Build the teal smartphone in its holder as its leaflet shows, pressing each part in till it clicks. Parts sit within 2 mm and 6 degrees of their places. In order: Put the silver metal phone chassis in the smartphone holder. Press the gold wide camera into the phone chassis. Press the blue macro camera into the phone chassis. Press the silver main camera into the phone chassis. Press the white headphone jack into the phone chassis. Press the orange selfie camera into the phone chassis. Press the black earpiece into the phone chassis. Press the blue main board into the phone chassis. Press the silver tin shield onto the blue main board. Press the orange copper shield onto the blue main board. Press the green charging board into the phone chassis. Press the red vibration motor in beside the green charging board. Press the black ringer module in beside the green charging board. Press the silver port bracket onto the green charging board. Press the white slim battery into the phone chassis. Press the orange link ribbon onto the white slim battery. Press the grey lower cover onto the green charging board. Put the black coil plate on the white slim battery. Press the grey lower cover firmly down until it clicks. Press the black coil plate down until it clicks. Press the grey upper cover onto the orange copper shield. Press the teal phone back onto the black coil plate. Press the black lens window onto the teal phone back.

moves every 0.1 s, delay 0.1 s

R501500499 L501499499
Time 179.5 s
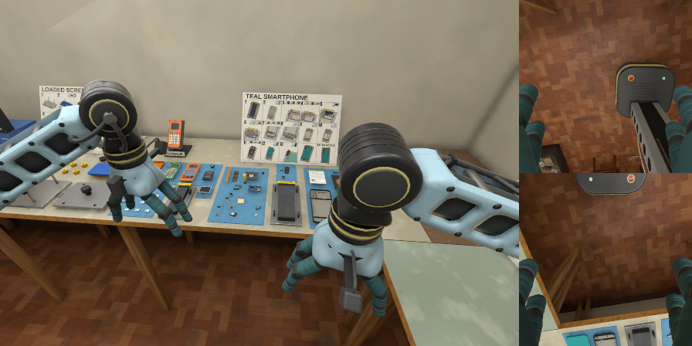C537 R529589295500600500403500526112t519434631i519566631m481566631r481434631e599556272 L448588328500600500597500474111t519566631i519434631m481434631r481566631e391563287 E516537

B502500501
B507501502
B515501504
B523502506
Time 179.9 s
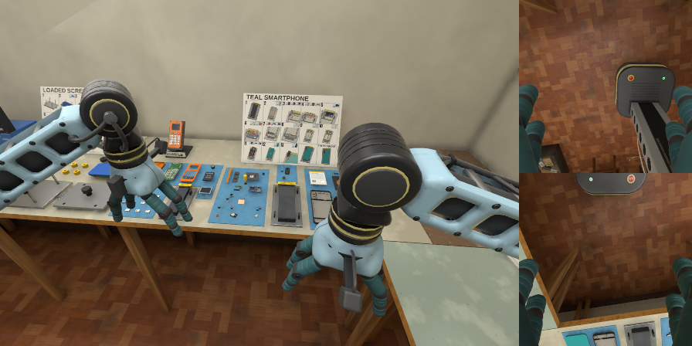C537 R529589296500600500403500526112t519434631i519566631m481566631r481434631e599556273 L448587328500600500597500474111t519566631i519434631m481434631r481566631e392564288 E516537

B530503508
R501500501 B536504510
L500500499 B542504511
R500499498 B547505513
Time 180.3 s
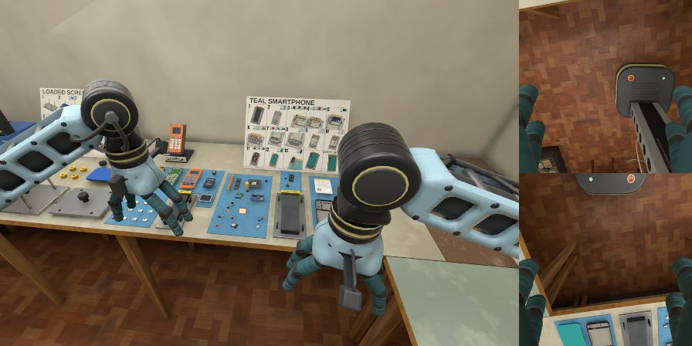C537 R529589295500600500403500526112t519434631i519566631m481566631r481434631e599556272 L448588328500600500597500474111t519566631i519434631m481434631r481566631e392564288 E516537

B551505514
B554505515
B557506516
B559506516
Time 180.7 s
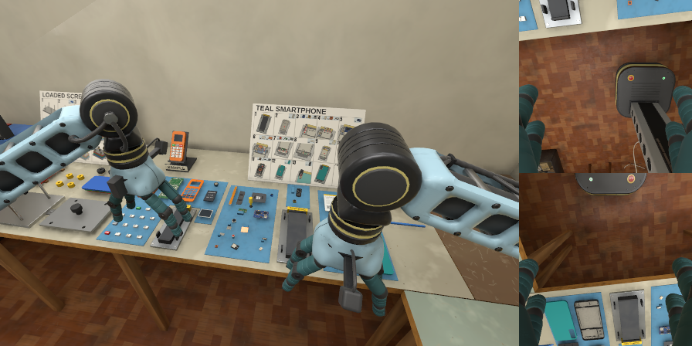C537 R529589295500600500403500526112t519434631i519566631m481566631r481434631e598556272 L448588328500600500597500474111t519566631i519434631m481434631r481566631e391563287 E516537

B560506516
B559506516
B557506516
B554506515
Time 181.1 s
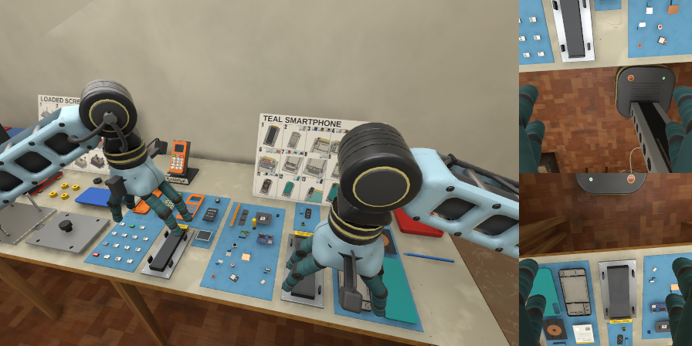C537 R529589295500600500403500526112t519434631i519566631m481566631r481434631e598556271 L448588327500600500597500474111t519566631i519434631m481434631r481566631e391563286 E516537

B551505514
B546505513
B541504511
B535504509
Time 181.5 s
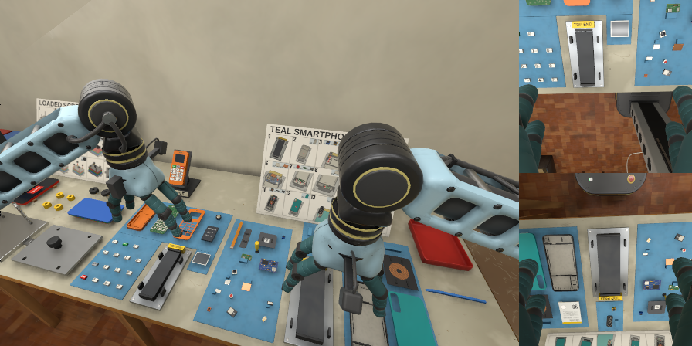C538 R529589294500600500403500526112t519434631i519566631m481566631r481434631e598556271 L448588327500600500597500474111t519566631i519434631m481434631r481566631e391563286 E516537

B529503508
B522502506
B515501504
hold
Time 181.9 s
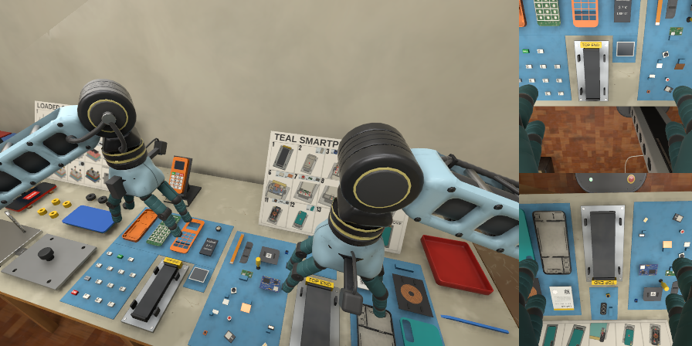C538 R529589294500600500403500526112t519434631i519566631m481566631r481434631e599556271 L448588327500600500597500474111t519566631i519434631m481434631r481566631e391563286 E516537

hold
hold
hold
hold
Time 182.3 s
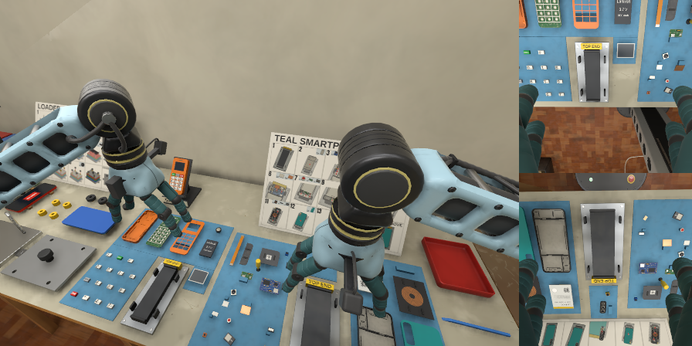C537 R529589295500600500403500526112t519434631i519566631m481566631r481434631e599556272 L448587328500600500597500474111t519566631i519434631m481434631r481566631e391563287 E516537

hold
hold
hold
hold
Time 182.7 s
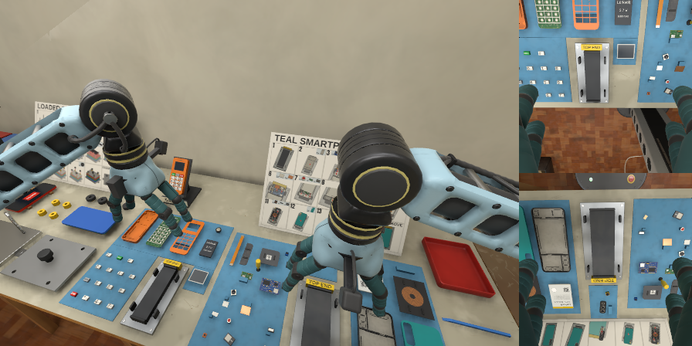C537 R529589295500600500403500526112t519434631i519566631m481566631r481434631e599556272 L448588327500600500597500474111t519566631i519434631m481434631r481566631e391563287 E516537

E495505
E474522
E446546
E423565
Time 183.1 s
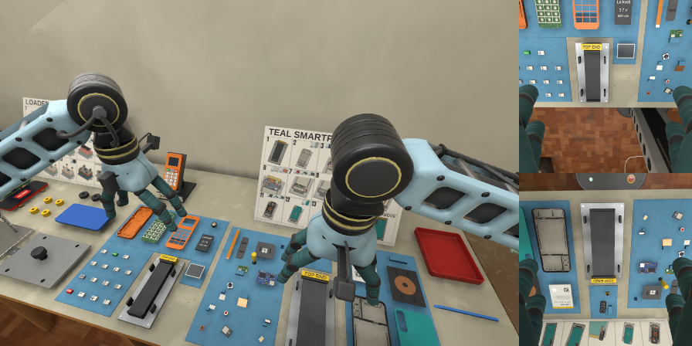C542 R523587297500600500402500518112t519434631i519566631m481566631r481434631e595555280 L440586323500600500598500482111t519566631i519434631m481434631r481566631e387562278 E511541

E421567
E442550
hold
hold
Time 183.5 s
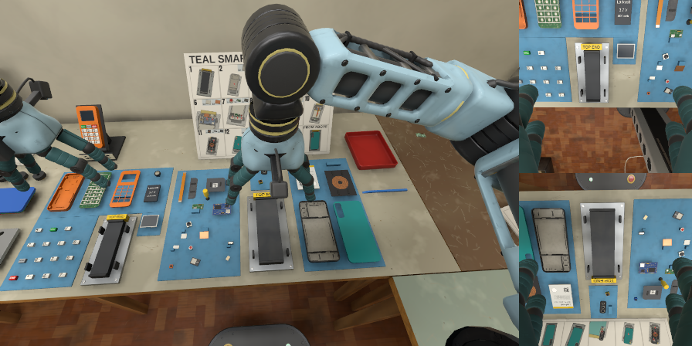C555 R504582303500600500400500491112t519434631i519566631m481566631r481434631e577549306 L416581306500600500600500509111t519566631i519434631m481434631r481566631e377557248 E495554

hold
hold
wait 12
R501500501501500501500
R499502505502501503500
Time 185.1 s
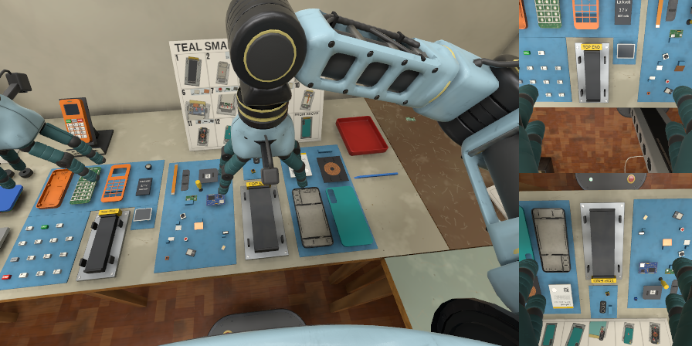C556 R502582304500600500401500489112t519434631i519566631m481566631r481434631e576549307 L415581305500600500599500511111t519566631i519434631m481434631r481566631e377556246 E494555

R495505513506501505500
R492509523510502509500e508503498
R489511534515502513500e515501496
R488511545520501516500e520503495
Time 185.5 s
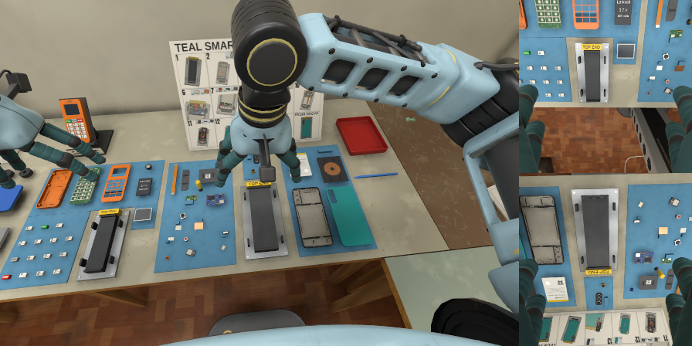C556 R500585310492599509401493491112t519434631i519566631m481566631r481434631e578550307 L415581305500600500599500511111t519566631i519434631m481434631r481566631e377556246 E494555

R487509556527499519500e524503493
R489504564533495520500e528505490 Le500502501
R491497569539491521500e532506487 Le501502502
R495488570545486519500e536507484 Le501501502
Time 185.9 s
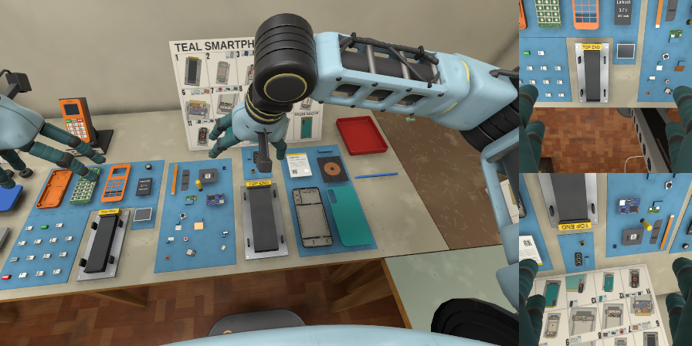C556 R495586330472588538404477483112t519434631i519566631m481566631r481434631e586551304 L415580305500600500599500511111t519566631i519434631m481434631r481566631e377556246 E494555

R497480564550481517500e538507481
R497470551555475514500e539508478
R490459530559467512500e536508478 Le501503502
R477446503561460511500e530508480
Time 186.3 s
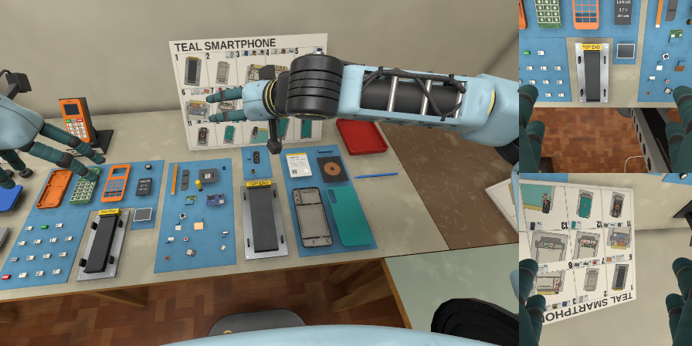C556 R492577350446551567417481448112t519434631i519566631m481566631r481434631e597553298 L415580305500600500599500511111t519566631i519434631m481434631r481566631e377557246 E494555

R464439471562452511500e522510484 Le500497500
R457442439560445509500e515512488
R460459413558440503500e511512491
R472486397555437494500
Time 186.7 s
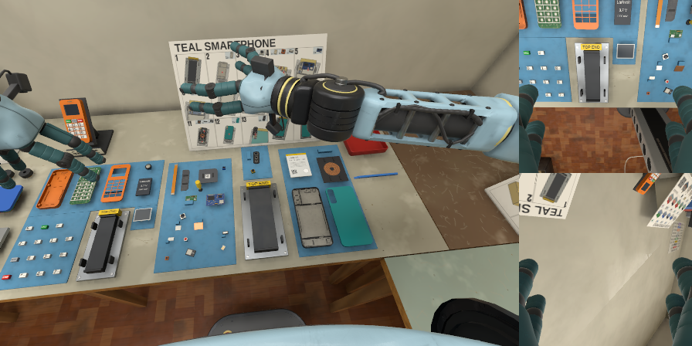C556 R479558336410503544458522412112t519434631i519566631m481566631r481434631e603555294 L415581305500600500599500511111t519566631i519434631m481434631r481566631e377556246 E494555

R489519393553438484500e507515493
R508550401550441475500e507515493
R527575418548445467500e506512494
R545591441545451459500e504511495
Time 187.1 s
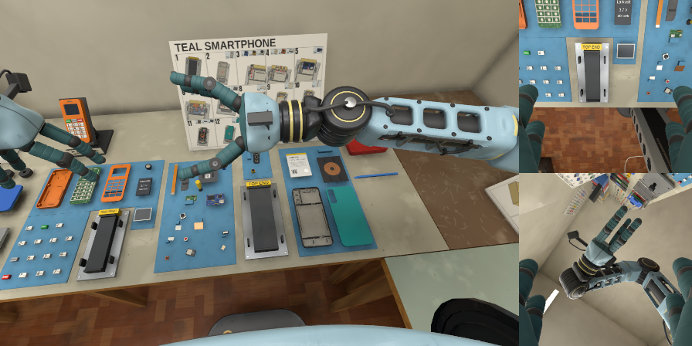C556 R477568303403517485523571433112t519434631i519566631m481566631r481434631e605559292 L415581305500600500599500511111t519566631i519434631m481434631r481566631e377556246 E494555

R559597465541459454500e502509496
R571595489538467451500e502507496
R578585508534474450500e502505497
R581570522531481450500e502504498
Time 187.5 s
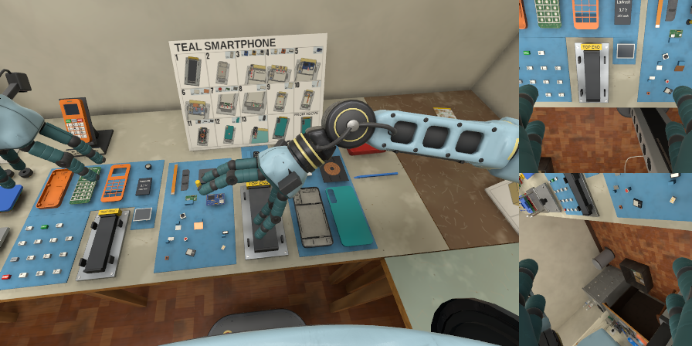C556 R498599295434569469575564484112t519434631i519566631m481566631r481434631e607561290 L415581305500600500599500511111t519566631i519434631m481434631r481566631e377556246 E494555

R580554530528487453500e500504499
R574538533525491457500e499504500
R566525532521495463500e499503500
R555515527517498469500e498502501
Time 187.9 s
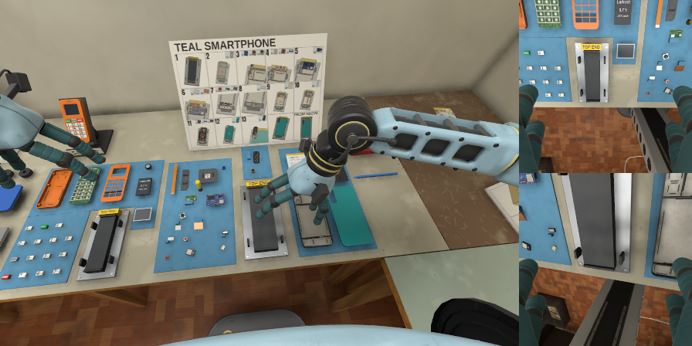C556 R522615306477596487597525508112t519434631i519566631m481566631r481434631e608563288 L415581305500600500599500511111t519566631i519434631m481434631r481566631e377556246 E494555

R544508521513499476500e499503500
R530504514509500483500
R518501508506500489500
hold
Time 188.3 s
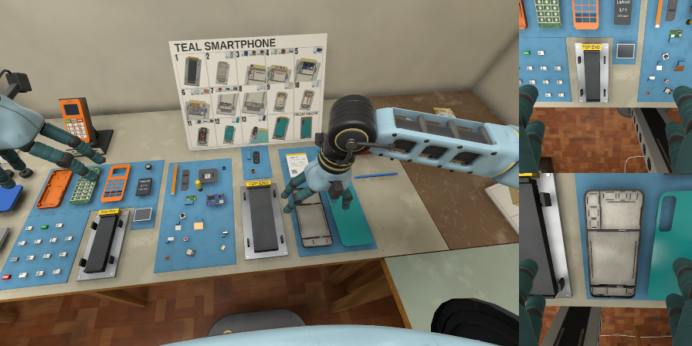C556 R534617312498600499600502510112t519434631i519566631m481566631r481434631e608563288 L415581305500600500599500511111t519566631i519434631m481434631r481566631e377556246 E494555

hold
hold
hold
hold
hold
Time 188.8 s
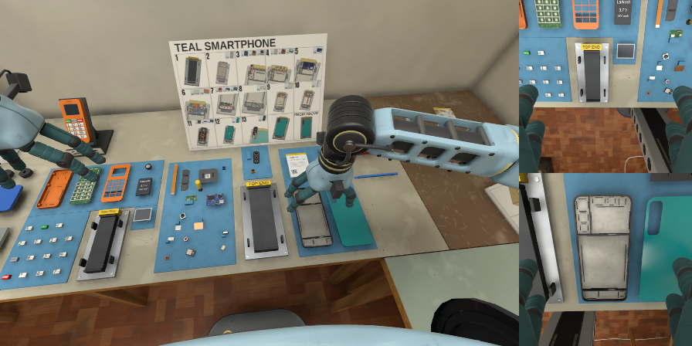C556 R535617312500600500600500510112t519434631i519566631m481566631r481434631e608563288 L415581305500600500599500511111t519566631i519434631m481434631r481566631e377556246 E494555

hold
R501499498
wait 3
R501501499t500501500i500499500m500499500r500501500 L501501499t500499500i500501500m500501500r500499500
R500506499t500512500i500488500m500488500r500512500 L501510500t500488500i500512500m500512500r500488500
R500512499 L503521502499501500500
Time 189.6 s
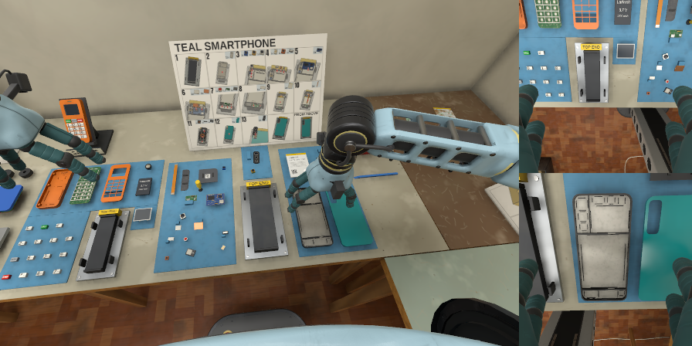C556 R535617312500600500600500510112t519435631i519565631m481565631r481435631e608563288 L415581305500600500599500511111t519565631i519434631m481434631r481566631e377556246 E494555

R498520499t500511500i500489500m500489500r500511500 L507535508498503500500t500489500i500511500m500511500r500489500
R496524499t500501500i500498500m500498500r500502500 L513545516497504500500t500489500i500511500m500511500r500489500
R495525499t500507501i500489501m500489501r500511501 L522549527497505500500t500489498i500511500m500511500r500489500
R496521499t500502500i500497500m500497500r500503500 L529548536496506500500t500489494i500511496m500511496r500489496e520523540
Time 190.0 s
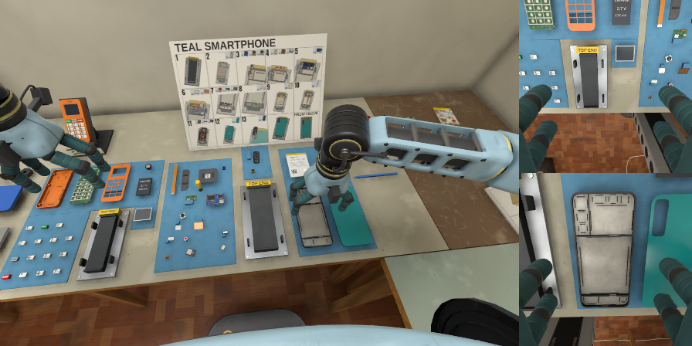C556 R534623312500600500600500510092t519446631i519554632m481554632r481445631e607566289 L418592308500600497600500508085t519550631i519448631m481448631r481552631e379561250 E494555

R497514499t500509500i500486501m500486501r500514501 L535544543496507500500t500488486i500511490m500511490r500489490e527519549
R499507499500500501500t500500499i500501499m500501499r500499499 L538541547496507500500t500484483i500514485m500514485r500486485e533516552
Rt500505500i500493500m500493500r500507500 L539538549497507500500t500486486i500515484m500515484r500485484
Rt500497500i500506499m500506499r500495499 L540538549497507501500t500490490i500512487m500512487r500488487
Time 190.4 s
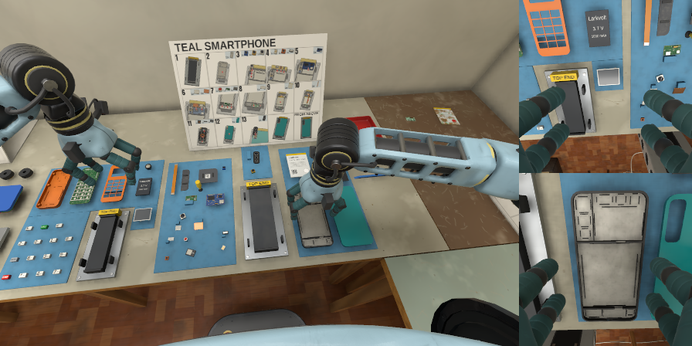C556 R533628312500600500600500510078t519452631i519546632m481546632r481454632e606568289 L428606322501600491600500501053t519532617i519464622m481464622r481536622e388567266 E494555

L538537547497507501500t500491494i500509490m500509490r500491490
L536536544498506501500t500492497i500508494m500508494r500492494
L529532535499505500500t500490499i500508497m500508497r500492497
L521527525t500495500i500510499m500510499r500490499
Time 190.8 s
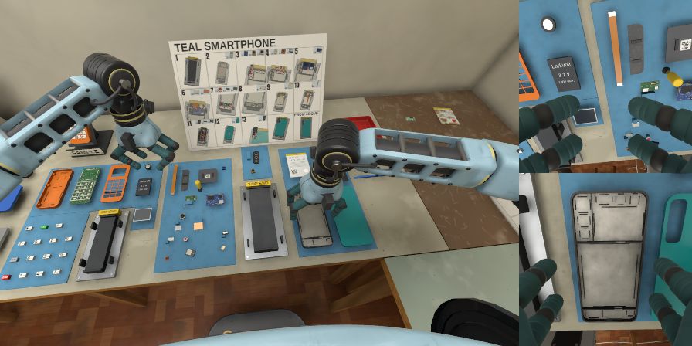C556 R533628312500600500600500510084t519450632i519550631m481550631r481450631e606568288 L439618337499599486600500494029t519521609i519475610m481475610r481525610e403571280 E494555

Rr500499500 L512518514t500495500i500506499m500506499r500494499
Lt500497499i500506499m500506499r500494499
Lt500498499i500502499m500502499r500498499
Lt500496498i500506497m500506497r500495497
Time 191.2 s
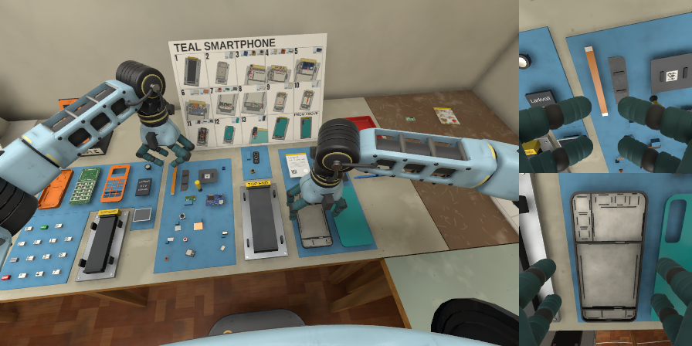C556 R533628312500600500600500510085t519449632i519551631m481551631r481449631e606568288 L443624342499599486600500492016t519515609i519483609m481483609r481517609e407572282 E494555

Lt500499500i500502499m500502499r500498499
Lt500497498i500505497m500505497r500495497
Lt500500501i500501500m500501500r500499500
L500499499t500501501i500500502m500500502r500500502
hold
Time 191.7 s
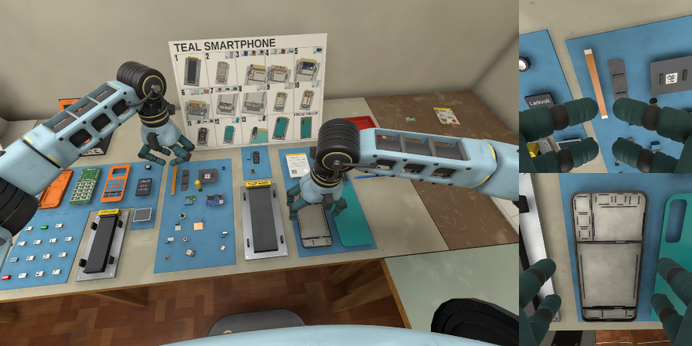C556 R533628312500600500600500510085t519449632i519551631m481551631r481449631e606568288 L443624342499599487600500492011t519514609i519487609m481487609r481514608e407572282 E494555

L500498498
hold
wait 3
R500504499
R500508499
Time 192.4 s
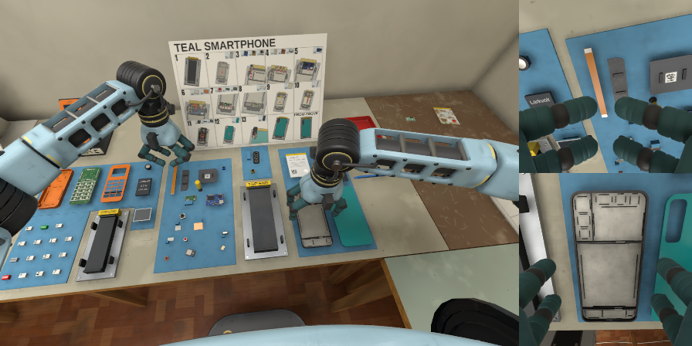C556 R533628312500600500600500510085t519449632i519551631m481551631r481449631e606568288 L443624342499599487600500492011t519514609i519486609m481486609r481514609e407572282 E494555

R499513498
R499515498
R500517498
R500516498
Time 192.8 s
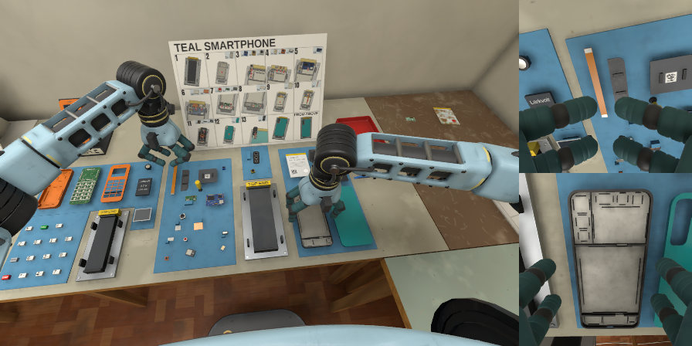C556 R533632312500600500600500510085t519449632i519551631m481551631r481449631e605569288 L443624342499599487600500492011t519514609i519486609m481486609r481514609e407572282 E494555

R500513499
R500510499
R500507499
R500504499
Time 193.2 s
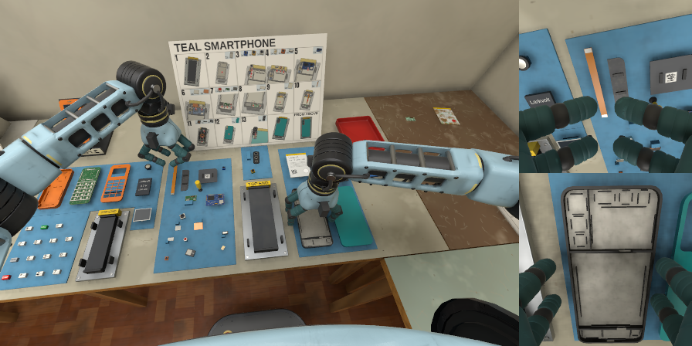C556 R533637312500600500600500510085t519449632i519551631m481551631r481449631e605571288 L443624342499599487600500492011t519514609i519486609m481486609r481514609e407572282 E494555

R500502499
hold
hold
hold
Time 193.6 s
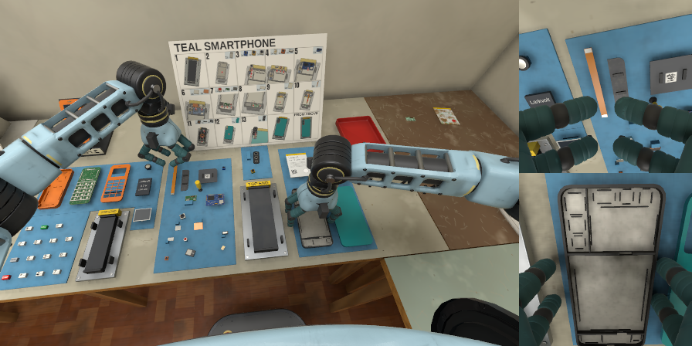C556 R533637312500600500600500510085t519449632i519551631m481551631r481449631e605571288 L443624342499599486600500492011t519514609i519486609m481486609r481514609e407572282 E494555

Rt500510500i500489500m500489500r500511500
hold
Rt500510500i500489500m500489500r500511500
Rt500499500i500499500m500499500r500501500
Rt500504500i500491500m500492500r500508500
Rt500510499i500483499m500483499r500516499
Rt500513499i500480499m500480499r500520499
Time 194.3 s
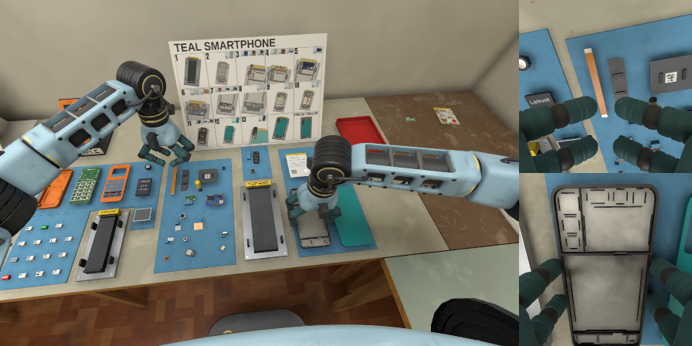C556 R533638312500600500600500510070t519457631i519543631m481543631r481457631e605571288 L443624342499599486600500492011t519514609i519486609m481486609r481514609e407572282 E494555

Rr500520498
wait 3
R500498499
R499493499
R497486499
R488481499
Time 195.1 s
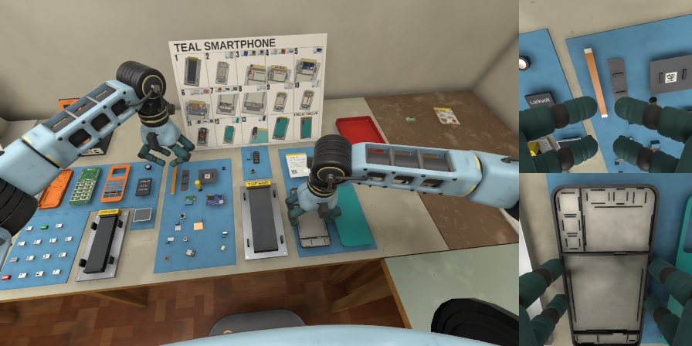C556 R533636312500600500600500510070t519458631i519543631m481543631r481458631e605571288 L443624342499599486600500492011t519514609i519486609m481486609r481514609e407572282 E494555

R475480498
R460484498
R449489498
R443495497500499500500
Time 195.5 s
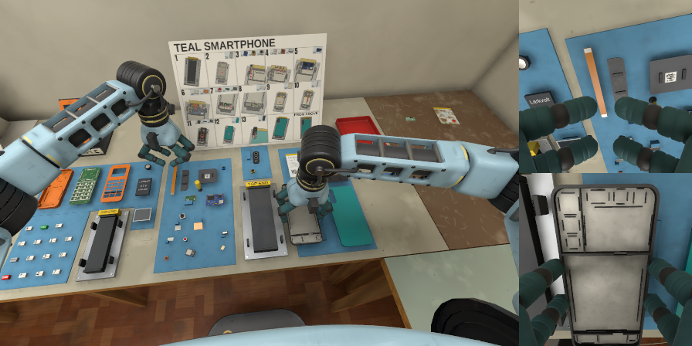C556 R522631311500600500600500510069t519458631i519543631m481543631r481458631e597571294 L443624342499599487600500492011t519514609i519486609m481486609r481514609e407572282 E494555

R443499497
R451502496
R463506497
R477506498
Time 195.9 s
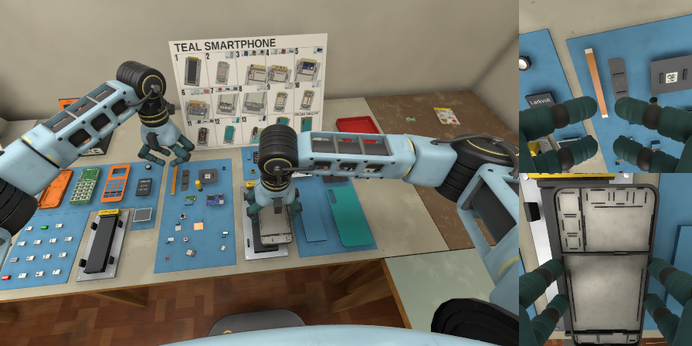C556 R506631311500600499599500510069t519458631i519543631m481543631r481458631e582574301 L444624342499599487600500492011t519514609i519486609m481486609r481514609e407572282 E494555

R488505499
hold
hold
hold
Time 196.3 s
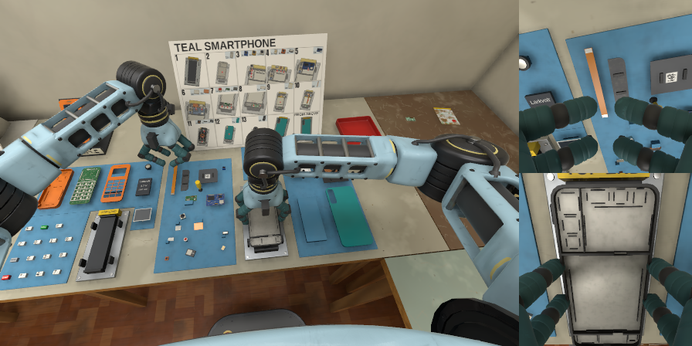C556 R503633311500600500599500510069t519458631i519543631m481543631r481458631e579575301 L444624342499599487600500492011t519514609i519486609m481486609r481514609e407572282 E494555

hold
R500502498
R500504497
R500505497
R500505498
R500504499
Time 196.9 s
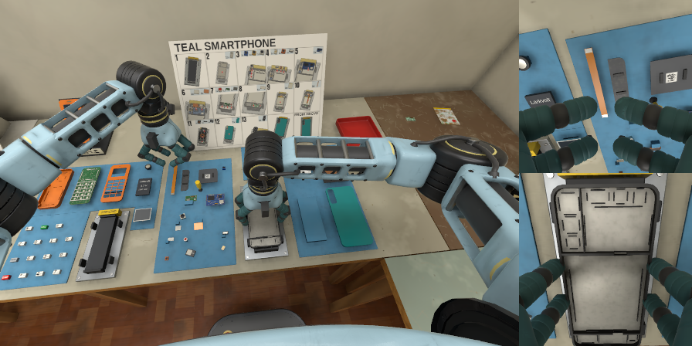C556 R503634310500600500599500510069t519458631i519543631m481543631r481458631e579576301 L444624342499599487600500492011t519514609i519486609m481486609r481514609e407572282 E494555

R500504499
R500503499
R500504499
hold
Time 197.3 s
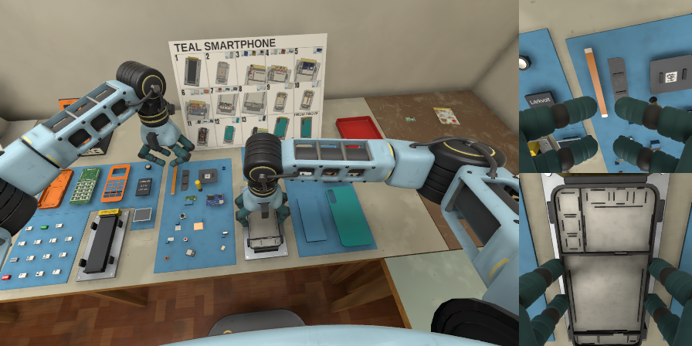C556 R503635310500600500599500511069t519458631i519544631m481544631r481458631e579576301 L443624342499599487600500492011t519514609i519486609m481486609r481514609e407572282 E494555

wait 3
Rt500509500i500482499m500482499r500516499
Rt500500502i500492502m500492502r500506502
Rt500491502i500507502m500504502r500491502
Rt500482501i500519500m500518501r500483501
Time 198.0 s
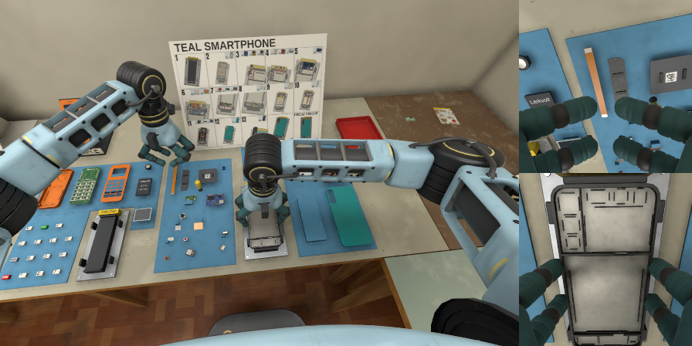C556 R503635310500600500599500511071t519457632i519544632m481544632r481457632e579576301 L443624342499599487600500492011t519514609i519486609m481486609r481514609e407572282 E494555

R500502499t500479499m500521499r500479499
R500500499500500500500r500483498
R501499499t500492498i500509498r500489498
hold
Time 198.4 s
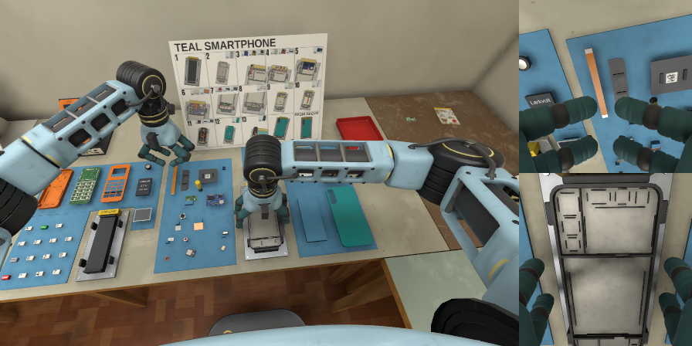C556 R503636310500600500599500511109t519436632i519561632m481563632r481438632e579577301 L444624342499599487600500492011t519514609i519486609m481486609r481514609e407572282 E494555

hold
Rt500511500i500488500m500489500r500511500
R500498500t500512500i500488500
R499494504t500512500i500488500r500511500
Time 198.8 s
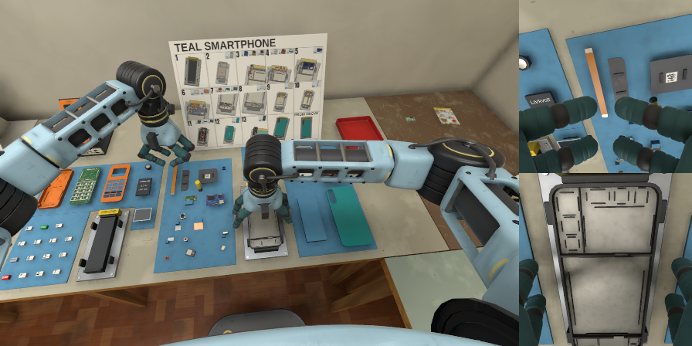C556 R503636310500600500599500511104t519439632i519560632m481561632r481439632e579577301 L444624342499599486600500492011t519514609i519486609m481486609r481514609e407572282 E494555

R498490511499499500500t500511499i500490499m500491499r500510499
R496490524497498499500t500511498i500489498m500491499r500510499
R494492537495498499500t500512493i500489493m500490499r500511497
R491495549494498499500t500515486i500487487m500489492r500511490
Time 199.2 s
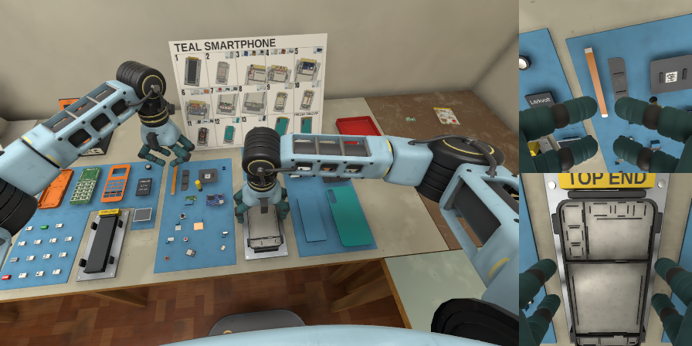C556 R502633315501600498599500512076t519454630i519547631m481549631r481452631e576575302 L444624342499599487600500492011t519514609i519486609m481486609r481514609e407572282 E494555

R490497556494497500500t500516483i500494496m500488487r500515485
R490499556494497500500t500513486i500504505m500484482r500515483
R491500553495497500500t500509490m500487485r500513486
R493502542496498500500t500508495m500489489r500509490
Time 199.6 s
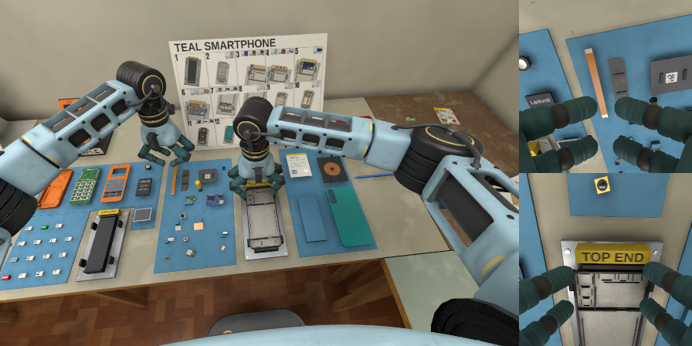C556 R499633332502599490599500515053t519472613i519542627m481534618r481468617e566572305 L444624342499599487600500492011t519514609i519486609m481486609r481514609e407572282 E494555

R495504531t500509497m500491493r500509494
R497504518499499500500t500510499i500500501m500492496r500509497
Rt500508500m500491498r500510499
R500501502501500500500m500489499r500511500
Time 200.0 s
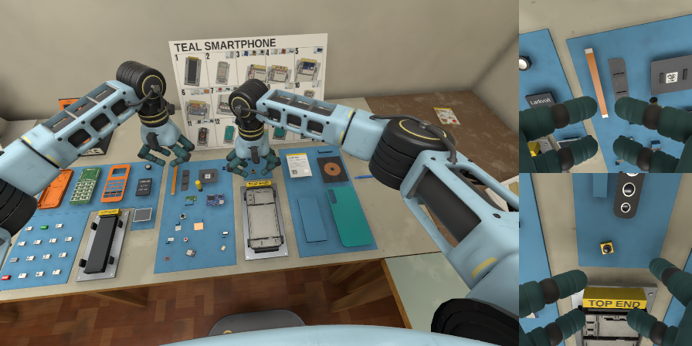C556 R497634342502599486599500516046t519483609i519545631m481523610r481479609e558571305 L444624342499599487600500492011t519514609i519486609m481486609r481514609e407572282 E494555

R501500500t500504500m500495500r500505500
Rm500495500r500505500
Rt500501499i500497500m500499499r500501499
Rt500503498i500488500m500495497r500505497
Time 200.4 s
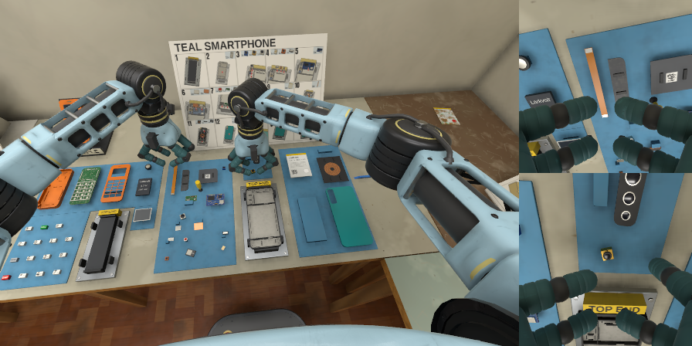C556 R497634342502599486599500516041t519487609i519545631m481515609r481486609e558571305 L444624342499599487600500492011t519514609i519486609m481486609r481514609e407572282 E494555

R501500499500499500500t500501500i500489487m500497500r500501500
R502504499500494500500i500486482
R503508499500490500500i500491482
R504512499500487500500i500493487r500500501
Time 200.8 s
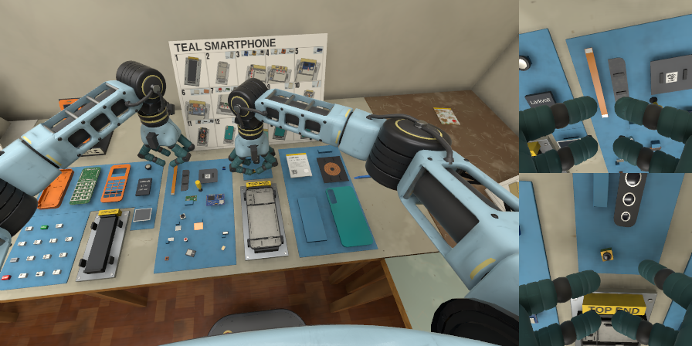C556 R497635342503599486598500519027t519489609i519532620m481512609r481488609e558571305 L444624342499599487600500492011t519514609i519486609m481486609r481514609e407572282 E494555

R504513499500487500500i500493491
R503514499500489500500i500492495
R502513499500492500500i500491497
R502511499i500489499
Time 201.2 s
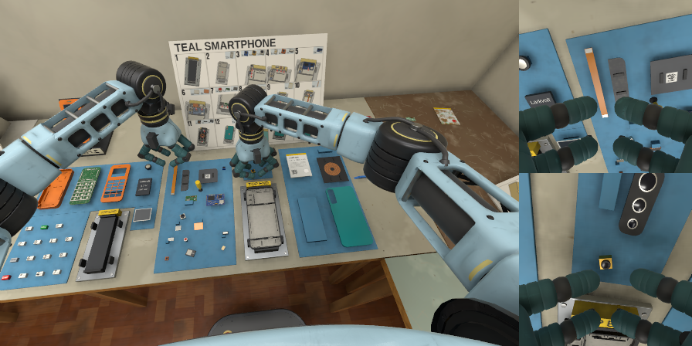C556 R498639343505599487595500532018t519488609i519523609m481512609r481488609e557573305 L444624342499599487600500492011t519514609i519486609m481486609r481514609e407572282 E494555

R501508499t500502499i500498498m500497498r500503498
R501505499t500499500i500501500m500499500r500500499
R501503499t500499500i500495500r500499500
Ri500496501m500501501r500499501
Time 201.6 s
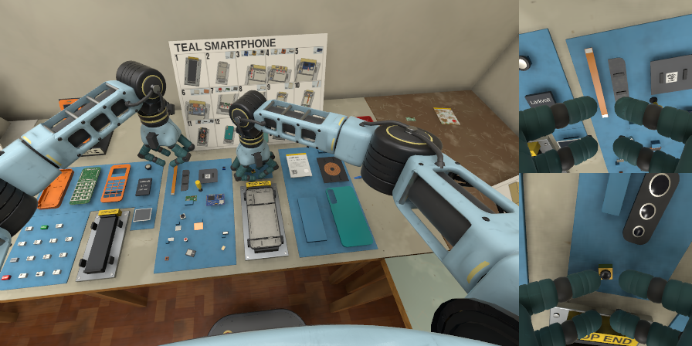C556 R498642343505599487594500535014t519489609i519519608m481511608r481489608e556574304 L444624342499599487600500492011t519514609i519486609m481486609r481514609e407572282 E494555

hold
hold
Rt500502500i500498500m500498500r500502500
Rt500505500i500495500m500495500r500505500
Rr500505500
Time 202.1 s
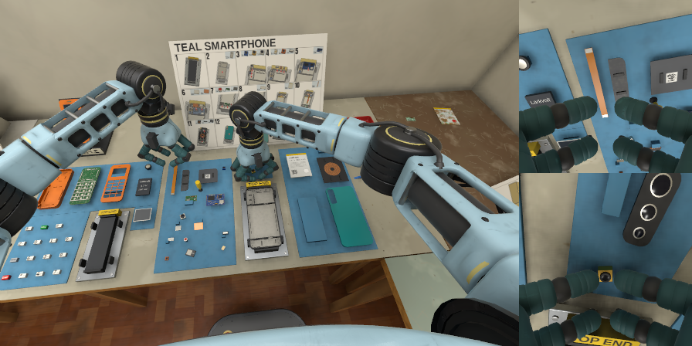C556 R498642343505599487594500535007t519489609i519513609m481510609r481490609e556574304 L444624342499599487600500492011t519514609i519486609m481486609r481514609e407572282 E494555

Rt500505500i500495500m500495500r500505500
Rt500504500i500495500m500496500r500504500
Rt500501500i500498499m500499499r500501499
Rt500502497i500496496m500497496r500503496
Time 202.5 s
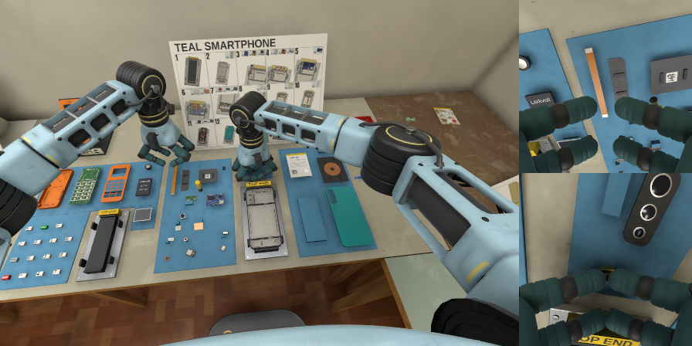C556 R498642343505599487594500535001t519493610i519510610m481506610r481493610e556574305 L444624342499599487600500492011t519514609i519486609m481486609r481514609e407572282 E494555

R501500498i500495496m500496496r500504496
R501498498t500504497i500494496m500494497r500506497
R500491497500501500500i500493496m500494497r500506497
R500482495500502500500
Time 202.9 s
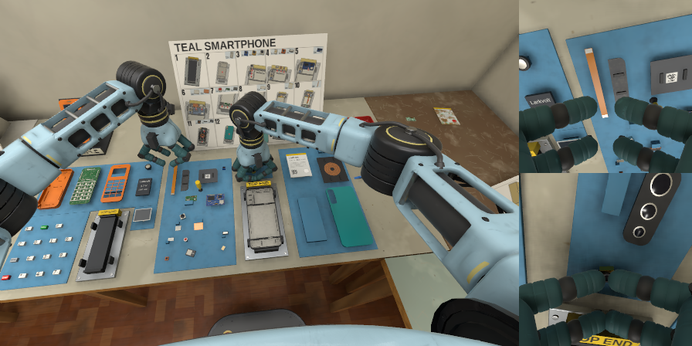C556 R498641342505599487594500534001t519492609i519510609m481506609r481494609e557573304 L444624342499599486600500492011t519514609i519486609m481486609r481514609e407572282 E494555

R499476483500506500500t500505497i500492495m500494496r500507496
R497475466500511500500
R496481451500515500500
R495489442500516500500t500506496i500492494m500493495r500507495
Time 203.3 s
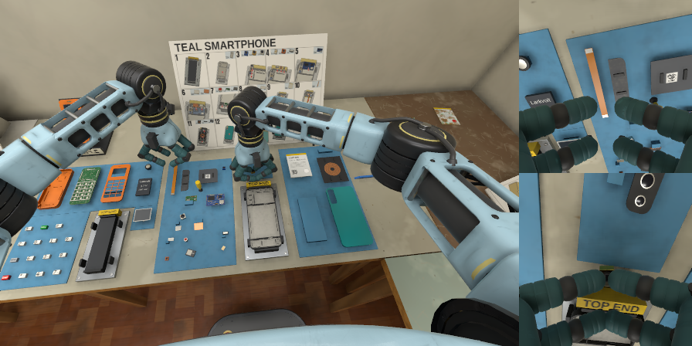C556 R497634334504599487597500525001t519492609i519510610m481506609r481495609e563572305 L444624342499599486600500492011t519514609i519486609m481486609r481514609e407572282 E494555

R496497445500514500500
R497503455499511500500
R498505470
hold
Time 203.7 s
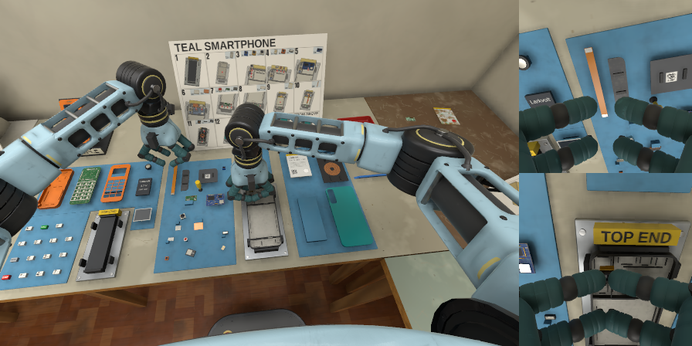C556 R496634320502599487599500512001t519493609i519510610m481506609r481495609e568575304 L444624342499599486600500492011t519514609i519486609m481486609r481514609e407572282 E494555

hold
hold
hold
hold
R500501499
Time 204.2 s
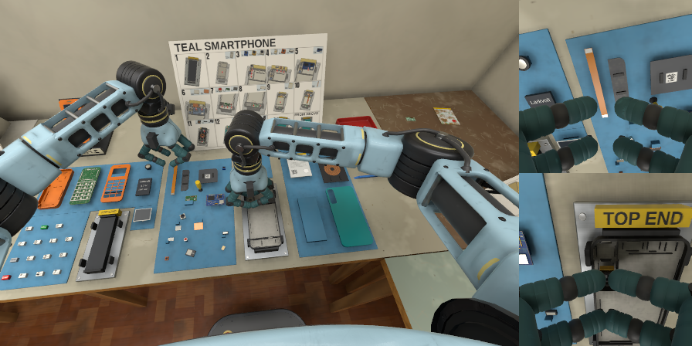C556 R496635318502599486599500511001t519493609i519510610m481506609r481495609e568575304 L444624342499599487600500492011t519514609i519486609m481486609r481514609e407572282 E494555

R500502499
R500503499
R500503499
R500503499
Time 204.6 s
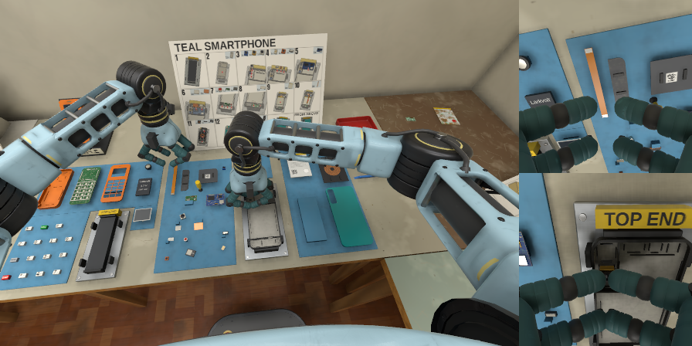C556 R496636318502599486599500511001t519493609i519510610m481506609r481495609e568576303 L444624342499599487600500492011t519514609i519486609m481486609r481514609e407572282 E494555

R501503499
R501503499
R501503499
R501502499500501500500
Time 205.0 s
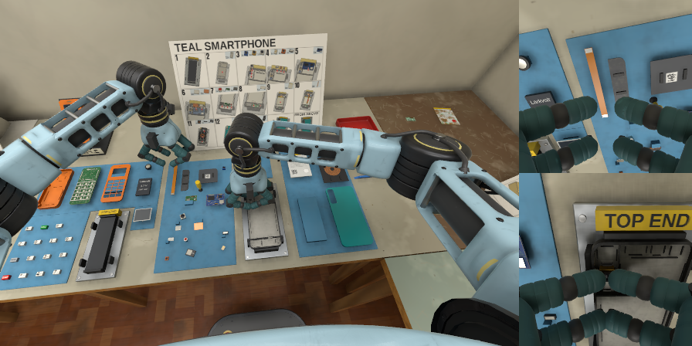C556 R496637318502599486599500512001t519493609i519510609m481506609r481495609e568576303 L444624342499599487600500492011t519514609i519486609m481486609r481514609e407572282 E494555

hold
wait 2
Rt500503498i500496497m500496497r500503497 Lt500499500i500502499m500502499r500498499
R501500499t500500501i500500501m500499500r500499500 Lt500497498i500506496m500506496r500494496
Rt500498500i500502500m500502500r500498500 Lt500499499i500503498m500503498r500497498
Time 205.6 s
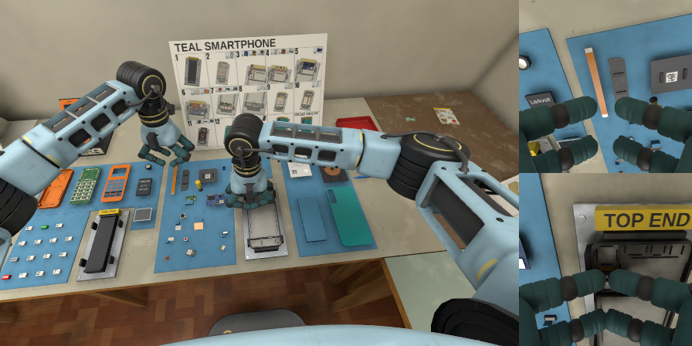C556 R495637318502599487599500511001t519493609i519510609m481506609r481494609e568576304 L444624342499599487600500492010t519514609i519487609m481487609r481513609e407572282 E494555

R501499499t500497500i500503500m500503500r500498500 Lt500496497i500506496m500506496r500494496
Lt500500501i500500501m500500501r500500501
R501497499 L502500499t500497499i500504499m500504499r500496499
R503490500 L506504499t500502502i500498503m500498503r500502503
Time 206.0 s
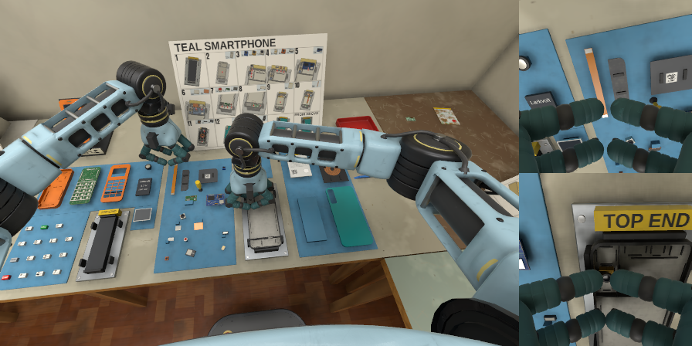C556 R496637318502599486599500511006t519490609i519512609m481508609r481492609e568576303 L444624342499599486600500492003t519511607i519491607m481491607r481509607e407572282 E494555

R507483503m500502500r500498500 L513509500500499501500t500499500i500502500m500502500r500499500
R520481511501500500500i500498500 L526513502500497501500t500500501i500497502m500497502r500503502
R535484520502500500500 L539514503500495500500t500500501
R549488527503500500500 L550513504500494500500t500500501
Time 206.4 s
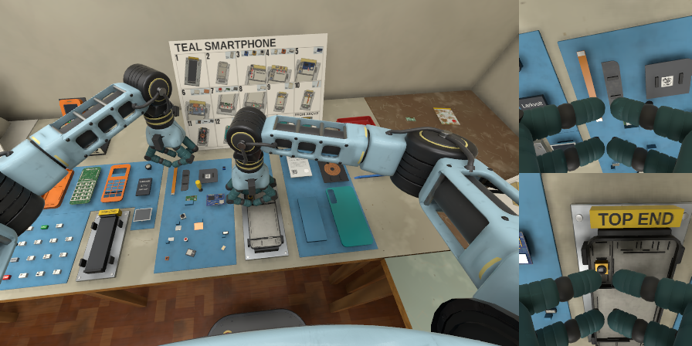C556 R499632320502599487599500511006t519490609i519512609m481510609r481490609e573573304 L448627342499599486600500493003t519511608i519491608m481491608r481509608e412574284 E494555

R556491532504500501500 L557512505500493500500r500501501
R560493533504500501500 L558512504500493500500
R560495534504500500500 L553513504500493500500
R560495534504500500500 L542514502501494500500
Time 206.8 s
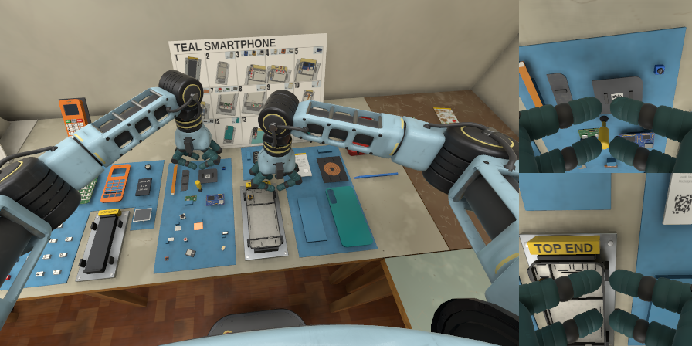C556 R516629330500600491599501511005t519490609i519511609m481510609r481490609e586570301 L465631344500599485600501501005t519511609i519489609m481489609r481511609e424575289 E494555

R560495535505500500500 L529514501
R560495535505500500500 L516510500
R560495534505500500500
R557494533504500499500
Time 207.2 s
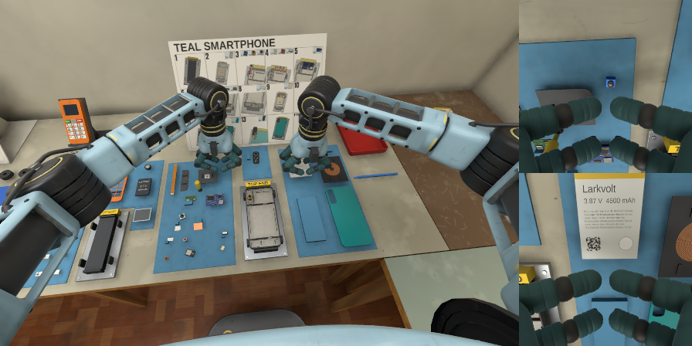C556 R535628342500600495599501511005t519490609i519511609m481510609r481490609e596567296 L475636345500599486600501505005t519511609i519489609m481489609r481511609e430576290 E494555

R553493531504500499500
R543491525
R533490518503500500500
R519492510
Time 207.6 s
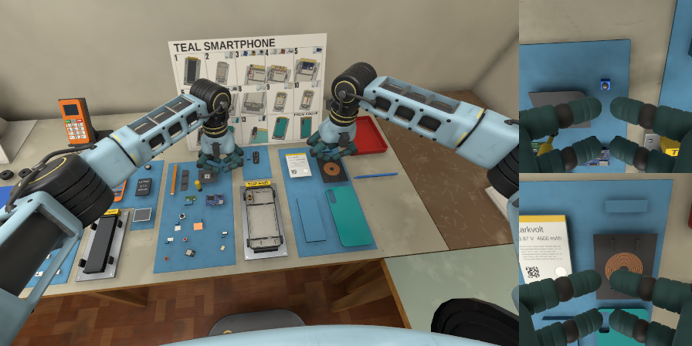C556 R551626352500600499599500511005t519490609i519511609m481510609r481490609e600565293 L475636345500599486600501505005t519511609i519489609m481489609r481511609e430576290 E494555

hold
hold
hold
L499500499
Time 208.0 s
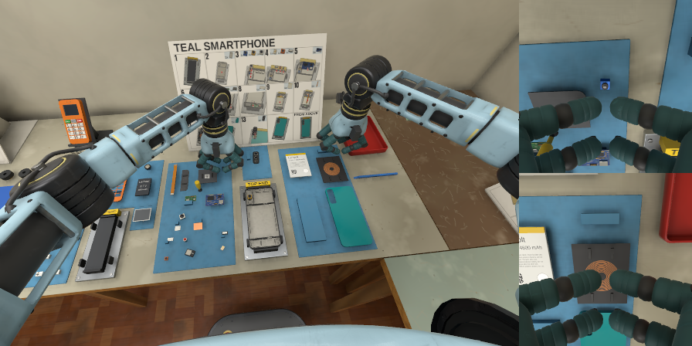C556 R555625354500600500599500511005t519490609i519511609m481510609r481490609e601564293 L475636345500599486600501505005t519511609i519489609m481489609r481511609e430576290 E494555

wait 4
R498499499
hold
hold
hold
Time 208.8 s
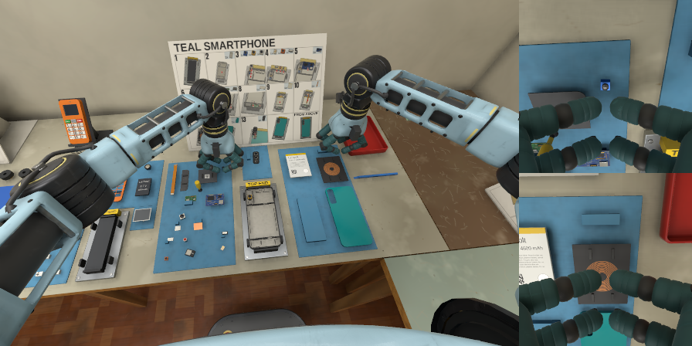C556 R554625354500600500599500511005t519490609i519511609m481510609r481490609e601564293 L475636345500599486600501505005t519511609i519489609m481489609r481511609e430576290 E494555

L499504499
L499508498
L499512498
L499513498501501500500
L499512499
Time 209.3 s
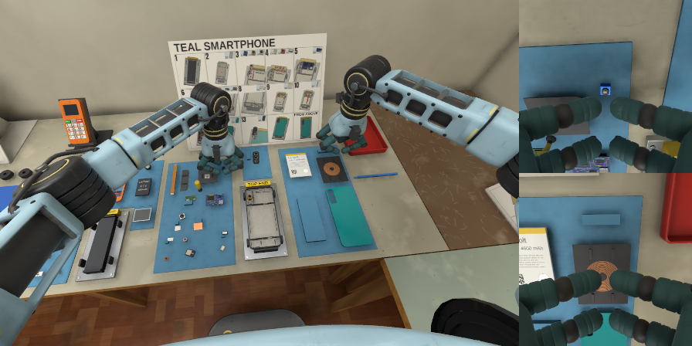C556 R554625354500600500599500511005t519490609i519511609m481510609r481490609e601564293 L475639345500599486600501505005t519511609i519489609m481489609r481511609e431577290 E494555

L499509499
L499506499
hold
hold
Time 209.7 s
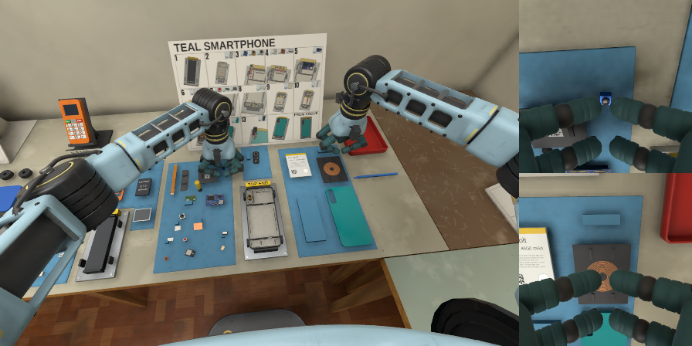C556 R554625354500600500599500511005t519490609i519511609m481510609r481490609e601564293 L475642345500599487600501504005t519511609i519489609m481489609r481511609e431578289 E494555

hold
L499500498
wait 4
Lt500495500i500505500m500505500r500495500
hold
Lt500495500r500495500
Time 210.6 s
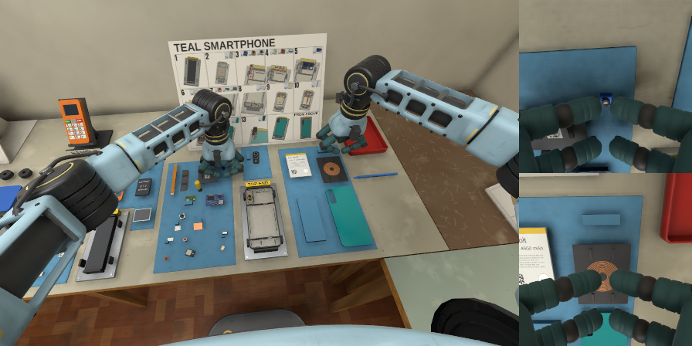C556 R554625354500600500599500511005t519490609i519511609m481510609r481490609e601564293 L475642345500599487600501504001t519509609i519491609m481491609r481509609e431578289 E494555

Lt500500499i500500499m500500499r500500499
L500500499t500498498i500503497m500502498r500498498
Lt500497496i500506495m500504496r500495495
Lt500496497i500507495m500506496r500494495
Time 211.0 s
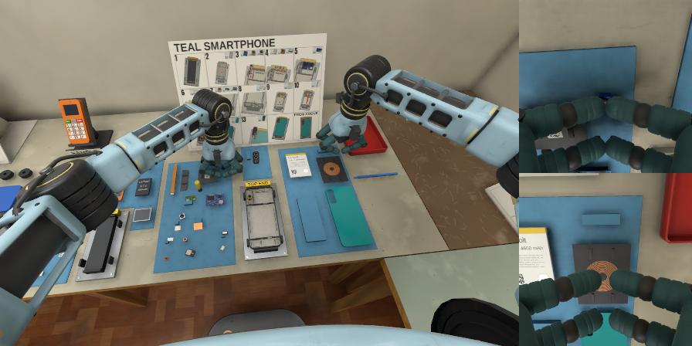C556 R554625354500600500599500511005t519490609i519511609m481510609r481490609e601564293 L475642345500599487600501504000t519508609i519492609m481493608r481507608e431578289 E494555

hold
L499499499t500495497
L499498499r500495497
L499496499
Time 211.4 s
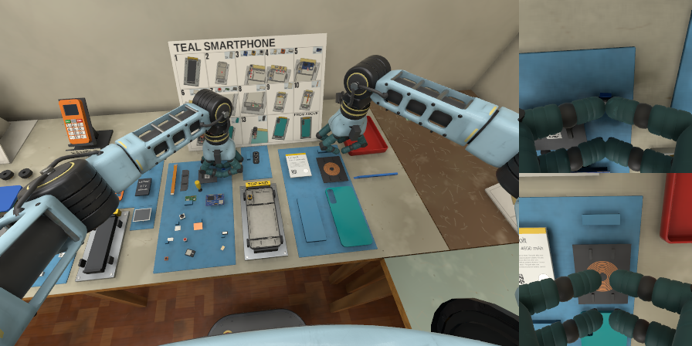C556 R554625354500600500599500511005t519490609i519511609m481510609r481490609e601564293 L475642345500599487600501504000t519507609i519492609m481494607r481506607e432578289 E494555

L499489498
L501482496500499499500
L506475488
L513472478500498500500
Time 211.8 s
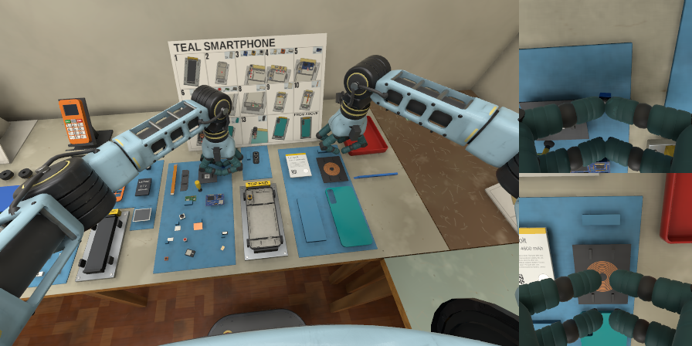C556 R554625354500600500599500511005t519490609i519511609m481510609r481490609e601564293 L476637344501599487600500505000t519507609i519492609m481494607r481506608e430577289 E494555

L521477465499498500500e491506496
L528485456499497500500
L533493449499497500500i500506497m500505497r500494497
L534497447499497500500
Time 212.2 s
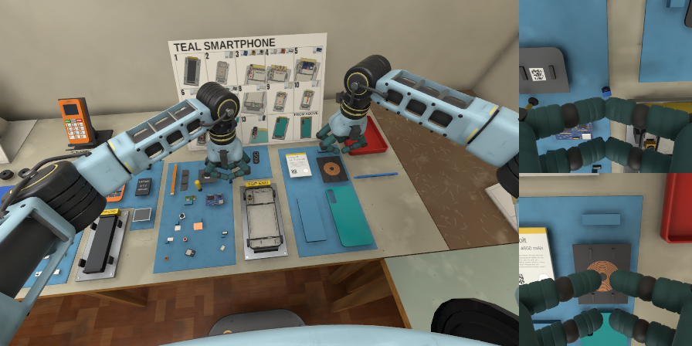C556 R554624354500600500599500511005t519490609i519511609m481510609r481490609e601564293 L484631333501599487600500507000t519505608i519494608m481494607r481506608e426579288 E494555

L533500449499497500500
L530503453499497499500i500506496m500506496
L523507463t500496498
L516510474
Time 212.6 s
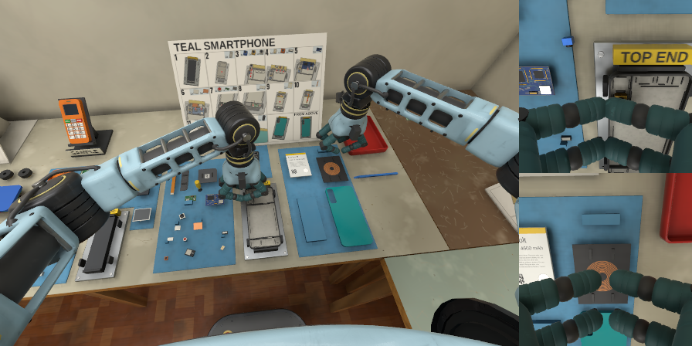C556 R554624354500600500599500511005t519490609i519511609m481510609r481490609e601564293 L493632318501599487599500510000t519506608i519494608m481494608r481505608e427583286 E494555

L508509485r500494496
hold
L501502497
hold
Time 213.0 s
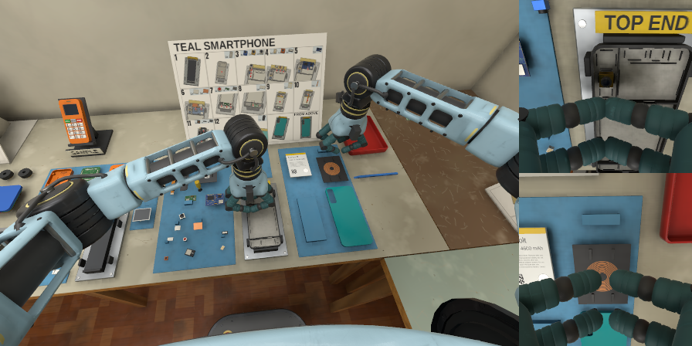C556 R554624354500600500599500511005t519490609i519511609m481510609r481490609e601564293 L496634314502599487599500511000t519505608i519494608m481494608r481505608e428585285 E494555

hold
hold
L495496505t500497498i500505496m500505497r500495496
L489494513t500500499i500501498m500501498r500499498
L480493526500501500500t500504500i500497500m500497500r500504500
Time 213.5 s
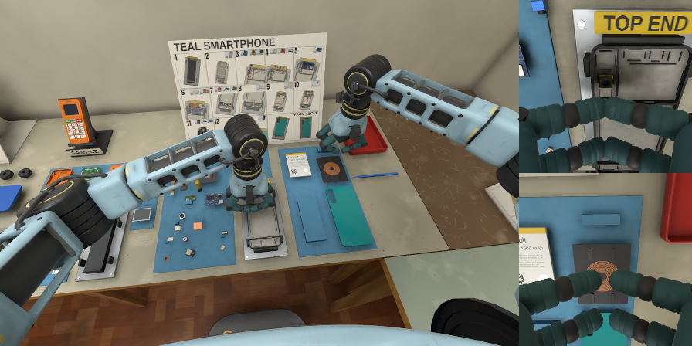C556 R554624354500600500599500511005t519490609i519511609m481510609r481490609e601564293 L495634316502599486599500511000t519506608i519494608m481494608r481506608e427584285 E494555

L473495537500502500500t500505501i500495501m500495501r500505501
L467497546500503500500i500496501
L464499551500503500500
L463500552500503500500
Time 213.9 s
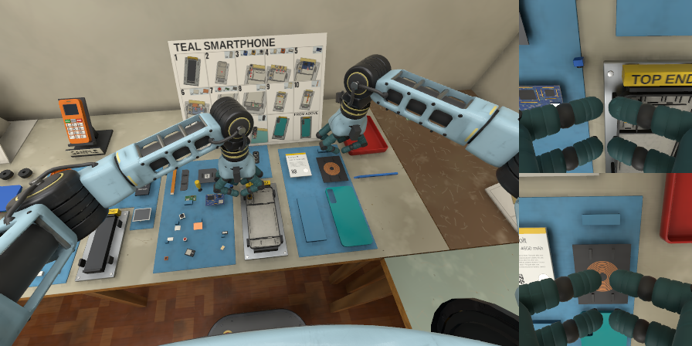C556 R554624354500600500599500511005t519490609i519511609m481510609r481490609e601564293 L486633329501599485600500508004t519510609i519490609m481490609r481510609e427580287 E494555

L465501549
L472505539501502500500
L479508528
L487508516
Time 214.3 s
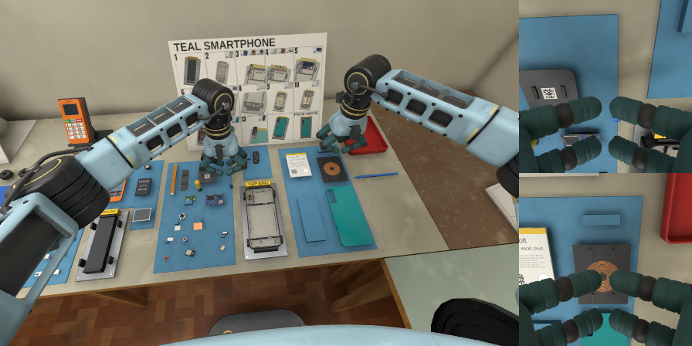C556 R554624354500600500599500511005t519490609i519511609m481510609r481490609e601564293 L476634343501599484600500506005t519510609i519489609m481489609r481510609e429576290 E494555

hold
hold
hold
hold
L503495491498497500500
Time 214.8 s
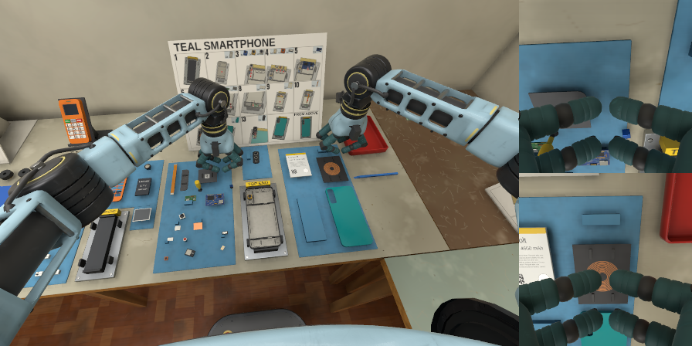C556 R554624354500600500599500511005t519490609i519511609m481510609r481490609e601564293 L475635345501599485600500506005t519510609i519489609m481489609r481510609e430576290 E494555

L507491483495494500500
L514490470489488499500
L519492461485483498500e503512495
L519495460485483498500
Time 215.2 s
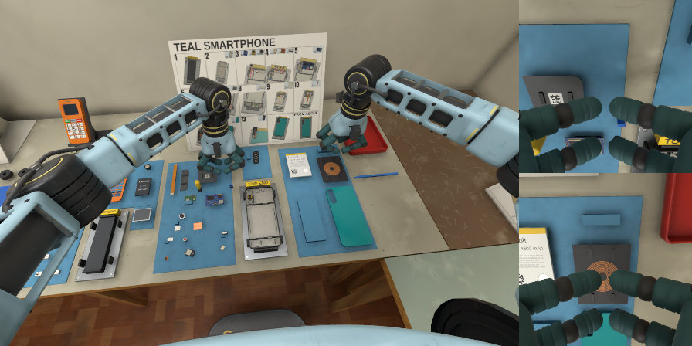C556 R554624354500600500599500511005t519490609i519511609m481510609r481490609e601564293 L478633340503598479599500514005t519510609i519489609m481489609r481510609e429577289 E494555

L516497465487486497500
L510499477
hold
hold
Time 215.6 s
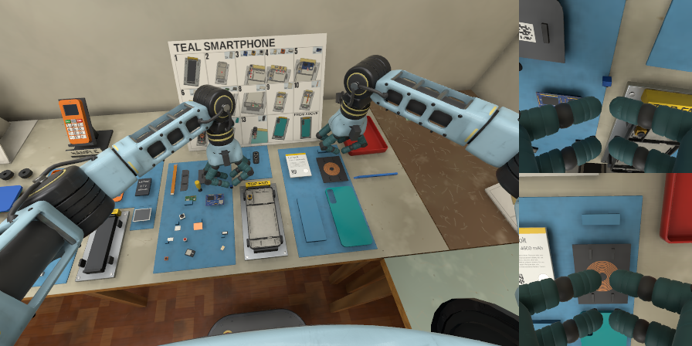C556 R554625354500600500599500511005t519490609i519511609m481510609r481490609e601564293 L483633330509594468596500528005t519510609i519489609m481489609r481510609e429581287 E494555

L500499497499499500500
hold
hold
hold
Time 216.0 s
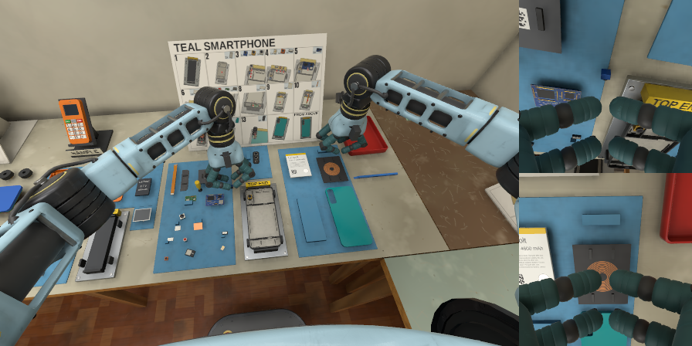C556 R554625354500600500599500511005t519490609i519511609m481510609r481490609e601564293 L483633329510594467596500529005t519510609i519489609m481489609r481510609e429581287 E494555

L498500498500515503500
L496501496500530507500e516484510
L495501496501542510500e519476513
L493501496502547511500e517474513
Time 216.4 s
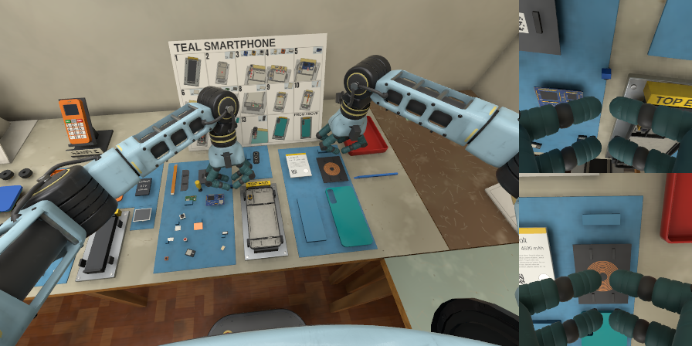C556 R554624354500600500599500511005t519490609i519511609m481510609r481490609e601564293 L483633328500594466599504511005t519510609i519489609m481489609r481510609e433578290 E494555

L493500497504548511500e513477510
L493500498505548510500e509477509
L493501498506548509500e504480507
L493501499507548509500
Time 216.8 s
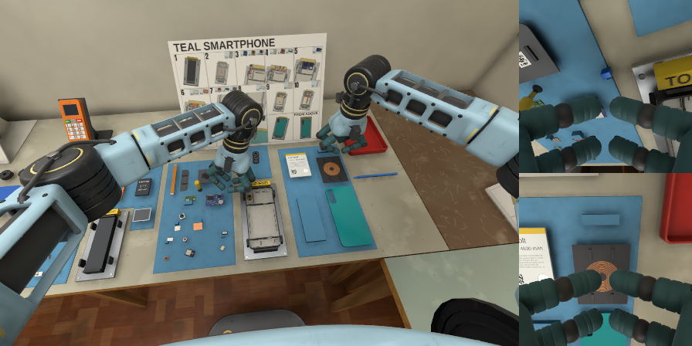C556 R554624354500600500599500511005t519490609i519511609m481510609r481490609e601564293 L480633328473594478590516460005t519510609i519489609m481489609r481510609e435570293 E494555

L493502500508548508500
L493502501508548507500
L494503502509548506500
L496503503509546504500
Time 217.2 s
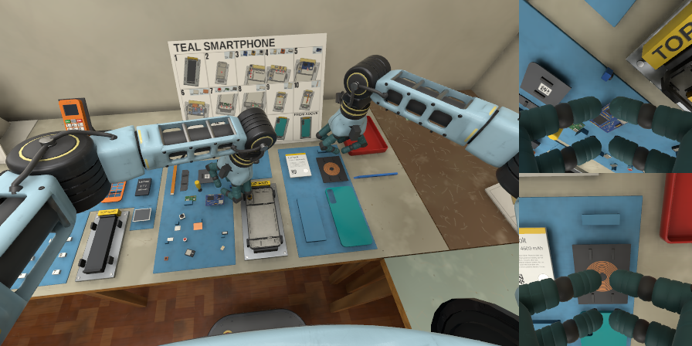C556 R554625354500600500599500511005t519490609i519511609m481510609r481490609e601564293 L478634329460591504555528422005t519510609i519489609m481489609r481510609e432566293 E494555

L497503502507533503500
L498501501504519501500
L499500499
hold
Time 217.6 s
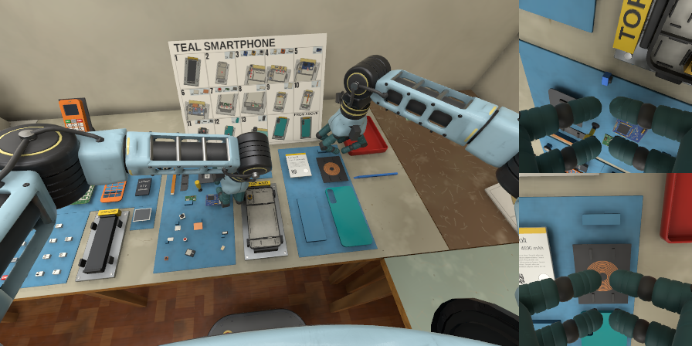C556 R554624354500600500599500511005t519490609i519511609m481510609r481490609e601564293 L477635331462589525524536410005t519510609i519489609m481489609r481510609e428564293 E494555

hold
hold
L499490501497500495500t500512500i500488500m500488500r500512500
L500478503492500489500t500521506i500478507m500478507r500522507
L500463506486499479500t500529517i500472519m500473519r500528519
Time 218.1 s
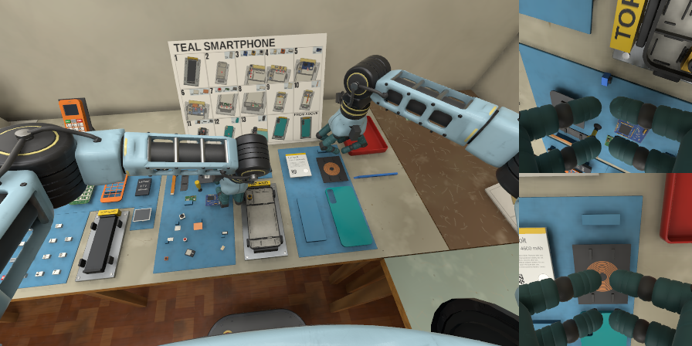C556 R554625354500600500599500511005t519490609i519511609m481510609r481490609e601564293 L477634331464590524524534409014t519516610i519485609m481485609r481515610e426563293 E494555

L500454507481500472500t500521518i500479518
L499453506481500472500
L499459505484500476500t500506506i500492506m500492506r500508506
L499472502490500485500t500503502
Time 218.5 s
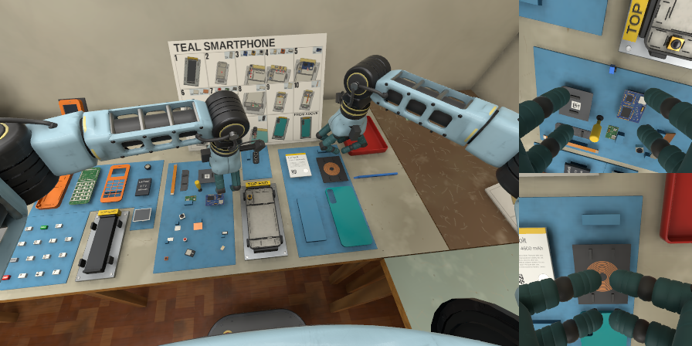C556 R554624354500600500599500511005t519490609i519511609m481510609r481490609e601564293 L478621332490599507530509405063t519541628i519461627m481461627r481539627e416559290 E494555

hold
hold
hold
hold
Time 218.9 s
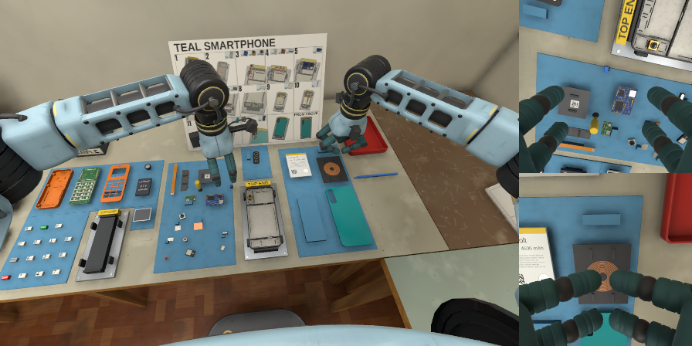C556 R554624354500600500599500511005t519490609i519511609m481510609r481490609e601564293 L478616333500600500530500405070t519543629i519457630m481457629r481543630e414559290 E494555

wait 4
L499500498
hold
hold
hold
L499506499499500502500t500497495i500504492m500504492r500496492
L499514499499501504500t500486484i500515483m500515483r500485483
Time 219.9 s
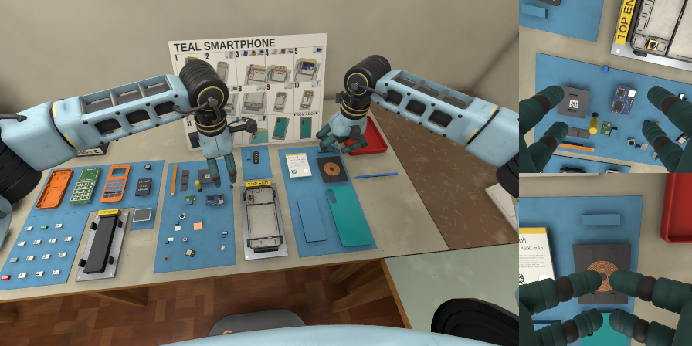C556 R554624354500600500599500511005t519490609i519511609m481510609r481490609e601564293 L478616333500600500531500405069t519543629i519458629m481458629r481542629e415559290 E494555

L499525500497502509500t500485483
L498533500496502514500t500488487i500512487m500512487r500488487
L497538500495503517500t500492492i500508491m500508491r500492491
L496540500496503518500t500492496i500508495m500508495r500492495
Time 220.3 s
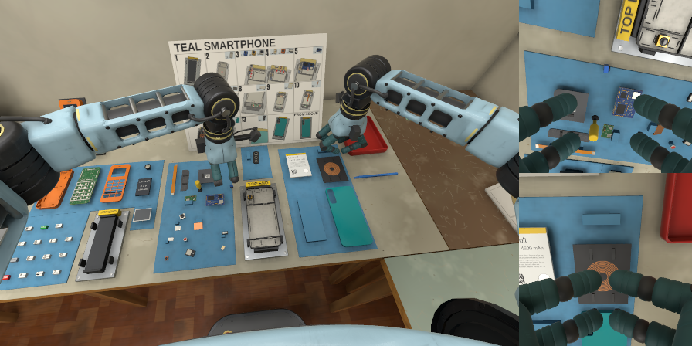C556 R554624354500600500599500511005t519490609i519511609m481510609r481490609e601564293 L477625333487599495529499404037t519527612i519473612m481473612r481527612e422561292 E494555

L496535500497503515500t500492498i500508497m500508497r500492497
L496527500498502511500t500498498i500503498m500503498r500497498
L497517499499501507500t500498499i500504499m500503499r500497499
Lt500497498i500505497m500505497r500495497
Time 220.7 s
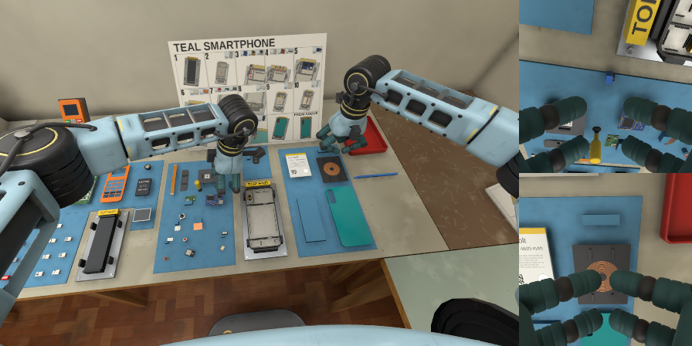C556 R554625354500600500599500511005t519490609i519511609m481510609r481490609e601564293 L476635333473596492526499403025t519521609i519479609m481479609r481521609e430565293 E494555

Lt500500501i500501500m500500501r500499500
L499500499t500498499i500504498m500504498r500496498
Lt500500501i500499501m500499501r500501501
hold
L500502499500502500500
L500507499500505500500i500499501
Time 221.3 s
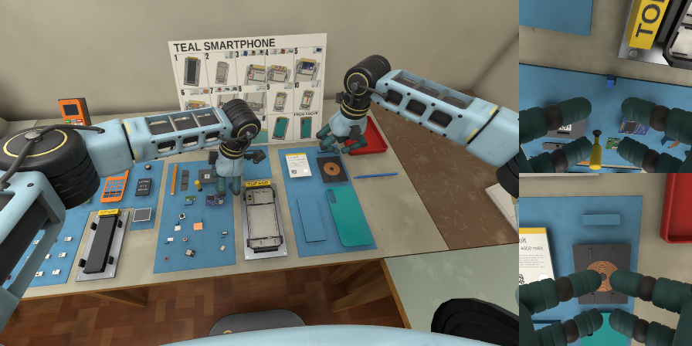C556 R554624354500600500599500511005t519490609i519511609m481510609r481490609e601564293 L476636333472596492526500403021t519519609i519482608m481481608r481519608e431565294 E494555

L500511499500506500500
L500514499
L500513500
L499511500
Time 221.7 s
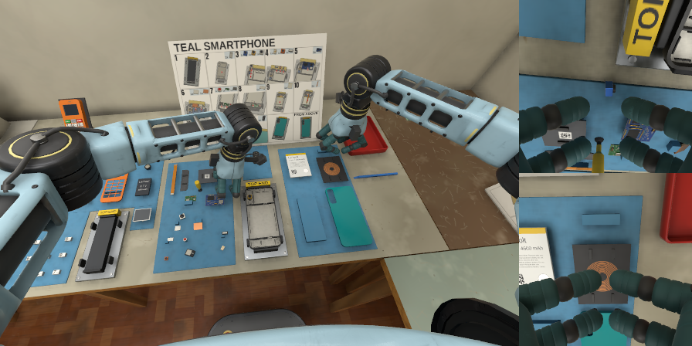C556 R554624354500600500599500511005t519490609i519511609m481510609r481490609e601564293 L476640333471595494521500402021t519519609i519481609m481481609r481519609e432567293 E494555

L499507500
L498504501
L499501502
L499499502
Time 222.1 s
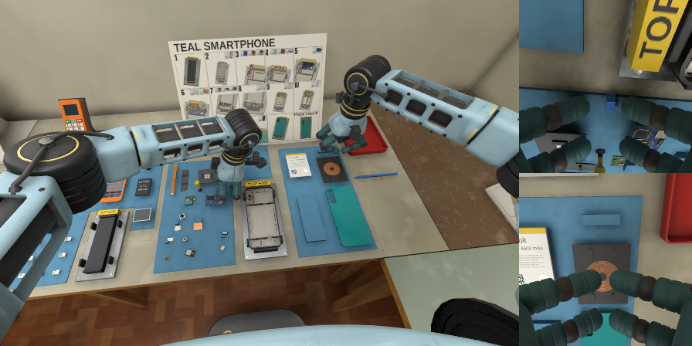C556 R554624354500600500599500511005t519490609i519511609m481510609r481490609e601564293 L476642334471595494521500402021t519519609i519481609m481481609r481519609e433568293 E494555

L499498502
L498498503
L498497503
L498497503
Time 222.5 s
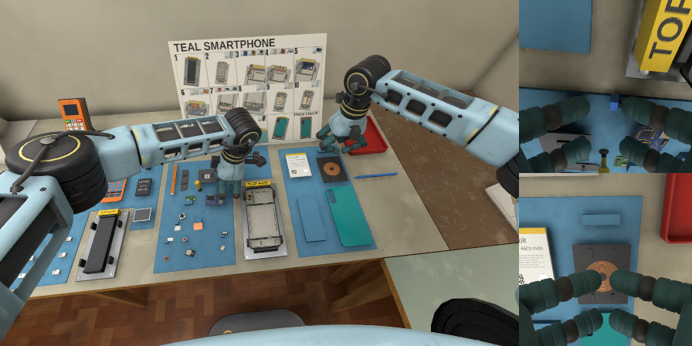C556 R554625354500600500599500511005t519490609i519511609m481510609r481490609e601564293 L476642335471596494521500402021t519519609i519481609m481481609r481519609e433567293 E494555

L498496503
L498496504
L499495503
L499494502
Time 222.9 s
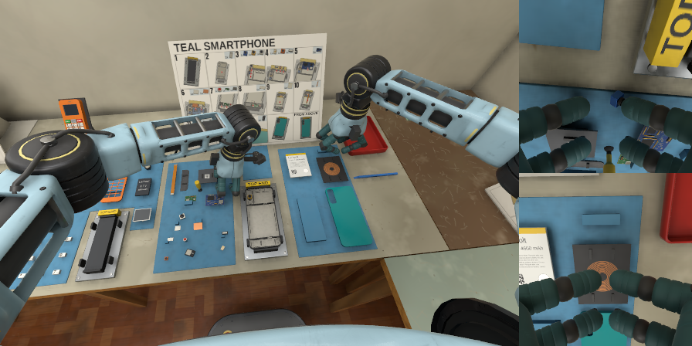C556 R554624354500600500599500511005t519490609i519511609m481510609r481490609e601564293 L475641336471596494521500402021t519519609i519481609m481481609r481519609e434567294 E494555

L499492499501500498500
L500489497501500495500
L500488494502500491500
L501489492503500487500
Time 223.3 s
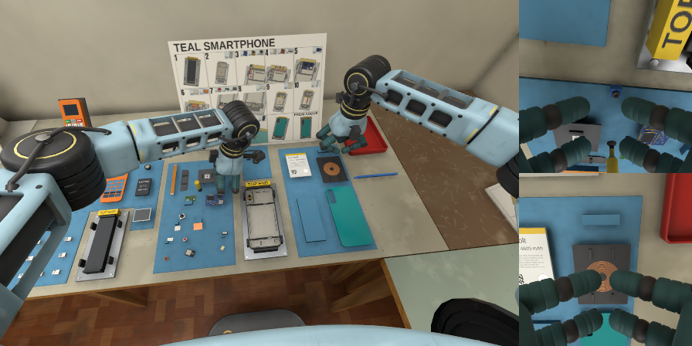C556 R554625354500600500599500511005t519490609i519511609m481510609r481490609e601564293 L475638337474596495521500402021t519519609i519481609m481481609r481519609e430566293 E494555

L501491492503500487500
hold
hold
hold
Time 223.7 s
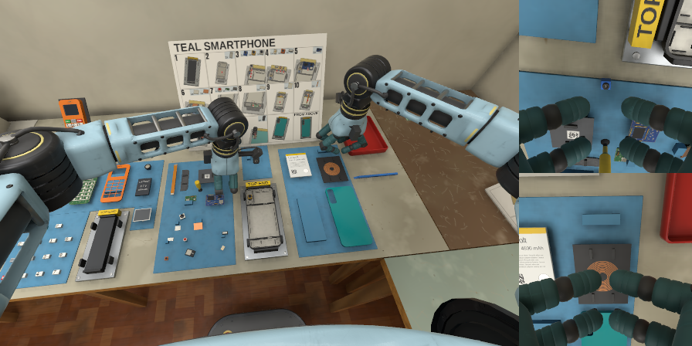C556 R554624354500600500599500511005t519490609i519511609m481510609r481490609e601564293 L477636335486599498520501402021t519519609i519481609m481481609r481519609e424565292 E494555

hold
hold
L499504499500501500500t500495500i500505500m500504500r500495500
L499509500500502500500
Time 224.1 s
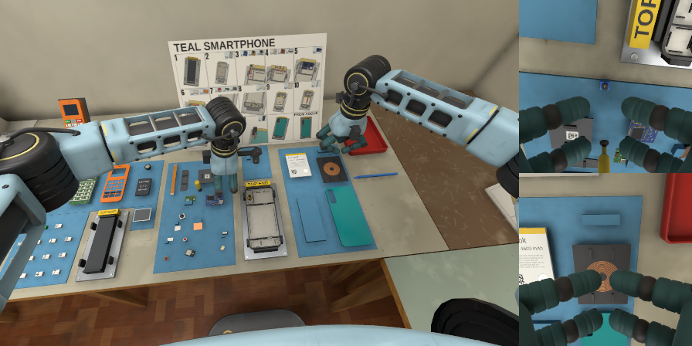C556 R554624354500600500599500511005t519490609i519511609m481510609r481490609e601564293 L476636335486599497520500402020t519518609i519482609m481481609r481519609e423565292 E494555

L499513500500503500500t500495500i500505500m500504500
L499514500t500495500i500505500m500504500r500495500
L499512500i500504500m500504500
L499509500500501499500t500499500i500501500m500501500r500499500
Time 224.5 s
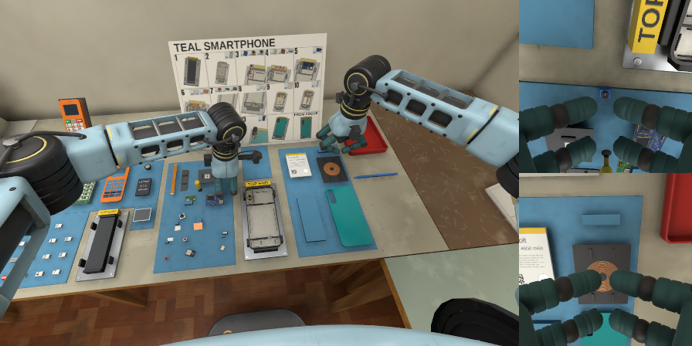C556 R554624354500600500599500511005t519490609i519511609m481510609r481490609e601564293 L476640335486599497518500402007t519512609i519488609m481486609r481513609e424567292 E494555

L499506499t500498498i500504498m500504498r500497498
Lt500499500i500501500m500502500r500499500
L499502498500500500500t500498499i500503499m500502499r500498499
Lt500497499i500504498m500503498r500496498
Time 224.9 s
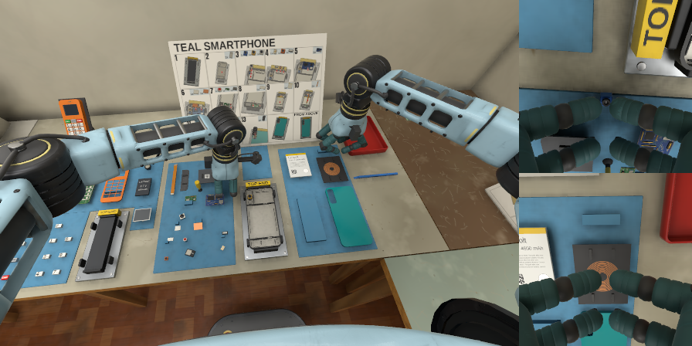C556 R554624354500600500599500511005t519490609i519511609m481510609r481490609e601564293 L476642335487599497517500402004t519510608i519490608m481489608r481511608e425568291 E494555

Lt500501501i500499501m500500501r500500501
hold
hold
Lt500495500i500504501m500504501r500496501
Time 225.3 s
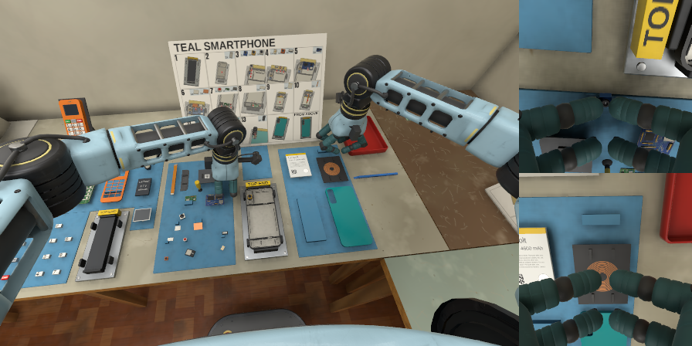C556 R554624354500600500599500511005t519490609i519511609m481510609r481490609e601564293 L476642335486599497517500402005t519511609i519490609m481489608r481510609e425568291 E494555

Lt500495500
Lt500495500i500505500m500505500r500495500
Lt500499500i500501500r500498500
Lt500498498i500503497m500502498r500498498
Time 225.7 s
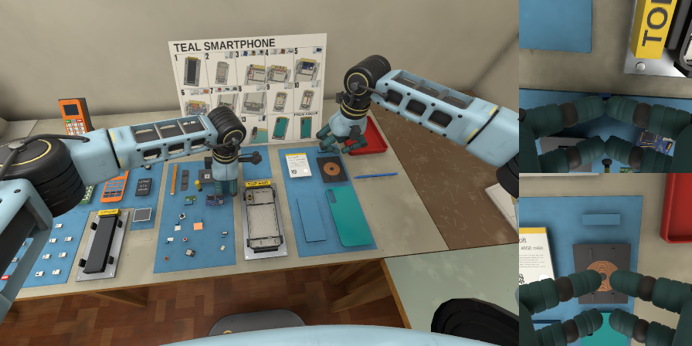C556 R554624354500600500599500511005t519490609i519511609m481510609r481490609e601564293 L476642335487599497517500402000t519507610i519492610m481493609r481507609e425568292 E494555

Lt500497497i500505496m500503497r500497497
Lt500496497i500506496r500496497
hold
L499499499m500504498r500496497
L499498499t500495497i500507495m500504497r500496497
L499493499500497500500
L500486497500492500500t500494496i500508494m500505496r500494496
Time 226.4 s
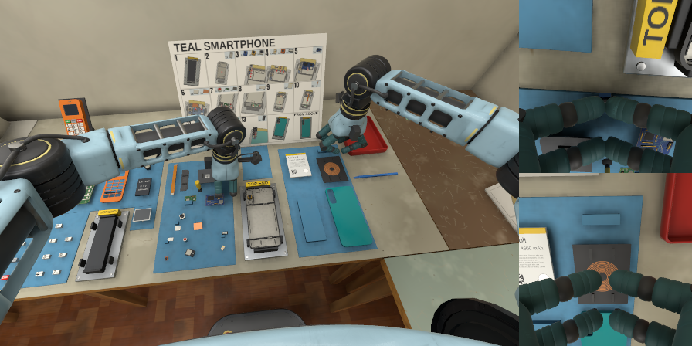C556 R554625354500600500599500511005t519490609i519511609m481510609r481490609e601564293 L476642335487599497518500402000t519507610i519492610m481494608r481506608e424568291 E494555

L503480493500482500500
L507477487500471500500
L511478482500461500500
L515483478500456500500
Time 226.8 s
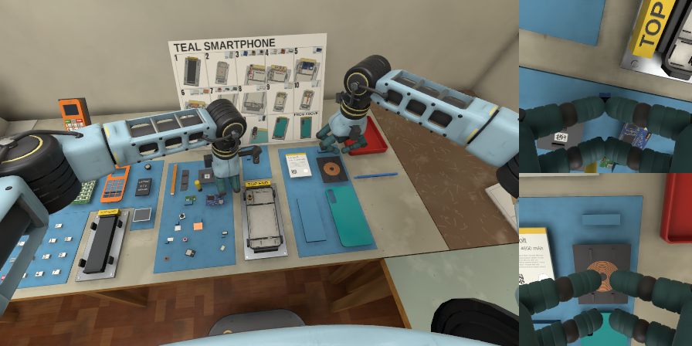C556 R554624354500600500599500511005t519490609i519511609m481510609r481490609e601564293 L478635332488599494543500410000t519507610i519492610m481494608r481505608e423566292 E494555

L517488477500454500500
L519493476500454500500e503509499
L520496476500454500500
L521498476499454500500
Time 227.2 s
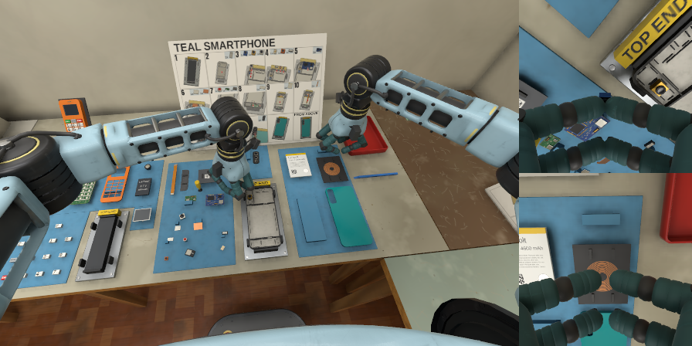C556 R554624354500600500599500511005t519490609i519511609m481510609r481490609e601564293 L484632325492599489582500442000t519507610i519492610m481494608r481505608e424567291 E494555

L522500476499454500500
L523501476499453500500
L522504478500457500500
L519507481500464500500
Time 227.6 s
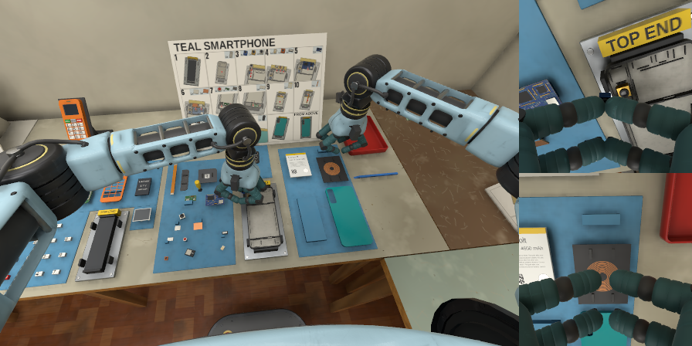C556 R554624354500600500599500511005t519490609i519511609m481510609r481490609e601564293 L492632318498599486599500489000t519507610i519492610m481494608r481505608e425571291 E494555

L514508486500475500500
hold
hold
hold
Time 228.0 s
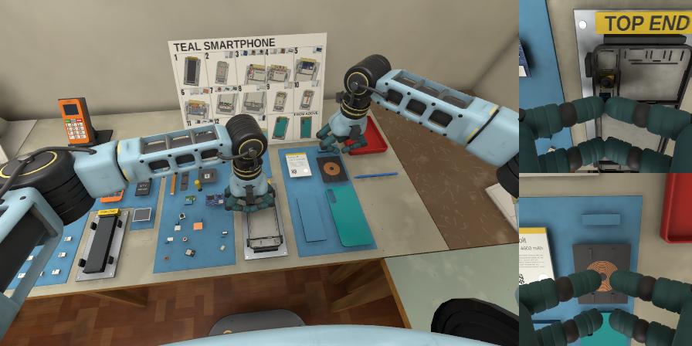C556 R554624354500600500599500511005t519490609i519511609m481510609r481490609e601564293 L496634315501599486599500511000t519507610i519492610m481494608r481505608e426573290 E494555

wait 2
L499502499
L500503499
L500504499
L500503499
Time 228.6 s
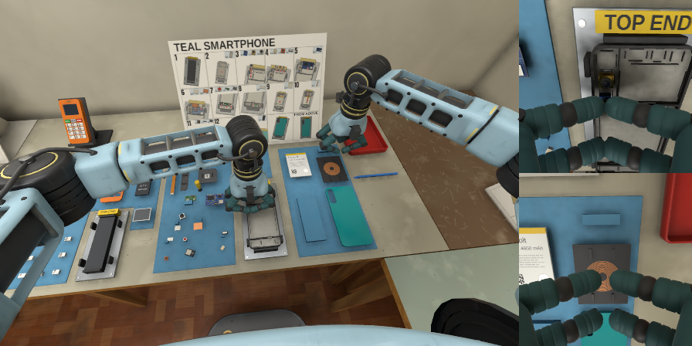C556 R554624354500600500599500511005t519490609i519511609m481510609r481490609e601564293 L496635315501599486599500511000t519507610i519492610m481494608r481505608e426573290 E494555

L499503499
L499503499
L499503499
L499503499
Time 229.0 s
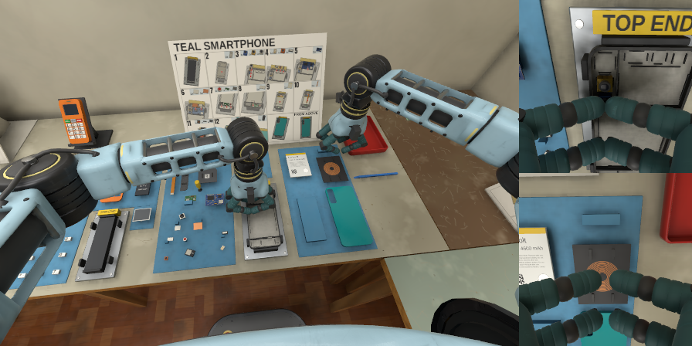C556 R554624354500600500599500511005t519490609i519511609m481510609r481490609e601564293 L496636315501599486599500511000t519507610i519492610m481494608r481505608e426574290 E494555

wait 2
L499501499t500496497i500507496m500504497r500496497
Lt500499499i500502499m500501499r500499499
L499500499t500501500i500499500m500499500r500501500
Lt500503500i500497500m500498500r500503500
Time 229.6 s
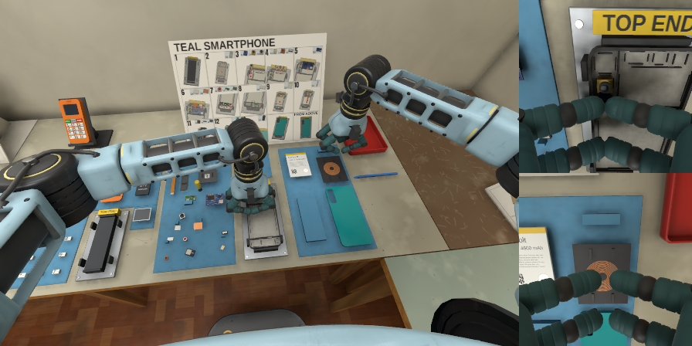C556 R554624354500600500599500511005t519490609i519511609m481510609r481490609e601564293 L496637315501599486599500511000t519507609i519491609m481493608r481506608e426574290 E494555

L499499499r500502500
L498497499
L495490498500502500500
L488484497500506500500i500501500r500501500
L471484494500517500500m500499501
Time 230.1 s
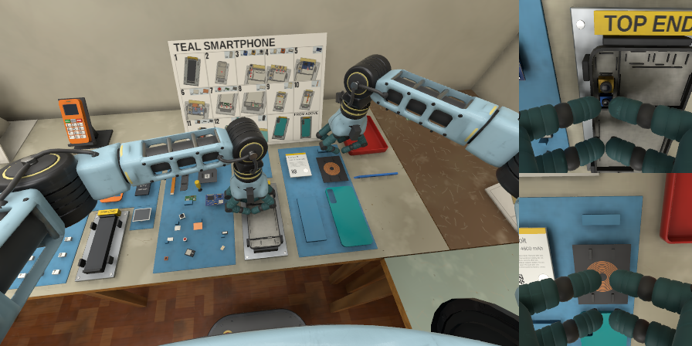C556 R554624354500600500599500511005t519490609i519511609m481510609r481490609e601564293 L495635314501599486599500510005t519510609i519489609m481492608r481508608e425573290 E494555

L453488491500529500500r500502501
L439494490500539500500
L432497489499546500500
L430499490499550500500
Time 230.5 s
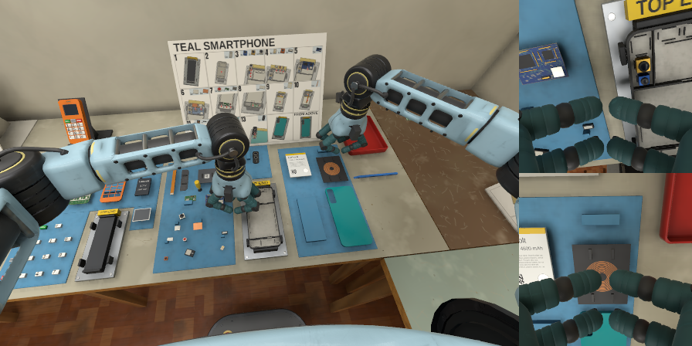C556 R554624354500600500599500511005t519490609i519511609m481510609r481490609e601564293 L481632312497599487598500479004t519510609i519490609m481491609r481509609e411569286 E494555

L431500491499551501500m500499500
L432501492499550501500
L435504493499546501500
L447509494499537501500
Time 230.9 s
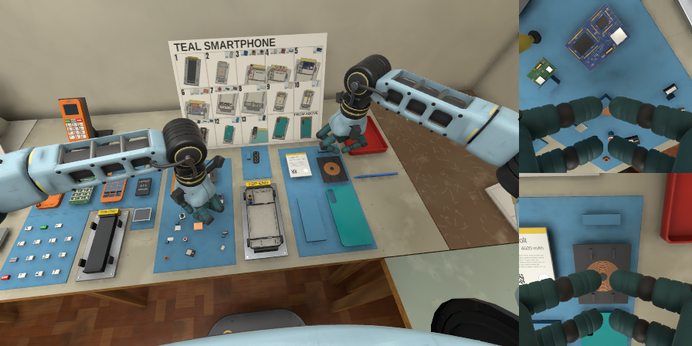C556 R554624354500600500599500511005t519490609i519511609m481510609r481490609e601564293 L460632310491599491572500431003t519510609i519490609m481490609r481510609e397565277 E494555

L462514495499527501500
L478512497500516501500
hold
hold
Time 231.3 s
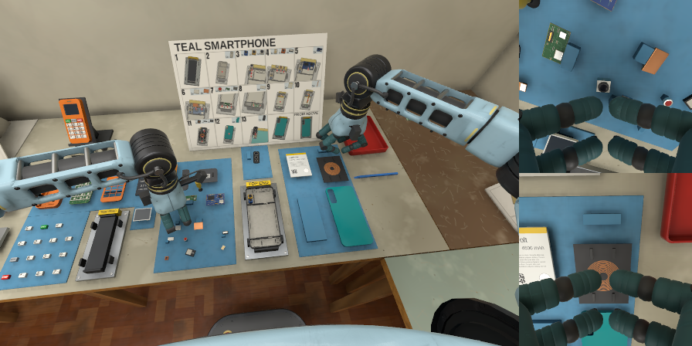C556 R555624354500600500599500511005t519490609i519511609m481510609r481490609e601564293 L448635309488599493549500413003t519510609i519490609m481490609r481510609e392564271 E494555

hold
hold
L500505499500501500500t500503500i500497500m500497500r500503500
L500509499500502500500
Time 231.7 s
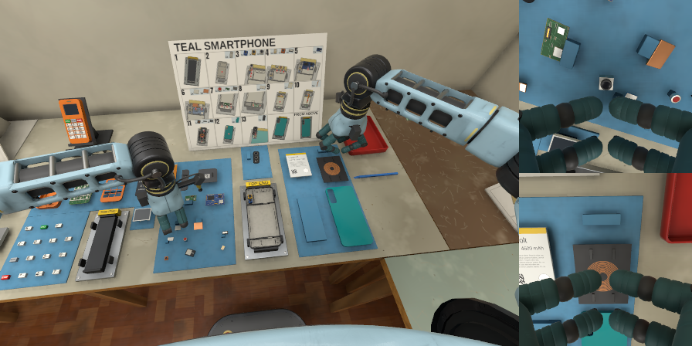C556 R554624354500600500599500511005t519490609i519511609m481510609r481490609e601564293 L447636309488599494548500412004t519510609i519490609m481490609r481510609e391564271 E494555

L500513499500503500500
L500514500
L500512499500502500500
L500510499
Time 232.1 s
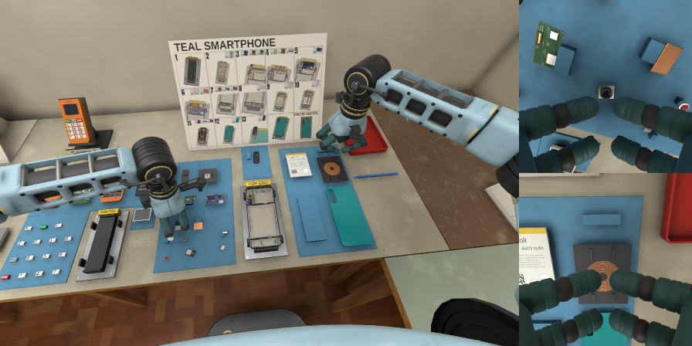C556 R554624354500600500599500511005t519490609i519511609m481510609r481490609e601564293 L447640309487599493546500411009t519513609i519487609m481487609r481513609e392566272 E494555

L500506499
L500504499
hold
hold
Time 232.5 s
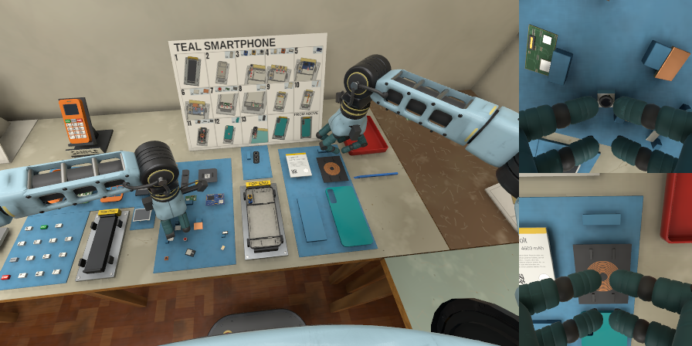C556 R554624354500600500599500511005t519490609i519511609m481510609r481490609e601564293 L447642309487599494545500411009t519513609i519487609m481487609r481513609e392567272 E494555

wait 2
Lt500495500i500505500m500505500r500495500
hold
Lt500495500i500505500r500495500
Lt500501500i500500499m500505500r500495500
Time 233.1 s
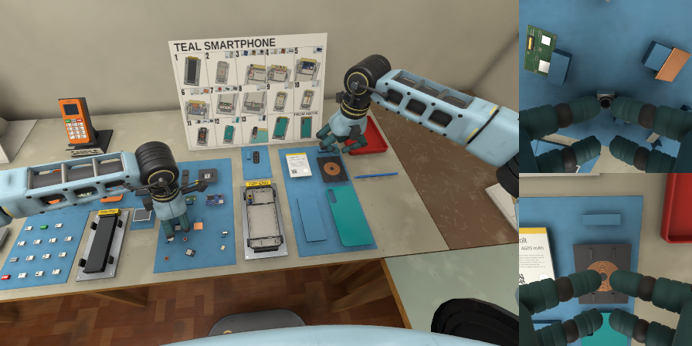C556 R554624354500600500599500511005t519490609i519511609m481510609r481490609e601564293 L447642309487599494545500411003t519510610i519490610m481491609r481509609e392567272 E494555

Lt500499499i500501499m500501500r500499500
Lt500497498i500504497m500502498r500498498
L500499499t500496498i500505497m500502497r500497497
L500498499i500505497
L501492499500498500500m500503498
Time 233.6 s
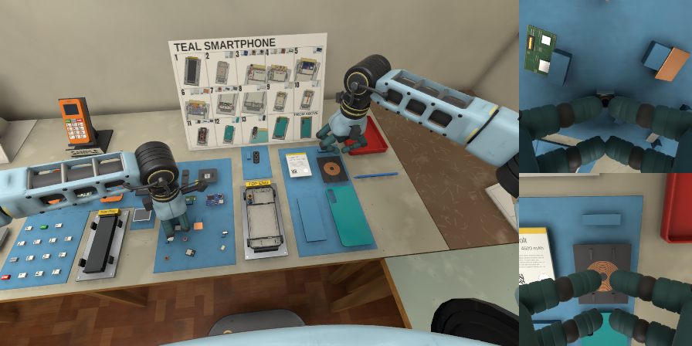C556 R554624354500600500599500511005t519490609i519511609m481510609r481490609e601564293 L447642309487599494545500411003t519509609i519490609m481493608r481506608e392567272 E494555

L503484500500494500500t500496497i500506496
L514477502500486500500i500507496m500504498r500496497
L530474506500474500500
L547478510500463500500t500495496i500508495m500504497r500495496
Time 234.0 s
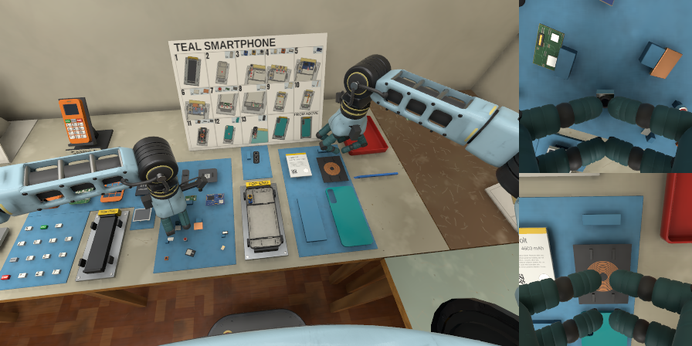C556 R554624354500600500599500511005t519490609i519511609m481510609r481490609e601564293 L449637309488599493553500415003t519509609i519490609m481494608r481506608e394566274 E494555

L559486513500455500500
L565494514500451500500
L568498515500449500500
L569499516501449499500
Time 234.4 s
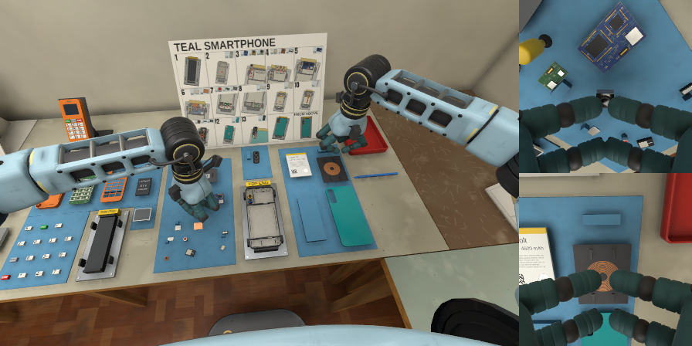C556 R554624354500600500599500511005t519490609i519511609m481510609r481490609e601564293 L467633314492599487586500449003t519509609i519490610m481494607r481506608e408569284 E494555

L569500517501451499500
L562502516501459499500
L549505513501469499500
L533506509501480499500
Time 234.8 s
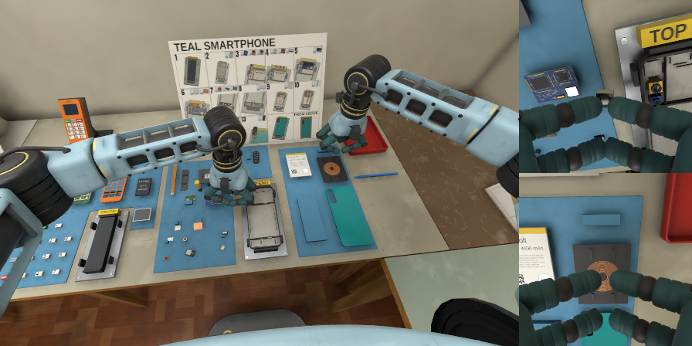C556 R554624354500600500599500511005t519490609i519511609m481510609r481490609e601564293 L489633319499599485600500498003t519509609i519490610m481494607r481506607e424572290 E494555

L518504505
hold
hold
hold
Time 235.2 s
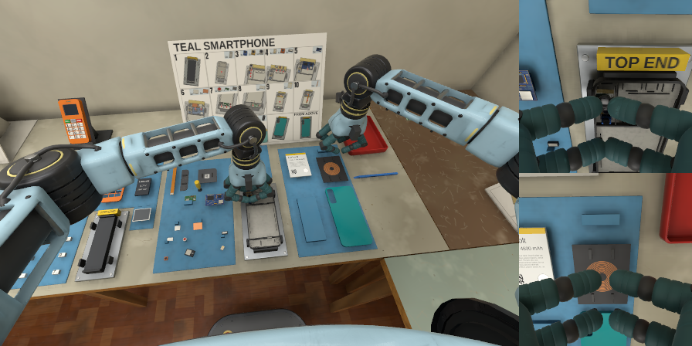C556 R554624354500600500599500511005t519490609i519511609m481510609r481490609e601564293 L495634321502599486599500511003t519509609i519490610m481494607r481506607e428573291 E494555

L499500499501500500500
Lt500495497i500509494m500504497
hold
hold
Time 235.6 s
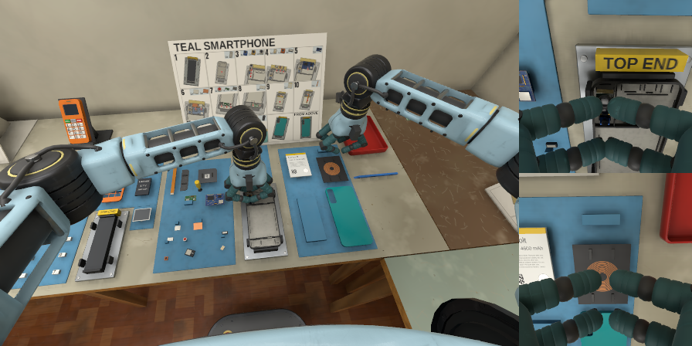C556 R554624354500600500599500511005t519490609i519511609m481510609r481490609e601564293 L495635321502599486599500511003t519509609i519490610m481494607r481506607e428573291 E494555

L499501499
L499503499
L499504499
L499504499
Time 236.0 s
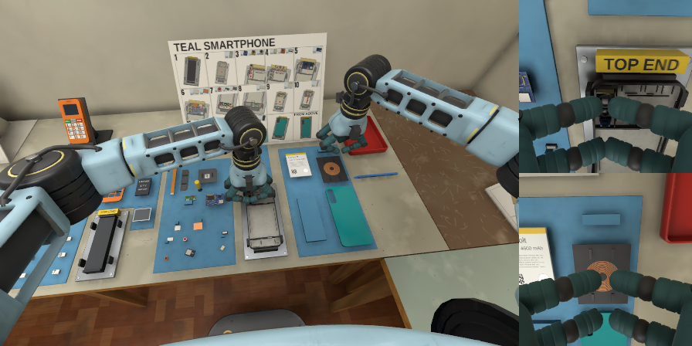C556 R554624354500600500599500511005t519490609i519511609m481510609r481490609e601564293 L495635321502599486599500511003t519509609i519490610m481494607r481506607e428573291 E494555

L499503499
L499502499
L499502499
L499502499
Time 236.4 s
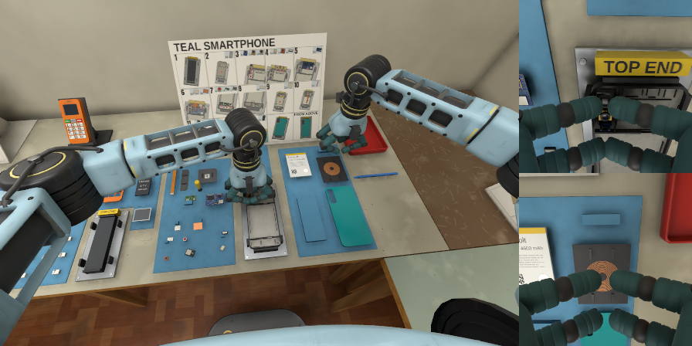C556 R554624354500600500599500511005t519490609i519511609m481510609r481490609e601564293 L495636321502599486599500511003t519509609i519490610m481494607r481506607e428574291 E494555

hold
L499502500
hold
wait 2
L499501500t500497498i500505497m500502498r500498498
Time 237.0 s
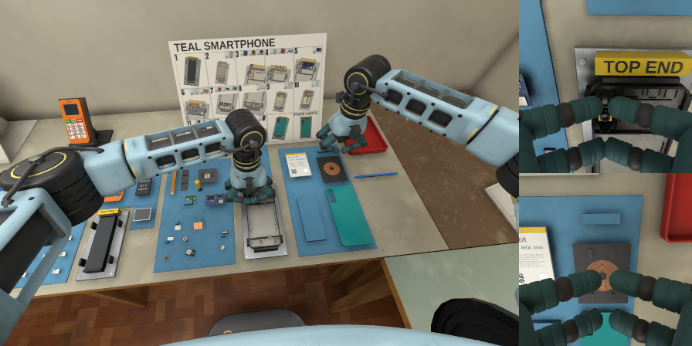C556 R554624355500600500599500511005t519490609i519511609m481510609r481490609e601564294 L495637322502599487599500511003t519509609i519490610m481494607r481506607e428574291 E494555

Lt500499500i500500501m500501500r500500499
L499500500t500502500i500498500m500498500r500502500
Lt500503500i500497500m500498500r500502500
L499499499
L499497498m500499500
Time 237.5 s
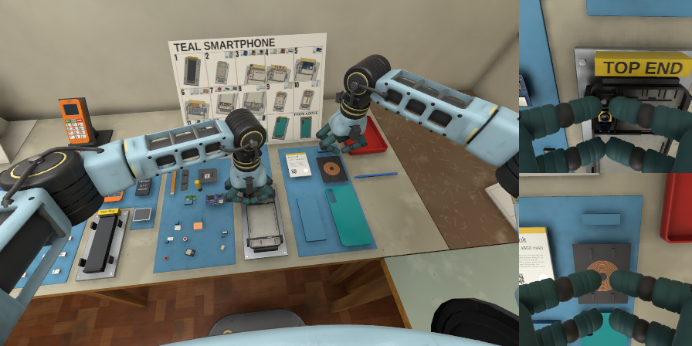C556 R554624354500600500599500511005t519490609i519511609m481510609r481490609e601564293 L495637322502599487599500511005t519511609i519489609m481492608r481508608e428574291 E494555

L497491494500502500500
L493486487500506500500m500499500r500502500
L485486473500514500500t500499500i500501500m500498501r500502501
L477490458500522500500r500503501
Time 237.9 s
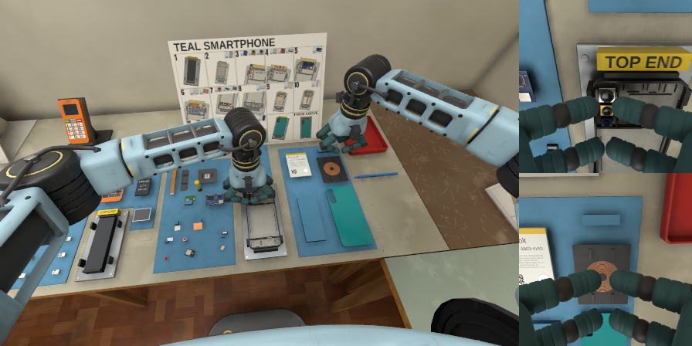C556 R554624354500600500599500511005t519490609i519511609m481510609r481490609e601564293 L494634319501599487600500508008t519512609i519487609m481491608r481509608e425572290 E494555

L470495445499531500500m500498501
L466498438499537500500
L465500437499538501500
L467501440499536501500m500499501
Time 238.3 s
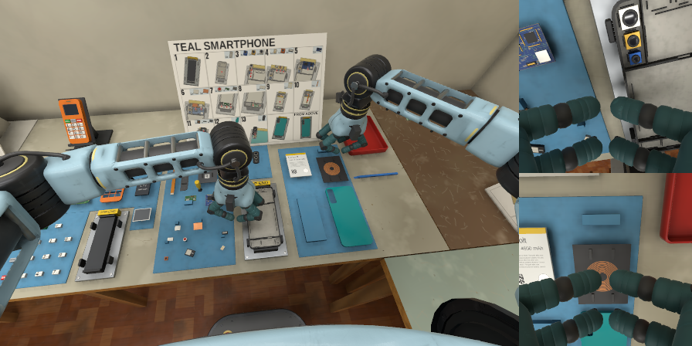C556 R554624354500600500599500511005t519490609i519511609m481510609r481490609e601564293 L485632303497599488597500475006t519511609i519488609m481490608r481511609e413572286 E494555

L473504450498528501500
L480507462498520500500
L488506477498512500500
L494504488
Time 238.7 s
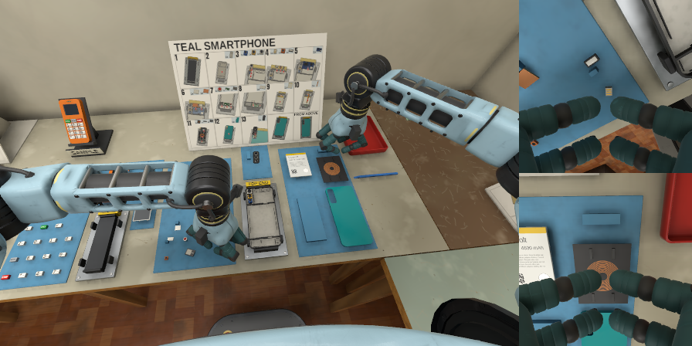C556 R554624354500600500599500511005t519490609i519511609m481510609r481490609e601564293 L477634288493599489585500448006t519511609i519489609m481489609r481511609e405572282 E494555

hold
hold
hold
hold
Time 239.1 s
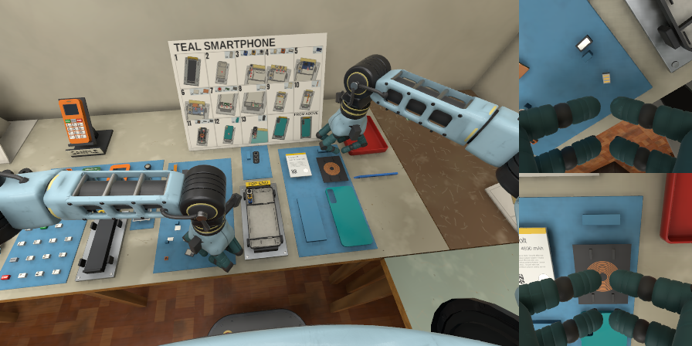C556 R554624354500600500599500511005t519490609i519511609m481510609r481490609e601564293 L476634287493599488583499445006t519511609i519489609m481489609r481511609e405572281 E494555

L500503499500497500500t500499500i500501500m500501500r500499501
L501507499500493500500
L502512499501491500500
L502515500501491500500
L502515500501492500500
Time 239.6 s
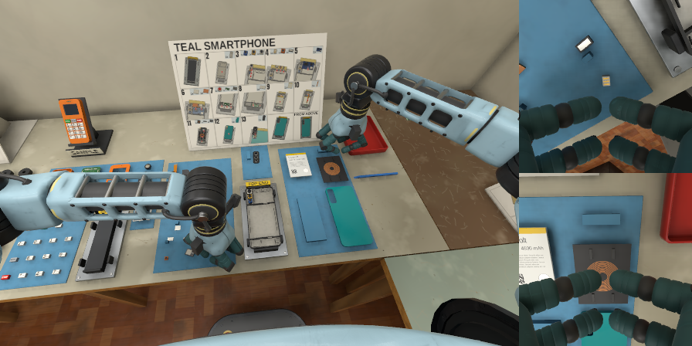C556 R554624354500600500599500511005t519490609i519511609m481510609r481490609e601564293 L477637287493599488587500450004t519510609i519489609m481490609r481510609e406573281 E494555

L501514499500494500500
L501512499
L500509499
L500506499
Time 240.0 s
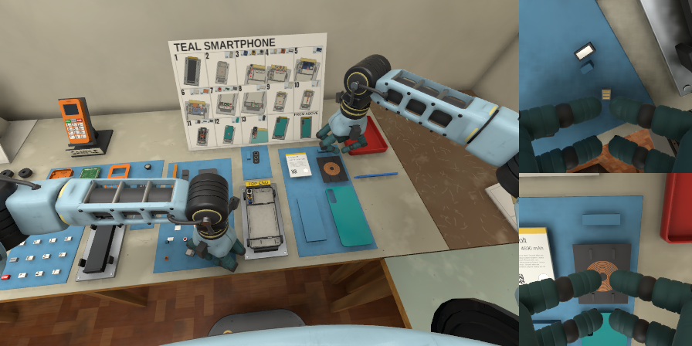C556 R554624354500600500599500511005t519490609i519511609m481510609r481490609e601564293 L477641287494599487590500456004t519510609i519489609m481490609r481510609e406576280 E494555

L500504499
hold
hold
hold
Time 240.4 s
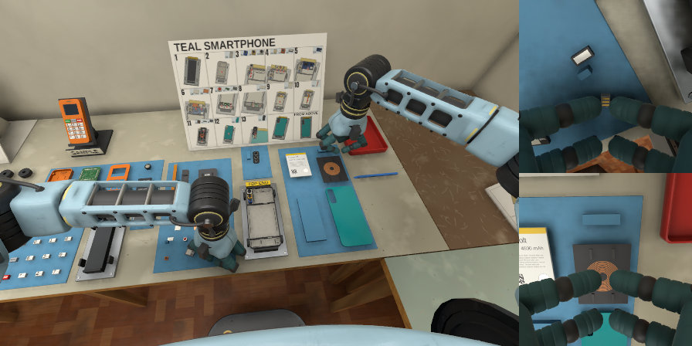C556 R554624354500600500599500511005t519490609i519511609m481510609r481490609e601564293 L477643287494599487590500456004t519510609i519489609m481490609r481510609e406576280 E494555

hold
Lt500495500i500505500m500505500r500495500
hold
Lt500495500i500505500m500505500r500495500
Lt500499499i500501499m500501499r500498498
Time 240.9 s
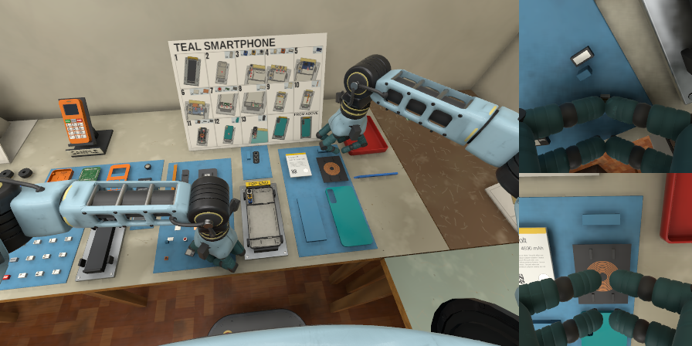C556 R554624354500600500599500511005t519490609i519511609m481510609r481490609e601564293 L477642287494599488590500456000t519506610i519493610m481493610r481507610e406576280 E494555

Lt500497497i500505496m500504496r500495496
Li500506496m500505496r500494495
Lt500496497i500506496m500506496
Li500507495m500506496r500494496
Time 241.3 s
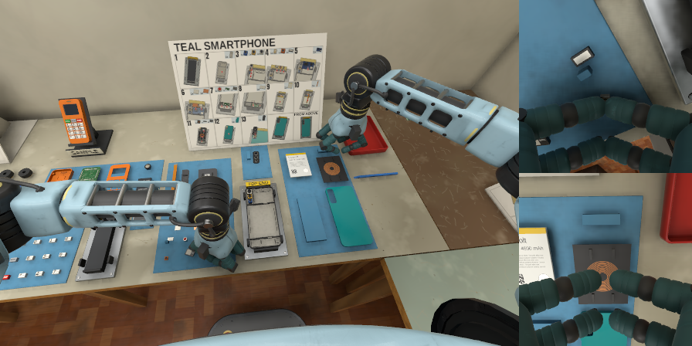C556 R554624354500600500599500511005t519490609i519511609m481510609r481490609e601564293 L477643287494599488590500456000t519506609i519493609m481494608r481506609e406576280 E494555

L499499499t500495497m500507496
L499498499i500507495r500493495
L500492500500499500500
L501484501500498500500
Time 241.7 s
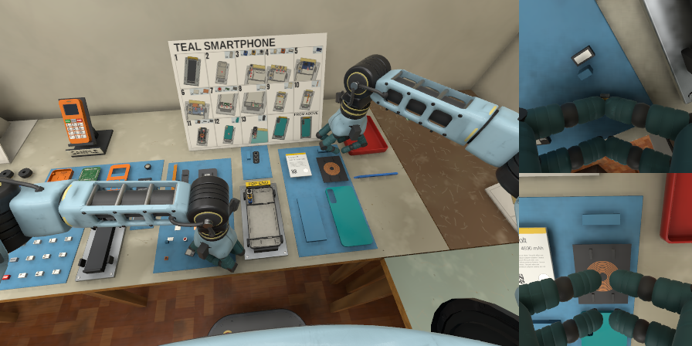C556 R554624354500600500599500511005t519490609i519511609m481510609r481490609e601564293 L477642287494599488590500456000t519506609i519493609m481495609r481506609e406576280 E494555

L508477508500494500500t500496497m500505496r500494496
L518473520500489500500t500497498i500505497m500503498r500496498
L529477534500483500500t500498498i500504497r500497498
L538484545500479500500
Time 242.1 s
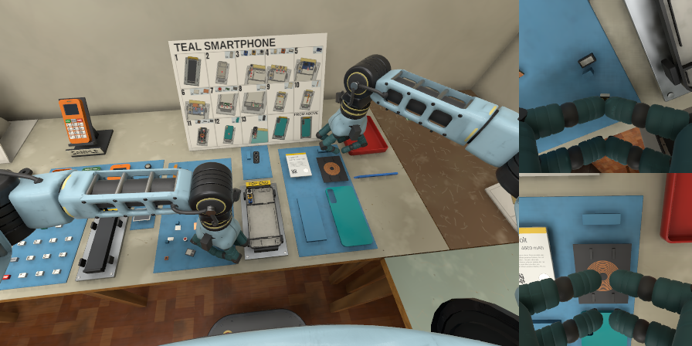C556 R554624354500600500599500511005t519490609i519511609m481510609r481490609e601564293 L482635292495599487594500465000t519506609i519493610m481494609r481506609e410574284 E494555

L543492552500476500500
L545497555501474500500t500497498i500505496m500504497r500496496
L545499555501475500500i500506496m500505497r500495496
L544500553502477499500t500496498m500505496r500494496
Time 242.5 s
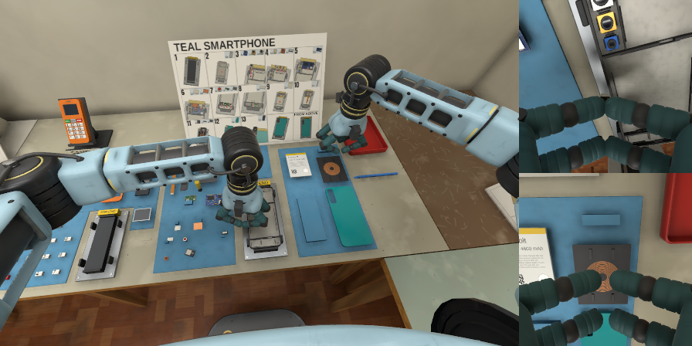C556 R554624354500600500599500511005t519490609i519511609m481510609r481490609e601564293 L496633309498599485600501492000t519506609i519493609m481494609r481506609e425573290 E494555

L538502546502481499500t500495497i500507495m500506496r500494496
L529506536502486499500i500508494m500507495r500493495
L518507524502491499500
L509506512
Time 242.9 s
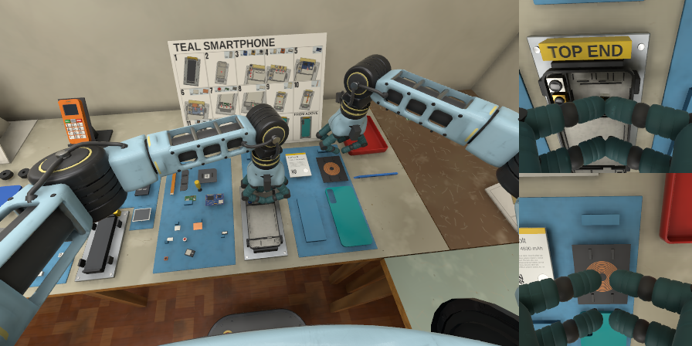C556 R554624354500600500599500511005t519490609i519511609m481510609r481490609e601564293 L506634322501599485600500509000t519506609i519493610m481495609r481506609e439573292 E494555

hold
L500501500501499500500t500496497i500507495m500505496r500494496
Lt500497498i500505497m500503498r500496498
Lt500498498i500504497r500497498
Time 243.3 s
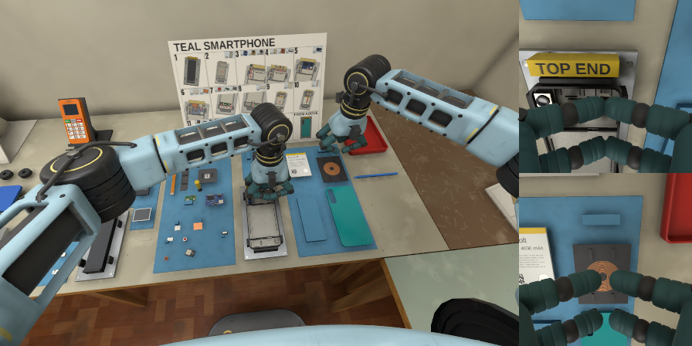C556 R554624354500600500599500511005t519490609i519511609m481510609r481490609e601564293 L507635324501599486599500511000t519506609i519493610m481494609r481506609e441573292 E494555

hold
L500501500m500503498
L500503500t500498499
hold
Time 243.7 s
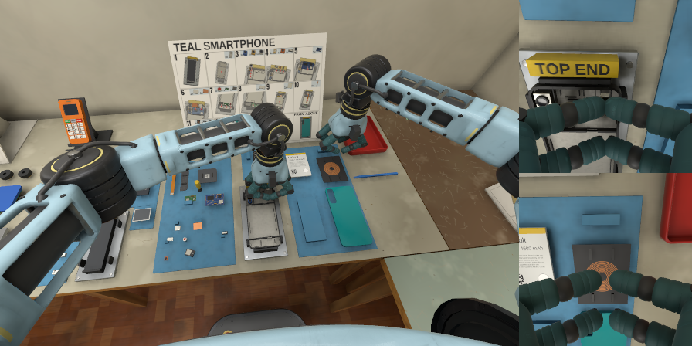C556 R554624354500600500599500511005t519490609i519511609m481510609r481490609e601564293 L507635324501599486599500512000t519506609i519493610m481494609r481506609e441573292 E494555

L499503499
L499503499
L499503499
L499503499
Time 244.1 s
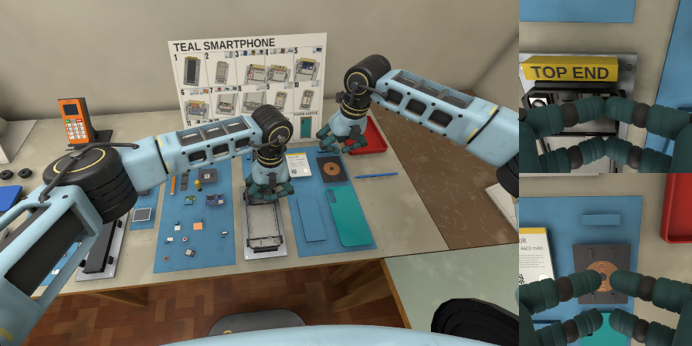C556 R554624354500600500599500511005t519490609i519511609m481510609r481490609e601564293 L508637324501599486599500512000t519506609i519493609m481494609r481506609e441574292 E494555

L499502499
L499502499t500497498
Li500505497m500504497r500496497
Li500506496m500505497r500495496
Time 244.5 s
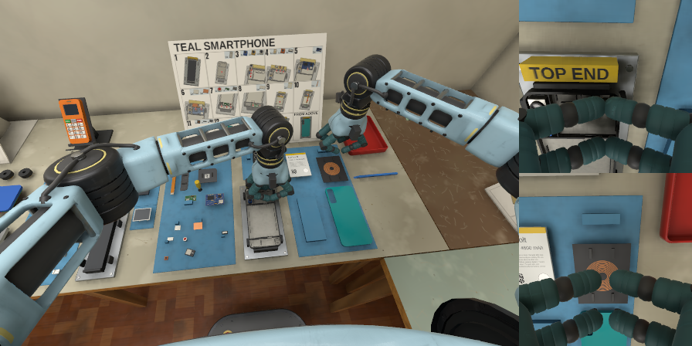C556 R554624354500600500599500511005t519490609i519511609m481510609r481490609e601564293 L508637324501599487599500512000t519506609i519493609m481494609r481506609e441574292 E494555

Lt500496497i500507495m500505496r500494495
Lm500506495
Lt500495497i500508494m500507495r500493495
Lt500498499i500504497m500503498r500496498
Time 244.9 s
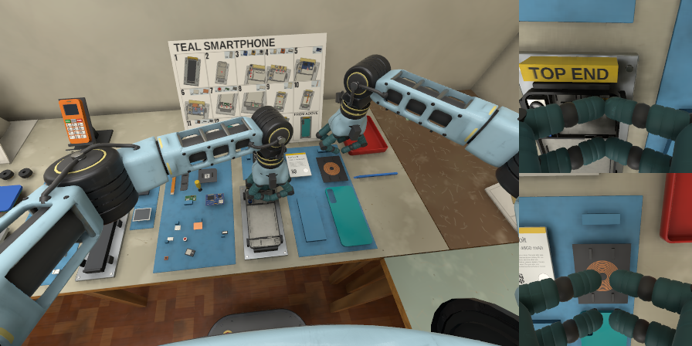C556 R554624354500600500599500511005t519490609i519511609m481510609r481490609e601564293 L508637324501599487599500512000t519506609i519493609m481494608r481506609e441574292 E494555

Lt500500501i500500501m500500501r500500501
L499500499t500502500i500498500m500497500r500502500
Lt500503500i500497500m500497500r500503500
L499499499
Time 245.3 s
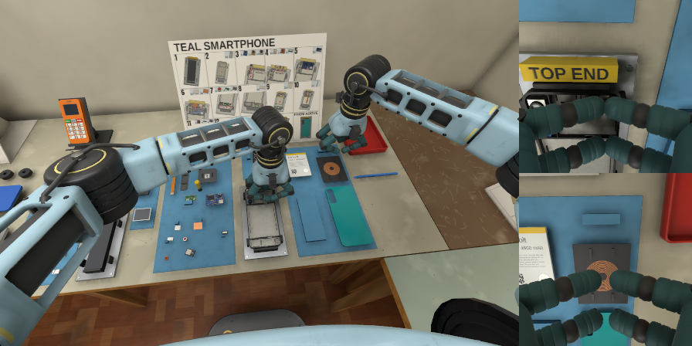C556 R554624354500600500599500511005t519490609i519511609m481510609r481490609e601564293 L508637324501599487599500512000t519507608i519491609m481492609r481508609e441574292 E494555

L499498499i500499500
L499496499t500503501
L499494499t500502501
L499492498501500500500
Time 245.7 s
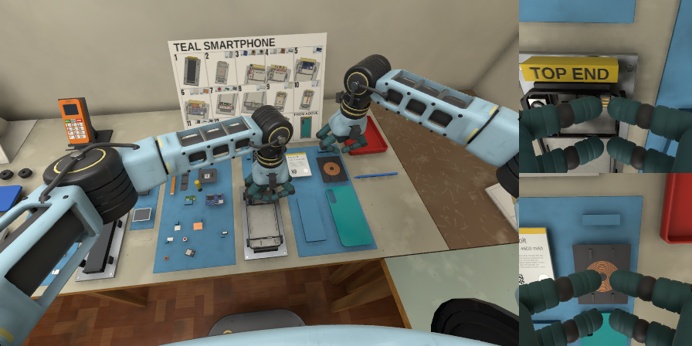C556 R554624354500600500599500511005t519490609i519511609m481510609r481490609e601564293 L508636324501599486599500512003t519510609i519490609m481491609r481509609e441573292 E494555

L498491497504500500500m500499500r500501500
L498492496506500500500
hold
hold
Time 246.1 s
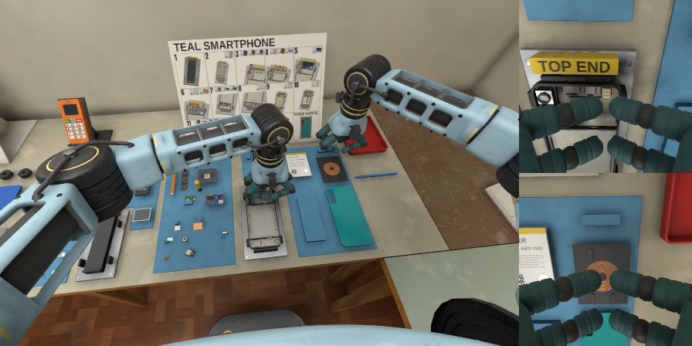C556 R554624354500600500599500511005t519490609i519511609m481510609r481490609e601564293 L507634323501600491599500512003t519510609i519490609m481490609r481510609e439572292 E494555

hold
hold
L499504499t500495500i500505500m500505500r500495500
L499508498
L499509498t500495500i500505500m500505500r500495500
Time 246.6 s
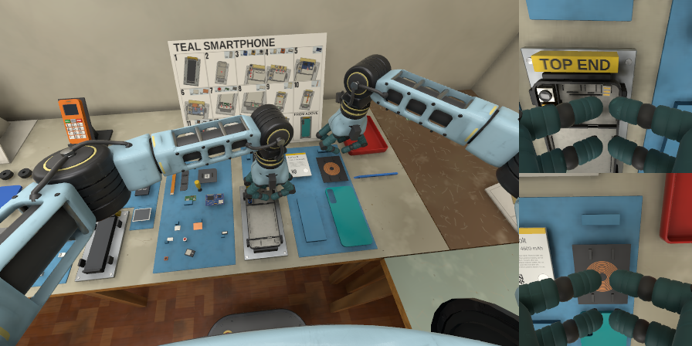C556 R554624354500600500599500511005t519490609i519511609m481510609r481490609e601564293 L507634323501600492599500512000t519508609i519492609m481492609r481508609e439573292 E494555

L499507498t500499499i500502498m500502498r500498498
L499505499t500496497i500507495m500506495r500493495
L499503499t500494495i500511492m500510492r500489492
L499502499t500492494i500512490m500512491r500488490
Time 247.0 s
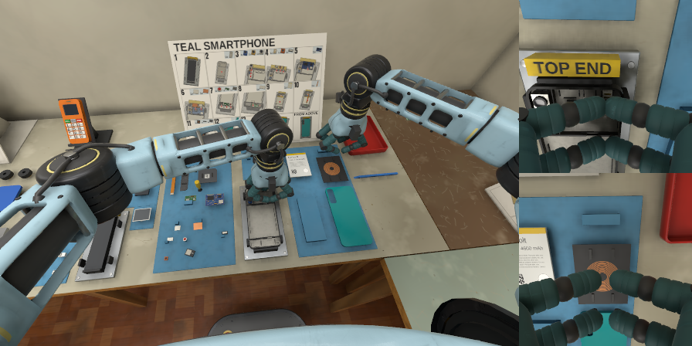C556 R554624354500600500599500511005t519490609i519511609m481510609r481490609e601564293 L507637323501600491599500512000t519506609i519494609m481494609r481506609e439574292 E494555

L499502499
L499502499i500511491
L499502499
hold
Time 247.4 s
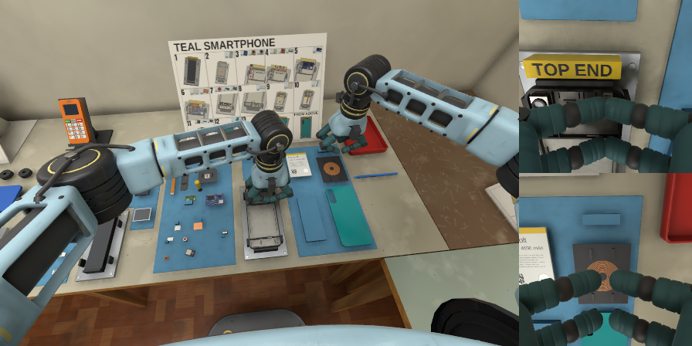C556 R554624354500600500599500511005t519490609i519511609m481510609r481490609e601564293 L507637323501600492599500512000t519505608i519495609m481495608r481505609e439574292 E494555

hold
L500500499r500489491
L499497498t500496497i500508494m500507494r500493494
L496491496t500501500i500501498m500501498r500500498
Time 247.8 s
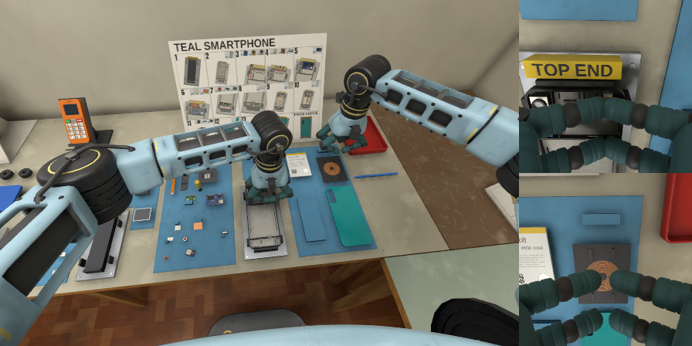C556 R554624354500600500599500511005t519490609i519511609m481510609r481490609e601564293 L507637323501600492599500512000t519505608i519495609m481495608r481505609e439574292 E494555

L489486492499501500500t500505501i500496500m500496500r500505500
L475486482i500495500m500495500
L461489472499502500500m500496501
L450494463499503500500
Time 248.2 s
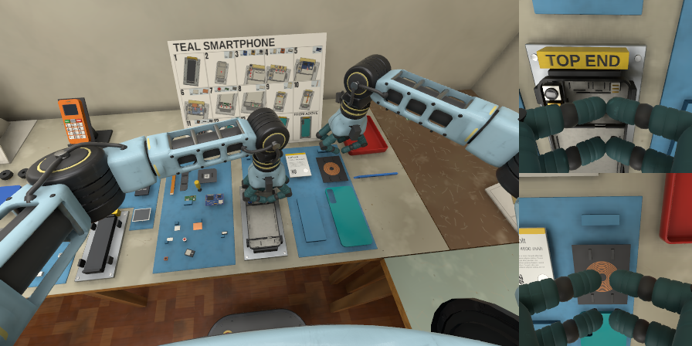C556 R554624354500600500599500511005t519490609i519511609m481510609r481490609e601564293 L503634320501600491599500511002t519509609i519491609m481491608r481509609e431573291 E494555

L443497459498503500500
L440499456497504501500
L439500456497504501500
L439500455497504501500
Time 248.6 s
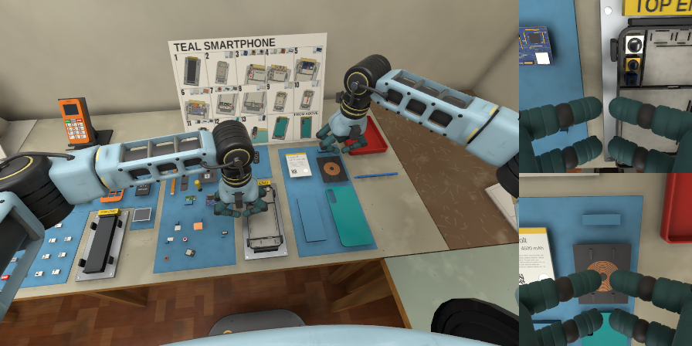C556 R554624354500600500599500511005t519490609i519511609m481510609r481490609e601564293 L486633308501600491600499507004t519510609i519490609m481490609r481510609e411573285 E494555

L439500455497504501500
L439499455497504501500
L440499456497504501500
L442500457
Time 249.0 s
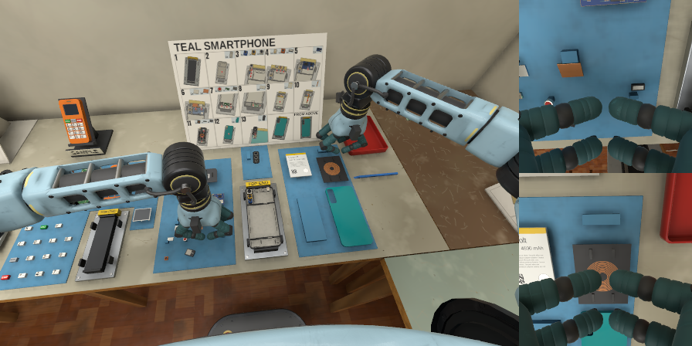C556 R554624354500600500599500511005t519490609i519511609m481510609r481490609e601564293 L467633294501599489600500503004t519510609i519490609m481490609r481510609e393570271 E494555

L445501460497503500500
L454503466
L465505474
L479505483499501501500
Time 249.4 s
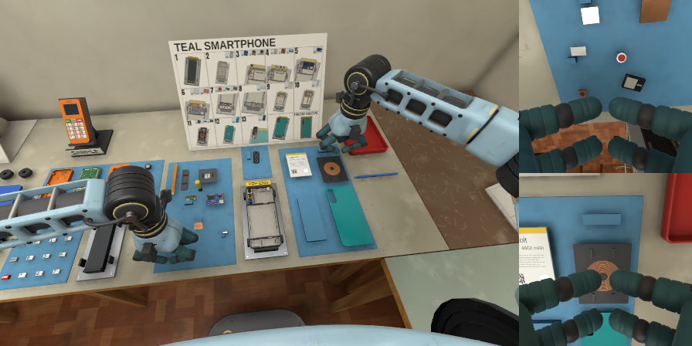C556 R554624354500600500599500511005t519490609i519511609m481510609r481490609e601564293 L450633282501599487600499500004t519510609i519490609m481490609r481510609e381566255 E494555

hold
hold
hold
hold
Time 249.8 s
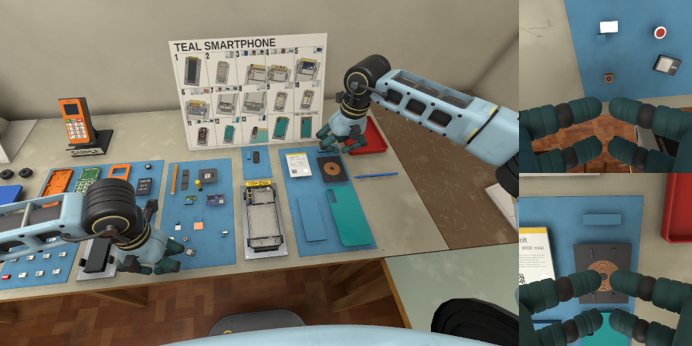C556 R554624355500600500599500511005t519490609i519511609m481510609r481490609e601564293 L447634279500599487600500499004t519510609i519490609m481490609r481510609e380565252 E494555

L501503500500498500500
L502507501500497500500
L502512501500495500500
L502514501500495500500
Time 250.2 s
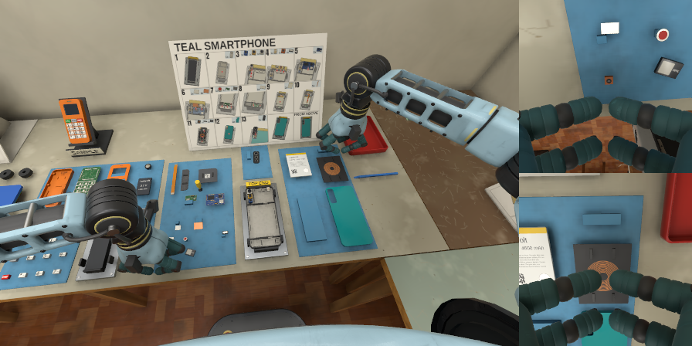C556 R554624355500600500599500511005t519490609i519511609m481510609r481490609e601564293 L447636280500599486600500502004t519510609i519490609m481490609r481510609e380566253 E494555

L502515501500496500500
L502514500
L501511499500499500500
L501509499
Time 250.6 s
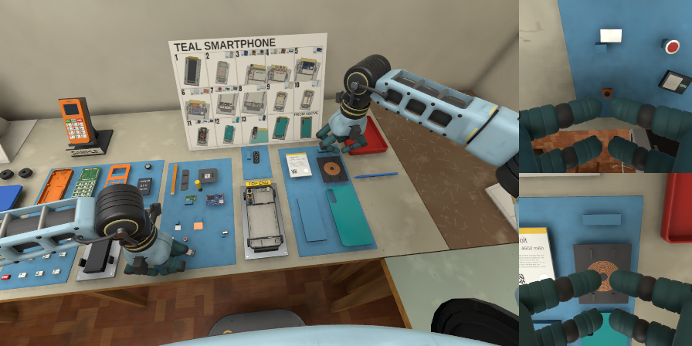C556 R554624354500600500599500511005t519490609i519511609m481510609r481490609e601564293 L447641280501599486600500505004t519510609i519490609m481490609r481510609e381568253 E494555

L500506499
L500504499
hold
hold
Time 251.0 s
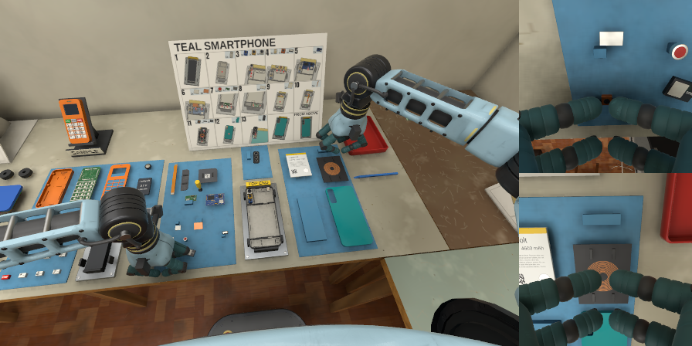C556 R554624354500600500599500511005t519490609i519511609m481510609r481490609e601564293 L447642280501599486600500506004t519510609i519490609m481490609r481510609e382569254 E494555

hold
hold
hold
L501499500
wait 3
Lt500495500i500505500m500505500r500495500
hold
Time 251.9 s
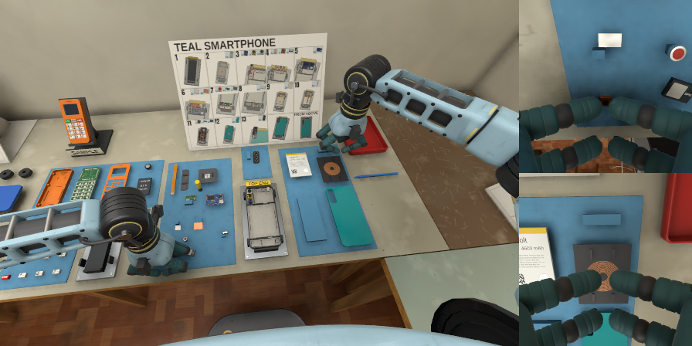C556 R554624354500600500599500511005t519490609i519511609m481510609r481490609e601564293 L448642280501599486600500506004t519510609i519490609m481490609r481510609e382569254 E494555

L500500499m500505500
Lt500500499i500501499m500501499r500500499
Lt500498498i500504497m500503497r500497497
Lt500497497i500506495m500505495r500495495
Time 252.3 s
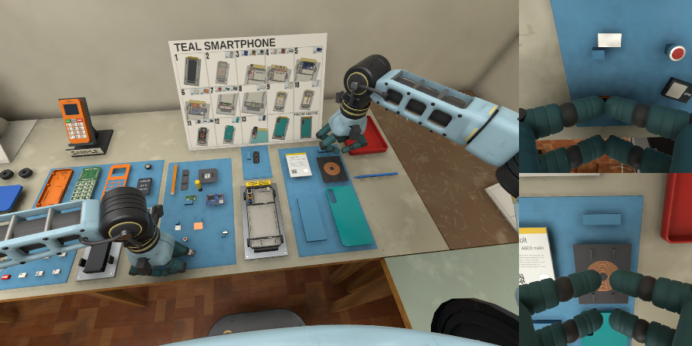C556 R554624354500600500599500511005t519490609i519511609m481510609r481490609e601564293 L448642280501599486600500506000t519507609i519492610m481493610r481507609e382569254 E494555

Lt500496497i500507494m500506495r500493495
Lt500495497
Lm500506496
L500498499
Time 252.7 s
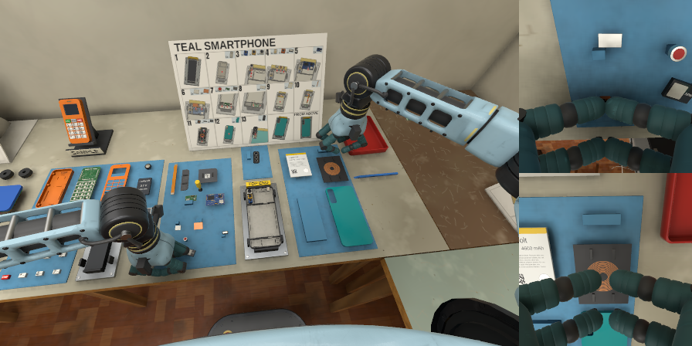C556 R554624354500600500599500511005t519490609i519511609m481510609r481490609e601564293 L448642280501599486600500506000t519507609i519492609m481494608r481505608e382569254 E494555

L500496499
L501487500
L504479502
L515471511500499500500
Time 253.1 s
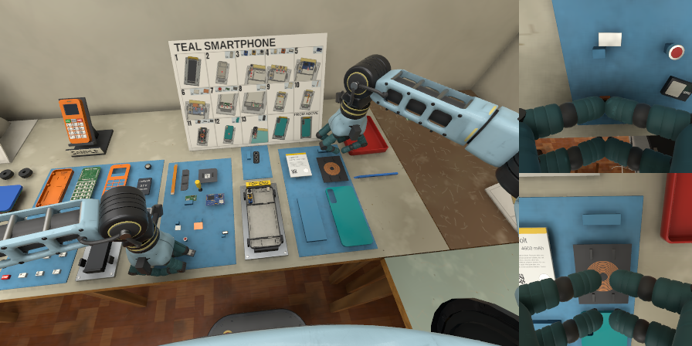C556 R554624354500600500599500511005t519490609i519511609m481510609r481490609e601564293 L448640280501599486600500506000t519507609i519492609m481494608r481505608e381568254 E494555

L529470521
L543478532500499500500e530504549
L552487539500498500500
L558494543
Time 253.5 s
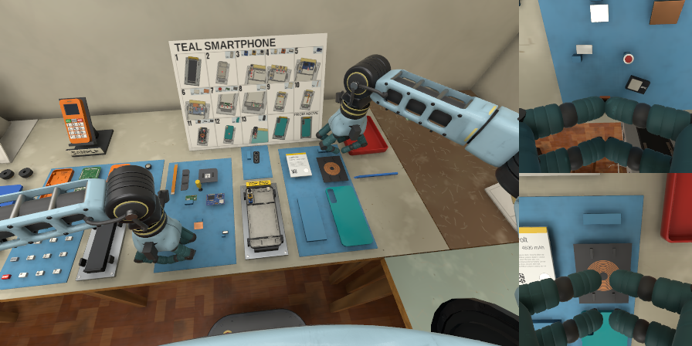C556 R554624355500600500599500511005t519490609i519511609m481510609r481490609e601564294 L457632288501599486600500507000t519507609i519492609m481494608r481505608e389569267 E494555

L560498544
R500499498 L561499544501498499500
L560499544
L560499544501498499500
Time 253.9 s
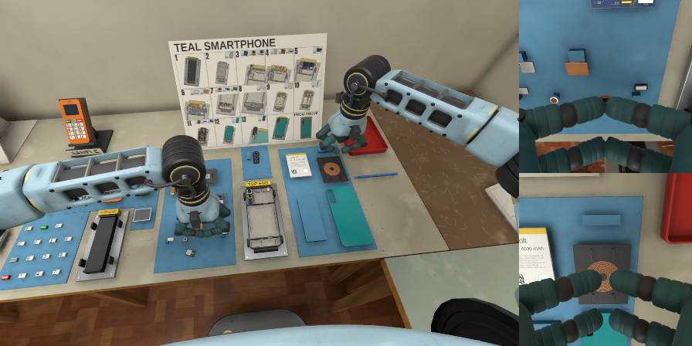C556 R554624354500600500599500511005t519490609i519511609m481510609r481490609e601564293 L475632302501599485600501509000t519507609i519492609m481494608r481505608e407572282 E494555

L559499544
L558501543
L554503540502498499500
L543508532
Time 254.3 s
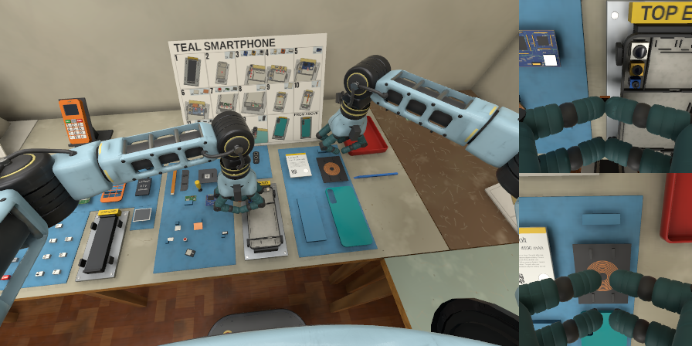C556 R554624354500600500599500511005t519490609i519511609m481510609r481490609e601564293 L494632316501599484600501510000t519507609i519492609m481494608r481505608e428572291 E494555

L530512522
L516511512
hold
hold
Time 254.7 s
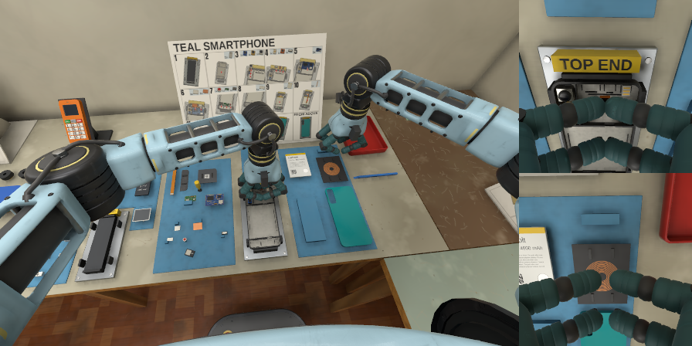C556 R554624354500600500599500511005t519490609i519511609m481510609r481490609e601564293 L504635323501599485599500511000t519507609i519492609m481494608r481505608e437573292 E494555

L499500500501500500500
hold
hold
hold
L499500499
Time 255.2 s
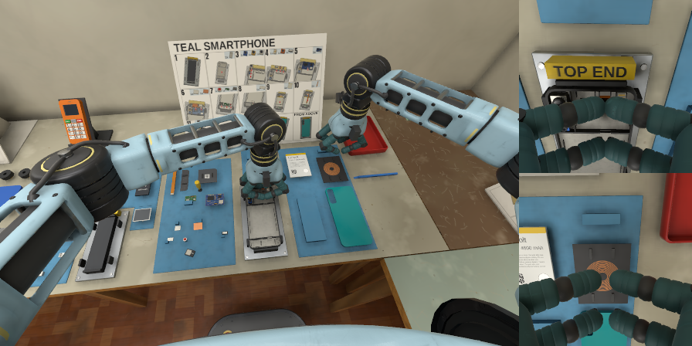C556 R554624354500600500599500511005t519490609i519511609m481510609r481490609e601564293 L504635324501599486599500511000t519507609i519492609m481494608r481505608e438573292 E494555

hold
L499501499
L500503499
L500504499
L500504499
L499503499
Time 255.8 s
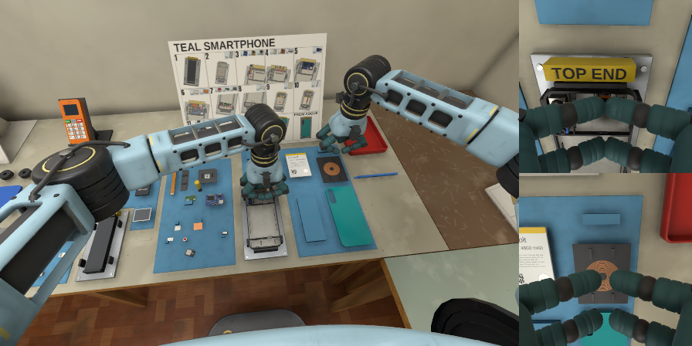C556 R554624354500600500599500511005t519490609i519511609m481510609r481490609e601564293 L504636324501599486599500511000t519507609i519492609m481494608r481505608e438573292 E494555

L499503499
hold
L499503499
hold
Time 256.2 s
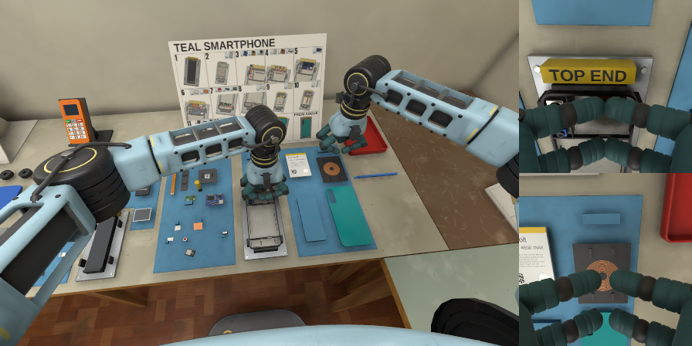C556 R554624354500600500599500511005t519490609i519511609m481510609r481490609e601564293 L504637324501599486599500511000t519507609i519492609m481494608r481505608e438573292 E494555

hold
Lt500498499i500504497m500503498r500497498
Lt500500501i500500501m500501500r500500501
L499501499t500502500i500498500m500498500r500502500
Lt500503500
L498500499m500498499
L499498499t500502501i500498501r500501499
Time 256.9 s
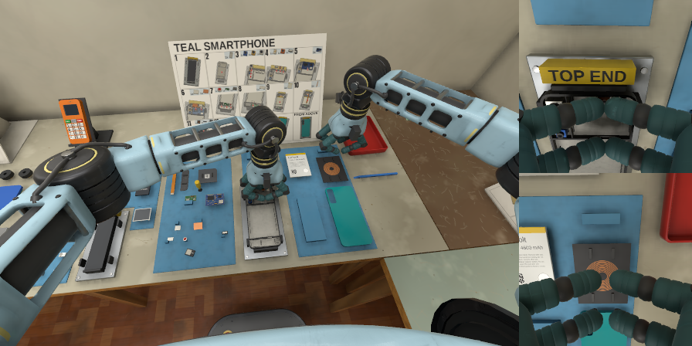C556 R554624354500600500599500511005t519490609i519511609m481510609r481490609e601564293 L504637324501599486599500511000t519508608i519491608m481492608r481507608e438573292 E494555

L499496499t500502501
L499493499t500501501i500498501
L499491497503500500500i500500501r500501500
L498491496505500500500m500499501r500501501
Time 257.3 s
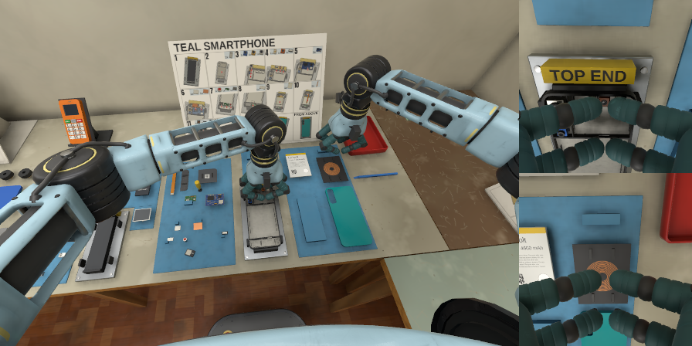C556 R554624354500600500599500511005t519490609i519511609m481510609r481490609e601564293 L504636324501599486599500511004t519509609i519489609m481491608r481508607e438573292 E494555

L499494495505500500500
Lr500501501
Lr500501501
L499499499
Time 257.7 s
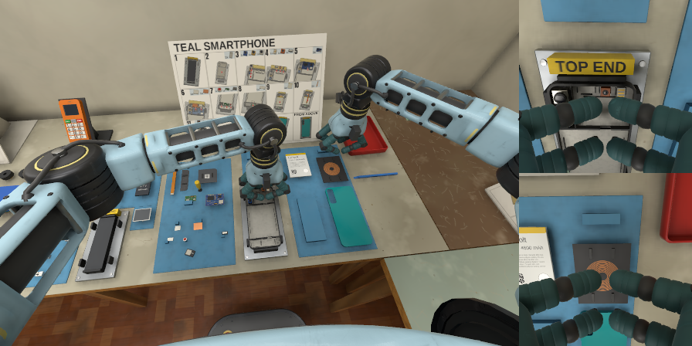C556 R554624354500600500599500511005t519490609i519511609m481510609r481490609e601564293 L504634323501600491599500511003t519510609i519490609m481491609r481509608e436572292 E494555

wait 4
L498499499
hold
hold
hold
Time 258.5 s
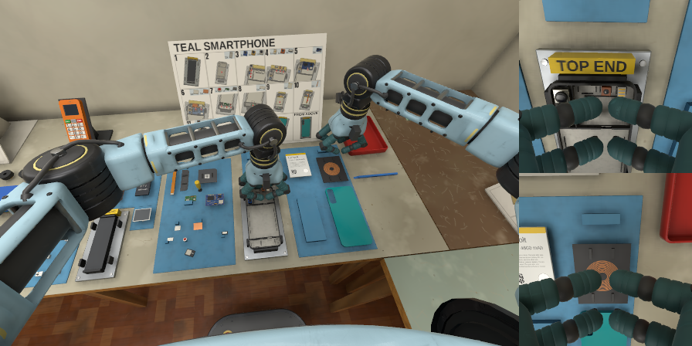C556 R554624354500600500599500511005t519490609i519511609m481510609r481490609e601564293 L504634323501600491599500511003t519510609i519490609m481491609r481509609e436572292 E494555

L499504498t500495500i500505500m500505500r500495500
L499508498
L499509498t500495500i500505500
L499507499t500499499i500503498m500502499r500498499
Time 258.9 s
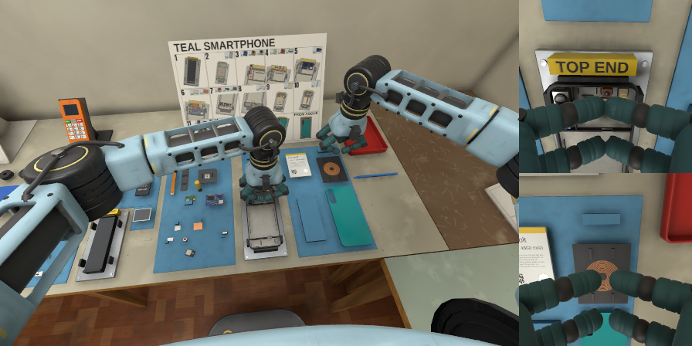C556 R554624354500600500599500511005t519490609i519511609m481510609r481490609e601564293 L504636323501600491599500511000t519506609i519493610m481494610r481507610e436573292 E494555

L499504499t500496497i500507495m500506496r500494496
L499503499t500493495i500511491m500510492r500490492
Lt500492494i500512490m500512490r500488490
L499502499
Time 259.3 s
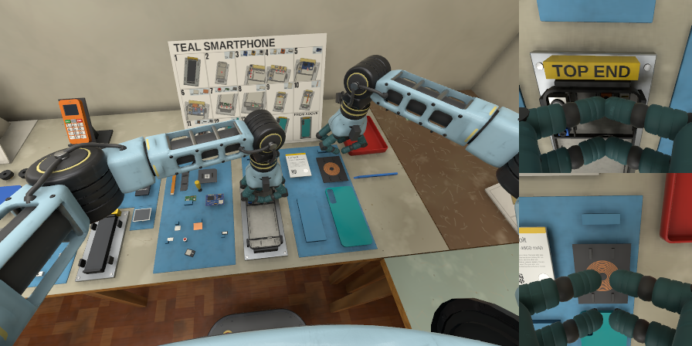C556 R554624354500600500599500511005t519490609i519511609m481510609r481490609e601564293 L504637323501600491599500511000t519505608i519494609m481495609r481505609e436573292 E494555

L499502499m500511491
L499502499
hold
hold
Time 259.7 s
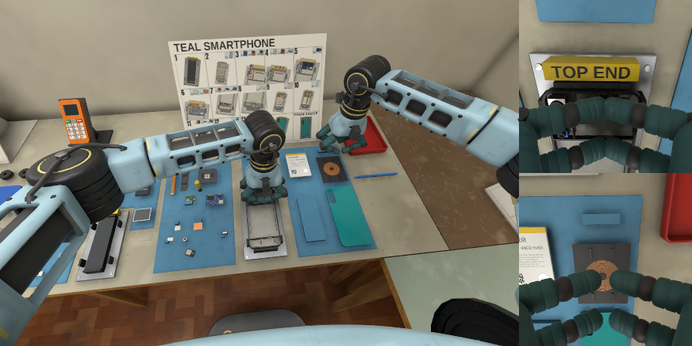C556 R554624354500600500599500511005t519490609i519511609m481510609r481490609e601564293 L504638323501600491599500511000t519504608i519494608m481495608r481505609e436573292 E494555

L499499498t500495496i500510492m500509492r500491492
L499497498t500500498i500503496m500503496r500497496
L496491495t500507501i500495500m500495500r500505500
L492486490500499500500t500508501i500492501m500492501r500508501
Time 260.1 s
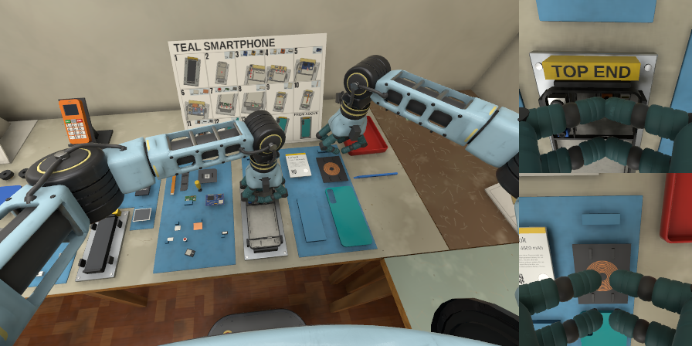C556 R554625354500600500599500511005t519490609i519511609m481510609r481490609e601564293 L504637323501600491599500511000t519507608i519494608m481494608r481506608e436573292 E494555

L482486479499496500500i500493501r500507501
L471490468499493500500
L462494458498490500500
L457497452497489500500
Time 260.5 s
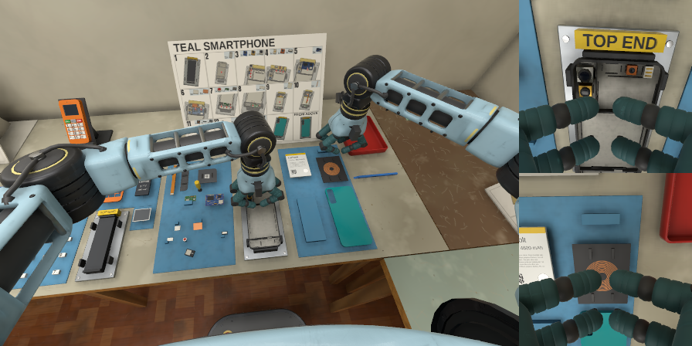C556 R554624354500600500599500511005t519490609i519511609m481510609r481490609e601564293 L497633315502600491598499517010t519513609i519487609m481487609r481513609e425573290 E494555

L457500450496488500500
L459503453496489500500
L467508462496491500500
L476511472497494500500
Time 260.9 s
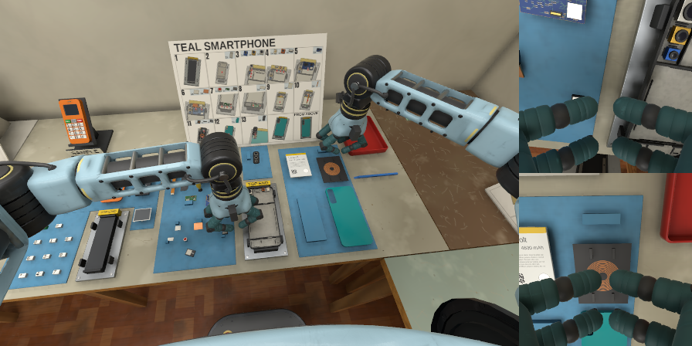C556 R554624354500600500599500511005t519490609i519511609m481510609r481490609e601564293 L484634301504599489596499529010t519513609i519487609m481487609r481513609e409574283 E494555

L486510483
hold
hold
hold
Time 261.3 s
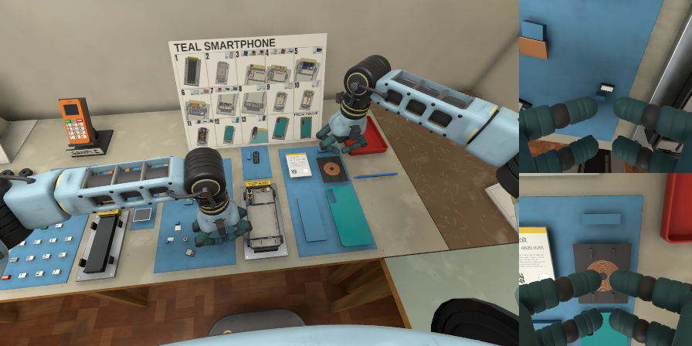C556 R554624354500600500599500511005t519490609i519511609m481510609r481490609e601564293 L481636297505599487595500532010t519513609i519487609m481487609r481513609e406575280 E494555

hold
L500504499
L500509499
L500513499
L499514499500499500500
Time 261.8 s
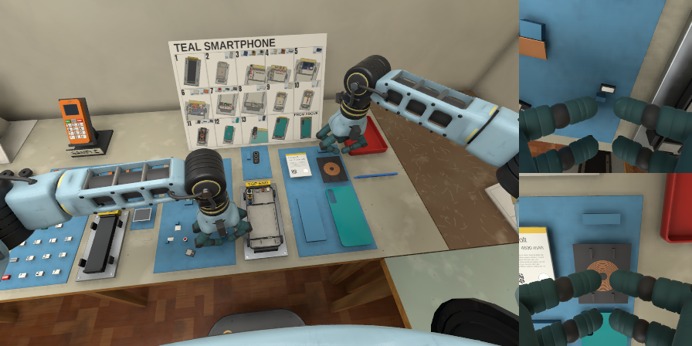C556 R554624354500600500599500511005t519490609i519511609m481510609r481490609e601564293 L481638297504599487595500532010t519513609i519487609m481487609r481513609e406576280 E494555

L499512499
L499509499
L500506499
L500504499
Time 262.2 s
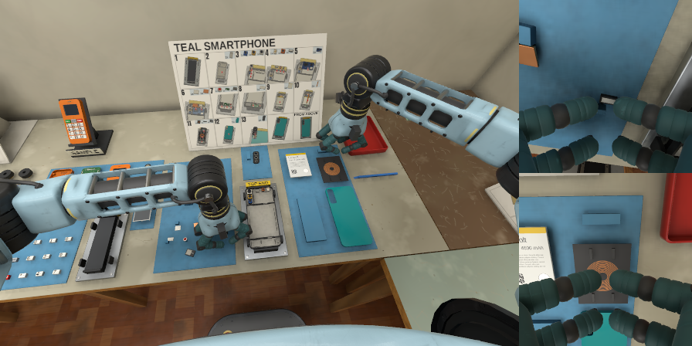C556 R554624354500600500599500511005t519490609i519511609m481510609r481490609e601564293 L481642297504599487595500533010t519513609i519487609m481487609r481513609e407577280 E494555

hold
hold
hold
hold
Lt500495500i500505500m500505500r500495500
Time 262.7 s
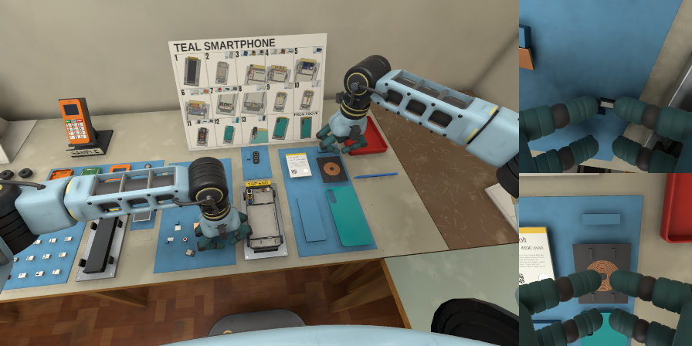C556 R554624354500600500599500511005t519490609i519511609m481510609r481490609e601564293 L481643297504599487594500533010t519513609i519487609m481487609r481513609e407578280 E494555

hold
Lt500495500i500505500m500505500r500495500
Lt500497500m500505500r500495500
Lt500499499i500501499
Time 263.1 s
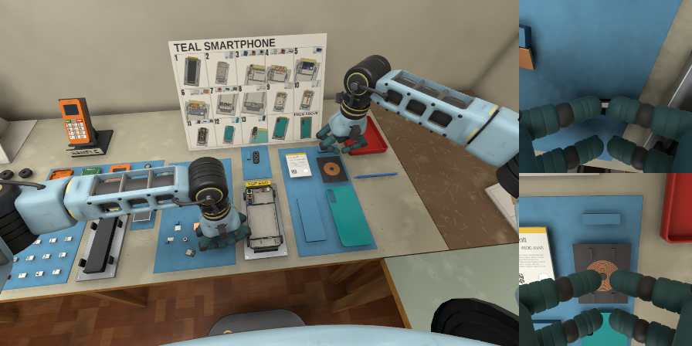C556 R554624354500600500599500511005t519490609i519511609m481510609r481490609e601564293 L481643297504599487594500533004t519509610i519489610m481492609r481508609e407578280 E494555

Lt500498498i500504497m500502498r500498498
L499499499t500496497i500506495m500503496r500497496
L499498499
L500492499500501500500i500507495m500504497r500497497
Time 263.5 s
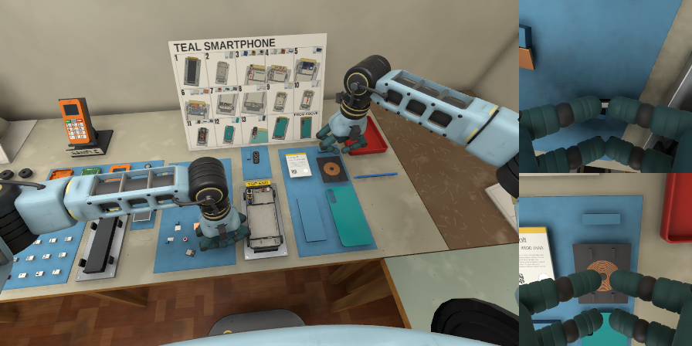C556 R554624354500600500599500511005t519490609i519511609m481510609r481490609e601564293 L481642297504599487594500533004t519509610i519489610m481494608r481506608e407578280 E494555

L500483500m500503498
L506475507500503500500
L514470520500506500500
L524473534500509500500
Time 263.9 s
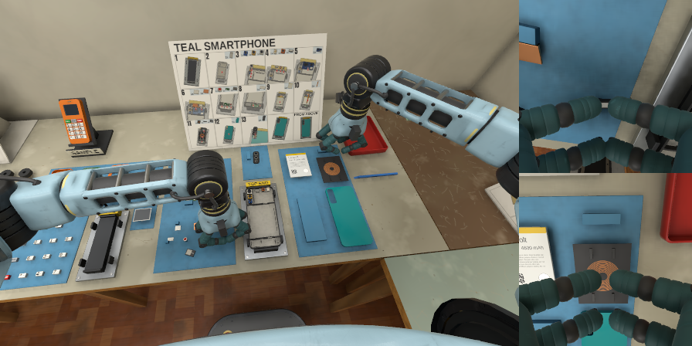C556 R554624354500600500599500511005t519490609i519511609m481510609r481490609e601564293 L482636299504599487595500530004t519509610i519489610m481494608r481506607e408575282 E494555

L533482546500511500500
L537491552500512500500
L539498553500512499500
L533503546501510499500
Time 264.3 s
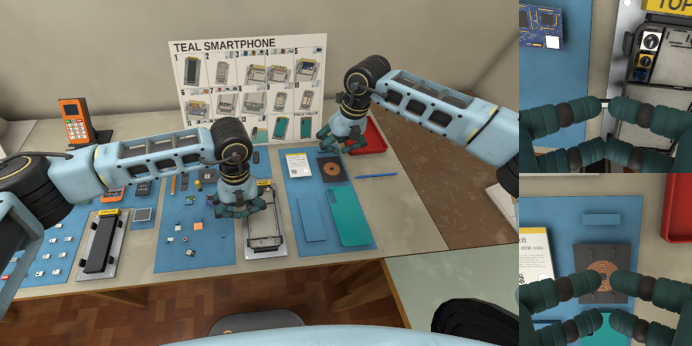C556 R554624354500600500599500511005t519490609i519511609m481510609r481490609e601564293 L493632314502599485598501518004t519509610i519489610m481494608r481506607e423572290 E494555

L525510534502507499500
L515511521502504500500
L507509510
hold
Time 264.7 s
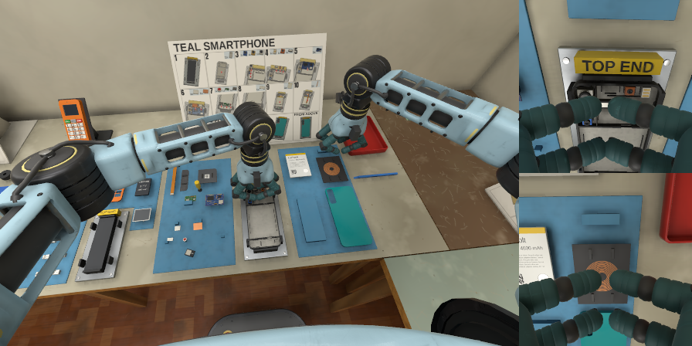C556 R554624354500600500599500511005t519490609i519511609m481510609r481490609e601564293 L500635323501599485599501512004t519509610i519489610m481494608r481506607e433572292 E494555

hold
L499500500501500499500
hold
hold
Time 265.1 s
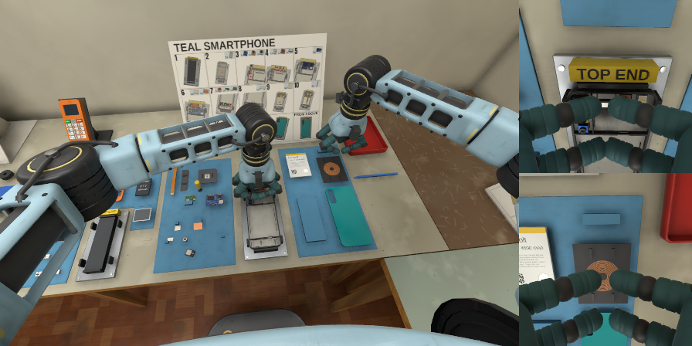C556 R554624354500600500599500511005t519490609i519511609m481510609r481490609e601564293 L500635324501599486599500511004t519509610i519489610m481494608r481506607e434572292 E494555

L500501499
L500503499
L500504499
hold
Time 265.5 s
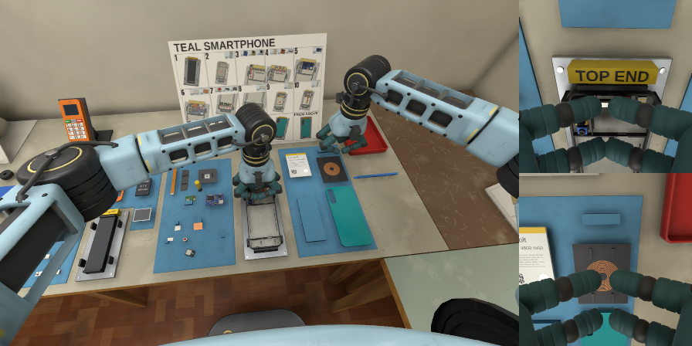C556 R554624354500600500599500511005t519490609i519511609m481510609r481490609e601564293 L500636324502599486599500511004t519509610i519489610m481494608r481506607e434573292 E494555

L499502499
L499502499
hold
hold
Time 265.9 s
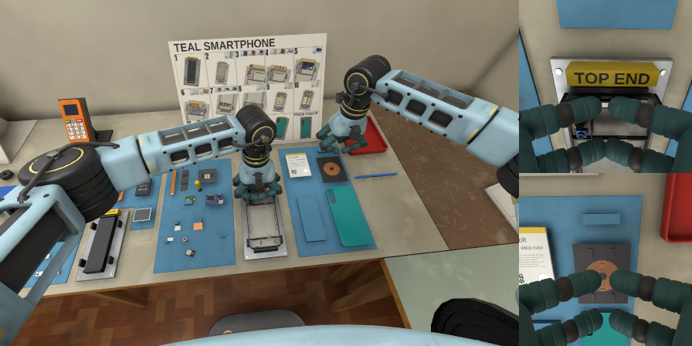C556 R554624354500600500599500511005t519490609i519511609m481510609r481490609e601564293 L500637324502599486599500511004t519509610i519490610m481494608r481506607e434573292 E494555

L499500499t500497498i500505497m500502499r500498499
Lt500499499i500502499m500501499r500499499
L499499499t500501500i500499500m500499500r500501500
Lt500503500i500497500m500497500r500503500
L499498499
hold
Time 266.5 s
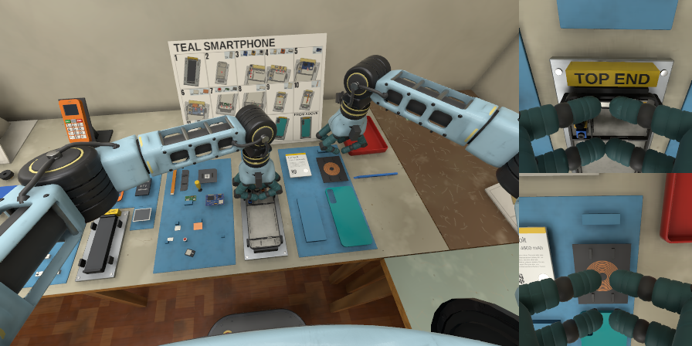C556 R554624354500600500599500511005t519490609i519511609m481510609r481490609e601564293 L500636324502599486599500511007t519512610i519488610m481492608r481508608e434573292 E494555

L499497498i500499500m500498500r500502500
L499496498i500501500m500498501r500502501
L499494496503500500500m500498501r500502501
L499493494505500501500m500498501
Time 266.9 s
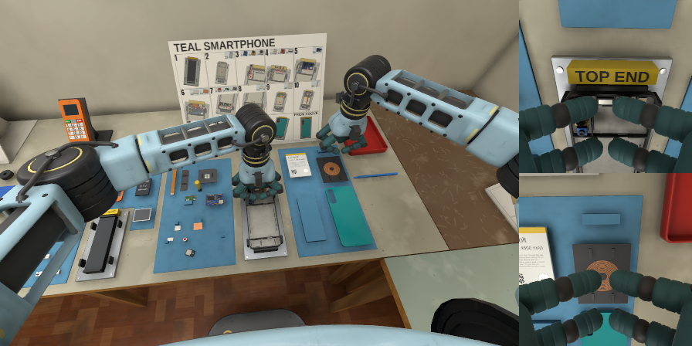C556 R554624354500600500599500511005t519490609i519511609m481510609r481490609e601564293 L500635324502599487599500512009t519512610i519487610m481490608r481510608e433572292 E494555

L500494494505500501500
hold
Lt500499499
hold
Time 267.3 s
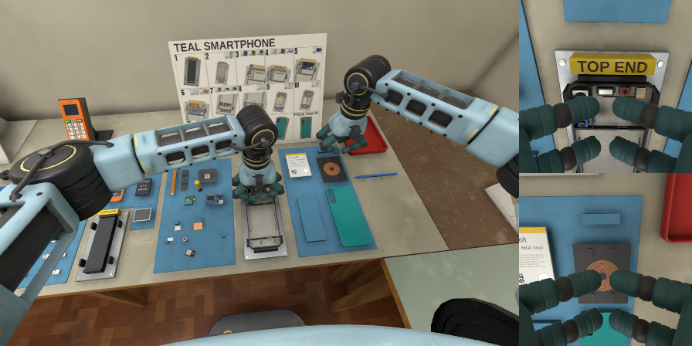C556 R554624354500600500599500511005t519490609i519511609m481510609r481490609e601564293 L500634323501600491599500512008t519512609i519488610m481489609r481511608e432572292 E494555

hold
L499504498t500495500i500506499m500505500r500496500
L499508498
L499509498t500495500
L499507499t500496500i500505500m500505500r500496500
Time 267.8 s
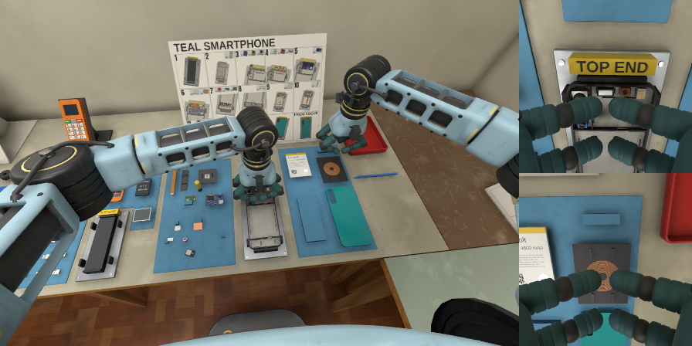C556 R554624354500600500599500511005t519490609i519511609m481510609r481490609e601564293 L500636323501600491599500512000t519508609i519492609m481492609r481508608e432572292 E494555

L499504499t500499499i500502499m500502499r500499499
L499503499t500496497i500506496m500505496r500495497
Lt500494495i500510492m500509493r500491493
L499502499t500492494i500512491m500511491r500488491
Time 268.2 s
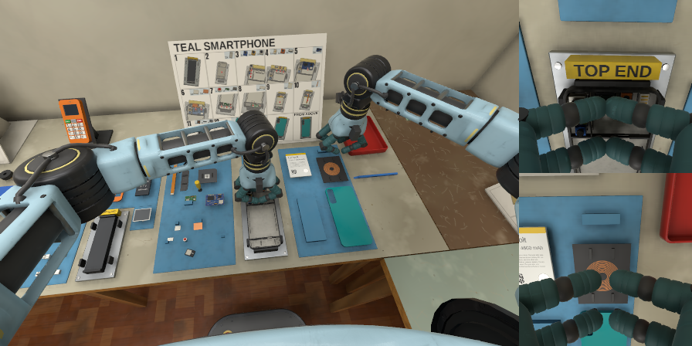C556 R554624354500600500599500511005t519490609i519511609m481510609r481490609e601564293 L500637323501600491599500512000t519506609i519494609m481494608r481507608e433573292 E494555

L499502499r500489492
L499502499i500510492
hold
hold
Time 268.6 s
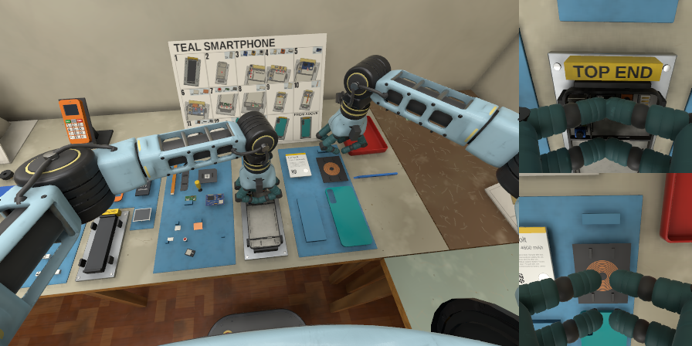C556 R554624354500600500599500511005t519490609i519511609m481510609r481490609e601564293 L500638323501600491599500512000t519505608i519495608m481495608r481505608e433573292 E494555

L499500499t500495497i500508494m500508494r500493494
L498497499t500504499i500498498m500498498r500502498
L496492498500495500500t500512501i500486501m500486501r500513501
L493486498500487499500t500515501i500485501m500485501r500516501
L487486497499475499500t500514502i500485502m500485502r500515502
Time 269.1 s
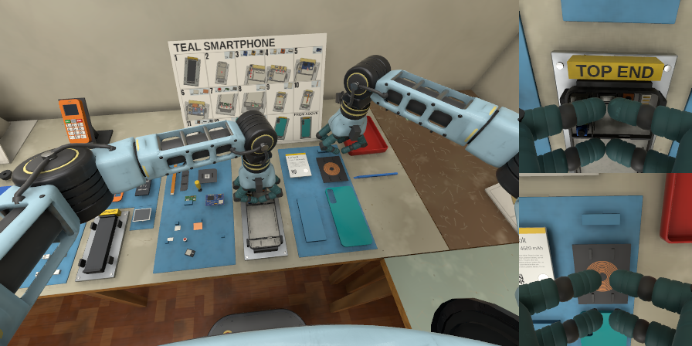C556 R554625354500600500599500511005t519490609i519511609m481510609r481490609e601564293 L499636322501600491599500516012t519515608i519486608m481486608r481514608e431573291 E494555

L482489497499465499500r500509501
L478494497498458500500m500495500
L478497498498455500500t500501500
L479498499498454499500i500499500
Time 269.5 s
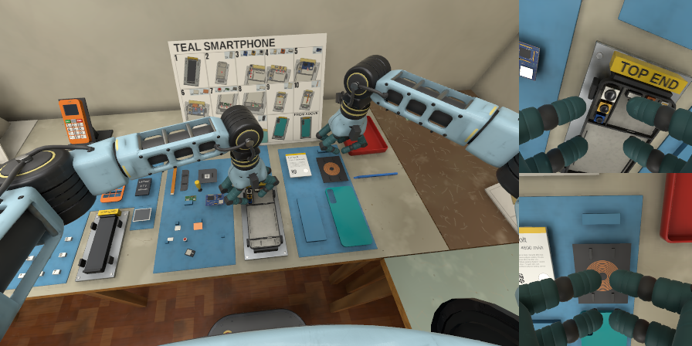C556 R554624354500600500599500511005t519490609i519511609m481510609r481490609e601564293 L494633322506599492584500555028t519523609i519478609m481478609r481522609e424573290 E494555

L479499500499453499500
L478499501499453499500
L477500501499453499500
L475500502499453499500
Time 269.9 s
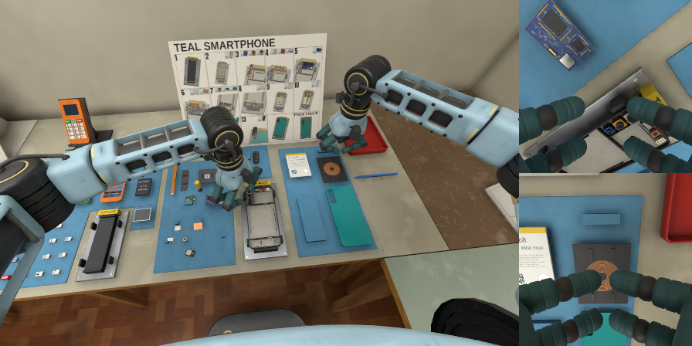C556 R554624354500600500599500511005t519490609i519511609m481510609r481490609e601564293 L487633323511599495545500589029t519523609i519478609m481477609r481523609e416575286 E494555

L474501502499454499500
L474504501499459499500
L476506501500465499500
L483505500500477499500
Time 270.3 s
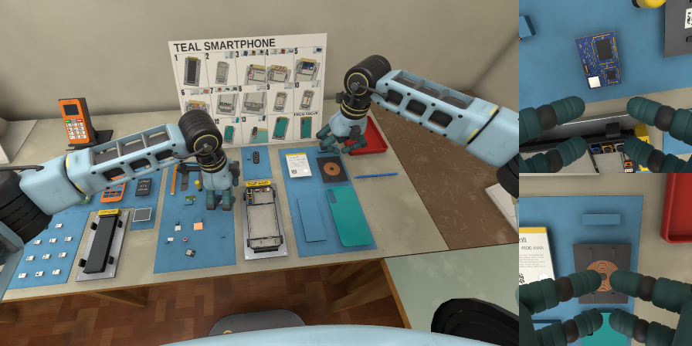C556 R554624354500600500599500511005t519490609i519511609m481510609r481490609e601564293 L479634324513599500500500600029t519523609i519477609m481477609r481523609e408576281 E494555

hold
L496500499500495500500
hold
hold
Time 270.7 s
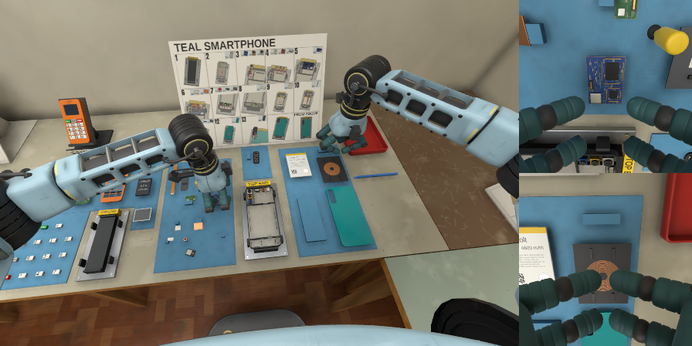C556 R554624354500600500599500511005t519490609i519511609m481510609r481490609e601564293 L477635324514599502488500599029t519523609i519477609m481477609r481523609e406577280 E494555

hold
L500504499
L500509499
L500513499
L499514498
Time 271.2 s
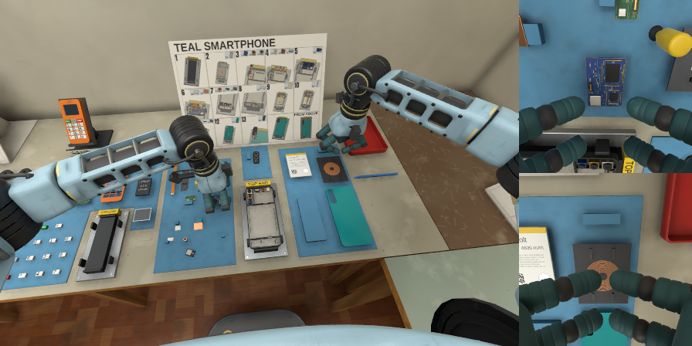C556 R554624354500600500599500511005t519490609i519511609m481510609r481490609e601564293 L477637324513599502488500599029t519523609i519477609m481477609r481523609e407577280 E494555

L499513498
L499510499
L499506499
L500503499
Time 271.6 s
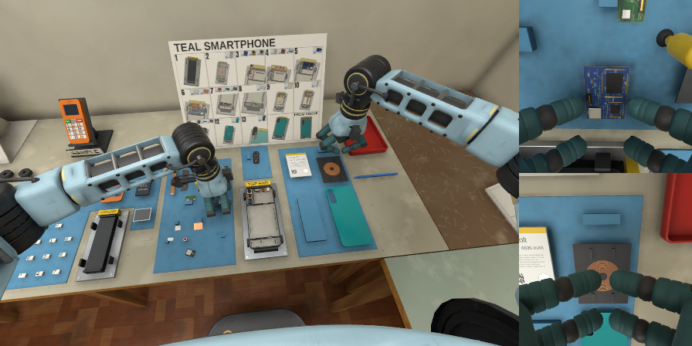C556 R554624354500600500599500511005t519490609i519511609m481510609r481490609e601564293 L477641324513599501488500599029t519523609i519477609m481477609r481523609e407579279 E494555

hold
hold
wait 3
Lt500495500i500505500m500505500r500495500
L499500499
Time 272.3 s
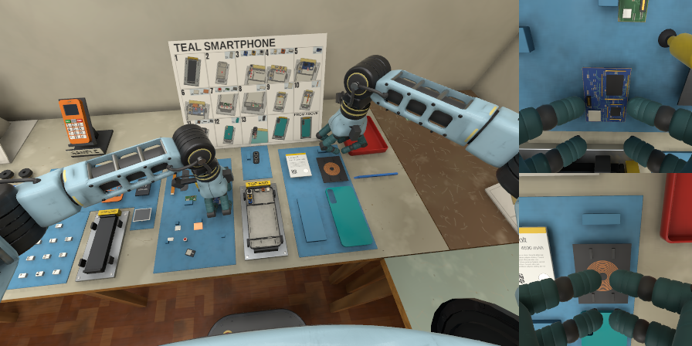C556 R554624354500600500599500511005t519490609i519511609m481510609r481490609e601564293 L477641324513599502488500599028t519522609i519478609m481478609r481522609e407579279 E494555

Lt500495500i500505500m500505500r500495500
Lt500495500i500505500m500505500r500495500
L500500499t500499500i500501500m500505500r500495500
Lt500499499i500502499m500501500r500499500
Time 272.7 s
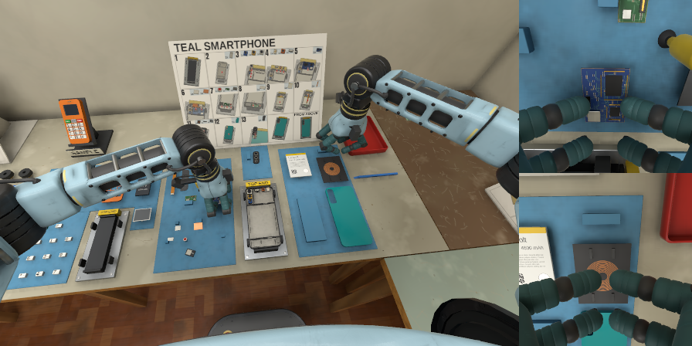C556 R554624354500600500599500511005t519490609i519511609m481510609r481490609e601564293 L477641324513599502488500599020t519518610i519481610m481484609r481516609e407579279 E494555

Lt500498497i500505496m500502498r500498498
Lt500496497i500507496m500503497r500497497
hold
hold
L499499499
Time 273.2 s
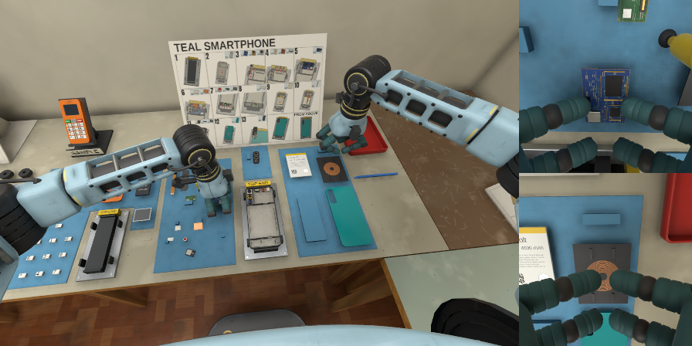C556 R554624354500600500599500511005t519490609i519511609m481510609r481490609e601564293 L477641324513599502488500599021t519518609i519481610m481487606r481512606e407579279 E494555

L499497499
L500492499
L503485499
L512480499
L527478499
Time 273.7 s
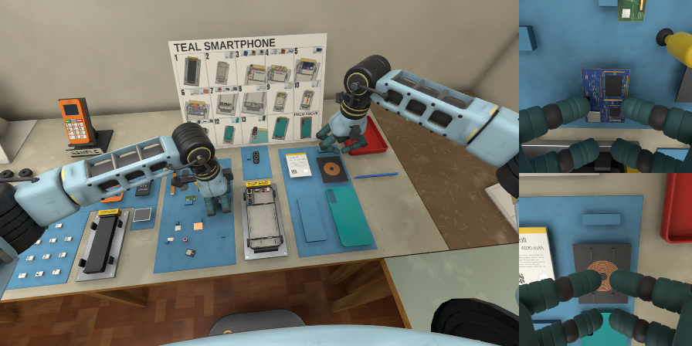C556 R554624354500600500599500511005t519490609i519511609m481510609r481490609e601564293 L478638324514599502488500599021t519518609i519481610m481488606r481512606e407578280 E494555

L542482499500501500500
L555488499
L561494498
L561499498
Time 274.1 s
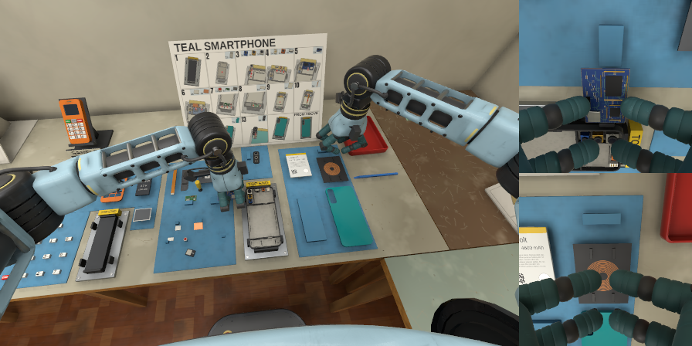C556 R554624354500600500599500511005t519490609i519511609m481510609r481490609e601564293 L491633324513599501489500599021t519518609i519481610m481488606r481512606e419578286 E494555

L553503497
L540507497
L526508498
hold
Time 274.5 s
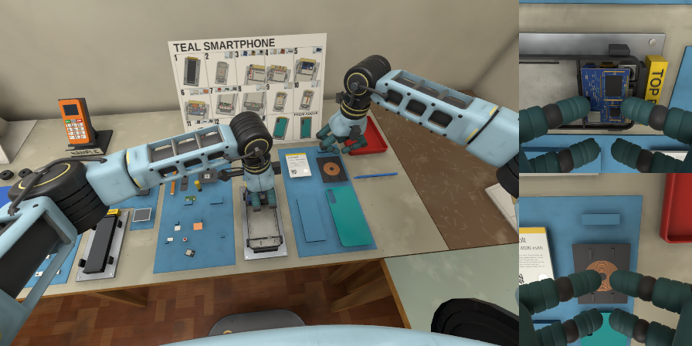C556 R554624354500600500599500511005t519490609i519511609m481510609r481490609e601564293 L507634323513599501489500599021t519518609i519481610m481488606r481512606e431579289 E494555

hold
hold
hold
L499502498
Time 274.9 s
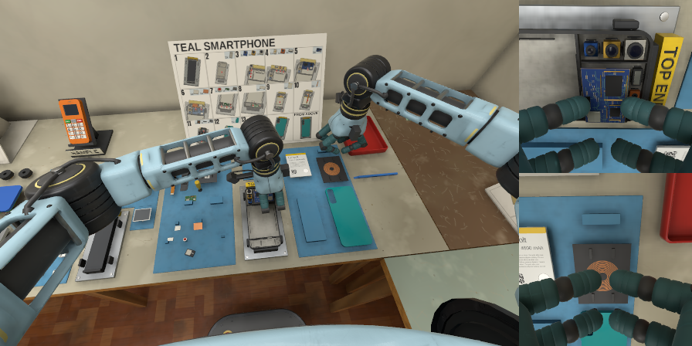C556 R554624354500600500599500511005t519490609i519511609m481510609r481490609e601564293 L509636323513599501489500599021t519518609i519481610m481488606r481512606e433579289 E494555

L499503498500501500500
L498504498
L498504499
L499503499
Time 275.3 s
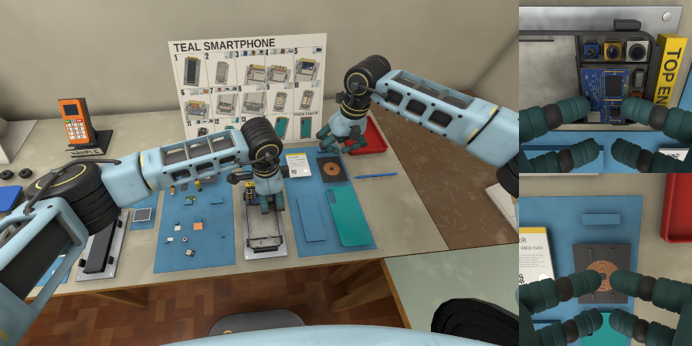C556 R554624354500600500599500511005t519490609i519511609m481510609r481490609e601564293 L509637323513599501490500600021t519518609i519481610m481488606r481512606e433579289 E494555

L499503499
hold
hold
hold
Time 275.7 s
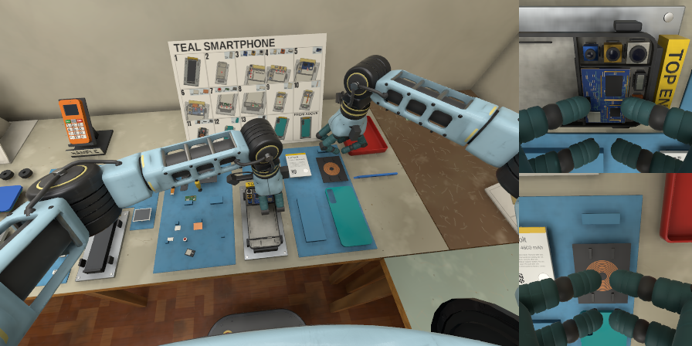C556 R554624354500600500599500511005t519490609i519511609m481510609r481490609e601564293 L509637323513599501490500600021t519518609i519481609m481488606r481512606e433580289 E494555

L499501499500500500500t500498499i500504498
L499500499t500499500i500500501
Lt500502500i500498500m500498500r500502500
L499499499t500504500i500496500m500496500r500504500
hold
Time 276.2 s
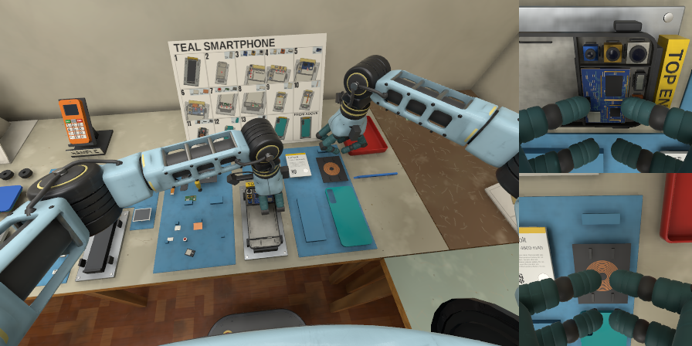C556 R554624354500600500599500511005t519490609i519511609m481510609r481490609e601564293 L509637323513599501490500599022t519519609i519481609m481486606r481514606e433579289 E494555

L499498499
L499496499
L499495499t500502501
L500492499501500496500i500500501m500499500r500501500
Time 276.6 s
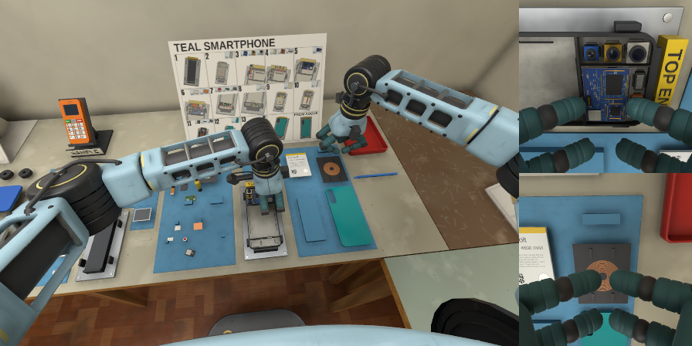C556 R554624354500600500599500511005t519490609i519511609m481510609r481490609e601564293 L509636323513599501490500599028t519522609i519478609m481484606r481516606e433579289 E494555

L501491499501500492500t500499500i500501500m500496501r500504501
L500492499501500492500m500496502r500504502
Lm500496502r500504502
hold
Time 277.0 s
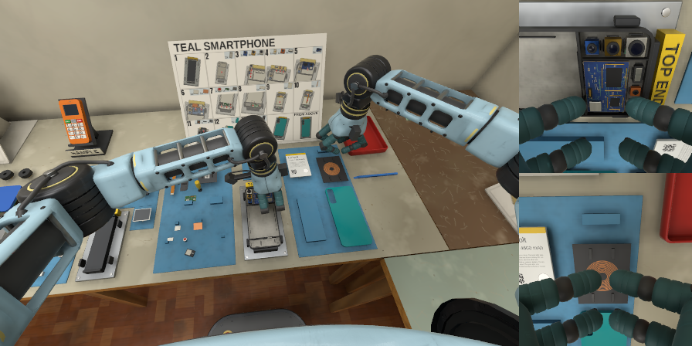C556 R554624354500600500599500511005t519490609i519511609m481510609r481490609e601564293 L510634323520598502490500599027t519522609i519478610m481480608r481519608e430580288 E494555

hold
Lm500499501r500501501
hold
L499501499t500495500i500505500m500504501r500496501
L499504499
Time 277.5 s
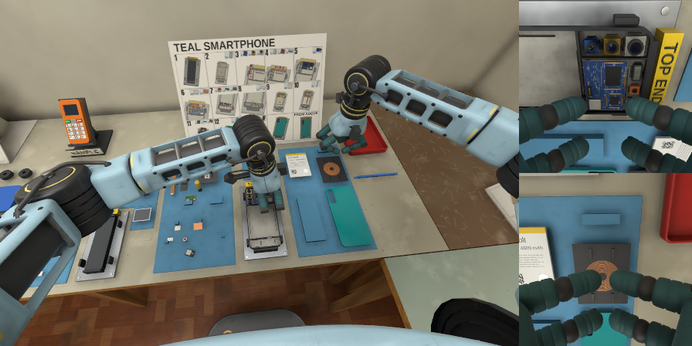C556 R554624354500600500599500511005t519490609i519511609m481510609r481490609e601564293 L510634323521598502490500599027t519521609i519478609m481479609r481521609e429580288 E494555

L500506499t500495500i500505500m500505500r500495500
L500506499t500495500i500505500m500505500r500495500
L500505499t500495500i500505500m500505500r500495500
L499504498t500495500i500505500m500505500r500495500
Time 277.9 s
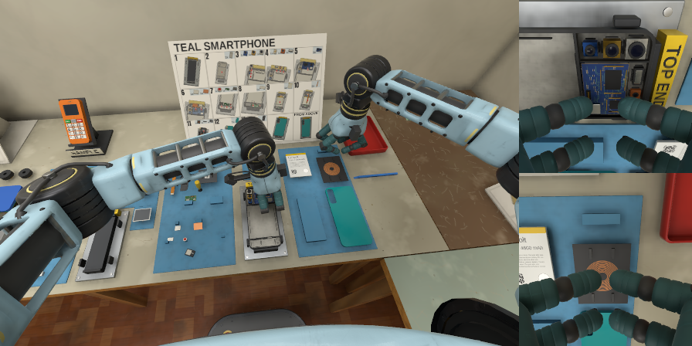C556 R554624354500600500599500511005t519490609i519511609m481510609r481490609e601564293 L510636323520598502490500599014t519515609i519484609m481484609r481515609e430580288 E494555

L499503498t500495500i500505500m500505500r500495500
L499503499t500495500i500505500m500505500r500495500
L499503499t500495500i500505500m500505500r500495500
L499503499t500495500i500505500m500505500r500495500
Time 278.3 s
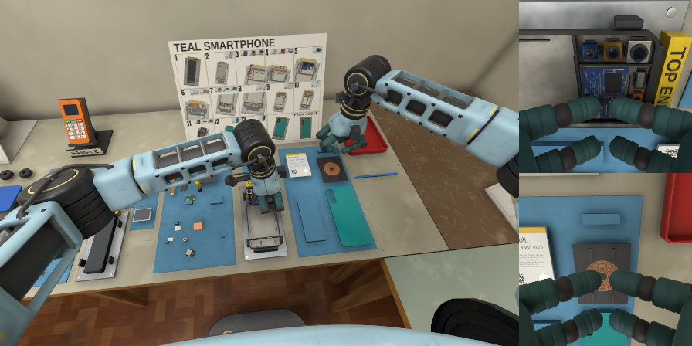C556 R554624354500600500599500511005t519490609i519511609m481510609r481490609e601564293 L510637323521598502490500600002t519509609i519490609m481490609r481510609e430581288 E494555

Li500505500m500505500r500495500
L499503498t500499499i500503498m500503498r500497498
Lt500496497i500507495m500507495r500493495
L499503499t500493495i500511491m500511491r500489491
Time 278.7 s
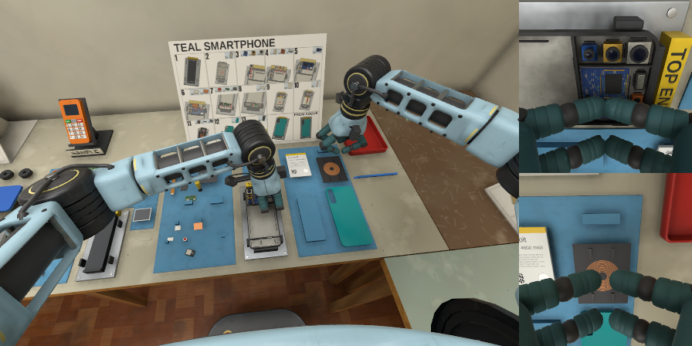C556 R554624354500600500599500511005t519490609i519511609m481510609r481490609e601564293 L510637323520598502490500600000t519506608i519493609m481493609r481506609e430581288 E494555

Li500511492m500511491r500489491
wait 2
L499500499t500495497i500509494m500508493r500492493
L499497499t500501500i500503498m500502497r500498497
L496491498500497500500t500507501i500495500m500495500r500505500
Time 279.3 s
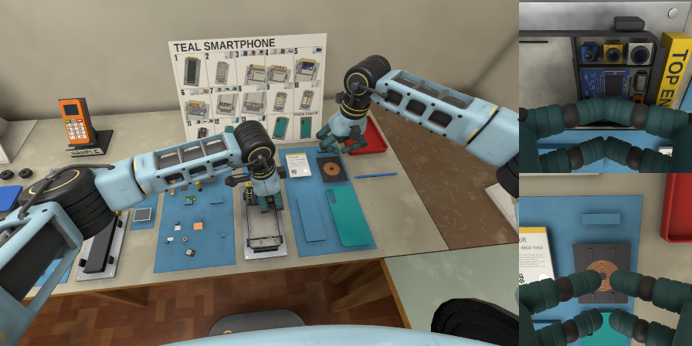C556 R554624354500600500599500511005t519490609i519511609m481510609r481490609e601564293 L510637323520598502490500600000t519505607i519494608m481494608r481505608e430581288 E494555

L490486497500493500500t500508502i500493501m500492501r500508501
L477485493500484500500i500493501
L462488490500475501500
L450493488499465501500
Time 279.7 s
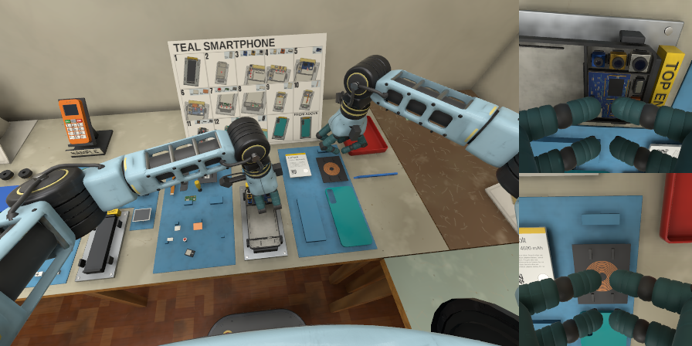C556 R554624354500600500599500511005t519490609i519511609m481510609r481490609e601564293 L504633322520598505476500597008t519512609i519488609m481487609r481513609e423580287 E494555

L443497487499459502500t500501500
L442499487499455502500
L442500487498453502500
L443500486498453502500
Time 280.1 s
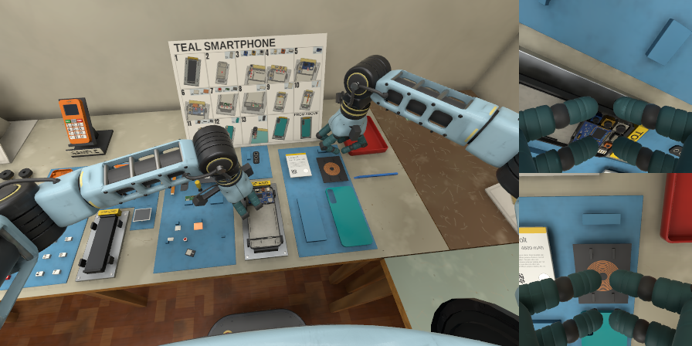C556 R554624354500600500599500511005t519490609i519511609m481510609r481490609e601564293 L487633318514598512435500576010t519513609i519487609m481487609r481513609e409581279 E494555

L442500486498452502500
L441501485498453502500
L439501484497453501500
L439503483497456501500
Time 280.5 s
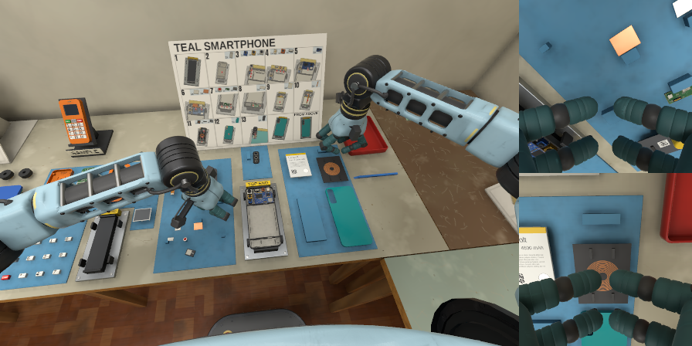C556 R554624354500600500599500511005t519490609i519511609m481510609r481490609e601564293 L468633314506599515406500534010t519513609i519487609m481487609r481513609e397581269 E494555

L441505482498460501500
L453509485498468501500
L466512489499477501500
L481510493499486501500
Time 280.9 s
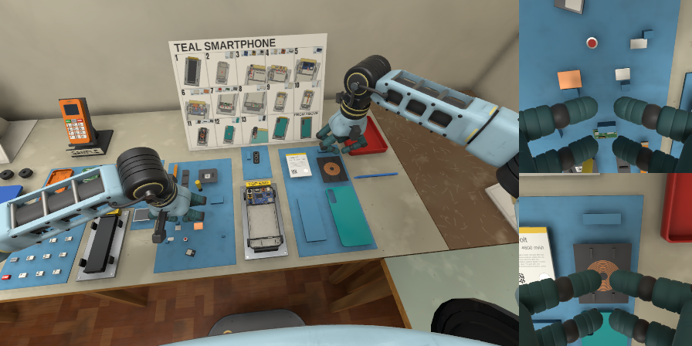C556 R555624354500600500599500511005t519490609i519511609m481510609r481490609e602564293 L452635309500599515400500496010t519513609i519487609m481487609r481513609e389579259 E494555

hold
hold
L499501499
hold
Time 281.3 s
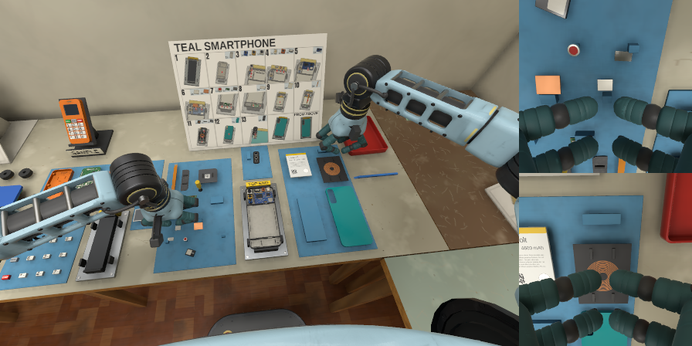C556 R554624354500600500599500511005t519490609i519511609m481510609r481490609e601564293 L449637309498599514401500490010t519513609i519487609m481487609r481513609e388579257 E494555

L500500499
hold
hold
L501499499
hold
L501500499
L501500499
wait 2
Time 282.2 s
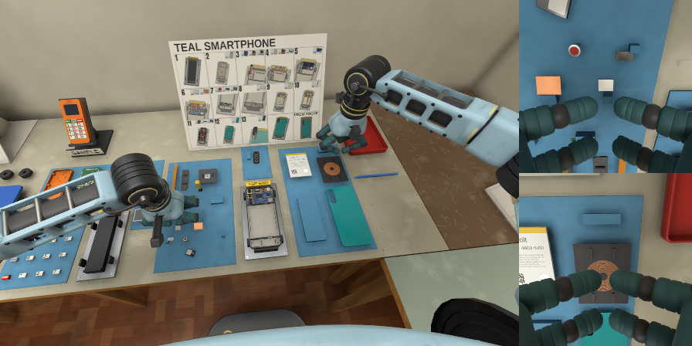C556 R554624354500600500599500511005t519490609i519511609m481510609r481490609e601564293 L450637309498599514401500490010t519513609i519487609m481487609r481513609e388580258 E494555

hold
L500504499500499500500
L499509499
L499513499500498500500
L499514499
L500512499
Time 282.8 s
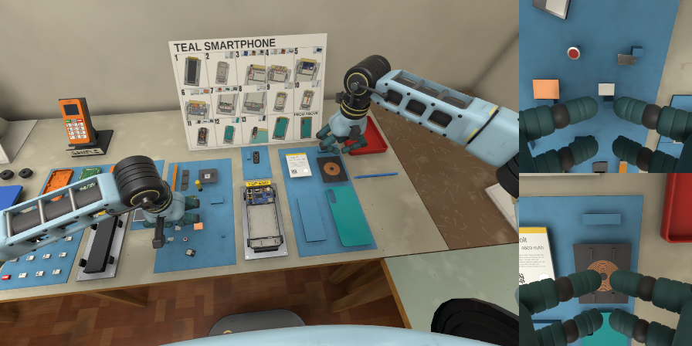C556 R554624354500600500599500511005t519490609i519511609m481510609r481490609e601564293 L450640309498599514401500488010t519513609i519487609m481487609r481513609e388581257 E494555

L500509499500499500500
L500506499
hold
L500502499
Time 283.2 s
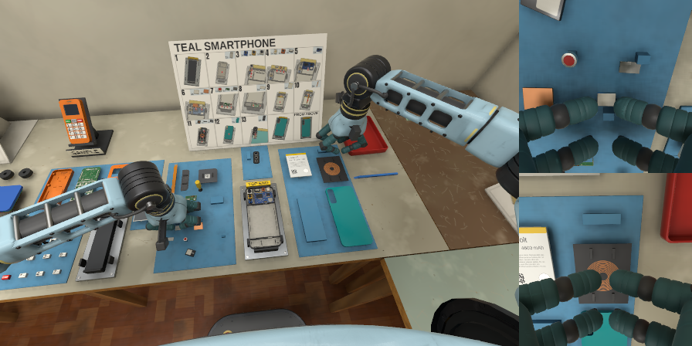C556 R554624354500600500599500511005t519490609i519511609m481510609r481490609e601564293 L450643309498599513401499487010t519513609i519487609m481487609r481513609e389582257 E494555

hold
hold
hold
Lt500495500i500505500m500505500r500495500
hold
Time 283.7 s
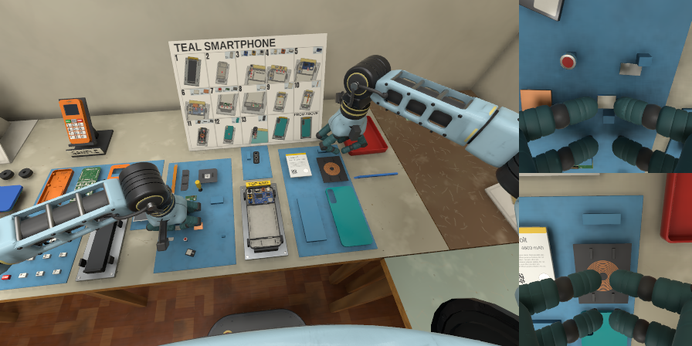C556 R554624354500600500599500511005t519490609i519511609m481510609r481490609e601564293 L450643309498599513401499487009t519513609i519487609m481487609r481513609e389582257 E494555

Lt500495500m500505500r500495500
Lt500495500i500505500m500505500r500495500
Lt500500499i500500499m500505500r500495500
L500499499t500498498i500503498m500501499r500498499
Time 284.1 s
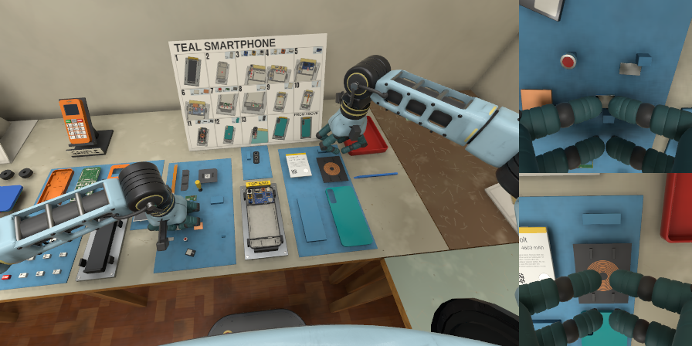C556 R554624354500600500599500511005t519490609i519511609m481510609r481490609e601564293 L450643309498599513401500487004t519509610i519490610m481493609r481507609e389582257 E494555

L500497499501501500500t500497497i500506496m500503497r500497497
L502488500501507500500t500496497i500506496m500503496r500497496
L507479501500515500500
L517474504500528500500e502490514
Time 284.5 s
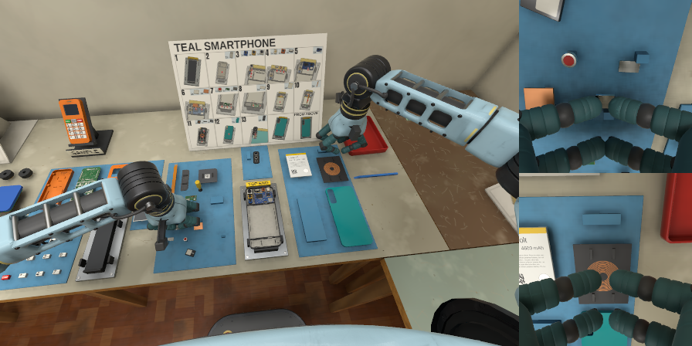C556 R554624354500600500599500511005t519490609i519511609m481510609r481490609e601564293 L450640309499599514400500493004t519510609i519490610m481494608r481506608e388581257 E494555

L528474507500539500500
L536480509500547500500i500507496
L541488509500551500500
L541494508500552499500
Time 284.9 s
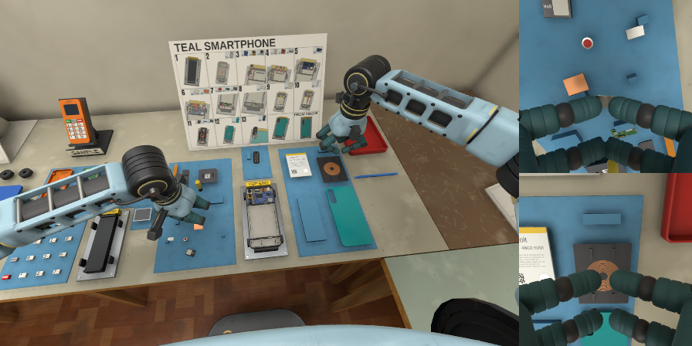C556 R554624354500600500599500511005t519490609i519511609m481510609r481490609e601564293 L460634311505599513408500539004t519510609i519490610m481494608r481506608e392579265 E494555

L540497506500552499500
L538498504500552499500
L536499504500552500500
L534499503501552500500
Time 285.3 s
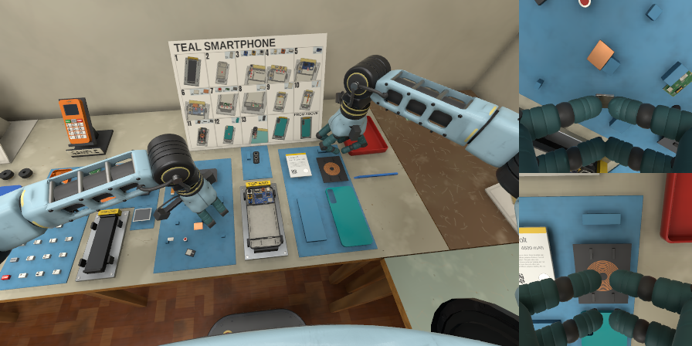C556 R554624354500600500599500511005t519490609i519511609m481510609r481490609e601564293 L473633313511599507444500583004t519509609i519490610m481494608r481506608e400580273 E494555

L533499503501552499500
L531499502501552499500
L530499502500552499500
L529499502500552500500
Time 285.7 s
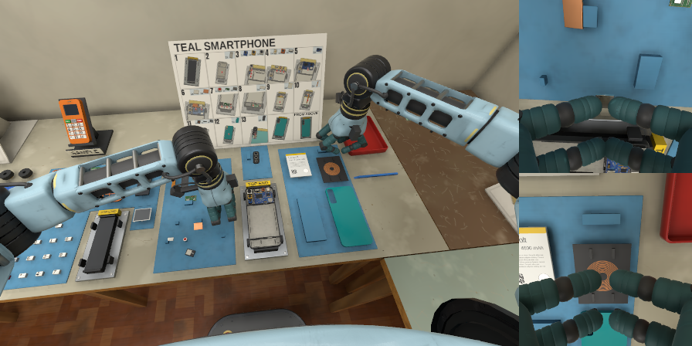C556 R554624354500600500599500511005t519490609i519511609m481510609r481490609e601564293 L483633315514599500498500600004t519509609i519490610m481494608r481506608e408579280 E494555

L528499502500552500500
L528499502501552499500
L527499503501552499500t500496498i500507494
L527499504501552499500
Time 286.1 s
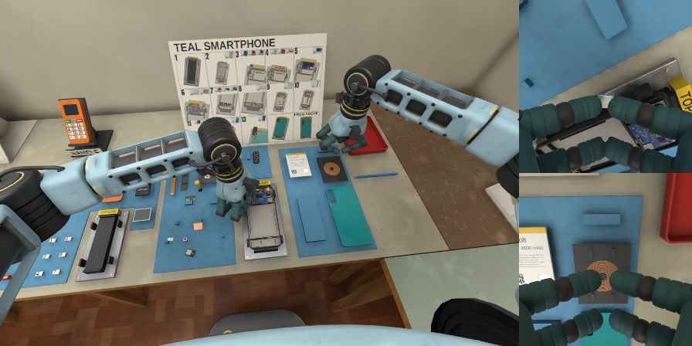C556 R554624354500600500599500511005t519490609i519511609m481510609r481490609e601564293 L492633315512599492553500585003t519509609i519490610m481494608r481506608e417577286 E494555

L527499506500552500500
L529500508500552500500
L530501509501550499500
L528504509501544499500
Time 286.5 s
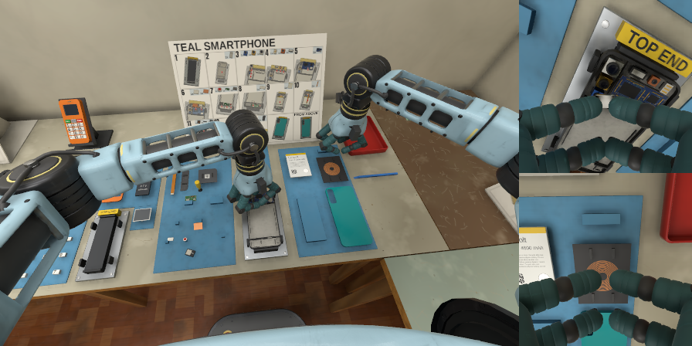C556 R554624354500600500599500511005t519490609i519511609m481510609r481490609e601564293 L501633318505599486591501542004t519510610i519490610m481494608r481506608e430574291 E494555

L523507508501535499500
L514506505501522499500
L507504502
L502501500501504499500
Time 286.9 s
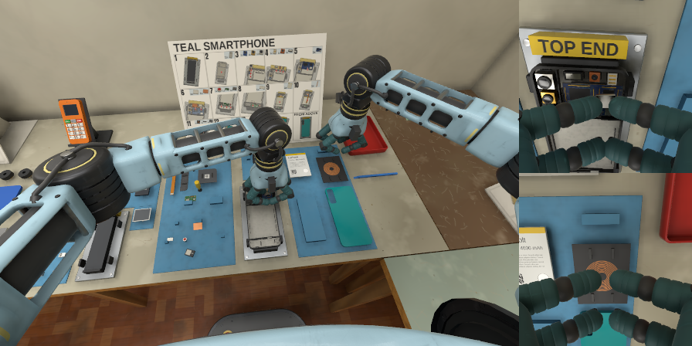C556 R554624354500600500599500511005t519490609i519511609m481510609r481490609e601564293 L507635320502599486599500512004t519510610i519490610m481494608r481506608e439573292 E494555

hold
hold
hold
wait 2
L498500498
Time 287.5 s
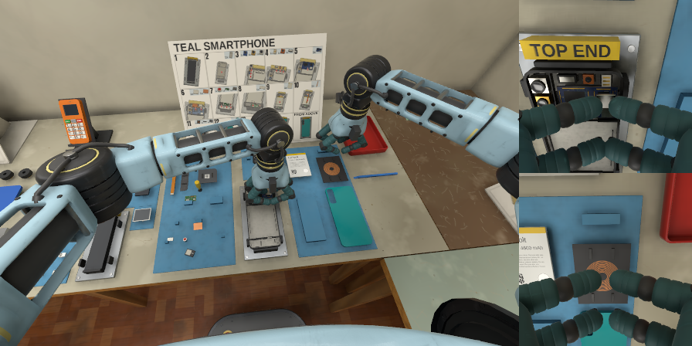C556 R554624354500600500599500511005t519490609i519511609m481510609r481490609e601564293 L508635320502599486599500511004t519510610i519490610m481494608r481506608e439573292 E494555

hold
hold
L498499499
hold
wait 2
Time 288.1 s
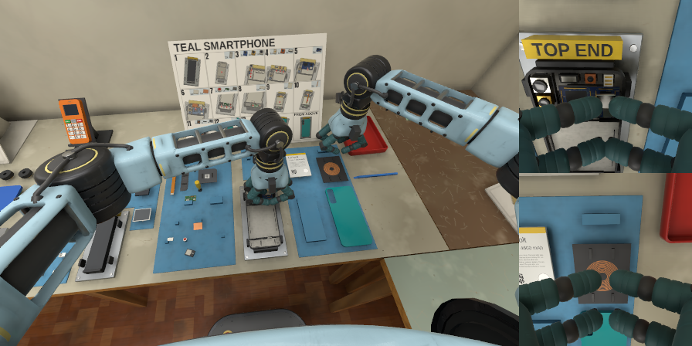C556 R554624354500600500599500511005t519490609i519511609m481510609r481490609e601564293 L507635320502599486599500511004t519510610i519490610m481494608r481506608e438573292 E494555

L499501499
L500503499
hold
L500503499
L499503499
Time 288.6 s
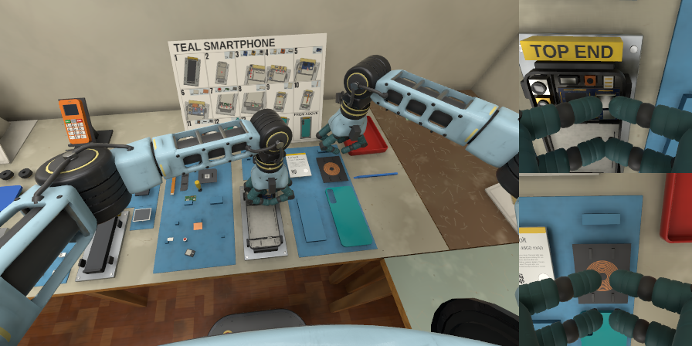C556 R554624354500600500599500511005t519490609i519511609m481510609r481490609e601564293 L507636320502599486599500511004t519510610i519490610m481494608r481506608e439574292 E494555

L499503499
L499503499
L499502499
L499502499
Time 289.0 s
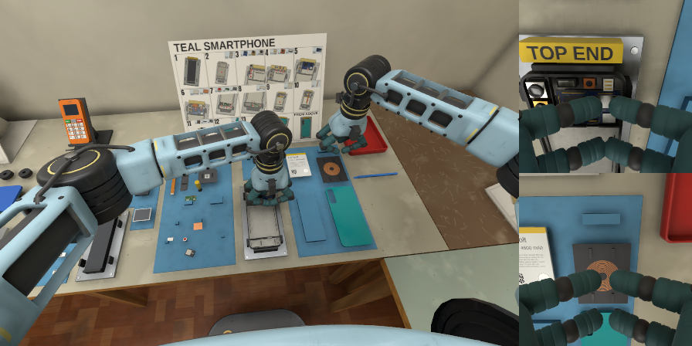C556 R554624354500600500599500511005t519490609i519511609m481510609r481490609e601564293 L507637320502599486599500511004t519510610i519490609m481494608r481506608e439574292 E494555

hold
hold
Lt500498499i500504498m500501499r500499499
L499501499t500500501i500501500m500501500r500501500
L499500499t500502500i500498500m500498500r500502500
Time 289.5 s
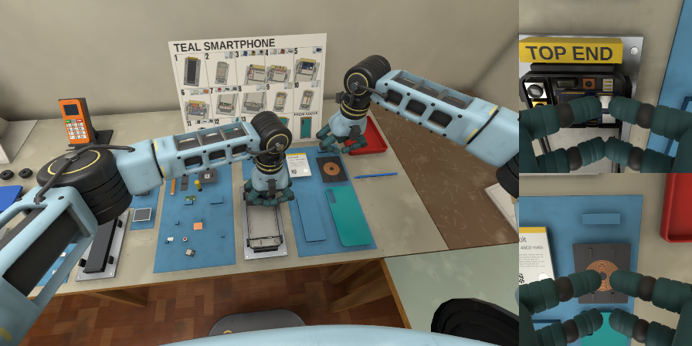C556 R554624354500600500599500511005t519490609i519511609m481510609r481490609e601564293 L507637321502599487599499511004t519510609i519490610m481493608r481506608e439574292 E494555

Lt500503500i500497500m500497500r500502500
L499499499
L499498499
L499495499t500502501i500500501r500501500
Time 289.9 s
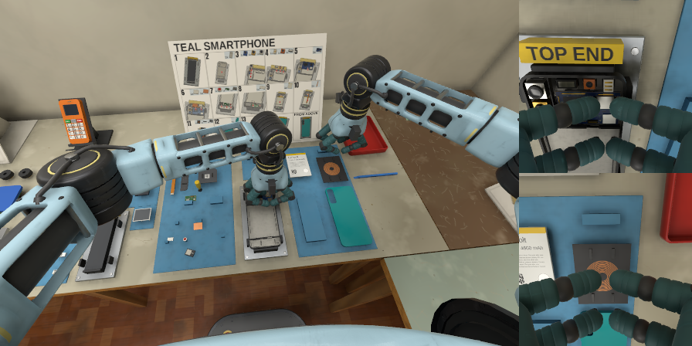C556 R554624354500600500599500511005t519490609i519511609m481510609r481490609e601564293 L507637320502599486599500511008t519511609i519487609m481491608r481508608e439574292 E494555

L499493498501501501500i500501500
L499492498505501501500m500499500r500502500
L499492497509500501500t500499500m500498501r500502501
L499495497509500501500r500502501
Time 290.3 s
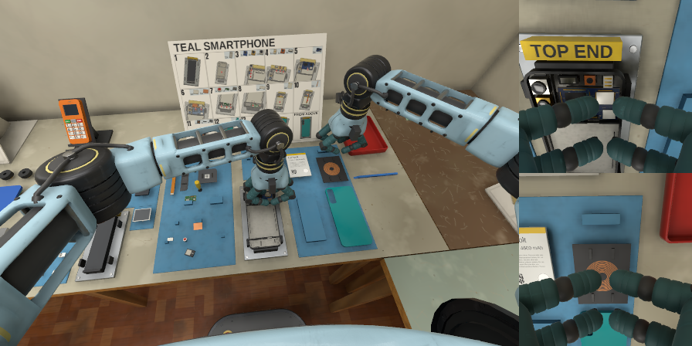C556 R554624354500600500599500511005t519490609i519511609m481510609r481490609e601564293 L507635320501599489599500511009t519513609i519488610m481490608r481510608e438573292 E494555

Lr500502501
hold
hold
hold
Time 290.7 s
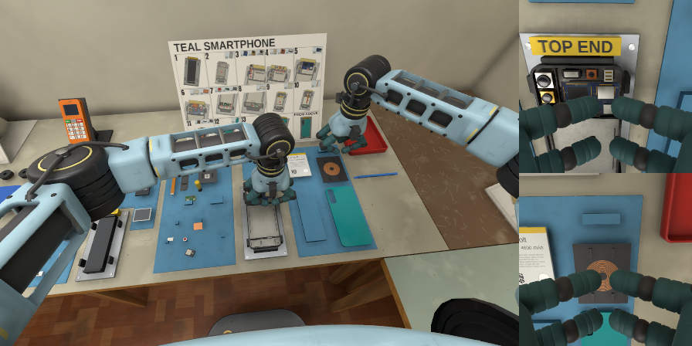C556 R554624354500600500599500511005t519490609i519511609m481510609r481490609e601564293 L507634320500600495599500511007t519512609i519488610m481489609r481511609e437572292 E494555

L491497496t500505500i500496499m500495500r500505500
L482496492
L468495486498500500500
L457497481497500499500i500498500
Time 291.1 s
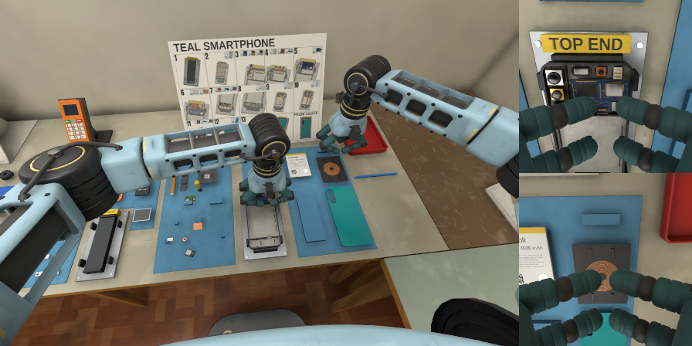C556 R554624354500600500599500511005t519490609i519511609m481510609r481490609e601564293 L503634318500600495599500511015t519516609i519485609m481485609r481516609e432572292 E494555

L447498477495500499500
L441499474495500499500
L437498473494500500500
L437499472494500500500
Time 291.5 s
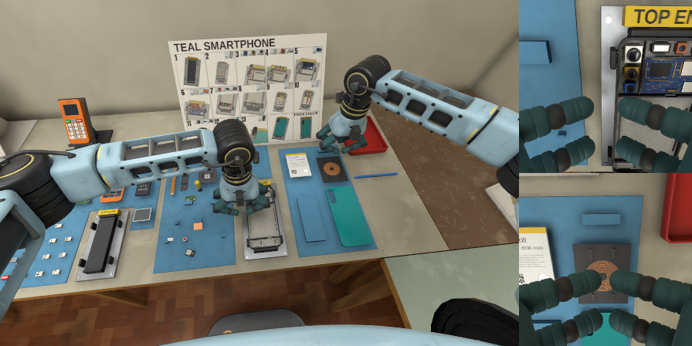C556 R554624354500600500599500511005t519490609i519511609m481510609r481490609e601564293 L486633311502600491599499511016t519517609i519484609m481484609r481516609e414572286 E494555

L439500473494500500500
L443503475495500500500
L454507480495500500500
L467510485
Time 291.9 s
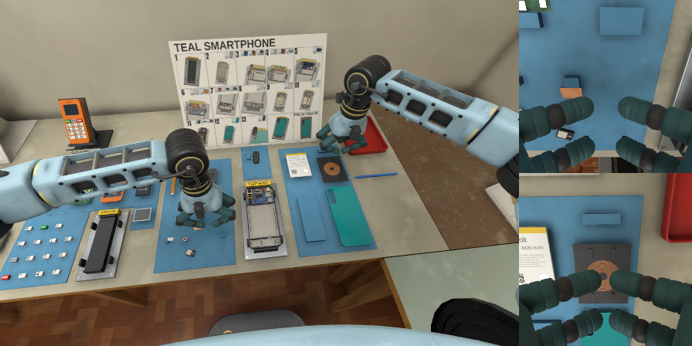C556 R554624354500600500599500511005t519490609i519511609m481510609r481490609e601564293 L468634303503599486599499511016t519517609i519484609m481484609r481516609e399571276 E494555

L481509491
hold
hold
hold
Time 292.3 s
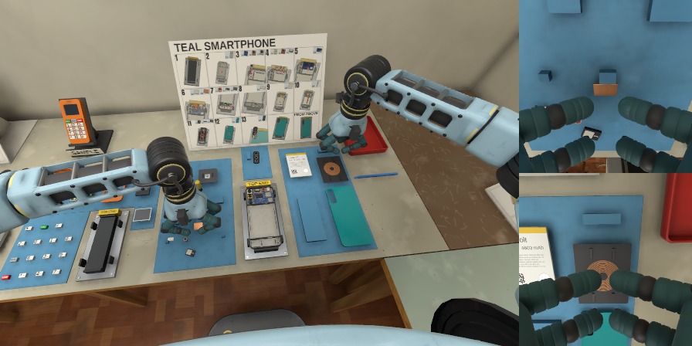C556 R554624354500600500599500511005t519490609i519511609m481510609r481490609e601564293 L463636301502599484599499511016t519517609i519484609m481484609r481516609e395571273 E494555

hold
L499503506505500501500t500501500i500499500m500499500r500501500
L498507514510500501500
L498509521513500502500
L498509523514500502500
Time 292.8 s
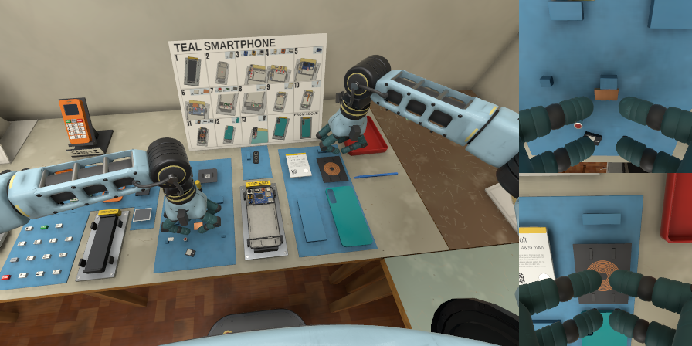C556 R554624354500600500599500511005t519490609i519511609m481510609r481490609e601564293 L463637304502599490599500511018t519517609i519483609m481483609r481517609e396571273 E494555

L498506517511500501500
hold
L499501503
hold
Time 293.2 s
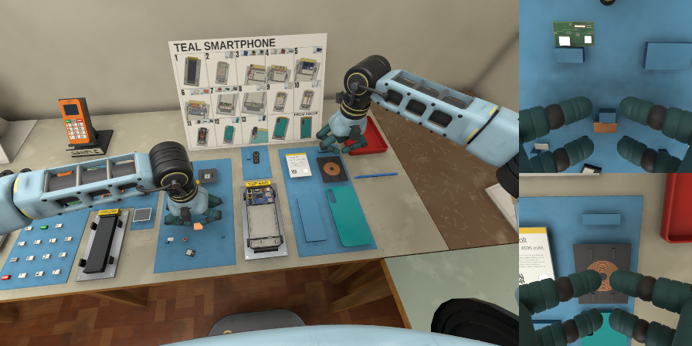C556 R554624354500600500599500511005t519490609i519511609m481510609r481490609e601564293 L462639309500600500599500511018t519517609i519483609m481483609r481517609e396571273 E494555

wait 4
L500500499
hold
hold
L500502499
L500505499
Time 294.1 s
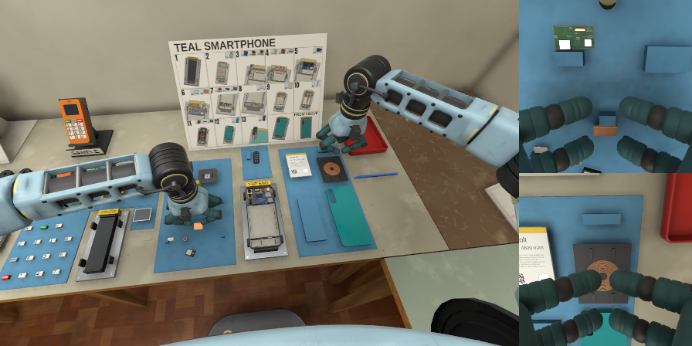C556 R554624354500600500599500511005t519490609i519511609m481510609r481490609e601564293 L462640310500600501599500511018t519517609i519483609m481483609r481517609e396571273 E494555

L500507499
L500508499
L500507499
L500505499
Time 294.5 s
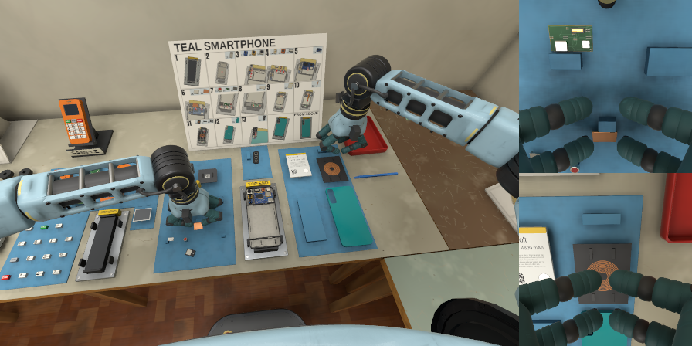C556 R554624354500600500599500511005t519490609i519511609m481510609r481490609e601564293 L462642310500600501599500511018t519517609i519483609m481483609r481517609e396572273 E494555

L500503499
hold
hold
hold
Lt500495500i500505500m500505500r500495500
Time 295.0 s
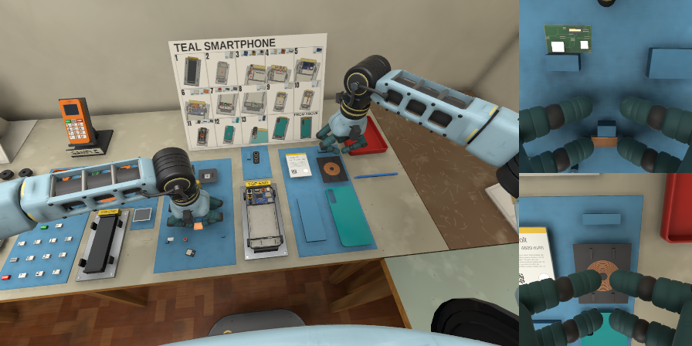C556 R554624354500600500599500511005t519490609i519511609m481510609r481490609e601564293 L463643310500600501599500511018t519517609i519483609m481483609r481517609e396573273 E494555

hold
L499500499t500495500i500505500r500495500
Lt500499499i500501499m500501499r500499499
Lt500497498i500504498m500503498r500496498
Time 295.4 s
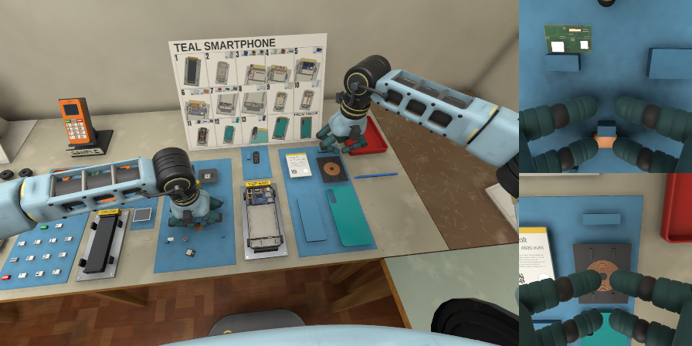C556 R554624354500600500599500511005t519490609i519511609m481510609r481490609e601564293 L462643310500600501599500511009t519513609i519487609m481487609r481513609e396573273 E494555

Lt500499499i500502499m500501499r500498499
Lt500497499i500504498m500504498r500496498
Lt500496498i500505497m500506497r500495497
Lt500501501i500499501m500499501r500501501
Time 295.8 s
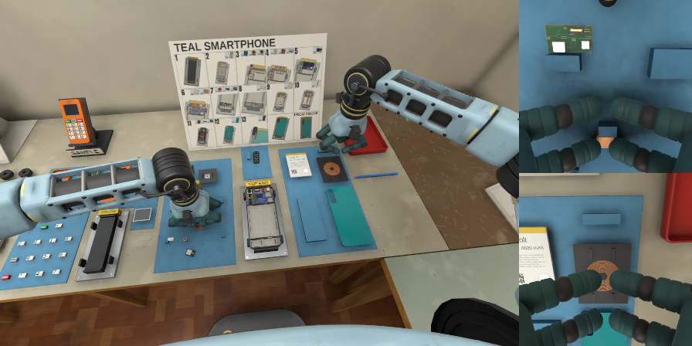C556 R554624354500600500599500511005t519490609i519511609m481510609r481490609e601564293 L462643310500600501599500511002t519510608i519491607m481491607r481509607e396573273 E494555

L500499498t500500501i500501500m500500501r500499500
Lt500502502i500497503m500498503r500502503
L500498498m500499502
L500498497502500501500
L500498493509500502500
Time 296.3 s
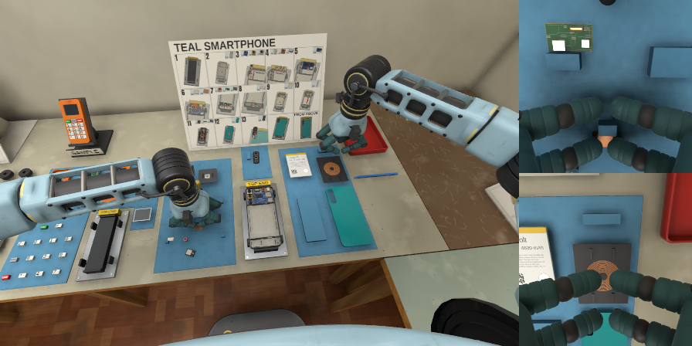C556 R554624354500600500599500511005t519490609i519511609m481510609r481490609e601564293 L462643310500600501599500511004t519511609i519490609m481490609r481510609e396573273 E494555

L501497489516500502500
L501498490515500502500
L501499493510500501500
hold
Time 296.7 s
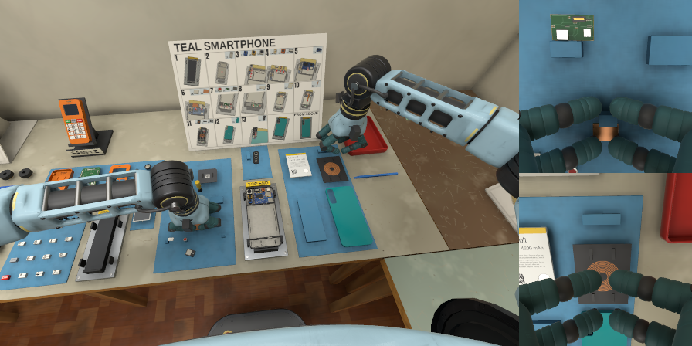C556 R554624354500600500599500511005t519490609i519511609m481510609r481490609e601564293 L463642307498599515599500511005t519511609i519489609m481490609r481510609e394573271 E494555

L500501499
hold
L500501499
hold
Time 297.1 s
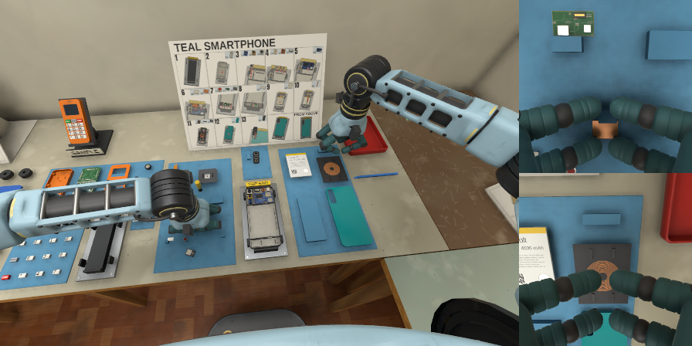C556 R554624354500600500599500511005t519490609i519511609m481510609r481490609e601564293 L463643307498599517599500511005t519511609i519489609m481490609r481510609e394573271 E494555

Lr500501500
hold
hold
Lt500507500i500493500m500492500r500509500
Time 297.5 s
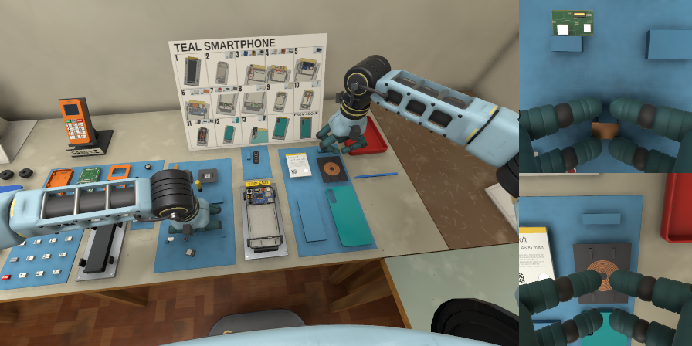C556 R554624354500600500599500511005t519490609i519511609m481510609r481490609e601564293 L463643307498599517599500511005t519511609i519489609m481490609r481510609e394573271 E494555

L500499499m500490500r500510500
Lm500490500r500510500
L500498499t500502500r500505501
Li500499500m500499500r500500501
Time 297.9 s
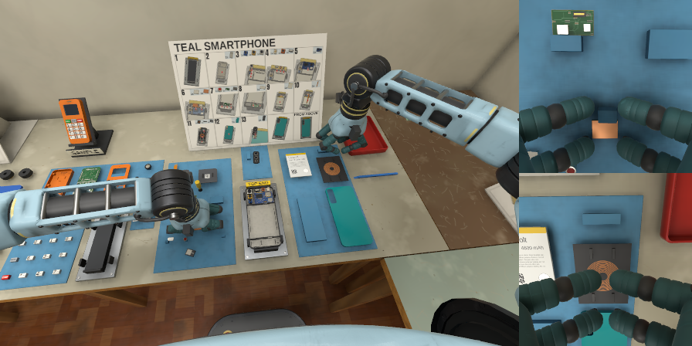C556 R554624354500600500599500511005t519490609i519511609m481510609r481490609e601564293 L463643307498599517599500511018t519517609i519483609m481481609r481519609e394573271 E494555

L500496499m500502500r500498500
L500493496497500499500r500497500
L500489492492500499500
L501487485481500498500
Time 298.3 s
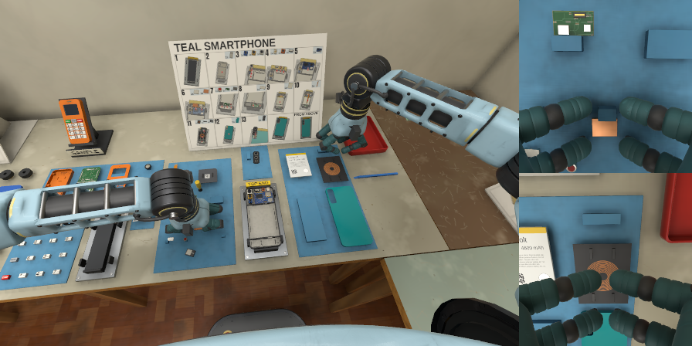C556 R554624354500600500599500511005t519490609i519511609m481510609r481490609e601564293 L463641307498599516599500511018t519517609i519483609m481482609r481518609e394572271 E494555

L501488480472500497500
L503489477469500497500
L503490479472500497500
L502492485481500497500
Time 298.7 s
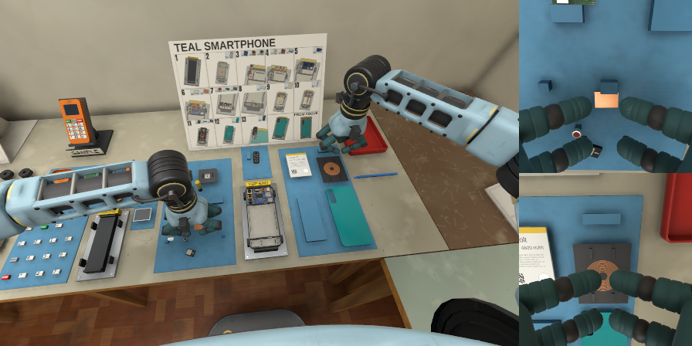C556 R554624354500600500599500511005t519490609i519511609m481510609r481490609e601564293 L463638300501599489599501511018t519517609i519483609m481482609r481517609e395572273 E494555

hold
hold
hold
L500500498
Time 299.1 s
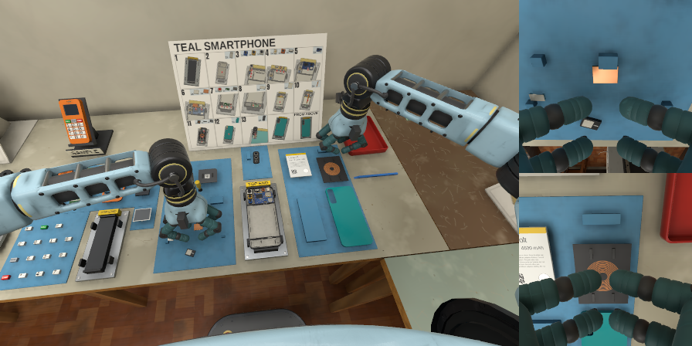C556 R554624354500600500599500511005t519490609i519511609m481510609r481490609e601564293 L464636297503597476599500511018t519517609i519483609m481482609r481517609e396572273 E494555

hold
L500502500
L500507503500499501500
L500511506
L500514506
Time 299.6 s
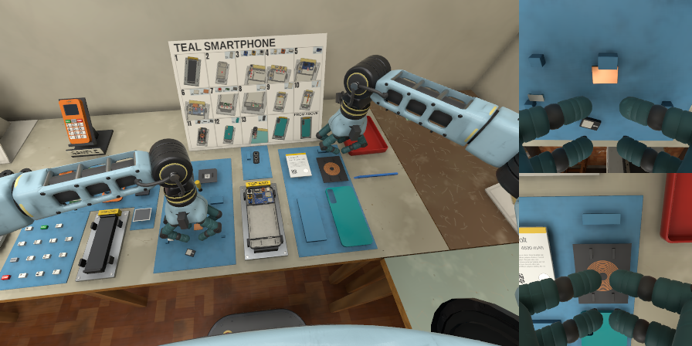C556 R554624354500600500599500511005t519490609i519511609m481510609r481490609e601564293 L464638298503597476599500512018t519517609i519483609m481482609r481517609e397573274 E494555

L499513505
L500511503
L500507501
L500505500
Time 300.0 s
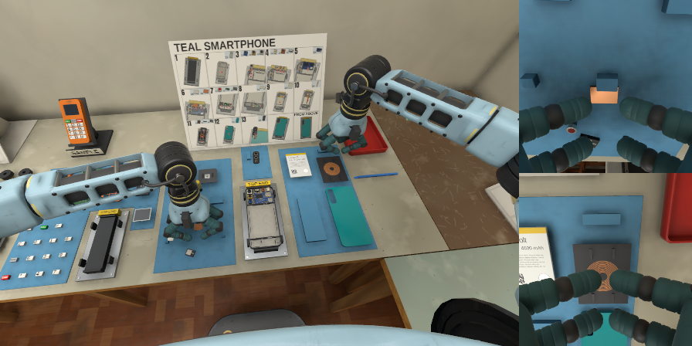C556 R554624354500600500599500511005t519490609i519511609m481510609r481490609e601564293 L464642300502597476599501512018t519517609i519483609m481482609r481517609e398574274 E494555

hold
hold
hold
Lt500495500i500505500m500505500r500495500
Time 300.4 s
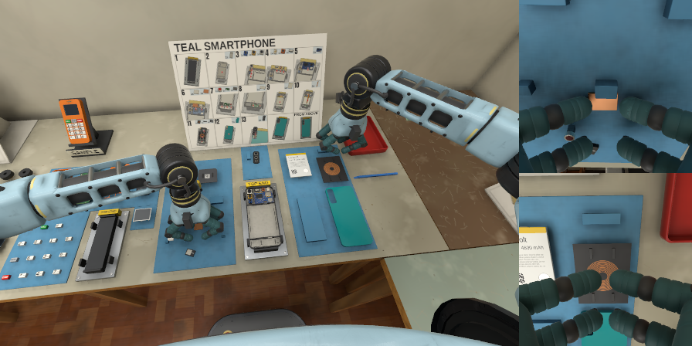C556 R554624354500600500599500511005t519490609i519511609m481510609r481490609e601564293 L464643300502597476599501512018t519517609i519483609m481482609r481517609e398574274 E494555

hold
Lt500495500i500505500r500495500
Lt500495500i500505500m500505500r500495500
Lt500500499i500501500m500505501r500495500
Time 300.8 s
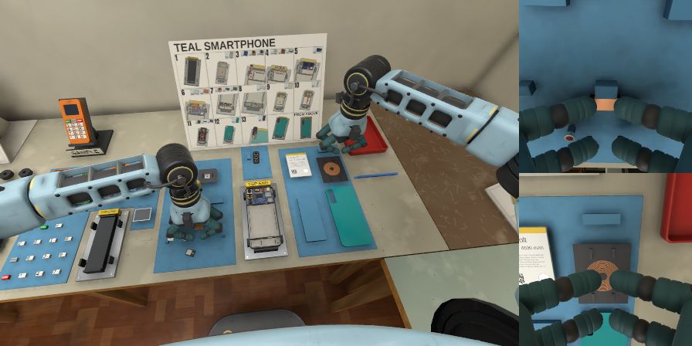C556 R554624354500600500599500511005t519490609i519511609m481510609r481490609e601564293 L464642300502597476599501512011t519513610i519486610m481487609r481512609e398574274 E494555

L499499498t500500499r500495500
L499494498i500500499m500505500r500495500
L500485499m500505500r500495500
L507477503i500502499m500501499r500499499
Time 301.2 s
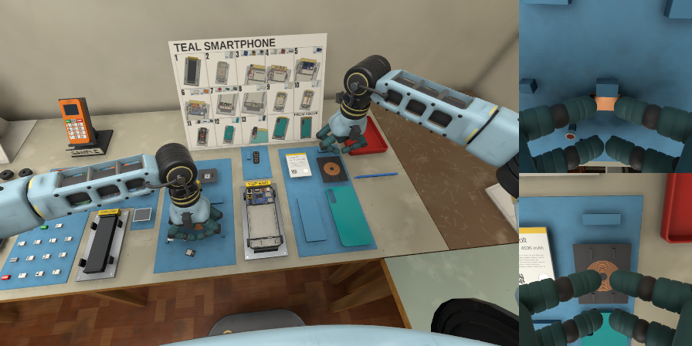C556 R554624354500600500599500511005t519490609i519511609m481510609r481490609e601564293 L464641300502597476599501512011t519514609i519486609m481492609r481507609e398574274 E494555

L520472509t500497499i500505498m500503498r500498498
L535475516t500496498i500507496m500504496r500496496
L547483523e542496532
L556491527
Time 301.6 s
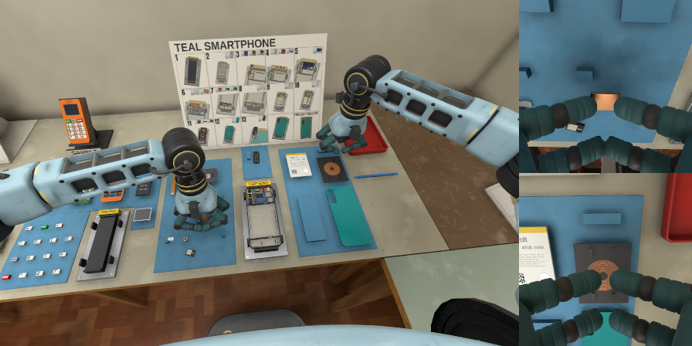C556 R554624354500600500599500511005t519490609i519511609m481510609r481490609e601564293 L472633304502597476599501512011t519513609i519486610m481493608r481506608e405572281 E494555

L560496529r500497498
L560498528500501499500
L557500527
L549503523
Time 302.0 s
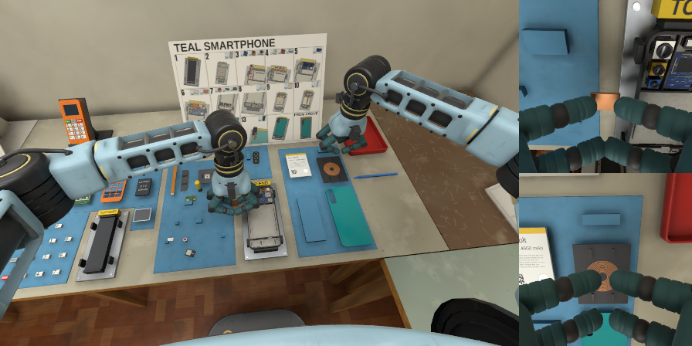C556 R554625354500600500599500511005t519490609i519511609m481510609r481490609e601564293 L491633314502597474599501511011t519513609i519486610m481493608r481506608e423572290 E494555

L538506518
L525507511
L513506506
hold
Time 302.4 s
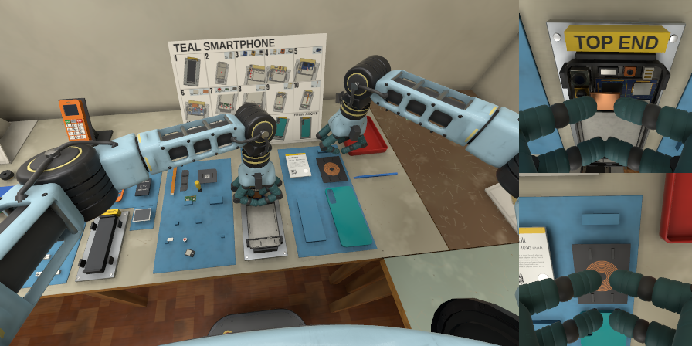C556 R554625354500600500599500511005t519490609i519511609m481510609r481490609e601564293 L501635318502597475599501511011t519513609i519486610m481493608r481506608e435572292 E494555

L500501500
hold
L499499499501500500500
L499500499
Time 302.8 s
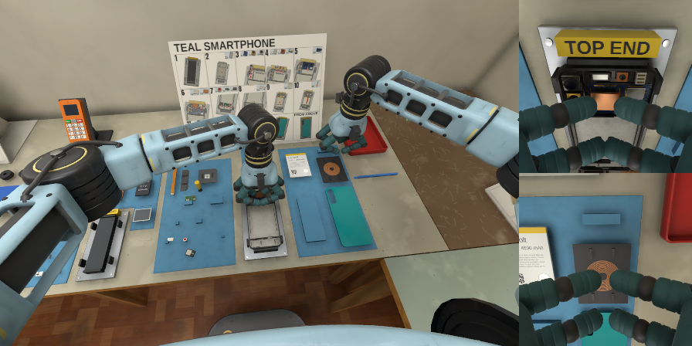C556 R554625354500600500599500511005t519490609i519511609m481510609r481490609e601564293 L502635319503597475599500511011t519513609i519486610m481493608r481506608e435573292 E494555

L499501499
L499503499
L499503499
L499503499
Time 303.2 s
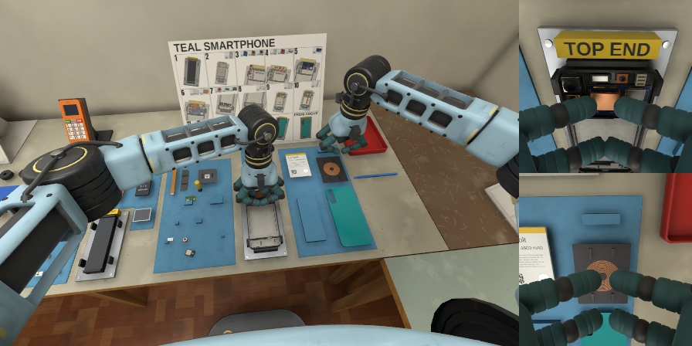C556 R554625354500600500599500511005t519490609i519511609m481510609r481490609e601564293 L502636319502597476599500511011t519513609i519486610m481493608r481506608e435573292 E494555

L499503499
L499503499
L499503499
L499503499
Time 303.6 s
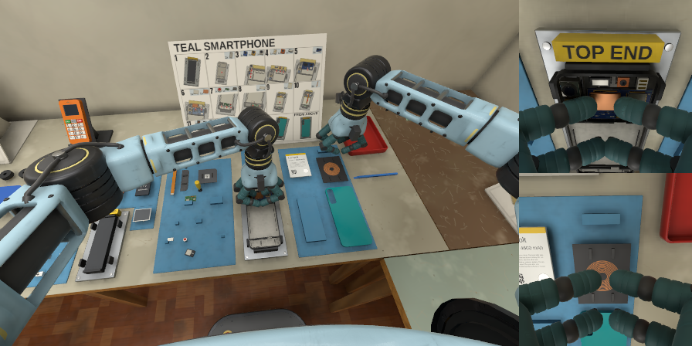C556 R554625354500600500599500511005t519490609i519511609m481510609r481490609e601564293 L501637319502597476599500511011t519514609i519486609m481493608r481506608e436573292 E494555

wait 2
Lt500497498i500504498m500502498r500498498
L500501499t500499499i500502499m500501499r500499499
Lt500501500i500499500m500499500r500501500
L500500499t500504500i500497500m500497500r500503500
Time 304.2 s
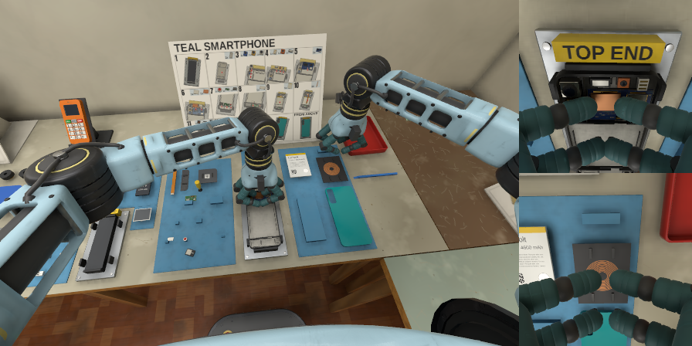C556 R554625354500600500599500511005t519490609i519511609m481510609r481490609e601564293 L502637319502597476599501511011t519514609i519486608m481493608r481506608e436573292 E494555

L499499499i500496500m500496500r500504500
L499498499i500496501
L499496498t500503501
L499494498502500500500i500497501
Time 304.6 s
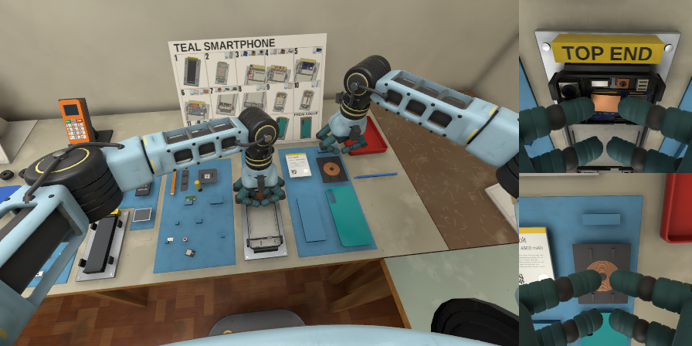C556 R554625354500600500599500511005t519490609i519511609m481510609r481490609e601564293 L502637319502597476599500511017t519517609i519484608m481490608r481510608e436573292 E494555

L499493497511500501500t500500501
L499494497520500502500t500498500i500502500m500496500r500505500
L499496497519500502500m500495501r500505501
L499497497512500501500r500505501
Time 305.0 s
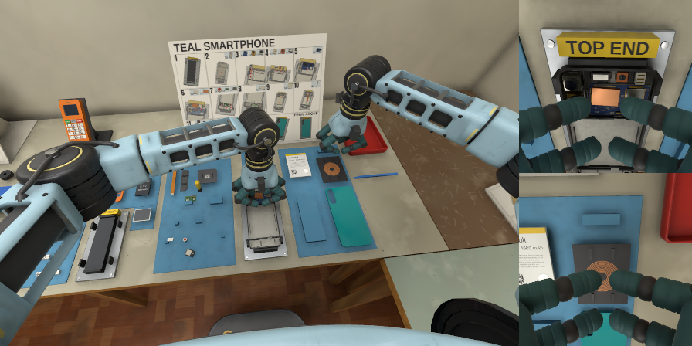C556 R554625354500600500599500511005t519490609i519511609m481510609r481490609e601564293 L501635319501599489599500511018t519517609i519482609m481488608r481512608e432571292 E494555

hold
hold
hold
L499500499
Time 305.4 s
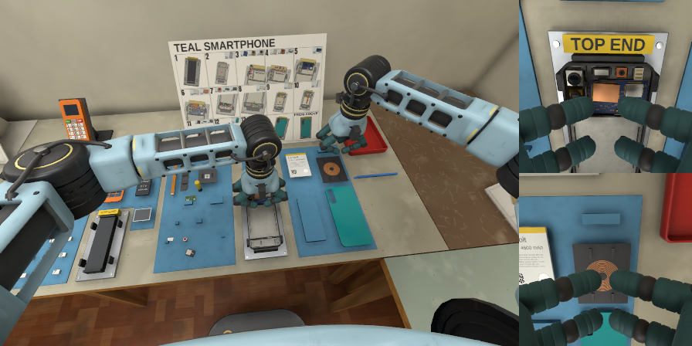C556 R554625354500600500599500511005t519490609i519511609m481510609r481490609e601564293 L501635319500600495599500511016t519516609i519484609m481484609r481515609e431571292 E494555

hold
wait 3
L499504498t500495500i500505501m500505500r500495500
L499508498
L499509498t500495500i500505500m500505500r500495500
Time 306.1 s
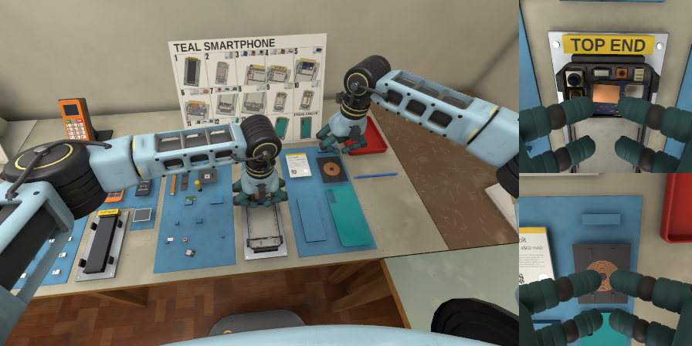C556 R554625354500600500599500511005t519490609i519511609m481510609r481490609e601564293 L501635319500600495599500511012t519514609i519486609m481486609r481514609e431571292 E494555

L499507499t500495500i500505500m500505500r500495500
L499504499t500495500i500505500m500505500r500495500
L499503499t500495500i500505500m500505500r500495500
L499503499t500495500i500505500m500505500r500495500
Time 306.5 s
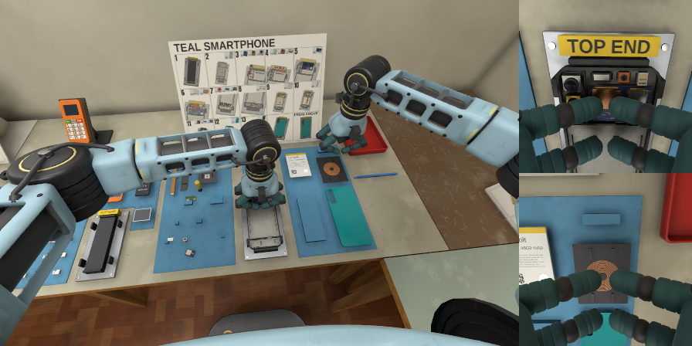C556 R554625354500600500599500511005t519490609i519511609m481510609r481490609e601564293 L501637319500600495599500511000t519508609i519492609m481492609r481508609e431572292 E494555

Lt500497498i500504497m500504497r500496497
L499503499t500494495i500509493m500509493r500491493
Lt500492494i500512491m500512490r500488490
Lt500493495
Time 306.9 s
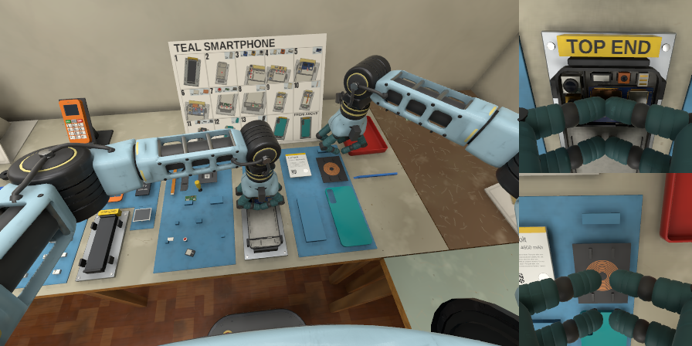C556 R554625354500600500599500511005t519490609i519511609m481510609r481490609e601564293 L501638319500600496599500511000t519505608i519494608m481494608r481505608e431572292 E494555

L499502499
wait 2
L499500499t500496497i500508494m500508493r500492493
L498497499t500504499i500499498m500499497r500501497
L495491499t500512501i500488501m500488500r500512500
L488486499t500515502i500484502m500485501r500515501
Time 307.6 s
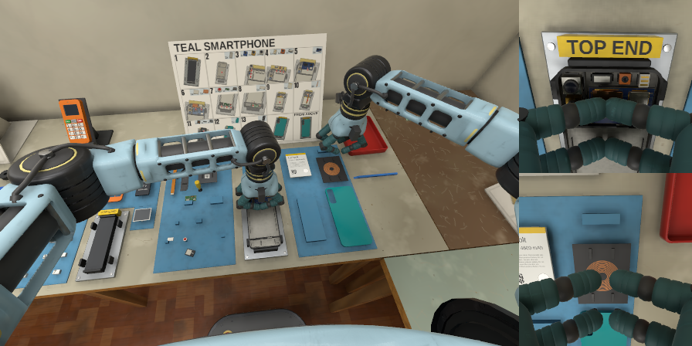C556 R554625354500600500599500511005t519490609i519511609m481510609r481490609e601564293 L501637319500600495599500511000t519509607i519493607m481492607r481507607e431572292 E494555

L473485499499500500500r500514502
L456489500498500500500t500507501m500492501
L442493501497500499500
L435496502496500499500
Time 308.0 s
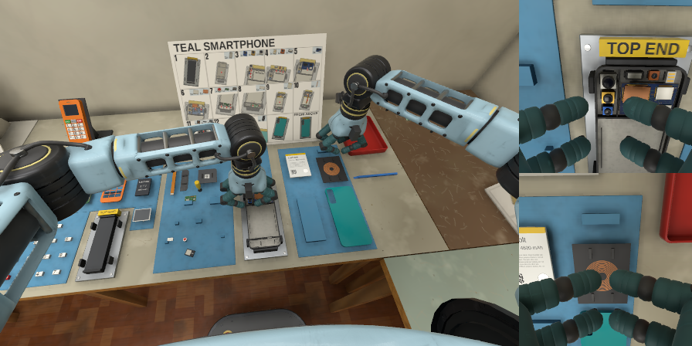C556 R554625354500600500599500511005t519490609i519511609m481510609r481490609e601564293 L490634319501600494599500511025t519521609i519479609m481480609r481521609e420570290 E494555

L431498502495500500500
L431499501495500500500
L433501501495500500500
L437503501496500500500
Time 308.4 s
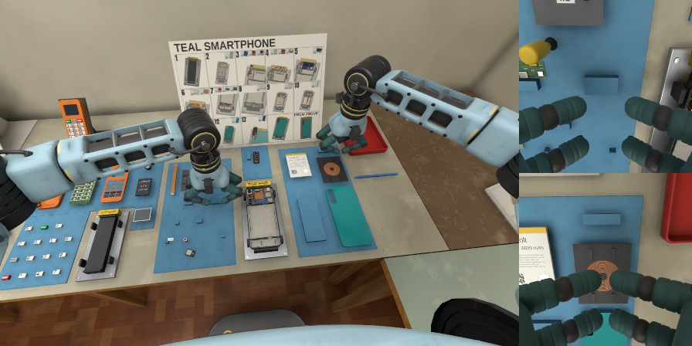C556 R554625354500600500599500511005t519490609i519511609m481510609r481490609e601564293 L469633320502599489599500511026t519521609i519479609m481479609r481521609e405568282 E494555

L450508501497500500500
L465512500
L480511500
L491507499499500501500
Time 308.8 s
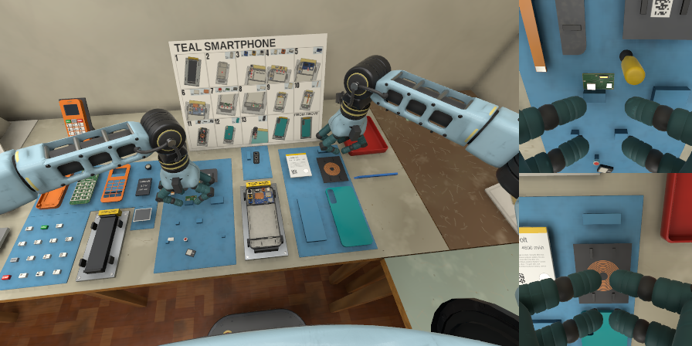C556 R555624354500600500599500511005t519490609i519511609m481510609r481490609e602564293 L456636320502599487599499511026t519521609i519479609m481479609r481521609e398568277 E494555

hold
hold
hold
hold
hold
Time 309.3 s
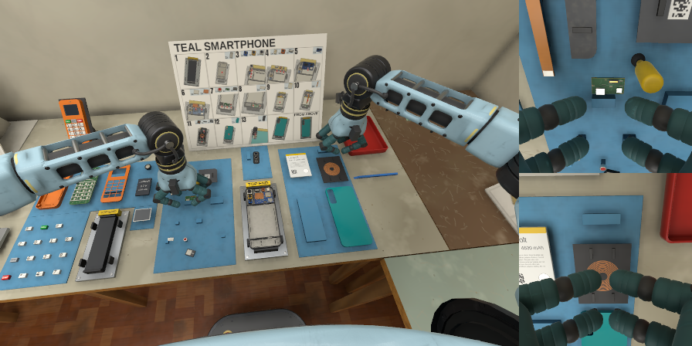C556 R554625354500600500599500511005t519490609i519511609m481510609r481490609e601564293 L455637320501599486599500511026t519521609i519479609m481479609r481521609e398568277 E494555

hold
L501499500
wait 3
L500504499
L500509499
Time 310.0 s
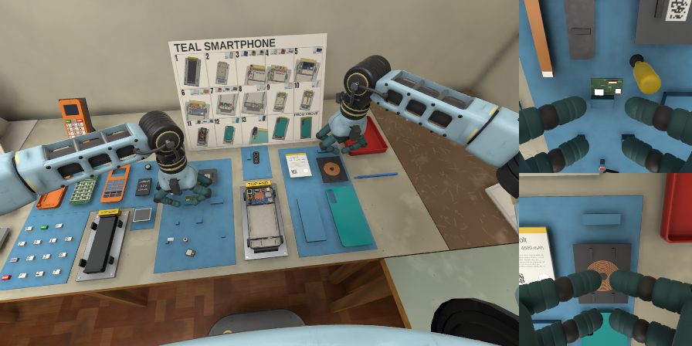C556 R554625354500600500599500511005t519490609i519511609m481510609r481490609e601564293 L455637320501599486599500511026t519521609i519479609m481479609r481521609e398568277 E494555

L500513499
L501514499
L501512499
L500509499
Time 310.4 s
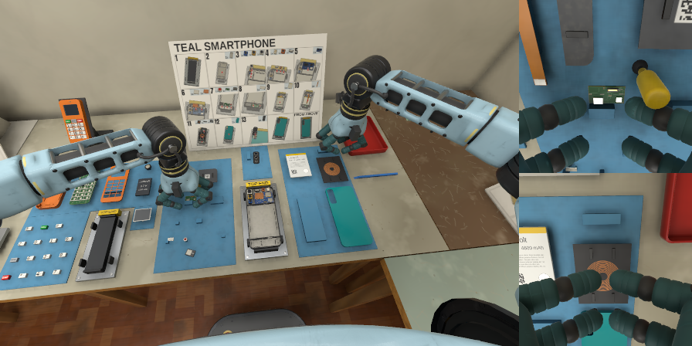C556 R554625354500600500599500511005t519490609i519511609m481510609r481490609e601564293 L455642320501599486599500511026t519521609i519479609m481479609r481521609e399570277 E494555

L500506499
hold
L500502499
hold
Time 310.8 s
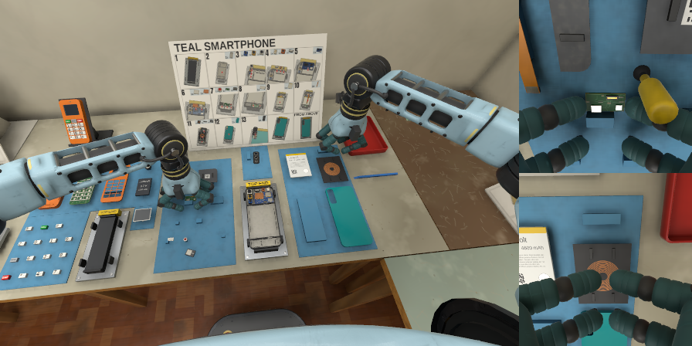C556 R554625354500600500599500511005t519490609i519511609m481510609r481490609e601564293 L455643320501599486599500511026t519521609i519479609m481479609r481521609e400570277 E494555

hold
Lt500495500i500505500m500505500r500495500
hold
Lt500495500i500505500m500505500r500495500
Lt500495500i500505500m500505500r500495500
L499499499t500499500i500501500m500505500r500495500
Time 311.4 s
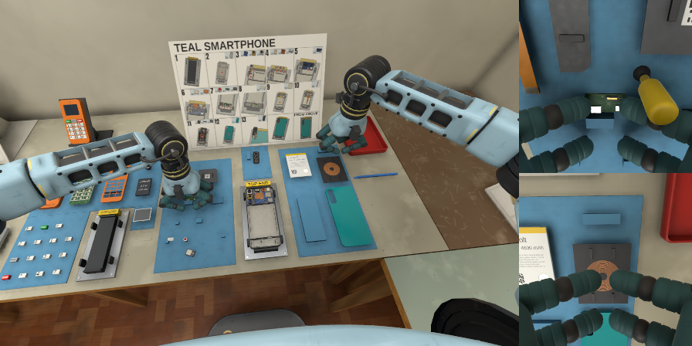C556 R554625354500600500599500511005t519490609i519511609m481510609r481490609e601564293 L455643320501599486599500511018t519517609i519482609m481484609r481517609e400571277 E494555

L499498499t500499499i500502499m500501499r500499499
L500493498t500497498i500505497m500502498r500498498
L502483497t500496497i500506496m500502497r500498497
L511475492
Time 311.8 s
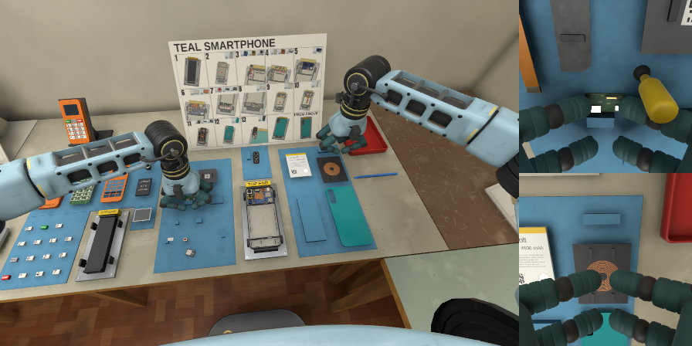C556 R554625354500600500599500511005t519490609i519511609m481510609r481490609e601564293 L455642320501599486599500511018t519517609i519482610m481487608r481514608e399570277 E494555

L525471484i500507496m500503499r500497499
L540476474
L552484467m500501500
L559493462
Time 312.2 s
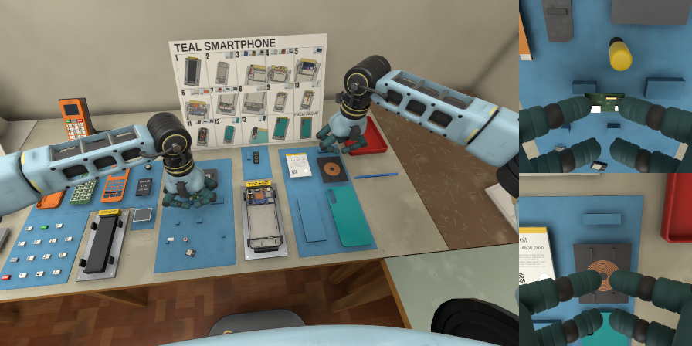C556 R554624354500600500599500511005t519490609i519511609m481510609r481490609e601564293 L463634315501599487599500511018t519517609i519482610m481490606r481511607e402568280 E494555

L562497460
L563499459
L564499459
L563500460
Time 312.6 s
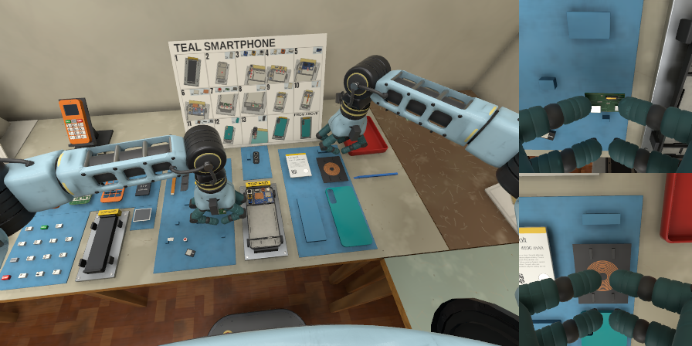C556 R554625354500600500599500511005t519490609i519511609m481510609r481490609e601564293 L483633303501599486599501511018t519517609i519482610m481490606r481510607e413572286 E494555

L561500461
L552503466
L540507473
L526509482
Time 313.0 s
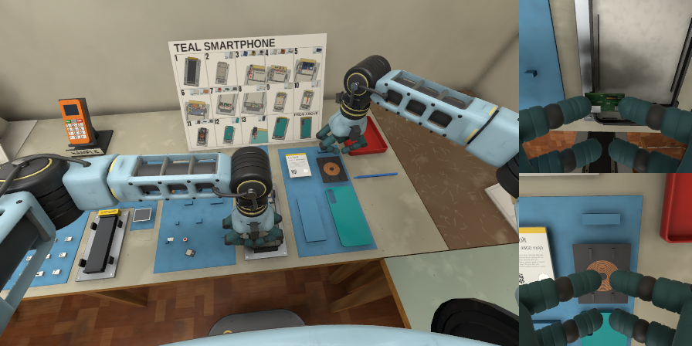C556 R554625354500600500599500511005t519490609i519511609m481510609r481490609e601564293 L502634292500599486599501511018t519517609i519482610m481490606r481510607e427575290 E494555

hold
L505503495
hold
hold
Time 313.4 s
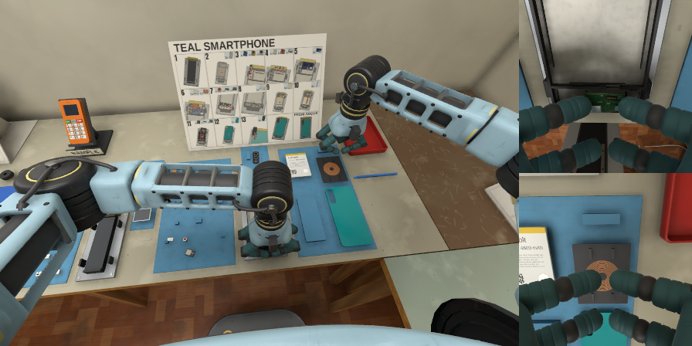C556 R554625354500600500599500511005t519490609i519511609m481510609r481490609e601564293 L507636289501599486599501511018t519517609i519482610m481490606r481510607e430577290 E494555

hold
L500502499
L500503499
L500504499
L499504499
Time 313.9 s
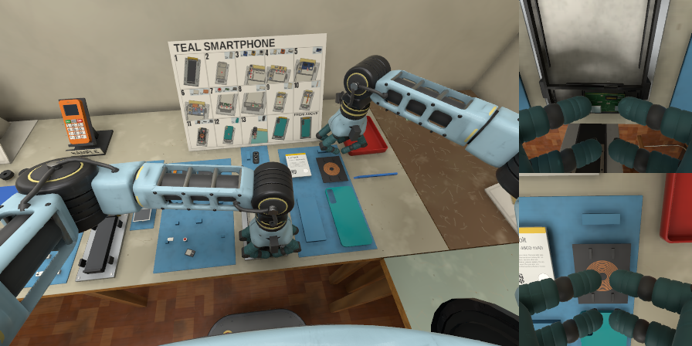C556 R554625354500600500599500511005t519490609i519511609m481510609r481490609e601564293 L507637288501599486599500511018t519517609i519482610m481490606r481510607e431577290 E494555

L499503499
L499503499
L499503499
hold
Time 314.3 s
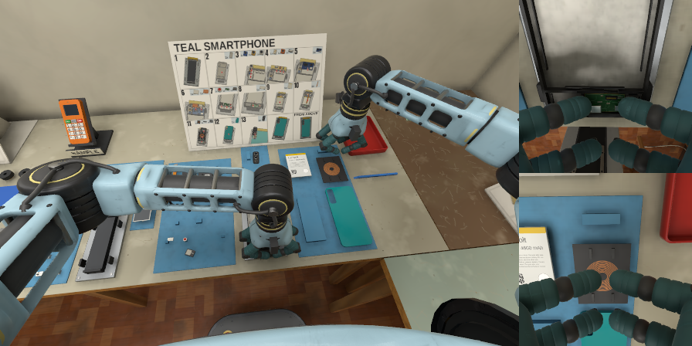C556 R554625354500600500599500511005t519490609i519511609m481510609r481490609e601564293 L507638289501599486599500511018t519517609i519482610m481490606r481510607e431577290 E494555

hold
Lt500497499i500506497
Lt500499500i500502499
L499501499t500501500i500499500m500499500r500501500
L499500499t500503500i500496500m500497500r500503500
L499499499t500504500m500496500r500504500
L499498499
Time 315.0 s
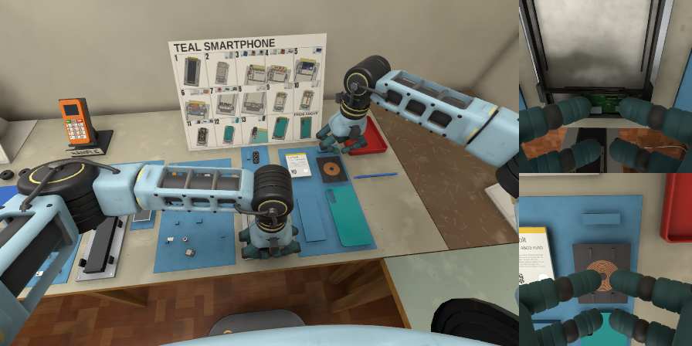C556 R554625354500600500599500511005t519490609i519511609m481510609r481490609e601564293 L507638289501599486599500511021t519519609i519481609m481488607r481512607e430577290 E494555

L499495499t500501500i500496501
L499493499i500499501m500496501r500504501
L499491498i500501500m500496501r500505501
L499491498m500496502r500505502
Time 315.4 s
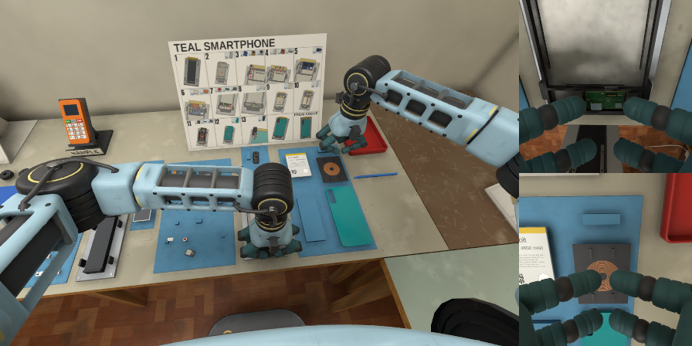C556 R554625354500600500599500511005t519490609i519511609m481510609r481490609e601564293 L507636289501599486599500511025t519520609i519479609m481484607r481516607e430577290 E494555

L499493498m500497502
L499496498
Lm500498501
hold
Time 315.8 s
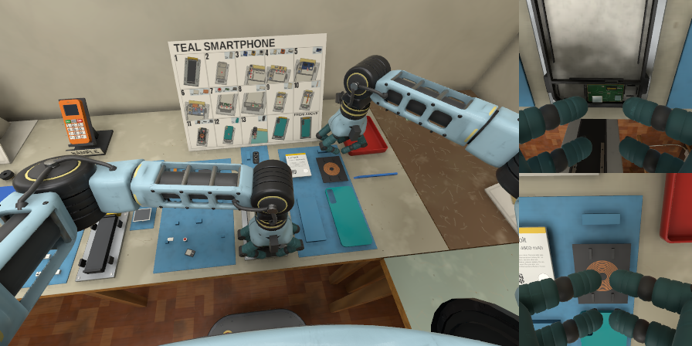C556 R554625354500600500599500511005t519490609i519511609m481510609r481490609e601564293 L507634288501599486599500511024t519520609i519480609m481481609r481519609e430576290 E494555

hold
L499503498t500495500i500505500m500505500r500496500
L499506498m500505500
L499507499i500505500r500495500
L499505499t500495500i500505500m500505500r500496500
L499504499t500495500i500505500m500505500r500496500
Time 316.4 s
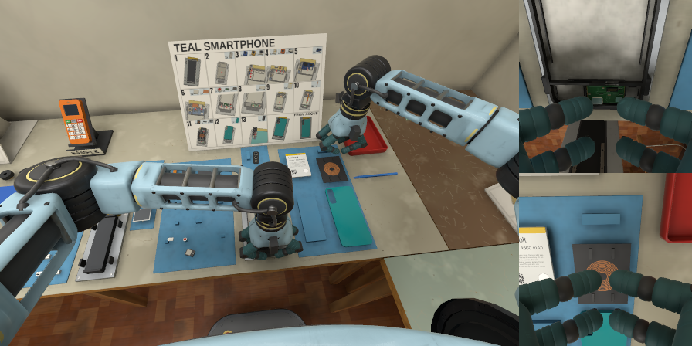C556 R554625354500600500599500511005t519490609i519511609m481510609r481490609e601564293 L507636288501599486599500511014t519515609i519484609m481485609r481515609e430577290 E494555

L499503499i500505500m500505500r500496500
L499503499t500495500i500505500m500505500r500496500
L499503499t500495500i500505500m500505500r500496500
Lt500495500i500505500m500505500r500496500
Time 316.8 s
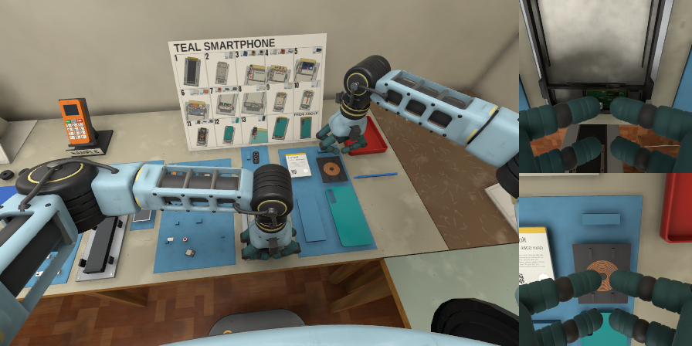C556 R554625354500600500599500511005t519490609i519511609m481510609r481490609e601564293 L507637288501599486599500511003t519509609i519490609m481490609r481511609e430577290 E494555

L499502499t500496500i500505500m500505500
L500503499t500499500i500502499m500502499r500498499
Lt500496497i500506496m500506495r500494496
Lt500494495i500510492m500510492r500490492
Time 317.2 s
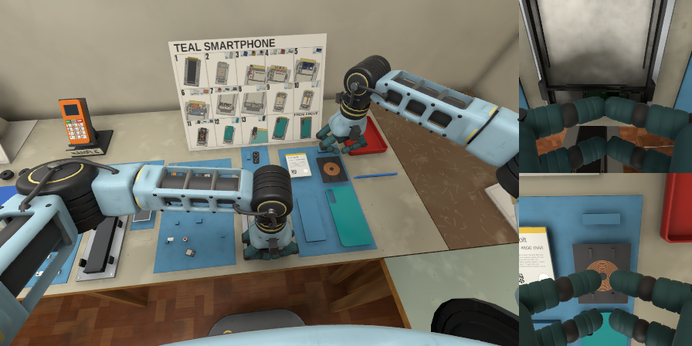C556 R554625354500600500599500511005t519490609i519511609m481510609r481490609e601564293 L507638288501599486599500511000t519506609i519493608m481494609r481508609e430577290 E494555

Lt500493495i500511492m500511491r500489492
hold
Lm500509493
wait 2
L498499499t500495497i500509494m500508494r500492494
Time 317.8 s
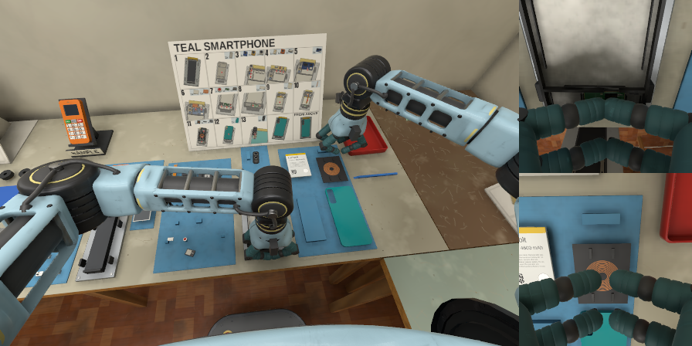C556 R554625354500600500599500511005t519490609i519511609m481510609r481490609e601564293 L507638288501599486599500511000t519505607i519494607m481496608r481506607e430577290 E494555

L498496499t500499499i500503497m500502497r500497497
L494490499t500504502i500497501m500496501r500502501
L487485500t500506502i500495502m500494502r500504502
L471485501t500505501i500496501m500495501
L455490502i500497501r500503501
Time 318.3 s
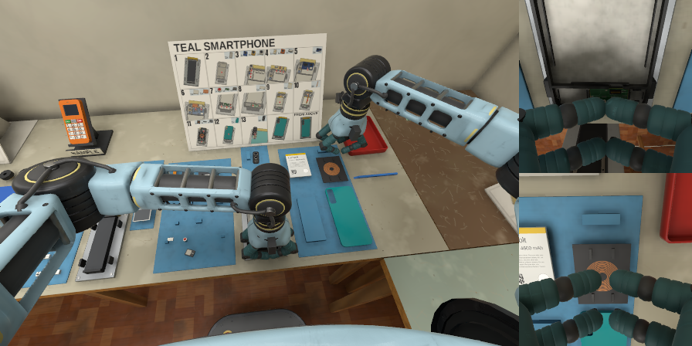C556 R554625354500600500599500511005t519490609i519511609m481510609r481490609e601564293 L505635288502599486599500511001t519509609i519491609m481492609r481509608e427576290 E494555

L441495502
L433497502m500499500
L429499503
L428499503
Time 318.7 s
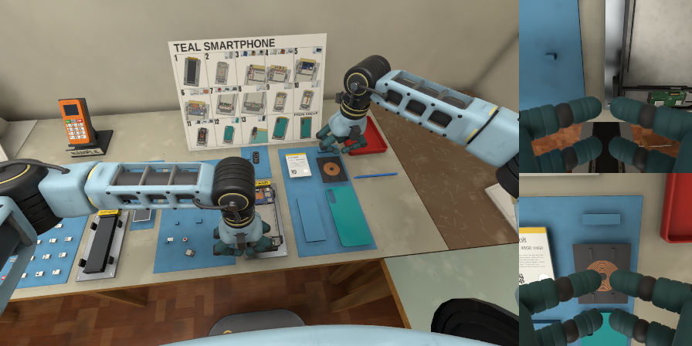C556 R554625354500600500599500511005t519490609i519511609m481510609r481490609e601564293 L487633289502599487599500511005t519511609i519489609m481490609r481511609e408572283 E494555

L430500503
L435501502
L446503502
L459505501
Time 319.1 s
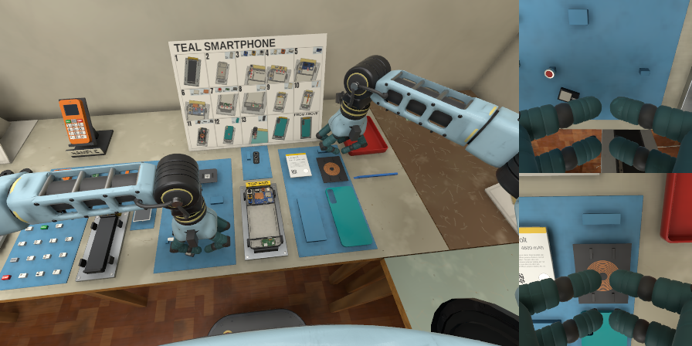C556 R554625354500600500599500511005t519490609i519511609m481510609r481490609e601564293 L466633290502599486599499511005t519511609i519489609m481489609r481511609e392568271 E494555

L475505500
hold
hold
hold
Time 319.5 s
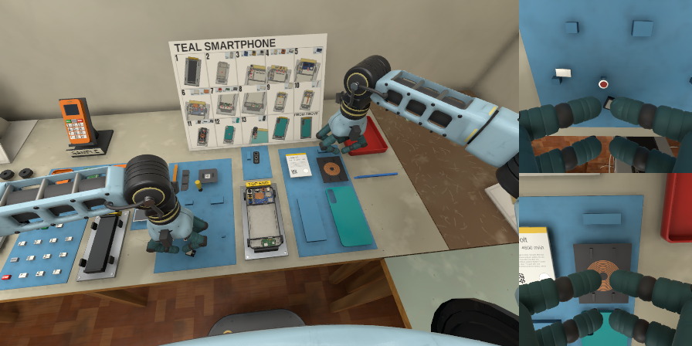C556 R554625354500600500599500511005t519490609i519511609m481510609r481490609e601564293 L458635291502599486599500511005t519511609i519489609m481489609r481511609e388567266 E494555

hold
L499504499
L499509499
L499513500
L500514500
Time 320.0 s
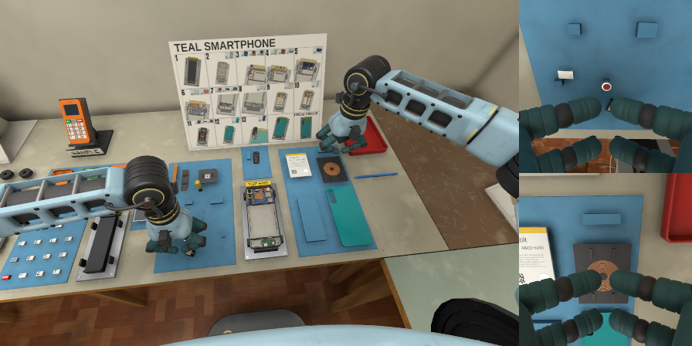C556 R554625354500600500599500511005t519490609i519511609m481510609r481490609e601564293 L457636291501599486599500511005t519511609i519489609m481489609r481511609e389568266 E494555

L500512499
L500509499
L500506499
hold
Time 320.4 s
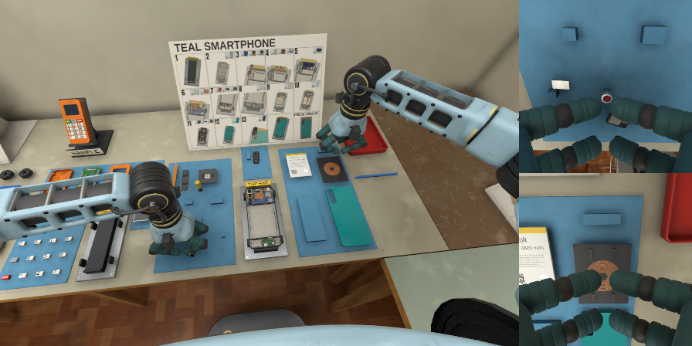C556 R554625354500600500599500511005t519490609i519511609m481510609r481490609e601564293 L457640291501599486599500511005t519511609i519489609m481489609r481511609e389569266 E494555

L500502499
hold
hold
hold
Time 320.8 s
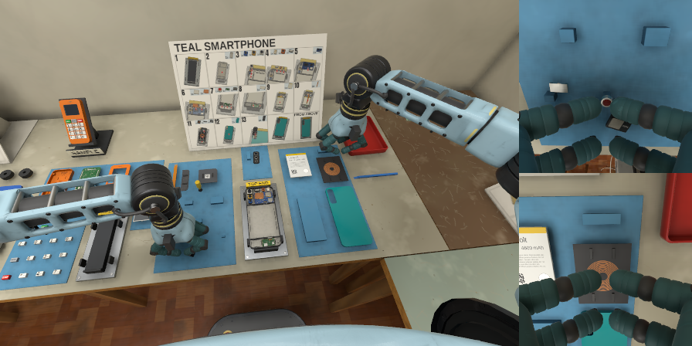C556 R554625354500600500599500511005t519490609i519511609m481510609r481490609e601564293 L457641291501599486599500511005t519511609i519489609m481489609r481511609e389570266 E494555

Lt500495500i500505500m500505500r500495500
hold
Lt500495500i500505500m500505500r500495500
Lt500500499i500501499m500501499r500499499
Lt500498498i500504497m500502498r500498498
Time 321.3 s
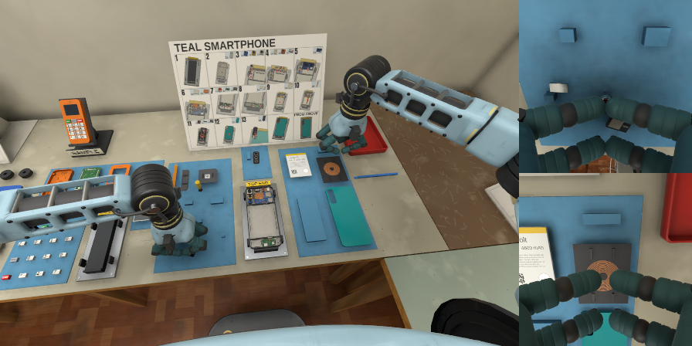C556 R554625354500600500599500511005t519490609i519511609m481510609r481490609e601564293 L457641291501599486599500511000t519507610i519492610m481493609r481507609e389570266 E494555

Lt500497497i500506495m500504496r500495496
hold
Lm500505497
L500499499t500496497
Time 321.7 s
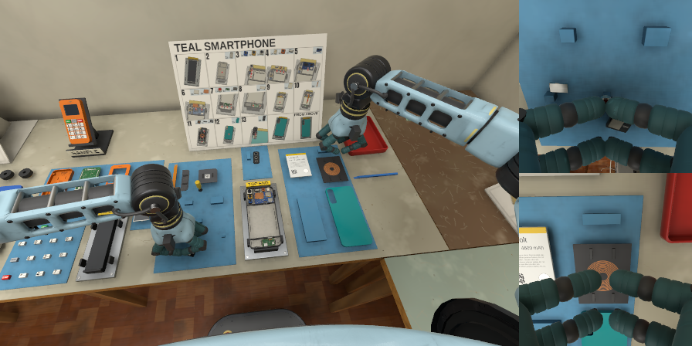C556 R554625354500600500599500511005t519490609i519511609m481510609r481490609e601564293 L457641291501599486599500511000t519508609i519492609m481494608r481506608e389570266 E494555

L500498499
L500496499500501500500
L502488499500505500500
L507481499500510500500
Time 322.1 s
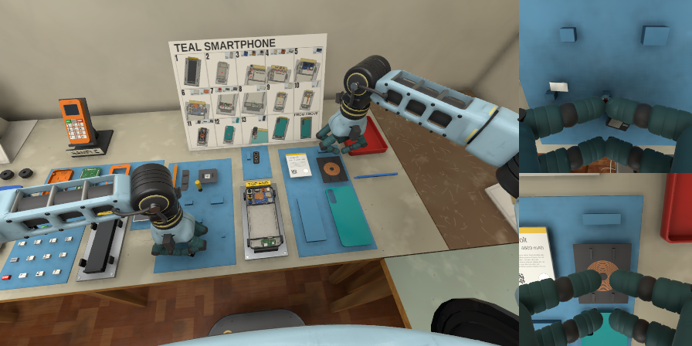C556 R554625354500600500599500511005t519490609i519511609m481510609r481490609e601564293 L457640291501599486599500510000t519508609i519492609m481494608r481506608e389569266 E494555

L521478499500522500500
L537481498500533500500e529495535
L548487498500543500500e540499542
L553493499500549500500
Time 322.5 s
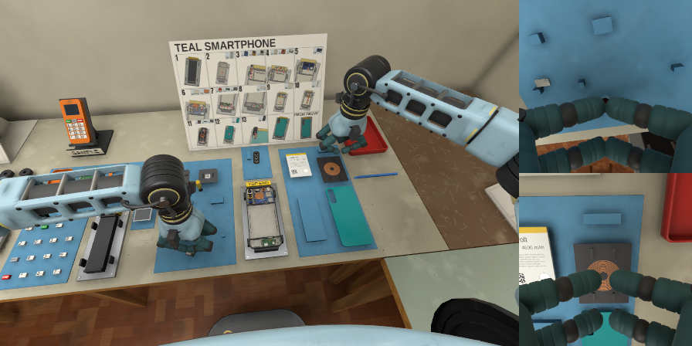C556 R554624354500600500599500511005t519490609i519511609m481510609r481490609e601564293 L466634291497599487598500480000t519508609i519492609m481494608r481506608e396568275 E494555

L553497500500552499500
L552499501500553499500
L553499502500553499500
L555500503500553499500
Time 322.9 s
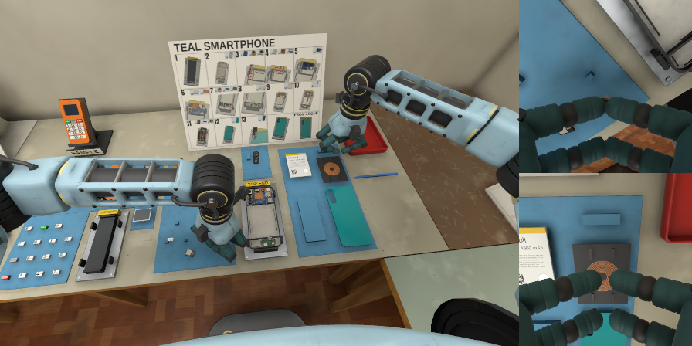C556 R554624354500600500599500511005t519490609i519511609m481510609r481490609e601564293 L483633292490599490571500429000t519508609i519492609m481494608r481506608e413569287 E494555

L558500503500551499500
L558501503501548499500
L550504502501538499500
L538507501501527499500
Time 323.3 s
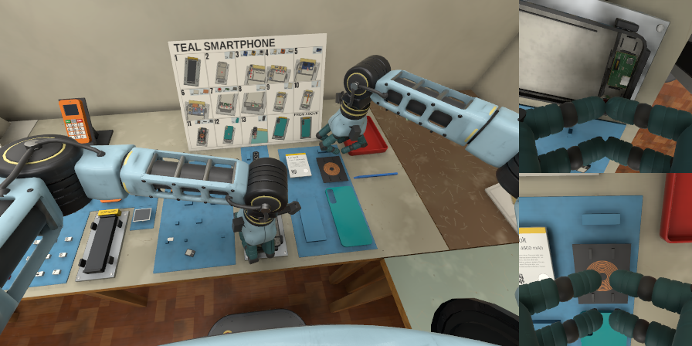C556 R554625354500600500599500511005t519490609i519511609m481510609r481490609e601564293 L501633293486599496524499403000t519508609i519492609m481494608r481506608e433568293 E494555

L522507500501516499500
L510504500
hold
hold
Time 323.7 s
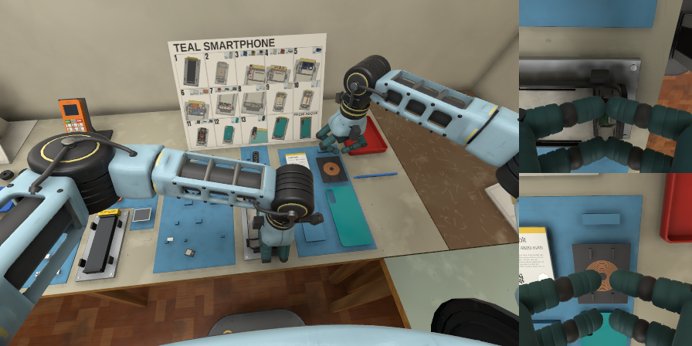C556 R554625354500600500599500511005t519490609i519511609m481510609r481490609e601564293 L507635294486599498511500401000t519508609i519492609m481494608r481506608e439568294 E494555

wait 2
L499502499
L499503498
L499504498
L499504498
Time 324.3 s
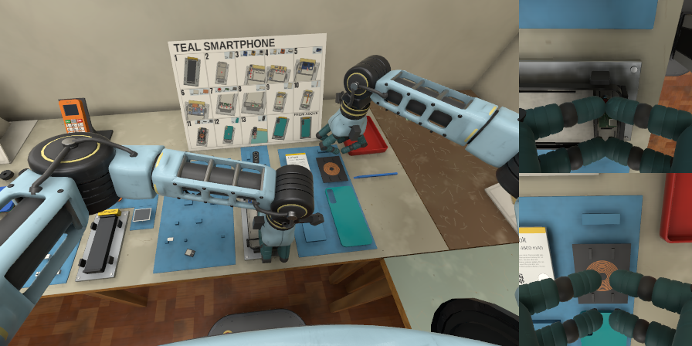C556 R554625354500600500599500511005t519490609i519511609m481510609r481490609e601564293 L507636293486599498511500401000t519508609i519492609m481494608r481506608e439569294 E494555

L499504499t500497498i500507494m500504497
L499503499
L499503499
L499503499
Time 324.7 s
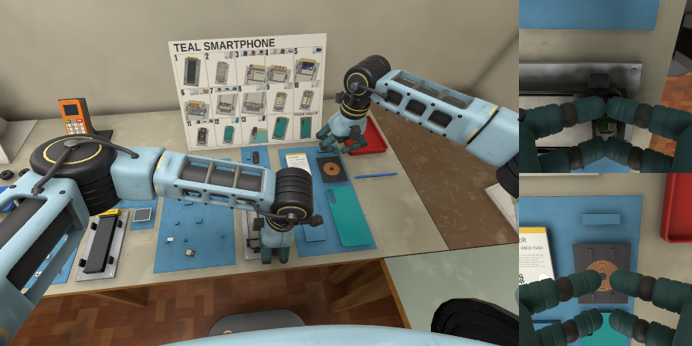C556 R554625354500600500599500511005t519490609i519511609m481510609r481490609e601564293 L507637293486599499511500401000t519508609i519492609m481494608r481506608e439569294 E494555

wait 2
Lt500497499i500505497m500503498r500497498
L499501499t500499500i500502499m500501499r500499499
Lt500501500i500499500m500499500r500501500
L499500499t500502500i500498500m500498500r500502500
L499499499
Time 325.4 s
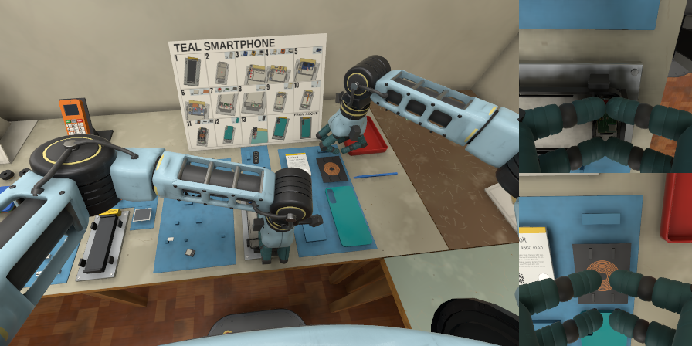C556 R554625354500600500599500511005t519490609i519511609m481510609r481490609e601564293 L507637294487599499511500401000t519508608i519492608m481493608r481507609e439569294 E494555

L499498499
L499496499
L500496499500500499500
L500496499500500495500m500499500r500501500
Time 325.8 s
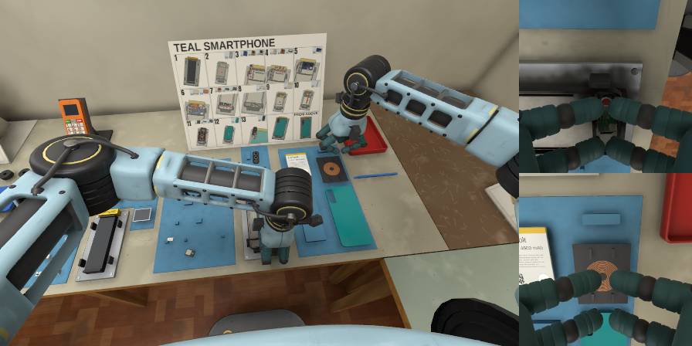C556 R554624354500600500599500511005t519490609i519511609m481510609r481490609e601564293 L507637293486599499511500401003t519510608i519491608m481492608r481508608e439569294 E494555

L500498499501500491500i500500501
L499499499501500491500m500498501r500502501
Lt500500501
hold
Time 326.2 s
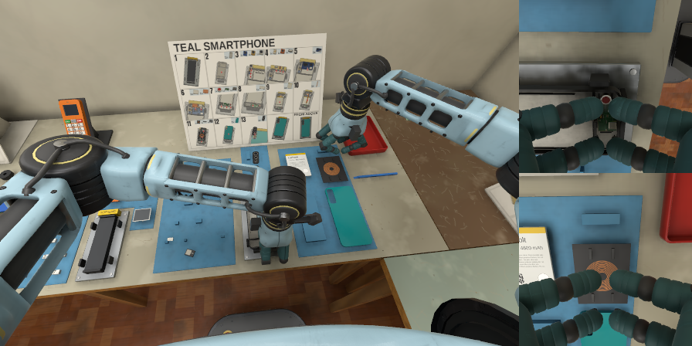C556 R554624354500600500599500511005t519490609i519511609m481510609r481490609e601564293 L507636293494600499511500401003t519510608i519490609m481491609r481509609e434569293 E494555

hold
hold
L499501499t500495500i500505500m500505500r500495500
L499502499
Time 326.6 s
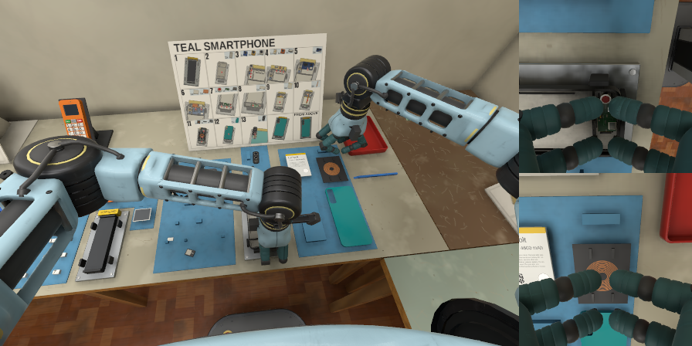C556 R554625354500600500599500511005t519490609i519511609m481510609r481490609e601564293 L507636293495600499511500401003t519510609i519491609m481490609r481510609e434569293 E494555

L499503499t500495500i500505500m500505500r500495500
L499503499t500498498i500502498m500502498r500498498
L499503499t500495496i500507495m500506495r500494495
L499503499t500493494i500511492m500510492r500489492
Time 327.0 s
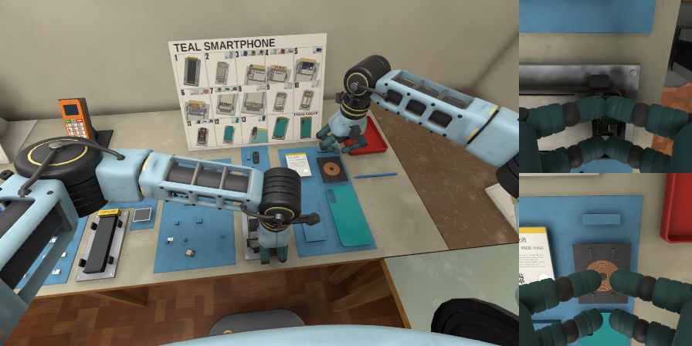C556 R554625354500600500599500511005t519490609i519511609m481510609r481490609e601564293 L507637293496600499511500401000t519506610i519493610m481493609r481507610e434570293 E494555

L499503499t500492494i500513491m500512491r500488491
L499503499i500512491
hold
L499503499
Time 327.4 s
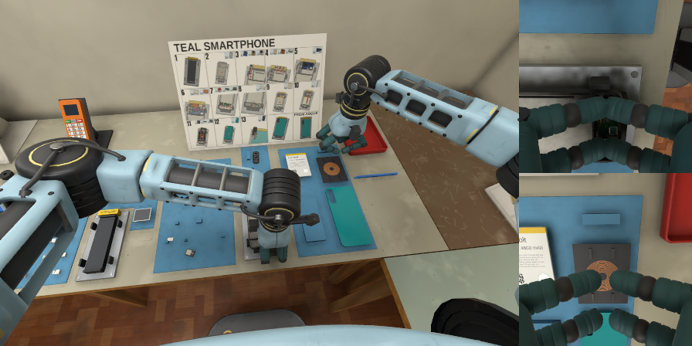C556 R554625354500600500599500511005t519490609i519511609m481510609r481490609e601564293 L507638294496600499511500401000t519505608i519495608m481495608r481505609e434570293 E494555

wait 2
L499501499i500511492
L498498498500499500500t500497497i500506495m500506495r500494495
L496492498500497500500t500505500i500496499m500496499r500504499
L490487497500495501500t500510501i500489501m500489501r500511501
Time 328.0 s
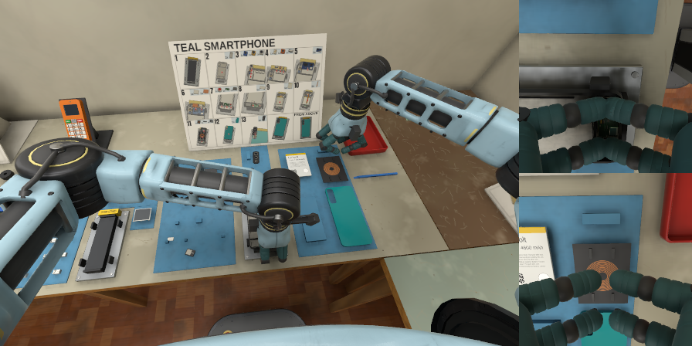C556 R554625354500600500599500511005t519490609i519511609m481510609r481490609e601564293 L507638294496600499511500401000t519506608i519495608m481495608r481505609e434570293 E494555

L477486494500487501500t500510501i500489501m500489501r500511501
L463489491500479502500t500508501
L451493489499469502500
L444496487498462503500
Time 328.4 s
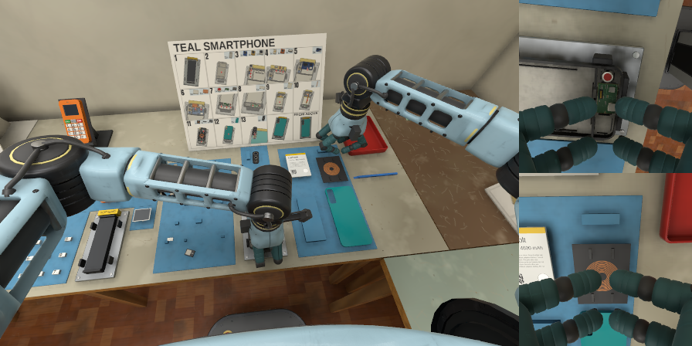C556 R554625354500600500599500511005t519490609i519511609m481510609r481490609e601564293 L500634292495600499526500403015t519516609i519484609m481484609r481516610e424568291 E494555

L442498487498457504500
L442499486497455504500
L442500486497454504500
L443500487497455503500
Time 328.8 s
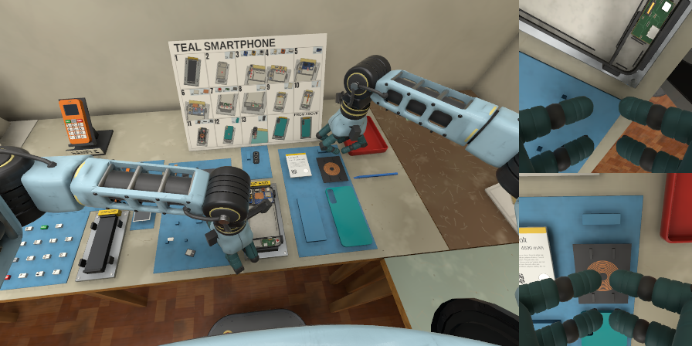C556 R554624354500600500599500511005t519490609i519511609m481510609r481490609e601564293 L482633288494600494566500425017t519517609i519483609m481483609r481517610e407568284 E494555

L445501488497458503500
L449503490497463502500
L459508492497472502500
L471511494498480501500
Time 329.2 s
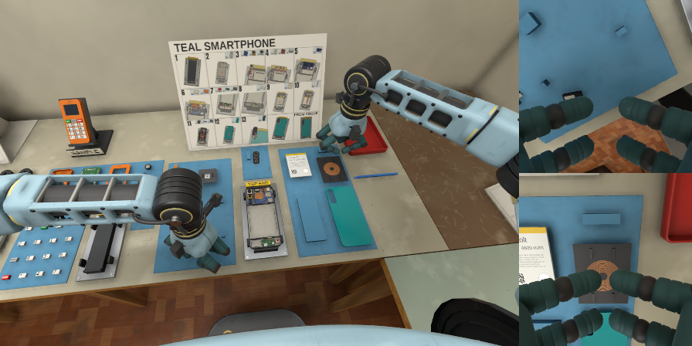C556 R554624354500600500599500511005t519490609i519511609m481510609r481490609e601564293 L465634285496599489592499462017t519517609i519483609m481483609r481517610e393567272 E494555

L483510496
L492506498499494501500
L497502499500498501500
hold
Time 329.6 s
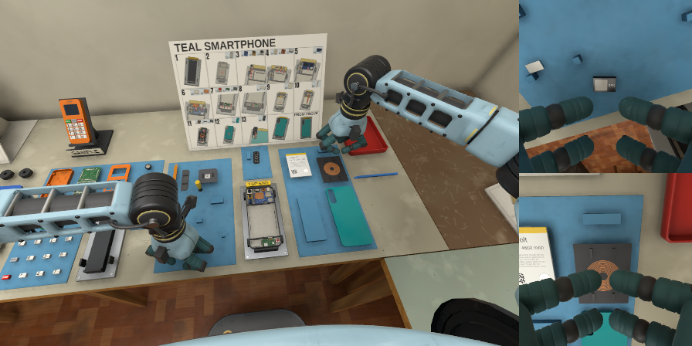C556 R554624354500600500599500511005t519490609i519511609m481510609r481490609e601564293 L459636284497599487597499474017t519517609i519483609m481483609r481517610e390567268 E494555

hold
hold
L500504499
L500509499
L501513499
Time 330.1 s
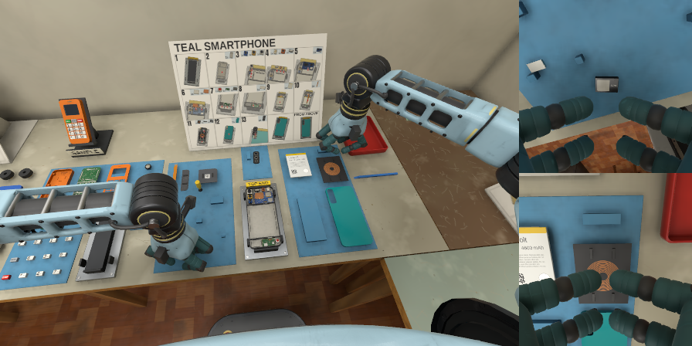C556 R554624354500600500599500511005t519490609i519511609m481510609r481490609e601564293 L459637284497599487597500475017t519517609i519483609m481483609r481517610e390568268 E494555

L500514499
L500512500
L500509499
L500506499
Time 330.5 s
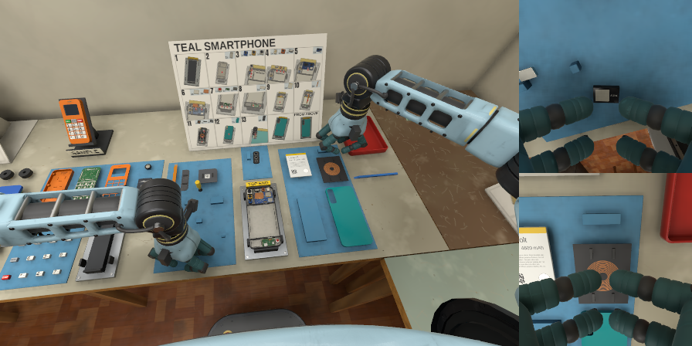C556 R554624354500600500599500511005t519490609i519511609m481510609r481490609e601564293 L459641284496599487597500475017t519517609i519483609m481483609r481517610e390570268 E494555

L500504499
hold
hold
hold
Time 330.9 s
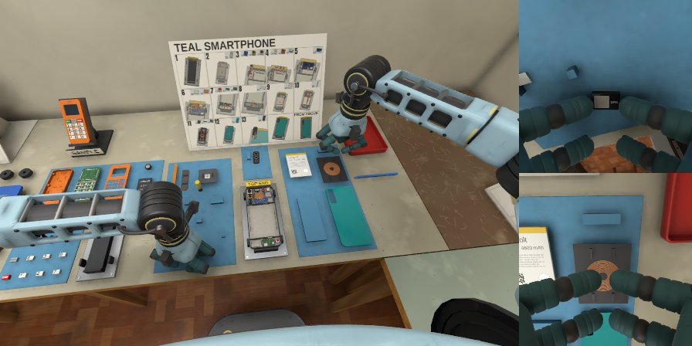C556 R554624354500600500599500511005t519490609i519511609m481510609r481490609e601564293 L459643284497599487597500475017t519517609i519483609m481483609r481517610e391570268 E494555

Lt500495500i500505500m500505500r500494500
hold
Lt500495500i500505500m500505500
Lt500495500i500505500m500505500r500494500
Lt500499500i500501500m500505500r500494500
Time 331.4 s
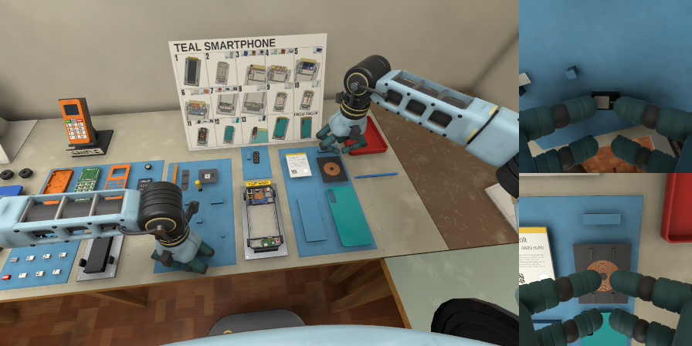C556 R554624354500600500599500511005t519490609i519511609m481510609r481490609e601564293 L459643284497599487597500475010t519513610i519487610m481488609r481511610e391570268 E494555

Lt500500499m500505500
Lm500505500r500495500
L499499499t500498498i500502498m500501499r500499499
L500497499t500496498i500504497m500502497r500497497
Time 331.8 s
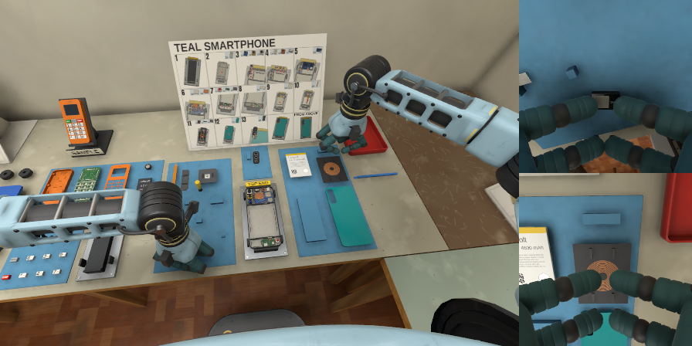C556 R554625354500600500599500511005t519490609i519511609m481510609r481490609e601564293 L459643284497599487597500475010t519513610i519487610m481493610r481506610e391570268 E494555

L501490499500499500500t500495498i500506497m500504496r500496496
L504483499500497500500i500507496r500496496
L515476501500494500500
L528474502500491500500m500503498
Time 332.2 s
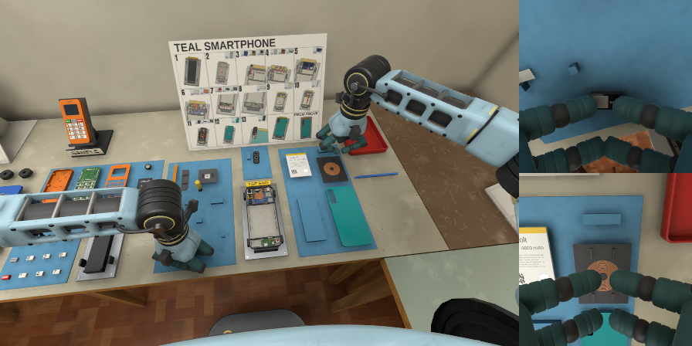C556 R554624354500600500599500511005t519490609i519511609m481510609r481490609e601564293 L460639284497599487597500476010t519513610i519486610m481493608r481505608e391569269 E494555

L544479504500488500500
L556487504500485500500
L564494504500484500500
L566498504500483500500
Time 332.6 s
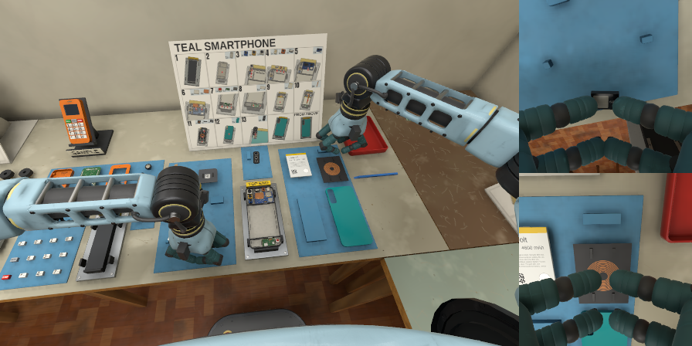C556 R554624354500600500599500511005t519490609i519511609m481510609r481490609e601564293 L474633285498599486599500489010t519513610i519486610m481493608r481505608e402571279 E494555

L563500504500484499500
L557501504500486499500
L545504503501489499500
L533507502501493499500
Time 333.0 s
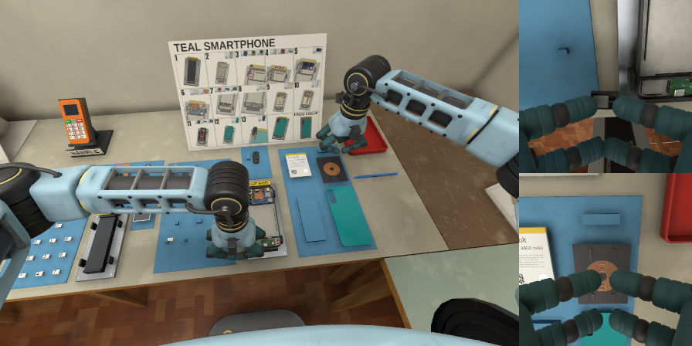C556 R554625354500600500599500511005t519490609i519511609m481510609r481490609e601564293 L493633287500599486600501506010t519513610i519486610m481493608r481505608e419575287 E494555

L519507501501496499500
hold
hold
hold
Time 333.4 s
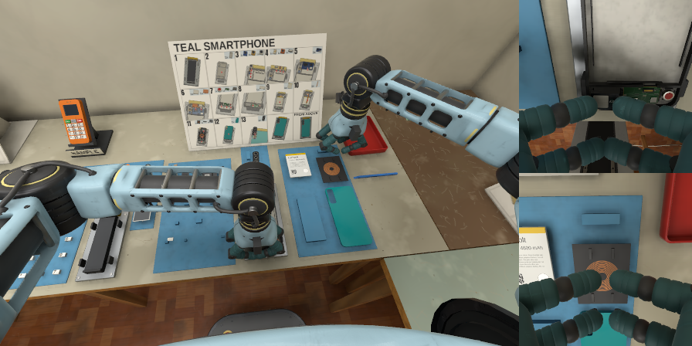C556 R554625354500600500599500511005t519490609i519511609m481510609r481490609e601564293 L500635288501599486599501511010t519513610i519486610m481493608r481505608e423577288 E494555

hold
L500501498
L500503498
L500504498
L499504499
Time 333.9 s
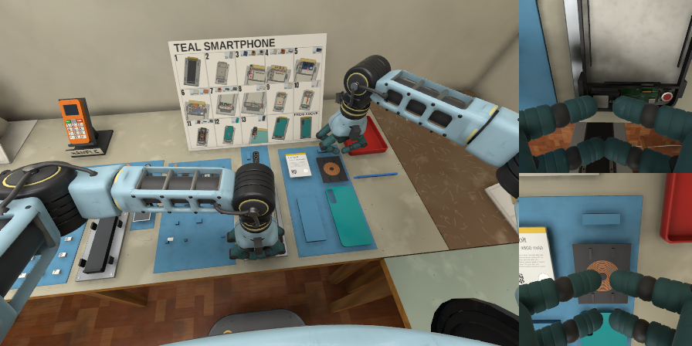C556 R554625354500600500599500511005t519490609i519511609m481510609r481490609e601564293 L500636288501599486599500511010t519513610i519486610m481493608r481505608e423577288 E494555

L499503499
L499503499
L499503499
L499503499
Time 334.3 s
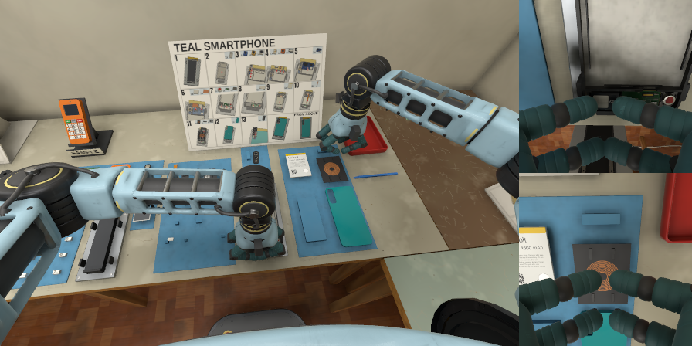C556 R554625354500600500599500511005t519490609i519511609m481510609r481490609e601564293 L500637288501599486599500511010t519513610i519486610m481493608r481505608e423578288 E494555

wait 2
Lt500498499i500504498m500501499r500498499
Lt500500501i500500501m500499500r500499500
L499501499t500502500i500498500m500498500r500502500
L499500499t500505500i500495500m500496500r500505500
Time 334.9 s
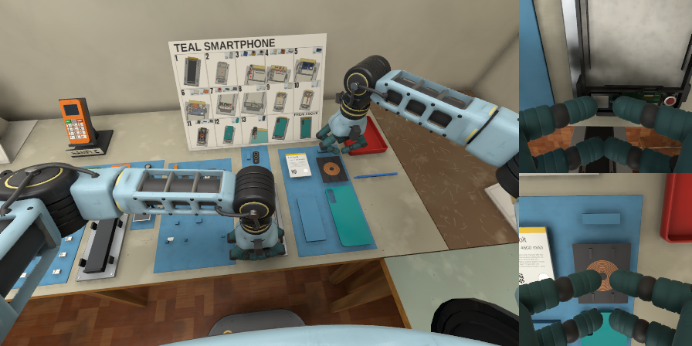C556 R554625354500600500599500511005t519490609i519511609m481510609r481490609e601564293 L500637288501599487599500511010t519513610i519486609m481492608r481506609e423578288 E494555

hold
L499497499t500502500
L497491499i500496502
L492485499i500496502
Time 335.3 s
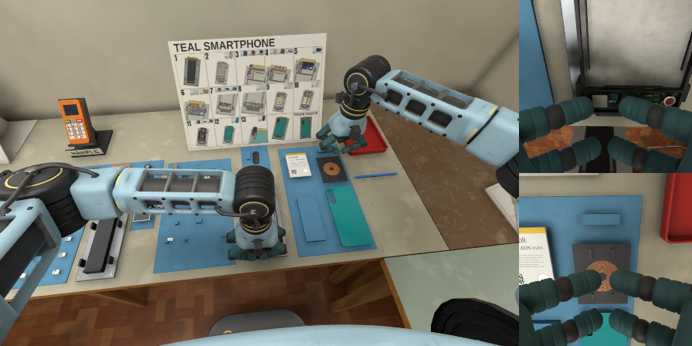C556 R554625354500600500599500511005t519490609i519511609m481510609r481490609e601564293 L500636288501599487599500511018t519517610i519482609m481489608r481510608e423577288 E494555

L478484501499500499500i500501501m500497500r500505500
L463486503498501499500i500503499
L448491504497501499500t500499499m500497500
L439495504496502500500
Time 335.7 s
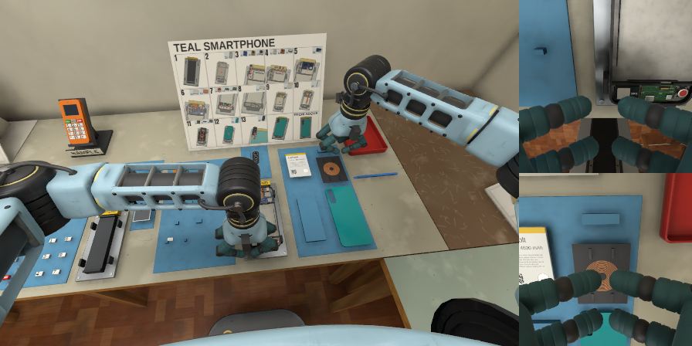C556 R554625354500600500599500511005t519490609i519511609m481510609r481490609e601564293 L491632289502599485599499511016t519516610i519483609m481486608r481514609e414574285 E494555

L434498504496502500500m500499501
L433499505495502500500r500501501
L433499505495502501500
L433500505495502501500
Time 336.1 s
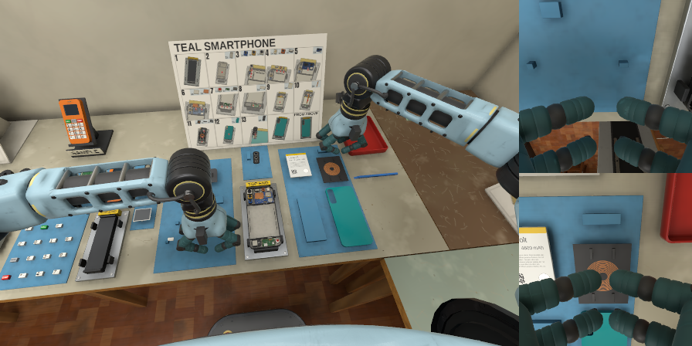C556 R554624354500600500599500511005t519490609i519511609m481510609r481490609e601564293 L470631290503598481600499509015t519516609i519484609m481485609r481515609e397570275 E494555

L436502505
L442506504497501500500
L455511503498501500500
L470515501498501501500
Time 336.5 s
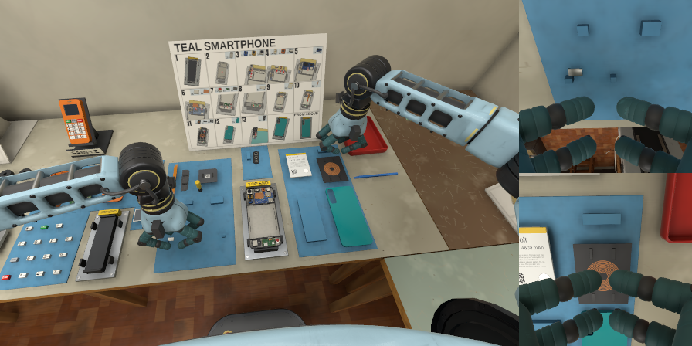C556 R554624354500600500599500511005t519490609i519511609m481510609r481490609e601564293 L451633292503597477600499507015t519516609i519484609m481485609r481515609e386567264 E494555

L484513500
hold
hold
hold
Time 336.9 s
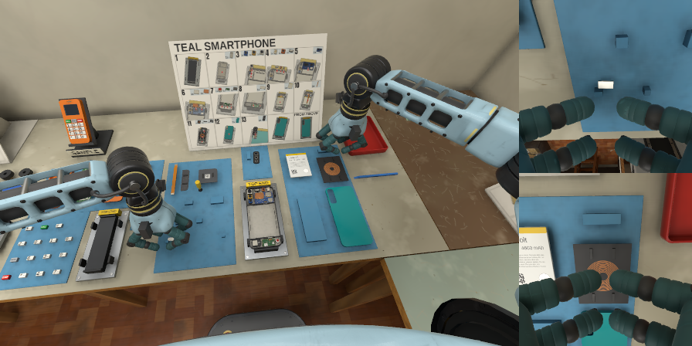C556 R554624354500600500599500511005t519490609i519511609m481510609r481490609e601564293 L447636292502597476600500507015t519516609i519484609m481485609r481515609e385567262 E494555

hold
L500505499504500500500m500501500r500499500
L500510500507501500500t500498499i500503498m500504498r500496498
L500514499509501500500t500499500i500501500m500501500r500499500
L500515499508501500500t500498499i500504498m500504498r500496498
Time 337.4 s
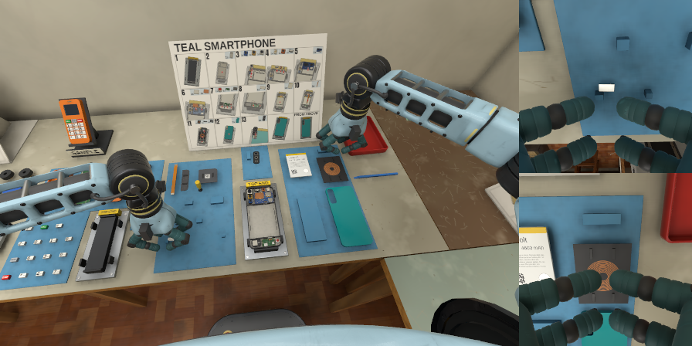C556 R554624354500600500599500511005t519490609i519511609m481510609r481490609e601564293 L447638292501598480600500506013t519515609i519485608m481487609r481514609e385568261 E494555

L500512499506501500500t500500501i500499500m500500501r500500501e500500499
L500509499t500498499i500502499m500503498r500497498
L500506499t500499501i500500502m500499501r500501501
L500504499i500500501
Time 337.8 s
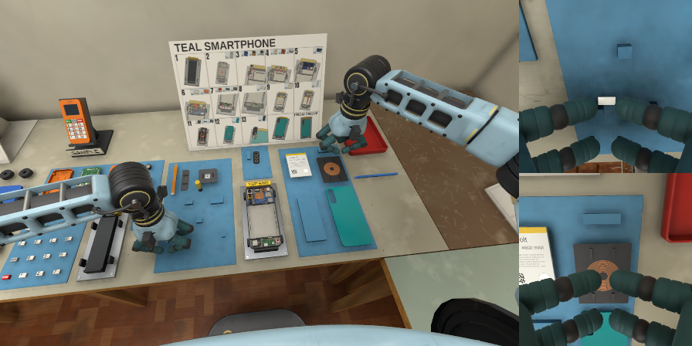C556 R554625354500600500599500511005t519490609i519511609m481510609r481490609e601564293 L447642292501599486600500505011t519513608i519486608m481488608r481512608e385568260 E494555

Lt500500501i500500501m500498501
hold
hold
Lt500495500i500505500m500505500r500495500
Lm500505500
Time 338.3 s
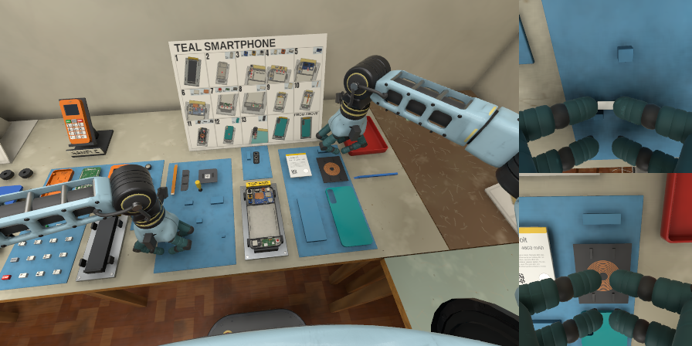C556 R554625354500600500599500511005t519490609i519511609m481510609r481490609e601564293 L447643292501599486600500505010t519513609i519487609m481487609r481513609e385568260 E494555

Lt500495500m500505500r500495500
Lt500495500m500505500r500495500
Lt500499499i500501499m500503500r500497500
Lt500498497i500504497m500502498r500498498
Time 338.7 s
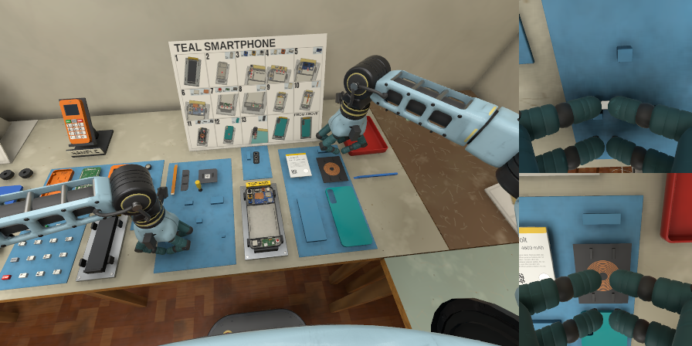C556 R554625354500600500599500511005t519490609i519511609m481510609r481490609e601564293 L447643292501599486600500505004t519509611i519489610m481493609r481507609e384568260 E494555

Lt500497496i500507495m500503496r500497496
L500499499i500506496
L500496499
L501488499t500496498m500503499
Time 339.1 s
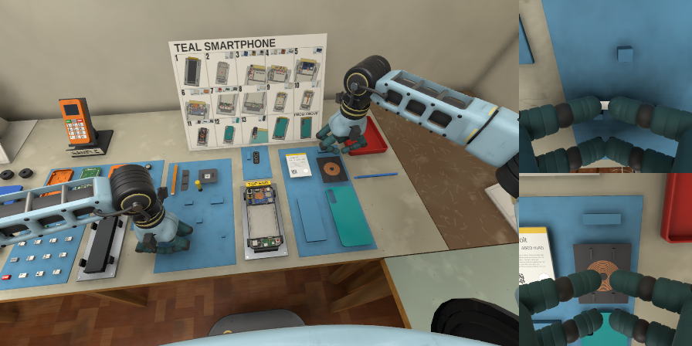C556 R554625354500600500599500511005t519490609i519511609m481510609r481490609e601564293 L447643292501599486600500505004t519509609i519489609m481494607r481506607e385568260 E494555

L504479499r500497499
L518474498500499500500
L535474496
L552481495500498500500
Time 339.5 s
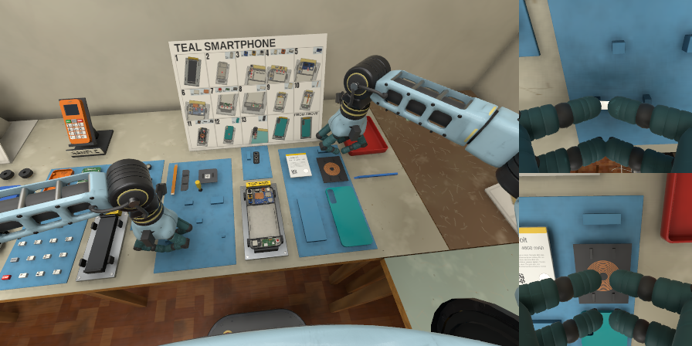C556 R554624354500600500599500511005t519490609i519511609m481510609r481490609e601564293 L450637292501599487600499506004t519509610i519489609m481494608r481506608e386567263 E494555

L564489493
L570495492500498500500
L572498492500498500500
L573499492500497500500
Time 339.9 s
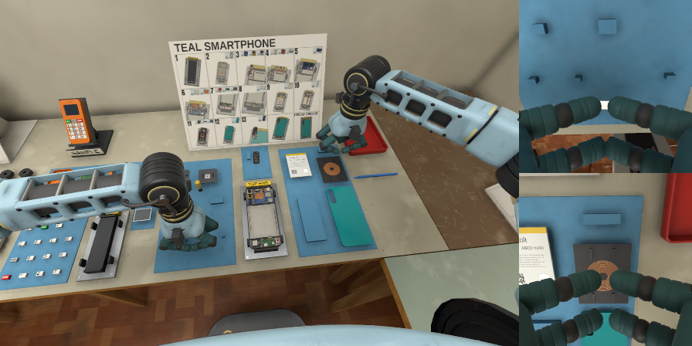C556 R554625354500600500599500511005t519490609i519511609m481510609r481490609e601564293 L470633291501599486600500507004t519509610i519489609m481494608r481506608e399572276 E494555

L572499491
L570500492500498499500
L565501492500498499500
L553504494
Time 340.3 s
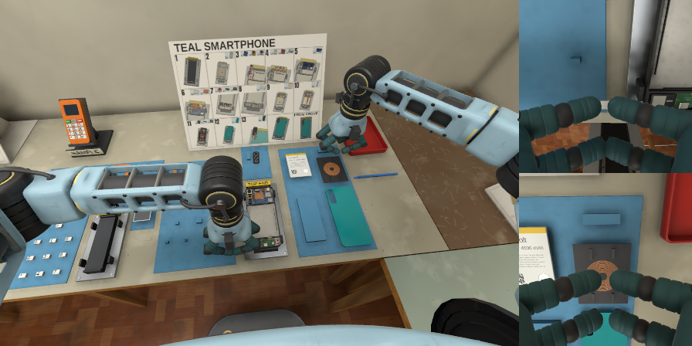C556 R554625354500600500599500511005t519490609i519511609m481510609r481490609e601564293 L492633289501599486600501510004t519509610i519489609m481494608r481506608e419576287 E494555

L539507495501499499500
L523507497
hold
hold
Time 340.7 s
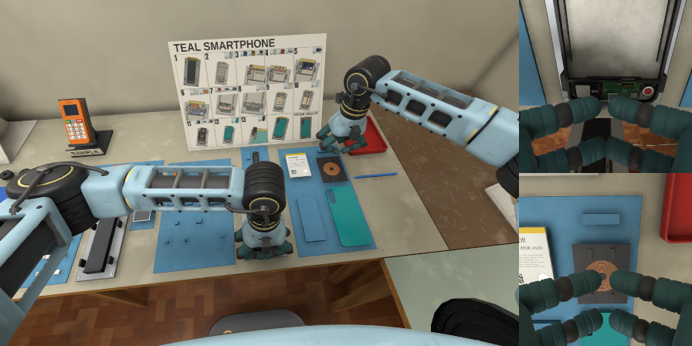C556 R554625354500600500599500511005t519490609i519511609m481510609r481490609e601564293 L505635287501599486599501511004t519509610i519489609m481494608r481506608e428578289 E494555

hold
hold
hold
hold
L500501499
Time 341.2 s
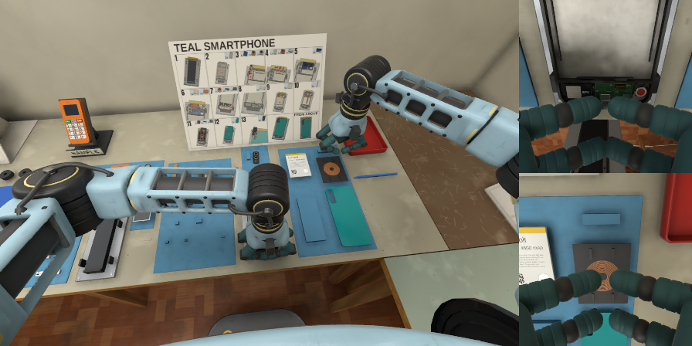C556 R554625354500600500599500511005t519490609i519511609m481510609r481490609e601564293 L505635287501599486599500511004t519509610i519489609m481494608r481506608e428578289 E494555

L500502499
L500503499
L500503499
L499503499
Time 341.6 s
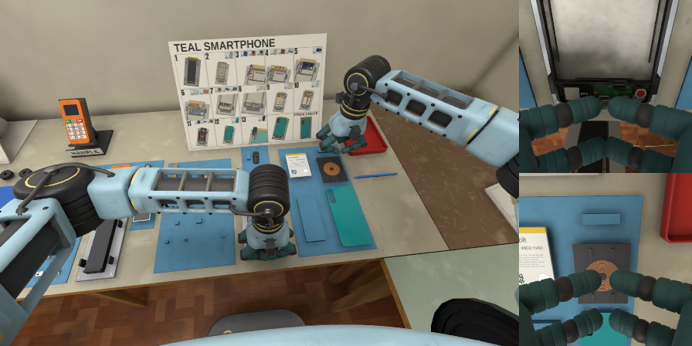C556 R554625354500600500599500511005t519490609i519511609m481510609r481490609e601564293 L506636287501599486599500511004t519509610i519489609m481494608r481506608e429579289 E494555

L499503499
L499503499
L499503499
hold
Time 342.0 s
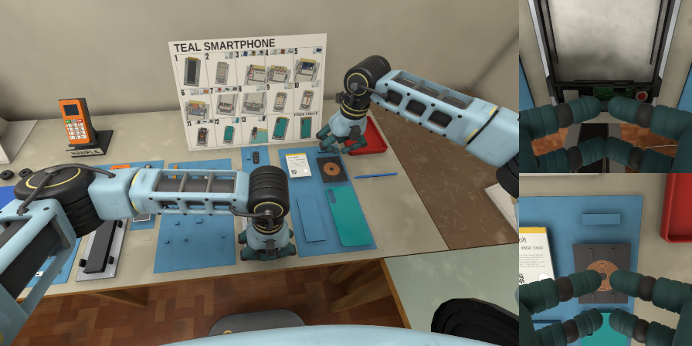C556 R554625354500600500599500511005t519490609i519511609m481510609r481490609e601564293 L506637287501599487599500511004t519509610i519489609m481494608r481506608e429579289 E494555

hold
hold
Lt500498499i500503499m500501499r500499499
L500501499t500499500i500500501m500499500r500499500
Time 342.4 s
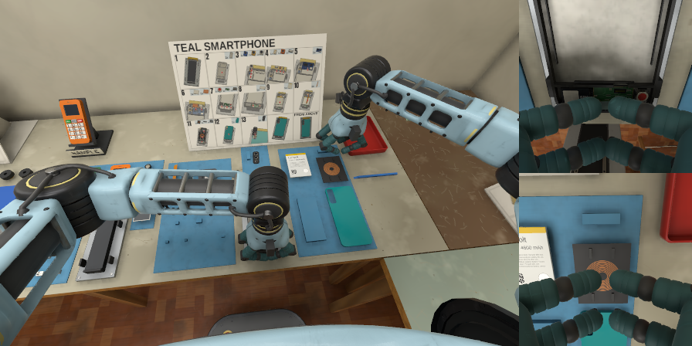C556 R554625354500600500599500511005t519490609i519511609m481510609r481490609e601564293 L506637288501599487599500511004t519510610i519489608m481494608r481506608e429579289 E494555

Lt500502500i500498500m500498500r500502500
L500499499t500503500i500497500m500497500r500503500
hold
L499497499
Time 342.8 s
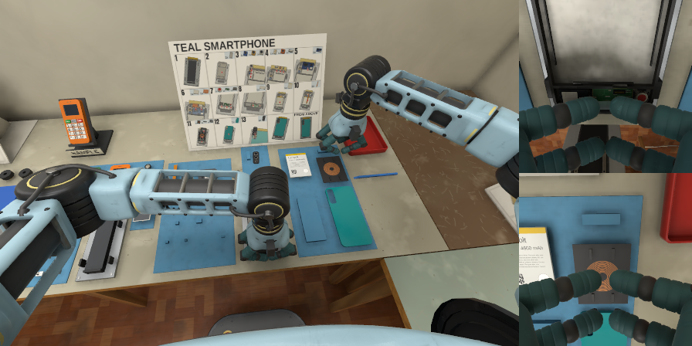C556 R554625354500600500599500511005t519490609i519511609m481510609r481490609e601564293 L506637287501599486599500511008t519512610i519487609m481491608r481509608e429579289 E494555

L499495499i500501500m500498500r500502500
L499493499501500500500t500500499m500498500r500502500
L499493498505500500500
L498493497509500501500m500498501r500502501
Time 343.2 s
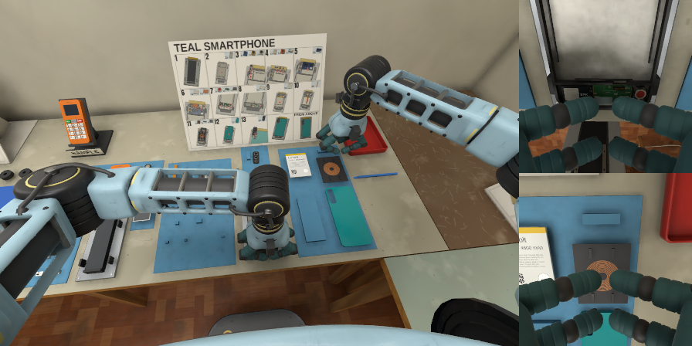C556 R554625354500600500599500511005t519490609i519511609m481510609r481490609e601564293 L506636287501599488599500511008t519512609i519488609m481489608r481511608e429578289 E494555

L498495497509500501500
hold
hold
hold
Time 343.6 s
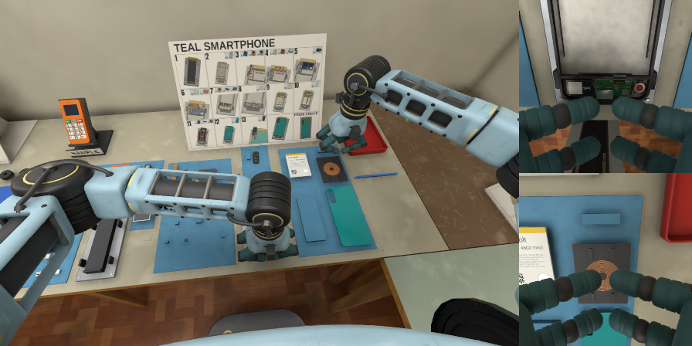C556 R554625354500600500599500511005t519490609i519511609m481510609r481490609e601564293 L505634287501600495599500511008t519512609i519488609m481488609r481512609e429577290 E494555

hold
hold
hold
L498500499
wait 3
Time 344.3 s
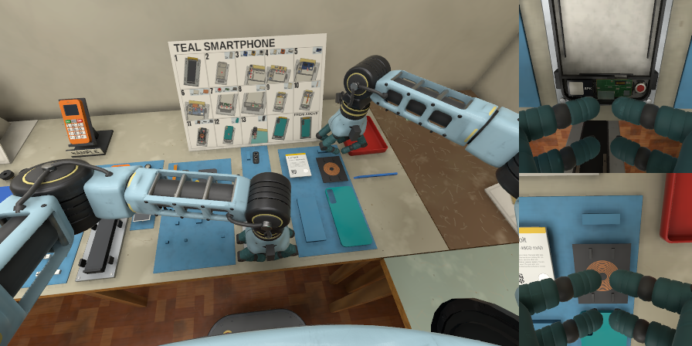C556 R554625354500600500599500511005t519490609i519511609m481510609r481490609e601564293 L505634287500600495599500511008t519512609i519488609m481488609r481512609e429577289 E494555

hold
R492502498t500488500i500511500m500512500r500488500 L494495504
R483505497t500480506i500521506m500522506r500478506 L486492510
R468507496t500479507i500522507m500522507r500478507 L474490520501500500500
R456507496t500486506 L463491528
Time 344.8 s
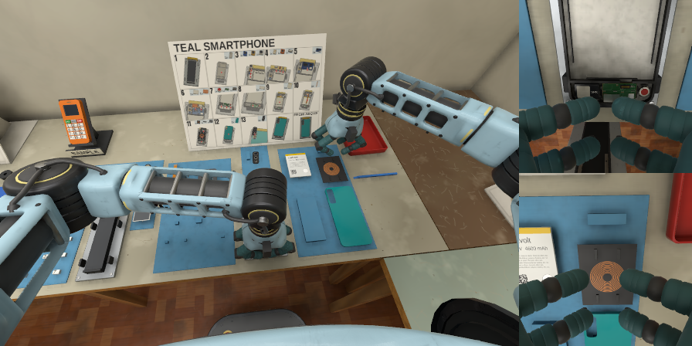C556 R550626354500600500599500511036t519473614i519526613m481526613r481474614e599565295 L502633290500600496599500511008t519512609i519488609m481488609r481512609e425576289 E494555

R448507495i500508503 L454493535501500500500
R446507495 L448494540501500500500
R454509495500500500500 L446495542
R466510496 L445495543502500500500
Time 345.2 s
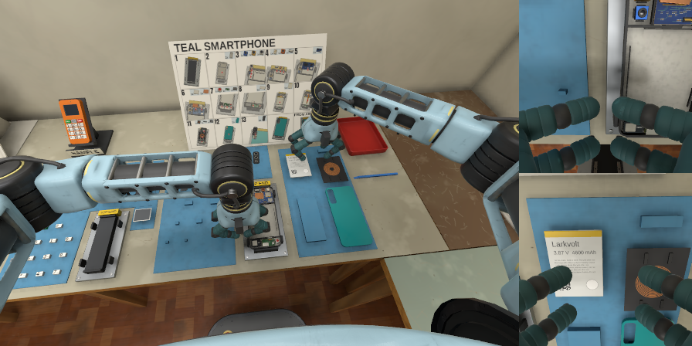C556 R534629353500600500599500511050t519467616i519533616m481533616r481467616e590567299 L487631302501600496599500511008t519512609i519488609m481488609r481512609e412572286 E494555

R480508497 L445495543
L445495543
R497501498 L446495543
L446495543502499501500
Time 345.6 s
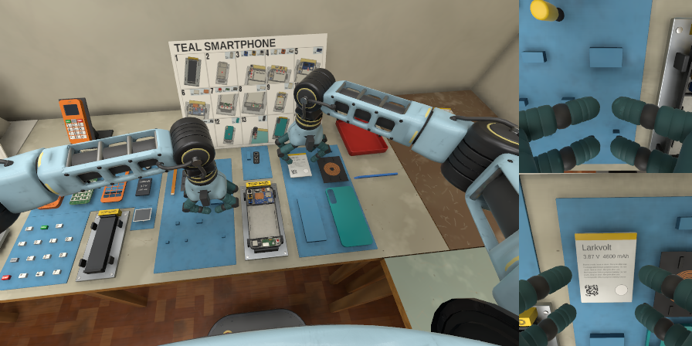C556 R529631352500600500599500511050t519467616i519533616m481533616r481467616e586569301 L469629316501600498599499511008t519512609i519488609m481488609r481512609e402568280 E494555

L445495543
L445494543
R500499499 L447494542502500501500
L451493539
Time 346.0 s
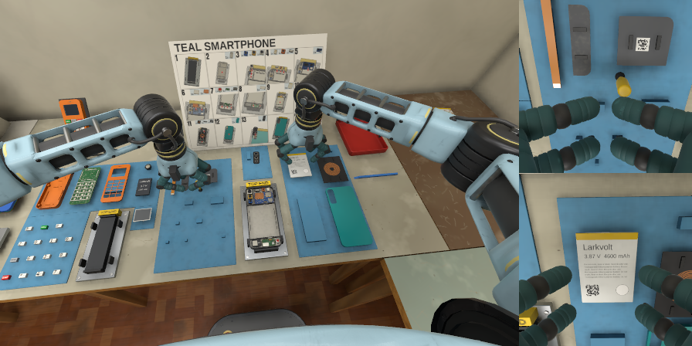C556 R529631352500600500599500511050t519467616i519533616m481533616r481467616e587569301 L452628330501600499599499512008t519512609i519488609m481488609r481512609e398565277 E494555

L460491531
L471489523
L483491513
hold
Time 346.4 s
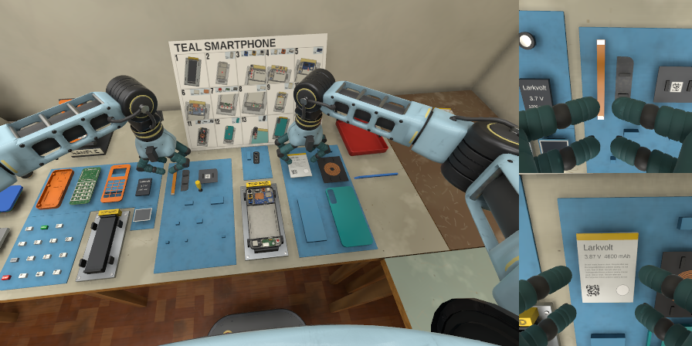C556 R529631352500600500599500511050t519467616i519533616m481533616r481467616e587569301 L441625339501600499599500511008t519512609i519488609m481488609r481512609e397563277 E494555

hold
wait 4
R501500499 L501499499
L502499499
hold
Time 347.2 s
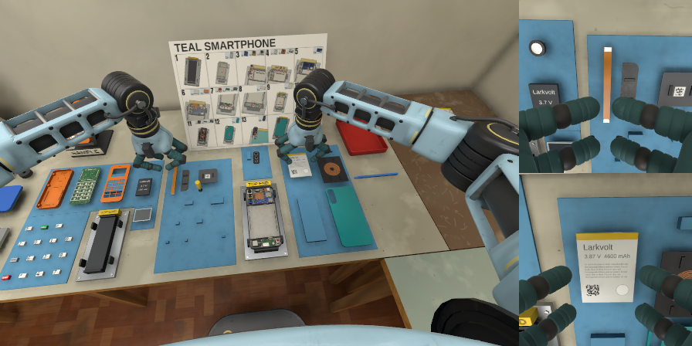C556 R529631352500600500599500511050t519467616i519533616m481533616r481467616e587569301 L440625340500600500599500512008t519512609i519488609m481488609r481512609e397563277 E494555

hold
R501499499
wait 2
R500503499
R501508499
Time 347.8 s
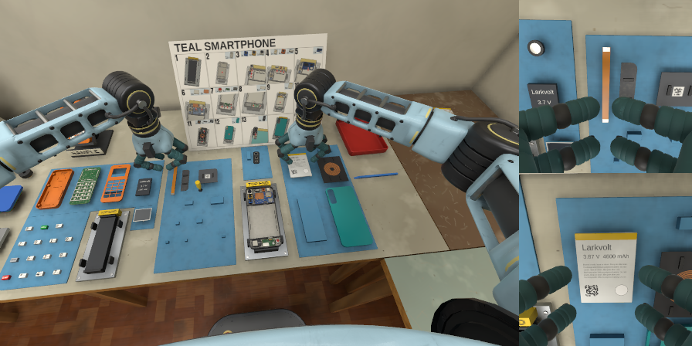C556 R530631352500600500599500511050t519467616i519533616m481533616r481467616e587569301 L441625340500600500599500512008t519512609i519488609m481488609r481512609e397563277 E494555

R501513499
R501516499
R501517499
R500517498
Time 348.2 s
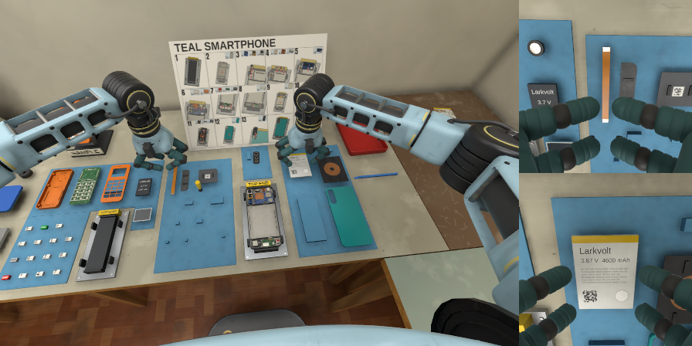C556 R530635352500600500599500511050t519467616i519533616m481533616r481467616e586571300 L441625340500600500599500512008t519512609i519488609m481488609r481512609e397563277 E494555

R500514498
R500510499
R501507499
R501504499
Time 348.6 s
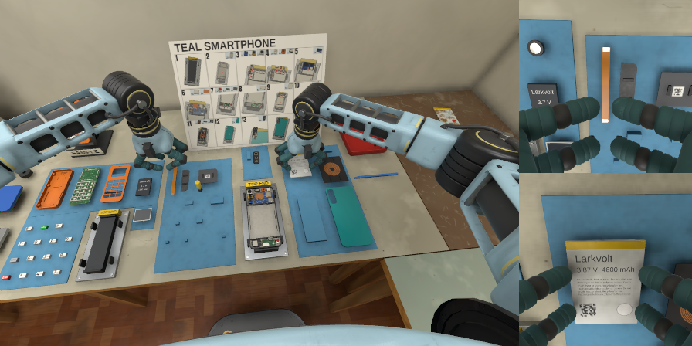C556 R530639352500600500599500511050t519467616i519533616m481533616r481467616e585572300 L441625340500600500599500512008t519512609i519488609m481488609r481512609e397563277 E494555

hold
hold
Rt500510493i500490493m500490493r500510493
R500502499t500502499i500497499m500497499r500503499
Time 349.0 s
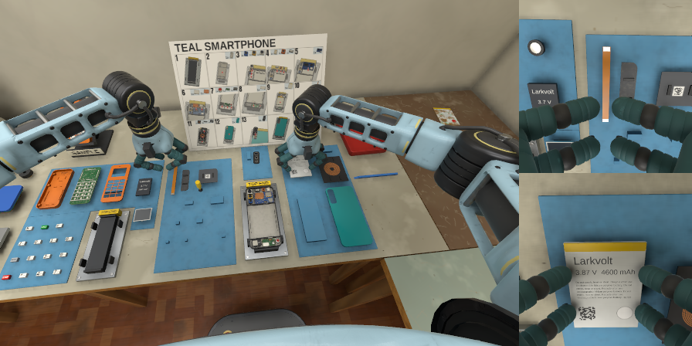C556 R530640352500600500599500511047t519468616i519532615m481532615r481468616e585572300 L441625340500600500599500512008t519512609i519488609m481488609r481512609e397563277 E494555

Rt500504499i500493498m500493498r500507498
Rt500506499i500491497m500491497r500509498
hold
R501502499
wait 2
R500501499
R500500499
R500498499
R500496498
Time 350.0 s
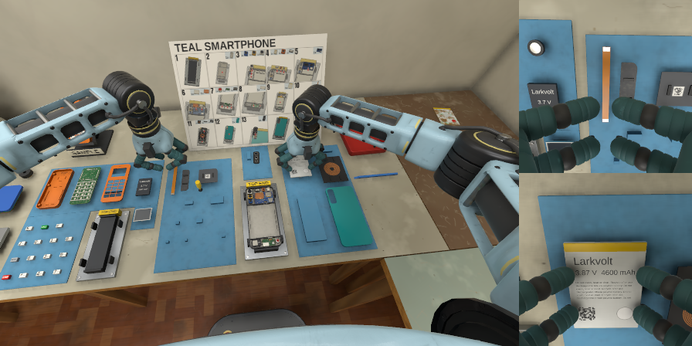C556 R530640352500600500599500511045t519469615i519531615m481531615r481469615e585572300 L441625340500600500599500512008t519512609i519488609m481488609r481512609e397563277 E494555

R500489497
R497482493
R491479482 L500499498
R483480470
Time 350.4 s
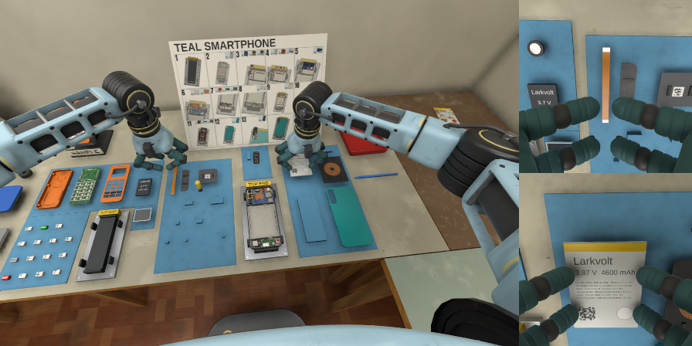C556 R529636350500600500599500511045t519469615i519531615m481531615r481469615e587571300 L441625340500600500599500511008t519512609i519488609m481488609r481512609e397563277 E494555

R476486458
R471492450
R468497445
R467498443
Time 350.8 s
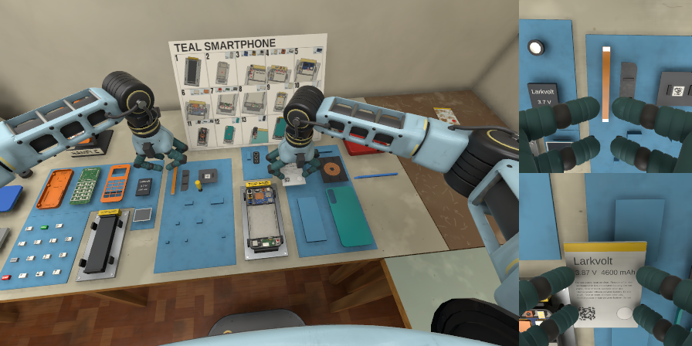C556 R521632336500600501599500511045t519469615i519531615m481531615r481469615e588571299 L441625340500600500599500512008t519512609i519488609m481488609r481512609e397563277 E494555

R467499442
R467500442
R469501444
R471502449
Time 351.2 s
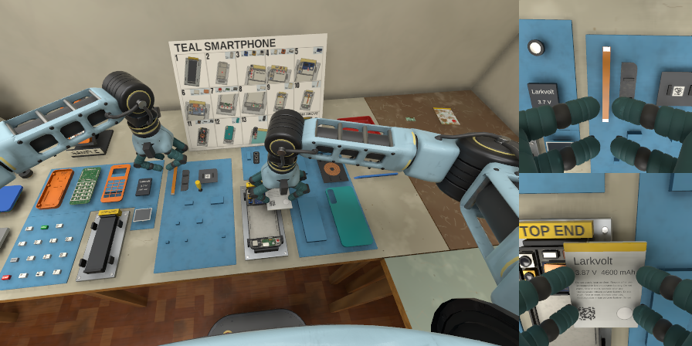C556 R510632318500600501599500511045t519469615i519531615m481531615r481469615e585574300 L441625340500600500599500512008t519512609i519488609m481488609r481512609e397563277 E494555

R477505459
R484507470
R490506482
R496504491
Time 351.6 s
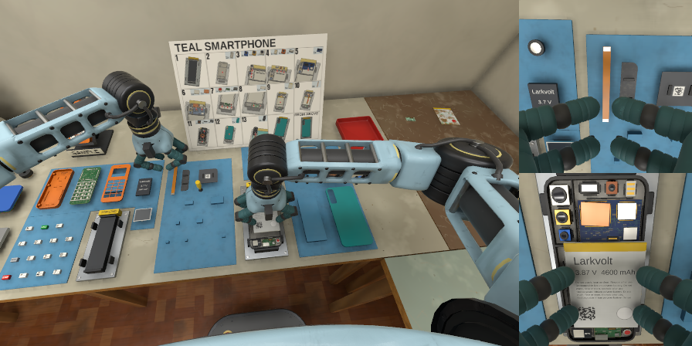C556 R504634308500600501599500511045t519469615i519531615m481531615r481469615e580577300 L441625340500600500599500512008t519512609i519488609m481488609r481512609e397563277 E494555

hold
hold
hold
R501501499499500501500
R501502499
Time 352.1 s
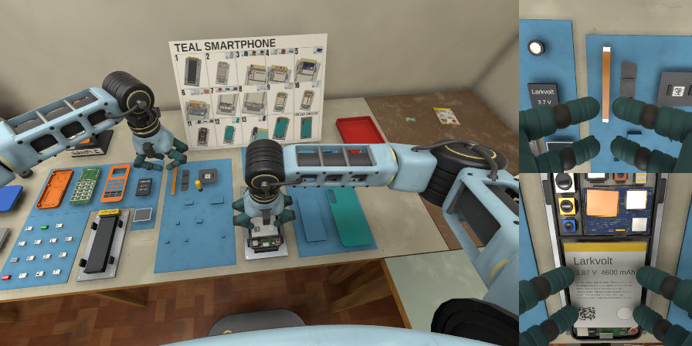C556 R504635307500600500599500511045t519469615i519531615m481531615r481469615e580577300 L441625340500600500599500512008t519512609i519488609m481488609r481512609e397563277 E494555

R501503499499500501500
R500503499
R500503499
R500503499
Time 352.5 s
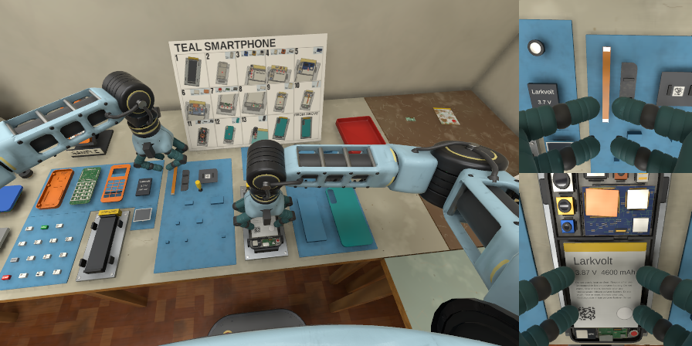C556 R504636307499600499599501511045t519469615i519531615m481531615r481469615e580578300 L441625340500600500599500512008t519512609i519488609m481488609r481512609e397563277 E494555

hold
R501502499
hold
hold
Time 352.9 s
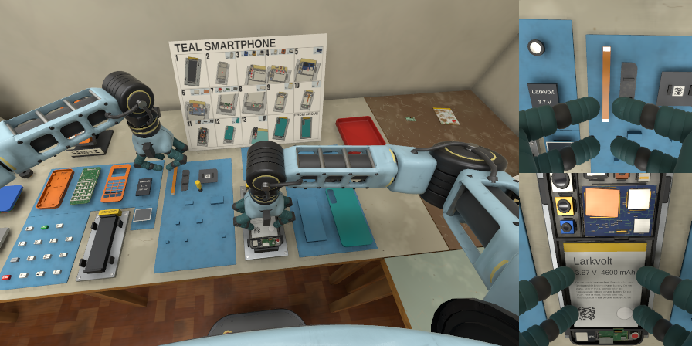C556 R504636307499600499599501511045t519469615i519531615m481531615r481469615e580578300 L441625340500600500599500512008t519512609i519488609m481488609r481512609e397563277 E494555

hold
Rt500505498i500493498m500493498r500507497 L501507499m500501500r500499500
Rt500502499i500498499m500498499r500502499 L501515499t500499500
R500500499t500498501i500502501m500502501r500498501 L501522499
Rt500498502i500502502m500502502r500498502 L501522499
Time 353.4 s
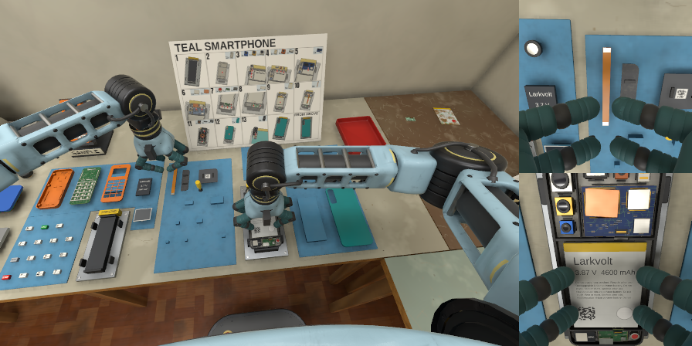C556 R504636307499600499599501511045t519469615i519531615m481531615r481469615e580578300 L441628340500600500599500511007t519512609i519488609m481489609r481511609e397564277 E494555

R500499499 L500516499
R501497500
R504492502t500498501i500502501m500502501
R509487506i500502501 Lm500499500
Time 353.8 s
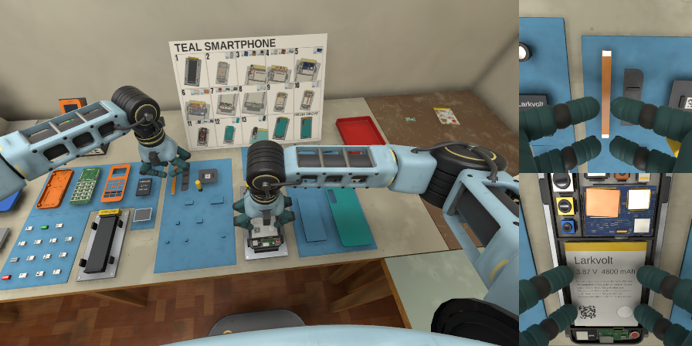C556 R504636307499600499599501511048t519467617i519532616m481532616r481468617e581578300 L441633340500600500599500511007t519511609i519488609m481489609r481511609e398566277 E494555

R520485515499500500500
R531487526r500499500
R542490535
R548492541498500499500
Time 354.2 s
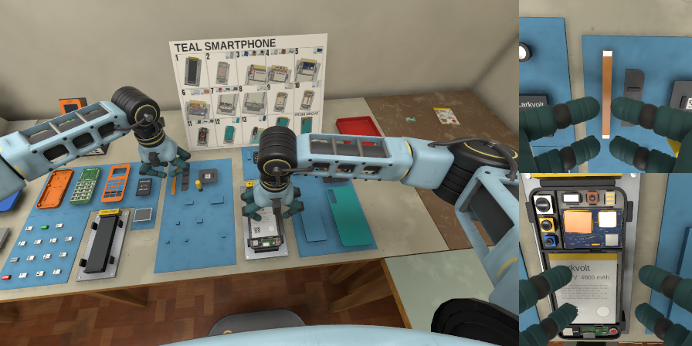C556 R512631314499600498599501511050t519467617i519533617m481533617r481467617e587574299 L441633340500600500599500512007t519511609i519488609m481488609r481511609e398566277 E494555

R551493543
R552494544498500499500
R552494544
R552494544499500499500
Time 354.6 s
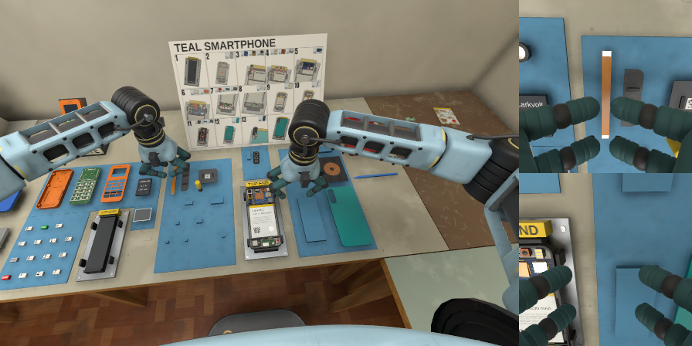C556 R528630328499600496599501511050t519467617i519533617m481533617r481467617e596570295 L441633340500600500599500512007t519511609i519488609m481488609r481511609e398566277 E494555

R552494544499500499500
R552494544498500499500
R550494543
R546493539499500499500
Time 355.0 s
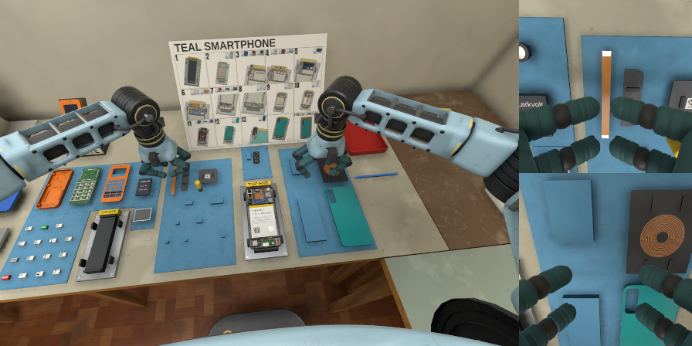C556 R544628343500600493599501511050t519467617i519533617m481533617r481467617e600567294 L441633340500600500599500512007t519511609i519488609m481488609r481511609e398566277 E494555

R537491531
R528489522
R516490513
R508494506
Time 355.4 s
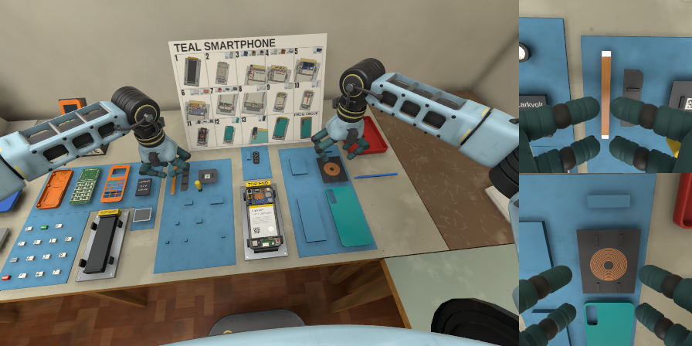C556 R554625351500600493599501511050t519467617i519533617m481533617r481467617e600565294 L441633340500600500599500512007t519511609i519488609m481488609r481511609e397566277 E494555

hold
hold
hold
L501504499
L501508499
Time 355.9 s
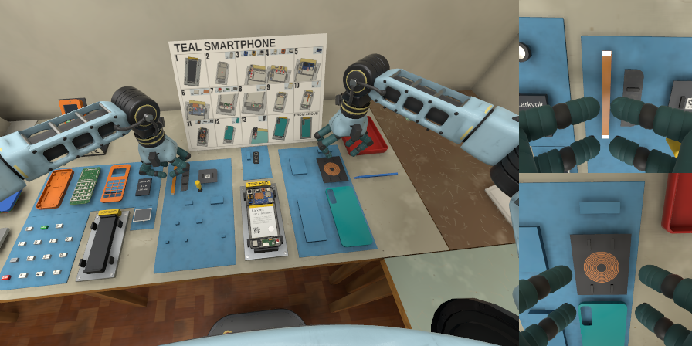C556 R555625352501600493599500511050t519467617i519533617m481533617r481467617e600565294 L441633340500600500599500512007t519511609i519488609m481488609r481511609e398566277 E494555

L500513498
L500516499
L500517499
L500516499
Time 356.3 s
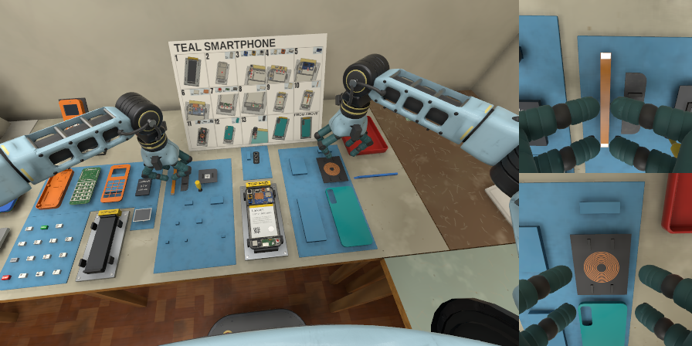C556 R555625352501600493599500511050t519467617i519533617m481533617r481467617e600565294 L441638340500600500599500512007t519511609i519488609m481488609r481511609e399568277 E494555

L500513498
L500510499
L500507499
L500505499
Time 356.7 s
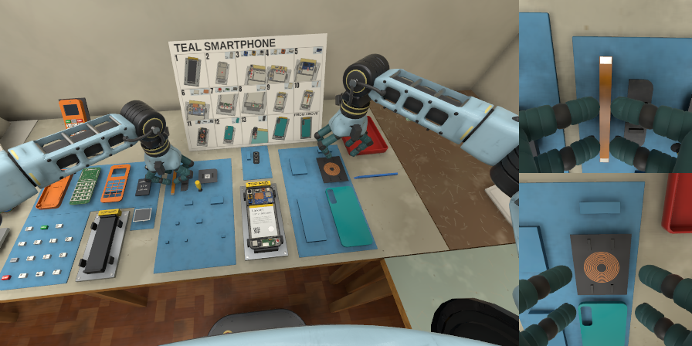C556 R555625352501600493599500511050t519467617i519533617m481533617r481467617e600565294 L441641340500600500599500512007t519511609i519488609m481488609r481511609e399569277 E494555

hold
hold
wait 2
Lt500495500i500504501m500505500r500495500
hold
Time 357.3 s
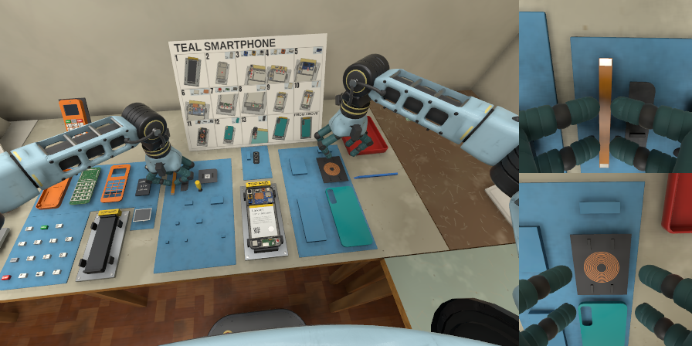C556 R555625352501600493599500511050t519467617i519533617m481533617r481467617e600565294 L441642340500600500599500511007t519511609i519488609m481488609r481511609e399570277 E494555

Lt500495500i500505500m500505500r500495500
Lt500496500i500505500m500505500r500496500
Lt500499500i500502499m500502499r500499499
Lt500497498i500504497m500504497r500496497
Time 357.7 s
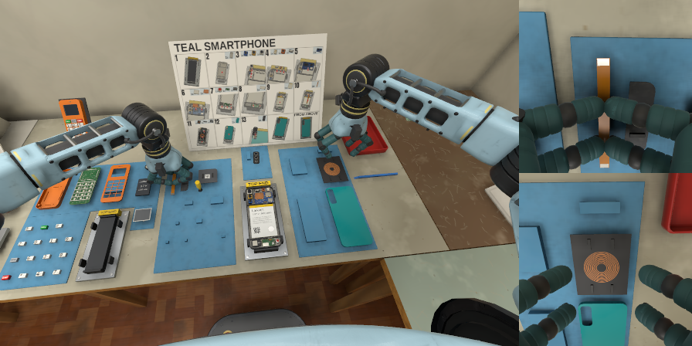C556 R555625352501600493599500511050t519467617i519533617m481533617r481467617e600565294 L441642340500600500599500511000t519506610i519492610m481493610r481507610e399570277 E494555

L500499499i500504497m500504497r500495497
L500497499
L500492499
L500484498
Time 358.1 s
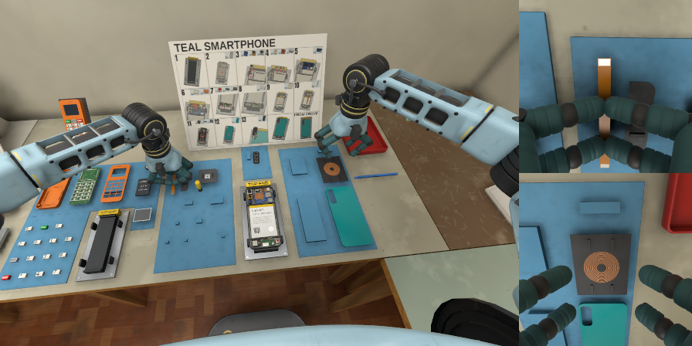C556 R555625352501600493599500511050t519467617i519533617m481533617r481467617e600565294 L441642340500600500599500511000t519506609i519493609m481493610r481506609e399569277 E494555

L507476495
L519470489
L534473482e503490506
L546482476
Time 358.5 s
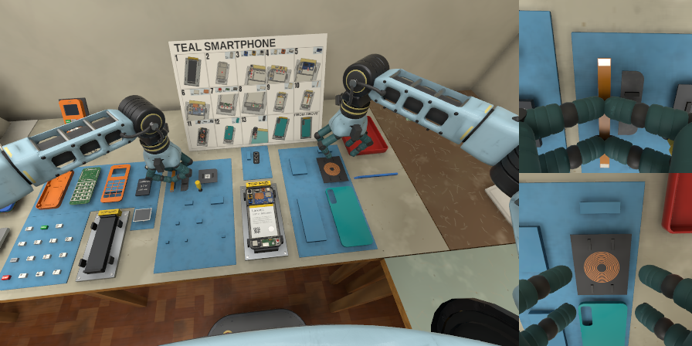C556 R555625352501600493599500511050t519467617i519533617m481533617r481467617e600565294 L444635338500600500599500512000t519506609i519493609m481493610r481506609e398567277 E494555

L555490472
L559496469
L561498468
L561500467
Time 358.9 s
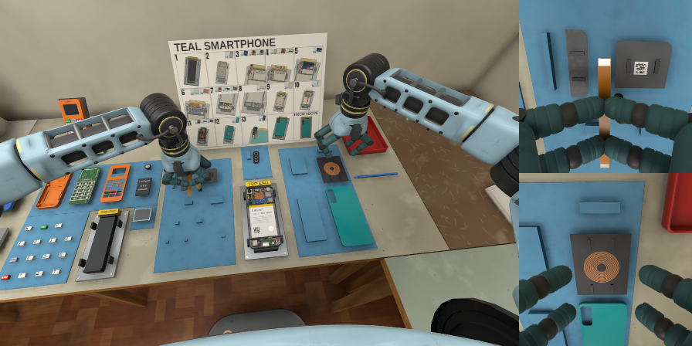C556 R555624352501600493599500511050t519467617i519533617m481533617r481467617e600565294 L461631330500600500599500512000t519506609i519493609m481493610r481506609e403567282 E494555

L561500467
L561500468
L561499468
L561499468
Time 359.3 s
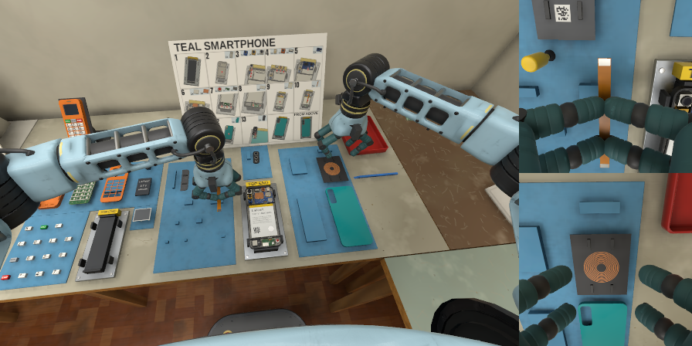C556 R555624352501600493599500511050t519467617i519533617m481533617r481467617e600565294 L481631320499600500599501512000t519506609i519493609m481493610r481506609e414569287 E494555

L559500469
L557503470
L547507475
L533513481
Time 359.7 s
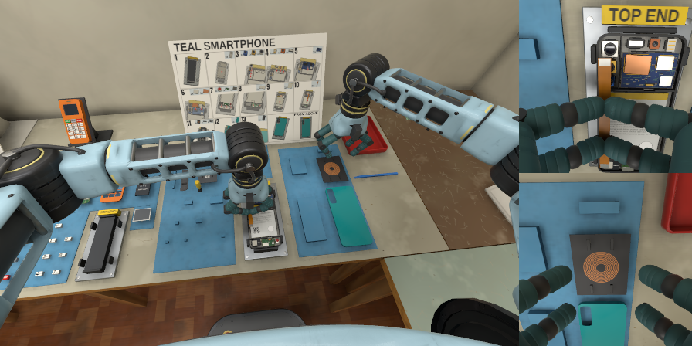C556 R555624352501600493599500511050t519467617i519533617m481533617r481467617e600565294 L500632311499600500599501512000t519506609i519493609m481493610r481506609e428572291 E494555

L518514489
L507511494
hold
hold
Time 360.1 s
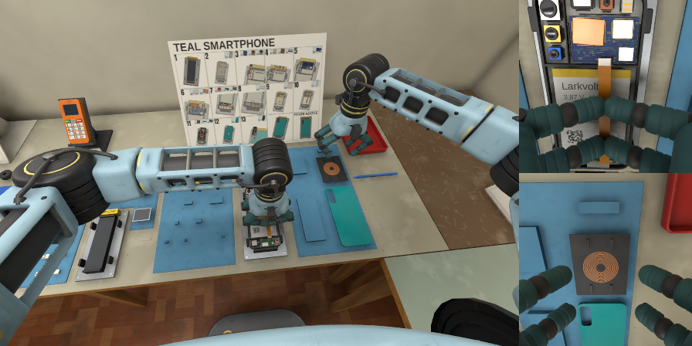C556 R555624352501600493599500511050t519467617i519533617m481533617r481467617e600565294 L506636307499600500599501512000t519506609i519493609m481493610r481506609e432574291 E494555

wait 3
L499499499
L498499499
hold
hold
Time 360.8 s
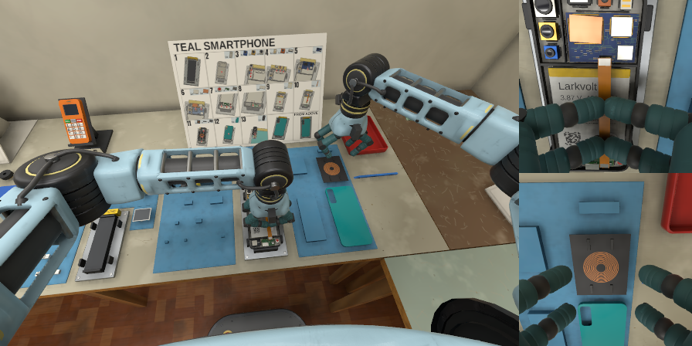C556 R555624352501600493599500511050t519467617i519533617m481533617r481467617e600565294 L506636307500600500599500512000t519506609i519493609m481493610r481506609e432574291 E494555

hold
L499501499500501500500
L500503500
L500504499
L500504499501501500500
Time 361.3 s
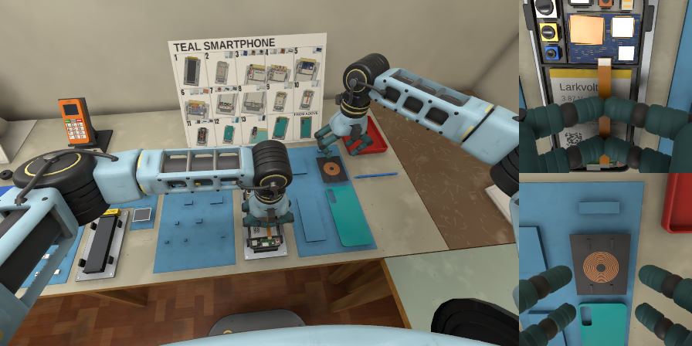C556 R555624352501600493599500511050t519467617i519533617m481533617r481467617e600565294 L506636307500600500599500511000t519506609i519493609m481493610r481506609e432574291 E494555

L499503499
L499503499
hold
L499503499
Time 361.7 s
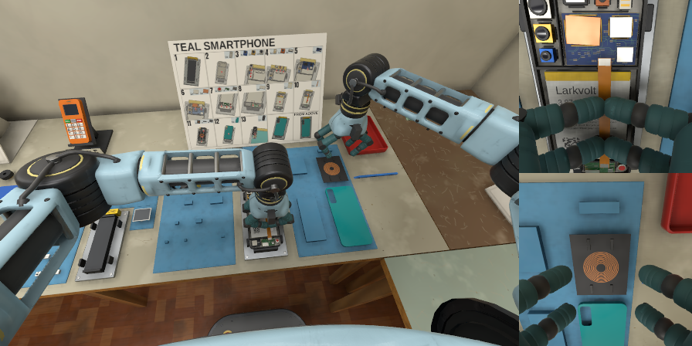C556 R555624352501600493599500511050t519467617i519533617m481533617r481467617e600565294 L506637307500600501600500510000t519506609i519493609m481493609r481506609e432574291 E494555

hold
hold
hold
L499503499t500500499i500502498m500502498r500499498
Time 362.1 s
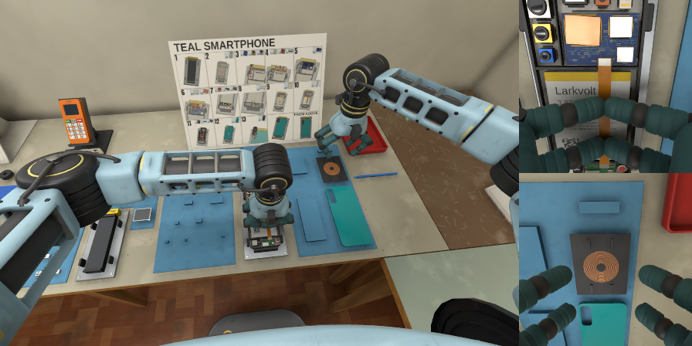C556 R555624352501600493599500511050t519467617i519533617m481533617r481467617e600565294 L506638307500600500599500510000t519506609i519493609m481493609r481506609e432575291 E494555

Lt500504499i500498499m500498499r500503499
L499502499t500506500i500495500m500495500r500506500
L499501499t500507501i500494501m500494501r500507501
L499499499t500506502i500494502m500493502r500508502
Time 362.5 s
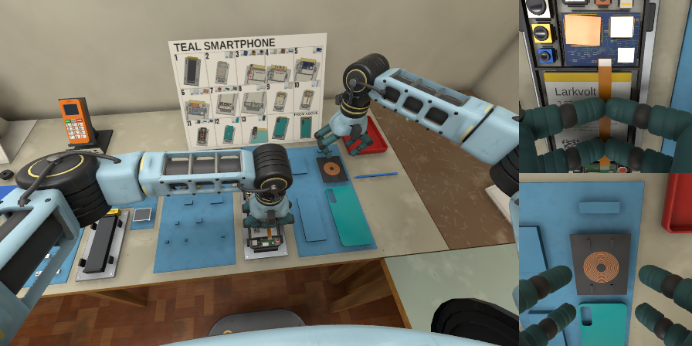C556 R555624352501600493599500511050t519467617i519533617m481533617r481467617e600565294 L506638307500600500600500510001t519509608i519491608m481492607r481508607e432575291 E494555

Lt500505502i500495502
L498497499i500496502m500496502r500505502
L498490500500501500500i500497501
L494482501500504500500r500502501
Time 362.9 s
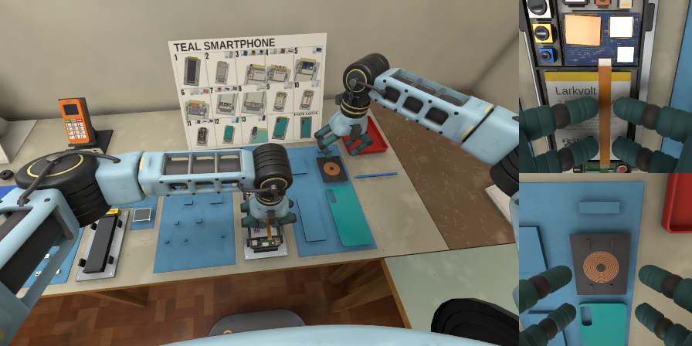C556 R555624352501600493599500511050t519467617i519533617m481533617r481467617e600565294 L506637307500600501600500510011t519514609i519486609m481486609r481514609e432574291 E494555

L479480508499512500500t500499499i500502499m500502499r500498499
L461482516499522500500t500496498i500506497m500505497r500494497
L444489524498532500500t500498499i500502499m500502499r500498499
L435494528498540500500t500497499i500503498m500504498r500496498
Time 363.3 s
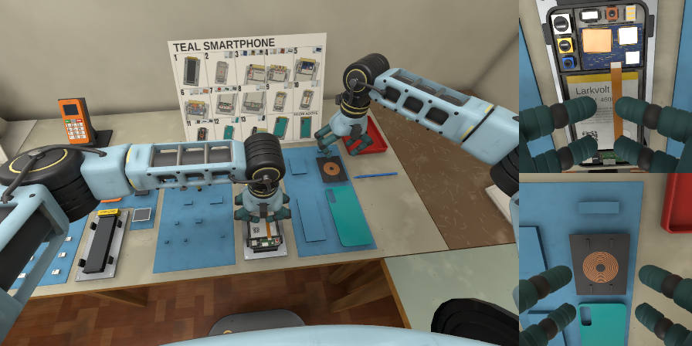C556 R555624352501600493599500511050t519467617i519533617m481533617r481467617e599565294 L499632310500600500600500495008t519513609i519488608m481488608r481512608e423570291 E494555

L432497530498545501500t500501501i500499501m500499501r500501501
L433499531498548501500
L434499531498550502500t500501501
L435499532498550502500
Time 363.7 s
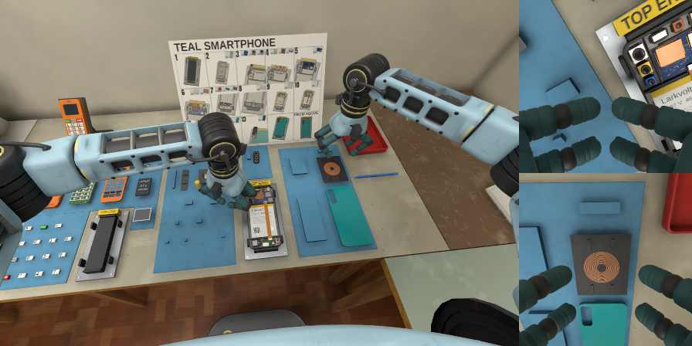C556 R555624352501600493599500511050t519467617i519533617m481533617r481467617e600565294 L478631320499600498586500449008t519513609i519488609m481488609r481512609e410565286 E494555

L435499533499550502500
L435499534499549502500
L437503534499546502500
L442506531499541502500
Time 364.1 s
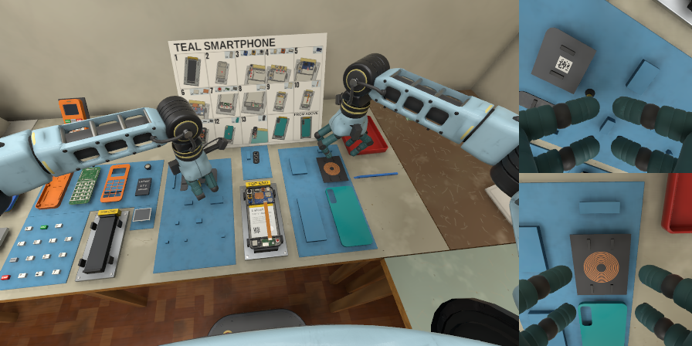C556 R555624352501600493599500511050t519467617i519533617m481533617r481467617e600565294 L458631331496600497547499412008t519513609i519488609m481488609r481512609e402562282 E494555

L456513524500532502500
L471517516500522502500
L485515508501513501500
hold
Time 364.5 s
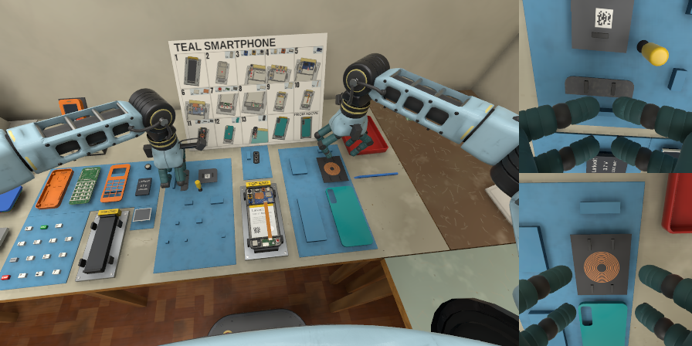C556 R555624352501600493599500511050t519467617i519533617m481533617r481467617e600565294 L444635339494600498514499401008t519513609i519488609m481488609r481513609e401563281 E494555

hold
hold
hold
hold
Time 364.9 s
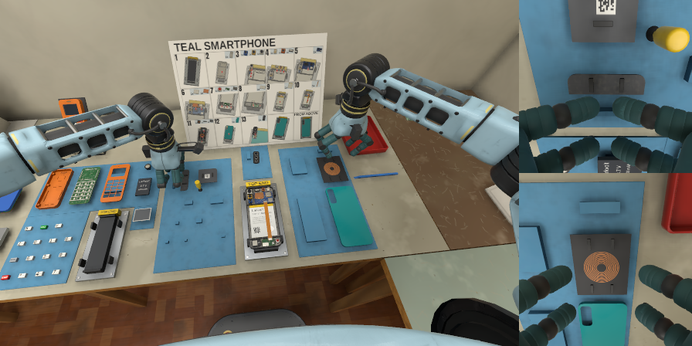C556 R555624352501600493599500511050t519467617i519533617m481533617r481467617e600565294 L443636339494600499511500401008t519513609i519488609m481488609r481513609e401563280 E494555

hold
hold
L501499499
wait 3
L500504499t500506500i500494500m500494500r500506500
L500509498t500509500i500490500m500491500r500509500
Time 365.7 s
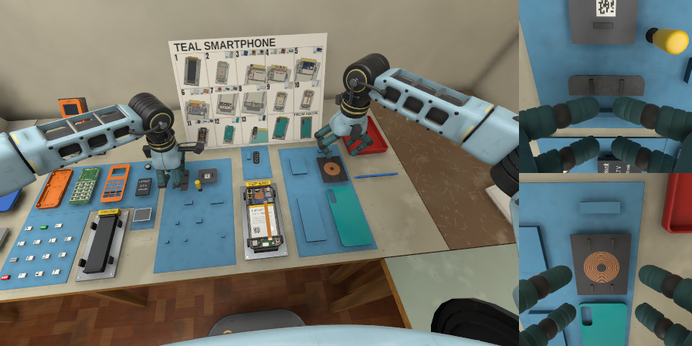C556 R555624352501600493599500511050t519467617i519533617m481533617r481467617e600565294 L443636339494600499511500401008t519513609i519488609m481488609r481513609e401563281 E494555

L500513498i500491500
L500514498
L500512498
L500509499
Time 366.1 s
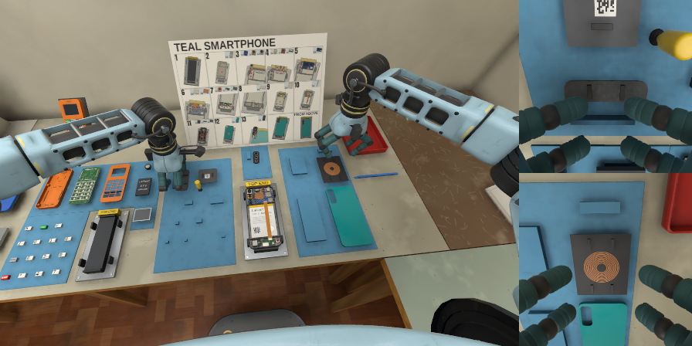C556 R555624352501600493599500511050t519467617i519533617m481533617r481467617e600565294 L443640339494600499511500401026t519521609i519479609m481479609r481521609e402565281 E494555

L500506499
hold
hold
hold
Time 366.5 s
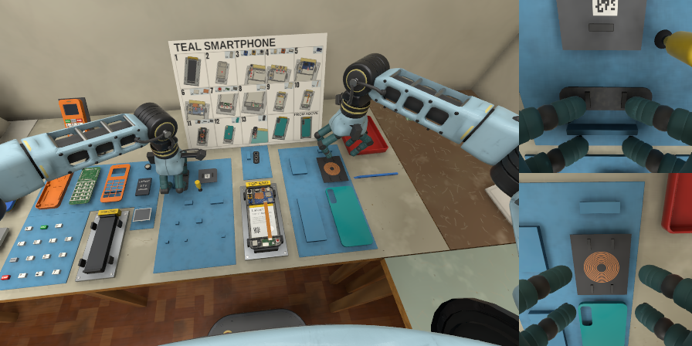C556 R555624352501600493599500511050t519467617i519533617m481533617r481467617e600565294 L443642339494600499511500401027t519522609i519478609m481479609r481521609e402566281 E494555

hold
Lt500495500i500505500m500505500r500495500
L500500499
Lt500495500i500505500m500505500r500495500
Lt500495500i500505500m500505500r500495500
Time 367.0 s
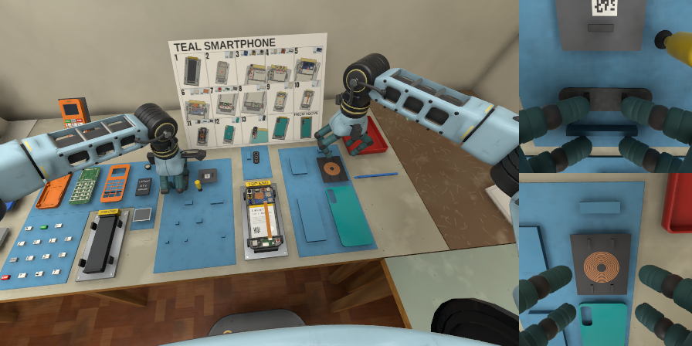C556 R555624352501600493599500511050t519467617i519533617m481533617r481467617e600565294 L443643339494600499511500401020t519518610i519481609m481483609r481517609e402566281 E494555

Lt500500499i500500499m500505500r500495500
Lt500498498i500503498m500501499r500499499
Lt500497497i500506496m500502498r500498498
Lt500495497i500508496m500504497r500496497
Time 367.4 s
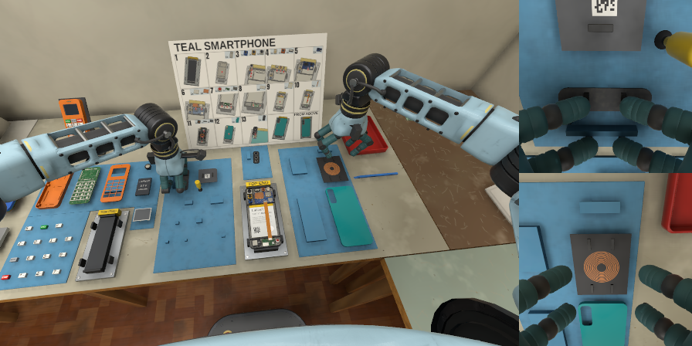C556 R555624352501600493599500511050t519467617i519533617m481533617r481467617e600565294 L443643339494600499511500401020t519518609i519481609m481486608r481514608e402566281 E494555

Lm500504497r500496497
Lt500494497i500508496
L500499499
L500498499
L500492499
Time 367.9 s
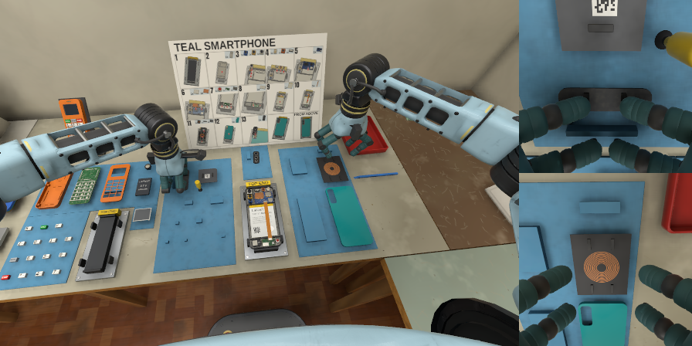C556 R555624352501600493599500511050t519467617i519533617m481533617r481467617e600565294 L443643339494600499511500401020t519518609i519481609m481490606r481510606e402566281 E494555

L500484499500502500500
L504473496500507500500
L512464491500514500500
L525465482500523501500
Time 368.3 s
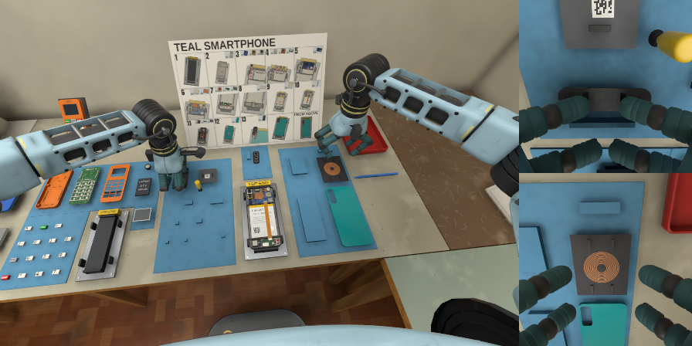C556 R555624352501600493599500511050t519467617i519533617m481533617r481467617e600565294 L444637339494600500507500400020t519517609i519481610m481490606r481510605e401563280 E494555

L538474473500531501500
L548486465499537501500
L554494462499541500500
L557498460499544500500
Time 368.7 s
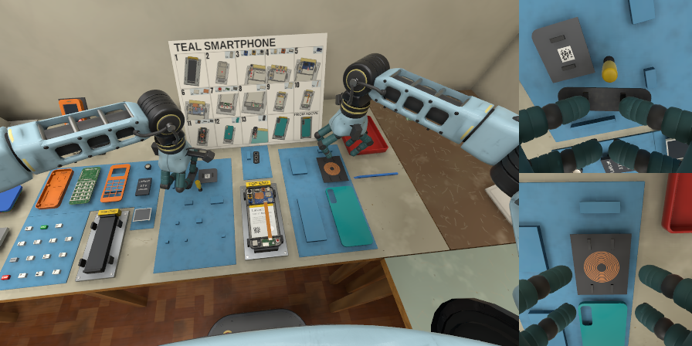C556 R555624352501600493599500511050t519467617i519533617m481533617r481467617e600565294 L456629331493600502474500404020t519517609i519481610m481490605r481510605e402560282 E494555

L558499460499546500500
L559499459499547500500
L559499459500547499500
L560500458499545499500
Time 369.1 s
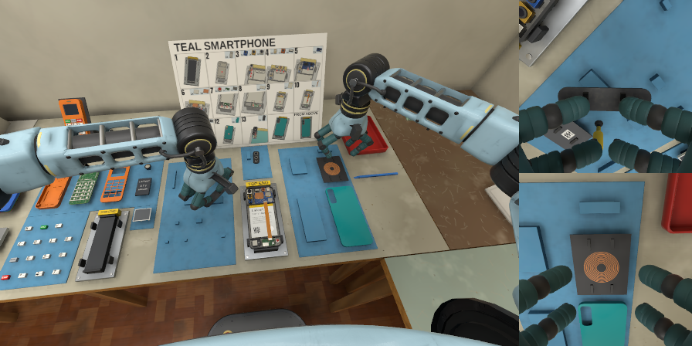C556 R555624352501600493599500511050t519467617i519533617m481533617r481467617e600565294 L474629319494600505430499428020t519517609i519481610m481490606r481510605e410561287 E494555

L560500457500543499500
L559501457500539500500i500509494
L556503458500535500500
L546508464499527499500
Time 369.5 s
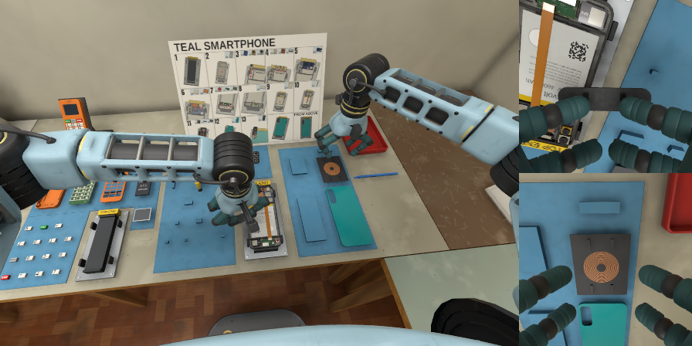C556 R555624352501600493599500511050t519467617i519533617m481533617r481467617e600565294 L494629306497600507405499468020t519517609i519481610m481490605r481510605e423562292 E494555

L531514475499518499500
L516516486499510499500
L506511493
hold
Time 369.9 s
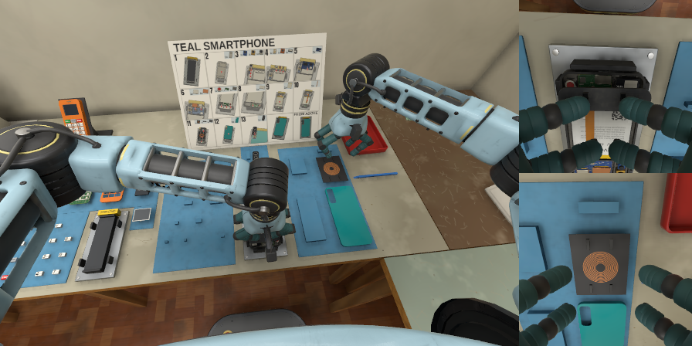C556 R555624352501600493599500511050t519467617i519533617m481533617r481467617e599565294 L504633298498600507401499488020t519517609i519481610m481490605r481510605e430564294 E494555

hold
hold
L499502499499499499500
L498504499498498498500
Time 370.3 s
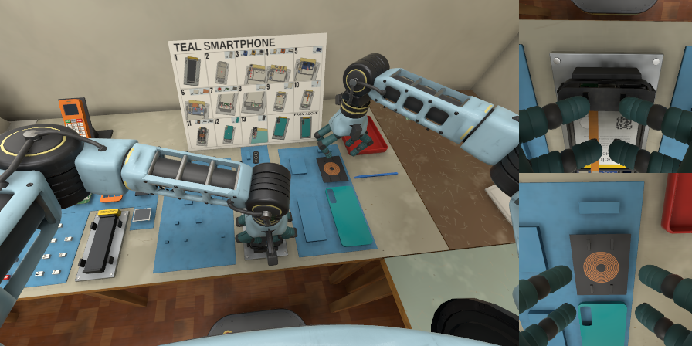C556 R555624352501600493599500511050t519467617i519533617m481533617r481467617e600565294 L504634298499600506401500489020t519517609i519481610m481490605r481510605e430565294 E494555

L498505499498497498500
L498505499
L499504499
L499503499
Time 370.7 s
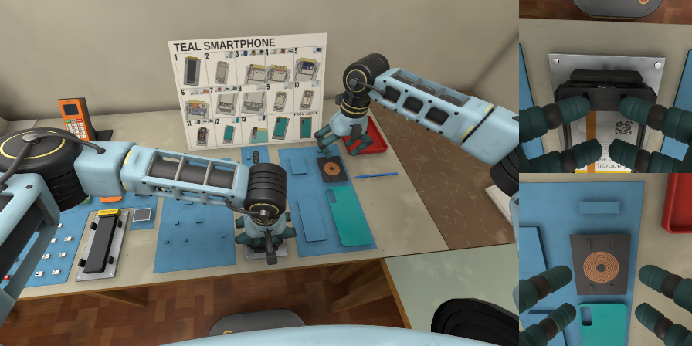C556 R555624352501600493599500511050t519467617i519533617m481533617r481467617e600565294 L504636298500600504401501486020t519517609i519481610m481490605r481510605e429566293 E494555

L500503499
L499504499
hold
hold
hold
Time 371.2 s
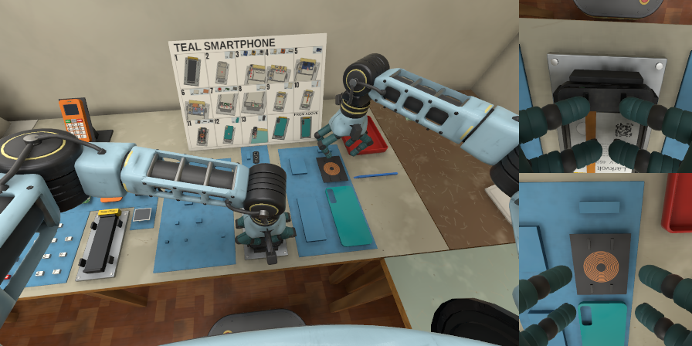C556 R555624352501600493599500511050t519467617i519533617m481533617r481467617e600565294 L504636298501600504401501486020t519517609i519481609m481490605r481510605e429566293 E494555

Lt500498499i500505498
L500502499t500500501i500500501
L500501499t500502500i500498500m500498500r500502500
L500500499t500503500i500496500m500497500r500503500
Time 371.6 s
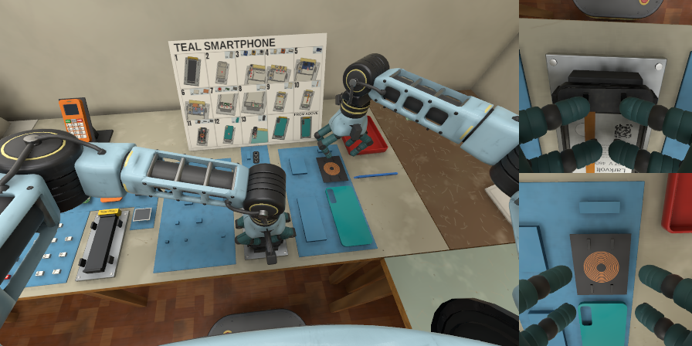C556 R555624352501600493599500511050t519467617i519533617m481533617r481467617e600565294 L504637298501600504401501486020t519518609i519481609m481490605r481510605e429566293 E494555

L500499499
L499497499i500499500
L499496499t500502501i500502500
L499495499t500500501m500495501r500505501
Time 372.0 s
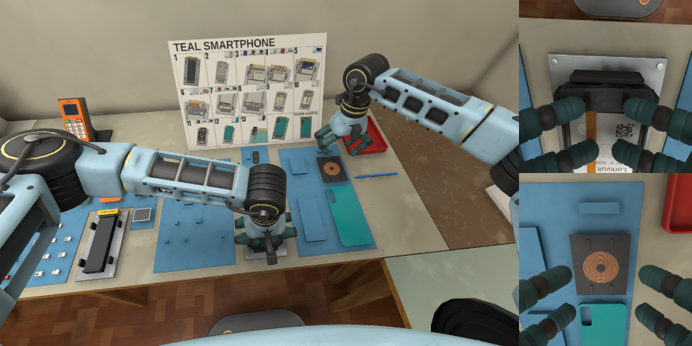C556 R555624352501600493599500511050t519467617i519533617m481533617r481467617e600565294 L504636298500600504401501486026t519521609i519478609m481487606r481513606e429566293 E494555

L499494499500500501500m500494502r500506502
L500492500t500499500m500494503r500506503
hold
hold
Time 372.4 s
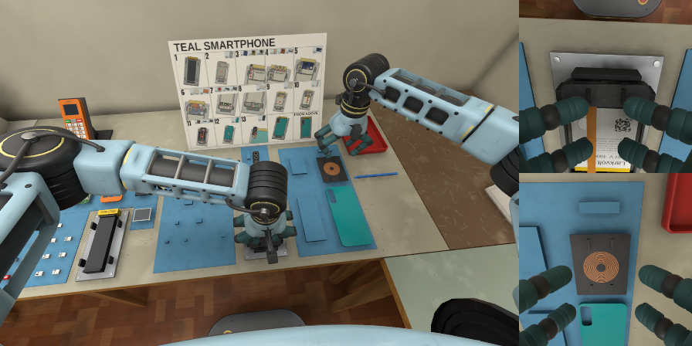C556 R555624352501600493599500511050t519467617i519533617m481533617r481467617e600565294 L504634298500600504401500486024t519520609i519480609m481481608r481519608e429565293 E494555

hold
L499499499m500499501
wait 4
L498500499
hold
hold
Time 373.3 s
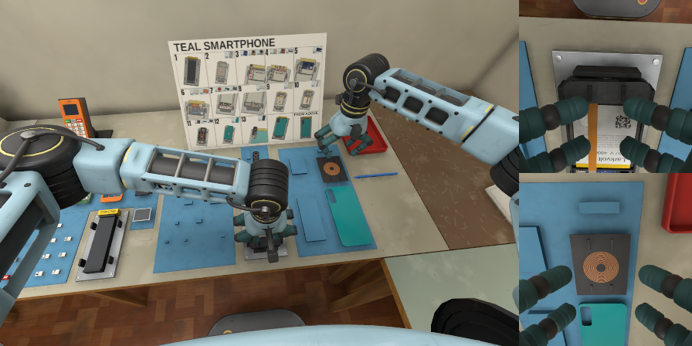C556 R555624352501600493599500511050t519467617i519533617m481533617r481467617e600565294 L504634298500600504401500486023t519520609i519480609m481480609r481519609e429565293 E494555

hold
hold
R498509498t500510492i500490492m500490492r500510492 L494495503500487500500
R498519498 L488492507501474500500
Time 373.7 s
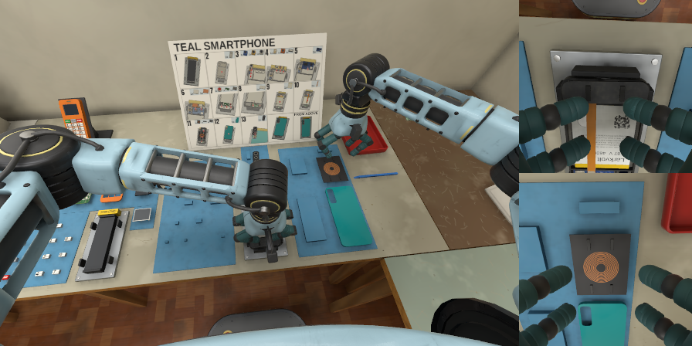C556 R555625352501600493599500511047t519468616i519532616m481532616r481468616e600565294 L504634298499600504401500484023t519520609i519480609m481480609r481519609e429565293 E494555

R496528498t500509493i500490493m500490493r500509493 L482491512501460500500
R495529499t500499500i500499499m500499499r500501499 L478493514500453500500
R495521499t500503498i500494497m500494497r500506497 L478495514500450500500
Rt500502499i500498499m500498499r500502499 L478496514500449501500
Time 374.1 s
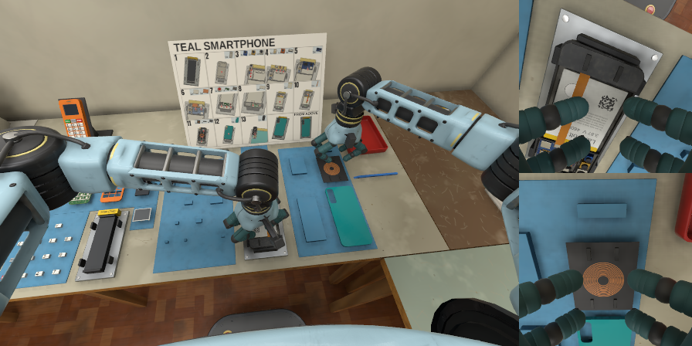C556 R554634352501600493599500511032t519475610i519524610m481524610r481476610e598568294 L498631302498600504419500441023t519520609i519480609m481480609r481519609e424565292 E494555

Rt500506497i500493496m500493496r500507496 L479497513500448501500
Rt500501500i500500501m500500501r500501500 L480498513500448501500
Ri500501501m500501501 L481498512500448500500
Rr500498501 L481498512501448500500
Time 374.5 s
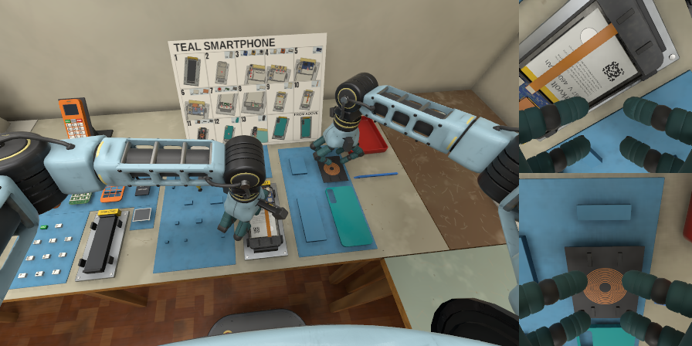C556 R554635352501600493599500511025t519479609i519520609m481520608r481480608e598568294 L491631307495600501465499406023t519520609i519480609m481480609r481519609e420566291 E494555

L482498511501448500500
L482499511500448501500
L483498511500448501500
L483498511500448501500
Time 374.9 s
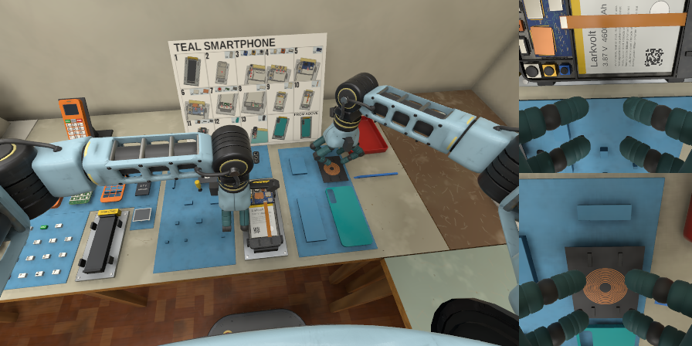C556 R554635352501600493599500511027t519479609i519522609m481522609r481478609e598568294 L486630311495600498522500402023t519520609i519480609m481480609r481519609e416567289 E494555

L483498510500448500500
L483499510500448500500
L484499510500448500500
L484498510500448501500
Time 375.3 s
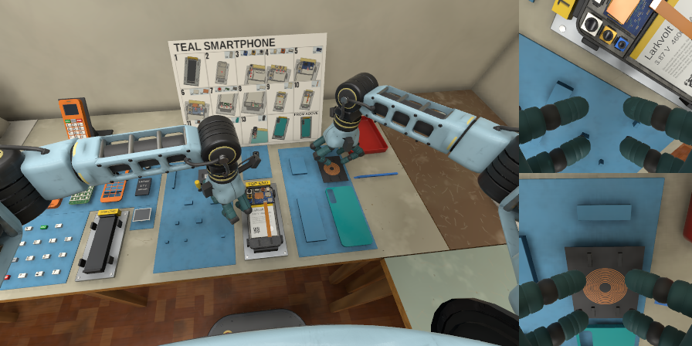C556 R554635352501600493599500511027t519479609i519522609m481522609r481478609e598568294 L481630314497600496572499430023t519520609i519480609m481480609r481519609e412568287 E494555

L484498510500448501500
L484498510500448501500
L484499510500448500500
L484499510501448500500
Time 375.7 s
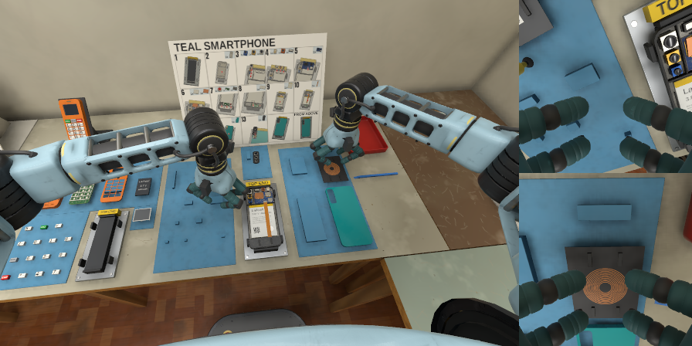C556 R554635352501600493599500511027t519479609i519522609m481522609r481478609e598568294 L476629318499600494598500481023t519520609i519480609m481480609r481519609e409569285 E494555

L484499510500448500500
L484498510500448500500
L485498510500448500500
L485498509500448500500
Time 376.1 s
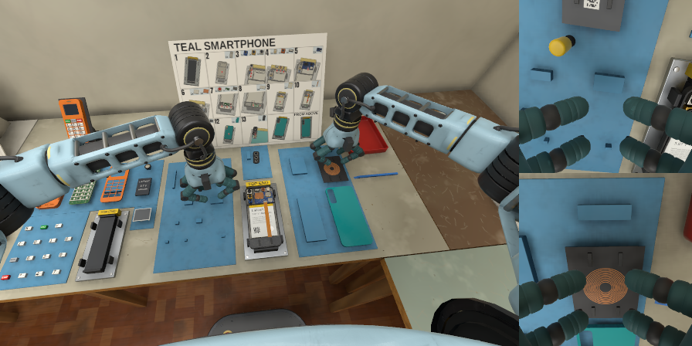C556 R554635352501600493599500511027t519479609i519522609m481522609r481478609e598568294 L471629321503600494593500538023t519520609i519480609m481480609r481519609e406571282 E494555

L485498509500449500500
L484498510500449500500
L484498510500448500500
L484499510500448500500
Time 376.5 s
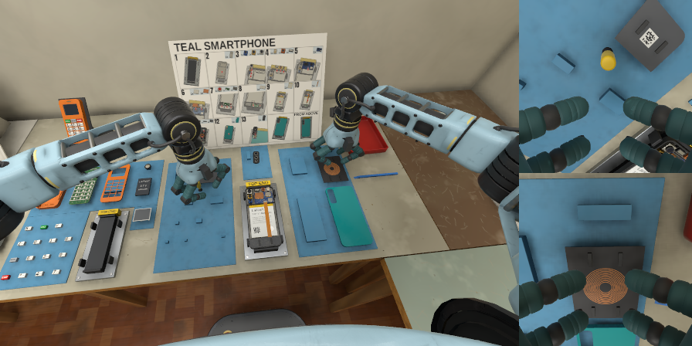C556 R554635352501600493599500511027t519479609i519522609m481522609r481478609e598568294 L466628325506600497558500582023t519520609i519480609m481480609r481519609e403571279 E494555

L484499510500448500500
L484498510500448500500
L483498511500448500500
L483498511500448500500
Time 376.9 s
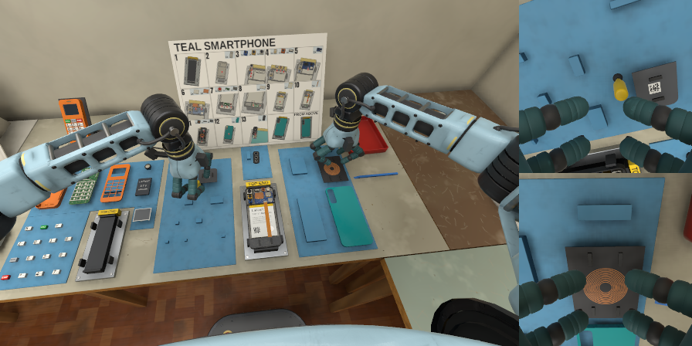C556 R554635352501600493599500511027t519479609i519522609m481522609r481478609e598568294 L461628328507600500503500600023t519520609i519480609m481480609r481519609e400572277 E494555

L483498511500448500500
L483498511500448500500
L482498511500448500500
L482498512500448500500
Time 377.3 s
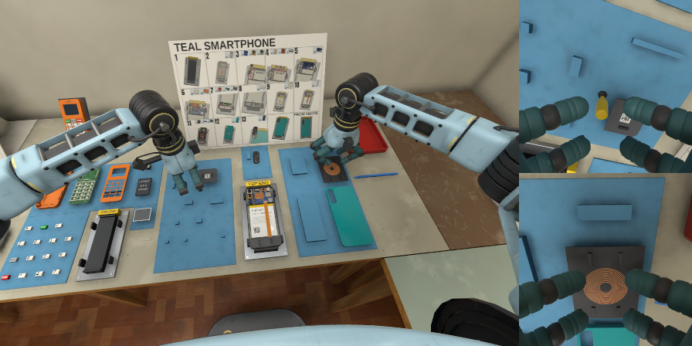C556 R554635352501600493599500511027t519479609i519522609m481522609r481478609e598568294 L456628332506600503448500585023t519520609i519480609m481480609r481519609e399573276 E494555

L481498512500448500500
L480498513500448500500
L479497514500448500500
L478496514501448500500
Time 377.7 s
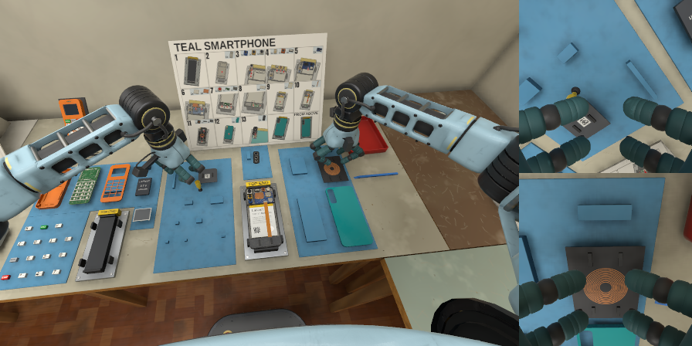C556 R554635352501600493599500511027t519479609i519522609m481522609r481478609e598568294 L449627337503600506410500543023t519520609i519480609m481480609r481519609e398574275 E494555

L479493514501451501500
L481491512501456501500
L487492509500469500500
L493495504500483500500
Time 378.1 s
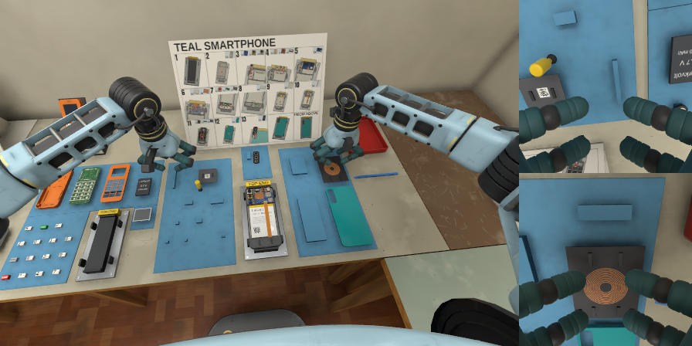C556 R554635352501600493599500511027t519479609i519522609m481522609r481478609e598568294 L443625341499600507400500495023t519520609i519480609m481480609r481519609e399574275 E494555

hold
hold
hold
hold
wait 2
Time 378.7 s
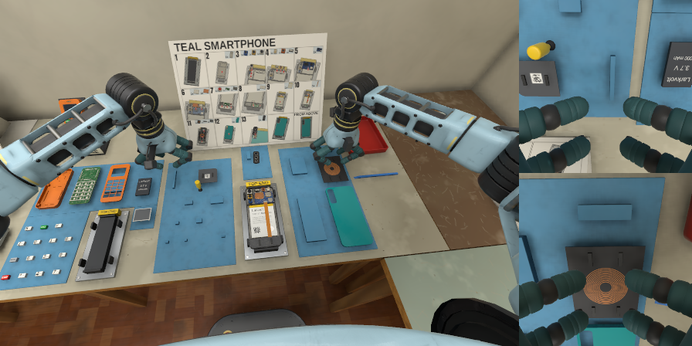C556 R554635352501600493599500511027t519479609i519522609m481522609r481478609e598568294 L443624342499600507401500489023t519520609i519480609m481480609r481519609e399574275 E494555

L501499499
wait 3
R500504498
R500509498
R500513498
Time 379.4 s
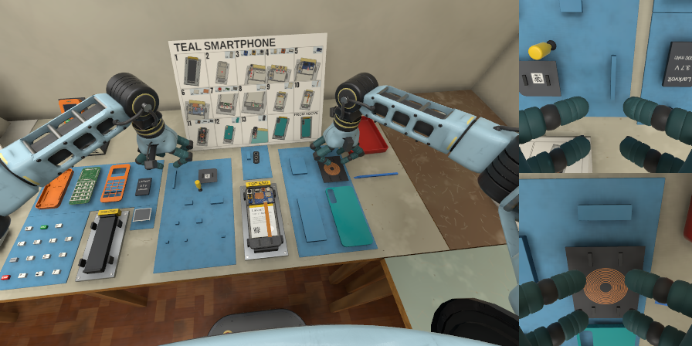C556 R554635352501600493599500511027t519479609i519522609m481522609r481478609e598569294 L443624342499600507401500489023t519520609i519480609m481480609r481519609e399574275 E494555

R500514499
R500512499
R500509499
hold
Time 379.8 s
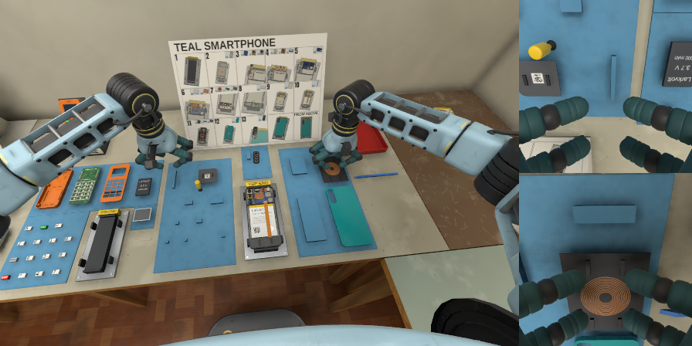C556 R554640352501600493599500511027t519479609i519522609m481522609r481478609e597570294 L443624342499600507401500489023t519520609i519480609m481480609r481519609e399574275 E494555

R500503499
hold
hold
hold
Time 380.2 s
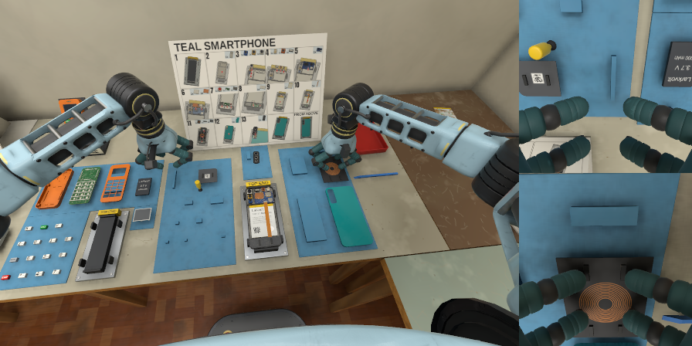C556 R554641352501600493599500511027t519479609i519522609m481522609r481478609e597571294 L443624342499600507401500489023t519520609i519480609m481480609r481519609e399574275 E494555

hold
Rt500505500i500495500m500495500r500505500
hold
Rt500505500i500495500m500495500
Ri500495500m500495500r500505500
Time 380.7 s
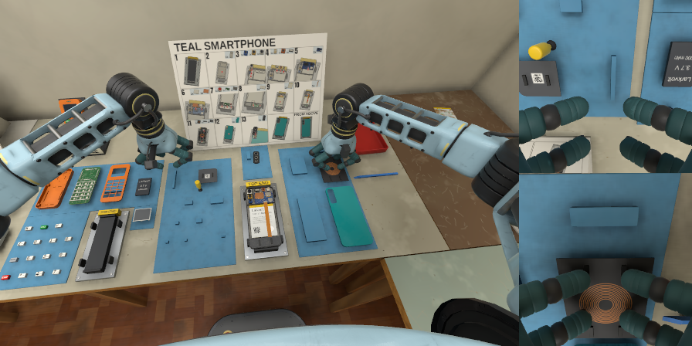C556 R554641352501600493599500511020t519482609i519519609m481517609r481482609e597571294 L443624342499600507401500489023t519520609i519480609m481480609r481519609e399574275 E494555

Rt500500499i500500499m500495500r500505500
Rt500501499i500499499m500498500r500503500
Rt500503498i500496498m500499499r500501499
R500498499t500505498i500494497m500497498r500502498
R499493498t500506497i500492495m500496496r500504496
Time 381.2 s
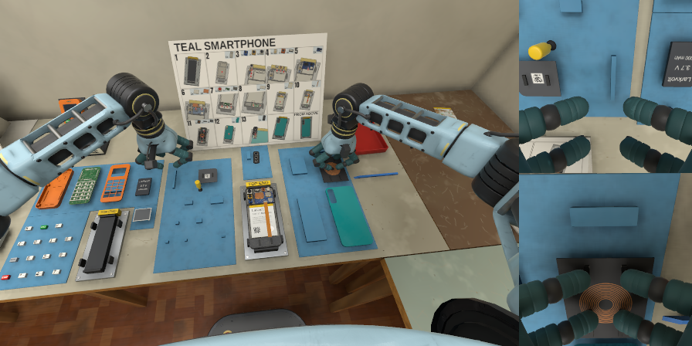C556 R554641352501600493599500511020t519482609i519518609m481514609r481486608e597571294 L443624342499600507401500489023t519520609i519480609m481480609r481519609e399574275 E494555

R498485497
R490480491i500491495m500497498r500503498
R479478481
R466482471
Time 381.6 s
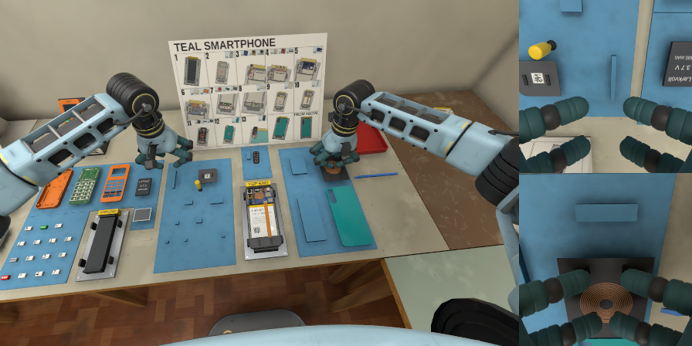C556 R552637351501600493599500511020t519482609i519519610m481510605r481490605e598569294 L443624342499600507401500489023t519520609i519480609m481480609r481519609e399573275 E494555

R457489463
R451495459e490502506
R448499457
R447499456
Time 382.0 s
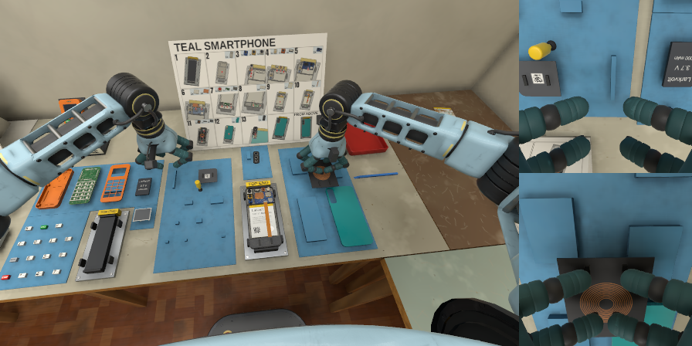C556 R539633340501600494599500511020t519482609i519519610m481509605r481490605e597570295 L443624342499600507401500489023t519520609i519480609m481480609r481519609e399573275 E494555

R448500455
R448499455
R448499456
R449499457
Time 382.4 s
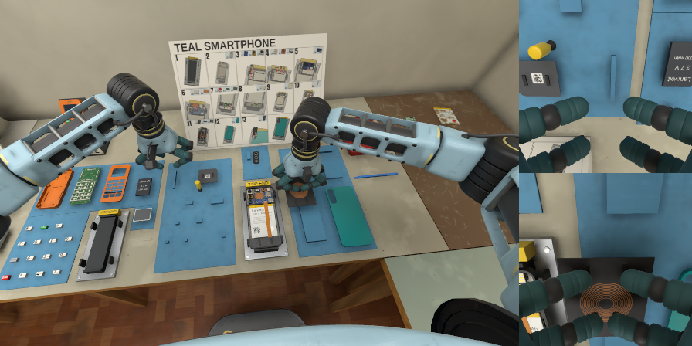C556 R522633326501600494599500511020t519482609i519519610m481509605r481490605e590572298 L443625342499600507401500489023t519520609i519480609m481480609r481519609e399574275 E494555

R452500459
R458501464
R467503472
R478504481
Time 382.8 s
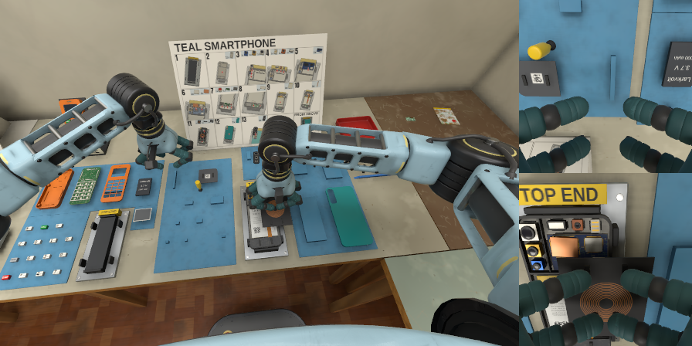C556 R507633314501600494599499511020t519482609i519519610m481509605r481490605e581576301 L443625342499600507401500489023t519520609i519480609m481480609r481519609e399574275 E494555

R489503489
hold
hold
hold
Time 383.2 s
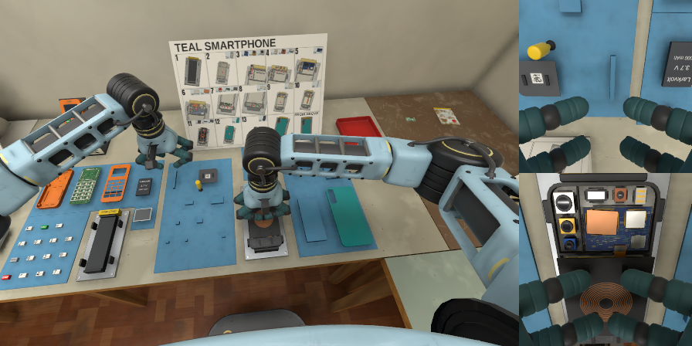C556 R503635310501600493599500511020t519482609i519519610m481509605r481490605e578577301 L443625342499600507401500489023t519520609i519480609m481480609r481519609e399574275 E494555

hold
R500501499499500499500
R500503499
R500504499
R500503499500500499500
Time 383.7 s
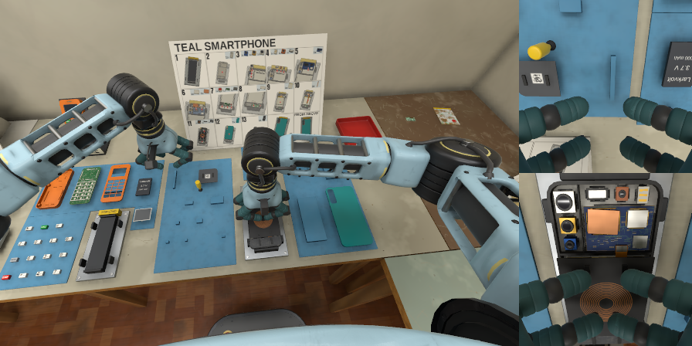C556 R503635310502600492599499511020t519482609i519519610m481509605r481490605e578577301 L443625342499600507401500489023t519520609i519480609m481480609r481519609e399574275 E494555

R500503499
R500503499
R501503499
R501503499
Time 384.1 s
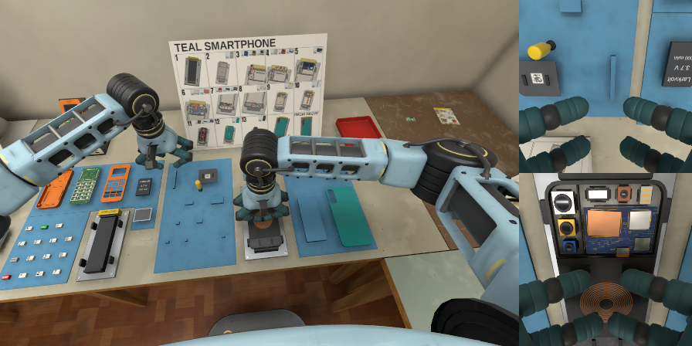C556 R503636310502600492599499511020t519483609i519519610m481509605r481490605e577577301 L443625342499600507401500489023t519520609i519480609m481480609r481519609e399574275 E494555

R501503499
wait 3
R501503499
hold
R501504499
hold
hold
R501503499t500502499i500495497
Rt500500501i500500501
R501502499t500498500i500502500m500502500r500498500
R501501499t500496500i500504500m500504500r500496500
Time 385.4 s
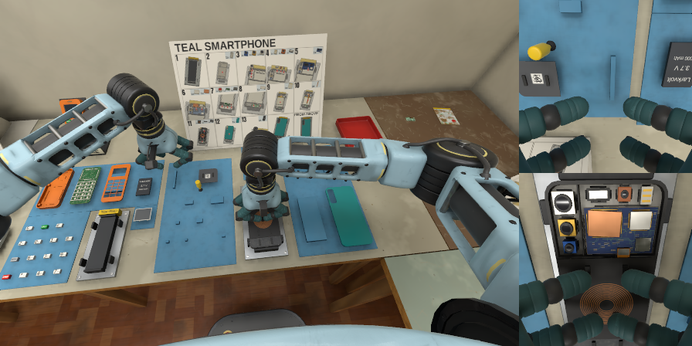C556 R503636310502600493599499511020t519483608i519519609m481509605r481490605e577577301 L443625342499600507401500489023t519520609i519480609m481480609r481519609e399574276 E494555

R501500499
R501498499i500503501
R501496499t500498501i500502501m500501500r500499500
R501494496
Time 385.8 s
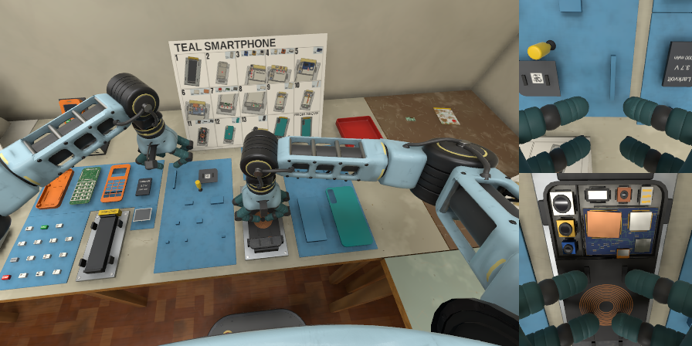C556 R503636310502600492599498511027t519479608i519522609m481513605r481487605e577577301 L443625342499600507401500489023t519520609i519480609m481480609r481519609e399574275 E494555

R503493482499500501500t500501500m500501500r500499500
R504492468i500498500m500505502r500495502
R504494470499500501500t500501500m500506503r500494503
R503496480r500495503
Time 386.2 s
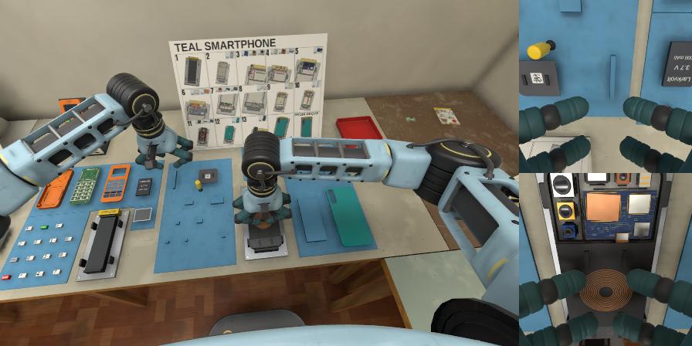C556 R504634304501600492599499511026t519480608i519522610m481515606r481485606e579577300 L443625342499600507401500489023t519520609i519480609m481480609r481519609e399574275 E494555

Rm500504502
Rr500498501
Ri500499500r500499501
Rr500499501
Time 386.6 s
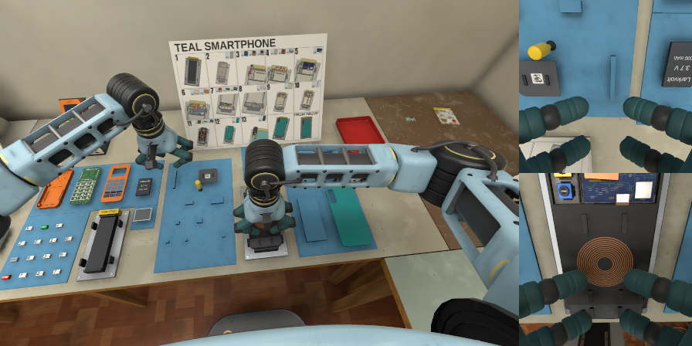C556 R504634301501600492599500511025t519480609i519521609m481519608r481481608e580577300 L443625342499600507401500489023t519520609i519480609m481480609r481519609e399574275 E494555

R501501498t500505501i500495500m500496501r500504501
R501505498i500495500
R500507498t500505500i500495500m500495500r500505500
R500507499t500505500i500495500m500495500r500505500
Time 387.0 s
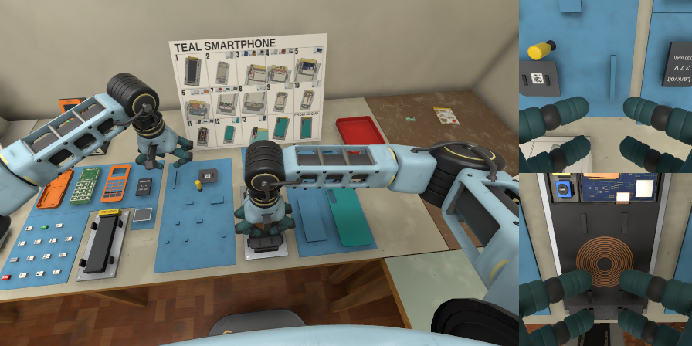C556 R504635301501600491599500511016t519484609i519516609m481516609r481484609e580578300 L443625342499600507401500489023t519520609i519480609m481480609r481519609e399574276 E494555

R500505499t500505500i500495500m500495500r500505500
Rt500505500i500495500m500495500r500505500
R501503499t500505500i500495500m500495500r500505500
Rt500505500i500495500m500495500r500505500
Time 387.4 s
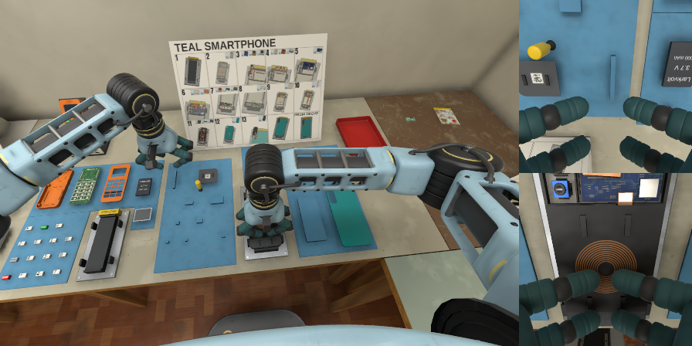C556 R504636301501600491599500511005t519490609i519511609m481511609r481489609e580578300 L443625342499600507401500489023t519520609i519480609m481480609r481519609e399574275 E494555

R501503499t500505500i500495500m500495500r500505500
R500503499t500504500i500495500m500495500r500505500
R500504499t500501499i500498499m500498498r500502498
Rt500504497i500493496m500493495r500507495
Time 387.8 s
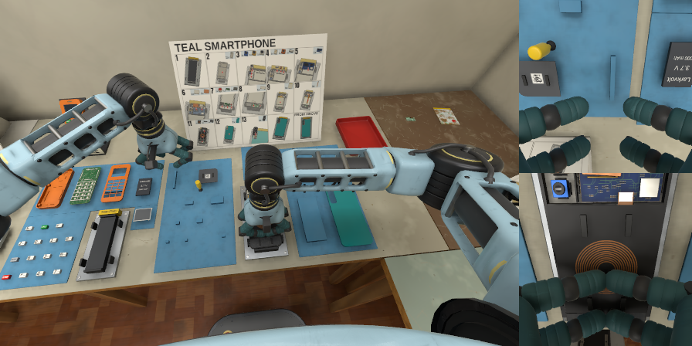C556 R504637301501600492599500511000t519494609i519507609m481507610r481493610e580579300 L443625342499600507401500489023t519520609i519480609m481480609r481519609e399574276 E494555

Rt500507495i500490492m500489491r500511491
Rt500507495i500489492m500489491r500511491
Ri500490493
Rt500506496m500490492r500510492
R501502500
hold
L501500499t500501500i500498501m500498500r500502501
R501500500 L506505500
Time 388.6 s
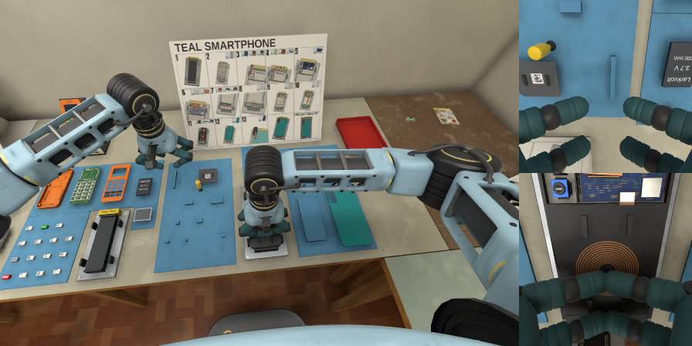C556 R504637301501600492599500511000t519495607i519506607m481505608r481495608e579579300 L443625342499600507401500489024t519520609i519480609m481480609r481520609e399574276 E494555

R502498500 L512510502i500498500
R506492501 L524514506t500501500r500501500
R512487502 L535516508
R526485504501500501500 L543516510
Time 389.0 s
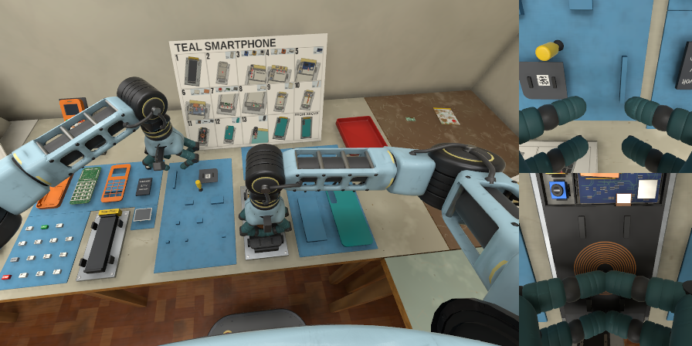C556 R505635302501600492599500511000t519495607i519505607m481505608r481495608e581578300 L449628343499600506401500489027t519521609i519478609m481478609r481521609e404575278 E494555

R541486507 L546515510
R554489510502500500500 L540514508
R561491512502500500500 L530513506
R564492512503500500500 L518509503
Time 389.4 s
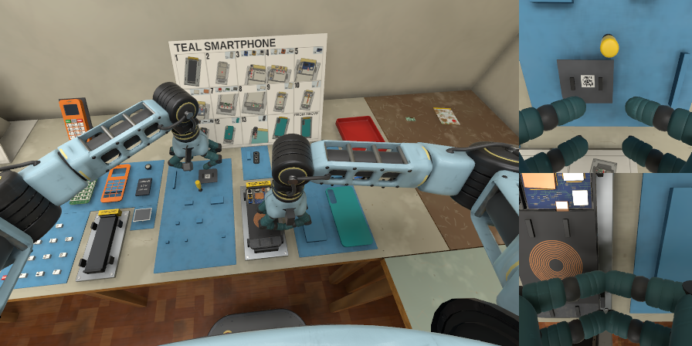C556 R520631305500600494599501511000t519495607i519505608m481505608r481495608e595573295 L461634347499600506401500489027t519522609i519478609m481478609r481521609e413578283 E494555

R565492512503500500500
R566492512503500500500
R565492513503500499500
R563492512503500499500 L500500499
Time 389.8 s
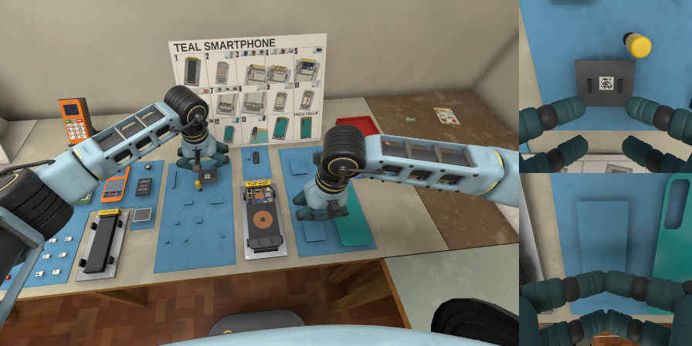C556 R541629309499600497599501511000t519495607i519505608m481505608r481495608e612567282 L464635347499600507401500489027t519522609i519478609m481478609r481521609e415578284 E494555

R558491511
R547489509502500499500
R534487506
R519490503
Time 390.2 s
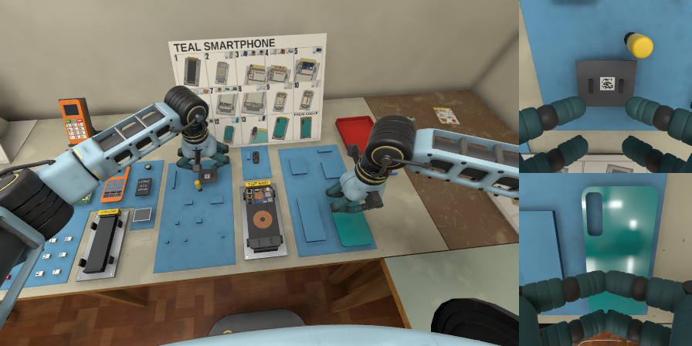C556 R557626313500600499599500511000t519495607i519505608m481505608r481495608e620561271 L463635347499600507401500489027t519522609i519478609m481478609r481521609e415578284 E494555

hold
hold
hold
R500499499
hold
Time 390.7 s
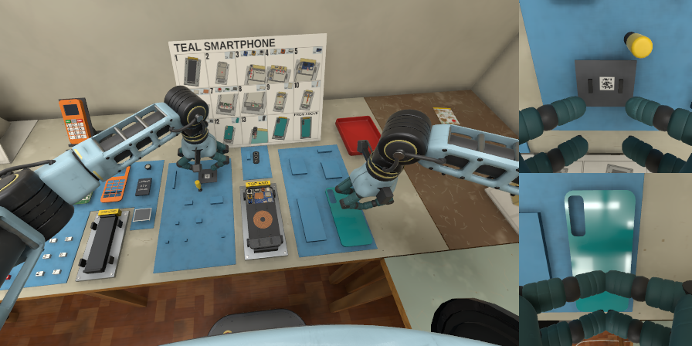C556 R559625313500600500599500511000t519495607i519505608m481505608r481495608e621560270 L464635347499600507401500489027t519522609i519478609m481478609r481521609e415578284 E494555

R496501498t500505496i500492493m500492493r500508493 L496497498
R489504497t500499499i500499498m500499497r500501497 L490493496
R477507495t500492501i500507501m500507500r500493500 L480488494
R463507492499500500500t500490501i500509501m500509501r500490501 L468486491
R451506489498500500500t500492502i500508502m500508502e475516535 L459484489
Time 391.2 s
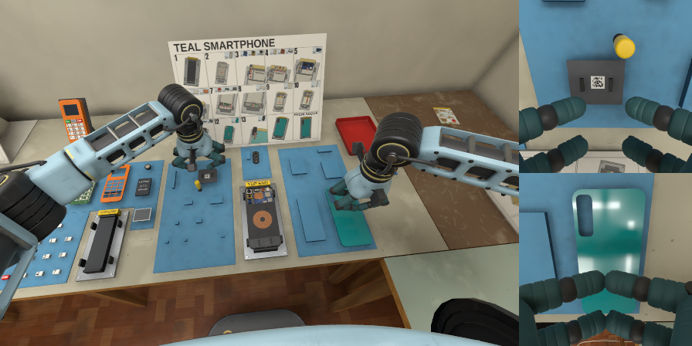C556 R554626312500600499599500511004t519489608i519510608m481510608r481490608e618562274 L459632346499600507401500489027t519522609i519478609m481478609r481521609e410577282 E494555

R442505487497500500500t500496501e467518541 L454484487
R438504486e461517543 L458483488
R436504485497500500500 L466482490
R436503485497500500500i500501500 L478485493
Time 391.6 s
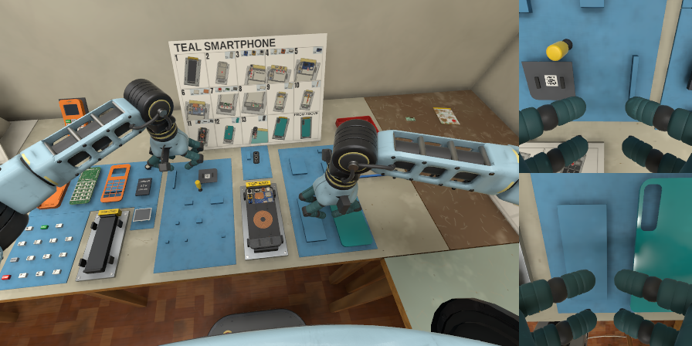C556 R535628308501600496599499511013t519485609i519514609m481514609r481485609e607568287 L446627343499600507401500489027t519522609i519478609m481478609r481521609e401575277 E494555

R436504485497500500500
R437504485497500500500
R440505486
R449506487498499501500 L500499499
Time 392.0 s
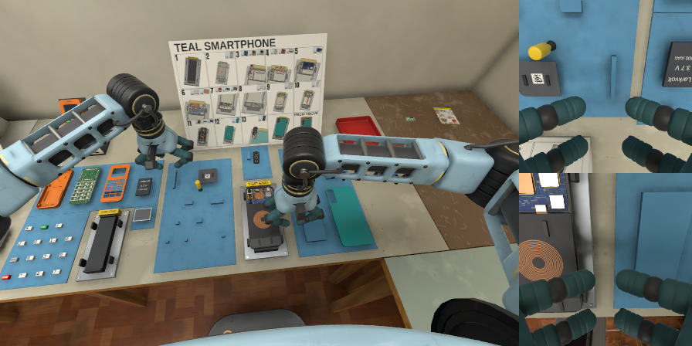C556 R515630304502600493599499511014t519485609i519515609m481515609r481485609e590573298 L443625342499600507401500489027t519522609i519478609m481478609r481521609e399574275 E494555

R460508490
R474508493
R487506496500500501500
hold
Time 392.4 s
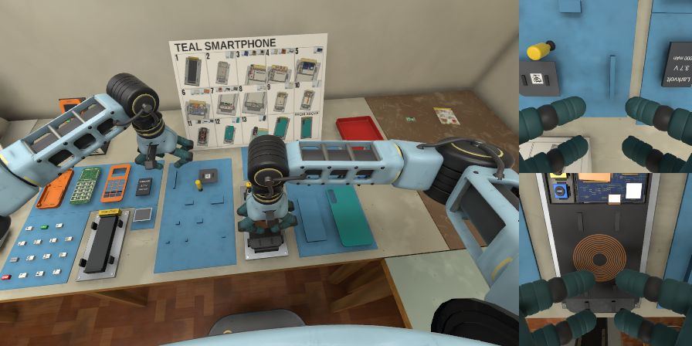C556 R505632301501600491599500512014t519485609i519515609m481515609r481485609e580576301 L443625342499600507401500489027t519522609i519478609m481478609r481521609e399574275 E494555

hold
hold
hold
R500506499t500505500i500495500m500495500r500505500
R500512499
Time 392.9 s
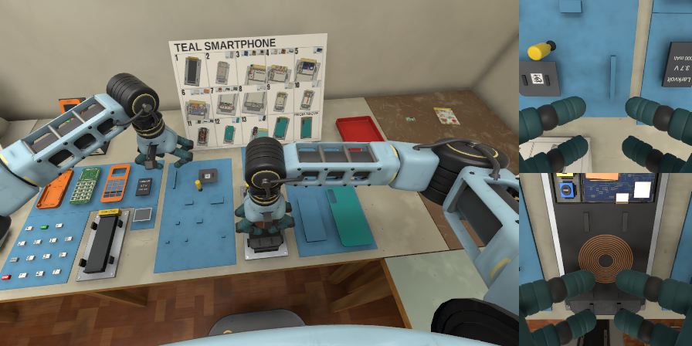C556 R504633301501600491599500512013t519486609i519515609m481514609r481485609e580577301 L443625342499600507401500489027t519522609i519478609m481478609r481521609e399574275 E494555

R500514499t500505500i500495500m500495500r500505500
R501510499t500505500i500495500m500495500r500505500
R501506499t500505500i500495500m500495500r500505500
R501503499t500505500i500495500m500495500r500505500
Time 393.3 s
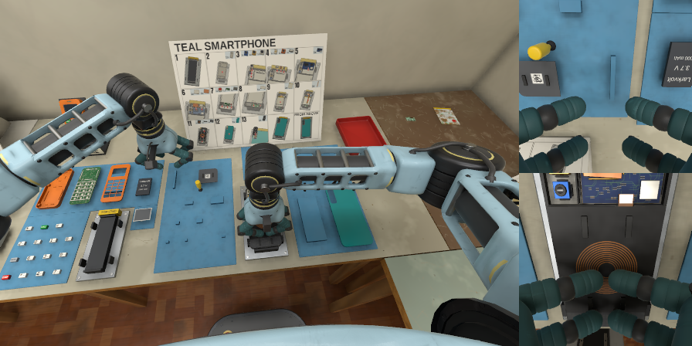C556 R504636301501600491599500512000t519493609i519508609m481508609r481491609e580578300 L443625342499600507401500489027t519522609i519478609m481478609r481521609e399574275 E494555

R501503499t500502500i500498500m500498500r500503500
R500503499t500503498i500496497m500495496r500504497
R501504499t500506496i500491494m500491493r500509493
Rt500507494i500488491m500488490r500512490
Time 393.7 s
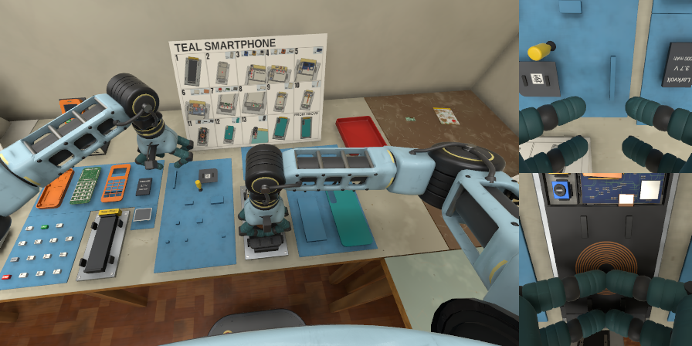C556 R504637301501600492599500512000t519495608i519506608m481505609r481494609e580578300 L443625342499600507401500489027t519522609i519478609m481478609r481521609e399574276 E494555

R501503499r500511491
Rt500506496i500490493r500510492
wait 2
R501502498
hold
R502502498
R503502499
R502502500
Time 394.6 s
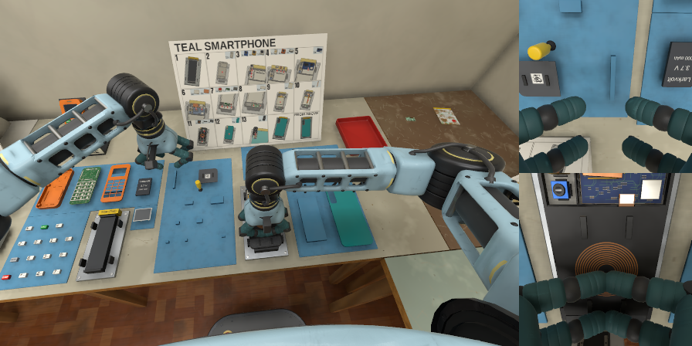C556 R504637301501600492599500512000t519495607i519506607m481505608r481494608e580578300 L443625342499600507401500489027t519522609i519478609m481478609r481521609e399574275 E494555

R502502501
R500502501
R499502501
R499502499
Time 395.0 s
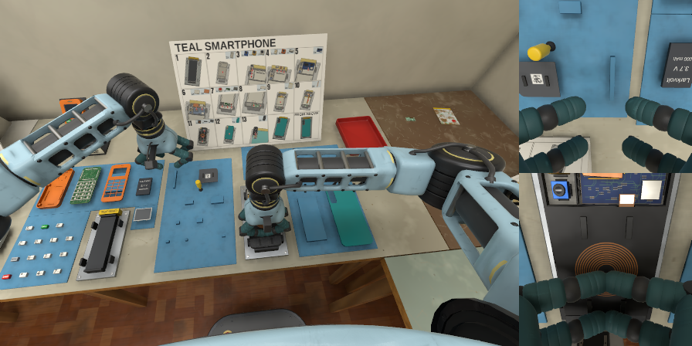C556 R504637302501600492599500512000t519496607i519506607m481505608r481494608e580578300 L443624342499600507401500489027t519522609i519478609m481478609r481521609e399574276 E494555

R499502498
R500502497
R501501497
R501501498
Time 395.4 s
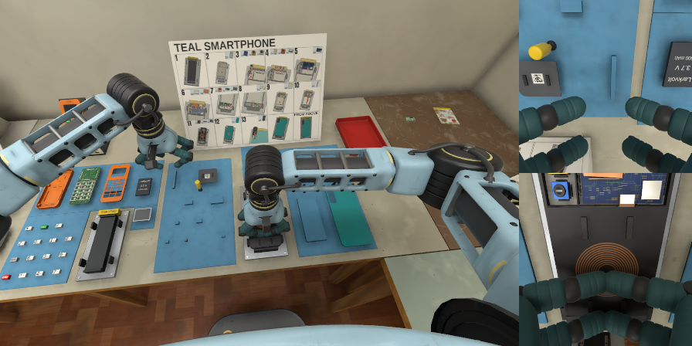C556 R504637301501600492599500511000t519496607i519506607m481505608r481494608e579578300 L443625342499600507401500489027t519522609i519478609m481478609r481521609e399574275 E494555

R501502499
hold
R501503499
hold
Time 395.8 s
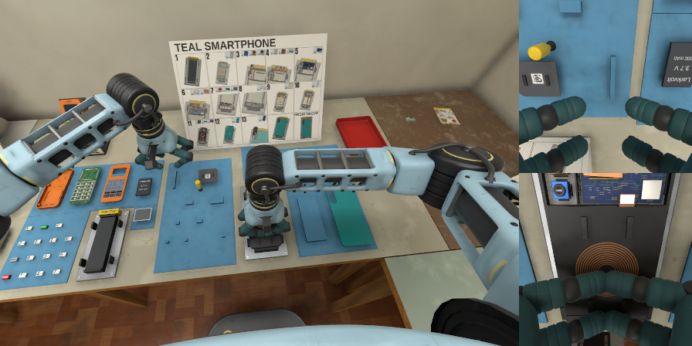C556 R504637301501600492599500512000t519496607i519506607m481505608r481494608e580578300 L443624342499600507401500489027t519522609i519478609m481478609r481521609e399574276 E494555

hold
R501501499 L506505501
R502498499 L512510502
R505492500 L524515505
R512486501 L535516508
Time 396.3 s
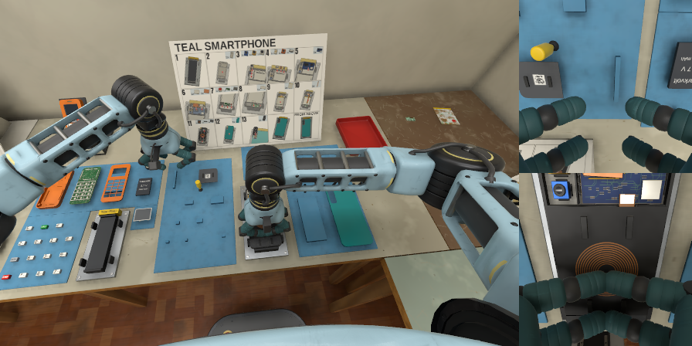C556 R505637301501600492599500512000t519495608i519506607m481505608r481494608e580578300 L446627343499600507401500489027t519522609i519478609m481478609r481521609e402575277 E494555

R526484504501500500500i500490493 L543515510
R540486507 L546515510
R554489510502500500500 L540514509
R561491512502500500500 L530513506
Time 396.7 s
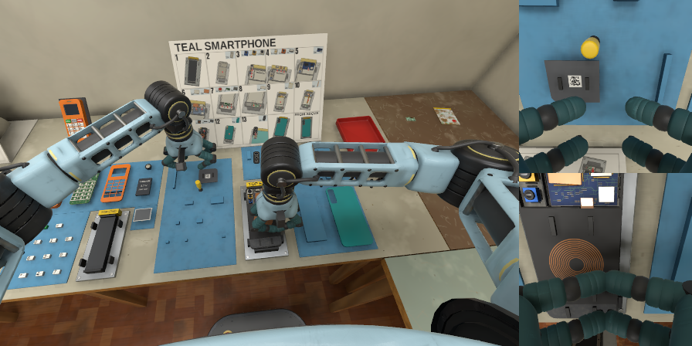C556 R515632303501600493599500512000t519495608i519506608m481505608r481494608e590574297 L459632346499600506401500489027t519522609i519478609m481478609r481521609e412577283 E494555

R565492513503500500500 L518509503
R566492513503500500500
R566492512503500500500
R565492512503500500500
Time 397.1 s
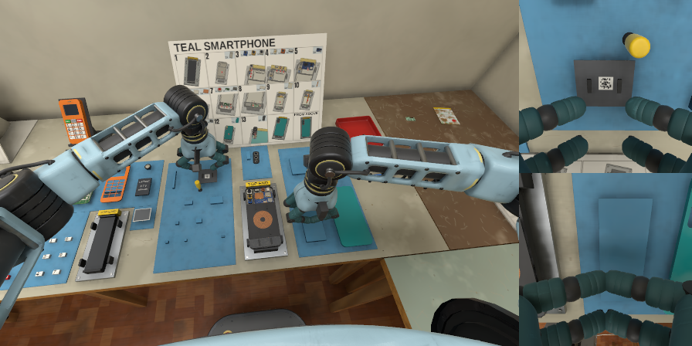C556 R535630308499600496599501512000t519495608i519506608m481505608r481494608e608568286 L463635347499600507401500489027t519522609i519478609m481478609r481521609e415578284 E494555

R563492512503500499500
R558491511503500499500
R546489509
R534487506
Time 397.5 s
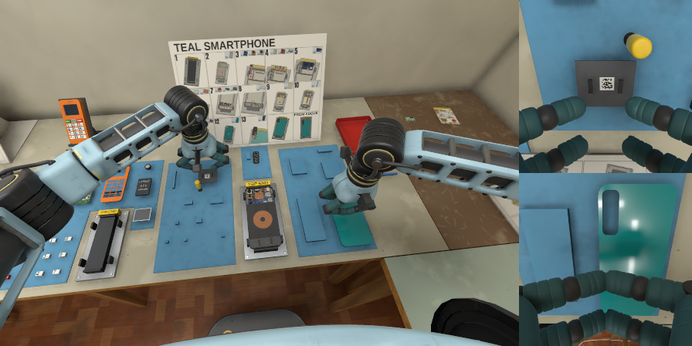C556 R554627312499600499599501512000t519495608i519506608m481505608r481494608e619562273 L463635347499600507401500489027t519522609i519478609m481478609r481521609e415578284 E494555

R519490503
hold
hold
hold
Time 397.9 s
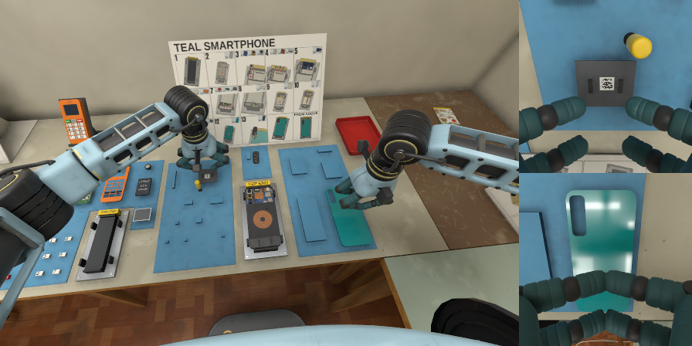C556 R559624313500600500599500512000t519495608i519506608m481505608r481494608e621559270 L463635347499600507401500489027t519522609i519478609m481478609r481521609e415578284 E494555

R500499499
hold
R496501498t500505496i500491494m500491493r500508493 L496497498
R489505497t500499499i500498497m500499497r500502497 L491493497
R477507494t500492501i500506500m500507500r500494500 L480489494
R464507492499500500500t500490501i500509501m500510501r500491501 L468486491
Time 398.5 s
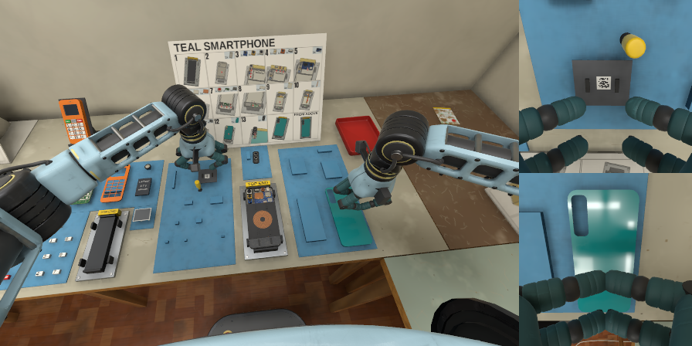C556 R557626313500600500599500512000t519493608i519506607m481506608r481493608e620561271 L461633347499600507401500489027t519522609i519478609m481478609r481521609e413578283 E494555

R451506489498500500500 L459484488
R442505487e467517541 L454484487
R437504486497500500500 L458483488
R436504485497500500500 L466483491
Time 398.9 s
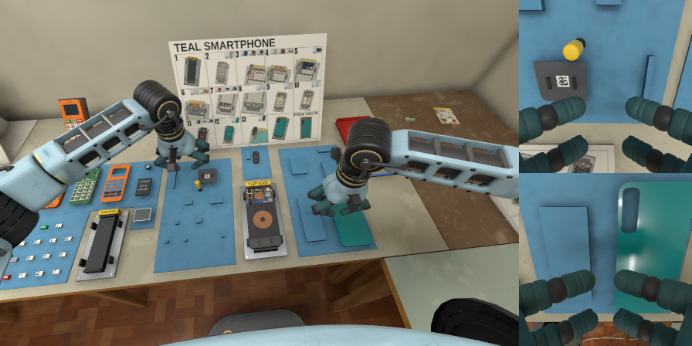C556 R540628309500600497599500511013t519485609i519514609m481515609r481486609e611566283 L448628343499600507401500489027t519522609i519478609m481478609r481521609e403576278 E494555

R436504485497500500500i500501500 L478485493
R436504485497500500500
R437504485497500500500
R440505486
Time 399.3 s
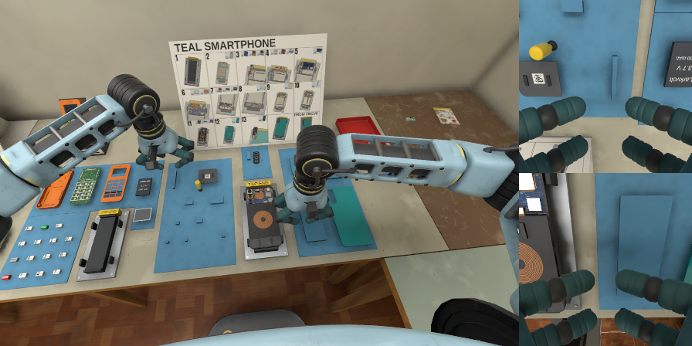C556 R520629305501600493599500511014t519485609i519515609m481515609r481485609e594572295 L443625342499600507401500489027t519522609i519478609m481478609r481521609e399574275 E494555

R449506487498500500500
R461509490
R474508493
hold
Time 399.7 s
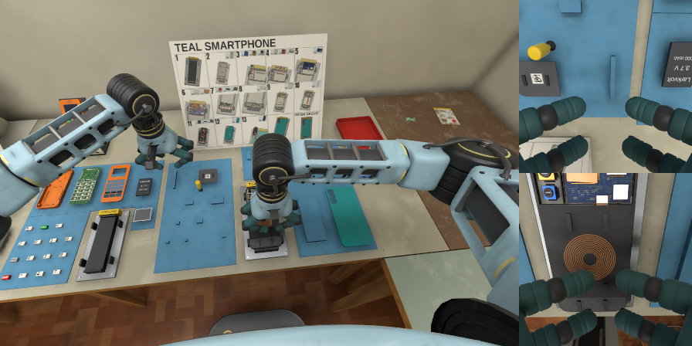C556 R506632302502600491599499511014t519485609i519515609m481515609r481485609e581576300 L443625342499600507401500489027t519522609i519478609m481478609r481521609e399574275 E494555

R495502498
hold
hold
hold
R501507499t500505500i500495500m500495500r500505500
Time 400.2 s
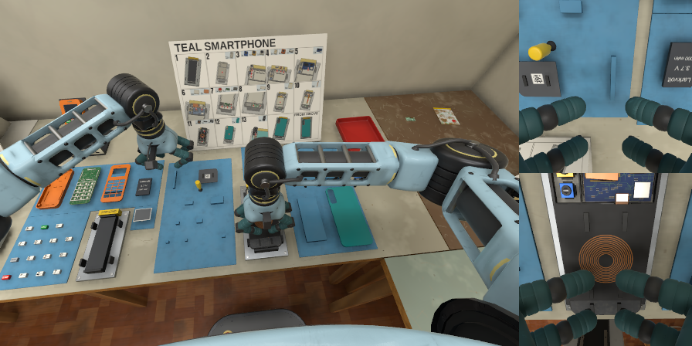C556 R504632301501600492599500511014t519485609i519515609m481515609r481485609e580577301 L443625342499600507401500489027t519522609i519478609m481478609r481521609e399574275 E494555

R501513499 L500499499
R501514499t500505500i500495500m500495500r500505500
R501510499t500505500i500495500m500495500r500505500
R500505499t500505500i500495500m500495500r500505500
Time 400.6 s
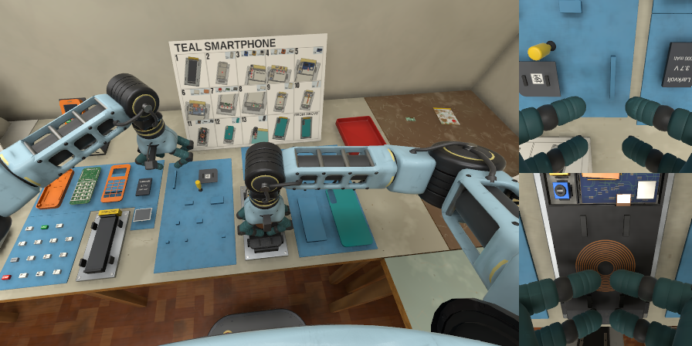C556 R504636301501600491599500511003t519490609i519510609m481510609r481490609e580578300 L443625342499600507401500489027t519522609i519478609m481478609r481521609e399574275 E494555

R500503499t500505500i500495500m500495500r500505500
R500503499t500501500i500499500m500499499r500501499
R501503499t500503498i500495497m500495496r500505496
R501504499t500505496i500491494m500490493r500509493
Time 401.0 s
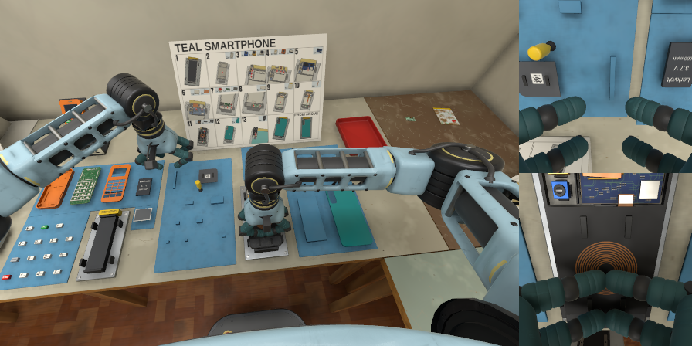C556 R504637301501600492599500511000t519494608i519507608m481507609r481493609e580578300 L443625342499600507401500489027t519522609i519478609m481478609r481521609e399574276 E494555

Rt500507495i500489492m500488491r500512491
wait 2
R501502498
hold
R502502498
R503502499
R503502500
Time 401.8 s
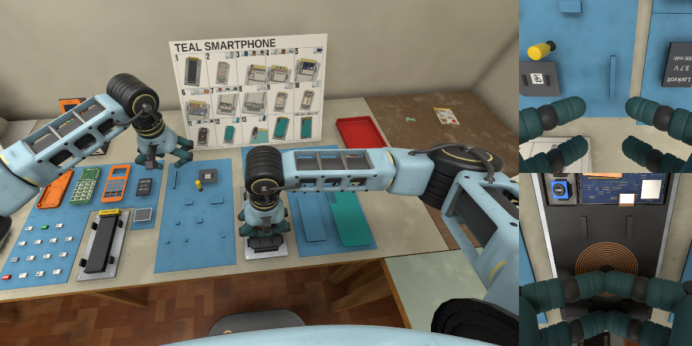C556 R504637301501600492599500511000t519495607i519505607m481505608r481495608e580579300 L443625342499600507401500489027t519522609i519478609m481478609r481521609e399574275 E494555

R502502501
R501502501
R499502501
R499502500
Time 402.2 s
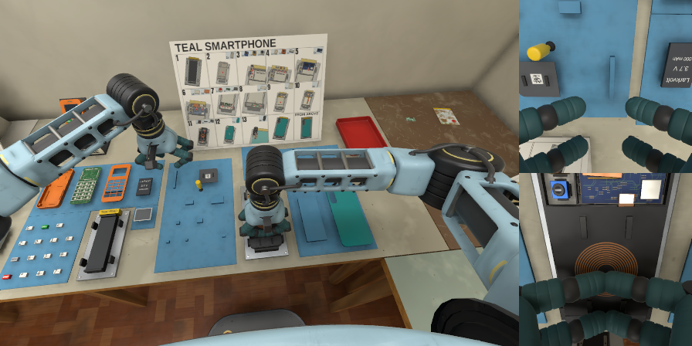C556 R504637302501600492599500512000t519495607i519505607m481505608r481495608e580579300 L443625342499600507401500489027t519522609i519478609m481478609r481521609e399574276 E494555

R499502498
R500502498
R501502497
R502502498
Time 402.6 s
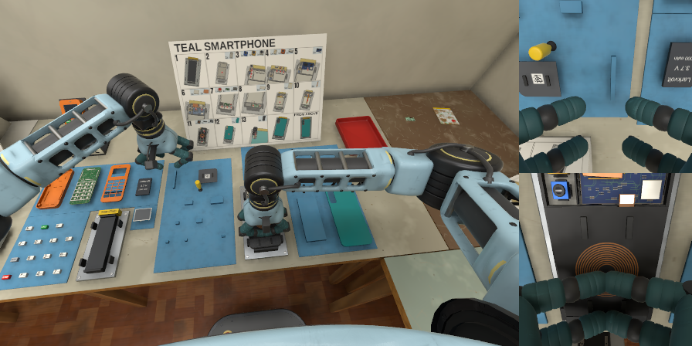C556 R504637301501600492599500511000t519495607i519505607m481505608r481495608e579579300 L443625342499600507401500489027t519522609i519478609m481478609r481521609e399574275 E494555

R502502499
R501503499499500500500
hold
R501504499
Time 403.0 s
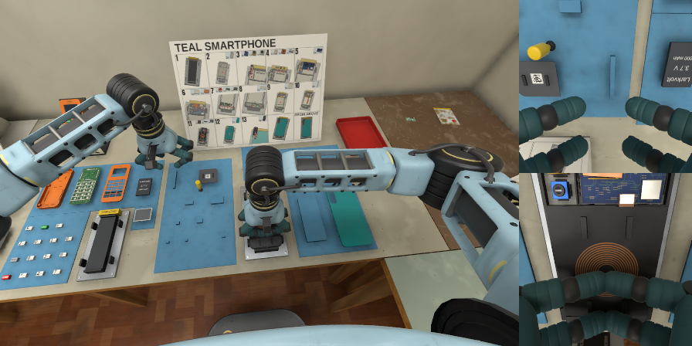C556 R504637301501600492599500511000t519495607i519505607m481505608r481495608e580579300 L443625342499600507401500489027t519522609i519478609m481478609r481521609e399574276 E494555

hold
hold
R501501499 L506505501
R502497499 L512510503
R506492500 L525515506
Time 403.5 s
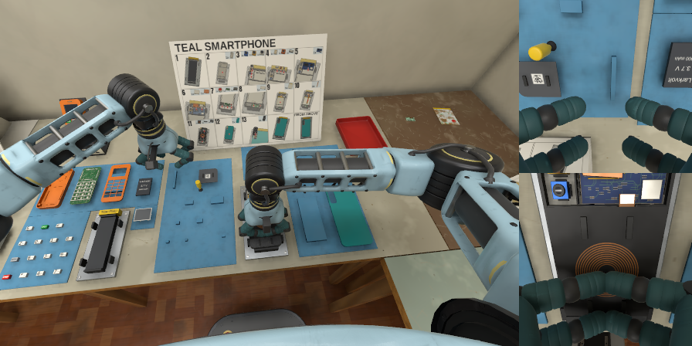C556 R504637301501600492599500511000t519495607i519505607m481505608r481495608e580579300 L444626342499600507401500489027t519522609i519478609m481478609r481521609e400575276 E494555

R513487502500500500500 L535516508
R527485504 L543515509
R541486507502500500500 L546515510
R554489510502500500500 L540514509
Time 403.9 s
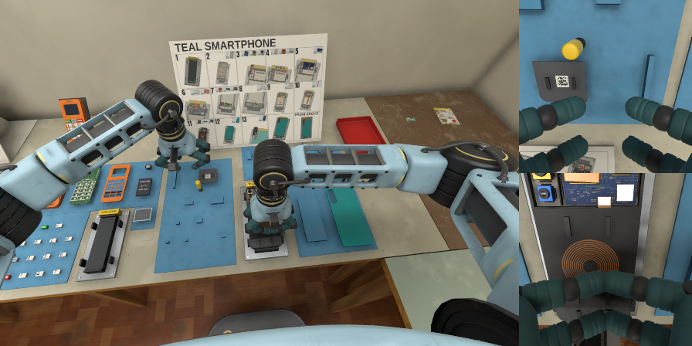C556 R511633303501600492599500511000t519495607i519505607m481505608r481495608e587576298 L456631345499600506401500489027t519522609i519478609m481478609r481521609e409577281 E494555

R561491512503500500500 L530513506
R564492513503500500500 L518509503
R565492512503500500500
R565492512503500500500
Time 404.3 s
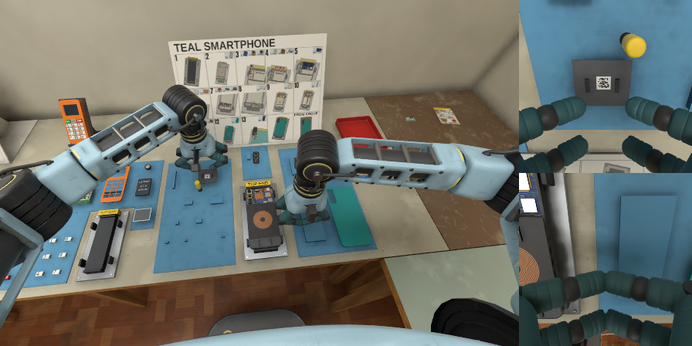C556 R530631307500600496599501511000t519495607i519505607m481505608r481495608e604570289 L463635347499600506401500489027t519522609i519478609m481478609r481521609e415578284 E494555

R565492512503500500500
R563491512
R558491511502500499500
R546489509502500499500
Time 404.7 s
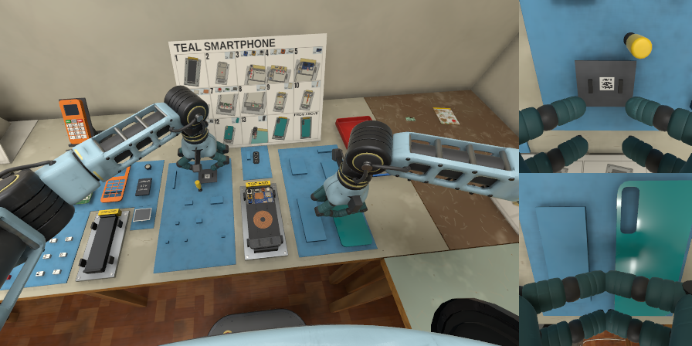C556 R550628311499600499599501511000t519495607i519505607m481505608r481495608e617563276 L464635347499600507401500489027t519522609i519478609m481478609r481521609e415579284 E494555

R533487506
R519490503 L499500499
R509493501
hold
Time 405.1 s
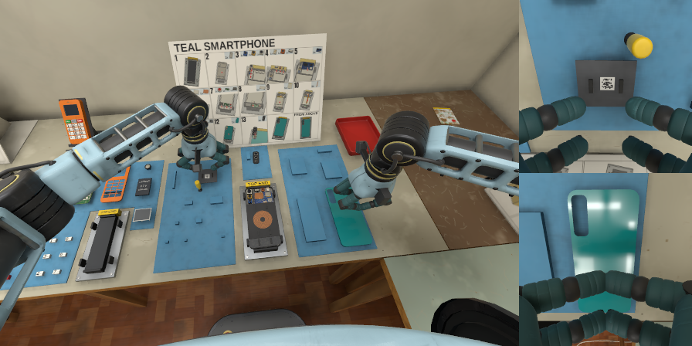C556 R559625313500600500599500511000t519495607i519505607m481505608r481495608e621560270 L464635347499600507401500489027t519522609i519478609m481478609r481521609e415579284 E494555

hold
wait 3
R499500499
R498500499
hold
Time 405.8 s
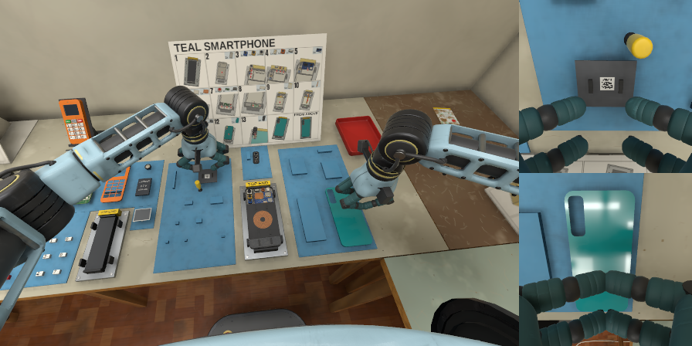C556 R559625313500600500599500511000t519495607i519505607m481505608r481495608e621560270 L464635347499600507401500489027t519522609i519478609m481478609r481521609e415579284 E494555

hold
hold
R493503498r500510492 L493495497
R484506496t500502498i500495496m500494495r500506495 L486490495
R470507493499500500500t500495501i500503500m500503499r500497499 L474486492
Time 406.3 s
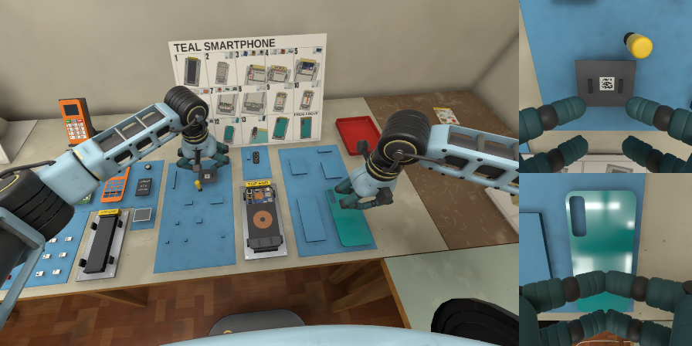C556 R558625313500600500599500511000t519495607i519505607m481505608r481495608e620560271 L463634347499600507401500489027t519522609i519478609m481478609r481521609e414578284 E494555

R457506490t500491502i500509502m500509501r500491501e479513531 L463485490
R446505487498500500500t500491502i500509502m500509501r500491501 L456484488
R439504486497500500500t500494501 L454483488
R436504486497500500500 L462482489e473488485
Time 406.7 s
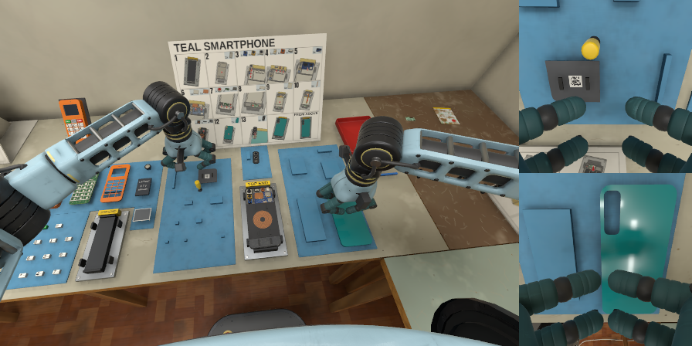C556 R545627310500600498599500511010t519486609i519513609m481512609r481488609e613565282 L452629344499600507401500489027t519522609i519478609m481478609r481521609e404576279 E494555

R436504485497500500500 L472484492
R436504485497500500500 L484488495
R436504485497500500500
R439505486497500500500 L497497498
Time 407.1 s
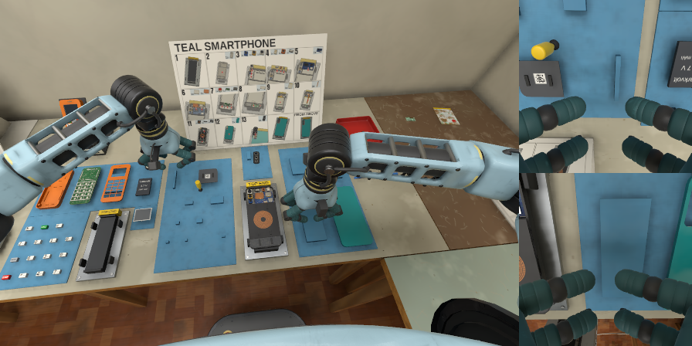C556 R525629306501600494599500511013t519485609i519515609m481515609r481485609e597572294 L443625342499600507401500489027t519522609i519478609m481478609r481521609e399573276 E494555

R444505487
R455507489
R467509491499500501500
R481507494
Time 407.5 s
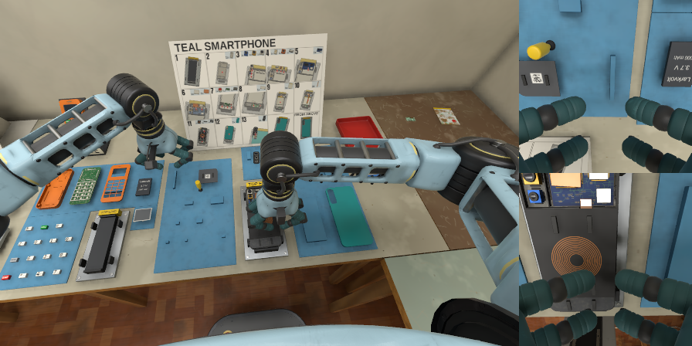C556 R508631302502600492599499511013t519485609i519515609m481515609r481485609e582576300 L443625342499600507401500489027t519522609i519478609m481478609r481521609e399573275 E494555

R491504497
hold
hold
hold
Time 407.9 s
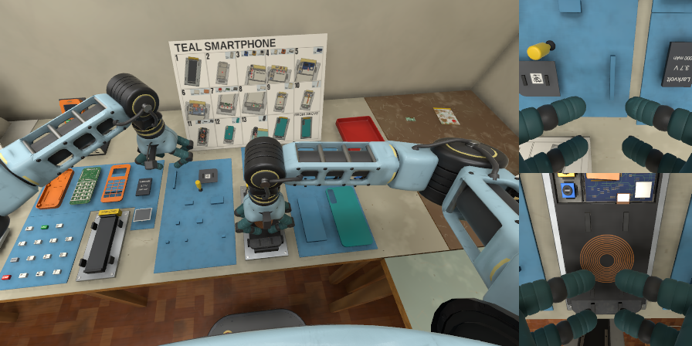C556 R504632301501600491599500511013t519485609i519515609m481515609r481485609e580577301 L443625342499600507401500489027t519522609i519478609m481478609r481521609e399573275 E494555

R501500499
hold
R502500499
hold
R502500499
hold
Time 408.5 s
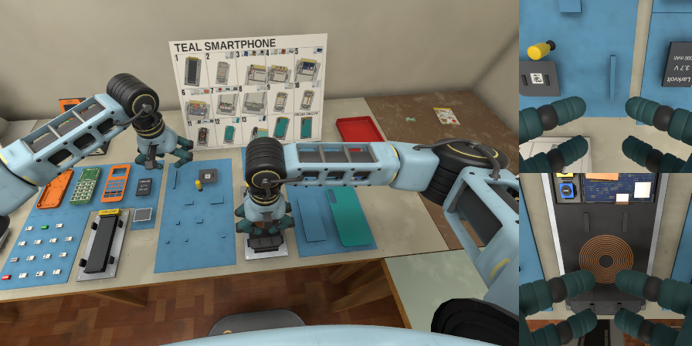C556 R504633301501600491599500511013t519485609i519515609m481515609r481485609e580577300 L443625342499600507401500489027t519522609i519478609m481478609r481521609e399573275 E494555

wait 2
R501507499t500505500i500495500m500495500r500505500
R501512499
R501513499t500505500i500495500m500495500r500505500
R500509499t500505500i500495500m500495500r500505500
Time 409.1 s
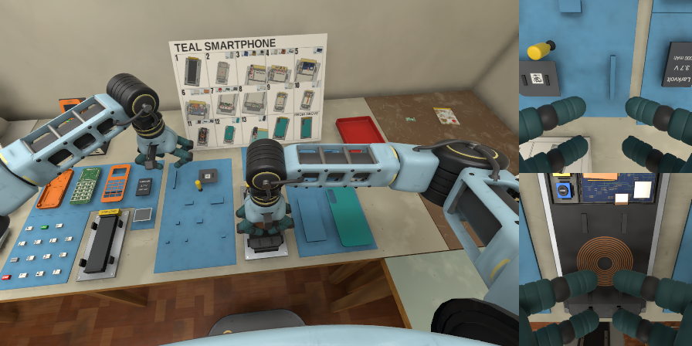C556 R505635301501600491599500511006t519489609i519511609m481511610r481489609e580578300 L443625342499600507401500489027t519522609i519478609m481478609r481521609e399573275 E494555

R500505499t500505500i500495500m500495500r500505500
R500503499t500505500i500495500m500495500r500505500
R500503499t500502499i500498499m500497498r500502499
R501504499t500504497i500493496m500493495r500507495
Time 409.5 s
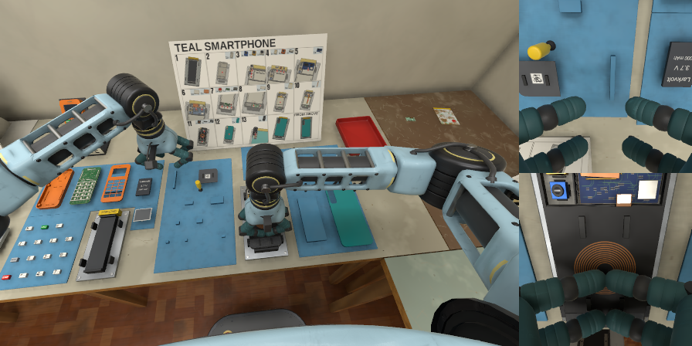C556 R504637301501600491599500511000t519494609i519507609m481507610r481493610e580578300 L443625342499600507401500489027t519522609i519478609m481478609r481521609e399573276 E494555

Rt500507495i500489492m500489491r500511491
R501504499t500507495i500488492m500488491r500512491
hold
Rr500510492
Ri500490493
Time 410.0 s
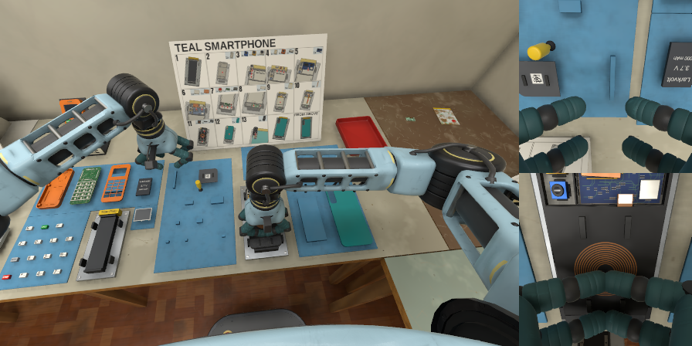C556 R504637301501600492599500511000t519495607i519505607m481505609r481495608e580578300 L443625342499600507401500489027t519522609i519478609m481478609r481521609e399573276 E494555

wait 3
R501502498
R502502498
R503502499
R503502500
R502502501
R501502501
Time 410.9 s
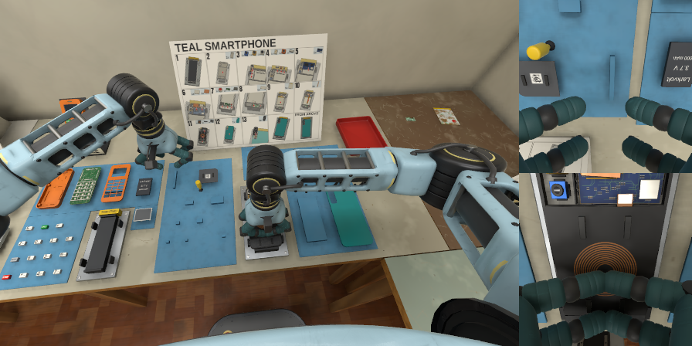C556 R505637302501600492599500512000t519495607i519505607m481505609r481495608e581578300 L443625342499600507401500489027t519522609i519478609m481478609r481521609e399573276 E494555

R499502501
R499502499
R499502498
R500502498
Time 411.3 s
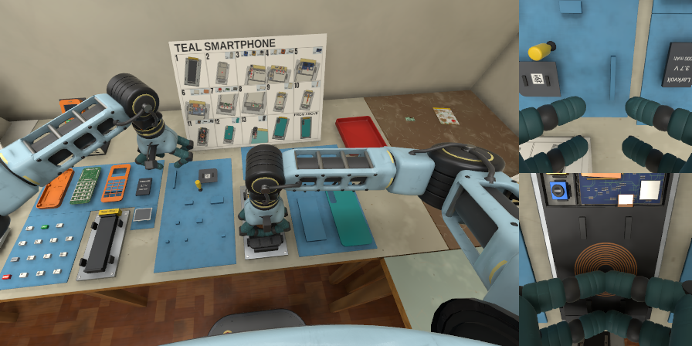C556 R504637302501600492599500511000t519495607i519505607m481505609r481495608e580578300 L443625342499600507401500489027t519522609i519478609m481478609r481521609e399573276 E494555

R501502497
R502502498
R501502499
R501503499
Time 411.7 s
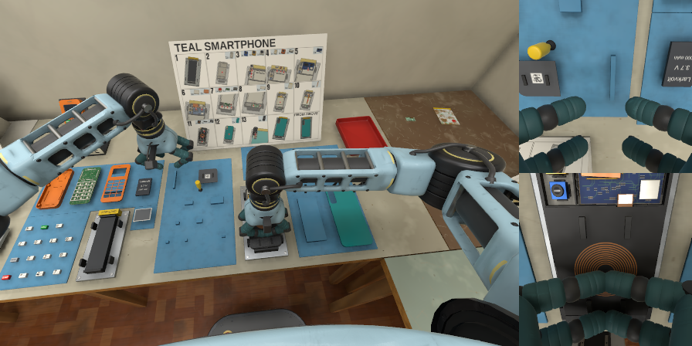C556 R504637301501600492599500511000t519495607i519505607m481505609r481495608e580578300 L443625342499600507401500489027t519522609i519478609m481478609r481521609e399573276 E494555

hold
R501504499
hold
hold
R501501499 L506505501
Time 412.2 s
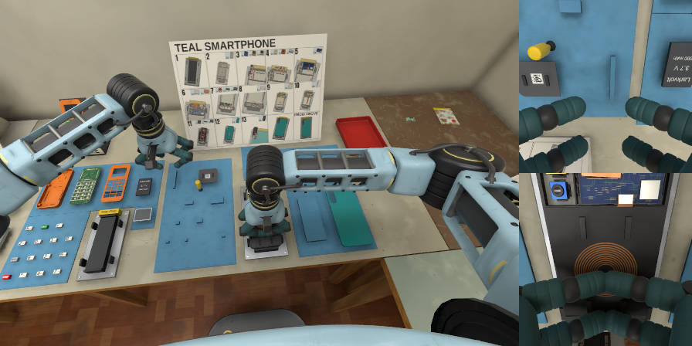C556 R504637302500600492599500511000t519495607i519505607m481505609r481495608e580578300 L443625342499600507401500489027t519522609i519478609m481478609r481521609e399573276 E494555

R502498499 L513510502
R506492500 L525514505
R512487501500500500500 L535516508
R526485504501500500500 L543516510
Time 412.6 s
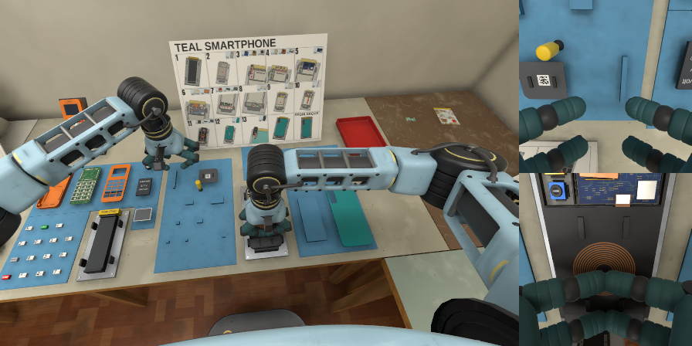C556 R506635301501600492599500511000t519495608i519505608m481505609r481495608e582577300 L449628343499600506401500489027t519522609i519478609m481478609r481521609e404575278 E494555

R541486507502500500500 L546515510
R554489510502500500500 L540514508
R561491512502500500500 L530513506
R565492513503500500500 L518509503
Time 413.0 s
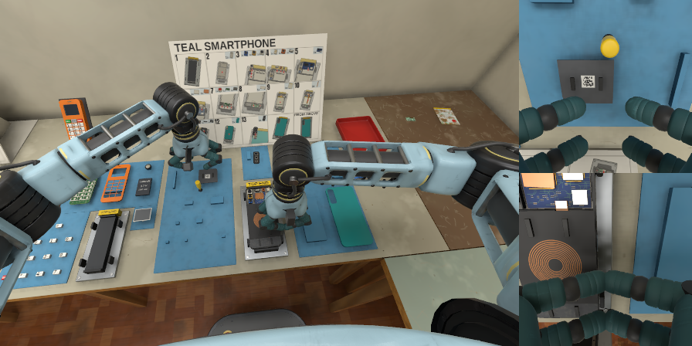C556 R520632305500600494599501511000t519495608i519505608m481505609r481495608e595573295 L461633347499600506401500489027t519522609i519478609m481478609r481521609e413577284 E494555

R565492513503500500500
R566492513503500499500
R565492512503500499500
R563492512503500499500
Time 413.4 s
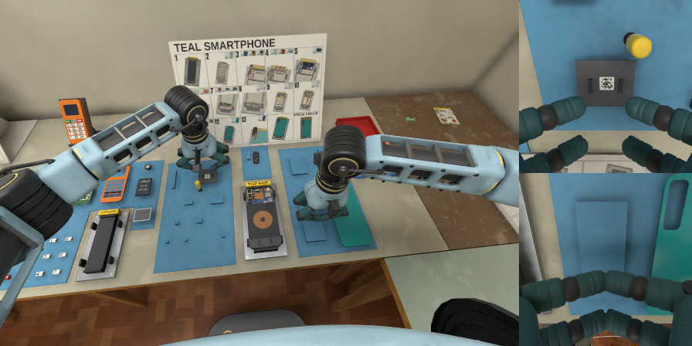C556 R541629309500600497599501511000t519495608i519505608m481505609r481495608e612566282 L464635347499600507401500489027t519522609i519478609m481478609r481521609e415578284 E494555

R558491511
R547489509502500500500
R534487506
R519490503
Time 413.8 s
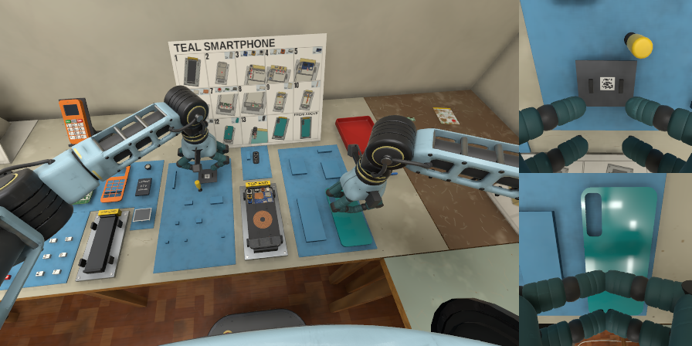C556 R557626313499600500599501511000t519495608i519505608m481505609r481495608e620560271 L464635347499600507401500489027t519522609i519478609m481478609r481521609e415578284 E494555

hold
hold
hold
hold
hold
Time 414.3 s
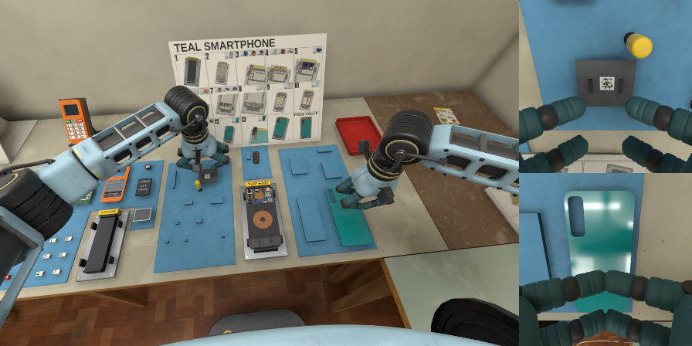C556 R559625313500600500599500511000t519495608i519505608m481505609r481495608e621559269 L464635347499600507401500489027t519522609i519478609m481478609r481521609e415578284 E494555

hold
R498499499
hold
R498499499
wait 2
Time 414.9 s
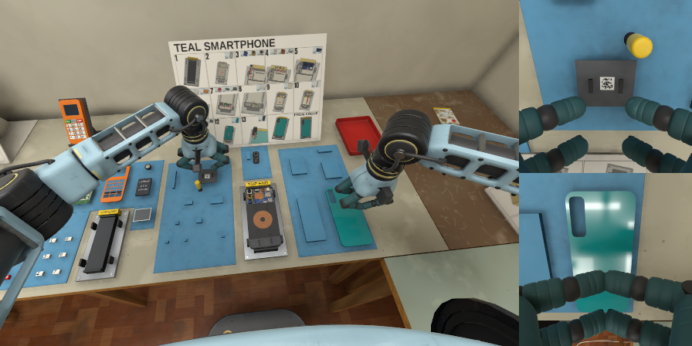C556 R559625313500600500599500511000t519495608i519505608m481505609r481495608e621559270 L464635347499600507401500489027t519522609i519478609m481478609r481521609e415578284 E494555

R492503497t500505496i500491493m500491492r500509493 L493495497
R484506495t500499498i500498497m500498496r500502496 L486491495
R470507492499500499500t500493501i500507501m500507500r500493500 L474487492
R457506490t500491501i500510501m500510500r500490500e479513532 L463485490
R446505488498500499500m500509501r500491501e471515540 L456484488
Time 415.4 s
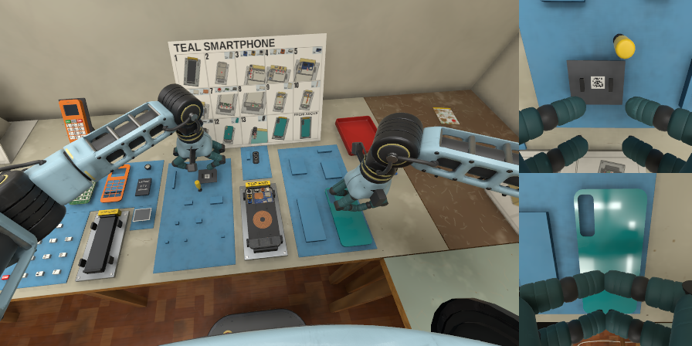C556 R553626312500600499599500511000t519491608i519507608m481508608r481492608e617562275 L459632346499600507401500489027t519522609i519478609m481478609r481521609e409577282 E494555

R440505487497500500500 L454483488
R437504486497500500500r500498501 L462483489
R436504485497500500500 L472483492
R435504485497500500500 L484488495
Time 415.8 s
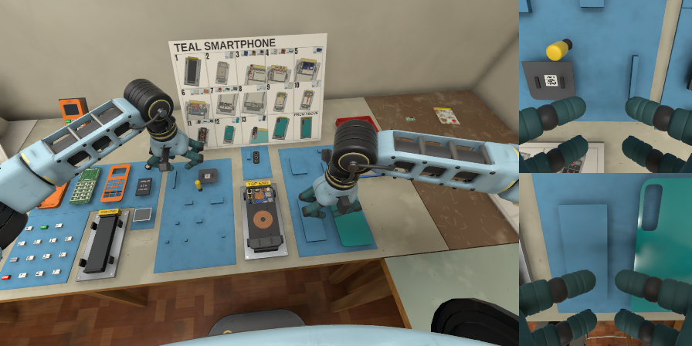C556 R535628308501600496599500511013t519485609i519515609m481515609r481485609e605568289 L446627343499600507401500489027t519522609i519478609m481478609r481521609e400574276 E494555

R436504485497500500500 L492493497
R439504486497500500500 L497497498
R444505486
R455507488499500501500
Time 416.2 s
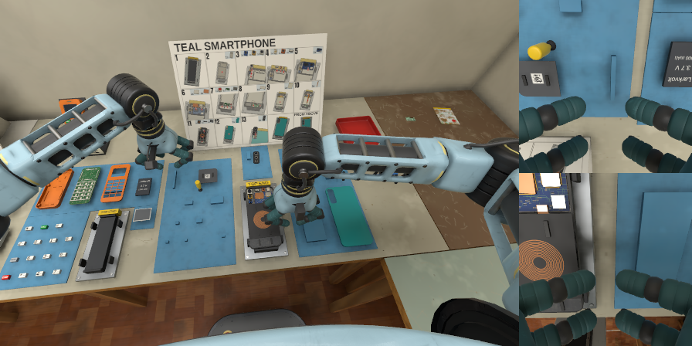C556 R515630304502600493599499511013t519485609i519515609m481515609r481485609e588574299 L443625342499600507401500489027t519522609i519478609m481478609r481521609e399573275 E494555

R467509491499500501500
R481508495
R491505497
hold
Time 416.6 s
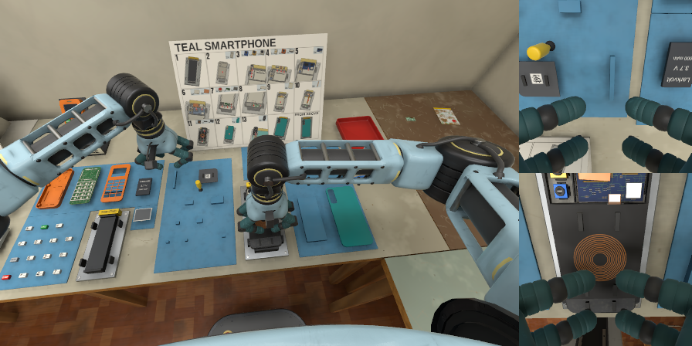C556 R505632301502600491599499511013t519485609i519515609m481515609r481485609e580576301 L443625342499600507401500489027t519522609i519478609m481478609r481521609e399573275 E494555

hold
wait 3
R501499500
R502499500
hold
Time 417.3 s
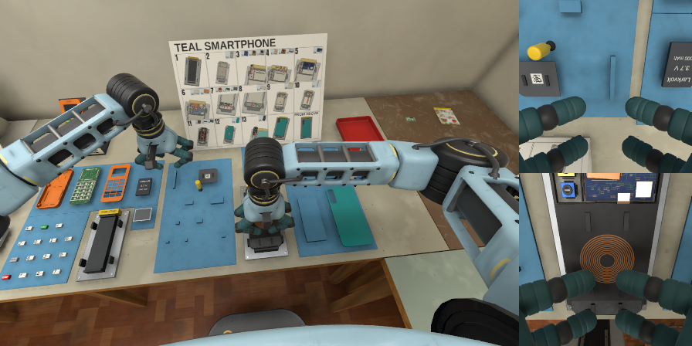C556 R504632301501600491599500511013t519485609i519515609m481515609r481485609e580576301 L443625342499600507401500489027t519522609i519478609m481478609r481521609e399573275 E494555

hold
hold
hold
R501507499t500505500i500495500m500495500r500505500
R501513498
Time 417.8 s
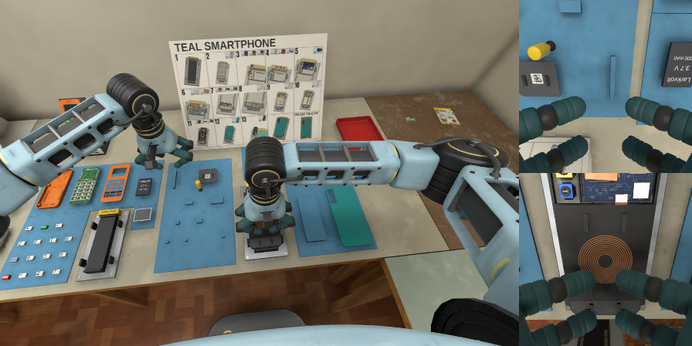C556 R504633301501600491599500511012t519486609i519515609m481515609r481486609e580576301 L443625342499600507401500489027t519522609i519478609m481478609r481521609e399573275 E494555

R501514498t500505500r500505500
R500509499t500505500i500495500m500495500r500505500
R500505499t500505500i500495500m500495500r500505500
R500503499t500505500i500495500m500495500r500505500
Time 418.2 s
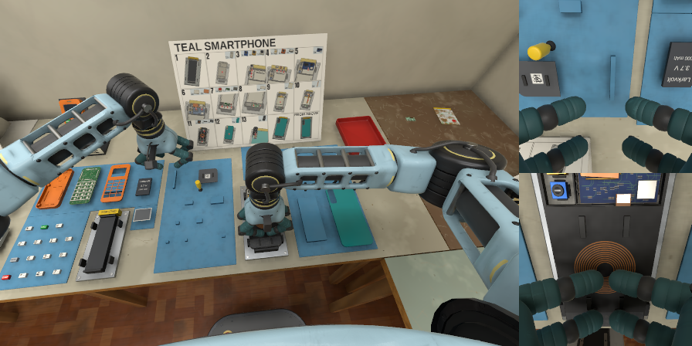C556 R504636301501600491599500511000t519493609i519509609m481509609r481492609e580578300 L443625342499600507401500489027t519522609i519478609m481478609r481521609e399573275 E494555

R501503499i500495500m500495500r500504500
R501503499t500503498i500496497m500496497r500504497
R501504499t500505496i500491494m500492493r500509493
Rt500508494i500488491m500489490r500512490
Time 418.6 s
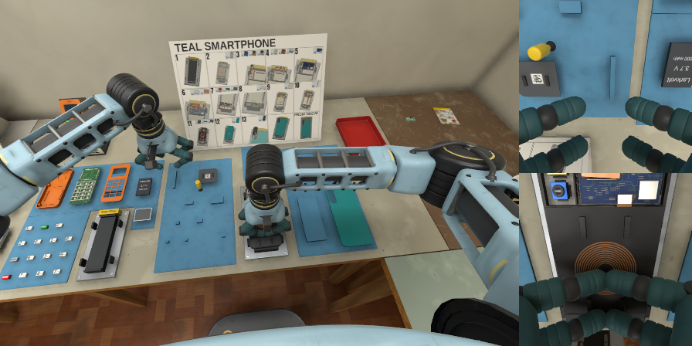C556 R504637302501600492599500511000t519495608i519506608m481506609r481494609e580578300 L443625342499600507401500489027t519522609i519478609m481478609r481521609e399574276 E494555

Rt500507495i500489492
R501503499m500490492
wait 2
R501502498
hold
R502502498
R503502498
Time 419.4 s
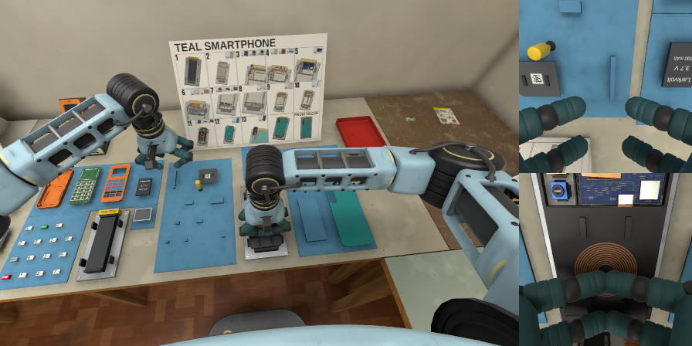C556 R504637301501600492599500511000t519496607i519506607m481506608r481495608e580578300 L443625342499600507401500489027t519522609i519478609m481478609r481521609e399573276 E494555

R503502500
R502502501
R500502501
R499502500
R499502499
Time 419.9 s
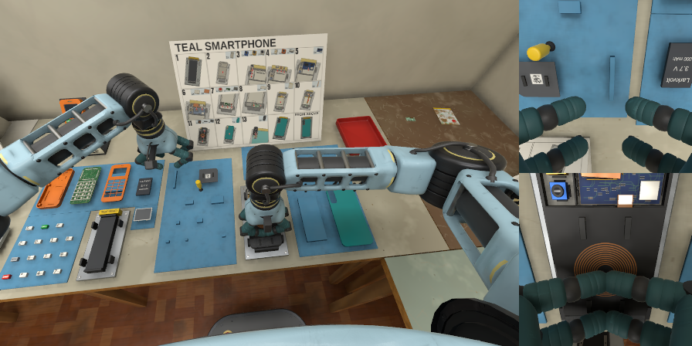C556 R504637302501600492599500512000t519496607i519506607m481506608r481495608e580578301 L443624342499600507401500489027t519522609i519478609m481478609r481521609e399574276 E494555

R499502498
R500502497
R501502497
R501502498
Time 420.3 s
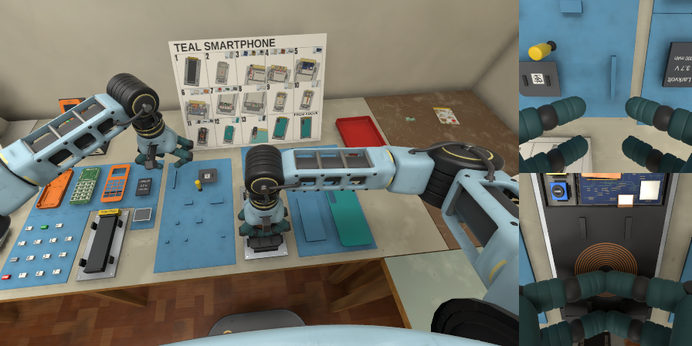C556 R504637301501600492599500511000t519496607i519506607m481506608r481495608e579578300 L443625342499600507401500489027t519522609i519478609m481478609r481521609e399573276 E494555

R501502499
R501503499
hold
R501504499
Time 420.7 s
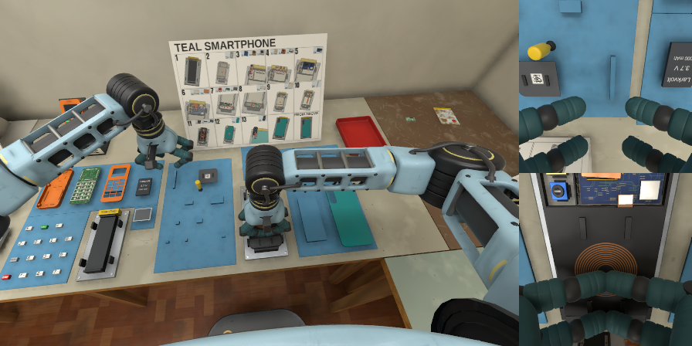C556 R504637302501600492599500511000t519496607i519506607m481506608r481495608e580578300 L443624342499600507401500489027t519522609i519478609m481478609r481521609e399573276 E494555

hold
hold
R501501499 L506505501
R502498499 L512510503
R505492500 L525514506
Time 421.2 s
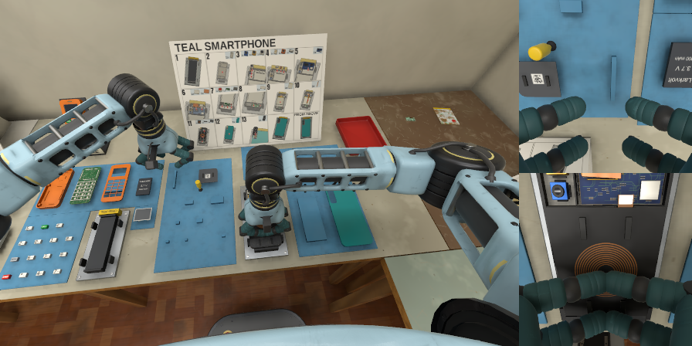C556 R504637302501600492599500511000t519496607i519506607m481506608r481495608e580578300 L444626342499600507401500489027t519522609i519478609m481478609r481521609e400574276 E494555

R512487501500500500500 L535516508
R526484504 L543516509
R541486507502500500500 L546515509
R553488510502500500500 L540514508
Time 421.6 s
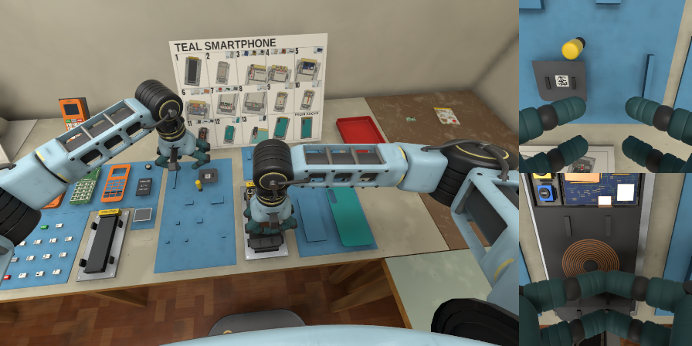C556 R511633303501600492599500511000t519495608i519506608m481506608r481495608e586575299 L456631345499600506401500489027t519522609i519478609m481478609r481521609e409577281 E494555

R561491512503500500500 L530513506
R565492512503500500500 L518509503
R566492513503500500500
R566492512503500500500
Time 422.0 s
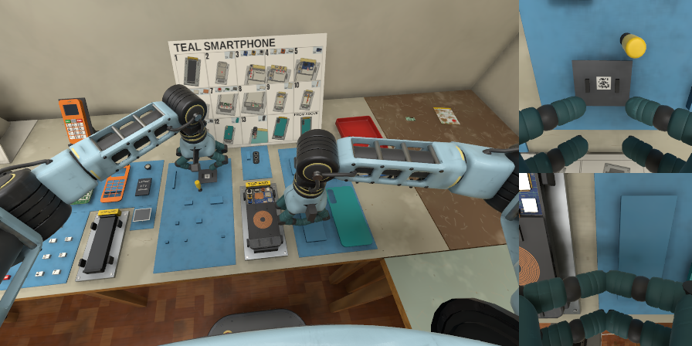C556 R530630307500600496599501511000t519495608i519506608m481506608r481495608e604569289 L463635347499600506401500489027t519522609i519478609m481478609r481521609e415578284 E494555

R565492512503500500500
R563492512
R558491511502500499500
R546489509502500499500
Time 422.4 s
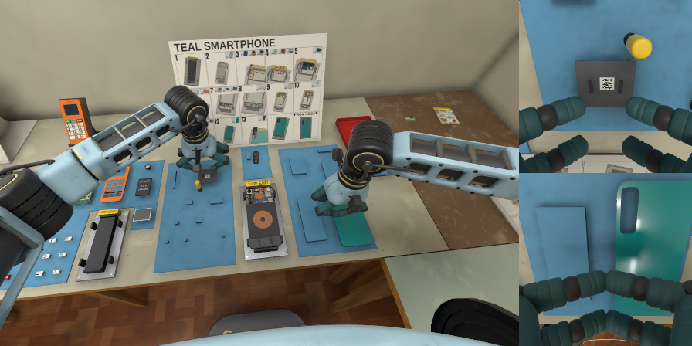C556 R550628311499600499599501511000t519495608i519506608m481506608r481495608e617563276 L464635347499600507401500489027t519522609i519478609m481478609r481521609e415578284 E494555

R533488507
R519490504
R509494501
hold
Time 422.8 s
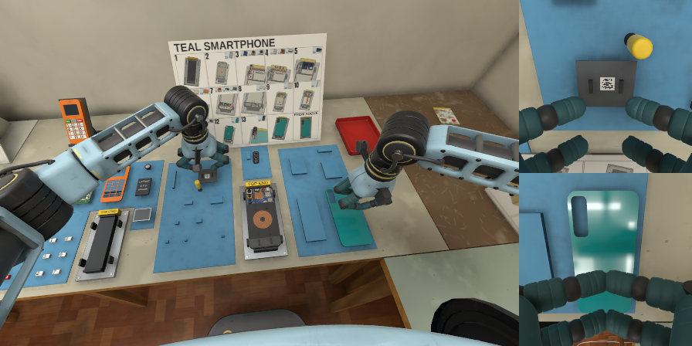C556 R559625314500600500599500511000t519495608i519506608m481506608r481495608e621559270 L464635347499600507401500489027t519522609i519478609m481478609r481521609e415578284 E494555

hold
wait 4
R498499499
hold
hold
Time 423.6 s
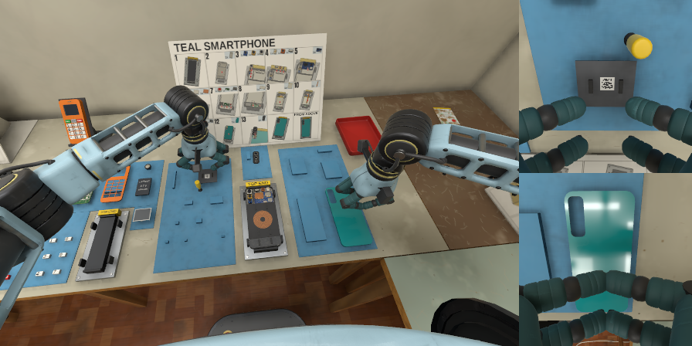C556 R559624313500600500599500511000t519495608i519506608m481506608r481495608e621559270 L464635347499600507401500489027t519522609i519478609m481478609r481521609e415578284 E494555

hold
hold
R492503497t500505496i500491493m500491493r500508492 L493495498
R484506495t500499499i500498497m500498497r500501497 L486491496
R470508492499500500500t500492501i500506501m500506501r500493500 L474487493
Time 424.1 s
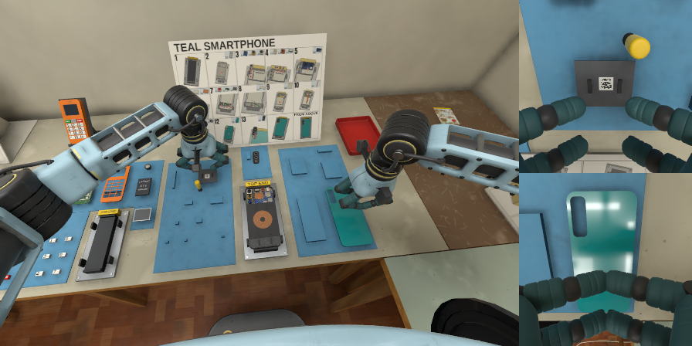C556 R557625313500600500599500511000t519495608i519506608m481506608r481495608e620560271 L462634347499600507401500489027t519522609i519478609m481478609r481521609e413578284 E494555

R457507490t500490501i500509501m500509501r500490501e478512532 L463485490
R446506488498500500500 L456484488
R439504487497500500500m500506501 L454483487500499500500
R436504486497500500500 L462483489
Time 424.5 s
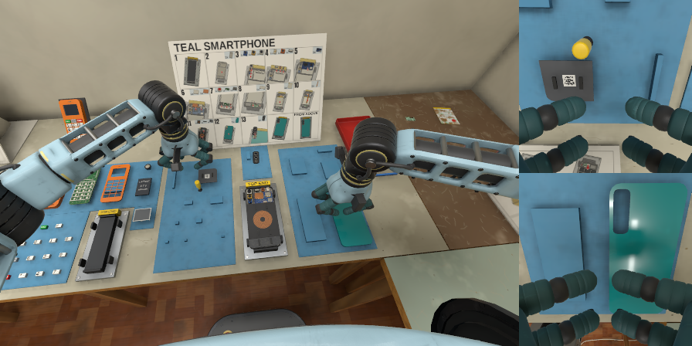C556 R542628310500600498599500511012t519485609i519514609m481514609r481486609e613565282 L450629344499600507401500489027t519522609i519478609m481478609r481521609e404576279 E494555

R436504485497500500500 L472483492
R436504485497500500500 L484488495
R437504485497500500500
R439504486497500500500 L497497498
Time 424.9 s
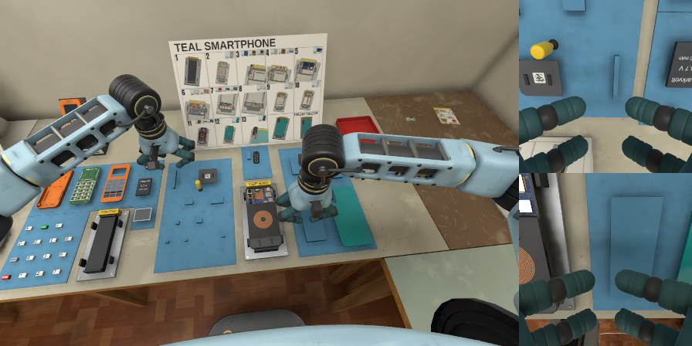C556 R522629305501600494599500511013t519485609i519515609m481515609r481485609e597571295 L443625342499600507401500488027t519522609i519478609m481478609r481521609e399574275 E494555

R443505486
R454507489
R467509491499500501500
R481507494
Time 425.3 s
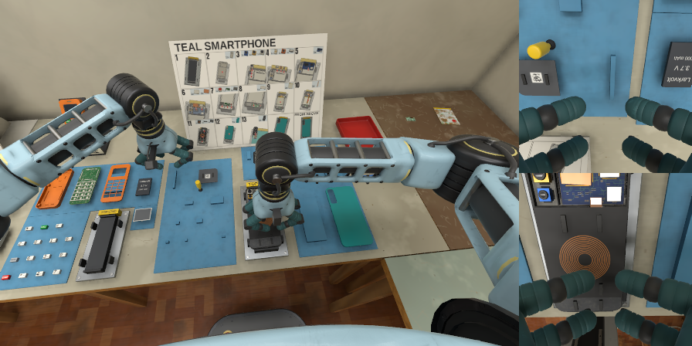C556 R506631302502600492599499511013t519485609i519515609m481515609r481485609e582575301 L443625342499600507401500488027t519522609i519478609m481478609r481521609e399574275 E494555

hold
hold
hold
hold
hold
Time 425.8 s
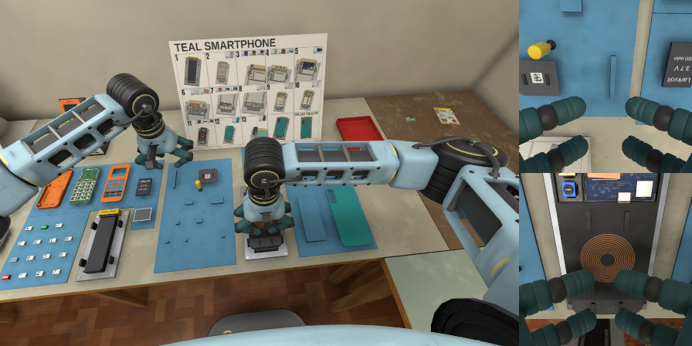C556 R504632301501600491599500511013t519485609i519515609m481515609r481485609e580576301 L443625342499600507401500488027t519522609i519478609m481478609r481521609e399574275 E494555

R501500500
R502500500
hold
hold
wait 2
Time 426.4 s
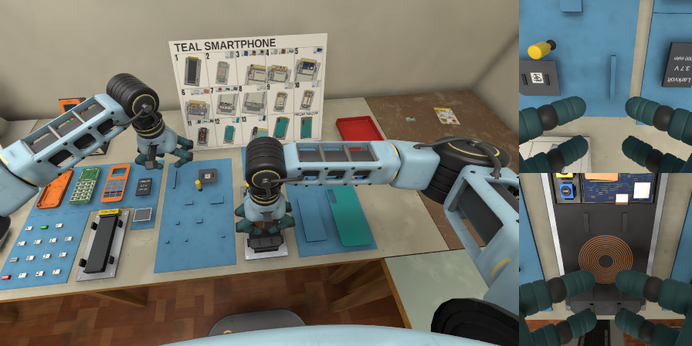C556 R504632301501600491599500511013t519485609i519515609m481515609r481485609e580576301 L443625342499600507401500488027t519522609i519478609m481478609r481521609e399574275 E494555

R501506499t500505500i500495500m500495500r500505500
R501512499
R501513499t500505500m500495500r500505500
R500510499t500505500i500495500m500495500r500505500
R500506499t500505500i500495500m500495500r500505500
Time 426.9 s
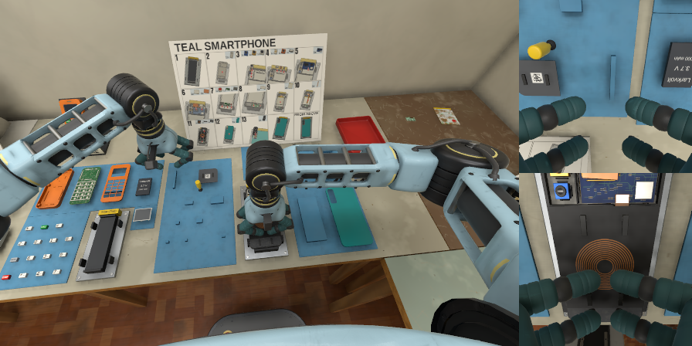C556 R504636301501600491599500511004t519490609i519510609m481511609r481489609e580577300 L443625342499600507401500488027t519522609i519478609m481478609r481521609e399574275 E494555

Rt500505500i500495500m500495500r500505500
R501503499t500501500i500499500m500499499r500501499
Rt500503498i500495497m500495496r500505496
R501504499t500506496i500491494m500491493r500509493
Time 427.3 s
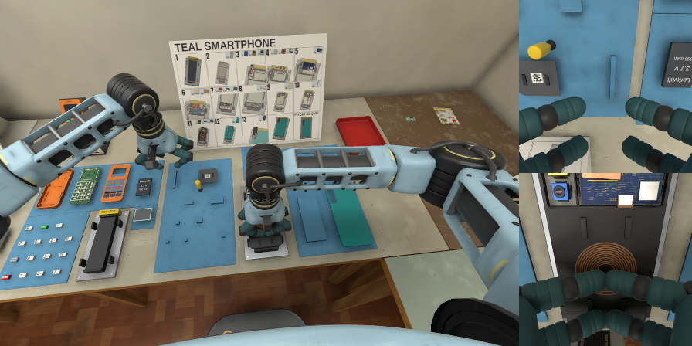C556 R504637302501600492599500511000t519494609i519507609m481507609r481493609e580578300 L443625342499600507401500488027t519522609i519478609m481478609r481521609e399574276 E494555

Rt500508495i500488492m500488491r500512491
Rt500507495
hold
Ri500490493
hold
Rt500506496
hold
R501502498
R501502497
R502502497
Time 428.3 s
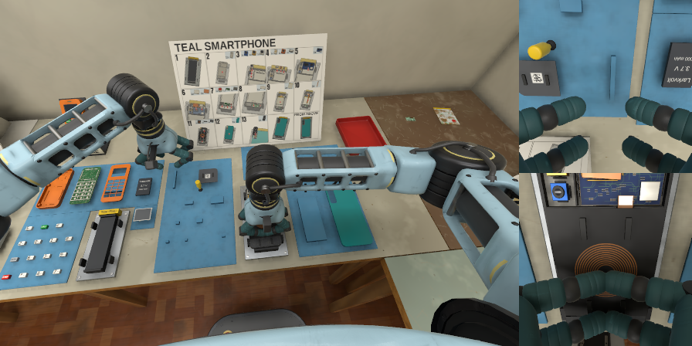C556 R504637302501600492599500511000t519495607i519505607m481505608r481495608e580578300 L443625342499600507401500488027t519522609i519478609m481478609r481521609e399574276 E494555

R503502498
R503502499
R502502500
R501502501
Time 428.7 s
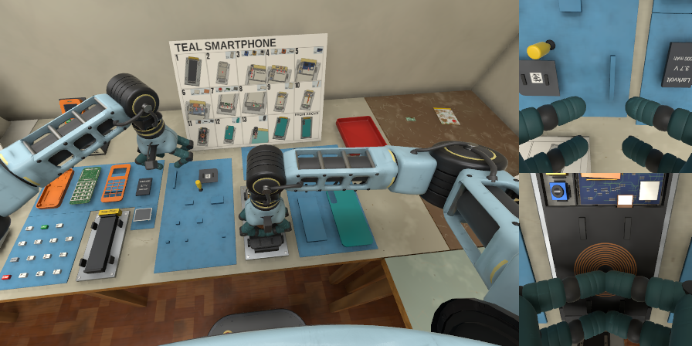C556 R505637302501600492599500511000t519495607i519505607m481505608r481495608e581578300 L443625342499600507401500488027t519522609i519478609m481478609r481521609e399574276 E494555

R500502500
R499502500
R499502498
hold
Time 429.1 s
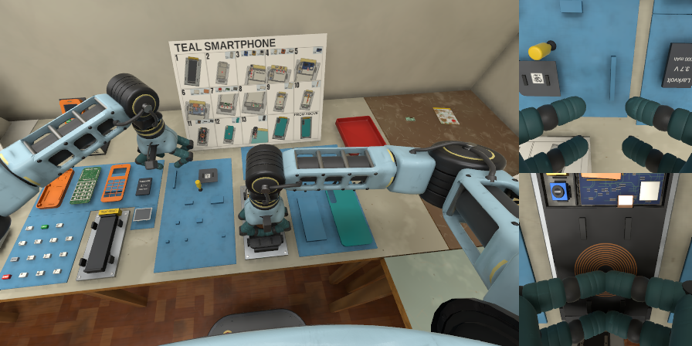C556 R504637302501600492599500511000t519495607i519505607m481505608r481495608e580578301 L443624342499600507401500488027t519522609i519478609m481478609r481521609e399574276 E494555

R501502497
hold
R501502498
R501502499
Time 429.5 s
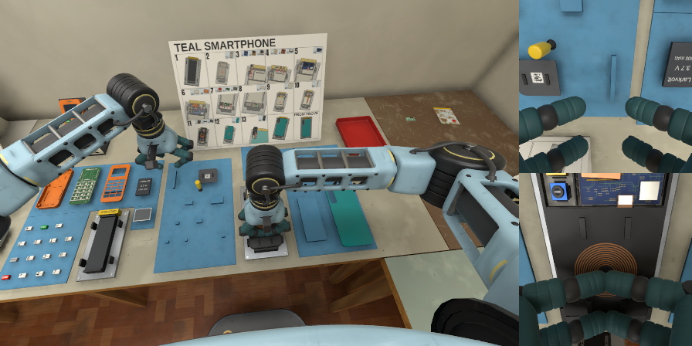C556 R504637301501600492599500511000t519495607i519505607m481505608r481495608e580578300 L443625342499600507401500488027t519522609i519478609m481478609r481521609e399574275 E494555

R501503499
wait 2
R501501499
R501498498
R502493494
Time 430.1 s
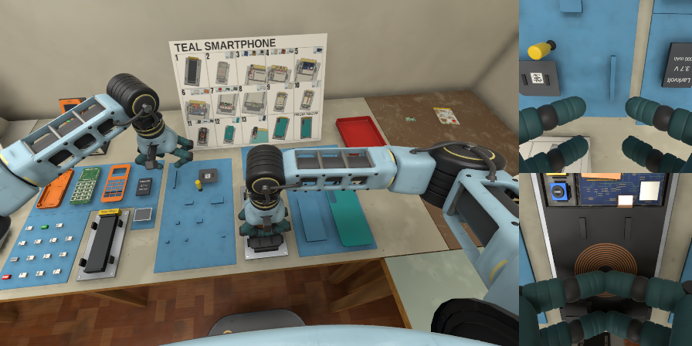C556 R504637302501600492599500511000t519495607i519505607m481505608r481495608e580578300 L443625342499600507401500488027t519522609i519478609m481478609r481521609e399574276 E494555

R502488488
R503486477501499500500
R504487467
R504489465501498500500
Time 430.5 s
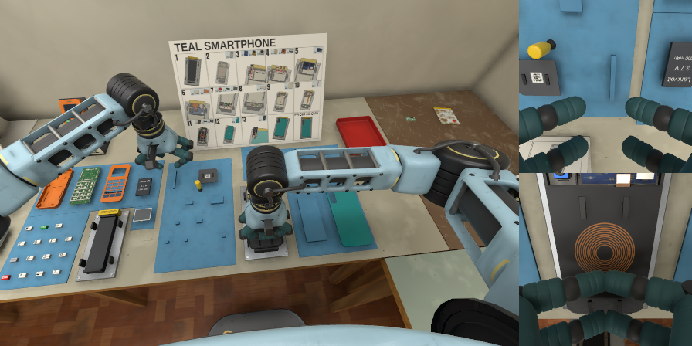C556 R505633296501600493599500512000t519495608i519505608m481505608r481495608e581577300 L443624342499600507401500488027t519522609i519478609m481478609r481521609e399574275 E494555

R504491469501498500500
R503494480
hold
hold
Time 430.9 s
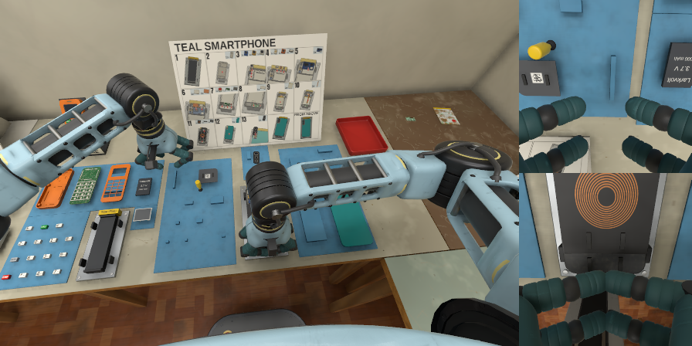C556 R506631288501600494599500513000t519495608i519505608m481505608r481495608e581577300 L443625342499600507401500488027t519522609i519478609m481478609r481521609e399574275 E494555

hold
hold
R500503499t500504497i500492494m500492494r500508494
R500506499t500496499i500501498m500502498r500498498
R500509499t500488501i500512501m500512501r500488501
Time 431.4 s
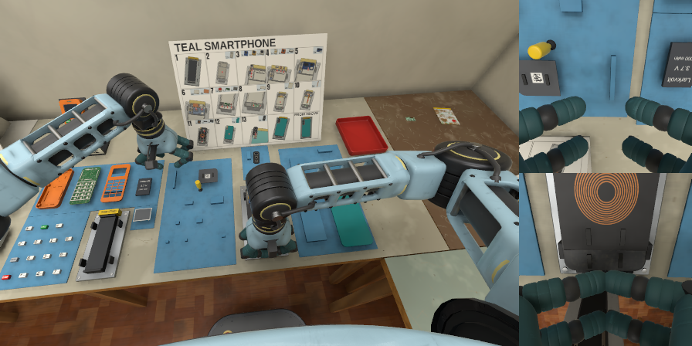C556 R506632288501600493599500514000t519494608i519505608m481506608r481494608e581578300 L443625342499600507401500488027t519522609i519478609m481478609r481521609e399574275 E494555

R501510500t500485501i500516501m500516501r500484501
R501510500500499500500
R501510499t500493501
R501507499
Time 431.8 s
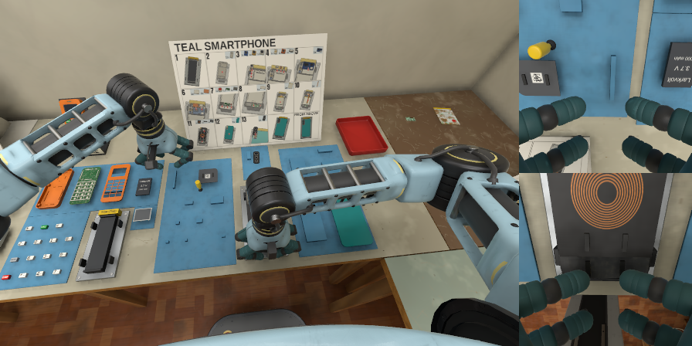C556 R506635288501600493599500514024t519480609i519520609m481520609r481480609e581579299 L443625342499600507401500488027t519522609i519478609m481478609r481521609e399574275 E494555

R500505499500500500500t500499500
hold
hold
hold
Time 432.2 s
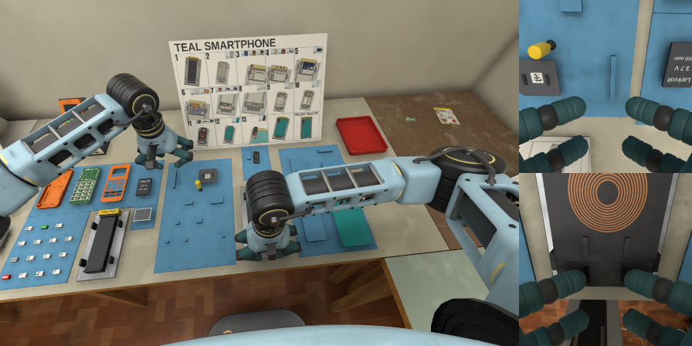C556 R506636288501600493599500514026t519479609i519521609m481522609r481478609e581579299 L443625342499600507401500488027t519522609i519478609m481478609r481521609e399574275 E494555

hold
Rt500505500i500495500m500495500r500505500
R501500499
Rt500505500m500495500r500505500
Rt500503500i500495500m500495500r500505500
Rt500500499i500500499m500495500r500505500
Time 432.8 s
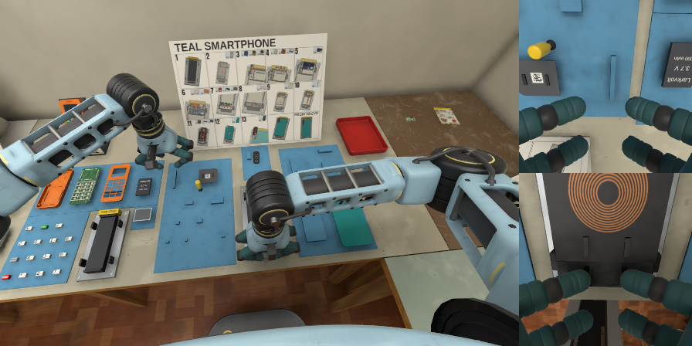C556 R506636288501600493599500514020t519482610i519518609m481517609r481483609e581579299 L443625342499600507401500488027t519522609i519478609m481478609r481521609e399574275 E494555

Rt500502499i500498499m500499500r500501500
Rt500504498i500495497m500498498r500502498
Rt500506497i500492496m500496496r500504496
Rt500506496i500491495m500495496r500505496
Rt500507496m500495497r500505497
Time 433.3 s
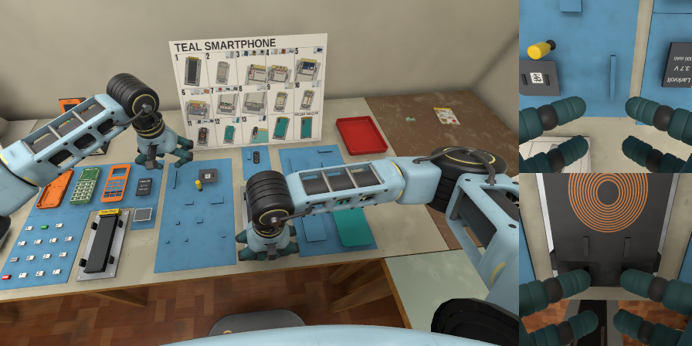C556 R506636288501600493599500514020t519482609i519518609m481512607r481488607e581579299 L443625342499600507401500488027t519522609i519478609m481478609r481521609e399574275 E494555

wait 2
R501500499
R501499499
hold
R501498499
R501497499
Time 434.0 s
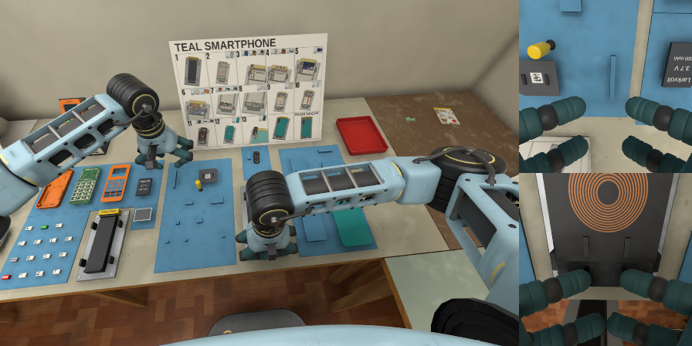C556 R506636288501600493599500514020t519482610i519518610m481508605r481492605e581579299 L443625342499600507401500488027t519522609i519478609m481478609r481521609e399574275 E494555

hold
R501496499
hold
R501496499
R500497499
hold
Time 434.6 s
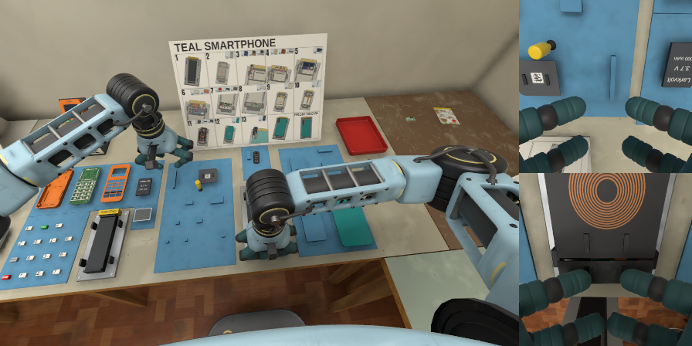C556 R506635288501600493599500514020t519482609i519518610m481508605r481492605e581579299 L443624342499600507401500488027t519522609i519478609m481478609r481521609e399574276 E494555

hold
hold
R500501499500502500500
R500502499500504500500
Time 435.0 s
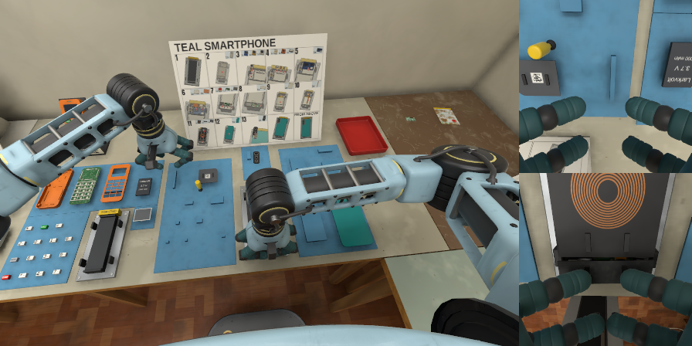C556 R506635288501600493599500514020t519482609i519518610m481508605r481492605e581579299 L443625342499600507401500488027t519522609i519478609m481478609r481521609e399574275 E494555

R500503499
R500503499
hold
R501502499
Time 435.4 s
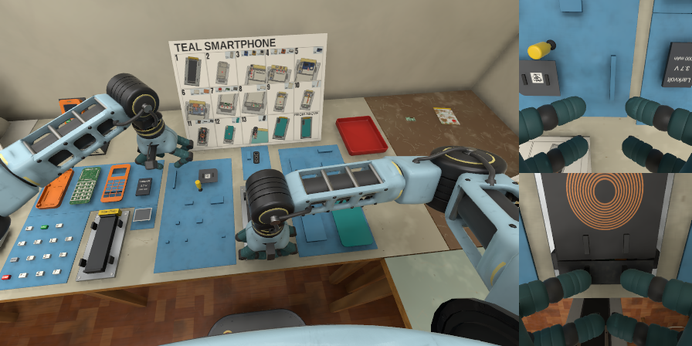C556 R506636288501600493599500511020t519482609i519518610m481508605r481492605e581579299 L443625342499600507401500488027t519522609i519478609m481478609r481521609e399574275 E494555

hold
R501500500
hold
R500500500
Ri500490493
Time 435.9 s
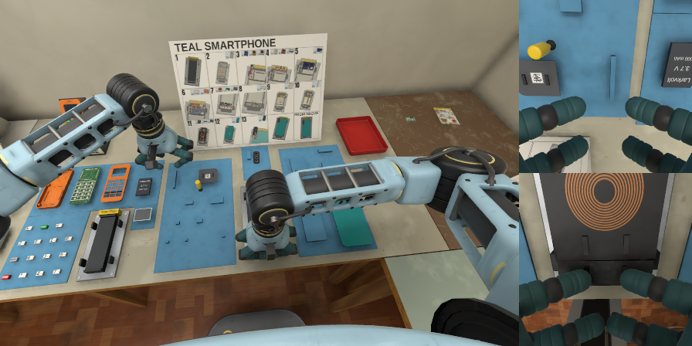C556 R506636288501600493599500511020t519482609i519518610m481508605r481492605e581579299 L443625342499600507401500488027t519522609i519478609m481478609r481521609e399574276 E494555

hold
hold
hold
R501501499
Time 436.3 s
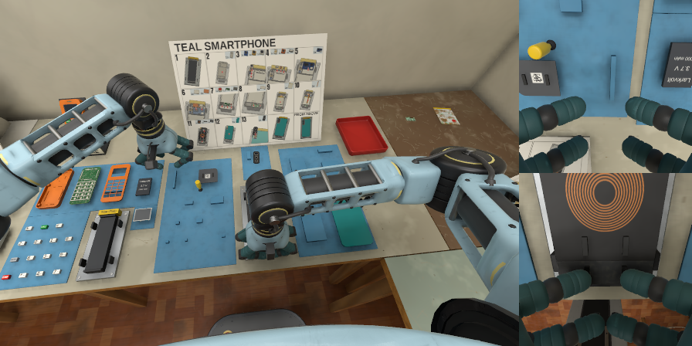C556 R506636288501600493599500511020t519482609i519518609m481508605r481492605e581579299 L443625342499600507401500488027t519522609i519478609m481478609r481521609e399574275 E494555

hold
R501502499
hold
R501503499
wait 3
R501501499t500503498i500495497
Rt500500501i500500501
R501500499t500498500i500502500m500502500r500498500
Rt500496500i500504500m500504500r500496500
R501499499
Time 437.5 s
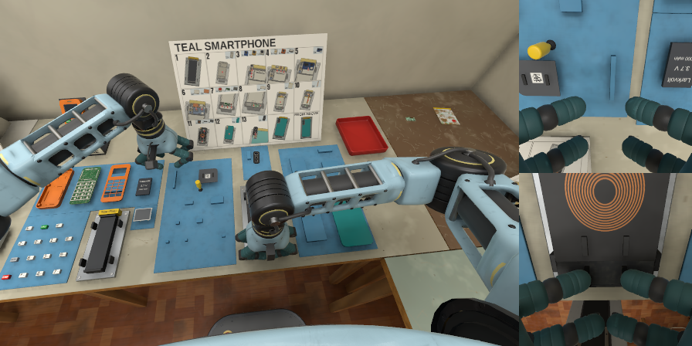C556 R506636288501600493599500511023t519481609i519520609m481510605r481490605e581580299 L443625342499600507401500488027t519522609i519478609m481478609r481521609e399574275 E494555

R500497500i500501500
R500490502i500499500m500503500r500497500
R499485507t500501500m500506502r500494502
R498486520m500506503r500494503
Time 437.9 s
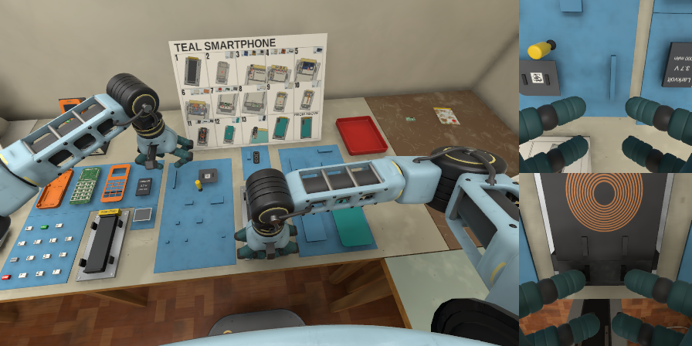C556 R505634289501600493599500511026t519478609i519521609m481514605r481486605e581579299 L443624342499600507401500488027t519522609i519478609m481478609r481521609e399574275 E494555

R497491532499500500500m500506503r500494503
R497499535t500501500m500504503r500496503
R498505529
R499506518500500500500
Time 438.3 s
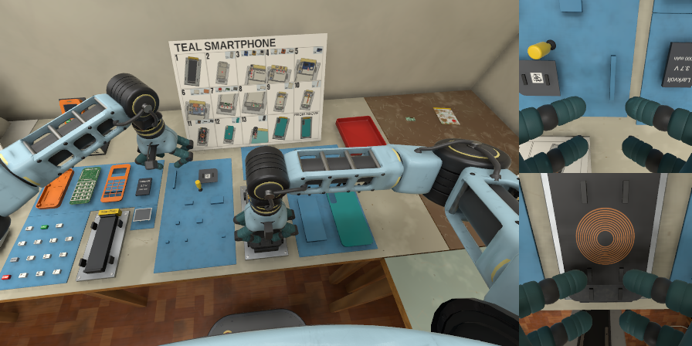C556 R504633299501600491599500511024t519480609i519520609m481519608r481481608e580577300 L443625342499600507401500488027t519522609i519478609m481478609r481521609e399574275 E494555

R500504509
R500501503500500500500
R500500500
hold
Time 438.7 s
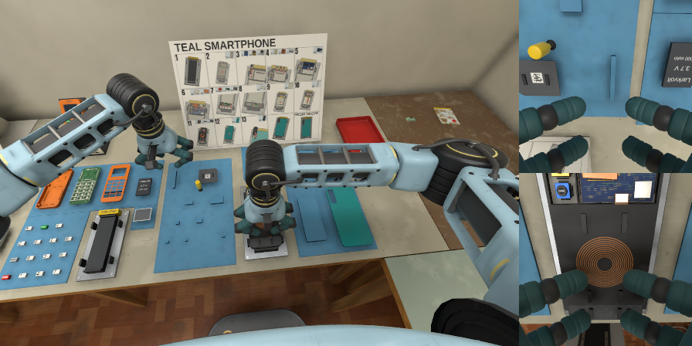C556 R504634301501600491599500511024t519480609i519520609m481520609r481480609e580577301 L443625342499600507401500488027t519522609i519478609m481478609r481521609e399574275 E494555

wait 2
R501503499t500505500i500495500m500495500r500505500
R501505498
R501506498t500505500i500495500m500495500r500505500
R501505499t500505500i500495500m500495500r500505500
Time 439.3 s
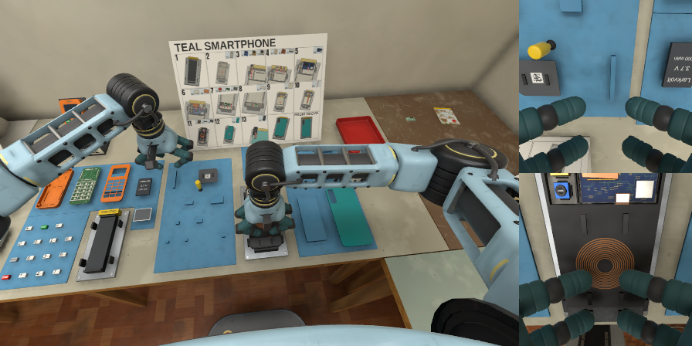C556 R504635301501600491599500511015t519484609i519516609m481515609r481484609e580577300 L443625342499600507401500488027t519522609i519478609m481478609r481521609e399574275 E494555

R500504499t500505500i500495500m500495500r500505500
R500503499t500505500i500495500m500495500r500505500
R500503499t500505500i500495500m500495500r500505500
R501503499t500505500i500495500m500495500r500505500
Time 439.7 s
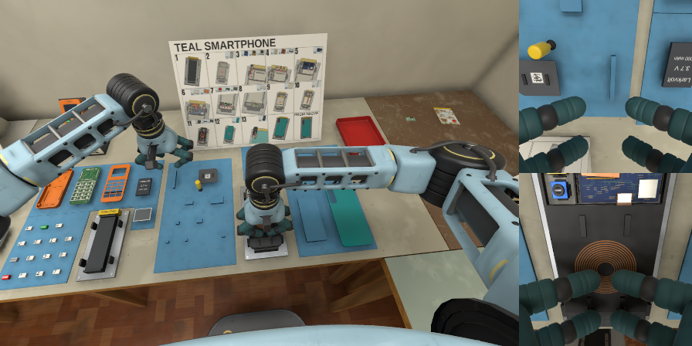C556 R504636301501600491599500511004t519490609i519511609m481510609r481490609e580578300 L443625342499600507401500488027t519522609i519478609m481478609r481521609e399574275 E494555

R501503499t500505500i500495500m500495500r500505500
R501503499t500504500i500496500m500495500r500505500
R501503499t500501500i500499500m500498499r500502499
Rt500503497i500494496m500494495r500506495
Rt500506495i500490493m500490491r500510491
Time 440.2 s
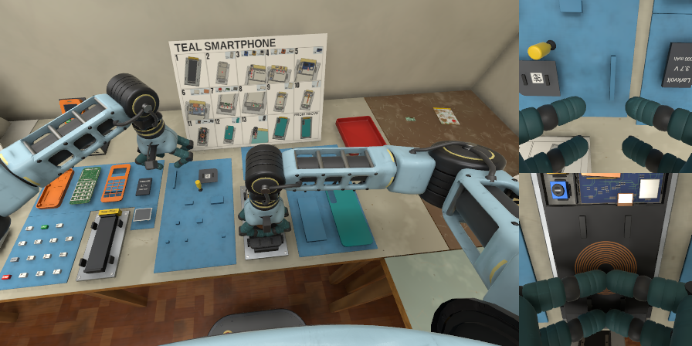C556 R504637301501600492599500511000t519494608i519507608m481507610r481493610e580578300 L443625342499600507401500488027t519522609i519478609m481478609r481521609e399574276 E494555

R501503499t500507495i500489492m500488491r500511491
Rm500489492
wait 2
R501500499 L506504501
R502497499 L512510502
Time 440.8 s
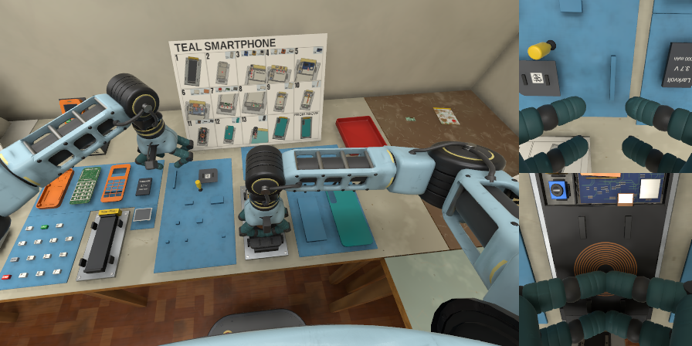C556 R504637301501600492599500511000t519495607i519506607m481505608r481495608e580578300 L443625342499600507401500488027t519522609i519478609m481478609r481521609e399574276 E494555

R505492500500500500500 L525514505
R512486501 L535516508
R526484504501500500500i500490493m500490492 L543516510
R541486508502500500500 L546515510
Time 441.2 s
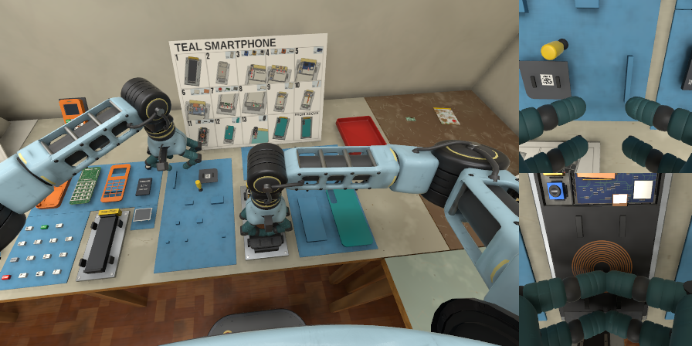C556 R506635301501600492599500511000t519495607i519506607m481505608r481495608e583576300 L451629344499600507401500488027t519522609i519478609m481478609r481521609e406576280 E494555

R553489511 L540514508
R561491512502500500500 L530513506
R564492512503500500500 L518509503
R566492512503500500500
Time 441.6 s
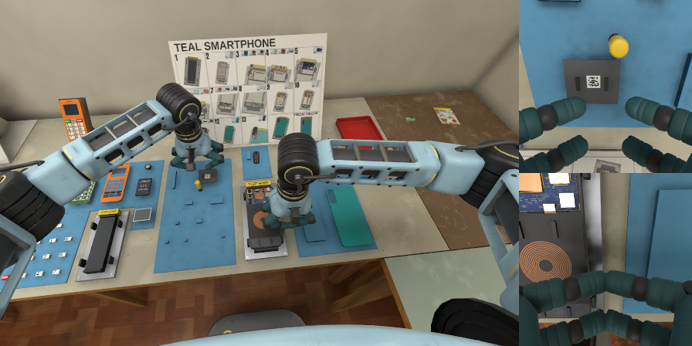C556 R522631305500600494599500511000t519495607i519506608m481505608r481495608e599571292 L462634347499600506401500488027t519522609i519478609m481478609r481521609e415578284 E494555

R566492513503500500500
R565492513503500499500
R563492512503500499500
R558491511
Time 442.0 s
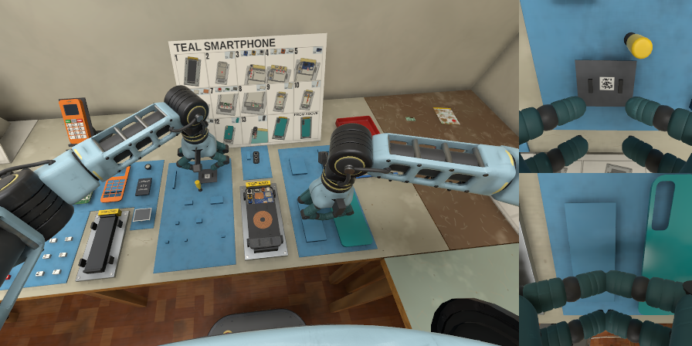C556 R543629310500600498599501511000t519495607i519506608m481505608r481495608e615564279 L464635347499600507401500488027t519522609i519478609m481478609r481521609e415578284 E494555

R547489509502500500500
R534487506
R519490503
hold
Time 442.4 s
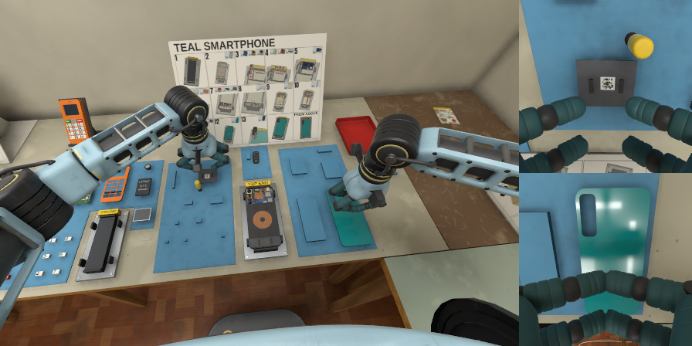C556 R558625313499600500599501511000t519495607i519506608m481505608r481495608e621559270 L464635347499600507401500488027t519522609i519478609m481478609r481521609e415578284 E494555

hold
hold
hold
R499499499
hold
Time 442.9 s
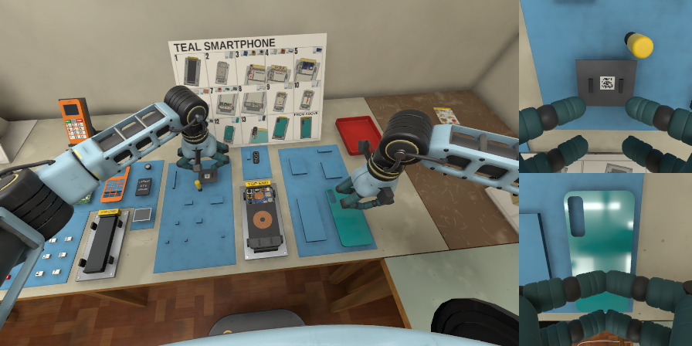C556 R559625313500600500599500511000t519495607i519506608m481505608r481495608e621559269 L464635347499600507401500488027t519522609i519478609m481478609r481521609e415578284 E494555

R498498499
hold
R498499499
hold
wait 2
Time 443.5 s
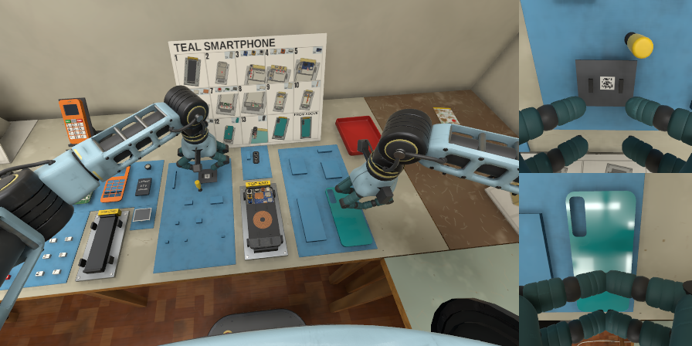C556 R559624313500600500599500511000t519495607i519506608m481505608r481495608e621559270 L464635347499600507401500488027t519522609i519478609m481478609r481521609e415578284 E494555

L499504499
L499509499
L500513498
L500514498
L500512498
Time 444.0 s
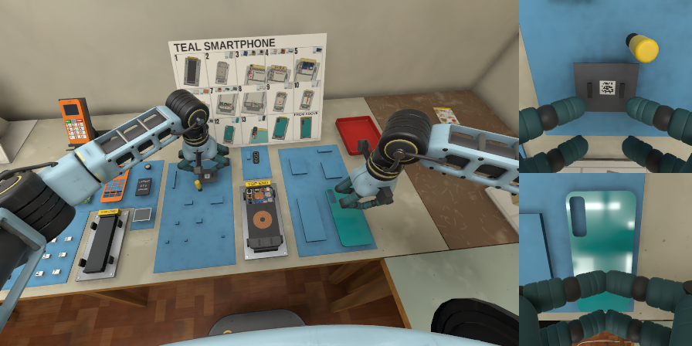C556 R559624313500600500599500511000t519495607i519506608m481505608r481495608e621559270 L464638347499600507401500488027t519522609i519478609m481478609r481521609e416580284 E494555

L499509499
L499506499
L499504499
hold
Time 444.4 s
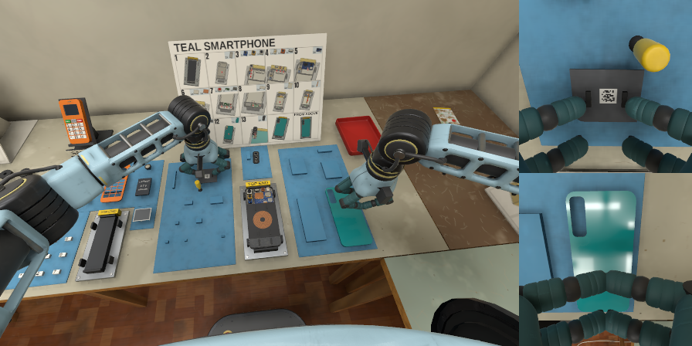C556 R559624313500600500599500511000t519495607i519506608m481505608r481495608e621559270 L464641347499600507401500488027t519522609i519478609m481478609r481521609e416580284 E494555

hold
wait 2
Lt500495500i500505500m500505500r500495500
hold
Lt500495500i500505500m500505500r500495500
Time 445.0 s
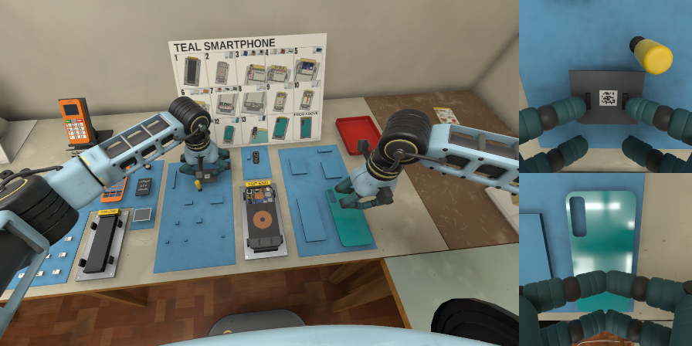C556 R559624313500600500599500511000t519495607i519506608m481505608r481495608e621559270 L464641347499600507401500488023t519520609i519480609m481480609r481520609e416581284 E494555

Lt500495500i500505500m500505500r500495500
Lt500500499i500500499m500505500r500495500
Lt500498498i500503498m500502499r500499499
Lt500497497i500506496m500503497r500498497
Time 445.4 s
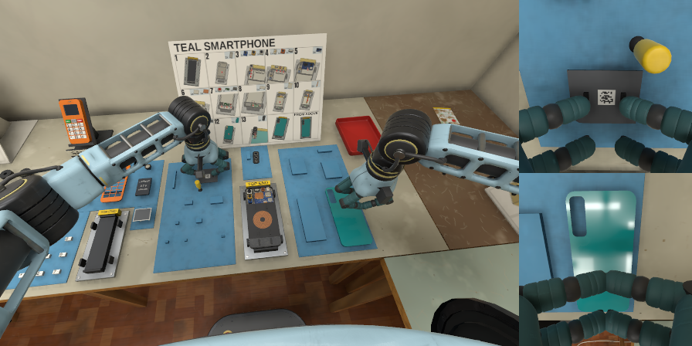C556 R559624313500600500599500511000t519495607i519506608m481505608r481495608e621559270 L464641347499600507401500488020t519518610i519481610m481486609r481514609e416581284 E494555

Lt500495497i500508495m500504496r500496496
hold
Lt500494497
L499499499
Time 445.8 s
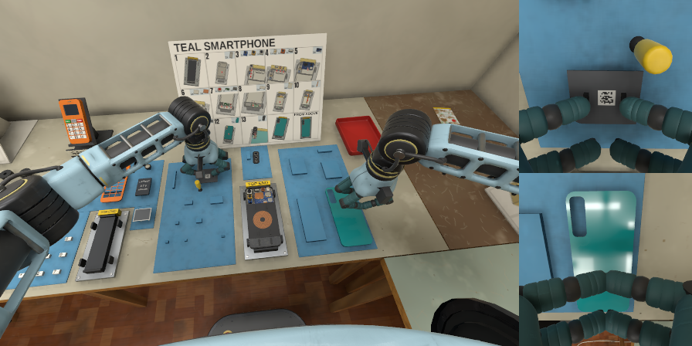C556 R559624313500600500599500511000t519495607i519506608m481505608r481495608e621559270 L464641347499600507401500488020t519518609i519481609m481490606r481510605e416581284 E494555

L499497499
L500492499
L501484498
L509478494
L523476488
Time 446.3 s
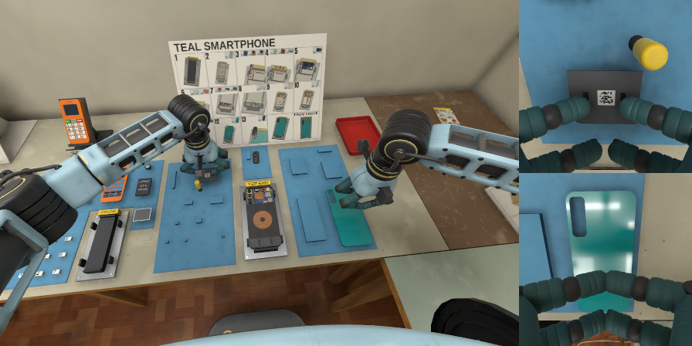C556 R559624313500600500599500511000t519495607i519506608m481505608r481495608e621559270 L464638347499600507401500488020t519517609i519481609m481490605r481510605e415579284 E494555

L538479481
L550486476
L557493473
L560498471
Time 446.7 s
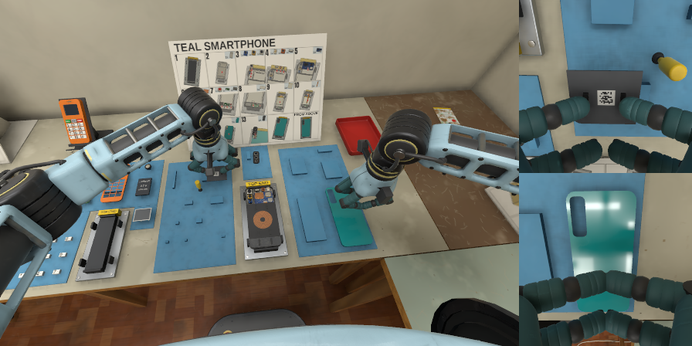C556 R559624313500600500599500511000t519495607i519506608m481505608r481495608e621559270 L476632342499600507401500488020t519517609i519481609m481490605r481510605e421579286 E494555

L560499471
L558500472
L549502476
L537506481
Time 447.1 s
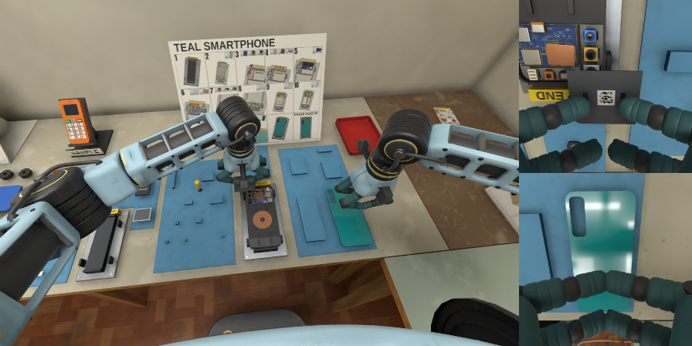C556 R559624313500600500599500511000t519495607i519506608m481505608r481495608e621559270 L495632333498600507401499488020t519517609i519481609m481490605r481510605e432581288 E494555

L523508487
L511506493500501499500
hold
hold
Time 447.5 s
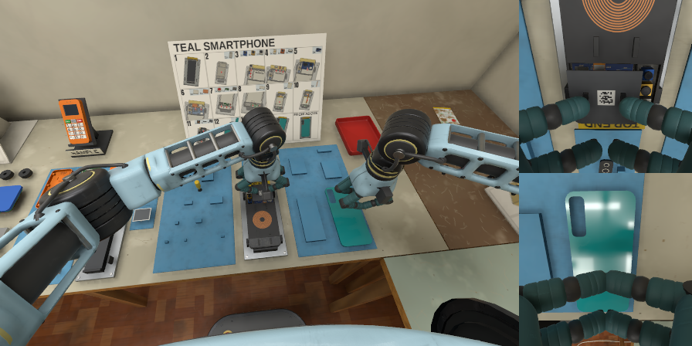C556 R559624313500600500599500511000t519495607i519506608m481505608r481495608e621559270 L503634329499600507401500489020t519517609i519481609m481490605r481510605e436582288 E494555

hold
L499502498501500500500
L499503498502500500500
L499505499
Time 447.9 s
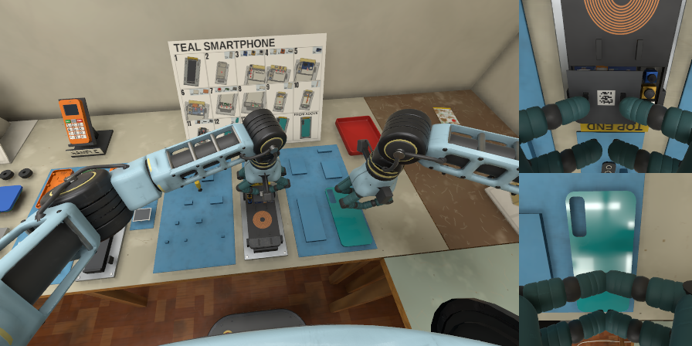C556 R559624313500600500599500511000t519495607i519506608m481505608r481495608e621559270 L503635329499600508401500489020t519517609i519481609m481490605r481510605e436583288 E494555

L499504499
L499503499
hold
L499501499
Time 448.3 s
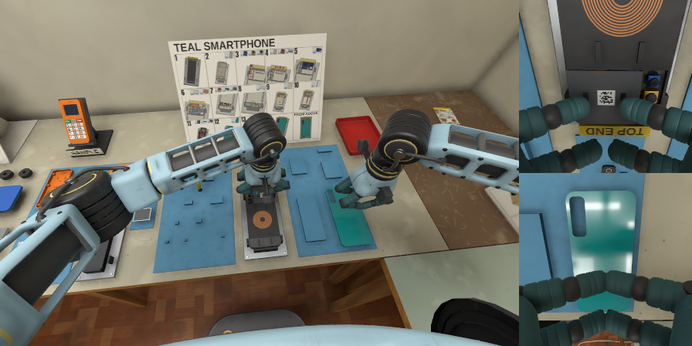C556 R559624313500600500599500511000t519495607i519506608m481505608r481495608e621559270 L503636329499600509401500489020t519517609i519481609m481490605r481510605e436583288 E494555

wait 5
L498501499
L498502499
L499503499
hold
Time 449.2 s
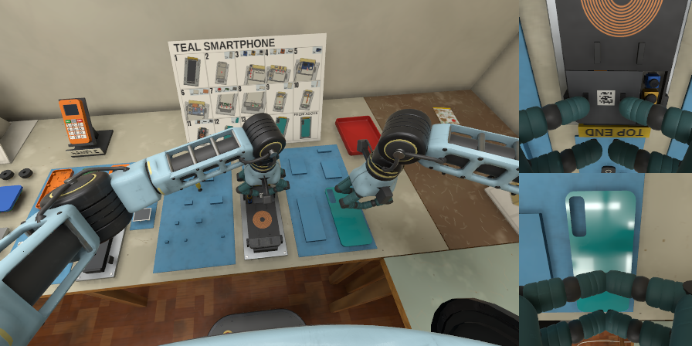C556 R559624314500600500599500511000t519495607i519506608m481505608r481495608e621559270 L503636329499600509401500489020t519517609i519481609m481490605r481510605e436583288 E494555

L499502499
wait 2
Rt500504499i500492497m500492496r500509496
Rt500494512i500504512m500504511r500496511
Rt500471524i500530525m500531525r500470525
Rt500446522i500551523m500551523r500449523
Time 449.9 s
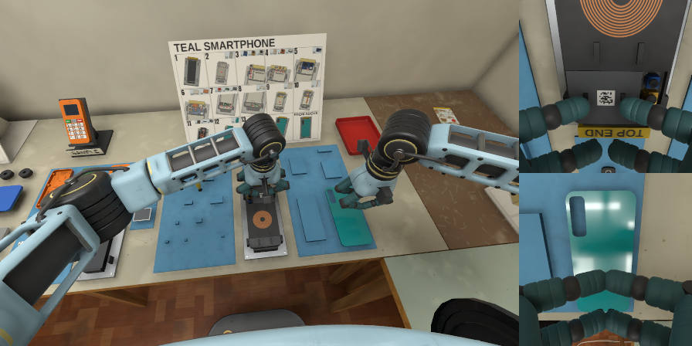C556 R559624314500600500599500511000t519493614i519507614m481507614r481493613e621559270 L503637329499600508401500489020t519517609i519481609m481490605r481510605e436583288 E494555

Rt500446512i500553514m500553514r500447514
Ri500537502m500537502
Rm500519497
Ri500510497m500510497r500490497
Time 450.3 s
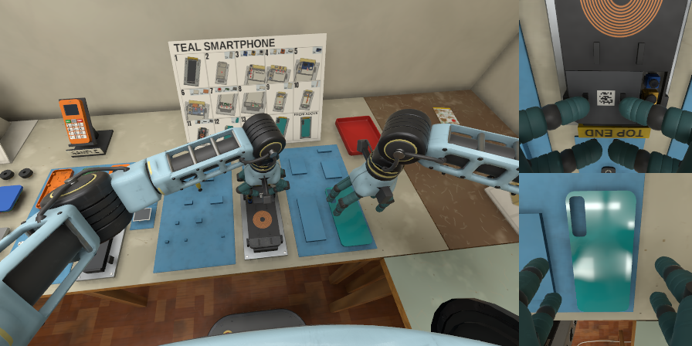C556 R559624314500600500599500511106t519437632i519559633m481559633r481441633e621559270 L503636329499600508401500489020t519517609i519481609m481490605r481510605e436583288 E494555

Rt500498499
R499502499t500511499i500490499m500490499r500509498 Lt500498499i500505498
R498506499t500511500r500511500 L499501499t500500501i500500501
R497511499t500511500r500511500 Lt500502500i500498500m500498500r500502500
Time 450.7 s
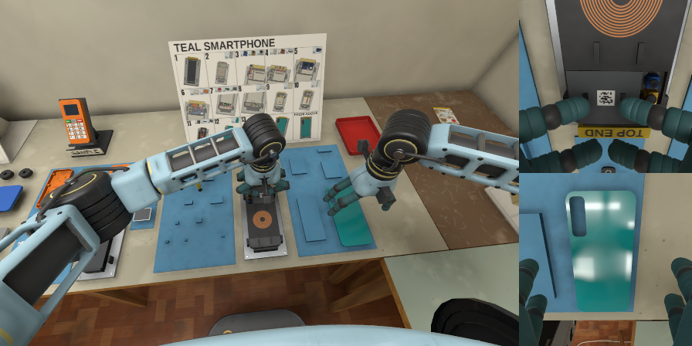C556 R559625314500600500599500511104t519440631i519560632m481560632r481440631e621560270 L503637329499600508401500489020t519517609i519481609m481490605r481510605e436583288 E494555

R496513498t500502501i500497501m500497501r500504501 L499500499t500504500i500496500m500496500r500504500
R496511498t500508501i500488501m500488501r500513501
Rt500502500i500496500m500496500r500503500 L499498499
Rt500509500i500486500m500486500r500513500 L498493498m500499500r500501500
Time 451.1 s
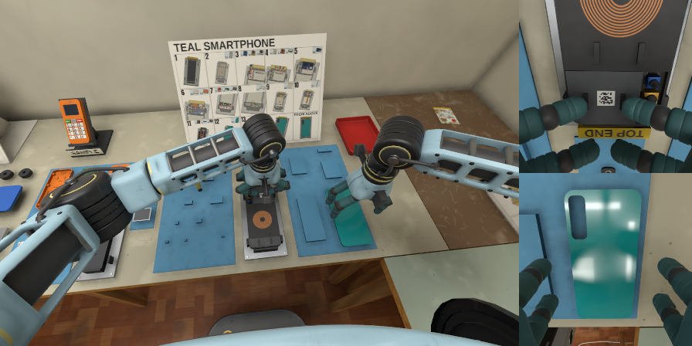C556 R558629313500600500599500511085t519448632i519550632m481550632r481450632e620561271 L503637329499600508401500489026t519520609i519478609m481487605r481513605e436583288 E494555

R498501499t500499499i500504499m500504499r500496499 L495484497500502500500m500497501r500503501
L485479493500509500500t500499500i500503500m500496502r500505502
R499500499t500496499 L468478486499519500500m500495503r500505503
L451482479498531500500r500504503
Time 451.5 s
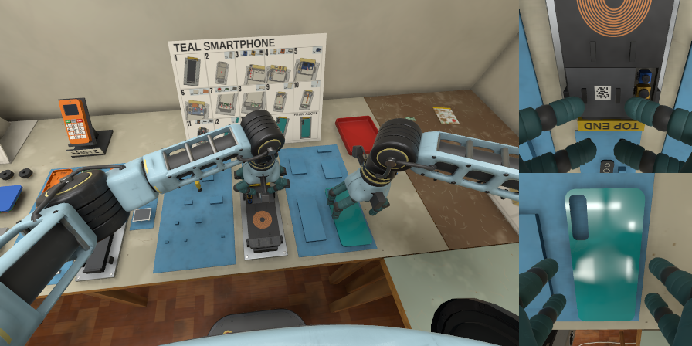C556 R557629313500600500599500511083t519450631i519549632m481549632r481451632e620561271 L500632328500600509400500494026t519521609i519478609m481484606r481516606e431582288 E494555

L439486473497540501500i500501500m500497502r500503502
L434489470496547501500
L433490470496551502500
L433491470496553502500
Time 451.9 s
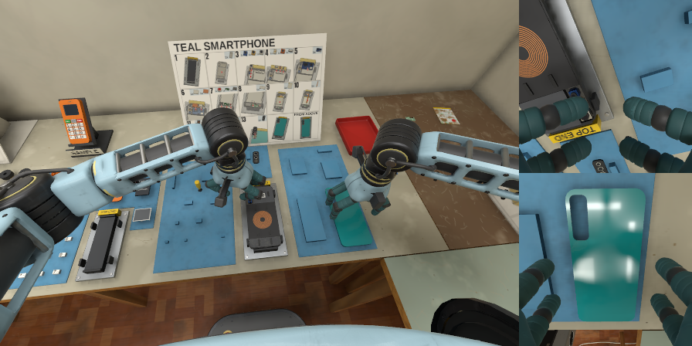C556 R558629313500600500599500511086t519448631i519551631m481551631r481449631e620561271 L482628320503600506407500536024t519520609i519480609m481481609r481519609e410579281 E494555

L433491470497553503500
L433490470497551503500
L435489470497547503500
L443487474497539503500
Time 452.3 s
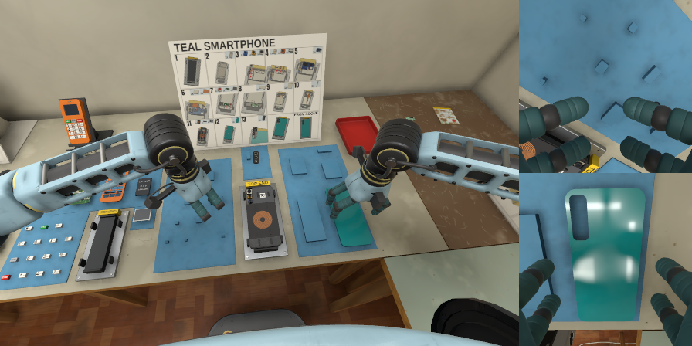C556 R558629313499600500599501511087t519448631i519551631m481551631r481449631e620561271 L461625311502600503441499581024t519520609i519480609m481480609r481520609e392572269 E494555

L456484479498529502500
L471485486498519502500
hold
hold
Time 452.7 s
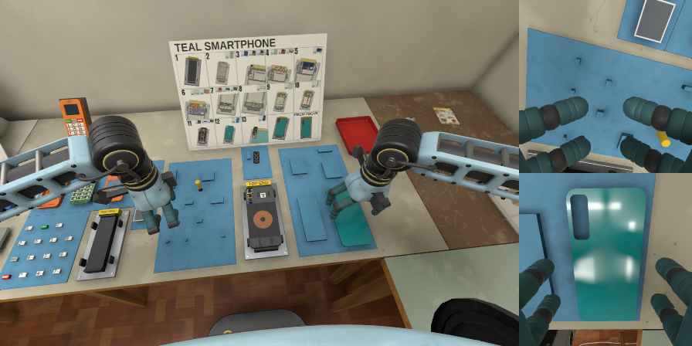C556 R558629313500600500599500511087t519448631i519551631m481551631r481449631e621561271 L448620305501600501470500595024t519520609i519480609m481480609r481520609e385567261 E494555

hold
L499499499
hold
hold
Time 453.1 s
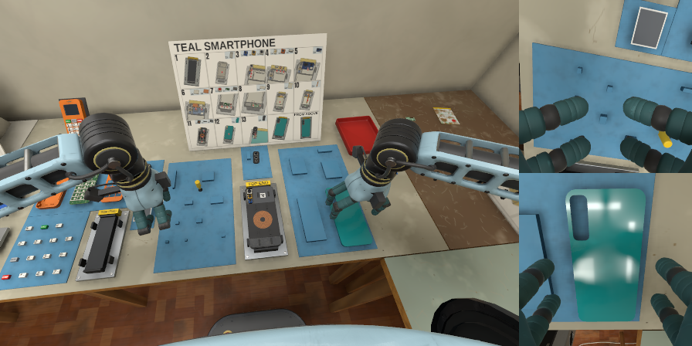C556 R558629313500600500599500511087t519448631i519551631m481551631r481449631e620561271 L447619305500600499471501596024t519520609i519480609m481480609r481520609e384567261 E494555

hold
hold
hold
R501500499
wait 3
R500503499
R500508499
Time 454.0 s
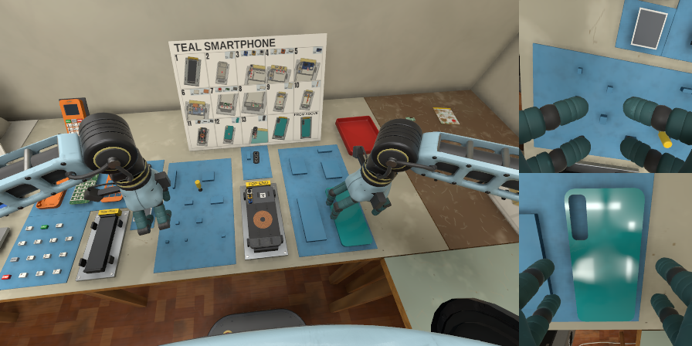C556 R558629313500600500599500511087t519448631i519551631m481551631r481449631e621561271 L447619305500600499471501596024t519520609i519480609m481480609r481520609e384567261 E494555

R500513499
R500516499
R500517499
R500517499
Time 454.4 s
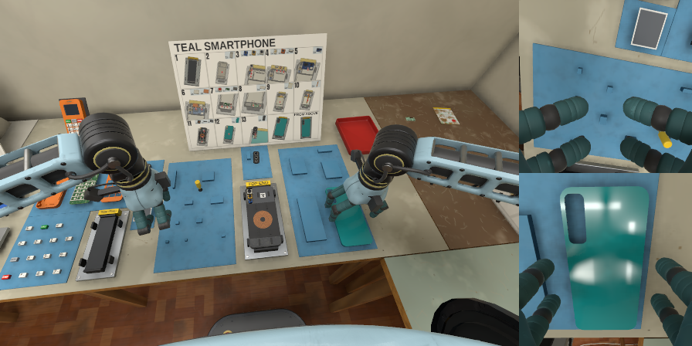C556 R558634313500600500599500511087t519448631i519551631m481551631r481449631e620562271 L447619305500600499471501596024t519520609i519480609m481480609r481520609e384567261 E494555

R500514498
R500511499
R500507499
R500504499
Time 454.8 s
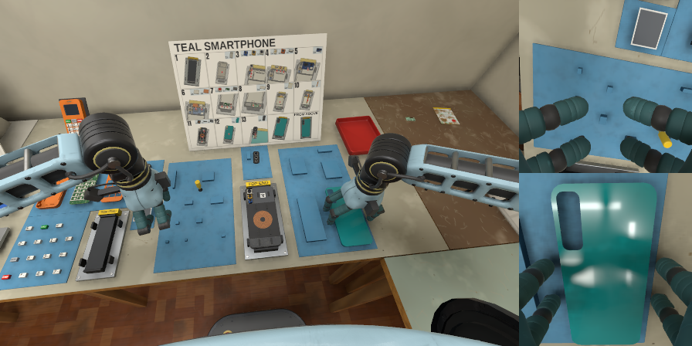C556 R558638313500600500599500511087t519448631i519551631m481551631r481449631e620564272 L447619305500600499471501596024t519520609i519480609m481480609r481520609e384567261 E494555

hold
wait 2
Rt500512500i500489500m500489500r500511500
hold
Rt500512500i500489500m500489500r500511500
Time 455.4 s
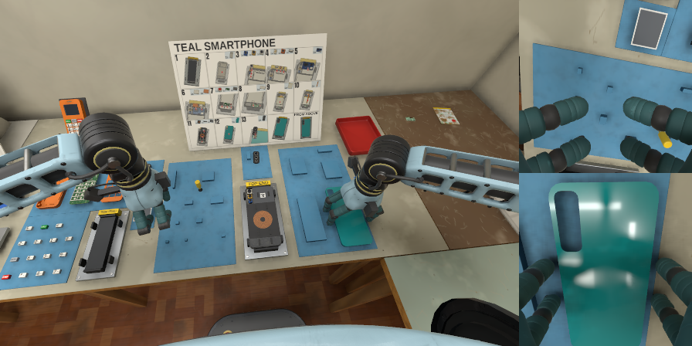C556 R558639313499600500599501511079t519453631i519548631m481548631r481451631e620564272 L447619305500600499471501596024t519520609i519480609m481480609r481520609e384567261 E494555

Rt500501500i500501500m500501500r500504500
Rt500503500i500495500m500496500r500504500
R500499499t500508500i500488500m500488500r500511500
R500493499t500513499i500480499m500480499r500517499
R499485499r500517499e500493502
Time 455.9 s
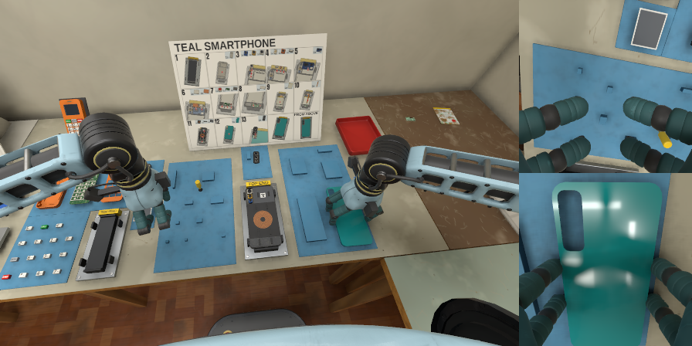C556 R558639313500600500599500511072t519457631i519545631m481545631r481456631e620564272 L447619305500600499471501596024t519520609i519480609m481480609r481520609e385567261 E494555

R490477499 Le499495501
R475473498
R457476497
R444484497
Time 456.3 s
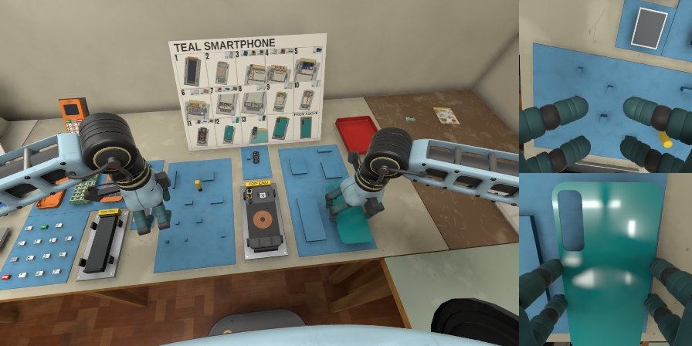C556 R554632313500600500599500511071t519457631i519545631m481544631r481457631e617563276 L447619305500600500472500596024t519520609i519480609m481480609r481520609e384566261 E494555

R435492496
R431497496
R430498495
R430499495
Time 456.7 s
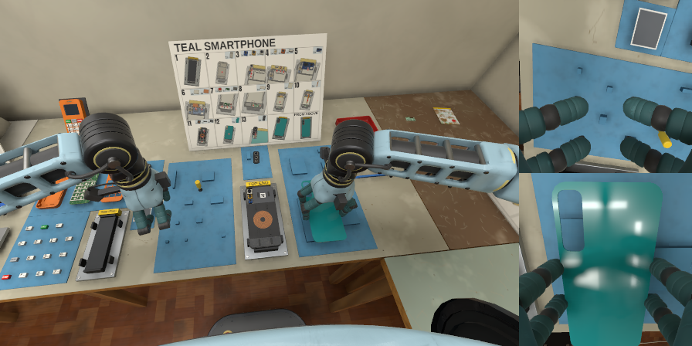C556 R534629312500600500599500511071t519457631i519545631m481544631r481457631e604568290 L447619305500600499471501596024t519520609i519480609m481480609r481520609e384566261 E494555

R432499495
R434500495
R444503496
R457507496
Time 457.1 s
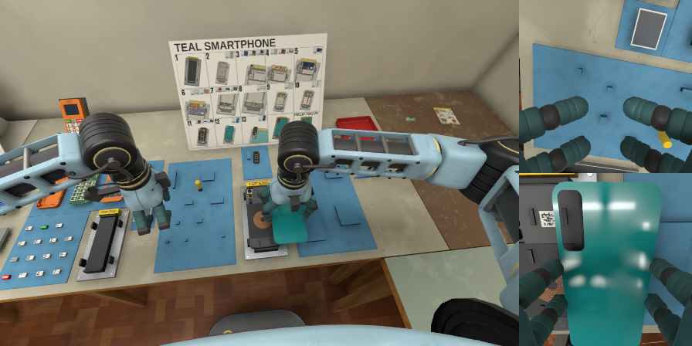C556 R512629311500600499599500511071t519457631i519545631m481544631r481457631e586573300 L447619305500600499471501596024t519520609i519480609m481480609r481520609e385566261 E494555

R473508497
hold
hold
hold
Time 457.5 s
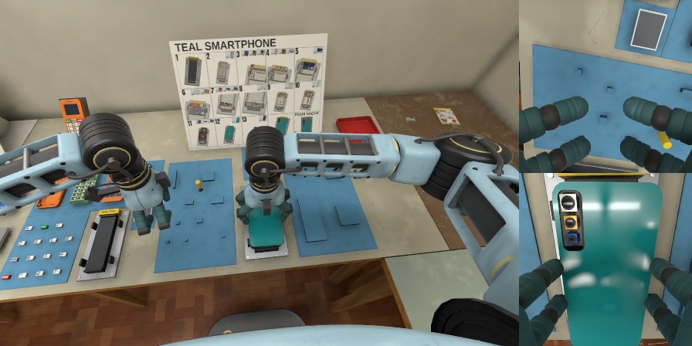C556 R503631310500600500599500511071t519457631i519545631m481544631r481457631e579575302 L447619305500600500472501596024t519520609i519480609m481480609r481520609e385566261 E494555

hold
hold
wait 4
R502500499502499502500
R502500498503498504500
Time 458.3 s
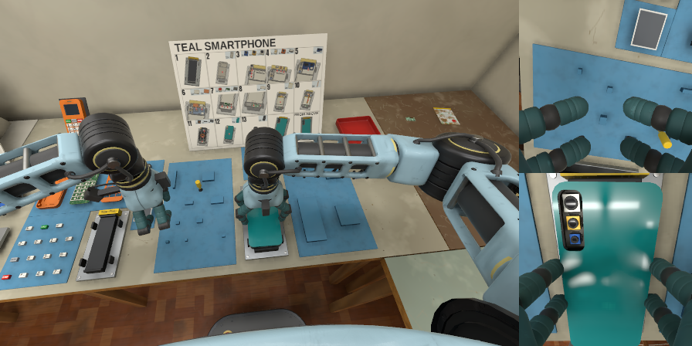C556 R503631310500600500599500511071t519457631i519545631m481544631r481457631e580575302 L447619305500600499471501596024t519520609i519480609m481480609r481520609e385566261 E494555

R502501498503498504500
R502502498
hold
R501501500500500501500
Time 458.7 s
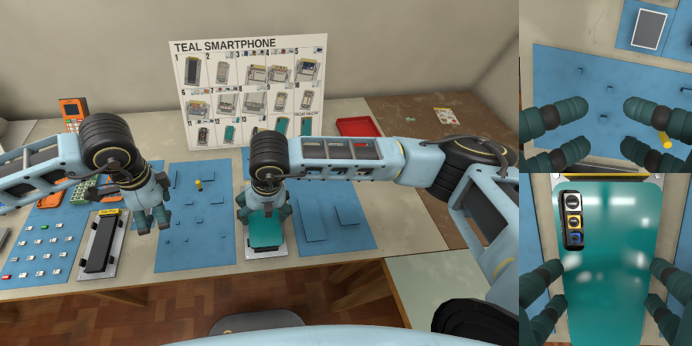C556 R503632310496600503599504513071t519457631i519545631m481544631r481457631e582575301 L447619305500600499471501596024t519520609i519480609m481480609r481520609e384566261 E494555

R500501501499500501500
hold
R501501501498500500500
R500501501498500500500
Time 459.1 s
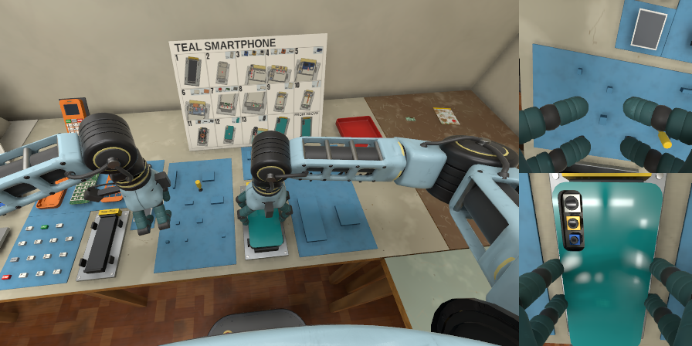C556 R503632310495600502599505513071t519457631i519545631m481544631r481457631e582575301 L447619305500600500471501596024t519520609i519480609m481480609r481520609e384566261 E494555

R500501500498500500500
R499501500
R499500500499500499500
R498501500
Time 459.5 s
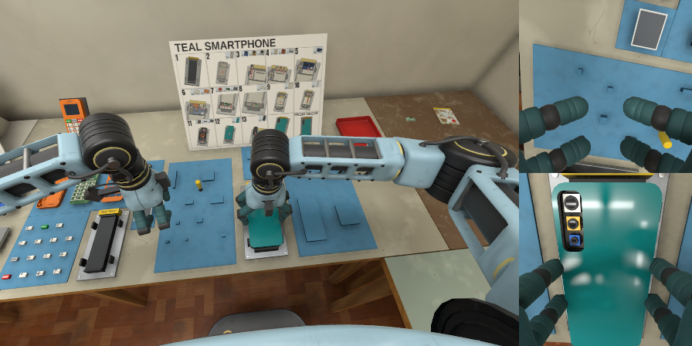C556 R503633311495600500599505513071t519457631i519545631m481544631r481457631e581575301 L447619305500600500471501596024t519520609i519480609m481480609r481520609e384566261 E494555

R499501499500500497500
R499502499
R500502499501500497500
R500503499
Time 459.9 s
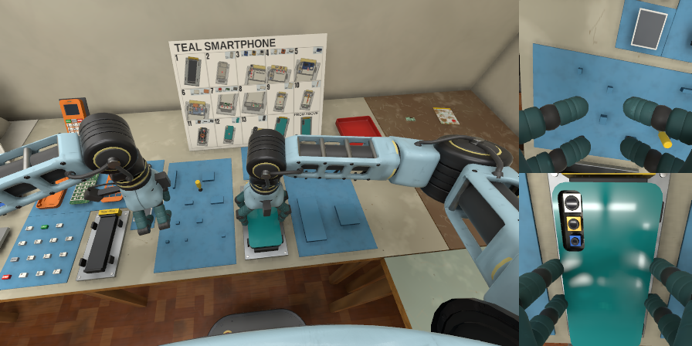C556 R503633311498600499599502513071t519458631i519545631m481544631r481457631e580575301 L447619305500600500471501596024t519520609i519480609m481480609r481520609e384566261 E494555

R501503499500500498500
hold
hold
hold
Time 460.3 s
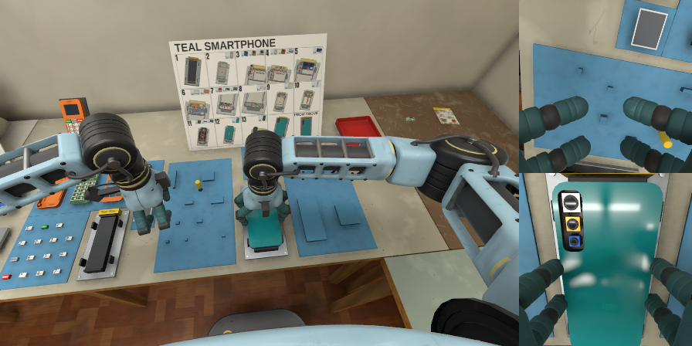C556 R503633311500600500599500513071t519458631i519545631m481544631r481457631e579575302 L447619305500600500471500596024t519520609i519480609m481480609r481520609e385566261 E494555

hold
R500501499t500506500i500490500m500491500r500508500
Rt500501500i500501500m500501500r500501500
R500500500t500498500i500502500m500502500r500498500
Rt500496500i500504500m500504500r500496500
R501499499t500492500i500505500m500505500r500493500
R501497499i500506500m500506500
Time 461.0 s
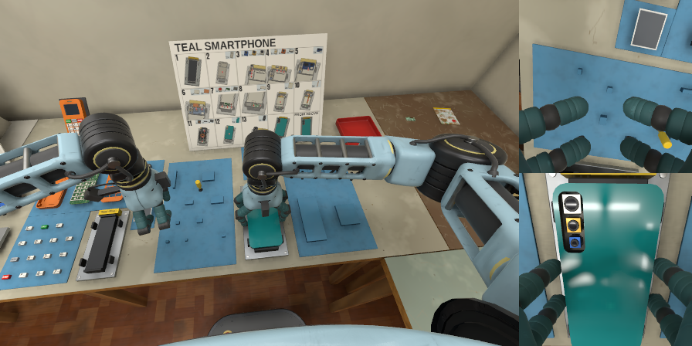C556 R503633311500600499599500513079t519453631i519549631m481548631r481453631e579575302 L447619305500600499472501596024t519520609i519480609m481480609r481520609e385566261 E494555

R501493498t500496500i500502500m500502500r500496500
R501489499r500499500
R501486499i500498500
R501486500
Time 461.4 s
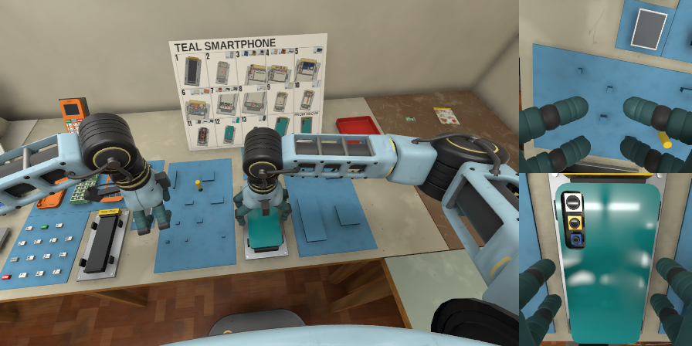C556 R503631310500600499599500513085t519449631i519551631m481551631r481450631e579574302 L447619305500600500471501596024t519520609i519480609m481480609r481520609e385566261 E494555

R501489499
hold
hold
hold
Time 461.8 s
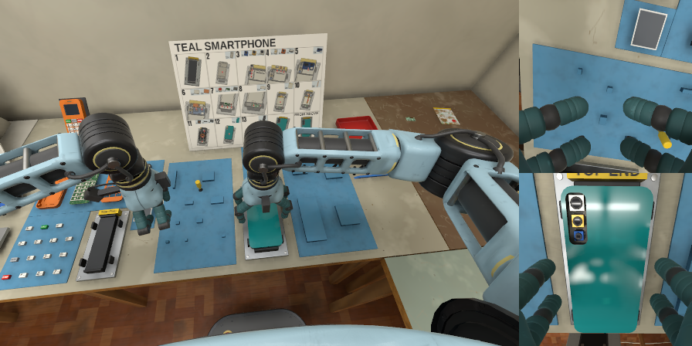C556 R503628310500600499599500513084t519449631i519550631m481550631r481450631e579573302 L447619305500600499471501596024t519520609i519480609m481480609r481520609e385566261 E494555

hold
Rt500500501i500501500r500499500
Rt500496501i500505500m500504500r500495500
Rt500490501i500510501m500510501r500490501
Rt500489500i500514500m500514500r500486500
Rt500489500i500512500m500512500r500488500
Rt500493499
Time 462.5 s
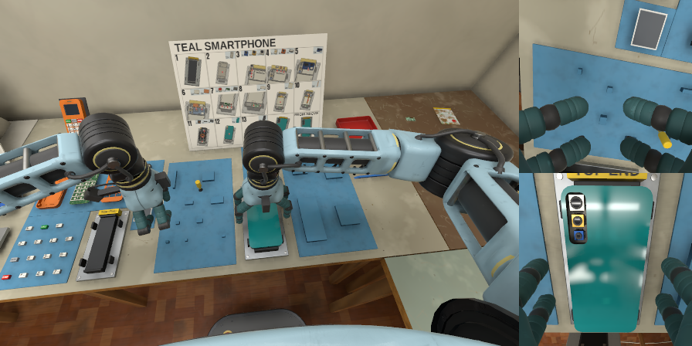C556 R503628310500600499599500513105t519439632i519561632m481561632r481439632e579573302 L447619305500600499471501596024t519520609i519480609m481480609r481520609e385566261 E494555

hold
hold
hold
R500503507t500512500i500488500m500489500r500512500
R499506516500501500500m500488500
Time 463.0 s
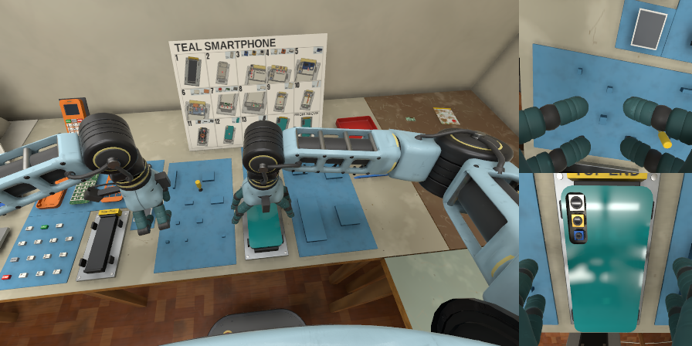C556 R503628310500600499599500513112t519434631i519566631m481566631r481434631e579573302 L447619305500600499471501596024t519520609i519480609m481480609r481520609e385566261 E494555

R498507530499502500500t500512500
R497506542498502500500t500511500i500490499m500491499r500510499
R496505553498503500500t500512496i500490499m500490499r500510499
R496504559497504500500t500512493i500489498m500490498r500511498
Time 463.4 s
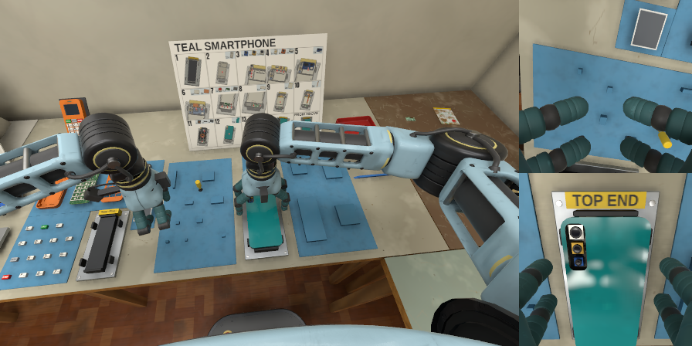C556 R502630320501600497599500511086t519450631i519552631m481552631r481448631e575573303 L447619305500600500471501596024t519520609i519480609m481480609r481520609e384566261 E494555

R496503563498504500500t500515485i500489490m500489491r500512490
R496503564498504500500t500515484i500485485m500486486r500515485
R496504562498504500500t500513487i500484483m500484483r500515483
R497505557498504500500t500509491i500487486m500487486r500512486
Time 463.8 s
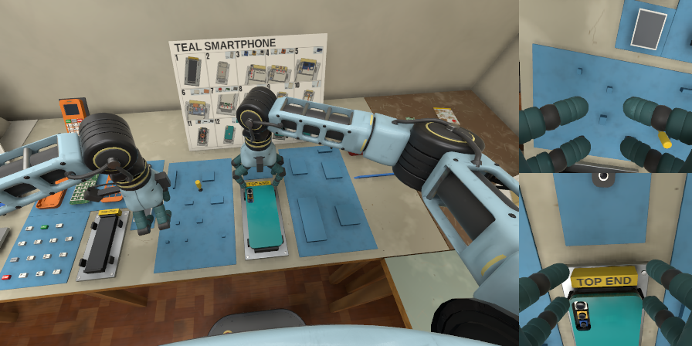C556 R500632340501600493600499507052t519469616i519537622m481538623r481464622e564571306 L447619305500600500471500596024t519520609i519480609m481480609r481520609e385566261 E494555

R498507545t500508495i500491490m500490489r500509490
R499508532500502501500t500509497i500492494m500492493r500509494
R499506519t500509499i500491497m500492496r500509497
Rt500505500i500491499m500490499r500510499
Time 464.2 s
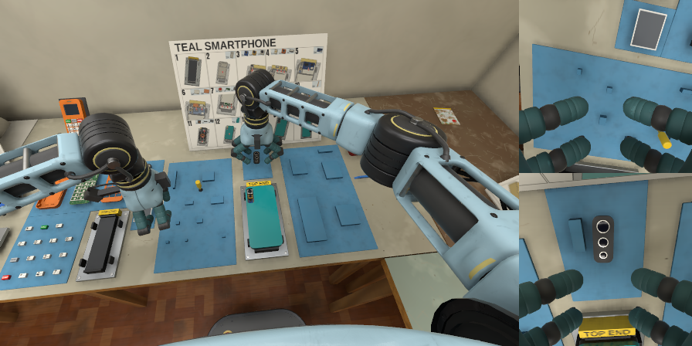C556 R500635354501600490600500504029t519479609i519524610m481525610r481476610e553569306 L447619304500600499471501596024t519520609i519480609m481480609r481520609e385566260 E494555

Rt500502500i500499499m500498499r500501499
R501500500t500505498i500495497m500494497r500505497
Rt500501499i500498499m500498499r500502499
Rt500503498i500493497m500494497r500507497
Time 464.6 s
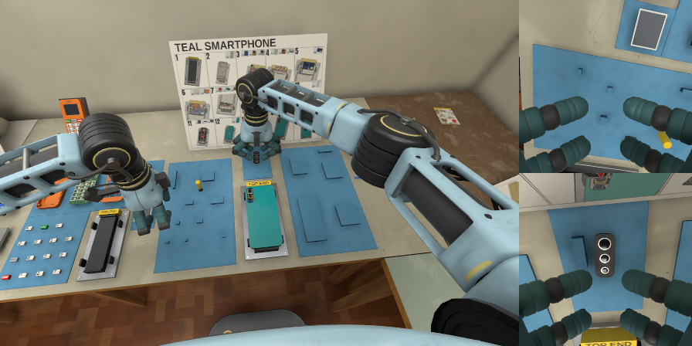C556 R499635356500600491600500503017t519485608i519519608m481518608r481481608e552569306 L447619304500600500472501596024t519520609i519480609m481480609r481520609e385566261 E494555

R500500499500509500500t500498501i500498501m500499501r500502501
R497500498500524500500t500501500i500499500m500499500r500501500
R495501498499538500500t500498501i500501502m500501502r500499502
R494501499499547500500t500499501
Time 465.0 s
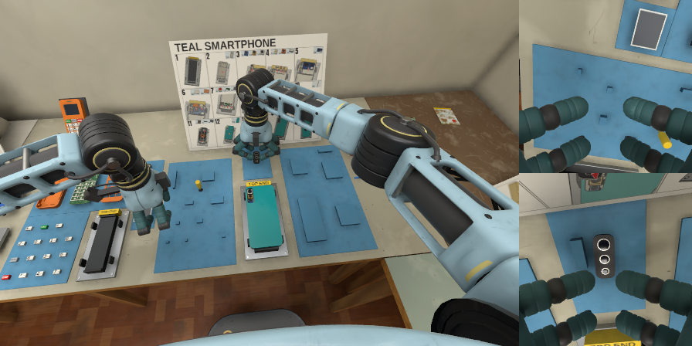C556 R499635356499600491599500490014t519485608i519515608m481516608r481485608e552570305 L447619304500600499471501596024t519520609i519480609m481480609r481520609e385566261 E494555

R494501500498550501500r500499501
R494500501498551501500
R495500501498551502500
R495500502499551502500
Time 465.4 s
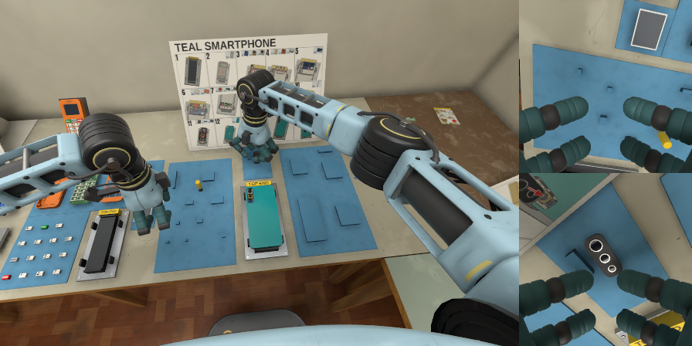C556 R496636356493599491580500439016t519484609i519516609m481516609r481484609e552571305 L447619304500600499471501596024t519520609i519480609m481480609r481520609e385566261 E494555

R496500503499551502500
R497499504499552502500
R498499505499552502500
R500500505500552502500
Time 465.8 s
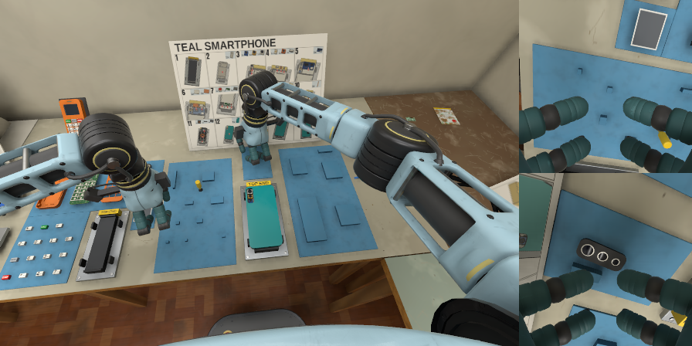C556 R494636358488599495534500406016t519484609i519516609m481516609r481484609e555572305 L447619304500600499471501596024t519520609i519480609m481480609r481520609e385566261 E494555

R501500505500551502500
R502500505500551502500
R503500505500551502500
R504500504501552502500
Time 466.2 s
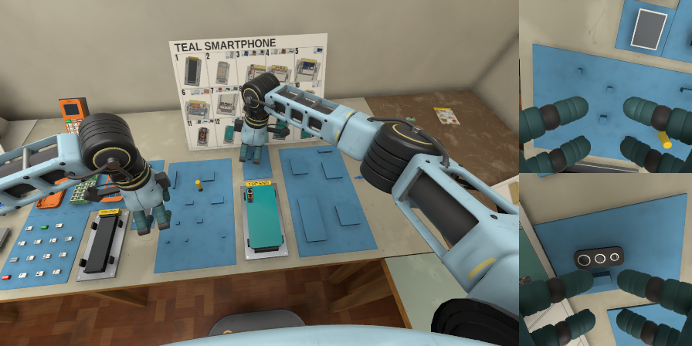C556 R494636360485599503478500402016t519484609i519516609m481516609r481484609e558574305 L447619304500600499471501596024t519520609i519480609m481480609r481520609e385566261 E494555

R505500503501552502500
R506500503501552502500
R507500502502551502500
R507499501502551501500
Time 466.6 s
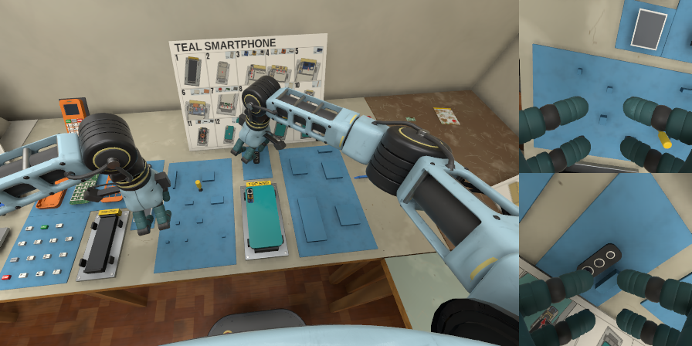C556 R496636362488598512429500430016t519484609i519516609m481516609r481484609e560575304 L447619304500600499471501596024t519520609i519480609m481480609r481520609e385566261 E494555

R508500500502551501500
R508500499502552501500
R507501499502543501500
R505500499501528500500
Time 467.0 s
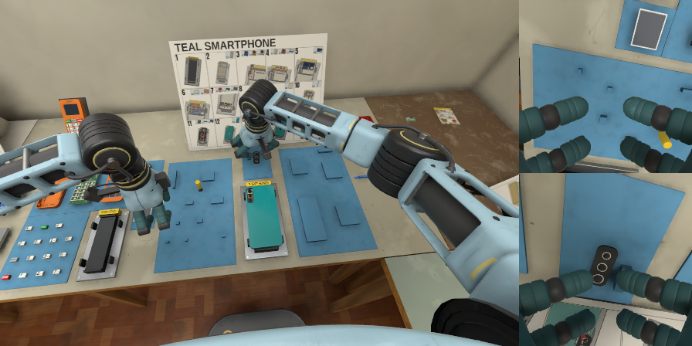C556 R498636362496598519402500479016t519484609i519516609m481516609r481484609e560576304 L447619304500600499471501596024t519520609i519480609m481480609r481520609e385566261 E494555

hold
R501499499500505500500
hold
hold
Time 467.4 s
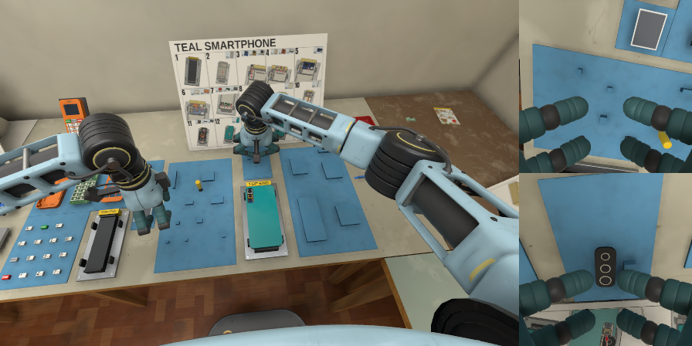C556 R499637362499598520400500497016t519484609i519516609m481516609r481484609e559576304 L447619304500600499471501596024t519520609i519480609m481480609r481520609e385566261 E494555

R501500498
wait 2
R501503499504500500500
R501507499507499500500t500502499i500497499m500497499r500503499
R501511499509499500500t500501500i500499500m500500501r500500501
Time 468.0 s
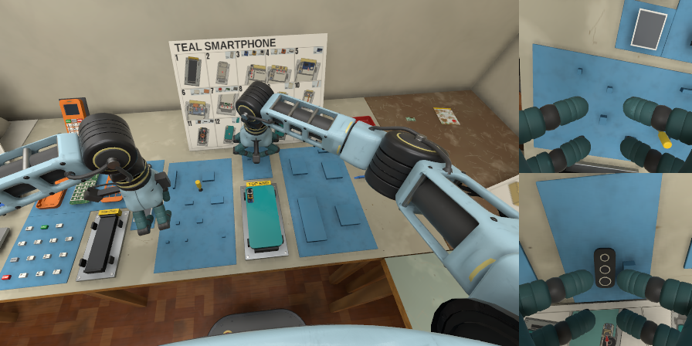C556 R499637362499598522400500497016t519484609i519516609m481516609r481484609e560577303 L447619304500600499471501596024t519520609i519480609m481480609r481520609e385566261 E494555

R502512499509499501500t500502499i500497499m500497499r500503499
R502511499t500501500i500500501m500499500r500500501
R501509499m500499500
R501506499i500501500
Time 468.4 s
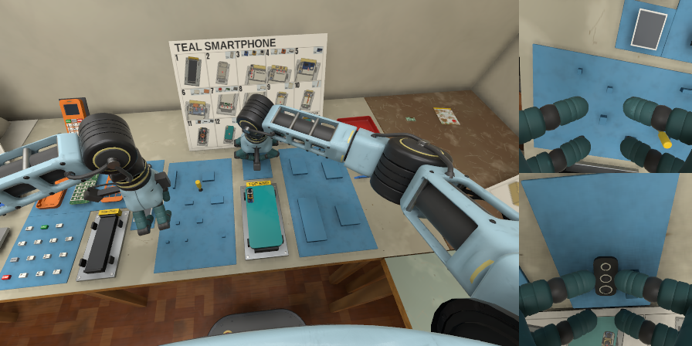C556 R499641362499595530400500496012t519486609i519514609m481514609r481486609e563579303 L447619304500600499471501596024t519520609i519480609m481480609r481520609e385566261 E494555

hold
hold
hold
Rt500504501i500496501m500495501r500505500
hold
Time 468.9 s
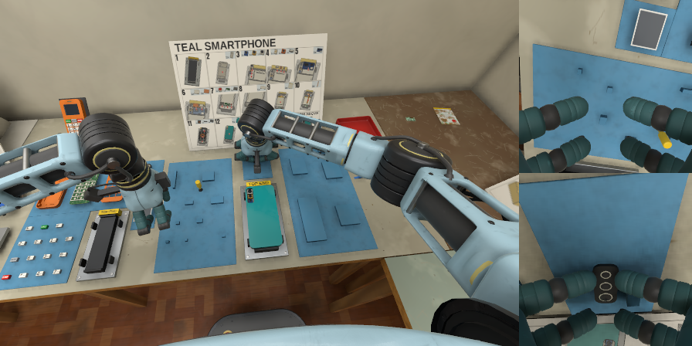C556 R499642363498595531400500496012t519486609i519514608m481514609r481485609e563580302 L447619305500600500471501596024t519520609i519480609m481480609r481520609e385566261 E494555

Rt500505500m500495500r500505499
Rt500501500i500499500m500495500r500505500
Rt500500499i500500499m500494499r500505499
Rr500505500
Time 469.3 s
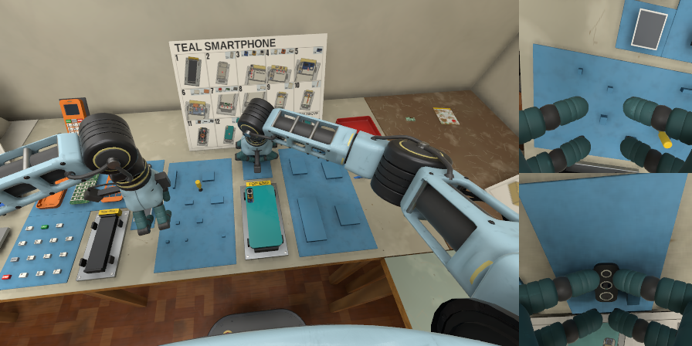C556 R499642363498595530400500496009t519488610i519513610m481509609r481491609e563580303 L447619305500600500471501596024t519520609i519480609m481480609r481520609e385566261 E494555

R500498499t500502499i500498499m500499499r500501499
R500489498t500504498i500495497m500498497r500502497
R500479493t500505498i500493497m500496496r500504496
R499472478500499500500i500493496
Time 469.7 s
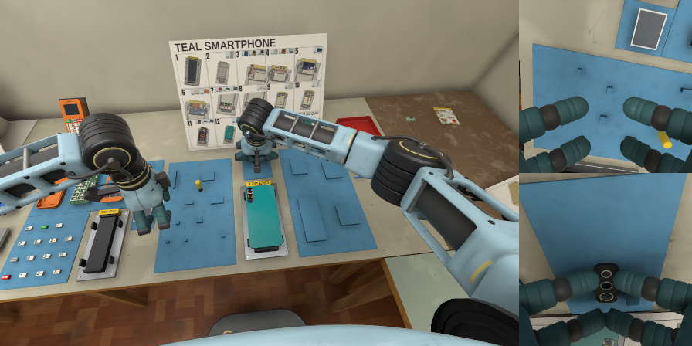C556 R499640362498595530400500496009t519488609i519514609m481506608r481493608e563579303 L447619304500600499472501596024t519520609i519480609m481480609r481520609e385566261 E494555

R497472461500498500500t500503498i500494497m500498498r500502498
R495480444500497500500t500504498i500493496
R494489433500496500500t500504497m500497498r500503498
R494496429499496499500i500492495
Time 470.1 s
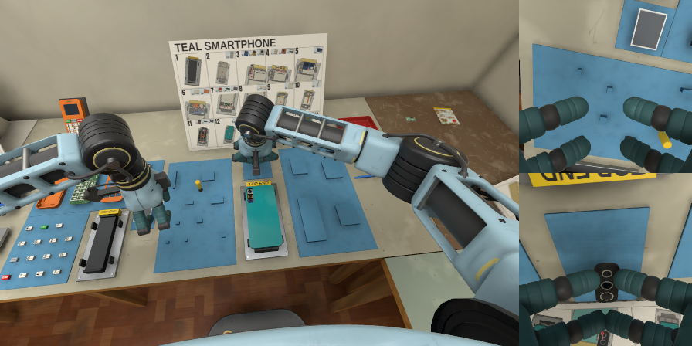C556 R498633350497595531400499494009t519489610i519514610m481506608r481493608e570579302 L447619304500600499471501596024t519520609i519480609m481480609r481520609e385566261 E494555

R494498430499496499500
R495501441
R496502455499498500500
R498502472
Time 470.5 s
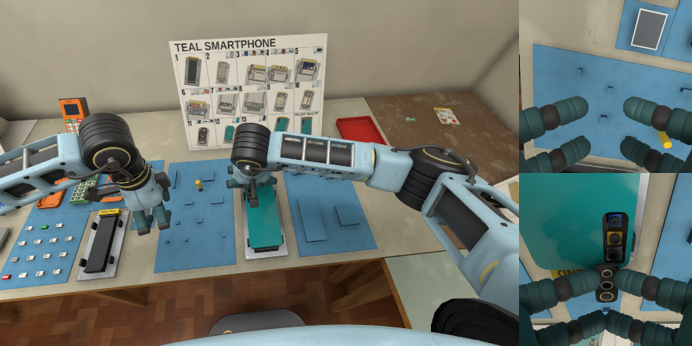C556 R496632330497595531401500490009t519489609i519514610m481506608r481494608e573582300 L447619305500600499471501596024t519520609i519480609m481480609r481520609e385566261 E494555

hold
Rt500504498i500493495r500502498
Rt500502499i500495497m500499500r500501500
hold
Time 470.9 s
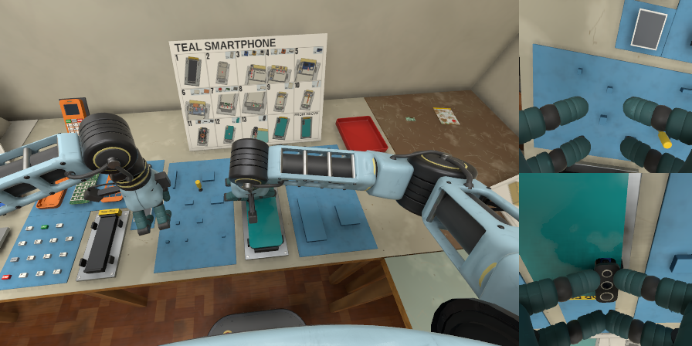C556 R495633325496595531401500489009t519489609i519514610m481506608r481493608e573583299 L447619305500600499471501596024t519520609i519480609m481480609r481520609e385566261 E494555

hold
R501501499499499501500m500499499r500501499
R502503499499498501500
R502504500
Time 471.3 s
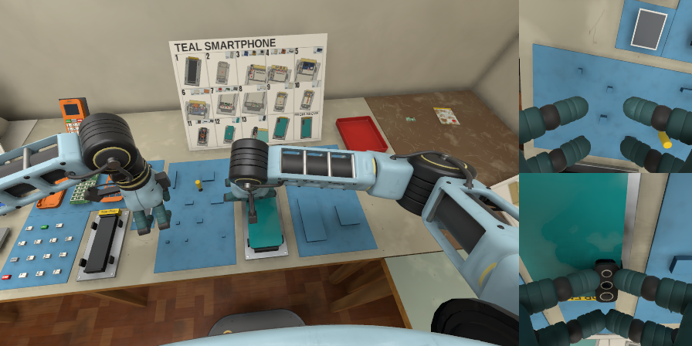C556 R495633325496595530401499489009t519488610i519514610m481506608r481493608e574583299 L447619305500600499472501596024t519520609i519480609m481480609r481520609e385566261 E494555

R502504499499499501500
R501504499
R501503499
R501503499500500500500
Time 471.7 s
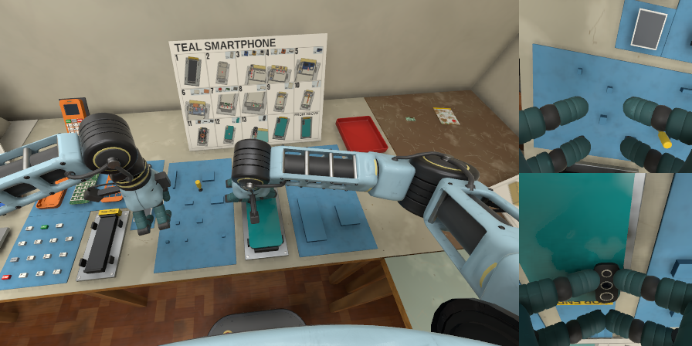C556 R495634325495596529401498487009t519488610i519513610m481506608r481493608e574584299 L447619305500600499471501596024t519520609i519480609m481480609r481520609e385566261 E494555

R501503499
Ri500495497
R501503499t500503498i500494496m500498498r500502498
Rt500504498m500497498r500503498
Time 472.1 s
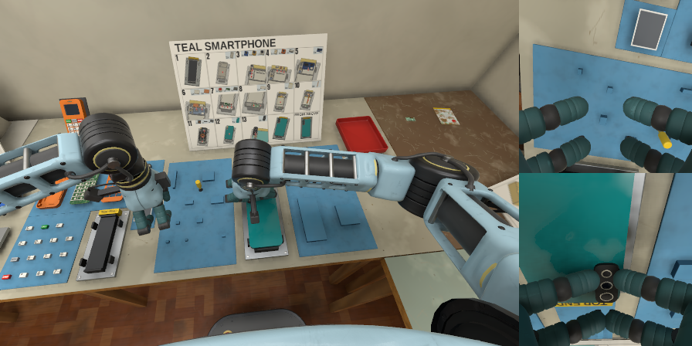C556 R495634325495596529401498487009t519488609i519513610m481506608r481493608e574584299 L447620305500600500471501596024t519520609i519480609m481480609r481520609e385566261 E494555

Ri500493496
Rm500497498r500504498
Ri500492496
Rt500502499i500496498m500498499r500502499
R501502499t500501500i500501500m500499500r500499500
R501501499t500498500i500502500m500502500r500497500
Rt500495500i500505500m500505500r500495500
R501500499t500489500i500511500m500514500r500487500
R501498499t500486501i500515502m500516501r500485501
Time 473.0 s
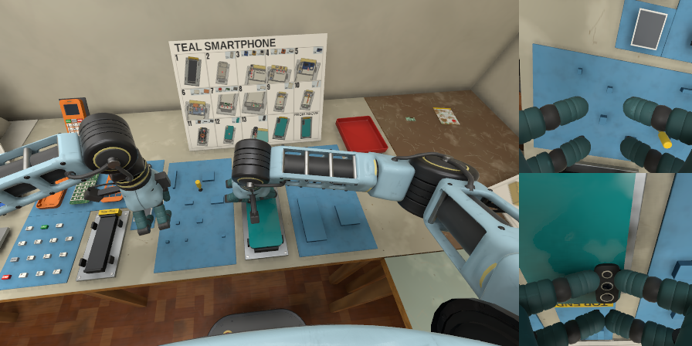C556 R495634325495596529401498487012t519487608i519515608m481509608r481490608e574584299 L447619305500600499471501596024t519520609i519480609m481480609r481520609e385566261 E494555

R503494499t500485501i500512501
R507488499t500488501i500503500
R518484498t500497500
R533483497t500501500i500499499m500502500
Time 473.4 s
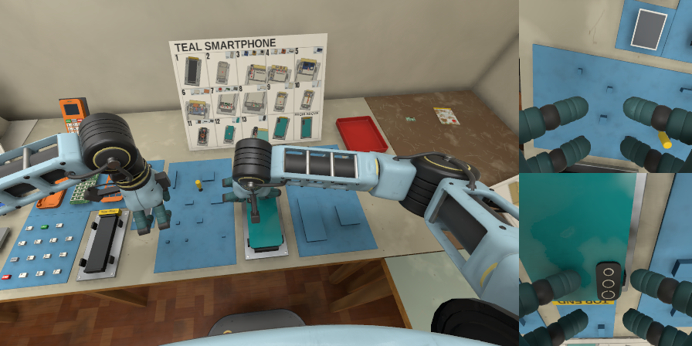C556 R497632325495596529401498487034t519475609i519525610m481523609r481477609e576583299 L447619305500600499471501596024t519520609i519480609m481480609r481520609e385566261 E494555

R549484496
R559486496i500499500
R565487495
R567487495
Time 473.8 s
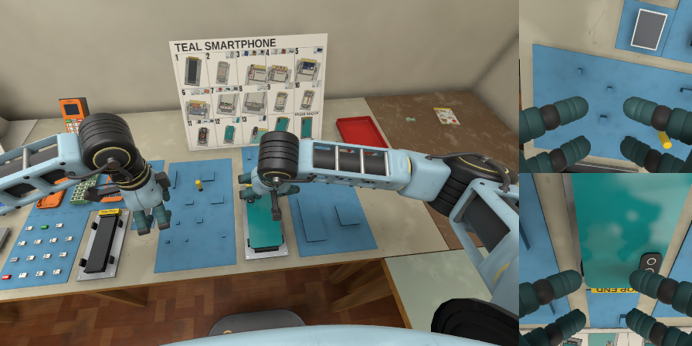C556 R511627324494595529401498487032t519476609i519525609m481524609r481476609e592579294 L447619305500600499471501596024t519520609i519480609m481480609r481520609e384566261 E494555

R566486495
R563485495
R553484496
R540482497
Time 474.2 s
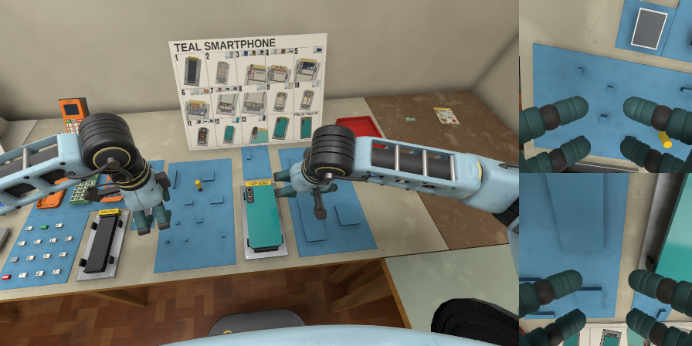C556 R531623323494595529401498487032t519476609i519524609m481524609r481476609e609572283 L447619305500600499471501596024t519520609i519480609m481480609r481520609e384566261 E494555

R525484498
hold
R505495499
hold
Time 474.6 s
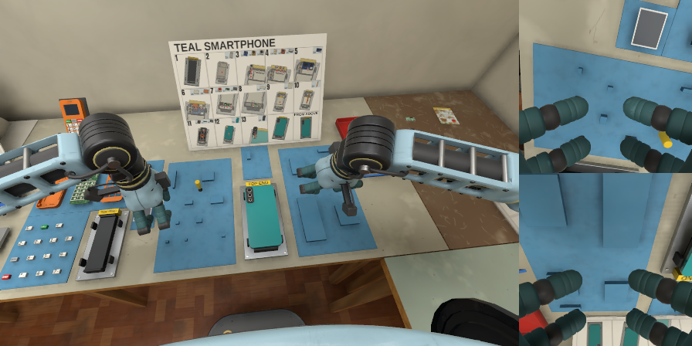C556 R539619323495595529401498487032t519476609i519524609m481524609r481476609e614569279 L447619305500600499471501596024t519520609i519480609m481480609r481520609e384566261 E494555

hold
hold
hold
hold
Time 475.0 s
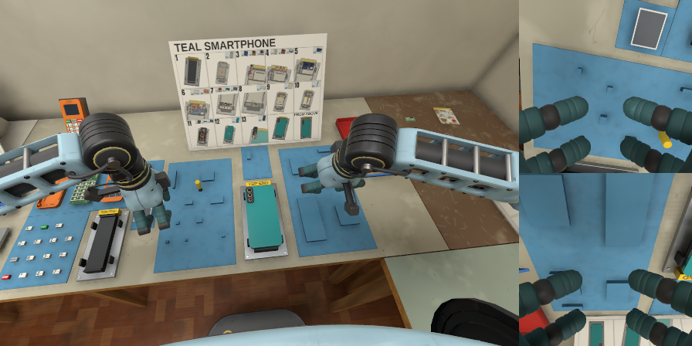C556 R540618323495596529401499487032t519476609i519524609m481524609r481476609e614569279 L447619305500600499471501596024t519520609i519480609m481480609r481520609e384566261 E494555

hold
hold
hold
hold
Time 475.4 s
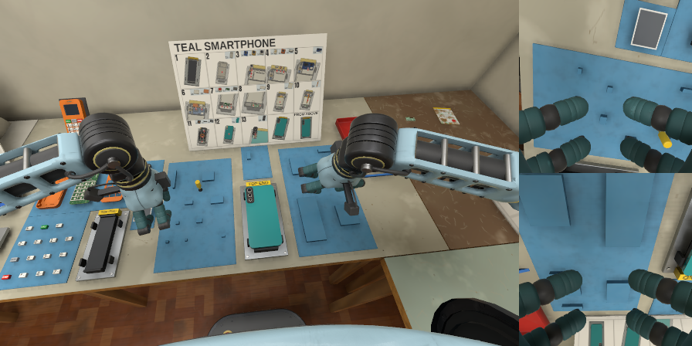C556 R540618323495596529401499487032t519476609i519524609m481524609r481476609e614569279 L447619305500600499471501596024t519520609i519480609m481480609r481520609e384566261 E494555

done
